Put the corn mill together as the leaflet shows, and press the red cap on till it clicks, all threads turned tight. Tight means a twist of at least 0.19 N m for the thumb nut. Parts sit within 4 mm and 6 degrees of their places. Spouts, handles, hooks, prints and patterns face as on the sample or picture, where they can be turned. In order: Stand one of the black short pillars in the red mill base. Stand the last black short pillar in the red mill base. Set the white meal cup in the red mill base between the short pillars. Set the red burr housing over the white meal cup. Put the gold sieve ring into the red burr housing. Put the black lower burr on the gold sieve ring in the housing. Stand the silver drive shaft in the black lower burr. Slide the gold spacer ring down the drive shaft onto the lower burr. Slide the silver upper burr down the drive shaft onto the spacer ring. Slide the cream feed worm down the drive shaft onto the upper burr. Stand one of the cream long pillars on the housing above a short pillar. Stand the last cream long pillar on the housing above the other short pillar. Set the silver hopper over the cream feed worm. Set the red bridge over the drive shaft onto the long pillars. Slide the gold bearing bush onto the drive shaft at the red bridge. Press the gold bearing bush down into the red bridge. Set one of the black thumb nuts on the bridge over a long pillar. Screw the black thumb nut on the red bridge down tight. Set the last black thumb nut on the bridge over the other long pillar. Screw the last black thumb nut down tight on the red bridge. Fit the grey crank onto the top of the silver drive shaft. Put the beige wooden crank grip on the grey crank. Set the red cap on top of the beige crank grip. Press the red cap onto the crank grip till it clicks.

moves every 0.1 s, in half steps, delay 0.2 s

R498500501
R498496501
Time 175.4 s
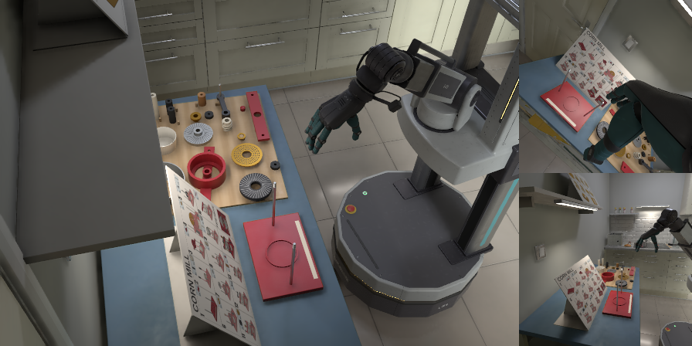C550 R549765494500600499407500463093t515490622i521603619m504605623r487605619l472601598e587731523

R498486501e500486500
R495474503e500474500
R495462503e500462500
R498454501e500454500
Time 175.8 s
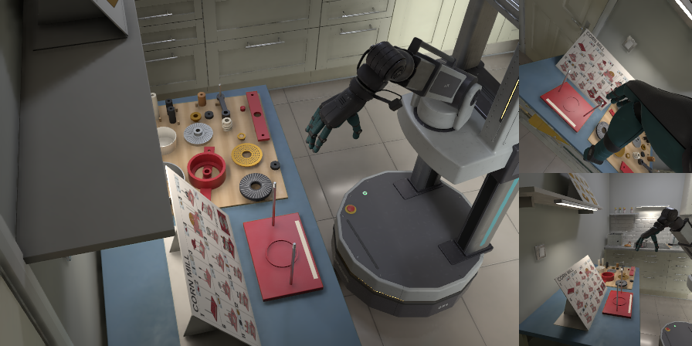C550 R549763494500600499407500463093t515490622i521603619m504605623r487605619l472601598e587730523

R498444501e500444500
R498446501e500446500
R497452503e500452500
R498454501e500454500
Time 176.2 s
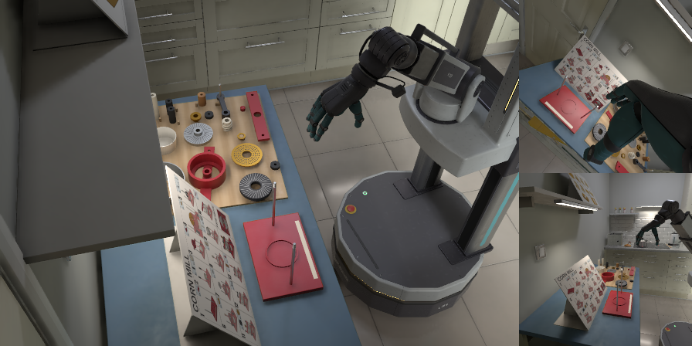C550 R549754494500600499407500463093t515490622i521603619m504605623r487605619l472601598e587720523

R496454501e498454500
R496454501e498454500
R497456503e500456502
R497454503e500454500
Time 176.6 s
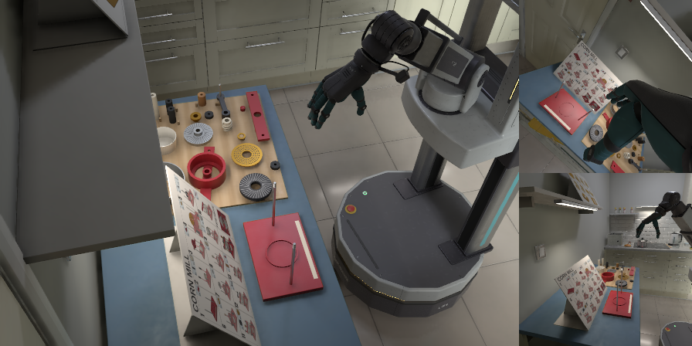C550 R549742494500600499407500463093t515490622i521603619m504605623r487605619l472601598e587710523

R498454501e500454500
R496454501e500454498
R496456501e500454502
R495456503e500456500
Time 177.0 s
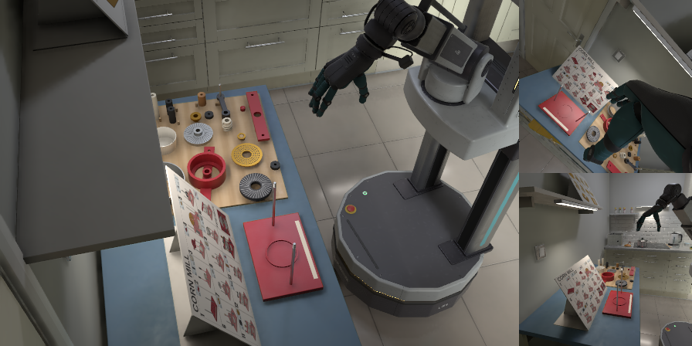C550 R549732494500600499407500463093t515490622i521603619m504605623r487605619l472601598e587700523

R497464503e500464500
R498476501e502474500
R498490501
hold
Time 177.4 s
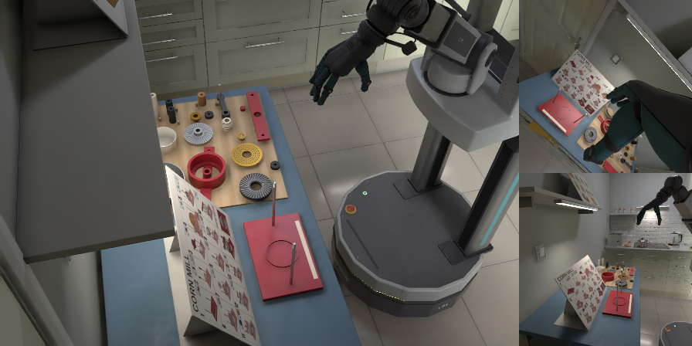C550 R549724494500600499407500463093t515490622i521603619m504605623r487605619l472601598e587691523

hold
hold
hold
hold
B503494496
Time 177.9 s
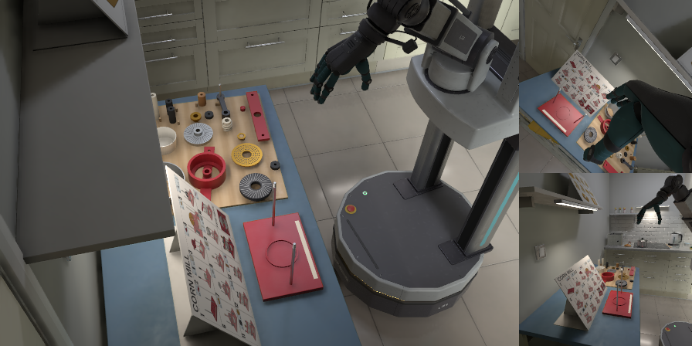C550 R549724494500600499407500463093t515490622i521603619m504605623r487605619l472601598e587690523

B508481490
B514467482
B519455476
B522448472
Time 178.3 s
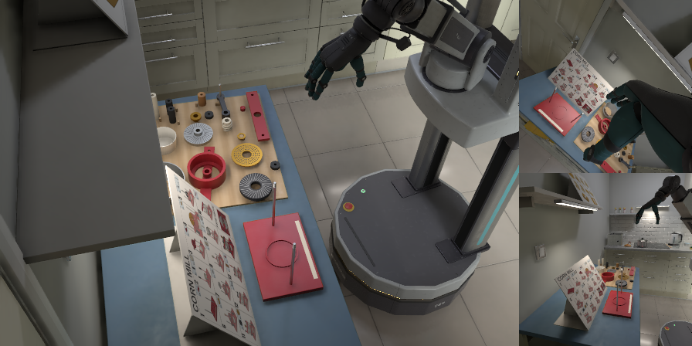C550 R544724499500600500407500464093t515490622i521603619m504605623r487605619l472601598e583690526

B523445470
B523446471
B520452474
B516461479
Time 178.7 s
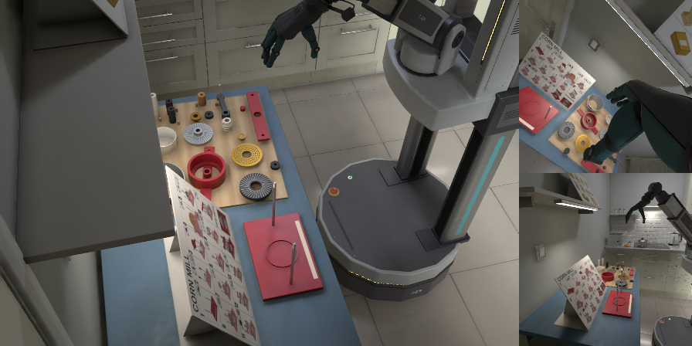C550 R522724524500600499404500471093t515490622i521603619m504605623r487605619l472601598e562690549

B511475485
B505489493
hold
hold
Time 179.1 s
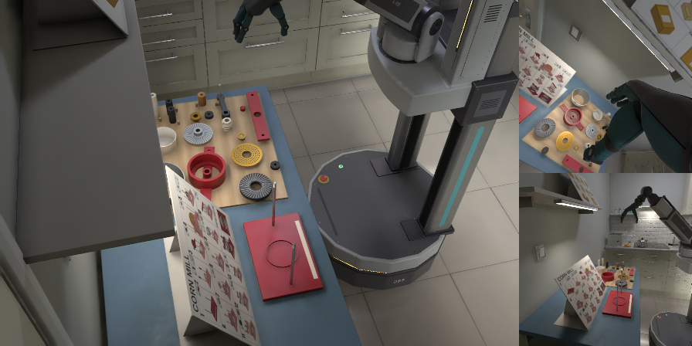C550 R504724547500600499403500477093t515490622i521603619m504605623r487605619l472601598e547690568

hold
hold
hold
hold
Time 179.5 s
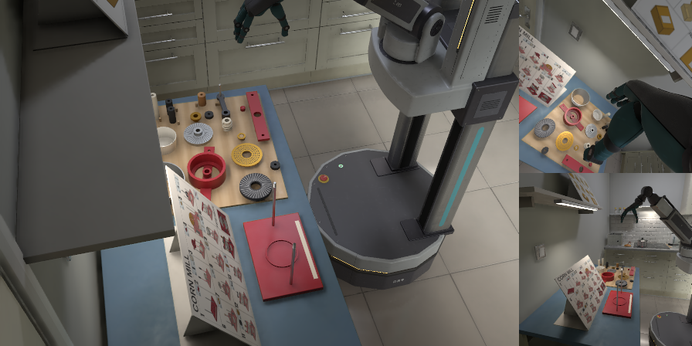C550 R505724546500600499403500477093t515490622i521603619m504605623r487605619l472601598e546690568

hold
Rm500499500
Ri498500500m500488501r500493502l500499501
Ri496500500m500458493r500469502l501484506
Ri495500500m501445481r502439484l505455503
Rm502449469r503437461l508440484
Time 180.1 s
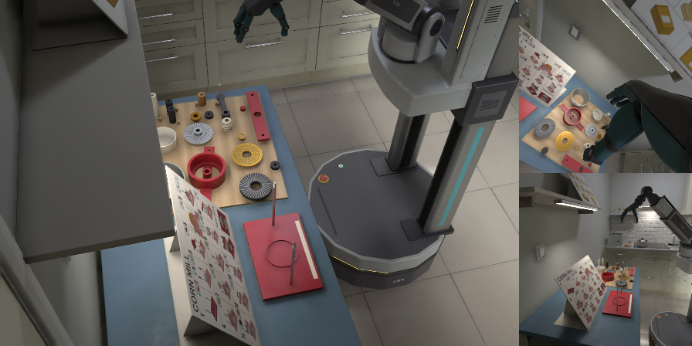C550 R505724546500600499403500477093t515490622i520603619m504598624r487601621l472601599e546690568

Rr501459458l508451470
Ri499500500m501489486r500486474
Rm501495492r501498491l503492483
Rm500497494r501499497l502497492
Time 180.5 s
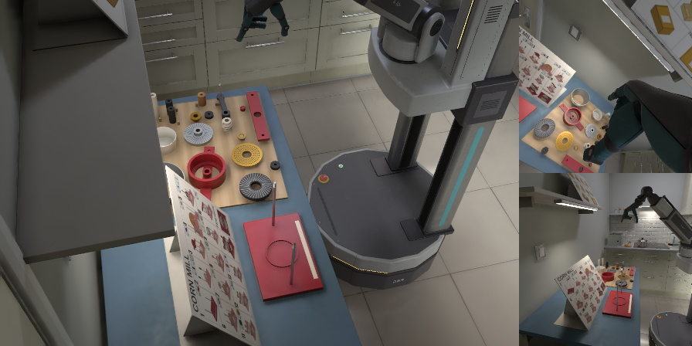C550 R505724546500600499403500477067t515490622i516603619m506540595r490533584l479537583e546690568

R496504504500502500500t500504500i500497501m500498495r501499497l503498495
R491510507498506500500t500507500i500494502
R483520512496514500500t500510500i500491503l501500499
R474534520494522499500t500511500i500490503
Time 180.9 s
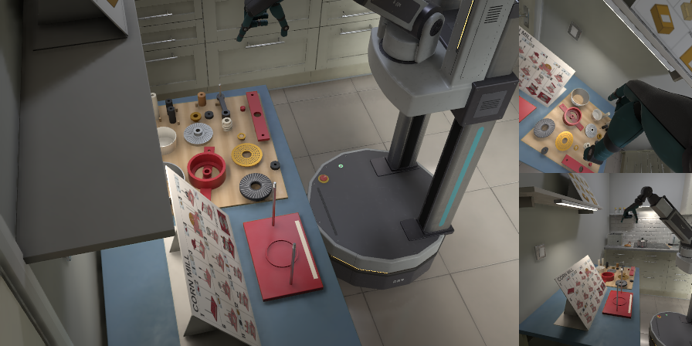C550 R505724546500600499402500478062t515492622i516602619m506536588r491531579l481532572e546690568

R468546523492528499500t500511500i499490502
R463552527490532499500t500511500i499490502
R461556528490536499500t500510500i500489501l501500500
R461556530492536501500t500508500i500489501
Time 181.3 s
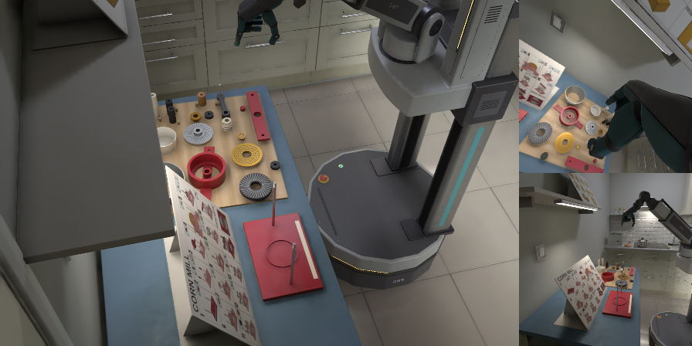C550 R500732550500600494400500495043t515505622i515590622m506536587r491531578l481532571e544696570

R461556530492536501500t500506500i500489500
R461556530492536503500t500504500i500495500
R461556528490536503500t500504500i500495500
R463556529492536503500t500506500i500497500
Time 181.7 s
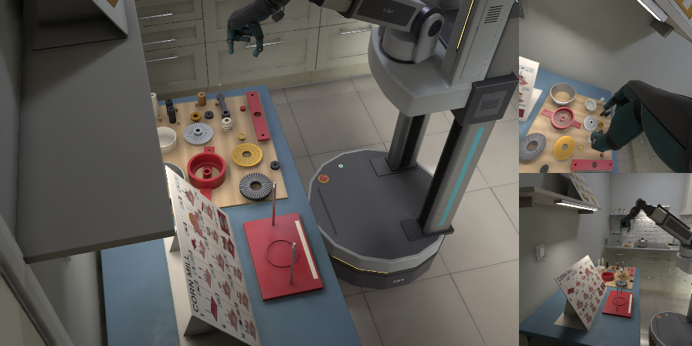C550 R492744555498599488402500521026t515515622i515576623m506536587r491531578l481532571e539706571

R463556529492536503500t500500499i500494499m500500499
R463556529491538505500t501517496i502478496m500499497r500499497l501500498
R463556529491536505500t500498500i499500500m501500500r500500499l501500500
R463556527493536505500t500500501i499506501m500500501r500500501
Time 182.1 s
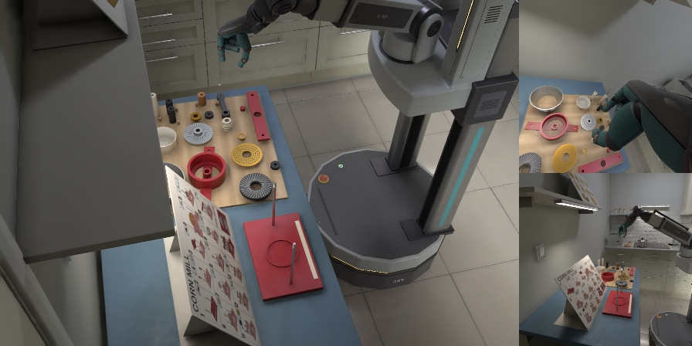C550 R484756561492598483411501546019t515519622i516570623m506536587r491531578l481532571e535717572

R463556529493536507500t500496502r500500501
R463556527493536507500t500501500
R463556527493536507500i500501500
R463556527495536508500
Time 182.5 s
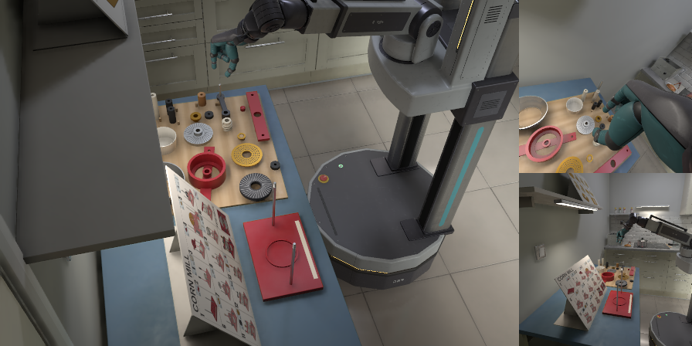C550 R477767566482596480426500568017t515522622i515572623m506536587r491531578l482532570e529728572

R463556527495536508500
R463558527495536508500
R463558527495536508500
R463556527495536510500
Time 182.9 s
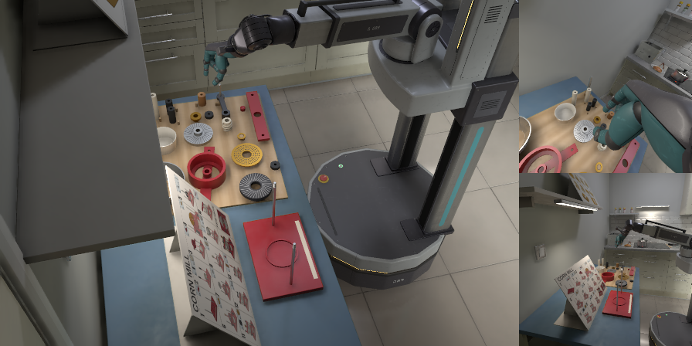C550 R469779572472594482447500585016t515523622i515572623m506536587r491531578l482532570e523738571

R463556527497536510500
R464556525497536510500
R464556525499536510500
R464558525499536510500
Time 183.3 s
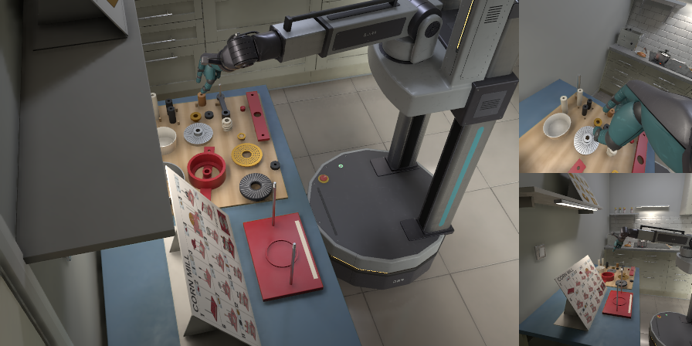C550 R461791577462592488470500596016t515523622i515572623m506536587r491531578l482532570e515749569

R464556525499536508500
R464556525499536508500
R464556525499536510500
R464556525501536510500
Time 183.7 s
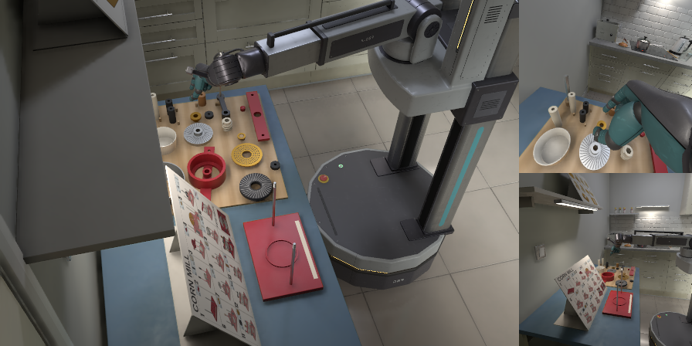C550 R453803582454589499497500600016t515523622i515572623m506536587r491531578l482532570e505761567

R462556523501536510500
R462556523501536508500
R466554523503534508500
R468550523503532508500
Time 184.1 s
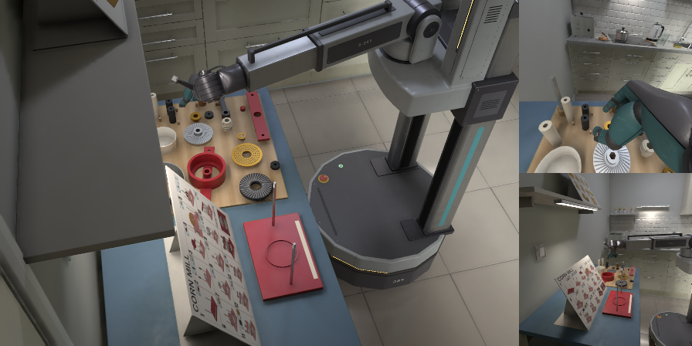C550 R446815588449585512523500597016t515523622i515572623m506536587r491531578l482532570e492772565

R474540518501526506500
R481528512502516504500
R489516507502508502500
R496506504500504500500
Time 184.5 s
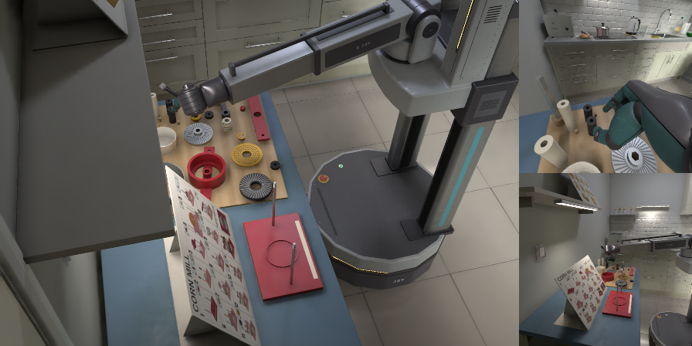C550 R439825592449582524543500590016t515523622i515572623m506536587r491531578l482532570e480783563

R498500502
hold
hold
hold
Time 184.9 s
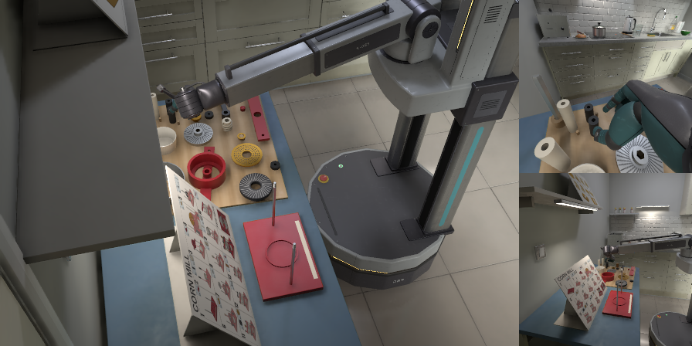C550 R439826593449582526545500589016t515523622i515572623m506536587r491531578l482532570e478785563

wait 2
R498498504
hold
R498500502
hold
R500502502
R495510506
R491520507
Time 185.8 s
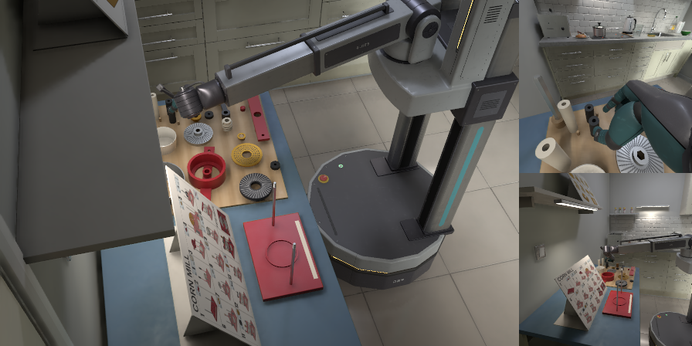C550 R438826593449582526545500589016t515523622i515572623m506536587r491531578l482532570e477785563

R485530511
R483536510
R485534511
R489526507
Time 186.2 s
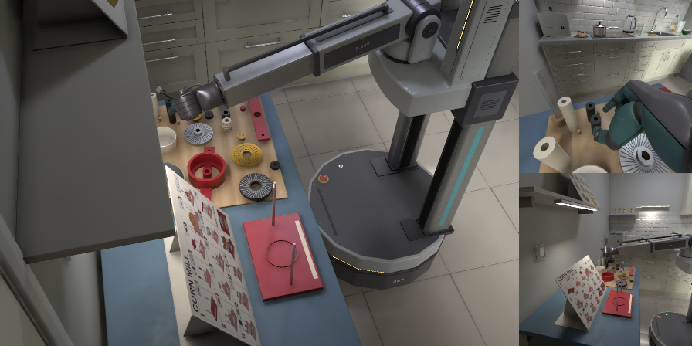C550 R437830594449582526545500589016t515523622i515572623m506536587r491531578l482532570e476788564

R494514503
hold
hold
hold
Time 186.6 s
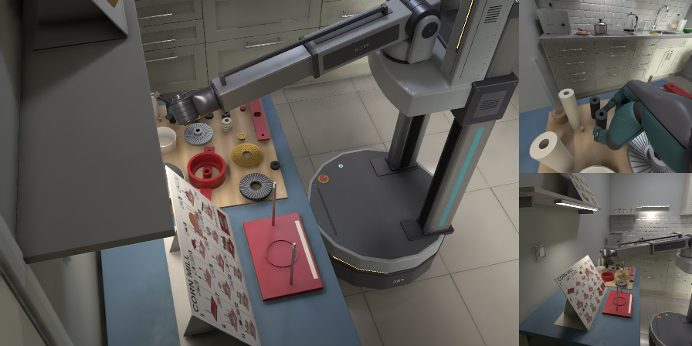C550 R435835595449582526545500589016t515523622i515572623m506536587r491531578l482532570e474793565

Rt499503500i500495499
Rt500506500i501491499
Rt500509501i501489499
Rt500511500
Rt500501500i500501500
Rt500503498i500499500m500500498r500500498l501500499
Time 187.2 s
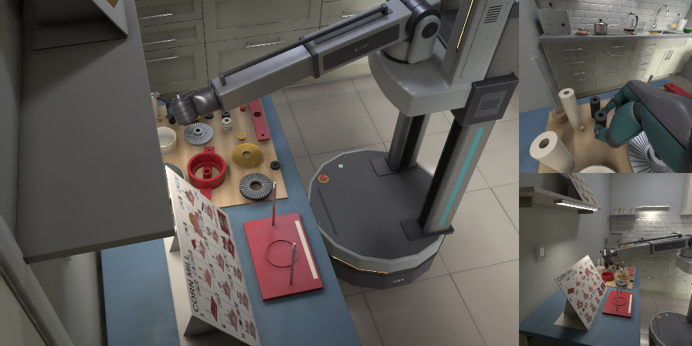C550 R435835595449582526545500589007t515528622i516564622m506536587r491531578l482532570e474793565

Rt501508496i501493498m500498496r500499496l501499497
Rt501512495i502488497m500498496l502499496
Rm501498496r500499496l502499496
Rt501513496i502486497m501498496r500499496l502500496
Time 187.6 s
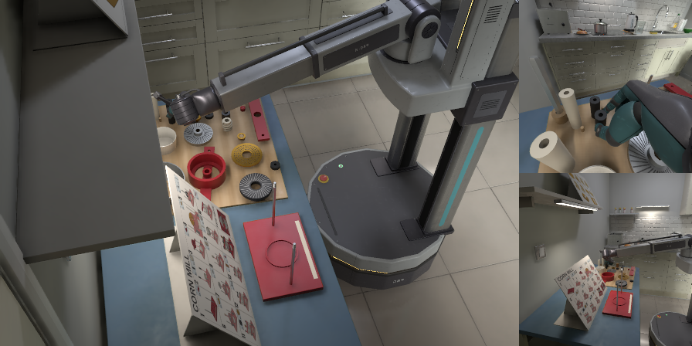C550 R435835595449582526545500589004t515531622i515564622m506536585r492531577l482532569e474793565

Rm500498496r500499496l501500496
Rm500499496r500499496l501500496
Rt502516495i503485496m500499496r500499496l501500496
R500492502i502487496m500499496r500499496l501500496
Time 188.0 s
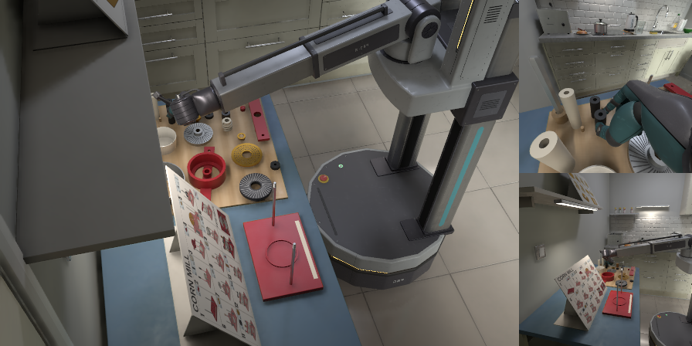C550 R435835595449582526545500589001t515532621i516562622m507533580r492530572l483531564e474793565

R500480500m500499496r500499496
R509464487500494500500i502485496m500499496r500499496l500500498
R527452466500484500500
R547446444500476500500t502514495m500500497r500500497l500500499
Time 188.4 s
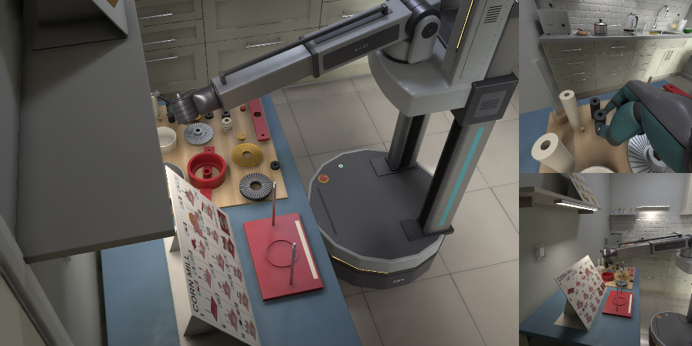C550 R435833595449582526545500589000t515532621i516563622m507532576r492528568l484531559e474791565

R559450429500472500500
R564456420500468500500
R566458418500468500500t502515495i502483495m500501498r500501498
R566458420500466500500
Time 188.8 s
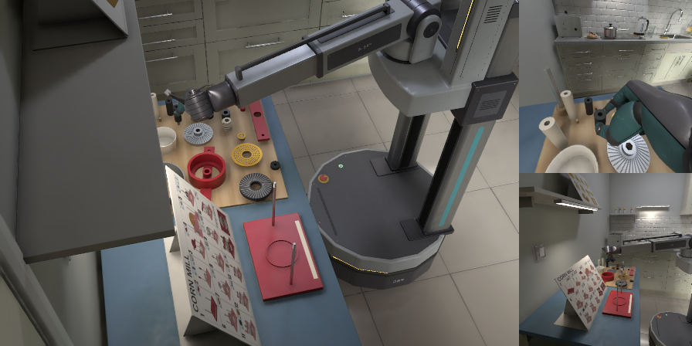C550 R443823584446582518531500595000t515532621i516563622m507532572r492528565l483531557e487782559

R566456420500466500500
R566458420500466500500t502516495
R564458420498468500500
R564458420498468500500
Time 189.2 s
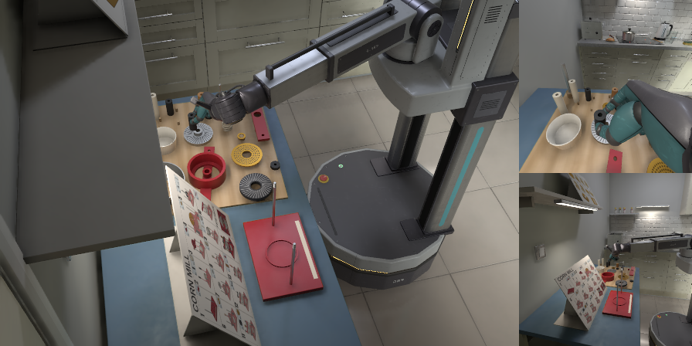C550 R457814566443582505507500600001t515532622i516562622m507532570r492529564l483531557e508775550

R564458418500466498500
R562458419500466500500t503517494i502485496r499500498
R562458419500468500500
R564458420498468500500
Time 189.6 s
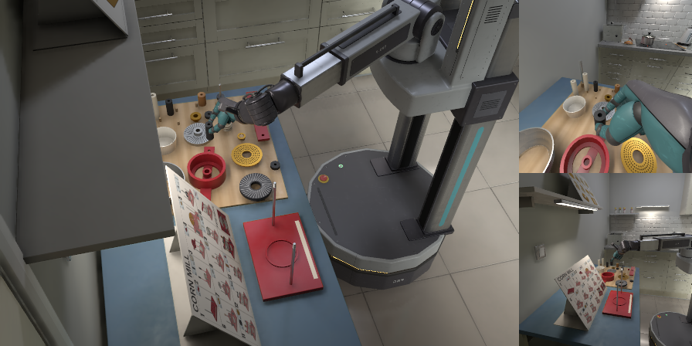C550 R471805548443582491484499599001t515531622i516562622m507533570r492529564l483531557e526767542

R564458420498466498500
R562458419500466500500
R562458419500466500500
R562458417498466500500
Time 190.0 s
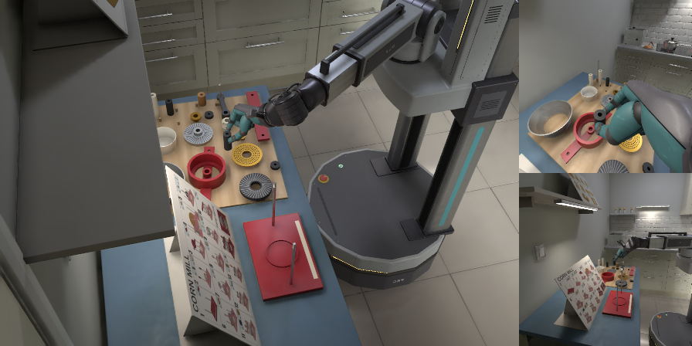C550 R485796530447582478461500592000t516532622i516562622m507533570r492528564l483531556e542760536

R562458417498466498500
R562458419500466498500
R562458417500466500500
R558464421498468500500
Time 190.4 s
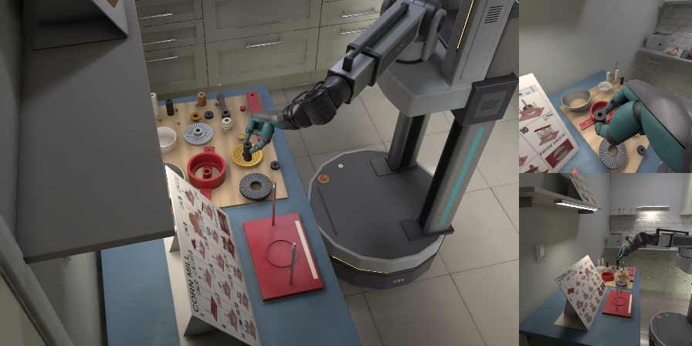C550 R499788512454582466440499580000t516532622i516562622m507533570r492528564l483531556e555752530

R553478427498470500500
R539496447498478500500
R519516474500488500500
R503522492
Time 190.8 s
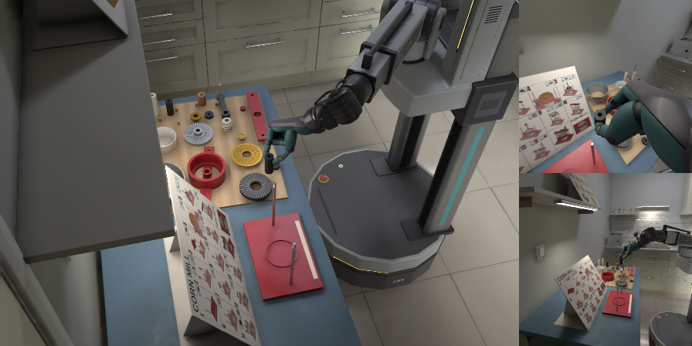C550 R512780495463582457423499564000t516532622i516562622m507533570r492528564l483531556e566746523

hold
R498504502498500498500
hold
hold
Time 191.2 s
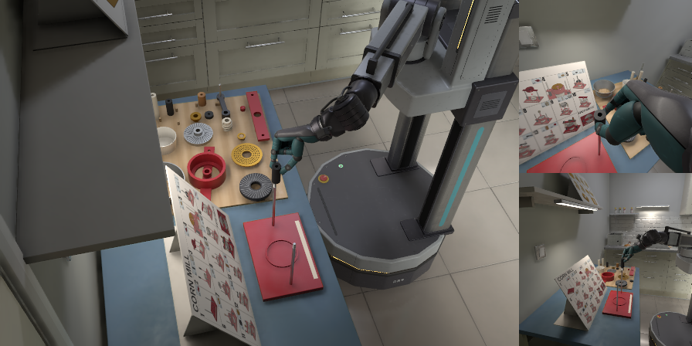C550 R515783491465582455420499560000t516532622i516562622m507533570r492528564l483531556e568749522

R496502504
R494506503498500502500
R494508503496500502500
R496510504
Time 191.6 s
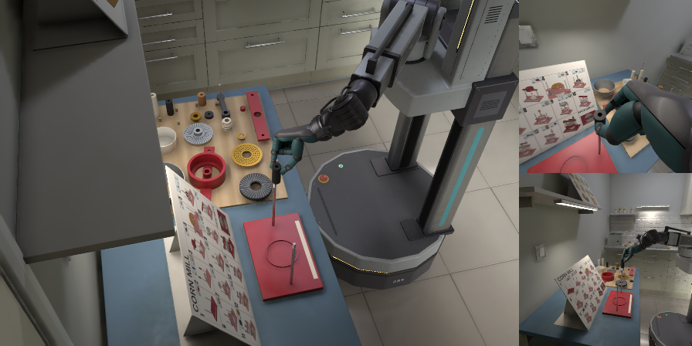C550 R515784491466582454420500560000t516532622i516562622m507533570r492528564l483531556e568749522

R496512504498500500500
R496512502498500500500
R496510502
R498510502
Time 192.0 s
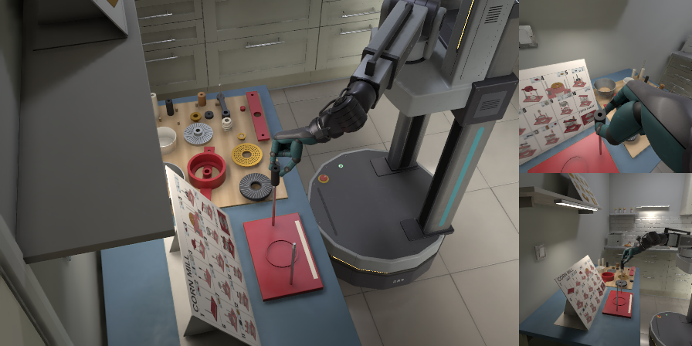C550 R514786491465581453420500560000t516532622i516562622m507533570r492528564l483531556e568751523

hold
R498502502
hold
hold
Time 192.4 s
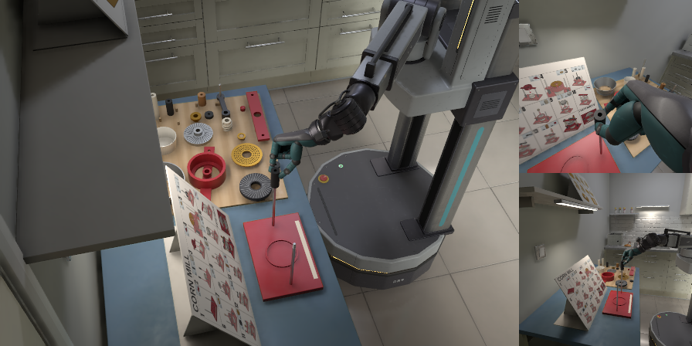C550 R514788491465581452420501560000t516532622i516562622m507533570r492528564l483531556e568753523

hold
hold
R496500502
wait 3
R498510502
R498524502
R498544502
R498560502
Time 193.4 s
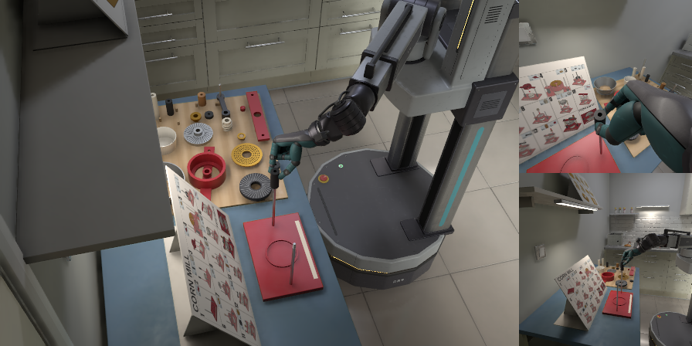C550 R514789491465581452420501560000t516532622i516562622m507533570r492528564l483531556e567754523

R498570502
R498572502
R498572502
R498572502t501516494
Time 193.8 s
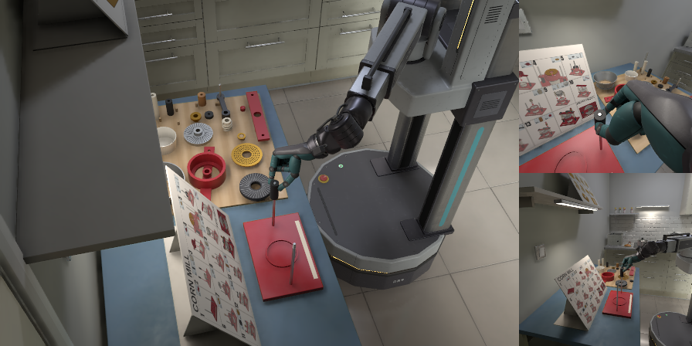C550 R514802491465580452420501560000t516532622i516562622m507533570r492528564l483531556e568763523

R498572502
R498570502
R498570502
R498568502
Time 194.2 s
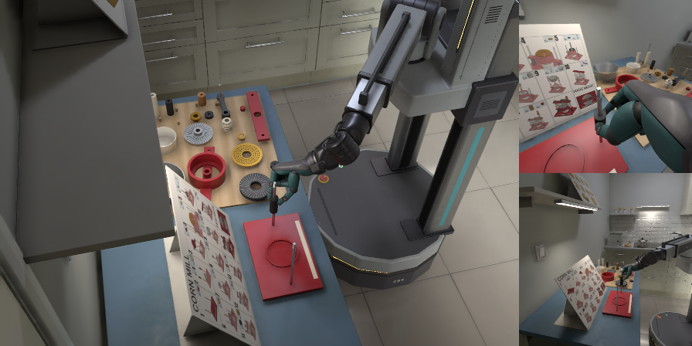C550 R514818491465580452420501560000t515532622i516562622m507533570r492528564l483531556e568776523

R498554502
R498538502
R498524502
R498514502
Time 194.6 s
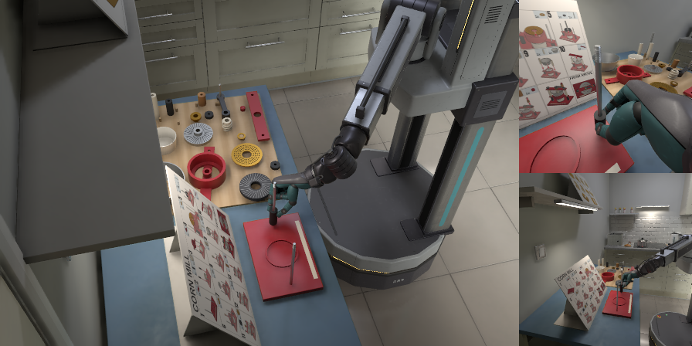C550 R514830491465580452420501560000t515532622i516562622m507533570r492528564l483531556e567787523

R498506502
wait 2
Rt501508497i501492498r500500499
R498498502t500499500i500499500r500500501
Ri500501500r499500500
Rr500500499
Rt500500499i500501500r500500499
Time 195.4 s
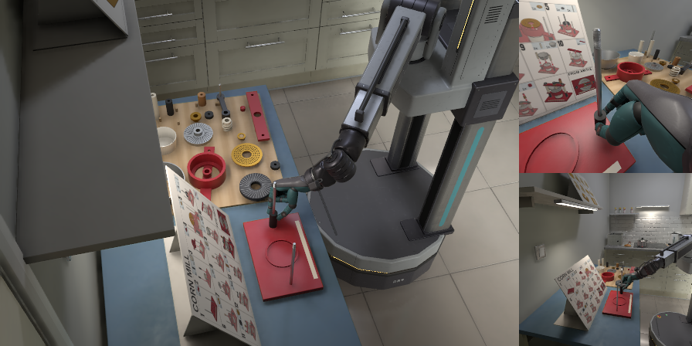C550 R514833491465581452420501560002t515531622i516563622m507533570r492528564l483531557e567790523

Rt500499500
Rt500496500i499505501m500500501r500500501l500500501
R500498502t500493500i499508500m500502505r500501506l500499505
R503492508m500502510l500501508
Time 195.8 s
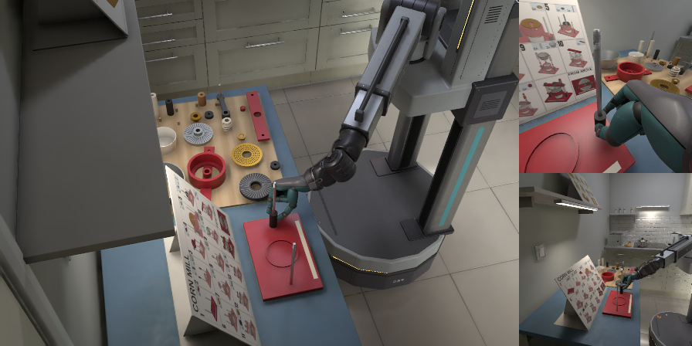C550 R514833491465581452420501560004t515529622i516565622m507533570r492528565l483531557e567790523

R504482518m500500510r500500506l500501506
R498466540500496500500i500501500m499502509r499502507l500502508
R488456561500494500500r499502506
R464466581500492500500m500502504r499502505l500501506
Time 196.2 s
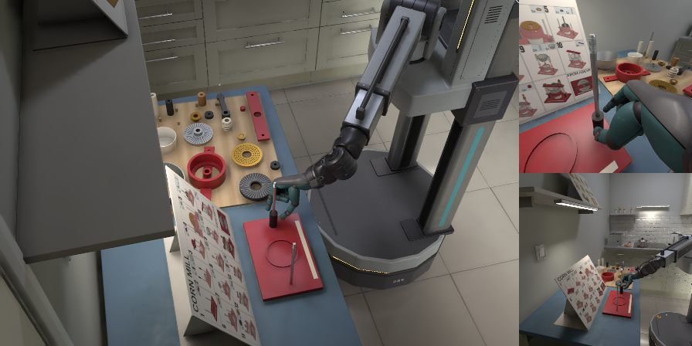C550 R515831493465581452420501560015t514523622i515572623m507534579r492529571l482531563e568789525

R442486587500490500500m500501503l500501502
R427494588500490500500l500501502
R423496587500490500500m500501502
R421498587502488500500
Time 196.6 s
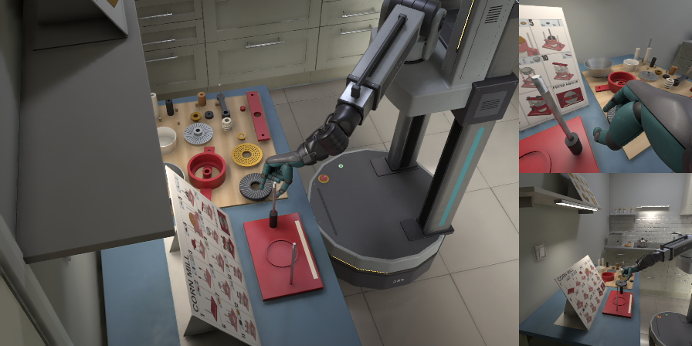C550 R508825508468581450417501555017t514523622i515572623m506536585r491531578l482532569e564783541

R423498587502488500500m500500501
R427498588500490500500
R429496590500490500500
R429496592500490500500
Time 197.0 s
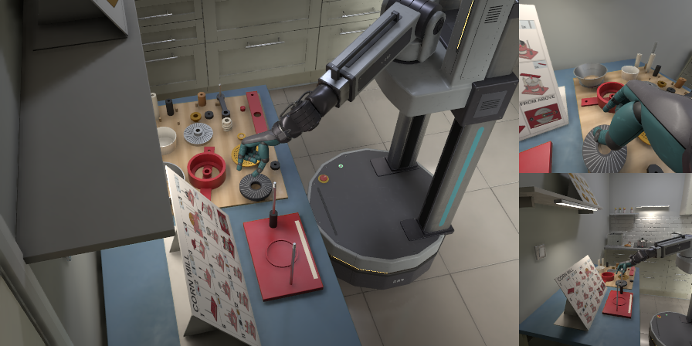C550 R493824526472581448412501548017t514522622i515572623m506537587r491531578l482532570e551782559

R429496592502490500500
R431498592502490500500
R433498594502490500500
R435498596500488500500
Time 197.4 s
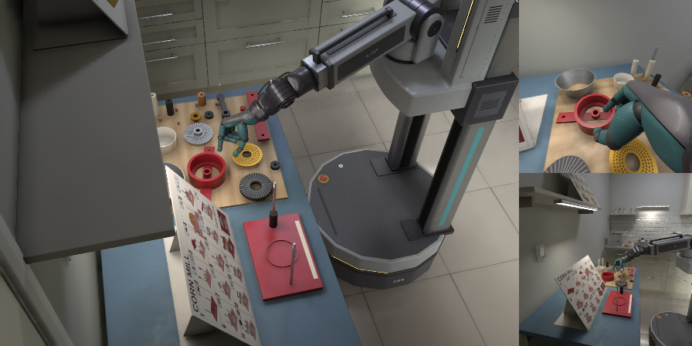C550 R479823544477581446409501541017t515522622i515572623m506536587r491531578l482532570e538782576

R437496596500488500500
R439496597502488500500
R438498599502490500500
R437500594502490500500
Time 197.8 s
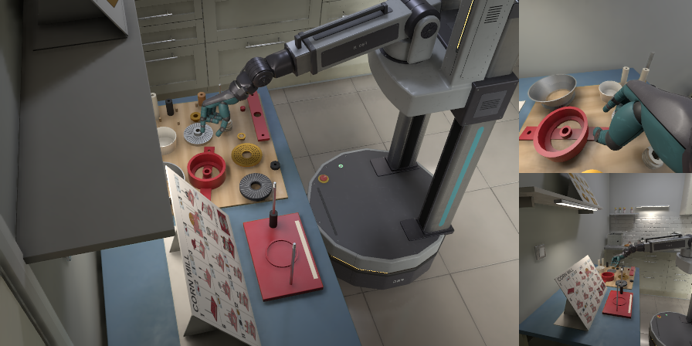C550 R465823564482581444405501533017t515522622i515572623m506536587r491531578l482532570e526781594

R433498594502488500500
R433498592500488500500
R431498592500488500500
R431498590502490500500
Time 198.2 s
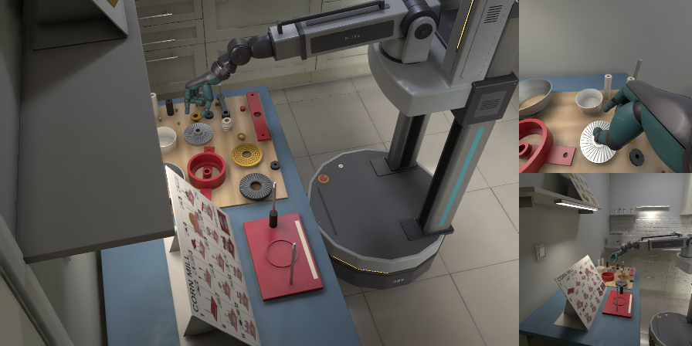C550 R453822584486582444403501525017t515522622i515572623m506536587r491531578l482532570e512781612

R431498588502490500500
R437506576500490500500
R444518561500490500500
R465526531
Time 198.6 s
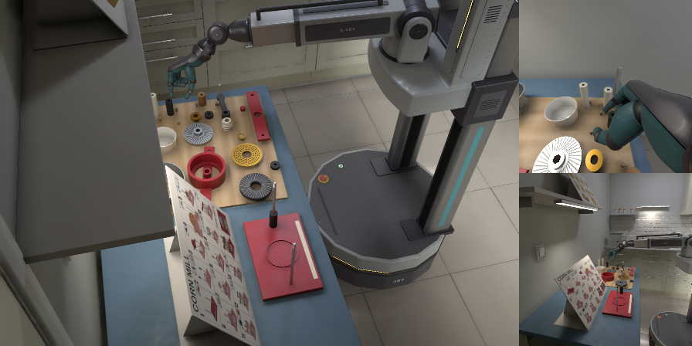C550 R439821603491582443401501516017t515522622i515572623m506536587r491531578l482532570e496780629

R483526506
R497516494
hold
hold
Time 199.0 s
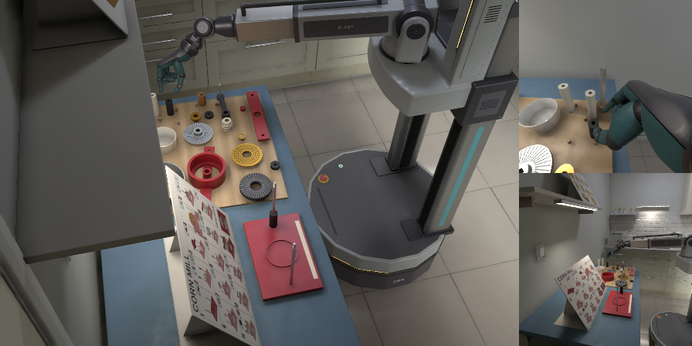C550 R431826611494582443401500512017t515522622i515572623m506536587r491531578l482532570e487784637

hold
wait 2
R500502498
hold
hold
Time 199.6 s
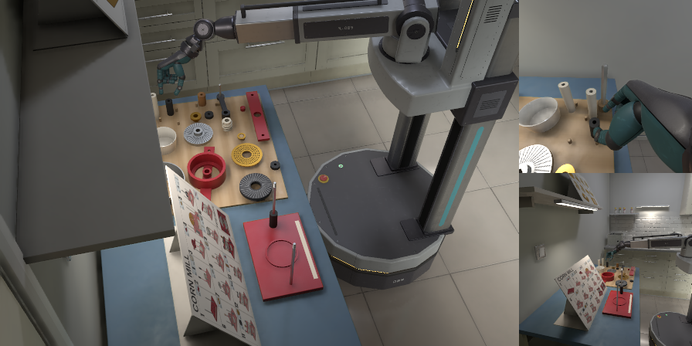C550 R431826611493582443401500512017t515522622i515572623m506536587r491531578l482532570e487785637

hold
R500508496
R501516492
R501526488
R499532486502500502500
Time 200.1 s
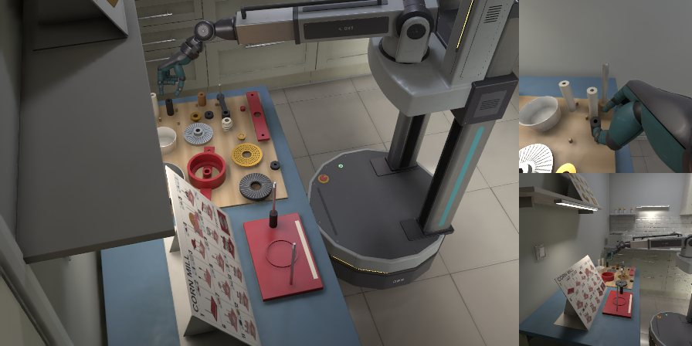C550 R431828610493582443401500512017t515522622i515572623m506536587r491531578l482532570e487785636

R499530488
R499522490500500500500
R499510494
hold
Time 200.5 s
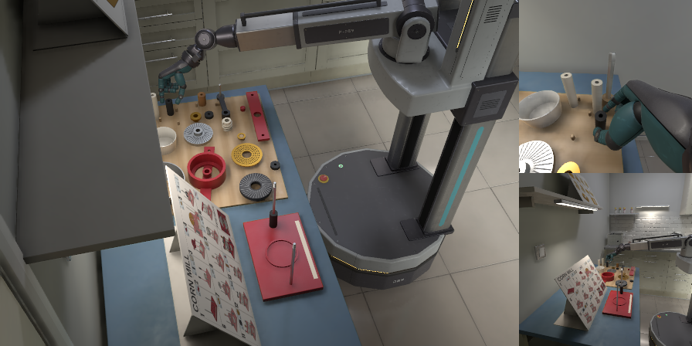C550 R431834607493582443401499512017t515522622i515572623m506536587r491531578l482532570e488791634

hold
Rt500502500i500495500
Rt501505500i501492499
Rt501508500
Rt500510500i500495499
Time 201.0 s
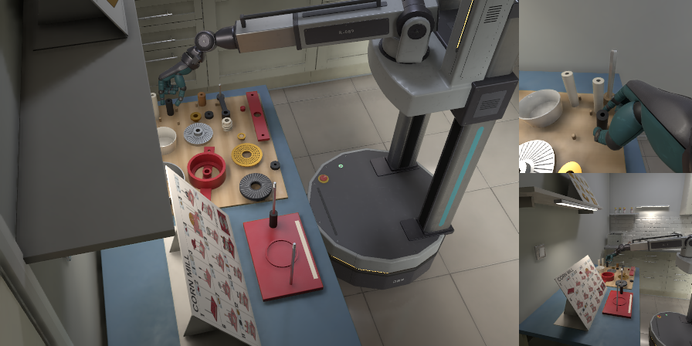C550 R431834607493582443401500512015t515523622i515570623m506536587r491531578l482532570e488792633

Rt500510500i501496499
Rt500501499i500502500
Rt501505497i501495499m500499497r500499497l501499499
Rt501510495i502487497m500498496r500499496l501499496
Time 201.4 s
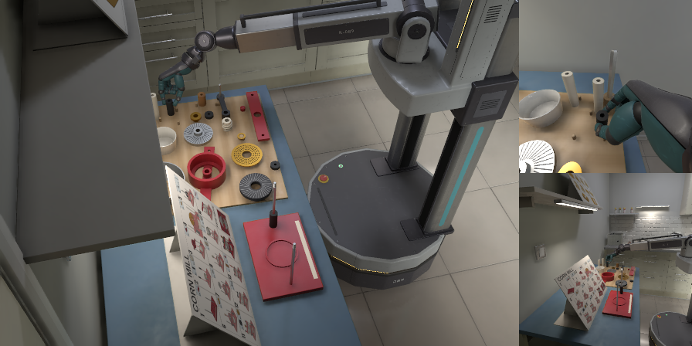C550 R431834607493582443401500512005t515531622i515565622m506536587r491531578l482532570e488792633

Rt501512496i502485497m500498496l502499496
Rt501512496m500498496r500499496l502499496
Rt501513496m500498496r500499496l502500496
Ri502487497m500499496r500499496l501499496
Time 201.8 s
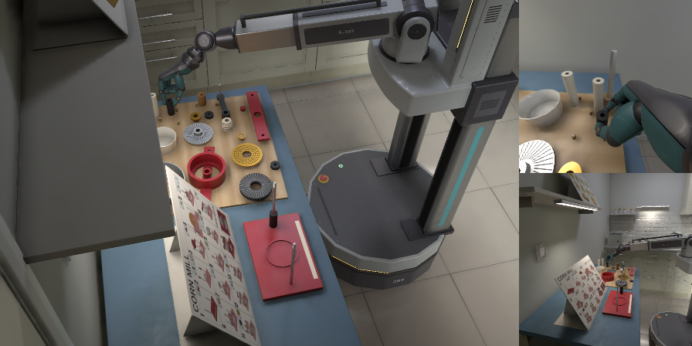C550 R431834607493582443401500512003t515531621i516564622m506534583r491530575l483531566e488792633

Rt502514496i502486497m500499496r500499496l501499496
Rm500499496r500499496l500499496
R500488500i502485496m500499496r500499496
R500472496t501515495m501499496r500499496
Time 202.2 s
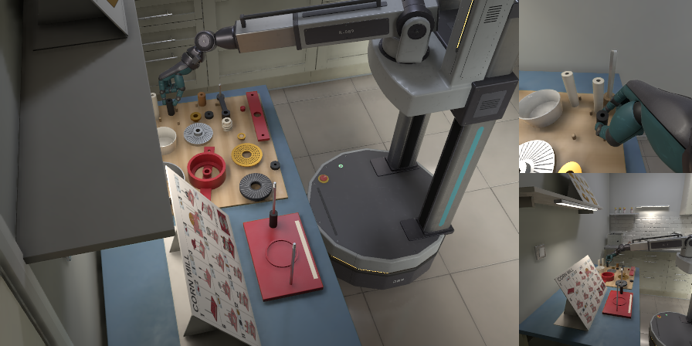C550 R431834607493582443401500512002t516531621i516564623m506533578r491529571l484530561e488792633

R510450483500498500500t501516494i502487496m501499496r500500496l500501499
R521438464500496500500
R536446437500494500500m500500497r500500496l500501499
R546460418500492500500
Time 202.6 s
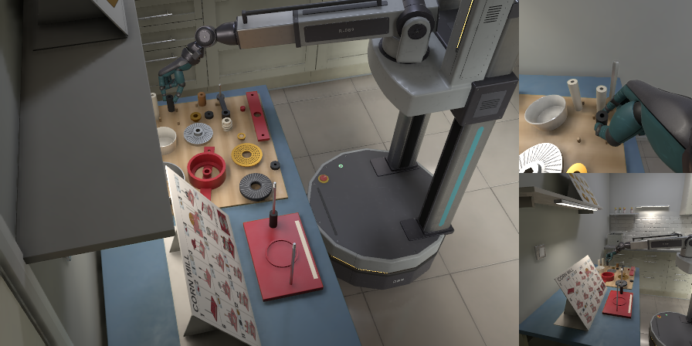C550 R433827604493582443401500511001t516531622i516563622m507532573r492528567l483530558e489787632

R551470406500490500500
R553472405498490500500m500501498r500501497
R553472407498490500500
R553472407500490500500
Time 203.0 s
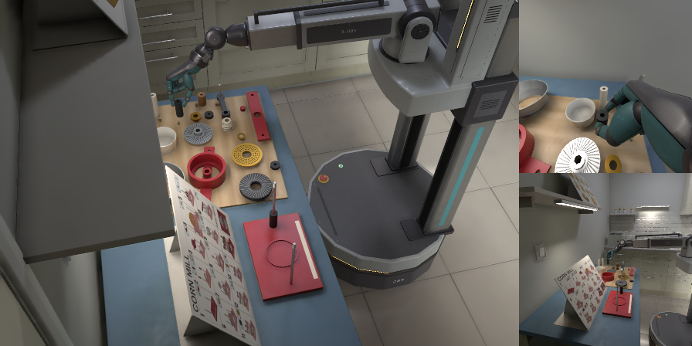C550 R443819587496582443400499505001t516531621i516563622m507532571r492528565l483531556e496779620

R553472405500490500500
R551472406498492500500
R553472407498492500500
R553472407498490498500
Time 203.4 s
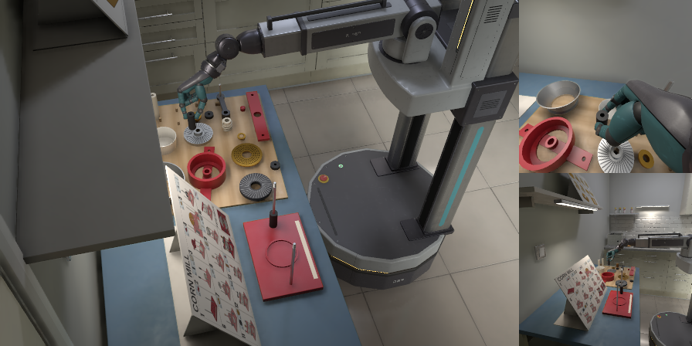C550 R454813567500582443400499499002t516531621i516563622m507533570r492529564l483531556e506774605

R553472407498490498500
R551472406500490500500
R551472406500490500500
R553472407498490500500
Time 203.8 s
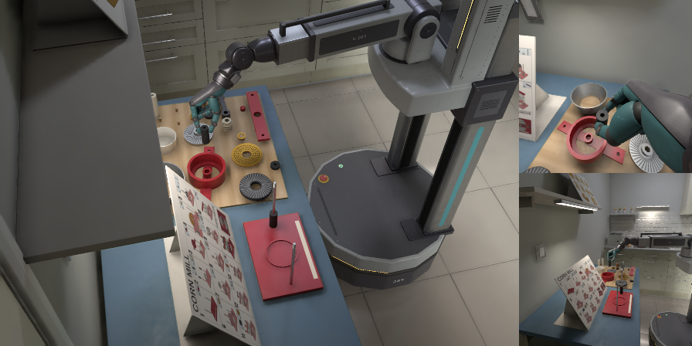C550 R466807547504582443400500493002t516531621i516563622m507533570r492529564l483531556e514769590

R553472407498490500500
R551472408498492500500
R551472406498492500500
R551472408498490500500
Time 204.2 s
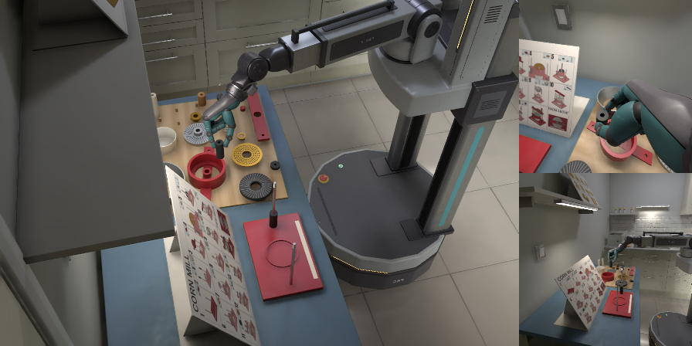C550 R477801526507582444401499486002t516531621i516563622m507533570r492529564l483531556e522764575

R553470407500490500500
R553472407500490500500t500514495
R551472408498490500500
R551472406498490498500
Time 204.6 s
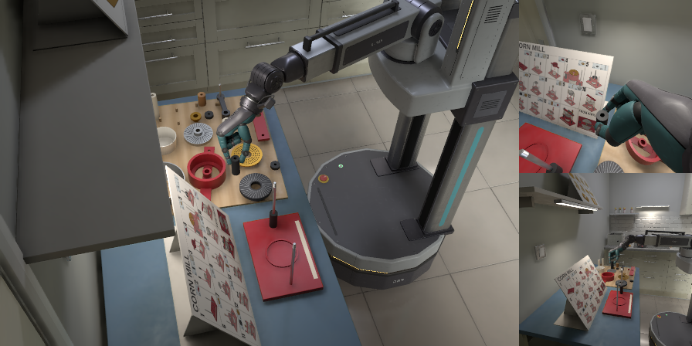C550 R488795506511583445402499480002t516531621i516563622m507533570r492529564l483531556e529759560

R551472408498492498500
R553472407500492500500
R553470407498490500500
R551470406498490500500
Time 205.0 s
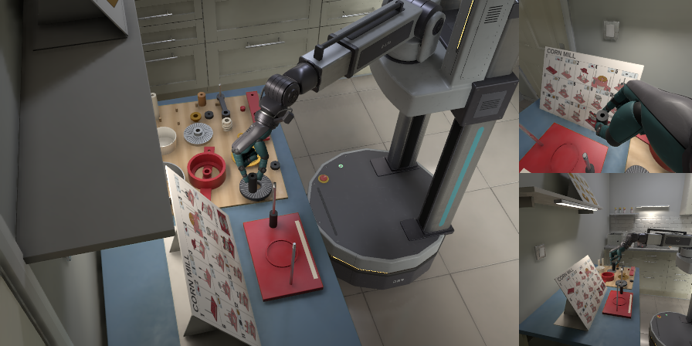C550 R500790486515582445403500474002t515531621i516563622m507533570r492529564l483531556e536755544

R551472408498490500500
R551472406500492500500
R551472406500492500500
R551474408498490500500
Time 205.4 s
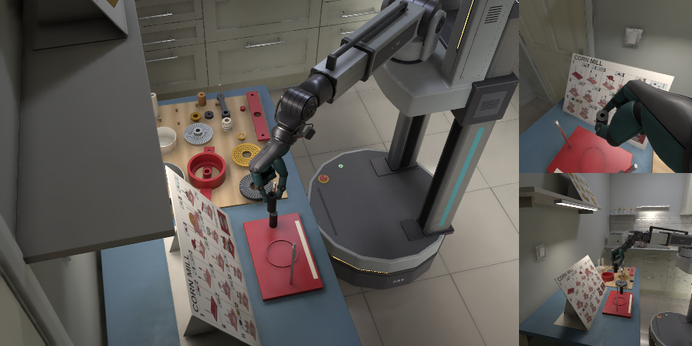C550 R511784466518582446406499467002t515531621i516563622m507533570r492529564l483531556e542749527

R546486418498492500500
R539500431498494500500
R524514458
R507522485500496498500
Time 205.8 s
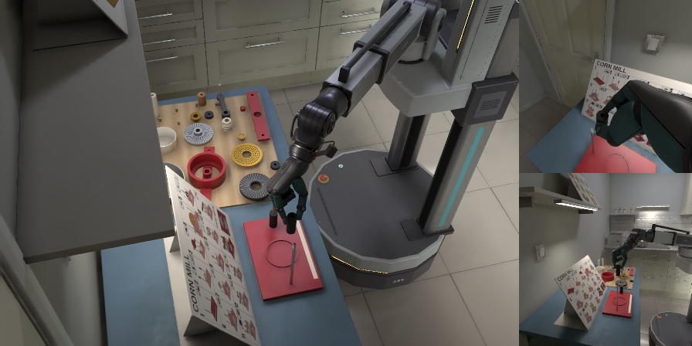C550 R522780448521582447408499462002t515531621i516563622m507533570r492529564l483531556e549745511

R498516498
R496506502498500500500
hold
hold
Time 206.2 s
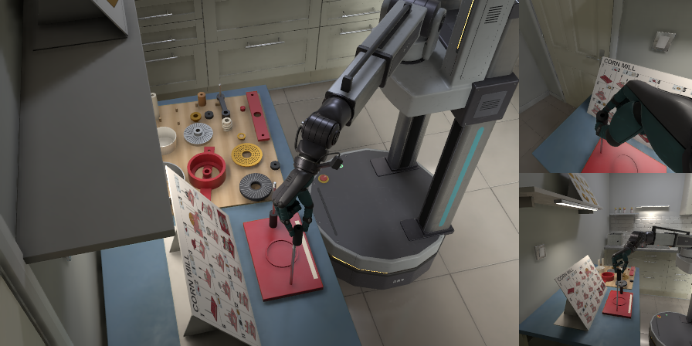C550 R524783443522582448408500460002t515531621i516563622m507533570r492529564l483531556e550748505

hold
Rt502514495
hold
R498498504
hold
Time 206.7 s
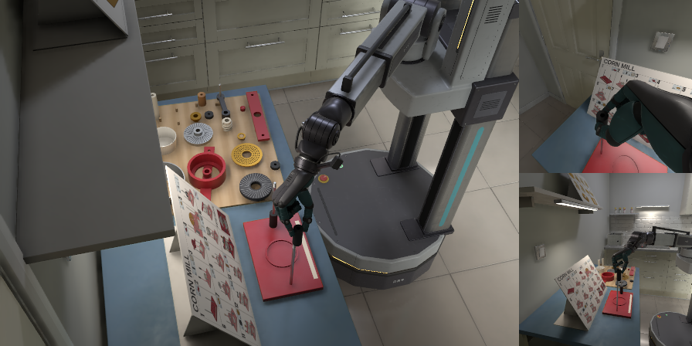C550 R524783444522582447408499461002t516531621i516563622m507533570r492529564l483531556e551748506

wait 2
R496500502
R492504501502500502500
R490506501502500504500
R492508499
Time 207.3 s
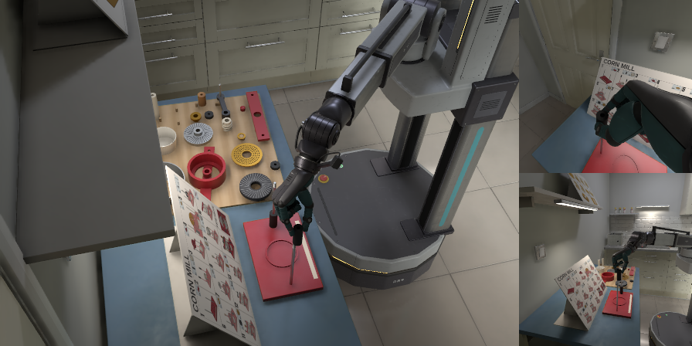C550 R524783444522582447408499461002t516531621i516563622m507533570r492529564l483531556e550748506

R496510502
R496512502
R496510502
R498508502
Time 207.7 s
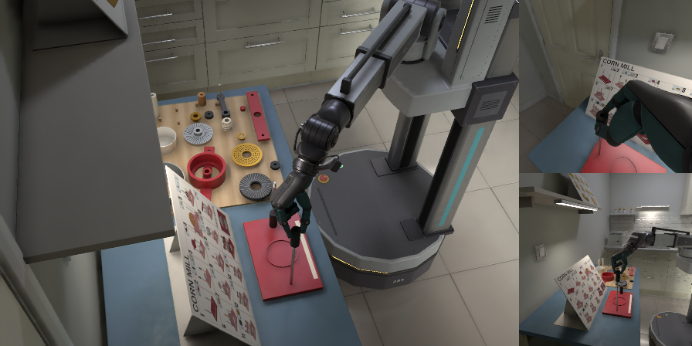C550 R523785444520583448408498460002t516531621i516563622m507533570r492529564l483531556e550750505

R498504502
hold
hold
R498510502
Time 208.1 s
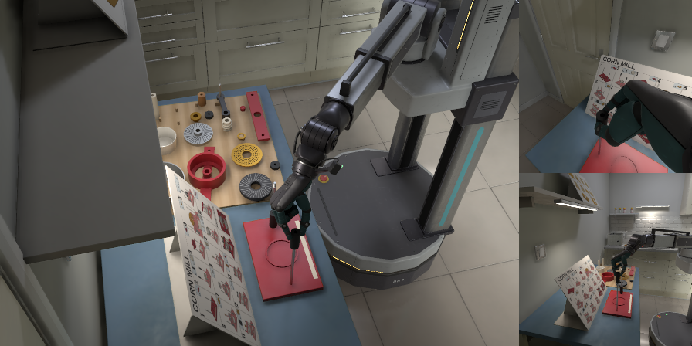C550 R523787444520583448408498461002t516531621i516563622m507533570r492529564l483531556e550752505

R498524502
R498544502
R498560502502500500500
R498568502
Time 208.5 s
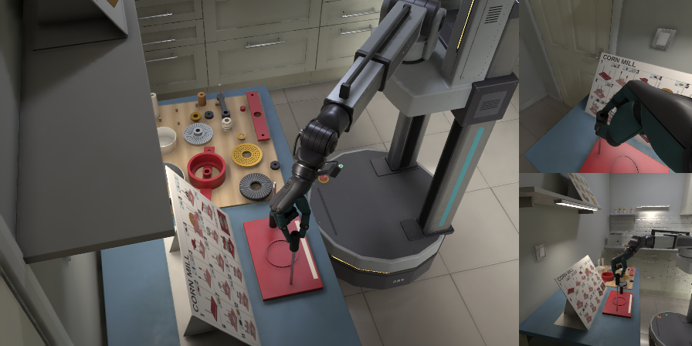C550 R523789443520583448408498461002t516531621i516563622m507533570r492529564l483531556e550754505

R500572504
R500572504
R498572502
R498572502
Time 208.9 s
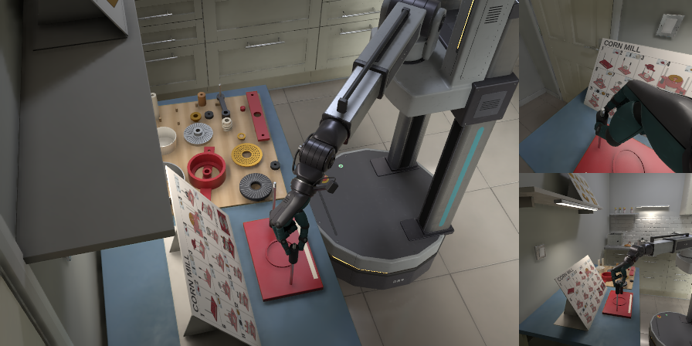C550 R523805444520583448408498461002t516532621i516564622m507533570r492529564l483531556e550765505

R500572504
R500570504
R498566502
R498554502t500513496i502485496
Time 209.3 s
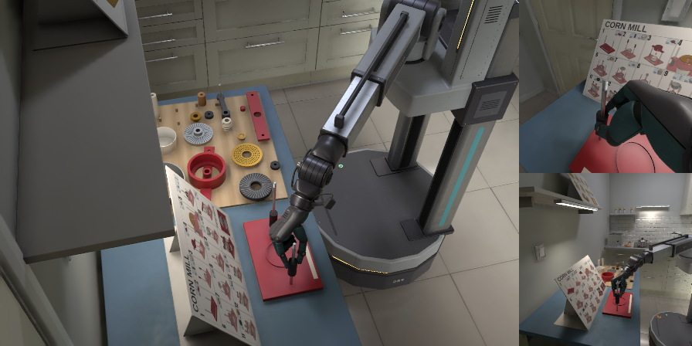C550 R523821444520583448408498461001t517532621i516564622m507533570r492529564l483531556e550778505

R500538502
R500524502
R498514502
R498508504
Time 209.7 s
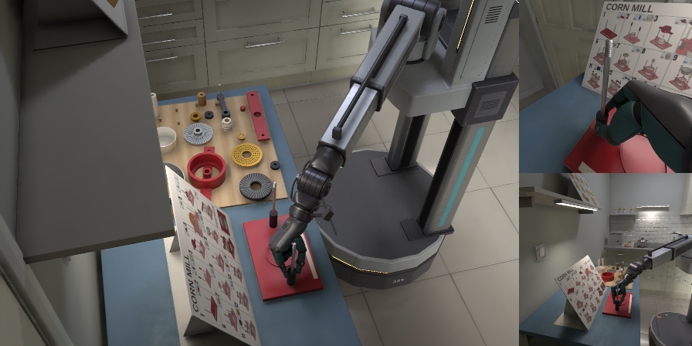C550 R523831444520583448408498461001t516532621i516564622m507533570r492529564l483531556e550788505

hold
R500500502
hold
Rt500510497i501488497r500500499
R498498502t500503499i500496499
Rt500499500i500501500r499500500l499500500
Rr499500500l500500499
Rt500499500r500500499l501500500
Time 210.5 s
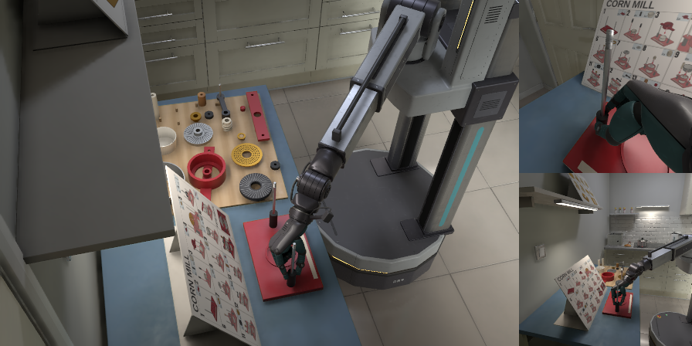C550 R523832444520583448408498461002t517532622i516565622m507533570r492529564l483531556e550790505

Rt500499500i500501500r501500500l501500500
Rt500498500i500502500
hold
R498496504t500498500m500500502r500500501l500500502
R495488508t499496500i499502500m499501507r499500505l500499505
R492476517t499496500i499503500m499501506r499501509l500500506
R487452531m499502510l500501510
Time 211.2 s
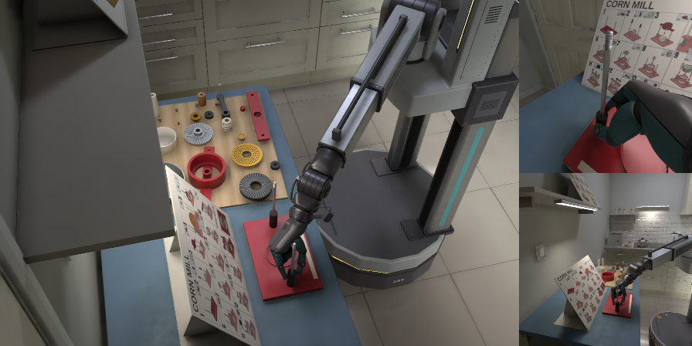C550 R523832444520583449408498461007t517528622i516568622m507533571r492529565l483531557e550790505

R482430544m500502506r500501505l500501506
R477414556t499499500m500503505r500501503l500501504
R474404560m500501503r500501503l500501502
R474402560m500501503r500501503l500501502
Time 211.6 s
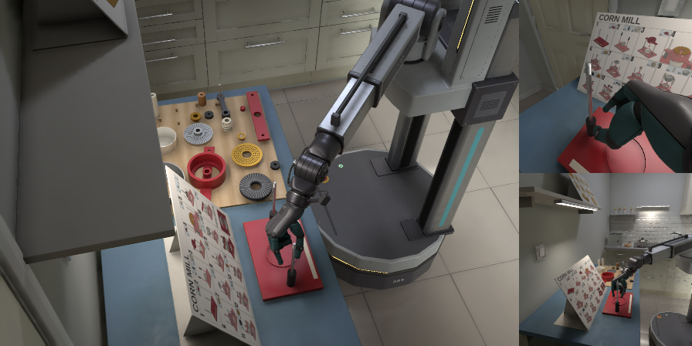C550 R520821451520583448408498461013t516525622i515571622m506535581r492530574l482531565e549782511

R472404562l500501502
R472406562m500501503l500500504
R468414565
R455440574504498502500l500500502
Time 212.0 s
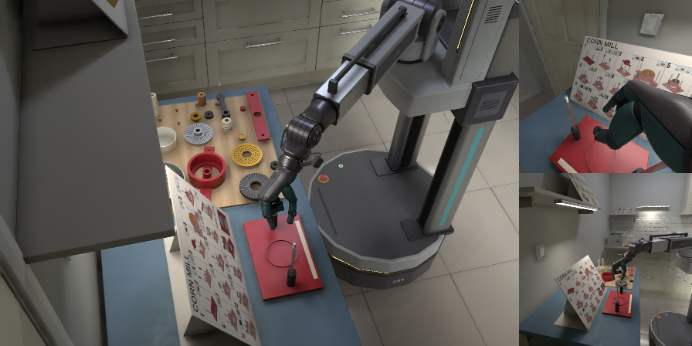C550 R515801464520583448408498461014t515524622i515571622m507536584r492531577l482532568e545765522

R440472583508496505500m500500502
R430504586512496505500
R426524583514496505500
R424534583514496505500
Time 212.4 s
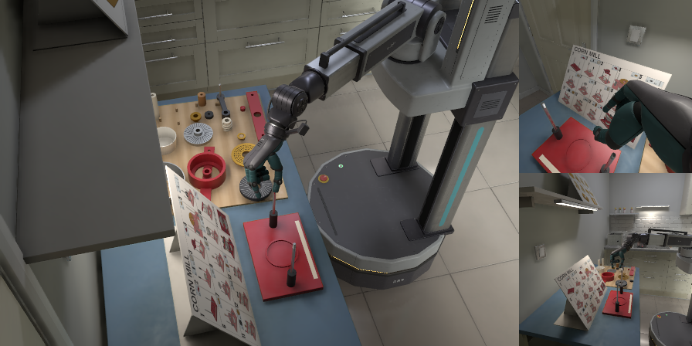C550 R505790480519586452409497459015t515524622i515571622m507536586r492531578l482532570e539754535

R426536581513496507500
R426534581513496507500
R428534582515496507500
R426534583516496505500
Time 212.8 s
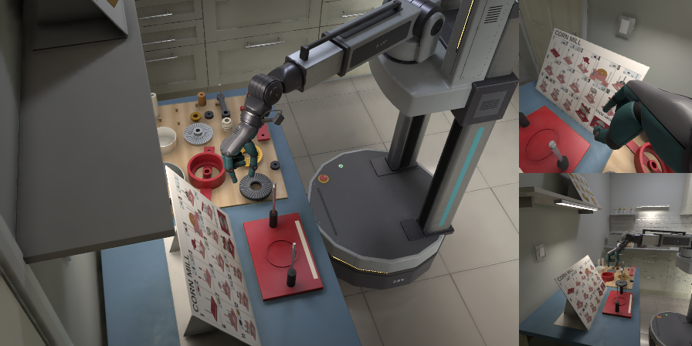C550 R490798497516590461410497456015t515524622i515571622m507536587r492531578l482532570e526757547

R428534582514498505500
R426536583513498507500
R428536582513496507500
R426534583515496507500
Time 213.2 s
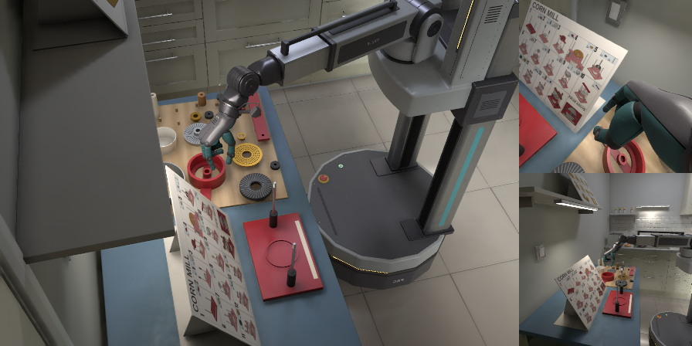C550 R475805515513594470412498453015t515524622i515571622m507536587r492531578l482532570e514761558

R428534582515496507500
R428534582514496505500
R428534582514496505500
R426536583513496507500
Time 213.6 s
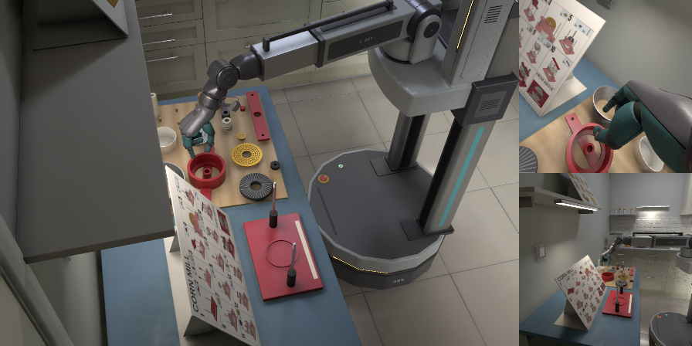C550 R460812532509598480413498450015t515524622i515571622m507536587r492531578l482532570e502765568

R428536584513496507500
R428534582513498507500
R428534582515498507500
R432534578513496507500
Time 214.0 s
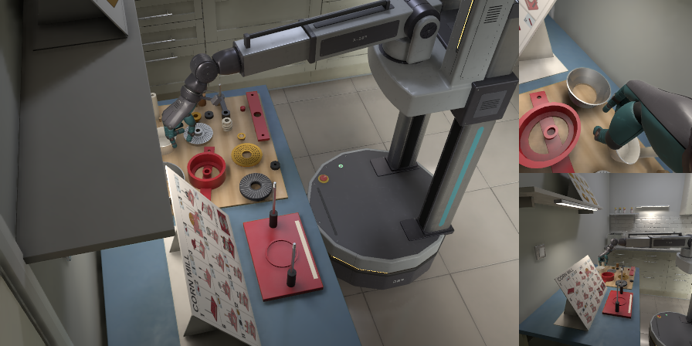C550 R447819548506599488415499448015t515524622i515571622m507536587r492531578l482532570e489770579

R439530569512496505500
R455520550510498505500
R471512533
R487506515
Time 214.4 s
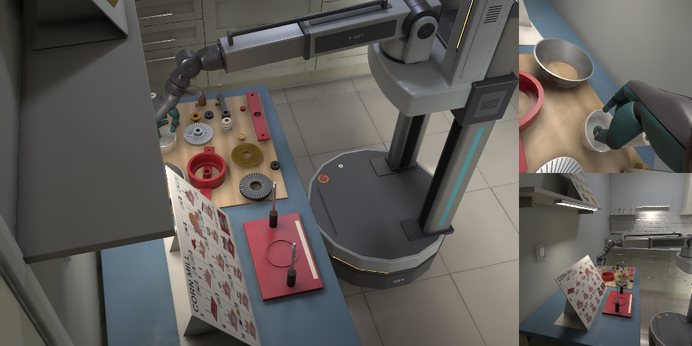C550 R431827565502600498416500445015t515524622i515571622m507536587r492531578l482532570e478775589

hold
hold
hold
hold
hold
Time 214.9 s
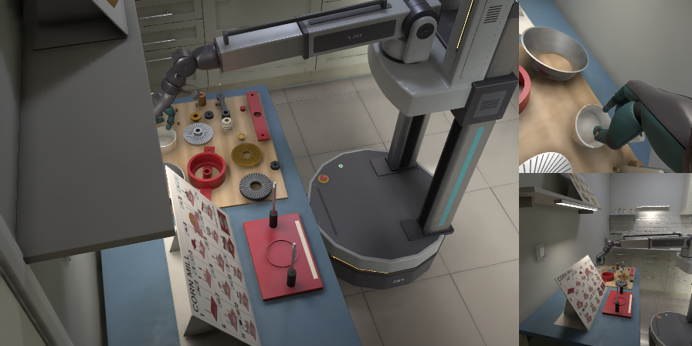C550 R429828568500600500416500445015t515524622i515571622m507536587r492531578l482532570e474777592

R502500500
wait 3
Rt500498501i500503501
Rt499484504i500520499m499510512r499502505l500501502
Rt499463500i500541490m497538527r496522527l498507515
Rt500450489i505547482m497573523r494560536l491536532
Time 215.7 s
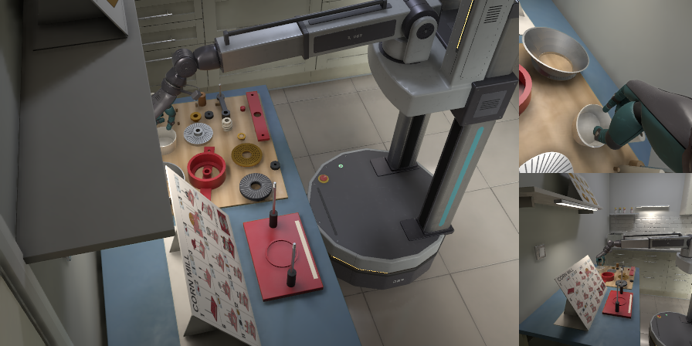C550 R429828568500600500416500445015t515524622i515572623m507536587r492531578l482532570e475777592

Rt501457482i506537479m497577505r495585521l487574519
Rt500473482i505519486m501555493r498573499l487579496
Rt500488489i502510491m501529489r502542488l492555479
Rm501513493r502517491l500521484
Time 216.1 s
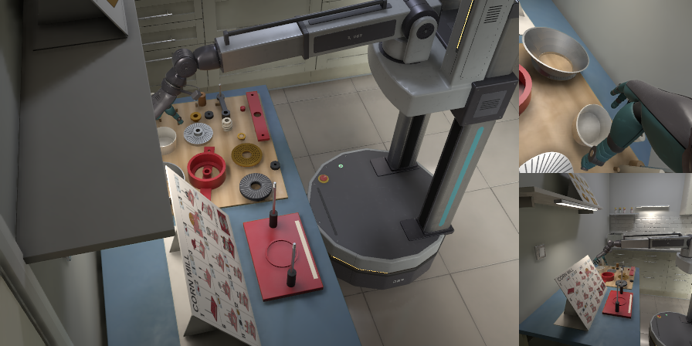C550 R429828568500600500416500445093t515475616i519621608m503602615r486585616l473566602e475777592

Ri501502497r501510493l502508491
Rt500503502i500493506m500496504r500499502l505495505
Rt500507504i500489509m500491508r500493506l503491509
Rt500509507i500487510m500489510r500488510l502490510
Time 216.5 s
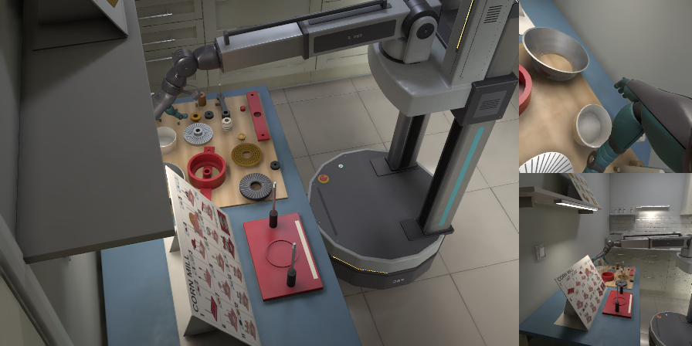C550 R429828568500600500416500445093t515463605i521630600m504631603r487628603l468620582e475777592

Rt500511508i500488508m500489509r500488509l501492507
Rt500512508i500489508m500489509r500489508l501492507
Rt500511506i500490507m500489508r500489507l500495504
Rt500509504i500495503m500495503r500495503l500495503
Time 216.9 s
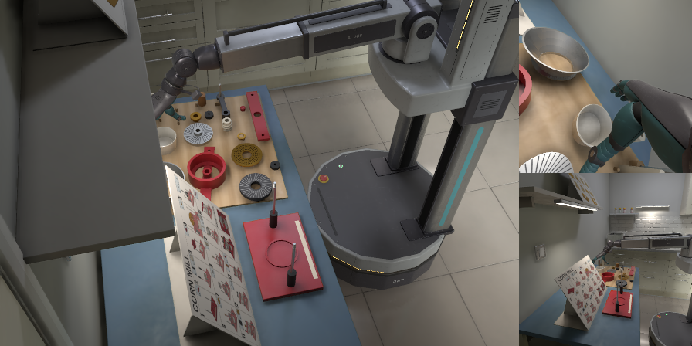C550 R429828568500600500416500445093t515472612i521617610m504620613r487618611l471611592e475777592

Rt500506502i500496502m500495503r500496502
Rt500504502i500498502m500496502
Rt500500501i500498501m500497501
Rt500504500i500494502m500496501
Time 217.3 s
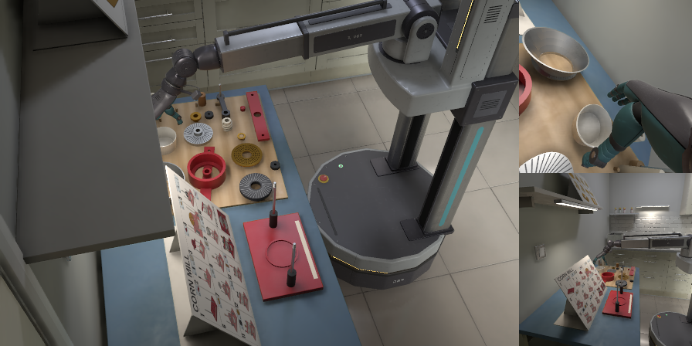C550 R429828568500600500416500445093t515485619i521608616m504611620r487609617l472604597e475777592

Rt500500499i500499500m500499500
Rt500502500
Rt500507502i500499500m500499500
Rt500499500i500501500m500501500
Rt500499500m500501500
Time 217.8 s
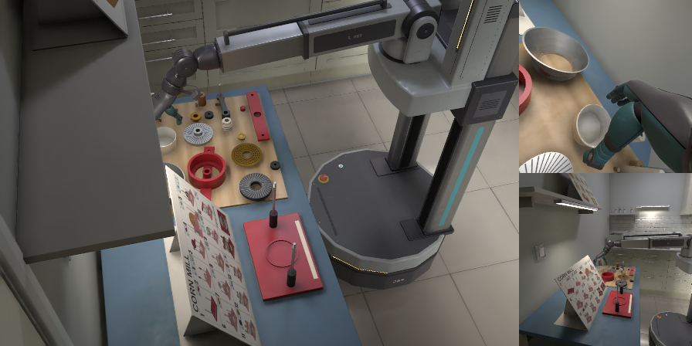C550 R429828568500600500416500445093t515487620i521604618m504606622r487608618l472603597e475777592

Rl500500501
R500504502
R500514502
R500528502
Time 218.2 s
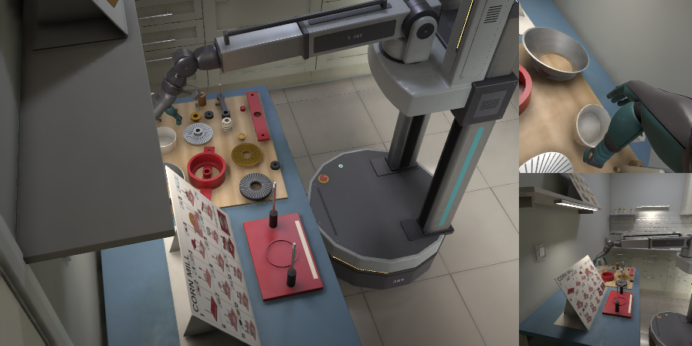C550 R429828568500600500416500445093t515489621i521605618m504607622r487608618l472603597e475777592

R500538502
R498538502
R498532502
R500522502
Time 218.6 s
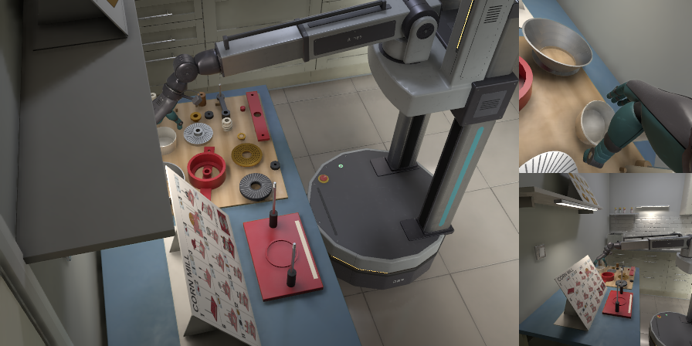C550 R429834568500600500416500445093t515488621i521605618m504607622r487608618l472603597e475781592

hold
hold
hold
Rt500502501i500497501m500497501r500497501l500497502
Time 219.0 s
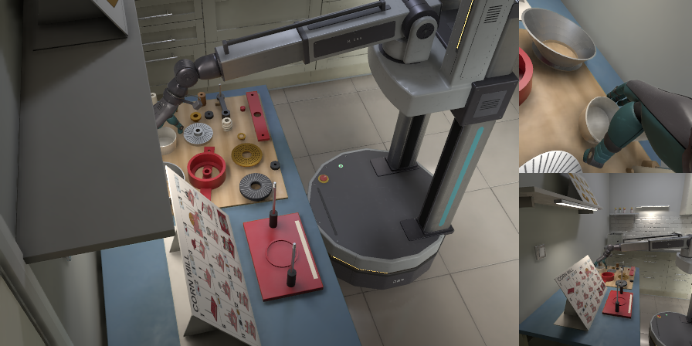C550 R429838568500600500416500445093t515488621i521605618m504607622r487608618l472603597e475785592

Rt500505501i500494502m500493501r500494501l500494503
Rt500508501i500491503m500490501r500491501l500492504
Rt500509501i500492503m500489501r500490501l501494503
Ri500497501m500495500r500494500l500498501
Rt500505500i500507498m500496500r500495500l500499501
Rt500499500m500496500r500496500
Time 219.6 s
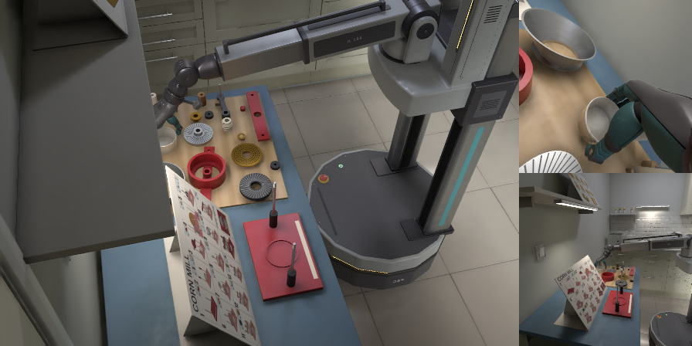C550 R429838568500600500416500445087t515496622i521598621m504597623r487598619l472595602e475785592

Rt500504501i500497501m500499500l500497501
Rt500508501i500490503m500499500r500498500
Rt500511501i500489503
Ri500494501m500497500r500499500
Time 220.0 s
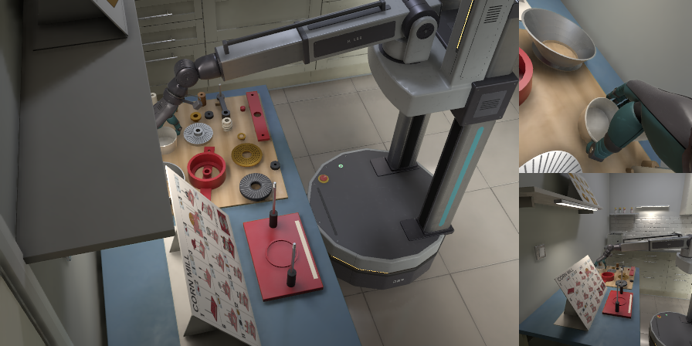C550 R429838568500600500416500445085t515498622i521602619m504593623r487593620l472594602e475785592

Rt501510500r500499500l500499501
hold
Rm500497500
Rt500509500
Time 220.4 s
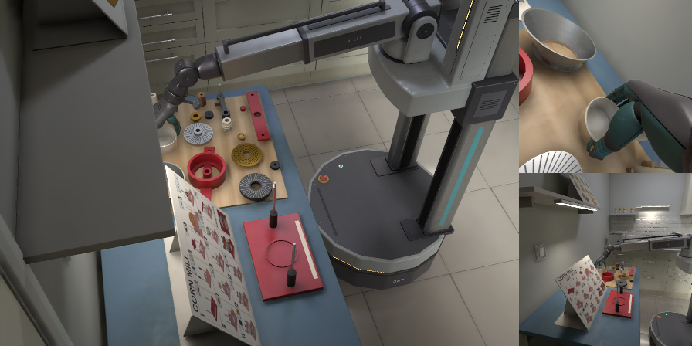C550 R429838568500600500416500445079t515501623i521596621m504594623r487592619l472592603e475785592

R498492502
R498480502
R500456502
R500426500
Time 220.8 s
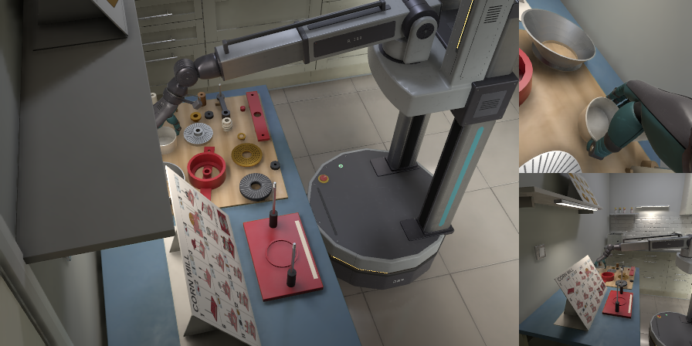C550 R429837568500600500416500445079t515501622i521596621m504594623r487591619l472591604e475785592

R500402500
R498388500
R498384502
R498382502
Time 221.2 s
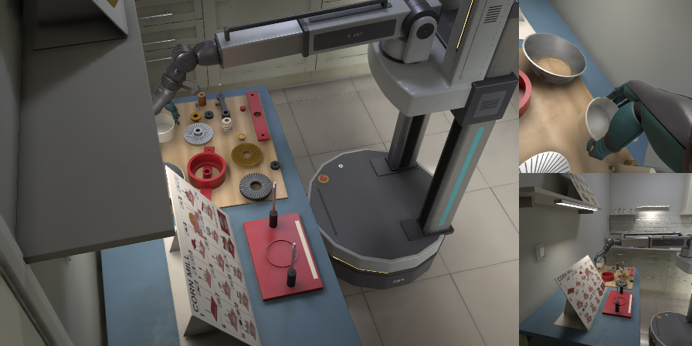C550 R429824568500600500416500445079t515501622i521596621m504594623r487591619l472591604e475773592

R502384498
R507386489
R521410468
R542444438
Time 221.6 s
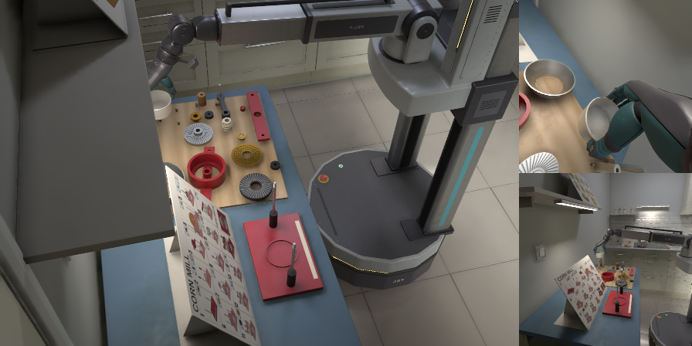C550 R430796568500600500416500445079t515501622i521596621m504594623r487591619l472591604e475752592

R558476417502500500500
R567494406
R567502406
R567506406
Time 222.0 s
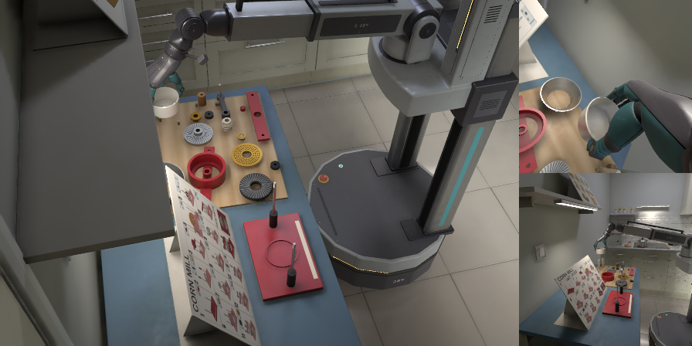C550 R439786554500600501416501445079t515501622i521596621m504594623r487591619l472591604e482741582

R567506406
R565504408
R565504408
R565504408
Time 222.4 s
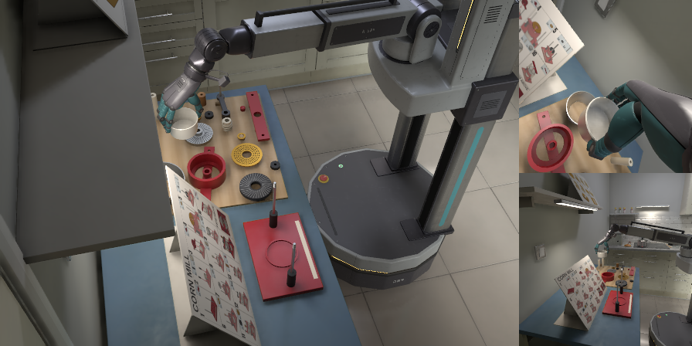C550 R453787534500600501416501445079t515501622i521596621m504594623r487591619l472591604e495742565

R565504408
R565502408
R567504408498498500500
R565504410
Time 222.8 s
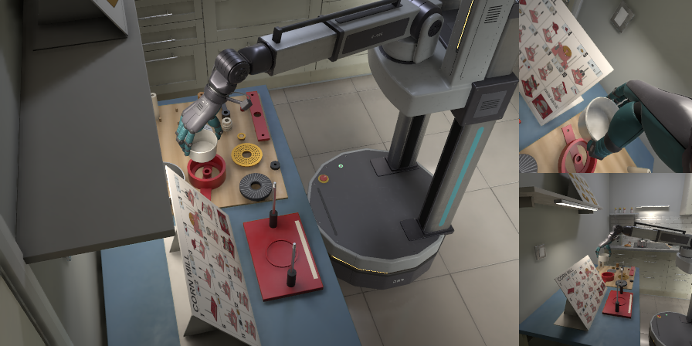C550 R467788513500600501416501445079t515501622i521596621m504594623r487591619l472591604e507743548

R565504408
R565502408
R567508410
R569516412
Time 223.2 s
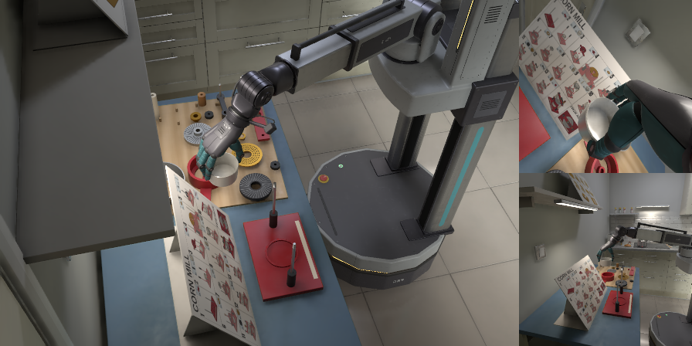C550 R481789493500600501417501445079t515501622i521596621m504594623r487591619l472591604e519744531

R568530418
R567548430
R565568446
R562586464
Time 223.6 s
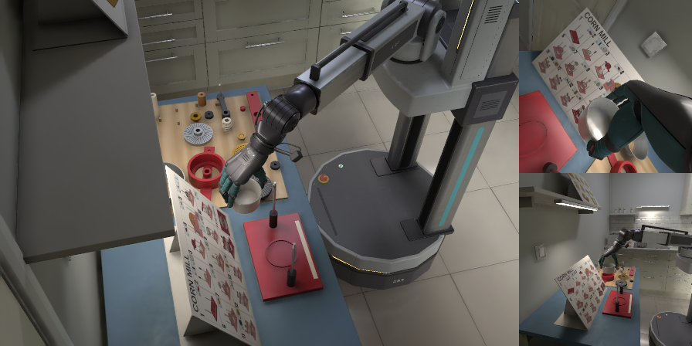C550 R494793477500600501417501445079t515501622i521596621m504594623r487591619l472591604e531747515

R556594479
R551600487
R547598490
R543590492
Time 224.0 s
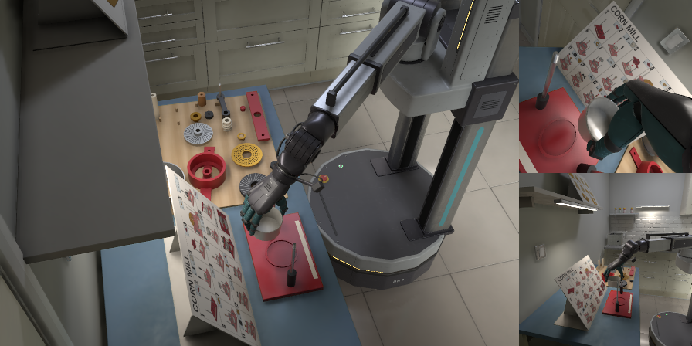C550 R509813468500600501417501445079t515501622i521596621m504594623r487591619l472591604e543761507

R535574495
R522550498
R512526499
R504508500
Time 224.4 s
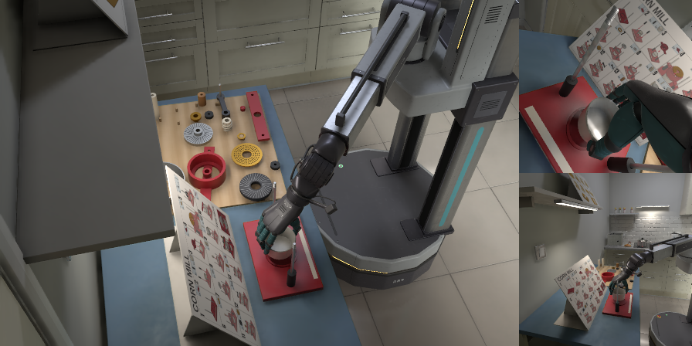C550 R517831466500600501417501445079t515501622i521596621m504594623r487591619l472591604e551778506

hold
Rt499509500i499497501m501496500
hold
hold
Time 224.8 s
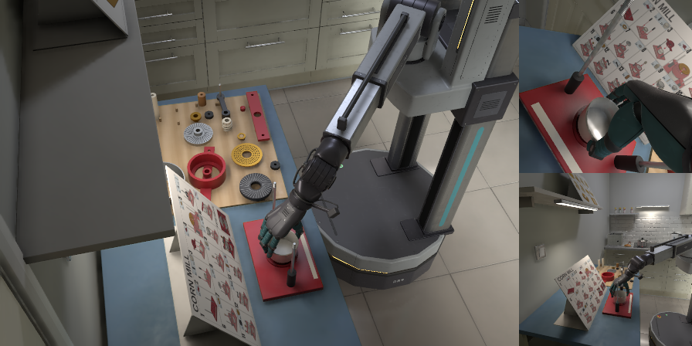C550 R519833465500600501417501445079t515501622i521596621m504594623r487591619l472591604e552781506

hold
R496498504
hold
hold
hold
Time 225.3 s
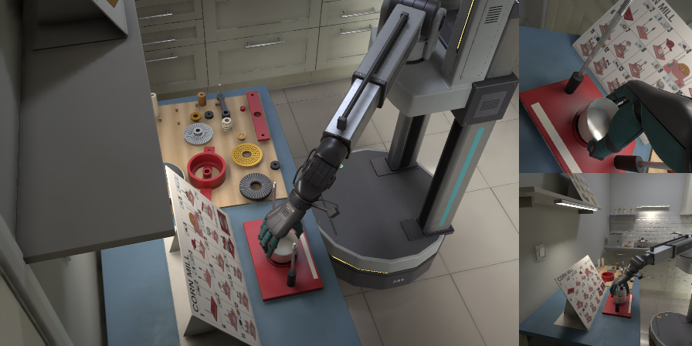C550 R518833466500600501417501445080t514501622i521598621m504594623r487591619l472591604e552780506

R498502500
R500506498498500500500t501509501
R500508498
R500510500
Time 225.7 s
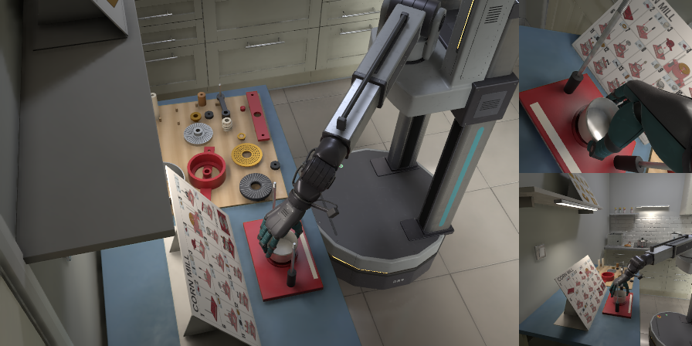C550 R518833466500600501417501445080t514501622i521598621m504594623r487591619l472591604e552781506

R498510500
R498510500
hold
R498498502
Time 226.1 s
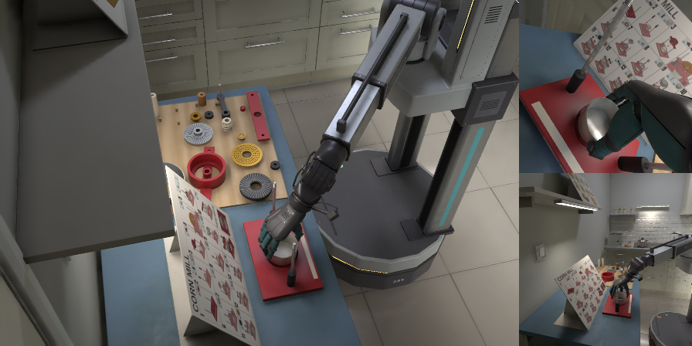C550 R518835465500600500417500445080t515501623i521597621m504594623r487591619l472591604e552783506

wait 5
Ri500496501m500497500
Rt500504500i500498500m500498500
Rt500499500i500501500m501500500
R498498502m500501500r500501500l500501500
Rt500499500i500501500
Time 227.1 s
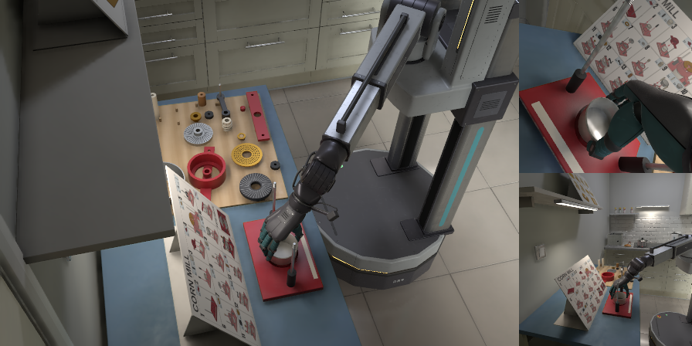C550 R518836465500600500417500445080t515501623i521598621m504594623r487591619l472591604e552783506

Rt500499500i500501500m500501500r500502500l500502499
R498496502t500498500m500502500r500503500l500502499
R498488502t500495500i500504499m500506500r500506500l500505498
R500472502t500491500i500507497m500511500r500509501l500508496
R500446502t500489497i500510495m500512497r500512498l500510494
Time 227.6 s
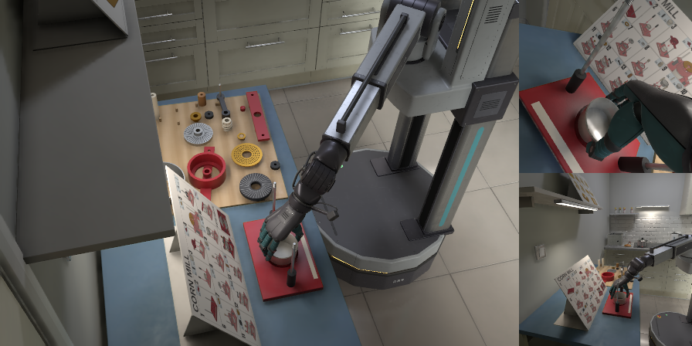C550 R518835465500600500417500445084t515499623i521599620m504595623r487593620l472593603e552783506

R498420502t500488495i500511493m500512495r500515495l500512492
R498402502t502488494i500514491m500511493r500515493l501509494
R499394506498502500500t500488495i500512491m500511493r500514492l500509493
R514402525500506500500t498491496m500509494r500507495l499509492
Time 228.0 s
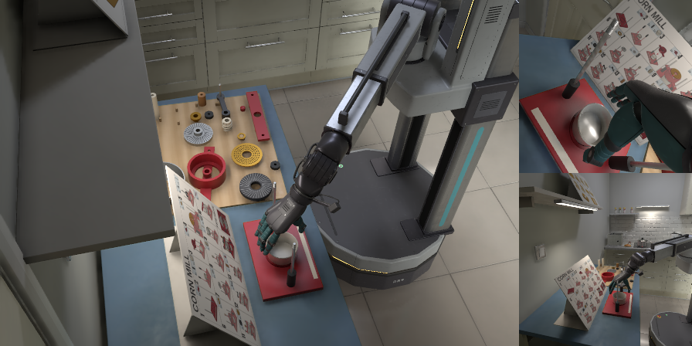C550 R518825465500600500417500445093t515487620i521610616m504609621r487607618l472604597e552774506

R528422549500512500500t499495497i500502497m500506496r500506495
R527460577500520500500t500497498i500499500
R511498593500526500500
R475520594500528500500
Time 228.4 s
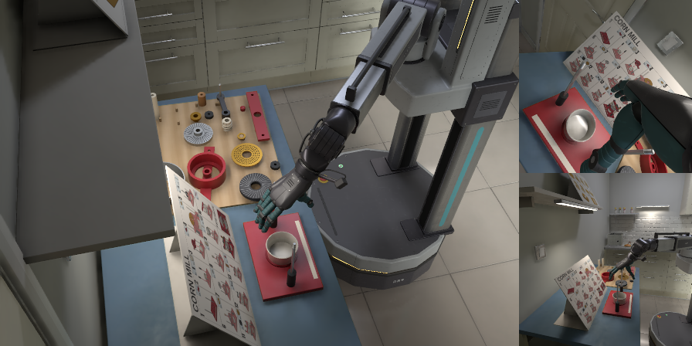C550 R522805470500600499414500449093t514475615i521621608m504620613r487620610l471615588e556757510

R440530583500526500500
R420534577502526500500t500498499
R416534577502526500500
R417532575502524500500
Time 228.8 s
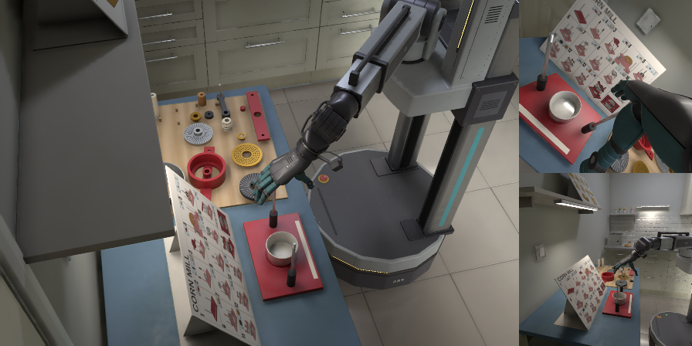C550 R518807488500600498406499465093t515475615i521620608m504622612r487622608l471616587e556759523

R417532575500524500500t500498499
R419534575500524500500
R419532575502524500500
R419532573502524500500t500498499
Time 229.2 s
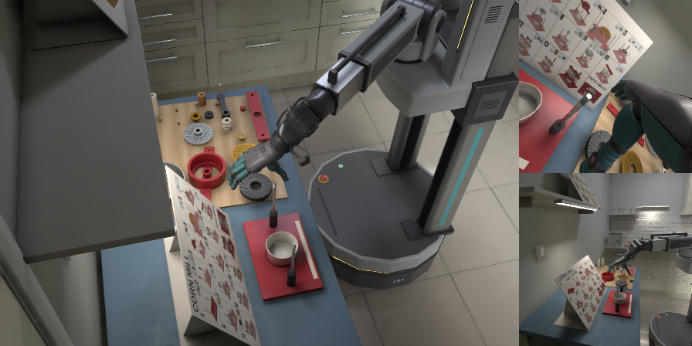C550 R501814503500600499402500483093t515475615i521620608m504622612r487622608l471616587e544765532

R419532573500524502500
R419532573500524502500
R419532573502524500500
R423530567502522500500
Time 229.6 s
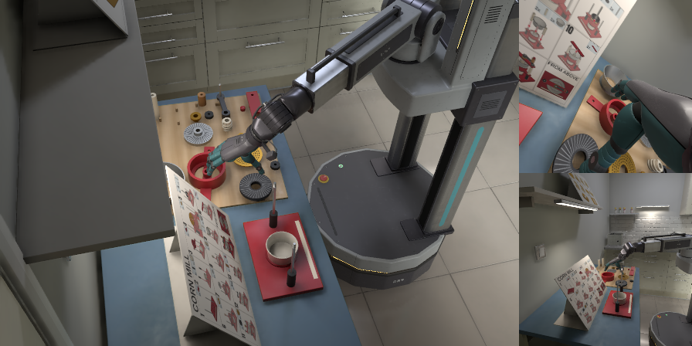C550 R484821519500600499400500500093t515474614i521620608m504622612r487622608l471616587e531771540

R432524560500520502500
R452518546500516502500
R471512529500510500500
R487506513
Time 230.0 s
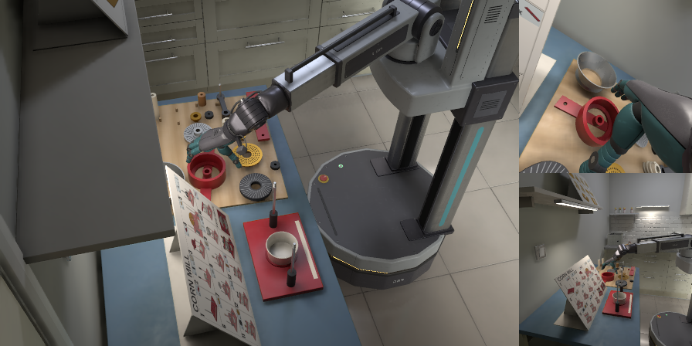C550 R469827533500600499401500516093t515474614i521620608m504622612r487622608l471616587e517776548

R493502505
hold
hold
hold
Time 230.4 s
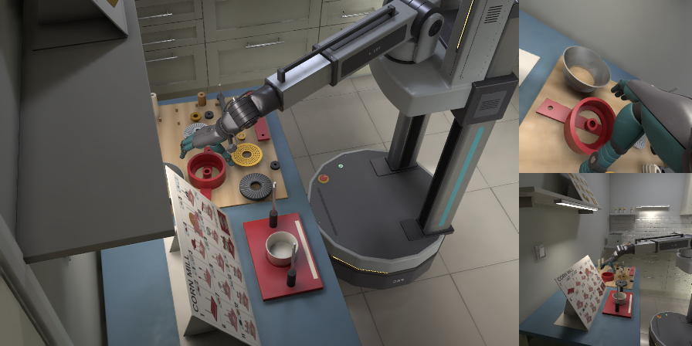C550 R465829537500600499402500521093t515474614i521620608m504622612r487622608l471616587e514777550

hold
hold
R500500500
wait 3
R498508502
R498520502502500500500
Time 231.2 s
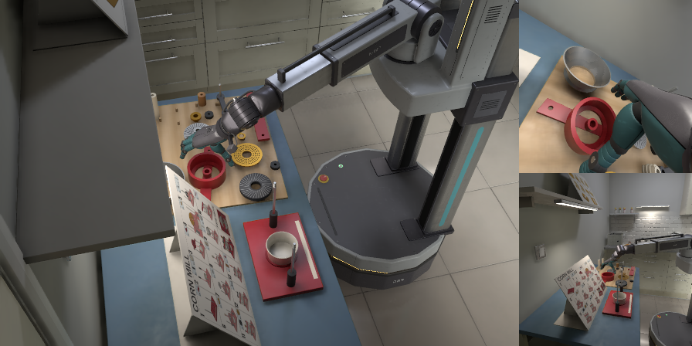C550 R465829536500600499402500520093t515474614i521620608m504622612r487622608l471616587e514778549

R496532502
R496538502
R496536502
R498526502
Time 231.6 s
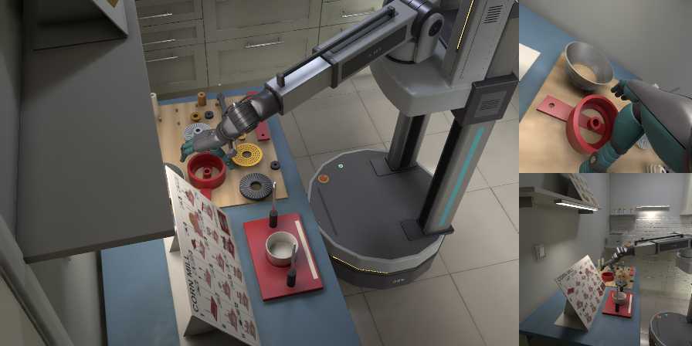C550 R465834536500600500402500521093t515474614i521620608m504622612r487622608l471616587e514781549

R500514502
hold
hold
hold
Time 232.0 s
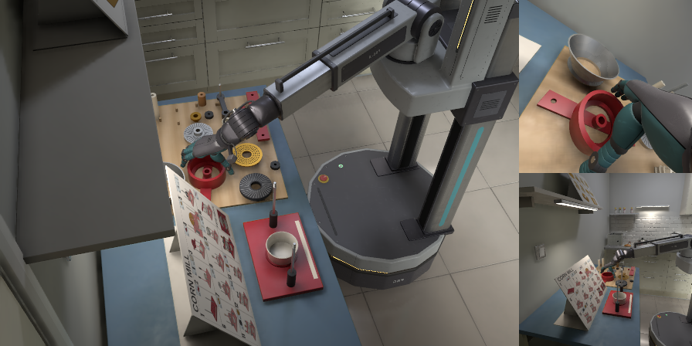C550 R465839536500600500402500521093t515474614i521620608m504622612r487622608l471616587e513786549

R498500502t500504501i500497502m500497502r500497502l501496503
Rt500508503i500494505m500493505r500494505l501493506
Rt500511505i500491507m500490507r500491507l501491508
Rt500512506i500490507m500489507r500489507l500491507
Rm500489506r500489507l500491506
Rt500500501i500501499m500493503r500489504l500492505
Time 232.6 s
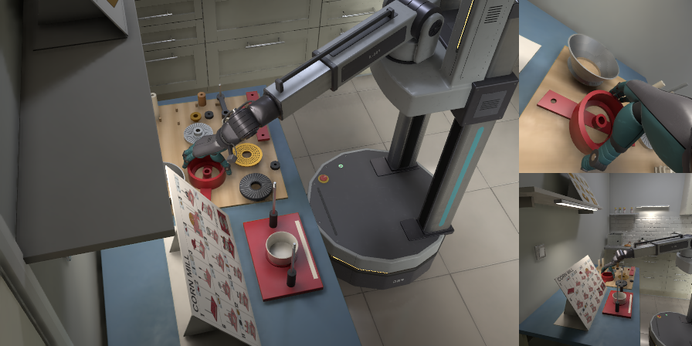C550 R465839536500600500402500521093t515482618i521614614m504613618r487615614l472608594e513786549

Rt501504501i500491503m500498500r500496502l500498502
Rt501519504i500485505m500496500r500496501
Rt501533505i500481506m500493500r500501500
Rr501498501
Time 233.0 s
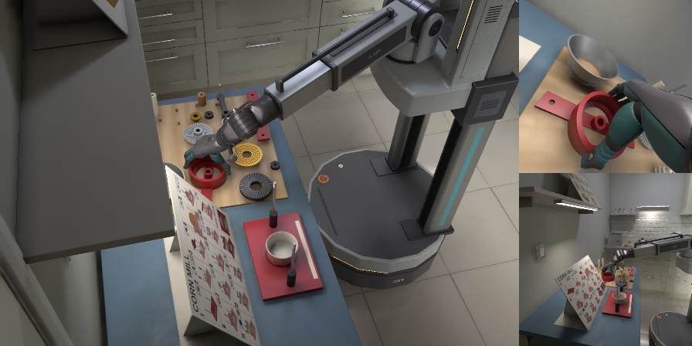C550 R464838536499600500402499520093t515483619i521610615m504609621r487606619l472601599e513786549

Rt500536502i499476507m500487503r501497501l500499501
Rt500534502r501495502l500497502
hold
hold
hold
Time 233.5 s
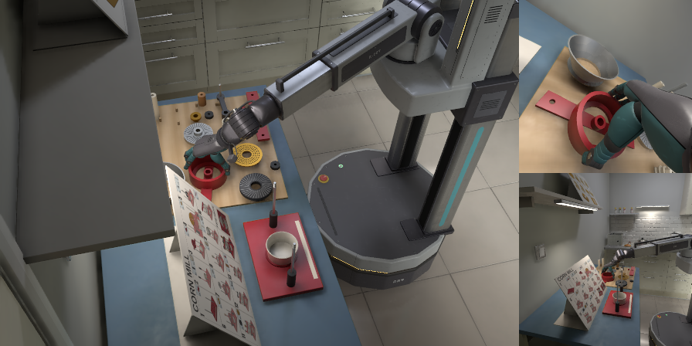C550 R465838536499600500402499520093t516486620i522610616m504608621r487606619l471600599e514786549

R498490502t498534502r501494502
R498474502
R498446502
R500420502t496533502m501487503
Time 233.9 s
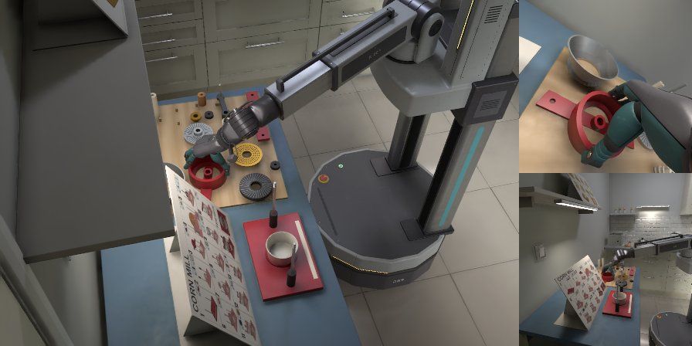C550 R465838536499600500402499520093t517487621i522611616m504609621r487607619l471599600e514785549

R504398496
R511394487
R525406466500496500500
R537420447500494500500
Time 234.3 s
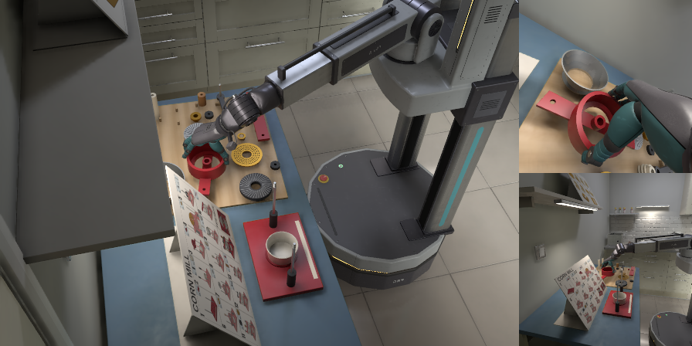C550 R465823536500600500402500520093t516487621i522611616m504609621r487607619l471599600e514772549

R549430432500494500500
R553438429500494500500
R555442427500492500500t496533501i498474507m502486502
R555444427500492500500
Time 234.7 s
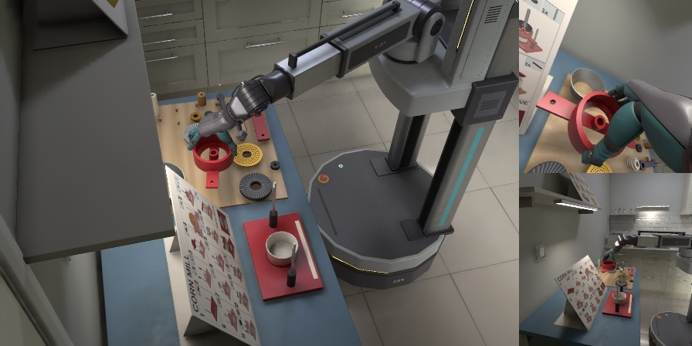C550 R472805526499600500402499517093t516487621i522611616m504609622r487607619l471599600e520758541

R555444427500492500500
R555442427500494500500
R553442427500494500500
R553442425498492500500
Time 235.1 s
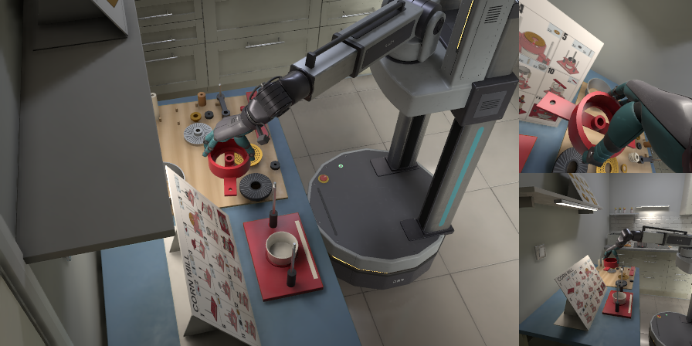C550 R485794510499600501401499512093t515487621i522611616m504609622r487607619l471599600e530748528

R553442427498492500500t496533501m501487502r502493502
R555442427500492498500
R555442427500492498500
R555442427500492500500
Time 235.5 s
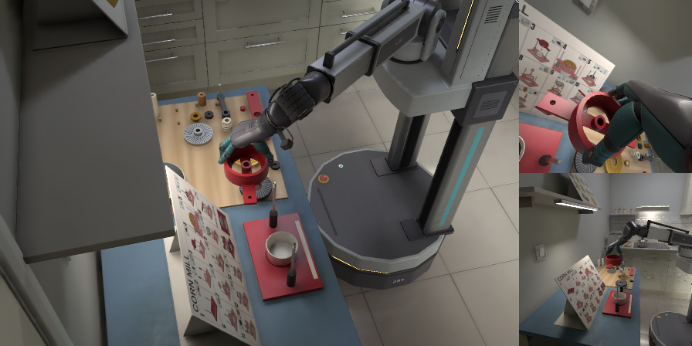C550 R496782494498600500400498507093t515487621i522611616m504609622r487607619l471599600e540738515

R555440427498494500500
R553446429498494500500
R551466430500492500500
R544494438500492500500
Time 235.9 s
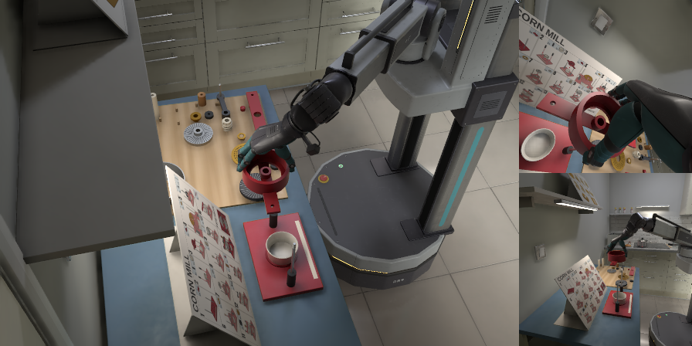C550 R508770478499600501400499502093t514487621i522611616m504609621r488607619l471599600e549727502

R528532460
R511560485t498532501i497473507
R500572500
R498570502
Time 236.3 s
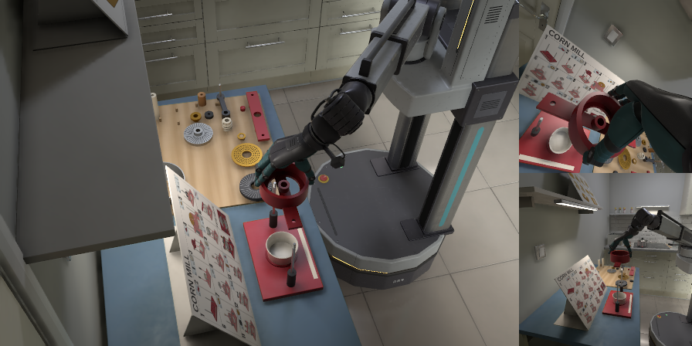C550 R518769465498600501400498497093t514487621i522611616m504609621r488607619l471599600e557726492

R498554502
R498536502
R498516504
hold
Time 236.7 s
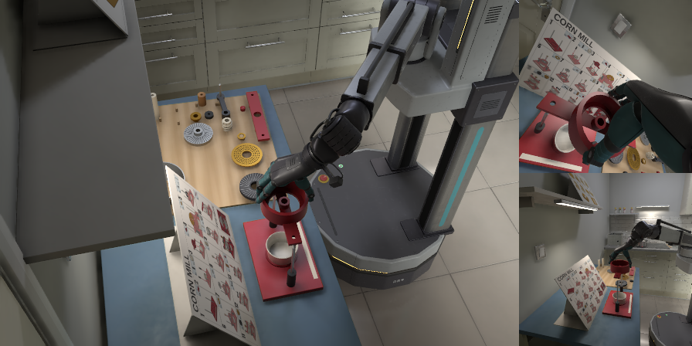C550 R518782465498600500400498497093t515487621i522611616m504609621r488607619l471599600e557738492

hold
hold
hold
hold
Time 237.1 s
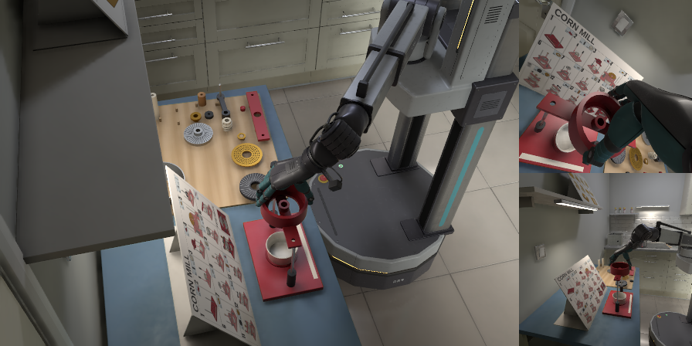C550 R518785465499600500400499497093t515487621i522611616m504609621r488607619l471599600e557741492

R498500502
R500504502496498500500
R500508502t499531501i496472507m502488502r501492503
R500508502496498500500
R500508502496498500500
R500508504i497472507r502491503
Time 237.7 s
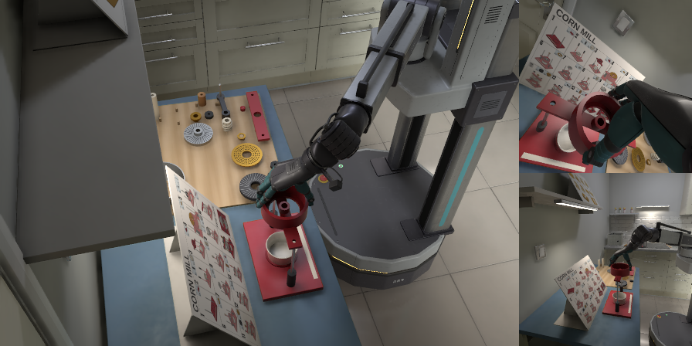C550 R518787465499600498400499497093t515487621i521611616m504609621r487607619l471599600e558742493

R498510504498500500500
R498510502
R498510502
R498508500
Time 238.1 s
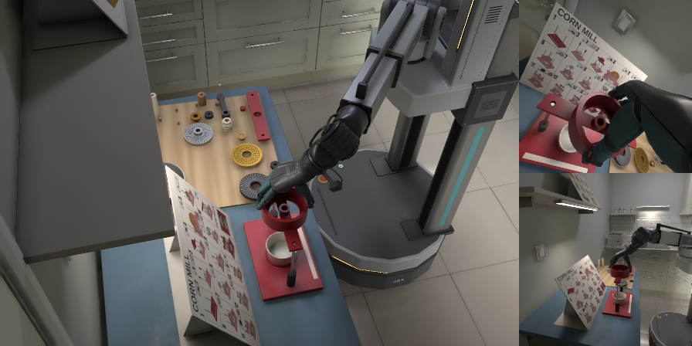C550 R518789465499600497400499496093t516487621i521611616m505609621r488607619l471599600e558744494

R498510500t497531501r502490503
R498510502
R500508502
R500504502
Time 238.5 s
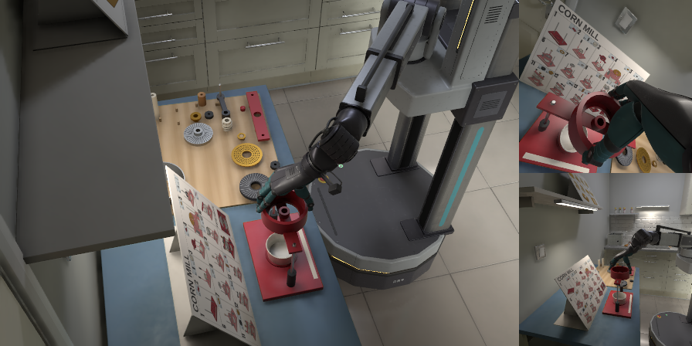C550 R518792465499600496400499496093t516487621i521611616m505609621r488607619l471599600e558746494

R498498502
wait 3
Rt496531501i498471507
hold
R498500502
R498504502
hold
R498498502
hold
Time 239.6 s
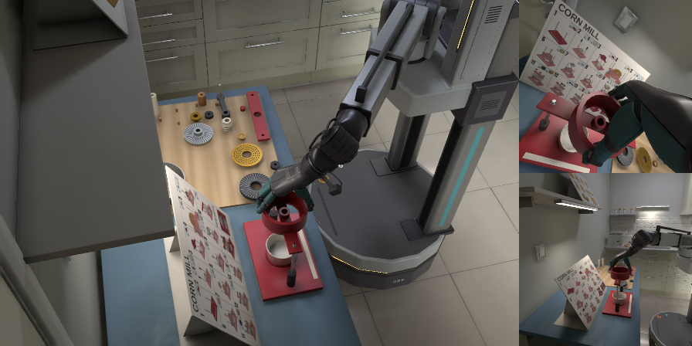C550 R518792465499600496400498496093t515487621i522611616m505609621r488607619l471599600e558747494

hold
R498498502
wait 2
R498492502
R498486502
R498480502
R498478502
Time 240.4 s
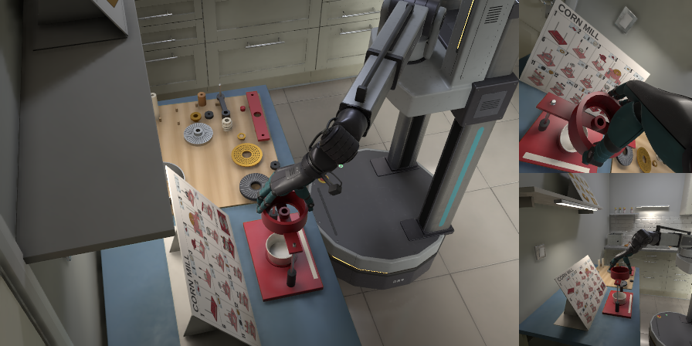C550 R518792465499600496400499496093t515487621i522610616m505609621r488607619l471599600e558746494

R498478502
R498482502t496530501i497471507m502489501r502489503
hold
R498494502
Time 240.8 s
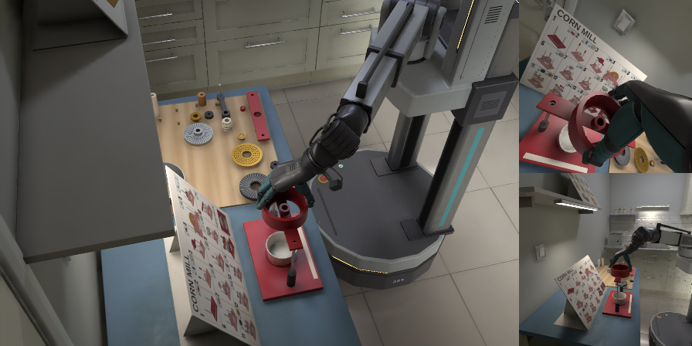C550 R518788465499600496400499496093t515487621i522610616m505609621r488607619l471599600e558743494

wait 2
R498498502
R498502502
R498506502500498500500
R498510502
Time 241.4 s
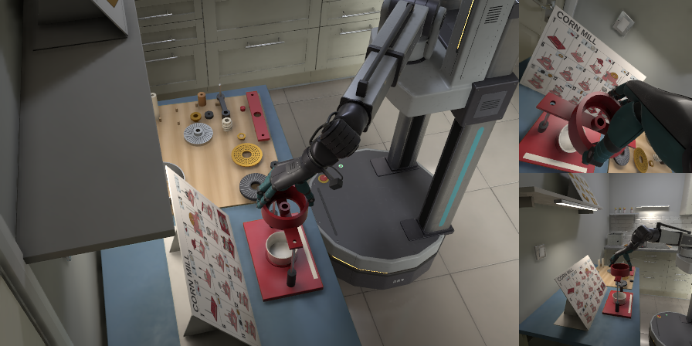C550 R518787465499600496400499496093t515487621i522610616m505609621r488606619l471599600e558742494

R498510502
R498510502
R498508502
R498508502
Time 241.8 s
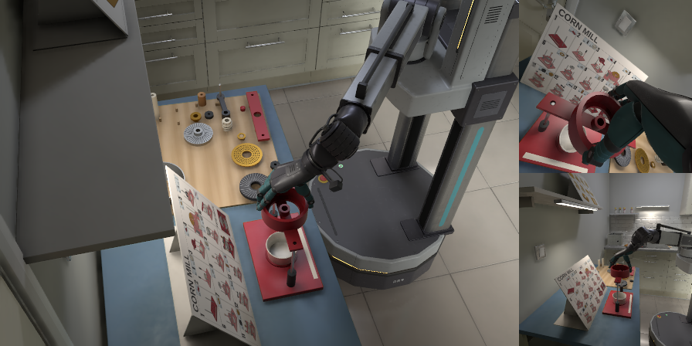C550 R518789465499600496400498495093t515487621i522610616m505609621r488606619l471599600e558744495

R498508502i496470507r503490503
R498510502
R498508502
R498498502
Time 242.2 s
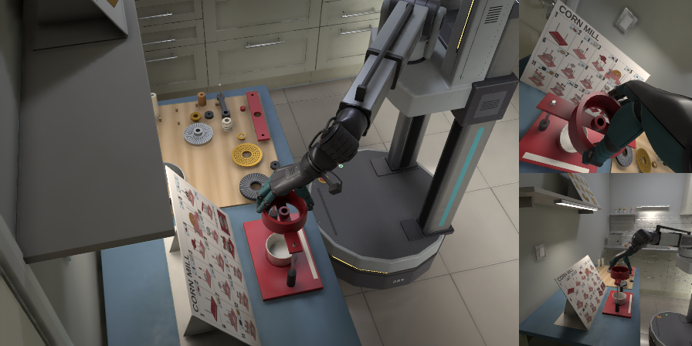C550 R518792465499600496400498495093t515487621i522610616m505609621r488606619l471599600e558746495

Rr502488503
hold
hold
Rr502491503
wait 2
R498500502t496529501i497469507r502488503
R498504502
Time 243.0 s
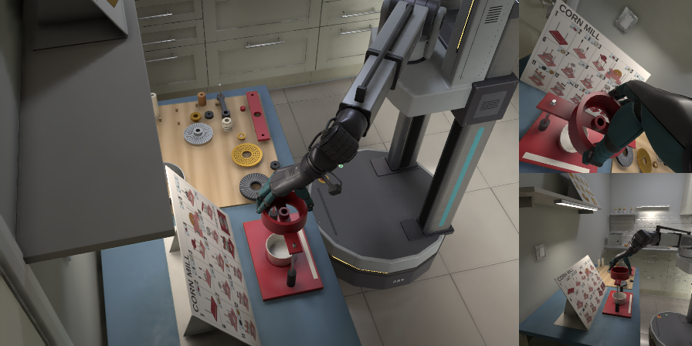C550 R518792465499600496400498495093t515487621i521611616m505609621r488607619l471599600e558747495

R498504502498500498500
R498498502500500500500m501490502r502490503
hold
R498498502500500500500
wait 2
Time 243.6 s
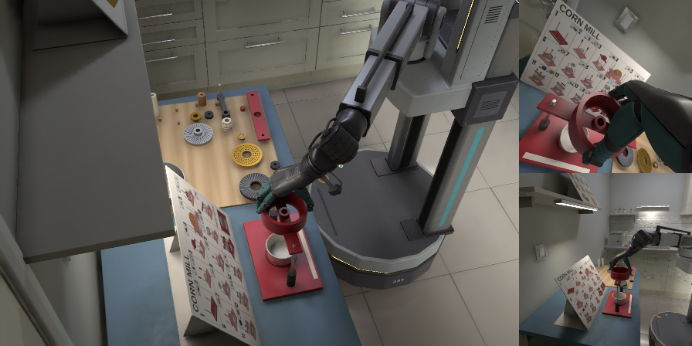C550 R518792465499600496400498495093t515487621i521610616m504609621r488606619l471599600e558747495

hold
R498490502
R498484502
R498478502
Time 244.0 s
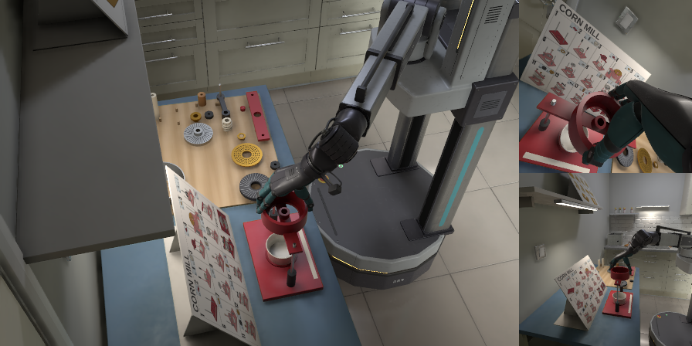C550 R518792465499600496400499495093t515487621i521610616m504609621r488606619l471599600e558747495

R498476502
R498478502
R498482502
hold
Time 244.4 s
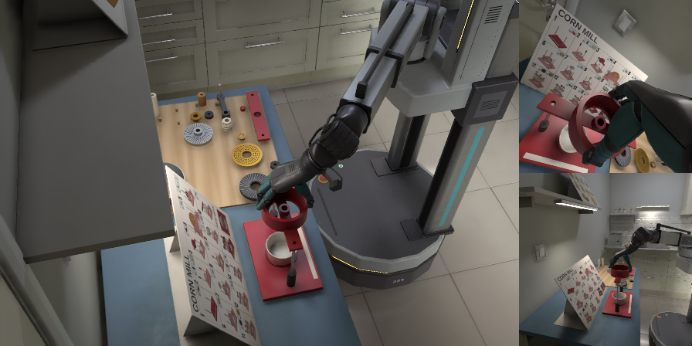C550 R518788465499600496400499495093t515487621i521610616m504609621r488606619l471599600e558744495

R498494502
hold
Rt495528501r503488503
hold
R498502502
R500506502m502490502r502490503
R500510502498500500500
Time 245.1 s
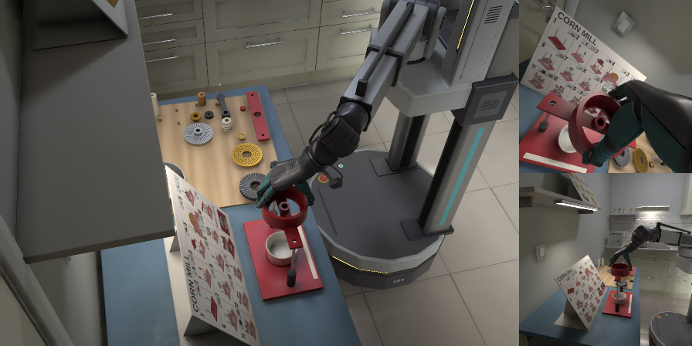C550 R518787465499600496400499495093t515487621i521610616m504609621r488606619l471599600e558742495

R498510502
R498510502
R498508502r502488503
R498508502
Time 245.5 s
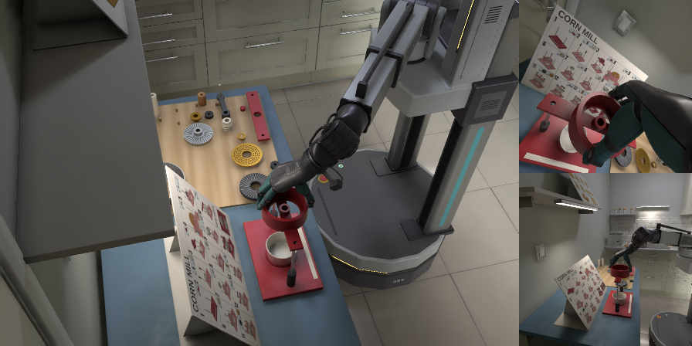C550 R518789465499600495400499495093t515487621i521610616m504609621r488607619l471599600e558744495

R498508502
R498508502r502490503
R498508502i498469507r502487503
R498506502r502490503
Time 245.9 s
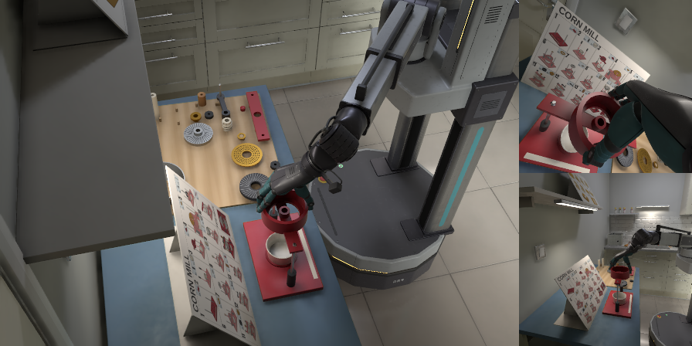C550 R518792465499600495400499495093t515487621i521610616m504609621r488606619l471599600e558746495

R498498502
Rt496528501r502487503
Rr502489503
hold
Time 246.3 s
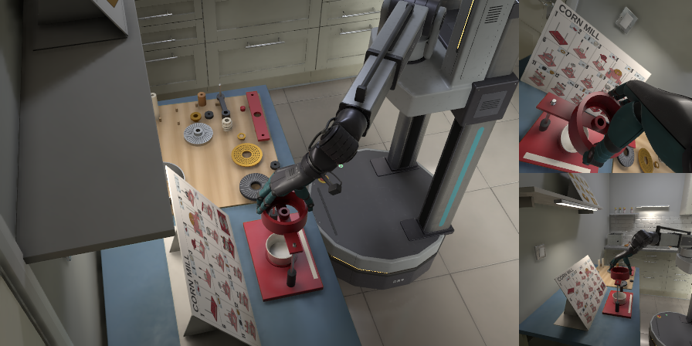C550 R518793465499600495400499495093t514487621i522610616m505609621r488606619l471599600e558747495

Rt497528501r502487503
Ri497468507r502490503
Rr502486504
R500500502
R500502502r503489503
hold
R498500500
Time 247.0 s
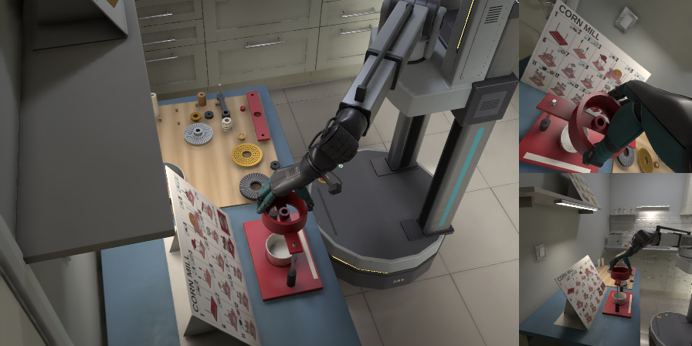C550 R518793465499600495400499495093t515487621i522610616m504609621r487606619l471599600e558747495

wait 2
R498512500
R498526500502500500500
R500546500
R500566498t499527501r503488503
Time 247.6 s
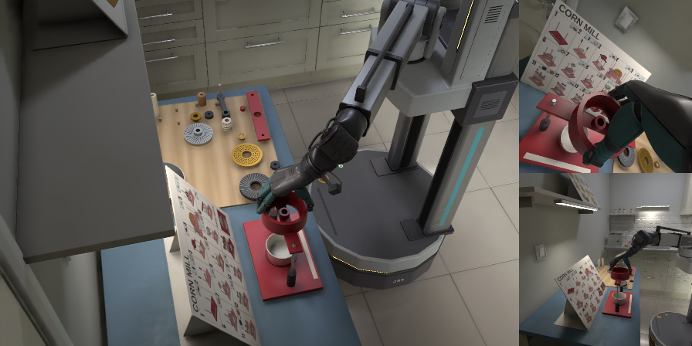C550 R518793465499600495400498495093t514487621i521610616m504609621r487606619l471599600e558748495

R498570502
R500568504
R500564504r502486504
R500558502
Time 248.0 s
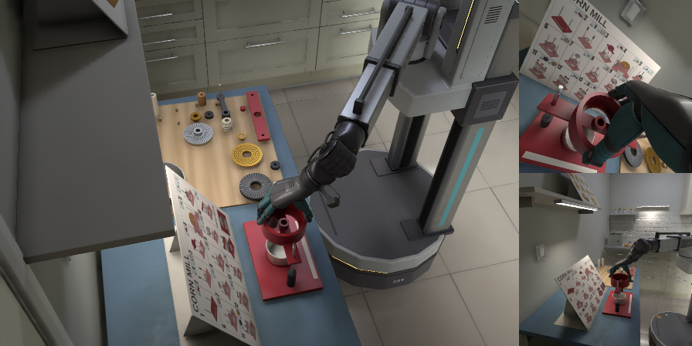C550 R518806465498600496400498495093t515487621i522610616m504609621r488606619l471599600e558758495

R500544502
R500528502r502488503
R498514502
R498508504
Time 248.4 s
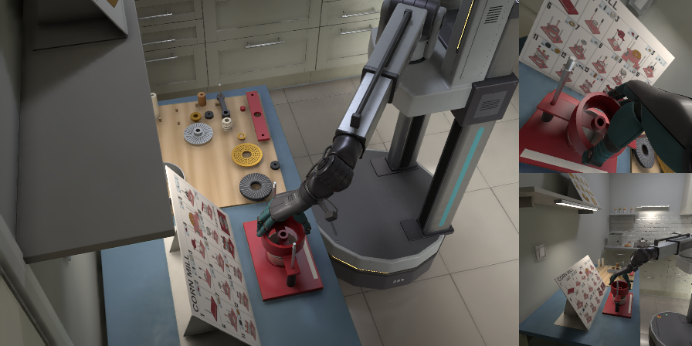C550 R518818465498600496400498495093t516487621i522610616m505609621r488606619l471599600e558769495

R498504504t496527502i496468507r502487503
R498502504
R500500504
hold
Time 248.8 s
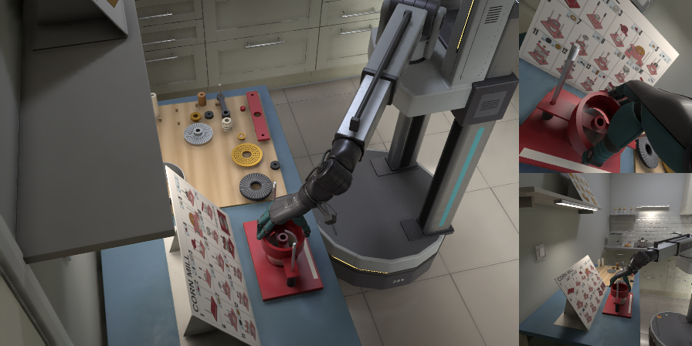C550 R518821465498600496400498495093t516487621i522610616m505609621r488606619l471599600e558771495

R500500502
hold
Rt499521502i497478506m501494501r502491502
Rt499507501i499493502m500498500r501497501
Rt500499500i500501500m500501500r500501500
Rl500501500
Rt500499499i499500500m500500499r500500501
Rt500499499m500500499l500502499
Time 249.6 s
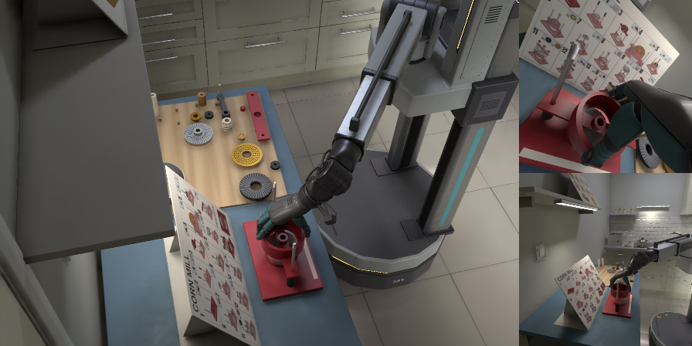C550 R518821465498600496400498495093t516484621i522612616m504610621r487607619l471599600e558772495

Rt500498498i499502499m500502498r500503498l500503499
Rt500494495i500505495m500506495r501505496l500507496
Rt502493495i500510492m500508494r501511492l500511492
R498498502t499496497i500503496m500505497r500508495
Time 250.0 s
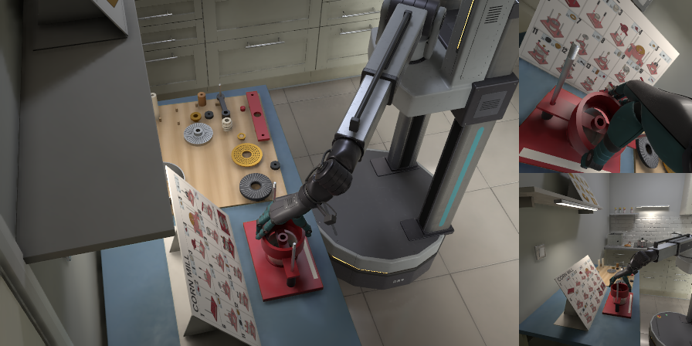C550 R518821465498600496400498495093t516483619i522612615m504611620r487609618l471600599e558772495

Ri500499500r500505496l500507495
R498494502t498499500m500499501r500500499
R498488502
R498476502i500499501
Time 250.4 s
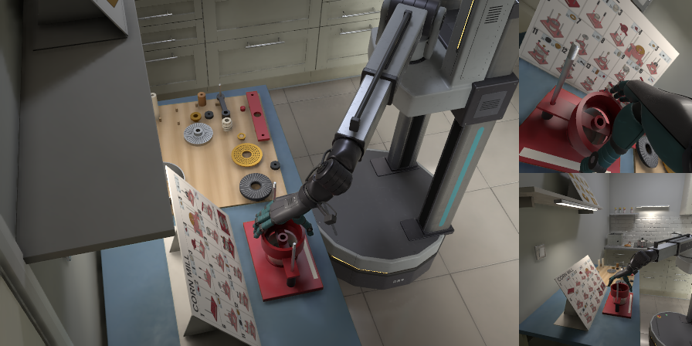C550 R518821465499600496400498495093t515477616i522617611m504618615r488618612l471612591e558771495

R498466502
R498468502
R498480502
R498490502
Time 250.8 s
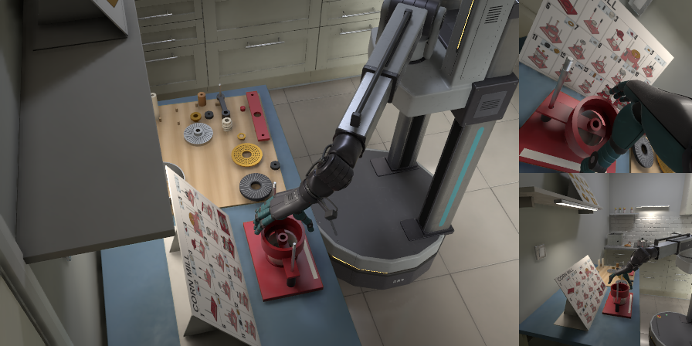C550 R518816465498600496400498495093t515478616i521616612m504617616r488617612l471612590e558768495

hold
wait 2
Rt500501500i499499500m500499500
Rt500503502i498496503m499484503r499493503l500499501
Rt502507504i496492505m500455501r499467507l501484510
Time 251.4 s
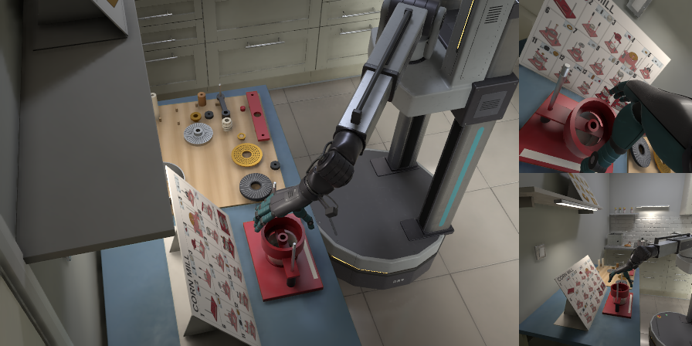C550 R518814465499600496400498495093t515478616i521616612m504617616r488617612l471612590e558765495

Rt501510505i495490505m501434485r501430491l504450512
Rt500510504i496491504m502439470r503428470l509429491
Rt500506502i498495502m502464472r504451464l509440472
Rr503481476l507469472
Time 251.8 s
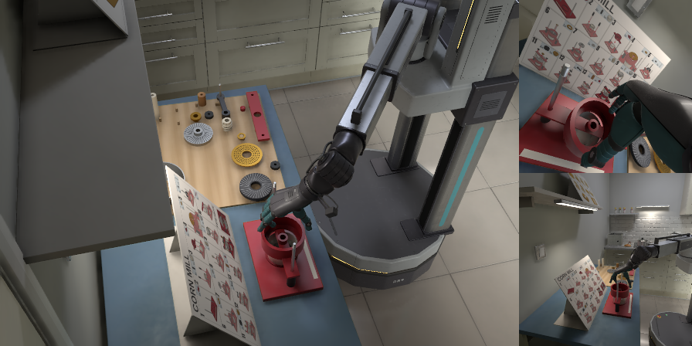C550 R518814465499600496400498495084t516485620i517607617m504561612r487565615l473580604e558765495

Rt499501500m501495493r501495491
Rl502499497
R498492502t499506500i500497501r500498494l502499495
R500482502t500509500i500494502m500500499
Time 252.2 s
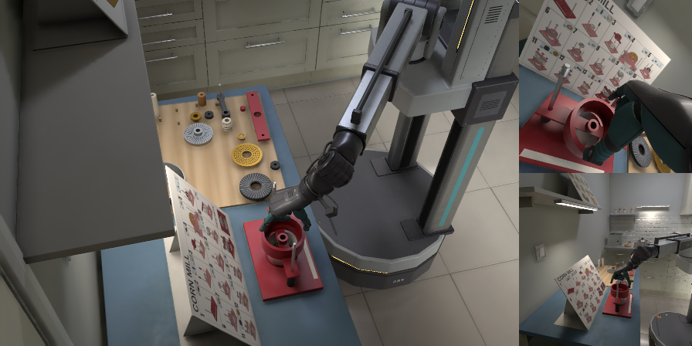C550 R518814465499600496400498495065t515490622i516604618m506537588r491533584l481534575e558765495

R513472511500502500500t500511500i499491502
R538470528500506500500t500511500i500492502
R562476544500512498500t500511500i500494501r500500499
R579486556500514498500t500511500i500496501
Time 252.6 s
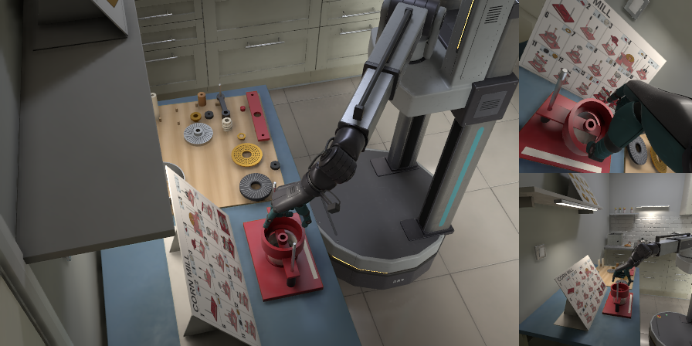C550 R520810467498600496400498496051t515500622i515596620m506536587r491531579l482533571e559763496

R578498568502516500500t500509500i500496501
R571506579502518500500t500507500i500493501
R546514589502520498500i500491501
R511522597502522496500t500503500i500490501
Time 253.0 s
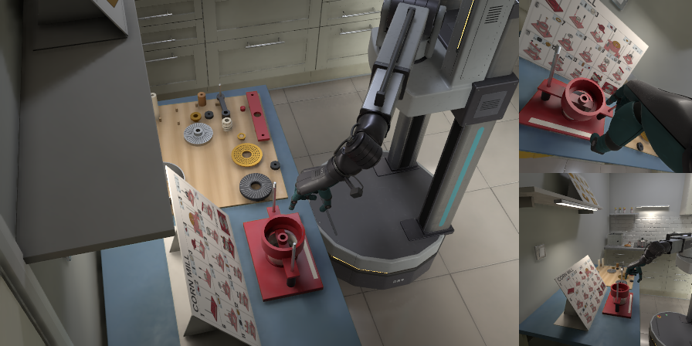C550 R537808479498600496400498507036t515513622i515590622m506536587r491531579l482533571e573760505

R477530600502522496500t500503500i500491501
R453532596502518498500t500498500
R441534591502516500500t500501500i500488500m500499498r500499498l501499499
R437534589502516500500t500496500i500502500m499500500r500500499l501500500
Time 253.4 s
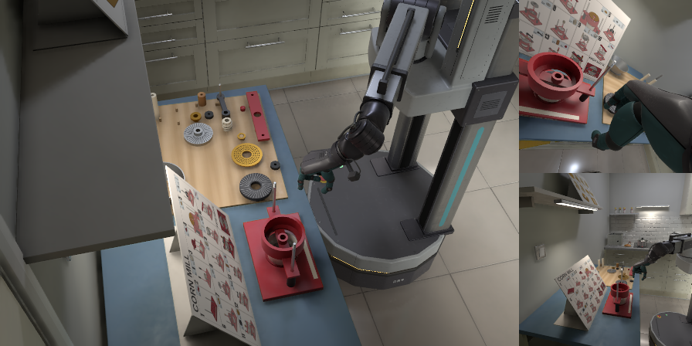C550 R538813499499600497402500522026t515517622i515579623m506536587r491531579l482533571e577763519

R438532587502516498500t500501500i500501500m500500501
R437532589502516498500i500502500m500500501l500500501
R437532589502516500500t500504500i499500500
R437532589502516500500
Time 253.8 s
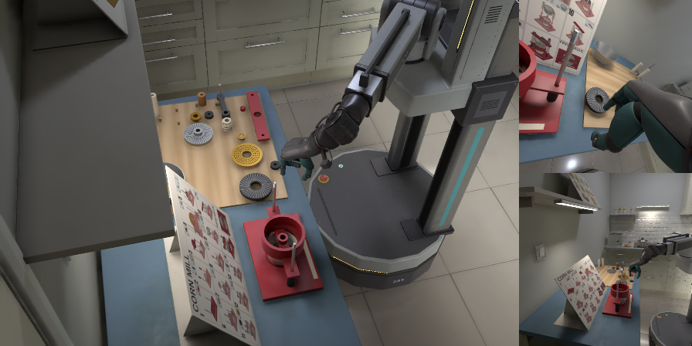C550 R525820517500600498405500532026t515515622i515577623m506536587r491531578l482532570e568769533

R437532589502518500500t500502500i500501500
R438532587502518500500
R442532583502516500500
R447528577502514500500
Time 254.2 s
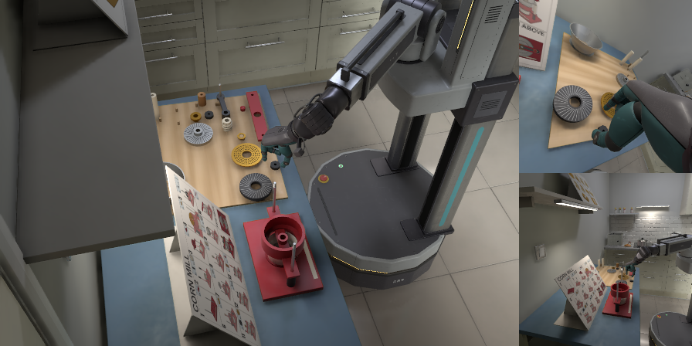C550 R513827535500600499410501544023t515518622i515577623m506536587r491531578l481532570e557774545

R456522562502510500500
R468514543502508500500
R482508522
R493504509
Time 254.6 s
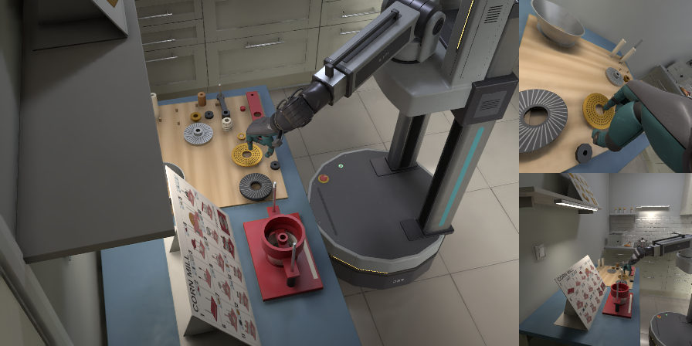C550 R503832550500600500414501551023t515519622i515577623m506536587r491532578l481532570e548779556

hold
hold
R498500502
hold
hold
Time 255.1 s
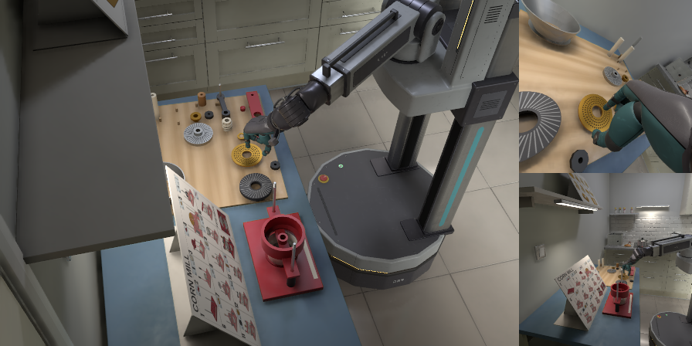C550 R502833552500600500415500553023t515519622i515577623m506536587r491532578l481532570e546780557

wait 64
R498510500
R498524500
R498536500
R496542500
R496538502
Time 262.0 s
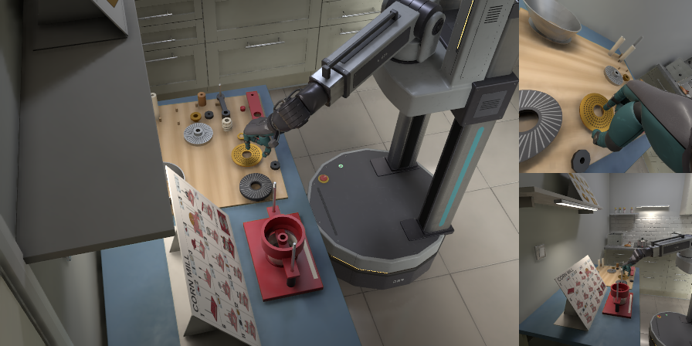C550 R502835552500600500415500553023t515519622i515577623m506536587r491532578l481532570e546782557

R498528502
R500516502
hold
hold
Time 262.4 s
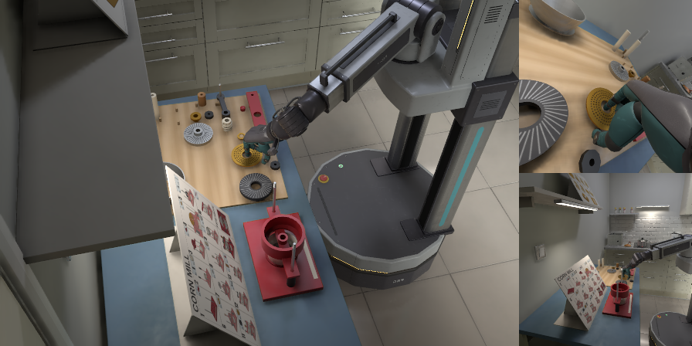C550 R501843552500600500415500553023t515519622i515577623m506536587r491532578l481532570e545788557

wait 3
Ri500498500
Rt500503500i500489499
Rt500507500
Rt500510500
Rt500501500
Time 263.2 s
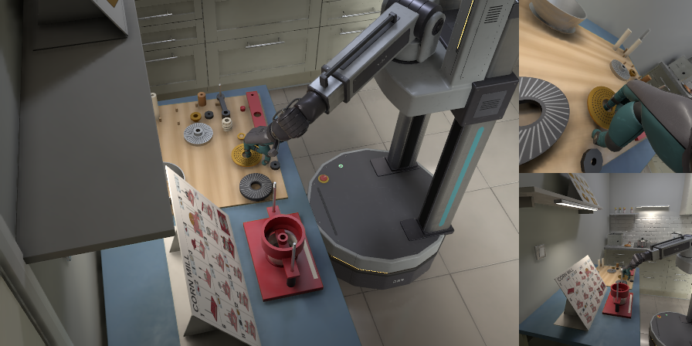C550 R502844551500600500415500553021t515519622i515574623m506536587r491532578l481532570e546789557

Rt501503498i501494499m500499496r500499496l501500497
Ri501493499m500498496l502499496
Rt501505498i501493499m500498496r500499496
Rt500506499m500498496r500499496l502500496
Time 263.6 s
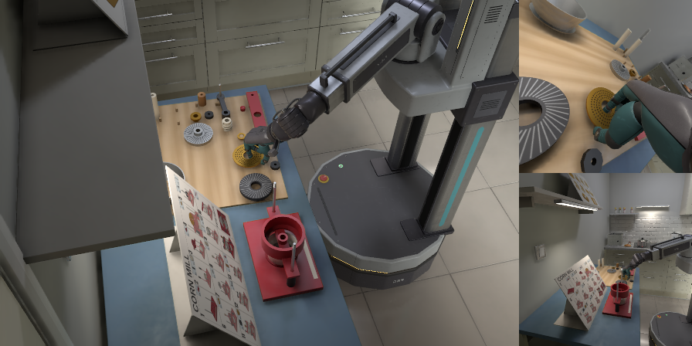C550 R502844551500600500415500553013t515524622i515566622m506536586r491531578l482532570e545789557

Ri500496499m500498496r500499496l502500496
Rm500499496r500499496l501500496
Rm501499496r500499496l501499496
R498492502i501495500m501499496r500499496l500500497
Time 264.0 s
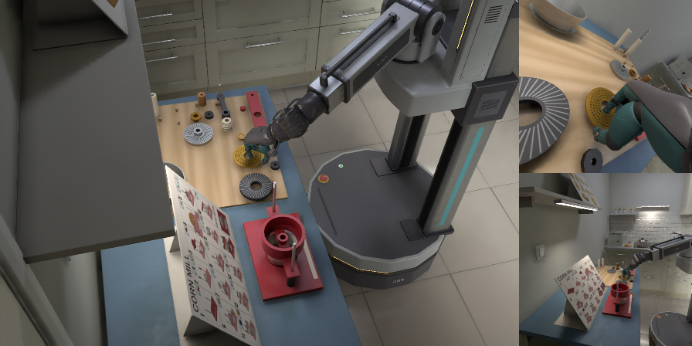C550 R502844551500600500415500553010t515524621i516565622m506533581r491530573l483531564e546789557

R498480500m500499496r500499496
R507466489500496498500
R523454472500492496500t500507499i501491499m500500497r500500497
R539446451498486496500
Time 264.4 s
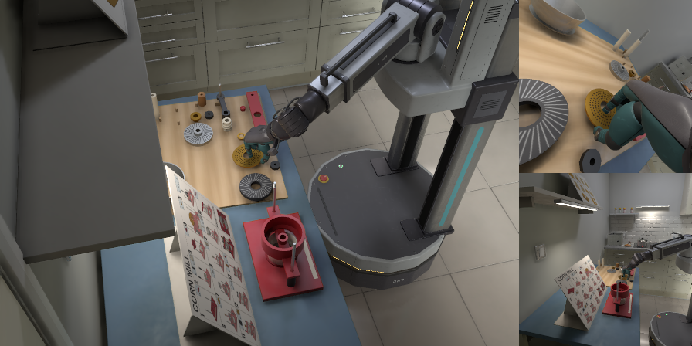C550 R501842551500600500415500553009t515525621i516566623m507532576r492529569l483531560e545788557

R548450434499480494500
R555456427499476492500
R557456423499476490500
R557458425499476490500
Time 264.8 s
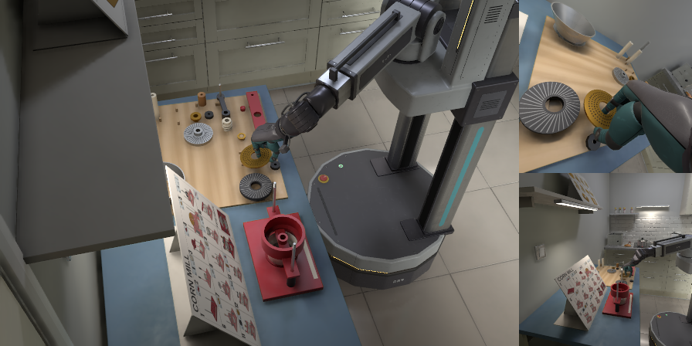C550 R509832542503600500410503544009t515524622i516564623m507532573r492529567l483531559e551779551

R557456423499476490500t502508498r500500497l501500500
R557458423499476490500
R559456423499476490500
R557456423499476490500
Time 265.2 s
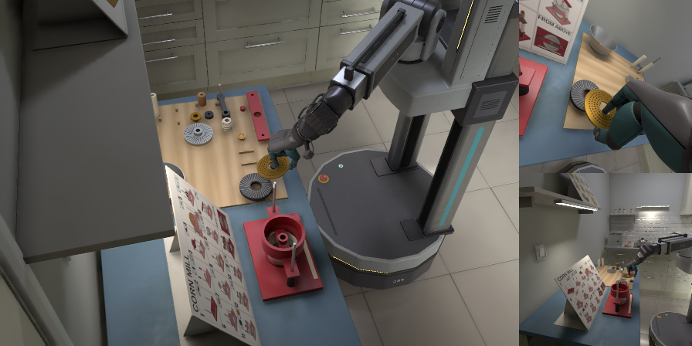C550 R522823526509600501404509528009t515524622i516564623m507532573r492529567l483531559e560770541

R557458423499476492500
R558458421497476492500
R555456423497476490500
R544458418499474488500
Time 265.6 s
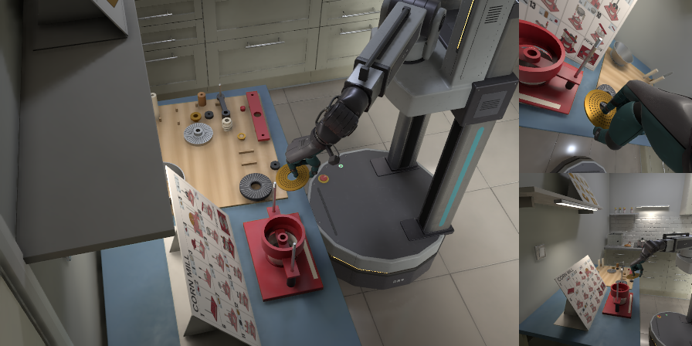C550 R535814509515599503402515511009t515524622i516564623m507532573r492529566l483531558e567762530

R527460410499470488500
R494468409499468488500
R458478414497470488500
R427488423497472488500
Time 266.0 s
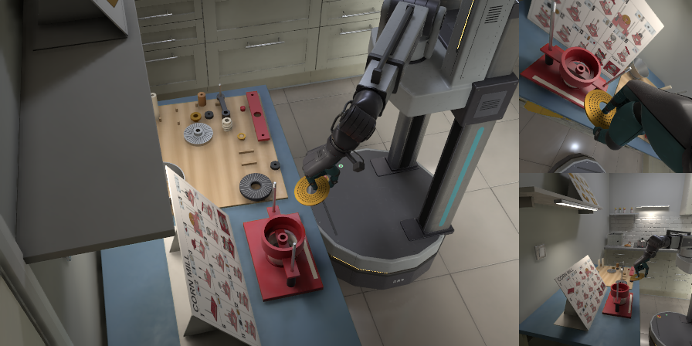C550 R544806494521598506402521495009t515524622i516564623m507532573r492529566l483531558e572754517

R412496433497474490500
R413508446499478492500
R424522455499482494500
R447528469498488498500
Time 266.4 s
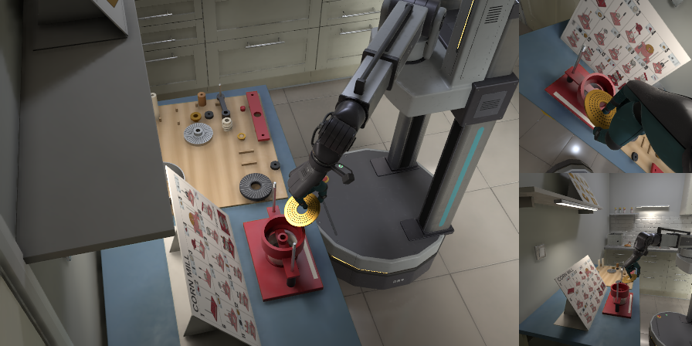C550 R534802475528595511409530472009t516524622i516564623m507532573r492529566l483531558e556750503

R471528487498494500500
R490520501498498500500
R496510504
hold
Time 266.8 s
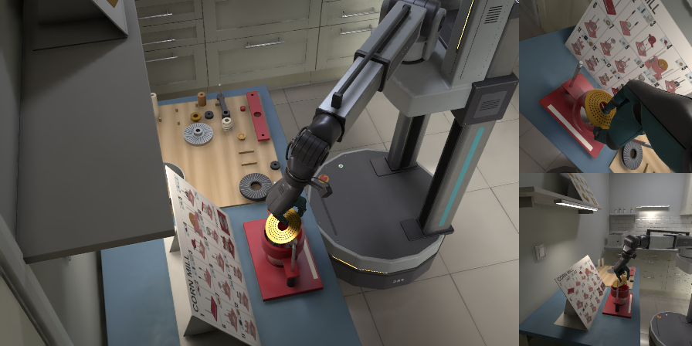C550 R523807468529595514413532463009t516524622i516564623m507532573r492529566l483531558e544754496

R498498502
hold
R498500502498500502500
R498504504494502501500
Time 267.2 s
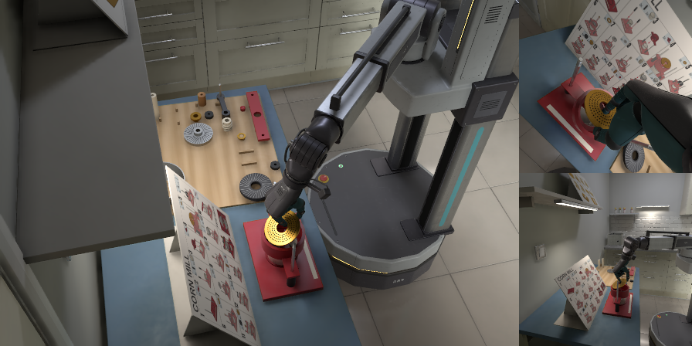C550 R522809468529595513413532463009t516524622i516564623m507532573r492529566l483531558e544755497

R499510506492502503500
R499518508492502503500
R499526506494500503500
R498532504496500502500
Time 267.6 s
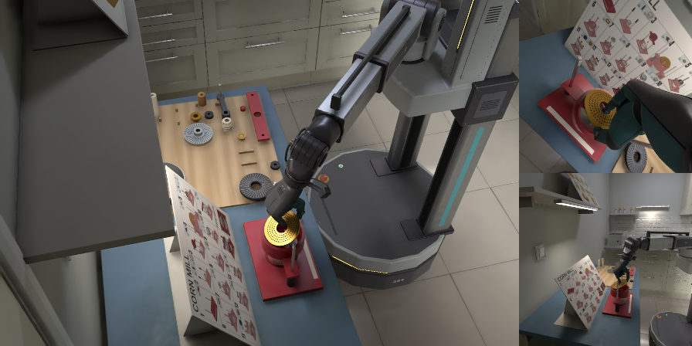C550 R522810468528595510412530463009t516524622i516564623m507532573r492529566l483531558e545756499

R498530502
R498524502
R498518502
R498512502
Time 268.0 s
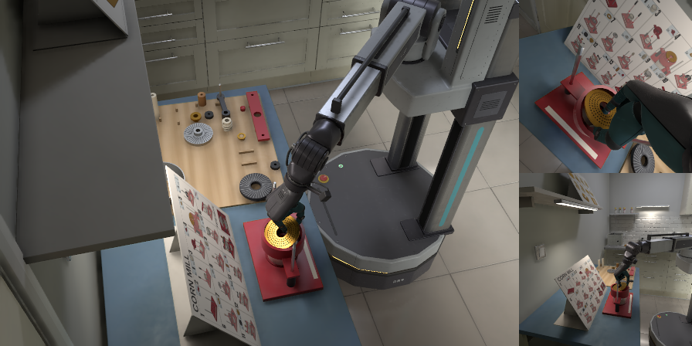C550 R522816469527596507412528462009t516524622i516564623m507532573r492529566l483531558e546762501

hold
hold
Rt501507499i500494499
R500500502t500503500i500497500r500500499
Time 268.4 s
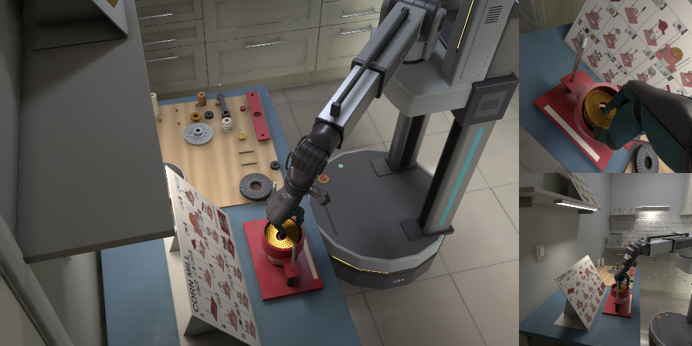C550 R522819469527596507412527462009t516524621i516564623m507532573r492529566l483531558e546765501

Rt500499500i501500500r500500501l500500501
Ri501500500r499500500l499500500
Rt500499500i500501500r500500499l500500499
Rt500498500r500500499l501500500
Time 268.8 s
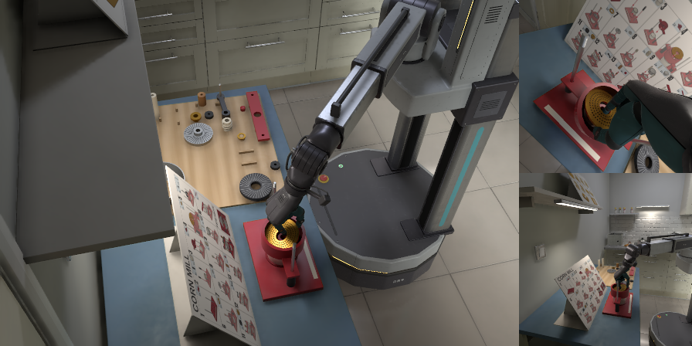C550 R522820469527596507412527462010t516524622i516565623m507532573r492529566l483531558e546765501

Rt500497500i499501500l501500500
Rt500492500i499505500m500500502r500500501l500500502
Rt500488501i500513500m500502505r500500504l499501504
Rt500486501i500511500m499502506r500500505l500501506
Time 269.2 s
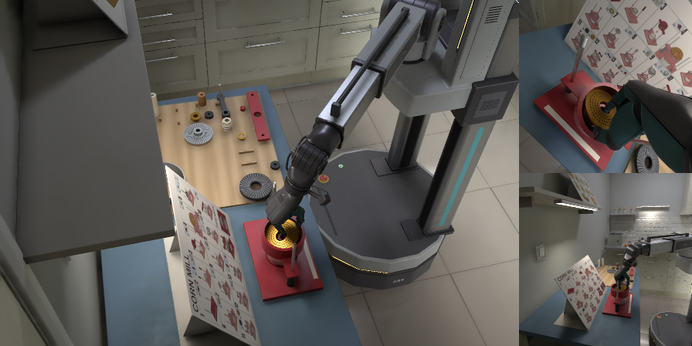C550 R522819469527596507412527462011t516524621i516567623m507532573r492529566l483531558e546765501

Rt499489501i500506500r499502508l500499507
Rm500501503r499502507l500501508
Rt499499500i500499500m500501503l500500505
Rt500501500m500501503r500501502
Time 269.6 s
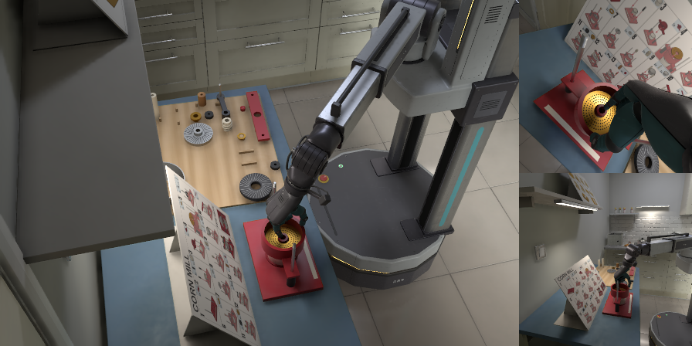C550 R523819469527596507412527462030t516511622i515578623m506534579r492529572l482531564e546765501

Rt500502500m500501503r500501501l500501502
Rm500501503l500501502
Rt500502500m500501503l500501502
Rt500503499m500501503
hold
Rt500503499m500501502
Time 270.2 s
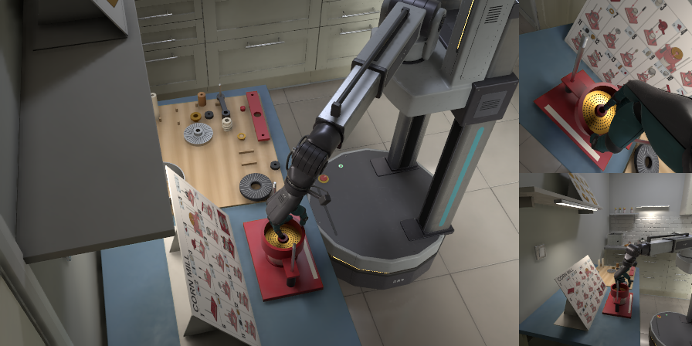C550 R523819469527596507412527462030t515512622i515577623m507536584r491532578l482532570e546765501

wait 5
Rt500502500
hold
Rt500503500
hold
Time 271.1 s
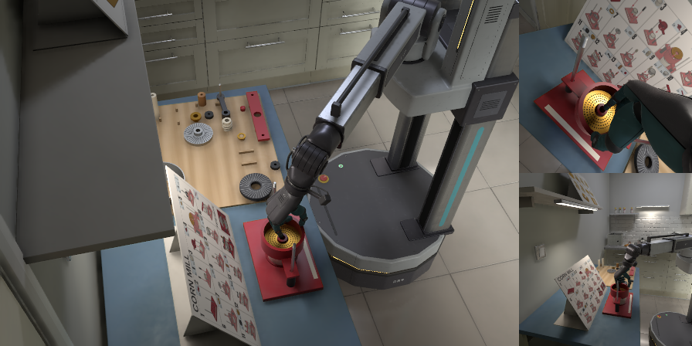C550 R523819469527596507412527462028t515514622i515577623m507537587r491532578l482532570e546765501

hold
hold
hold
Rt499502499
hold
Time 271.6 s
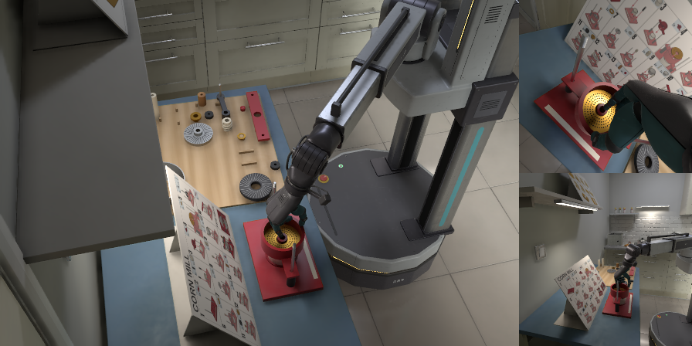C550 R523819469527596507412527462027t515515622i515577623m507537587r491532578l482532570e546765501

hold
hold
R498486502t500501500
R502472504t500503501
R521456516498494502500t501499501i500499500
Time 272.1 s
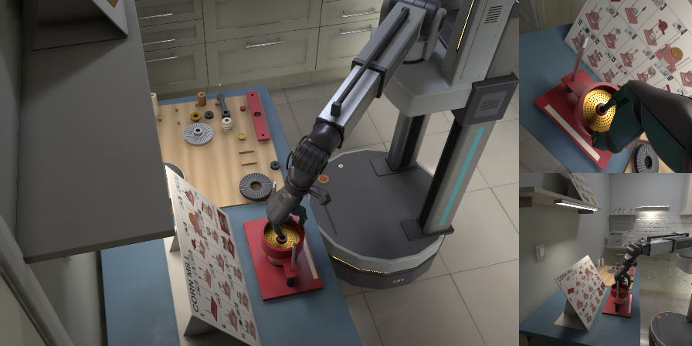C550 R523819469527596507412527462027t515515621i515577623m507537587r491532578l482532570e546765501

R543448532498488504500t500503500i500494500m500499498r500499498l501500500
R570460551495484506500t500499500i500499500m499500500r500500499l500500501
R585486562495480508500t500501500i500499500
R581504578495474508500t500501500i500503500m500500501
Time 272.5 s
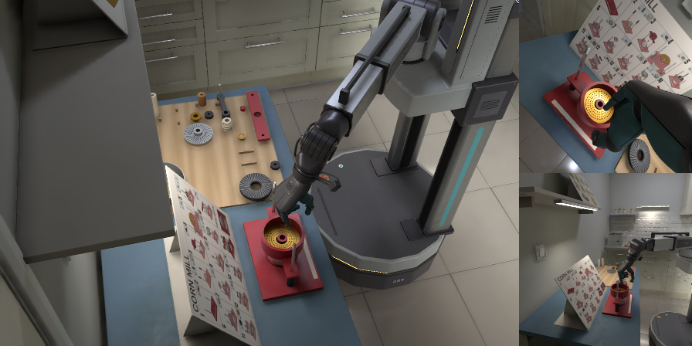C550 R529810473524597507413525457023t515517622i515574623m507536586r491531578l482532570e550758505

R562512588495470508500
R515524594493468509500
R471534594493470509500
R438540587493474507500
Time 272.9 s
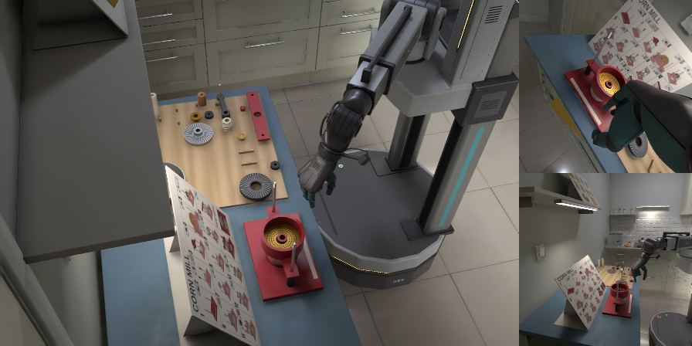C550 R543811487518598507420518443023t515518622i515576623m506536587r491532578l482532570e566759525

R422538579495476506500
R417538575495476508500
R417538573495478508500
R419538575495478508500
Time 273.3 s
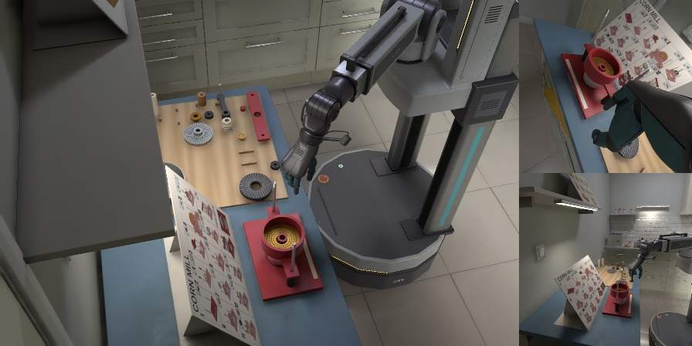C550 R531819507510599504434510425023t515518622i515576623m506536587r491532578l482532570e559766546

R419538575495478508500
R425536569495478508500
R432532562497482508500
R450522545497486506500
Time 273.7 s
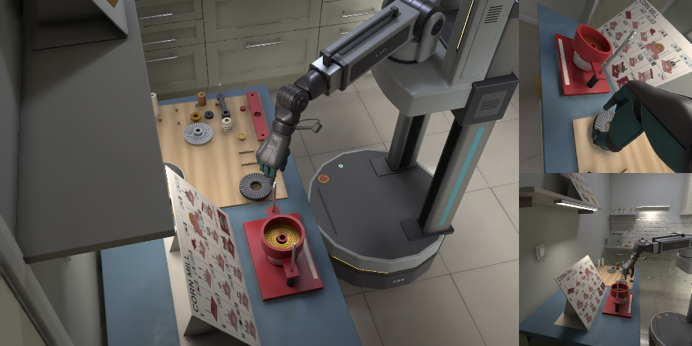C550 R514827522504600501447503415023t515518622i515576623m506536587r491532578l482532570e545774561

R467514529500492504500
R485506515500496502500
R493502505
hold
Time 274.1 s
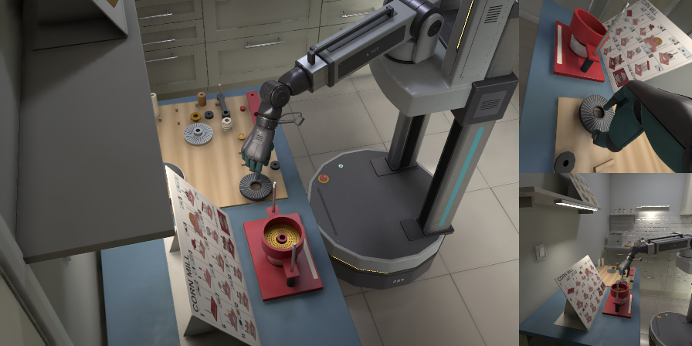C550 R505832530500600500454500411023t515518622i515576623m506536587r491532578l482532570e536779570

hold
R500510502
R498522502
R498534502
R498540502
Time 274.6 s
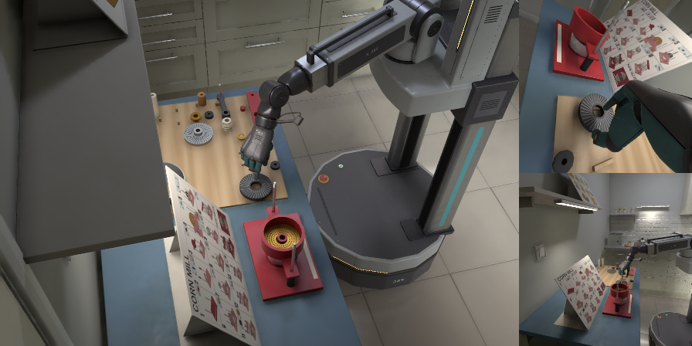C550 R505833530500600500455500411023t515518622i515576623m506536587r491532578l482532570e535780571

R498536502
R500526502
R498512502
hold
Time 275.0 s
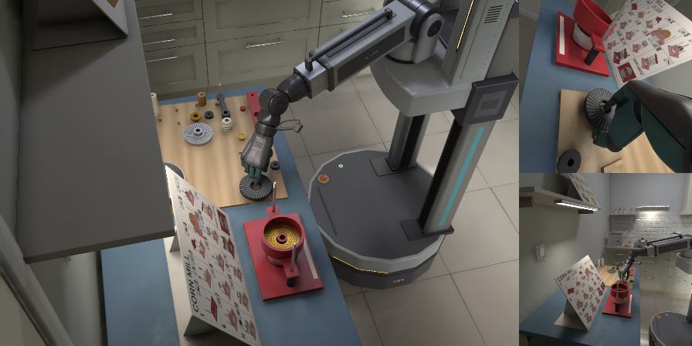C550 R504840530500600500455500411023t515518622i515576623m506536587r491532578l482532570e535786571

hold
R500500502
Rt500502500i500498500
Rt500505500i500494500
Rt500508500i500491500
Rt500510500i500489499
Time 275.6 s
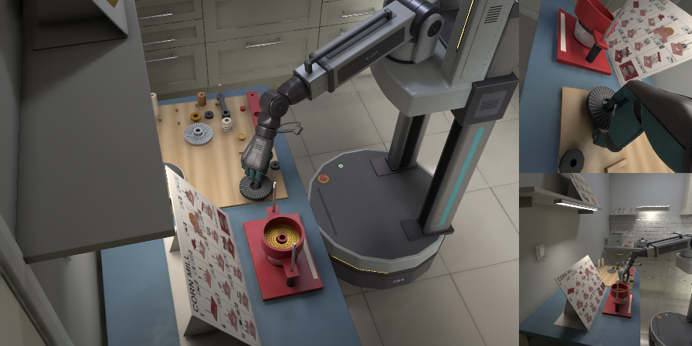C550 R505842530500600500455500411023t515519622i515576623m506536587r491532578l482532570e535787571

Rt500510500i500497500
R498500502t500510500i499500500
Rt501509497i502488498m500499499r500499498l501500499
Rt502518492i504472493m500498496r500499496l501500497
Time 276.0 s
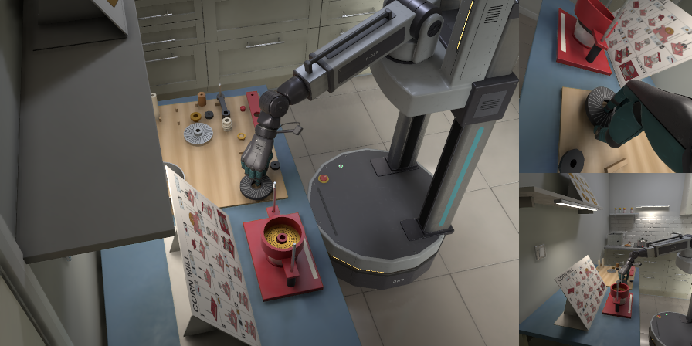C550 R505842530500600500455500411011t515527622i515568623m506536587r491532578l482532570e535787571

Rt504526487i507461487l502499496
Rt504529487i506465488m500498496r500499496l502499496
Rt504532485m500498496r500499496l502500496
Rt504533485i506467488m500498496r500499496l501500496
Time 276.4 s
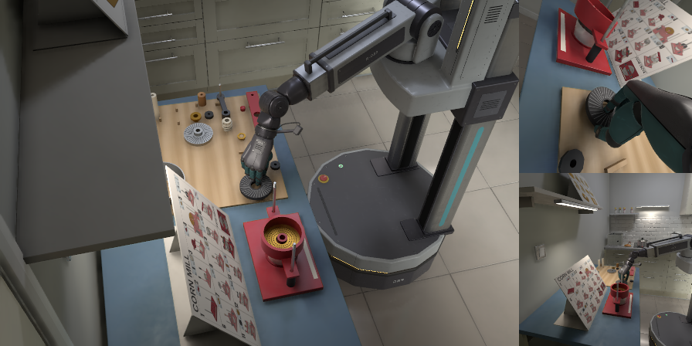C550 R505842530500600500455500411008t515527622i515566623m506535584r491531575l482532567e535787571

Rm500499496r500499496l501499496
R498498502m500499496r500499496l501499496
R498486502t503532486m500499496r500499496
R500470500t503532485m500499496r500499496l500500498
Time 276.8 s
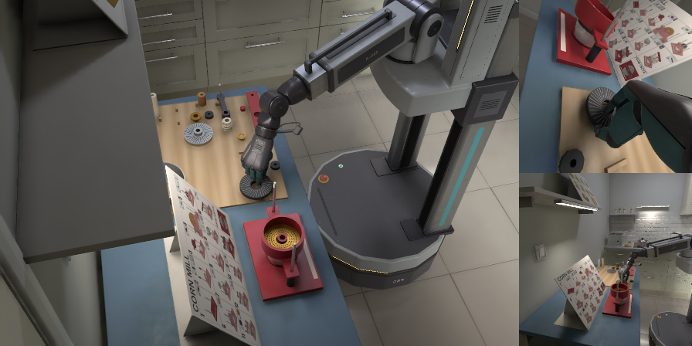C550 R505842530500600500455500411006t515528622i515566623m507533579r492530571l483531562e535787571

R505444494500500498500m500499496r500499496l500501498
R515422485500502498500
R537416467502506498500t504531486m500500497r500500496l500501499
R557428449504508498500
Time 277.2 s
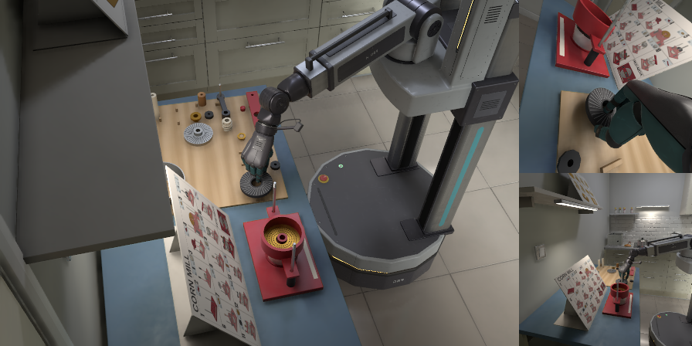C550 R505836530500600500455500411006t515528622i515566623m507532574r492528567l483530558e535783570

R570442438504510496500
R574450435504510496500m500501498r500501498
R577452433504510496500
R577452431505512494500
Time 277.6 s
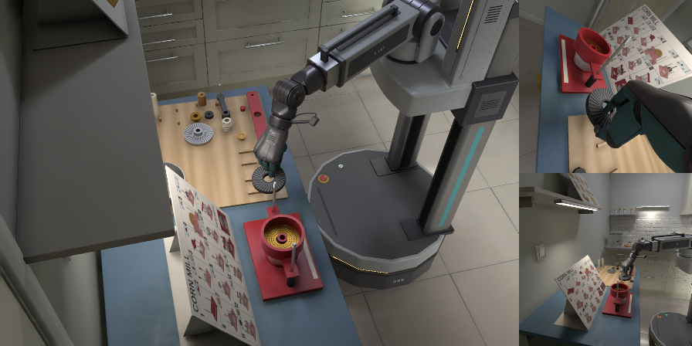C550 R516822520502600504450504414006t515528622i515566623m507532572r492528565l483531557e545770561

R577454433505512494500
R575454433504510496500
R567454426504512496500
R552456419505514494500
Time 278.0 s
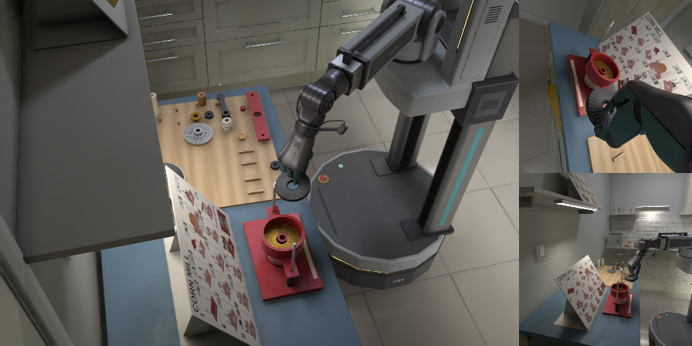C550 R533812506506599508443510418006t516528622i515566623m507533570r492529564l483531557e558762547

R510462413507514493500
R468470411507514493500
R431484419507514495500
R414496432504512496500
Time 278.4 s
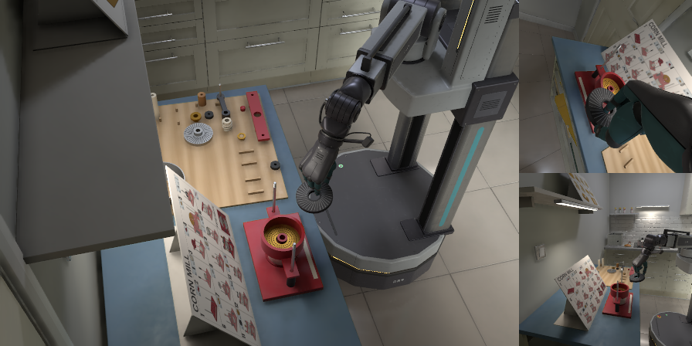C550 R543804489511599512436516425006t516528622i515566623m507533570r492529564l483531557e565753528

R413508444502510496500
R426520455502508498500
R454526474
R481526492
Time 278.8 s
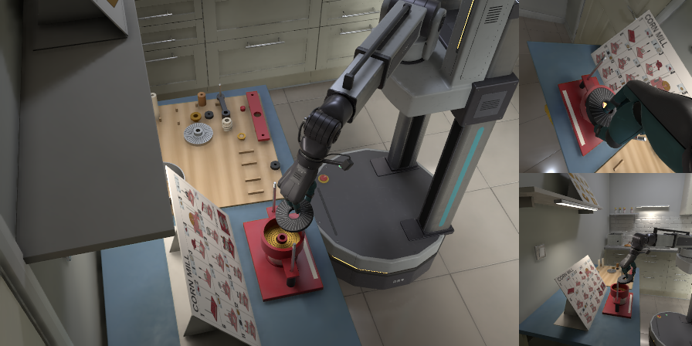C550 R530803475516598516431522431006t516528622i515566623m507533570r492529564l483531557e550751509

R496516504
hold
hold
hold
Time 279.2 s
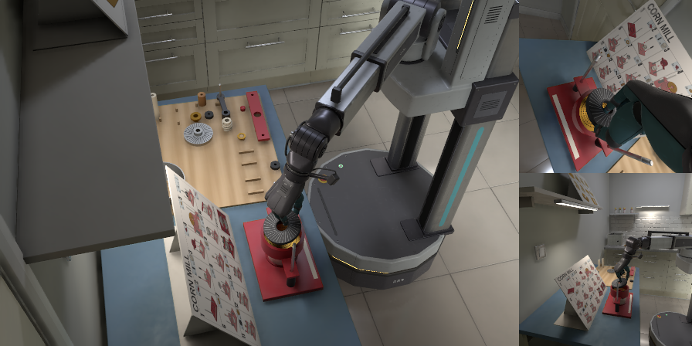C550 R522809470517597516429524433006t516528622i515566623m507533570r492529564l483531557e545756505

R500502500502500500500
R500510500506500499500
R500522500
R498528500502500498500
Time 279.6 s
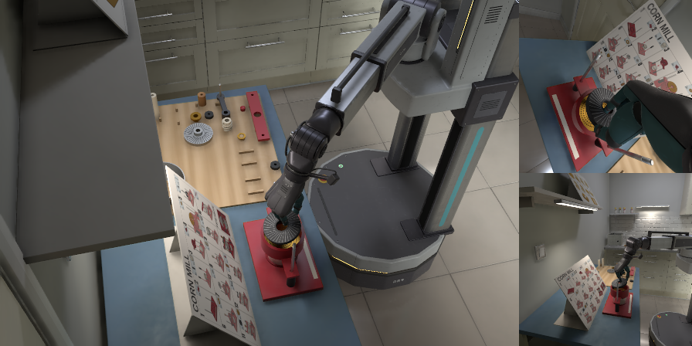C550 R523809470517597517429524433006t516528622i515566623m507533570r492529564l483531557e545756504

R498530502
R498524502
R500516502500500502500
R500508502
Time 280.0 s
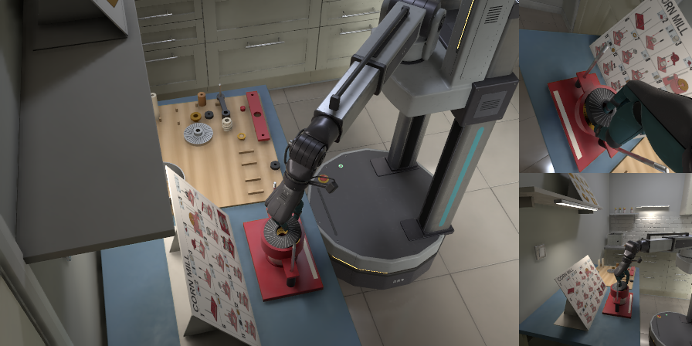C550 R523815470518596520430527434006t516528622i515566623m507533570r492529564l483531557e544761503

R498502502
hold
hold
hold
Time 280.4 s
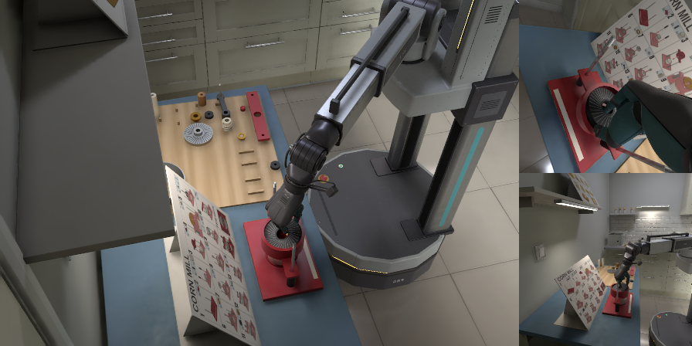C550 R523818470518596520430527434006t516528622i515566623m507533570r492529564l483531557e545763503

R500498502500500500500t501524490i504474492
Rt500509498i501491499r500500499
R498498502t500499500i500501500r500500501
Rr499500500
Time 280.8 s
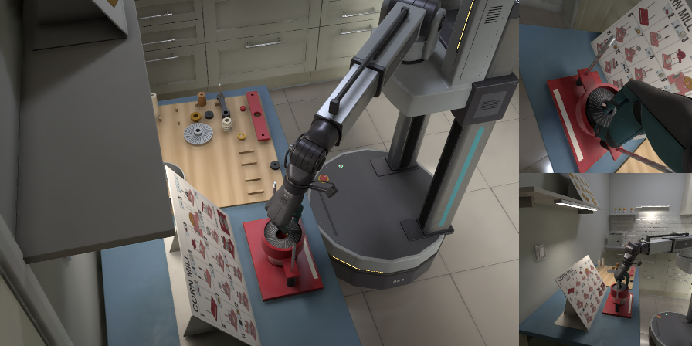C550 R523818470518596520430527434006t516528622i515566623m507533570r492529564l483531557e545764502

Rt500499500r500500499
Rt500498500i500499500r500500499
Rt500496500i500502500
Rt500492500i500506500m500500504r500500503l500500504
Ri500506500m500501505r499501507
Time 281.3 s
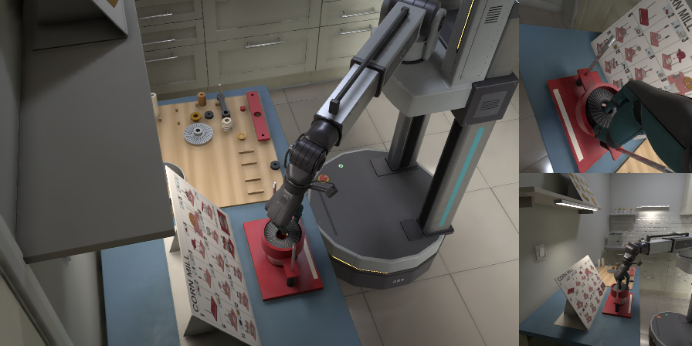C550 R523818470518596520430527434009t516527621i515569623m507533570r492529565l483531557e545763502

Rt499492501i500503500m500502511r499501505l500500509
Rt499498501m500501506l500499507
Rt500501501i500499500m500501504r500501503l500501507
Rt500503500m500501503r500501503l500501506
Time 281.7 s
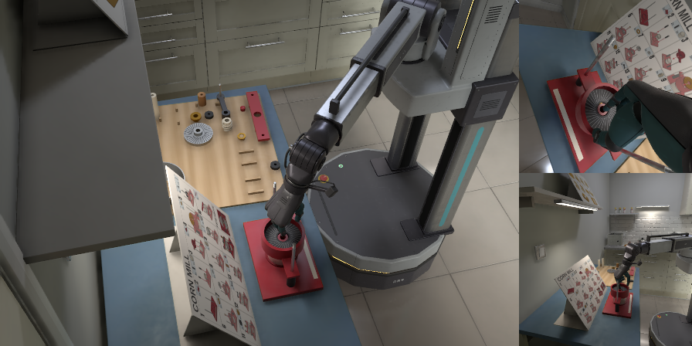C550 R523818470518596520430527434020t515519622i515574623m507534578r491530571l482531563e545763502

Rr500501503l500502505
Rm500501503r500501503l500501502
R498498502t500502500i500497500m499502505r500500503l500501502
R498486502t500505500i500494500
R498470502i500495500
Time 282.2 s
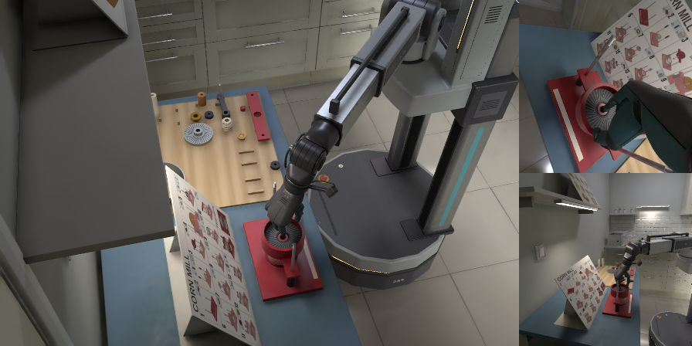C550 R523818470518596520430527434018t515522622i515573623m507535582r492531576l482532569e545763502

R498444502i500496499m500500501
R498418502t501512497i502486498m500499498r500499497l501500498
R498398502t499500500i500499500m500500501r500500499l501500501
R493392505t500507498i500493499m500499499r500500498l501500499
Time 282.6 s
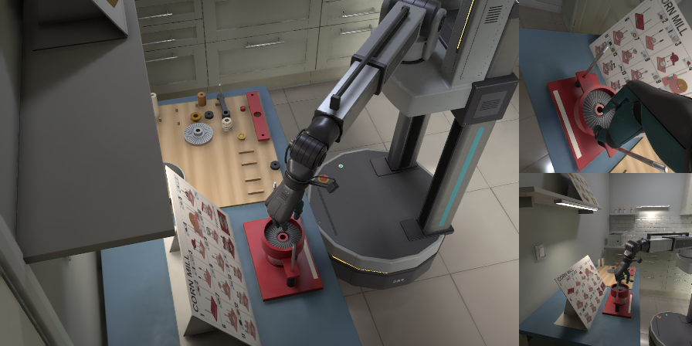C550 R523812470518596520430527434011t515526622i515568623m506536586r492531578l482532570e545758503

R477406526498502500500t499495501i498507501m500500501r500501501l500500502
R457430552498502502500t500497501
R439464575498502502500
R428492586498504502500i500503500
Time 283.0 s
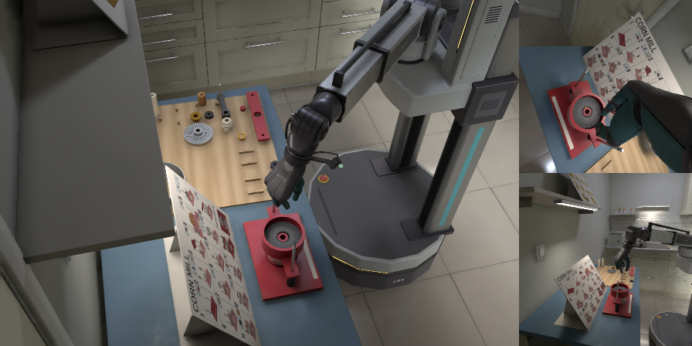C550 R521791472517597519429526434002t515532621i516561622m506536586r492531577l482532569e543741504

R425508589498506504500i500501500
R427510590498504504500
R425510589498504504500
R425508589498504504500
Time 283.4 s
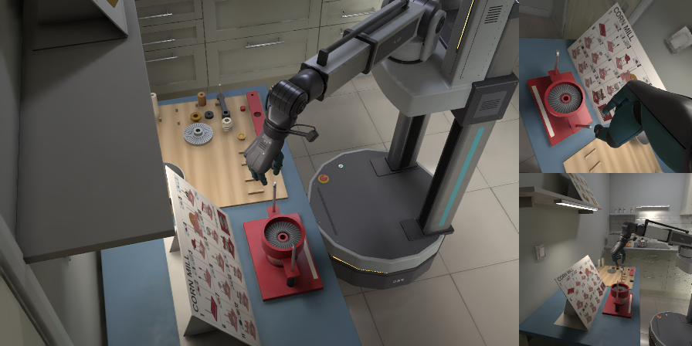C550 R508788488516597517427523436009t515527622i515567623m506536586r492532578l482532571e534738520

R425508589497504506500
R427510590497504506500
R427510590496504504500
R427510590496504504500
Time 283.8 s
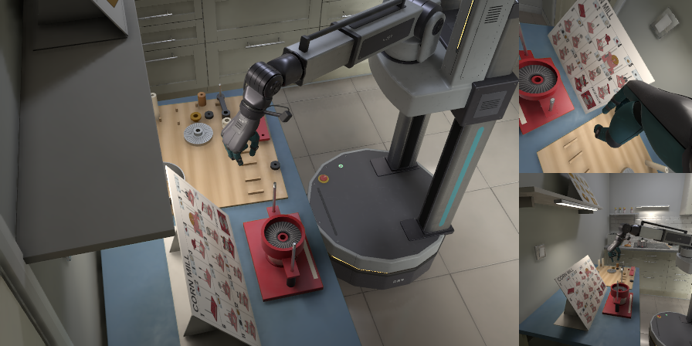C550 R493789507514598514425520437010t515527622i515568623m506536586r492532578l482532571e523740537

R427508590498506504500
R427510588498506504500
R425510589498504504500
R425508589497504506500
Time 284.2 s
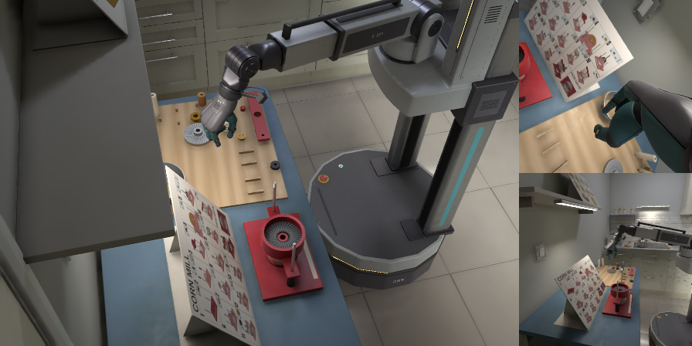C550 R478792525512599511422516439010t515527622i515568623m506536586r492532578l482532571e512743553

R427508590497504506500
R427508588498504504500
R427510590498504504500
R427510590498504504500
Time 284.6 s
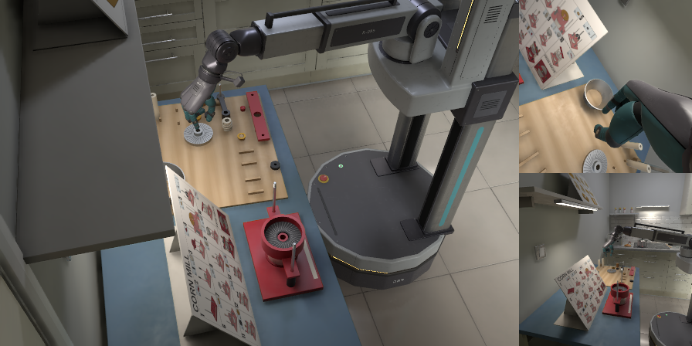C550 R462793544509599508420512442010t515527622i515568623m506536586r492532578l482532571e501745569

R427510590498504504500
R429508588498504504500
R427510590497506506500
R427510590497506506500
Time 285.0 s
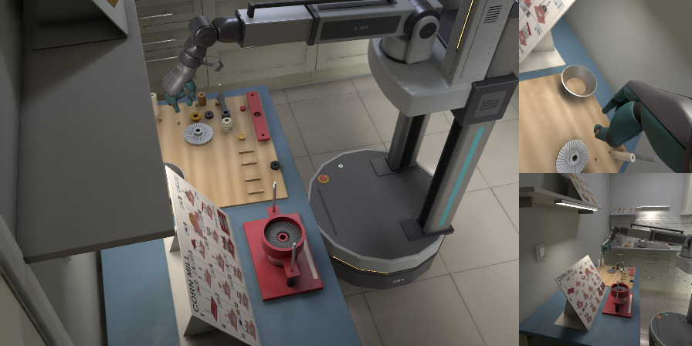C550 R447796562507600506418509444010t515527622i515568623m506536586r492532578l482532571e488747585

R427510590498504504500
R427510588496504504500
R427510588496504504500
R427508588497504506500
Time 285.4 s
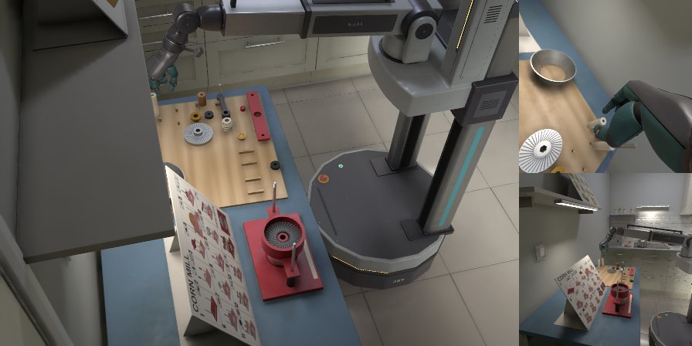C550 R432798581504600504416505446010t515527622i515568623m506536586r492532578l482532571e476750601

R434508582497504506500
R441508575498504504500
R457506554
R471504533500502502500
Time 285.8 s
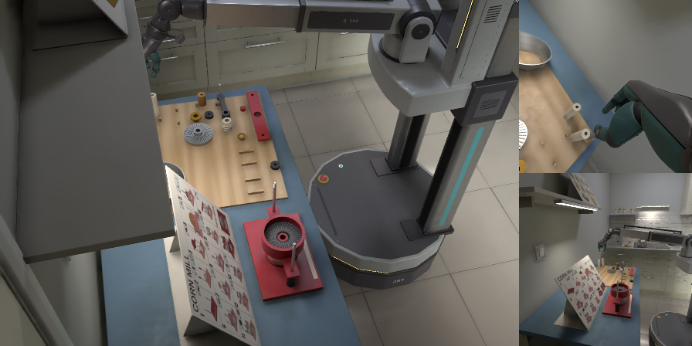C550 R417799598501600501414501448010t515527622i515568623m506536586r492532578l482532571e464752617

R489502515500502502500
hold
hold
hold
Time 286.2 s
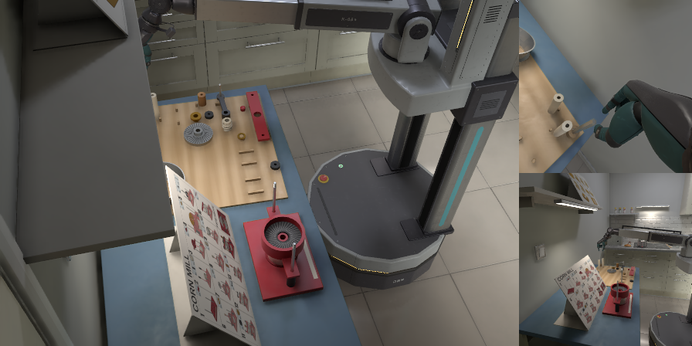C550 R411800607500600500414500450010t515527622i515568623m506536586r492532578l482532571e458753624

R498500500
hold
hold
hold
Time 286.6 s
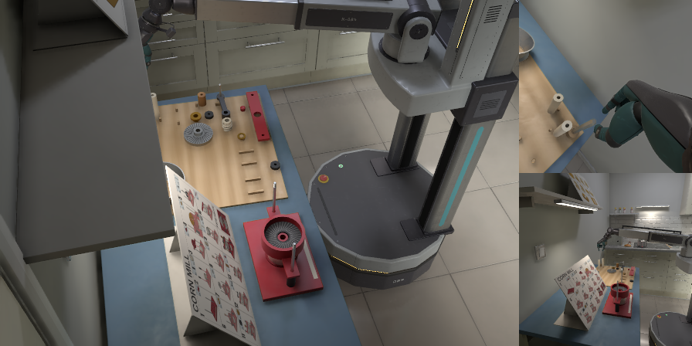C550 R411800607500600500413500450010t515527622i515568623m506536586r492532578l482532571e458753624

hold
R498510498
R498522498500498500500
R498536500
R498540500
R498538500
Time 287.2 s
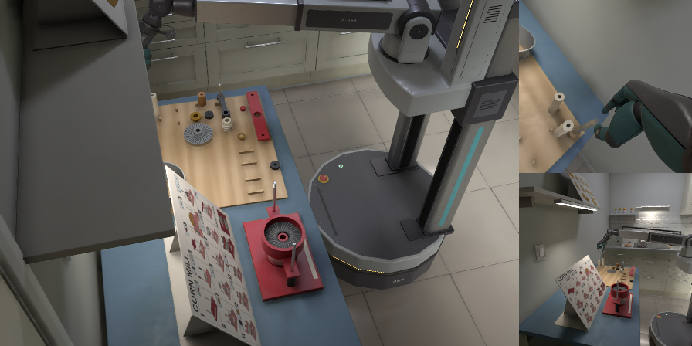C550 R411803606500600500414500449010t515527622i515568623m506536586r492532578l482532571e458755623

R500528500
R500514502
hold
hold
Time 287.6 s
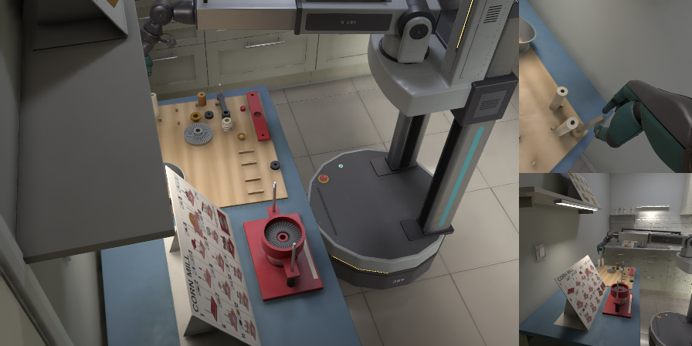C550 R410810606500600500414500449010t515527622i515568623m506536586r492532578l482532571e458762623

R500500500
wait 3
R500500500
hold
hold
Rt500504500i500498500
Rt500505500i501495500
Rt500505500i501492499
Rt500505500i501496500
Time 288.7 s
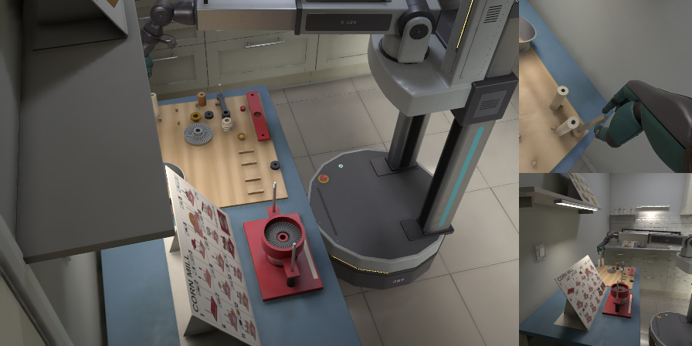C550 R411811606500600500414500449009t515528622i515567623m506536586r492532578l482532571e458762623

Rt500504500i500496499
Rt500504500i500497499
Rt500501500i500498500
Rt501505498i501495499m500500498r500499498l501500498
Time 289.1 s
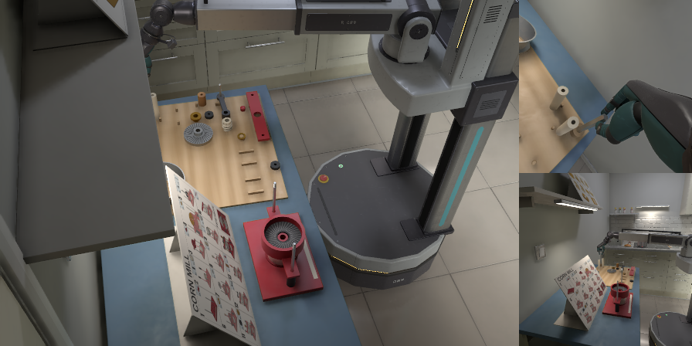C550 R411811606500600500414500449000t515534622i516561622m506536586r492532578l482532571e458762623

Rt501508496i502491498m500498496r500499496l502499496
Ri501491498m500498496
Rm501498496r500499496l502499496
Rt501508498m501498496r500499496l502499496
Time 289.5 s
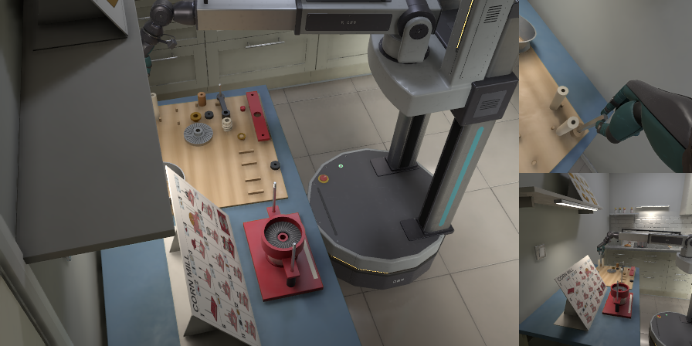C550 R411811606500600500414500449000t515535622i516560622m506536585r492531577l482532569e458762623

Rt501509497m501499496r500499496l501499496
Rm500499496r500499496l501499496
Rm500499496r500499496l501500497
R500494502m500499496r500499496
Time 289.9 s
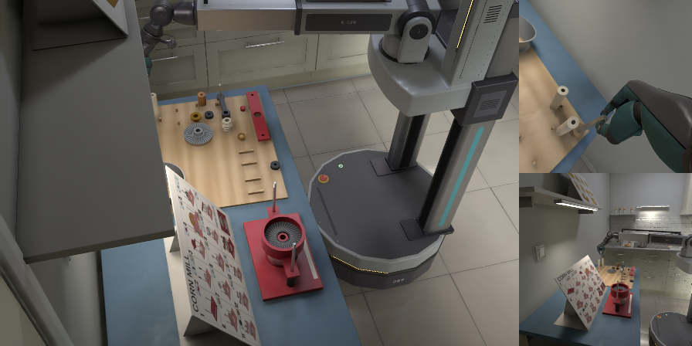C550 R411811606500600500414500449000t515534622i516558621m507533580r492530573l484530564e458762623

R500482502m500499496r500499496l500500498
R500458500
R500430500m500500497r500499496l500501499
R500406500
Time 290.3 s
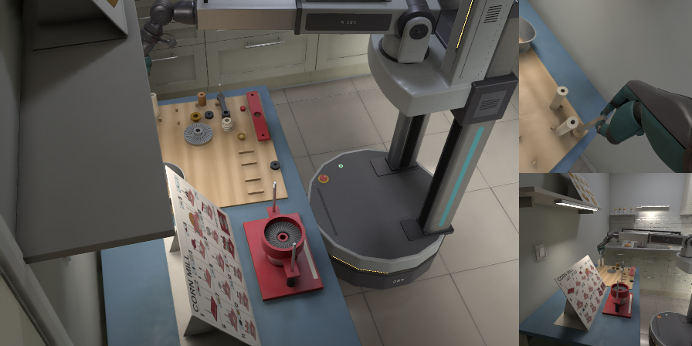C550 R411809606500600500414500449000t515534622i516558621m507532575r492529569l484530560e458761624

R500394500
R509398487500502498500m500501498r499500497l500501499
R528412462500506498500
R546440440500510500500
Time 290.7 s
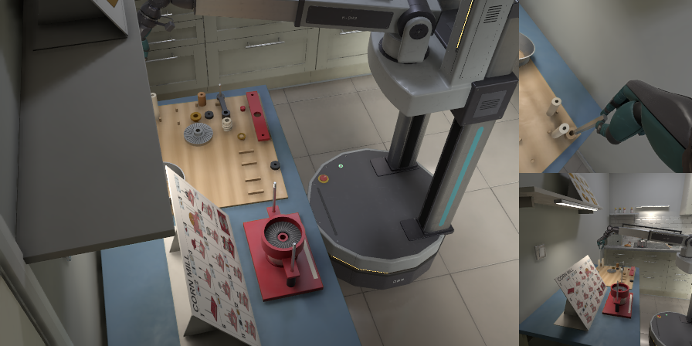C550 R411792606500600500414500449000t515534622i516558621m507532572r492528566l483530558e458746623

R559470425500512500500
R566490414500514500500
R569496412500516500500
R566498414500516500500
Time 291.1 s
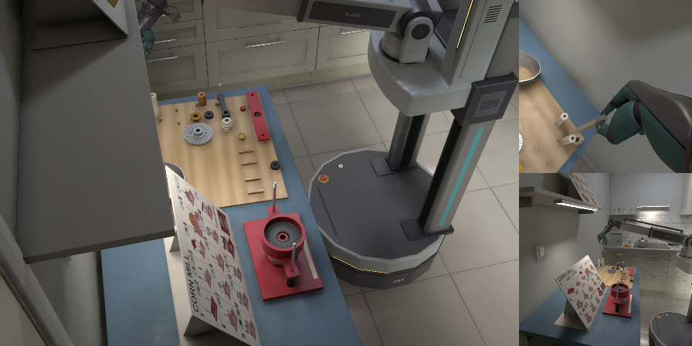C550 R419779595500600500411500455000t515534622i516558621m507533570r492528564l483531557e467735612

R566498414500514500500
R567498412500514500500
R568498414498514500500
R566498414498514498500
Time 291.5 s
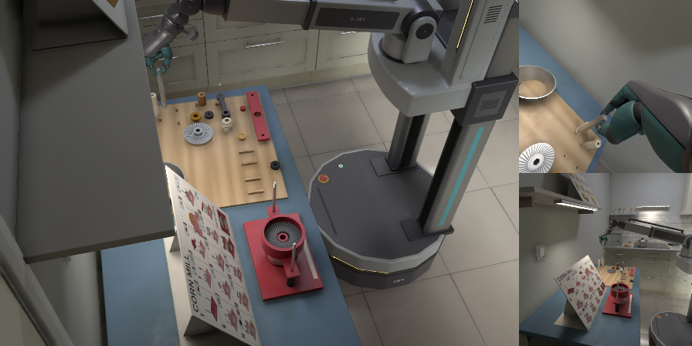C550 R433779576500600500406500465000t515534622i516558621m507533570r492528564l483531557e482735594

R566496416500516498500
R566496414500516500500
R567496412500514500500
R566496414500514500500
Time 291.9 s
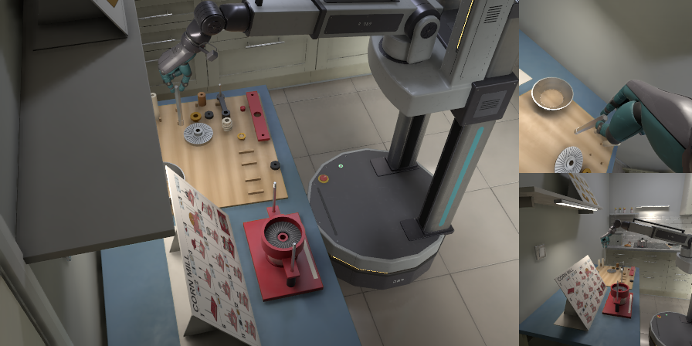C550 R446779560500600500403500474000t515534622i516558621m507533570r492528564l483531557e497735577

R566496414500514500500
R566498414498514500500
R564498416498514498500
R566498414500516498500
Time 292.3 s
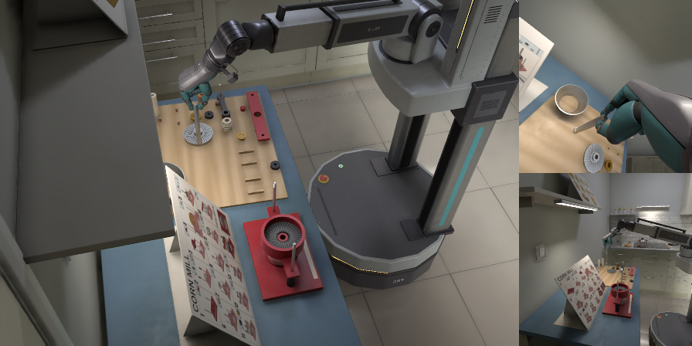C550 R462778539500600500401500487000t515534622i516558621m507533570r492528564l483531557e510735559

R566496416500516500500
R566496416500514500500
R564498416500514498500
R564498414498514498500
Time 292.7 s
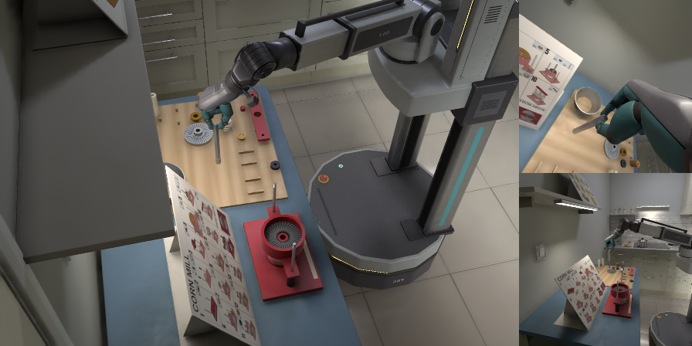C550 R476778520500600500400500498000t515534622i516558621m507533570r492528564l483531557e523735541

R564496414498514500500
R566496414500516500500
R566498416500516500500
R566498414498514498500
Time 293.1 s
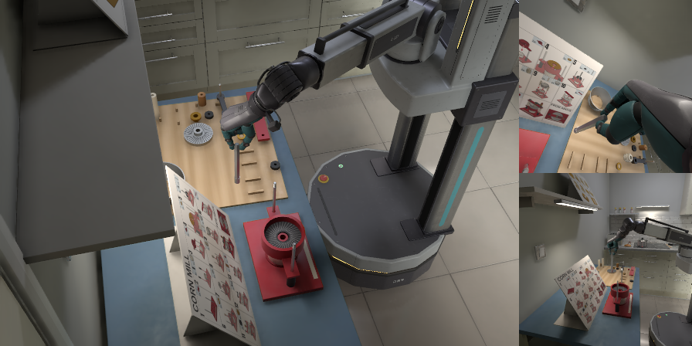C550 R490778502500600500400500509000t515534622i516558621m507533570r492528564l483531557e534734522

R564496414498514498500
R564496414500514500500
R564500414500514500500
R555512427500512498500
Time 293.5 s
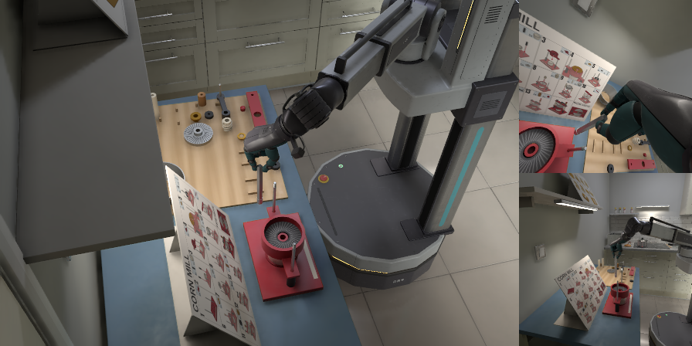C550 R505778483500600500402500520000t515534622i516558621m507533570r492528564l483531557e546734503

R541530446498510498500
R523538468498506500500
R509534487
R500524498
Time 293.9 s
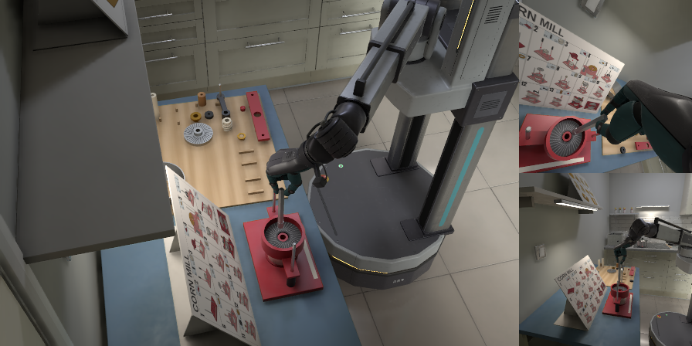C550 R517781468500600500404500529000t515534622i516558621m507533570r492528564l483531557e555736486

hold
hold
hold
hold
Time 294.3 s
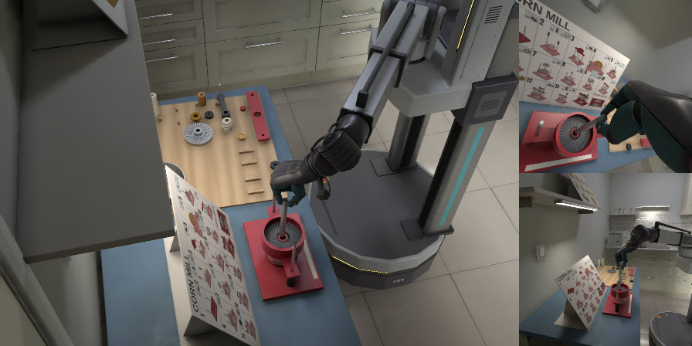C550 R518786466500600500405500530000t515534622i516558621m507533570r492528564l483531557e557741484

hold
hold
hold
R498496504
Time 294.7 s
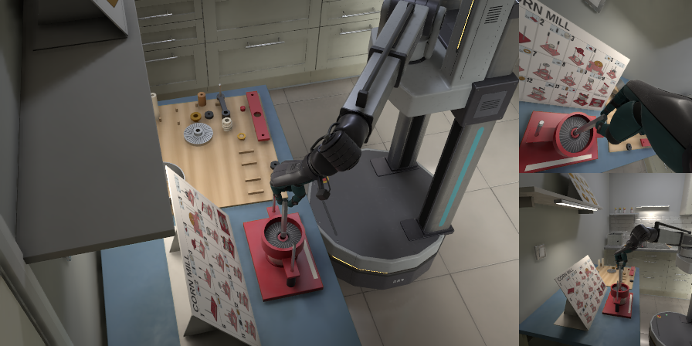C550 R518786466500600499405500530000t515534622i516558621m507533570r492528564l483531557e557741484

hold
R496498504
hold
R498498502
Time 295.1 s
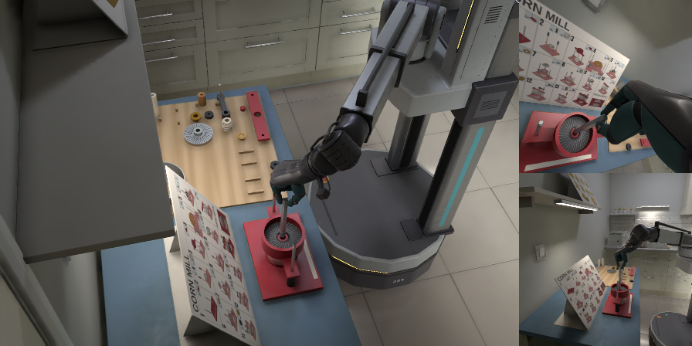C550 R518786466500600499405500530000t515534622i516558621m507533570r492528564l483531557e556740484

hold
R498502502500504500500
R498508504500506500500
R498510504
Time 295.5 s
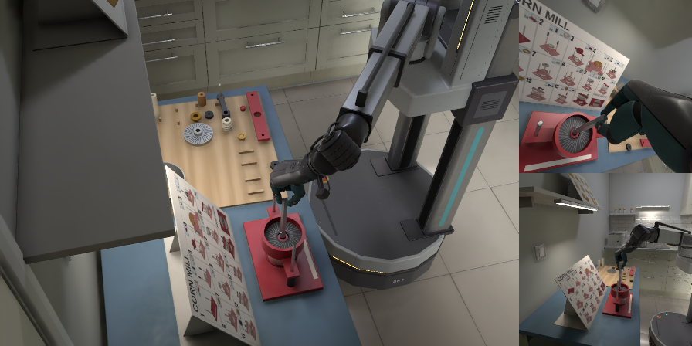C550 R518786466500600499405500530000t515534622i516558621m507533570r492528564l483531557e556741484

R498510504500502500500
R498510502500504500500
R498510502
R498510502
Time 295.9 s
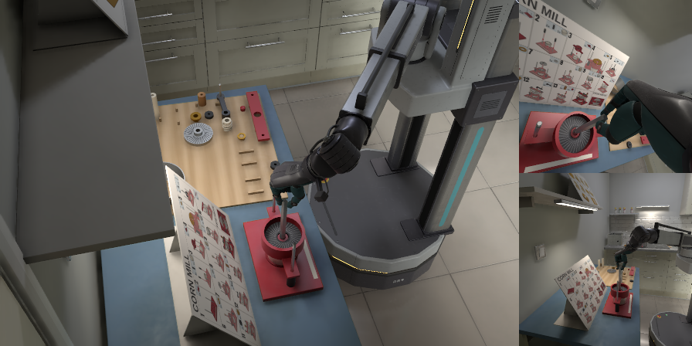C550 R518788466500600500405500533000t515534622i516558621m507533570r492528564l483531557e556742484

R498510504
R498508504
R500508502
R500510502
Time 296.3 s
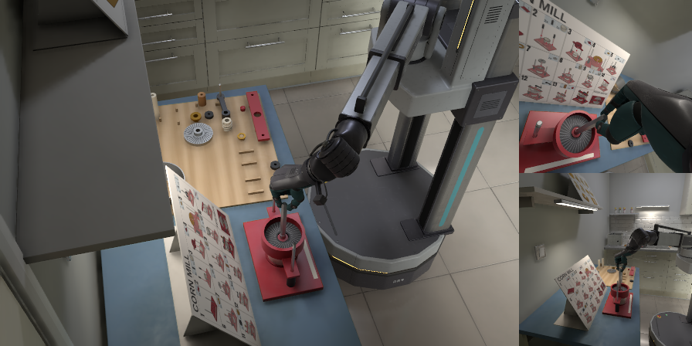C550 R518791466500600500406500534000t515534622i516558621m507533570r492528564l483531557e556745484

R500510502
hold
R498500502498500502500
hold
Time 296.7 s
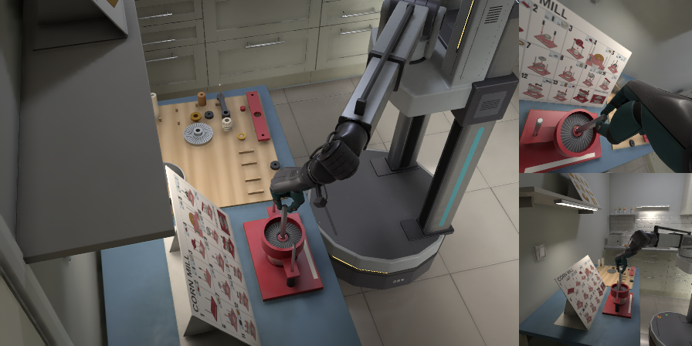C550 R518793466500600500406500534000t515534622i516558621m507533570r492528564l483531557e556747484

R498498504500500500500
Rt501506498i501496499
Rt500501500i500499500r500500499
R498496502t500499500i500501500r500500501
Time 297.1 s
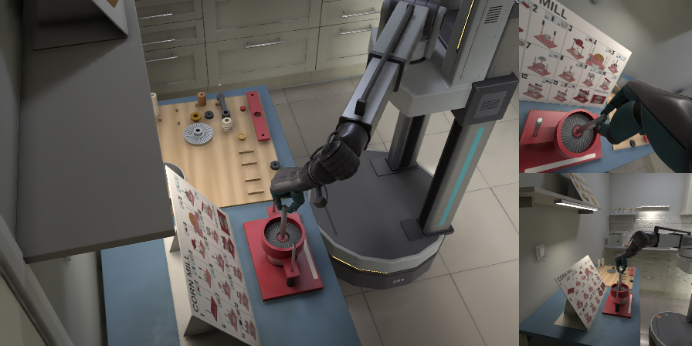C550 R518793466499600499406500534000t515534622i516558621m507533570r492528564l483531557e557747484

Rr499500500
Rt500499499i500501500r500500499
Rr500500499
R498496502t500497500i499503501
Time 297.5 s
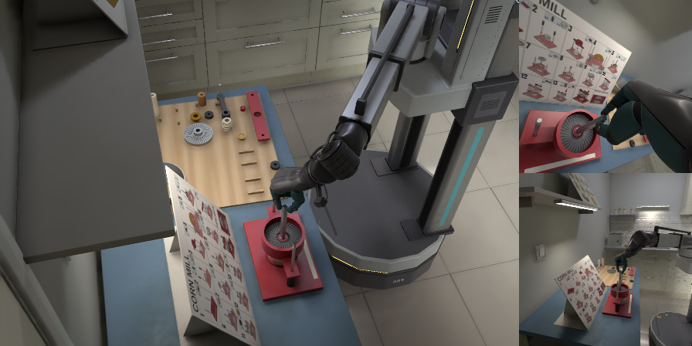C550 R518793467499600499406500534000t515533622i516560622m507533570r491528565l483531557e557747484

R500486502t500493500i499508501m500500505r500500503l500499504
R507476511500504500500t500490501i499511501m500501506r500502506l500500504
R527470533498510502500t500490501i499511501m499502511r500502507l500501507
R545474558495518506500t500494500m500501505r500501505l500501505
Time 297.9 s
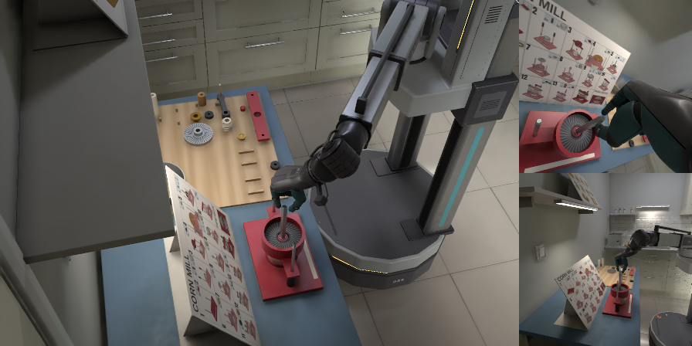C550 R518791467499600499406500534006t515528622i515565623m507533573r492528567l482530559e557746484

R552490583495526508500t500498500m500501503r499502507l500501509
R545508595495530508500m500501503r500500504l500500505
R517526602493532507500r500501503l500500504
R488540603493532507500r500501501l500501502
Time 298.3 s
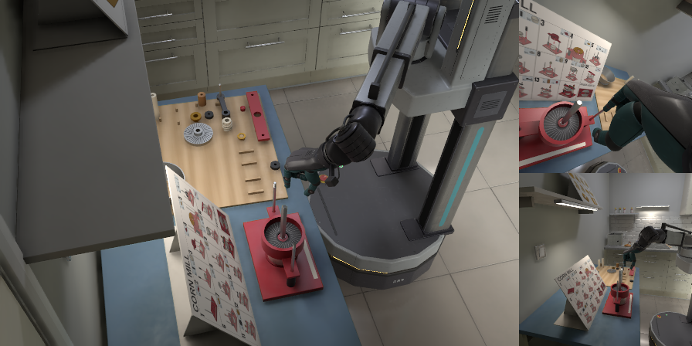C550 R528788480495600496412497547018t515521622i515574623m507534580r491531575l482531567e565743493

R468546601495530508500m500501503r500501501l500501502
R461546599497530506500l500501502
R459546599495530506500m500501503
R459548599495530508500
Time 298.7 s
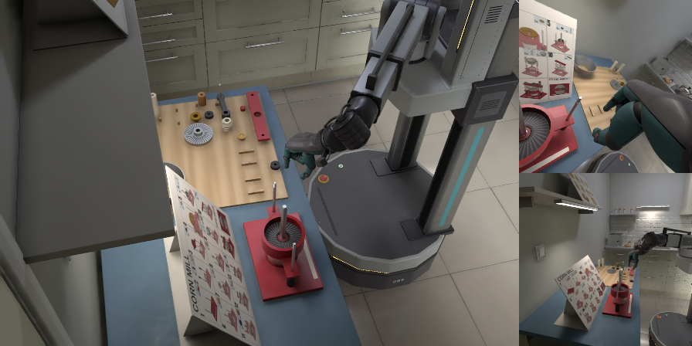C550 R525796500488599494425495566019t515521622i515574623m507536584r492532578l482532569e567750509

R461548597495528508500
R459548597495528508500
R459546597495528508500
R459546595495530508500
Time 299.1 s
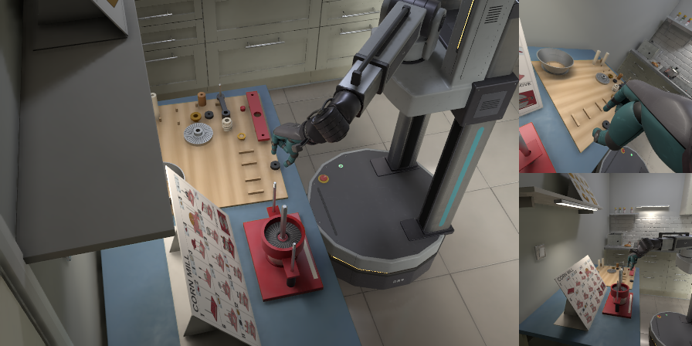C550 R517806521482598493441495580019t515521622i515574623m507536586r492532578l482532570e560760524

R461546597495530508500
R461546597495528508500
R461546597495528508500
R459548597495530508500
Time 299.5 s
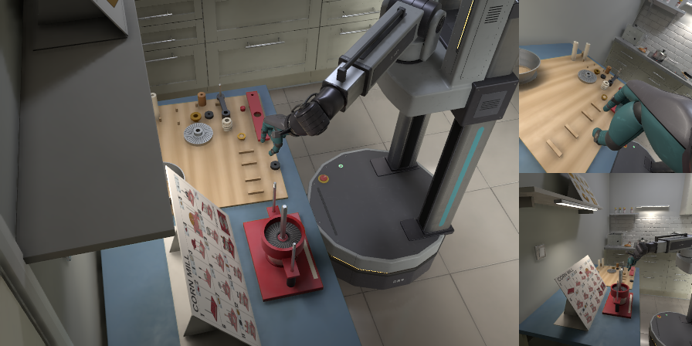C550 R509816541475597493459496591019t515521622i515574623m507536586r492532578l482532570e553769538

R459548597495530508500
R461546593497528506500
R464542587497526506500
R467536575495522506500
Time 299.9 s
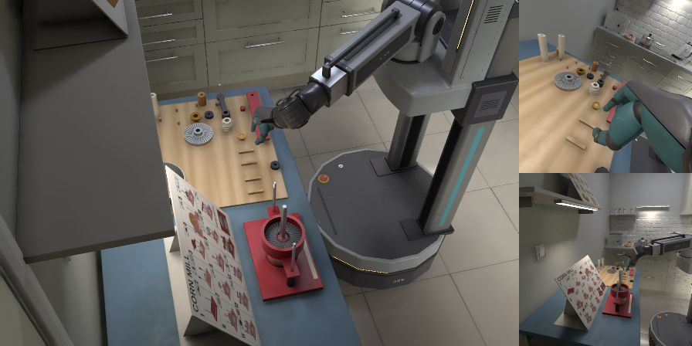C550 R500826561468595495479498598019t515521622i515574623m507536586r492532578l482532570e545777552

R477526554498516504500
R485516533500510502500
R493508515
R497502506500502502500
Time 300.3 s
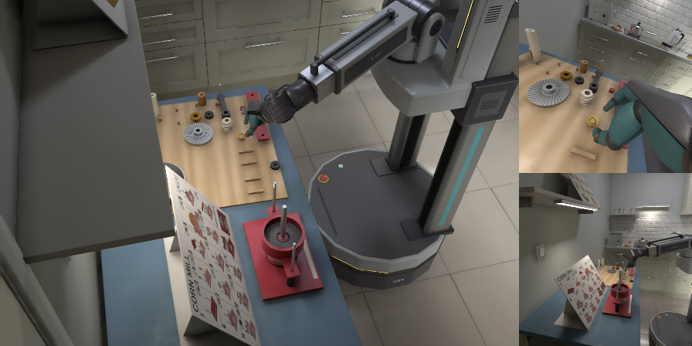C550 R495833575465594498493500600019t515521622i515574623m507536586r492532578l482532570e538784563

hold
R500500500500500500500
R498500500
hold
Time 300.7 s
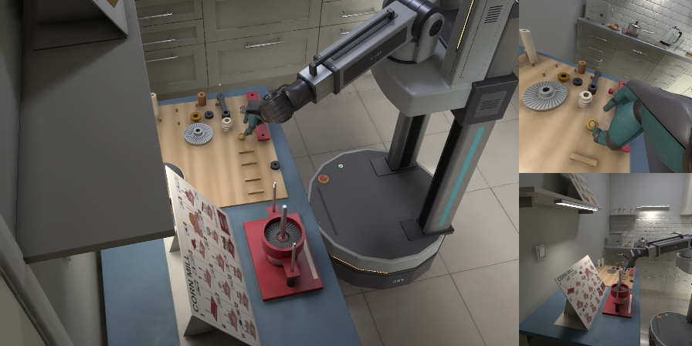C550 R494833576464593499495500600019t515521622i515574623m507536586r492532578l482532570e537784564

hold
R498502500
hold
hold
hold
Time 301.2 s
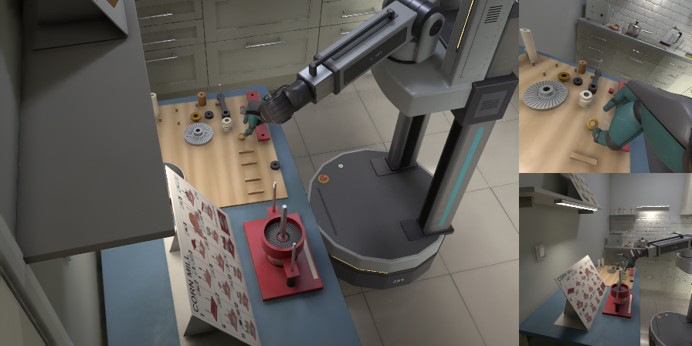C550 R494834575464593499495499600019t515521622i515574623m507536586r492532578l482532570e537785564

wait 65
R496510502
R492522503
R488534503498500500500
R486540503
R486536501
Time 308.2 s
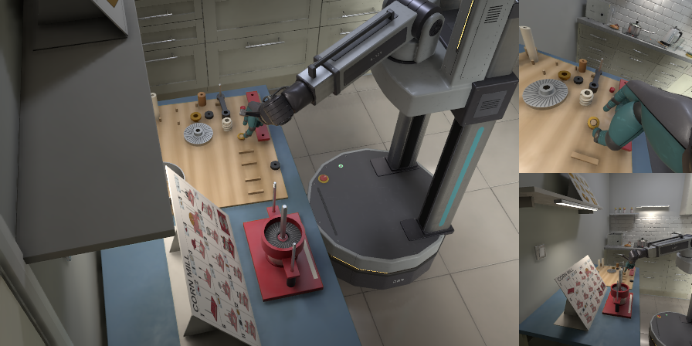C550 R494836575464593499495499600019t515521622i515574623m507536586r492532578l482532570e537786564

R488528501
R494516501
hold
hold
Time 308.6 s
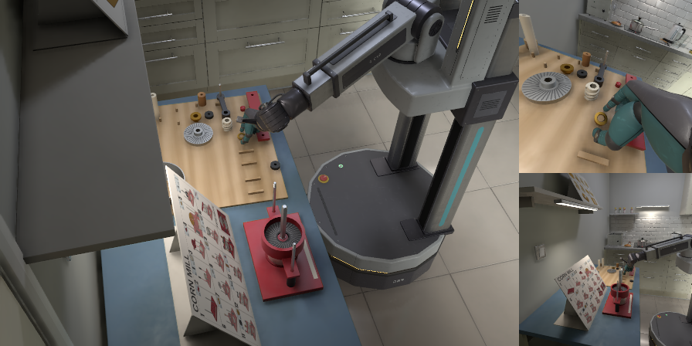C550 R491842575464593498495500600019t515521622i515574623m507536586r492532578l482532570e534792563

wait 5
Rt500503500i501491500
Rt500506500i501489499
Rt500509500
Rt500501500i500497500
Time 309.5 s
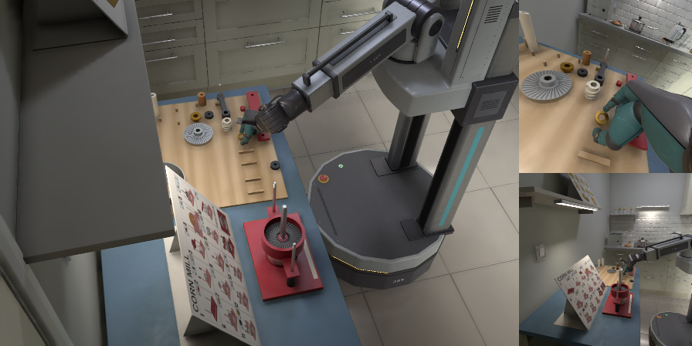C550 R491844575464593498495500600018t515522622i515572623m507536586r492532578l482532570e534793563

Rt501503498i501494499m500499498r500499497l501500499
Ri501493499m500498496r500499496l501499496
Rt500505499i501492499m500498496
Ri501492498m500498496r500499496l501499496
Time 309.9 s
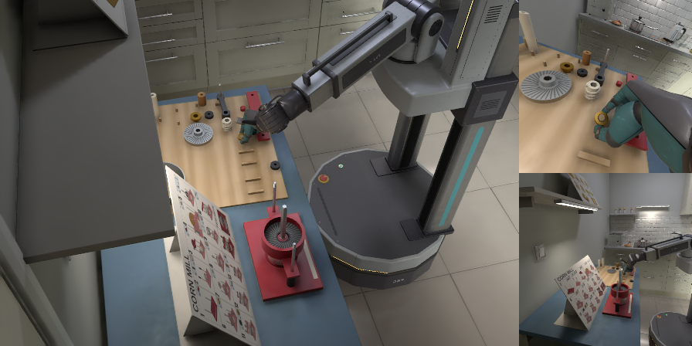C550 R491844576464593498495500600010t515527622i515566623m507536586r492532578l482532570e534793563

Rt500505499i501491498m500498496r500499496l501500496
Rm500499496r500499496l501500496
Rm500499496r500499496l501500496
R498496500i501492499m500499496r500499496l501500497
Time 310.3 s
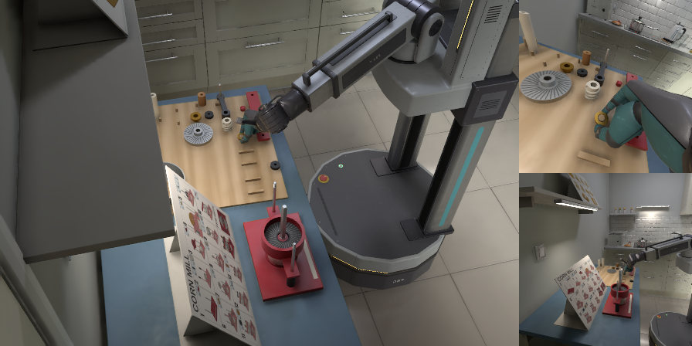C550 R491844576464593498495500600007t515528621i515565622m507534581r492530573l483531565e534793563

R498484500m500499496r500499496l501500497
R503468490500498500500m500500496r500500496
R513452469500494500500
R523444446500492500500t501507499m500500498r500500497
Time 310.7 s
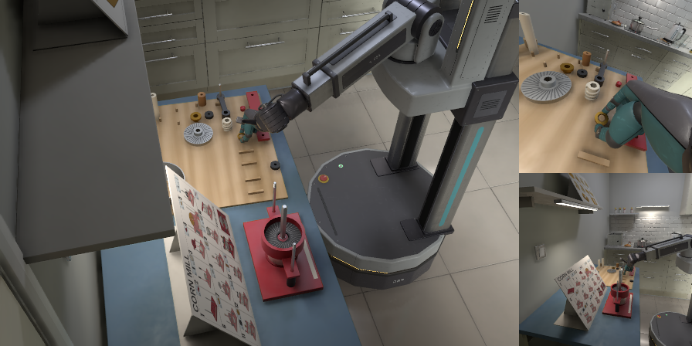C550 R491842575464593498495500600006t515528621i515565623m507532576r492529569l483531560e534792563

R533444425500490500500
R538446413500488500500
R541448409500486500500
R539448409498486498500
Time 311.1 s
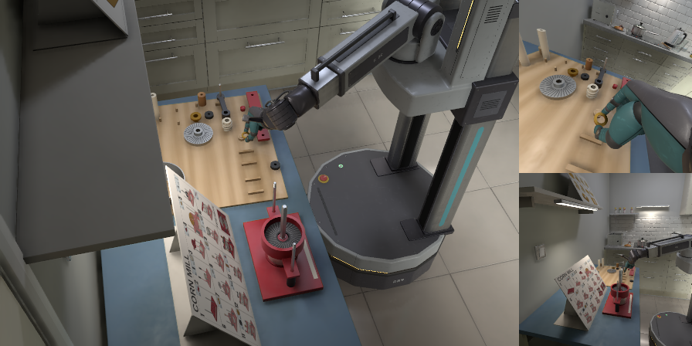C550 R495833567464593497491500600007t515526622i516563622m507533573r492529567l483531558e539783556

R539448409498488498500
R541448407498488500500
R541450407500486500500t502508498i501495499
R539448407500486500500
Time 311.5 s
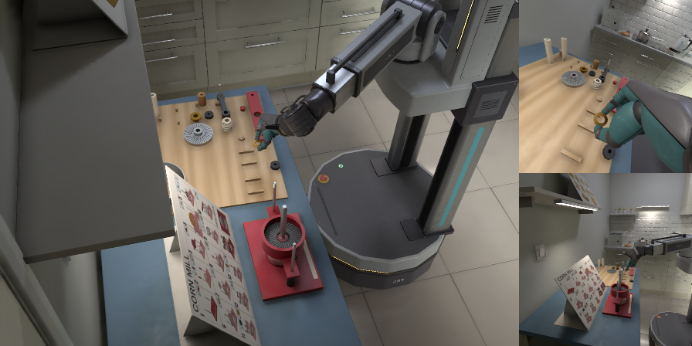C550 R505820545465593493480500598006t515526622i516563622m507532573r492529566l483531558e548774542

R539448407498486500500
R539448409498488500500
R539448409498488500500
R539448407500486500500
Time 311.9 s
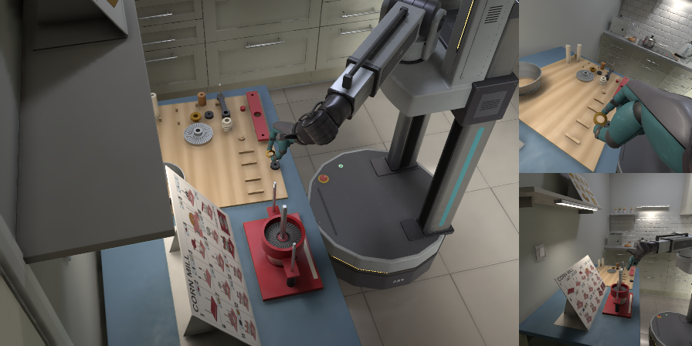C550 R514809525466593490471500596006t516526622i516563622m507532573r492529566l483531558e556765526

R539448407500486500500
R539450409500486498500
R535450407498486500500
R525452404498486500500
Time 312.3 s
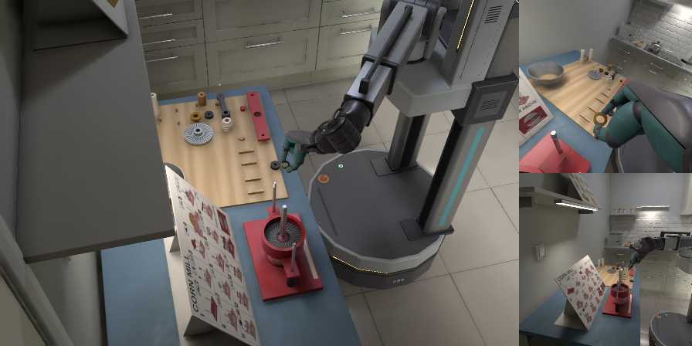C550 R523798506467593487462500593006t516526622i516563622m507532573r492529566l483531558e565756511

R506458398498486500500
R481468400498486500500
R460480408498486500500
R453490425500488500500
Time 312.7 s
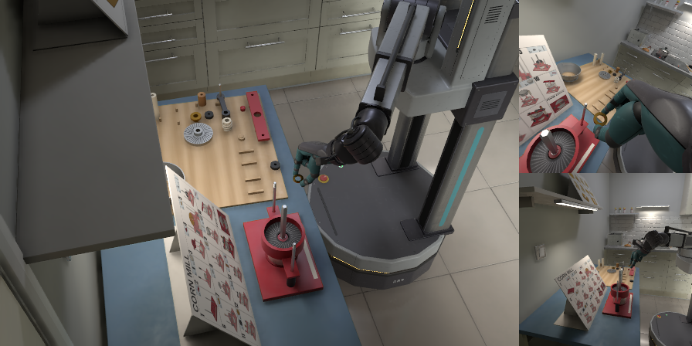C550 R528788485468593483453500588006t516526622i516563622m507532573r492529566l483531558e570747494

R459496448500490500500
R473498471
R485500491
hold
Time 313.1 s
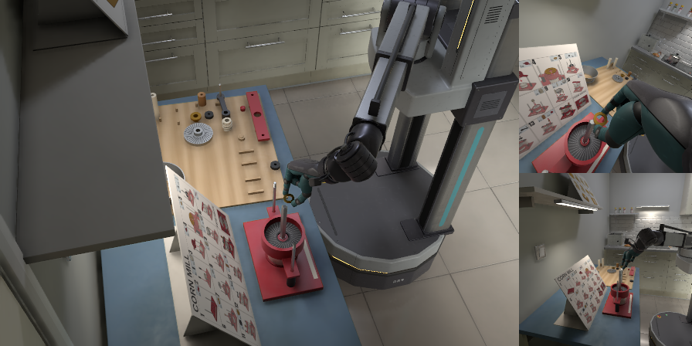C550 R521785469470594481447500585006t516526622i516563622m507532573r492529566l483531558e563744480

hold
hold
hold
hold
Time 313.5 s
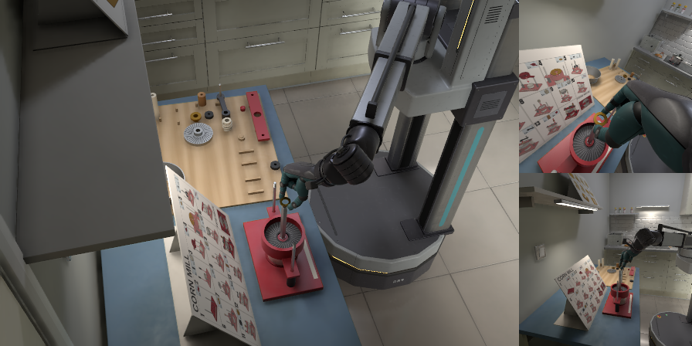C550 R519785467470593481445500584006t516526622i516563622m507532573r492529566l483531558e562744479

R498502502498500500500
R498508504
R498510504498500500500
R496510504498500498500
R496512504496500498500
R498512504
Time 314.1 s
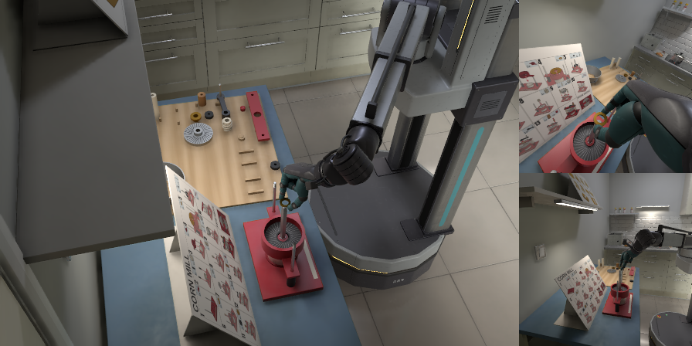C550 R519787467470593479445501584006t516526622i516563622m507532573r492529566l483531558e562745479

R498512504
R498512504498500500500
R498512504
R498510504
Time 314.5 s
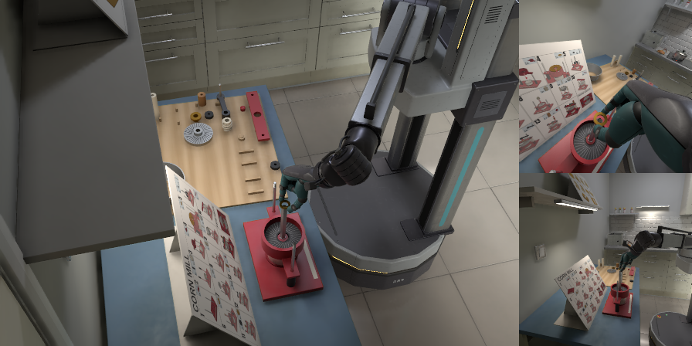C550 R519789467471593478445503584006t516526622i516563622m507532573r492529566l483531558e562747480

R498510502
R496510502
R498508502
hold
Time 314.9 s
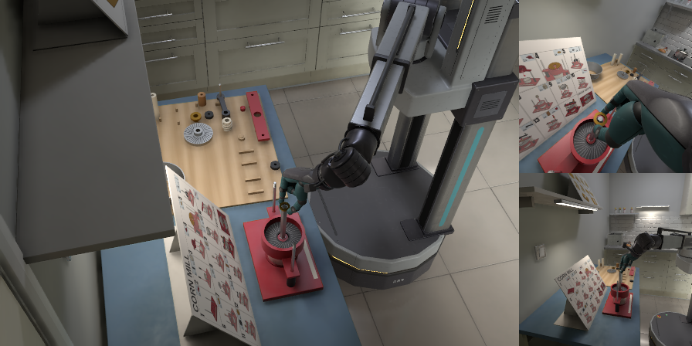C550 R519792468471593477445503584006t516526622i516563622m507532573r492529566l483531558e562749481

R498500502
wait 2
Rt500509497
R498502502
R498510502
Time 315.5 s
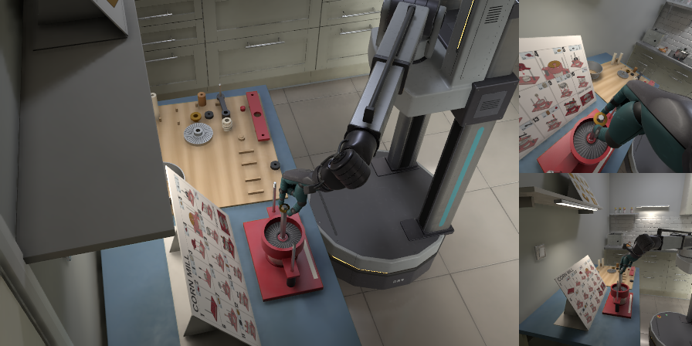C550 R519793468471593477445503584006t516526622i516563622m507532573r492529566l483531558e562750481

R498524502
R498544500
R498560500
R498568502
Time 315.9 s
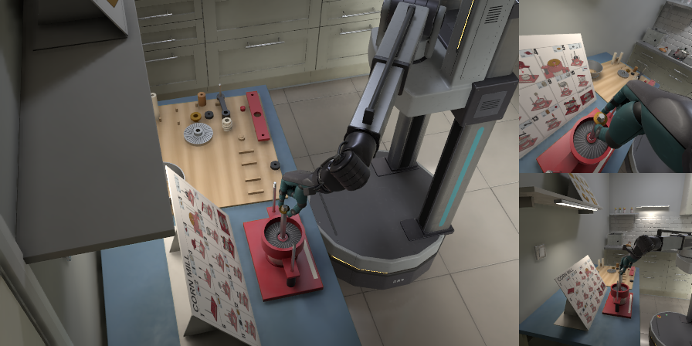C550 R519795468471593477445503584006t515527621i516564622m507532573r492529566l483531558e562752481

R498570502
R498566502
R498560502
R498546502
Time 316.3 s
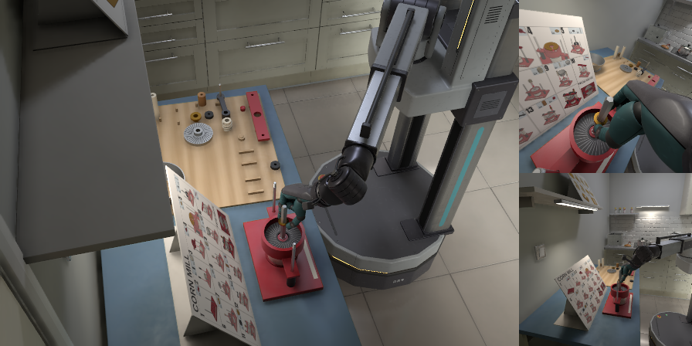C550 R519809467471593477446503584006t515527621i516564622m507532573r492529566l483531558e562764481

R498532502
R498520500
R498512502
hold
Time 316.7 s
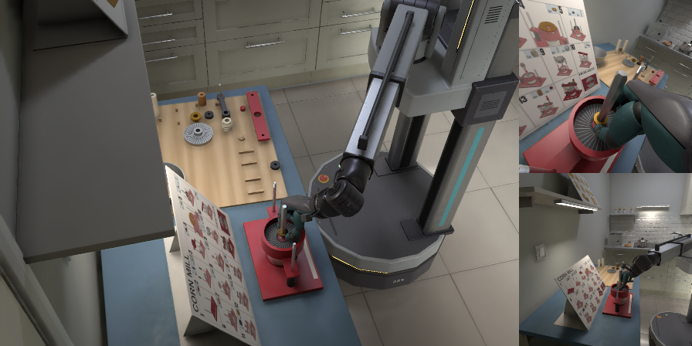C550 R519819467471593477446503584006t515527621i516564622m507532573r492529566l483531558e562773481

R498500502
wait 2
R498498502t501505499i500496500
Rt500501500i500499500r500500499
R498498502t500499500i500501500r500500499
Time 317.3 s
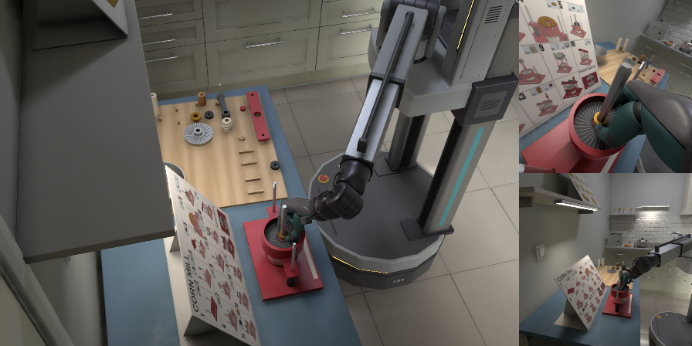C550 R519821467471593477446503584006t515527621i516564622m507532573r492529566l483531558e562774481

Rr499500500
Rt500500499i500501500r499500500
R500498502t500499500i500501500r500500499
R505492509t500496500i500504500r500500499
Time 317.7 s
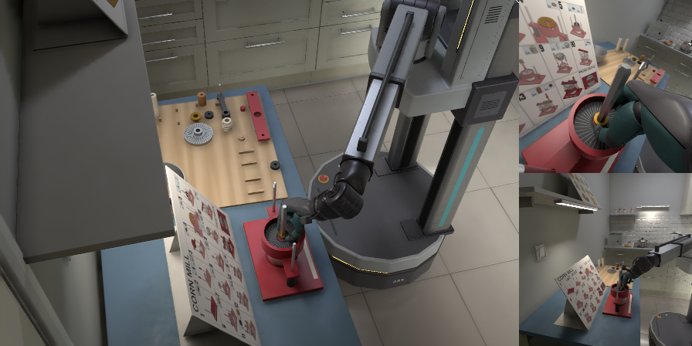C550 R519821467471593477446503584008t515526622i516565623m507532573r492529566l483531558e562774481

R515482515t500493500i500510500m500500504r500500503l500500502
R531462529t500492500i500510500m500502507r499501507l500499506
R542448542t500496501m500501506l499501508
R530450567500498500500r499502506l499501505
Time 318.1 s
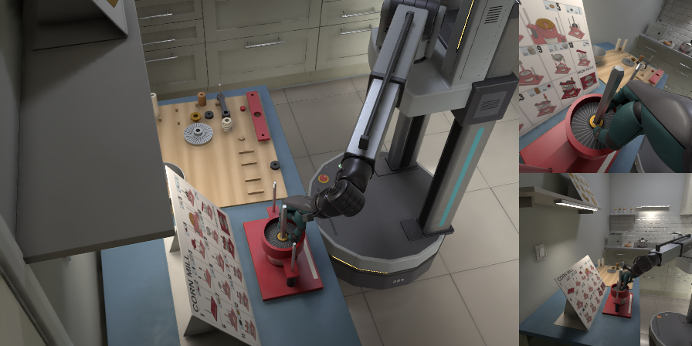C550 R521819469471593477446503584014t515522621i516569623m507532574r492529567l483531559e563773482

R504464587500496500500t500501500m500501503r500501503l500501503
R471488596500496500500t500501500i499500500m500501503r500501503l500501502
R447508595500496500500m500501503r500501503l500501505
R435520592m499501503
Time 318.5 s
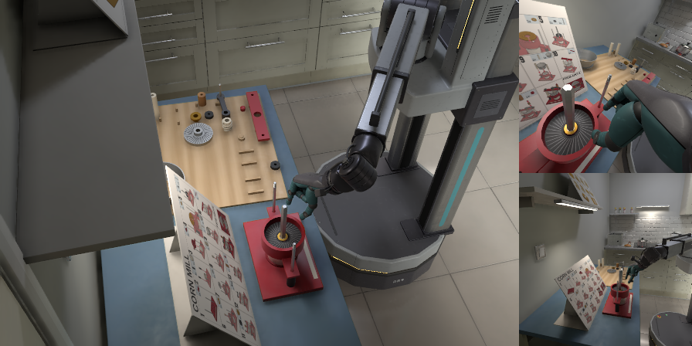C550 R527810481471593476444504583022t515518622i516576623m507534580r491530575l482531566e569765496

R433522592502496502500m499501503
R433522592502496502500m500501503
R433522594500496502500m500501503
R433522594500496502500m500501502
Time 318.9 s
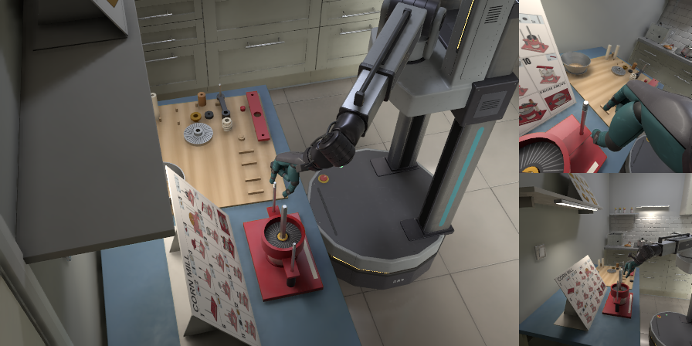C550 R515813501471593475442503581022t515519622i515576623m506535584r491532578l482532570e561767515

R433522594500496502500
R435522592500496502500
R433522594500496502500
R433522594502496502500
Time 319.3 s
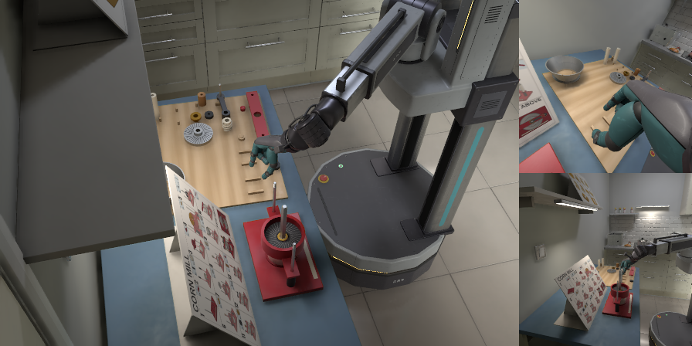C550 R501817520471592474439503579022t515519622i515576623m506536587r491532579l482532570e551771533

R433522592502496502500
R433522592500496502500
R435522594500496502500
R435522594
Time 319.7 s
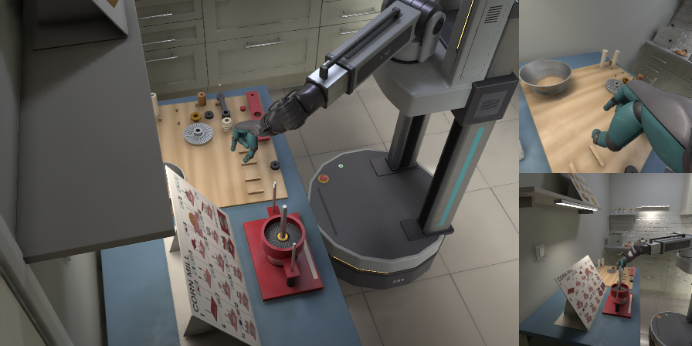C550 R488822539471592474436502577022t515519622i515576623m506536587r491532579l482532570e541775551

R433522592500496502500
R431522592500496502500
R433522592502496502500
R438522587
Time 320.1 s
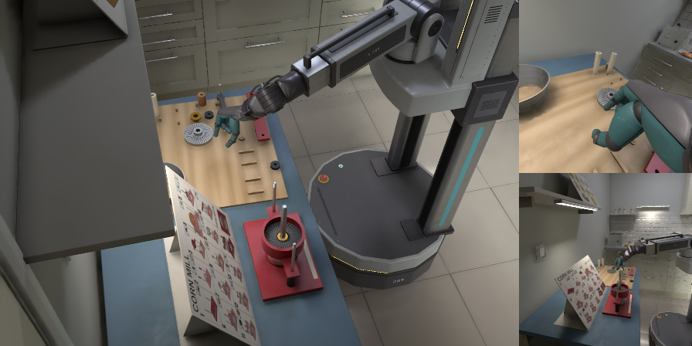C550 R474827559471592472434502575022t515519622i515576623m506536587r491532579l482532570e531779568

R445520577500498502500
R458514558500498502500
R472508538
R486504517
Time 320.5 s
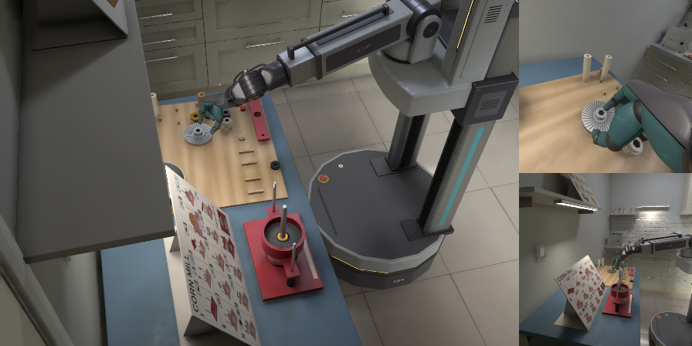C550 R462831577471591472432501573022t515519622i515576623m506536587r491532579l482532570e521783583

R495502506500500500500
hold
hold
hold
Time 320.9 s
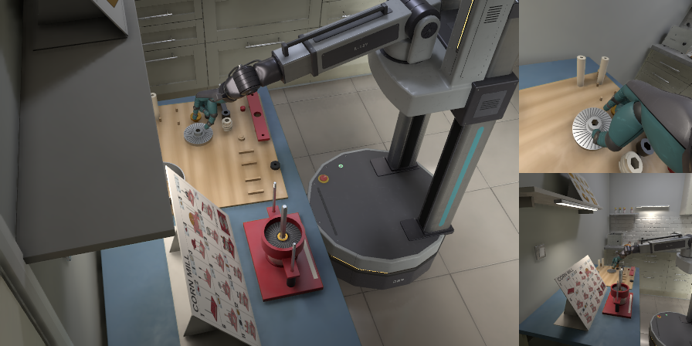C550 R458832582470591471431501573022t515519622i515576623m506536587r491532579l482532570e518784587

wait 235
R498502502t500504500i500497500
R496510500t500501500i500499500
R494518497502500500500
R492530495i500501500
R490536495
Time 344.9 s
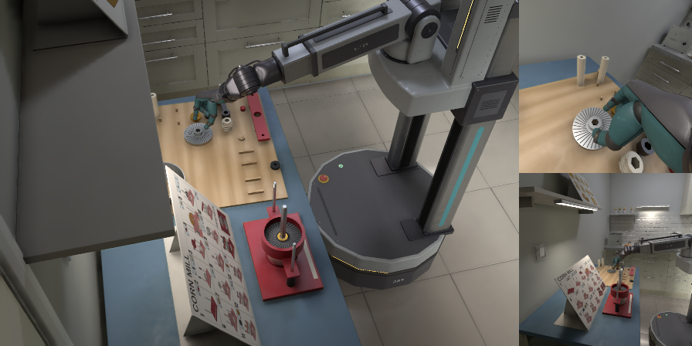C550 R458833581470591471431501573020t515521622i515574623m506536587r491532579l482532570e518785587

R490532495
R492524495
R494512497
hold
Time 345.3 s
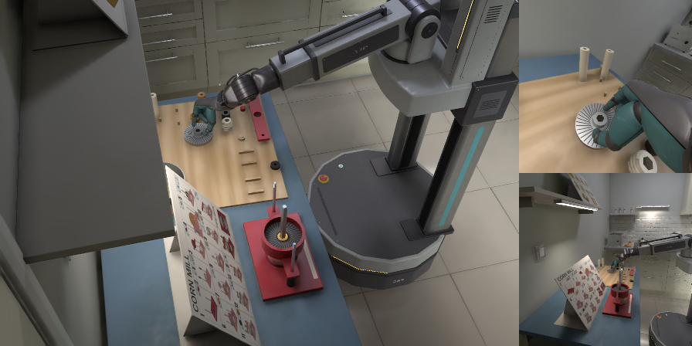C550 R457839580470591472431500573021t515520622i515575623m506536587r491532579l482532570e516791585

R498502502
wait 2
Rt499499500
hold
Rt499500500i500496500
Rt499504500i500489499
R498500502t499507500i501486499
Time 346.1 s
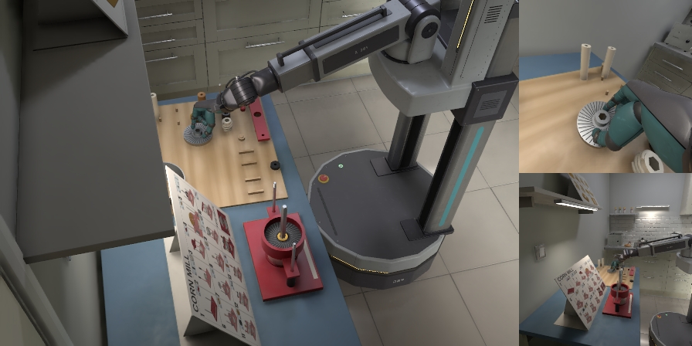C550 R456841580470591472431500573021t516520622i515575623m506536587r491532579l482532570e516792585

Rt499511500i500496500
Rt499511500
Rt500501499i501497499
Rt501509496i503482496m500499497r500499497l501500498
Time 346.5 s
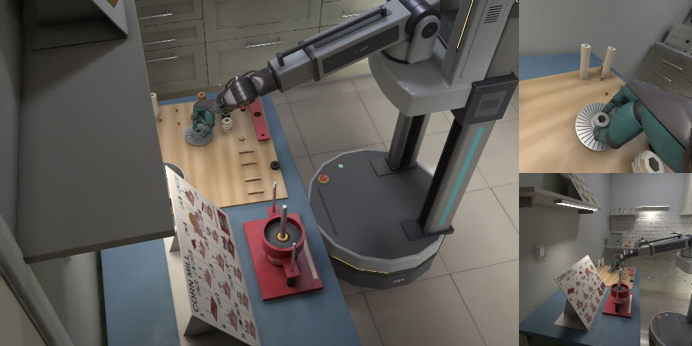C550 R456841580470591472431500573011t515525622i515566623m506536587r491532579l482532570e516792585

Rt502518493i505471492m500498496r500499496l501499496
Rt503525490i505470490m500498496r500499496l502499496
R500498500i503475492m500498496r500499496l502499496
R500490500t501516495i500485496m500498496r500499496l502500496
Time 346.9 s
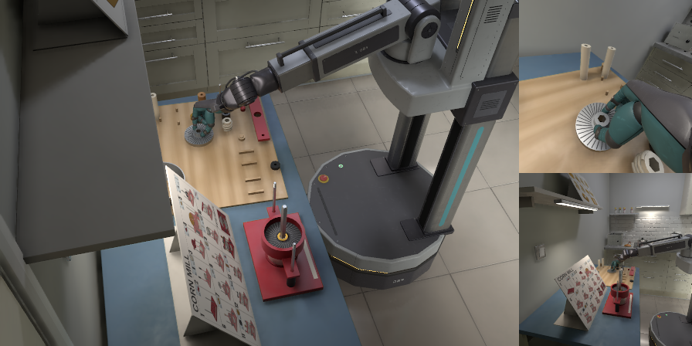C550 R456841580470591472431500573008t516527622i517563622m506535584r491531577l482532568e516792585

R500478500t500511497i501490498m500499496r500499496l501499496
R507460485t501513496i500487497m501499496r500499496l500499496
R519440466t502517494i502484496m501499496r500499496l500499496
R534436443t503520493i503482495m500499496r500499496
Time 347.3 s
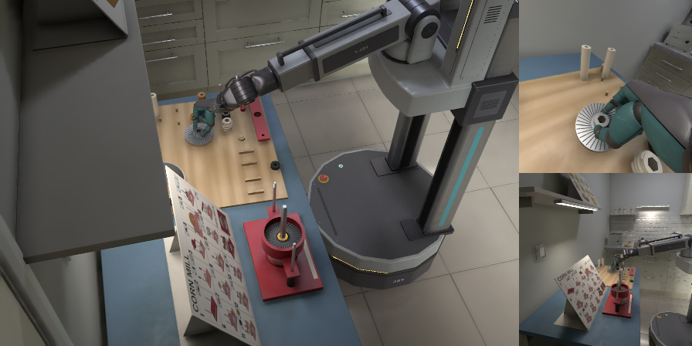C550 R456839580470591472431500573007t515526622i516563622m506533580r492530573l484531563e516790585

R543440426t503524491i503480494m500499496r500499496
R546444416500498500500t504526489i504477492m500499496r500500496l500501499
R546446416t504528489i505475491m500500497r500500496l500501499
R546446416t504527489m500500497r500500496l500501499
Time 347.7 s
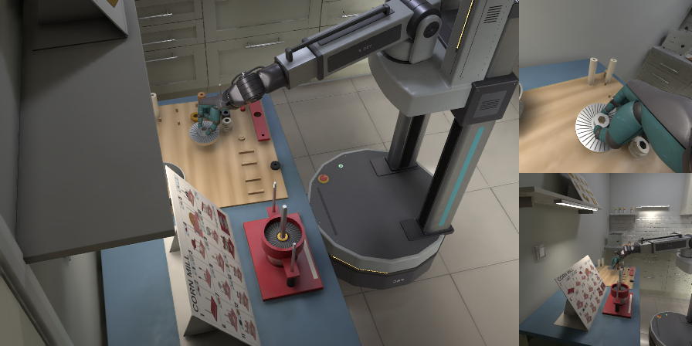C550 R463828568470591473432500573006t515526622i516562622m507532575r492529568l484530559e522781576

R546446416m500501498
R546446416m500501498r500500497
R546444416498498500500
R546444416
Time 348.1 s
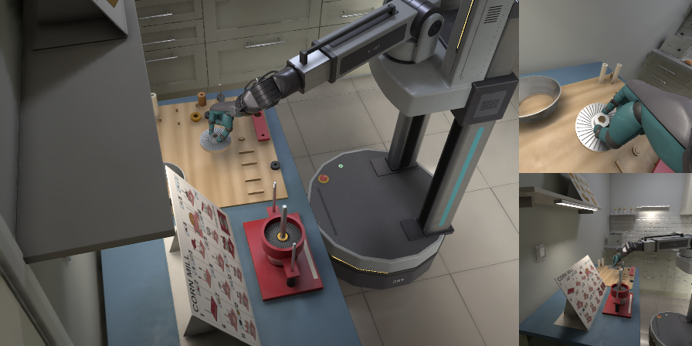C550 R473817550470592473431499572006t516527622i516562622m507532571r492528565l483531557e530772561

R546446416
R546446416500498500500
R546446416
R546444418
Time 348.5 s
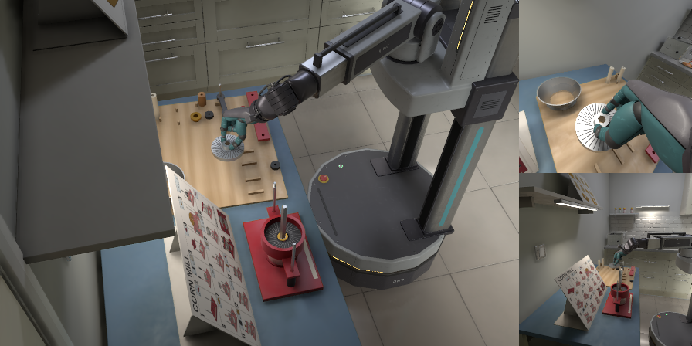C550 R483806532471591472431499572006t516527622i516563622m507533570r492528564l483531556e538763546

R544446418498498500500
R546446416
R546446416
R546446416
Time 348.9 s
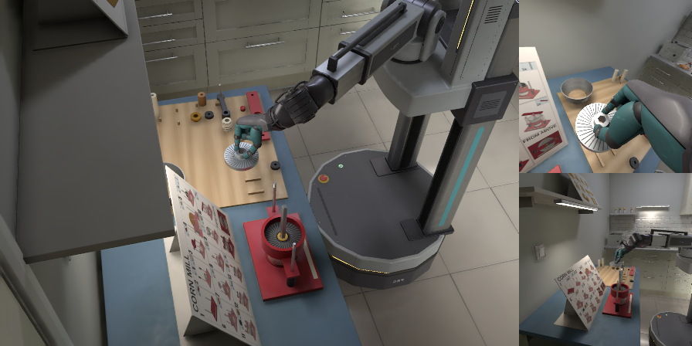C550 R493795514471591472430499571006t516527622i516563622m507533570r492528564l483531556e545754531

R544444418500498498500
R546444418
R546446418498498500500
R546446416
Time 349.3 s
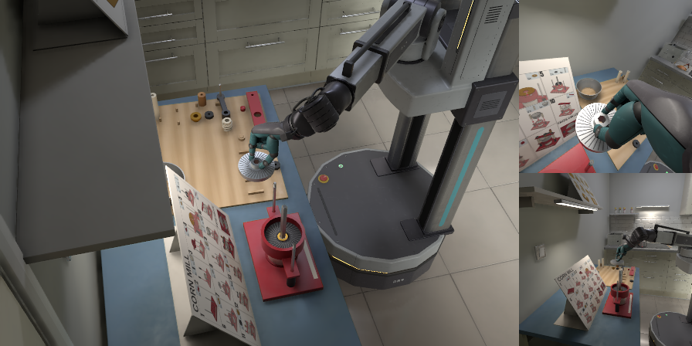C550 R503784496471592472429499571006t516527622i516563622m507533570r492528564l483531556e552744514

R546446416
R544464422
R539494429500498500500
R527528450
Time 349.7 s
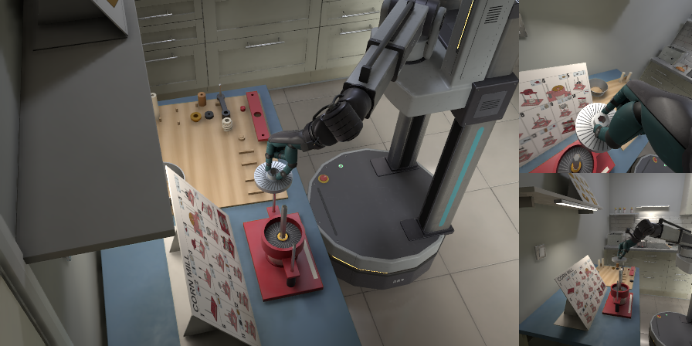C550 R513773478471591472429499570006t516527622i516563622m507533570r492528564l483531556e560735498

R512554479
R500556498
R498542504
R498520504
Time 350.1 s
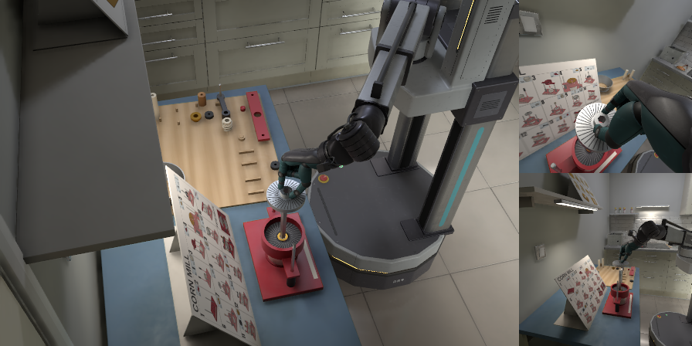C550 R519778467471592472428499570006t516527622i516563622m507533570r492528564l483531556e565739488

hold
hold
hold
hold
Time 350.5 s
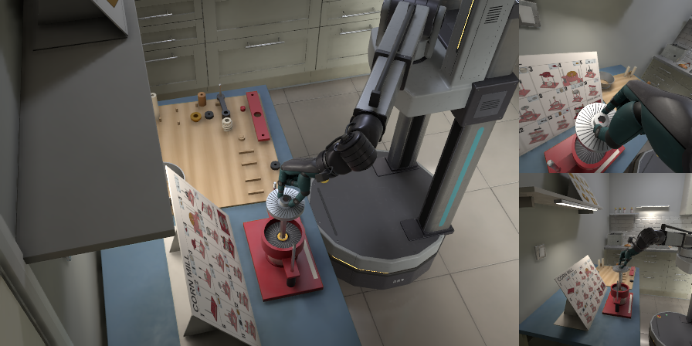C550 R519784467471591472428499570006t516527622i516563622m507533570r492528564l483531556e565744488

hold
hold
hold
hold
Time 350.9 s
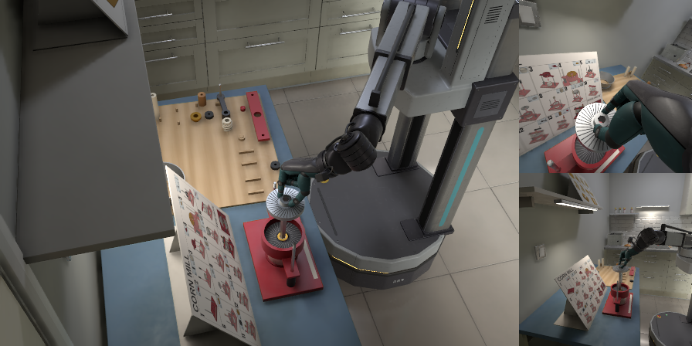C550 R519784467471591471428499570006t516527622i516563622m507533570r492528564l483531556e565744488

R498496504500494498500t502526489
R498496504500488498500
R496498504500480500500
R496502504500476500500
R493504505500474498500
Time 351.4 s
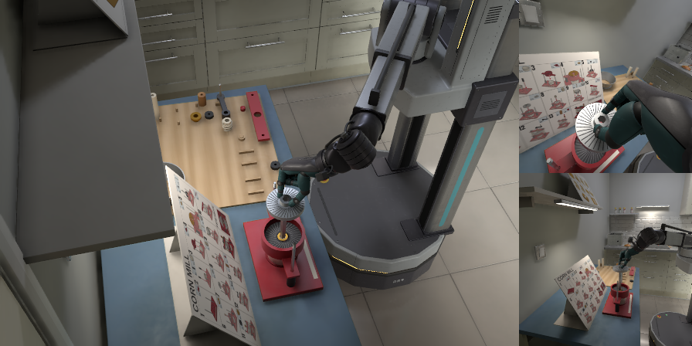C550 R519784467473592471425500567006t516527622i516563622m507533570r492528564l483531556e565744489

R495504506500478498500
R498506504498488500500
R498508502498496500500
R498508502
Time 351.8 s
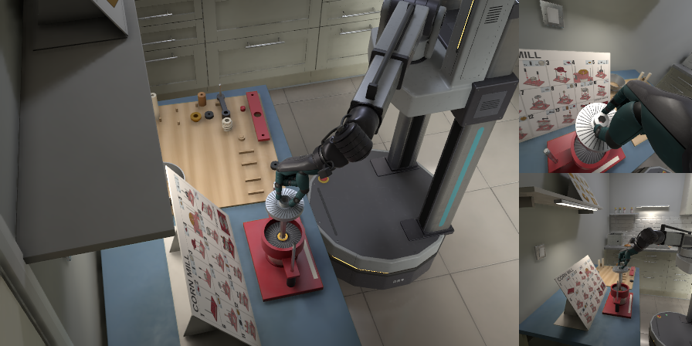C550 R518785467479592467415500553006t516527621i516563622m507533570r492528564l483531556e564745495

R498504502
R500500504500500500500
hold
hold
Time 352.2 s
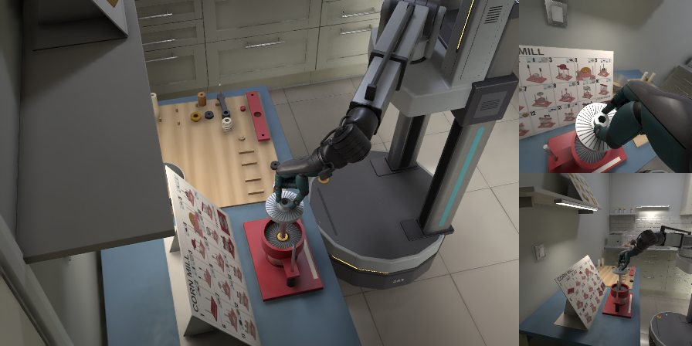C550 R518788467480592466414500551006t516527621i516563622m507533570r492528564l483531556e564747496

R498496502
R498506502
R498520502
R500542502
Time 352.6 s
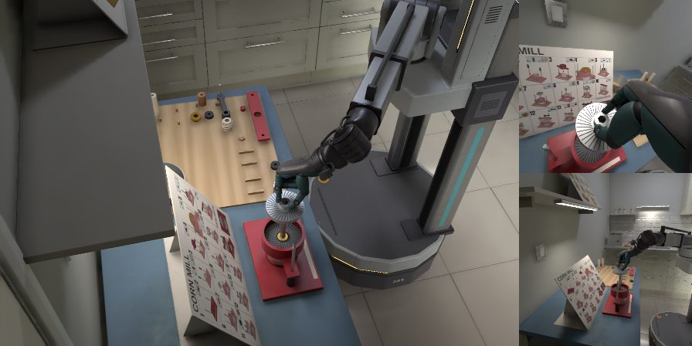C550 R518788467480592466414500551006t516527621i516563622m507533570r492528564l483531556e564747496

R500558502
R498566502
R498570502
R500568502
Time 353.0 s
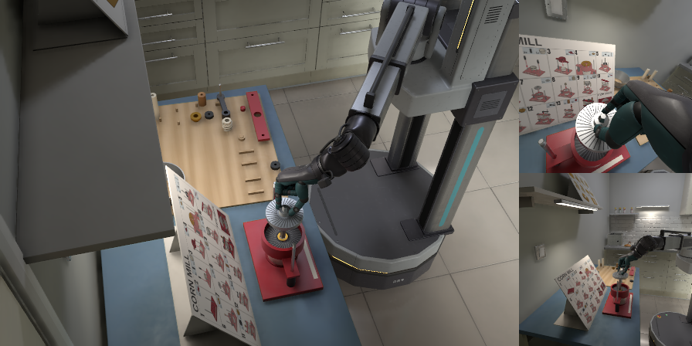C550 R518796467480592466414500551006t516527621i516563622m507533570r492528564l483531556e565754496

R500564502
R500552502
R500536504
R500520502
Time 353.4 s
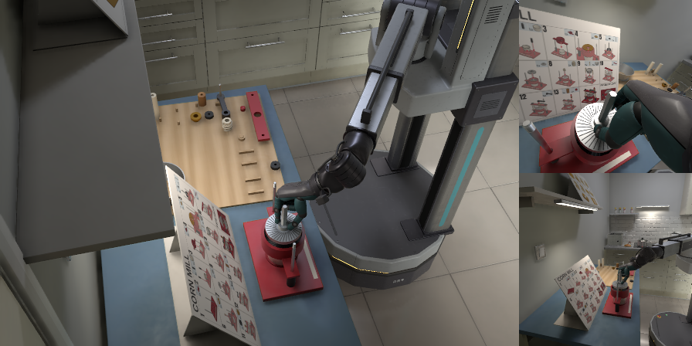C550 R518812467480592466414500551006t516527621i516563622m507533570r492528564l483531556e565767496

R498512502
R498504502
hold
hold
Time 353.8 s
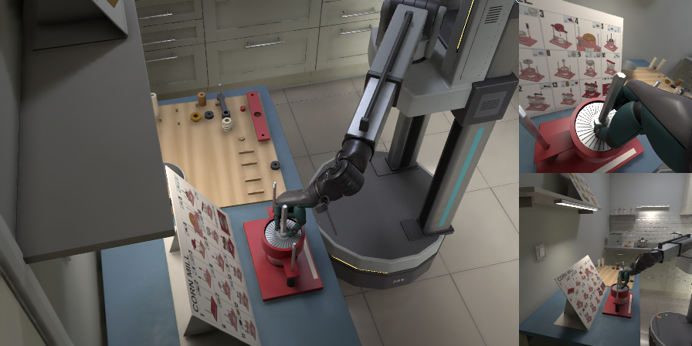C550 R518818467480592466414500551006t516527621i516563622m507533570r492528564l483531556e565773496

R498498502t501514496i502487497r500500499
Rt501500500i500499500r500500501l501500500
Rt500499500i500501500r499500500l500500499
Rr500500499l499500500
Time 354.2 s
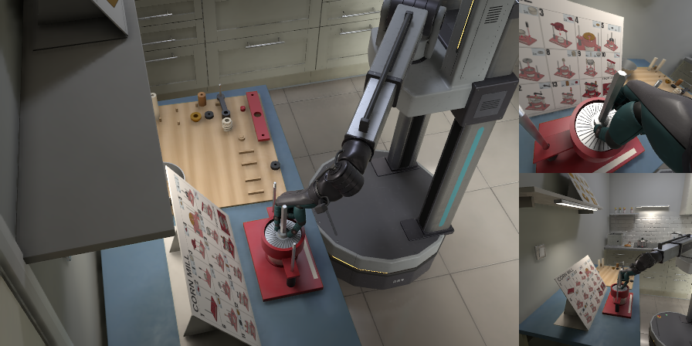C550 R518818467480592466414500551006t516527622i516564622m507533570r492528565l483531556e565773496

R500498502t500500499i500501500r500500499l500500501
Ri500501500l500500501
Rt500496500i500505500m500500501r500500501
Rt500493500i500511500m500502505r500501505l500499505
Rt499493501i499511500m500501510r500501506l500500509
R498498504t499496500m499502512l500500508
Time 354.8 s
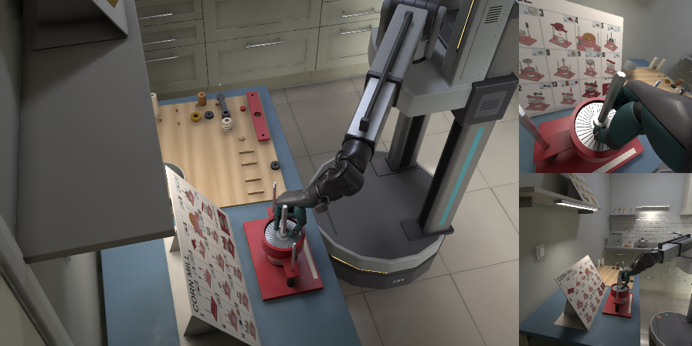C550 R518818467480592466414500551011t516524621i516566623m507533570r492528565l483531556e565773496

R503492510r499502506l500501508
R510484523500498500500m500501503r499502505
R526476545500494500500m500501503r500501503l500502505
R542470566500490500500m500501503r500501503l500501502
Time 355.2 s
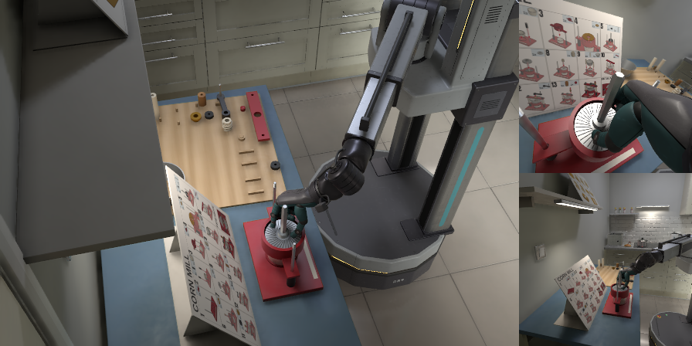C550 R519817468480592466414500551023t515518622i515577623m506535582r492530572l482531565e565772497

R552478583502484500500r500500502l500501502
R549490593502476500500m500501502l500501502
R511504593502470498500
R465512589502466498500
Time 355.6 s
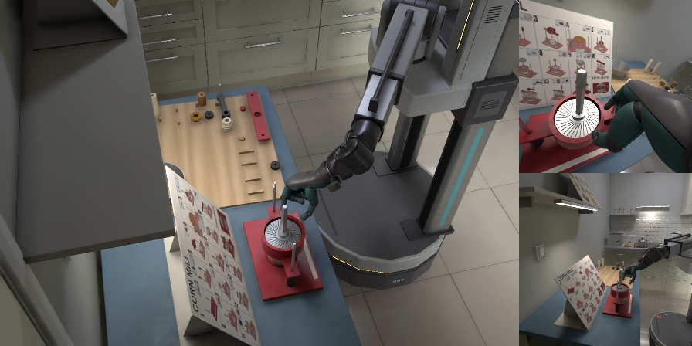C550 R527812480482592465411500545024t515518621i515577623m506536585r492531577l482532569e573768512

R428518582502468498500
R413518574502470500500m500500501
R411516574502474500500
R414516580502474500500
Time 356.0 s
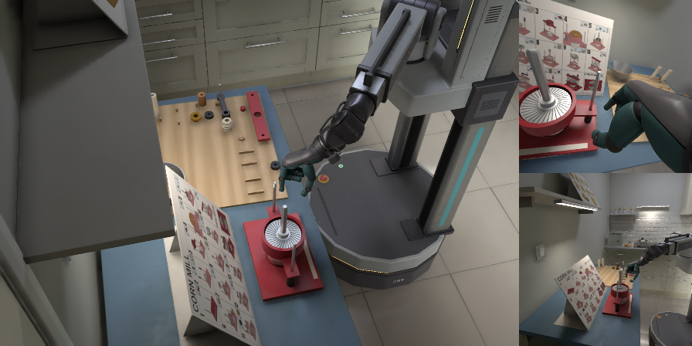C550 R523814498491592463403500523024t515518621i515577623m506536586r491531578l482533570e569770536

R419516589502476500500
R425514593502476500500
R433514596502476500500
R434516598502476500500
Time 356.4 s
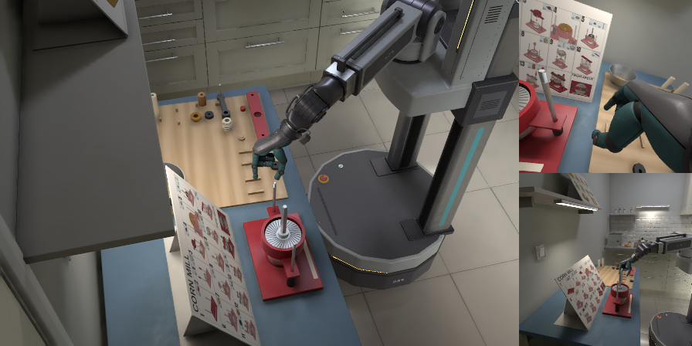C550 R506818515498593463400500504024t515518621i515577623m507536587r491531578l482533570e552772554

R438516599502478500500
R438516603502478500500
R442514601502476500500
R444514603502476500500
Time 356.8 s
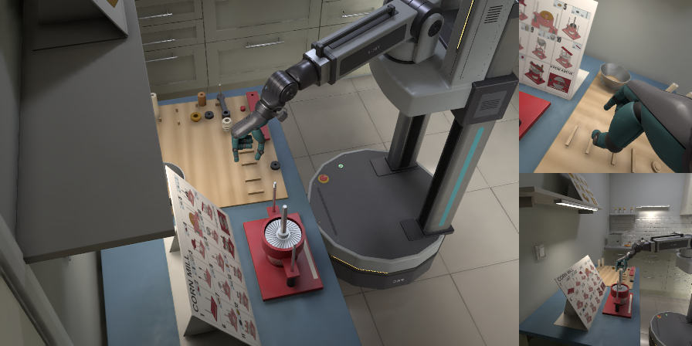C550 R493821535505593464401500487024t515518621i515577623m507536587r491531578l482533570e539775574

R450516606502476500500
R460516607502476500500
R476516610502476500500
R487516611502474500500
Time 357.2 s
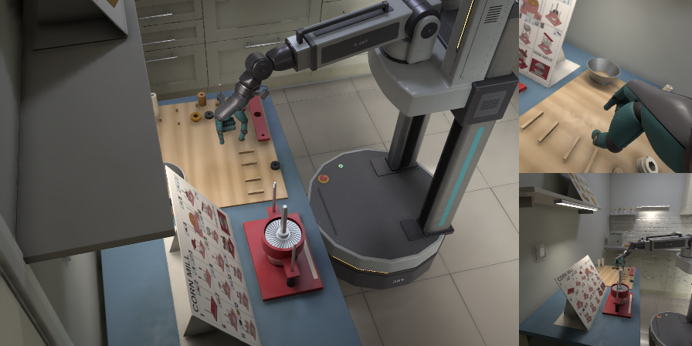C550 R482824557510593465405499470024t515518621i515577623m507536587r491531578l482533570e526777594

R492516608502474498500
R489514595502476498500
R487512569502482500500
R488508543502490500500
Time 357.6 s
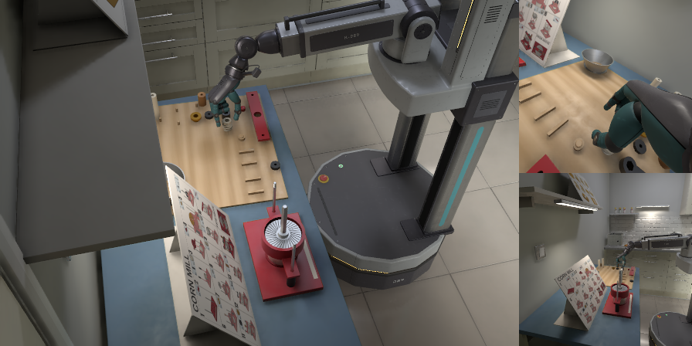C550 R479827577515593468411499455024t515518621i515577623m507536587r491531578l482533570e518779615

R494504520
R497502506502498498500
hold
R498500500
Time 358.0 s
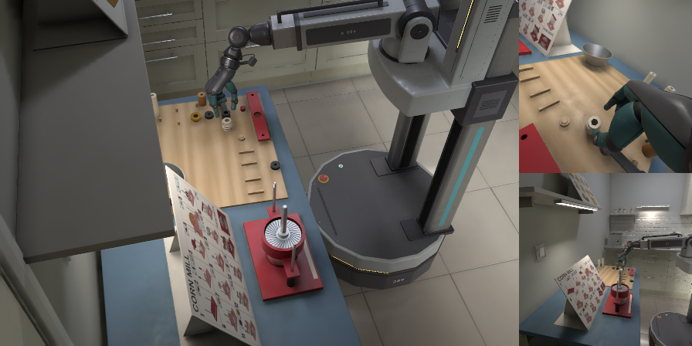C550 R477829590519594470416500446024t515518621i515577623m507536587r491531578l482533570e514781624

hold
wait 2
R498502500
hold
hold
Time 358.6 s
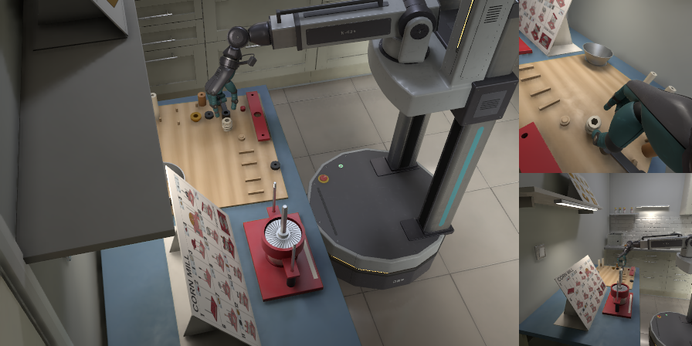C550 R477829590519594471416501445024t515518621i515577623m507536587r491531578l482533570e514781623

hold
R500508498t500501500i500498500
R502520496500500502500t501506500i501493500m500500498r500500498l501500499
R505532492t500501500i500498500m499500500r500500499l500500501
R505536490i500502500
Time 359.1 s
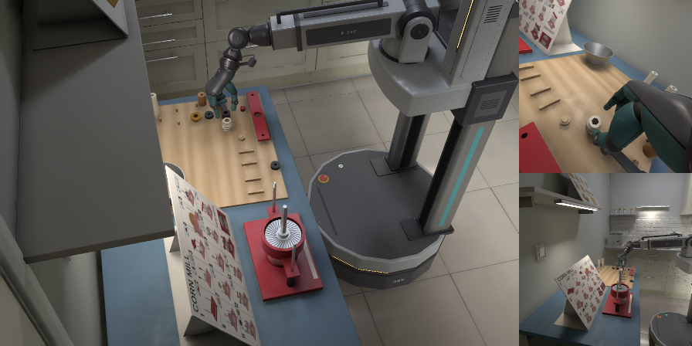C550 R477830590519594471416501445023t515518622i515576623m507536587r491531578l482533570e514781623

R503532492m500500501l500500501
R503524494
R500514498
hold
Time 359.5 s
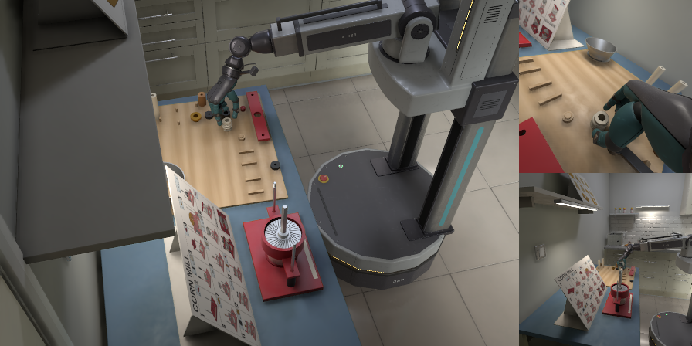C550 R478837588519594471416500445023t515519622i515576623m506536587r491531578l481532570e515787622

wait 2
Rt500503500i500497500
Rt500507500i500493500
Rt500510501i500490500
Rt500511500i501489499
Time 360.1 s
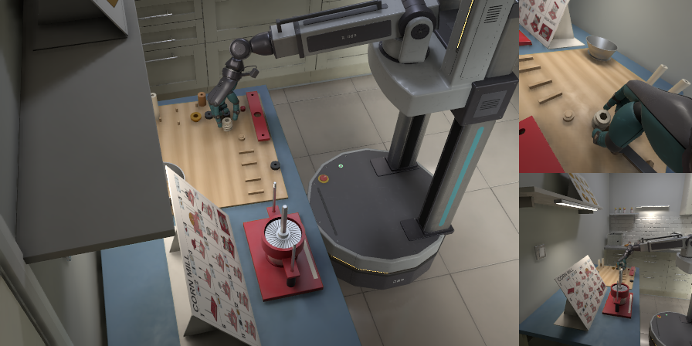C550 R478838588519594471416500445021t515520622i515575623m506536587r491531578l481532570e515788622

Rt500502500i500498500m500500499
Rt501507497i501492499m500499497r500499497l501500498
Rt501513495i502486497m500498496r500499496l502499496
Rt501515495i502484497m500498496r500499496
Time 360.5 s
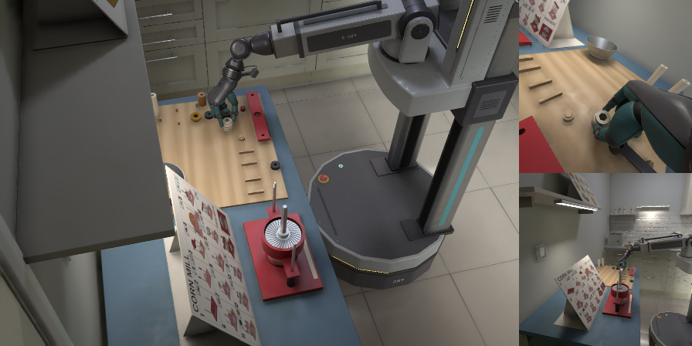C550 R478838588519594471416500445013t515525622i515570623m506536586r491531578l482532570e515788622

Rt501517495i502482496m500498496r500499496l502500496
Rm500498496r500499496l502500496
Rm500499496r500499496l501499496
Rt502517495m500499496r500499496l501499496
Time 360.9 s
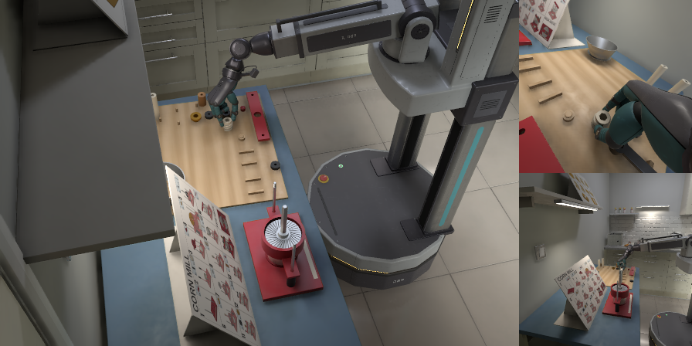C550 R478838588519594471416500445010t515526622i515568623m506534582r492530574l483531565e515788622

Rm500499496r500499496l500499496
R500492500m500499496r500499496
R500480498m500499496r500499496l500500498
R503466484m500499496r500500496l501501498
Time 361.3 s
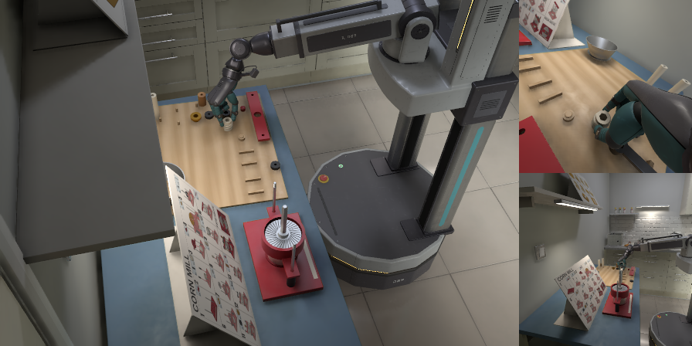C550 R478838588519594471416500445009t515526622i515568623m507533577r492529569l483530560e515788622

R512450463
R520442438m500500497r500500497
R526446418
R527450408
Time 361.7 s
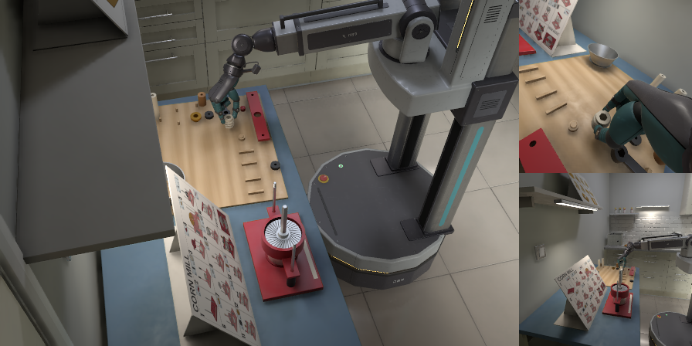C550 R480830583519594472416500445009t515526622i515568623m507532573r492528566l484531557e517782619

R529448404m500501498r500501498
R531448406498502500500
R531450406
R529450406
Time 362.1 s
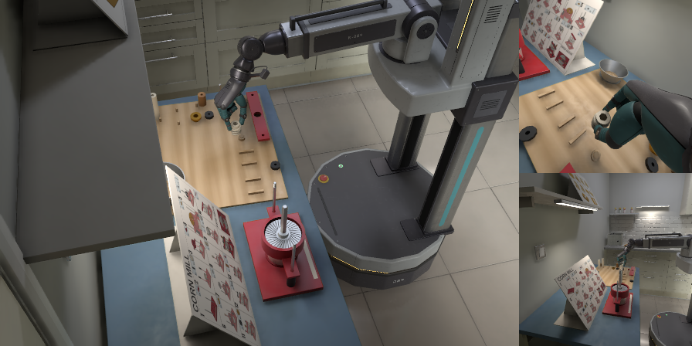C550 R486819563519594472416500445009t515526622i515568623m507532570r492529565l484531557e522773604

R529448404
R529450406
R529448404498500502500
R529448406
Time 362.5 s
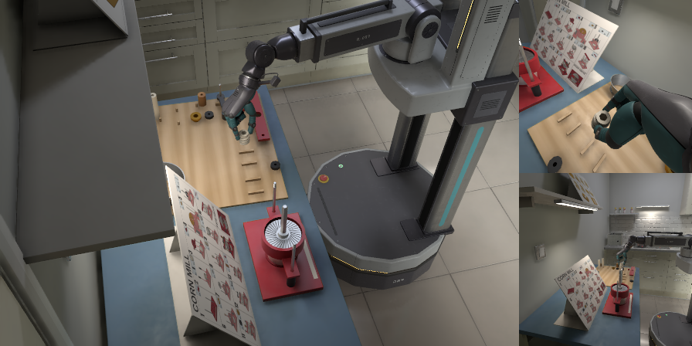C550 R492809546518594472416500446009t515526622i515568623m507533570r492529565l484531557e528765588

R529448406
R529450406
R531450404
R529450406
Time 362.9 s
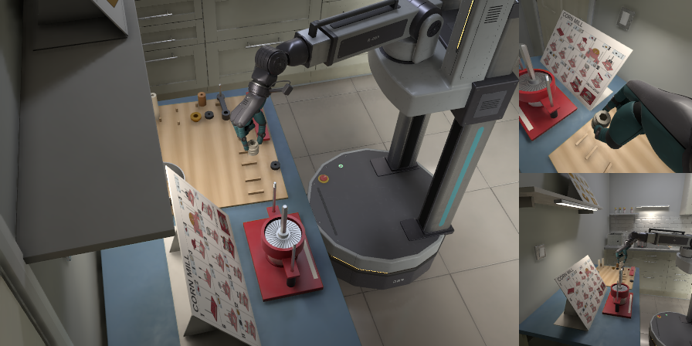C550 R500797523518594471416499446009t515526622i515568623m507533570r492529565l484531557e533756571

R529448406
R529448406498502500500
R529448406
R529450406
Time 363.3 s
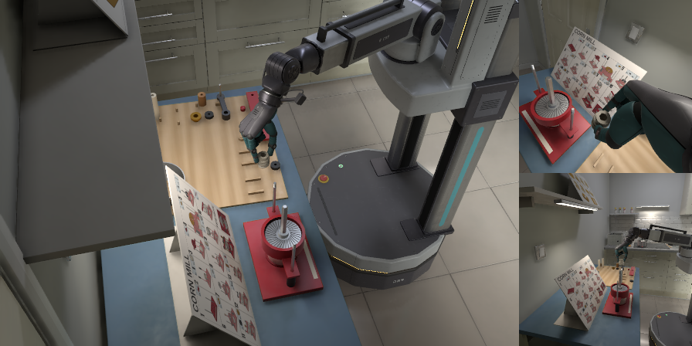C550 R506787503518594471416499446009t515526622i515568623m507533570r492529565l484531557e537747554

R529448406
R529450406
R531454404
R526484420
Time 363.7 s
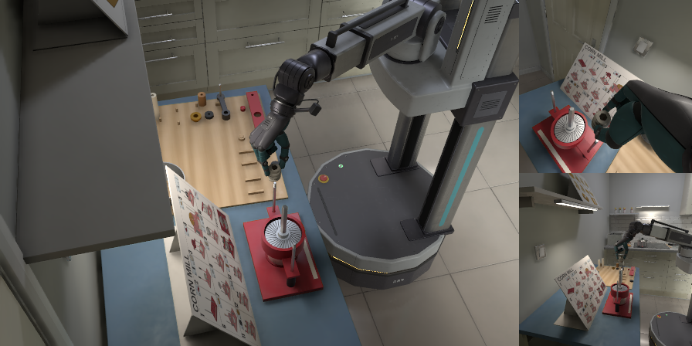C550 R513776482518594471415499447009t515526622i515568623m507533570r492529565l484531557e541738536

R517528443
R507550472
R501546492
R498528502
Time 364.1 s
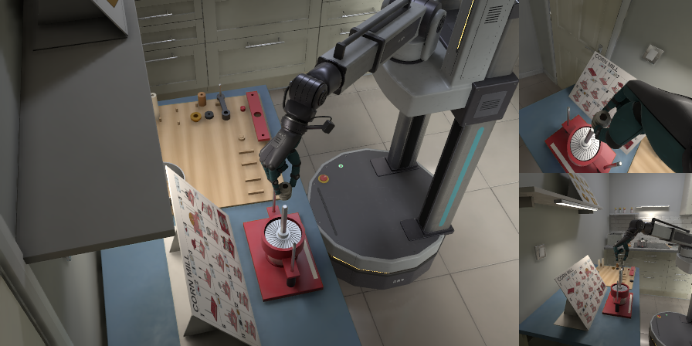C550 R518776467518594471415500447009t515526622i515568623m507533570r492529565l484531557e545735520

R498512504
hold
hold
hold
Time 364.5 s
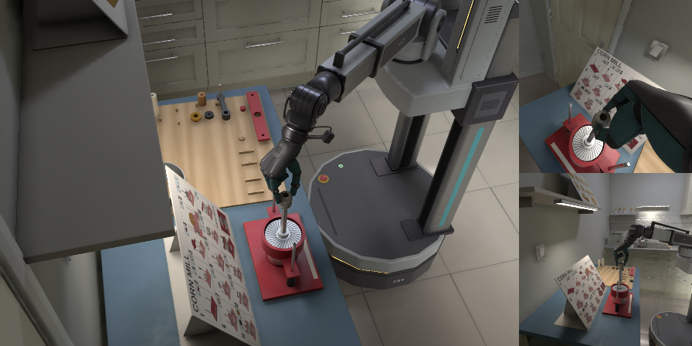C550 R518781467518594471415499447009t515526622i515568623m507533570r492529565l484531557e545741519

hold
hold
hold
R496498504
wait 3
R498502502
R500506500500502500500
R500510500
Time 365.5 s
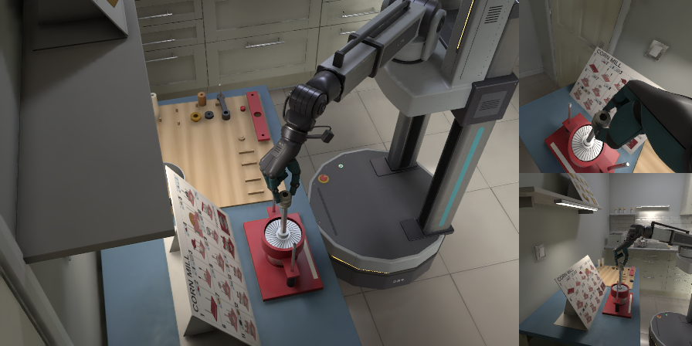C550 R518781467518594471415499447009t515526622i515568623m507533570r492529565l484531557e545741520

R500512502500502500500
R500512502
R500510502
R498510502
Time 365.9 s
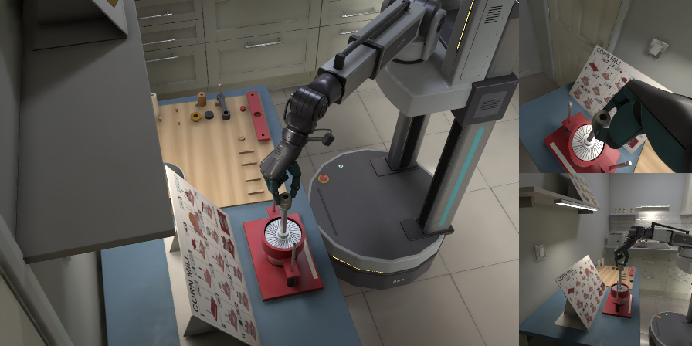C550 R518783467517594471415499448009t515526622i515568623m507533570r492529565l484531557e546742519

R498506502
R498502502
hold
hold
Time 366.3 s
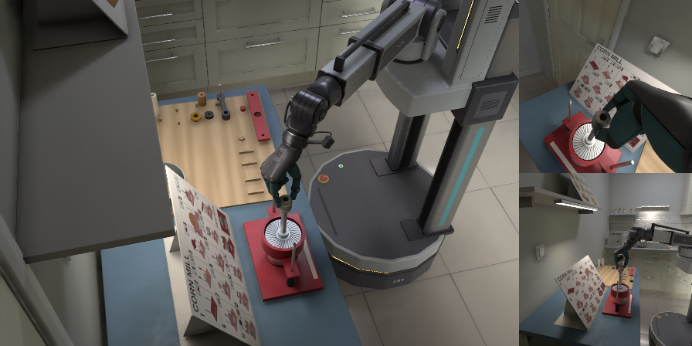C550 R518785467517594471415499448009t515526622i515568623m507533570r492529565l484531557e546744519

R498512502
R498526502
R496548502
R496564502
R496574502
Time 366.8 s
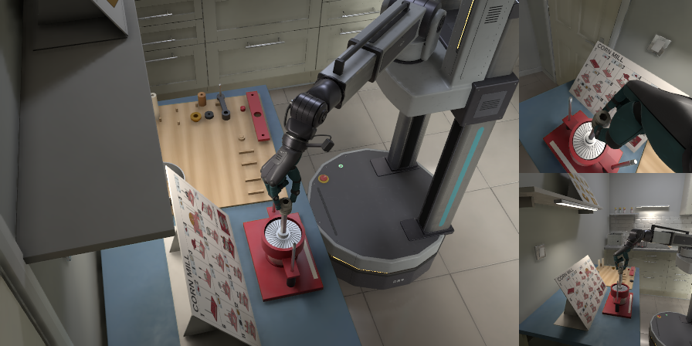C550 R518789467517594470415499448009t515526622i515568623m507533570r492529565l484531557e546747519

R498572502
R498560504
R498542502
R498528502
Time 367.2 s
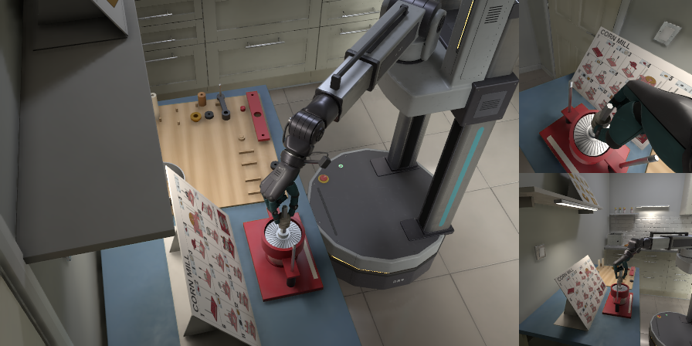C550 R518802467517594471415499448009t515526622i515568623m507533570r492529565l484531557e546759520

R498518502
hold
hold
hold
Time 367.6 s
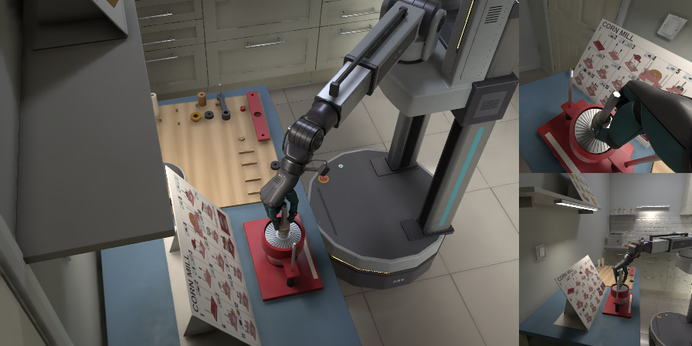C550 R518810467517594470415499448009t515526622i515568623m507533570r492529565l484531557e546765520

Rt502513497i502488498
R498498502t501504499i501496499r500500499
Rt500499500i500501500r500499500l499500500
Rr499500500l499500500
Rt500499500r500501500l501500500
Rt500499500i500501500r500501500l501500500
Rt500497500i500503500
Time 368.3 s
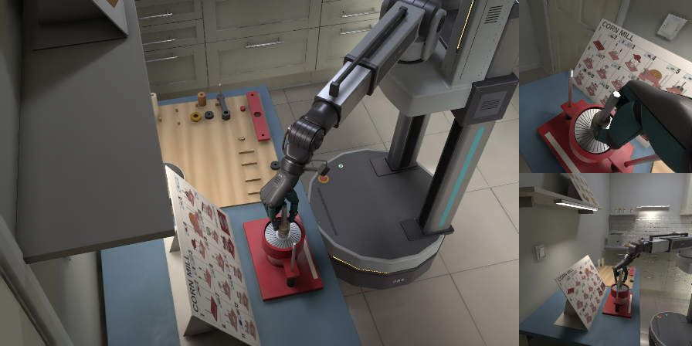C550 R518809467517594471415499448012t515524622i515570623m507533570r492529565l483531556e546765520

R498496502t500493500i500507500m500500504r500500503l500500502
R495488506m500501505r499499506l500500508
R493474511m500502511r499499506l500499508
R488446519m500501506r499500506l499501509
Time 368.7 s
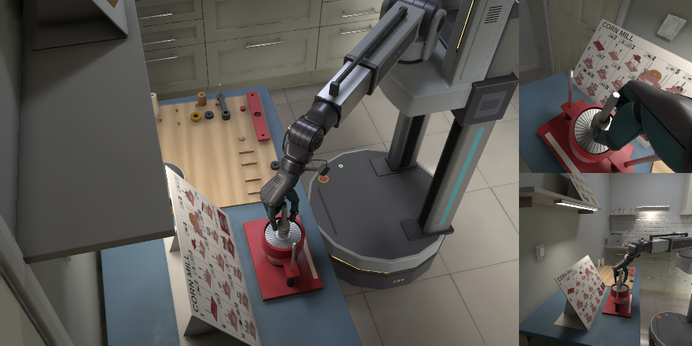C550 R518809467517594471415499448019t515520622i515575623m507533572r492529567l483531557e546765520

R481424526m500500508l499501504
R472414542m500501506r500501503l500501503
R461422555r500501502l500501502
R443454569502500500500r500501502l500501502
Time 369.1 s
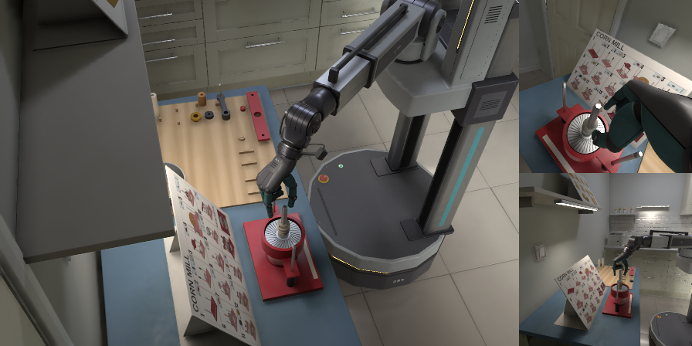C550 R515797471517594470415499448024t515517622i515578623m507534581r491529574l482531566e544756523

R430490580m499501502r500501502l500501502
R424512585502500500500m499501502l500501502
R421520587r500501501
R423522587502500502500m500501501l500500502
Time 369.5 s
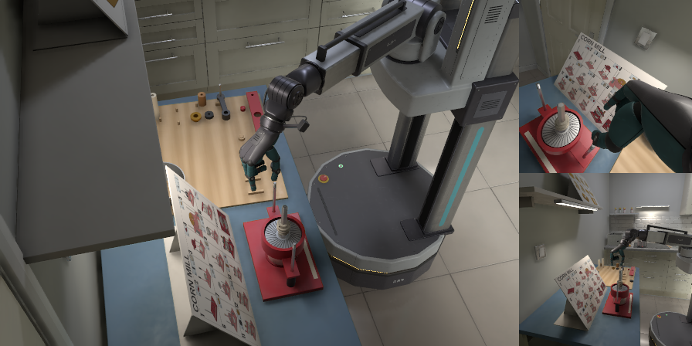C550 R503789486517594471415499448025t515517622i515578623m506535585r492530577l482532568e536747534

R424522585
R424522585504498500500
R424524585l500500501
R424524585502500502500
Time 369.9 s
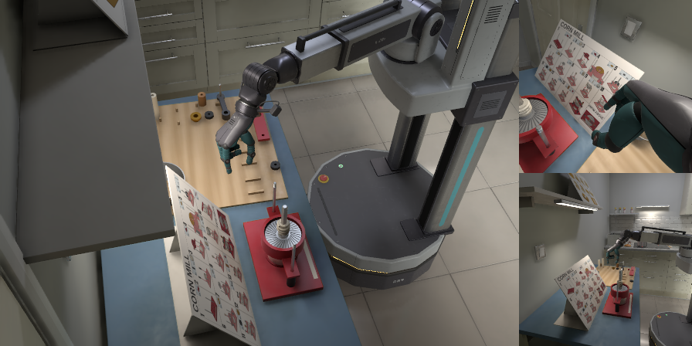C550 R490793502516595472415499448025t515517622i515578623m506536587r491531578l482532570e523751549

R423522587502500502500
R423522587
R426522585502500500500
R426522585504500500500
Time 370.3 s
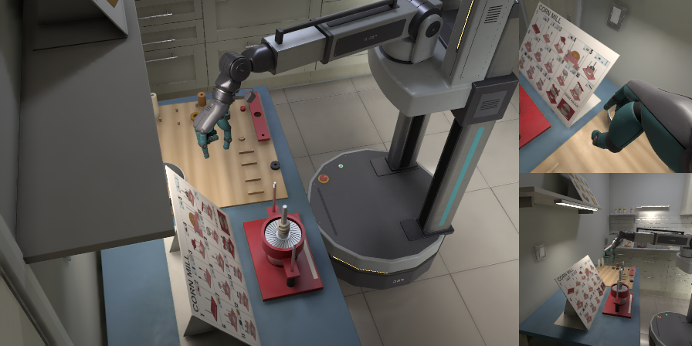C550 R474798519516595473415499447025t515517622i515578623m506536587r492531578l482532570e510755563

R426522585
R424522585502500502500
R424522585502500502500
R426522585
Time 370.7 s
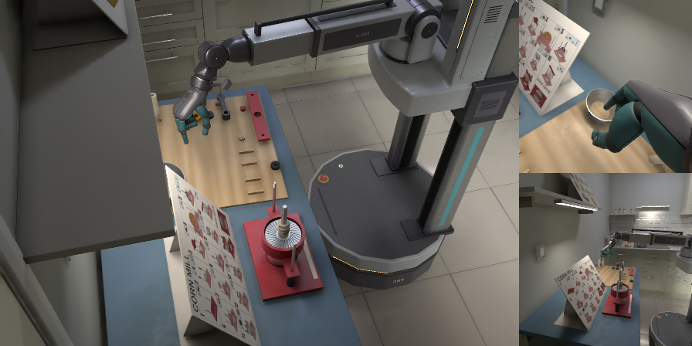C550 R456803540516596475416500446025t515517622i515578623m506536587r492531578l482532570e496758577

R425522587502500500500
R425522587502500502500
R424522585504500502500
R424522585
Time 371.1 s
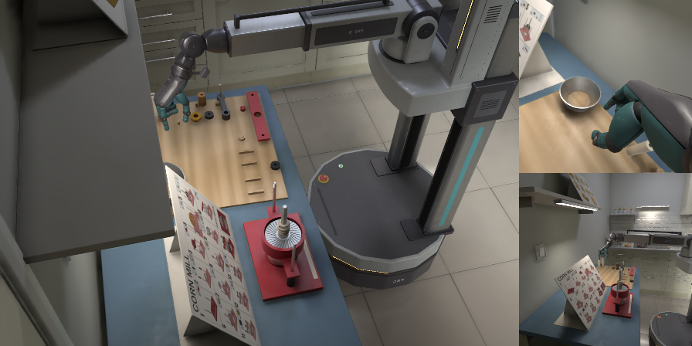C550 R441808558515596476416500446025t515517622i515578623m506536587r492531578l482532570e481762591

R426522585
R430520580502500500500
R437518572
R455514552502500502500
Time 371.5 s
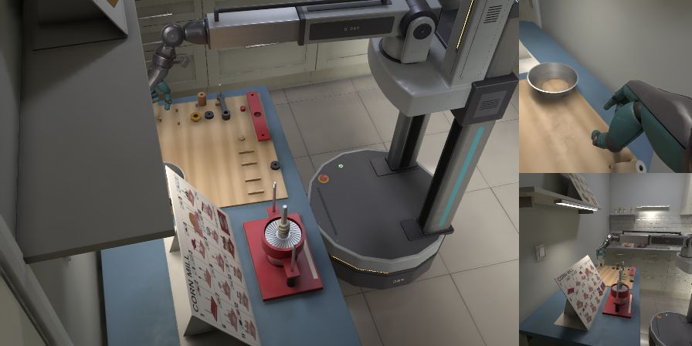C550 R425813575514596477416500446025t515517622i515578623m506536587r492531578l482532570e467766606

R471510533
R487504515
hold
hold
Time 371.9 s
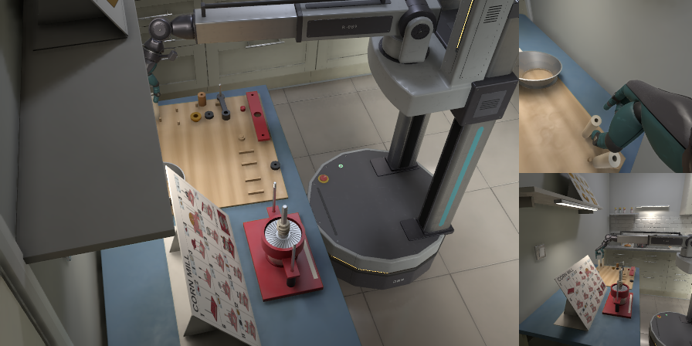C550 R417815585514597478416500446025t515517622i515578623m506536587r492531578l482532570e457768615

hold
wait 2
R502500498
hold
hold
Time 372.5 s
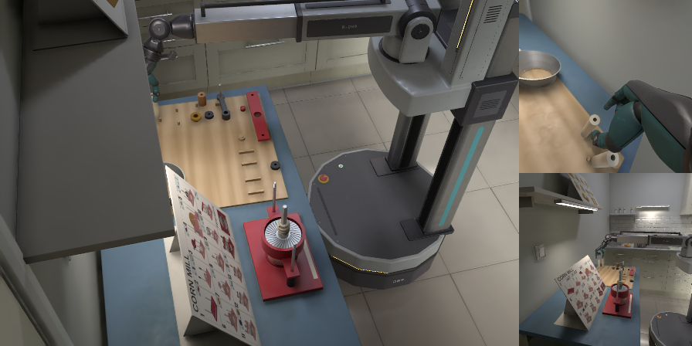C550 R417815585513597478416500446025t515517622i515578623m506536587r492531578l482532570e457768615

hold
R500510500t500503500i500496500
R500522498500498498500t500504500i500495500
R501536494t500504500i500495500
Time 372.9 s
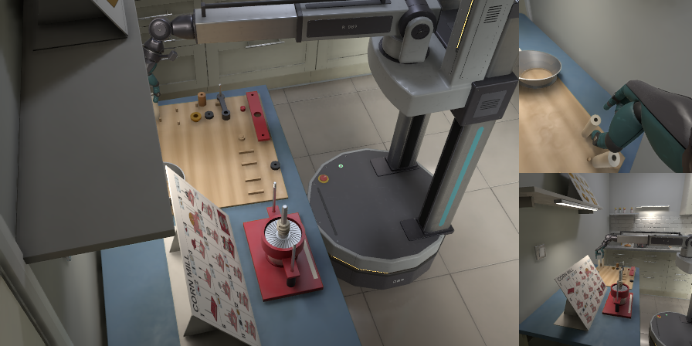C550 R417815585513597478416500446025t515517622i515578623m506536587r492531578l482532570e457768615

R503542492t500504500
R505538494t500501500
R504528496t500506498i500493499m500499498r500500498l501500499
R500514498t500501500i499500500m500501500r500500499l500500501
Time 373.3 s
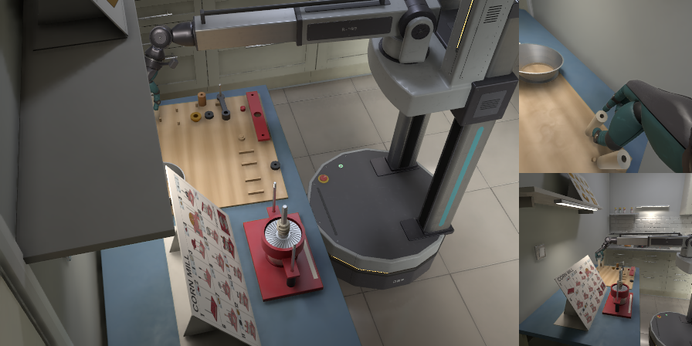C550 R417822584514597479416500445018t515521622i515572623m506536587r492531578l482532570e457774614

R500506500t500504500i500496500m500500499l501500500
Rt500498501i500503500m500501501l500500501
Rt500499500i500502500m500500501
Rt500501500i500499500
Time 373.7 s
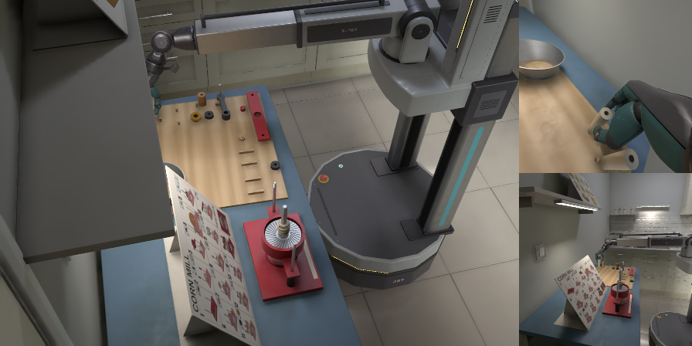C550 R418826583514597479416500445013t515525622i515569623m506536586r492531578l482532570e457777614

Rt500505500i500494500
Rt500509500i501491499
Rt500510500i501491499
Rt500501500i500499500m500500499
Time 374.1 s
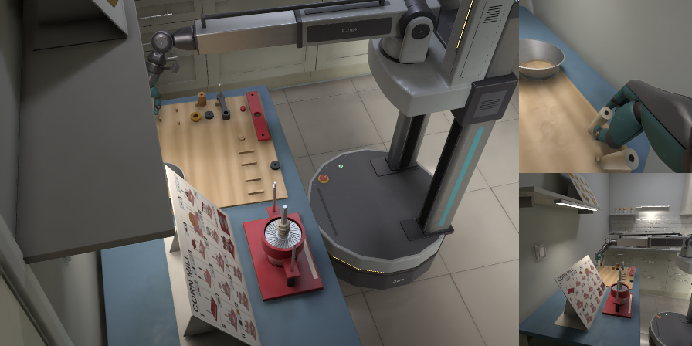C550 R418826583514597479416500445010t515527622i515567623m506536587r492531578l482532570e457777614

Rt501505498i501494499m500499497r500499497l501500498
Rt501511495i502487497m500498496r500499496l502499496
Rt501513495i502485496m500498496r500499496
Rt501515495i502484496m500498496r500499496l502500496
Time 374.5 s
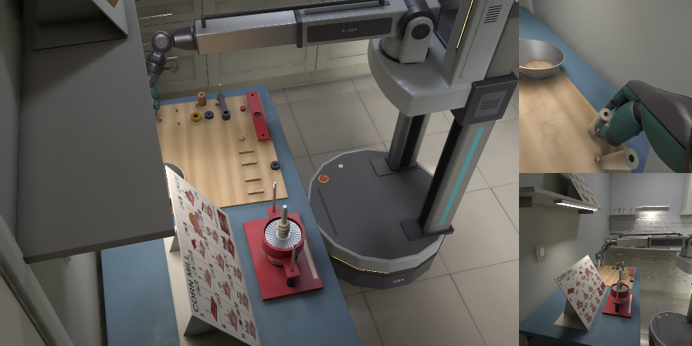C550 R418826583514597479416500445005t515530622i516564622m506536586r492531577l482532570e457777614

Rt501516495m500498496r500499496l502500496
Rm500499496r500499496l501499496
Rm500499496r500499496l501499496
Rt502517494m501499496r500499496l500499496
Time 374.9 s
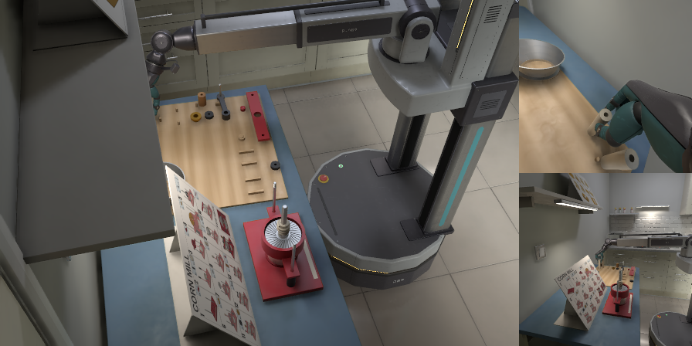C550 R418826583514597479416500445002t515530622i516561622m506533580r492530572l484531563e457778614

R500498500m501499496r500499496
R500488500m500499496r500499496l500500498
R502474496m500499496r500500496
R518458482
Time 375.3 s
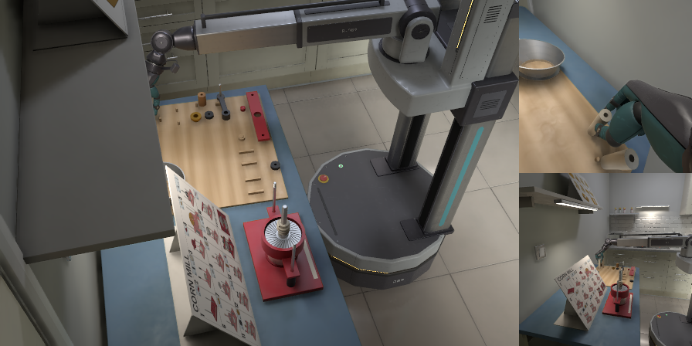C550 R418826583514597479416500445002t515530622i516561622m507532575r492528568l483530559e457777614

R535450465m500500497r500500497l500501499
R555450447
R566456436
R573458429i502487496m500501499r500501498
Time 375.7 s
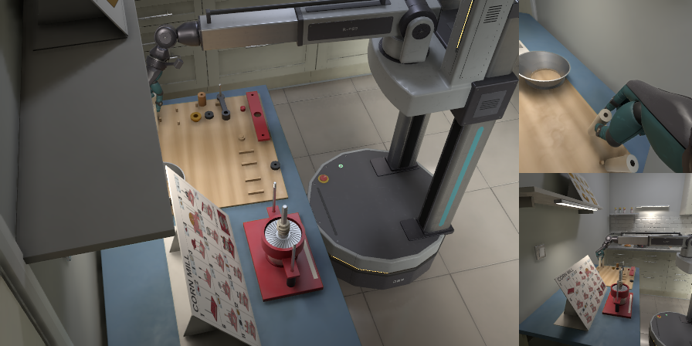C550 R423817578514597479416500445001t515530622i516561622m507532571r492528565l483530557e461771610

R573460431
R573460431
R573460431
R573460431
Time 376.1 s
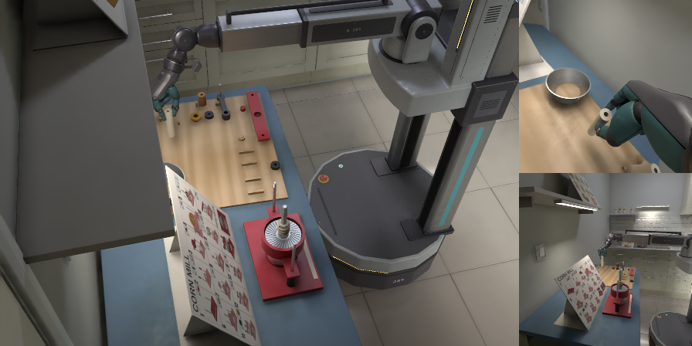C550 R438808563514597479416500445001t515531621i516562622m507533570r492529564l483531556e475763598

R571460430
R571460430
R571460430
R571460430
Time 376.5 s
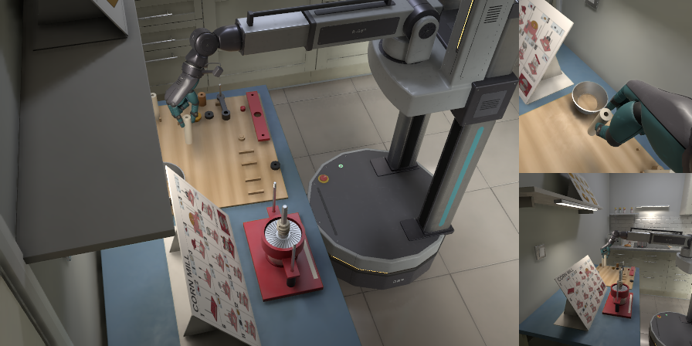C550 R454800548514597479416500445001t515531621i516562622m507533570r492529564l483531556e490756586

R571460430
R571460432
R571460430
R571460430
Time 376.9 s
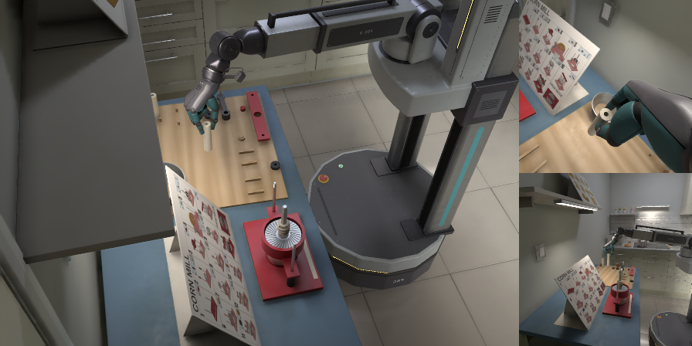C550 R469792533514597479416501445001t515531621i516562622m507533570r492529564l483531556e504749574

R571460430
R571458432
R571460432
R571460432
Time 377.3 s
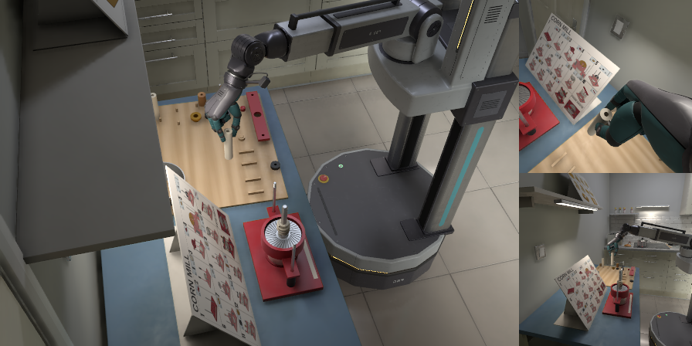C550 R484784518514597479416501445001t515531621i516562622m507533570r492529564l483531556e517742562

R571460430
R571458430
R569462432
R564474438
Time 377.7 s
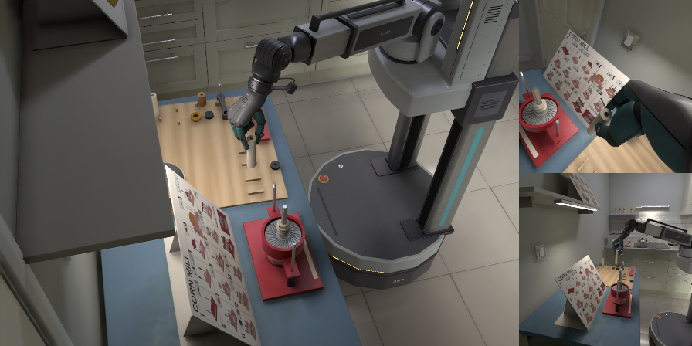C550 R500775503514597479416501445001t515531621i516562622m507533570r492529564l483531556e530735550

R553494447
R531510469t503515495i503485496
R511520489
R500516500
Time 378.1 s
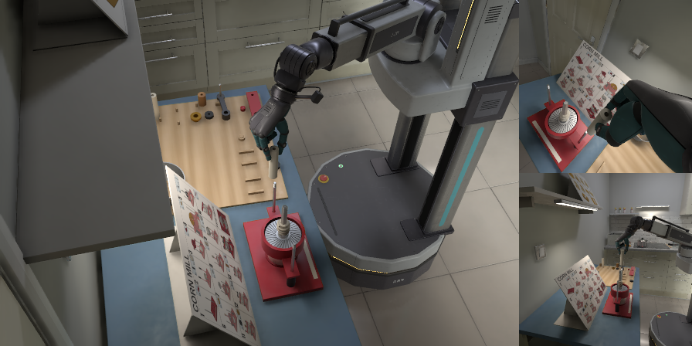C550 R512771490515597479416501445001t515531621i516562622m507533570r492529564l483531556e542731538

hold
hold
hold
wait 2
R496500504
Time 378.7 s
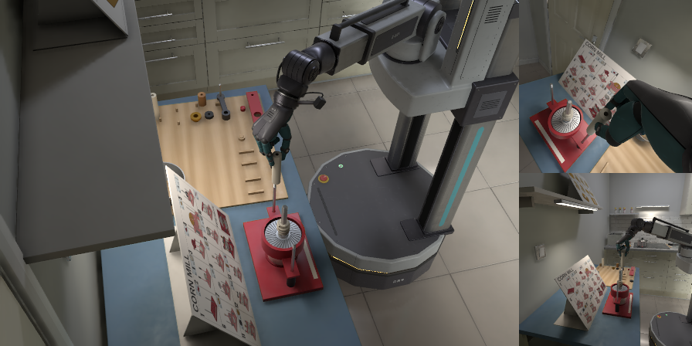C550 R513774490515597479416501445001t516531621i517562622m507533570r492529564l483531556e543734537

hold
R496498504
hold
hold
R498500502
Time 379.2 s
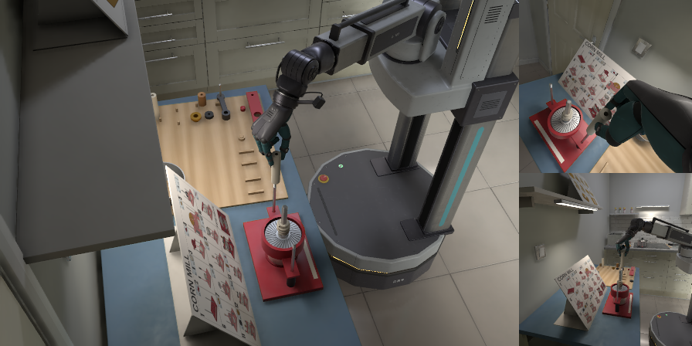C550 R513774490515597479416501445001t516531621i517562622m507533570r492529564l483531556e543734537

R498504502502500502500
R498510502
R498512502502500500500
R496510502
R496510502
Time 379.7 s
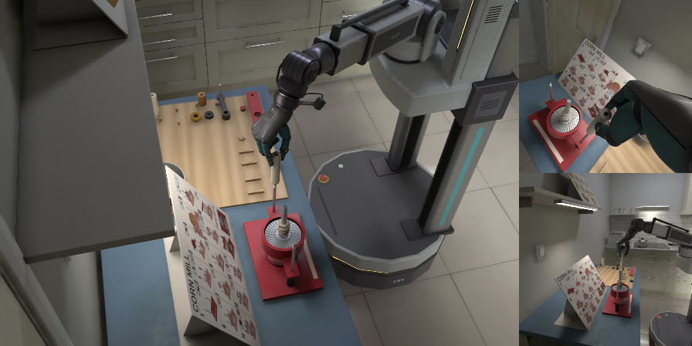C550 R513775490514597480417500445001t516531621i517562622m507533570r492529564l483531556e543734537

R498512504
R498512504
R498508502
hold
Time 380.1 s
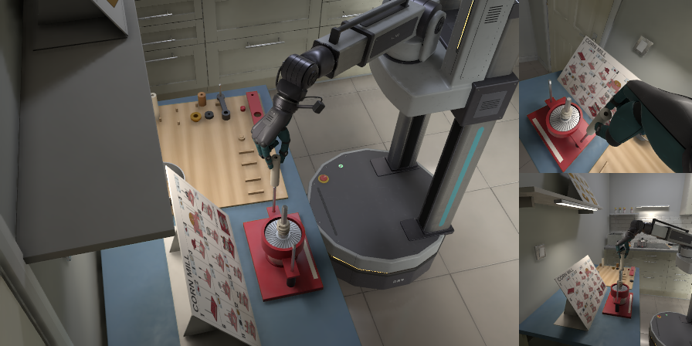C550 R513778490514597480416501445001t516531621i517562622m507533570r492529564l483531556e543736537

R498500502
hold
hold
R498510502
R498522502
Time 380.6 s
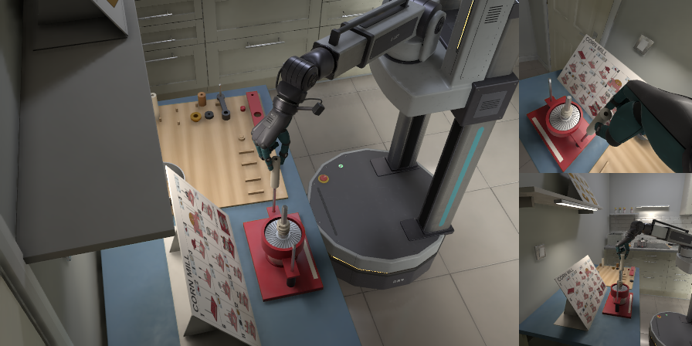C550 R513779490514597480416501445001t516531621i517562622m507533570r492529564l483531556e543737537

R498542502
R498558502
R498568502
R498570502
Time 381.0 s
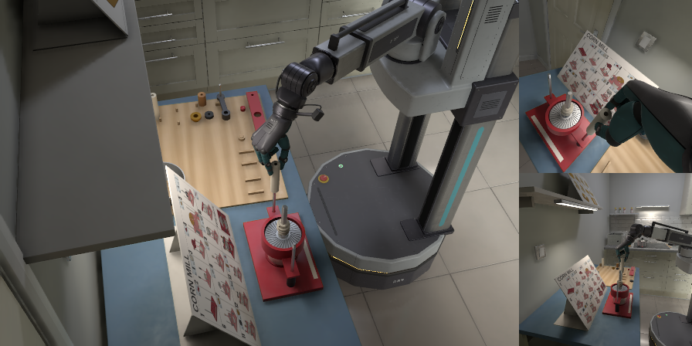C550 R513785490514597480416501445001t516531621i517562622m507533570r492529564l483531556e543741537

R498568504
R498564504
R498552502t503515495i501484496
R498536502
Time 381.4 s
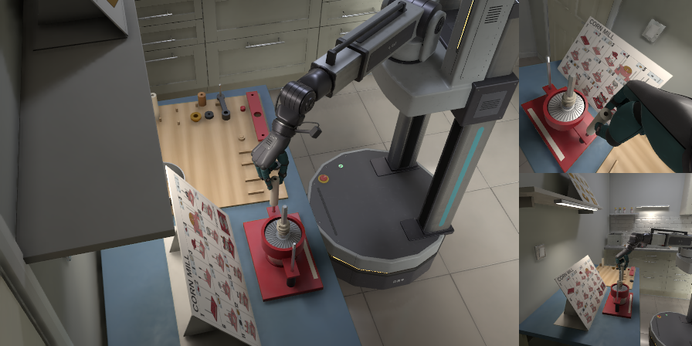C550 R512800490514597480416501445001t516532621i517563622m507533570r492529564l483531556e543754537

R498522502
R498514502
R498506502
hold
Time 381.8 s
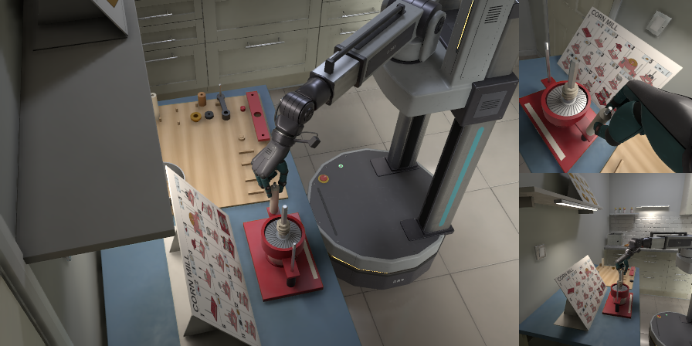C550 R512807490514597480416501445001t518531622i516562622m507533570r492529564l483531556e543761537

hold
Rt500508497i501493498
Rt499500500i500501500r500500501
R498498502t500499500r500500501
Rr500500499
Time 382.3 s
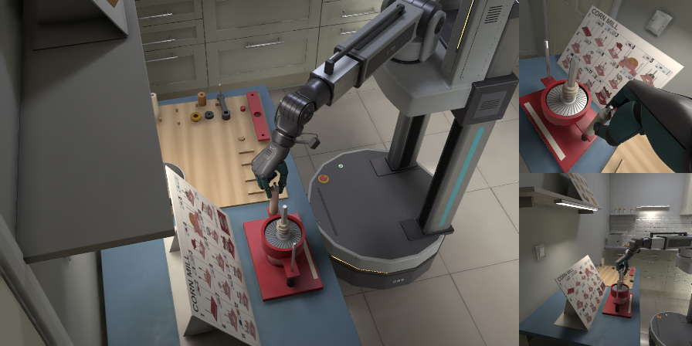C550 R512808490514597480416501445002t518530622i516562622m507533570r492529564l483531556e543761537

Rt500499500i500501500r500500499
hold
Rt500495500i499505501m500500501r500500501
R498498504t499493500i499509501m500502505r500500505l500500502
R491500511t498494500m500501510r499501510l500500509
R480502524t498498500i500504500m500500509l500501507
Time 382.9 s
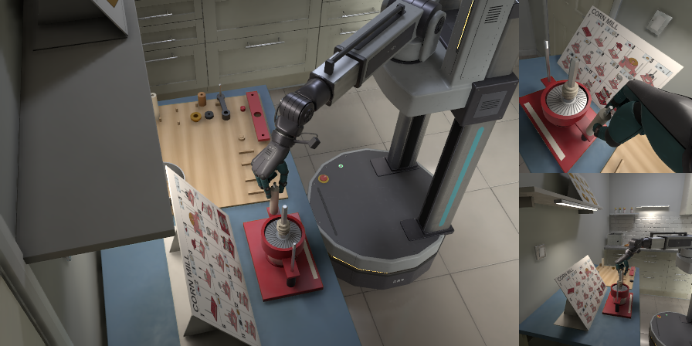C550 R512808490514597480416501445005t518528622i516564622m507533570r493529564l483531557e543761537

R459504546m499502509r499502508l499501507
R444506565t499501500m499502507l499501507
R432506580m499502504
R428506586m500501503l500501504
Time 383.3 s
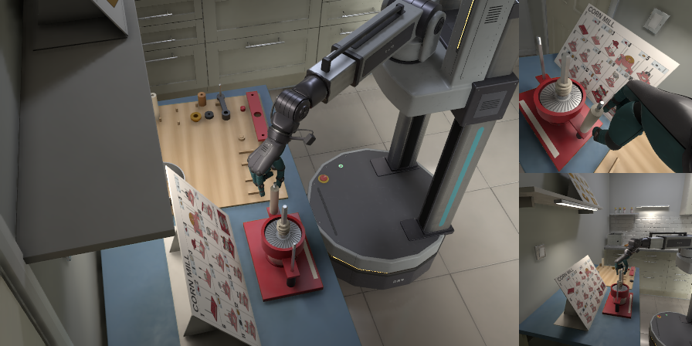C550 R508808495514597480416501445015t516522622i515572623m507534581r492530575l482531565e540762542

R425506587
R423506589
R423506589
R423508589
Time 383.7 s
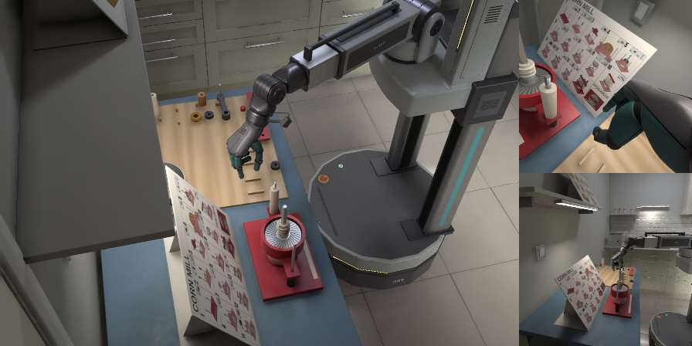C550 R494809512514597480417501445016t515523622i515572623m506536586r491531578l482532570e528763556

R425508589
R425506589
R423506589500500500500
R423506589
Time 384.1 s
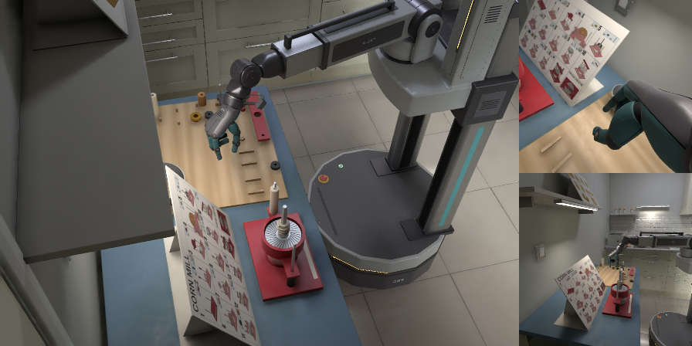C550 R478811531514597480417501445016t515523622i515572623m506536586r491531578l482532570e515764571

R425506589
R425506587
R423506589
R425506587
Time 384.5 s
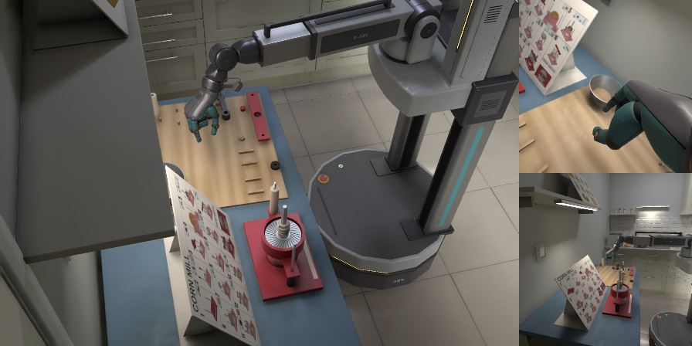C550 R463812549514597479417501445016t515523622i515572623m506536586r491531578l482532570e501765586

R425506589
R425506587
R425506587498500500500
R425508587
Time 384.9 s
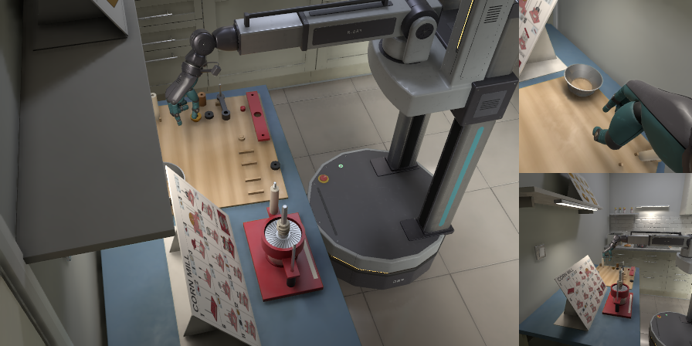C550 R447813568514597479417501445016t515523622i515572623m506536586r491531578l482532570e486766601

R423508589
R426506585
R430506582
R439506573
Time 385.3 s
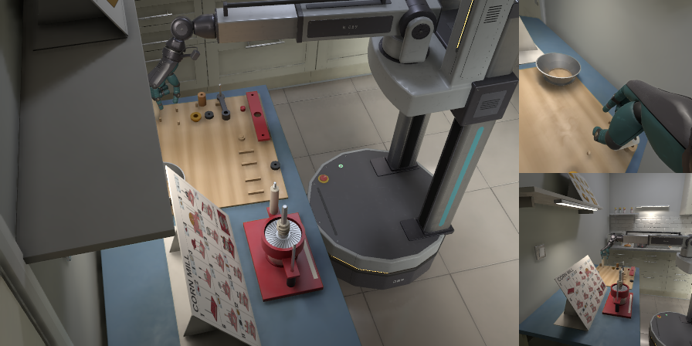C550 R432815586515597478417500445016t515523622i515572623m506536586r491531578l482532570e471768616

R455504552
R471502533500502502500
R489500515
hold
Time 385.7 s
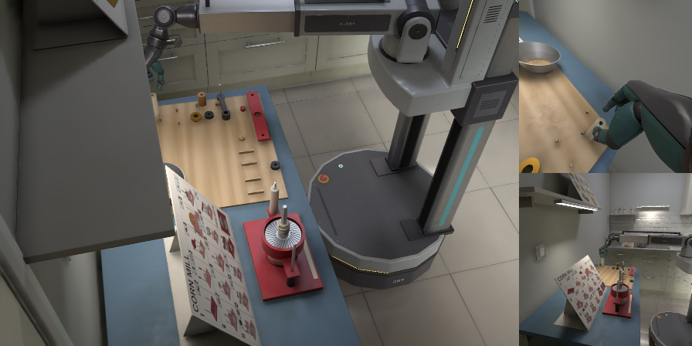C550 R419816601515597478417500445016t515523622i515572623m506536586r491531578l482532570e458769629

hold
R498500500
hold
hold
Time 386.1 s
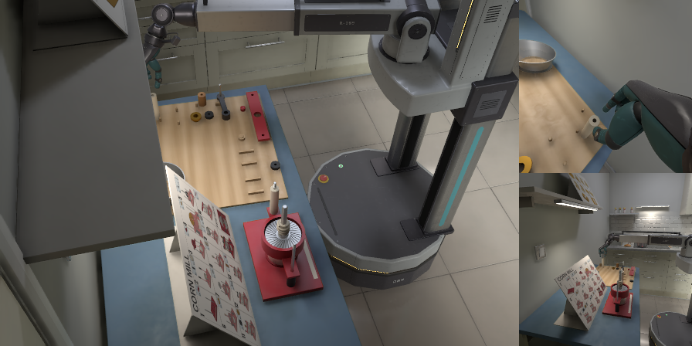C550 R418816603514597478416499445016t515523622i515572623m506536586r491531578l482532570e458769631

R502500500
R502500498
hold
hold
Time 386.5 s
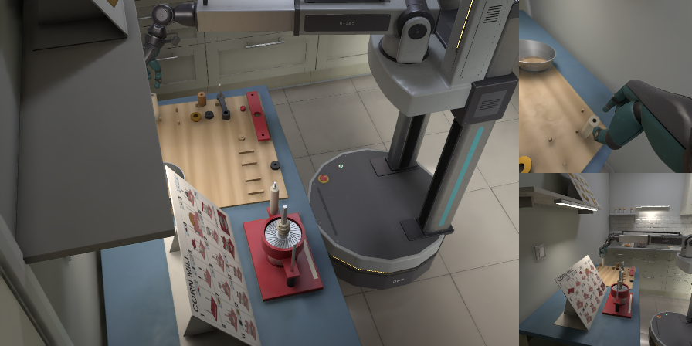C550 R418816603513597478416499445016t515523622i515572623m506536586r491531578l482532570e458769631

hold
R502510500500500498500
R504522498
R506534497
R507540495
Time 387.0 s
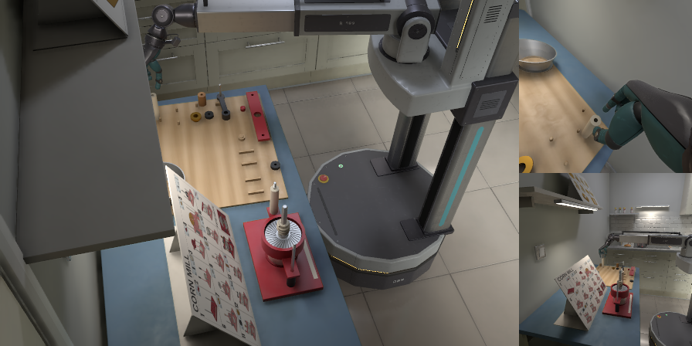C550 R418817603514597478416500445016t515523622i515572623m506536586r491531578l482532570e458769630

R505538494
R502528496
R502514498
hold
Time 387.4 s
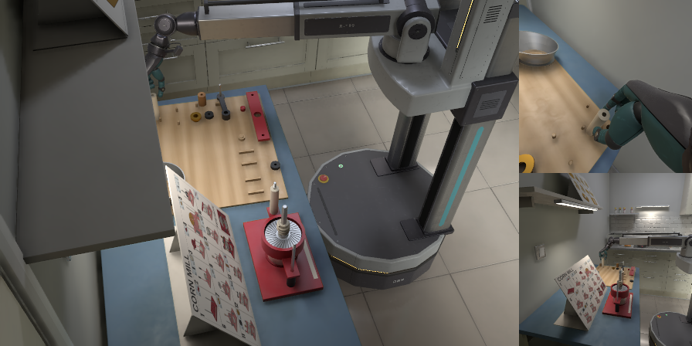C550 R419825601514597478416500445016t515523622i515572623m506536586r491531578l482532570e459776630

R500500500
hold
Rt500502500i500499500
Rt500505500i500496500
Rt499509500i500492500
Rt500511500i501490499
Rt500501500i500498500
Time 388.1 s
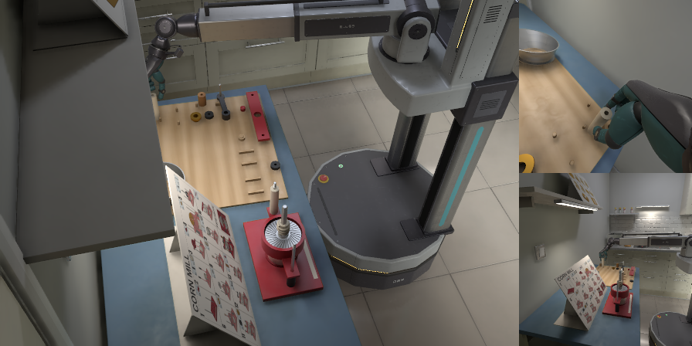C550 R420826601514597478416500445015t515524622i515571623m506536586r491531578l482532570e459778629

Rt501505498i501493499m500500499r500500498l501500499
Rt501511495i501487497m500498496r500499496l501499496
Rt501516494i502484496l502499496
Rm500498496r500499496l502499496
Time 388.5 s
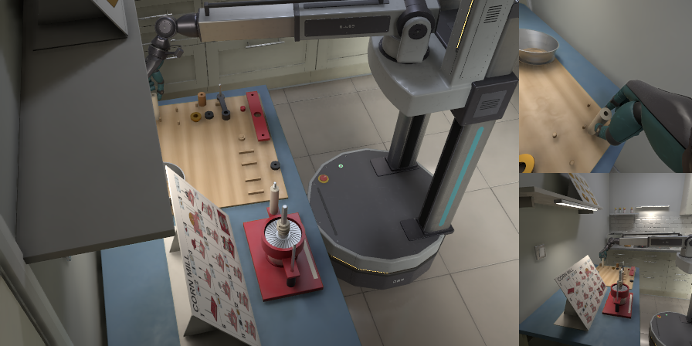C550 R420826601514597478416500445006t515530622i516565623m506536586r491531578l482532570e459777629

Rt502516495i502484496m500498496r500499496l502500496
Rm500499496r500499496l501499496
Rt503516495m500499496r500499496l501499496
Rt504517494m500499496r500499496l501499496
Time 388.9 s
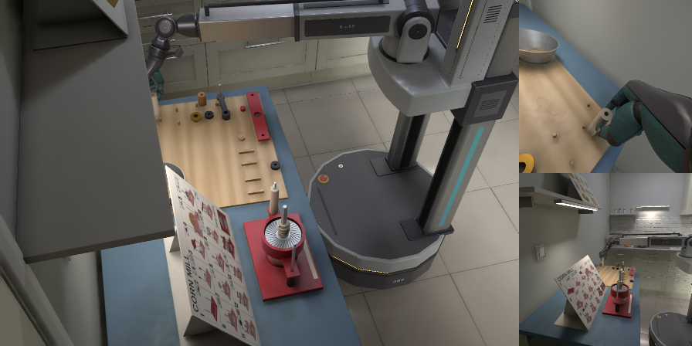C550 R420826601514597478416500445002t514531621i516563622m506534581r492530573l483531564e459778629

R500498500i502486496m501499496r500499496
R500488500m501499496r500499496
R503474494m500499496r500500496l500501499
R517460473
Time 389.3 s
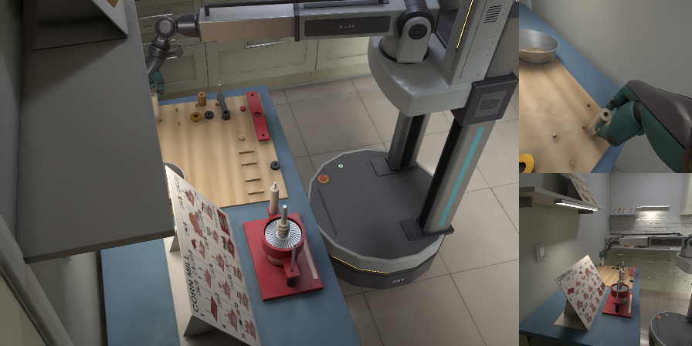C550 R420826601514597478416500445002t515531622i516562622m507532576r492529569l484530559e459777629

R533454451m500500497r500500497l500501499
R547458428
R554464417t503516494m500501498r500500497
R559468409
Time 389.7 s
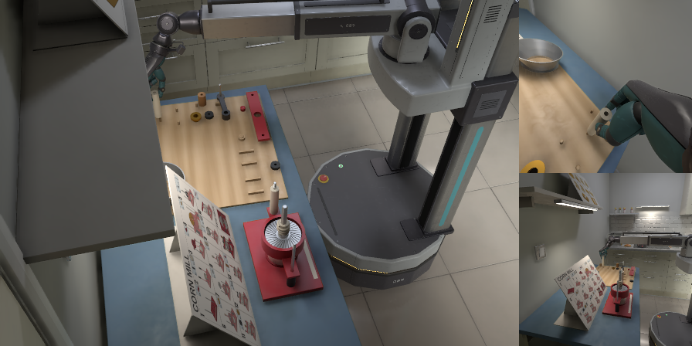C550 R423819596514597479416500445001t515532622i516563622m507532572r492529566l483531557e463771625

R561470409
R561470409
R559470409
R559470409
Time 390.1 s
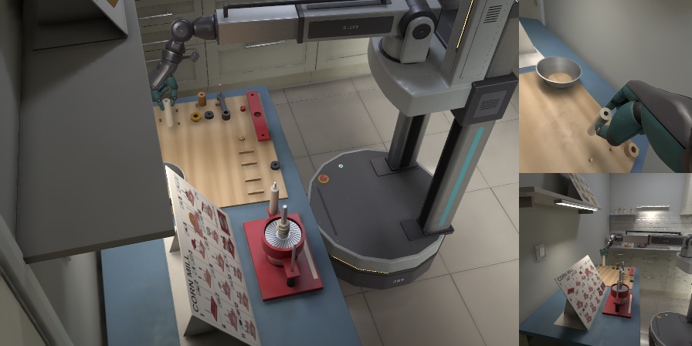C550 R435812578514597479416500445001t515532621i516563622m507533571r492528565l483531557e475765609

R559470411
R559468411
R559468411
R559470411
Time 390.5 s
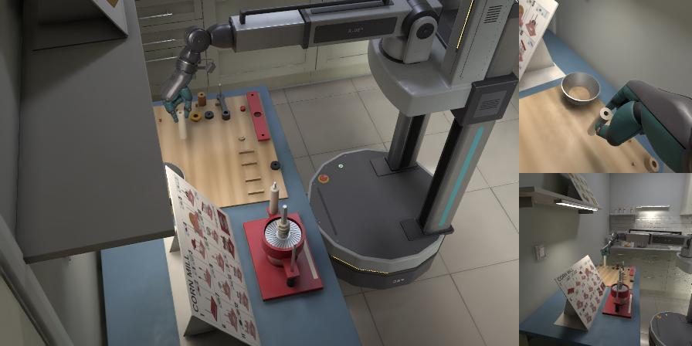C550 R448806558514597479416500445001t515532621i516563622m507533571r492528565l483531557e486760593

R559470411
R559470411
R559470411
R559470411
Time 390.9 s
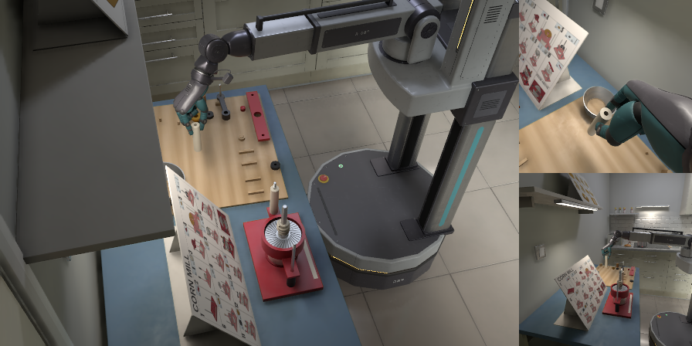C550 R460799539514597479416500445001t515532621i516563622m507533571r492528565l483531557e498755577

R559468411
R559470411
R556470413
R557468411
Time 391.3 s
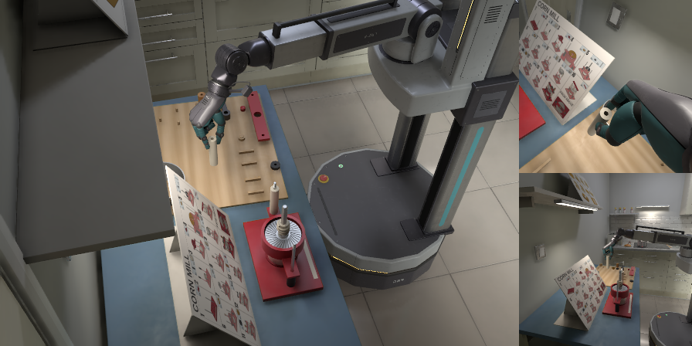C550 R473793520514597479416501445001t515532621i516563622m507533571r492528565l483531557e509749561

R559468411
R559470411
R558470413
R558470413
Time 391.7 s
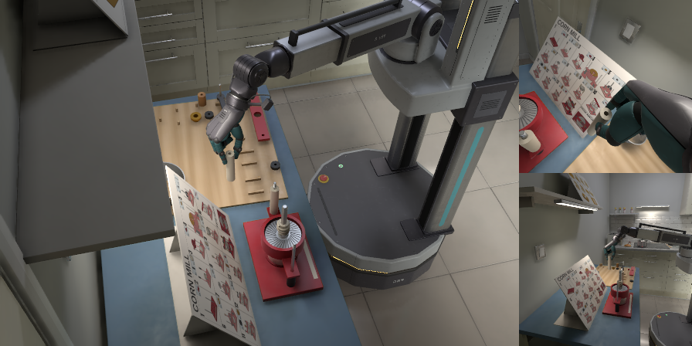C550 R485787501515597479416501445001t515532621i516563622m507533571r492528565l483531557e519744545

R559470411
R557468411
R559468411
R559468411
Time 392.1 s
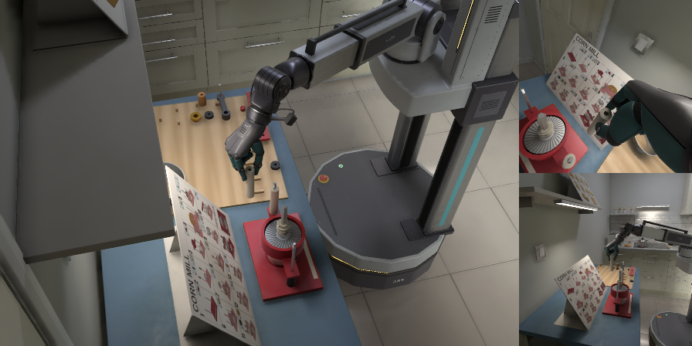C550 R498781482515597479416501445001t515532621i516563622m507533571r492528565l483531557e529739528

R559470411
R557470411
R557470411
R552482419
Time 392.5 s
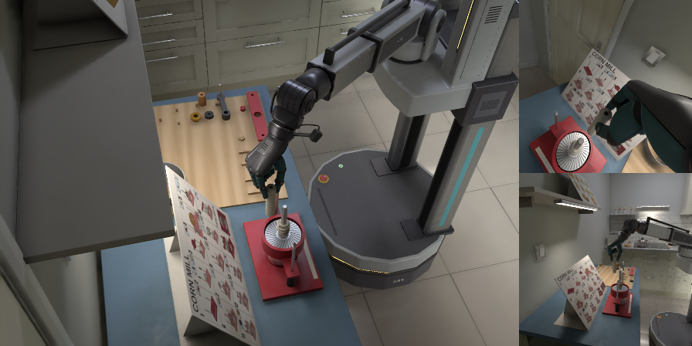C550 R511774463515597479416501445001t515532621i516563622m507533571r492528565l483531557e539733511

R544498434
R528514460
R509522485500500502500
R500516500
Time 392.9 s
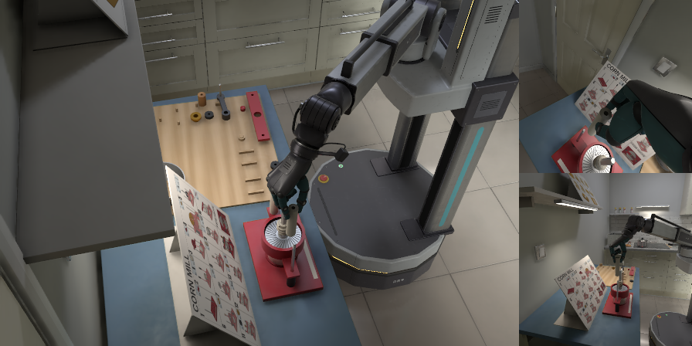C550 R521771447515597479416501445001t515532621i516563622m507533571r492528565l483531557e548730496

hold
hold
hold
hold
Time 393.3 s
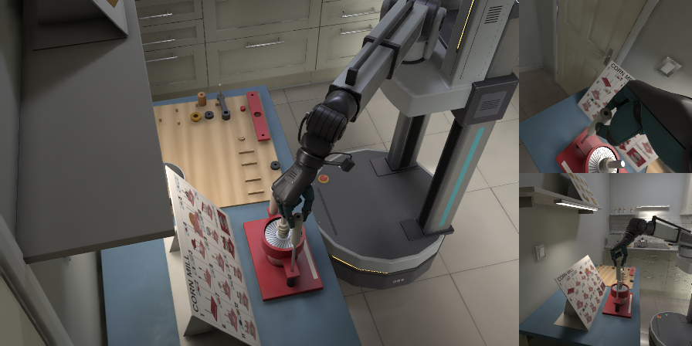C550 R524774443514597479416500445001t515532621i516563622m507533571r492528565l483531557e550732494

hold
hold
R496498504
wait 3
R498502502498500498500
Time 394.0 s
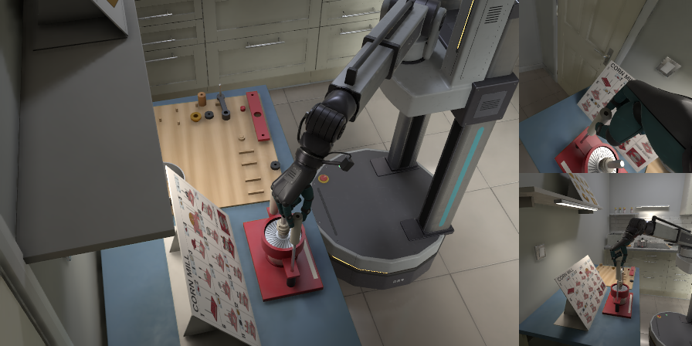C550 R523774443514597479416500445001t515532621i516563622m507533571r492528565l483531557e550732494

R496506500
R496510500498500498500
R496510500
R498510502
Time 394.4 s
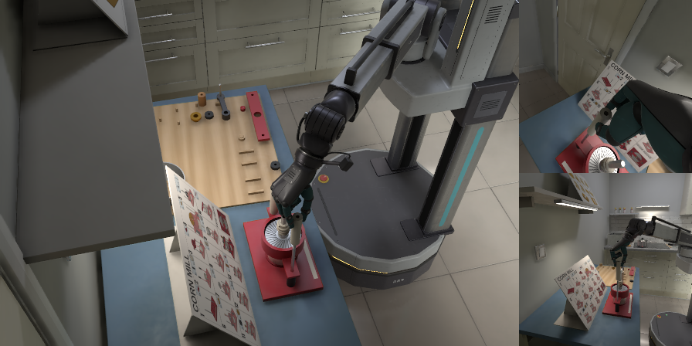C550 R523775443515596478416501445001t515532621i516563622m507533571r492528565l483531557e549733494

R498510502
R498510502
R498510502
R498508502
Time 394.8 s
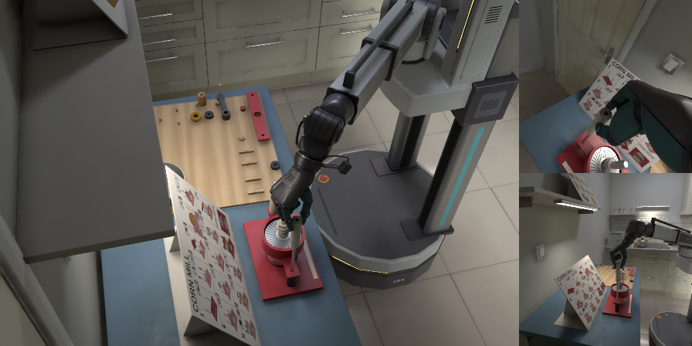C550 R523777443515596478416501445001t515532621i516563622m507533571r492528565l483531557e549735494

hold
hold
hold
R498508502
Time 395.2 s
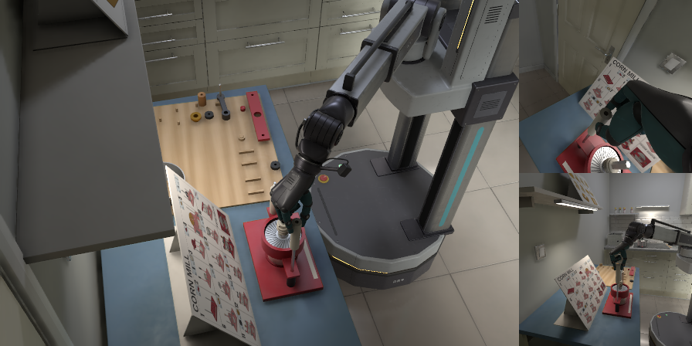C550 R523779443515596478416501445001t515532621i516563622m507533571r492528565l483531557e549737494

R498522502
R498542502
R498558502
R498566502
R498570502
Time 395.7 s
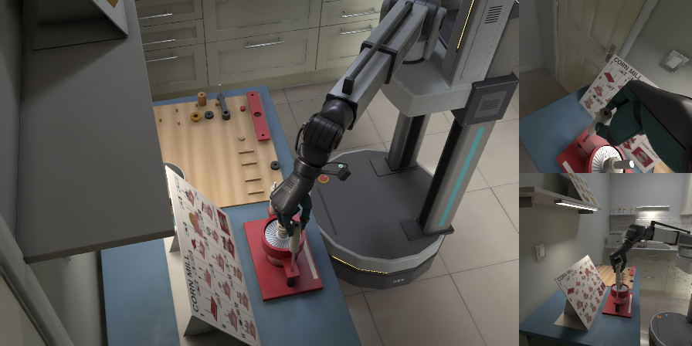C550 R523784443515596478416501445001t515532621i516563622m507533571r492528565l483531557e549741494

R498568502
R498566502
R500552502
R500536502
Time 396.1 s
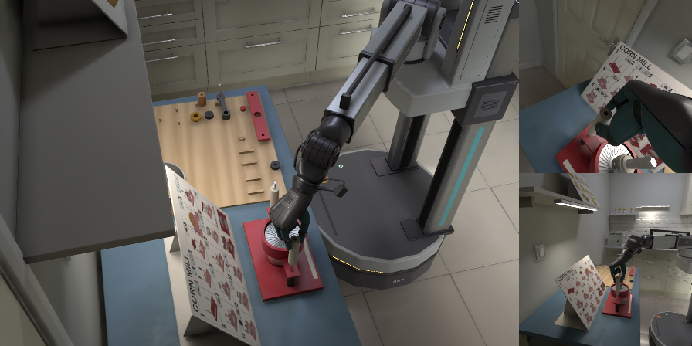C550 R523798443515596478416501445001t515532621i516563622m507533571r492528565l483531557e549753494

R500522502
R498514502
hold
hold
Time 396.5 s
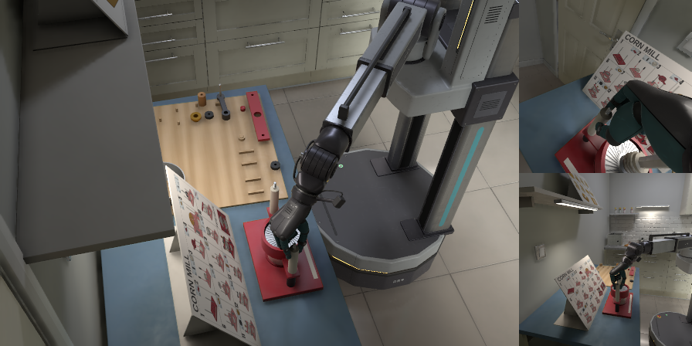C550 R523807443515596478416501445001t515532621i516563622m507533571r492528565l483531557e549761495

hold
Rt503511496i502488497
Rt501504499i501496499r500500499
Rt500499500i500501500r500500499
Rr499500500
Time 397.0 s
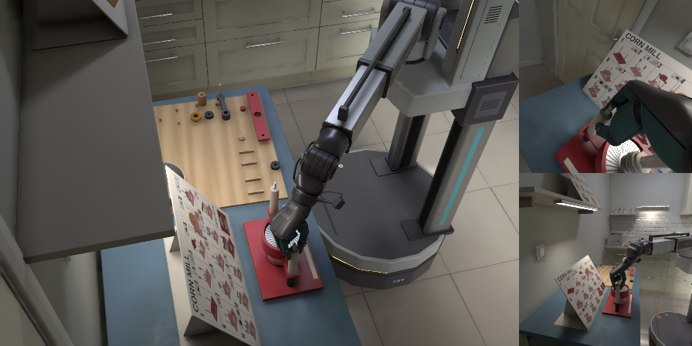C550 R523808443515596478416501445001t515532621i516564622m507533571r492528565l483531557e549762495

R498498500t500499500r499500500
Rt500499500i500501500r500500499
Rt500497500i500503500r500500499
R498498502
R498490502t500497500m500500503r500500502l500500502
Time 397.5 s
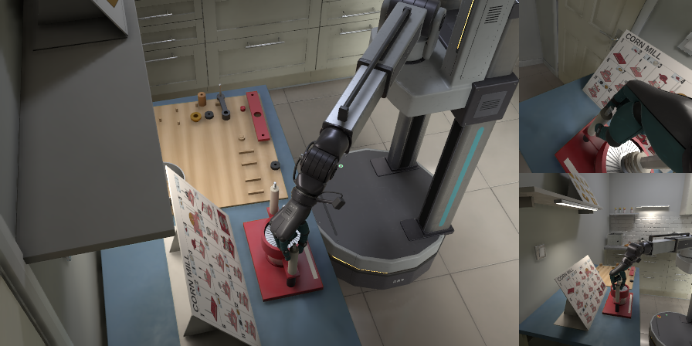C550 R523808443515596478416501445005t515530622i516565622m507533571r492528565l483531557e549762494

R498480504t500497500i499502500m500502506r500500505
R498462502m500502507r500502509l499500507
R498450502m500501505l499501510
R498456502m499500508r499502507
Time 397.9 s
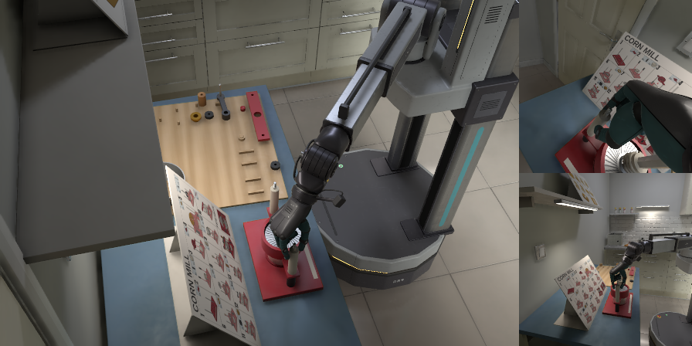C550 R523805443515596478416501445010t515526622i515569622m507533575r492528569l483531558e549760494

R498470502i500501500m499501507l500501506
R498484502m499502507l500501504
R498494502m500501503r500501501l500501502
Rm500501503l500501502
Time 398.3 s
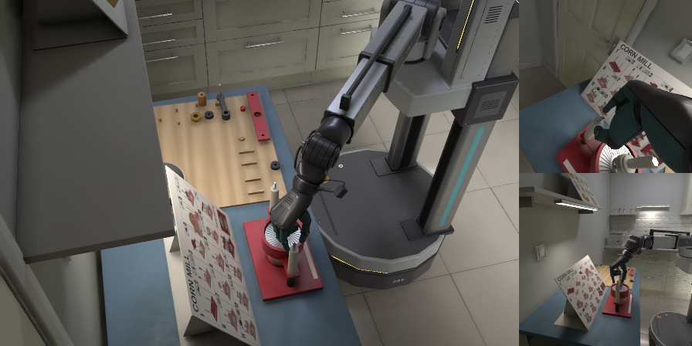C550 R523797443515596478416501445012t515525622i515570622m506534582r491531577l482532568e549753494

Rm500501502
Rl500500501
Rt500496501i501505500m500503504
Rt500486502i502515500m499514520
Rt500474502i504525499m498534533
Rt500470500i507526497m500552531
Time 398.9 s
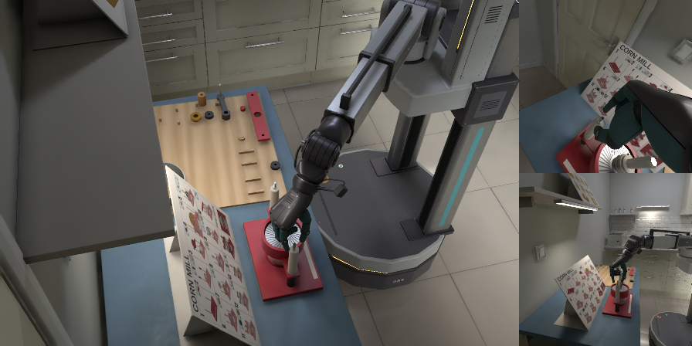C550 R523797443515596478416501445015t515524622i515571623m506536587r491532578l482532570e549752494

Rt501478498i506519496m501554516
Ri505509498m502537504
Ri502504499m501519499
hold
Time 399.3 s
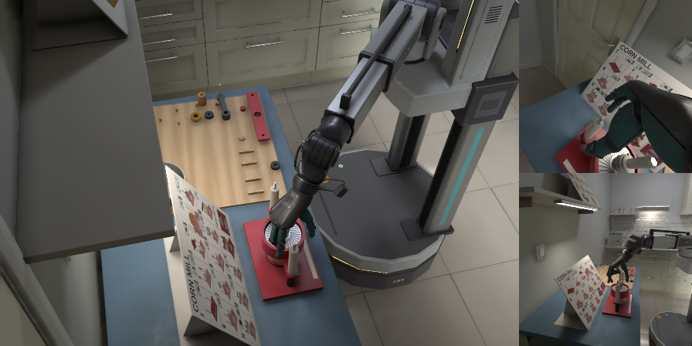C550 R523797443515596478416501445084t515494623i522600620m505587624r491532578l482532570e549752494

R498498502t500502500i500498501m500498500
R498486502t500506500i500495502m500493500
R498472502t500509500i500492502m500490500
R498446502t499510500i500491503m500489500
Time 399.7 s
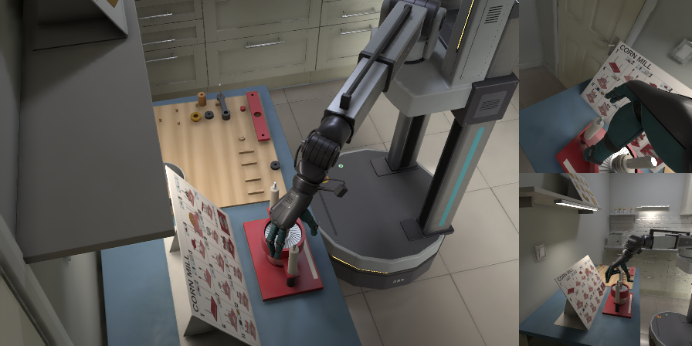C550 R523797443515596478416501445093t515491622i524603619m506604623r491532578l482532570e549752494

R496422504t499510500i500490502m500489500
R487410515500502502500t500511500m500489500
R475418528500504504500t500511500i500492501m500489500
R457460550499506510500t500509500i500491500m500489500
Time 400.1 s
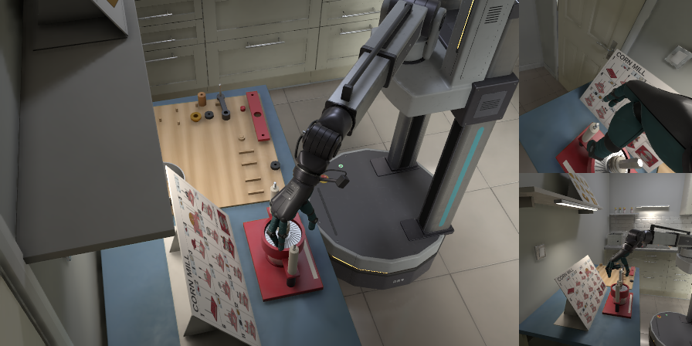C550 R523786443515596478416501445075t515502622i524593622m506591623r491532578l482532570e549743495

R443508571501510514500t500507500i500489500m500489500
R434538582500512518500t500505500i500489500m500489500
R436544580500512518500t500505500i500489500m500495500
R436546578500510518500t500506500i500489500m500495500
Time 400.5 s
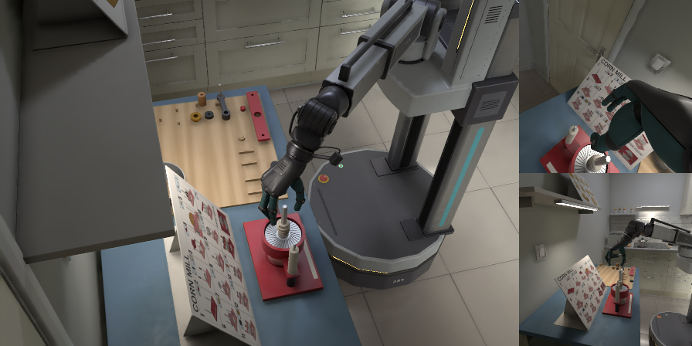C550 R515777453508597477414495449051t515514622i524581623m506577623r491532578l482532570e546737503

R436546578502510516500t500507500i500495500m500496500
R436544578502512516500t500507500i500496500
R436544580500512518500t500500499i500499500
R436546580500512518500t500504499i500496500m500496499r500499498l501500499
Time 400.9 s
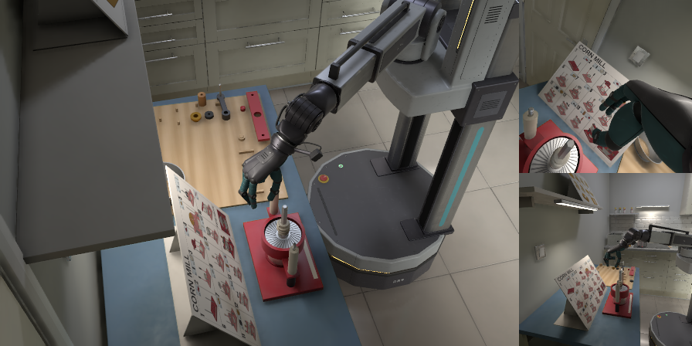C550 R502787469494597478412484456034t515521622i524569623m506570623r491532578l482532570e542747516

R436546578500512518500t500501500i500499500m500499500r500499500l500500501
R436546578500512518500t500504500
R439544577500512518500i500499500m500499500l500500501
R436546578500512516500t501509498i499496499m500496498r500500497l501500498
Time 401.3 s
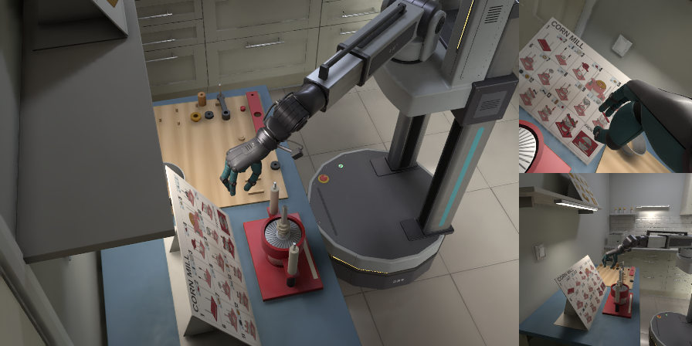C550 R488797486480596479411473464026t515525622i524566623m506566623r491531578l482532570e538759529

R436546578502512516500t500501500i500501500m500501500r500500499l501500500
R438546579502512518500
R438546579500512518500t499497501
R436546578500512516500
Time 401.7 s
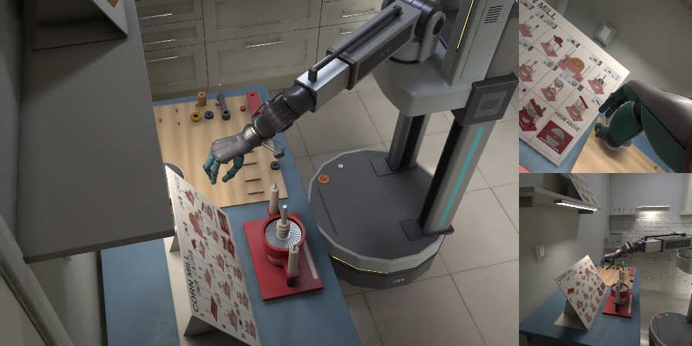C550 R474806502467593482412463471019t516530621i523564622m506564622r491531577l482532569e533770540

R437546576500510516500
R442550563501510514500
R449552547501508512500
R464544525
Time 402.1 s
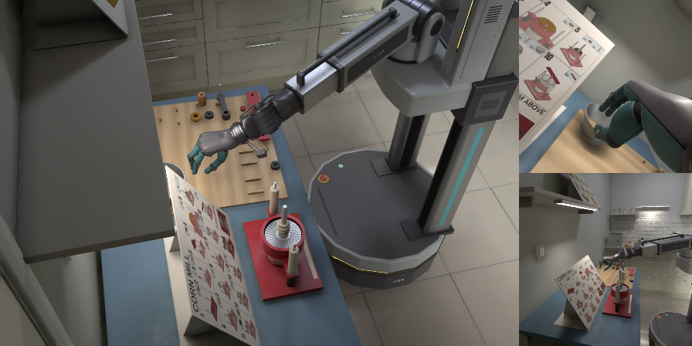C550 R461816518454588485415452478025t515528622i524567623m506567623r491531578l482532570e527782551

R479532510
R490516503
hold
hold
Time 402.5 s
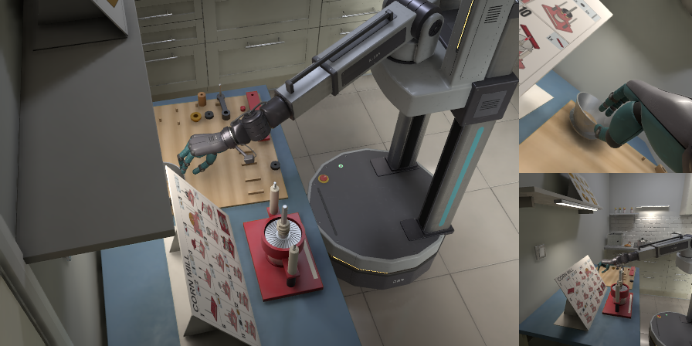C550 R453825525449585487417448480025t515528622i524567623m506567623r491531578l482532570e521792554

hold
hold
R492510501500500502500
R486522503
R480536502
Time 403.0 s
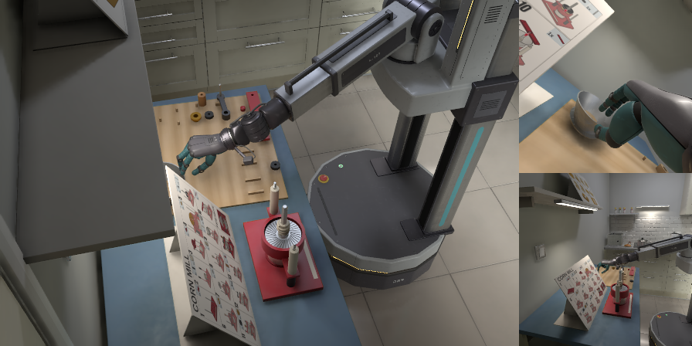C550 R453825525449585487417448480025t515528622i524567623m506567623r491531578l482532570e521793554

R478542500500502500500
R480538498
R486528499
R492516501
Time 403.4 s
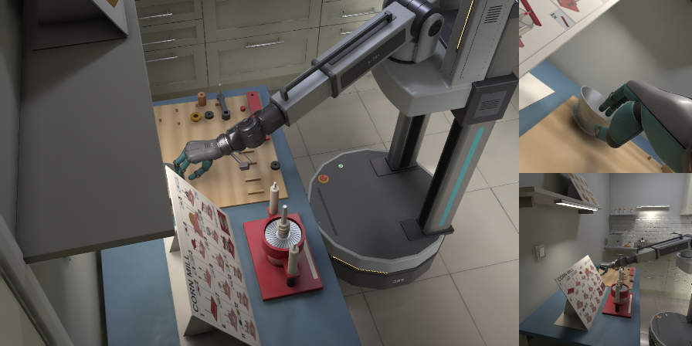C550 R449832524448585488418447481025t515528622i524567623m506567623r491531578l482532570e518799554

hold
hold
hold
hold
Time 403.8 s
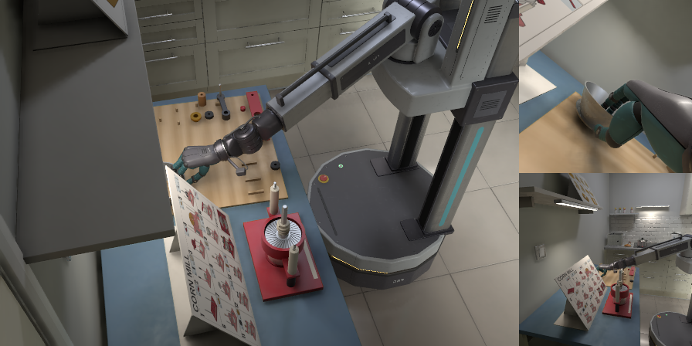C550 R448836524448585488417447481025t515528622i524567623m506567623r491531578l482532570e516802553

Rt500502500i500498500m500498500
Rt500505500i500495500m500495500
Rt500505500
Rt500505500i500495499m500495500
Rt500504500i500495499m500495500
Rt500504500m500495500
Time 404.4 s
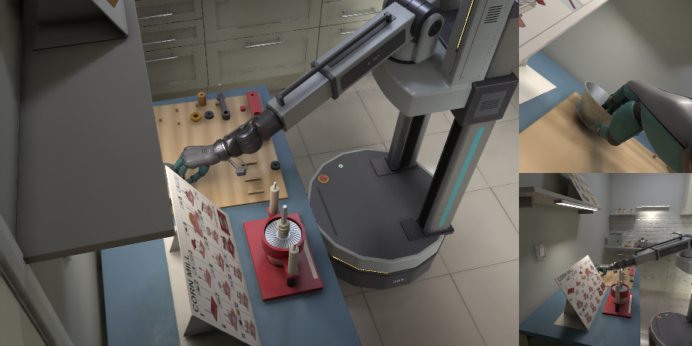C550 R448836524448585488417447481016t515532622i524563623m506563623r491531578l482532570e516802553

Rt500504500i500499500m500495500
Rt500504500m500495500
Rt500504500i500499500m500495500
Rt500504500i500496499m500500499
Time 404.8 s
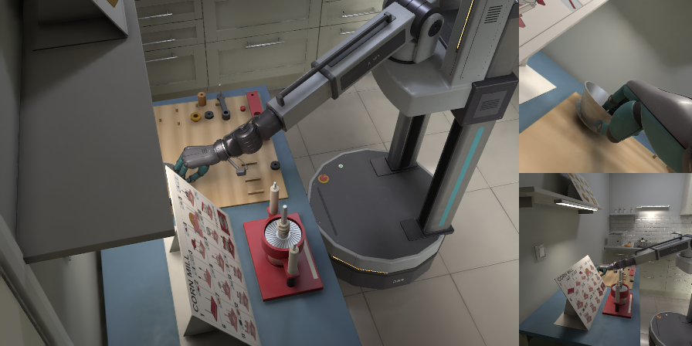C550 R448836524448585488417447481007t515537622i524559622m506557623r491531578l482532570e516802553

Rt500504500i500496499m500501500
Rt500499500i500496499
Rt500500499i500501501
Rt501508496i499497499m500495497r500500498
Rt502517493i498493498m499491496r500499496l501499497
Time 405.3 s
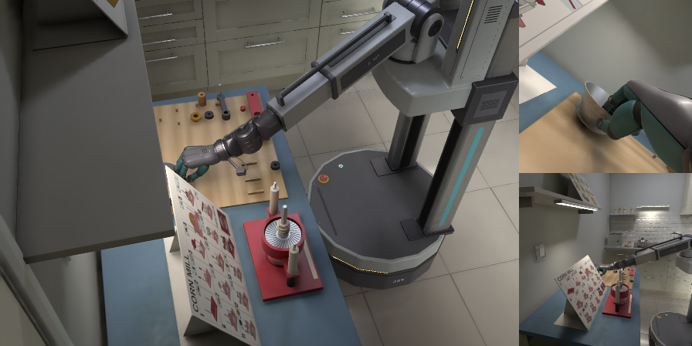C550 R448836524448585488417447481002t515539622i524556621m506557623r491531578l482532570e516802553

Rt502522490i498490497m499489494l502499496
Rr500499496
Rr500499496l502500496
Ri498491497r500499496l501499496
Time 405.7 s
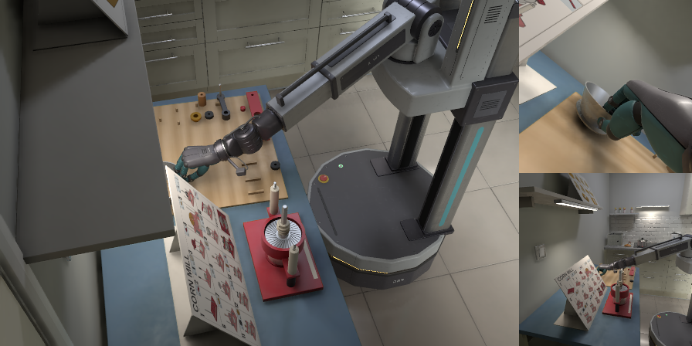C550 R448836524448585488417447481000t515542621i523555621m506555622r492530575l483531567e516802553

Rr500499496l501499496
Rr500499496l501499496
R498498502m499490495r500499496
R498486502r500499496
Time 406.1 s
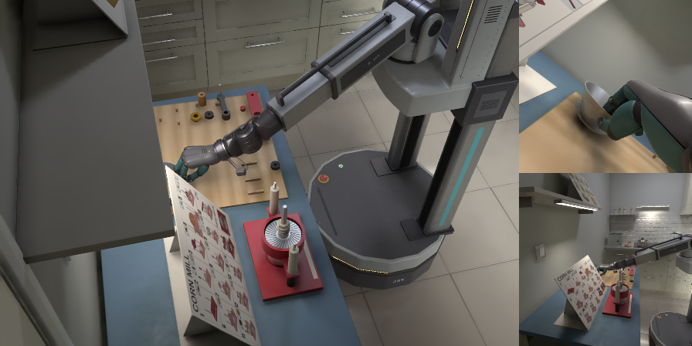C550 R447836524448585488417447481000t515542621i523555621m506555622r492529571l484530562e516802553

R498470502r500499496l500501499
R500442502
R500418502
R500398502r500500497l500501499
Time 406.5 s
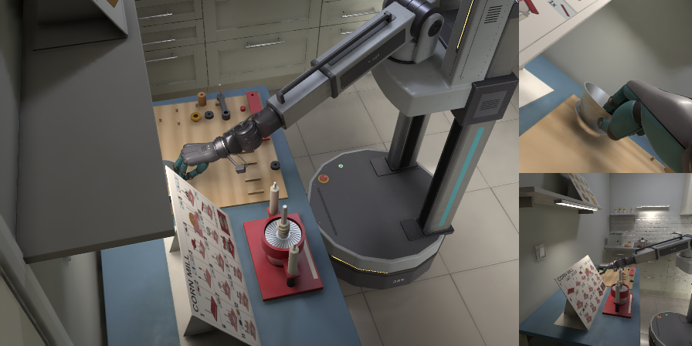C550 R447832524448585488417447481000t515542621i523555621m506555622r492528567l484530559e516800553

R498388502
R498384502
R498384502500500502500
R498386502
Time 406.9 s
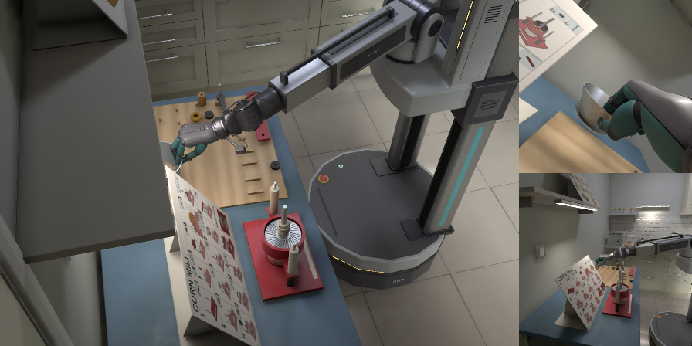C550 R448810524449585488417447481000t515542621i523554621m506555622r492528565l483531557e516783553

R498386502
R498386502
R500388502
R511390495500498500500
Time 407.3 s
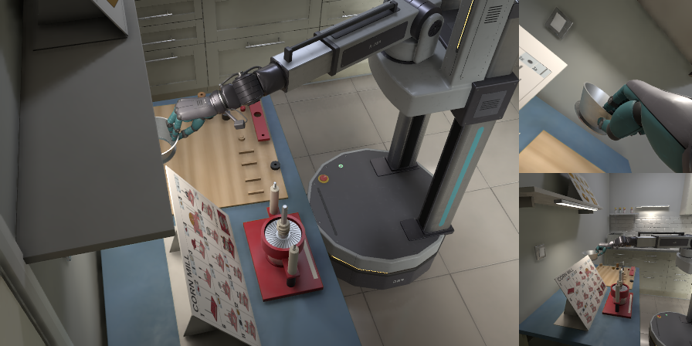C550 R448786524448585488417447481000t515542621i523554621m506555622r492528565l483531557e517763553

R525400486500496500500
R553436471500492502500
R581472455500488502500
R593496449500486500500
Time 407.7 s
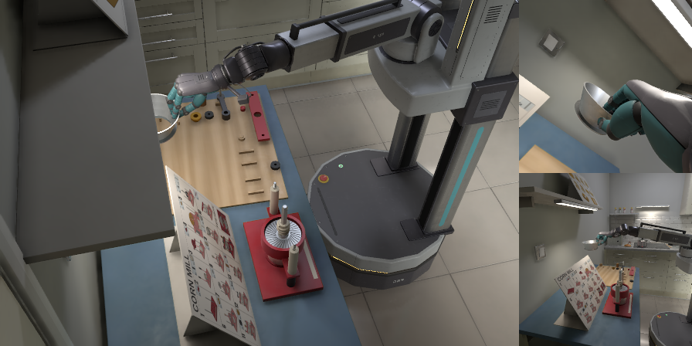C550 R452765522449585487418447479000t515542621i523554621m506555622r492528565l483531557e518744553

R595504447498484500500
R595508449498484500500
R595510447500484500500
R596508445500484500500
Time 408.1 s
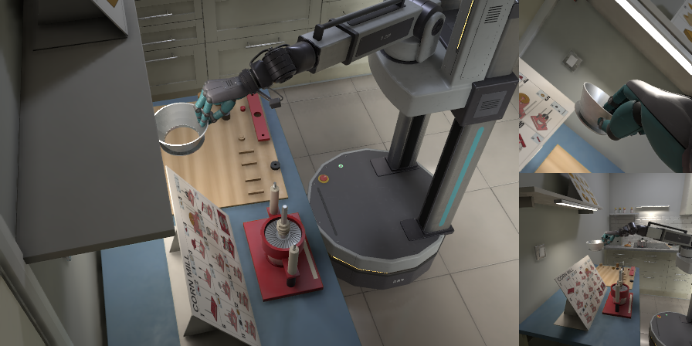C550 R471764510450585482421447471000t515542621i523554621m506555622r492528565l483531557e534742548

R595508447500486498500
R595508447500486498500
R595508447500484498500
R593508447498484498500
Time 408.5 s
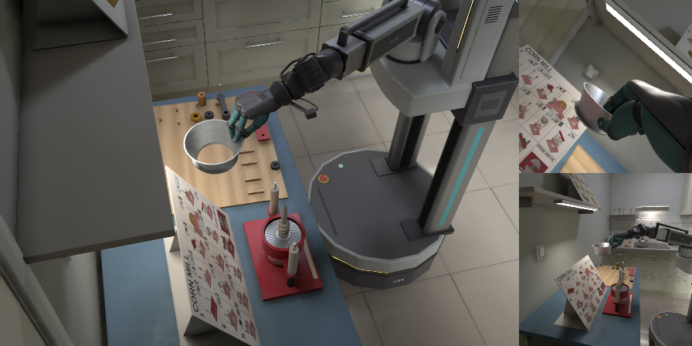C550 R492765498452585477424447462000t515542621i523554621m506555622r492528565l483531557e550743543

R596506445498484500500
R593506447500484500500
R593510447500484498500
R583518452498486498500
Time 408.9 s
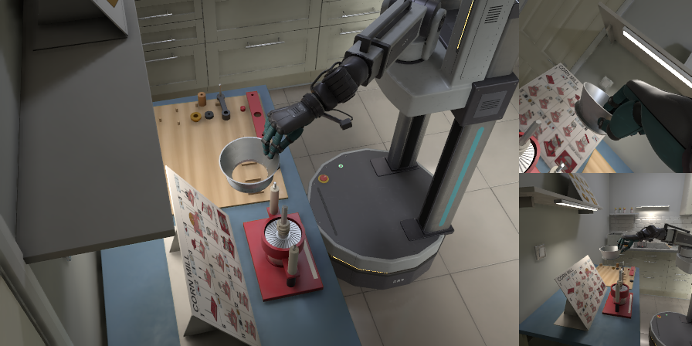C550 R513767486455585472429447454000t515542621i523554621m506555622r492528565l483531557e565745538

R568528462498488498500
R538532477
R515530491500496500500
R500518500
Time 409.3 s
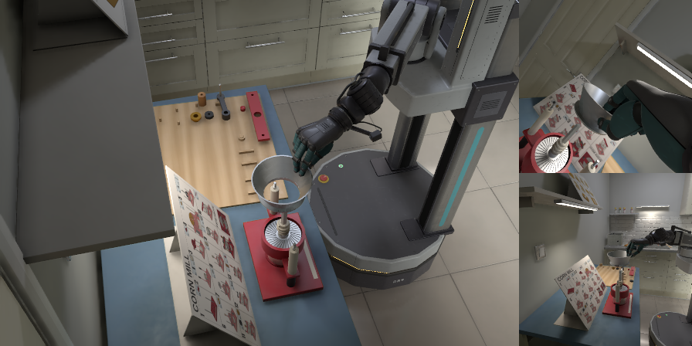C550 R530772477458585468433447448000t515542621i523554621m506555622r492528565l483531557e577748533

hold
hold
hold
R496502502500500496500
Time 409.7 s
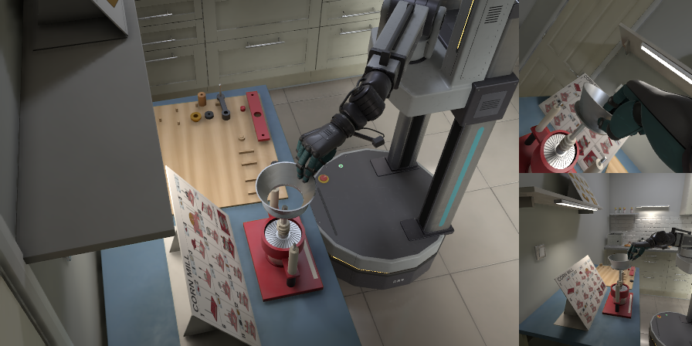C550 R531775476458585468433447447000t515542621i523554621m506555622r492528565l483531557e578751533

R496510502503500492500
R494524501505500486500
R494538501507500485500
R494550499505500488500
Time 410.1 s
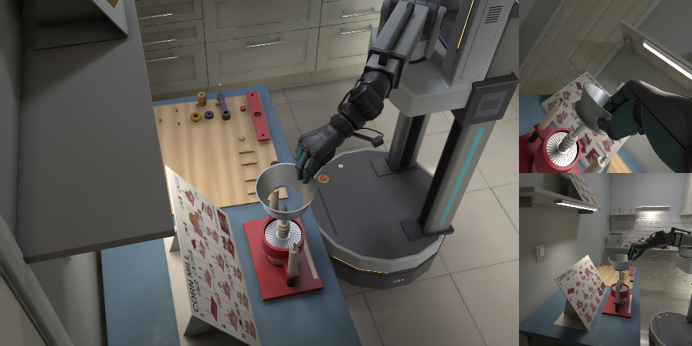C550 R531777476461587469431450447000t515542621i523554621m506555622r492528565l483531557e578751532

R496556502503500492500
R498560502
R498560502
R498560502
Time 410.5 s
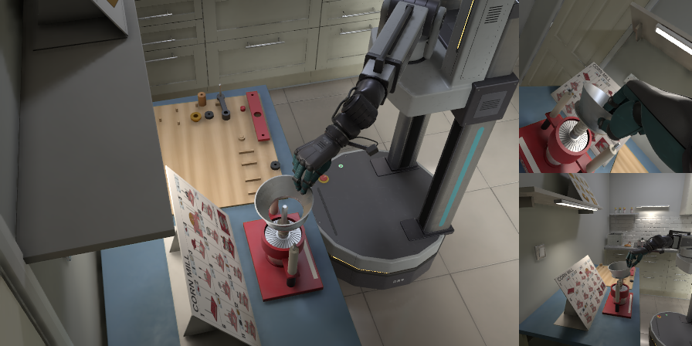C550 R530788476468591472428458445000t515542621i523554621m506555622r492528565l483531557e575756531

R498556502
R498542502
R498528502
R498514502
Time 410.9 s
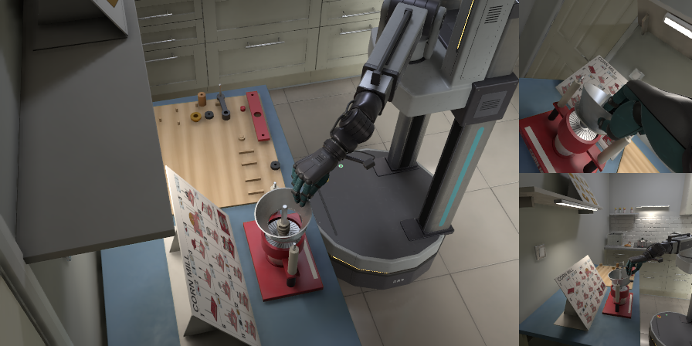C550 R530800476468591472428458445000t515542621i523554621m506555622r492528565l483531557e575766531

R498504502
hold
hold
R496502500
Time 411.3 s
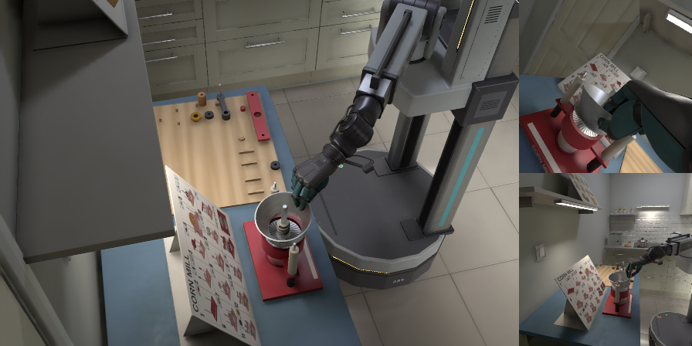C550 R530803476468591472428458445000t515542621i523554621m506555622r492528565l483531557e575769531

R494508499
R494510497
R492510497
R490508497
R490508497
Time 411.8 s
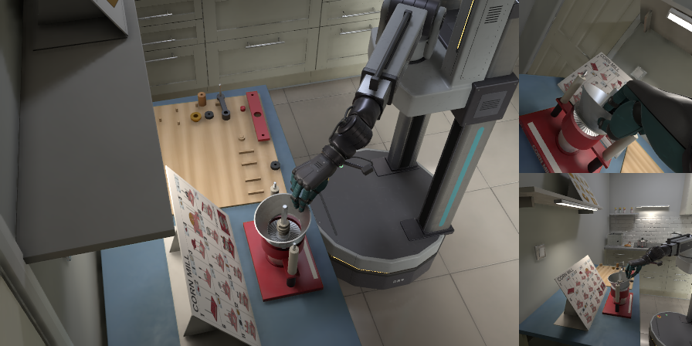C550 R530804475468591472428458445000t515542621i523554621m506555622r492528565l483531557e575770531

R496510502
R502514504
R503514506500500498500
R504514504
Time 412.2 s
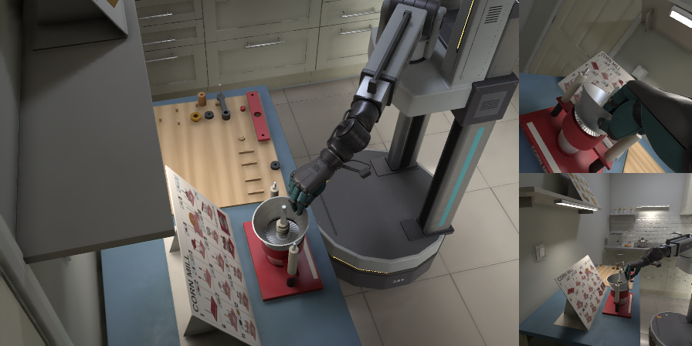C550 R529806474468591472428458445000t515542621i523554621m506555622r492528565l483531557e574772530

R502512504
R502510504
hold
hold
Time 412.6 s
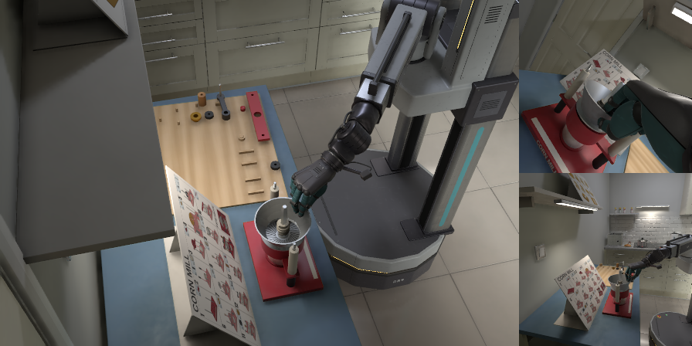C550 R530809475469591472427458445000t515542621i523554621m506555622r492528565l483531557e575774531

hold
Rt501510496i499496499m500495498
R498498502t500501500i500499500m500501500r500500499
Rt500499500i500501500r500500499
Rm500501500r499500500
Rt500500499i500501500r499500500
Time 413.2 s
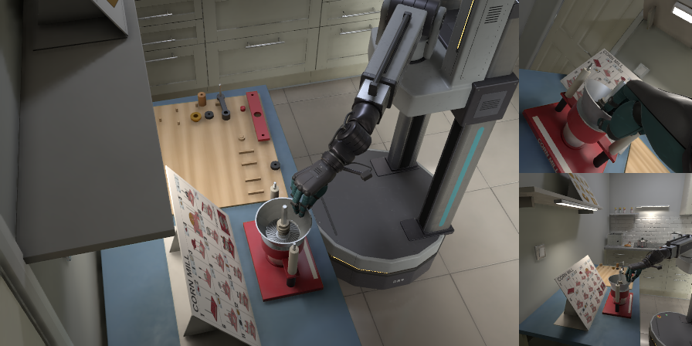C550 R530810476469591472427458445000t515541622i523554621m506555623r492528565l483531557e575775531

Rt500500499i500501500m500501499r501500500
Rt500495499i500505501m500505499r501500500
Rt500490500i500509501m500509500r500502505l499501504
Rt500490501i500509501m500508501r499501506l499500506
R498498502i501506501m500505501r499502509l499501510
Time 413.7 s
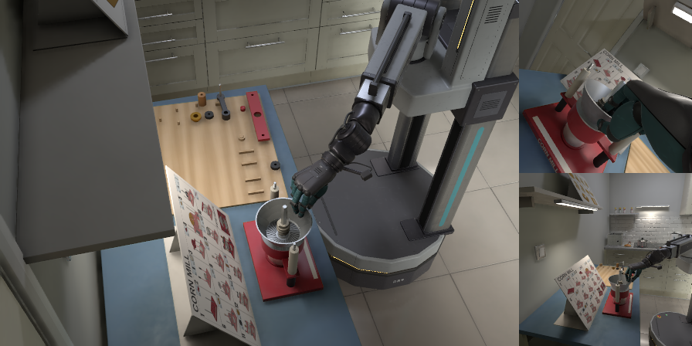C550 R530810476469591472427458445004t515538621i523557622m506558622r493528566l483531557e575775531

R500488504r499502508l500501507
R505472509l500501506
R513444511l500500504
R515420509l500500503
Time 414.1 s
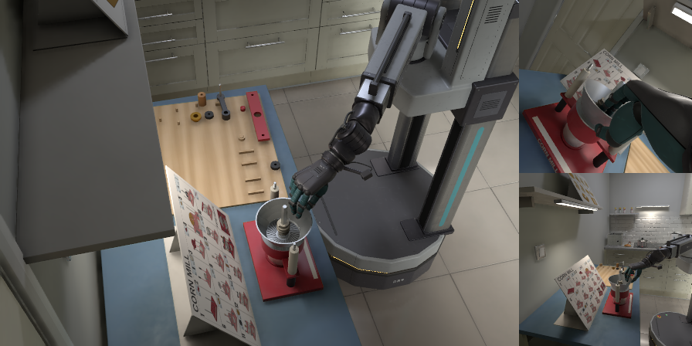C550 R530809476469591472427458445022t514529622i524566623m506566623r492530575l482532566e575774531

R506402503502502500500
R486404499502504498500
R450442517502506496500
R419486547503508492500
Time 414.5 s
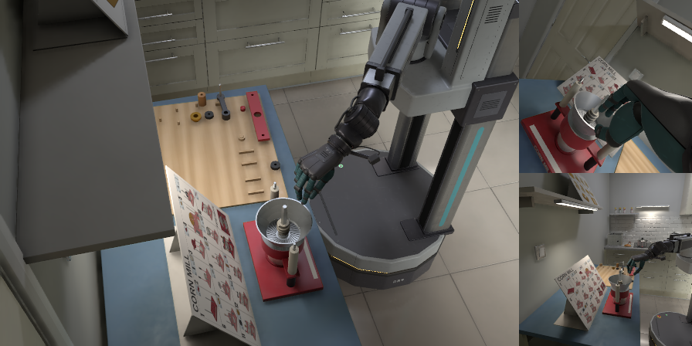C550 R533794477469591473427459445023t514528622i524566623m506566623r491531578l482532570e577761532

R409514570503508492500
R412520582503510492500
R418520587505510494500
R421518589505508494500
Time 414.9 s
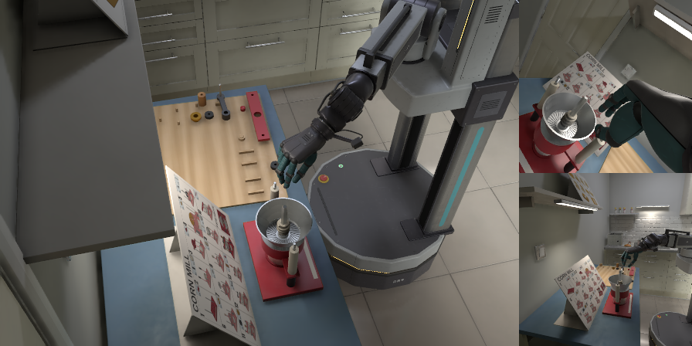C550 R520788485472593476423463448023t514528622i524566623m506566623r491531578l482532570e566755536

R425516591505508494500
R431516594503508494500
R435518596503508494500
R436516598505508494500
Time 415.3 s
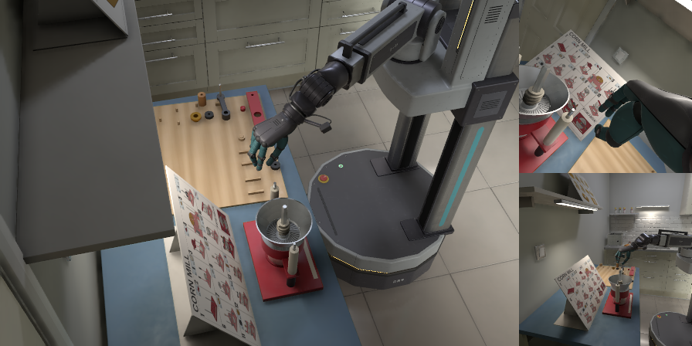C550 R506791501475594479419468451023t514528622i524566623m506566623r491531578l482532570e554756549

R440516601505508494500
R444516601504506496500
R446516603504506496500
R448516604503508494500
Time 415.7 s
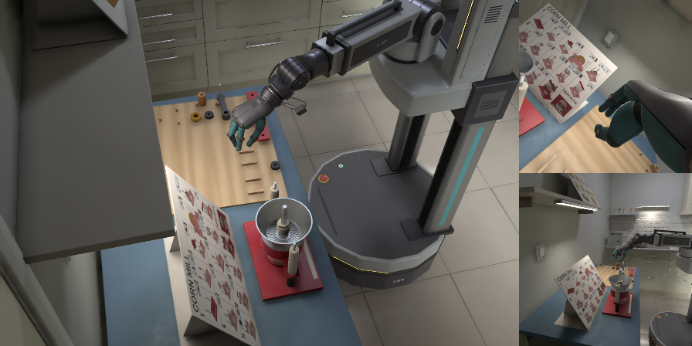C550 R491795524478596483415473456023t514528622i524566623m506566623r491531578l482532570e544758564

R450516608503508494500
R452514608505506494500
R454514608505506494500
R454516608504508496500
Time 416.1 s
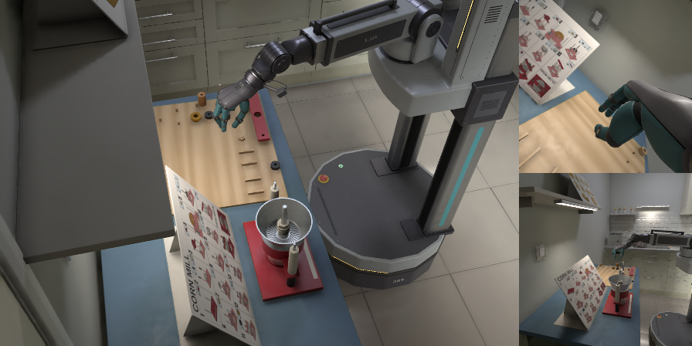C550 R481799546481597485412476459023t514528622i524566623m506566623r491531578l482532570e536759580

R455516610504508496500
R460516609503508494500
R462516609503506494500
R464516609505506494500
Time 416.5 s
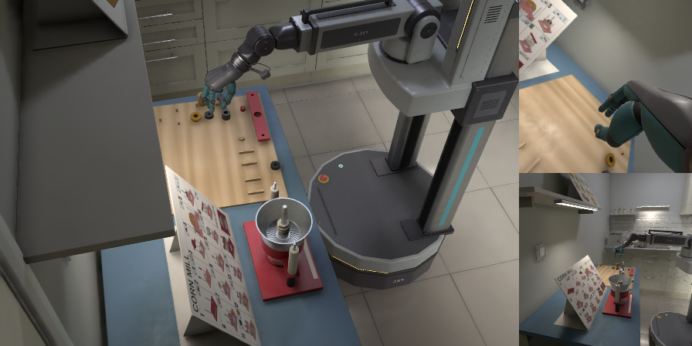C550 R472802569483598489409480463023t514528622i524566623m506566623r491531578l482532570e528761596

R465516611505508494500
R469516612505508494500
R473516614505508494500
R479516613505508494500
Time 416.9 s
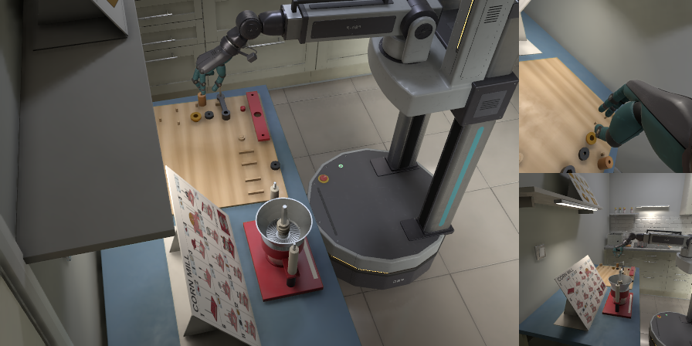C550 R465805592487599491407485467023t514528622i524566623m506566623r491531578l482532570e521762612

R485518613505508494500
R491518616505508494500
R503518613505508494500
R518520610505508492500
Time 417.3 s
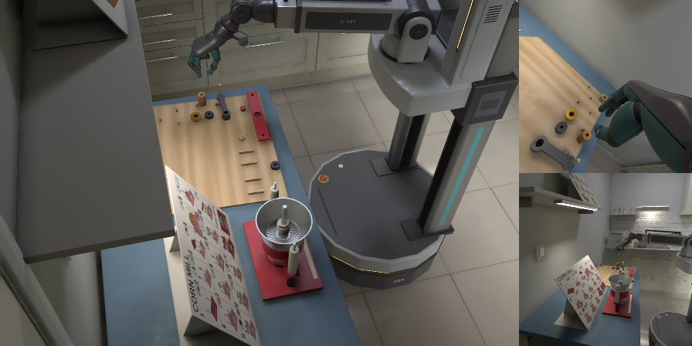C550 R461809616490599494405489471023t514528622i524566623m506566623r491531578l482532570e516764629

R532522607505508492500
R539520602505508492500
R537520600505508492500
R526520591505508492500
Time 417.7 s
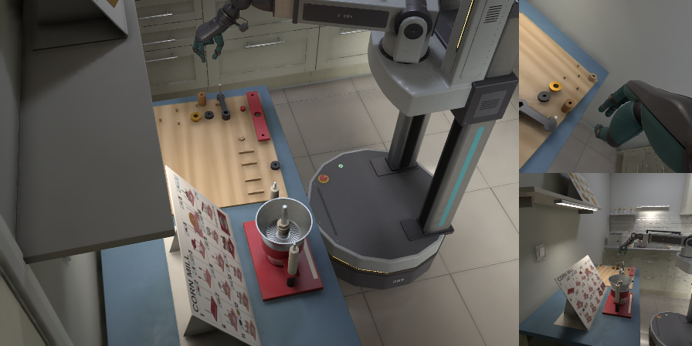C550 R464813639495600496403494476023t514528622i524566623m506566623r491531578l482532570e518766646

R514516568505506494500
R504510541504504496500
R498504518
hold
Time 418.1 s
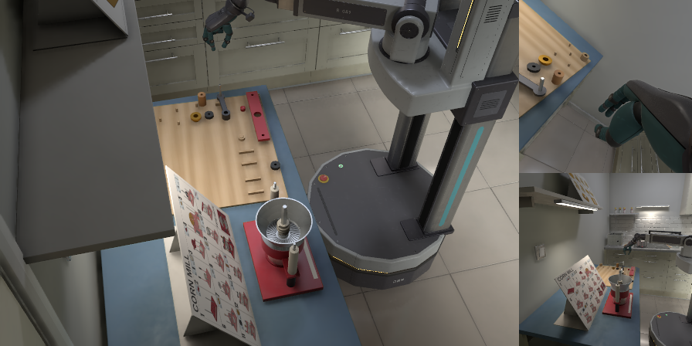C550 R471817658499600499402499481023t514528622i524566623m506566623r491531578l482532570e522767659

R498500500
hold
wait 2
R498502498
hold
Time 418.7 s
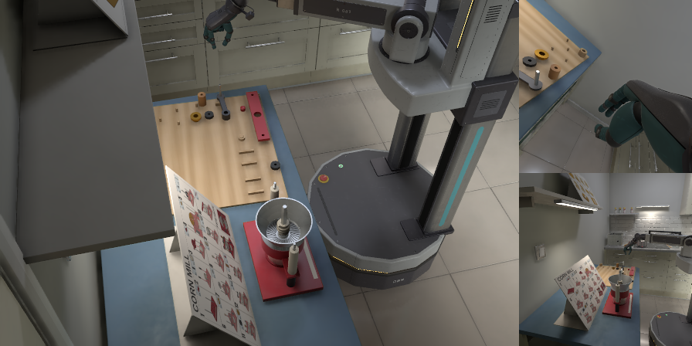C550 R471817660500600500402500482023t514528622i524566623m506566623r491531578l482532570e521768660

hold
hold
B499502500
B498509500
R500500498 B496518500
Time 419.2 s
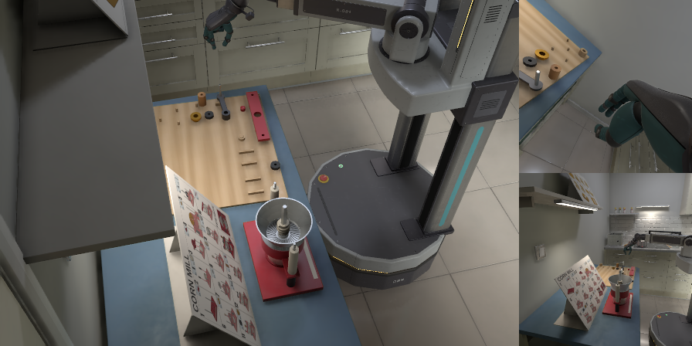C550 R471817660500600500402500482023t514528622i524566623m506566623r491531578l482532570e521768660

B493528500
B490536500
B489544500
B487550500
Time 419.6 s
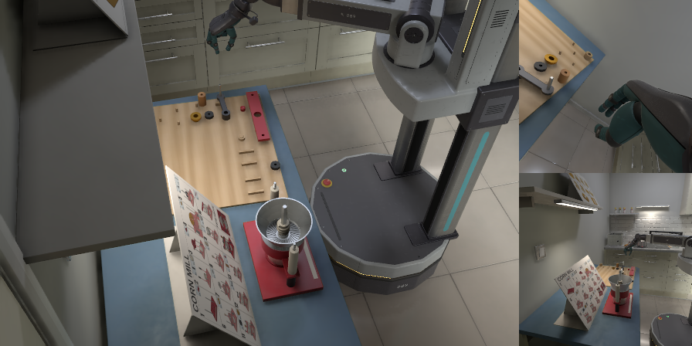C550 R475818652500600500402500482023t514528622i524566623m506566623r491531578l482532570e525768654

B486554500
B485557500
B486557500
B486556499
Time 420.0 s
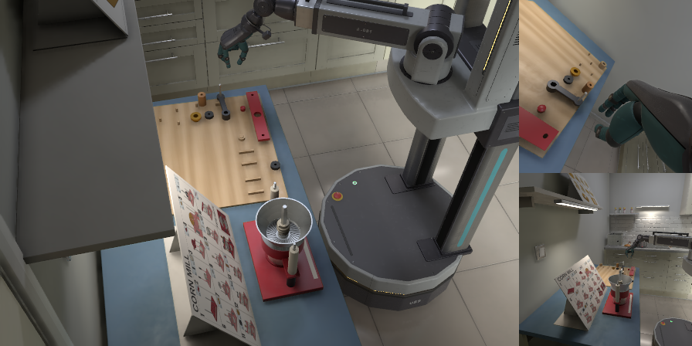C550 R485817633500600500402500482023t514528622i524566623m506566623r491531578l482532570e535768636

B486554499
R498500500 B487550500
B489544500
B491536500
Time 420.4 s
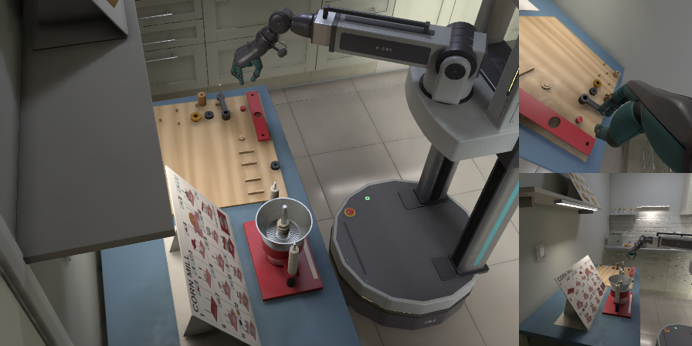C550 R496817612500600500402500482023t514528622i524566623m506566623r491531578l482532570e546768614

B493528500
B495517500
B498508500
hold
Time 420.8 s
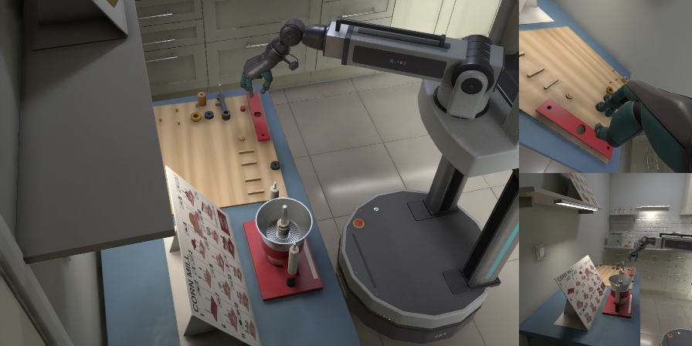C550 R503817598499600500402500482023t514528622i524566623m506566623r491531578l482532570e553768600

hold
hold
hold
R498512500t501498500i500503500m500503500
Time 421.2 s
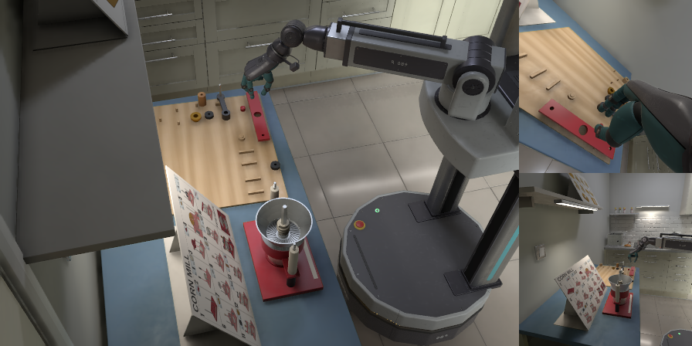C550 R503817598500600500402500482023t514528622i524566623m506566623r491531578l482532570e554768598

R498530502t501494500i500506500m500506500
R498552504t500491500i500509500m500509500
R498564504t500489500i500511500m500511500
R498558504i500509500
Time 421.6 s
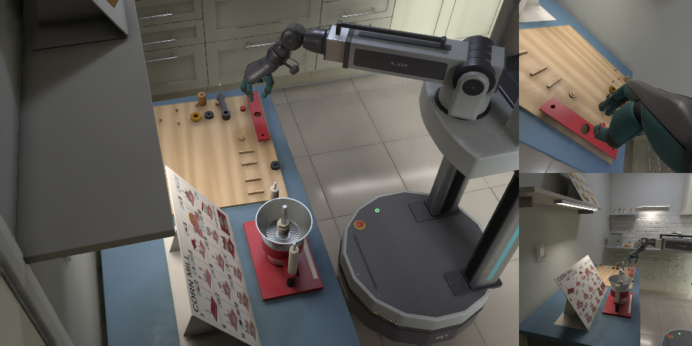C550 R503821598500600500402500482030t515525622i524570623m506570623r491531578l482532570e554770598

R498540502t500495500m500505500
R498520500
R498506500500500498500
hold
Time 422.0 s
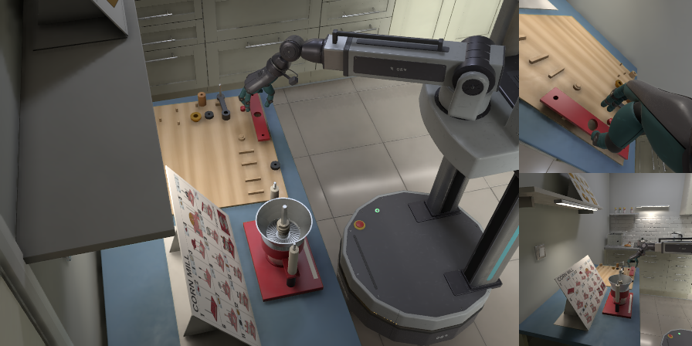C550 R503832599500600500402500482049t515516622i524580623m506580623r491531578l482532570e554779599

hold
R500510500
R502520500
R502534502500500502500
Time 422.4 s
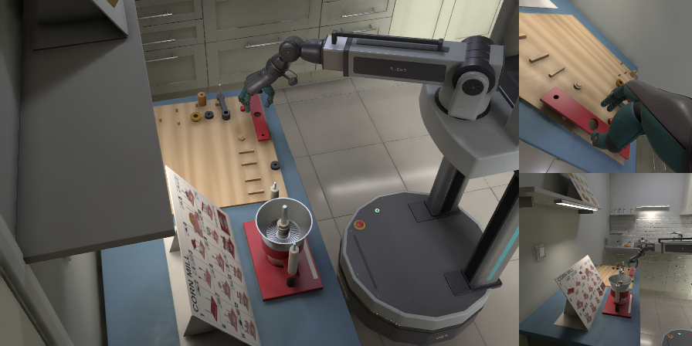C550 R503832599500600500402500482050t515515622i524580623m506580623r491531578l482532570e553780599

R502540502
R500536500
R498526500
R498514500
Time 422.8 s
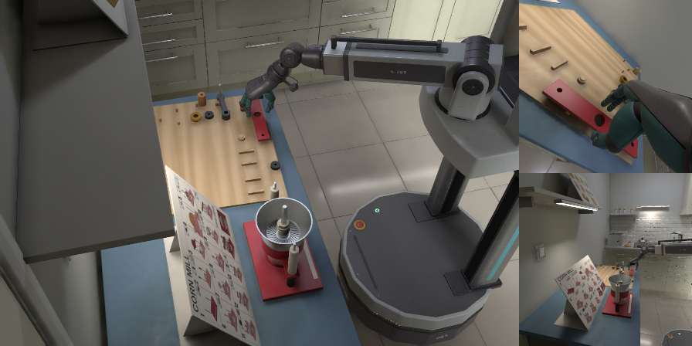C550 R504838599499600500402499482050t515515622i524580623m506580623r491531578l482532570e554785599

hold
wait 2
Rt500505500m500496500
Rt500508500i500497500m500493500
Rt500511500i500494500m500490500
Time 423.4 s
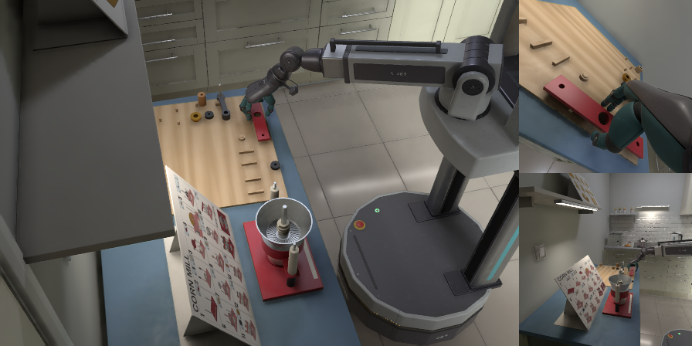C550 R504842599499600500402499482050t515515622i524580623m506580623r491531578l482532570e554788599

Rt500510500i500492500m500489500
Rt500502500i500493500m500498500
Rt500496499i500492499m500501499
Rt501505498i499494499m500495498
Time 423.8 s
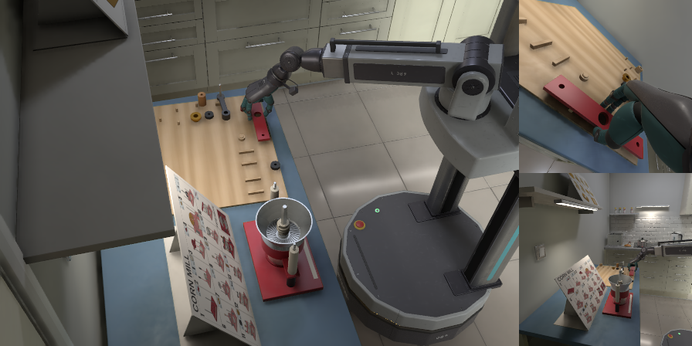C550 R504842599499600500402499482036t515523623i524575623m506573624r491531578l482532570e554788599

Rt502517495i499492498m500490497r500499497l501500498
Rt503528492i499490498m500486496r500499496l502499496
Rt503528491i499488498
Rm499487496r500499496l502499496
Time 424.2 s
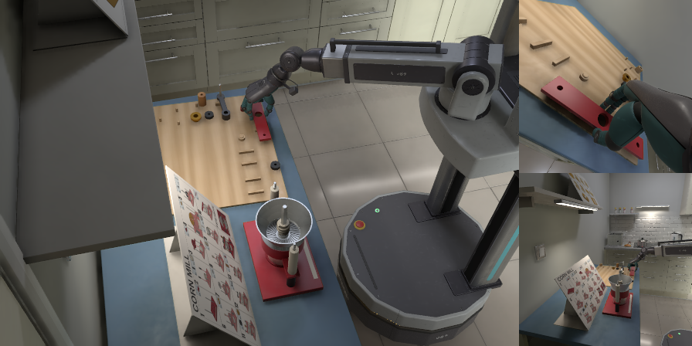C550 R504842599499600500402499482034t515521622i524571623m506571623r491531578l482532569e554788599

Rm499486496r500499496l501499496
Rr500499496l501499496
Rt502525491r500499496l501499496
Rt502525492m499486495r500499496
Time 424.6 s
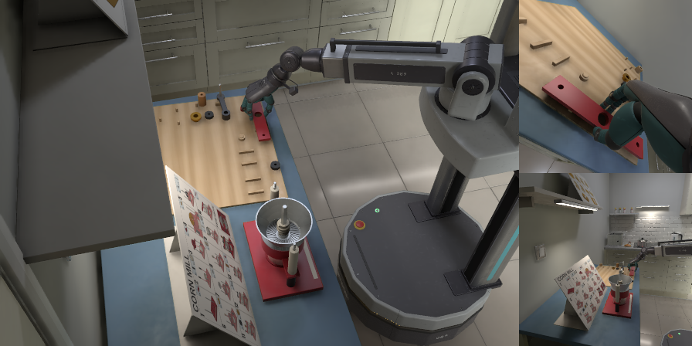C550 R504842599499600500402499482033t515523622i524571623m507571623r491530574l483531564e554788599

R498494500r500499496l500500498
R498482498r500499496
R497464486
R495448463r500500496l500501499
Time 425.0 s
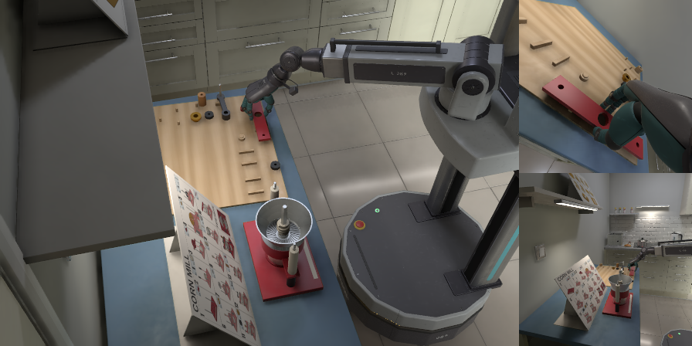C550 R504842599499600500402499482033t515523622i524571623m506571623r492528569l484530559e554787599

R494438439
R490438419
R489440407
R491442403498498500500
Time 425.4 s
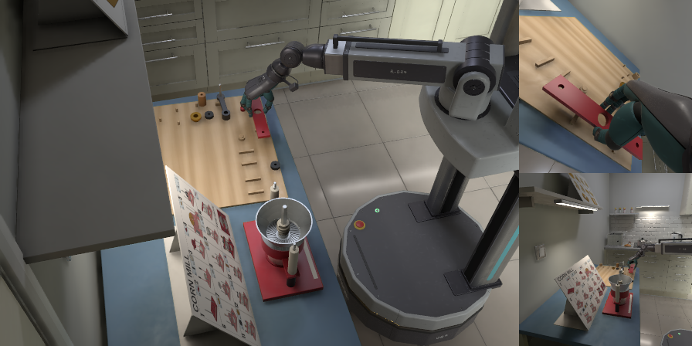C550 R503832592499600500402499482033t515523622i524571623m506571623r492528566l483530557e554779593

R497444403r500501497l501500500
R501446402
R505446402
R507446404
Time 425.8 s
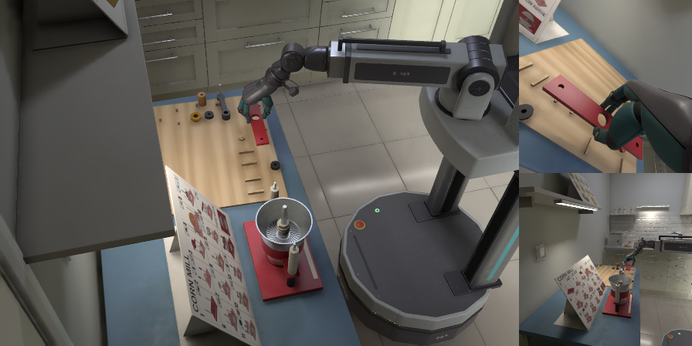C550 R501821575500600500402500482033t515523622i524571623m506571623r492528566l483531557e553769577

R507446404500498500500
R507446404
R509446402
R511446403
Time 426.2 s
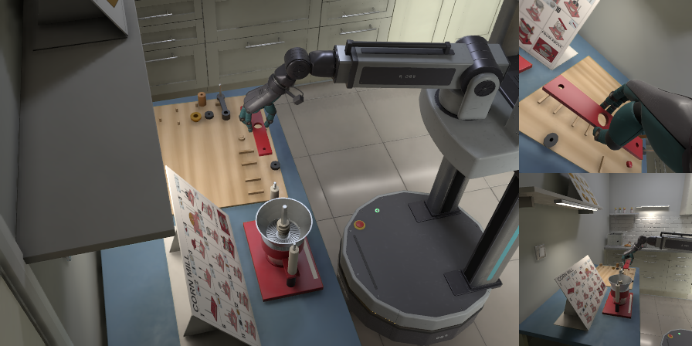C550 R503808552500600500402500481033t515523622i524571623m506571623r492529565l483531556e555760561

R513446403
R515444403498498500500
R517444405
R521446408
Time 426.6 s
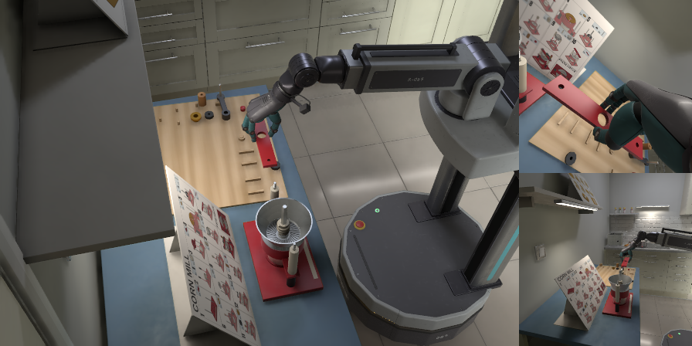C550 R506797531500600501402500481033t515523622i524571623m506571623r492529565l483531556e557751545

R525446408
R527444408500498500500
R524442410
R521442408
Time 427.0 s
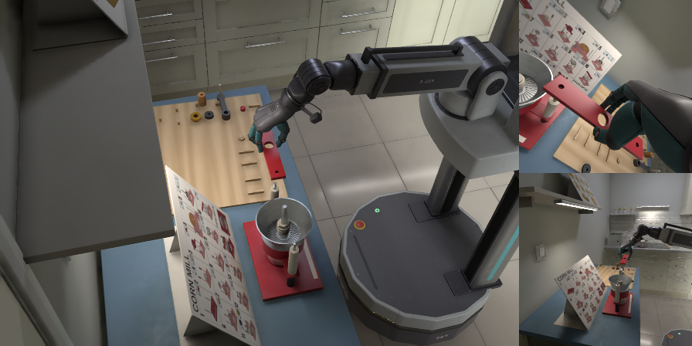C550 R510785511500600500402500480033t515523622i524571623m506571623r492529565l483531556e560742529

R517442407
R513442407498498500500
R511446407
R509446404
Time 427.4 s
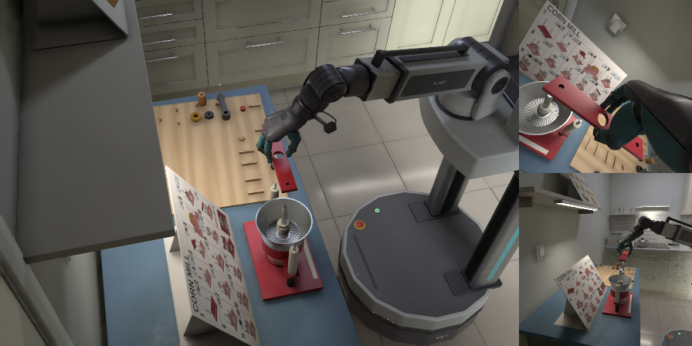C550 R515775494499600501402500479033t515523622i524571623m506571623r492529565l483531556e563732512

R508470414
R504512432
R502550458
R499568486
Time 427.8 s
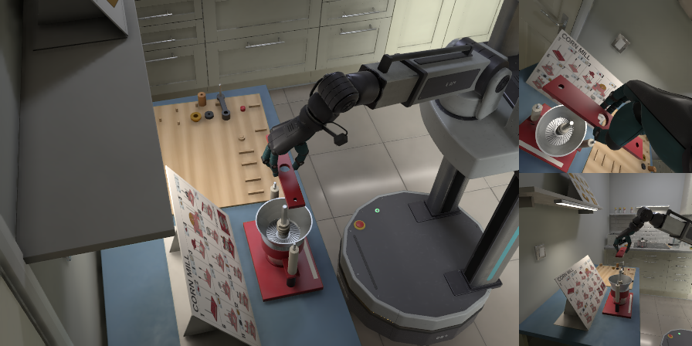C550 R518763473499600500402499479033t515523622i524571623m506571623r492529565l483531556e563723495

R498576500
R498576504i498487497m500485494
R500566502
R500546502
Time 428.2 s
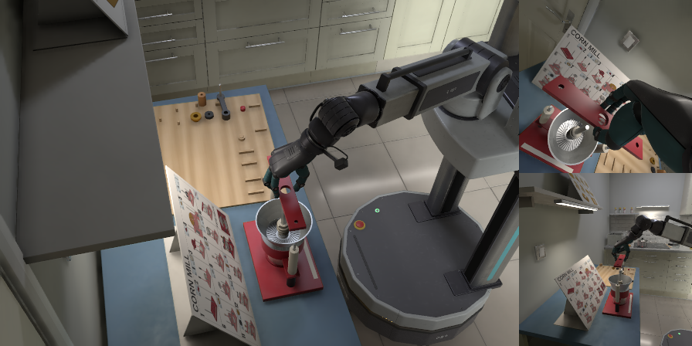C550 R518776466499600500402500479033t515523622i524571623m506571623r492529565l483531556e564734491

R498526502500500502500
hold
hold
hold
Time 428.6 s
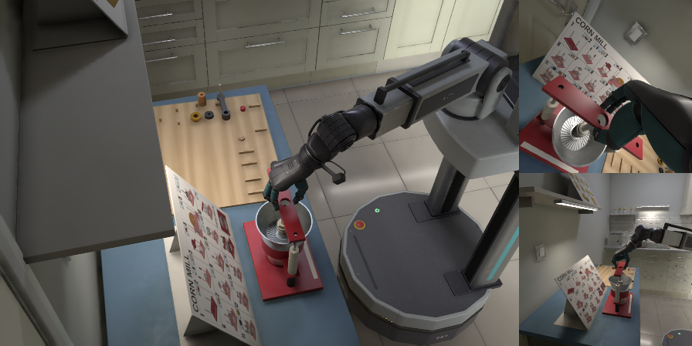C550 R518787466499600500402499479033t515522622i524570623m507570623r492529565l483531556e564743491

hold
hold
R498498504
hold
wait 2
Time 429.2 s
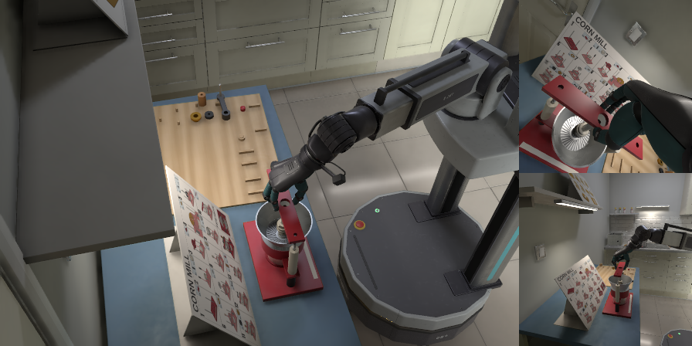C550 R518787466499600500402499479033t515522622i524570623m507570623r492529565l483531556e564743491

R498504502500498498500
R498512502
R498522502502500498500
R500528502
R500526500
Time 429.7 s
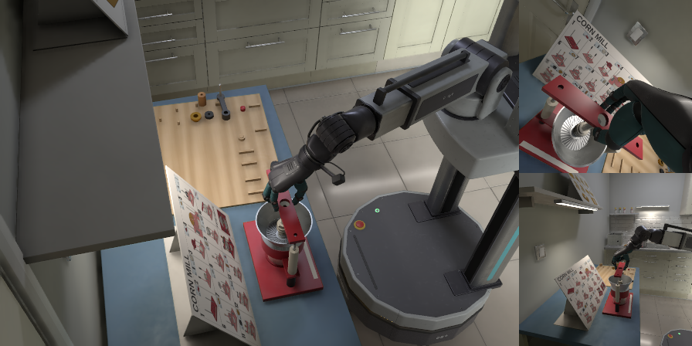C550 R518788466499600500403499478033t515522622i524570623m507570623r492529565l483531556e564744491

R498516502
R498506502
R498502502
hold
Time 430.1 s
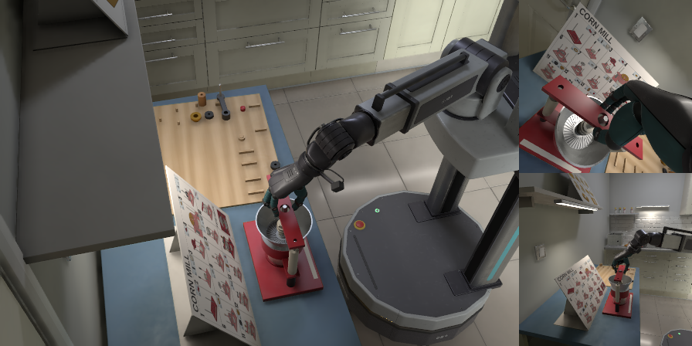C550 R518793466500600501402500478033t515522622i524570623m507570623r492529565l483531556e564748491

hold
hold
R498504502
R498508502
R498510502
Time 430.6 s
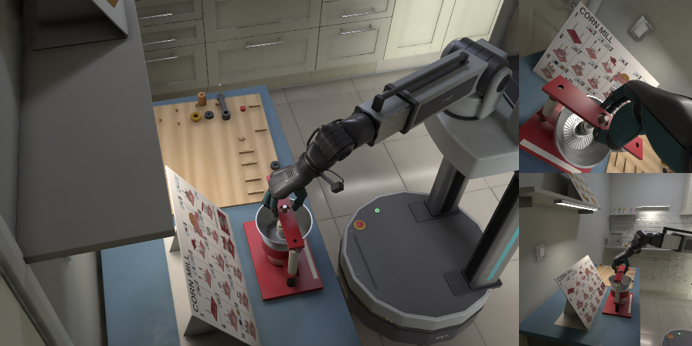C550 R518794466500600501402500478033t515522622i524570623m507570623r492529565l483531556e564748491

R498510502
R498510502
R498508502
hold
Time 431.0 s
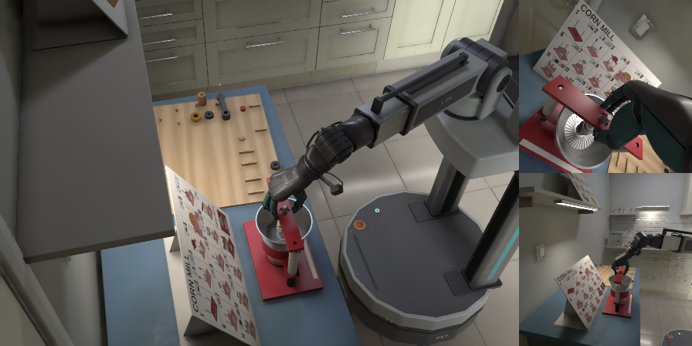C550 R518796466500600501402500478033t515522622i524570623m507570623r492529565l483531556e564750491

hold
hold
R498502502
R498508502
R498510502
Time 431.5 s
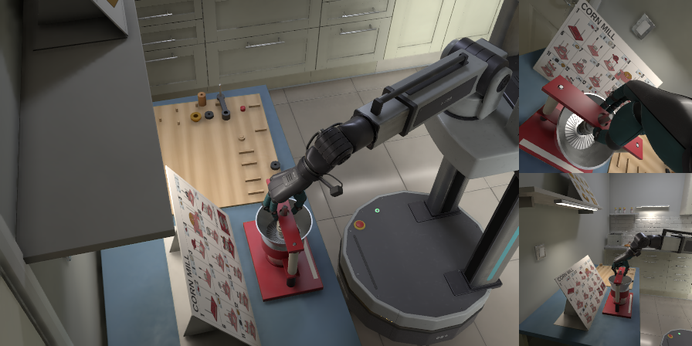C550 R518797466500600501402500478033t515522622i524570623m507570623r492529565l483531556e564751491

R500512502t502525492i499489498
R500510502
R498508500
R498504500
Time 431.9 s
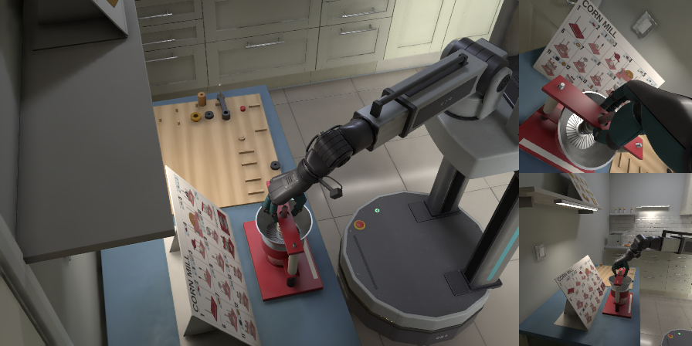C550 R518799466500600501402500478033t515522622i524570623m507570623r492529565l483531556e564753491

R498502500
hold
R498500500
hold
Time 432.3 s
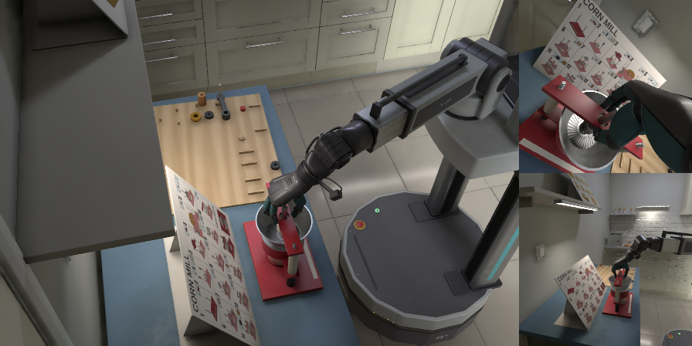C550 R518801466500600501402500478033t515523622i524570623m507570623r492529565l483531556e564754491

hold
Rt501513497i499494499m499492497r500500499
R500498500t501500500i501500500m501500500r500500501l500500501
Rt500499500i500501500m500501500r499500500l499500500
Ri500501500r500500499l500500499
Rt500500499i500501500m500501500r500500499l501500500
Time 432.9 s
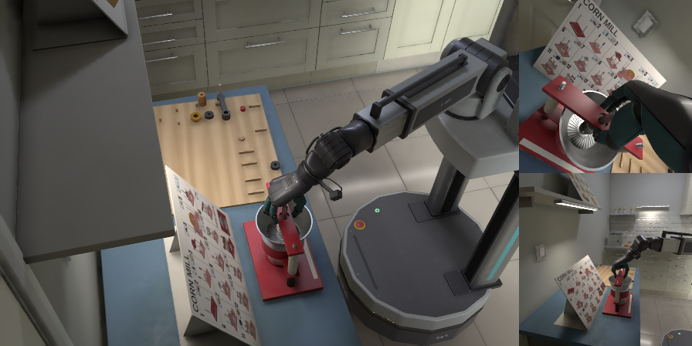C550 R518801466500600501402500478035t515521622i524571623m507571623r492529565l483531556e564754490

Rt500499500i500501500l501500500
Rt501495500i500505500m500505500r500500501l500500501
Rt501493500i500507500m500507500r500501505l500500506
Rt501495500r500501506l500499508
Rt500498500l499501507
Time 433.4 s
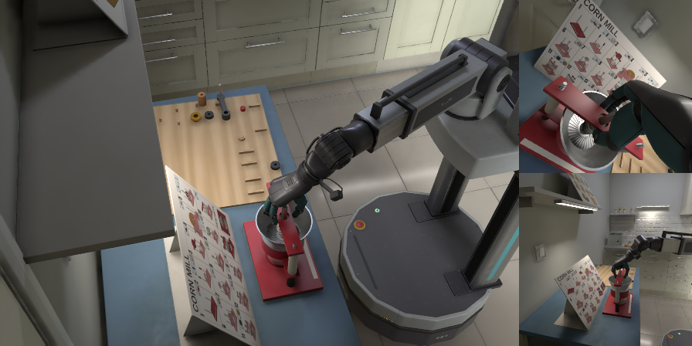C550 R518801465500600501402500478040t514519622i524574623m507574623r492528565l483531556e564754490

R498494502r499501503l500501505
R498488502t500501500r499501503
R498476502l500501502
R498468502m499500500r500501503l500501502
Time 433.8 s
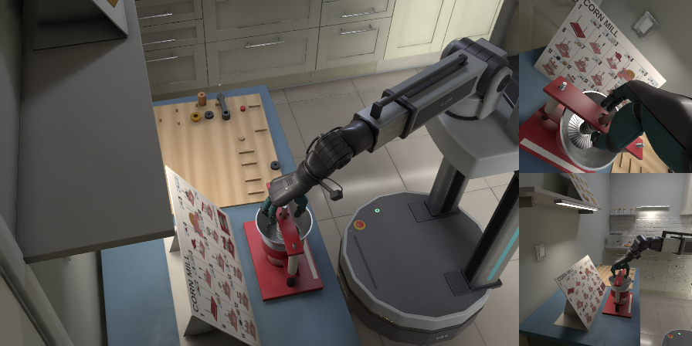C550 R518800465500600501402500478050t515514622i524580623m507580623r492530572l482531564e564753490

R498470502r500501503l500501502
R498478502r500501503l500501502
Rl500501504
Rl500500504
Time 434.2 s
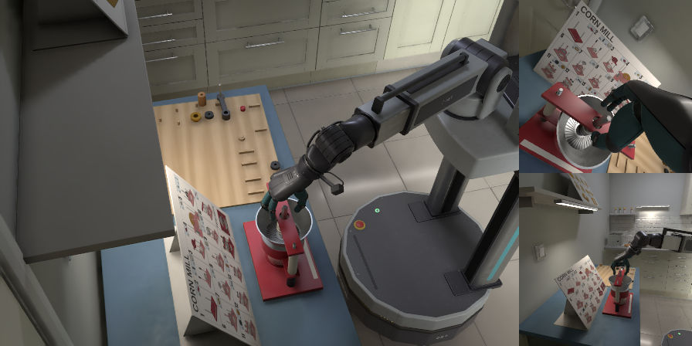C550 R518794465500600501402500478050t515515622i524580623m506580623r491531576l482532566e564749490

Rr500500501l500500503
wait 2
Rt500497500i499504500m500497499
Rt500490501i496512499m499487496
Rt500481501i495519497m499471485
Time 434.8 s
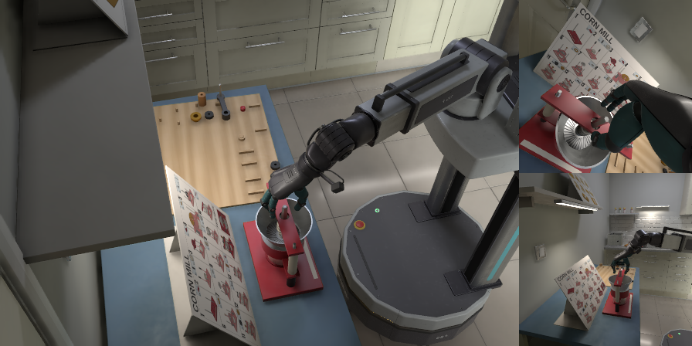C550 R518793465500600501402500478050t515515622i524580623m506580623r491532579l482532570e564748490

Rt500479500i494519496m500462469
Rt500484499i495513497m501471470
hold
Ri498502499m501496491
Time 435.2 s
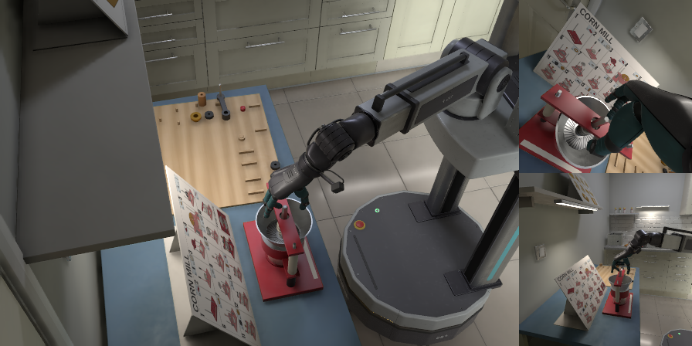C550 R518793465500600501402500478061t515498623i519598621m505551609r491532579l482532570e564748490

hold
hold
R498486502t500502500i500498501
R496468504t500506500i500495502
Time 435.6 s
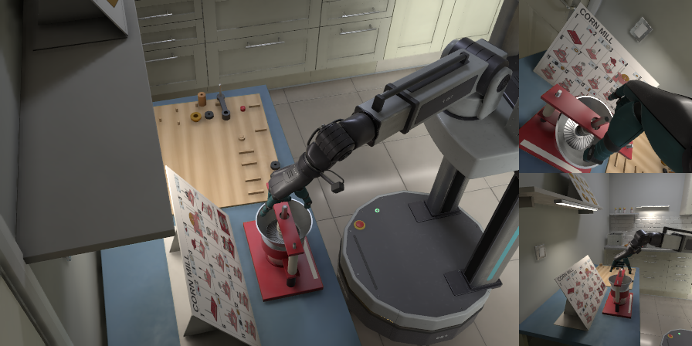C550 R518793465500600501402500478066t515490622i516603619m506537588r491532579l482532570e564748490

R495442508498502500500t500509500i500493502
R490428517498504500500t500510500i500491503
R478448546496512500500t500511500i499490502
R463486579494520501500t500511500i499491502
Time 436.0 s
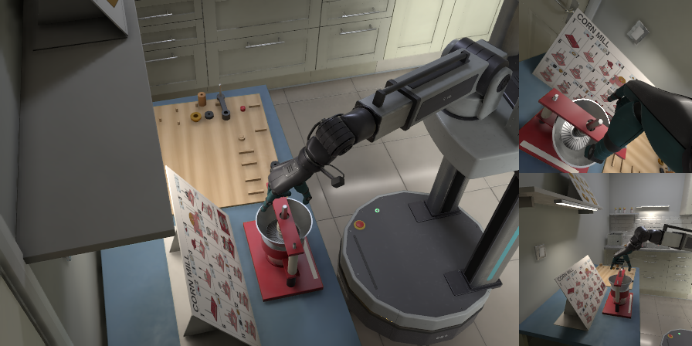C550 R518787466500600501402500479058t515495622i516599620m506537587r491532579l482532570e564743491

R455518598492524503500t500511500i500491502
R453534600492524503500t500509500i500491501
R453540600494524503500t500506500i500495501
R453542598494526503500t500505500i500495500
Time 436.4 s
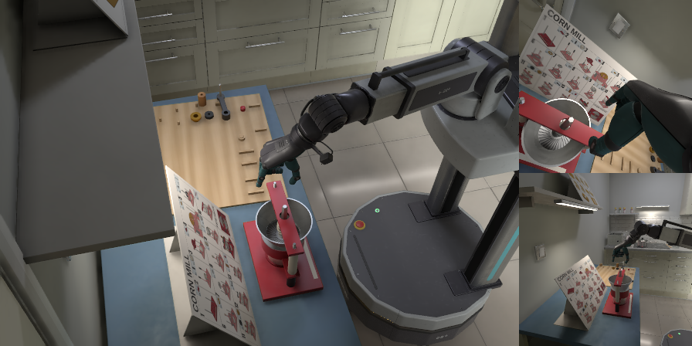C550 R512782479499600497400498491039t515508622i515588622m506537587r491532579l482532570e560739501

R455542598494526503500t500496500m500500499r500500499
R454542600492526503500t501503499i501488500m500499497r500499497l501500498
R455542598493524505500t500497500i500499500m500499500r500500499l500500501
R455542598493524505500t500502500m500500501l500500501
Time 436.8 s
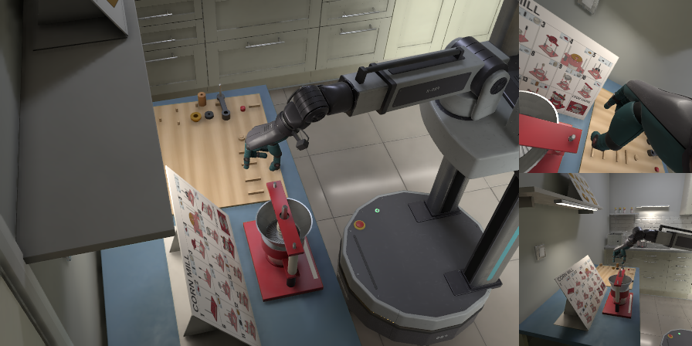C550 R502790500496600492400496509029t515514622i515580623m506537587r491532578l482532570e555747516

R455542598494524503500t499501500
R455540598492526503500t500502500
R453540598494526503500
R455542598494526503500
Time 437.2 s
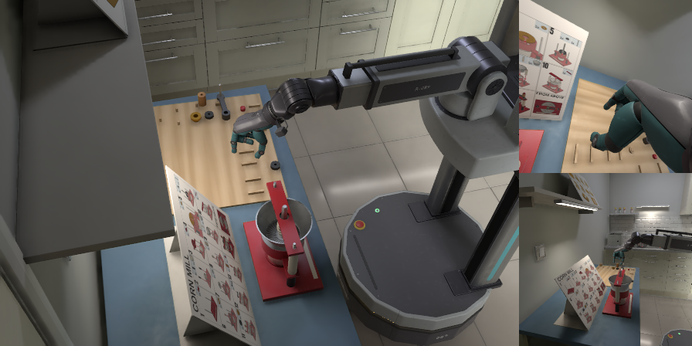C550 R493799520491599487404495526028t515514622i515578623m506536587r491532578l482532570e549755531

R455542598494524503500
R455542598494524503500
R453542596494526503500
R455542598494526503500
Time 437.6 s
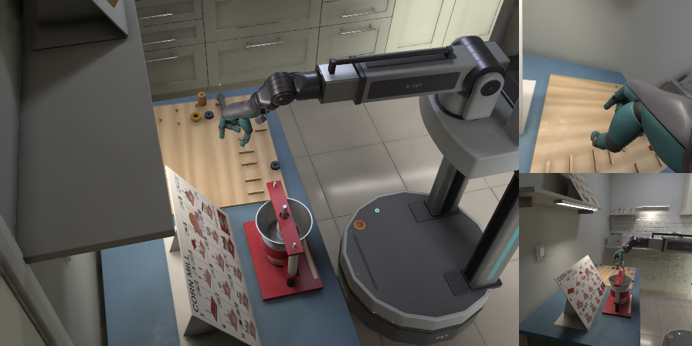C550 R483808541486598483410495544027t515515622i515579623m506536587r491532578l482532570e542763545

R455542596493526505500
R455542596494526503500
R455542596494524503500
R453542598494524503500
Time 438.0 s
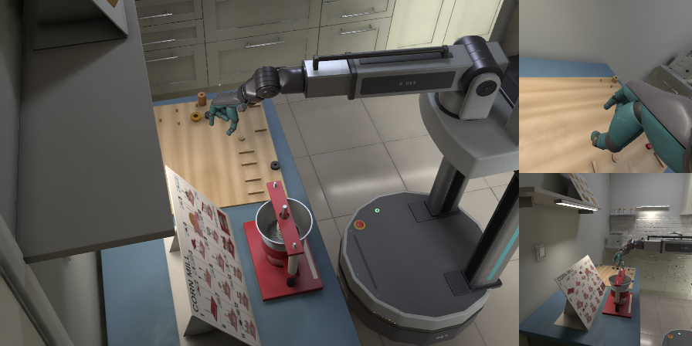C550 R474817561480596481420496560027t515515622i515579623m506536587r491532578l482532570e533771558

R453542596494526503500
R455540594494526503500
R458538588494524503500
R463536579494520503500
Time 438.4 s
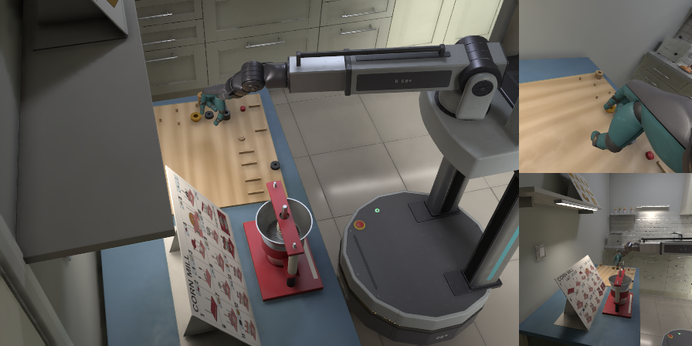C550 R466824579476595479430498571027t515515622i515579623m506536587r491532578l482532570e524778572

R473526558496516504500
R483514537498510502500
R493506515
hold
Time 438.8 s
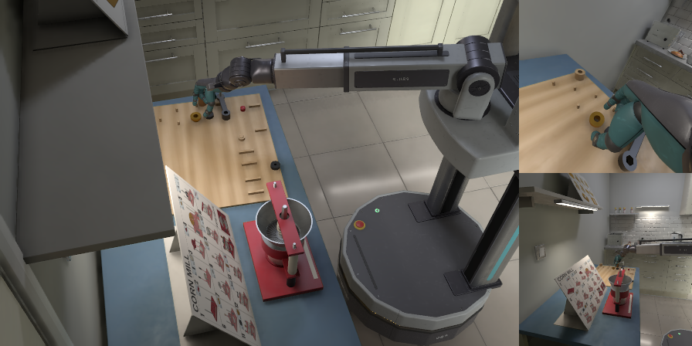C550 R457832598470593479443501582027t515515622i515579623m506536587r491532578l482532570e515785584

hold
R498500500
hold
hold
R500502498
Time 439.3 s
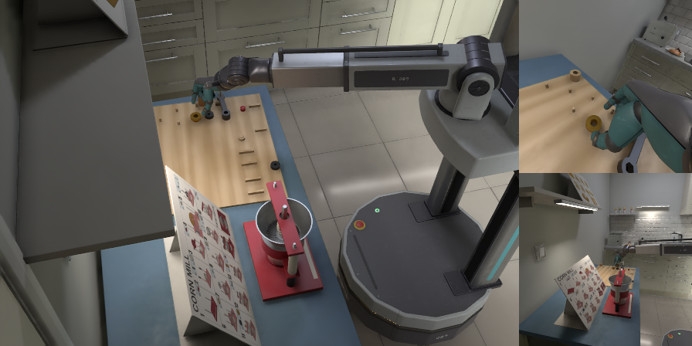C550 R456833600469593479445501583027t515515622i515579623m506536587r491532578l482532570e514785585

hold
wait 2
R496508498500502500500
R494520497
R490532495
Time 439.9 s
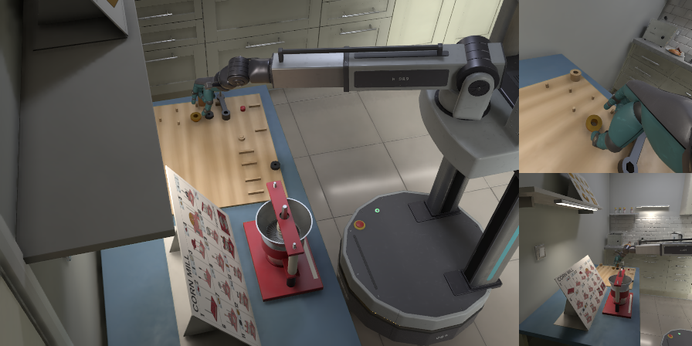C550 R456833600469593479445500583027t515515622i515579623m506536587r491532578l482532570e514786585

R490536495
R490532495
R492524495500500502500
R496512498
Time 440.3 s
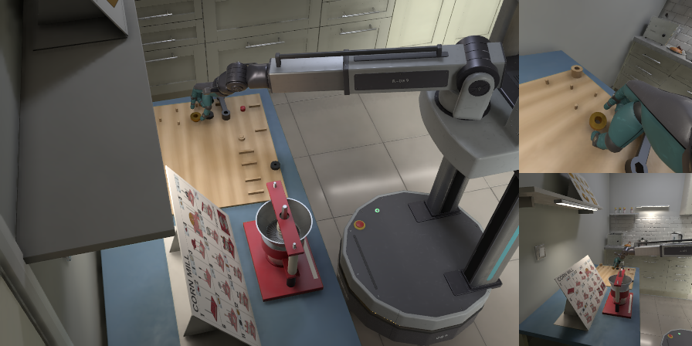C550 R454839599469593479446500584027t515515622i515579623m506536587r491532578l482532570e513790584

hold
hold
hold
Rt500503500i500497500
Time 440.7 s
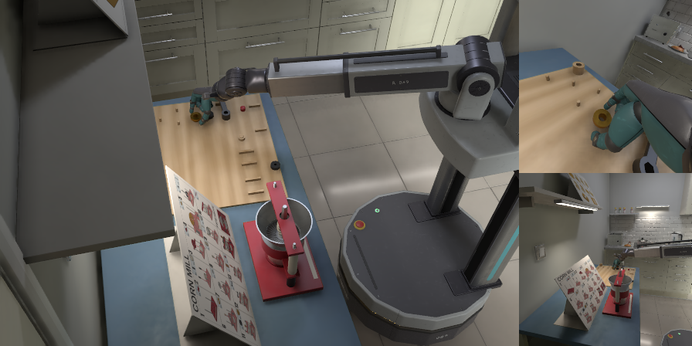C550 R454842599468593479446500584027t515515622i515579623m506536587r491532578l482532570e512793584

Rt500506500i500493500
Rt500510500i500490500
Rt500509500i500489500
Rt500507500i500494500
Rt500501499i500495499
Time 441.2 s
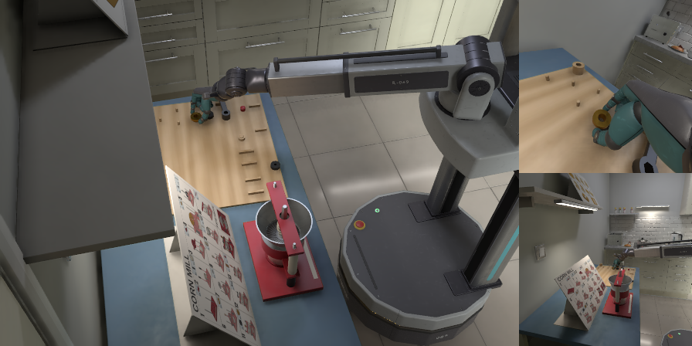C550 R454842599468593479446500584017t515522622i515571623m506536587r491532578l482532570e512793584

Rt501508497i501489498m500499497r500499497l501500498
Rt501515495i502482497m500498496r500499496l502499496
Rt502519494i503482496m500498496r500499496
Rt502519494i503481496m500498496r500499496l502499496
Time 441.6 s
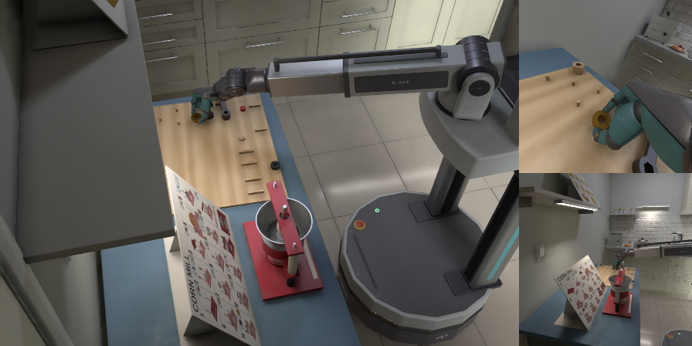C550 R454842599468593479446500584015t515522622i515568623m506536586r491531577l482532569e512793584

Rt502519495m500498496r500499496l502499496
Ri502481496m500498496r500499496l501499496
Rm500499496r500499496l501499496
R498494500m500499496r500499496
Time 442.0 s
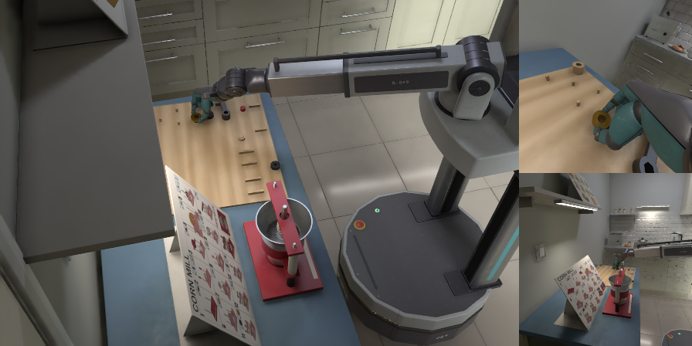C550 R454842599468593479446500584012t515524622i515568623m507533581r492530573l484530564e512793584

R500482498m500499496r500499496l501500498
R505468484500496500500m500499496r500499496l500501498
R517454463500488500500m500499496r500499496
R530448440500482500500
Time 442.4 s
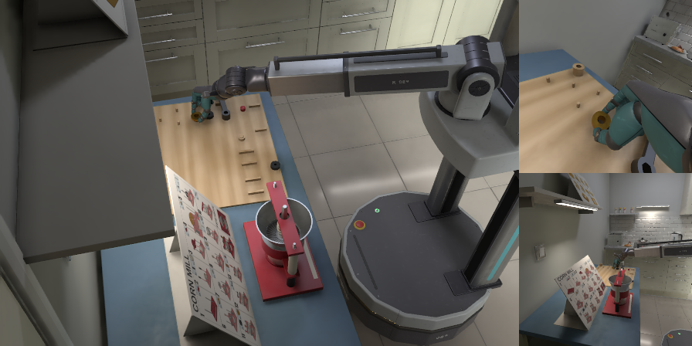C550 R454840598468593479445500584012t514522622i515566623m507532576r492529569l484530560e512792583

R537452423500476500500t503520494m500500497r500500497l500501499
R542456412500472500500
R543460410500472498500
R545458406500470498500i503484496m500501498r500501497
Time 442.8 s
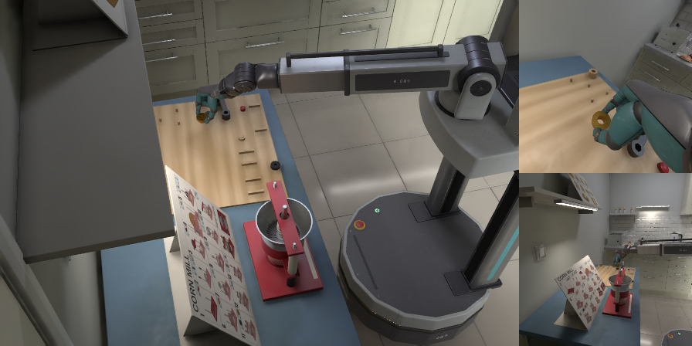C550 R460830585471593475434500575012t515522622i515566623m507532572r492528566l483531557e519784577

R545460408498470500500
R543460408498470500500
R543460408498470500500
R543460408498470500500
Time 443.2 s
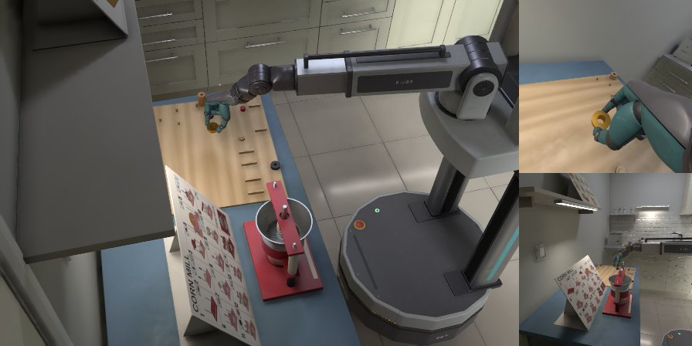C550 R470821565477593470420499560012t515523622i516567623m507533570r492529564l483531557e530776567

R543458408498472500500
R543460410498472498500
R543460410498470498500
R543460408498470500500
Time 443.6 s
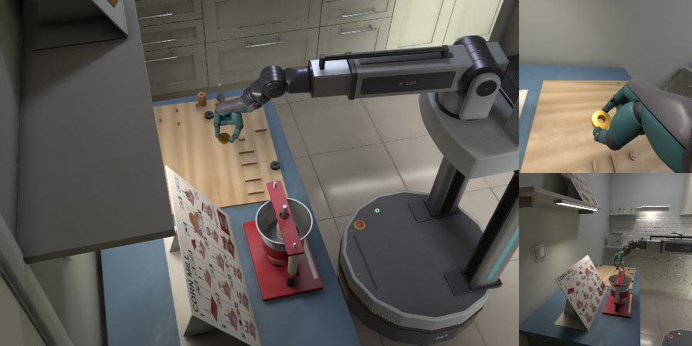C550 R480813545484593466409499543012t515523622i516567623m507533570r492529564l483531557e539769557

R541458407498472500500
R541460409500472498500
R541460409500470498500
R543460408498470500500
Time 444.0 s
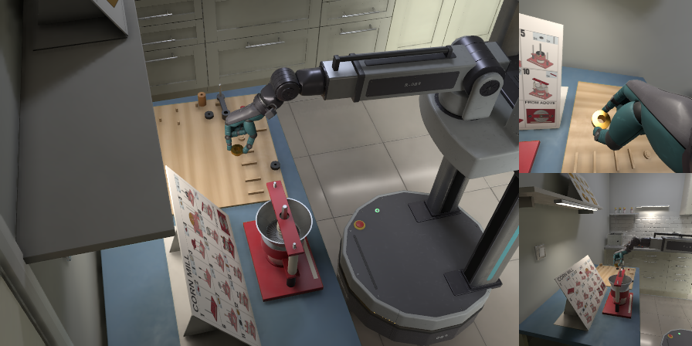C550 R489804526491593464403500523012t515523622i516567623m507533570r492529564l483531557e545762547

R543458406498470500500t503520494i501482496
R543460408498472498500
R541458407498472498500
R541458407498470500500
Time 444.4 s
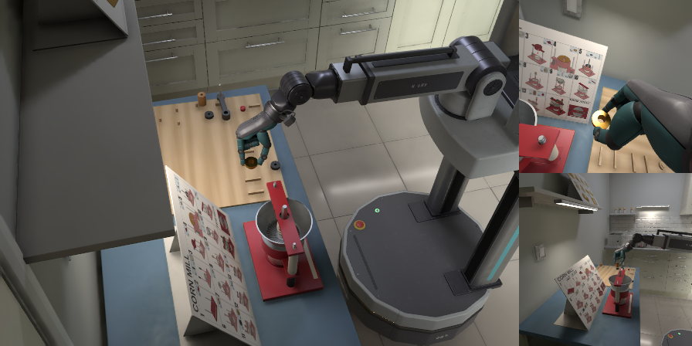C550 R499796506499593463400500502012t515524622i515568623m507533570r492529564l483531557e551755536

R541458407498470500500
R541460407498470500500
R541458407498470498500
R538468411498472498500
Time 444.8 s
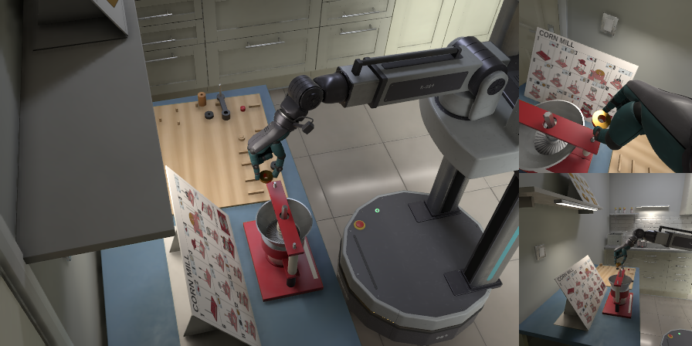C550 R508787487506593464402500482011t515524622i515568623m507533570r492529564l483531557e554748525

R535482421498476498500
R526500440498482500500
R511516471498490500500
R501520494
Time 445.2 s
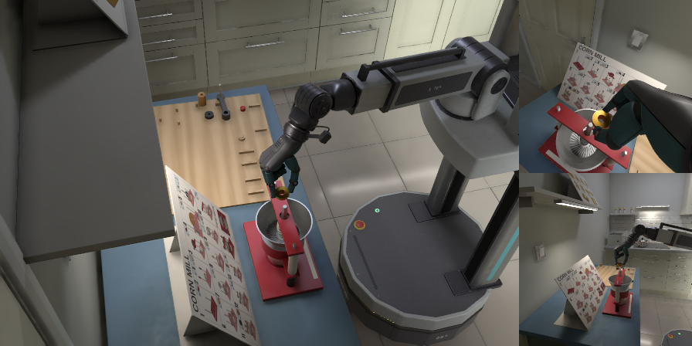C550 R517781469514593465407500463011t515524622i515568623m507533570r492529564l483531557e556742513

R498510502
hold
hold
Rt502519495i503480496
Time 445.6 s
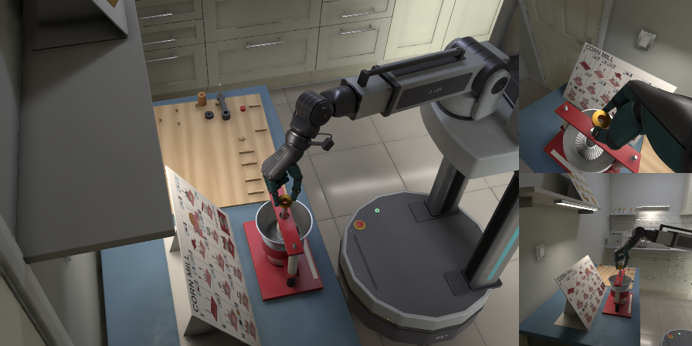C550 R518784466515593465408500461011t515524622i515568623m507533570r492529564l483531557e556745510

hold
hold
R498500504
Rt502520494i502483496
hold
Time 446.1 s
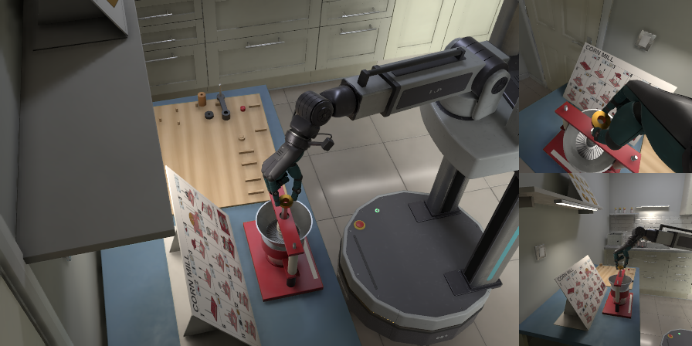C550 R518784466515593465408500461012t515522622i515566623m507533570r492529564l483531557e556745510

hold
R498502504
R496506504500500498500
R496510504
R496510504
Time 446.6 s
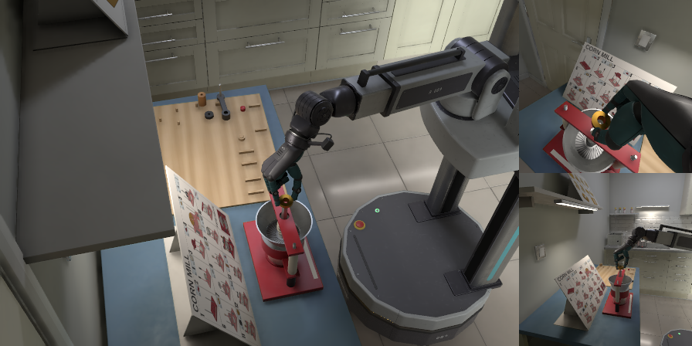C550 R518785467515593465408500461012t515522622i515566623m507533570r492529564l483531557e556745510

R498510504
R498512502
R498512502
R498510502
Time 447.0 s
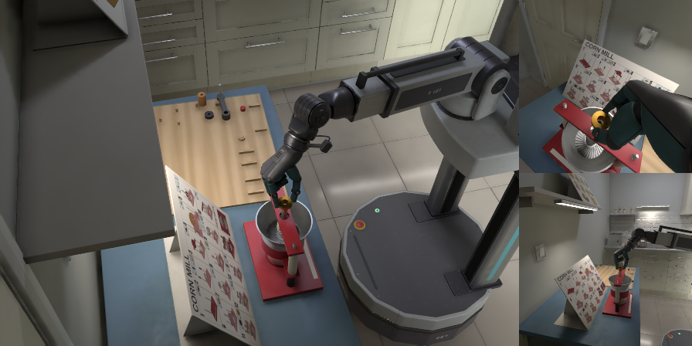C550 R517787467515592465408501461012t515522622i515566623m507533570r492529564l483531557e556747510

hold
hold
R498500502
R498506502
R498514502
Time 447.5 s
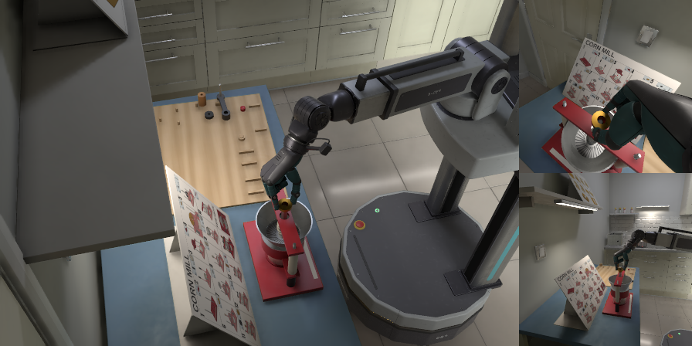C550 R517789467515592465408500461012t515522622i515566623m507533570r492529564l483531557e556749510

R500520502
R500524502
R498522502
R498516502
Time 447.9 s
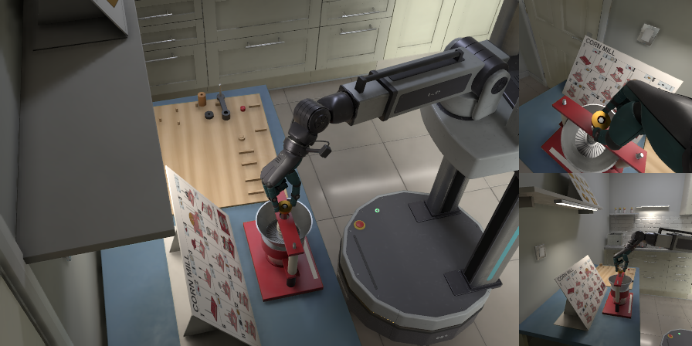C550 R517792467515592465408501461012t515522622i515566623m507533570r492529564l483531557e556751510

R498508502
hold
hold
R498500502
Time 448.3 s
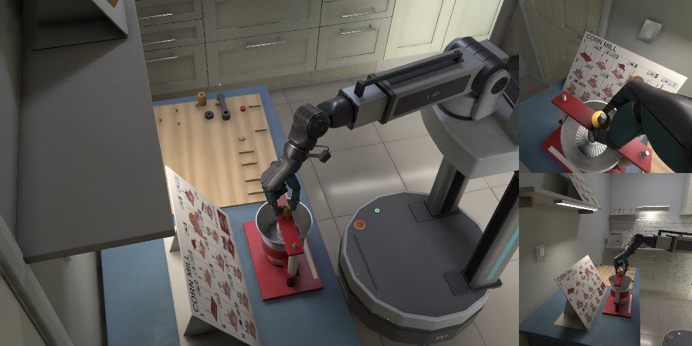C550 R517795467515592465408501461012t515522622i515566623m507533570r492529564l483531557e556754510

R498504502
R498508502
R498512502
R500512502
R500512502
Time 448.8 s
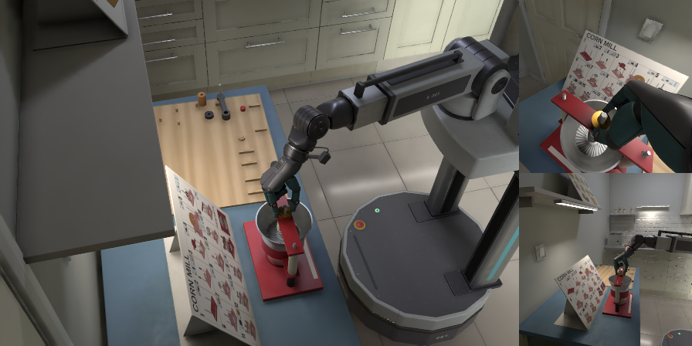C550 R517796467515592465408500461012t515522622i515566623m507533570r492529564l483531557e556755510

hold
R498506502
hold
hold
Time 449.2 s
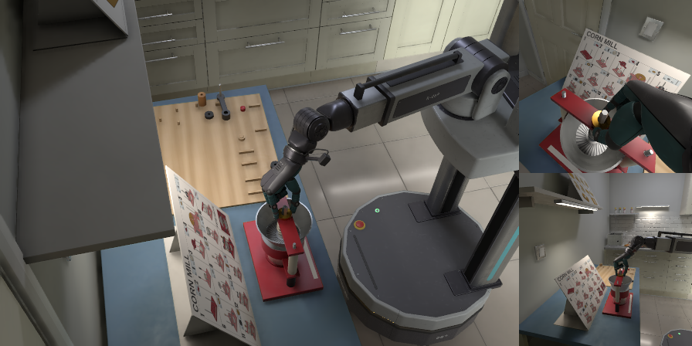C550 R517798467515592465408500461012t515522622i515566623m507533570r492529564l483531557e556756510

R498502502t501517495i502486497
Rt501507498i501494499r500500499
Rt500499500i500501500r500500501l500500501
Rr499500500l499500500
Rt500499500r500500499l501500500
Rt500499500i499500500r500500499l501500500
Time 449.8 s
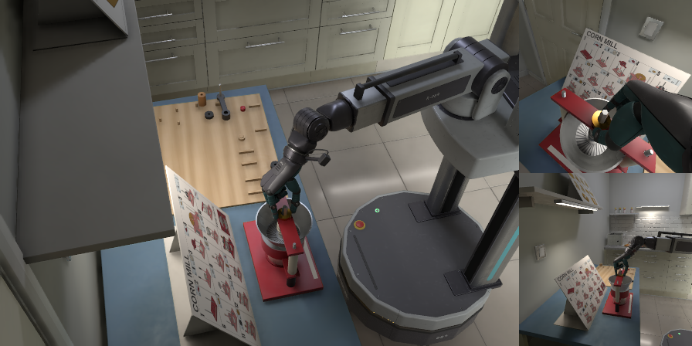C550 R517798467515592465408500461014t515521622i515568623m507533570r492529564l483531557e556756510

Rt500498500i500502500l501500500
R500498502t500495500i500507500m500500503r500500503l500500502
R500492502t500493500i500512500m500500507l499501505
R502486502t500496500i500508500m500502512r499501509l500500506
R502482502t500499500m500502507l500501509
R504482504t500502500m500501504r499501505l500500505
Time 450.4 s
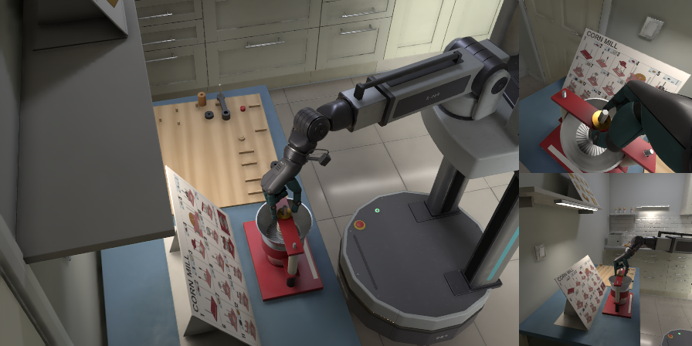C550 R517798467515592465408500461023t515516622i515574623m507533573r492529566l482531558e556756510

R502488504t500503500m500501503r500501503l500501504
Rr500501503l500501502
Rm500501503r500501503l500501502
Rm499501503r500501503l500501502
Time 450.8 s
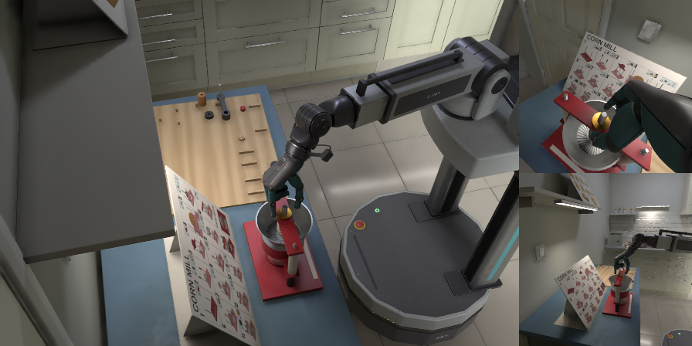C550 R518794467515592465408500461026t515516622i515578623m507534581r491530574l482532566e557753511

Ri500501500m499501504l500500504
Rt500503500i500498500
Rt500507500i500494500m500501502
Rt500510500i500491500
Rt500511500i500492500
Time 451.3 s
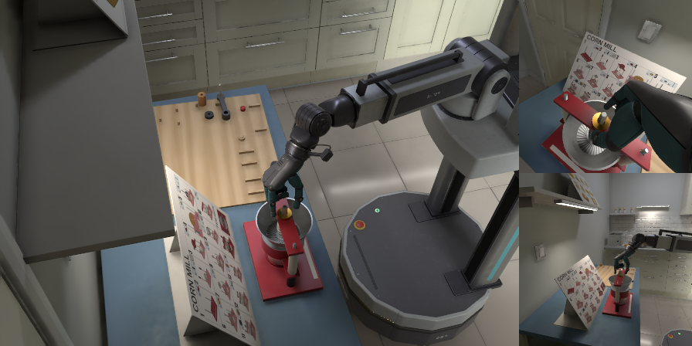C550 R518794467515592465408500461025t515518622i515579623m506536586r492531578l482532570e557753511

Rt500510500i500492500
Rt500510500i501493499
Rt500504500i501494499
Rt499504500
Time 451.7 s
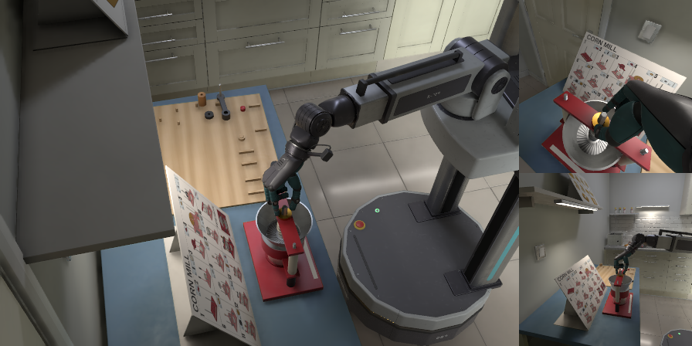C550 R518794467515592465408500461008t515529622i515569623m506536587r492531578l482532571e557753511

Rt500502500i500499500
Ri500496500
Rt500503498i499503500m500500499r500500499l501500500
Rt501507497i500499500m500498496r500499496l501499497
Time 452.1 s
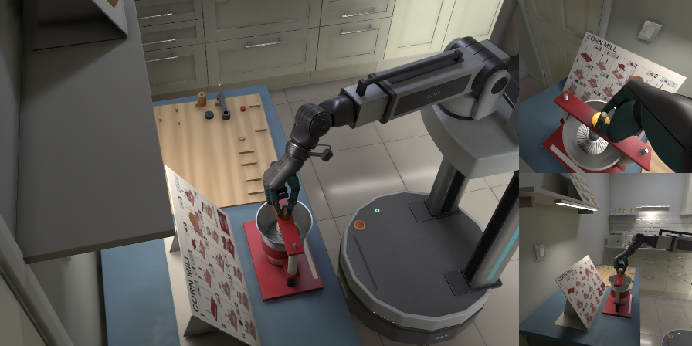C550 R518794467515592465408500461000t515535623i516563622m506536587r492531578l482532571e557753511

Rl502499496
Rt501509498i501494499m500498496r500499496
R498504502m500498496r500499496l502499496
R498508502i501494499m501498496r500499496l501499496
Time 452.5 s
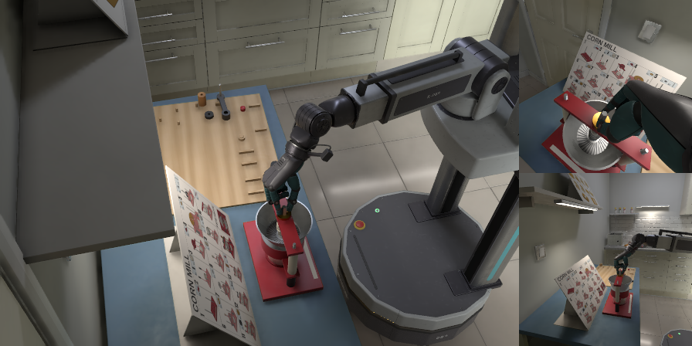C550 R518795467515592465408500461000t515537621i516564622m506535584r492531576l483531567e557753511

R498512500m501499496r500499496l501499496
R498516500t500507498i500494499m500499496r500499496l501500497
R498520498502500498500m500499496r500499496
R498522498m500499496r500499496l500501498
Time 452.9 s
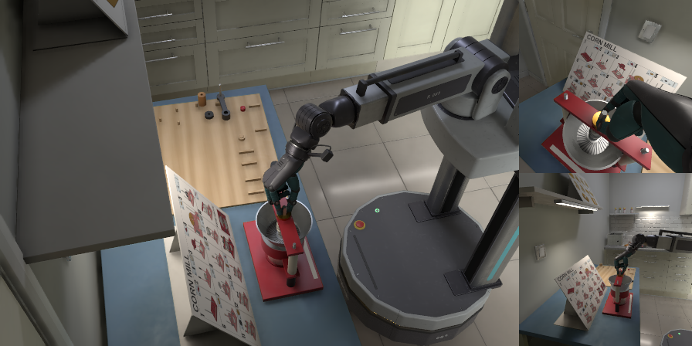C550 R518795467515592465408500461000t516538622i516563622m507533580r492529572l484530562e557754511

R498526498
R498530498m500500497r500500497l500501499
R498532496
R497536494
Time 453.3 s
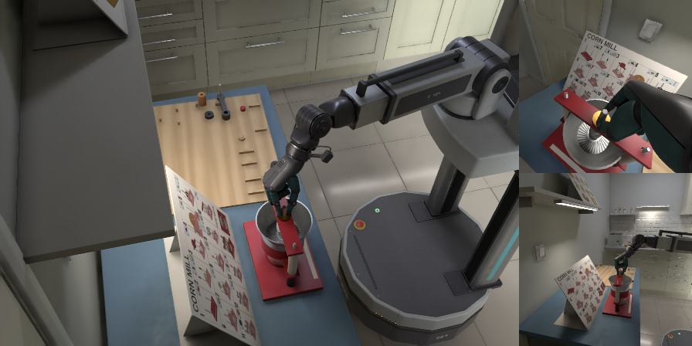C550 R519796467515592465408500461000t517539621i516564622m507532575r492529568l483531560e557754510

R496502496m500500498r500500497
hold
hold
Rt501508497i501496499r499501498
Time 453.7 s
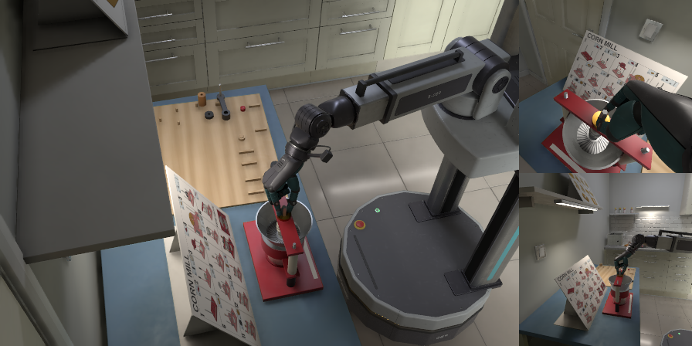C550 R518795467516593466408501461000t516538622i516563622m507533573r492529567l483531559e556754510

hold
hold
R498504498t500504499i500497499r500500499
Rt500500501i500499500r500499500l501500500
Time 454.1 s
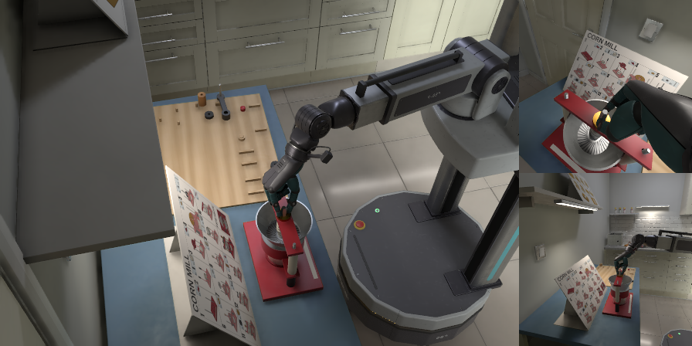C550 R518796467516593466408501461000t516539621i516564622m507533572r492529566l483531559e557754510

R498502498t500499500i499500500l501500500
Rt500499500l500500501
Rt500499500i500501500l500500501
Rt500498500
R498502498t500495500i500505500
R496500498t500486500i500508500m500502505r500501504l500500502
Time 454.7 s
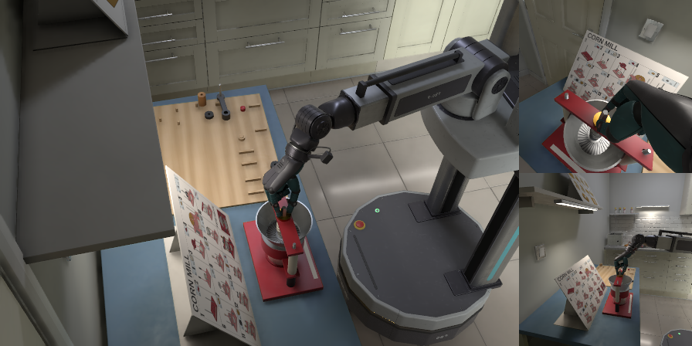C550 R519796466516593466408501461000t516537621i515565622m507532572r492528567l483531559e557754510

R496500498498500502500t500480500i500511500m500502506r500501506l500499506
Rt500478500i500510501m500501505l500500505
R500500502500500500500t499490500i499506500m500500507l500500506
Rt499499500i499501500m500501507r499501503l500500505
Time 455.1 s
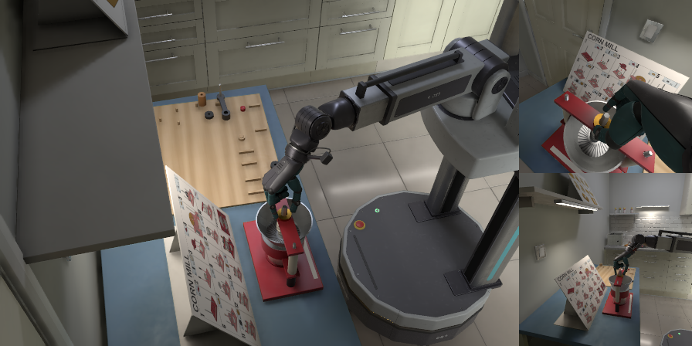C550 R518796466515593465408500461017t516522621i516575623m507534577r492529571l482530563e557754509

Rr499501503l500500504
Ri500499500r500501503l500501502
Rt500498500i500498500m499502503r500501503l500502503
Rt500502501i500495500l500502503
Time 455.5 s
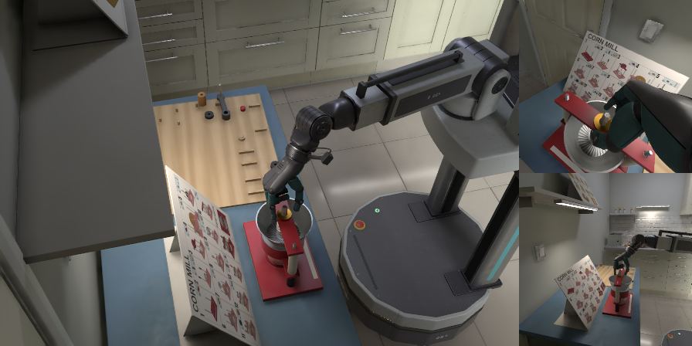C550 R518796466515593466408501461024t515517621i515578623m507535584r492531576l482531568e557754509

Rt500505501i500491500
Rt500509501i500489500
Rt500509500i501489499
Rt500510499i501493499
Rt500510500i500497500
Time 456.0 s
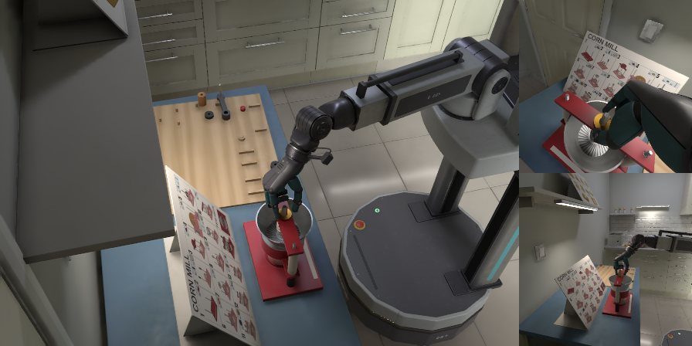C550 R518796466515593466408501461014t515523623i515567623m506537587r491531578l482532570e557754509

Rt500509500i500501500
Rt500504500
Rt500499500i500498500
Rt500502499i500499500
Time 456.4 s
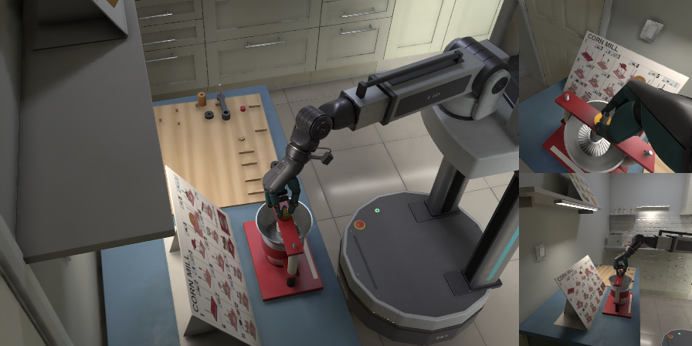C550 R518796466515593466408501461002t515533623i516564622m506537587r491531578l482532570e557754509

Rt501507498i501494499m500499498r500499497l501500499
Rt501510497i501493499m501498496r500499496l501499496
Rm501498496r500499496l502499496
Rm500498496r500499496l502499496
R496504502m500498496r500499496l501499496
R496508500t500503500i500499500m500502504r500501503l500500504
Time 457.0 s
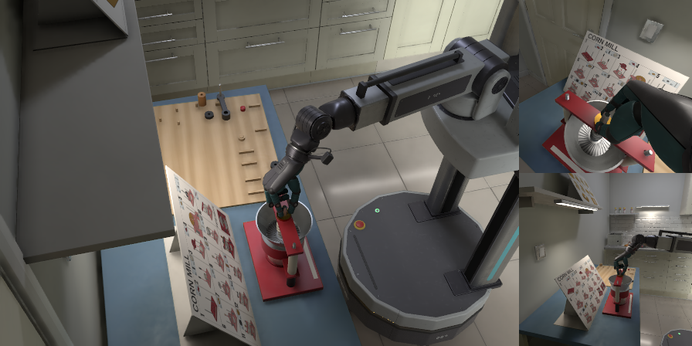C550 R519796466515593466408501461000t515533622i516560622m507535583r492530575l482532567e557754509

R498512500r500501503l500500504
R498516500t500504499l500501504
R498520498t499505499r500501501l500501502
R498524498t499505499i500499500
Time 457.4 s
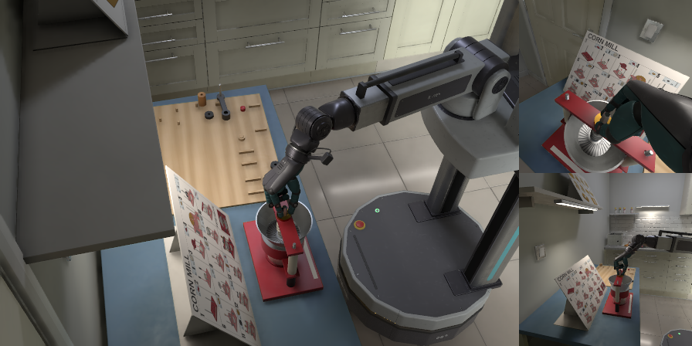C550 R518796466515593465408501461000t516533623i516560622m507535585r492531576l483531568e557754509

R498530496t499504499i500498500l499501502
R498534496t500507498i501494499m500499499r500499498l500501500
R499538494t500509497i501492498m500498496r500499496l501500497
R496502498500500500500
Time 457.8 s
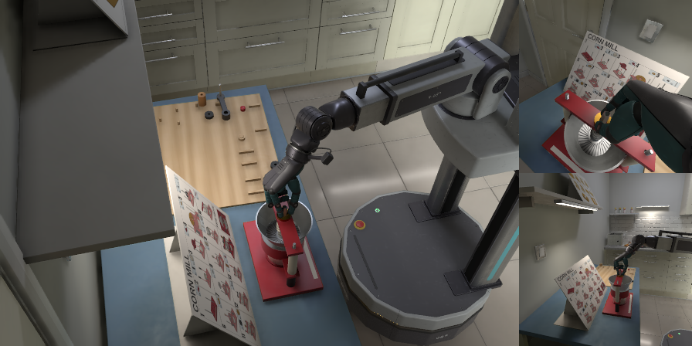C550 R519796466515592465408500461000t516534622i516560622m507536586r492532578l483532569e557755509

R498502496m500498496r500499496l501499496
R496504498m500498496r500499496l501499496
hold
Rm500499496r500499496l501500496
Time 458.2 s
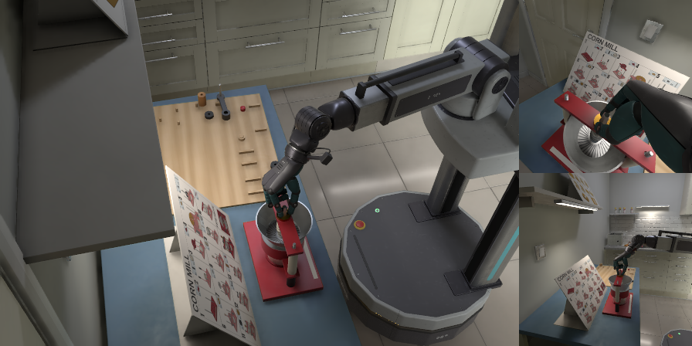C550 R518796465515592465408500461000t516532622i517557621m507534582r492531574l483531566e556755509

Rm500499496r500499496
Rt498503500i499503501m500501503r499501503l500501504
Rt498499499i498508501m500503509
Rt498495499i498512501
Rt498490499i499513501m499503505r500501503l500500502
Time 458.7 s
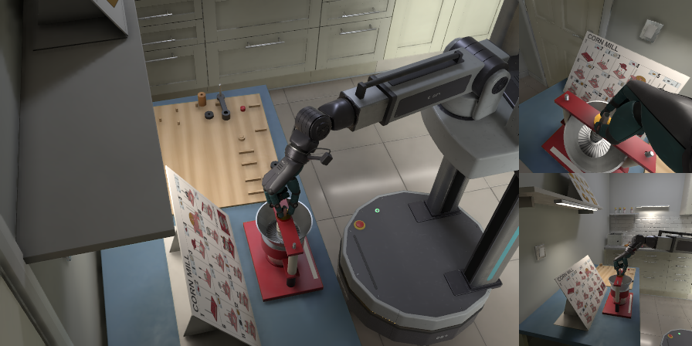C550 R518796466515592465408500461000t516532622i517558622m507533578r492529570l483531562e557755509

R498502502t498488500i498515501r500501503l500500502
Rt498489500i500506500l500500502
Rt499495500i501500500r500500502l499501504
R498496502t501501500i501498500
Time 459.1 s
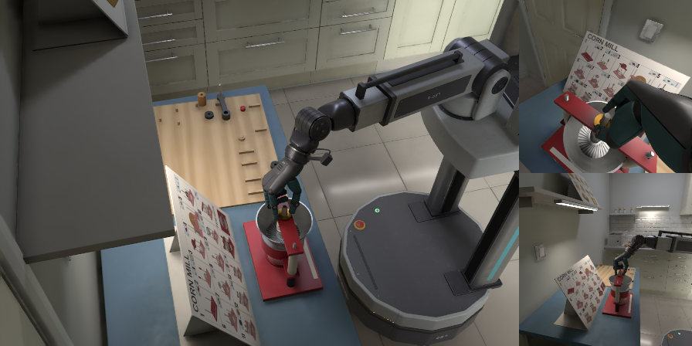C550 R518796465515592465408500461015t515525621i515572623m506536586r491531576l483531566e557755509

R498490502t501503501
R498486502
R498484502
R498488502t500501500
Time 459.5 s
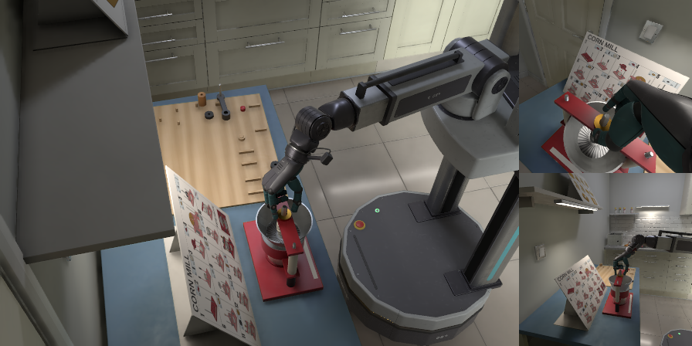C550 R518795465515592465408500461019t515521622i516573623m506537587r491531578l482532570e557754509

R498494502
hold
hold
hold
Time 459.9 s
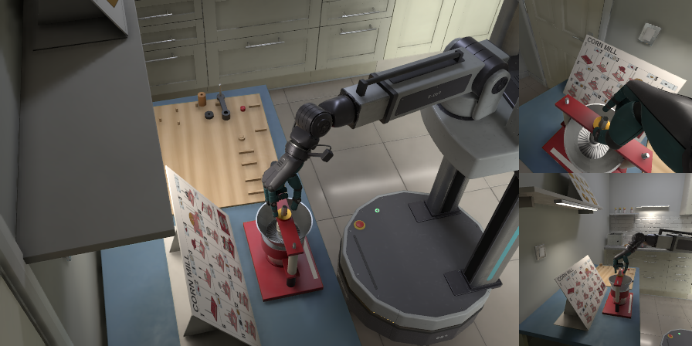C550 R518793465515592465408500461017t515523622i516573623m506537587r491531578l481532570e557752509

Rt500498500i500502500m500500502
Rt500490502i501511500m499508514
Rt500479501i502522498m499526529
Rt500472500i505526496m500549533
Rt500477498i505520496m501554523
Rt500486498i506511497m501549511
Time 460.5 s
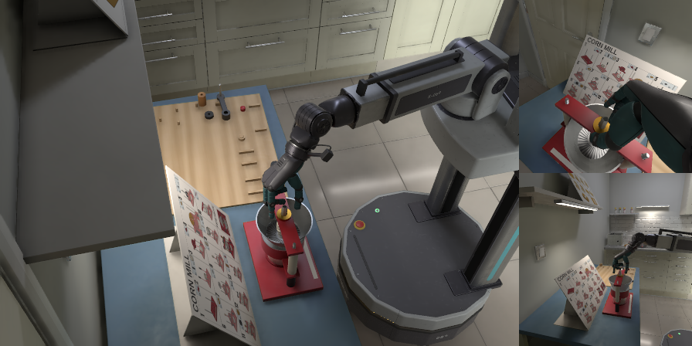C550 R518793465515592465408500461045t515509624i517588623m505550607r491531578l481532570e557752509

Rm501526500
hold
Rt500501500i501499500m500500499
R495494510t500505500i500496501m500494500
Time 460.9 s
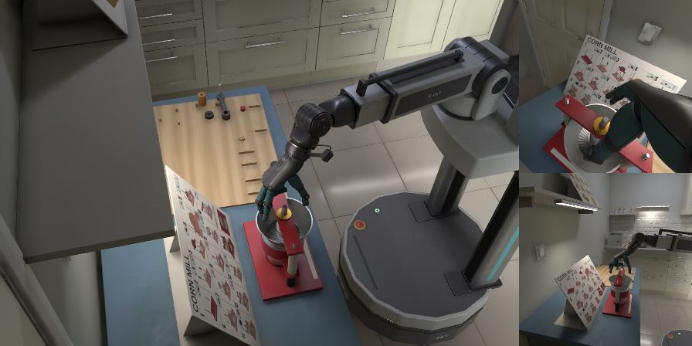C550 R518793465515592465408500461093t515491622i523603619m506603623r491531578l481532570e557752509

R492486517t500508500i500493502m500491500
R485468535t500510500i500491502m500490500
R475452554t500510500i500493502m500489500
R469442571t500511500i500494502m500489500
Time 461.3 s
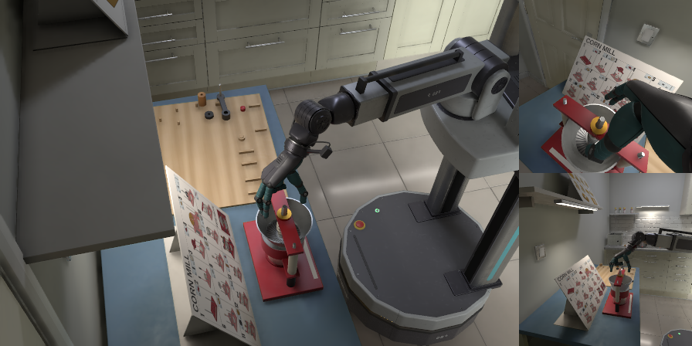C550 R517791467515592465408500461086t515497622i524598621m506597623r491531578l481532570e556751511

R466440583500498500500t500511500i500493501m500489500
R473470592504490502500t500509500i500491501m500489500
R485512595507482507500t500507500i500489500m500495500
R498550590511476509500t500505500i500494500m500495500
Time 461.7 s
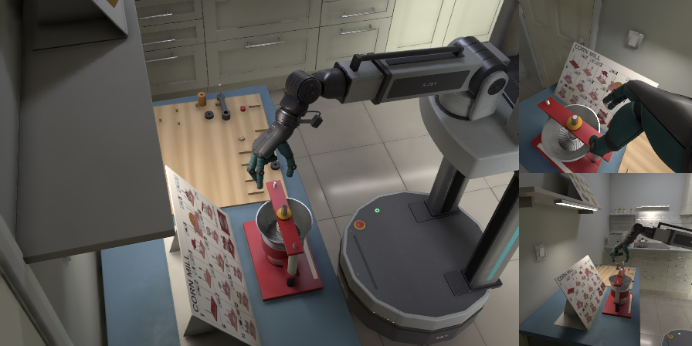C550 R511779483515593465408499460062t515509622i524589623m506584623r491531578l481532570e552742522

R502570583511472509500t500505500i500495500m500497500
R507578581511472509500i500499500m500499500
R507580579511472511500t500499499i500495500m500497499r500500498l501500500
R509580579513472511500t500497500i500498500m500499500r500500499l501500501
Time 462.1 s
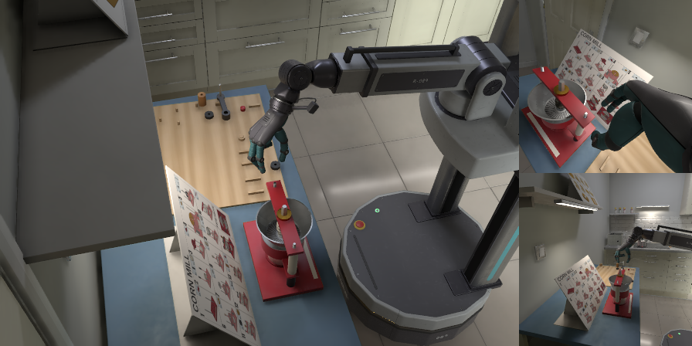C550 R511788499514595473416497446049t515516622i524581623m506578623r491531578l481532570e549747537

R509578577513472509500t500501500i500497500
R509578577513472509500
R507580579513472511500t500500499i500499500
R507578579511472511500t500504499i500497500m500497499r500499498l500500499
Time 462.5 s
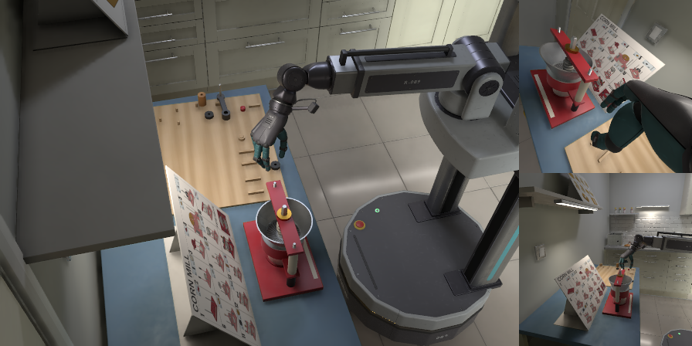C550 R513807518510598485430496428046t515516622i524577623m506576623r491531578l482532570e550760550

R509578579511472509500t500501500i500499500m501500500r500500499l500500501
R509574573511474509500
R508570567511476509500t500499500i500499500m500500501l500501501
R505554553509480507500t500500501i500501500m500501500
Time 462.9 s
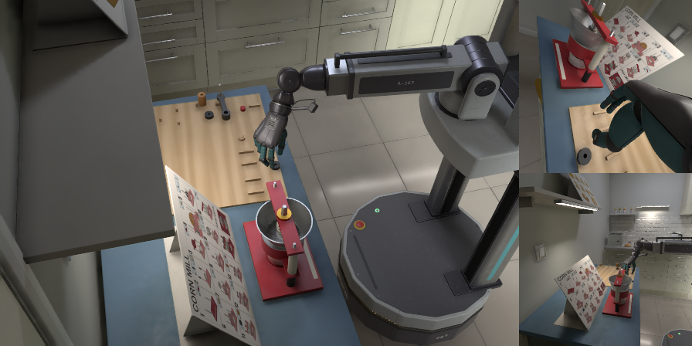C550 R515822533505600492444496417041t515519621i524575623m506575622r491531578l482532570e550772562

R503534534508486505500t500501500
R500516518
R499506506
hold
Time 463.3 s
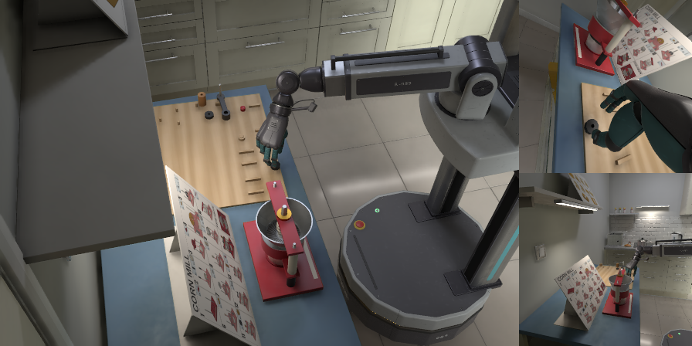C550 R516834545500600499458499409043t515519622i524576623m507576623r491532578l481532570e550781570

hold
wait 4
R498510500
R498522500
R498532500
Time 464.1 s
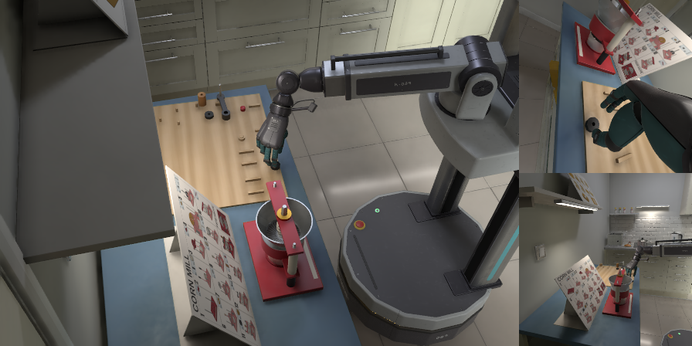C550 R516834545500600500457500409042t515519622i524576623m507577623r491532578l481533570e550781570

R498538500500500498500
R498534502
R498524502
R500514500
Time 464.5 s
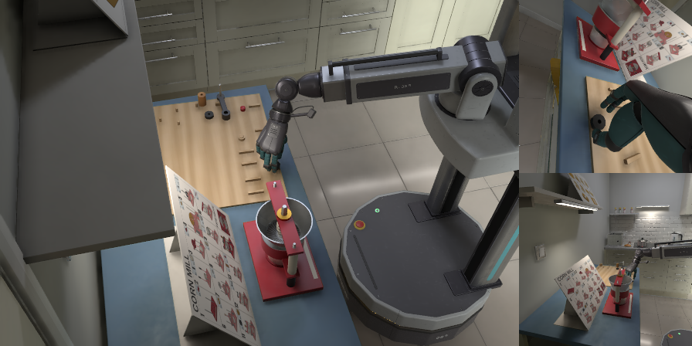C550 R516841545500600500457500410042t515519622i524576623m507577623r491532578l481533570e549786570

hold
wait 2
Rt500503500i500497500m500497500
Rt500506500i500494500m500493500
Rt500510500i500491500m500490500
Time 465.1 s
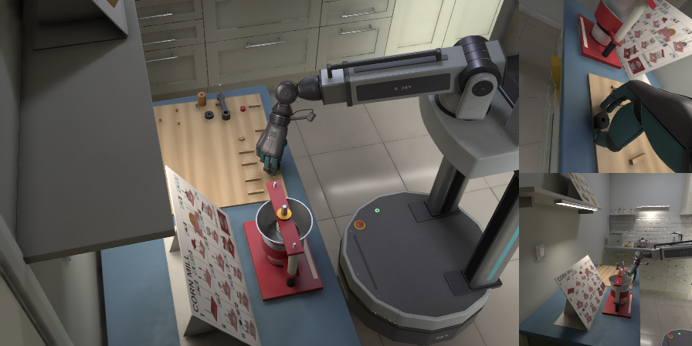C550 R516843545500600500457500410042t515519622i524576623m507577623r491532578l481533570e549789570

Rt500511500i500489500m500489500
Rt500501500i500495500m499500500
Rt500503499i500499500m499499499r500499499l501500499
Rt501510496i499498499m500496498r500499496l502499496
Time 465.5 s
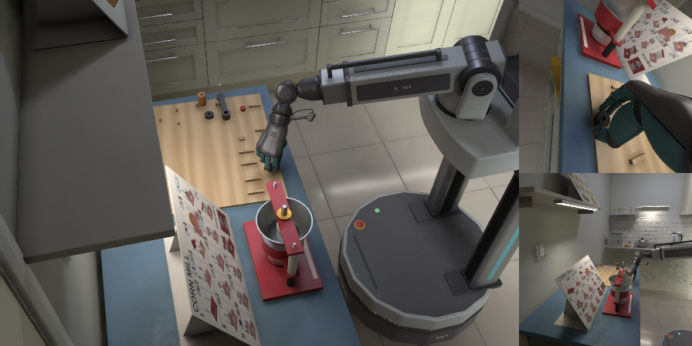C550 R516843545500600500457500410026t515527622i524567623m507568623r491532578l481533570e549789570

Rt501507498i499499499m500497499
Rt500504499r500499496l502499496
Rt500504499i499497499m500497499r500499496l501499496
Rt500506498i500496499m500496499r500499496
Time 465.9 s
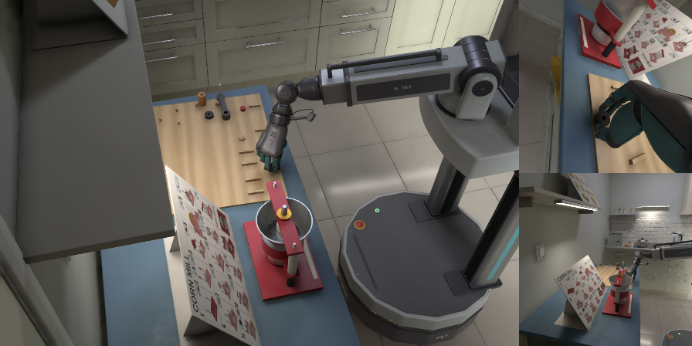C550 R516843545500600500457500410024t516529621i524568623m506568622r492531575l482532567e549789570

Rr500499496l501500496
Rt500508498i500495500m500495499r500499496l501500496
R498494500r500499496l501500496
R498482500i499495499r500499496l501500497
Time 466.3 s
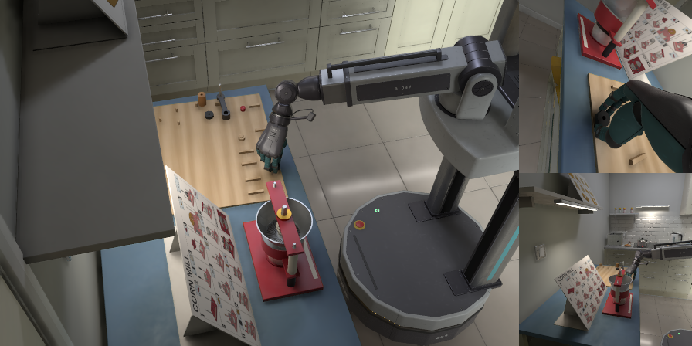C550 R516843545500600500457500410024t515528621i524567622m506567622r492530571l483531563e549789570

R497464490t501510498i499494499m500494498r500500496l500500498
R496442474
R496428455r500500497l500500499
R496422439
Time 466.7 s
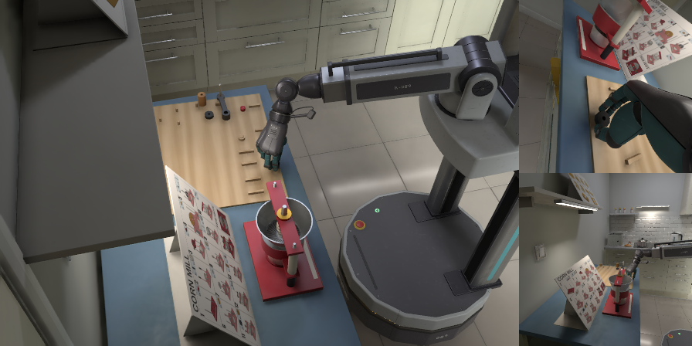C550 R516840544500600500457500410024t515528621i524566623m506567623r492528567l483531558e549786570

R495420427500502500500t501513496i499494498m500494498r500500497
R495422425t502514496i499493499m500493498
R495422425t502515495i499493498
R495422425m499492497
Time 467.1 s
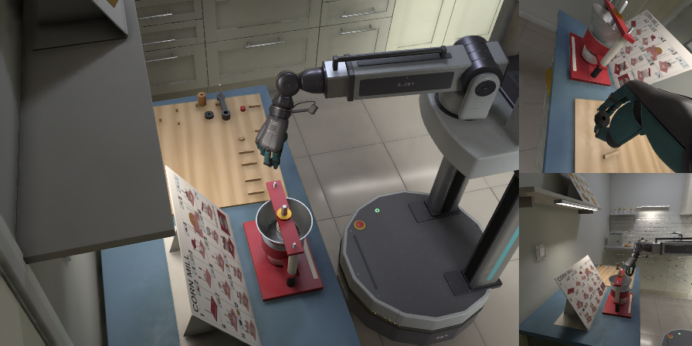C550 R515823532500600500457501410023t515528622i524566623m506566623r492528565l483531557e549772560

R493422425498502500500i499492498
R493420425
R495420427
R495422427
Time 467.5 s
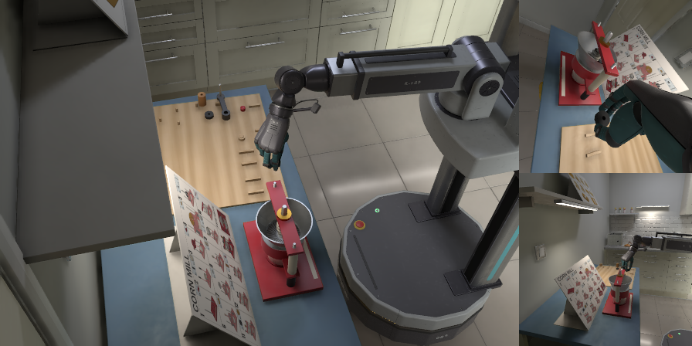C550 R515807516500600501456501410023t516529622i524566623m506566623r492528564l483531556e548759547

R495424427
R495424423498502498500
R494454433
R495506449t501512497i499493499m500494498
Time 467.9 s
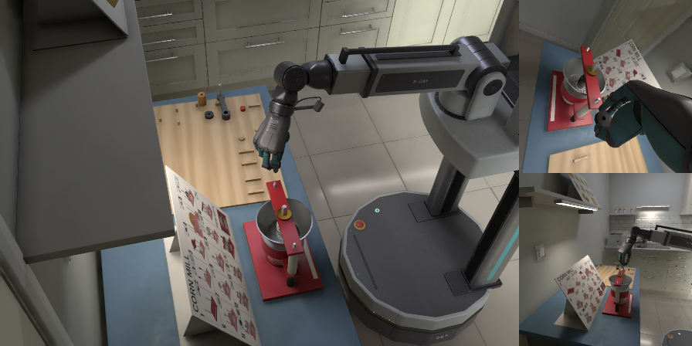C550 R514790500501600500456501410023t516529622i524566623m505566622r492528564l483531556e546745534

R497540472t501513496m500493498
R499544490t500509498i499494499m501495499
R498528500t500511497
Rt500510497
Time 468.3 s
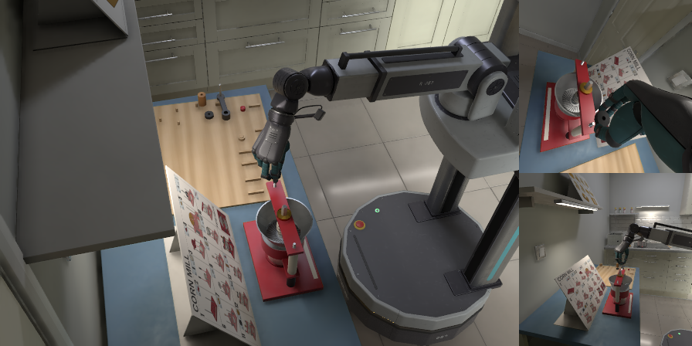C550 R513788489502600500455501411023t516528622i524566623m505566622r492528564l483531556e545743524

Rt501510497i499495499
R500500502
hold
hold
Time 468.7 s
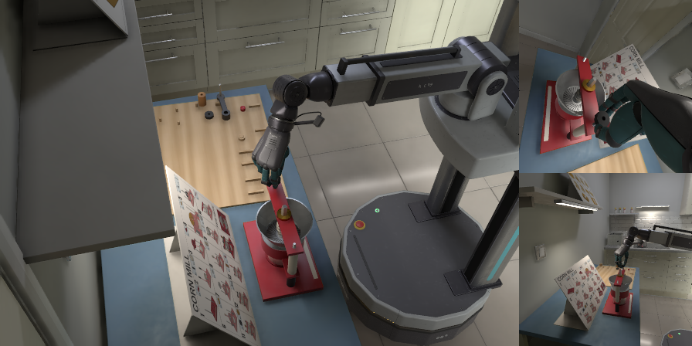C550 R513792489502600500455500411023t515528622i524566623m507566623r492528564l483531556e545746524

hold
R498500504
hold
hold
hold
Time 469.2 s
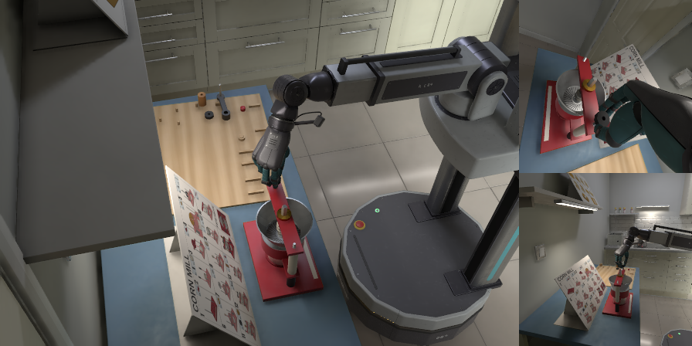C550 R513792489501600500455500411023t515528622i524566623m507566623r492528564l483531556e545747524

R498500504500500502500
R499504506499500506500
R499508506499500506500
R500512504
R498512502500500502500
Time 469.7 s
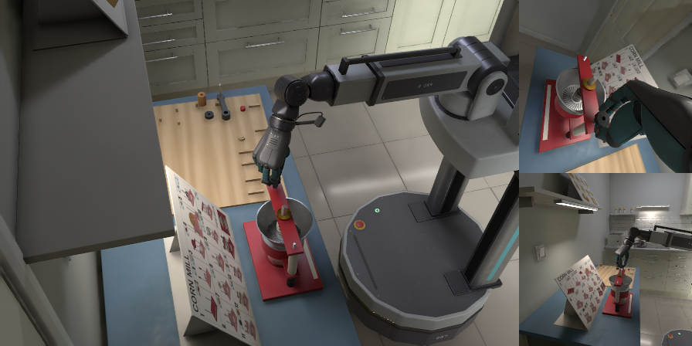C550 R513792490499600500455499411023t515528622i524566623m507566623r492528564l483531556e546747525

R498512502
R498512502
R498512502
R500512502
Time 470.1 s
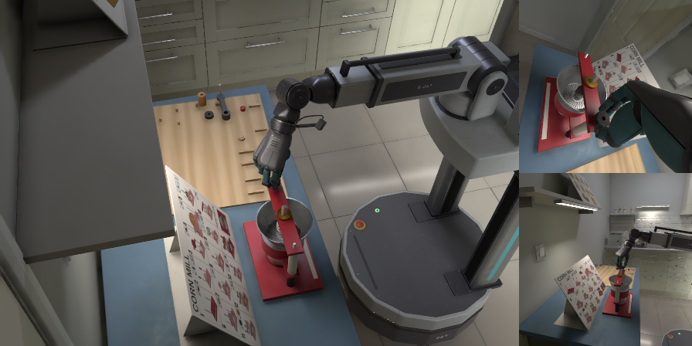C550 R513795490498600499455498411023t515528622i524566623m507566623r492528564l483531556e547749525

R500508502
R498500502t502511497m499493497
Rt502512497i499494499
hold
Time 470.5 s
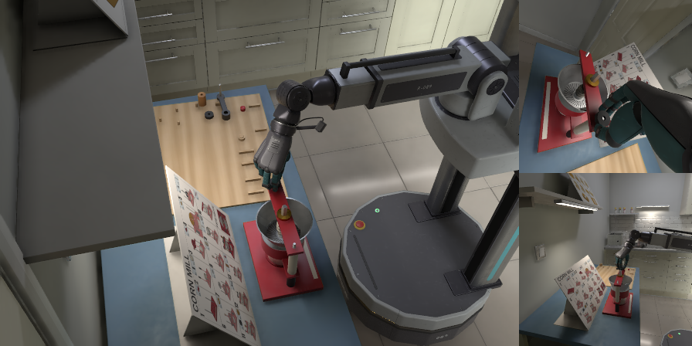C550 R513796490497600499455498411023t515528622i524567623m507566623r492528564l483531556e547751525

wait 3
Rt501510497i500495499m500495498
Rt500504499i500498499m500498499r500500499
Rt500499500i500501500m500501500r500500501
Rr499500500
Rt500499500i500501500m500501500r500500499
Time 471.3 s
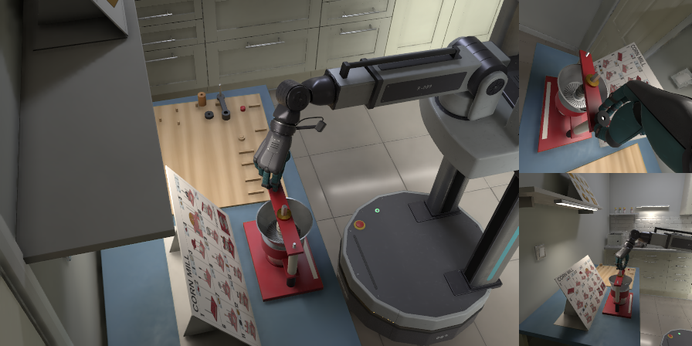C550 R513796490498600499455498411024t516528622i524567623m506567623r492528564l483531556e547751525

Rt500499500i500501500m500501500r500500499
Rt500497500i500503500m500503500
Rt500493500i500507500m500506500r500500503l500500502
Rt500491500i500509500m500509500r500501506l500500509
Rl500500506
Rl500500506
Rr499502505l500501506
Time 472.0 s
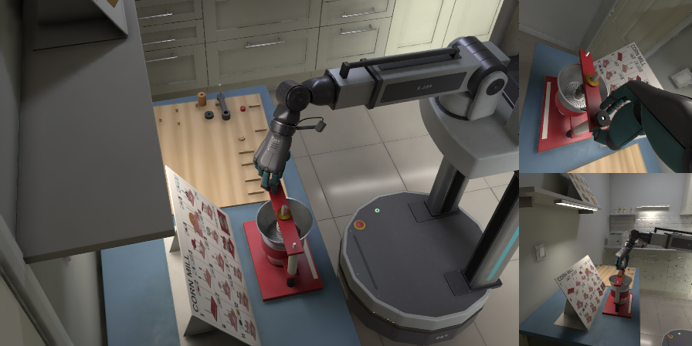C550 R513796490498600499455498411035t516522622i524573623m506572623r492528566l483531558e547751525

Rr499502505
Rr499502504l500502505
Rr500501503l500501502
Rr500500502l500501502
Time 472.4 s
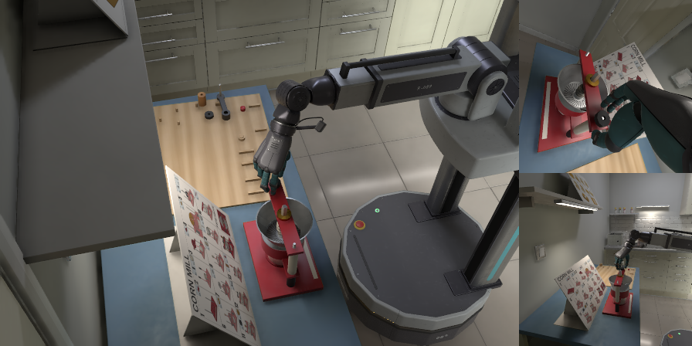C550 R513796490498600499455498411046t515517622i524578623m506578623r492531575l482531567e547751525

Rl500501502
R498500504
R499498512500500498500
R500498520500500496500
R494498520500500496500
R486500517
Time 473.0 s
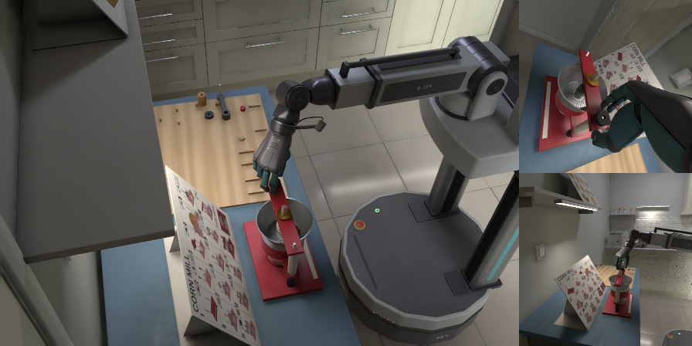C550 R513796491498600500455499411046t515517622i524578623m506578623r491532578l482533570e547751526

R482500516
R480500524i499498500
R485500531i499497500
R495500534i499495500
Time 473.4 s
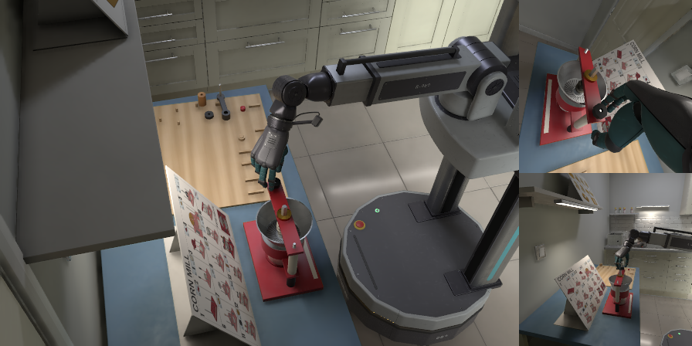C550 R512796494500600500455500411047t515517622i525580623m506578623r491532578l482533570e545750528

R507500531i499494500
R516500528i499492500
R524500518
R531500507i501493499
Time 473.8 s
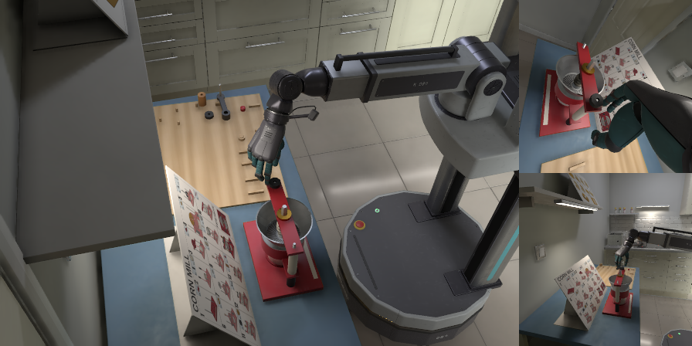C550 R510796500500600500455499411048t515517622i523582623m506578623r491532578l482533570e544750533

R532500497
R531500491
R527502488i501503500
R523502486i500504501
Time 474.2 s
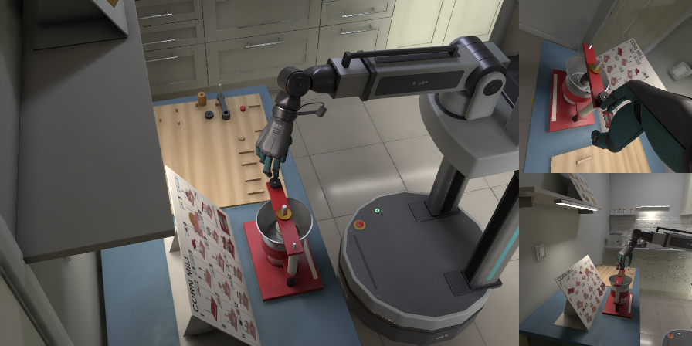C550 R516796502499600500455499411044t515517622i523573622m506578623r491532578l482533570e550750535

R520502480i500504501m501502501
R517502473m502504501
R505502470m502507501
R495502469m502509502
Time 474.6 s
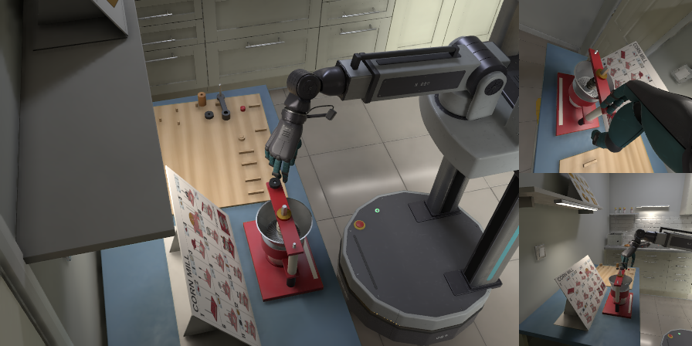C550 R522796499499600500455500411043t516517622i524577623m505573622r491532578l482533570e555750533

R482502472m501510502
R474502479m500511502
R467502489
R464502499
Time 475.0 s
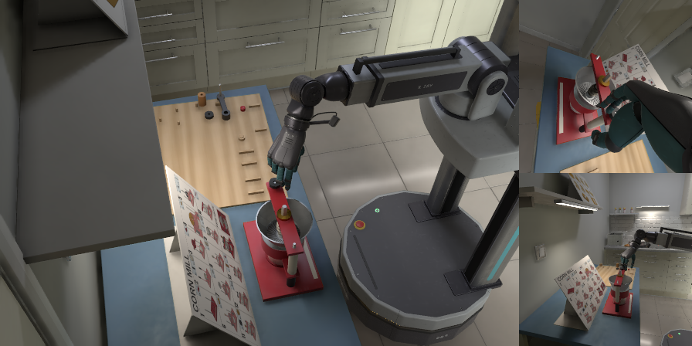C550 R523796494500600500455500411044t516517622i524578623m507574622r491532578l482533570e555750528

R465500509m498502500
R469500513m498498500
R472500518m499496499
R472500519m500495499
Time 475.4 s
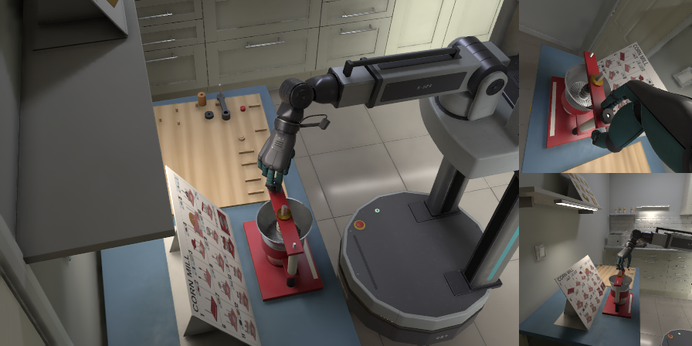C550 R516796492500600500455500411049t516517622i524578623m507583624r491532578l482533570e548750527

R478500524
R483500529i499496500
R495500532i499495499
R507500533i499493499
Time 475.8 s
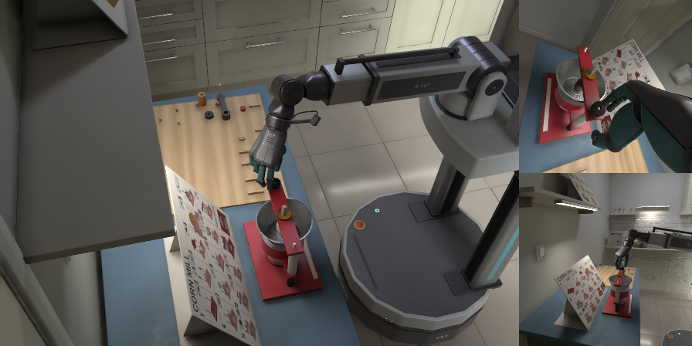C550 R511796495500600500455500411048t515517622i524581623m506579623r491532578l482533570e544750530

R518500528
R524500518i500492500
R531500507
R534500497
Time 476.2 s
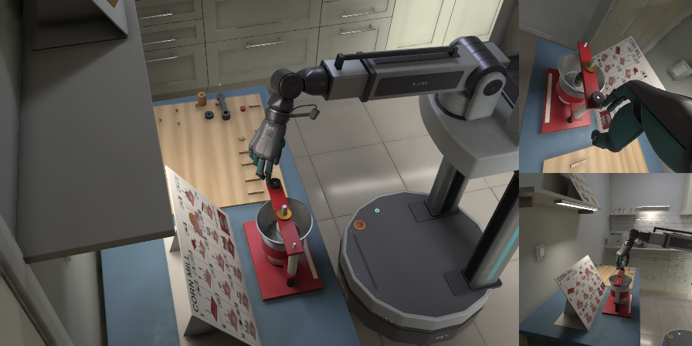C550 R511796501499600500455500411047t515517622i522580622m506578623r491532578l482533570e545751534

R531500489i502499500
R527500486i502501500
R524500484i501503500
R522502480i500504500m501503501
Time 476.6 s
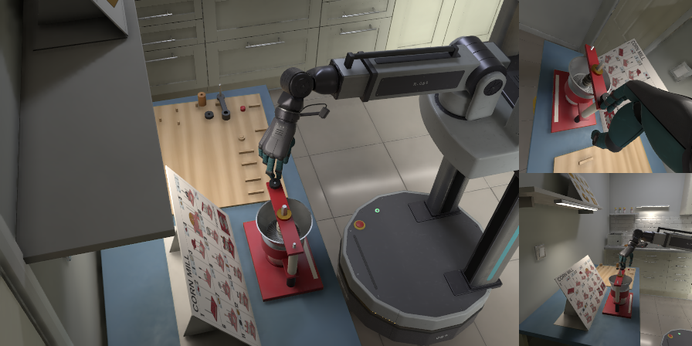C550 R518796501499600500455500411044t515517622i523574623m506577623r491532578l482533570e551751535

R517502473m501505501
R507502470m501507501
R495502469m501509502
R482502472m501510502
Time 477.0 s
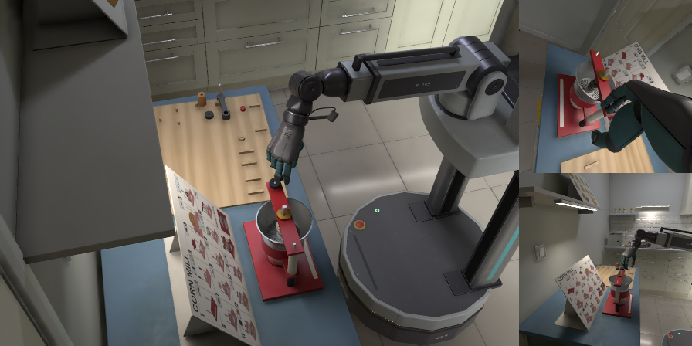C550 R523796497499600500455500411043t516517622i524577623m506572622r491532578l482533570e556751532

R472502481m500511502
R467502489m500509501
R464502501m499506501
R465502509m499501500
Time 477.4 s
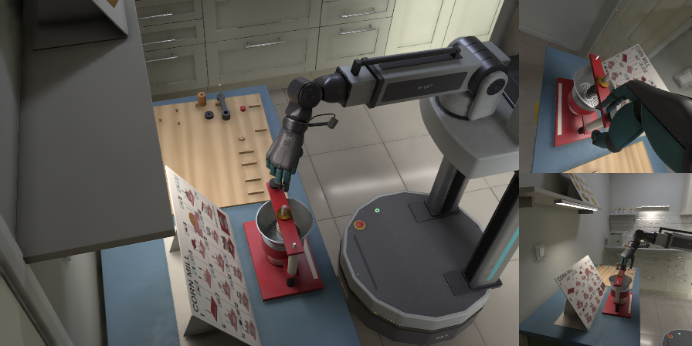C550 R521796492500600500455500411046t516517622i524578623m508578623r491532578l482533570e553751527

R469500513m499496499
R472500516m499494499
R474500520
R476500524
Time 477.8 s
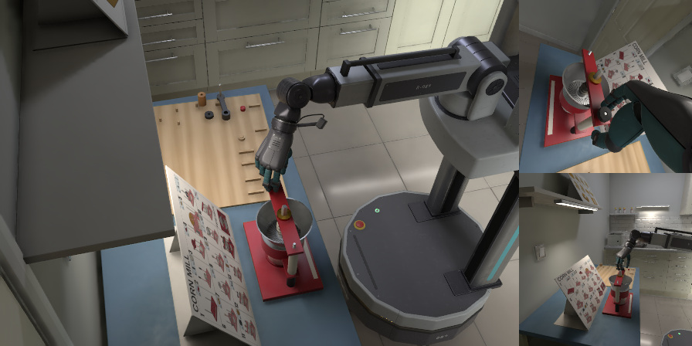C550 R515797492500600500455500411049t515517622i524578623m507584624r491532578l482533570e547751527

R485500531i499496500
R495500534i498495501
R507500531i498494501
R516500526i499492500
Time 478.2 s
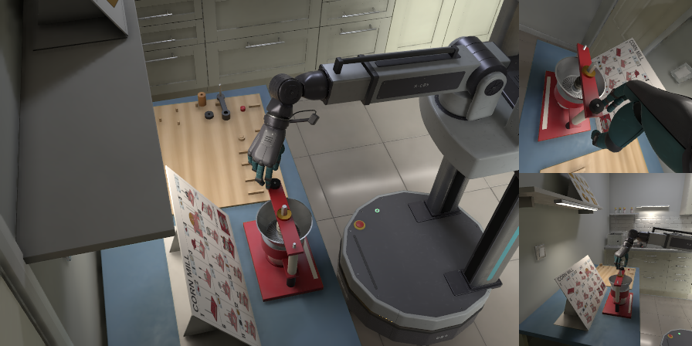C550 R510797496500600500455500411048t515517622i525581623m506578623r491532578l482533570e543751531

R514500517i500492500
Ri501493500
Ri501495500
Ri501500500
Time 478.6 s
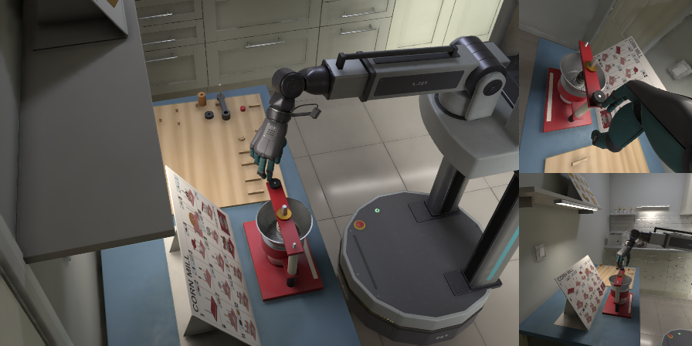C550 R512797502499600500455499411046t515517622i522578623m506578623r491532578l482533570e546751535

Ri501503500
Ri501504500
R502500502
R508500503i500504500
R518500502
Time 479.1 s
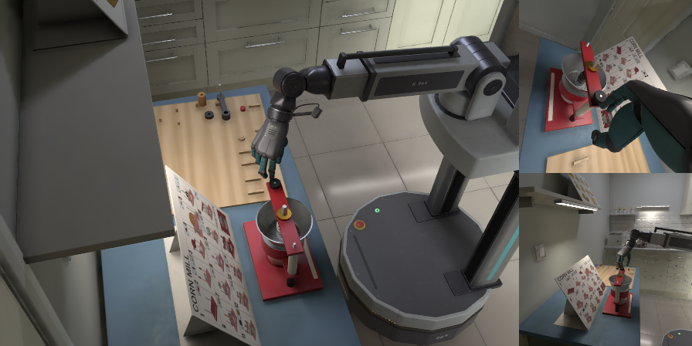C550 R513797502500600500455500411044t516517622i523575623m506578623r491532578l482533570e546751535

R524500496i501504499
R529500491
R529500487i502505500
R526500484i502506500
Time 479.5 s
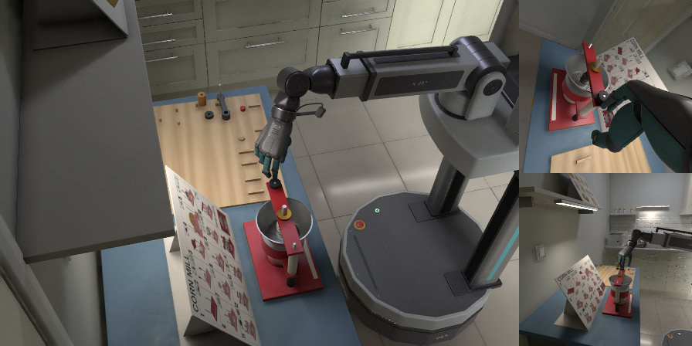C550 R516797502500600500455500411045t516517622i522575623m506578623r491532578l482533570e549751535

R524500482
R518500478i500500501m501504501
R511502473i499498500m502506501
R501502470i499497500m502507502
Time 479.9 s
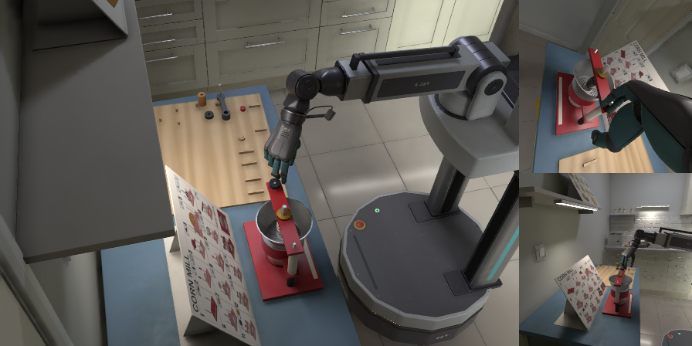C550 R521796499500600500455500411045t516517622i525581622m505573622r491532578l482533570e554751533

R489502471m501509502
R478504476m500510502
R471504485m500509501
R466502495m499507501
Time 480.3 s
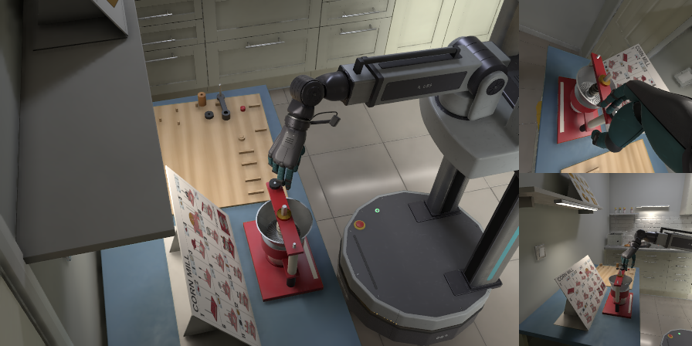C550 R523796493500600500455500411044t516517622i524578623m507574622r491531578l482533570e555751529

R465502505
R467500511m499501500
R470500515m499497499
R472500518m500495499
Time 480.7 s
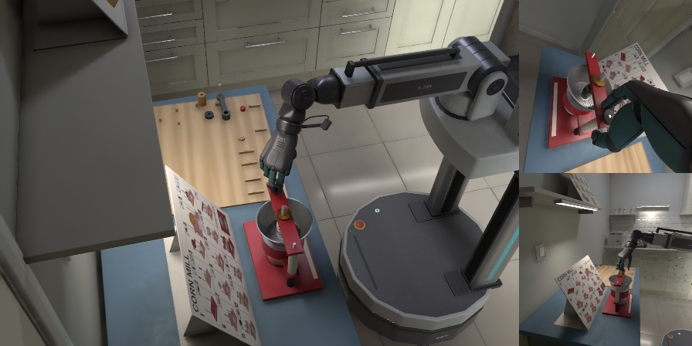C550 R517797492500600500455500411049t516517622i524578623m507583624r491532578l482533570e549751527

R474500522
R479500526i499497500m500497500
R489500531i499495500
R501500532
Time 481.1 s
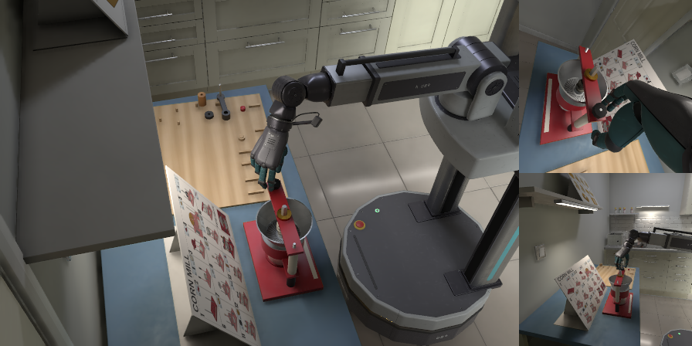C550 R512797494500600500455500411048t515517622i525581623m507579623r491532578l482533570e544751529

R511500531i499493500
R516500524i499492500
R513500513i500491500
Ri501495500
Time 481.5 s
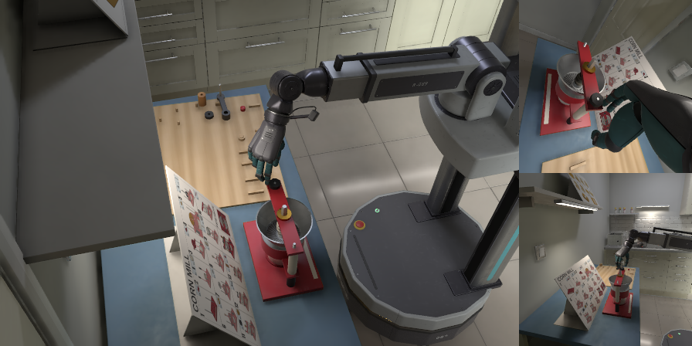C550 R511797500500600500455499411048t515517622i523582623m506578623r491532578l482533570e544751534

hold
R498500500i501501500
Ri501502500
Ri501503500
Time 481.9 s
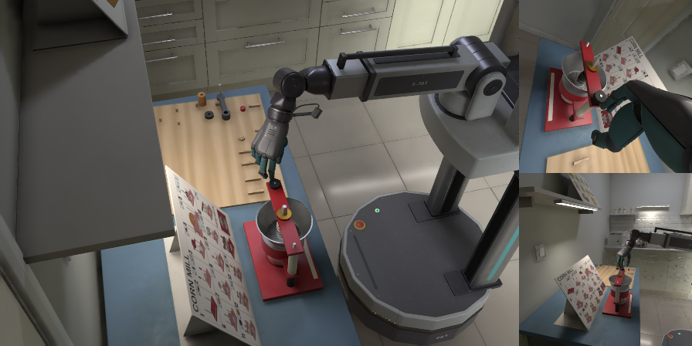C550 R512797502500600500455500411044t516517622i523573623m506578623r491532578l482533570e546751535

R504500502i501504500
R512500503i501505500
R520500500i502505501
R526500496i502505501
R527500492i502506500
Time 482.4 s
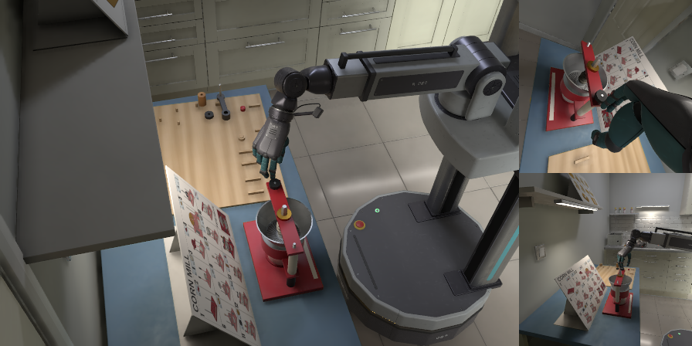C550 R514797502500600500455500411044t516517622i523575623m506578623r491532578l482533570e547751535

R525500488
R521500486i501505500
R522500484i501504500
R518500480i499500500m501504501
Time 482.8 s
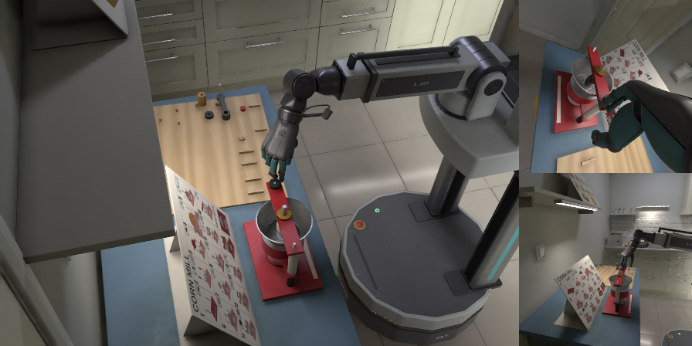C550 R519797501500600500455500411045t516517622i524577623m506576623r491532578l482533570e552751534

R512502475i499497500m501506501
R502502474m501507501
R492502473m501508501
R482502476m500509501
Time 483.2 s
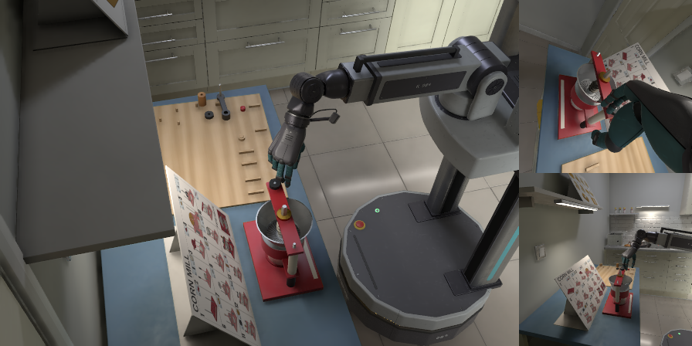C550 R523797496499600500455500411044t516517622i524579623m506573622r491532578l482533570e556751531

R474502481
R471502489m499507501
R466502497m499505501
R462502496
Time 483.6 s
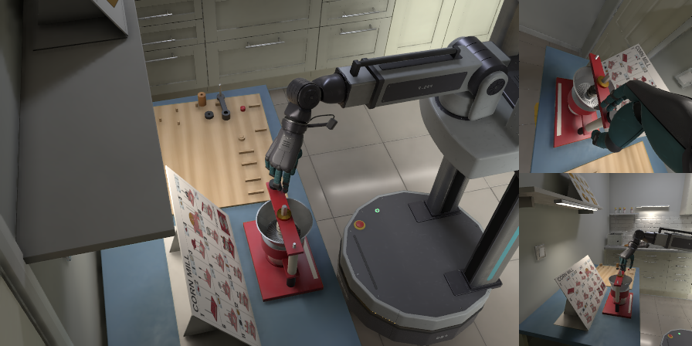C550 R521797491500600500455500411047t516517622i524578623m507580623r491531578l482533570e554751527

R463502490m499499500
R475502492m500496500
R488500497m500495499
hold
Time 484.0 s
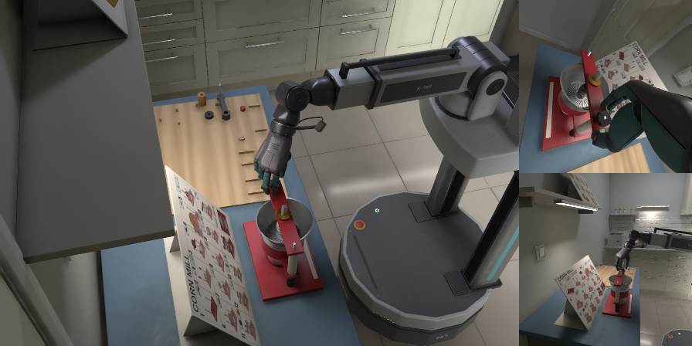C550 R513797490500600500455500411049t515517622i524578623m506583623r491532578l482533570e547751525

hold
R500500500500476500500m500499500
R500500500500452500500
R498500502500442500500
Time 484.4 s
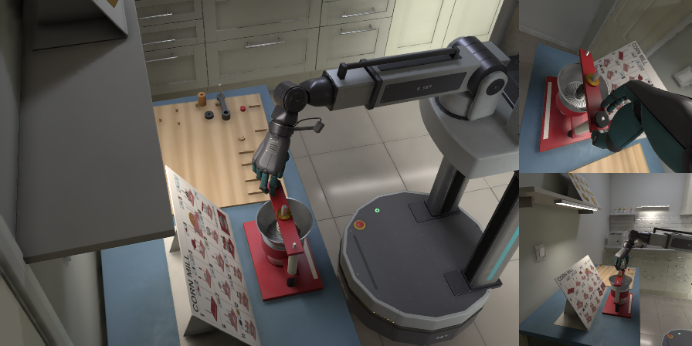C550 R513797490500600500457500410046t515517622i524578623m506578623r491531578l482533570e546751525

R498500502500444498500
R498500502500464498500
hold
R498500502500498500500
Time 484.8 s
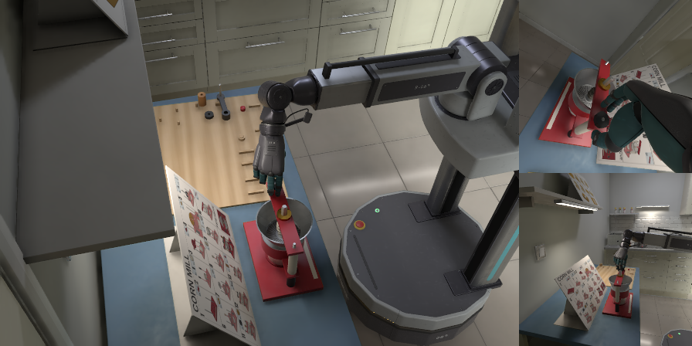C550 R513797489499600500491500400046t516517622i524578623m506578623r491532578l482533570e536751525

hold
Ri500496500m500498500
Rt499504500i500493500m500495500
Rt499507500i500490500m500492500
Rt500510500i500489500m500490500
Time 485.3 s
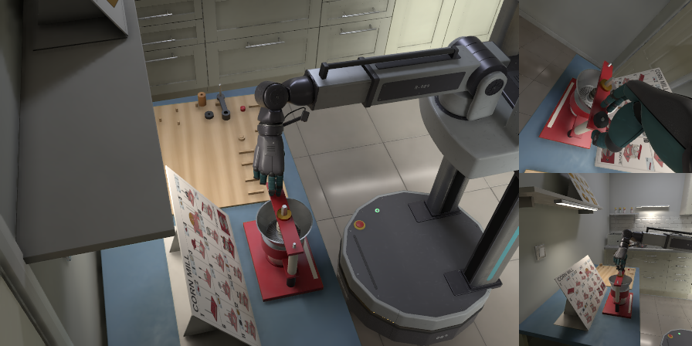C550 R513797489499600500497500400045t516517622i524577623m506577623r491532578l482533570e534751525

Rt500511500m500489500
Rt500510500i500493499m500495500
Rt500498500i500498500m500495500
Rt501507498i499494499m500497499r500500499
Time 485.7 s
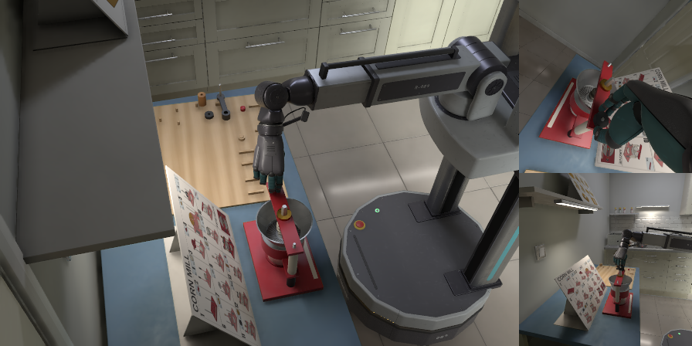C550 R513797489499600500497500400026t515525622i524565623m506566623r491532578l482533570e534751525

Rt502520493i498488498m500491496r500499496l501499497
Rt504532486i497483495m499486493l501499496
Rt504534485i497483495m499485493r500499496l502499496
R500500502t505534485i497481494m499484493r500499496l502500496
Rr500499496l501500496
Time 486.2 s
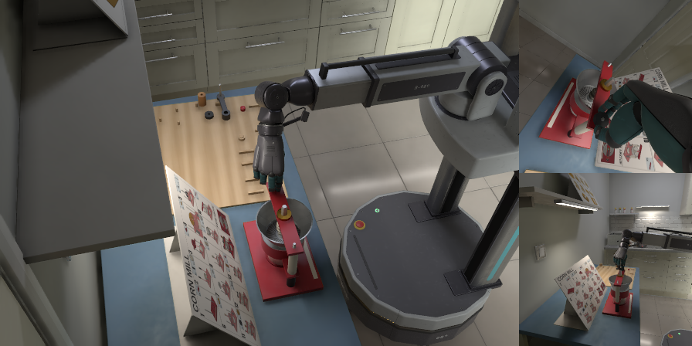C550 R513797489499600500497500400022t515526622i524563623m506563622r492531576l482532568e534751525

Rr500499496l501499496
R498500502500502500500r500499496l501499496
R498500502500512500500t504526490i497485496m500488495r500499496l501500496
R500500502500530500500t504524491i497486496m500489496r500499496l500500497
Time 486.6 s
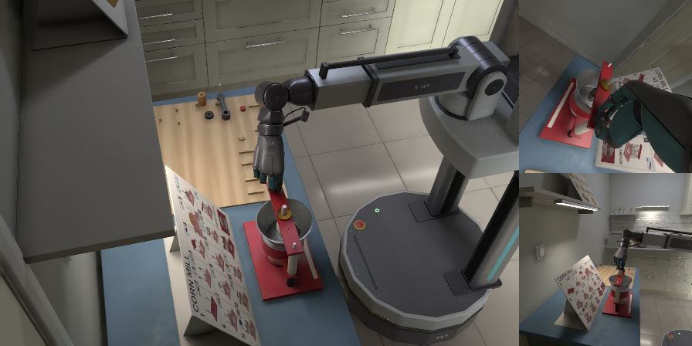C550 R513797490499600500497500400021t514527622i525563623m506563622r492530571l483531562e534751525

R500500502500560500500r500499496l500500498
R498500502500586500500t505526490i496485496m500487495r500500496l500500498
R498500502500600502500t505529488i496483495m499485494r500500496
R498500504500602502500t506532486i496481494m499484492
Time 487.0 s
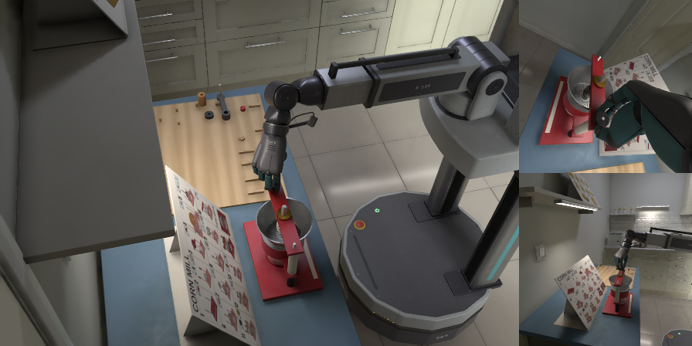C550 R513797490500600500475500403022t514527622i525563623m506564623r492528568l483531558e540751525

R498500504500602502500t506533485i497480494m499483492r500500497
R498498504500598502500
R498498504500580504500
R498498504500562502500
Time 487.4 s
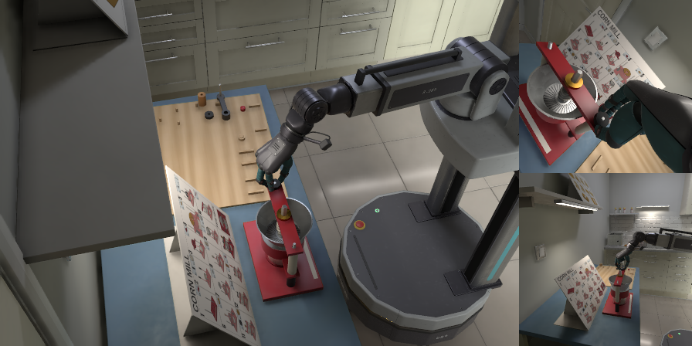C550 R513797490501600500413501451021t514527622i524563623m506564623r492528564l483531556e556751519

R498498504500552500500
R498498504502550500500t506530487i496483495m499484493
R497498506502548500500t507533485i496482494m499483492
R497498506500548500500
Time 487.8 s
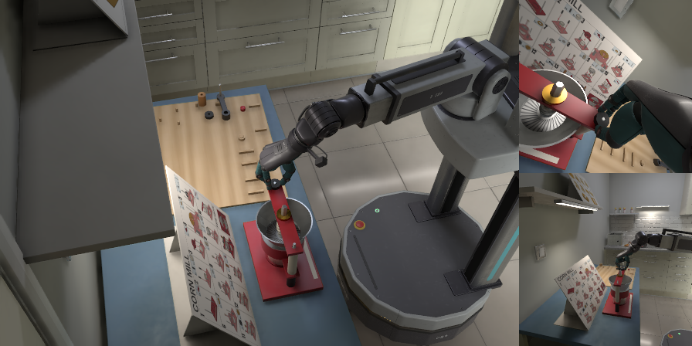C550 R513797490500600499401500490021t514527622i525562623m506564623r492528564l483531556e562751510

R497498506500548500500t508533485
R497498506502550500500
R499498506502550500500
R499498506500550500500
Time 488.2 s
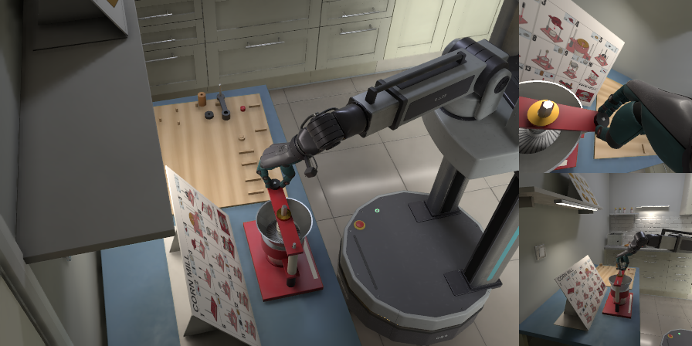C550 R513797490500600499404500528021t513527622i524562623m507564623r492528564l483531556e562751501

R499498506500550500500
R499496506500548500500t511534485m498482492
R501496506502536498500
R501498506502524498500
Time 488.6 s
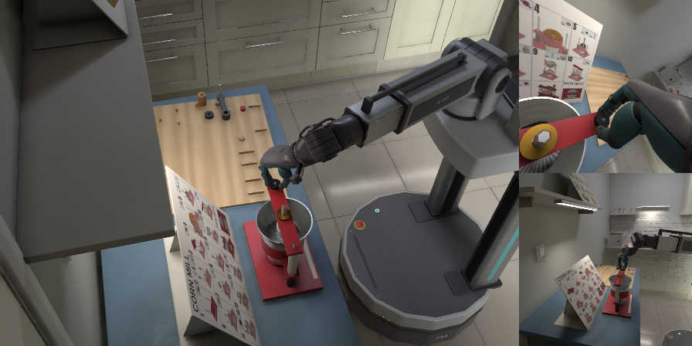C550 R513797490499600499419500559021t511527622i524561623m507564623r492528564l483531556e559751493

R501498508500518498500t513533485i497484495
R501496508500518500500
R501496506500518500500
R501498506500518498500
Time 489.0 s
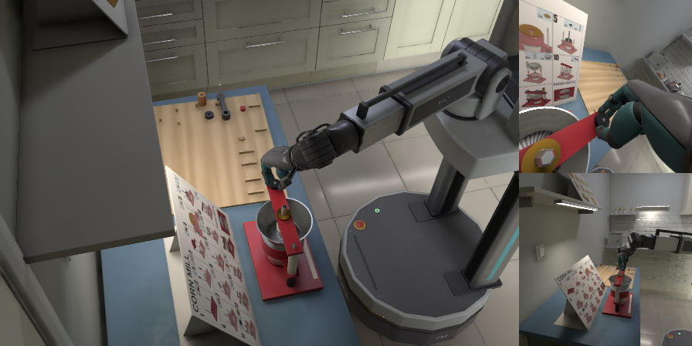C550 R513797490499600499431500572021t511527622i524561623m505564623r492528564l483531556e555751488

R500498502500494500500
hold
Rt514533485
hold
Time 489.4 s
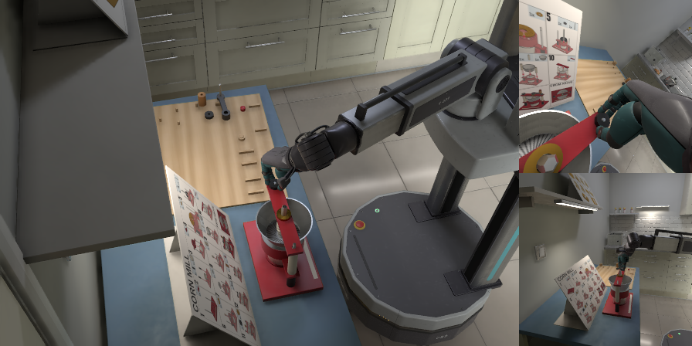C550 R513797490498600499432499573021t511527622i524561623m505564623r492528564l483531556e554751487

R500498504
Rt507517495i499492498m501491497r500500499
Rt499500500i500499500m500501500r501500500
Rt500499500i500501500r499500500
Rr499500500
Rt501500500i499501500m499500500
Ri499501500m500501500r500500499
Rt502496499i499505499m500505499r501500500
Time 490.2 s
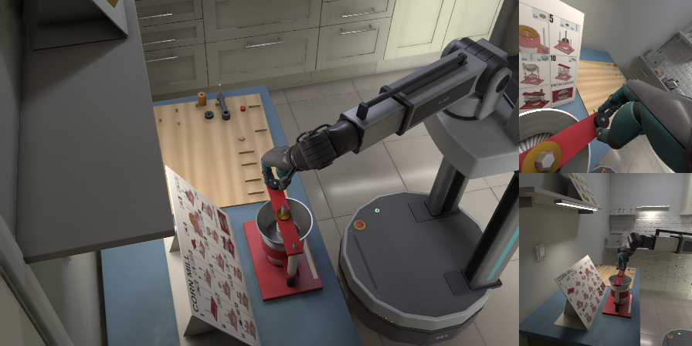C550 R513797490498600500432499573025t511524622i524563623m504566623r492528565l483531556e555751488

Rt503494499i500511499m501508499r500500504l500500502
Rt503493500i500515499m501509500r499502509l499500509
Rt502497500i500509500l500500509
Ri500502500r499502508l499501510
Rt501501500i500499501m501501500r500501503l500502507
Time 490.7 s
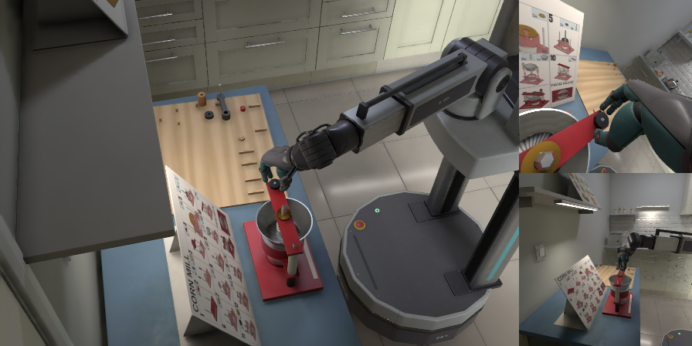C550 R513797490499600500432499573040t513519622i524574622m505573623r492529569l483531559e555751488

Rm501500500r500501503
hold
hold
hold
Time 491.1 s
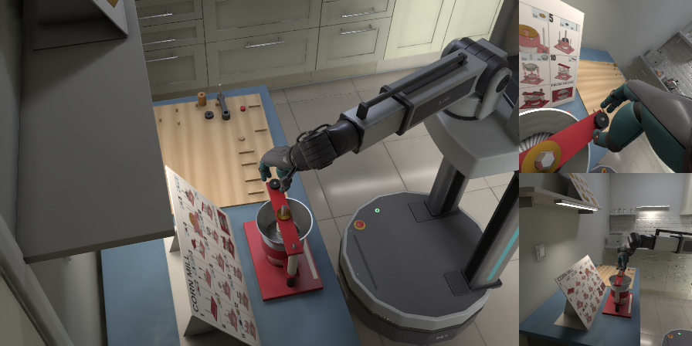C550 R513797490499600500432499573043t514519622i524576623m506576623r491531577l482532568e555751487

R498486502l500500501
R495470506
R490450519500494500500
R483444537500484498500
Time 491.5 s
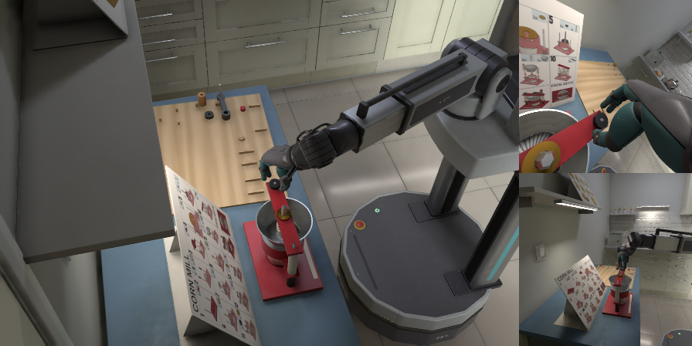C550 R513795490499600500432499573042t515519622i524576623m506576623r491531578l482532570e555750487

R472472562500474498500
R462510583500466500500
R457536592500462500500
R457542594500460500500
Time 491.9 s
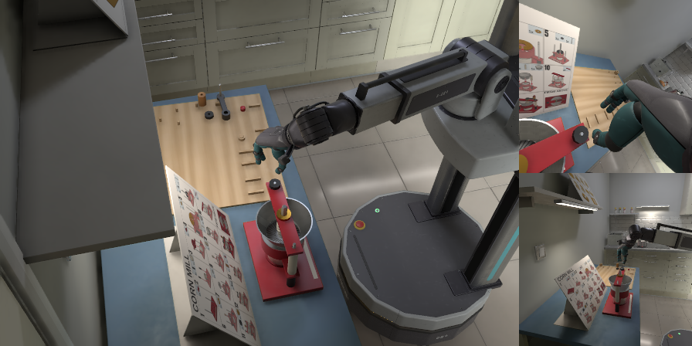C550 R509788499500600500423500563042t515519622i524576623m506576623r491531578l482532570e554743496

R457542592500460500500
R457542594500460500500
R457544596500460500500
R457542594500460502500
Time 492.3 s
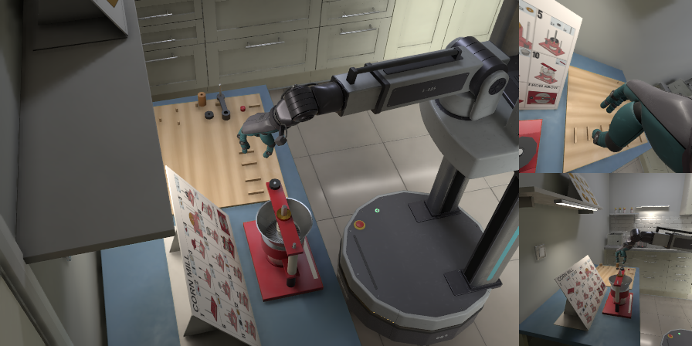C550 R501795516500600499409500542042t515519622i524576623m506576623r491531578l482532570e551749518

R457542594500462502500
R457542594500462500500
R457544592500460500500
R457542590500460500500
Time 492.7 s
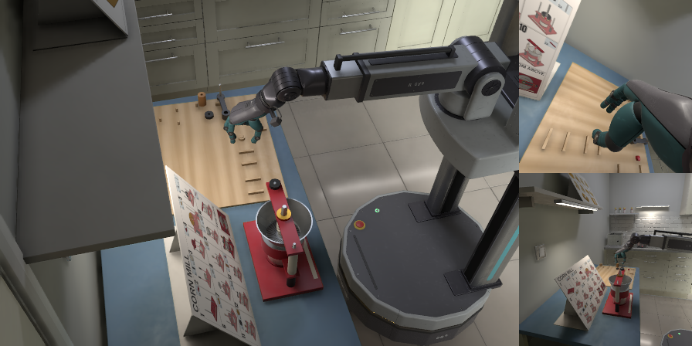C550 R492805538500600499401500511042t515519622i524576623m506576623r491531578l482532570e545757540

R457542592500462500500
R457542592500462500500
R457542592500462500500
R457542592500460500500
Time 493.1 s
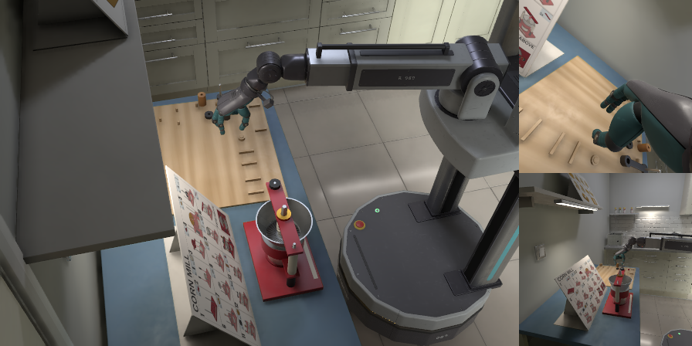C550 R483814557500600499401500483042t515519622i524576623m506576623r491531578l482532570e536764563

R459542591502460500500
R459542591502460500500
R457542590500462500500
R457542590500462500500
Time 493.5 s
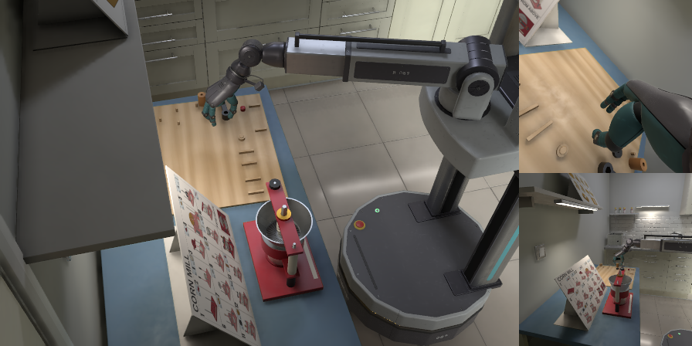C550 R474822576500600499410500456042t515519622i524576623m506576623r491531578l482532570e524771585

R460538585500464500500
R465534577500468500500
R475524556500476500500
R483516535502484500500
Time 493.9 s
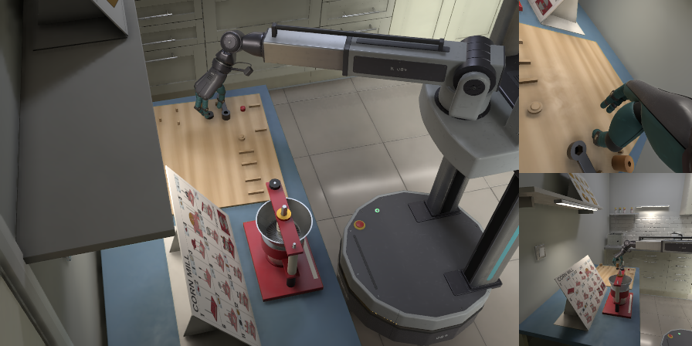C550 R466831595500600499426500433042t515519622i524576623m506576623r491531578l482532570e510779606

R493508515
hold
hold
hold
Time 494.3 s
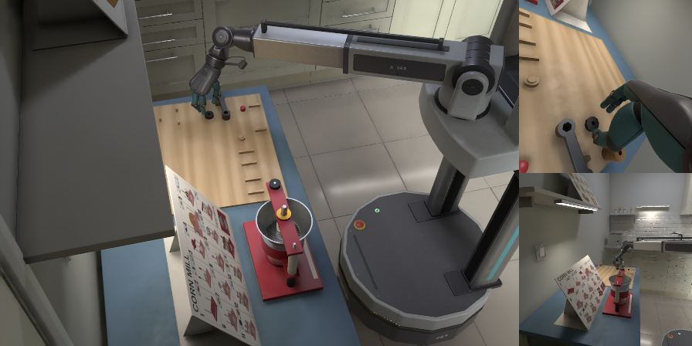C550 R463834602500600500433500426042t515519622i524576623m506576623r491531578l482532570e503782616

hold
hold
R498500498
R500500496
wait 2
R498500500
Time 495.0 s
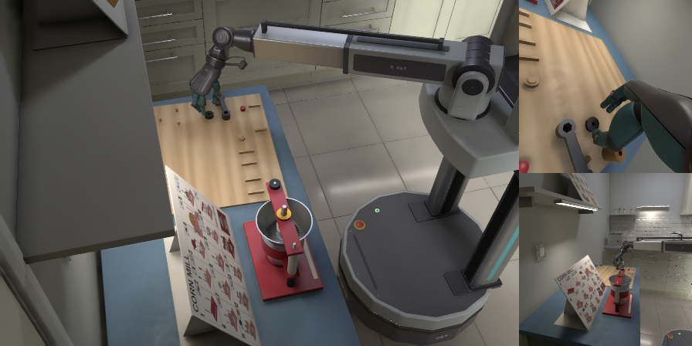C550 R463834601500600500432500426042t515519622i524576623m506576623r491531578l482532570e503782615

hold
R498506500
R500514500
R500526502
R498536502
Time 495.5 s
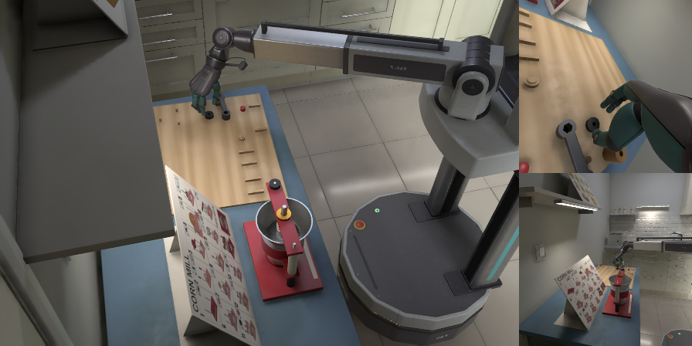C550 R463834601500600500432500426042t515519622i524576623m506576623r491531578l482532570e503782615

R498538502
R498530500
R500520498
hold
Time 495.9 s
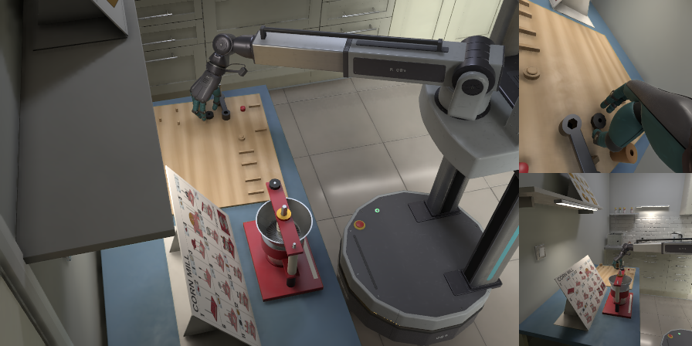C550 R463841601500600500432500426042t515519622i524576623m506576623r491531578l482532570e503788615

hold
hold
Rt500503500i500494500m500496500
Rt500507500i500490500m500493500
Rt500510500i500488500m500490500
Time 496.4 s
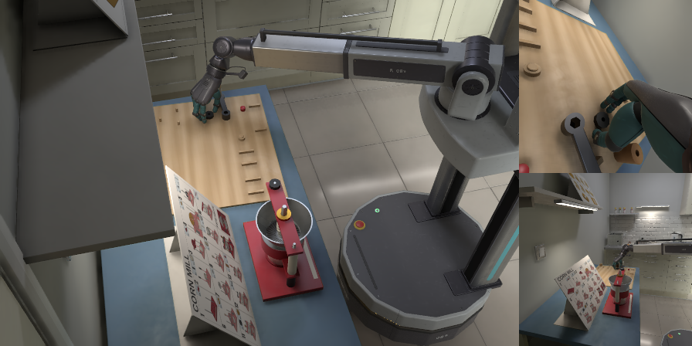C550 R463843601500600500432500426042t515519622i524576623m506576623r491531578l482532570e503790615

Rt500511500m500489500
Rt500509500i500494499m500494500
Rt501500499i500496499m500499499
Rt501506498i499494499m500497498r500500498l501500500
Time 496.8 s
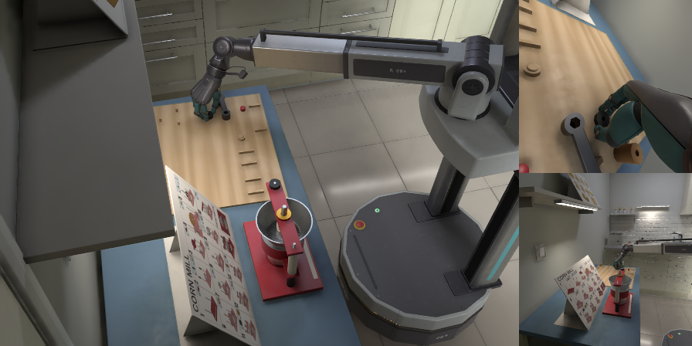C550 R463843601500600500432500426024t515527622i524566623m506566624r491531578l482532570e503790615

Rt502512495i499492498m500494497r500499496l501499497
Rt502517495i498491499m500493498l502499496
Rt502516495r500499496
Ri498490498r500499496l502500496
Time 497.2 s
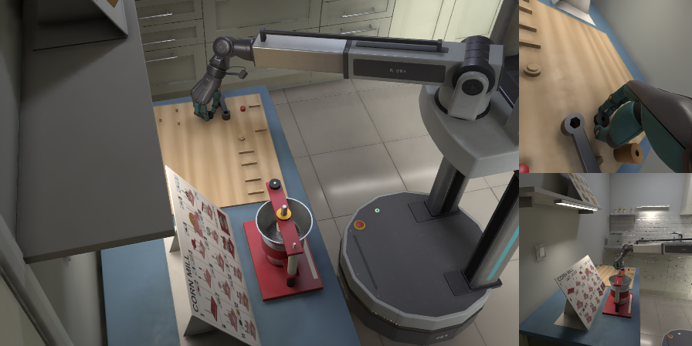C550 R463843601500600500432500426023t515527622i524564623m507565622r491531576l482531568e503790615

Rr500499496l501499496
Rr500499496l501499496
Ri499491498r500499496l500499496
Rr500499496
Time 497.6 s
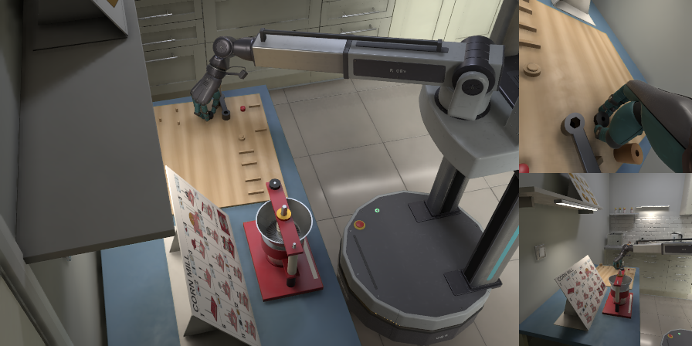C550 R463843601500600500432500426022t515527622i524564623m507564623r492530572l484530563e503790615

R500494500r500499496
R500480498r500499496l501501498
R505466484
R514452457498498500500r500500496
R526448432
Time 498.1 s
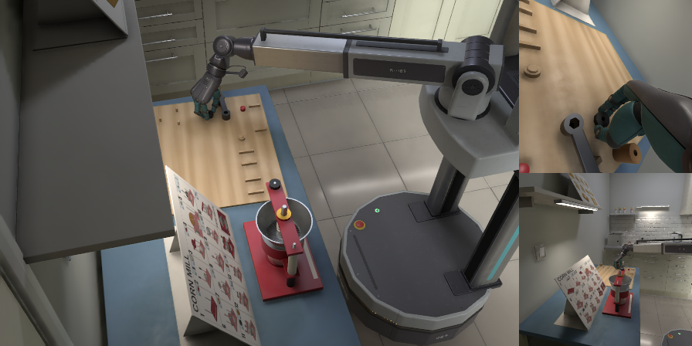C550 R463841601500600500432500426022t515527622i524564623m507564623r492528568l483530559e503789615

R532452415500496500500
R537458403500494500500
R538458399500494500500
R538456399
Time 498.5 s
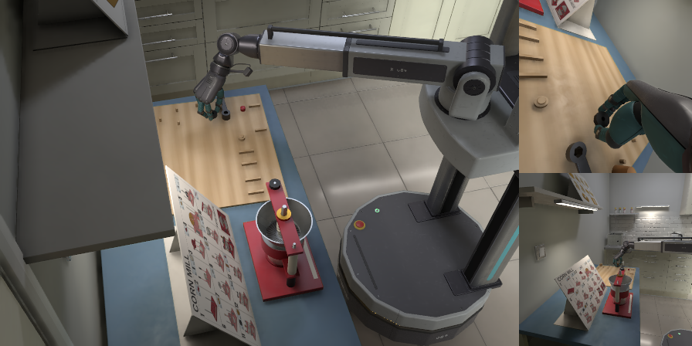C550 R468831588500600500434500425022t515527622i524564623m507564623r492528566l484531557e508780604

R538458399498496498500
R537458403498494498500
R537458401498494500500
R535458401500494500500
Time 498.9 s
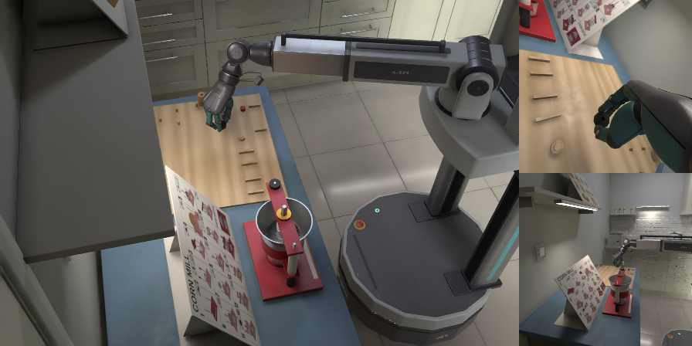C550 R476822567500600500436500423022t515527622i524564623m507564623r492528566l484531557e516772587

R536458399500494500500
R537458401498494500500
R537456401498494500500
R537458401
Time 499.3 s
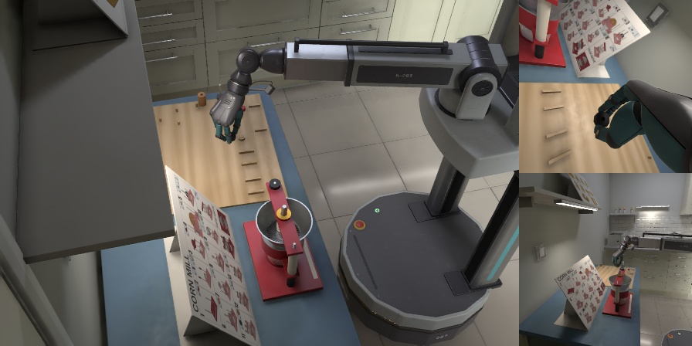C550 R484814546500600500439501420022t515527622i524564623m507564623r492528566l484531557e523765569

R535458401498496498500
R537458401498494500500
R537458403498494500500
R537458403498494500500
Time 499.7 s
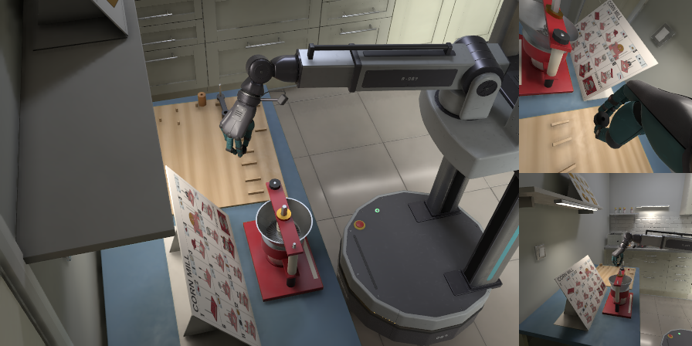C550 R491806528500600500442500419022t515527622i524564623m507564623r492528566l484531557e530757552

R535458403
R535458401500496500500
R537458401500494500500
R537458401498494498500
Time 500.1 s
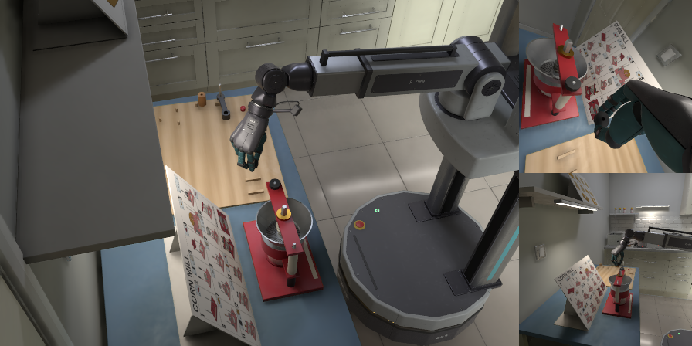C550 R500796504500600500445500416022t515527622i524564623m507564623r492528566l484531557e536750536

R535458403498494498500
R535458403498494500500
R535458403498494500500
R535456403498496500500
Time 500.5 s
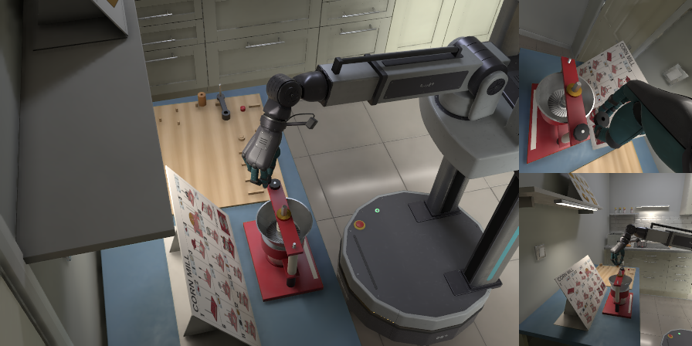C550 R508787483501600500449501414022t515527622i524564623m507564623r492528566l484531557e541742518

R535456401498496500500
R537458401498494500500
R537464403498494500500
R532486417498496500500
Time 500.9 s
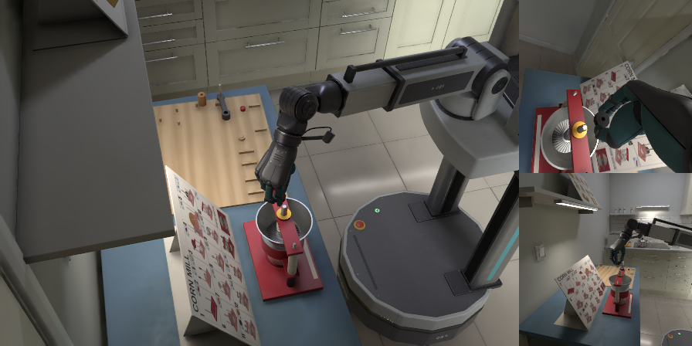C550 R516778462501600500451500413022t515527622i524564623m507564623r492528566l484531557e547734501

R522526438498496500500
R511560465
R505574486
R500568500
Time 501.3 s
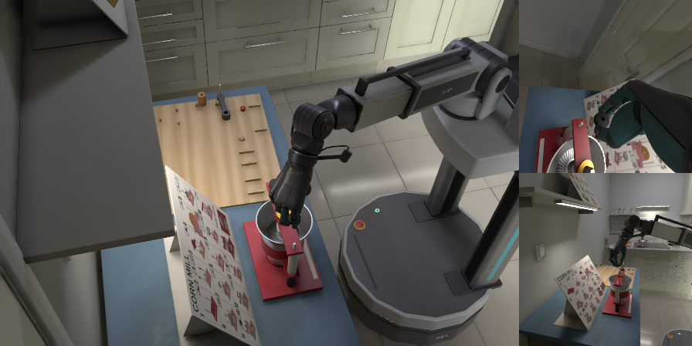C550 R523776444501600500455500411022t515527622i524564623m507564623r492528566l484531557e551733486

R498548504500500500500
R498528504
hold
hold
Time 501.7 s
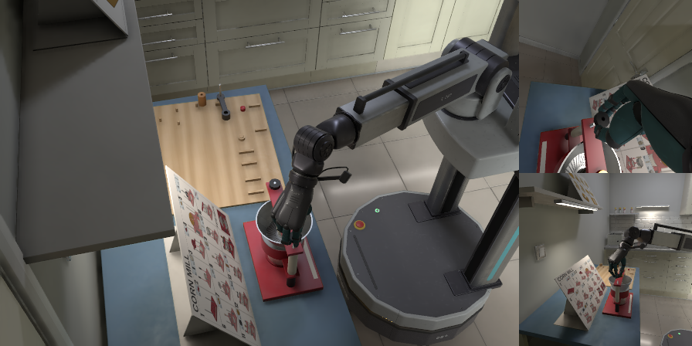C550 R523789442501600500455500411022t515527622i524564623m507564623r492528566l484531557e552744484

hold
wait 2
R498500504
hold
R498498504t503516495r500501497
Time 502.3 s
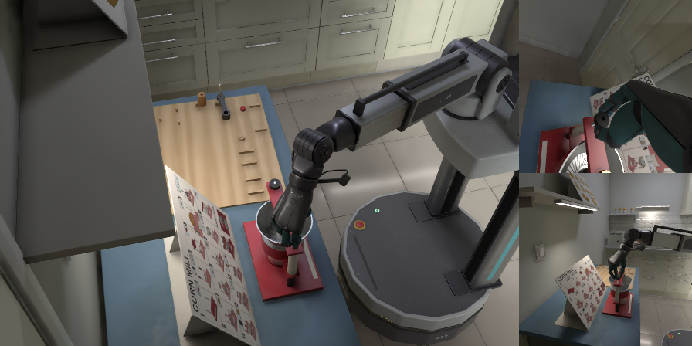C550 R523790442501600500455500411022t515527622i524564623m507564623r492528566l484531557e552745484

hold
hold
R498500502
R498506502
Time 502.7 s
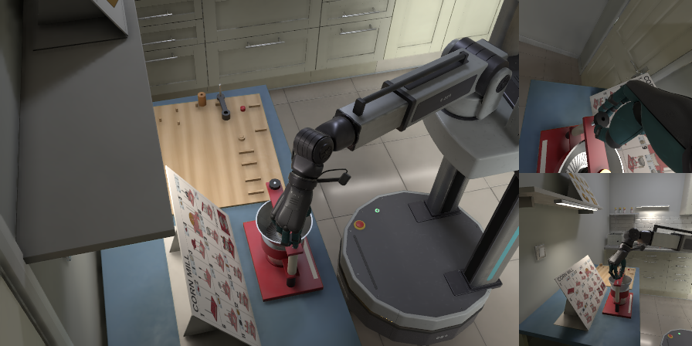C550 R523790443501600500455500411022t515527622i524564623m507564623r492529565l484531557e552745485

R498510504498500498500
R498512504498500496500
R498512504
R500512502
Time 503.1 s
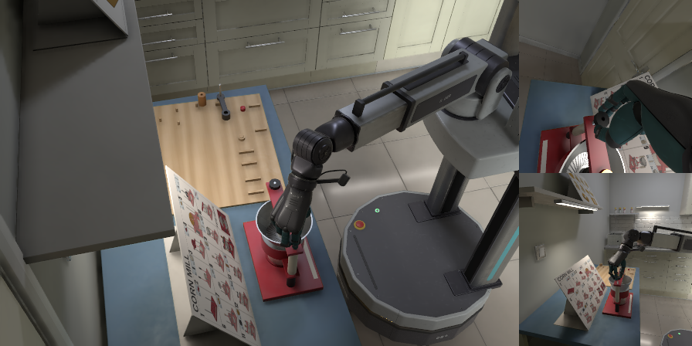C550 R523792443502600499455500411022t515527622i524564623m507564623r492529565l484531557e552746485

R500510502
R498510502
R498512502
R498498502
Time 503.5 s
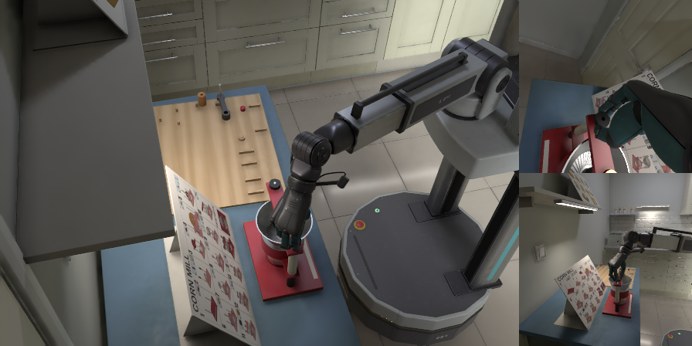C550 R523794443502600499455500411022t515527622i524564623m507564623r492529565l484531557e551748485

hold
hold
hold
hold
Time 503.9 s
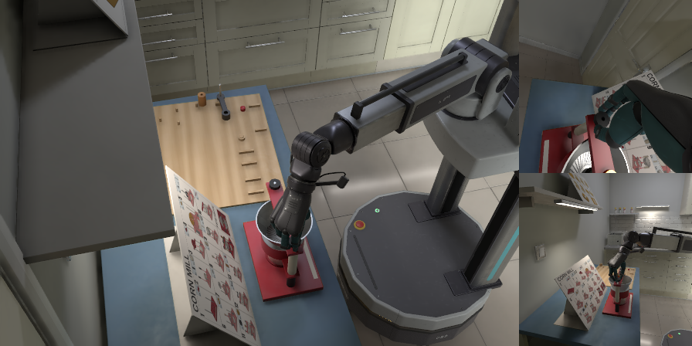C550 R523794443502600499455500411022t515527622i524564623m507564623r492529565l484531557e551748485

hold
R498500502
R498504504498500500500
R498510504
R500512504
R500512502
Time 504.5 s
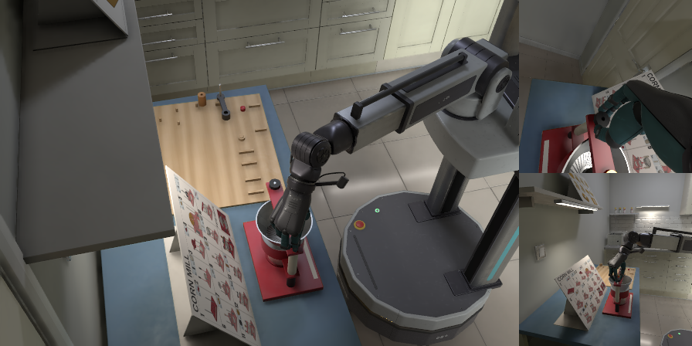C550 R523794443502600498455500411022t515527622i524564623m507564623r492529565l484531557e551748485

R500508502500500498500
R500504504
R498500502500500500500
hold
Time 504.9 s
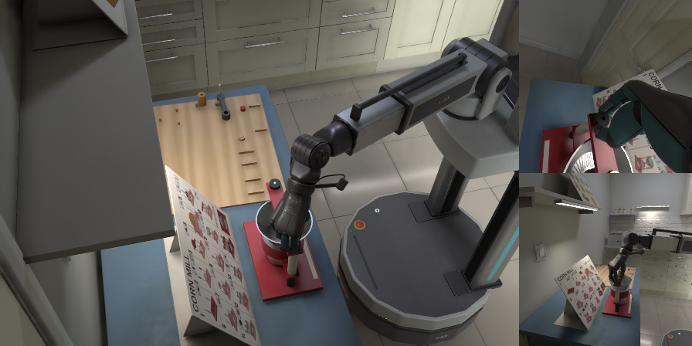C550 R523796443503600498455500411022t515527622i524564623m507565623r492529565l484531557e551750485

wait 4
R500500504t501509498i499494499m499496499r500500499l500501500
Rt500502500i500499500m500499500r500500499l500501500
Rt500499500i500501500m500501500r499500500l500500501
Rr500500501l500499500
Rt500499500m500501500r500500501
Rt500499500i500501500r500500499
Rt500496500i500504500m500504500r500500499
R498500502t500493500i500513499m500509499r500500503l500501504
Rt500490500i499512499m500512499r499501507l500500505
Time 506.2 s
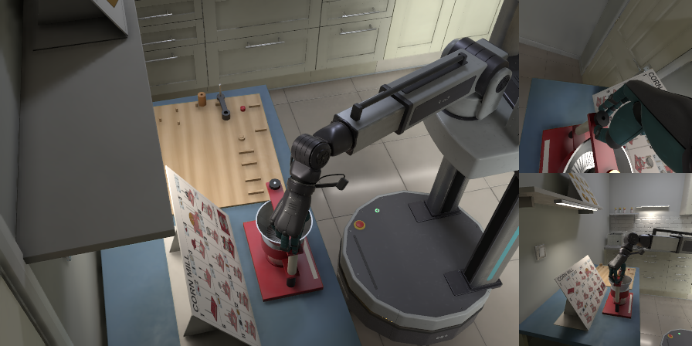C550 R523796443502600498455499411026t515526622i524567623m507567623r492529565l483531556e551750486

Rt500493500i499507499m500508499r499501505l500501510
Rt500497500m500503500r499500503l500500505
Ri500499500r500501503l500500506
Rt500501500r500501503l500501506
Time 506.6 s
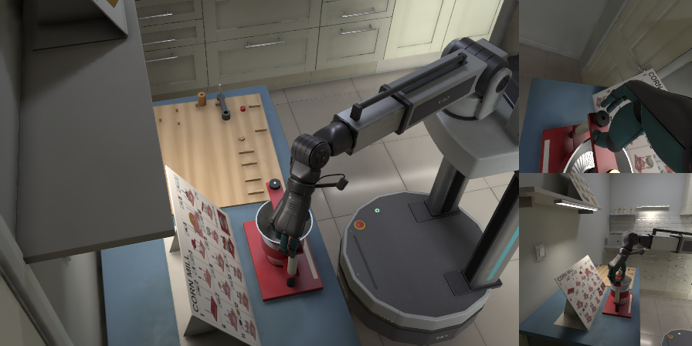C550 R523796443503600498455499411047t515517622i524579623m507578623r492529571l483531562e551750486

Rr500501503
Rr500501503l500502504
Rr500501502l500501502
Rl500501502
R499498506
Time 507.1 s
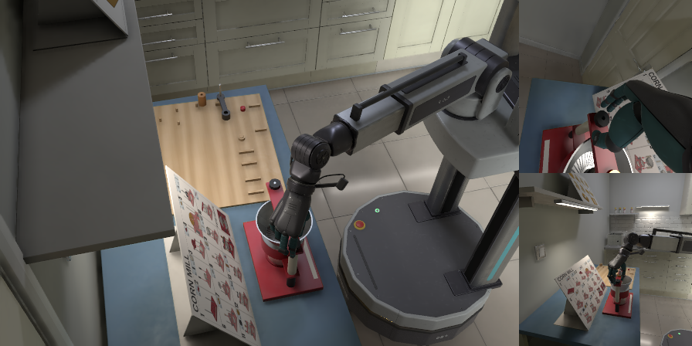C550 R523796443503600498455499411046t515517622i524578623m507578623r492531577l482532569e551750486

R502496516502500502500
R502496522504500504500
R494498518
R485498515
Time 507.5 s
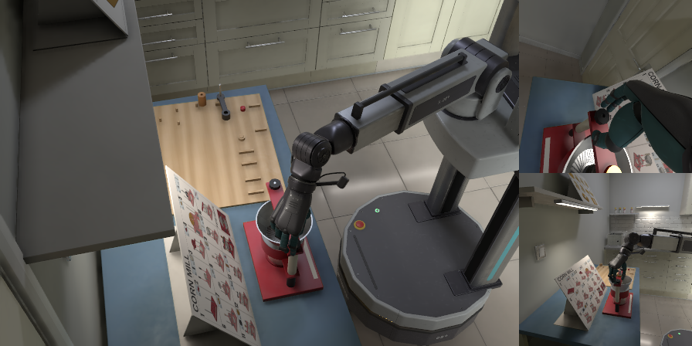C550 R524796445502600499455500411046t515517622i524578623m507578623r492532578l482532570e552750487

R480500520
R481500526i499497500
R489500533
R499500534i499494500
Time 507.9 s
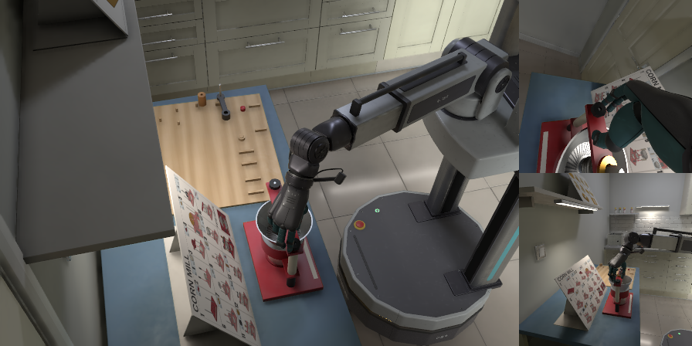C550 R521796448501600500455500411048t515517622i525582623m507578623r492532578l482532570e551749489

R511500531i499492500
R520498524i500491500
R529498515i501490500
R532498503
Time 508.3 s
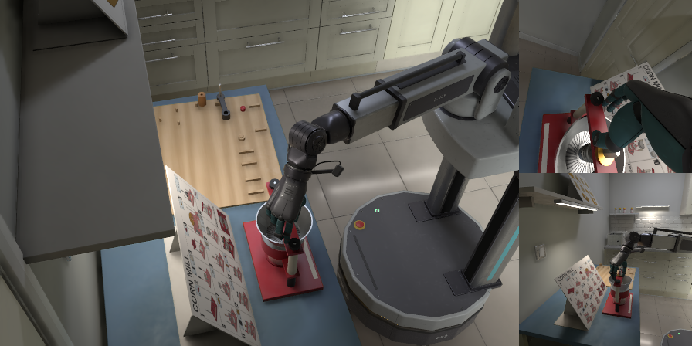C550 R522796454500600500455500411047t515517622i522580623m507578623r492532578l482532570e551750494

R531500495
R527500490i501503500
R525500488i500505500
R526500484
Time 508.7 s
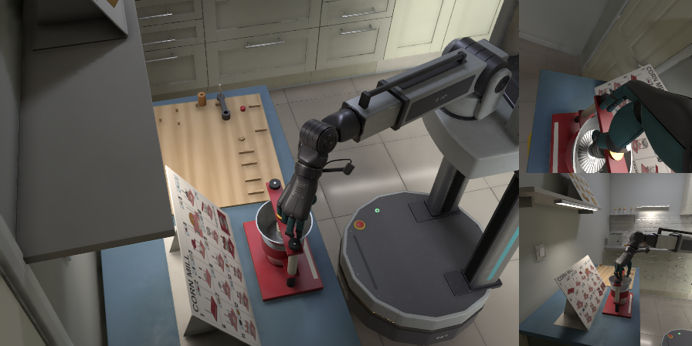C550 R528796454500600500455500411043t515517622i523573623m506578623r492532578l482532570e557750496

R520500478
R513500471m501505501
R501500470
R490502473m500507502
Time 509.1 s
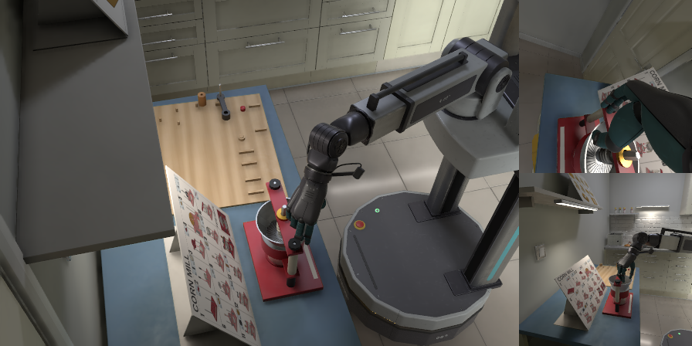C550 R533795451500600500455500411043t515517622i523578623m506573622r492532578l482532570e561750493

R478502476500500500500m500508502
R471502483m500509502
R466502495
R463500505m499506500
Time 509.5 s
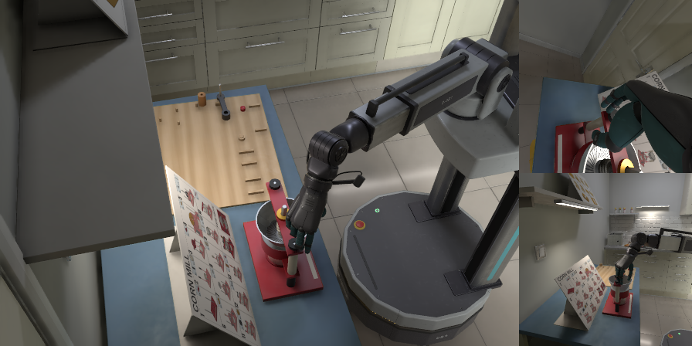C550 R532796445500600500455500411045t515517622i523578623m507577623r492532578l482532570e560750488

R465500511m499502500
R468500515
R470500517m500496499
R474500522m500495499
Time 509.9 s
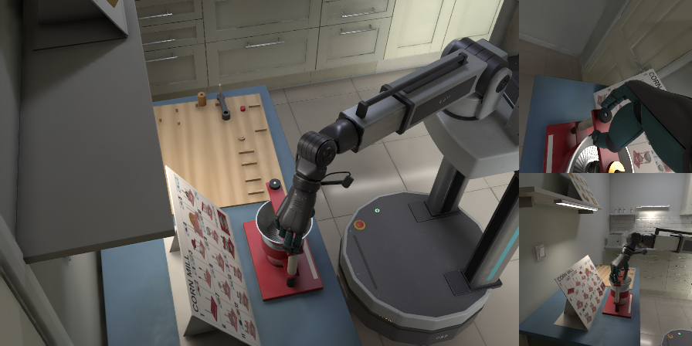C550 R525796446501600500455500411049t515517622i524578623m507583624r492532578l482532570e555750487

R479500528i499497500
R489500533i499495500
R499500532i499493500m500499500
R511500529i499492500
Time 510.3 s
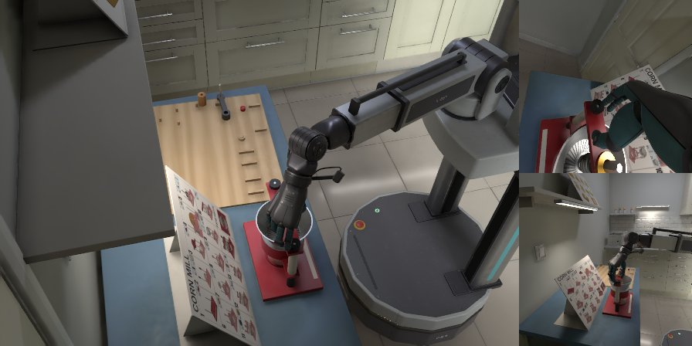C550 R521796450500600500455500411049t515517622i524583623m506579623r492532578l482532570e550750490

R522500522i500491500
R529500515
R532500503i502494500
R533500495
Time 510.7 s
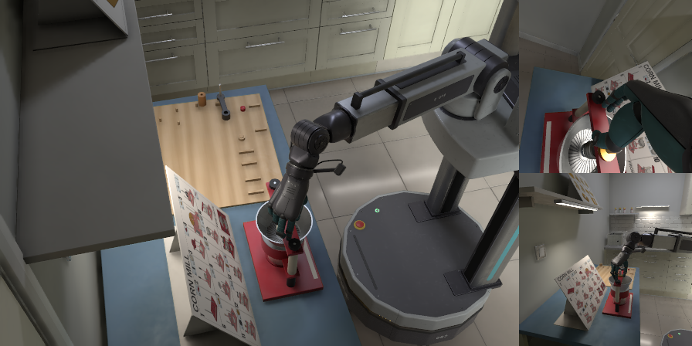C550 R522796455500600500454500411046t515517622i522579623m506578623r492532578l482532570e552750495

R529498491i501502500
R525498488i500504500
R524500482i500504500
R520500478m501503501
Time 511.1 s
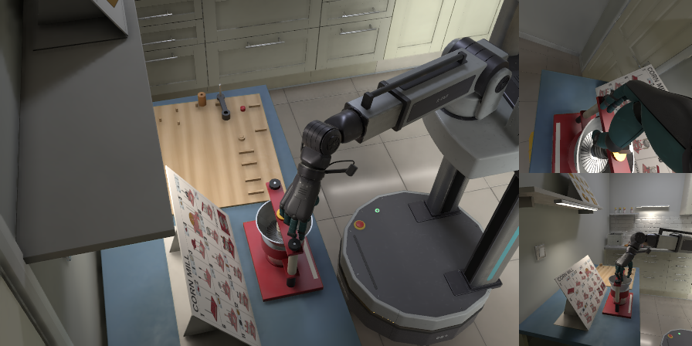C550 R529796454500600500455500411043t515517622i524574623m506576622r492532578l482532570e558750495

R513500473m501505501
R501502470i500501500m501507501
R491502471
R480502476m500509502
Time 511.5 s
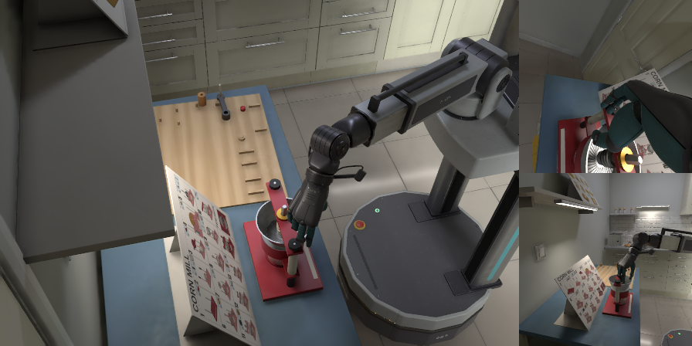C550 R533796449500600500455500411043t515517622i524577623m506573622r492532578l482532570e562750492

R471502485m500509502
R464500495m499508501
R463500505
R467502511
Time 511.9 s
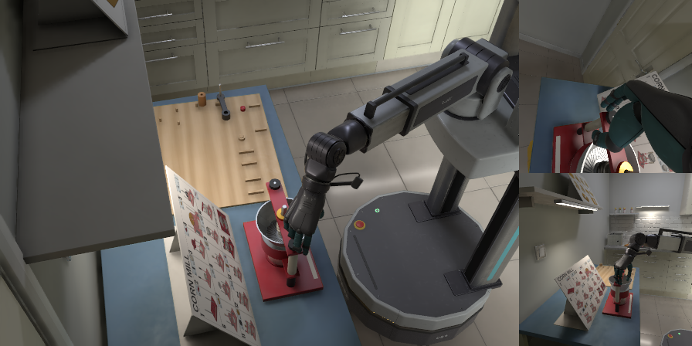C550 R530796444500600500455500411046t515517622i524578623m508580623r492532578l482532570e559750487

R468500515m499498500
R472500518m500495500
R474500522
R479500526i499497500
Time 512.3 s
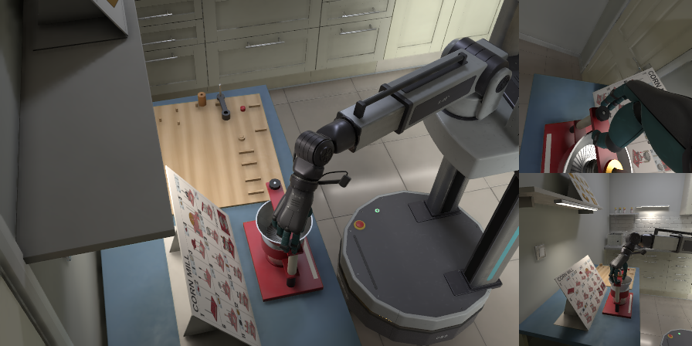C550 R524796446501600500455500411049t515517622i525580623m506583623r492532578l482532570e553750488

R487500531i498495500m500498499
R499500534i498493500
R511500529i499492500m500499500
R516500524i500491500
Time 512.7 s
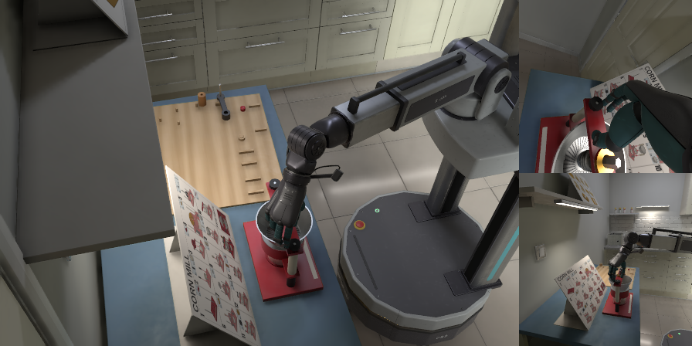C550 R520796451500600500455500411048t515517622i524583623m506578623r492532578l482532570e550750491

Ri501492500
R506500505i501493500
Ri501496500
Ri501498500
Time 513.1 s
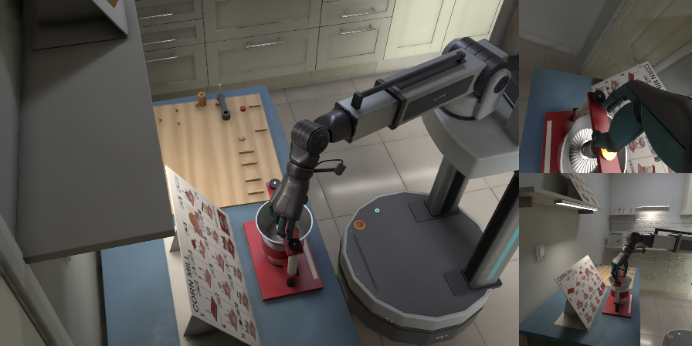C550 R522796455500600500455500411045t515517622i522576623m506578623r492532578l482532570e553750496

R500498502i501503500
R502498502i500504500
R508500505i500505500
R516500501i501505500
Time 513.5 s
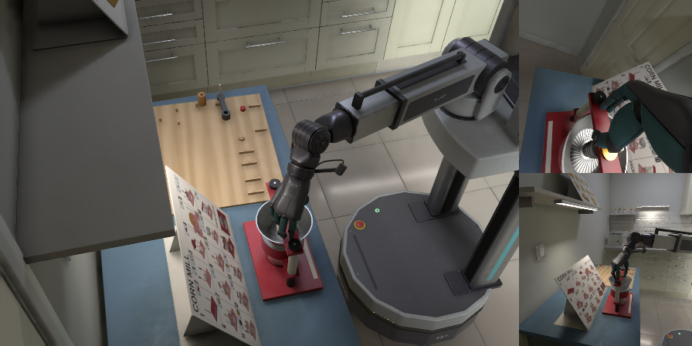C550 R523796455500600500455500411043t515517622i523573623m506578623r492532578l482532570e553750495

R524500498i501505500
R529498493i502506500
R527498488
R525500486i501506500
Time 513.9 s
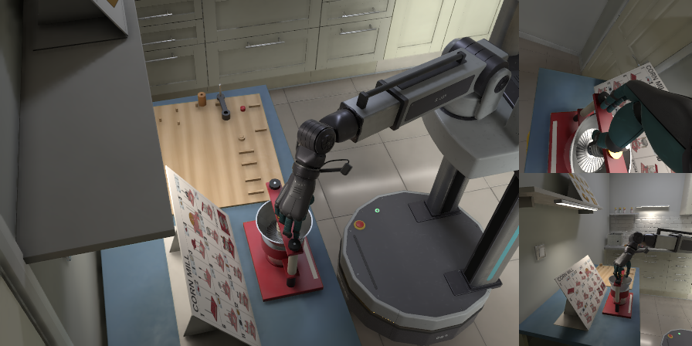C550 R527796455500600500455500411044t515517622i523575623m506578623r492532578l482532570e556750496

R522500484
R518500480i500499500m501504500
R511500473i499497500
R501502472m501507501
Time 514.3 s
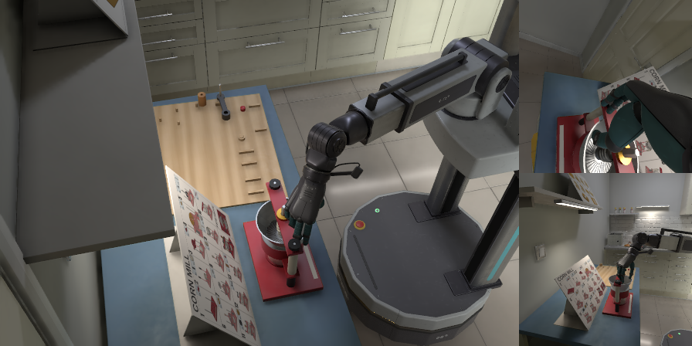C550 R532796452500600500455500411045t515517622i524581623m506574622r492532578l482532570e561750494

R490502473m500506501
R480500478i500499500m500507501
R471500485m500507501
R468500495
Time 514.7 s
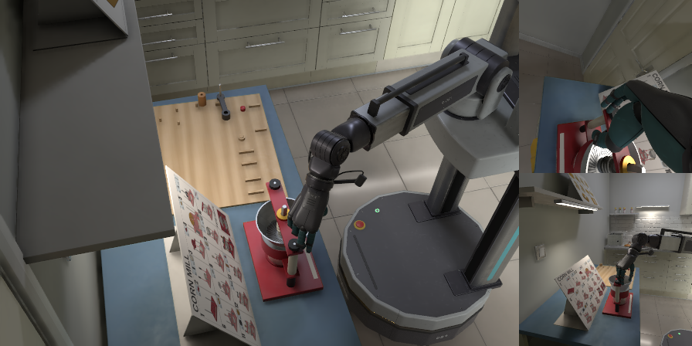C550 R533796446500600500455500411045t515517622i523578623m507576622r492532578l482532570e562750489

R467502505m499504501
R467502511
R468500515m498500500
R472500517m499497500
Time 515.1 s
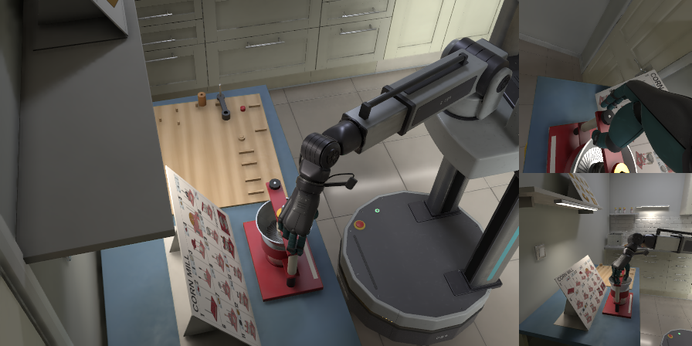C550 R527796445500600500455500411048t515517622i524578623m507583623r492532578l482532570e556750487

R474500522m500496499
R479500526
R487500531i499495500
R499500534i499493500m500499500
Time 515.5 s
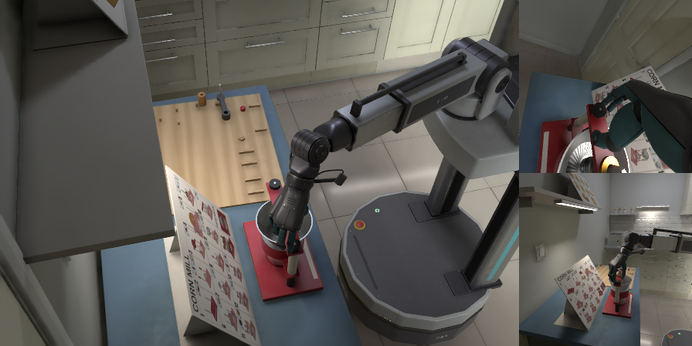C550 R522796448500600500455500411049t515517622i525582623m506580623r492532578l482532570e551750489

R511500531i499491500
R518500524i500489500
R513500513i501489500
hold
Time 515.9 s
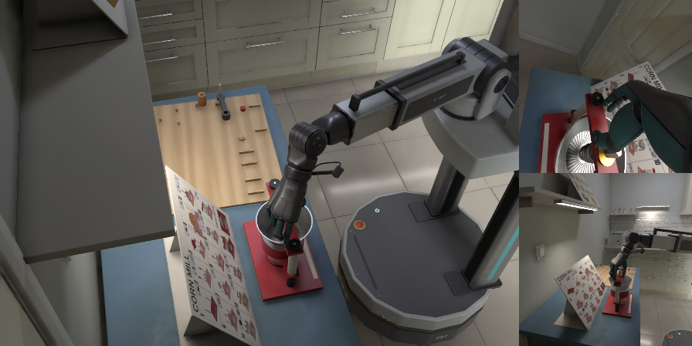C550 R522796454500600500454500411047t515517622i522581623m506578623r492532578l482532570e551750494

hold
Ri501500500
R504500502i501501500
R510498503i501503500
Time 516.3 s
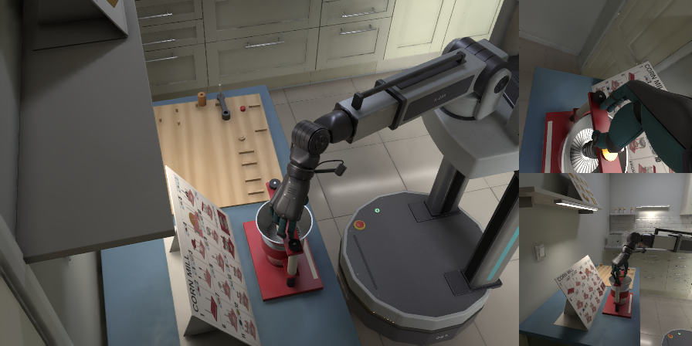C550 R523797455500600500455500411043t515517622i523572623m506578623r492532578l482532570e553750495

R516498503i501504500
R520500500i501504500
R524500496i501505500
R527500490i500505501
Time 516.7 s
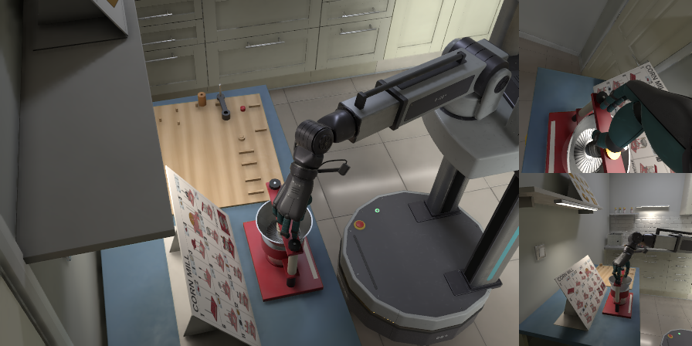C550 R525796455500600500455500411044t515517622i524574623m506578623r492532578l482532570e555750496

R525500486i500505501
R524500484i499501500
R520500480
R512500475m501505501
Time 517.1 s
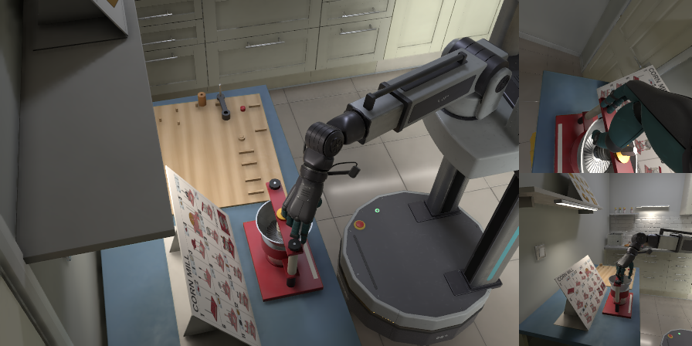C550 R531796453500600500455500411044t515517622i524579623m505574622r492532578l482532570e560750494

R501500472i500499500m501506501
R490502473m501506501
R482502476m501506501
R473500483m500507501
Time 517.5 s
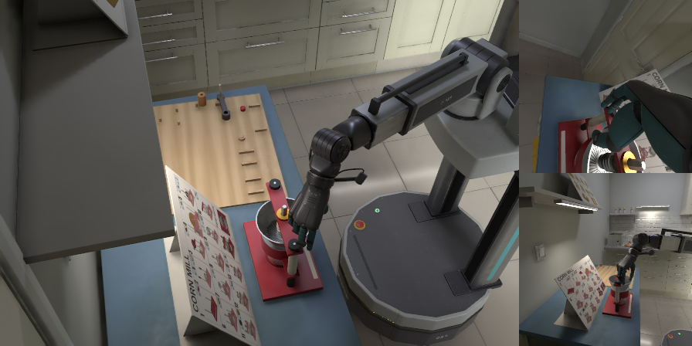C550 R534796447500600500455500411044t515517622i523578623m507575622r492532578l482532570e562750490

R469500493m500506501
R466500503m499505501
R467500511
R468500515m499500500
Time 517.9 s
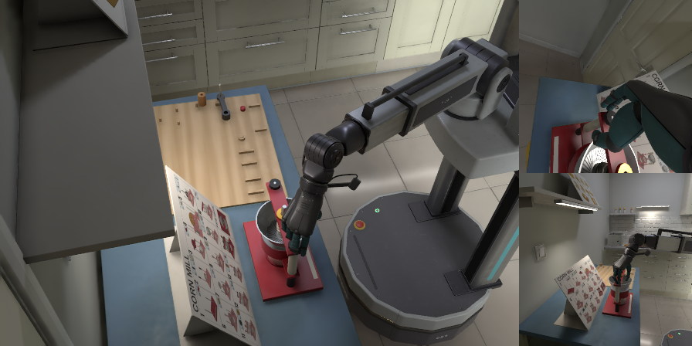C550 R529797444500600500455500411047t515517622i524577623m508581623r492532578l482532570e558750486

R475502508m499497500
R487502489m500496499
R496502478
R499500484
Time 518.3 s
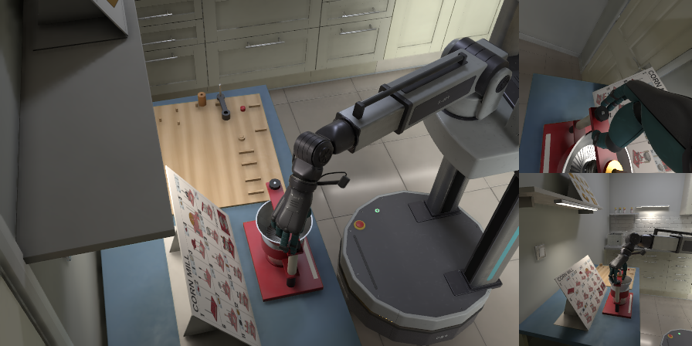C550 R523797445500600500455500411048t515517622i524578623m506581623r492532578l482532570e553750487

R498500496m500499500
hold
hold
R500500502500462500500
R500500502500422498500
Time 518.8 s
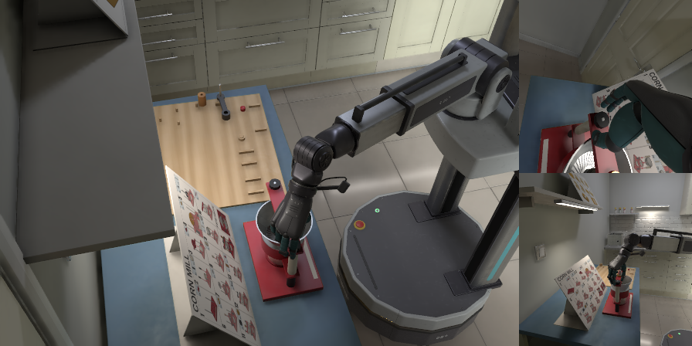C550 R523797442500600500455500411046t515517622i524578623m506578623r492532578l482532570e552750484

R498500502500404498500
R498500500498408498500
R498500500498440498500
R498498502
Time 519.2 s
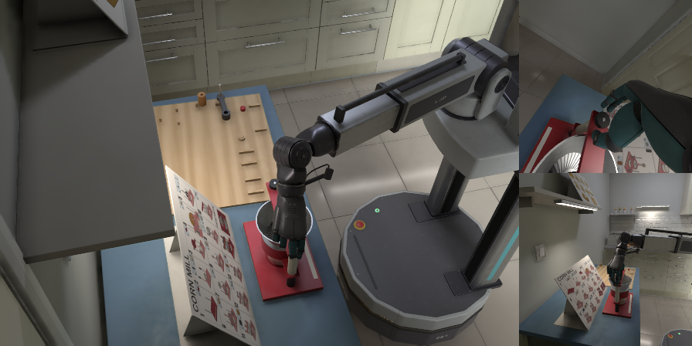C550 R524797443500600501505501400046t515517622i524578623m506578623r492532578l482532570e541750484

hold
hold
Ri500498500m500498500
Rt500504500i500495500m500495500
Rt500507500i500492500m500492500
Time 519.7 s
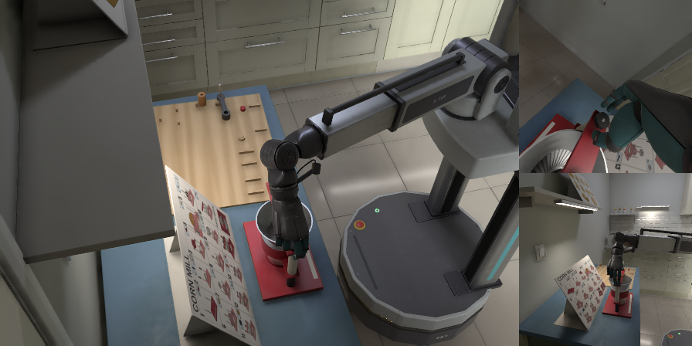C550 R524797442501600500523500403046t515517622i524578623m506578623r492532578l482532570e534750483

Rt500510500i500490500m500490500
Rt500511500i500489500m500489500
Rt500510500i500493500m500495500
Rt500497500i500495499m500495500
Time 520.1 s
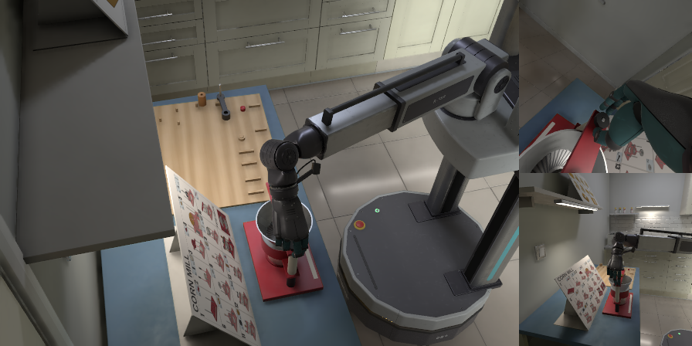C550 R524797442501600500523500403032t515523622i524570623m506570623r492532578l482532570e534750483

Rt501507497m500496498
Rt502520493i499491498m499490496r500499496l501499497
Rt504533486i498486496m499486493l501499496
Rt504534485i497485495m499485493r500499496l502499496
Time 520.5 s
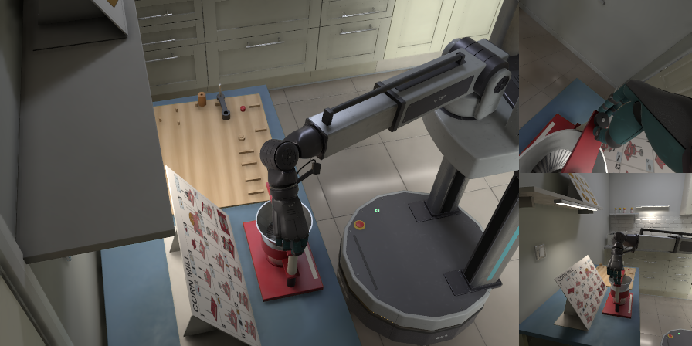C550 R524797442501600500523500403025t515524622i524563623m507564623r492532578l482532570e534750482

Rt503530488i497486496m499486494r500499496l502500496
Rt501523492i498489498m500489496r500499496l502500496
Rt502526490i498487497m500488495r500499496l501499496
R498500500500502500500t502530488i498485496m500486494r500499496l500499496
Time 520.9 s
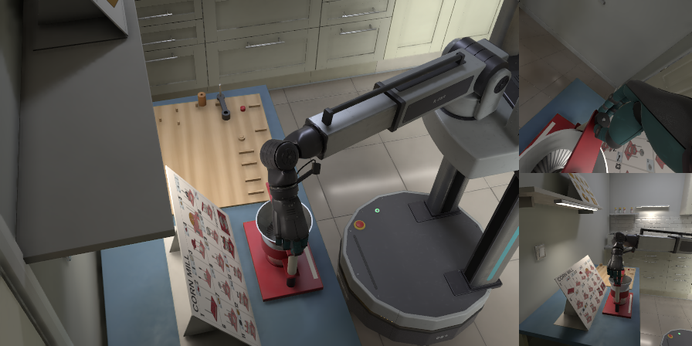C550 R524797443501600500523500403021t516527622i523562623m506564622r492531574l483531565e534750483

R498500502500514500500t502528488i498487496m499487494r500499496l500499496
R496500502500530500500t502530487i498487496m499486494r500499496
R496500502500560502500t503533485i498485495m499485493r500499496l501500498
R496500502500586502500t503530488i498487496m500486494r500500496
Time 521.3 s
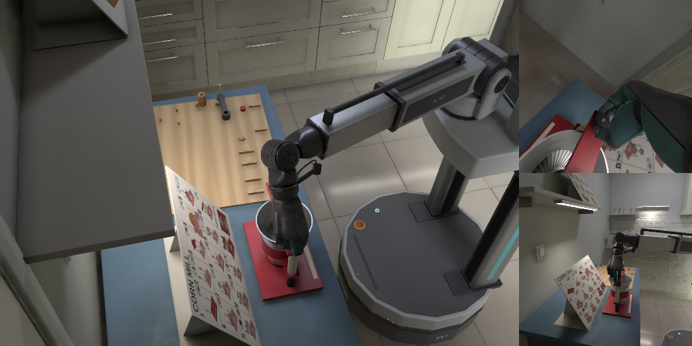C550 R524797442501600500519500402021t515527622i523561623m506563622r492529569l483530560e535750483

R496498502500598502500t504533486i498485496m500484493r500500496l500501499
R496498504500602502500
R496498504500602502500r499500497
R496498504500602502500t505532486m499483492
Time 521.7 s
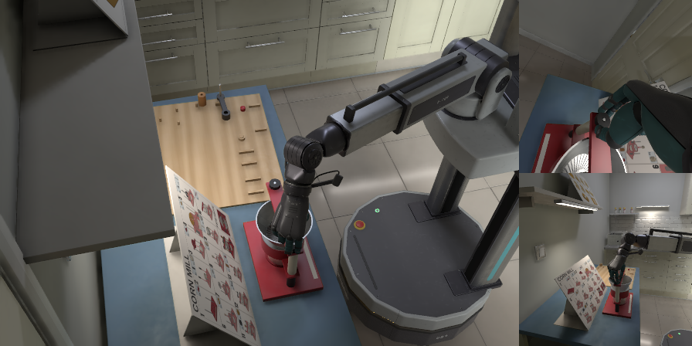C550 R524797442501600500466501406021t514527622i524562623m506564623r492529566l484530557e549751485

R497498506502602502500
R497498506502602502500
R497498506502602500500t505530487
R499498506500602500500
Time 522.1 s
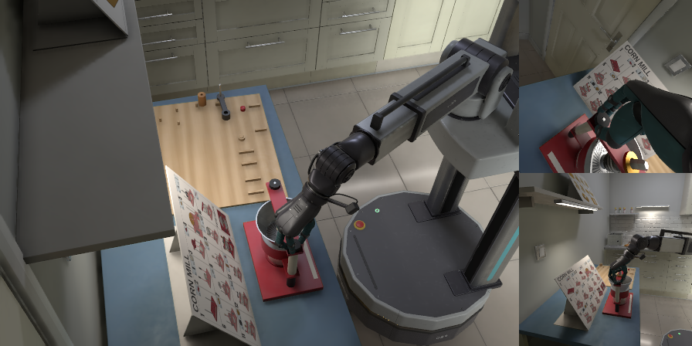C550 R523797442501600500412501453021t514528622i525561623m507565623r492529564l483531556e564751476

R499496508502604500500
R499496508502600500500
R501496506502580500500
R501496506502562500500i496486496m498484493
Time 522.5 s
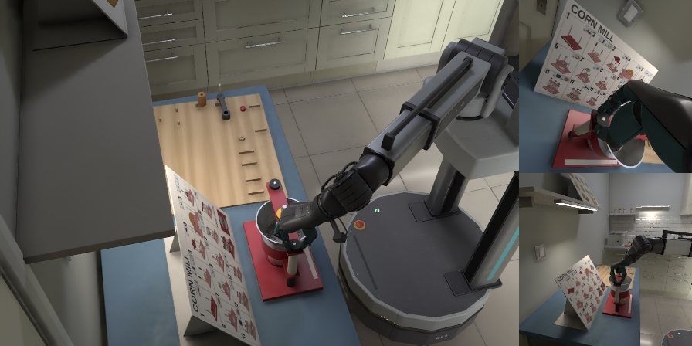C550 R523797443501600499403501524021t515527622i525561623m507564623r492529564l483531556e567750460

R501496506502552498500
R501496506502548498500
R503496506500548498500t505532486i497485495m499484492
R503496506500548498500
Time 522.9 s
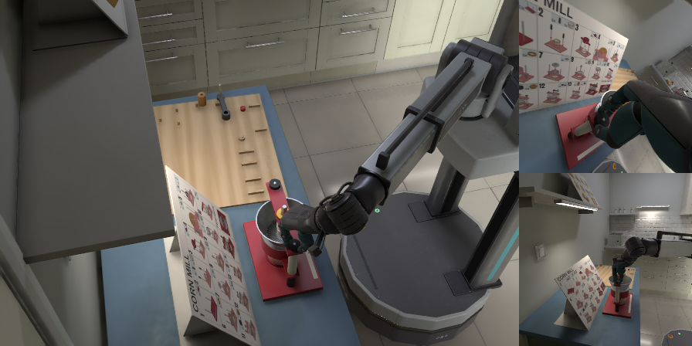C550 R523797443500600500426500567021t515527622i524562623m506564623r492529564l483531556e562750447

R504496504500544498500
R504496504502536498500
R504496504500522498500
hold
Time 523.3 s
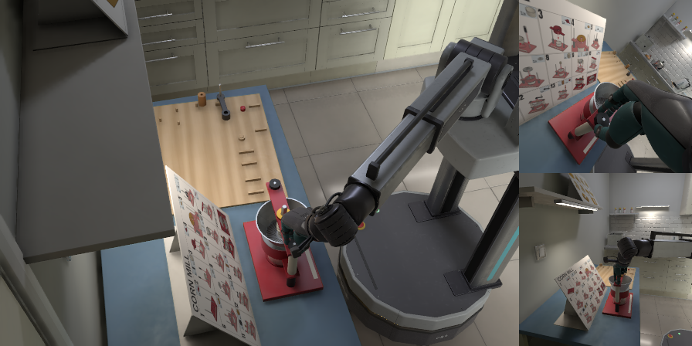C550 R523797443499600500452500588021t515527622i524562623m506564623r492529564l483531556e556750440

hold
R500498502500500500500
hold
hold
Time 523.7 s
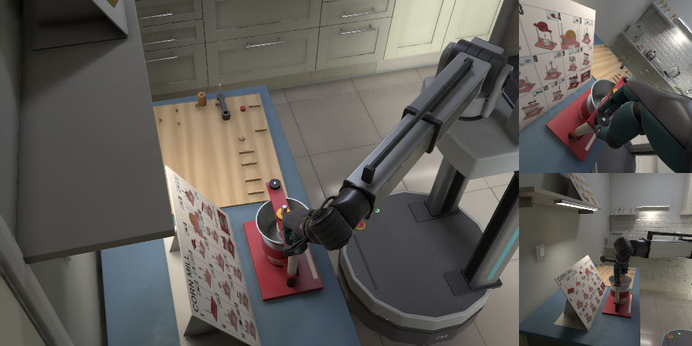C550 R523797443499600500461500592021t514527622i524562623m506564623r492529564l483531556e554750439

hold
R500498502500500500500
hold
hold
hold
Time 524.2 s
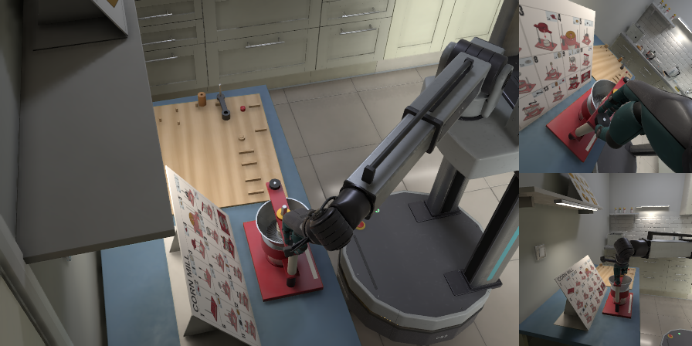C550 R523797443499600500461500592021t514527622i524562623m506564623r492529564l483531556e554751439

Rt507530487
Rt503515495i499493498m500492497r500500499
Rt499500500i500501500m500501500r500500501l499500500
Rt500499500r499500500l500500499
Rr500500499l501500500
R498500502t501500500i499500500m500500499r500500499l501500500
Rt500499500i500501500m500501500
Rt501496500i500506500m500505500r500500501l500500502
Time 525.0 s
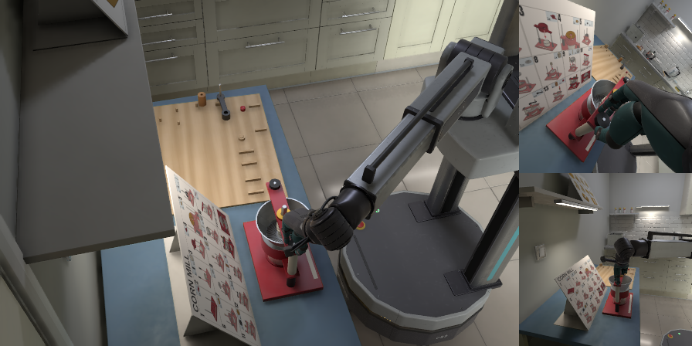C550 R523797443498600500461500592025t513525622i524564623m506567623r492529565l483531556e554750439

Rt501493500i500511500m500509500r500500503l500499505
Ri500510500r500502509l500500506
Rt501497500l500501510
Rr500501505
Rr499501505l500502507
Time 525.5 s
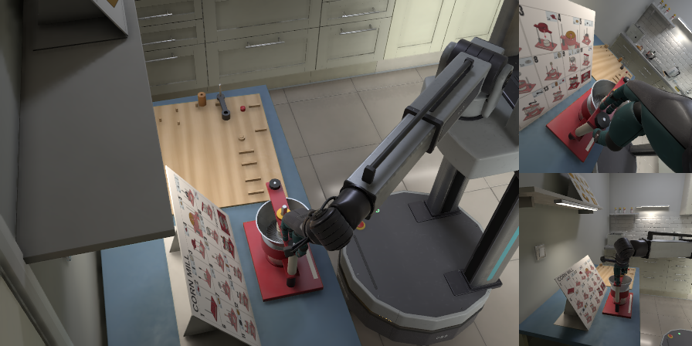C550 R523797443498600500461500592040t514519622i524573623m506574623r492529569l482530560e554751438

Rt500501500l500501502
Rr500501503l500501502
Rl500501502
hold
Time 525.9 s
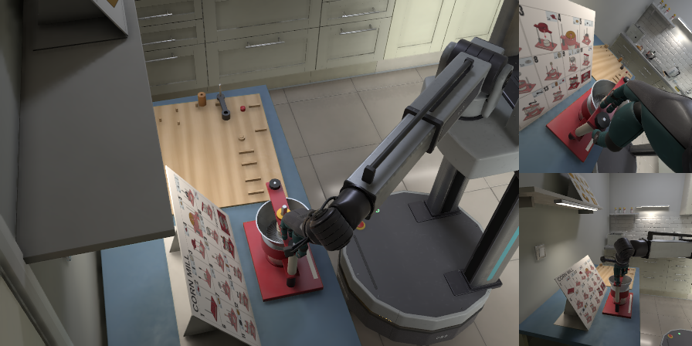C550 R523797443498600500461500592042t515519622i524575623m506576623r491531577l482532568e554751438

Rl500500502
R500498502500474496500
R502496504501434494500
R504496504500406498500
R502498504500396500500
R498498502500396500500
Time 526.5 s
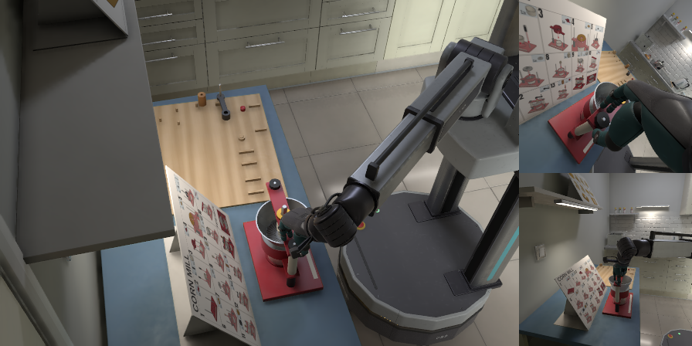C550 R523797443501600500442501582041t515519622i524575623m506576623r492531578l482532570e558750442

R496498500498396500500
R498500500498396500500
R498500502498396500500
R498500502498396500500
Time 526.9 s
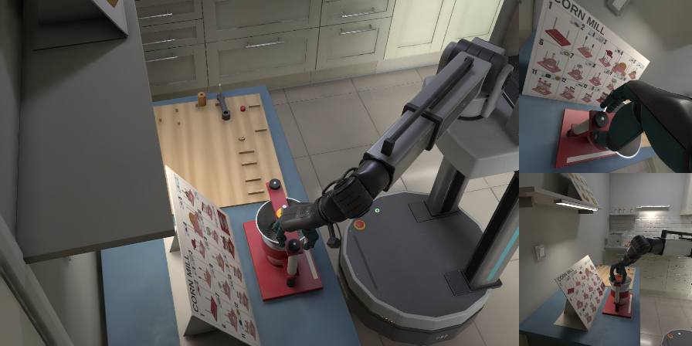C550 R523797443501600501402501521041t515519622i524575623m506576623r492531578l482532570e567750460

R498500502498396500500
R498500502496398498500
R498500500496398498500
R498498500496422500500
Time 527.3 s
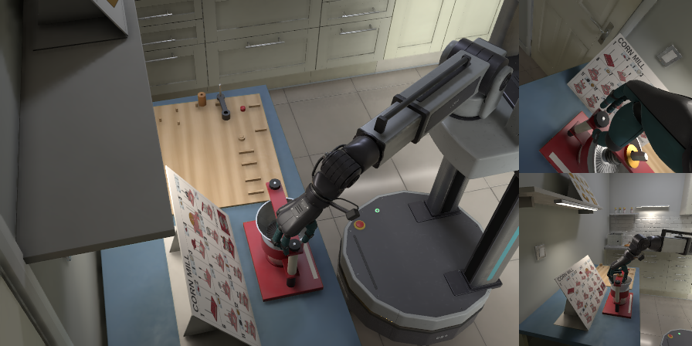C550 R524797443500600502415501448041t515519622i524575623m506576623r492531578l482532570e563750477

R498498502496462500500
R498500502498490498500
hold
hold
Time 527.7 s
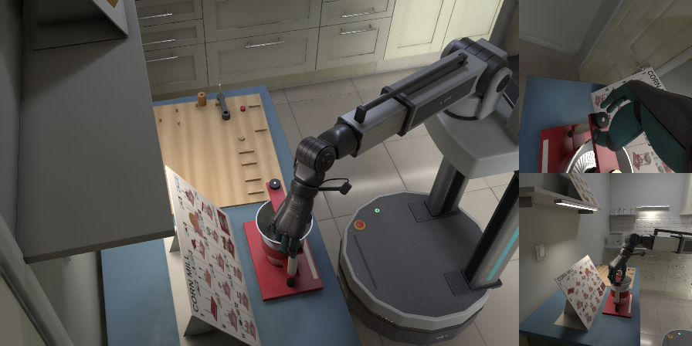C550 R524797442500600500453500412041t515519622i524575623m506576623r492531578l482532570e553750484

R498498504
R500496504500500498500
R502496502500500496500
hold
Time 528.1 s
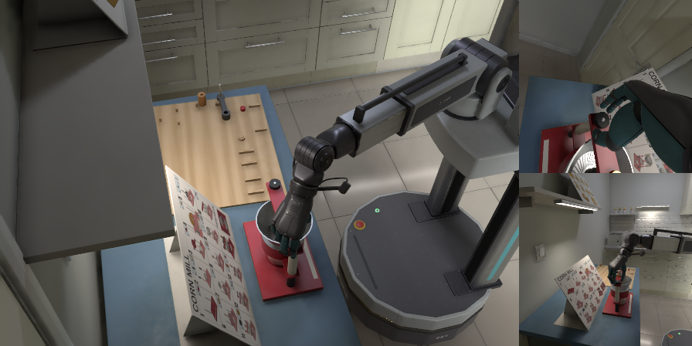C550 R524797442501600500453500412041t515519622i524575623m506576623r492531578l482532570e553750484

R498500502
hold
hold
Rt500504500i499497500m500497500
Rt500508500i499493500m500493500
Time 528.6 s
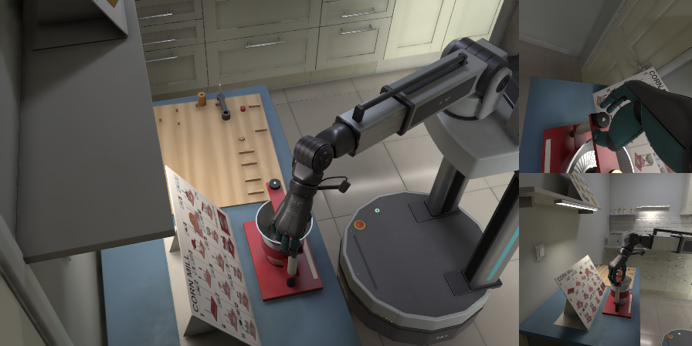C550 R524796443502600500453501412041t515519622i524575623m506576623r492531578l482532570e552750484

Rt500510500i500490500m500490500
Rt500511500i500489500m500489500
Rt501504499i500498500m500498500
Rt502514495i499495499m500494497r500499497l501500498
Rt503526489i498490497m499488494r500499496l501499496
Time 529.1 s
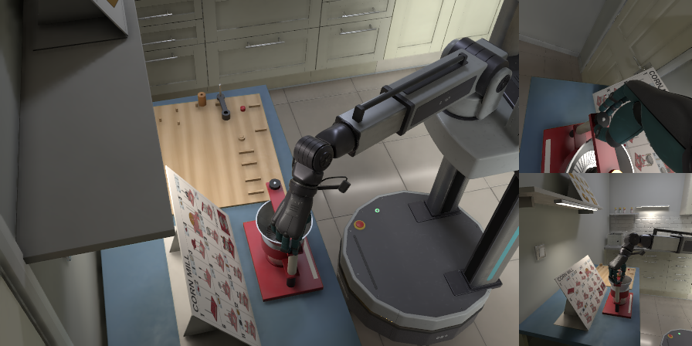C550 R524796443502600500453501412024t515528622i524566623m506567623r492531578l482532570e552750484

Rt504530486i498486495m499484493r500499496l502499496
Rt502521491i499492497m500489495r500499496l502499496
R498498502m500489496r500499496l502500496
Rt502524490i499490497m500487495r500499496l501499496
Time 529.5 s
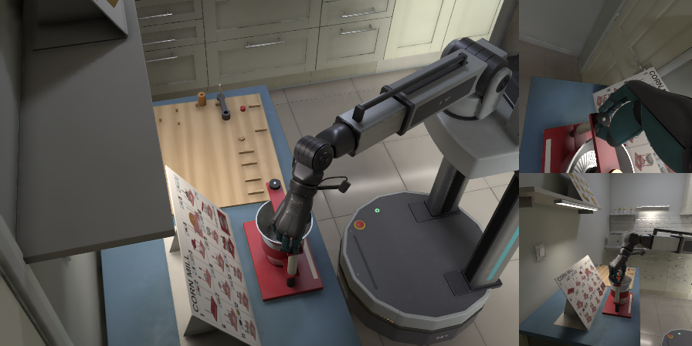C550 R524797443502600500453501412021t515530621i523564623m506567622r492530575l482531567e552750484

Rt502519492i499492498m499490496r500499496l501499496
R498498502500510500500r500499496l500499496
R498498502500522500500r500499496
R498498502500534500500t502521492m500489496r500499496
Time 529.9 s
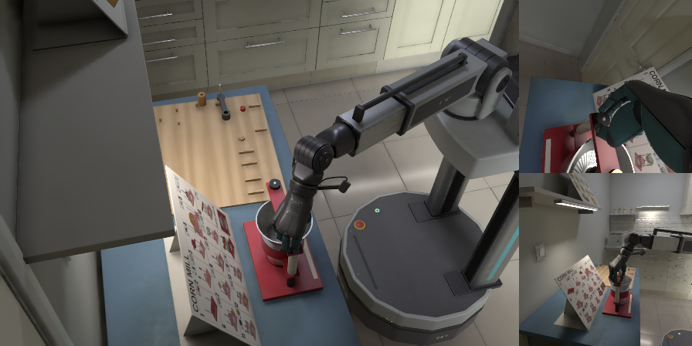C550 R524797443502600500453501412021t515530621i524564622m506567622r492529571l484530562e552750484

R498498502502542500500t503524491i498490498m500486495r500499496l500501498
R496496504502548502500t505527489i498489497m500484494r500500496
R496498504502550502500t506528488i498488497m499483493
R496498504500548500500i498488496
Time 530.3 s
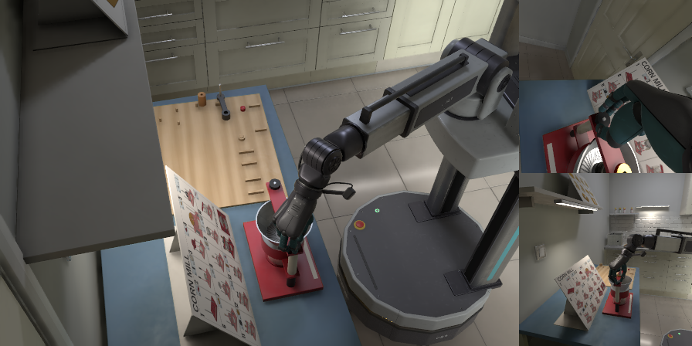C550 R524797443502600500435502424021t513530621i524564622m506568622r492528567l483530558e557750482

R496498504500548500500r500501498
R495498506502550500500
R497496506502550500500
R497496506502548500500
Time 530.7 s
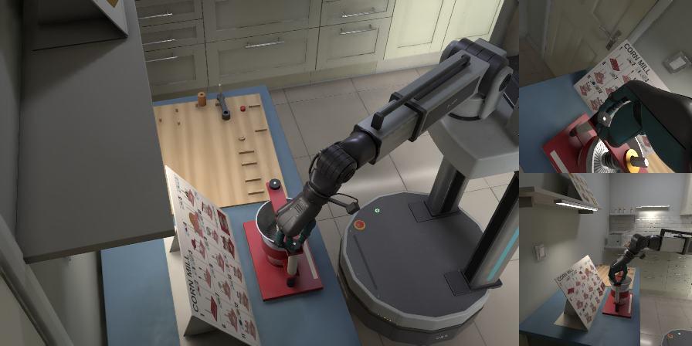C550 R524797442502600500413502451020t513531621i524564622m506568623r492528565l483531557e563750477

R497496508502548500500
R497496508502542500500
R497496508502530500500t508527487m499482492
R497496510502522500500
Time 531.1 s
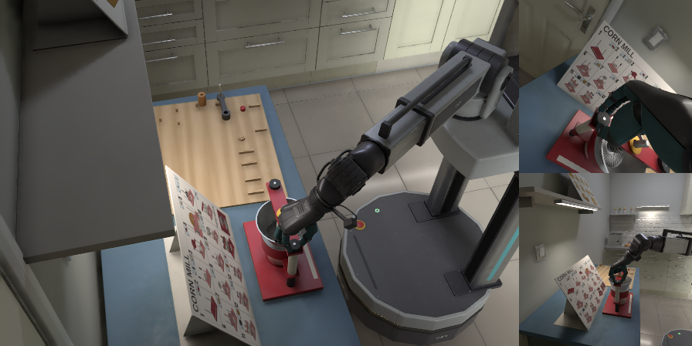C550 R524797442502600500402502479020t513531621i524564622m507568623r493529564l483531557e567750470

R497496510502518500500
R499496510502518500500
R499496508502518500500
R497496510502518500500
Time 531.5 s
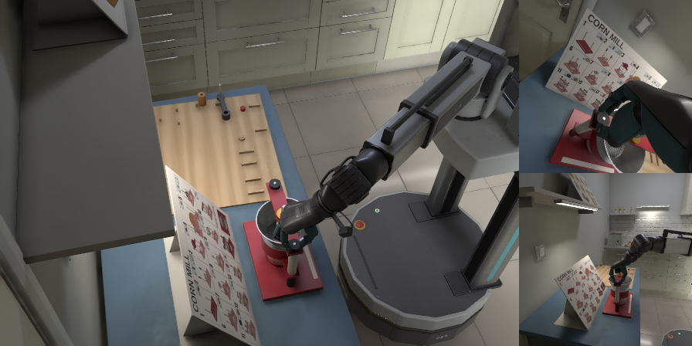C550 R524797442502600500400502500021t513531621i525564622m508569623r493529564l483531557e567750465

R500498504500494500500
R500498504t510528488m498480492
hold
hold
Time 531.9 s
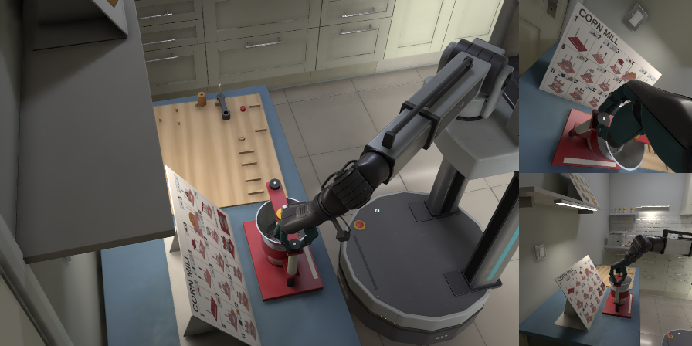C550 R524797442501600500400501506020t512531621i525564622m508569623r493529564l483531557e568750464

Rt510528487
R500500502500500500500
hold
hold
hold
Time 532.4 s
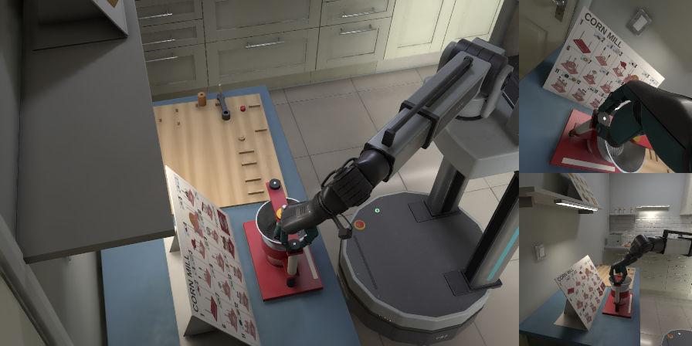C550 R524797442501600500400501502020t513531621i525564622m508569623r493529564l483531557e568750465

R498500502500500500500t511528487
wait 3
Rt509520492i498492498m498486495
Rt503506499i499498500m499496499r500500499
Rt500499500i500501500m500501500r500499500
Rr499500500
Rt501499500i500501500m500501500r500501500
Ri500501500r500501500
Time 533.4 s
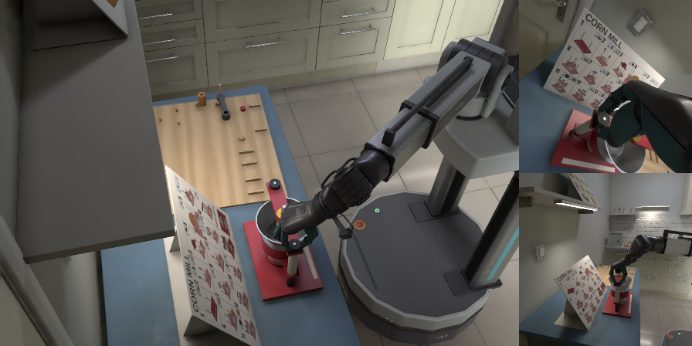C550 R524797442501600500400501501023t512529622i525565622m508570623r493529564l483531557e568750464

Rt501497500i500504500m500503500
Rt502491500i500510501m500507500r500500503l500500502
Rt502491500i499513500m499508499r499499506l500500509
Ri499508501m499504500r499499507l500500506
Ri499502500m499500500r499502508l500500506
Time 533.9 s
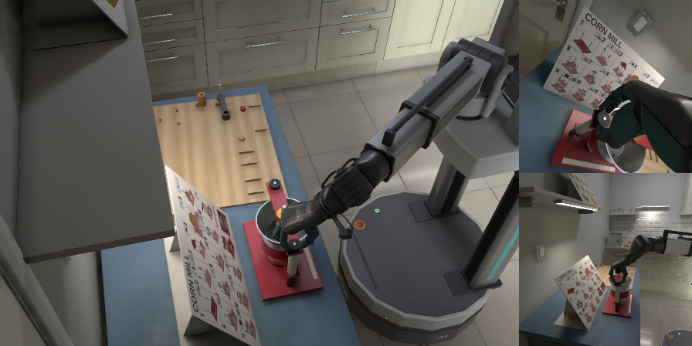C550 R524797442501600500400501502031t513525621i525570622m508574623r493529566l483531557e568750464

Rm499498500l500501506
Ri500498500r500502504
Rr500501503l499502504
Rm500499500l500501502
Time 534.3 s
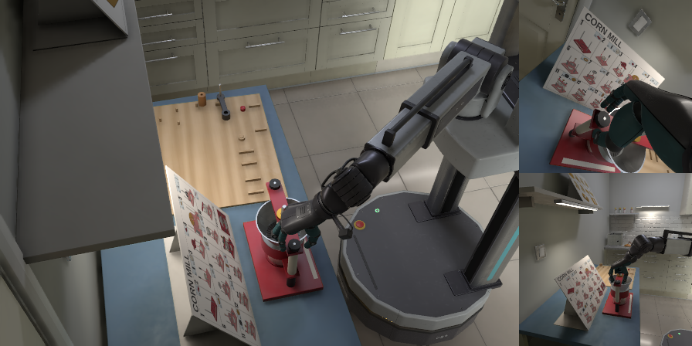C550 R524797442501600500400501502043t515519621i524577623m507577623r492530575l483531566e568750464

Rl500501502
hold
R498496502t500501501i500497500m500499501
R498484502500502498500t500504501i500494500m500496501
R500466504t500504500m500495500l500500501
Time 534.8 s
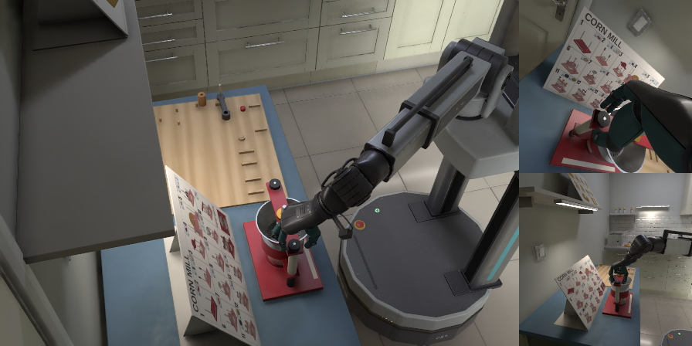C550 R524797442501600500400501502042t515519621i524576623m506576623r492531578l482532570e568750464

R498438504t500505500m500495500
R496414504t500505499i500496500m500496499r500500499
R495398510t501515496i499492498m500492497r500499496l501500498
R492402525t500501500i500501500m500500499r500500499l500500501
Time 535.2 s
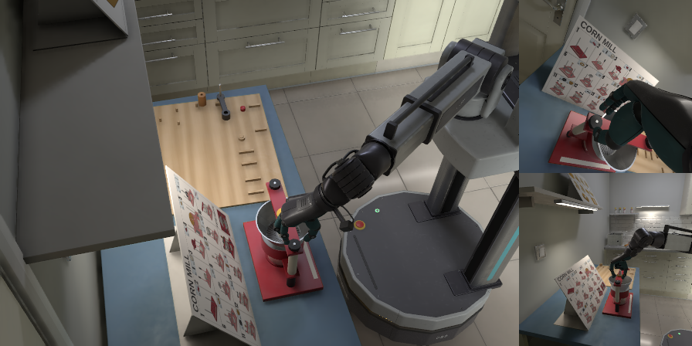C550 R524788442502600500400502503032t515523622i524570623m506571623r492531578l482532570e568744464

R480444558502498500500i500503500m500502501l500500501
R472490590502496500500r500500501
R468524604502494500500
R468536606504494500500
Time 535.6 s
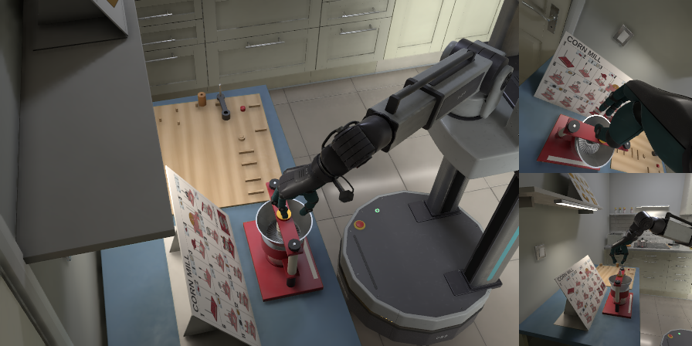C550 R522772450501600500400501502027t515527622i524569623m506569623r492531578l482532570e566729469

R470540606504496500500
R470540606504496500500
R468538604504496500500
R468540604504496500500
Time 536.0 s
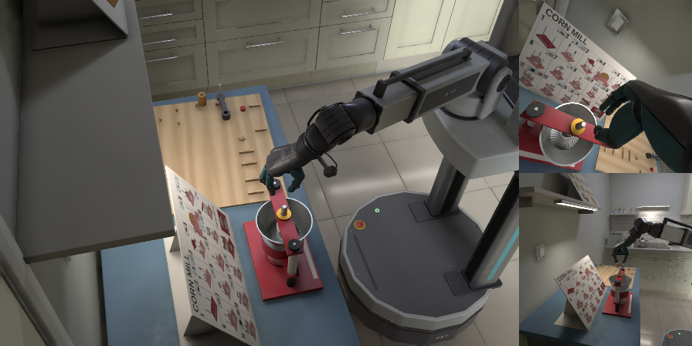C550 R515779472501600502400501498029t515526622i524570623m506570623r492531578l482532570e562735488

R470540604502496500500
R470538606502496500500
R468540605504494500500
R468540605504494500500
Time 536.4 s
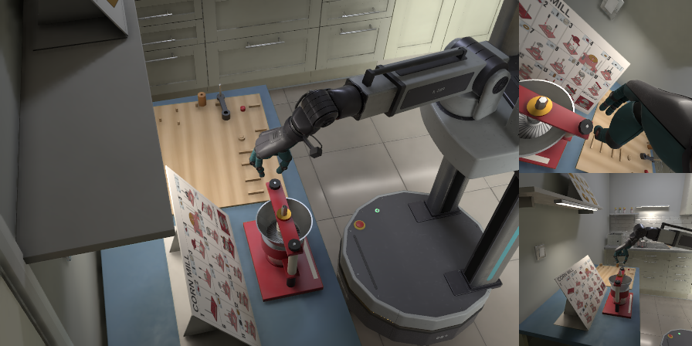C550 R509788494501600504400501495029t515526622i524570623m506570623r492531578l482532570e558742507

R470540606504496500500
R470538604504496500500
R468538604504496500500
R468540605504496500500
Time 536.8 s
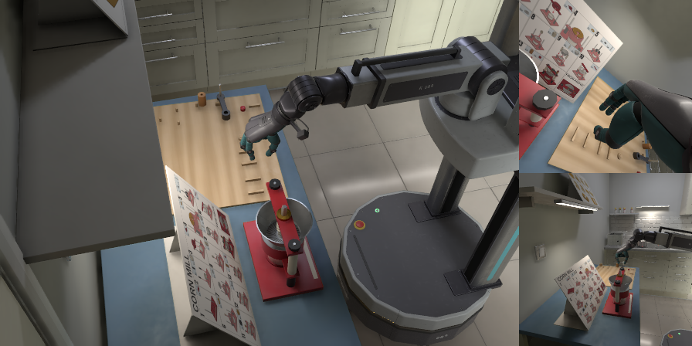C550 R503796516501600506400501491029t515526622i524570623m506570623r492531578l482532570e554749525

R470540604504496502500
R470540604504496502500
R470540604502496500500
R470540604502494500500
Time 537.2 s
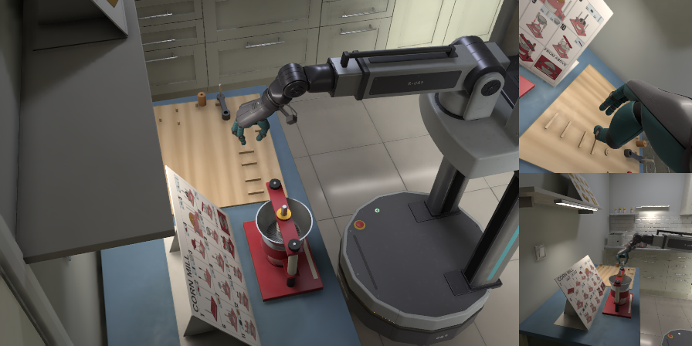C550 R497804538500600508401501487029t515526622i524570623m506570623r492531578l482532570e550756543

R468538604504494500500
R468540604504496500500
R468540604504496500500
R470540602504496500500
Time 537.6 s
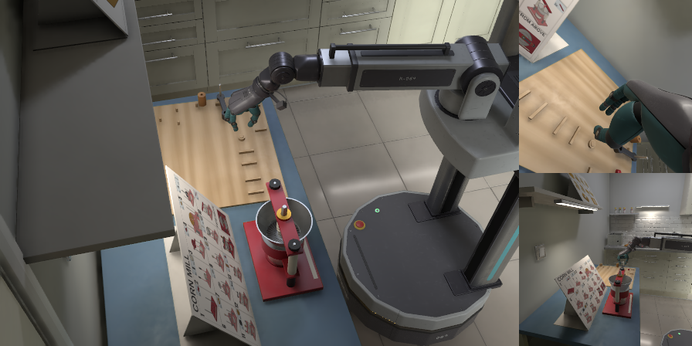C550 R491813560499599510401501483029t515526622i524570623m506570623r492531578l482532570e544763561

R470540602504496500500
R470540602504496500500
R468538604504496500500
R471540600502496500500
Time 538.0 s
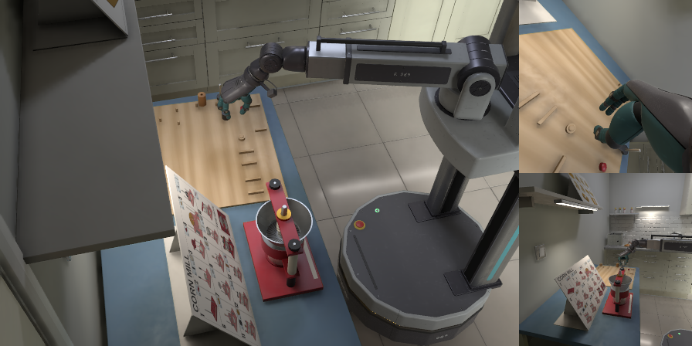C550 R485821581499599512402501480029t515526622i524570623m506570623r492531578l482532570e538770578

R471538596502496500500
R476532584504496502500
R482522561504496502500
R489514537502498500500
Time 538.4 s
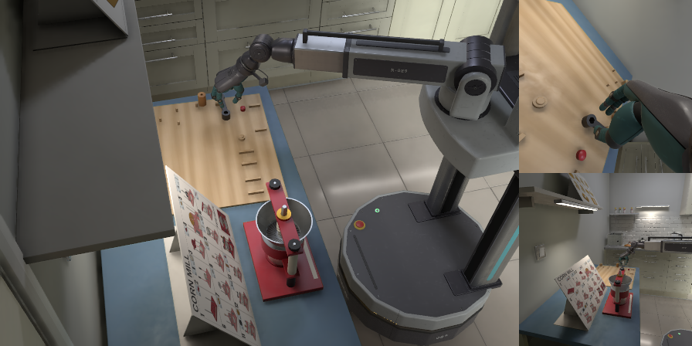C550 R479829602498599514403501477029t515525622i524570623m506570623r492531578l482532570e531777596

R495508516
hold
hold
hold
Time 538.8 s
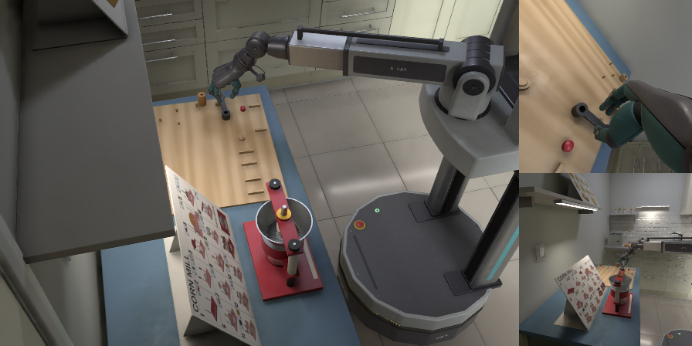C550 R477832609497599515403501476029t515525622i524570623m506570623r492531578l482532570e528780604

hold
hold
R498500498
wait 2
R498502498
R494510497
R490520499500498502500
R490532501
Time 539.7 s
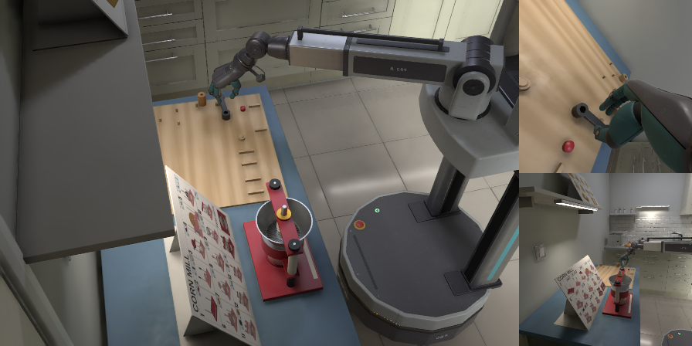C550 R477832609497599515403501476029t515525622i524570623m506570623r492531578l482532570e528780604

R490538503
R494534503502500500500
R496528502
R498514500
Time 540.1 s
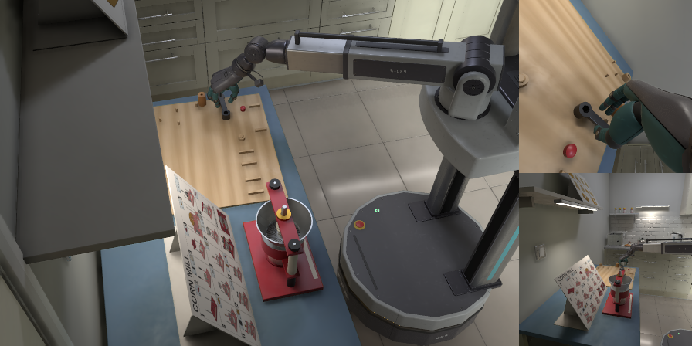C550 R476837609496599515403500475029t515525622i524570623m506570623r492531578l482532570e527785604

hold
hold
Rt500502500i500499500m500497500
Rt500506500i500496500m500494500
Rt500509500i500492500m500491500
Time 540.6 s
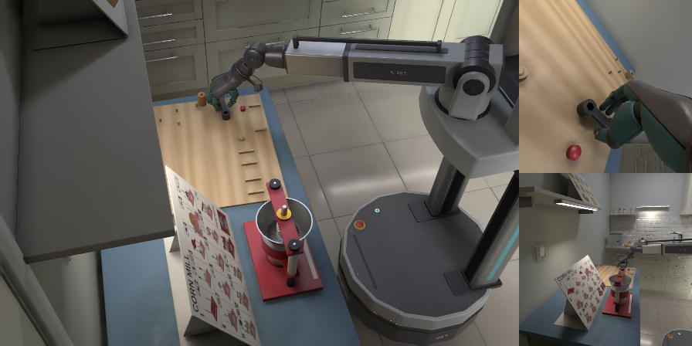C550 R475841609496599515403500475029t515525622i524570623m506570623r492531578l482532570e527788604

Rt500510500i500490499m500494500
Rt500504500i500495500m500494500
Rt500500499i500501500m500498499
Rt501510496i499497499m500494497r500500498l501500499
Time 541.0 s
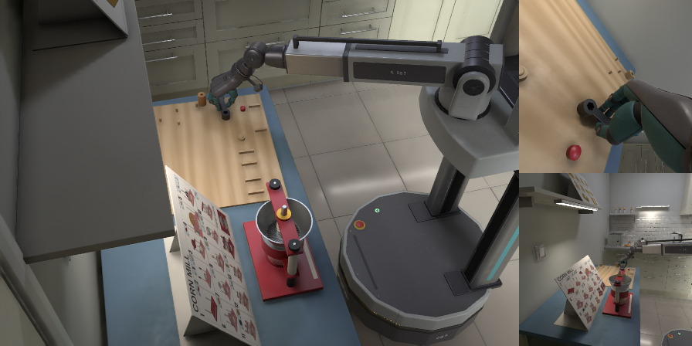C550 R475841609496599515403500475015t515532622i524563623m506562623r492531578l482532570e527788604

Rt503520492i498491498m499490495r500499496l502499497
Rt503525489i498488497m499487494l502499496
Rr500499496l502499496
Rt503524489i498487496m500486494r500499496l502499496
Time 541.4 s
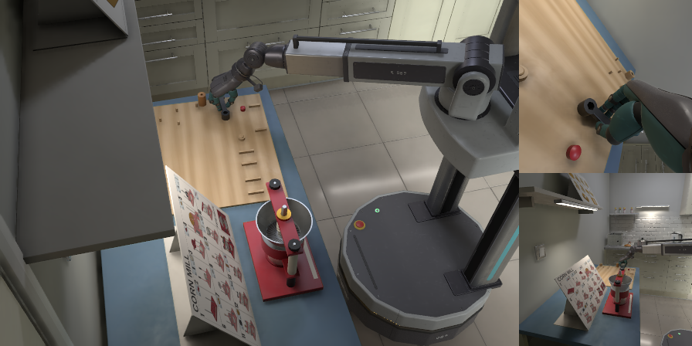C550 R475841609496599515403500475013t515534622i523562623m506561623r492531577l482532569e527788604

Rr500499496l501499496
Rr500499496l501499496
R500498500t502524489r500499496l501500497
R500488498r500499496l501500497
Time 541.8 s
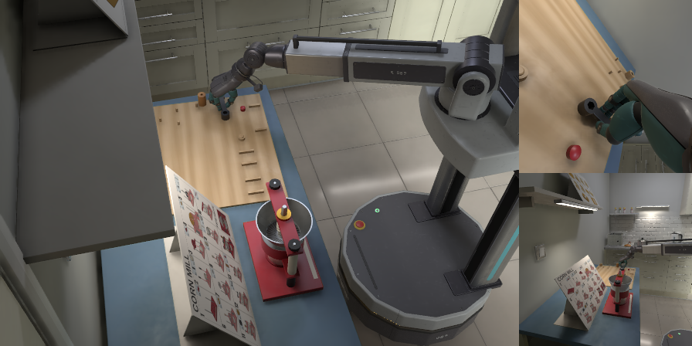C550 R475841609496599515403500475012t515534622i523561623m507561623r492530573l484530564e527788604

R501474494r500499496
R507456472
R515444447i499488497r500500496l500501499
R523442422
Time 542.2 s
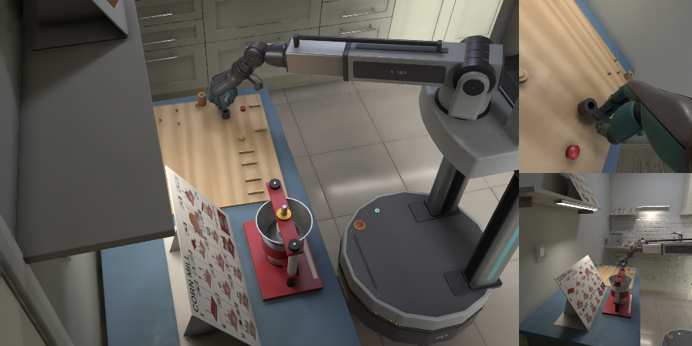C550 R475839609496599515403500475012t515534622i523561622m507561623r492528568l484530560e527786604

R529448408
R529452402r499500497l500501499
R529452400
R529452402
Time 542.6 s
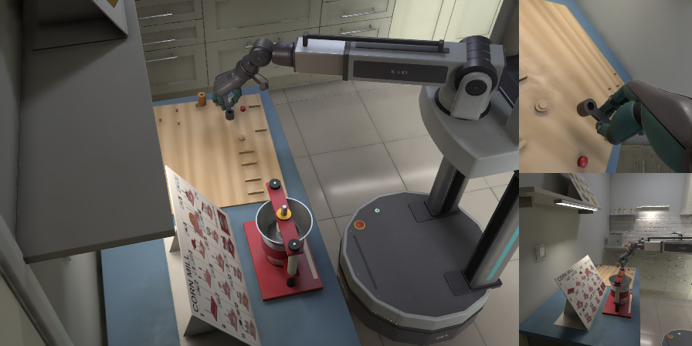C550 R480828594496599516403500475012t515534622i524561623m507561623r492528566l483530558e532776591

R529452402500500500500
R531452402
R531452402
R529452402
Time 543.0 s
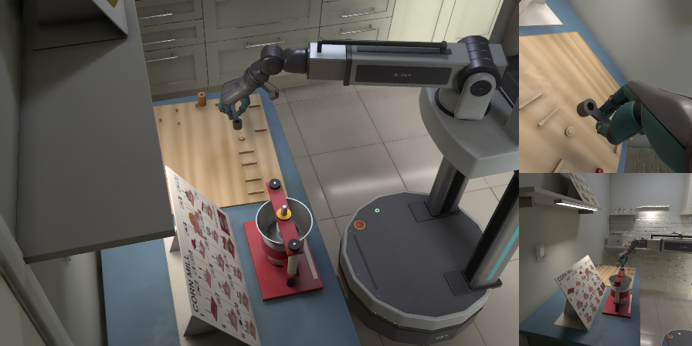C550 R486818573496599516403500475012t515534622i524561622m507561623r492528564l483531556e539768574

R529454402500500500500
R529454404
R529454404
R527452402
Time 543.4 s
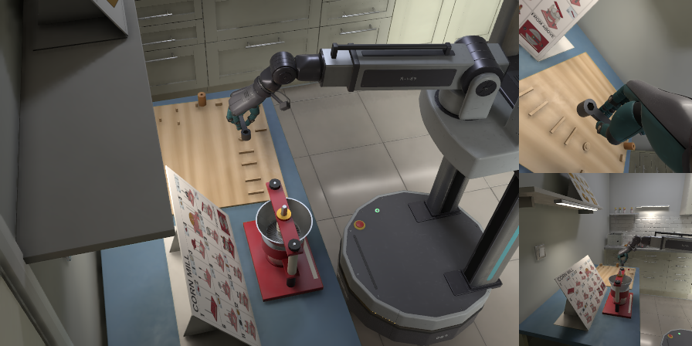C550 R493808552496599516403500476012t515534622i524561622m507561623r492528564l483531556e546760556

R527452402
R529452404
R529452404500500500500t504524489i498489497m498485493
R529452402
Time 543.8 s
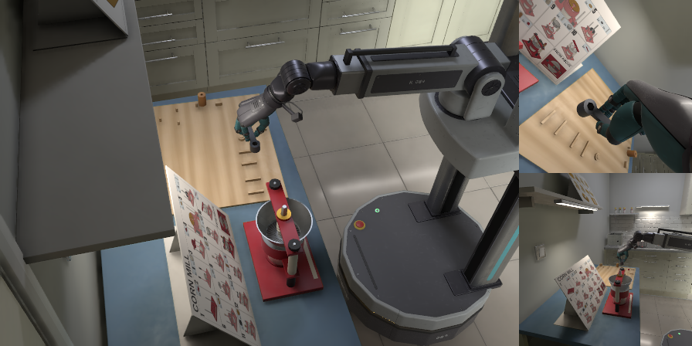C550 R499798532496599517403500476012t515534622i524560622m507561623r492528564l483531556e551752540

R529452402
R529454404
R529452404
R527452404
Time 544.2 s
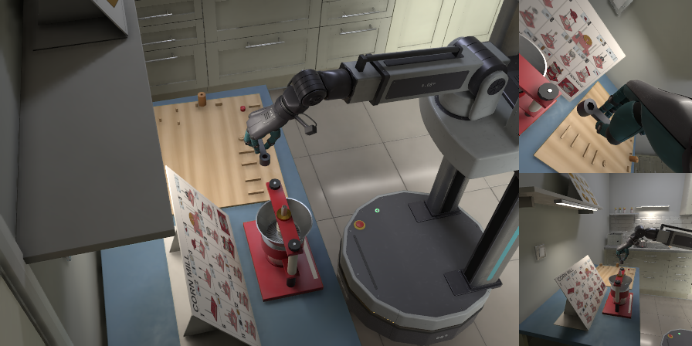C550 R506788511496598517403500476012t515534622i524561622m507560623r492528564l483531556e556744523

R529454402
R529458402500502500500
R527470408
R520508432
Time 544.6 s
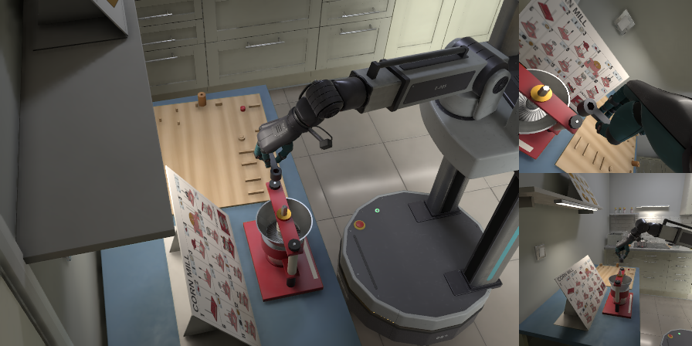C550 R512778490496598517403500476012t515534622i524561622m507560623r492528564l483531556e561735505

R512544459
R503552484
R500538496
R498520502
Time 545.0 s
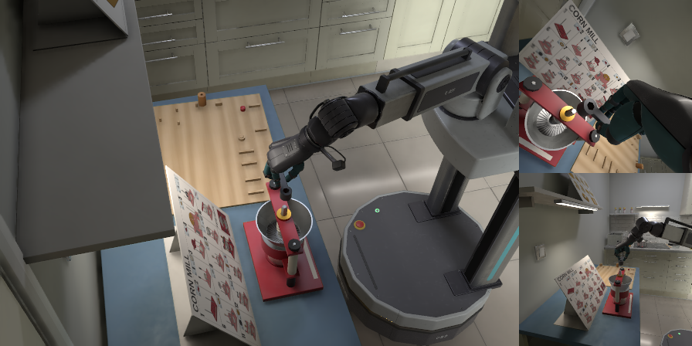C550 R517779475496598518403500477012t515534622i524561622m507560623r492528564l483531556e564736492

hold
hold
hold
hold
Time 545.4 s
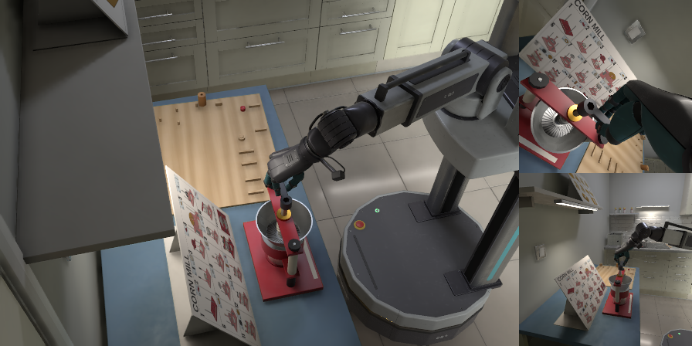C550 R517784474496598517403500477012t515534622i524561622m507560623r492528564l483531556e564740491

hold
R498498504
hold
R498498504
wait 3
R498504502498498500500
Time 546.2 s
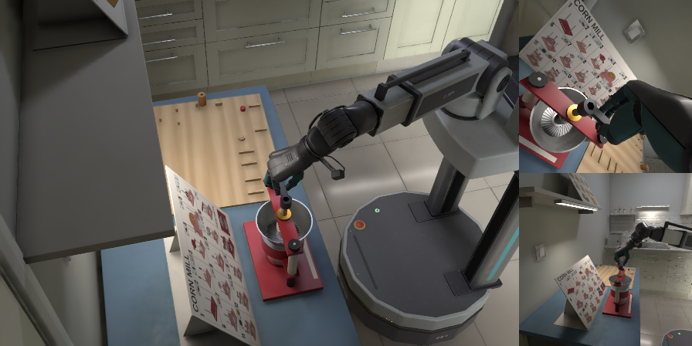C550 R517784475496598517403500477012t515534622i524561622m507560623r492528564l483531556e564740492

R496508504
R496510504
R496510504500498500500
R498510502
R498510502
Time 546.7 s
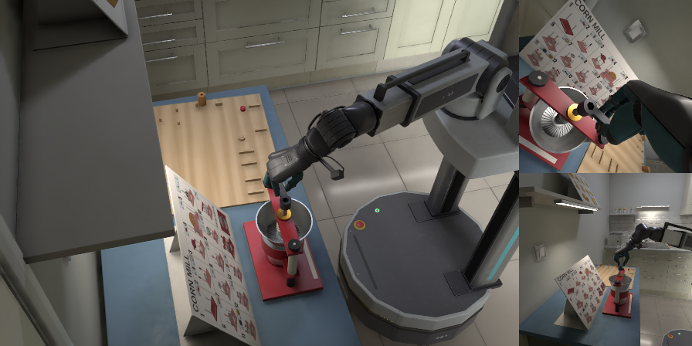C550 R517786475496599516403500476012t515534622i524561622m507560623r492528564l483531556e564741492

R500508502
hold
hold
hold
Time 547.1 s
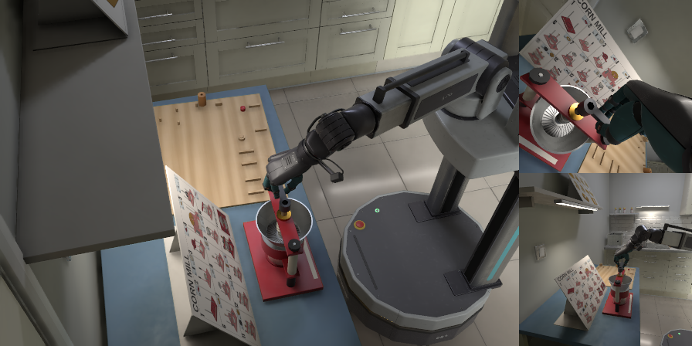C550 R516788475496599516403500475012t516534622i524561623m507560623r492528564l483531556e564743493

R498506502
R498514502
R498518502
R498518502t502524489i499490497
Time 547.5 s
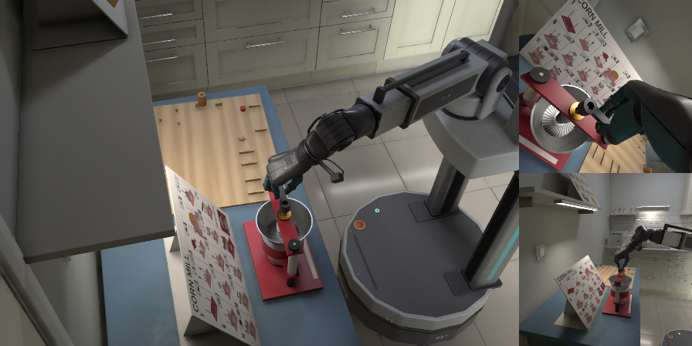C550 R517789475496599516403500475012t516534622i524561623m507560623r492528564l483531556e564744493

R498514502
R498510502
hold
hold
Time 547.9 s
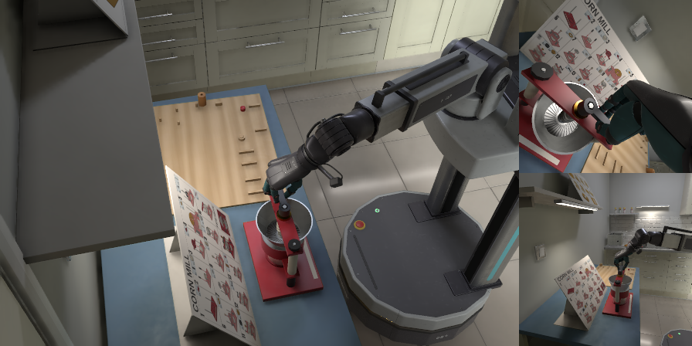C550 R516792475496599516403500475012t516534622i524561623m507560623r492528564l483531556e564747493

hold
Rt501513496i499495499m499493497
Rt499500500i500499500m500501500r501500500
Rt500499500i500501500r501500500
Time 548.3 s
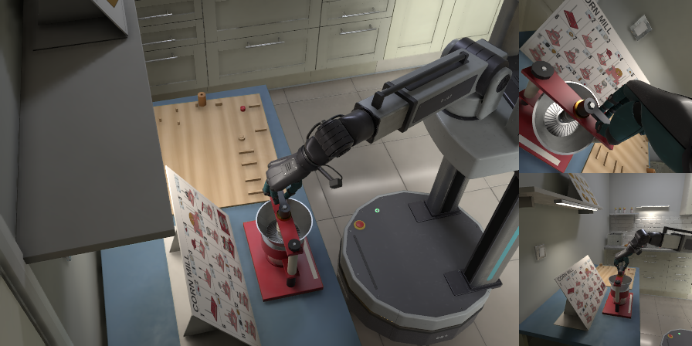C550 R516793475496599516403500475012t516534622i524561623m507560623r492528564l483531556e564748493

Rr499500500
Rt500500499i500501500m500500499r499500500
Rt500499500i500501500m500501500
Rt500495500i500505500m500505500l500500501
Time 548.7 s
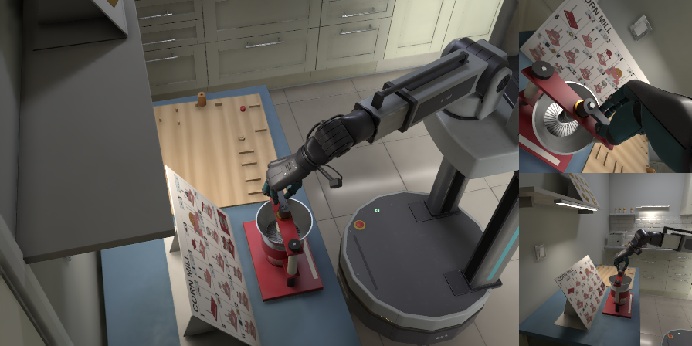C550 R516793475496599516403500475016t516532622i525563623m507562623r492528565l483531557e564748493

Rt500494500i500507500m500507500r500500504l499501504
Rr500502509l500500506
R498498502t500498500i499502500l500500510
R498494502r500502508l500501507
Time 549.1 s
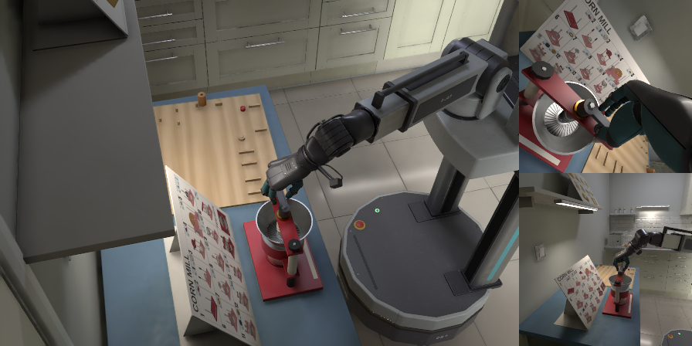C550 R516793475496599516403500475026t515527622i525568623m507568623r492528567l482531559e564748493

R498488502l500501506
R498476502l500501504
R498466502r500501502l500501504
R498470502l500500502
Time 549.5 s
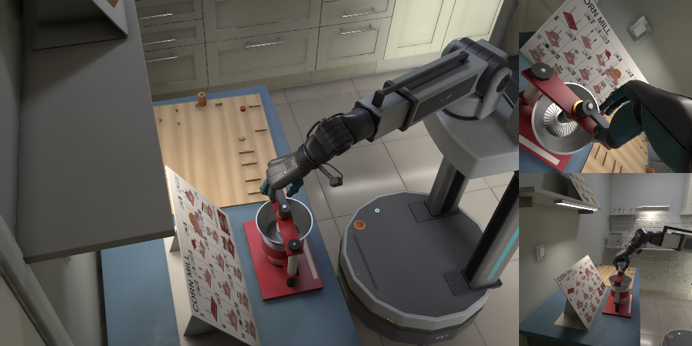C550 R516791475496599516403500475029t515526622i524569623m507569623r492531577l482532568e564747493

R498480502
R498490502l500500501
hold
hold
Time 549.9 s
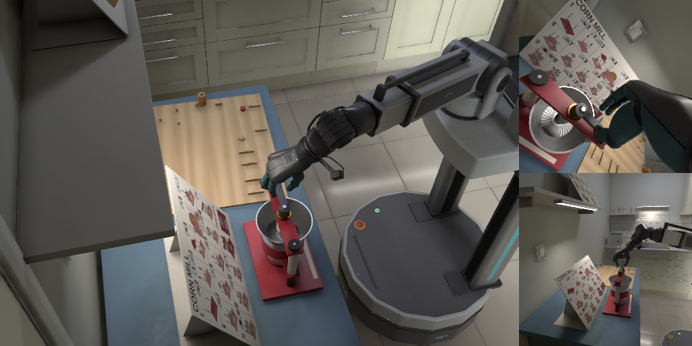C550 R516786475496599516403500475029t515526622i524569623m507569623r492531578l482532570e564742493

hold
Rt500497501i500505501m499497499
Rt499486502i497516500m498488494
Rt499474502i496527498m499474479
Rt500471499i493528495m500473473
Rt500477498m501483476
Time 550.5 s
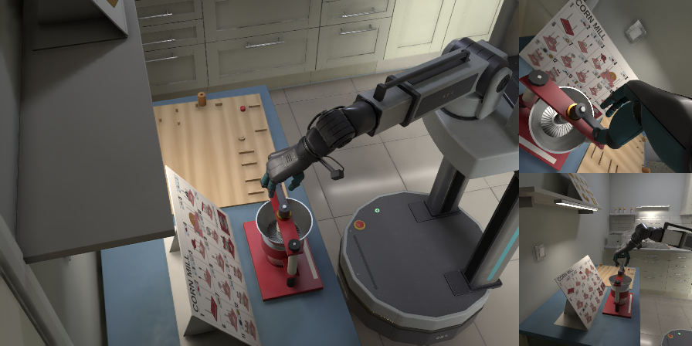C550 R516785475496599516403500475038t515518624i522580624m505562619r492532579l482532571e564741493

Ri496509497m501492486
Rm501496493
Rm500497494
R498498502t501501500i500498501
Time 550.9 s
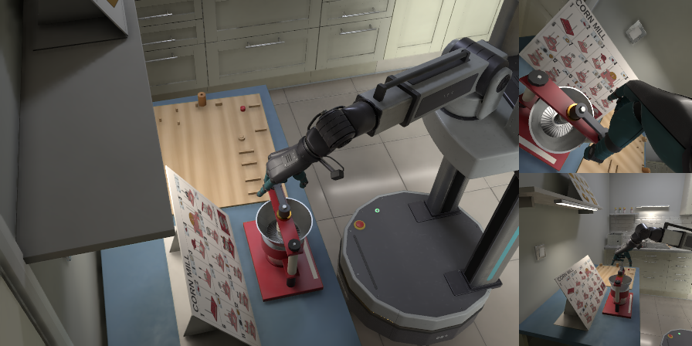C550 R516785475496599516403500475065t515491622i516603619m506538592r492532579l482532571e564741493

R498486502t501505500i500495502m500500497
R495474508t500508500i499492502
R487466529498500500500t500510500i500491503
R475468556494500497500t500511500i500490502
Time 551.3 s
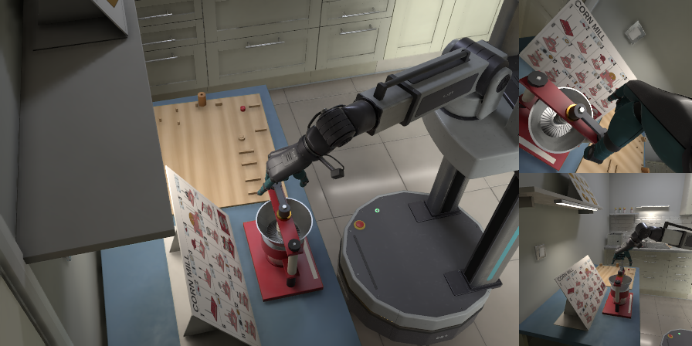C550 R516784475496599516403500475060t515493622i516600620m506536587r492532579l482532571e564741493

R464492583492502497500t500511500i500492502
R459520597492502497500t500511499i500492501
R456534602492500497500t500509500i500492501
R456536602492500499500t500507500i500490501
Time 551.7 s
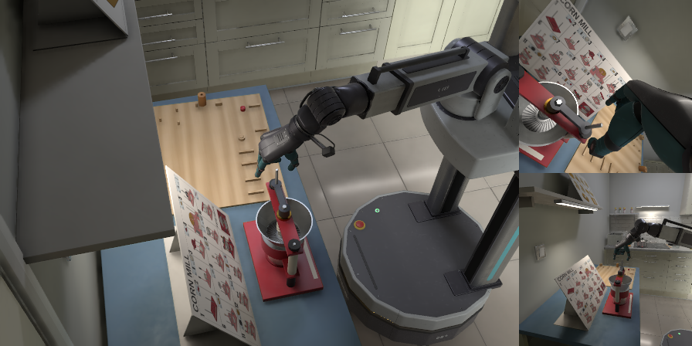C550 R511780488497599512403500475041t515506622i515589622m506536587r492532579l482532571e560736502

R456538604492500499500t500505500i500491500
R456536602492500497500t500505500i500496500
R456536600492502497500t500505500
R456536602492502499500t500505500i500497500
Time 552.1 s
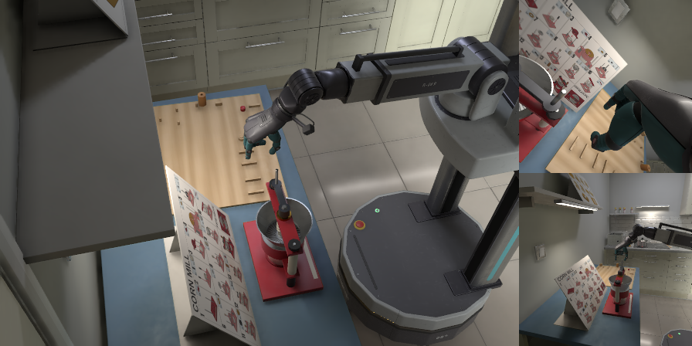C550 R503788509498600506403500475027t515515622i516577623m506537587r492532579l482532571e553743523

R456536602492500499500t500500499i500493499m500499499r500500499l501500500
R456536602492500497500t500496500i500499500m500499500
R457536600492502497500t500499500i499500500m500500501
R457536600492502497500t500502500i499500500m500501500
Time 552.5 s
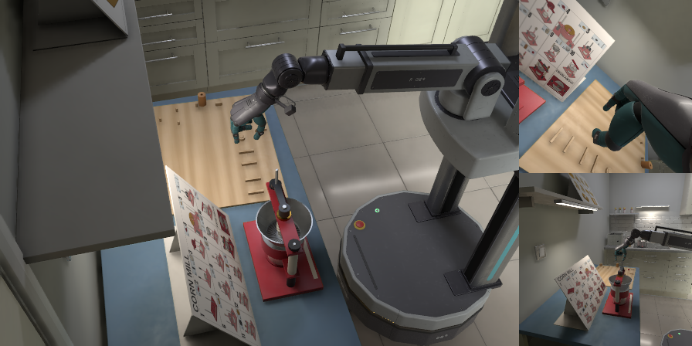C550 R494795530500600500403500475021t515519622i516573623m506536586r492532578l482532570e545749542

R457536600494500499500t501513498i501488499m500499497r500499497l500500498
R457538600494500499500t500501500i500500501m500500499r499500500l500500501
R457536600492500497500t500503500i500498500l500500501
R456536602492502497500t499496501i499506500m500501502
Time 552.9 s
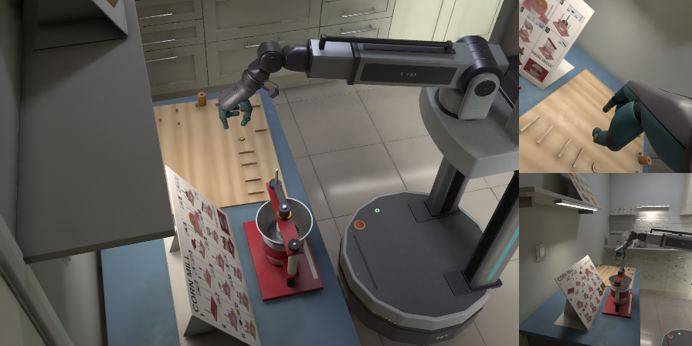C550 R485803551501600494403500476013t516524621i516568623m506536585r492531577l482532569e536755561

R456536602492502497500
R457538600492502499500
R457536598492500499500i500502500
R459538599492500497500
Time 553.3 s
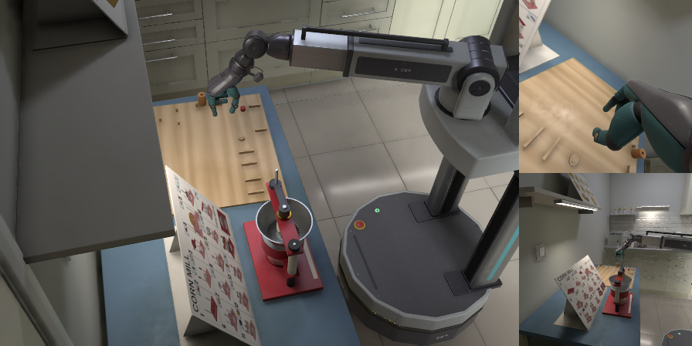C550 R476811572503599488403500476019t515521622i515573623m506537587r491532578l482532570e527762581

R456538602492500497500
R457536600494502497500
R457536600494502499500
R459536599492500499500
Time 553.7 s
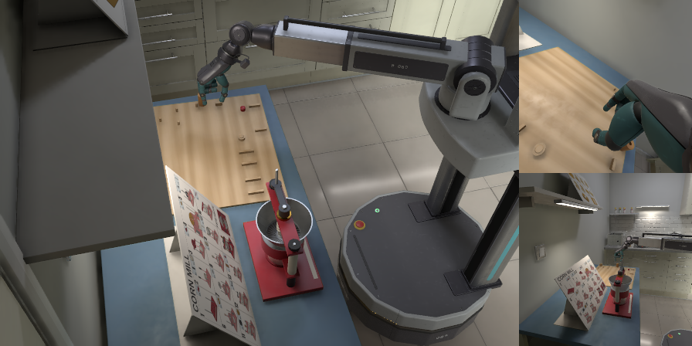C550 R467818593505598482403500476020t515521622i515574623m506537587r491532578l482532570e517769602

R461534593492500497500
R464530583494502497500
R474522560496502500500
R485514537
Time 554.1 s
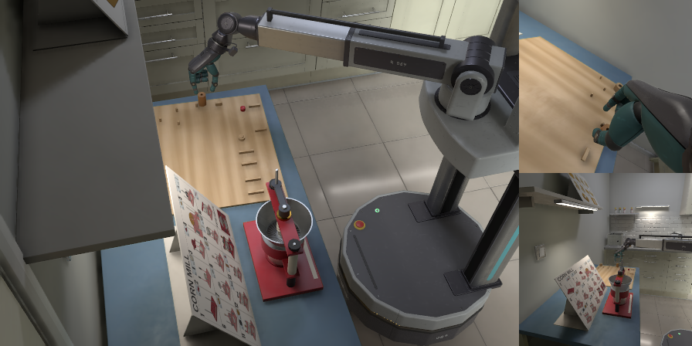C550 R459825613506597476403500477020t515521622i515574623m506537587r491532578l482532570e506776623

R492506517500500500500
hold
hold
hold
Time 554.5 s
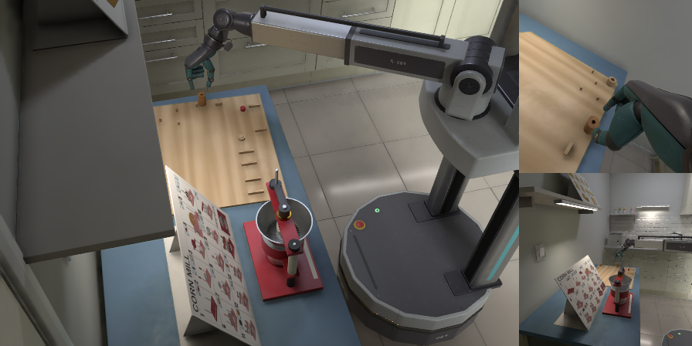C550 R456828620506596474403500477020t515521622i515574623m506537587r491532578l482532570e502780632

hold
hold
R500500496
hold
R500500496
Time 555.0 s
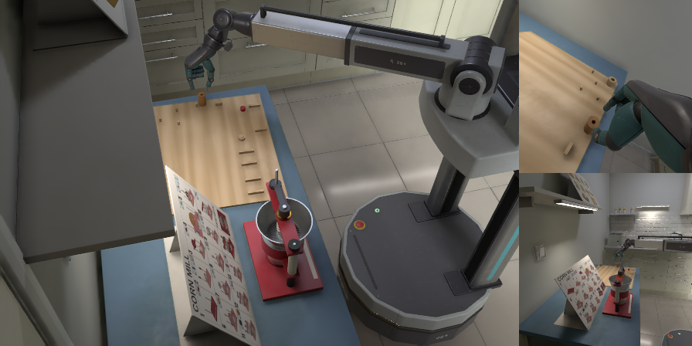C550 R456828620506597475403500477020t515521622i515574623m506537587r491532578l482532570e502779632

hold
hold
R500510498
R500520496
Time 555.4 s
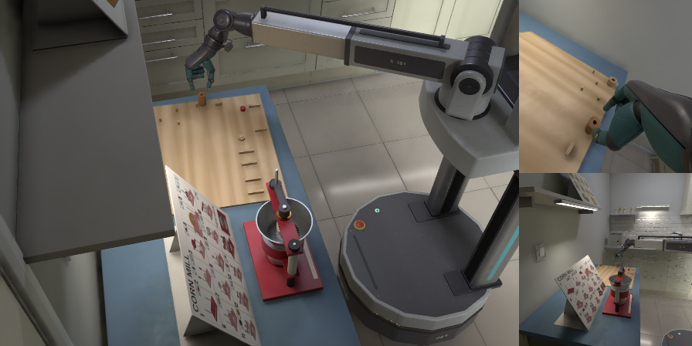C550 R456828620506597475403500477020t515521622i515574623m506537587r491532578l482532570e502779631

R501532494
R503538492
R503536492
R503526494
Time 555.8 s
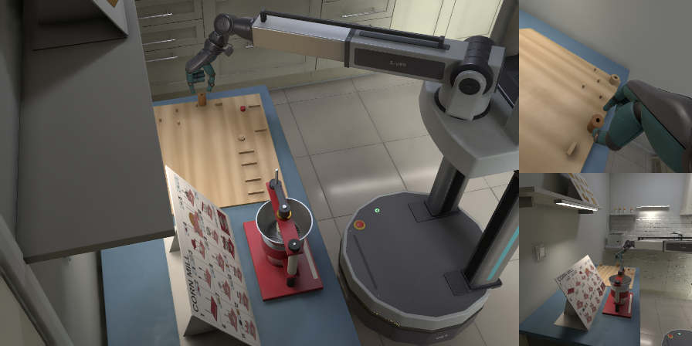C550 R457833619506597475403500477020t515521622i515574623m506537587r491532578l482532570e503783630

R500512498
hold
hold
Rt500504500i500498500
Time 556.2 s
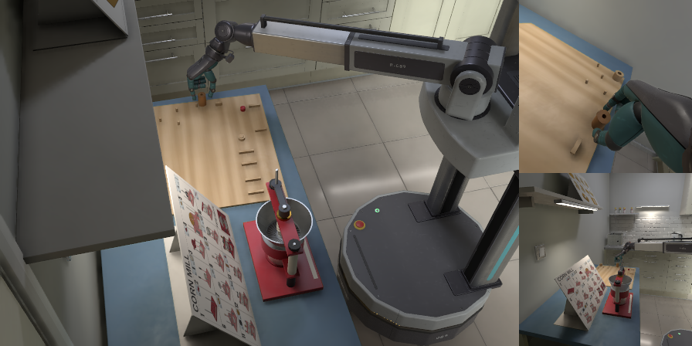C550 R457837618506597475403500477020t515521622i515574623m506537587r491532578l482532570e503788630

Rt500508500i500495500
Rt500511500i500491500
Rt500511500i500490500
Rt500504500i501491499
Rt500502499i500498500
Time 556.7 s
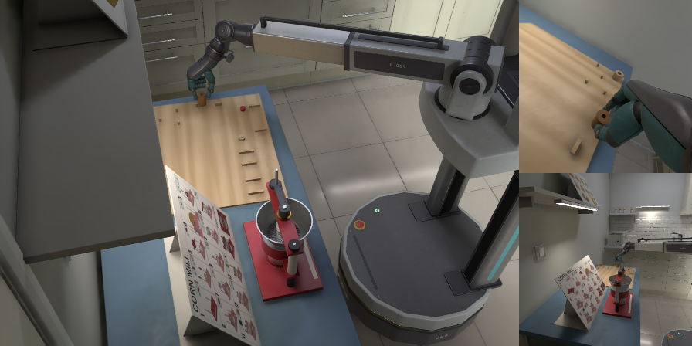C550 R457837618506597475403500477008t515529622i515568623m506537587r491532578l482532570e503788630

Rt501508497i501492499m500499497r500499497l501500498
Rt502516494i502487497m500498496r501499496l502499496
Rt502516494i502484497m500498496
Rt502517494i503482496m500498496r500499496l502499496
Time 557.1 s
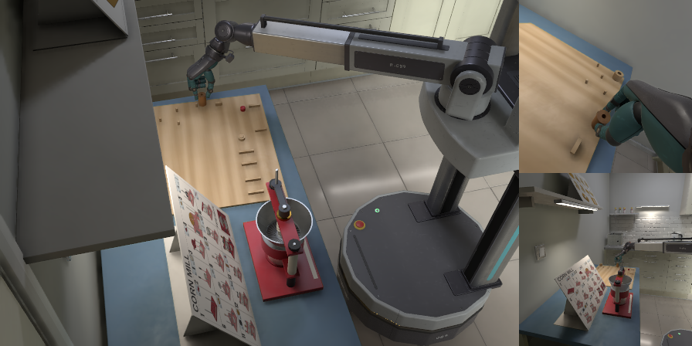C550 R457837618506597475403500477006t515530622i515566623m506536586r491531577l482532569e503788630

Rm500498496r500499496l502499496
Rm500498496r500499496l501499496
Ri502484496m500499496r500499496l501499496
R500494498t502518494i502485496m500499496r500499496
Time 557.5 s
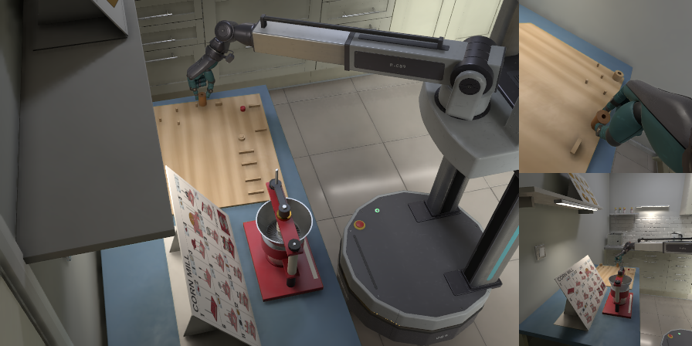C550 R457837618506597475403500477004t515530622i516564623m506534581r492530573l484530564e503788630

R500482498m500499496r500499496l501500498
R505466484i502484496m500499496r500499496
R513450465m500499496r500499496l500501499
R526444440
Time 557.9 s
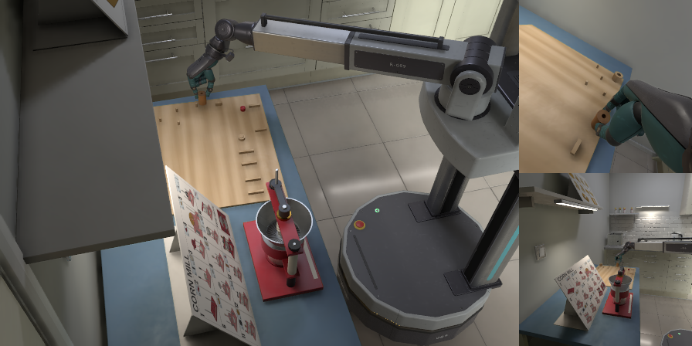C550 R457835618506597475403500477003t515531622i516565623m506532576r492529569l484529560e503786629

R534446421498500500500m500500497r500500496l500501499
R539448409
R541452407
R539452409m500501498r500500497l500501499
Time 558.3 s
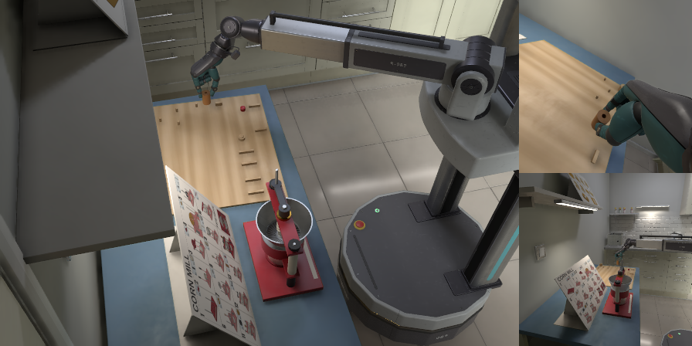C550 R463824604506596474403500477003t515531622i515566623m507532572r492528566l483530558e509777619

R539452407498500500500
R539452409
R539452409
R539452409
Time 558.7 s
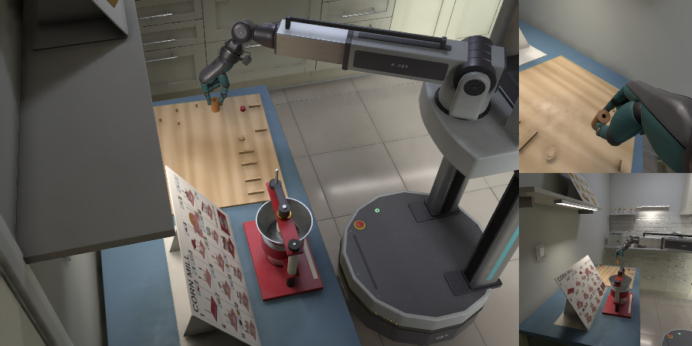C550 R471814585506596474403500477003t515531622i515566623m507533570r492528564l483531556e518768603

R539452409498500498500
R539452409
R539452409496500500500
R539452409
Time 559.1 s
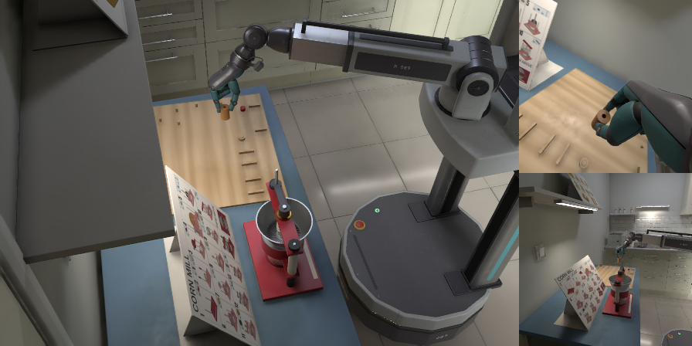C550 R480804566506596474403500478003t515531622i515566623m507533570r492528564l483531556e527760586

R539452409
R539452407
R539454409
R539452409
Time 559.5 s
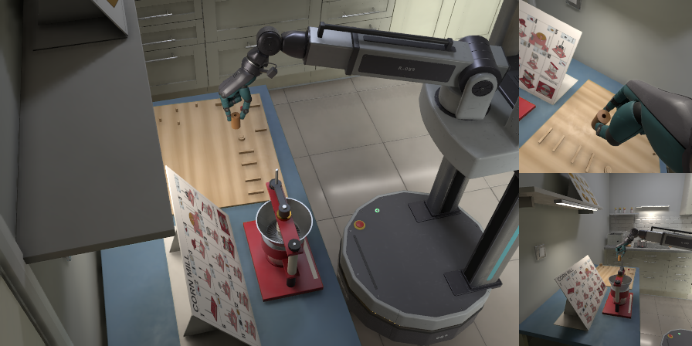C550 R488793546506596473402500478003t515531622i515566623m507533570r492528564l483531556e535752570

R539452409
R539452409496498500500
R539452409
R536452411
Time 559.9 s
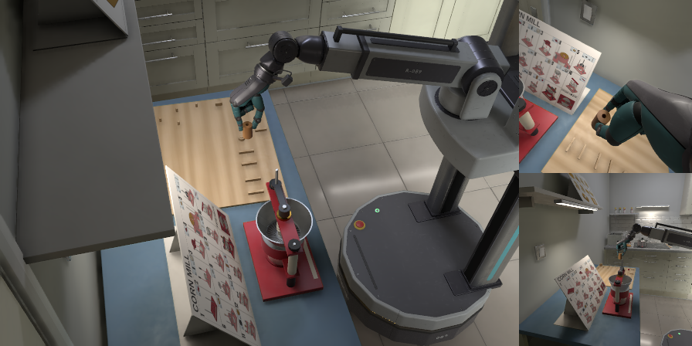C550 R497783527506596472403500478003t515531622i515566623m507533570r492528564l483531556e543744555

R536452411
R538452411498500498500
R539452409
R536460415498500500500
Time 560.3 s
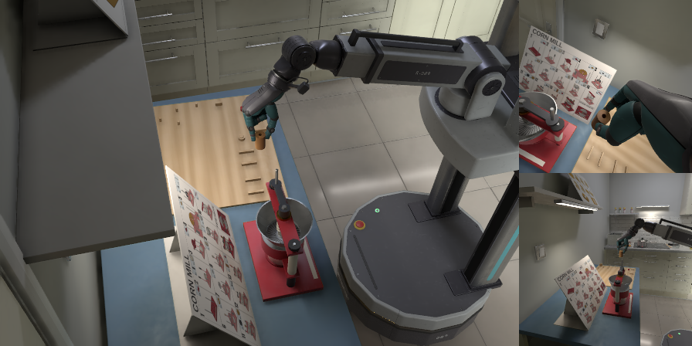C550 R505773508506596472403500477003t515531622i515566623m507533570r492528564l483531556e551735540

R531476423
R523496444
R511514471
R501520494
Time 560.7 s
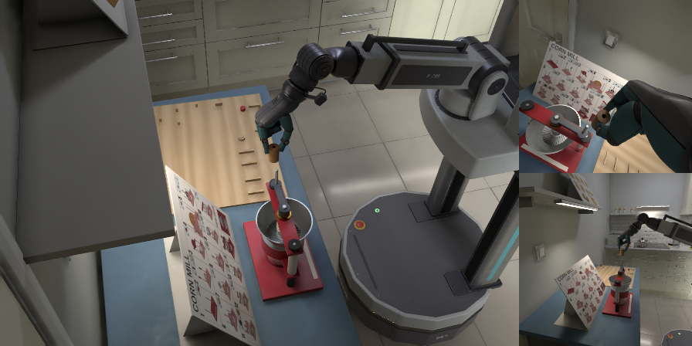C550 R513766490506596471403500477003t515531622i515566623m507533570r492528564l483531556e557729525

R498512502
R498504502498500500500
R498500502
hold
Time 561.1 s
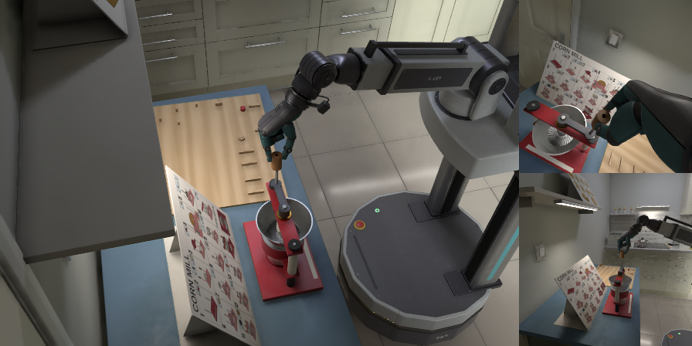C550 R514769488507595471403500477003t515531622i515566623m507533570r492528564l483531556e558731522

hold
hold
R495500506
hold
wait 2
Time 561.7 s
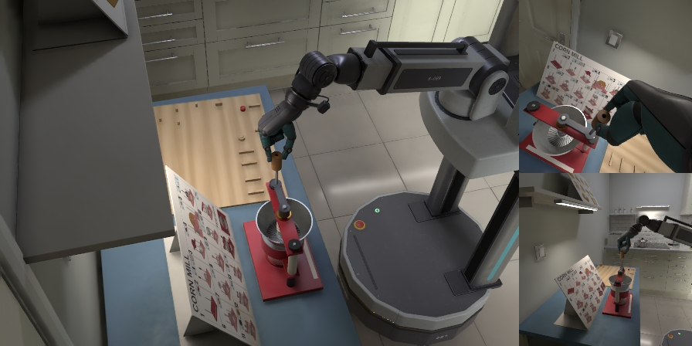C550 R514769488506595470403500477003t515531622i515566623m507533570r492528564l483531556e558731522

R500502502
R500506502
R500510502
R500512502
R500512502
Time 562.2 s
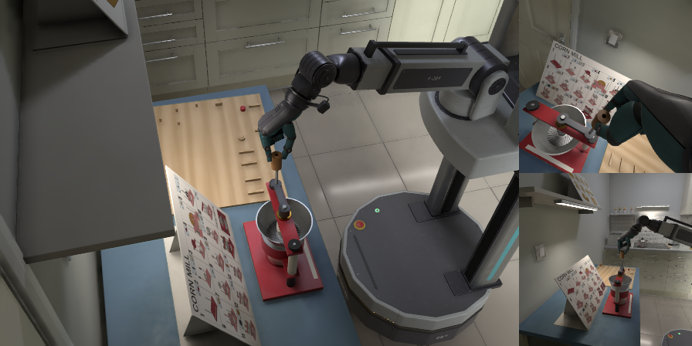C550 R514770488506595470403500477003t515531622i515566623m507533570r492528564l483531556e558732523

R500512500
R500512500
R500512502
R498510502
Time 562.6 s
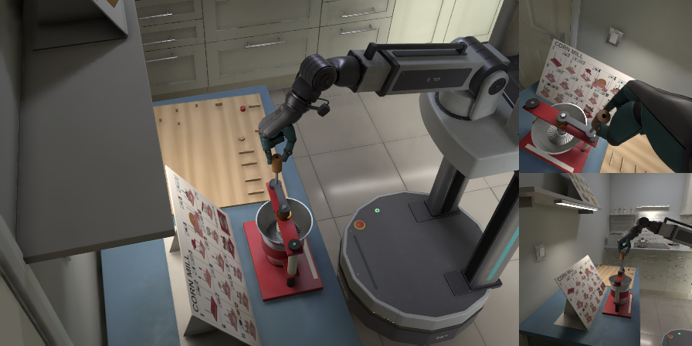C550 R514772488506595470403499477003t515531622i515566623m507533570r492528564l483531556e559734523

hold
hold
hold
R498508502
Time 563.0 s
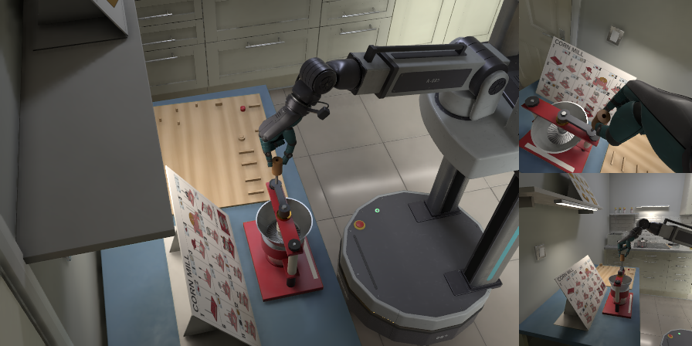C550 R514774488507595470403500477003t515531622i515566623m507533570r492528564l483531556e559736523

R498518502
R498532500
R500542500
R500538500
R500526502
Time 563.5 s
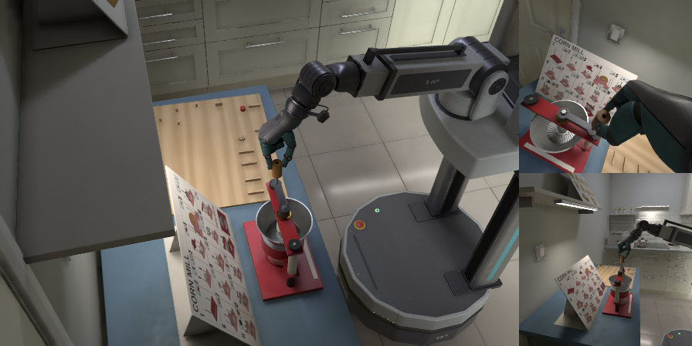C550 R514778488507595470403500477003t515531622i515566623m507533570r492528564l483531556e559739523

R498516502
R498512502
hold
hold
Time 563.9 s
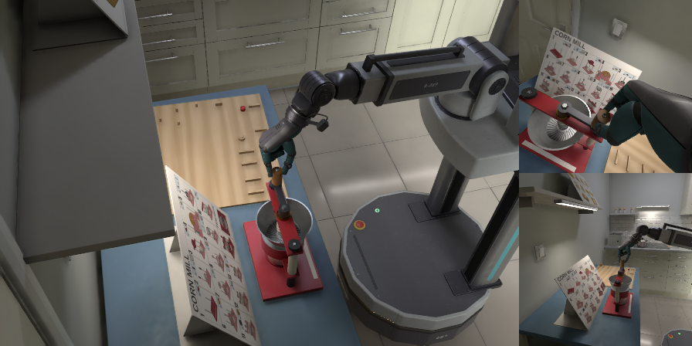C550 R514784488506595470403500477003t515531622i515566623m507533570r492528564l483531556e560744523

hold
Rt501508497i501491498
Rt500499500i500499500r500500501
R498498502i500501500r500500501
Rr500500499
Rt500499500i500501500r500500499
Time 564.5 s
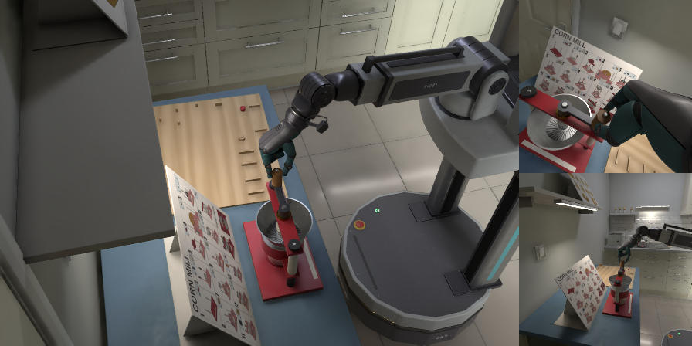C550 R514785488506595470403500477005t515530622i515567623m507533570r492528564l483531556e560744523

hold
Rt500495500i500505500m500500501r500500501
Rt500492500i500507500m500502505r499501505l499501504
R498490502m500501510r499501506l500500506
R497478506500502500500t500496500i500502500m500502512r499503507l500500507
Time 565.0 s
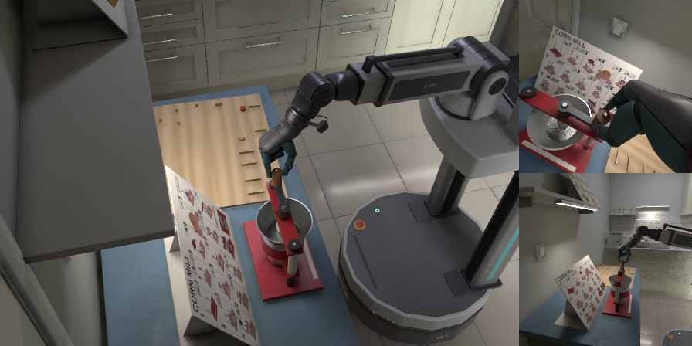C550 R514785488506595470403500477008t515528622i515569623m507533570r492528564l483531556e560744523

R493470528502506500500r500502508l500499508
R487472555504510498500m500501503r500501507
R483500579506516499500m500501503l500500505
R481528593506518499500m499501503r500500502l500502504
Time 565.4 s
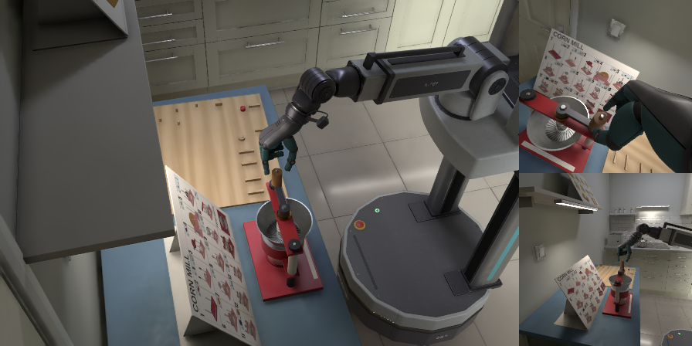C550 R514781490506595471402499479018t515521622i515574623m507535582r492531573l482531564e560741524

R481544599508520499500
R479548600508520499500m500501502l500501502
R479548598508520499500
R481548599508520497500
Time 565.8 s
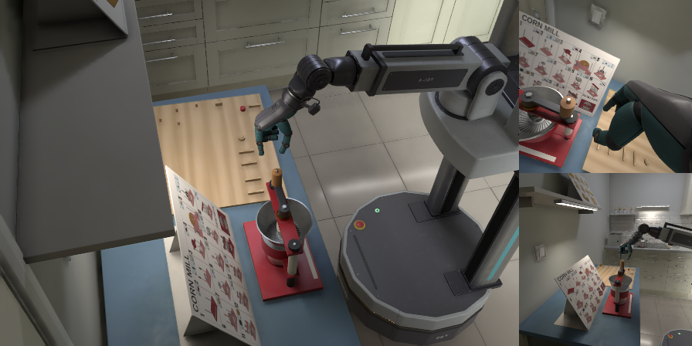C550 R511784508504596474400501491019t515521622i515574623m506536585r492531578l482532570e559743534

R481546599508520497500
R479546598508522499500
R479546598510522499500
R481548597510520499500
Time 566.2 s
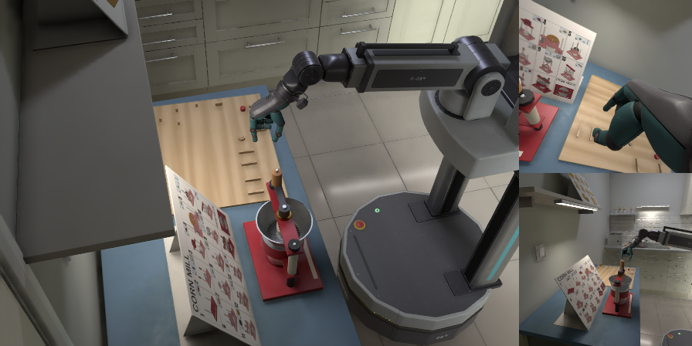C550 R507794529502598478400503506019t515521622i515574623m507536586r492531578l482532570e558750546

R481548599508520499500
R481548599508520499500
R479546596508520499500
R479546596510520499500
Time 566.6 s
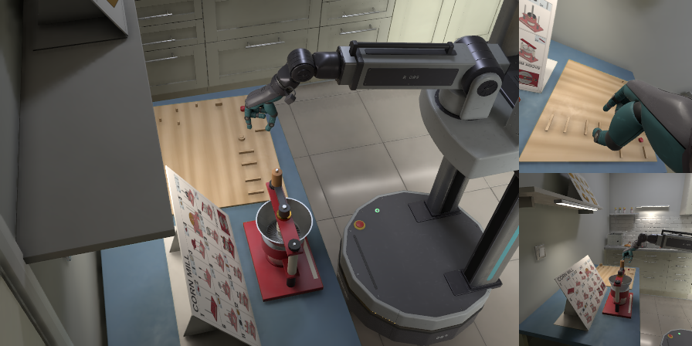C550 R503804549500599484402504521019t515521622i515574623m507536586r492531578l482532570e556758557

R479548596510520499500
R479546598510522499500
R479546598508522497500
R479548596508520497500
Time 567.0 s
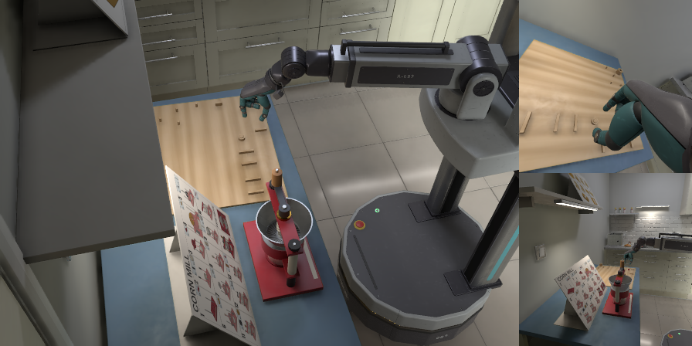C550 R499814570499599489406503535019t515521622i515574623m507536586r492531578l482532570e552765568

R479548594508520499500
R479546594510520499500
R480542590510518499500
R482540581508516499500
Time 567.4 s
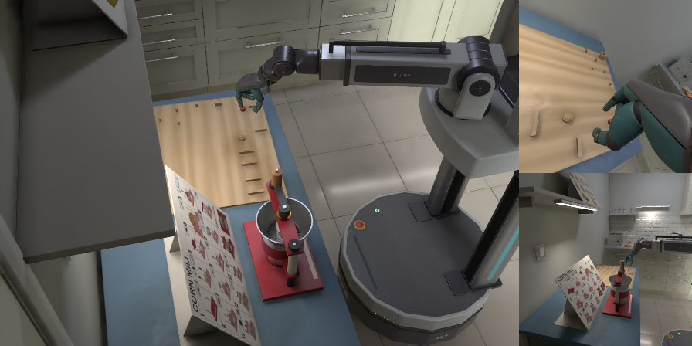C550 R495824591500600494413503549019t515521622i515574623m507536586r492531578l482532570e546773580

R487528557506512501500
R491518535504508500500
R495508516
hold
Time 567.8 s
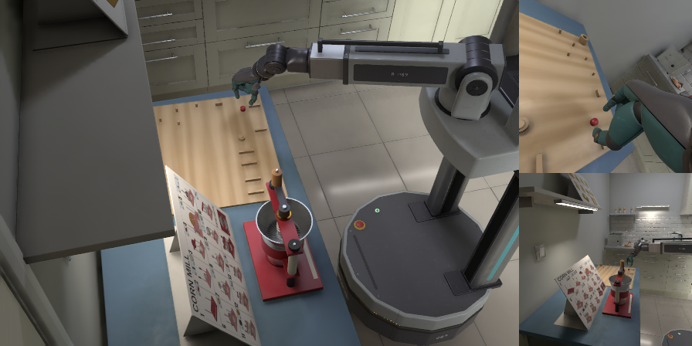C550 R492832608500600499419501558019t515521622i515574623m507536586r492531578l482532570e541780589

hold
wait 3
R498500498
hold
R498500498
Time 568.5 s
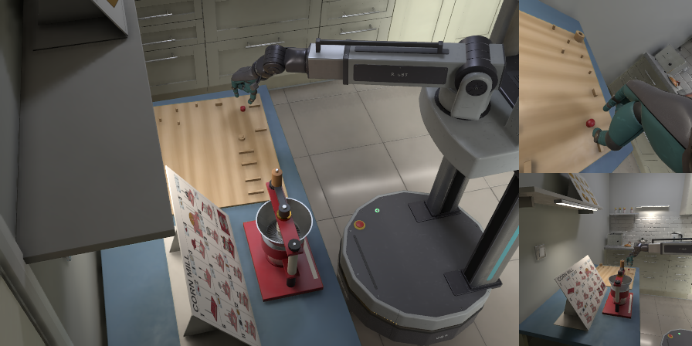C550 R492833610500600500420500560019t515521622i515574623m507536586r492531578l482532570e541781590

hold
hold
R498512500t500502500
R498524500t500504500i499496500
R498536500t500505499i500496500
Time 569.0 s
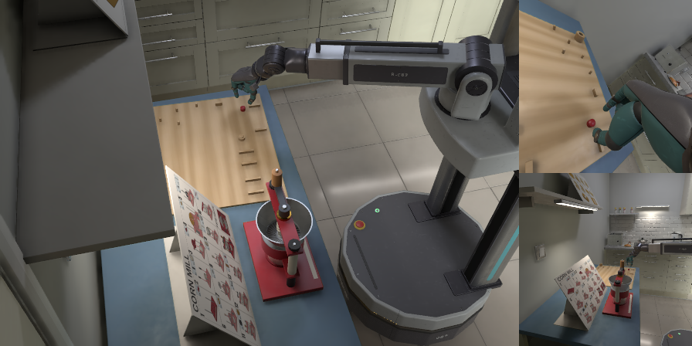C550 R492833609500600500420500560019t515521622i515574623m507536586r492531578l482532570e541781590

R498540500t500501500i500499500
R498536500500502500500t500501500i500499500
R500528500t501505499i501493499m500500499r500500499
R500516500t500501500i500499500m500500501
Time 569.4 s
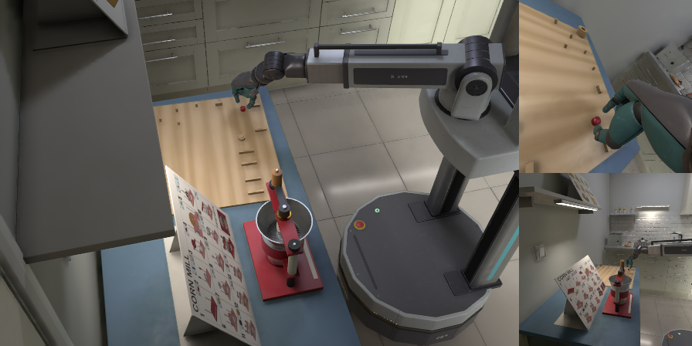C550 R492840609500600500420500560014t515525622i515571623m507536586r492531578l482532570e540786590

hold
hold
hold
Rt500502500i500497500
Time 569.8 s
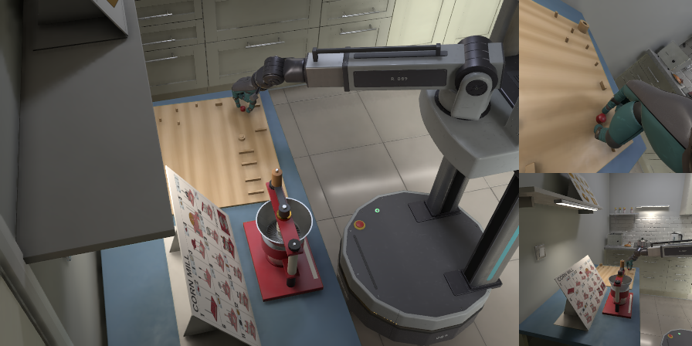C550 R492843609500600500420500560010t515527621i515568623m507536586r492531578l482532570e540789590

Rt500506500i500493499
Rt500509500i501491499
Rt500503500i500498500
Rt500503499i500496500m500499498r500500498l500500499
Rt501508497i501490498m500498496r500499496l501499497
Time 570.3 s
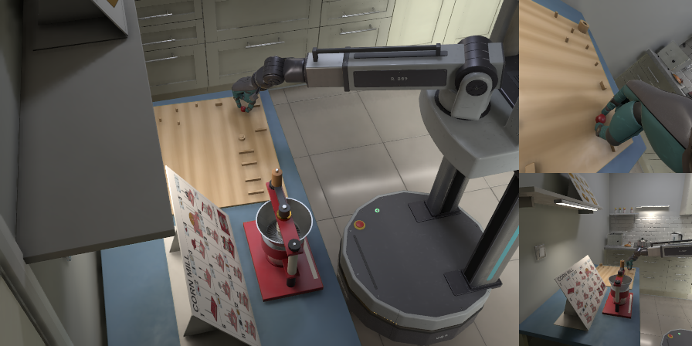C550 R492843609500600500420500560003t515532622i516563622m507536587r492531578l482532570e540789590

Rt502516494i503483495m500498496r500499496l502499496
Rm500498496r500499496l502499496
Rt502517494i503485495m500498496r500499496l502500496
Rm500498496r500499496l501499496
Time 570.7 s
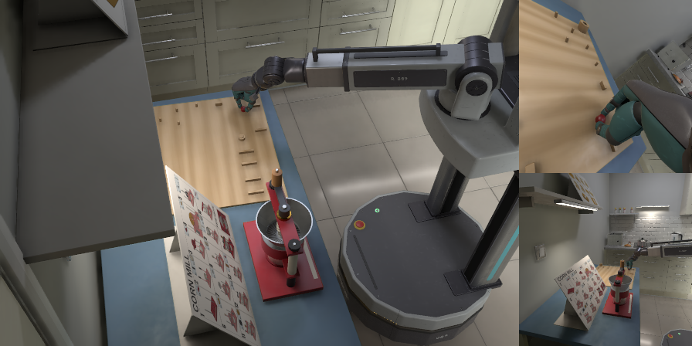C550 R492843609500600500420500560000t515533621i516560622m507535584r492530575l482531567e540789590

Rm500499496r500499496l501499496
Rm500499496r500499496l501499496
Rm500499496r500499496
R498494500t503516494m500499496r500499496
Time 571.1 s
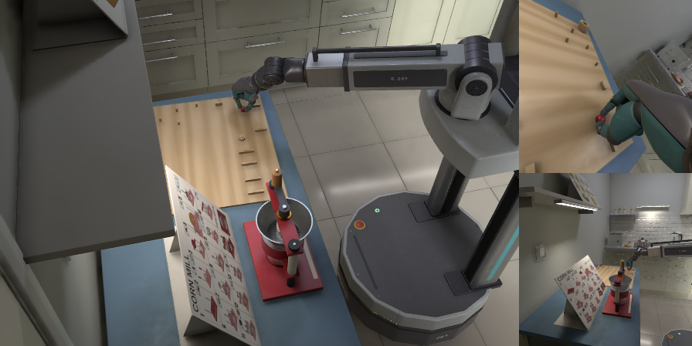C550 R492843609500600500420500560000t515534621i517560622m507533579r492529571l484530561e540789590

R498480498m500499496r500499496l500501499
R501464484500496500500
R506448458500492500500m500500497r500500497l500501499
R512440433500490500500
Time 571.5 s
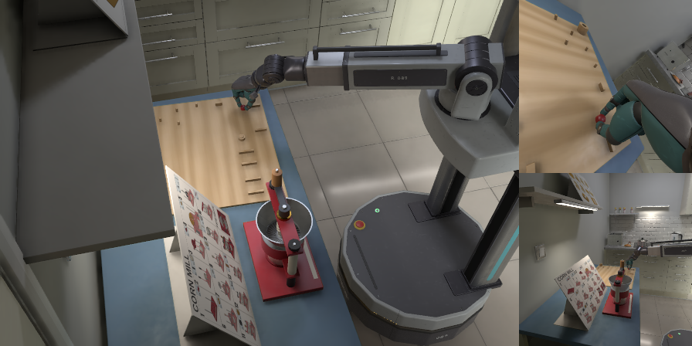C550 R492841609500600500420500560000t515534621i517560622m507531574r492528567l484530558e540788590

R514440413498486500500
R517444403498484498500t504516494m500501498r499501498
R517444399498484498500
R515444401498484500500
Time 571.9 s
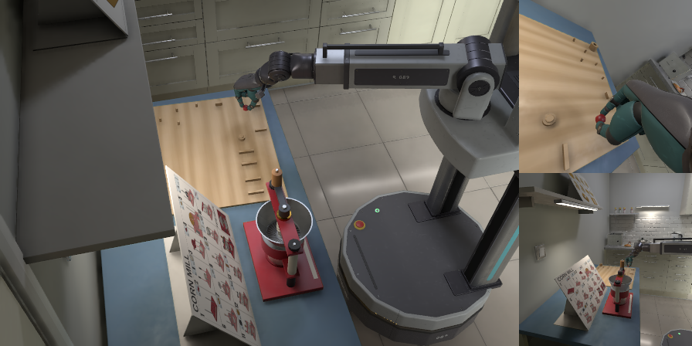C550 R494828594500600500415500553000t515534621i517560622m507532572r492528566l483531557e544778581

R515444401498482500500
R517446399498482500500
R517446399498484500500
R515444399496484500500
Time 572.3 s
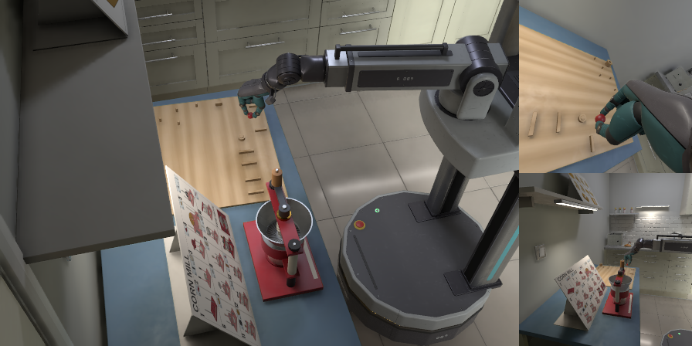C550 R498817573500600499410500543000t516534621i517560622m507532570r492529565l483531557e549768566

R515444401496484500500
R515444399498482500500
R515446399498482500500
R515446401498484500500
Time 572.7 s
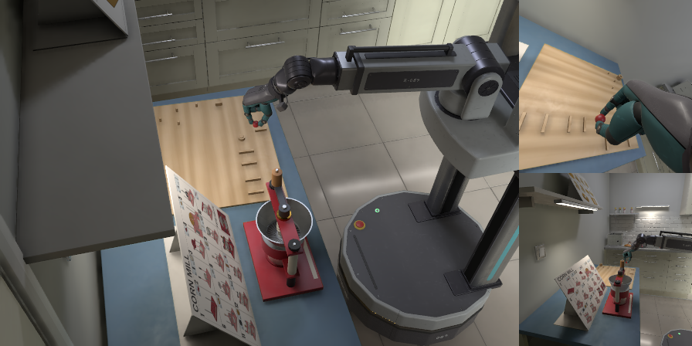C550 R502806555500600498406500533000t516534621i517560622m507532570r492529565l483531557e554759553

R515446403498484498500
R515444401496484498500
R515444401496482500500
R515444399498482500500
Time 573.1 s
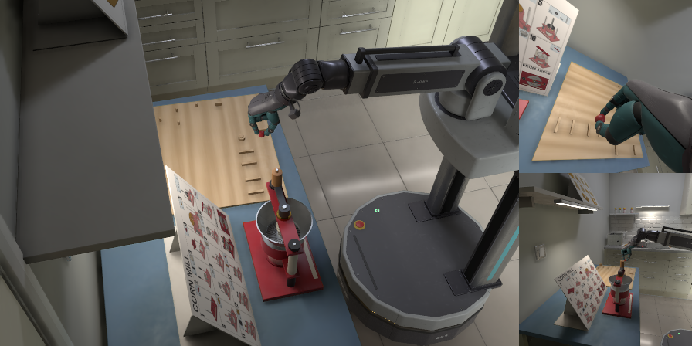C550 R506793531500600498402501520000t516534621i517560622m507532570r492529565l483531557e557749538

R515446401498484500500
R515444401498484500500t504517494i501485496r500500498
R515446403496484500500
R515452405496484500500
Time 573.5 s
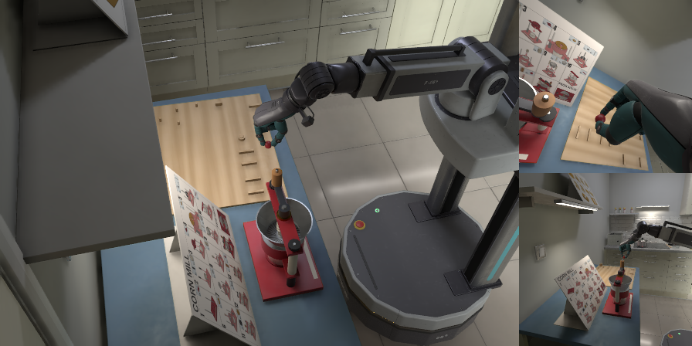C550 R509783512500600497400501510000t516534621i517560622m507532570r492529565l483531557e559740524

R514464411498484500500
R510486433498488498500
R503512466498494498500
R499522492
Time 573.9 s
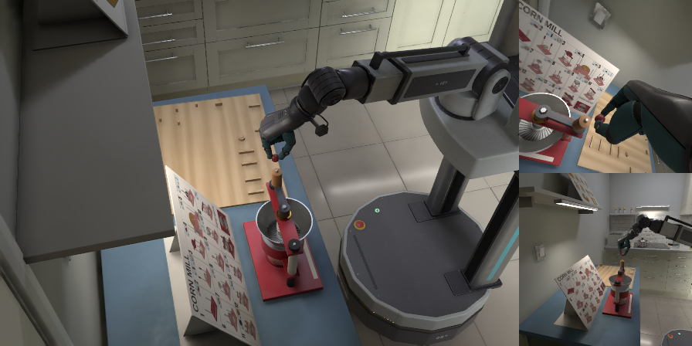C550 R513772490501600497400501497000t518534622i516560622m507532570r492528565l483531557e561731510

Rt500517494
hold
hold
hold
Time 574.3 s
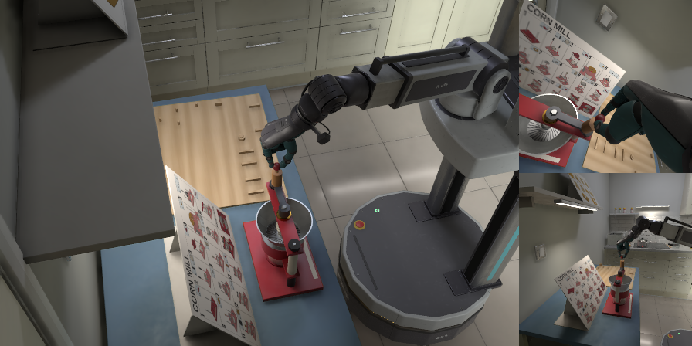C550 R514775487502600496400501496000t517533622i516560622m507532570r492528565l483531557e561733507

hold
R497500506
hold
hold
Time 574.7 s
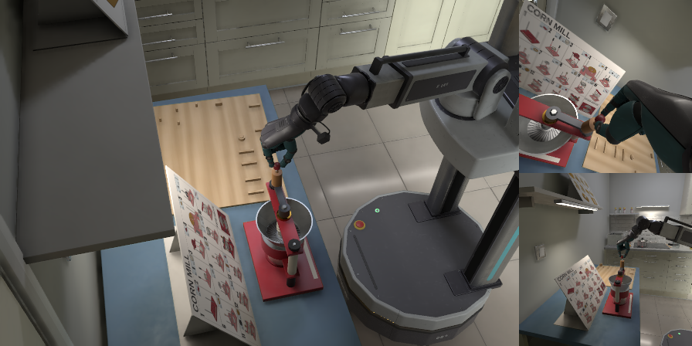C550 R514775487502600496400501496000t517533622i516560622m507532570r492528565l483531557e561733507

hold
R498502502
R498508502
R498512502500500498500
R498512504
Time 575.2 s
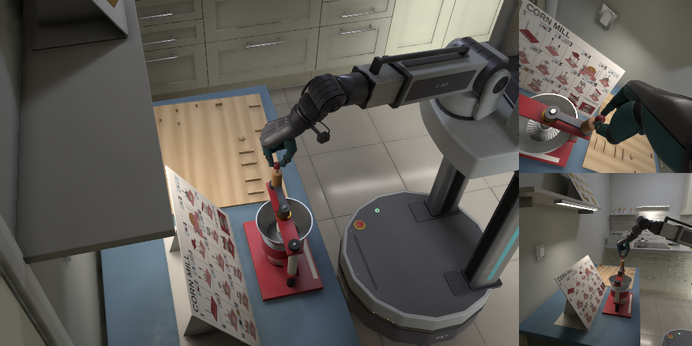C550 R514775488502600496400501496000t517533622i516560622m507532570r492528565l483531557e561733507

R498510504
R498512502
R498512500
R498508502
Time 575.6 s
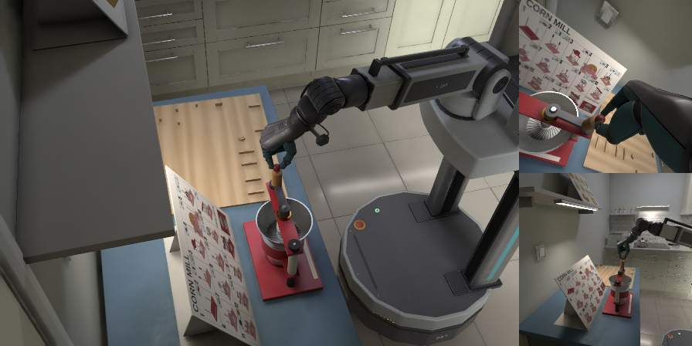C550 R514778488502600496400502496000t517533622i516560622m507532570r492528565l483531557e561735507

hold
R498500502
hold
hold
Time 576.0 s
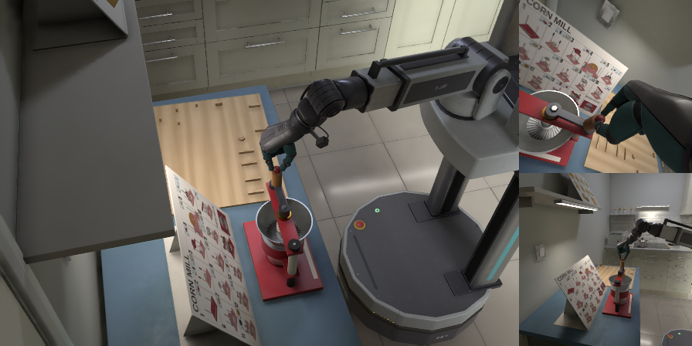C550 R514779488502600496400502496000t517533622i516560622m507532570r492528565l483531557e561736507

Rt501514494i502489497
R498498502t500506498i500496499r500500499
Rt500499500i500501500r500500499l501500500
Rr499500500l499500500
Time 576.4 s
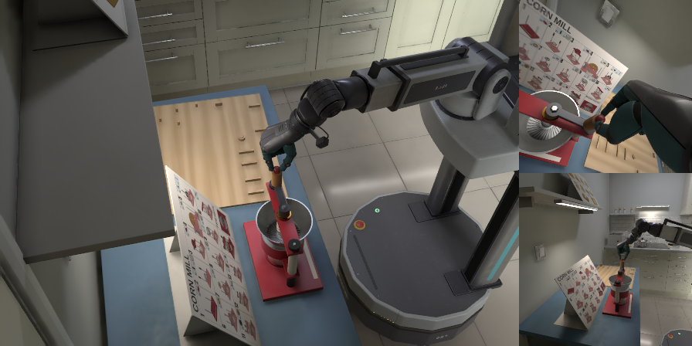C550 R514779488502600496400502496000t516533622i517560622m507532570r492528565l483531557e561736507

Rt500499500r499500500l500500501
Rt500499500i500501500r500500499l500500501
Rt500498500i499502501r501500500l501500500
R498498502t500494500i499507501m500500503r500500503l500500502
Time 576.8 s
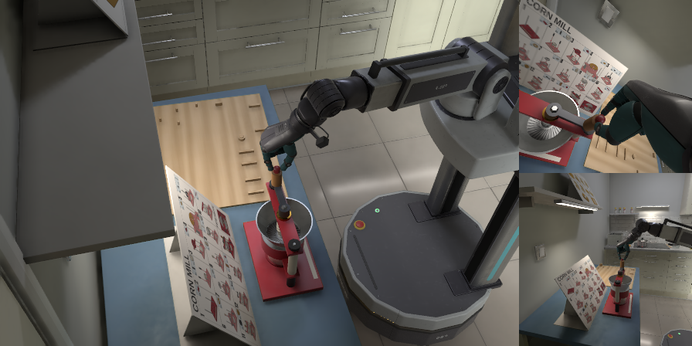C550 R514779488502600496400502496001t516531622i516561622m507532570r492528565l482531557e561736507

R500492500502500500500m500502506r500500505l500500508
R500486496504500502500t499498500m500501507r499502509l500500506
R501482494506500505500m500502511l500501509
R501482494506500505500m500502509r499502505
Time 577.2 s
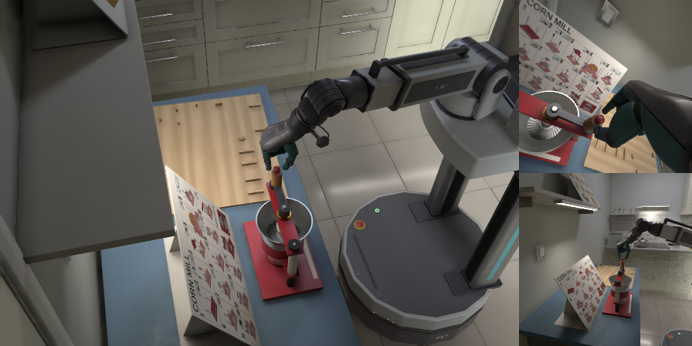C550 R514778487502600497400502496009t516526622i515567623m507533573r492528568l483531559e561735507

R498488496m500503505r500501503l500501503
R498494500m499502505r500501503l500501502
Rl500501502
Rl500501503
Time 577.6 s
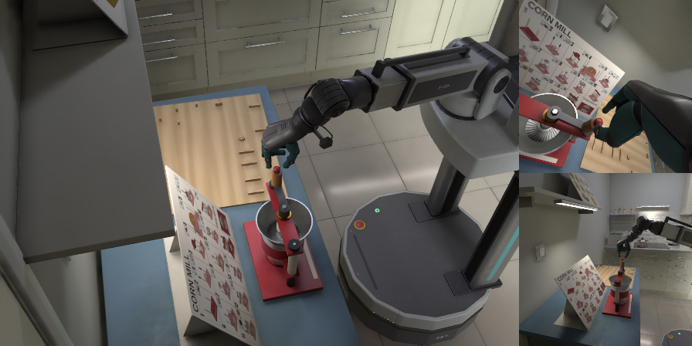C550 R514775486499600500400499496011t515527622i515568623m507536583r491531576l482531567e562733504

Rt500503500i500497500m500500501
Rt500506499i501494499
Rl500500501
Rt500505500
Ri500501500
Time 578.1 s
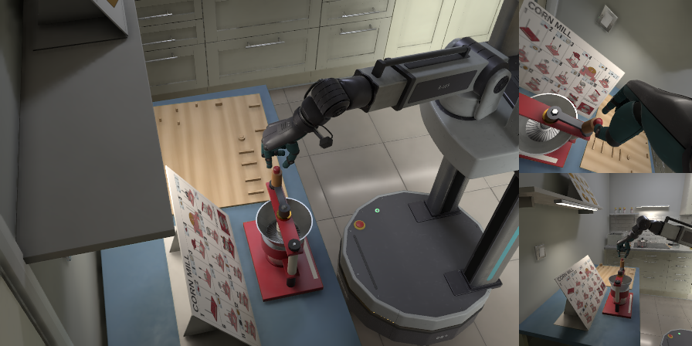C550 R514775486500600500400500496007t515529622i516566623m506536587r491531579l482532570e562733504

Rt500503500i499503500
Rt499504500i499503501
Rt499504500
Rt500503500
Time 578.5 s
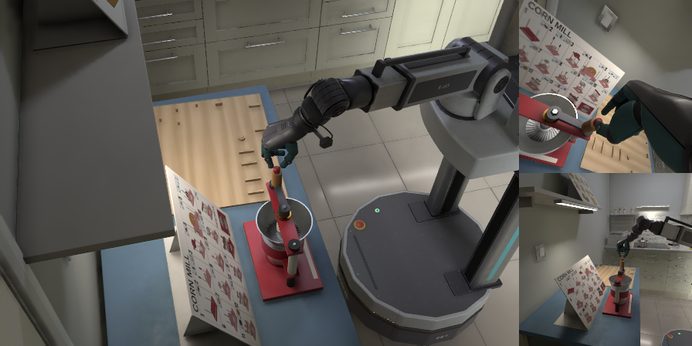C550 R514775486500600500400500496001t515534622i516563622m506536587r491531579l482532570e562733504

Ri500497500
Ri500495499
Ri501495499
hold
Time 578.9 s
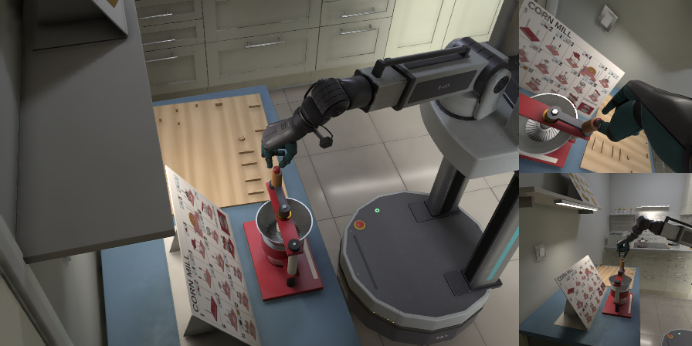C550 R514775486500600500400500496000t515538622i515565623m506536587r491531579l482532570e562733504

Ri500502500
Ri499504501
Ri499504501
hold
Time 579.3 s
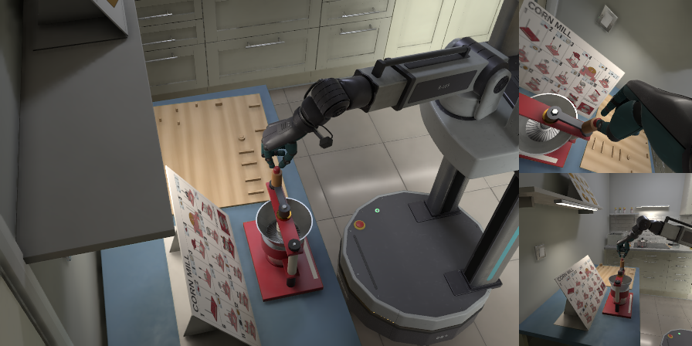C550 R514775486500600500400500496000t515538622i516562622m506536587r491531579l482532570e562733504

Ri500498500
Ri501496499
Ri501495499
Ri500498500
Ri499503501
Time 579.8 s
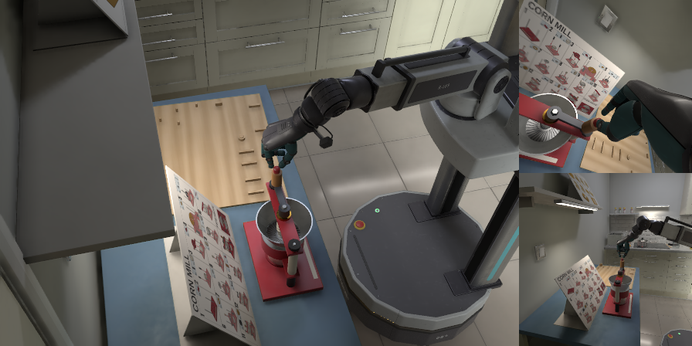C550 R514775486500600500400500496000t515538622i516562622m506536587r491531579l482532570e562733504

hold
Ri500499500
Ri501496499
Ri501495499
hold
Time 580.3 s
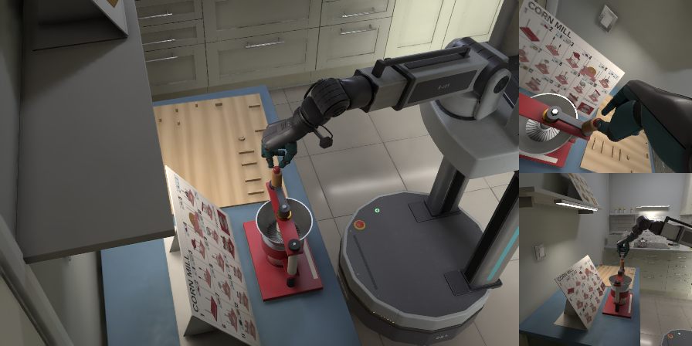C550 R514775486500600500400500496000t515538622i516562622m506536587r491531579l482532570e562733504

Ri499504501
hold
Ri499503501
Ri501497500
Ri501496499
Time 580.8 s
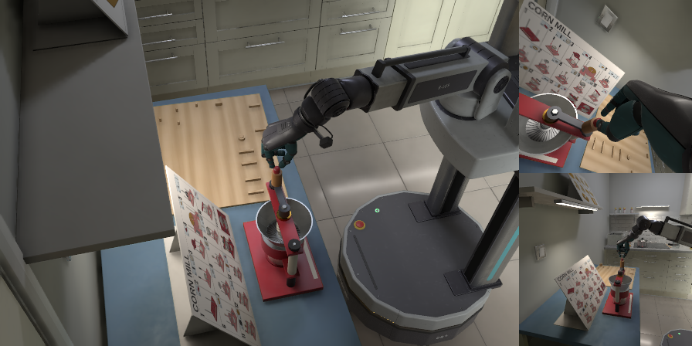C550 R514775486500600500400500496000t515538622i516562622m506536587r491531579l482532570e562733504

Ri501496499
Rt501508498i501494499m500500499r500500498
Rt500501500i499508501m501500500r500500499
Rt500499500i499506501m501500500
Ri499502500m500499500
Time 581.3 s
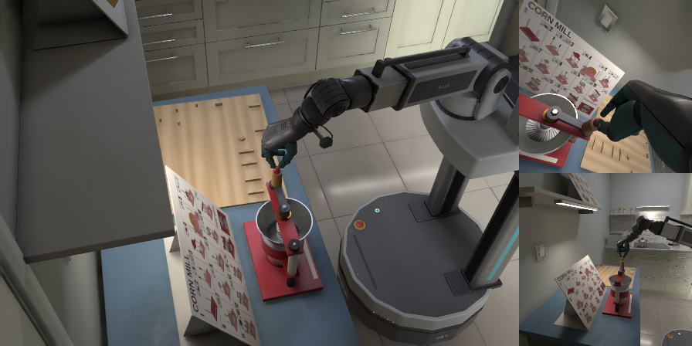C550 R514775486500600500400500496000t515539622i517557621m506536587r491531578l482532570e562733504

Rm499500500
Ri499501500
Ri499504501
hold
Ri500501500
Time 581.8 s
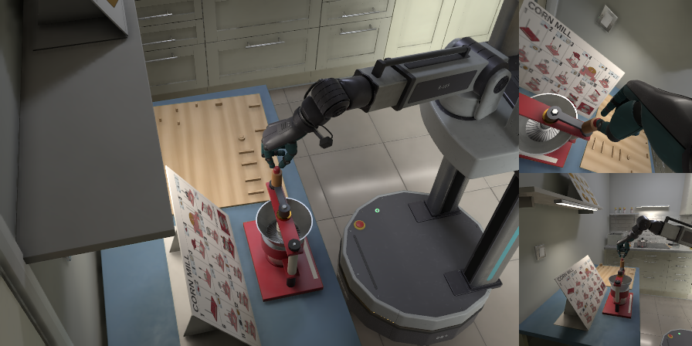C550 R514775486500600500400500496000t516538622i516561622m506536587r491532578l482532570e562733504

Ri500497499
hold
Rt500501500i500501500
Ri499504501
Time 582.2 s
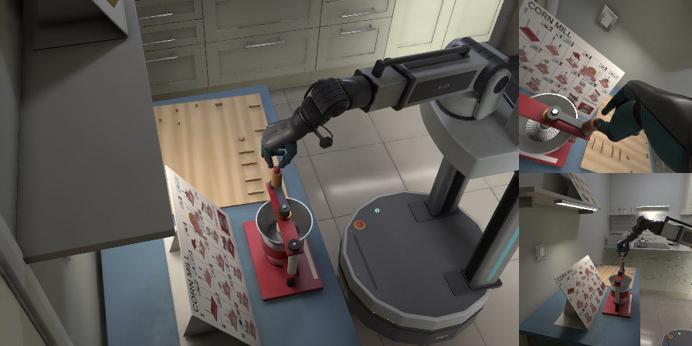C550 R514775486500600500400500496000t515538622i516562622m506537587r491532578l482532570e562733504

hold
Ri500501500
Ri500497499
Ri500497500
Ri500501500
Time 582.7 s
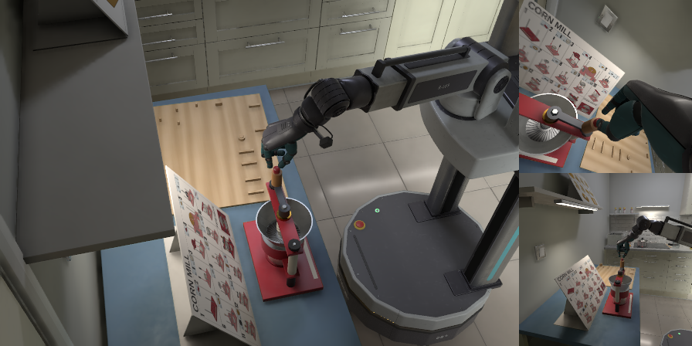C550 R514775486500600500400500496000t516539622i515565623m506537587r491532578l482532570e562733504

hold
Ri500499500
Ri500496499
Ri501495499
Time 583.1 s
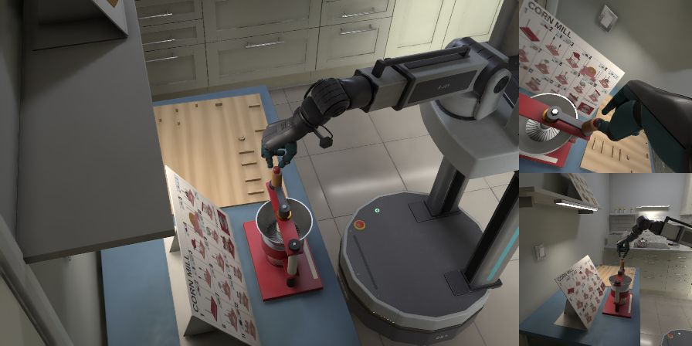C550 R514775486500600500400500496000t516539622i515565623m506537587r491532578l482532570e562733504

hold
Ri499503500
Ri499504501
Ri499504501
hold
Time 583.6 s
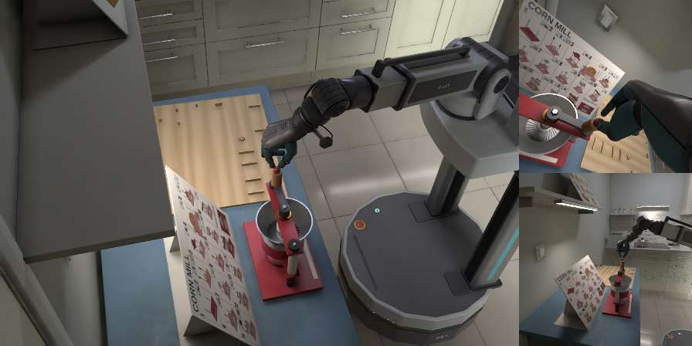C550 R514775486500600500400500496000t516539622i516560622m506537587r491532578l482532570e562733504

Ri500498500
Ri501496499
Ri501495499
hold
Ri499504501
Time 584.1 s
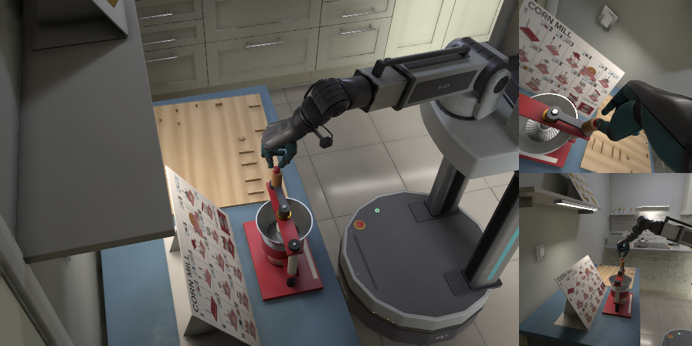C550 R514775486500600500400500496000t516539622i516563622m506537587r491532578l482532570e562733504

hold
Ri499503500
Ri500498500
Ri500499500
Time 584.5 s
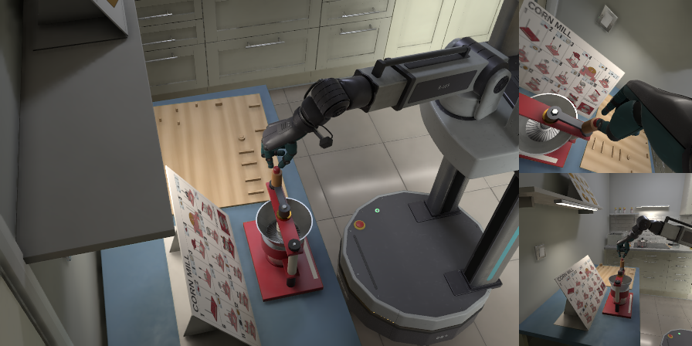C550 R514775486500600500400500496000t516539622i515564622m506537587r491532578l482532570e562733504

Ri500501500
Ri500499500
Ri501496499
hold
Ri500497499
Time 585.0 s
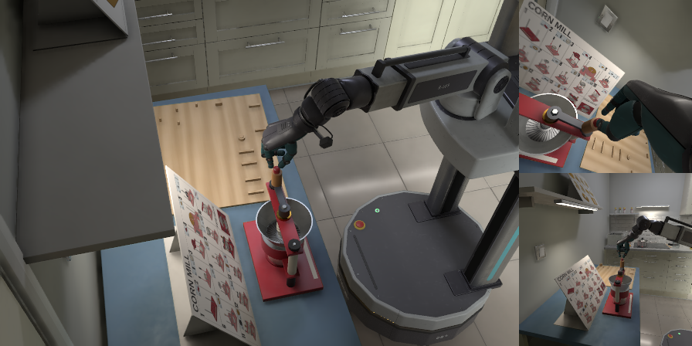C550 R514775486500600500400500496000t516539622i516563622m506537587r491532578l482532570e562733504

Ri499504501
Ri499506501
Ri499504501
Ri500499500
Ri501496499
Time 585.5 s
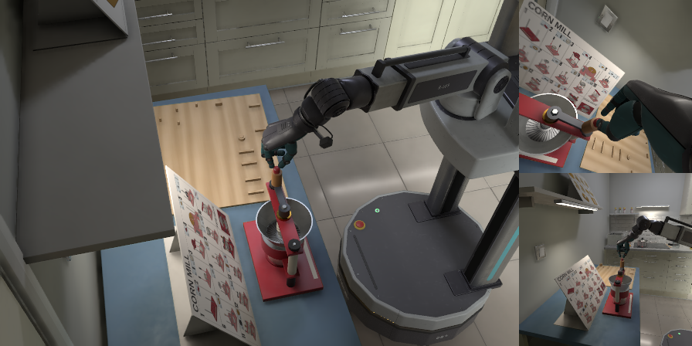C550 R514775486500600500400500496000t516539622i516563622m506537587r491532578l482532570e562733504

Ri501496499
hold
Ri499504501
Ri499505501
hold
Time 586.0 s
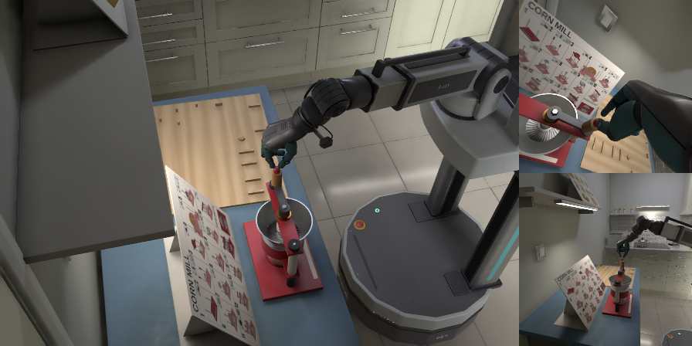C550 R514775486500600500400500496000t516539622i516560621m506537587r491532578l482532570e562733504

Ri500499500
Ri500496499
Ri501495499
hold
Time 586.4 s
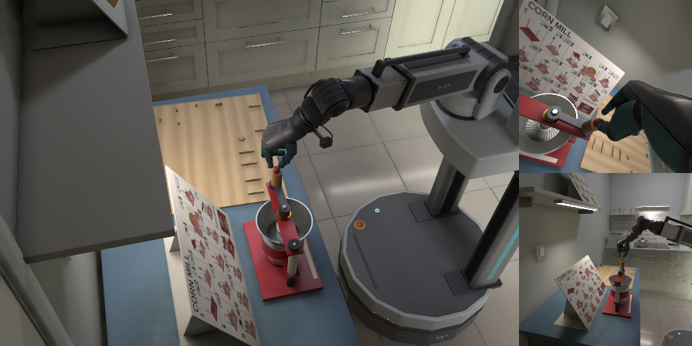C550 R514775486500600500400500496000t516539622i516563622m506537587r491532578l482532570e562733504

Ri499503500
Ri499504501
Ri499504501
hold
Ri500499500
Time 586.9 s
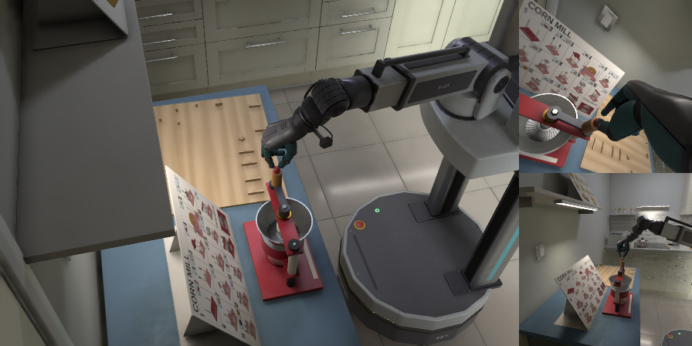C550 R514775486500600500400500496000t516539622i516562622m506537587r491532578l482532570e562733504

Ri501496499
Ri501495499
hold
Ri499504501
hold
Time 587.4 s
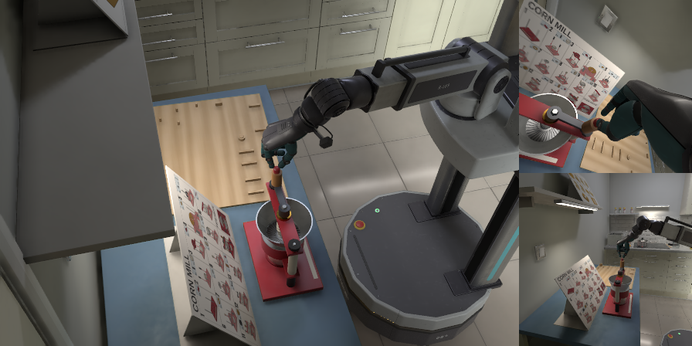C550 R514775486500600500400500496000t516539622i516560622m506537587r491532578l482532570e562733504

Ri499503500
Ri500497499
Ri500499500
Ri500503501
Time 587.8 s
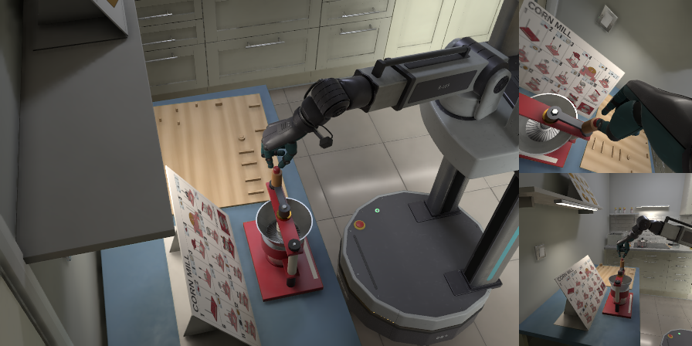C550 R514775486500600500400500496000t516539622i516563622m506537587r491532578l482532570e562733504

Ri499503501
Rt499503500i500499500
Rt499504500i500496499
Ri501495499
Rt500504500
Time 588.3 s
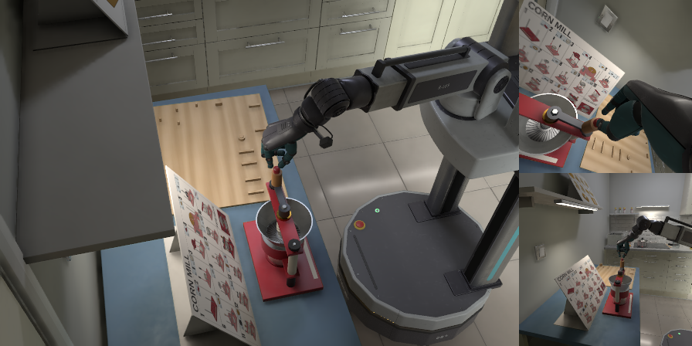C550 R514775486500600500400500496000t515540622i516564622m506537587r491532578l482532570e562733504

Ri500503501
Ri499504501
hold
Ri500498500
Ri501496499
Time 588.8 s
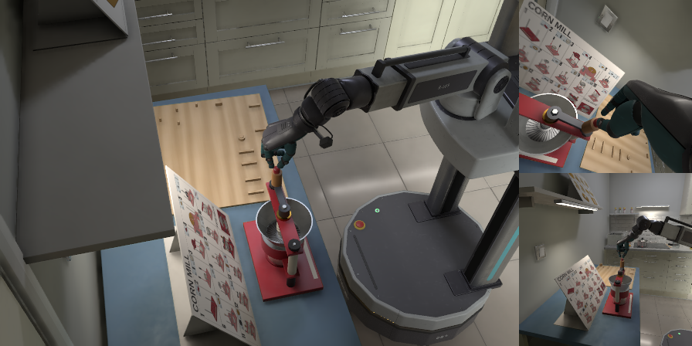C550 R514775486500600500400500496000t515541623i516563622m506537587r491532578l482532570e562733504

Ri501495499
hold
Ri499504501
hold
Ri499503501
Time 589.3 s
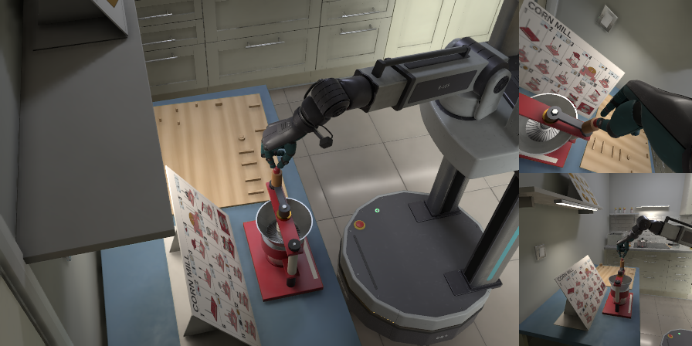C550 R514775486500600500400500496000t516541623i516559621m506537587r491532578l482532570e562733504

Ri500498500
Ri501496499
Ri501495499
hold
Ri499504501
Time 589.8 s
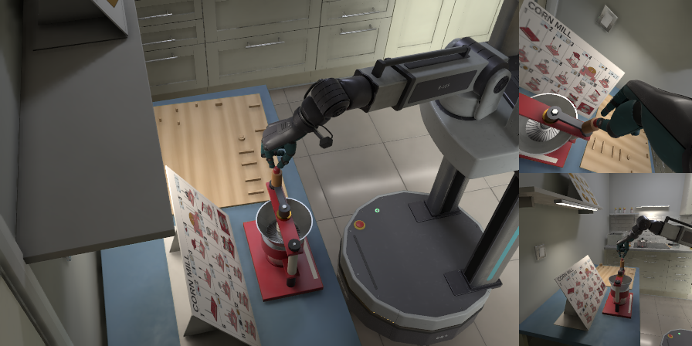C550 R514775486500600500400500496000t516541623i516560622m506537587r491532578l482532570e562733504

hold
Ri500501500
Ri501496499
Ri500497500
Ri499504501
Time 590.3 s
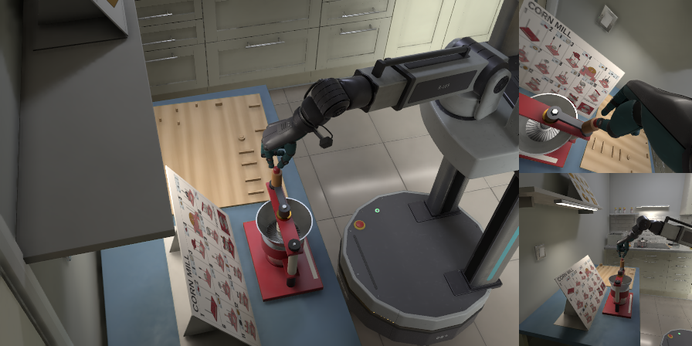C550 R514775486500600500400500496000t515541623i516562622m506537587r491532578l482532570e562733504

Ri499504501
Ri500499500
Ri501496499
Ri501495499
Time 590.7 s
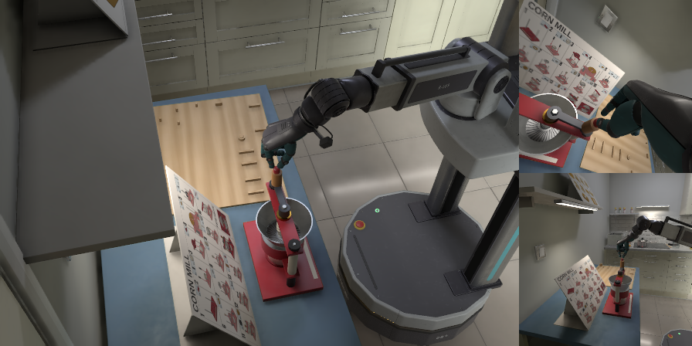C550 R514775486500600500400500496000t516541623i516562622m506537587r491532578l482532570e562733504

hold
Ri499505501
Ri499502501
Ri500498500
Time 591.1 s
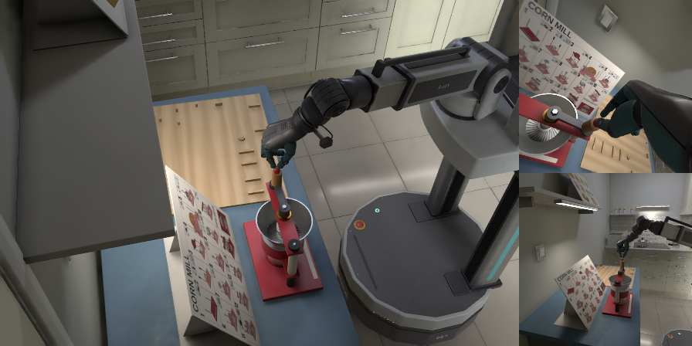C550 R514775486500600500400500496000t516541623i517557621m506537587r491532578l482532570e562733504

hold
R498502504i501496499
R499506506i501496499
R501508508
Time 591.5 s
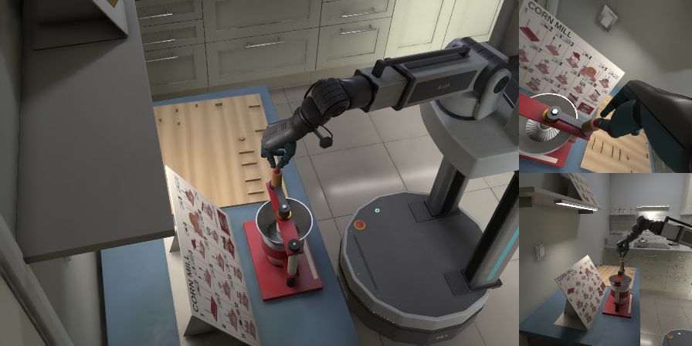C550 R514775486500600500400500496000t516541623i517557621m506537587r491532578l482532570e562733504

R501510508i500499500
R501510506i500499500
R500512504500500498500i500498499
R498512504t500507497i500497499m501498498r500499498l501500499
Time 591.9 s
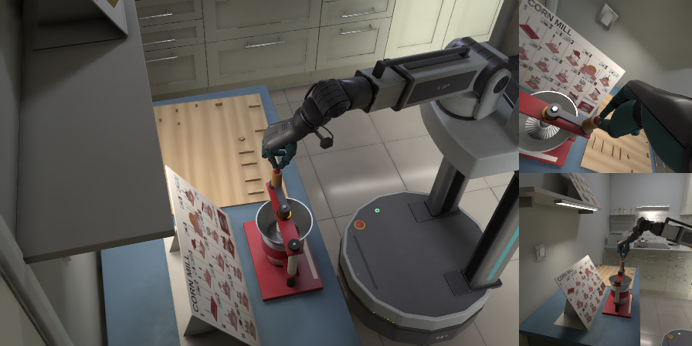C550 R515777487500600500400500496000t515541623i517555621m506537587r491532578l482532570e563734505

R498514504t501510496i501494498m501498496r500499496l501500498
R498516504l501499497
R498520502t500510496m500498496r500499496
R498524500
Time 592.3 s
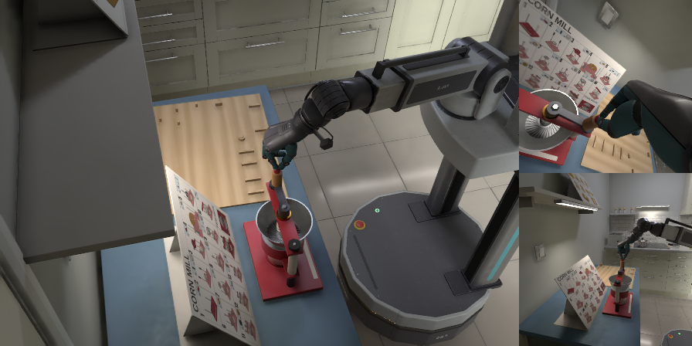C550 R515778488500600500400500496000t516542622i517555621m506537586r491531576l482532568e563735506

R498526500
R498530500
R498536502r500500498
R496502500500500498500m500498498l501500500
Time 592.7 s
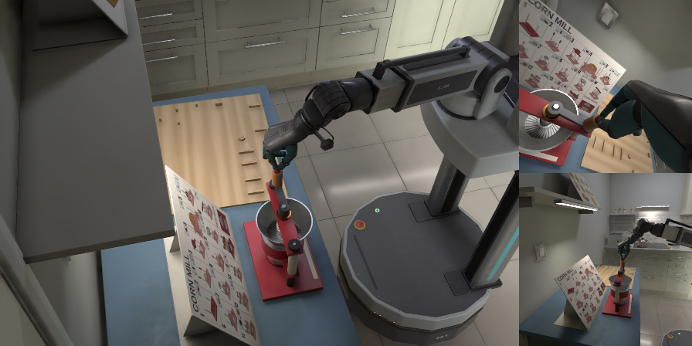C550 R515778488499600500400499496000t515542622i517555621m506536584r492530574l482531566e563736506

hold
hold
hold
hold
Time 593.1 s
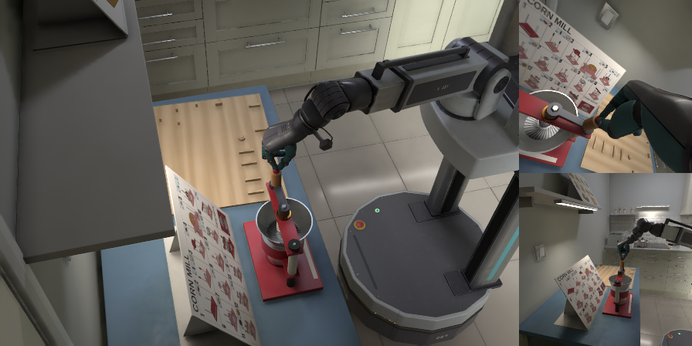C550 R514778487499600500400499496000t515542622i517553620m506536583r492530574l483531566e563736506

hold
R500498502500500498500
R500490504
R498484504
R498482502t501510496i501494498m501499499
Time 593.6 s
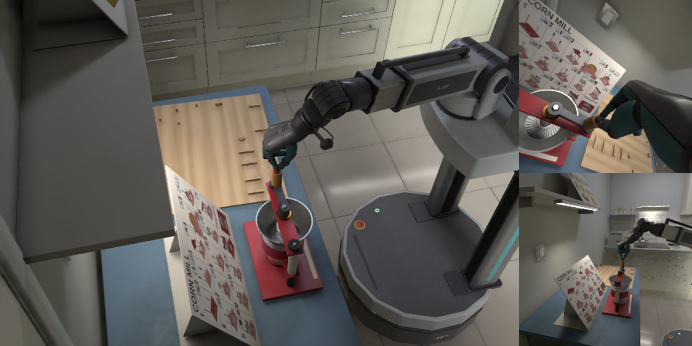C550 R515778487500600500400500496000t515542622i517554620m506536582r492530574l483531566e563735506

R498488502t501511496i501493498m501499498r500500498l501501499
Rt501513495i501491497m500498498r500500497
Rt501514495i502490497m500498497l501500499
Rt501516494i502489496r500499497l501500499
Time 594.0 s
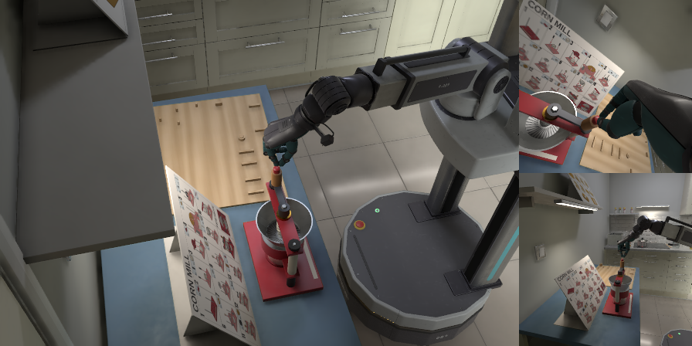C550 R515775488500600500400500496000t516542622i517553620m507536582r492530573l483531566e563733506

Rt501517493i502488495
R495500508500496500500t500507498i500497499m500499496r500499496l501500496
R493502513500490500500t500505498i500499499l501500499
R488504523500484500500m500498497r500500498
R485508531500478500500r499500500l500500502
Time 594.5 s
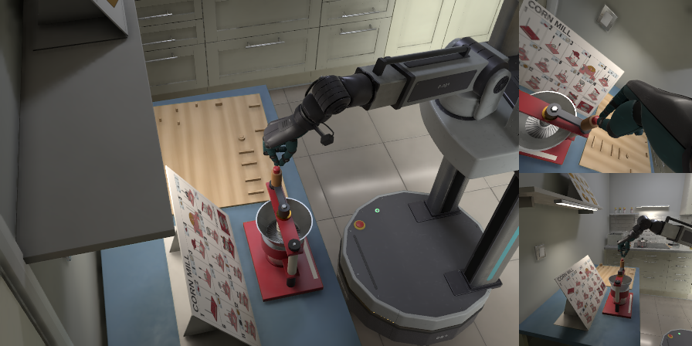C550 R515775488500600500400500495000t516542622i517552620m506536581r492529570l483531563e563733506

R485520527500480500500
R490536519500486498500
R495546510500492498500t499500500i498513503m500502508r500502508l500502509
R498550504500496500500i498512503r500502508
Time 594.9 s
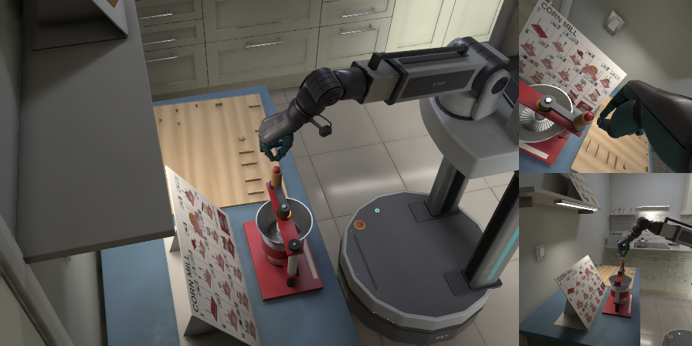C550 R513777493500600500402500481000t516542622i517554620m506535579r492529570l482531562e560734513

R498542500t499501500i499509502
R500532500i501500500
R500516500i501496499l500500501
Ri500497499
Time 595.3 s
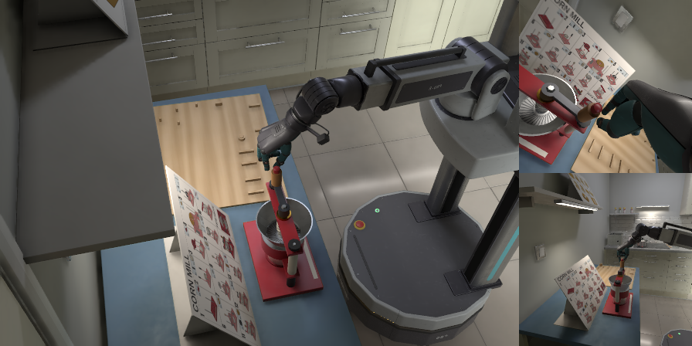C550 R512786494500600500403500477000t516541623i515565623m506536584r492531578l482532570e560742515

Ri499501500
Ri499504501
hold
Ri500501500
Ri500497500
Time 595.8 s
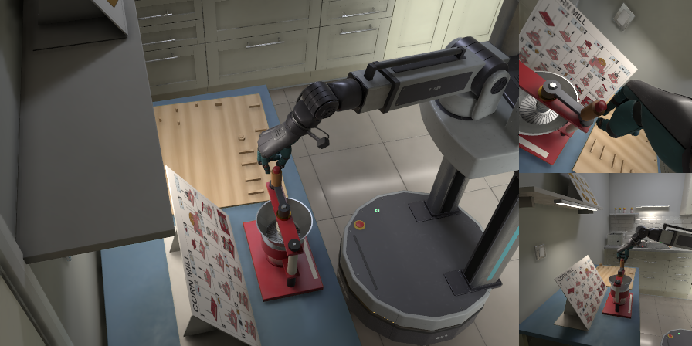C550 R512788493500600500403500478000t516541623i515565623m506537585r492531578l482532571e560744515

hold
R498500500i500499500
R499500494i500498500
R501500490i501496499
R501498490i501495499
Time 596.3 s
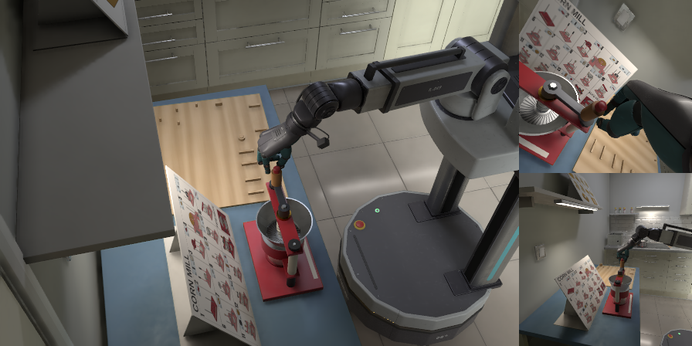C550 R512788493500600500403500478000t516541623i516563622m506537586r492531578l482532571e560744515

R501496492
R499494492t499503499i499504501
R499496492
Ri499502501
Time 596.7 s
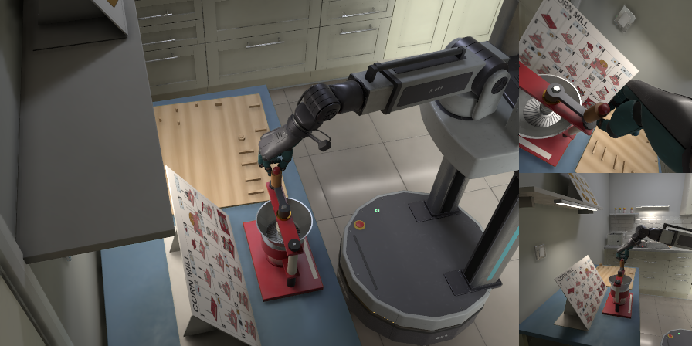C550 R513788491500600500403500478000t515541623i517558621m506537586r492531578l482532571e561744513

Ri500496499
R500500500
Rt501506497
Rt502518492i502487496m500498497r500499497l501500498
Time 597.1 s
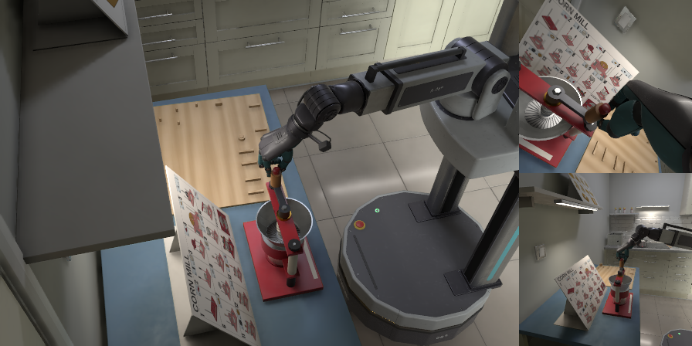C550 R513787490500600500403500478000t515540623i516560622m506537587r492531578l482532571e561743512

Rt504527485i504477491m500498496r500499496l502499496
R498500498t505529483i505474489r500499496
R498500496t504526486m501498496r500499496l502499496
R501500494m501498496r500499496l501499496
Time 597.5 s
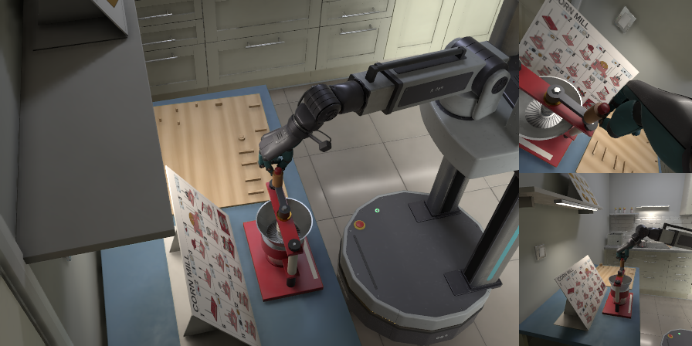C550 R513787490500600500403500478000t515546620i518553620m506537585r492531576l482532568e561743512

R501500492t505526485i504479490m501498496r500499496l501499496
Rt505528485i504479490m501498496r500499496l501499496
R498500500m501498496r500499496l501500496
Ri504479489m501498496r500499496
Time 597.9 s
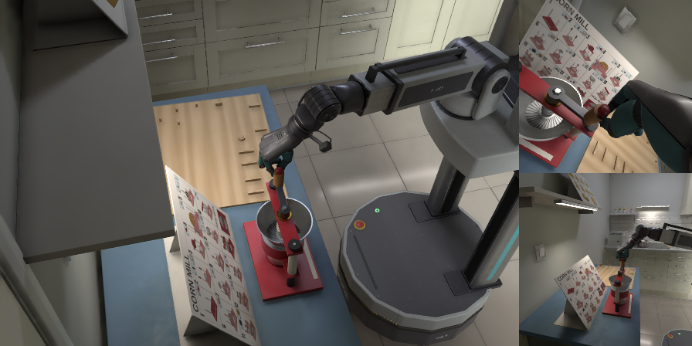C550 R513787489500600500403500478000t513546620i517552620m506538583r492529572l483530563e561743511

Rt507529485i504479489m500499496r500499496
Rt508530484i504479489m500498496r500499496l500501498
Rm500498495r500500496
hold
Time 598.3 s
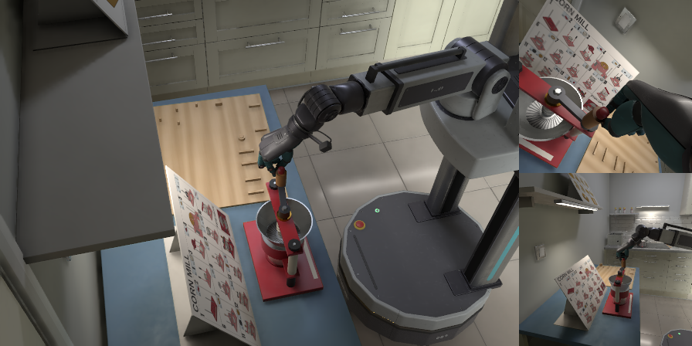C550 R513787489500600500403500477000t510547621i518549619m506540582r492528568l484530559e561743511

Rt510530484i504478488m501497496l500500499
Rt506497501i499507502m501496500r499501502l500500505
Rm501496502r499502506l500500509
Rt506502499i499501500m501496503r499502508l500501510
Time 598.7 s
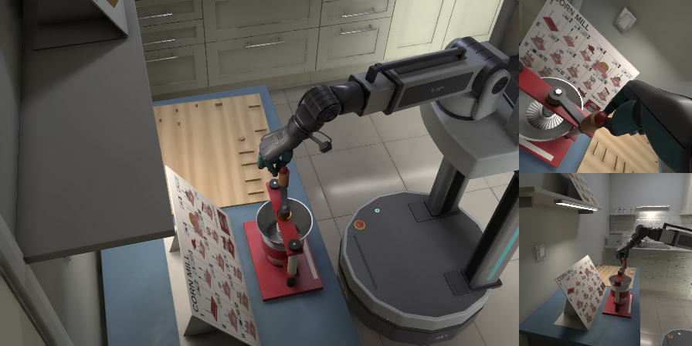C550 R513787489500600500403500477000t509548621i518549619m506541581r492528565l483531557e561743511

Rt508530483i505474486m500497499r500501501l500501503
Ri505472486m500498496r500499496l501500497
Rt505529484i505476488r500499496
Rt505520490i503487494m501498496r500499496l501500496
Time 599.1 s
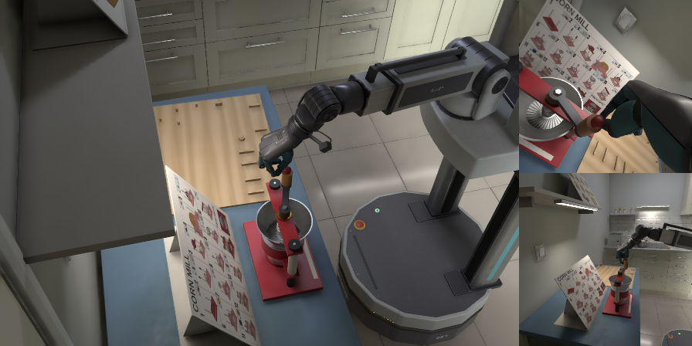C550 R513787489500600500403500477000t513543622i518551619m506538584r492530573l483531564e561743511

Rt503504498i500503500m501499496r500499496l501500496
Rt502501499i500506501m500498496r500500496l501500499
Rt502504498i501502500m500498498r500501499l500500503
R498500504t502502499i501501500r500501501l501500503
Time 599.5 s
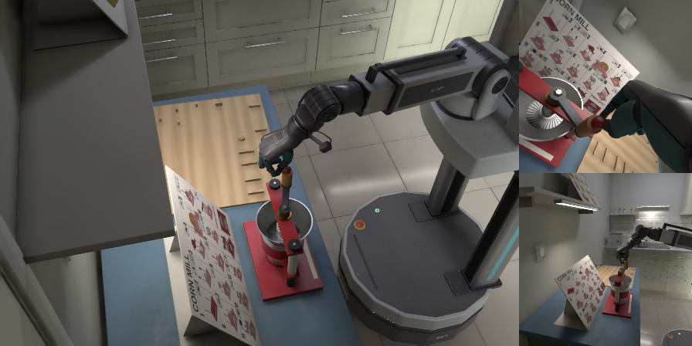C550 R513787489500600500403500477000t513542622i517552620m506538581r492529567l483531558e561743511

R497498510t501492501i499508502m500499501r500500503l501499505
R497496516t501480501i498519503m500499506r500500503l500501508
R500494518t500477500i497521502m500500506r500501503l499501506
R504490516m500500505r499501503
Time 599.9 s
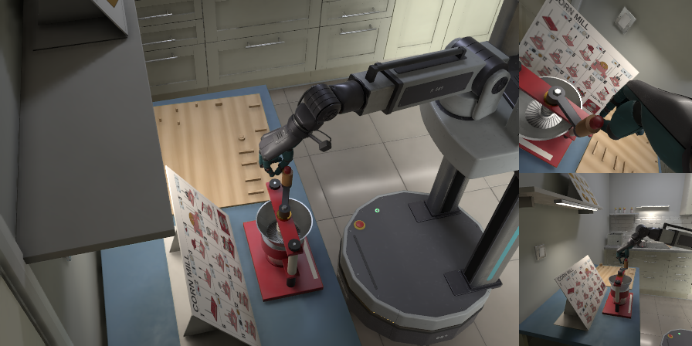C550 R513787490500600500403500477000t514539622i518559621m506536580r492529570l484530562e561743512

R511488511r499501503l500500502
R513490507r499501503l500501502
R516492505t501499500r500501503l500501502
R516494503t501500500l500501502
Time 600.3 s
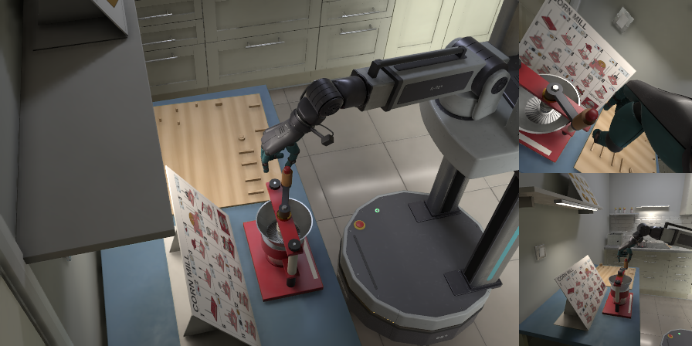C550 R515785493500600500403500477023t514519622i515577622m506536586r491531575l482531567e562741514

R514496501l500501502
R510498499l500500503
R506498497l500500502
R504500496
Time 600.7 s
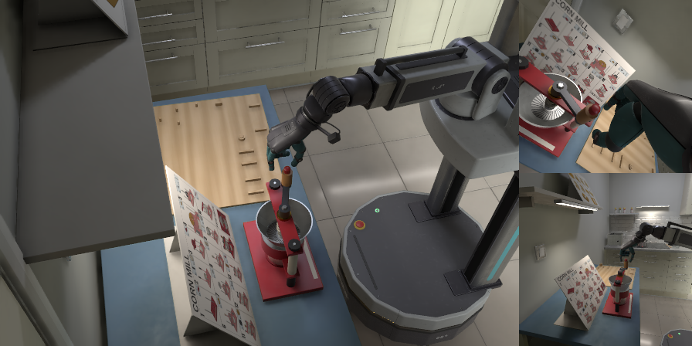C550 R518784493500600500403500478023t515519622i515577622m506536587r491531578l482532569e566740515

R500500500
hold
hold
Rt500501500
R498500498
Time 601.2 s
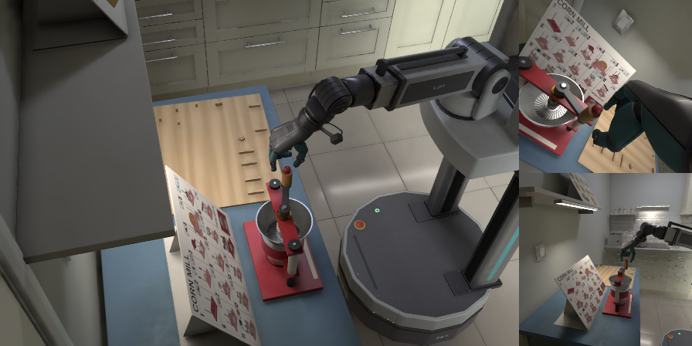C550 R519783492500600500403500478023t515519622i515577622m506536587r491532578l482532570e567740514

R501500492
R501500486
R501498484
R502498482498500500500
R501498484
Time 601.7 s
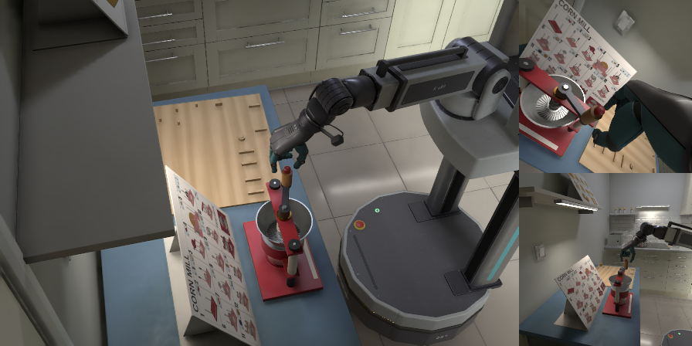C550 R520783490500600500403500477022t515519622i515577622m506536587r491532578l482532570e567740513

R501500488
hold
R498500500
hold
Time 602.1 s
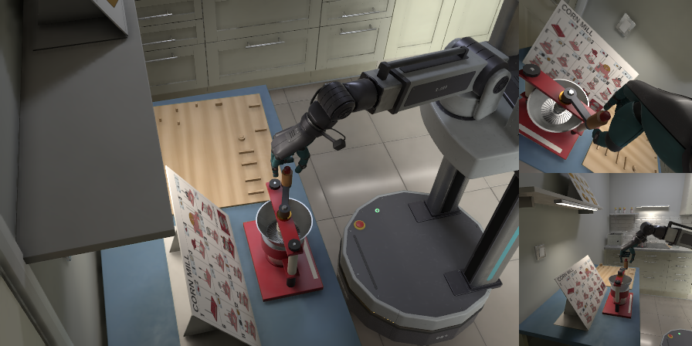C550 R521783487500600500403500477022t515519622i515577622m506536587r491532578l482532570e567740510

hold
Rt500502500i500498500
Rt500506500i500495500
Rt500509500i500492500
Rt500511500i500491500
Rt500510500
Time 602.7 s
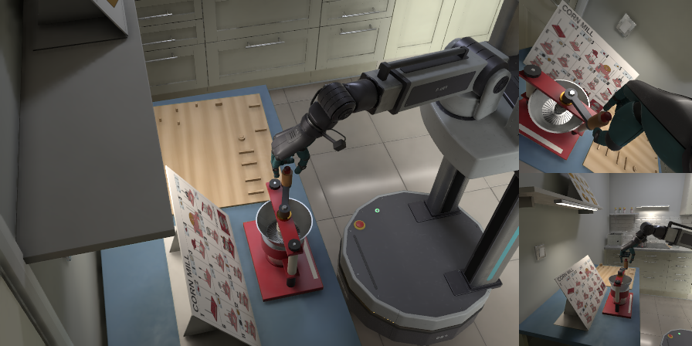C550 R521783487500600500403500477017t515523622i515574622m506536586r491532578l482532570e567740510

Rt500503500i500495500
Ri500501500
Rt501507497i501493499m500499497r500499497l501500498
Rt502514494i502487497m500498496r500499496l502499496
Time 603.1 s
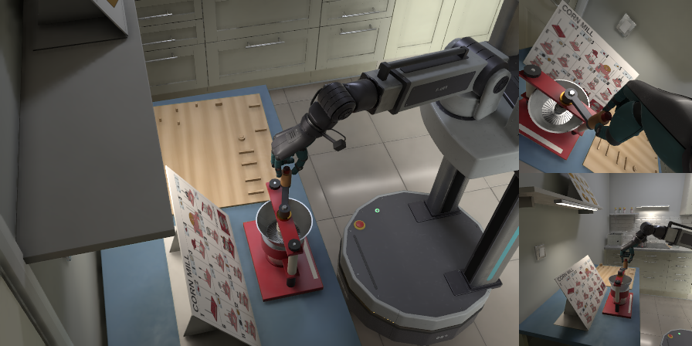C550 R521783487500600500403500477008t515530622i515568623m506536586r491532578l482532570e567740510

Rt502515494i502485496m500498496r500499496
Rt501515495i502483496m500498496r500499496l502499496
Rm500498496r500499496l501499496
Rm500499496r500499496l501499496
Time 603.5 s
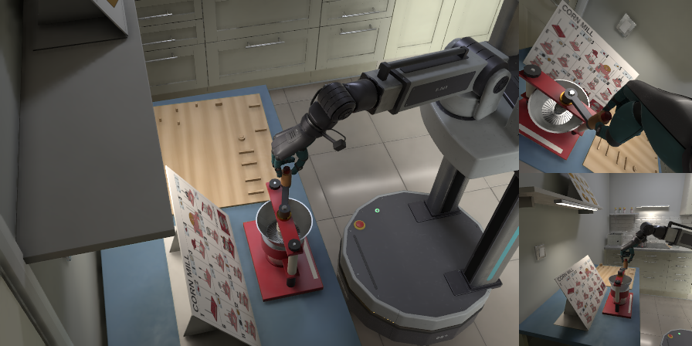C550 R521783487500600500403500477004t516532621i515567622m506534583r492531575l483531566e567740510

Rm500499496r500499496l501500496
Rm500499496r500499496l501500497
Rm500499496r500499496l501500497
R498498502m500499496r500499496l500500498
R494498501m500499496r500500496
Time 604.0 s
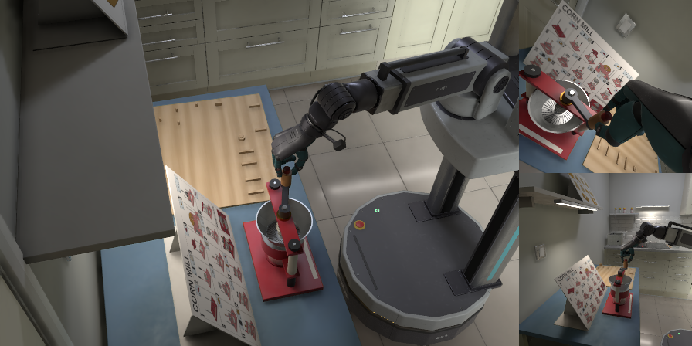C550 R521783487500600500403500477003t515532621i515567622m506533577r492529569l484530560e567740510

R488498501
R484500501m500500497r500500497l500501499
R484500502
R484500502
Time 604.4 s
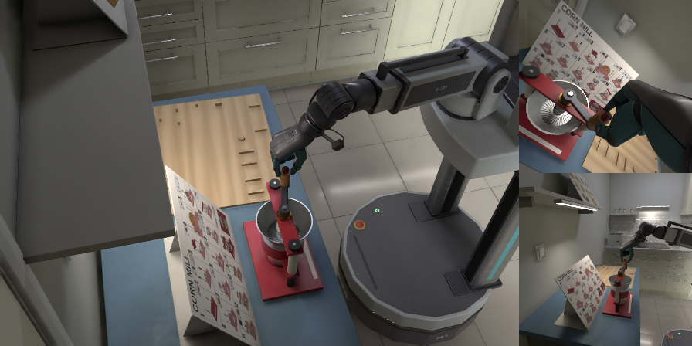C550 R519783486500600500403500477003t515531621i515567622m507532573r492529566l483530558e566740510

R482500500m500501498r500500497
R482500498
R484500499
R486500501
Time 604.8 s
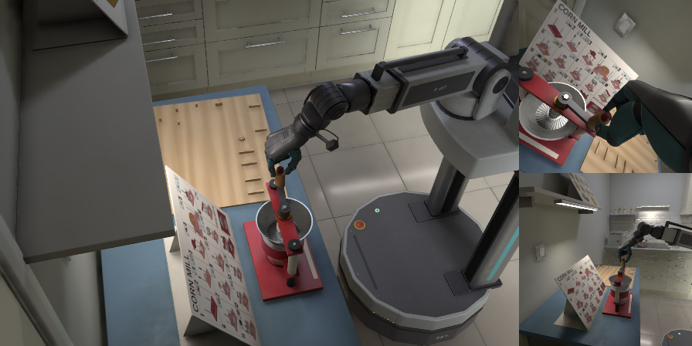C550 R516783486500600500403500477003t515531621i515567622m507532570r492528564l483531557e563740509

R488502501
hold
R496504504
hold
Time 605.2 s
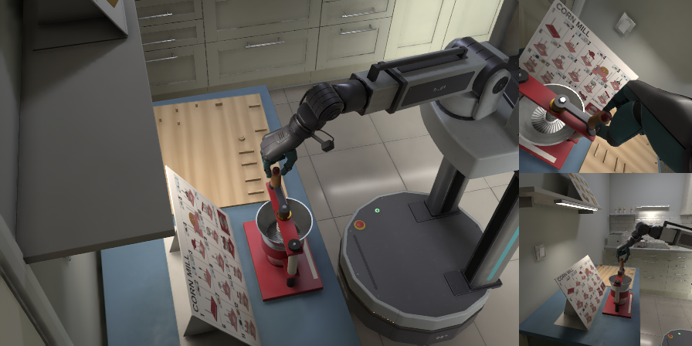C550 R514783486500600500403500477003t515531621i515567622m507533570r492528564l483531557e561740509

hold
hold
R500500502
R502500502
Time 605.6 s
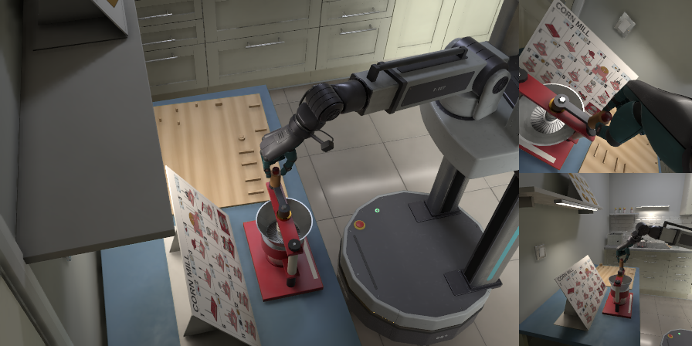C550 R514783486500600500403500477003t515531621i515567622m507533570r492528564l483531557e561740509

hold
hold
hold
R498498502t500508498i501492499r500500499
Rt501500500i500501500r500500499
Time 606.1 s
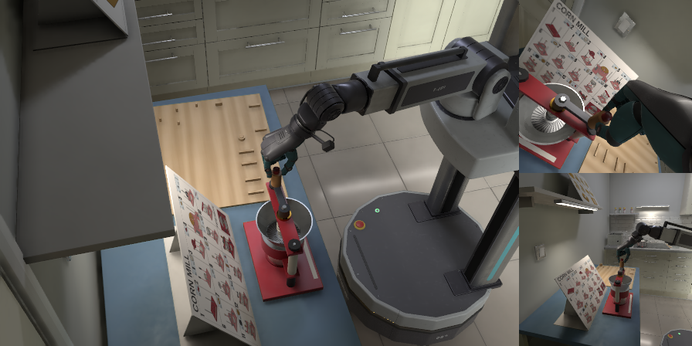C550 R514783486500600500403500477003t515531621i515567622m507533570r492528564l483531557e561740509

R498498502t500499500r499500500
Rr499500500
Rt500499500i500500499r500500499
Rt500499500i500501500r500500499
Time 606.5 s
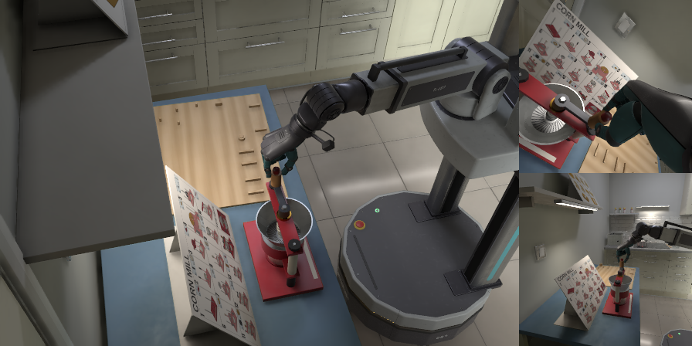C550 R514783486500600500403500477006t515530622i515569623m507533570r492528564l483531557e561740509

Rt500495500i500505501m500500501r500500501l500500501
R498498502t500491500i500508501m500502505r500501505l500500502
R498490502i500506500m500501510r500501506l500500505
R498480502m500500510r499503507l500501507
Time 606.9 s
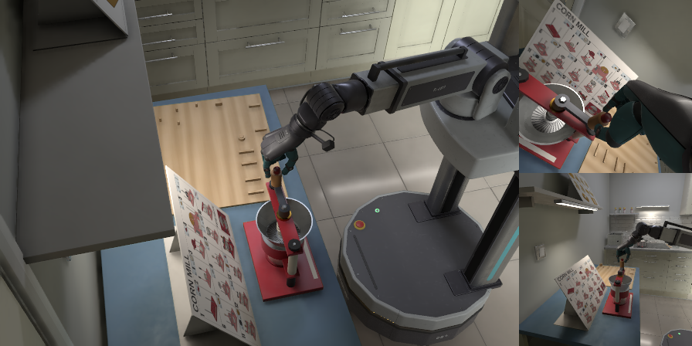C550 R514783486500600500403500477011t515527622i515572623m507533570r492528565l482531557e561740509

R498464502i500500499m500502509r499502509l500501510
R498454502t500499500i500499500r500501503l500500506
R498456502502500500500m499503505r500501503l500501505
R498470502r500500502l500501503
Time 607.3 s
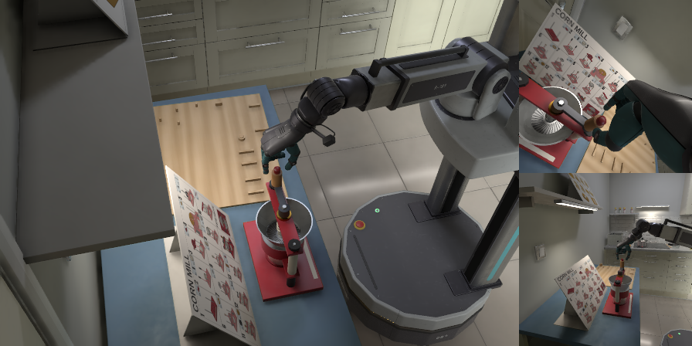C550 R514777486500600500403500477020t515520622i515576623m507534582r491531575l482532566e561736509

R498484502
Rm500500502
R498500502l500500502
hold
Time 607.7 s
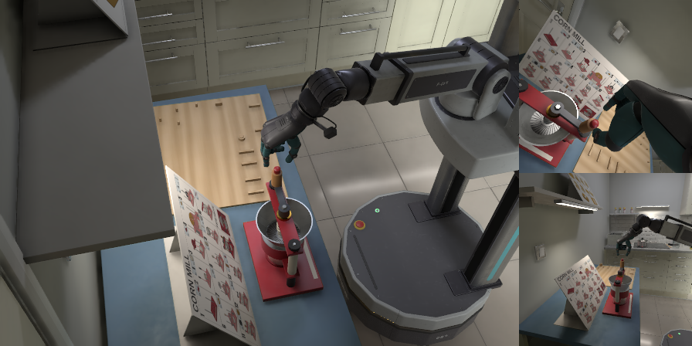C550 R514772486500600501403500477021t515520622i515576623m506536586r491531578l482532569e561731508

R498498502
R498488502
R502476504
R517458514
R536448523
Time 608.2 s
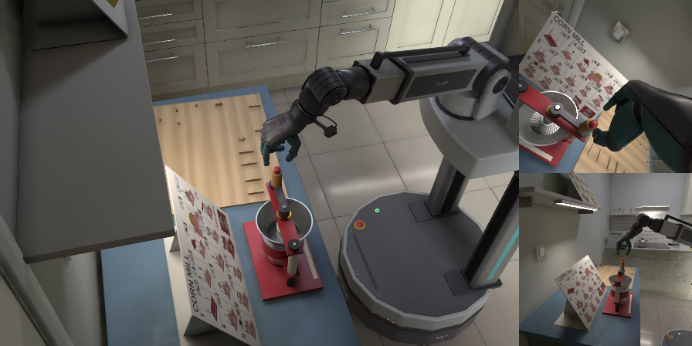C550 R514770486500600501403500477021t515520622i515576623m506536587r491531578l482532570e561730508

R561448538
R576458547
R578466549
R568472543
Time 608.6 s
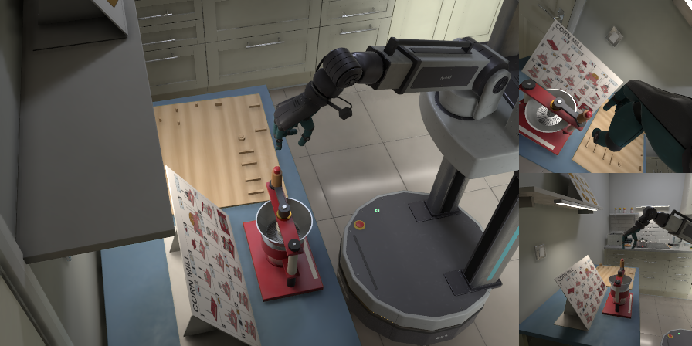C550 R524760492499600501403500477021t515520622i515576623m506536587r491531578l482532570e568722512

R547480531
R528488521
R511496511
R502498504
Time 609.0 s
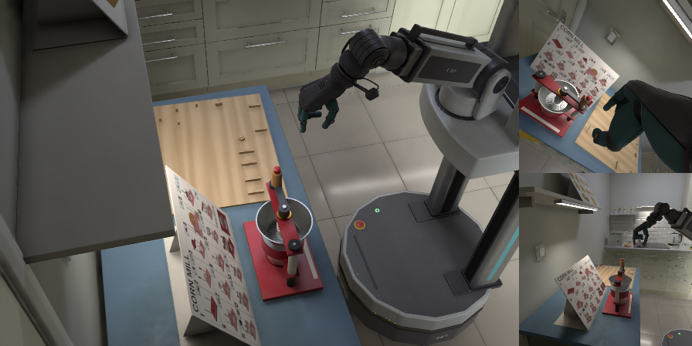C550 R537755499499600500403499477021t515520622i515576623m506536587r491531578l482532570e581718520

hold
hold
hold
hold
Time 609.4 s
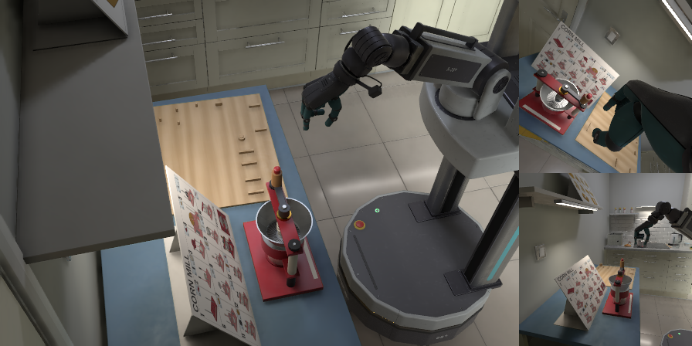C550 R538755500500600501403500477021t515520622i515576623m506536587r491531578l482532570e583718521

hold
hold
hold
hold
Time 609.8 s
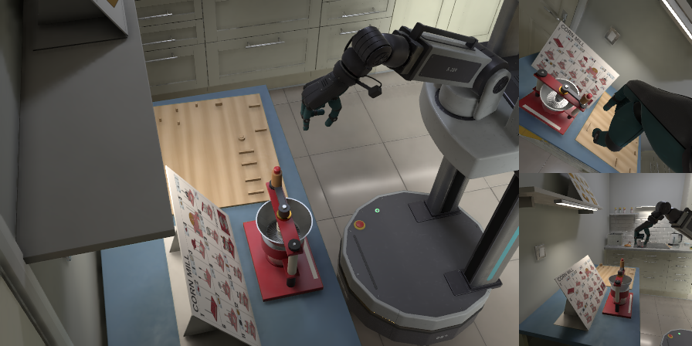C550 R538755500500600501403500477021t515520622i515576623m506536587r491531578l482532570e583718521

hold
hold
hold
hold
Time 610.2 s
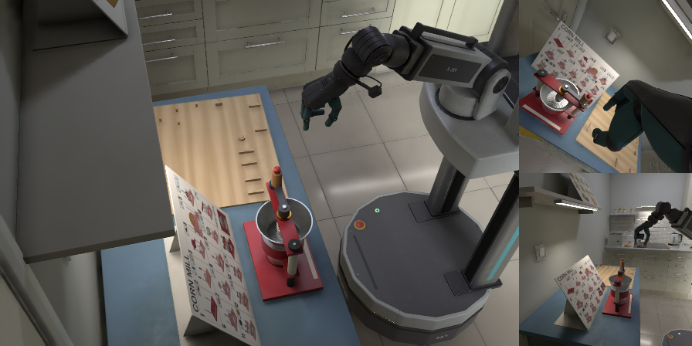C550 R538755500500600501403500477021t515520622i515576623m506536587r491531578l482532570e583718521

done
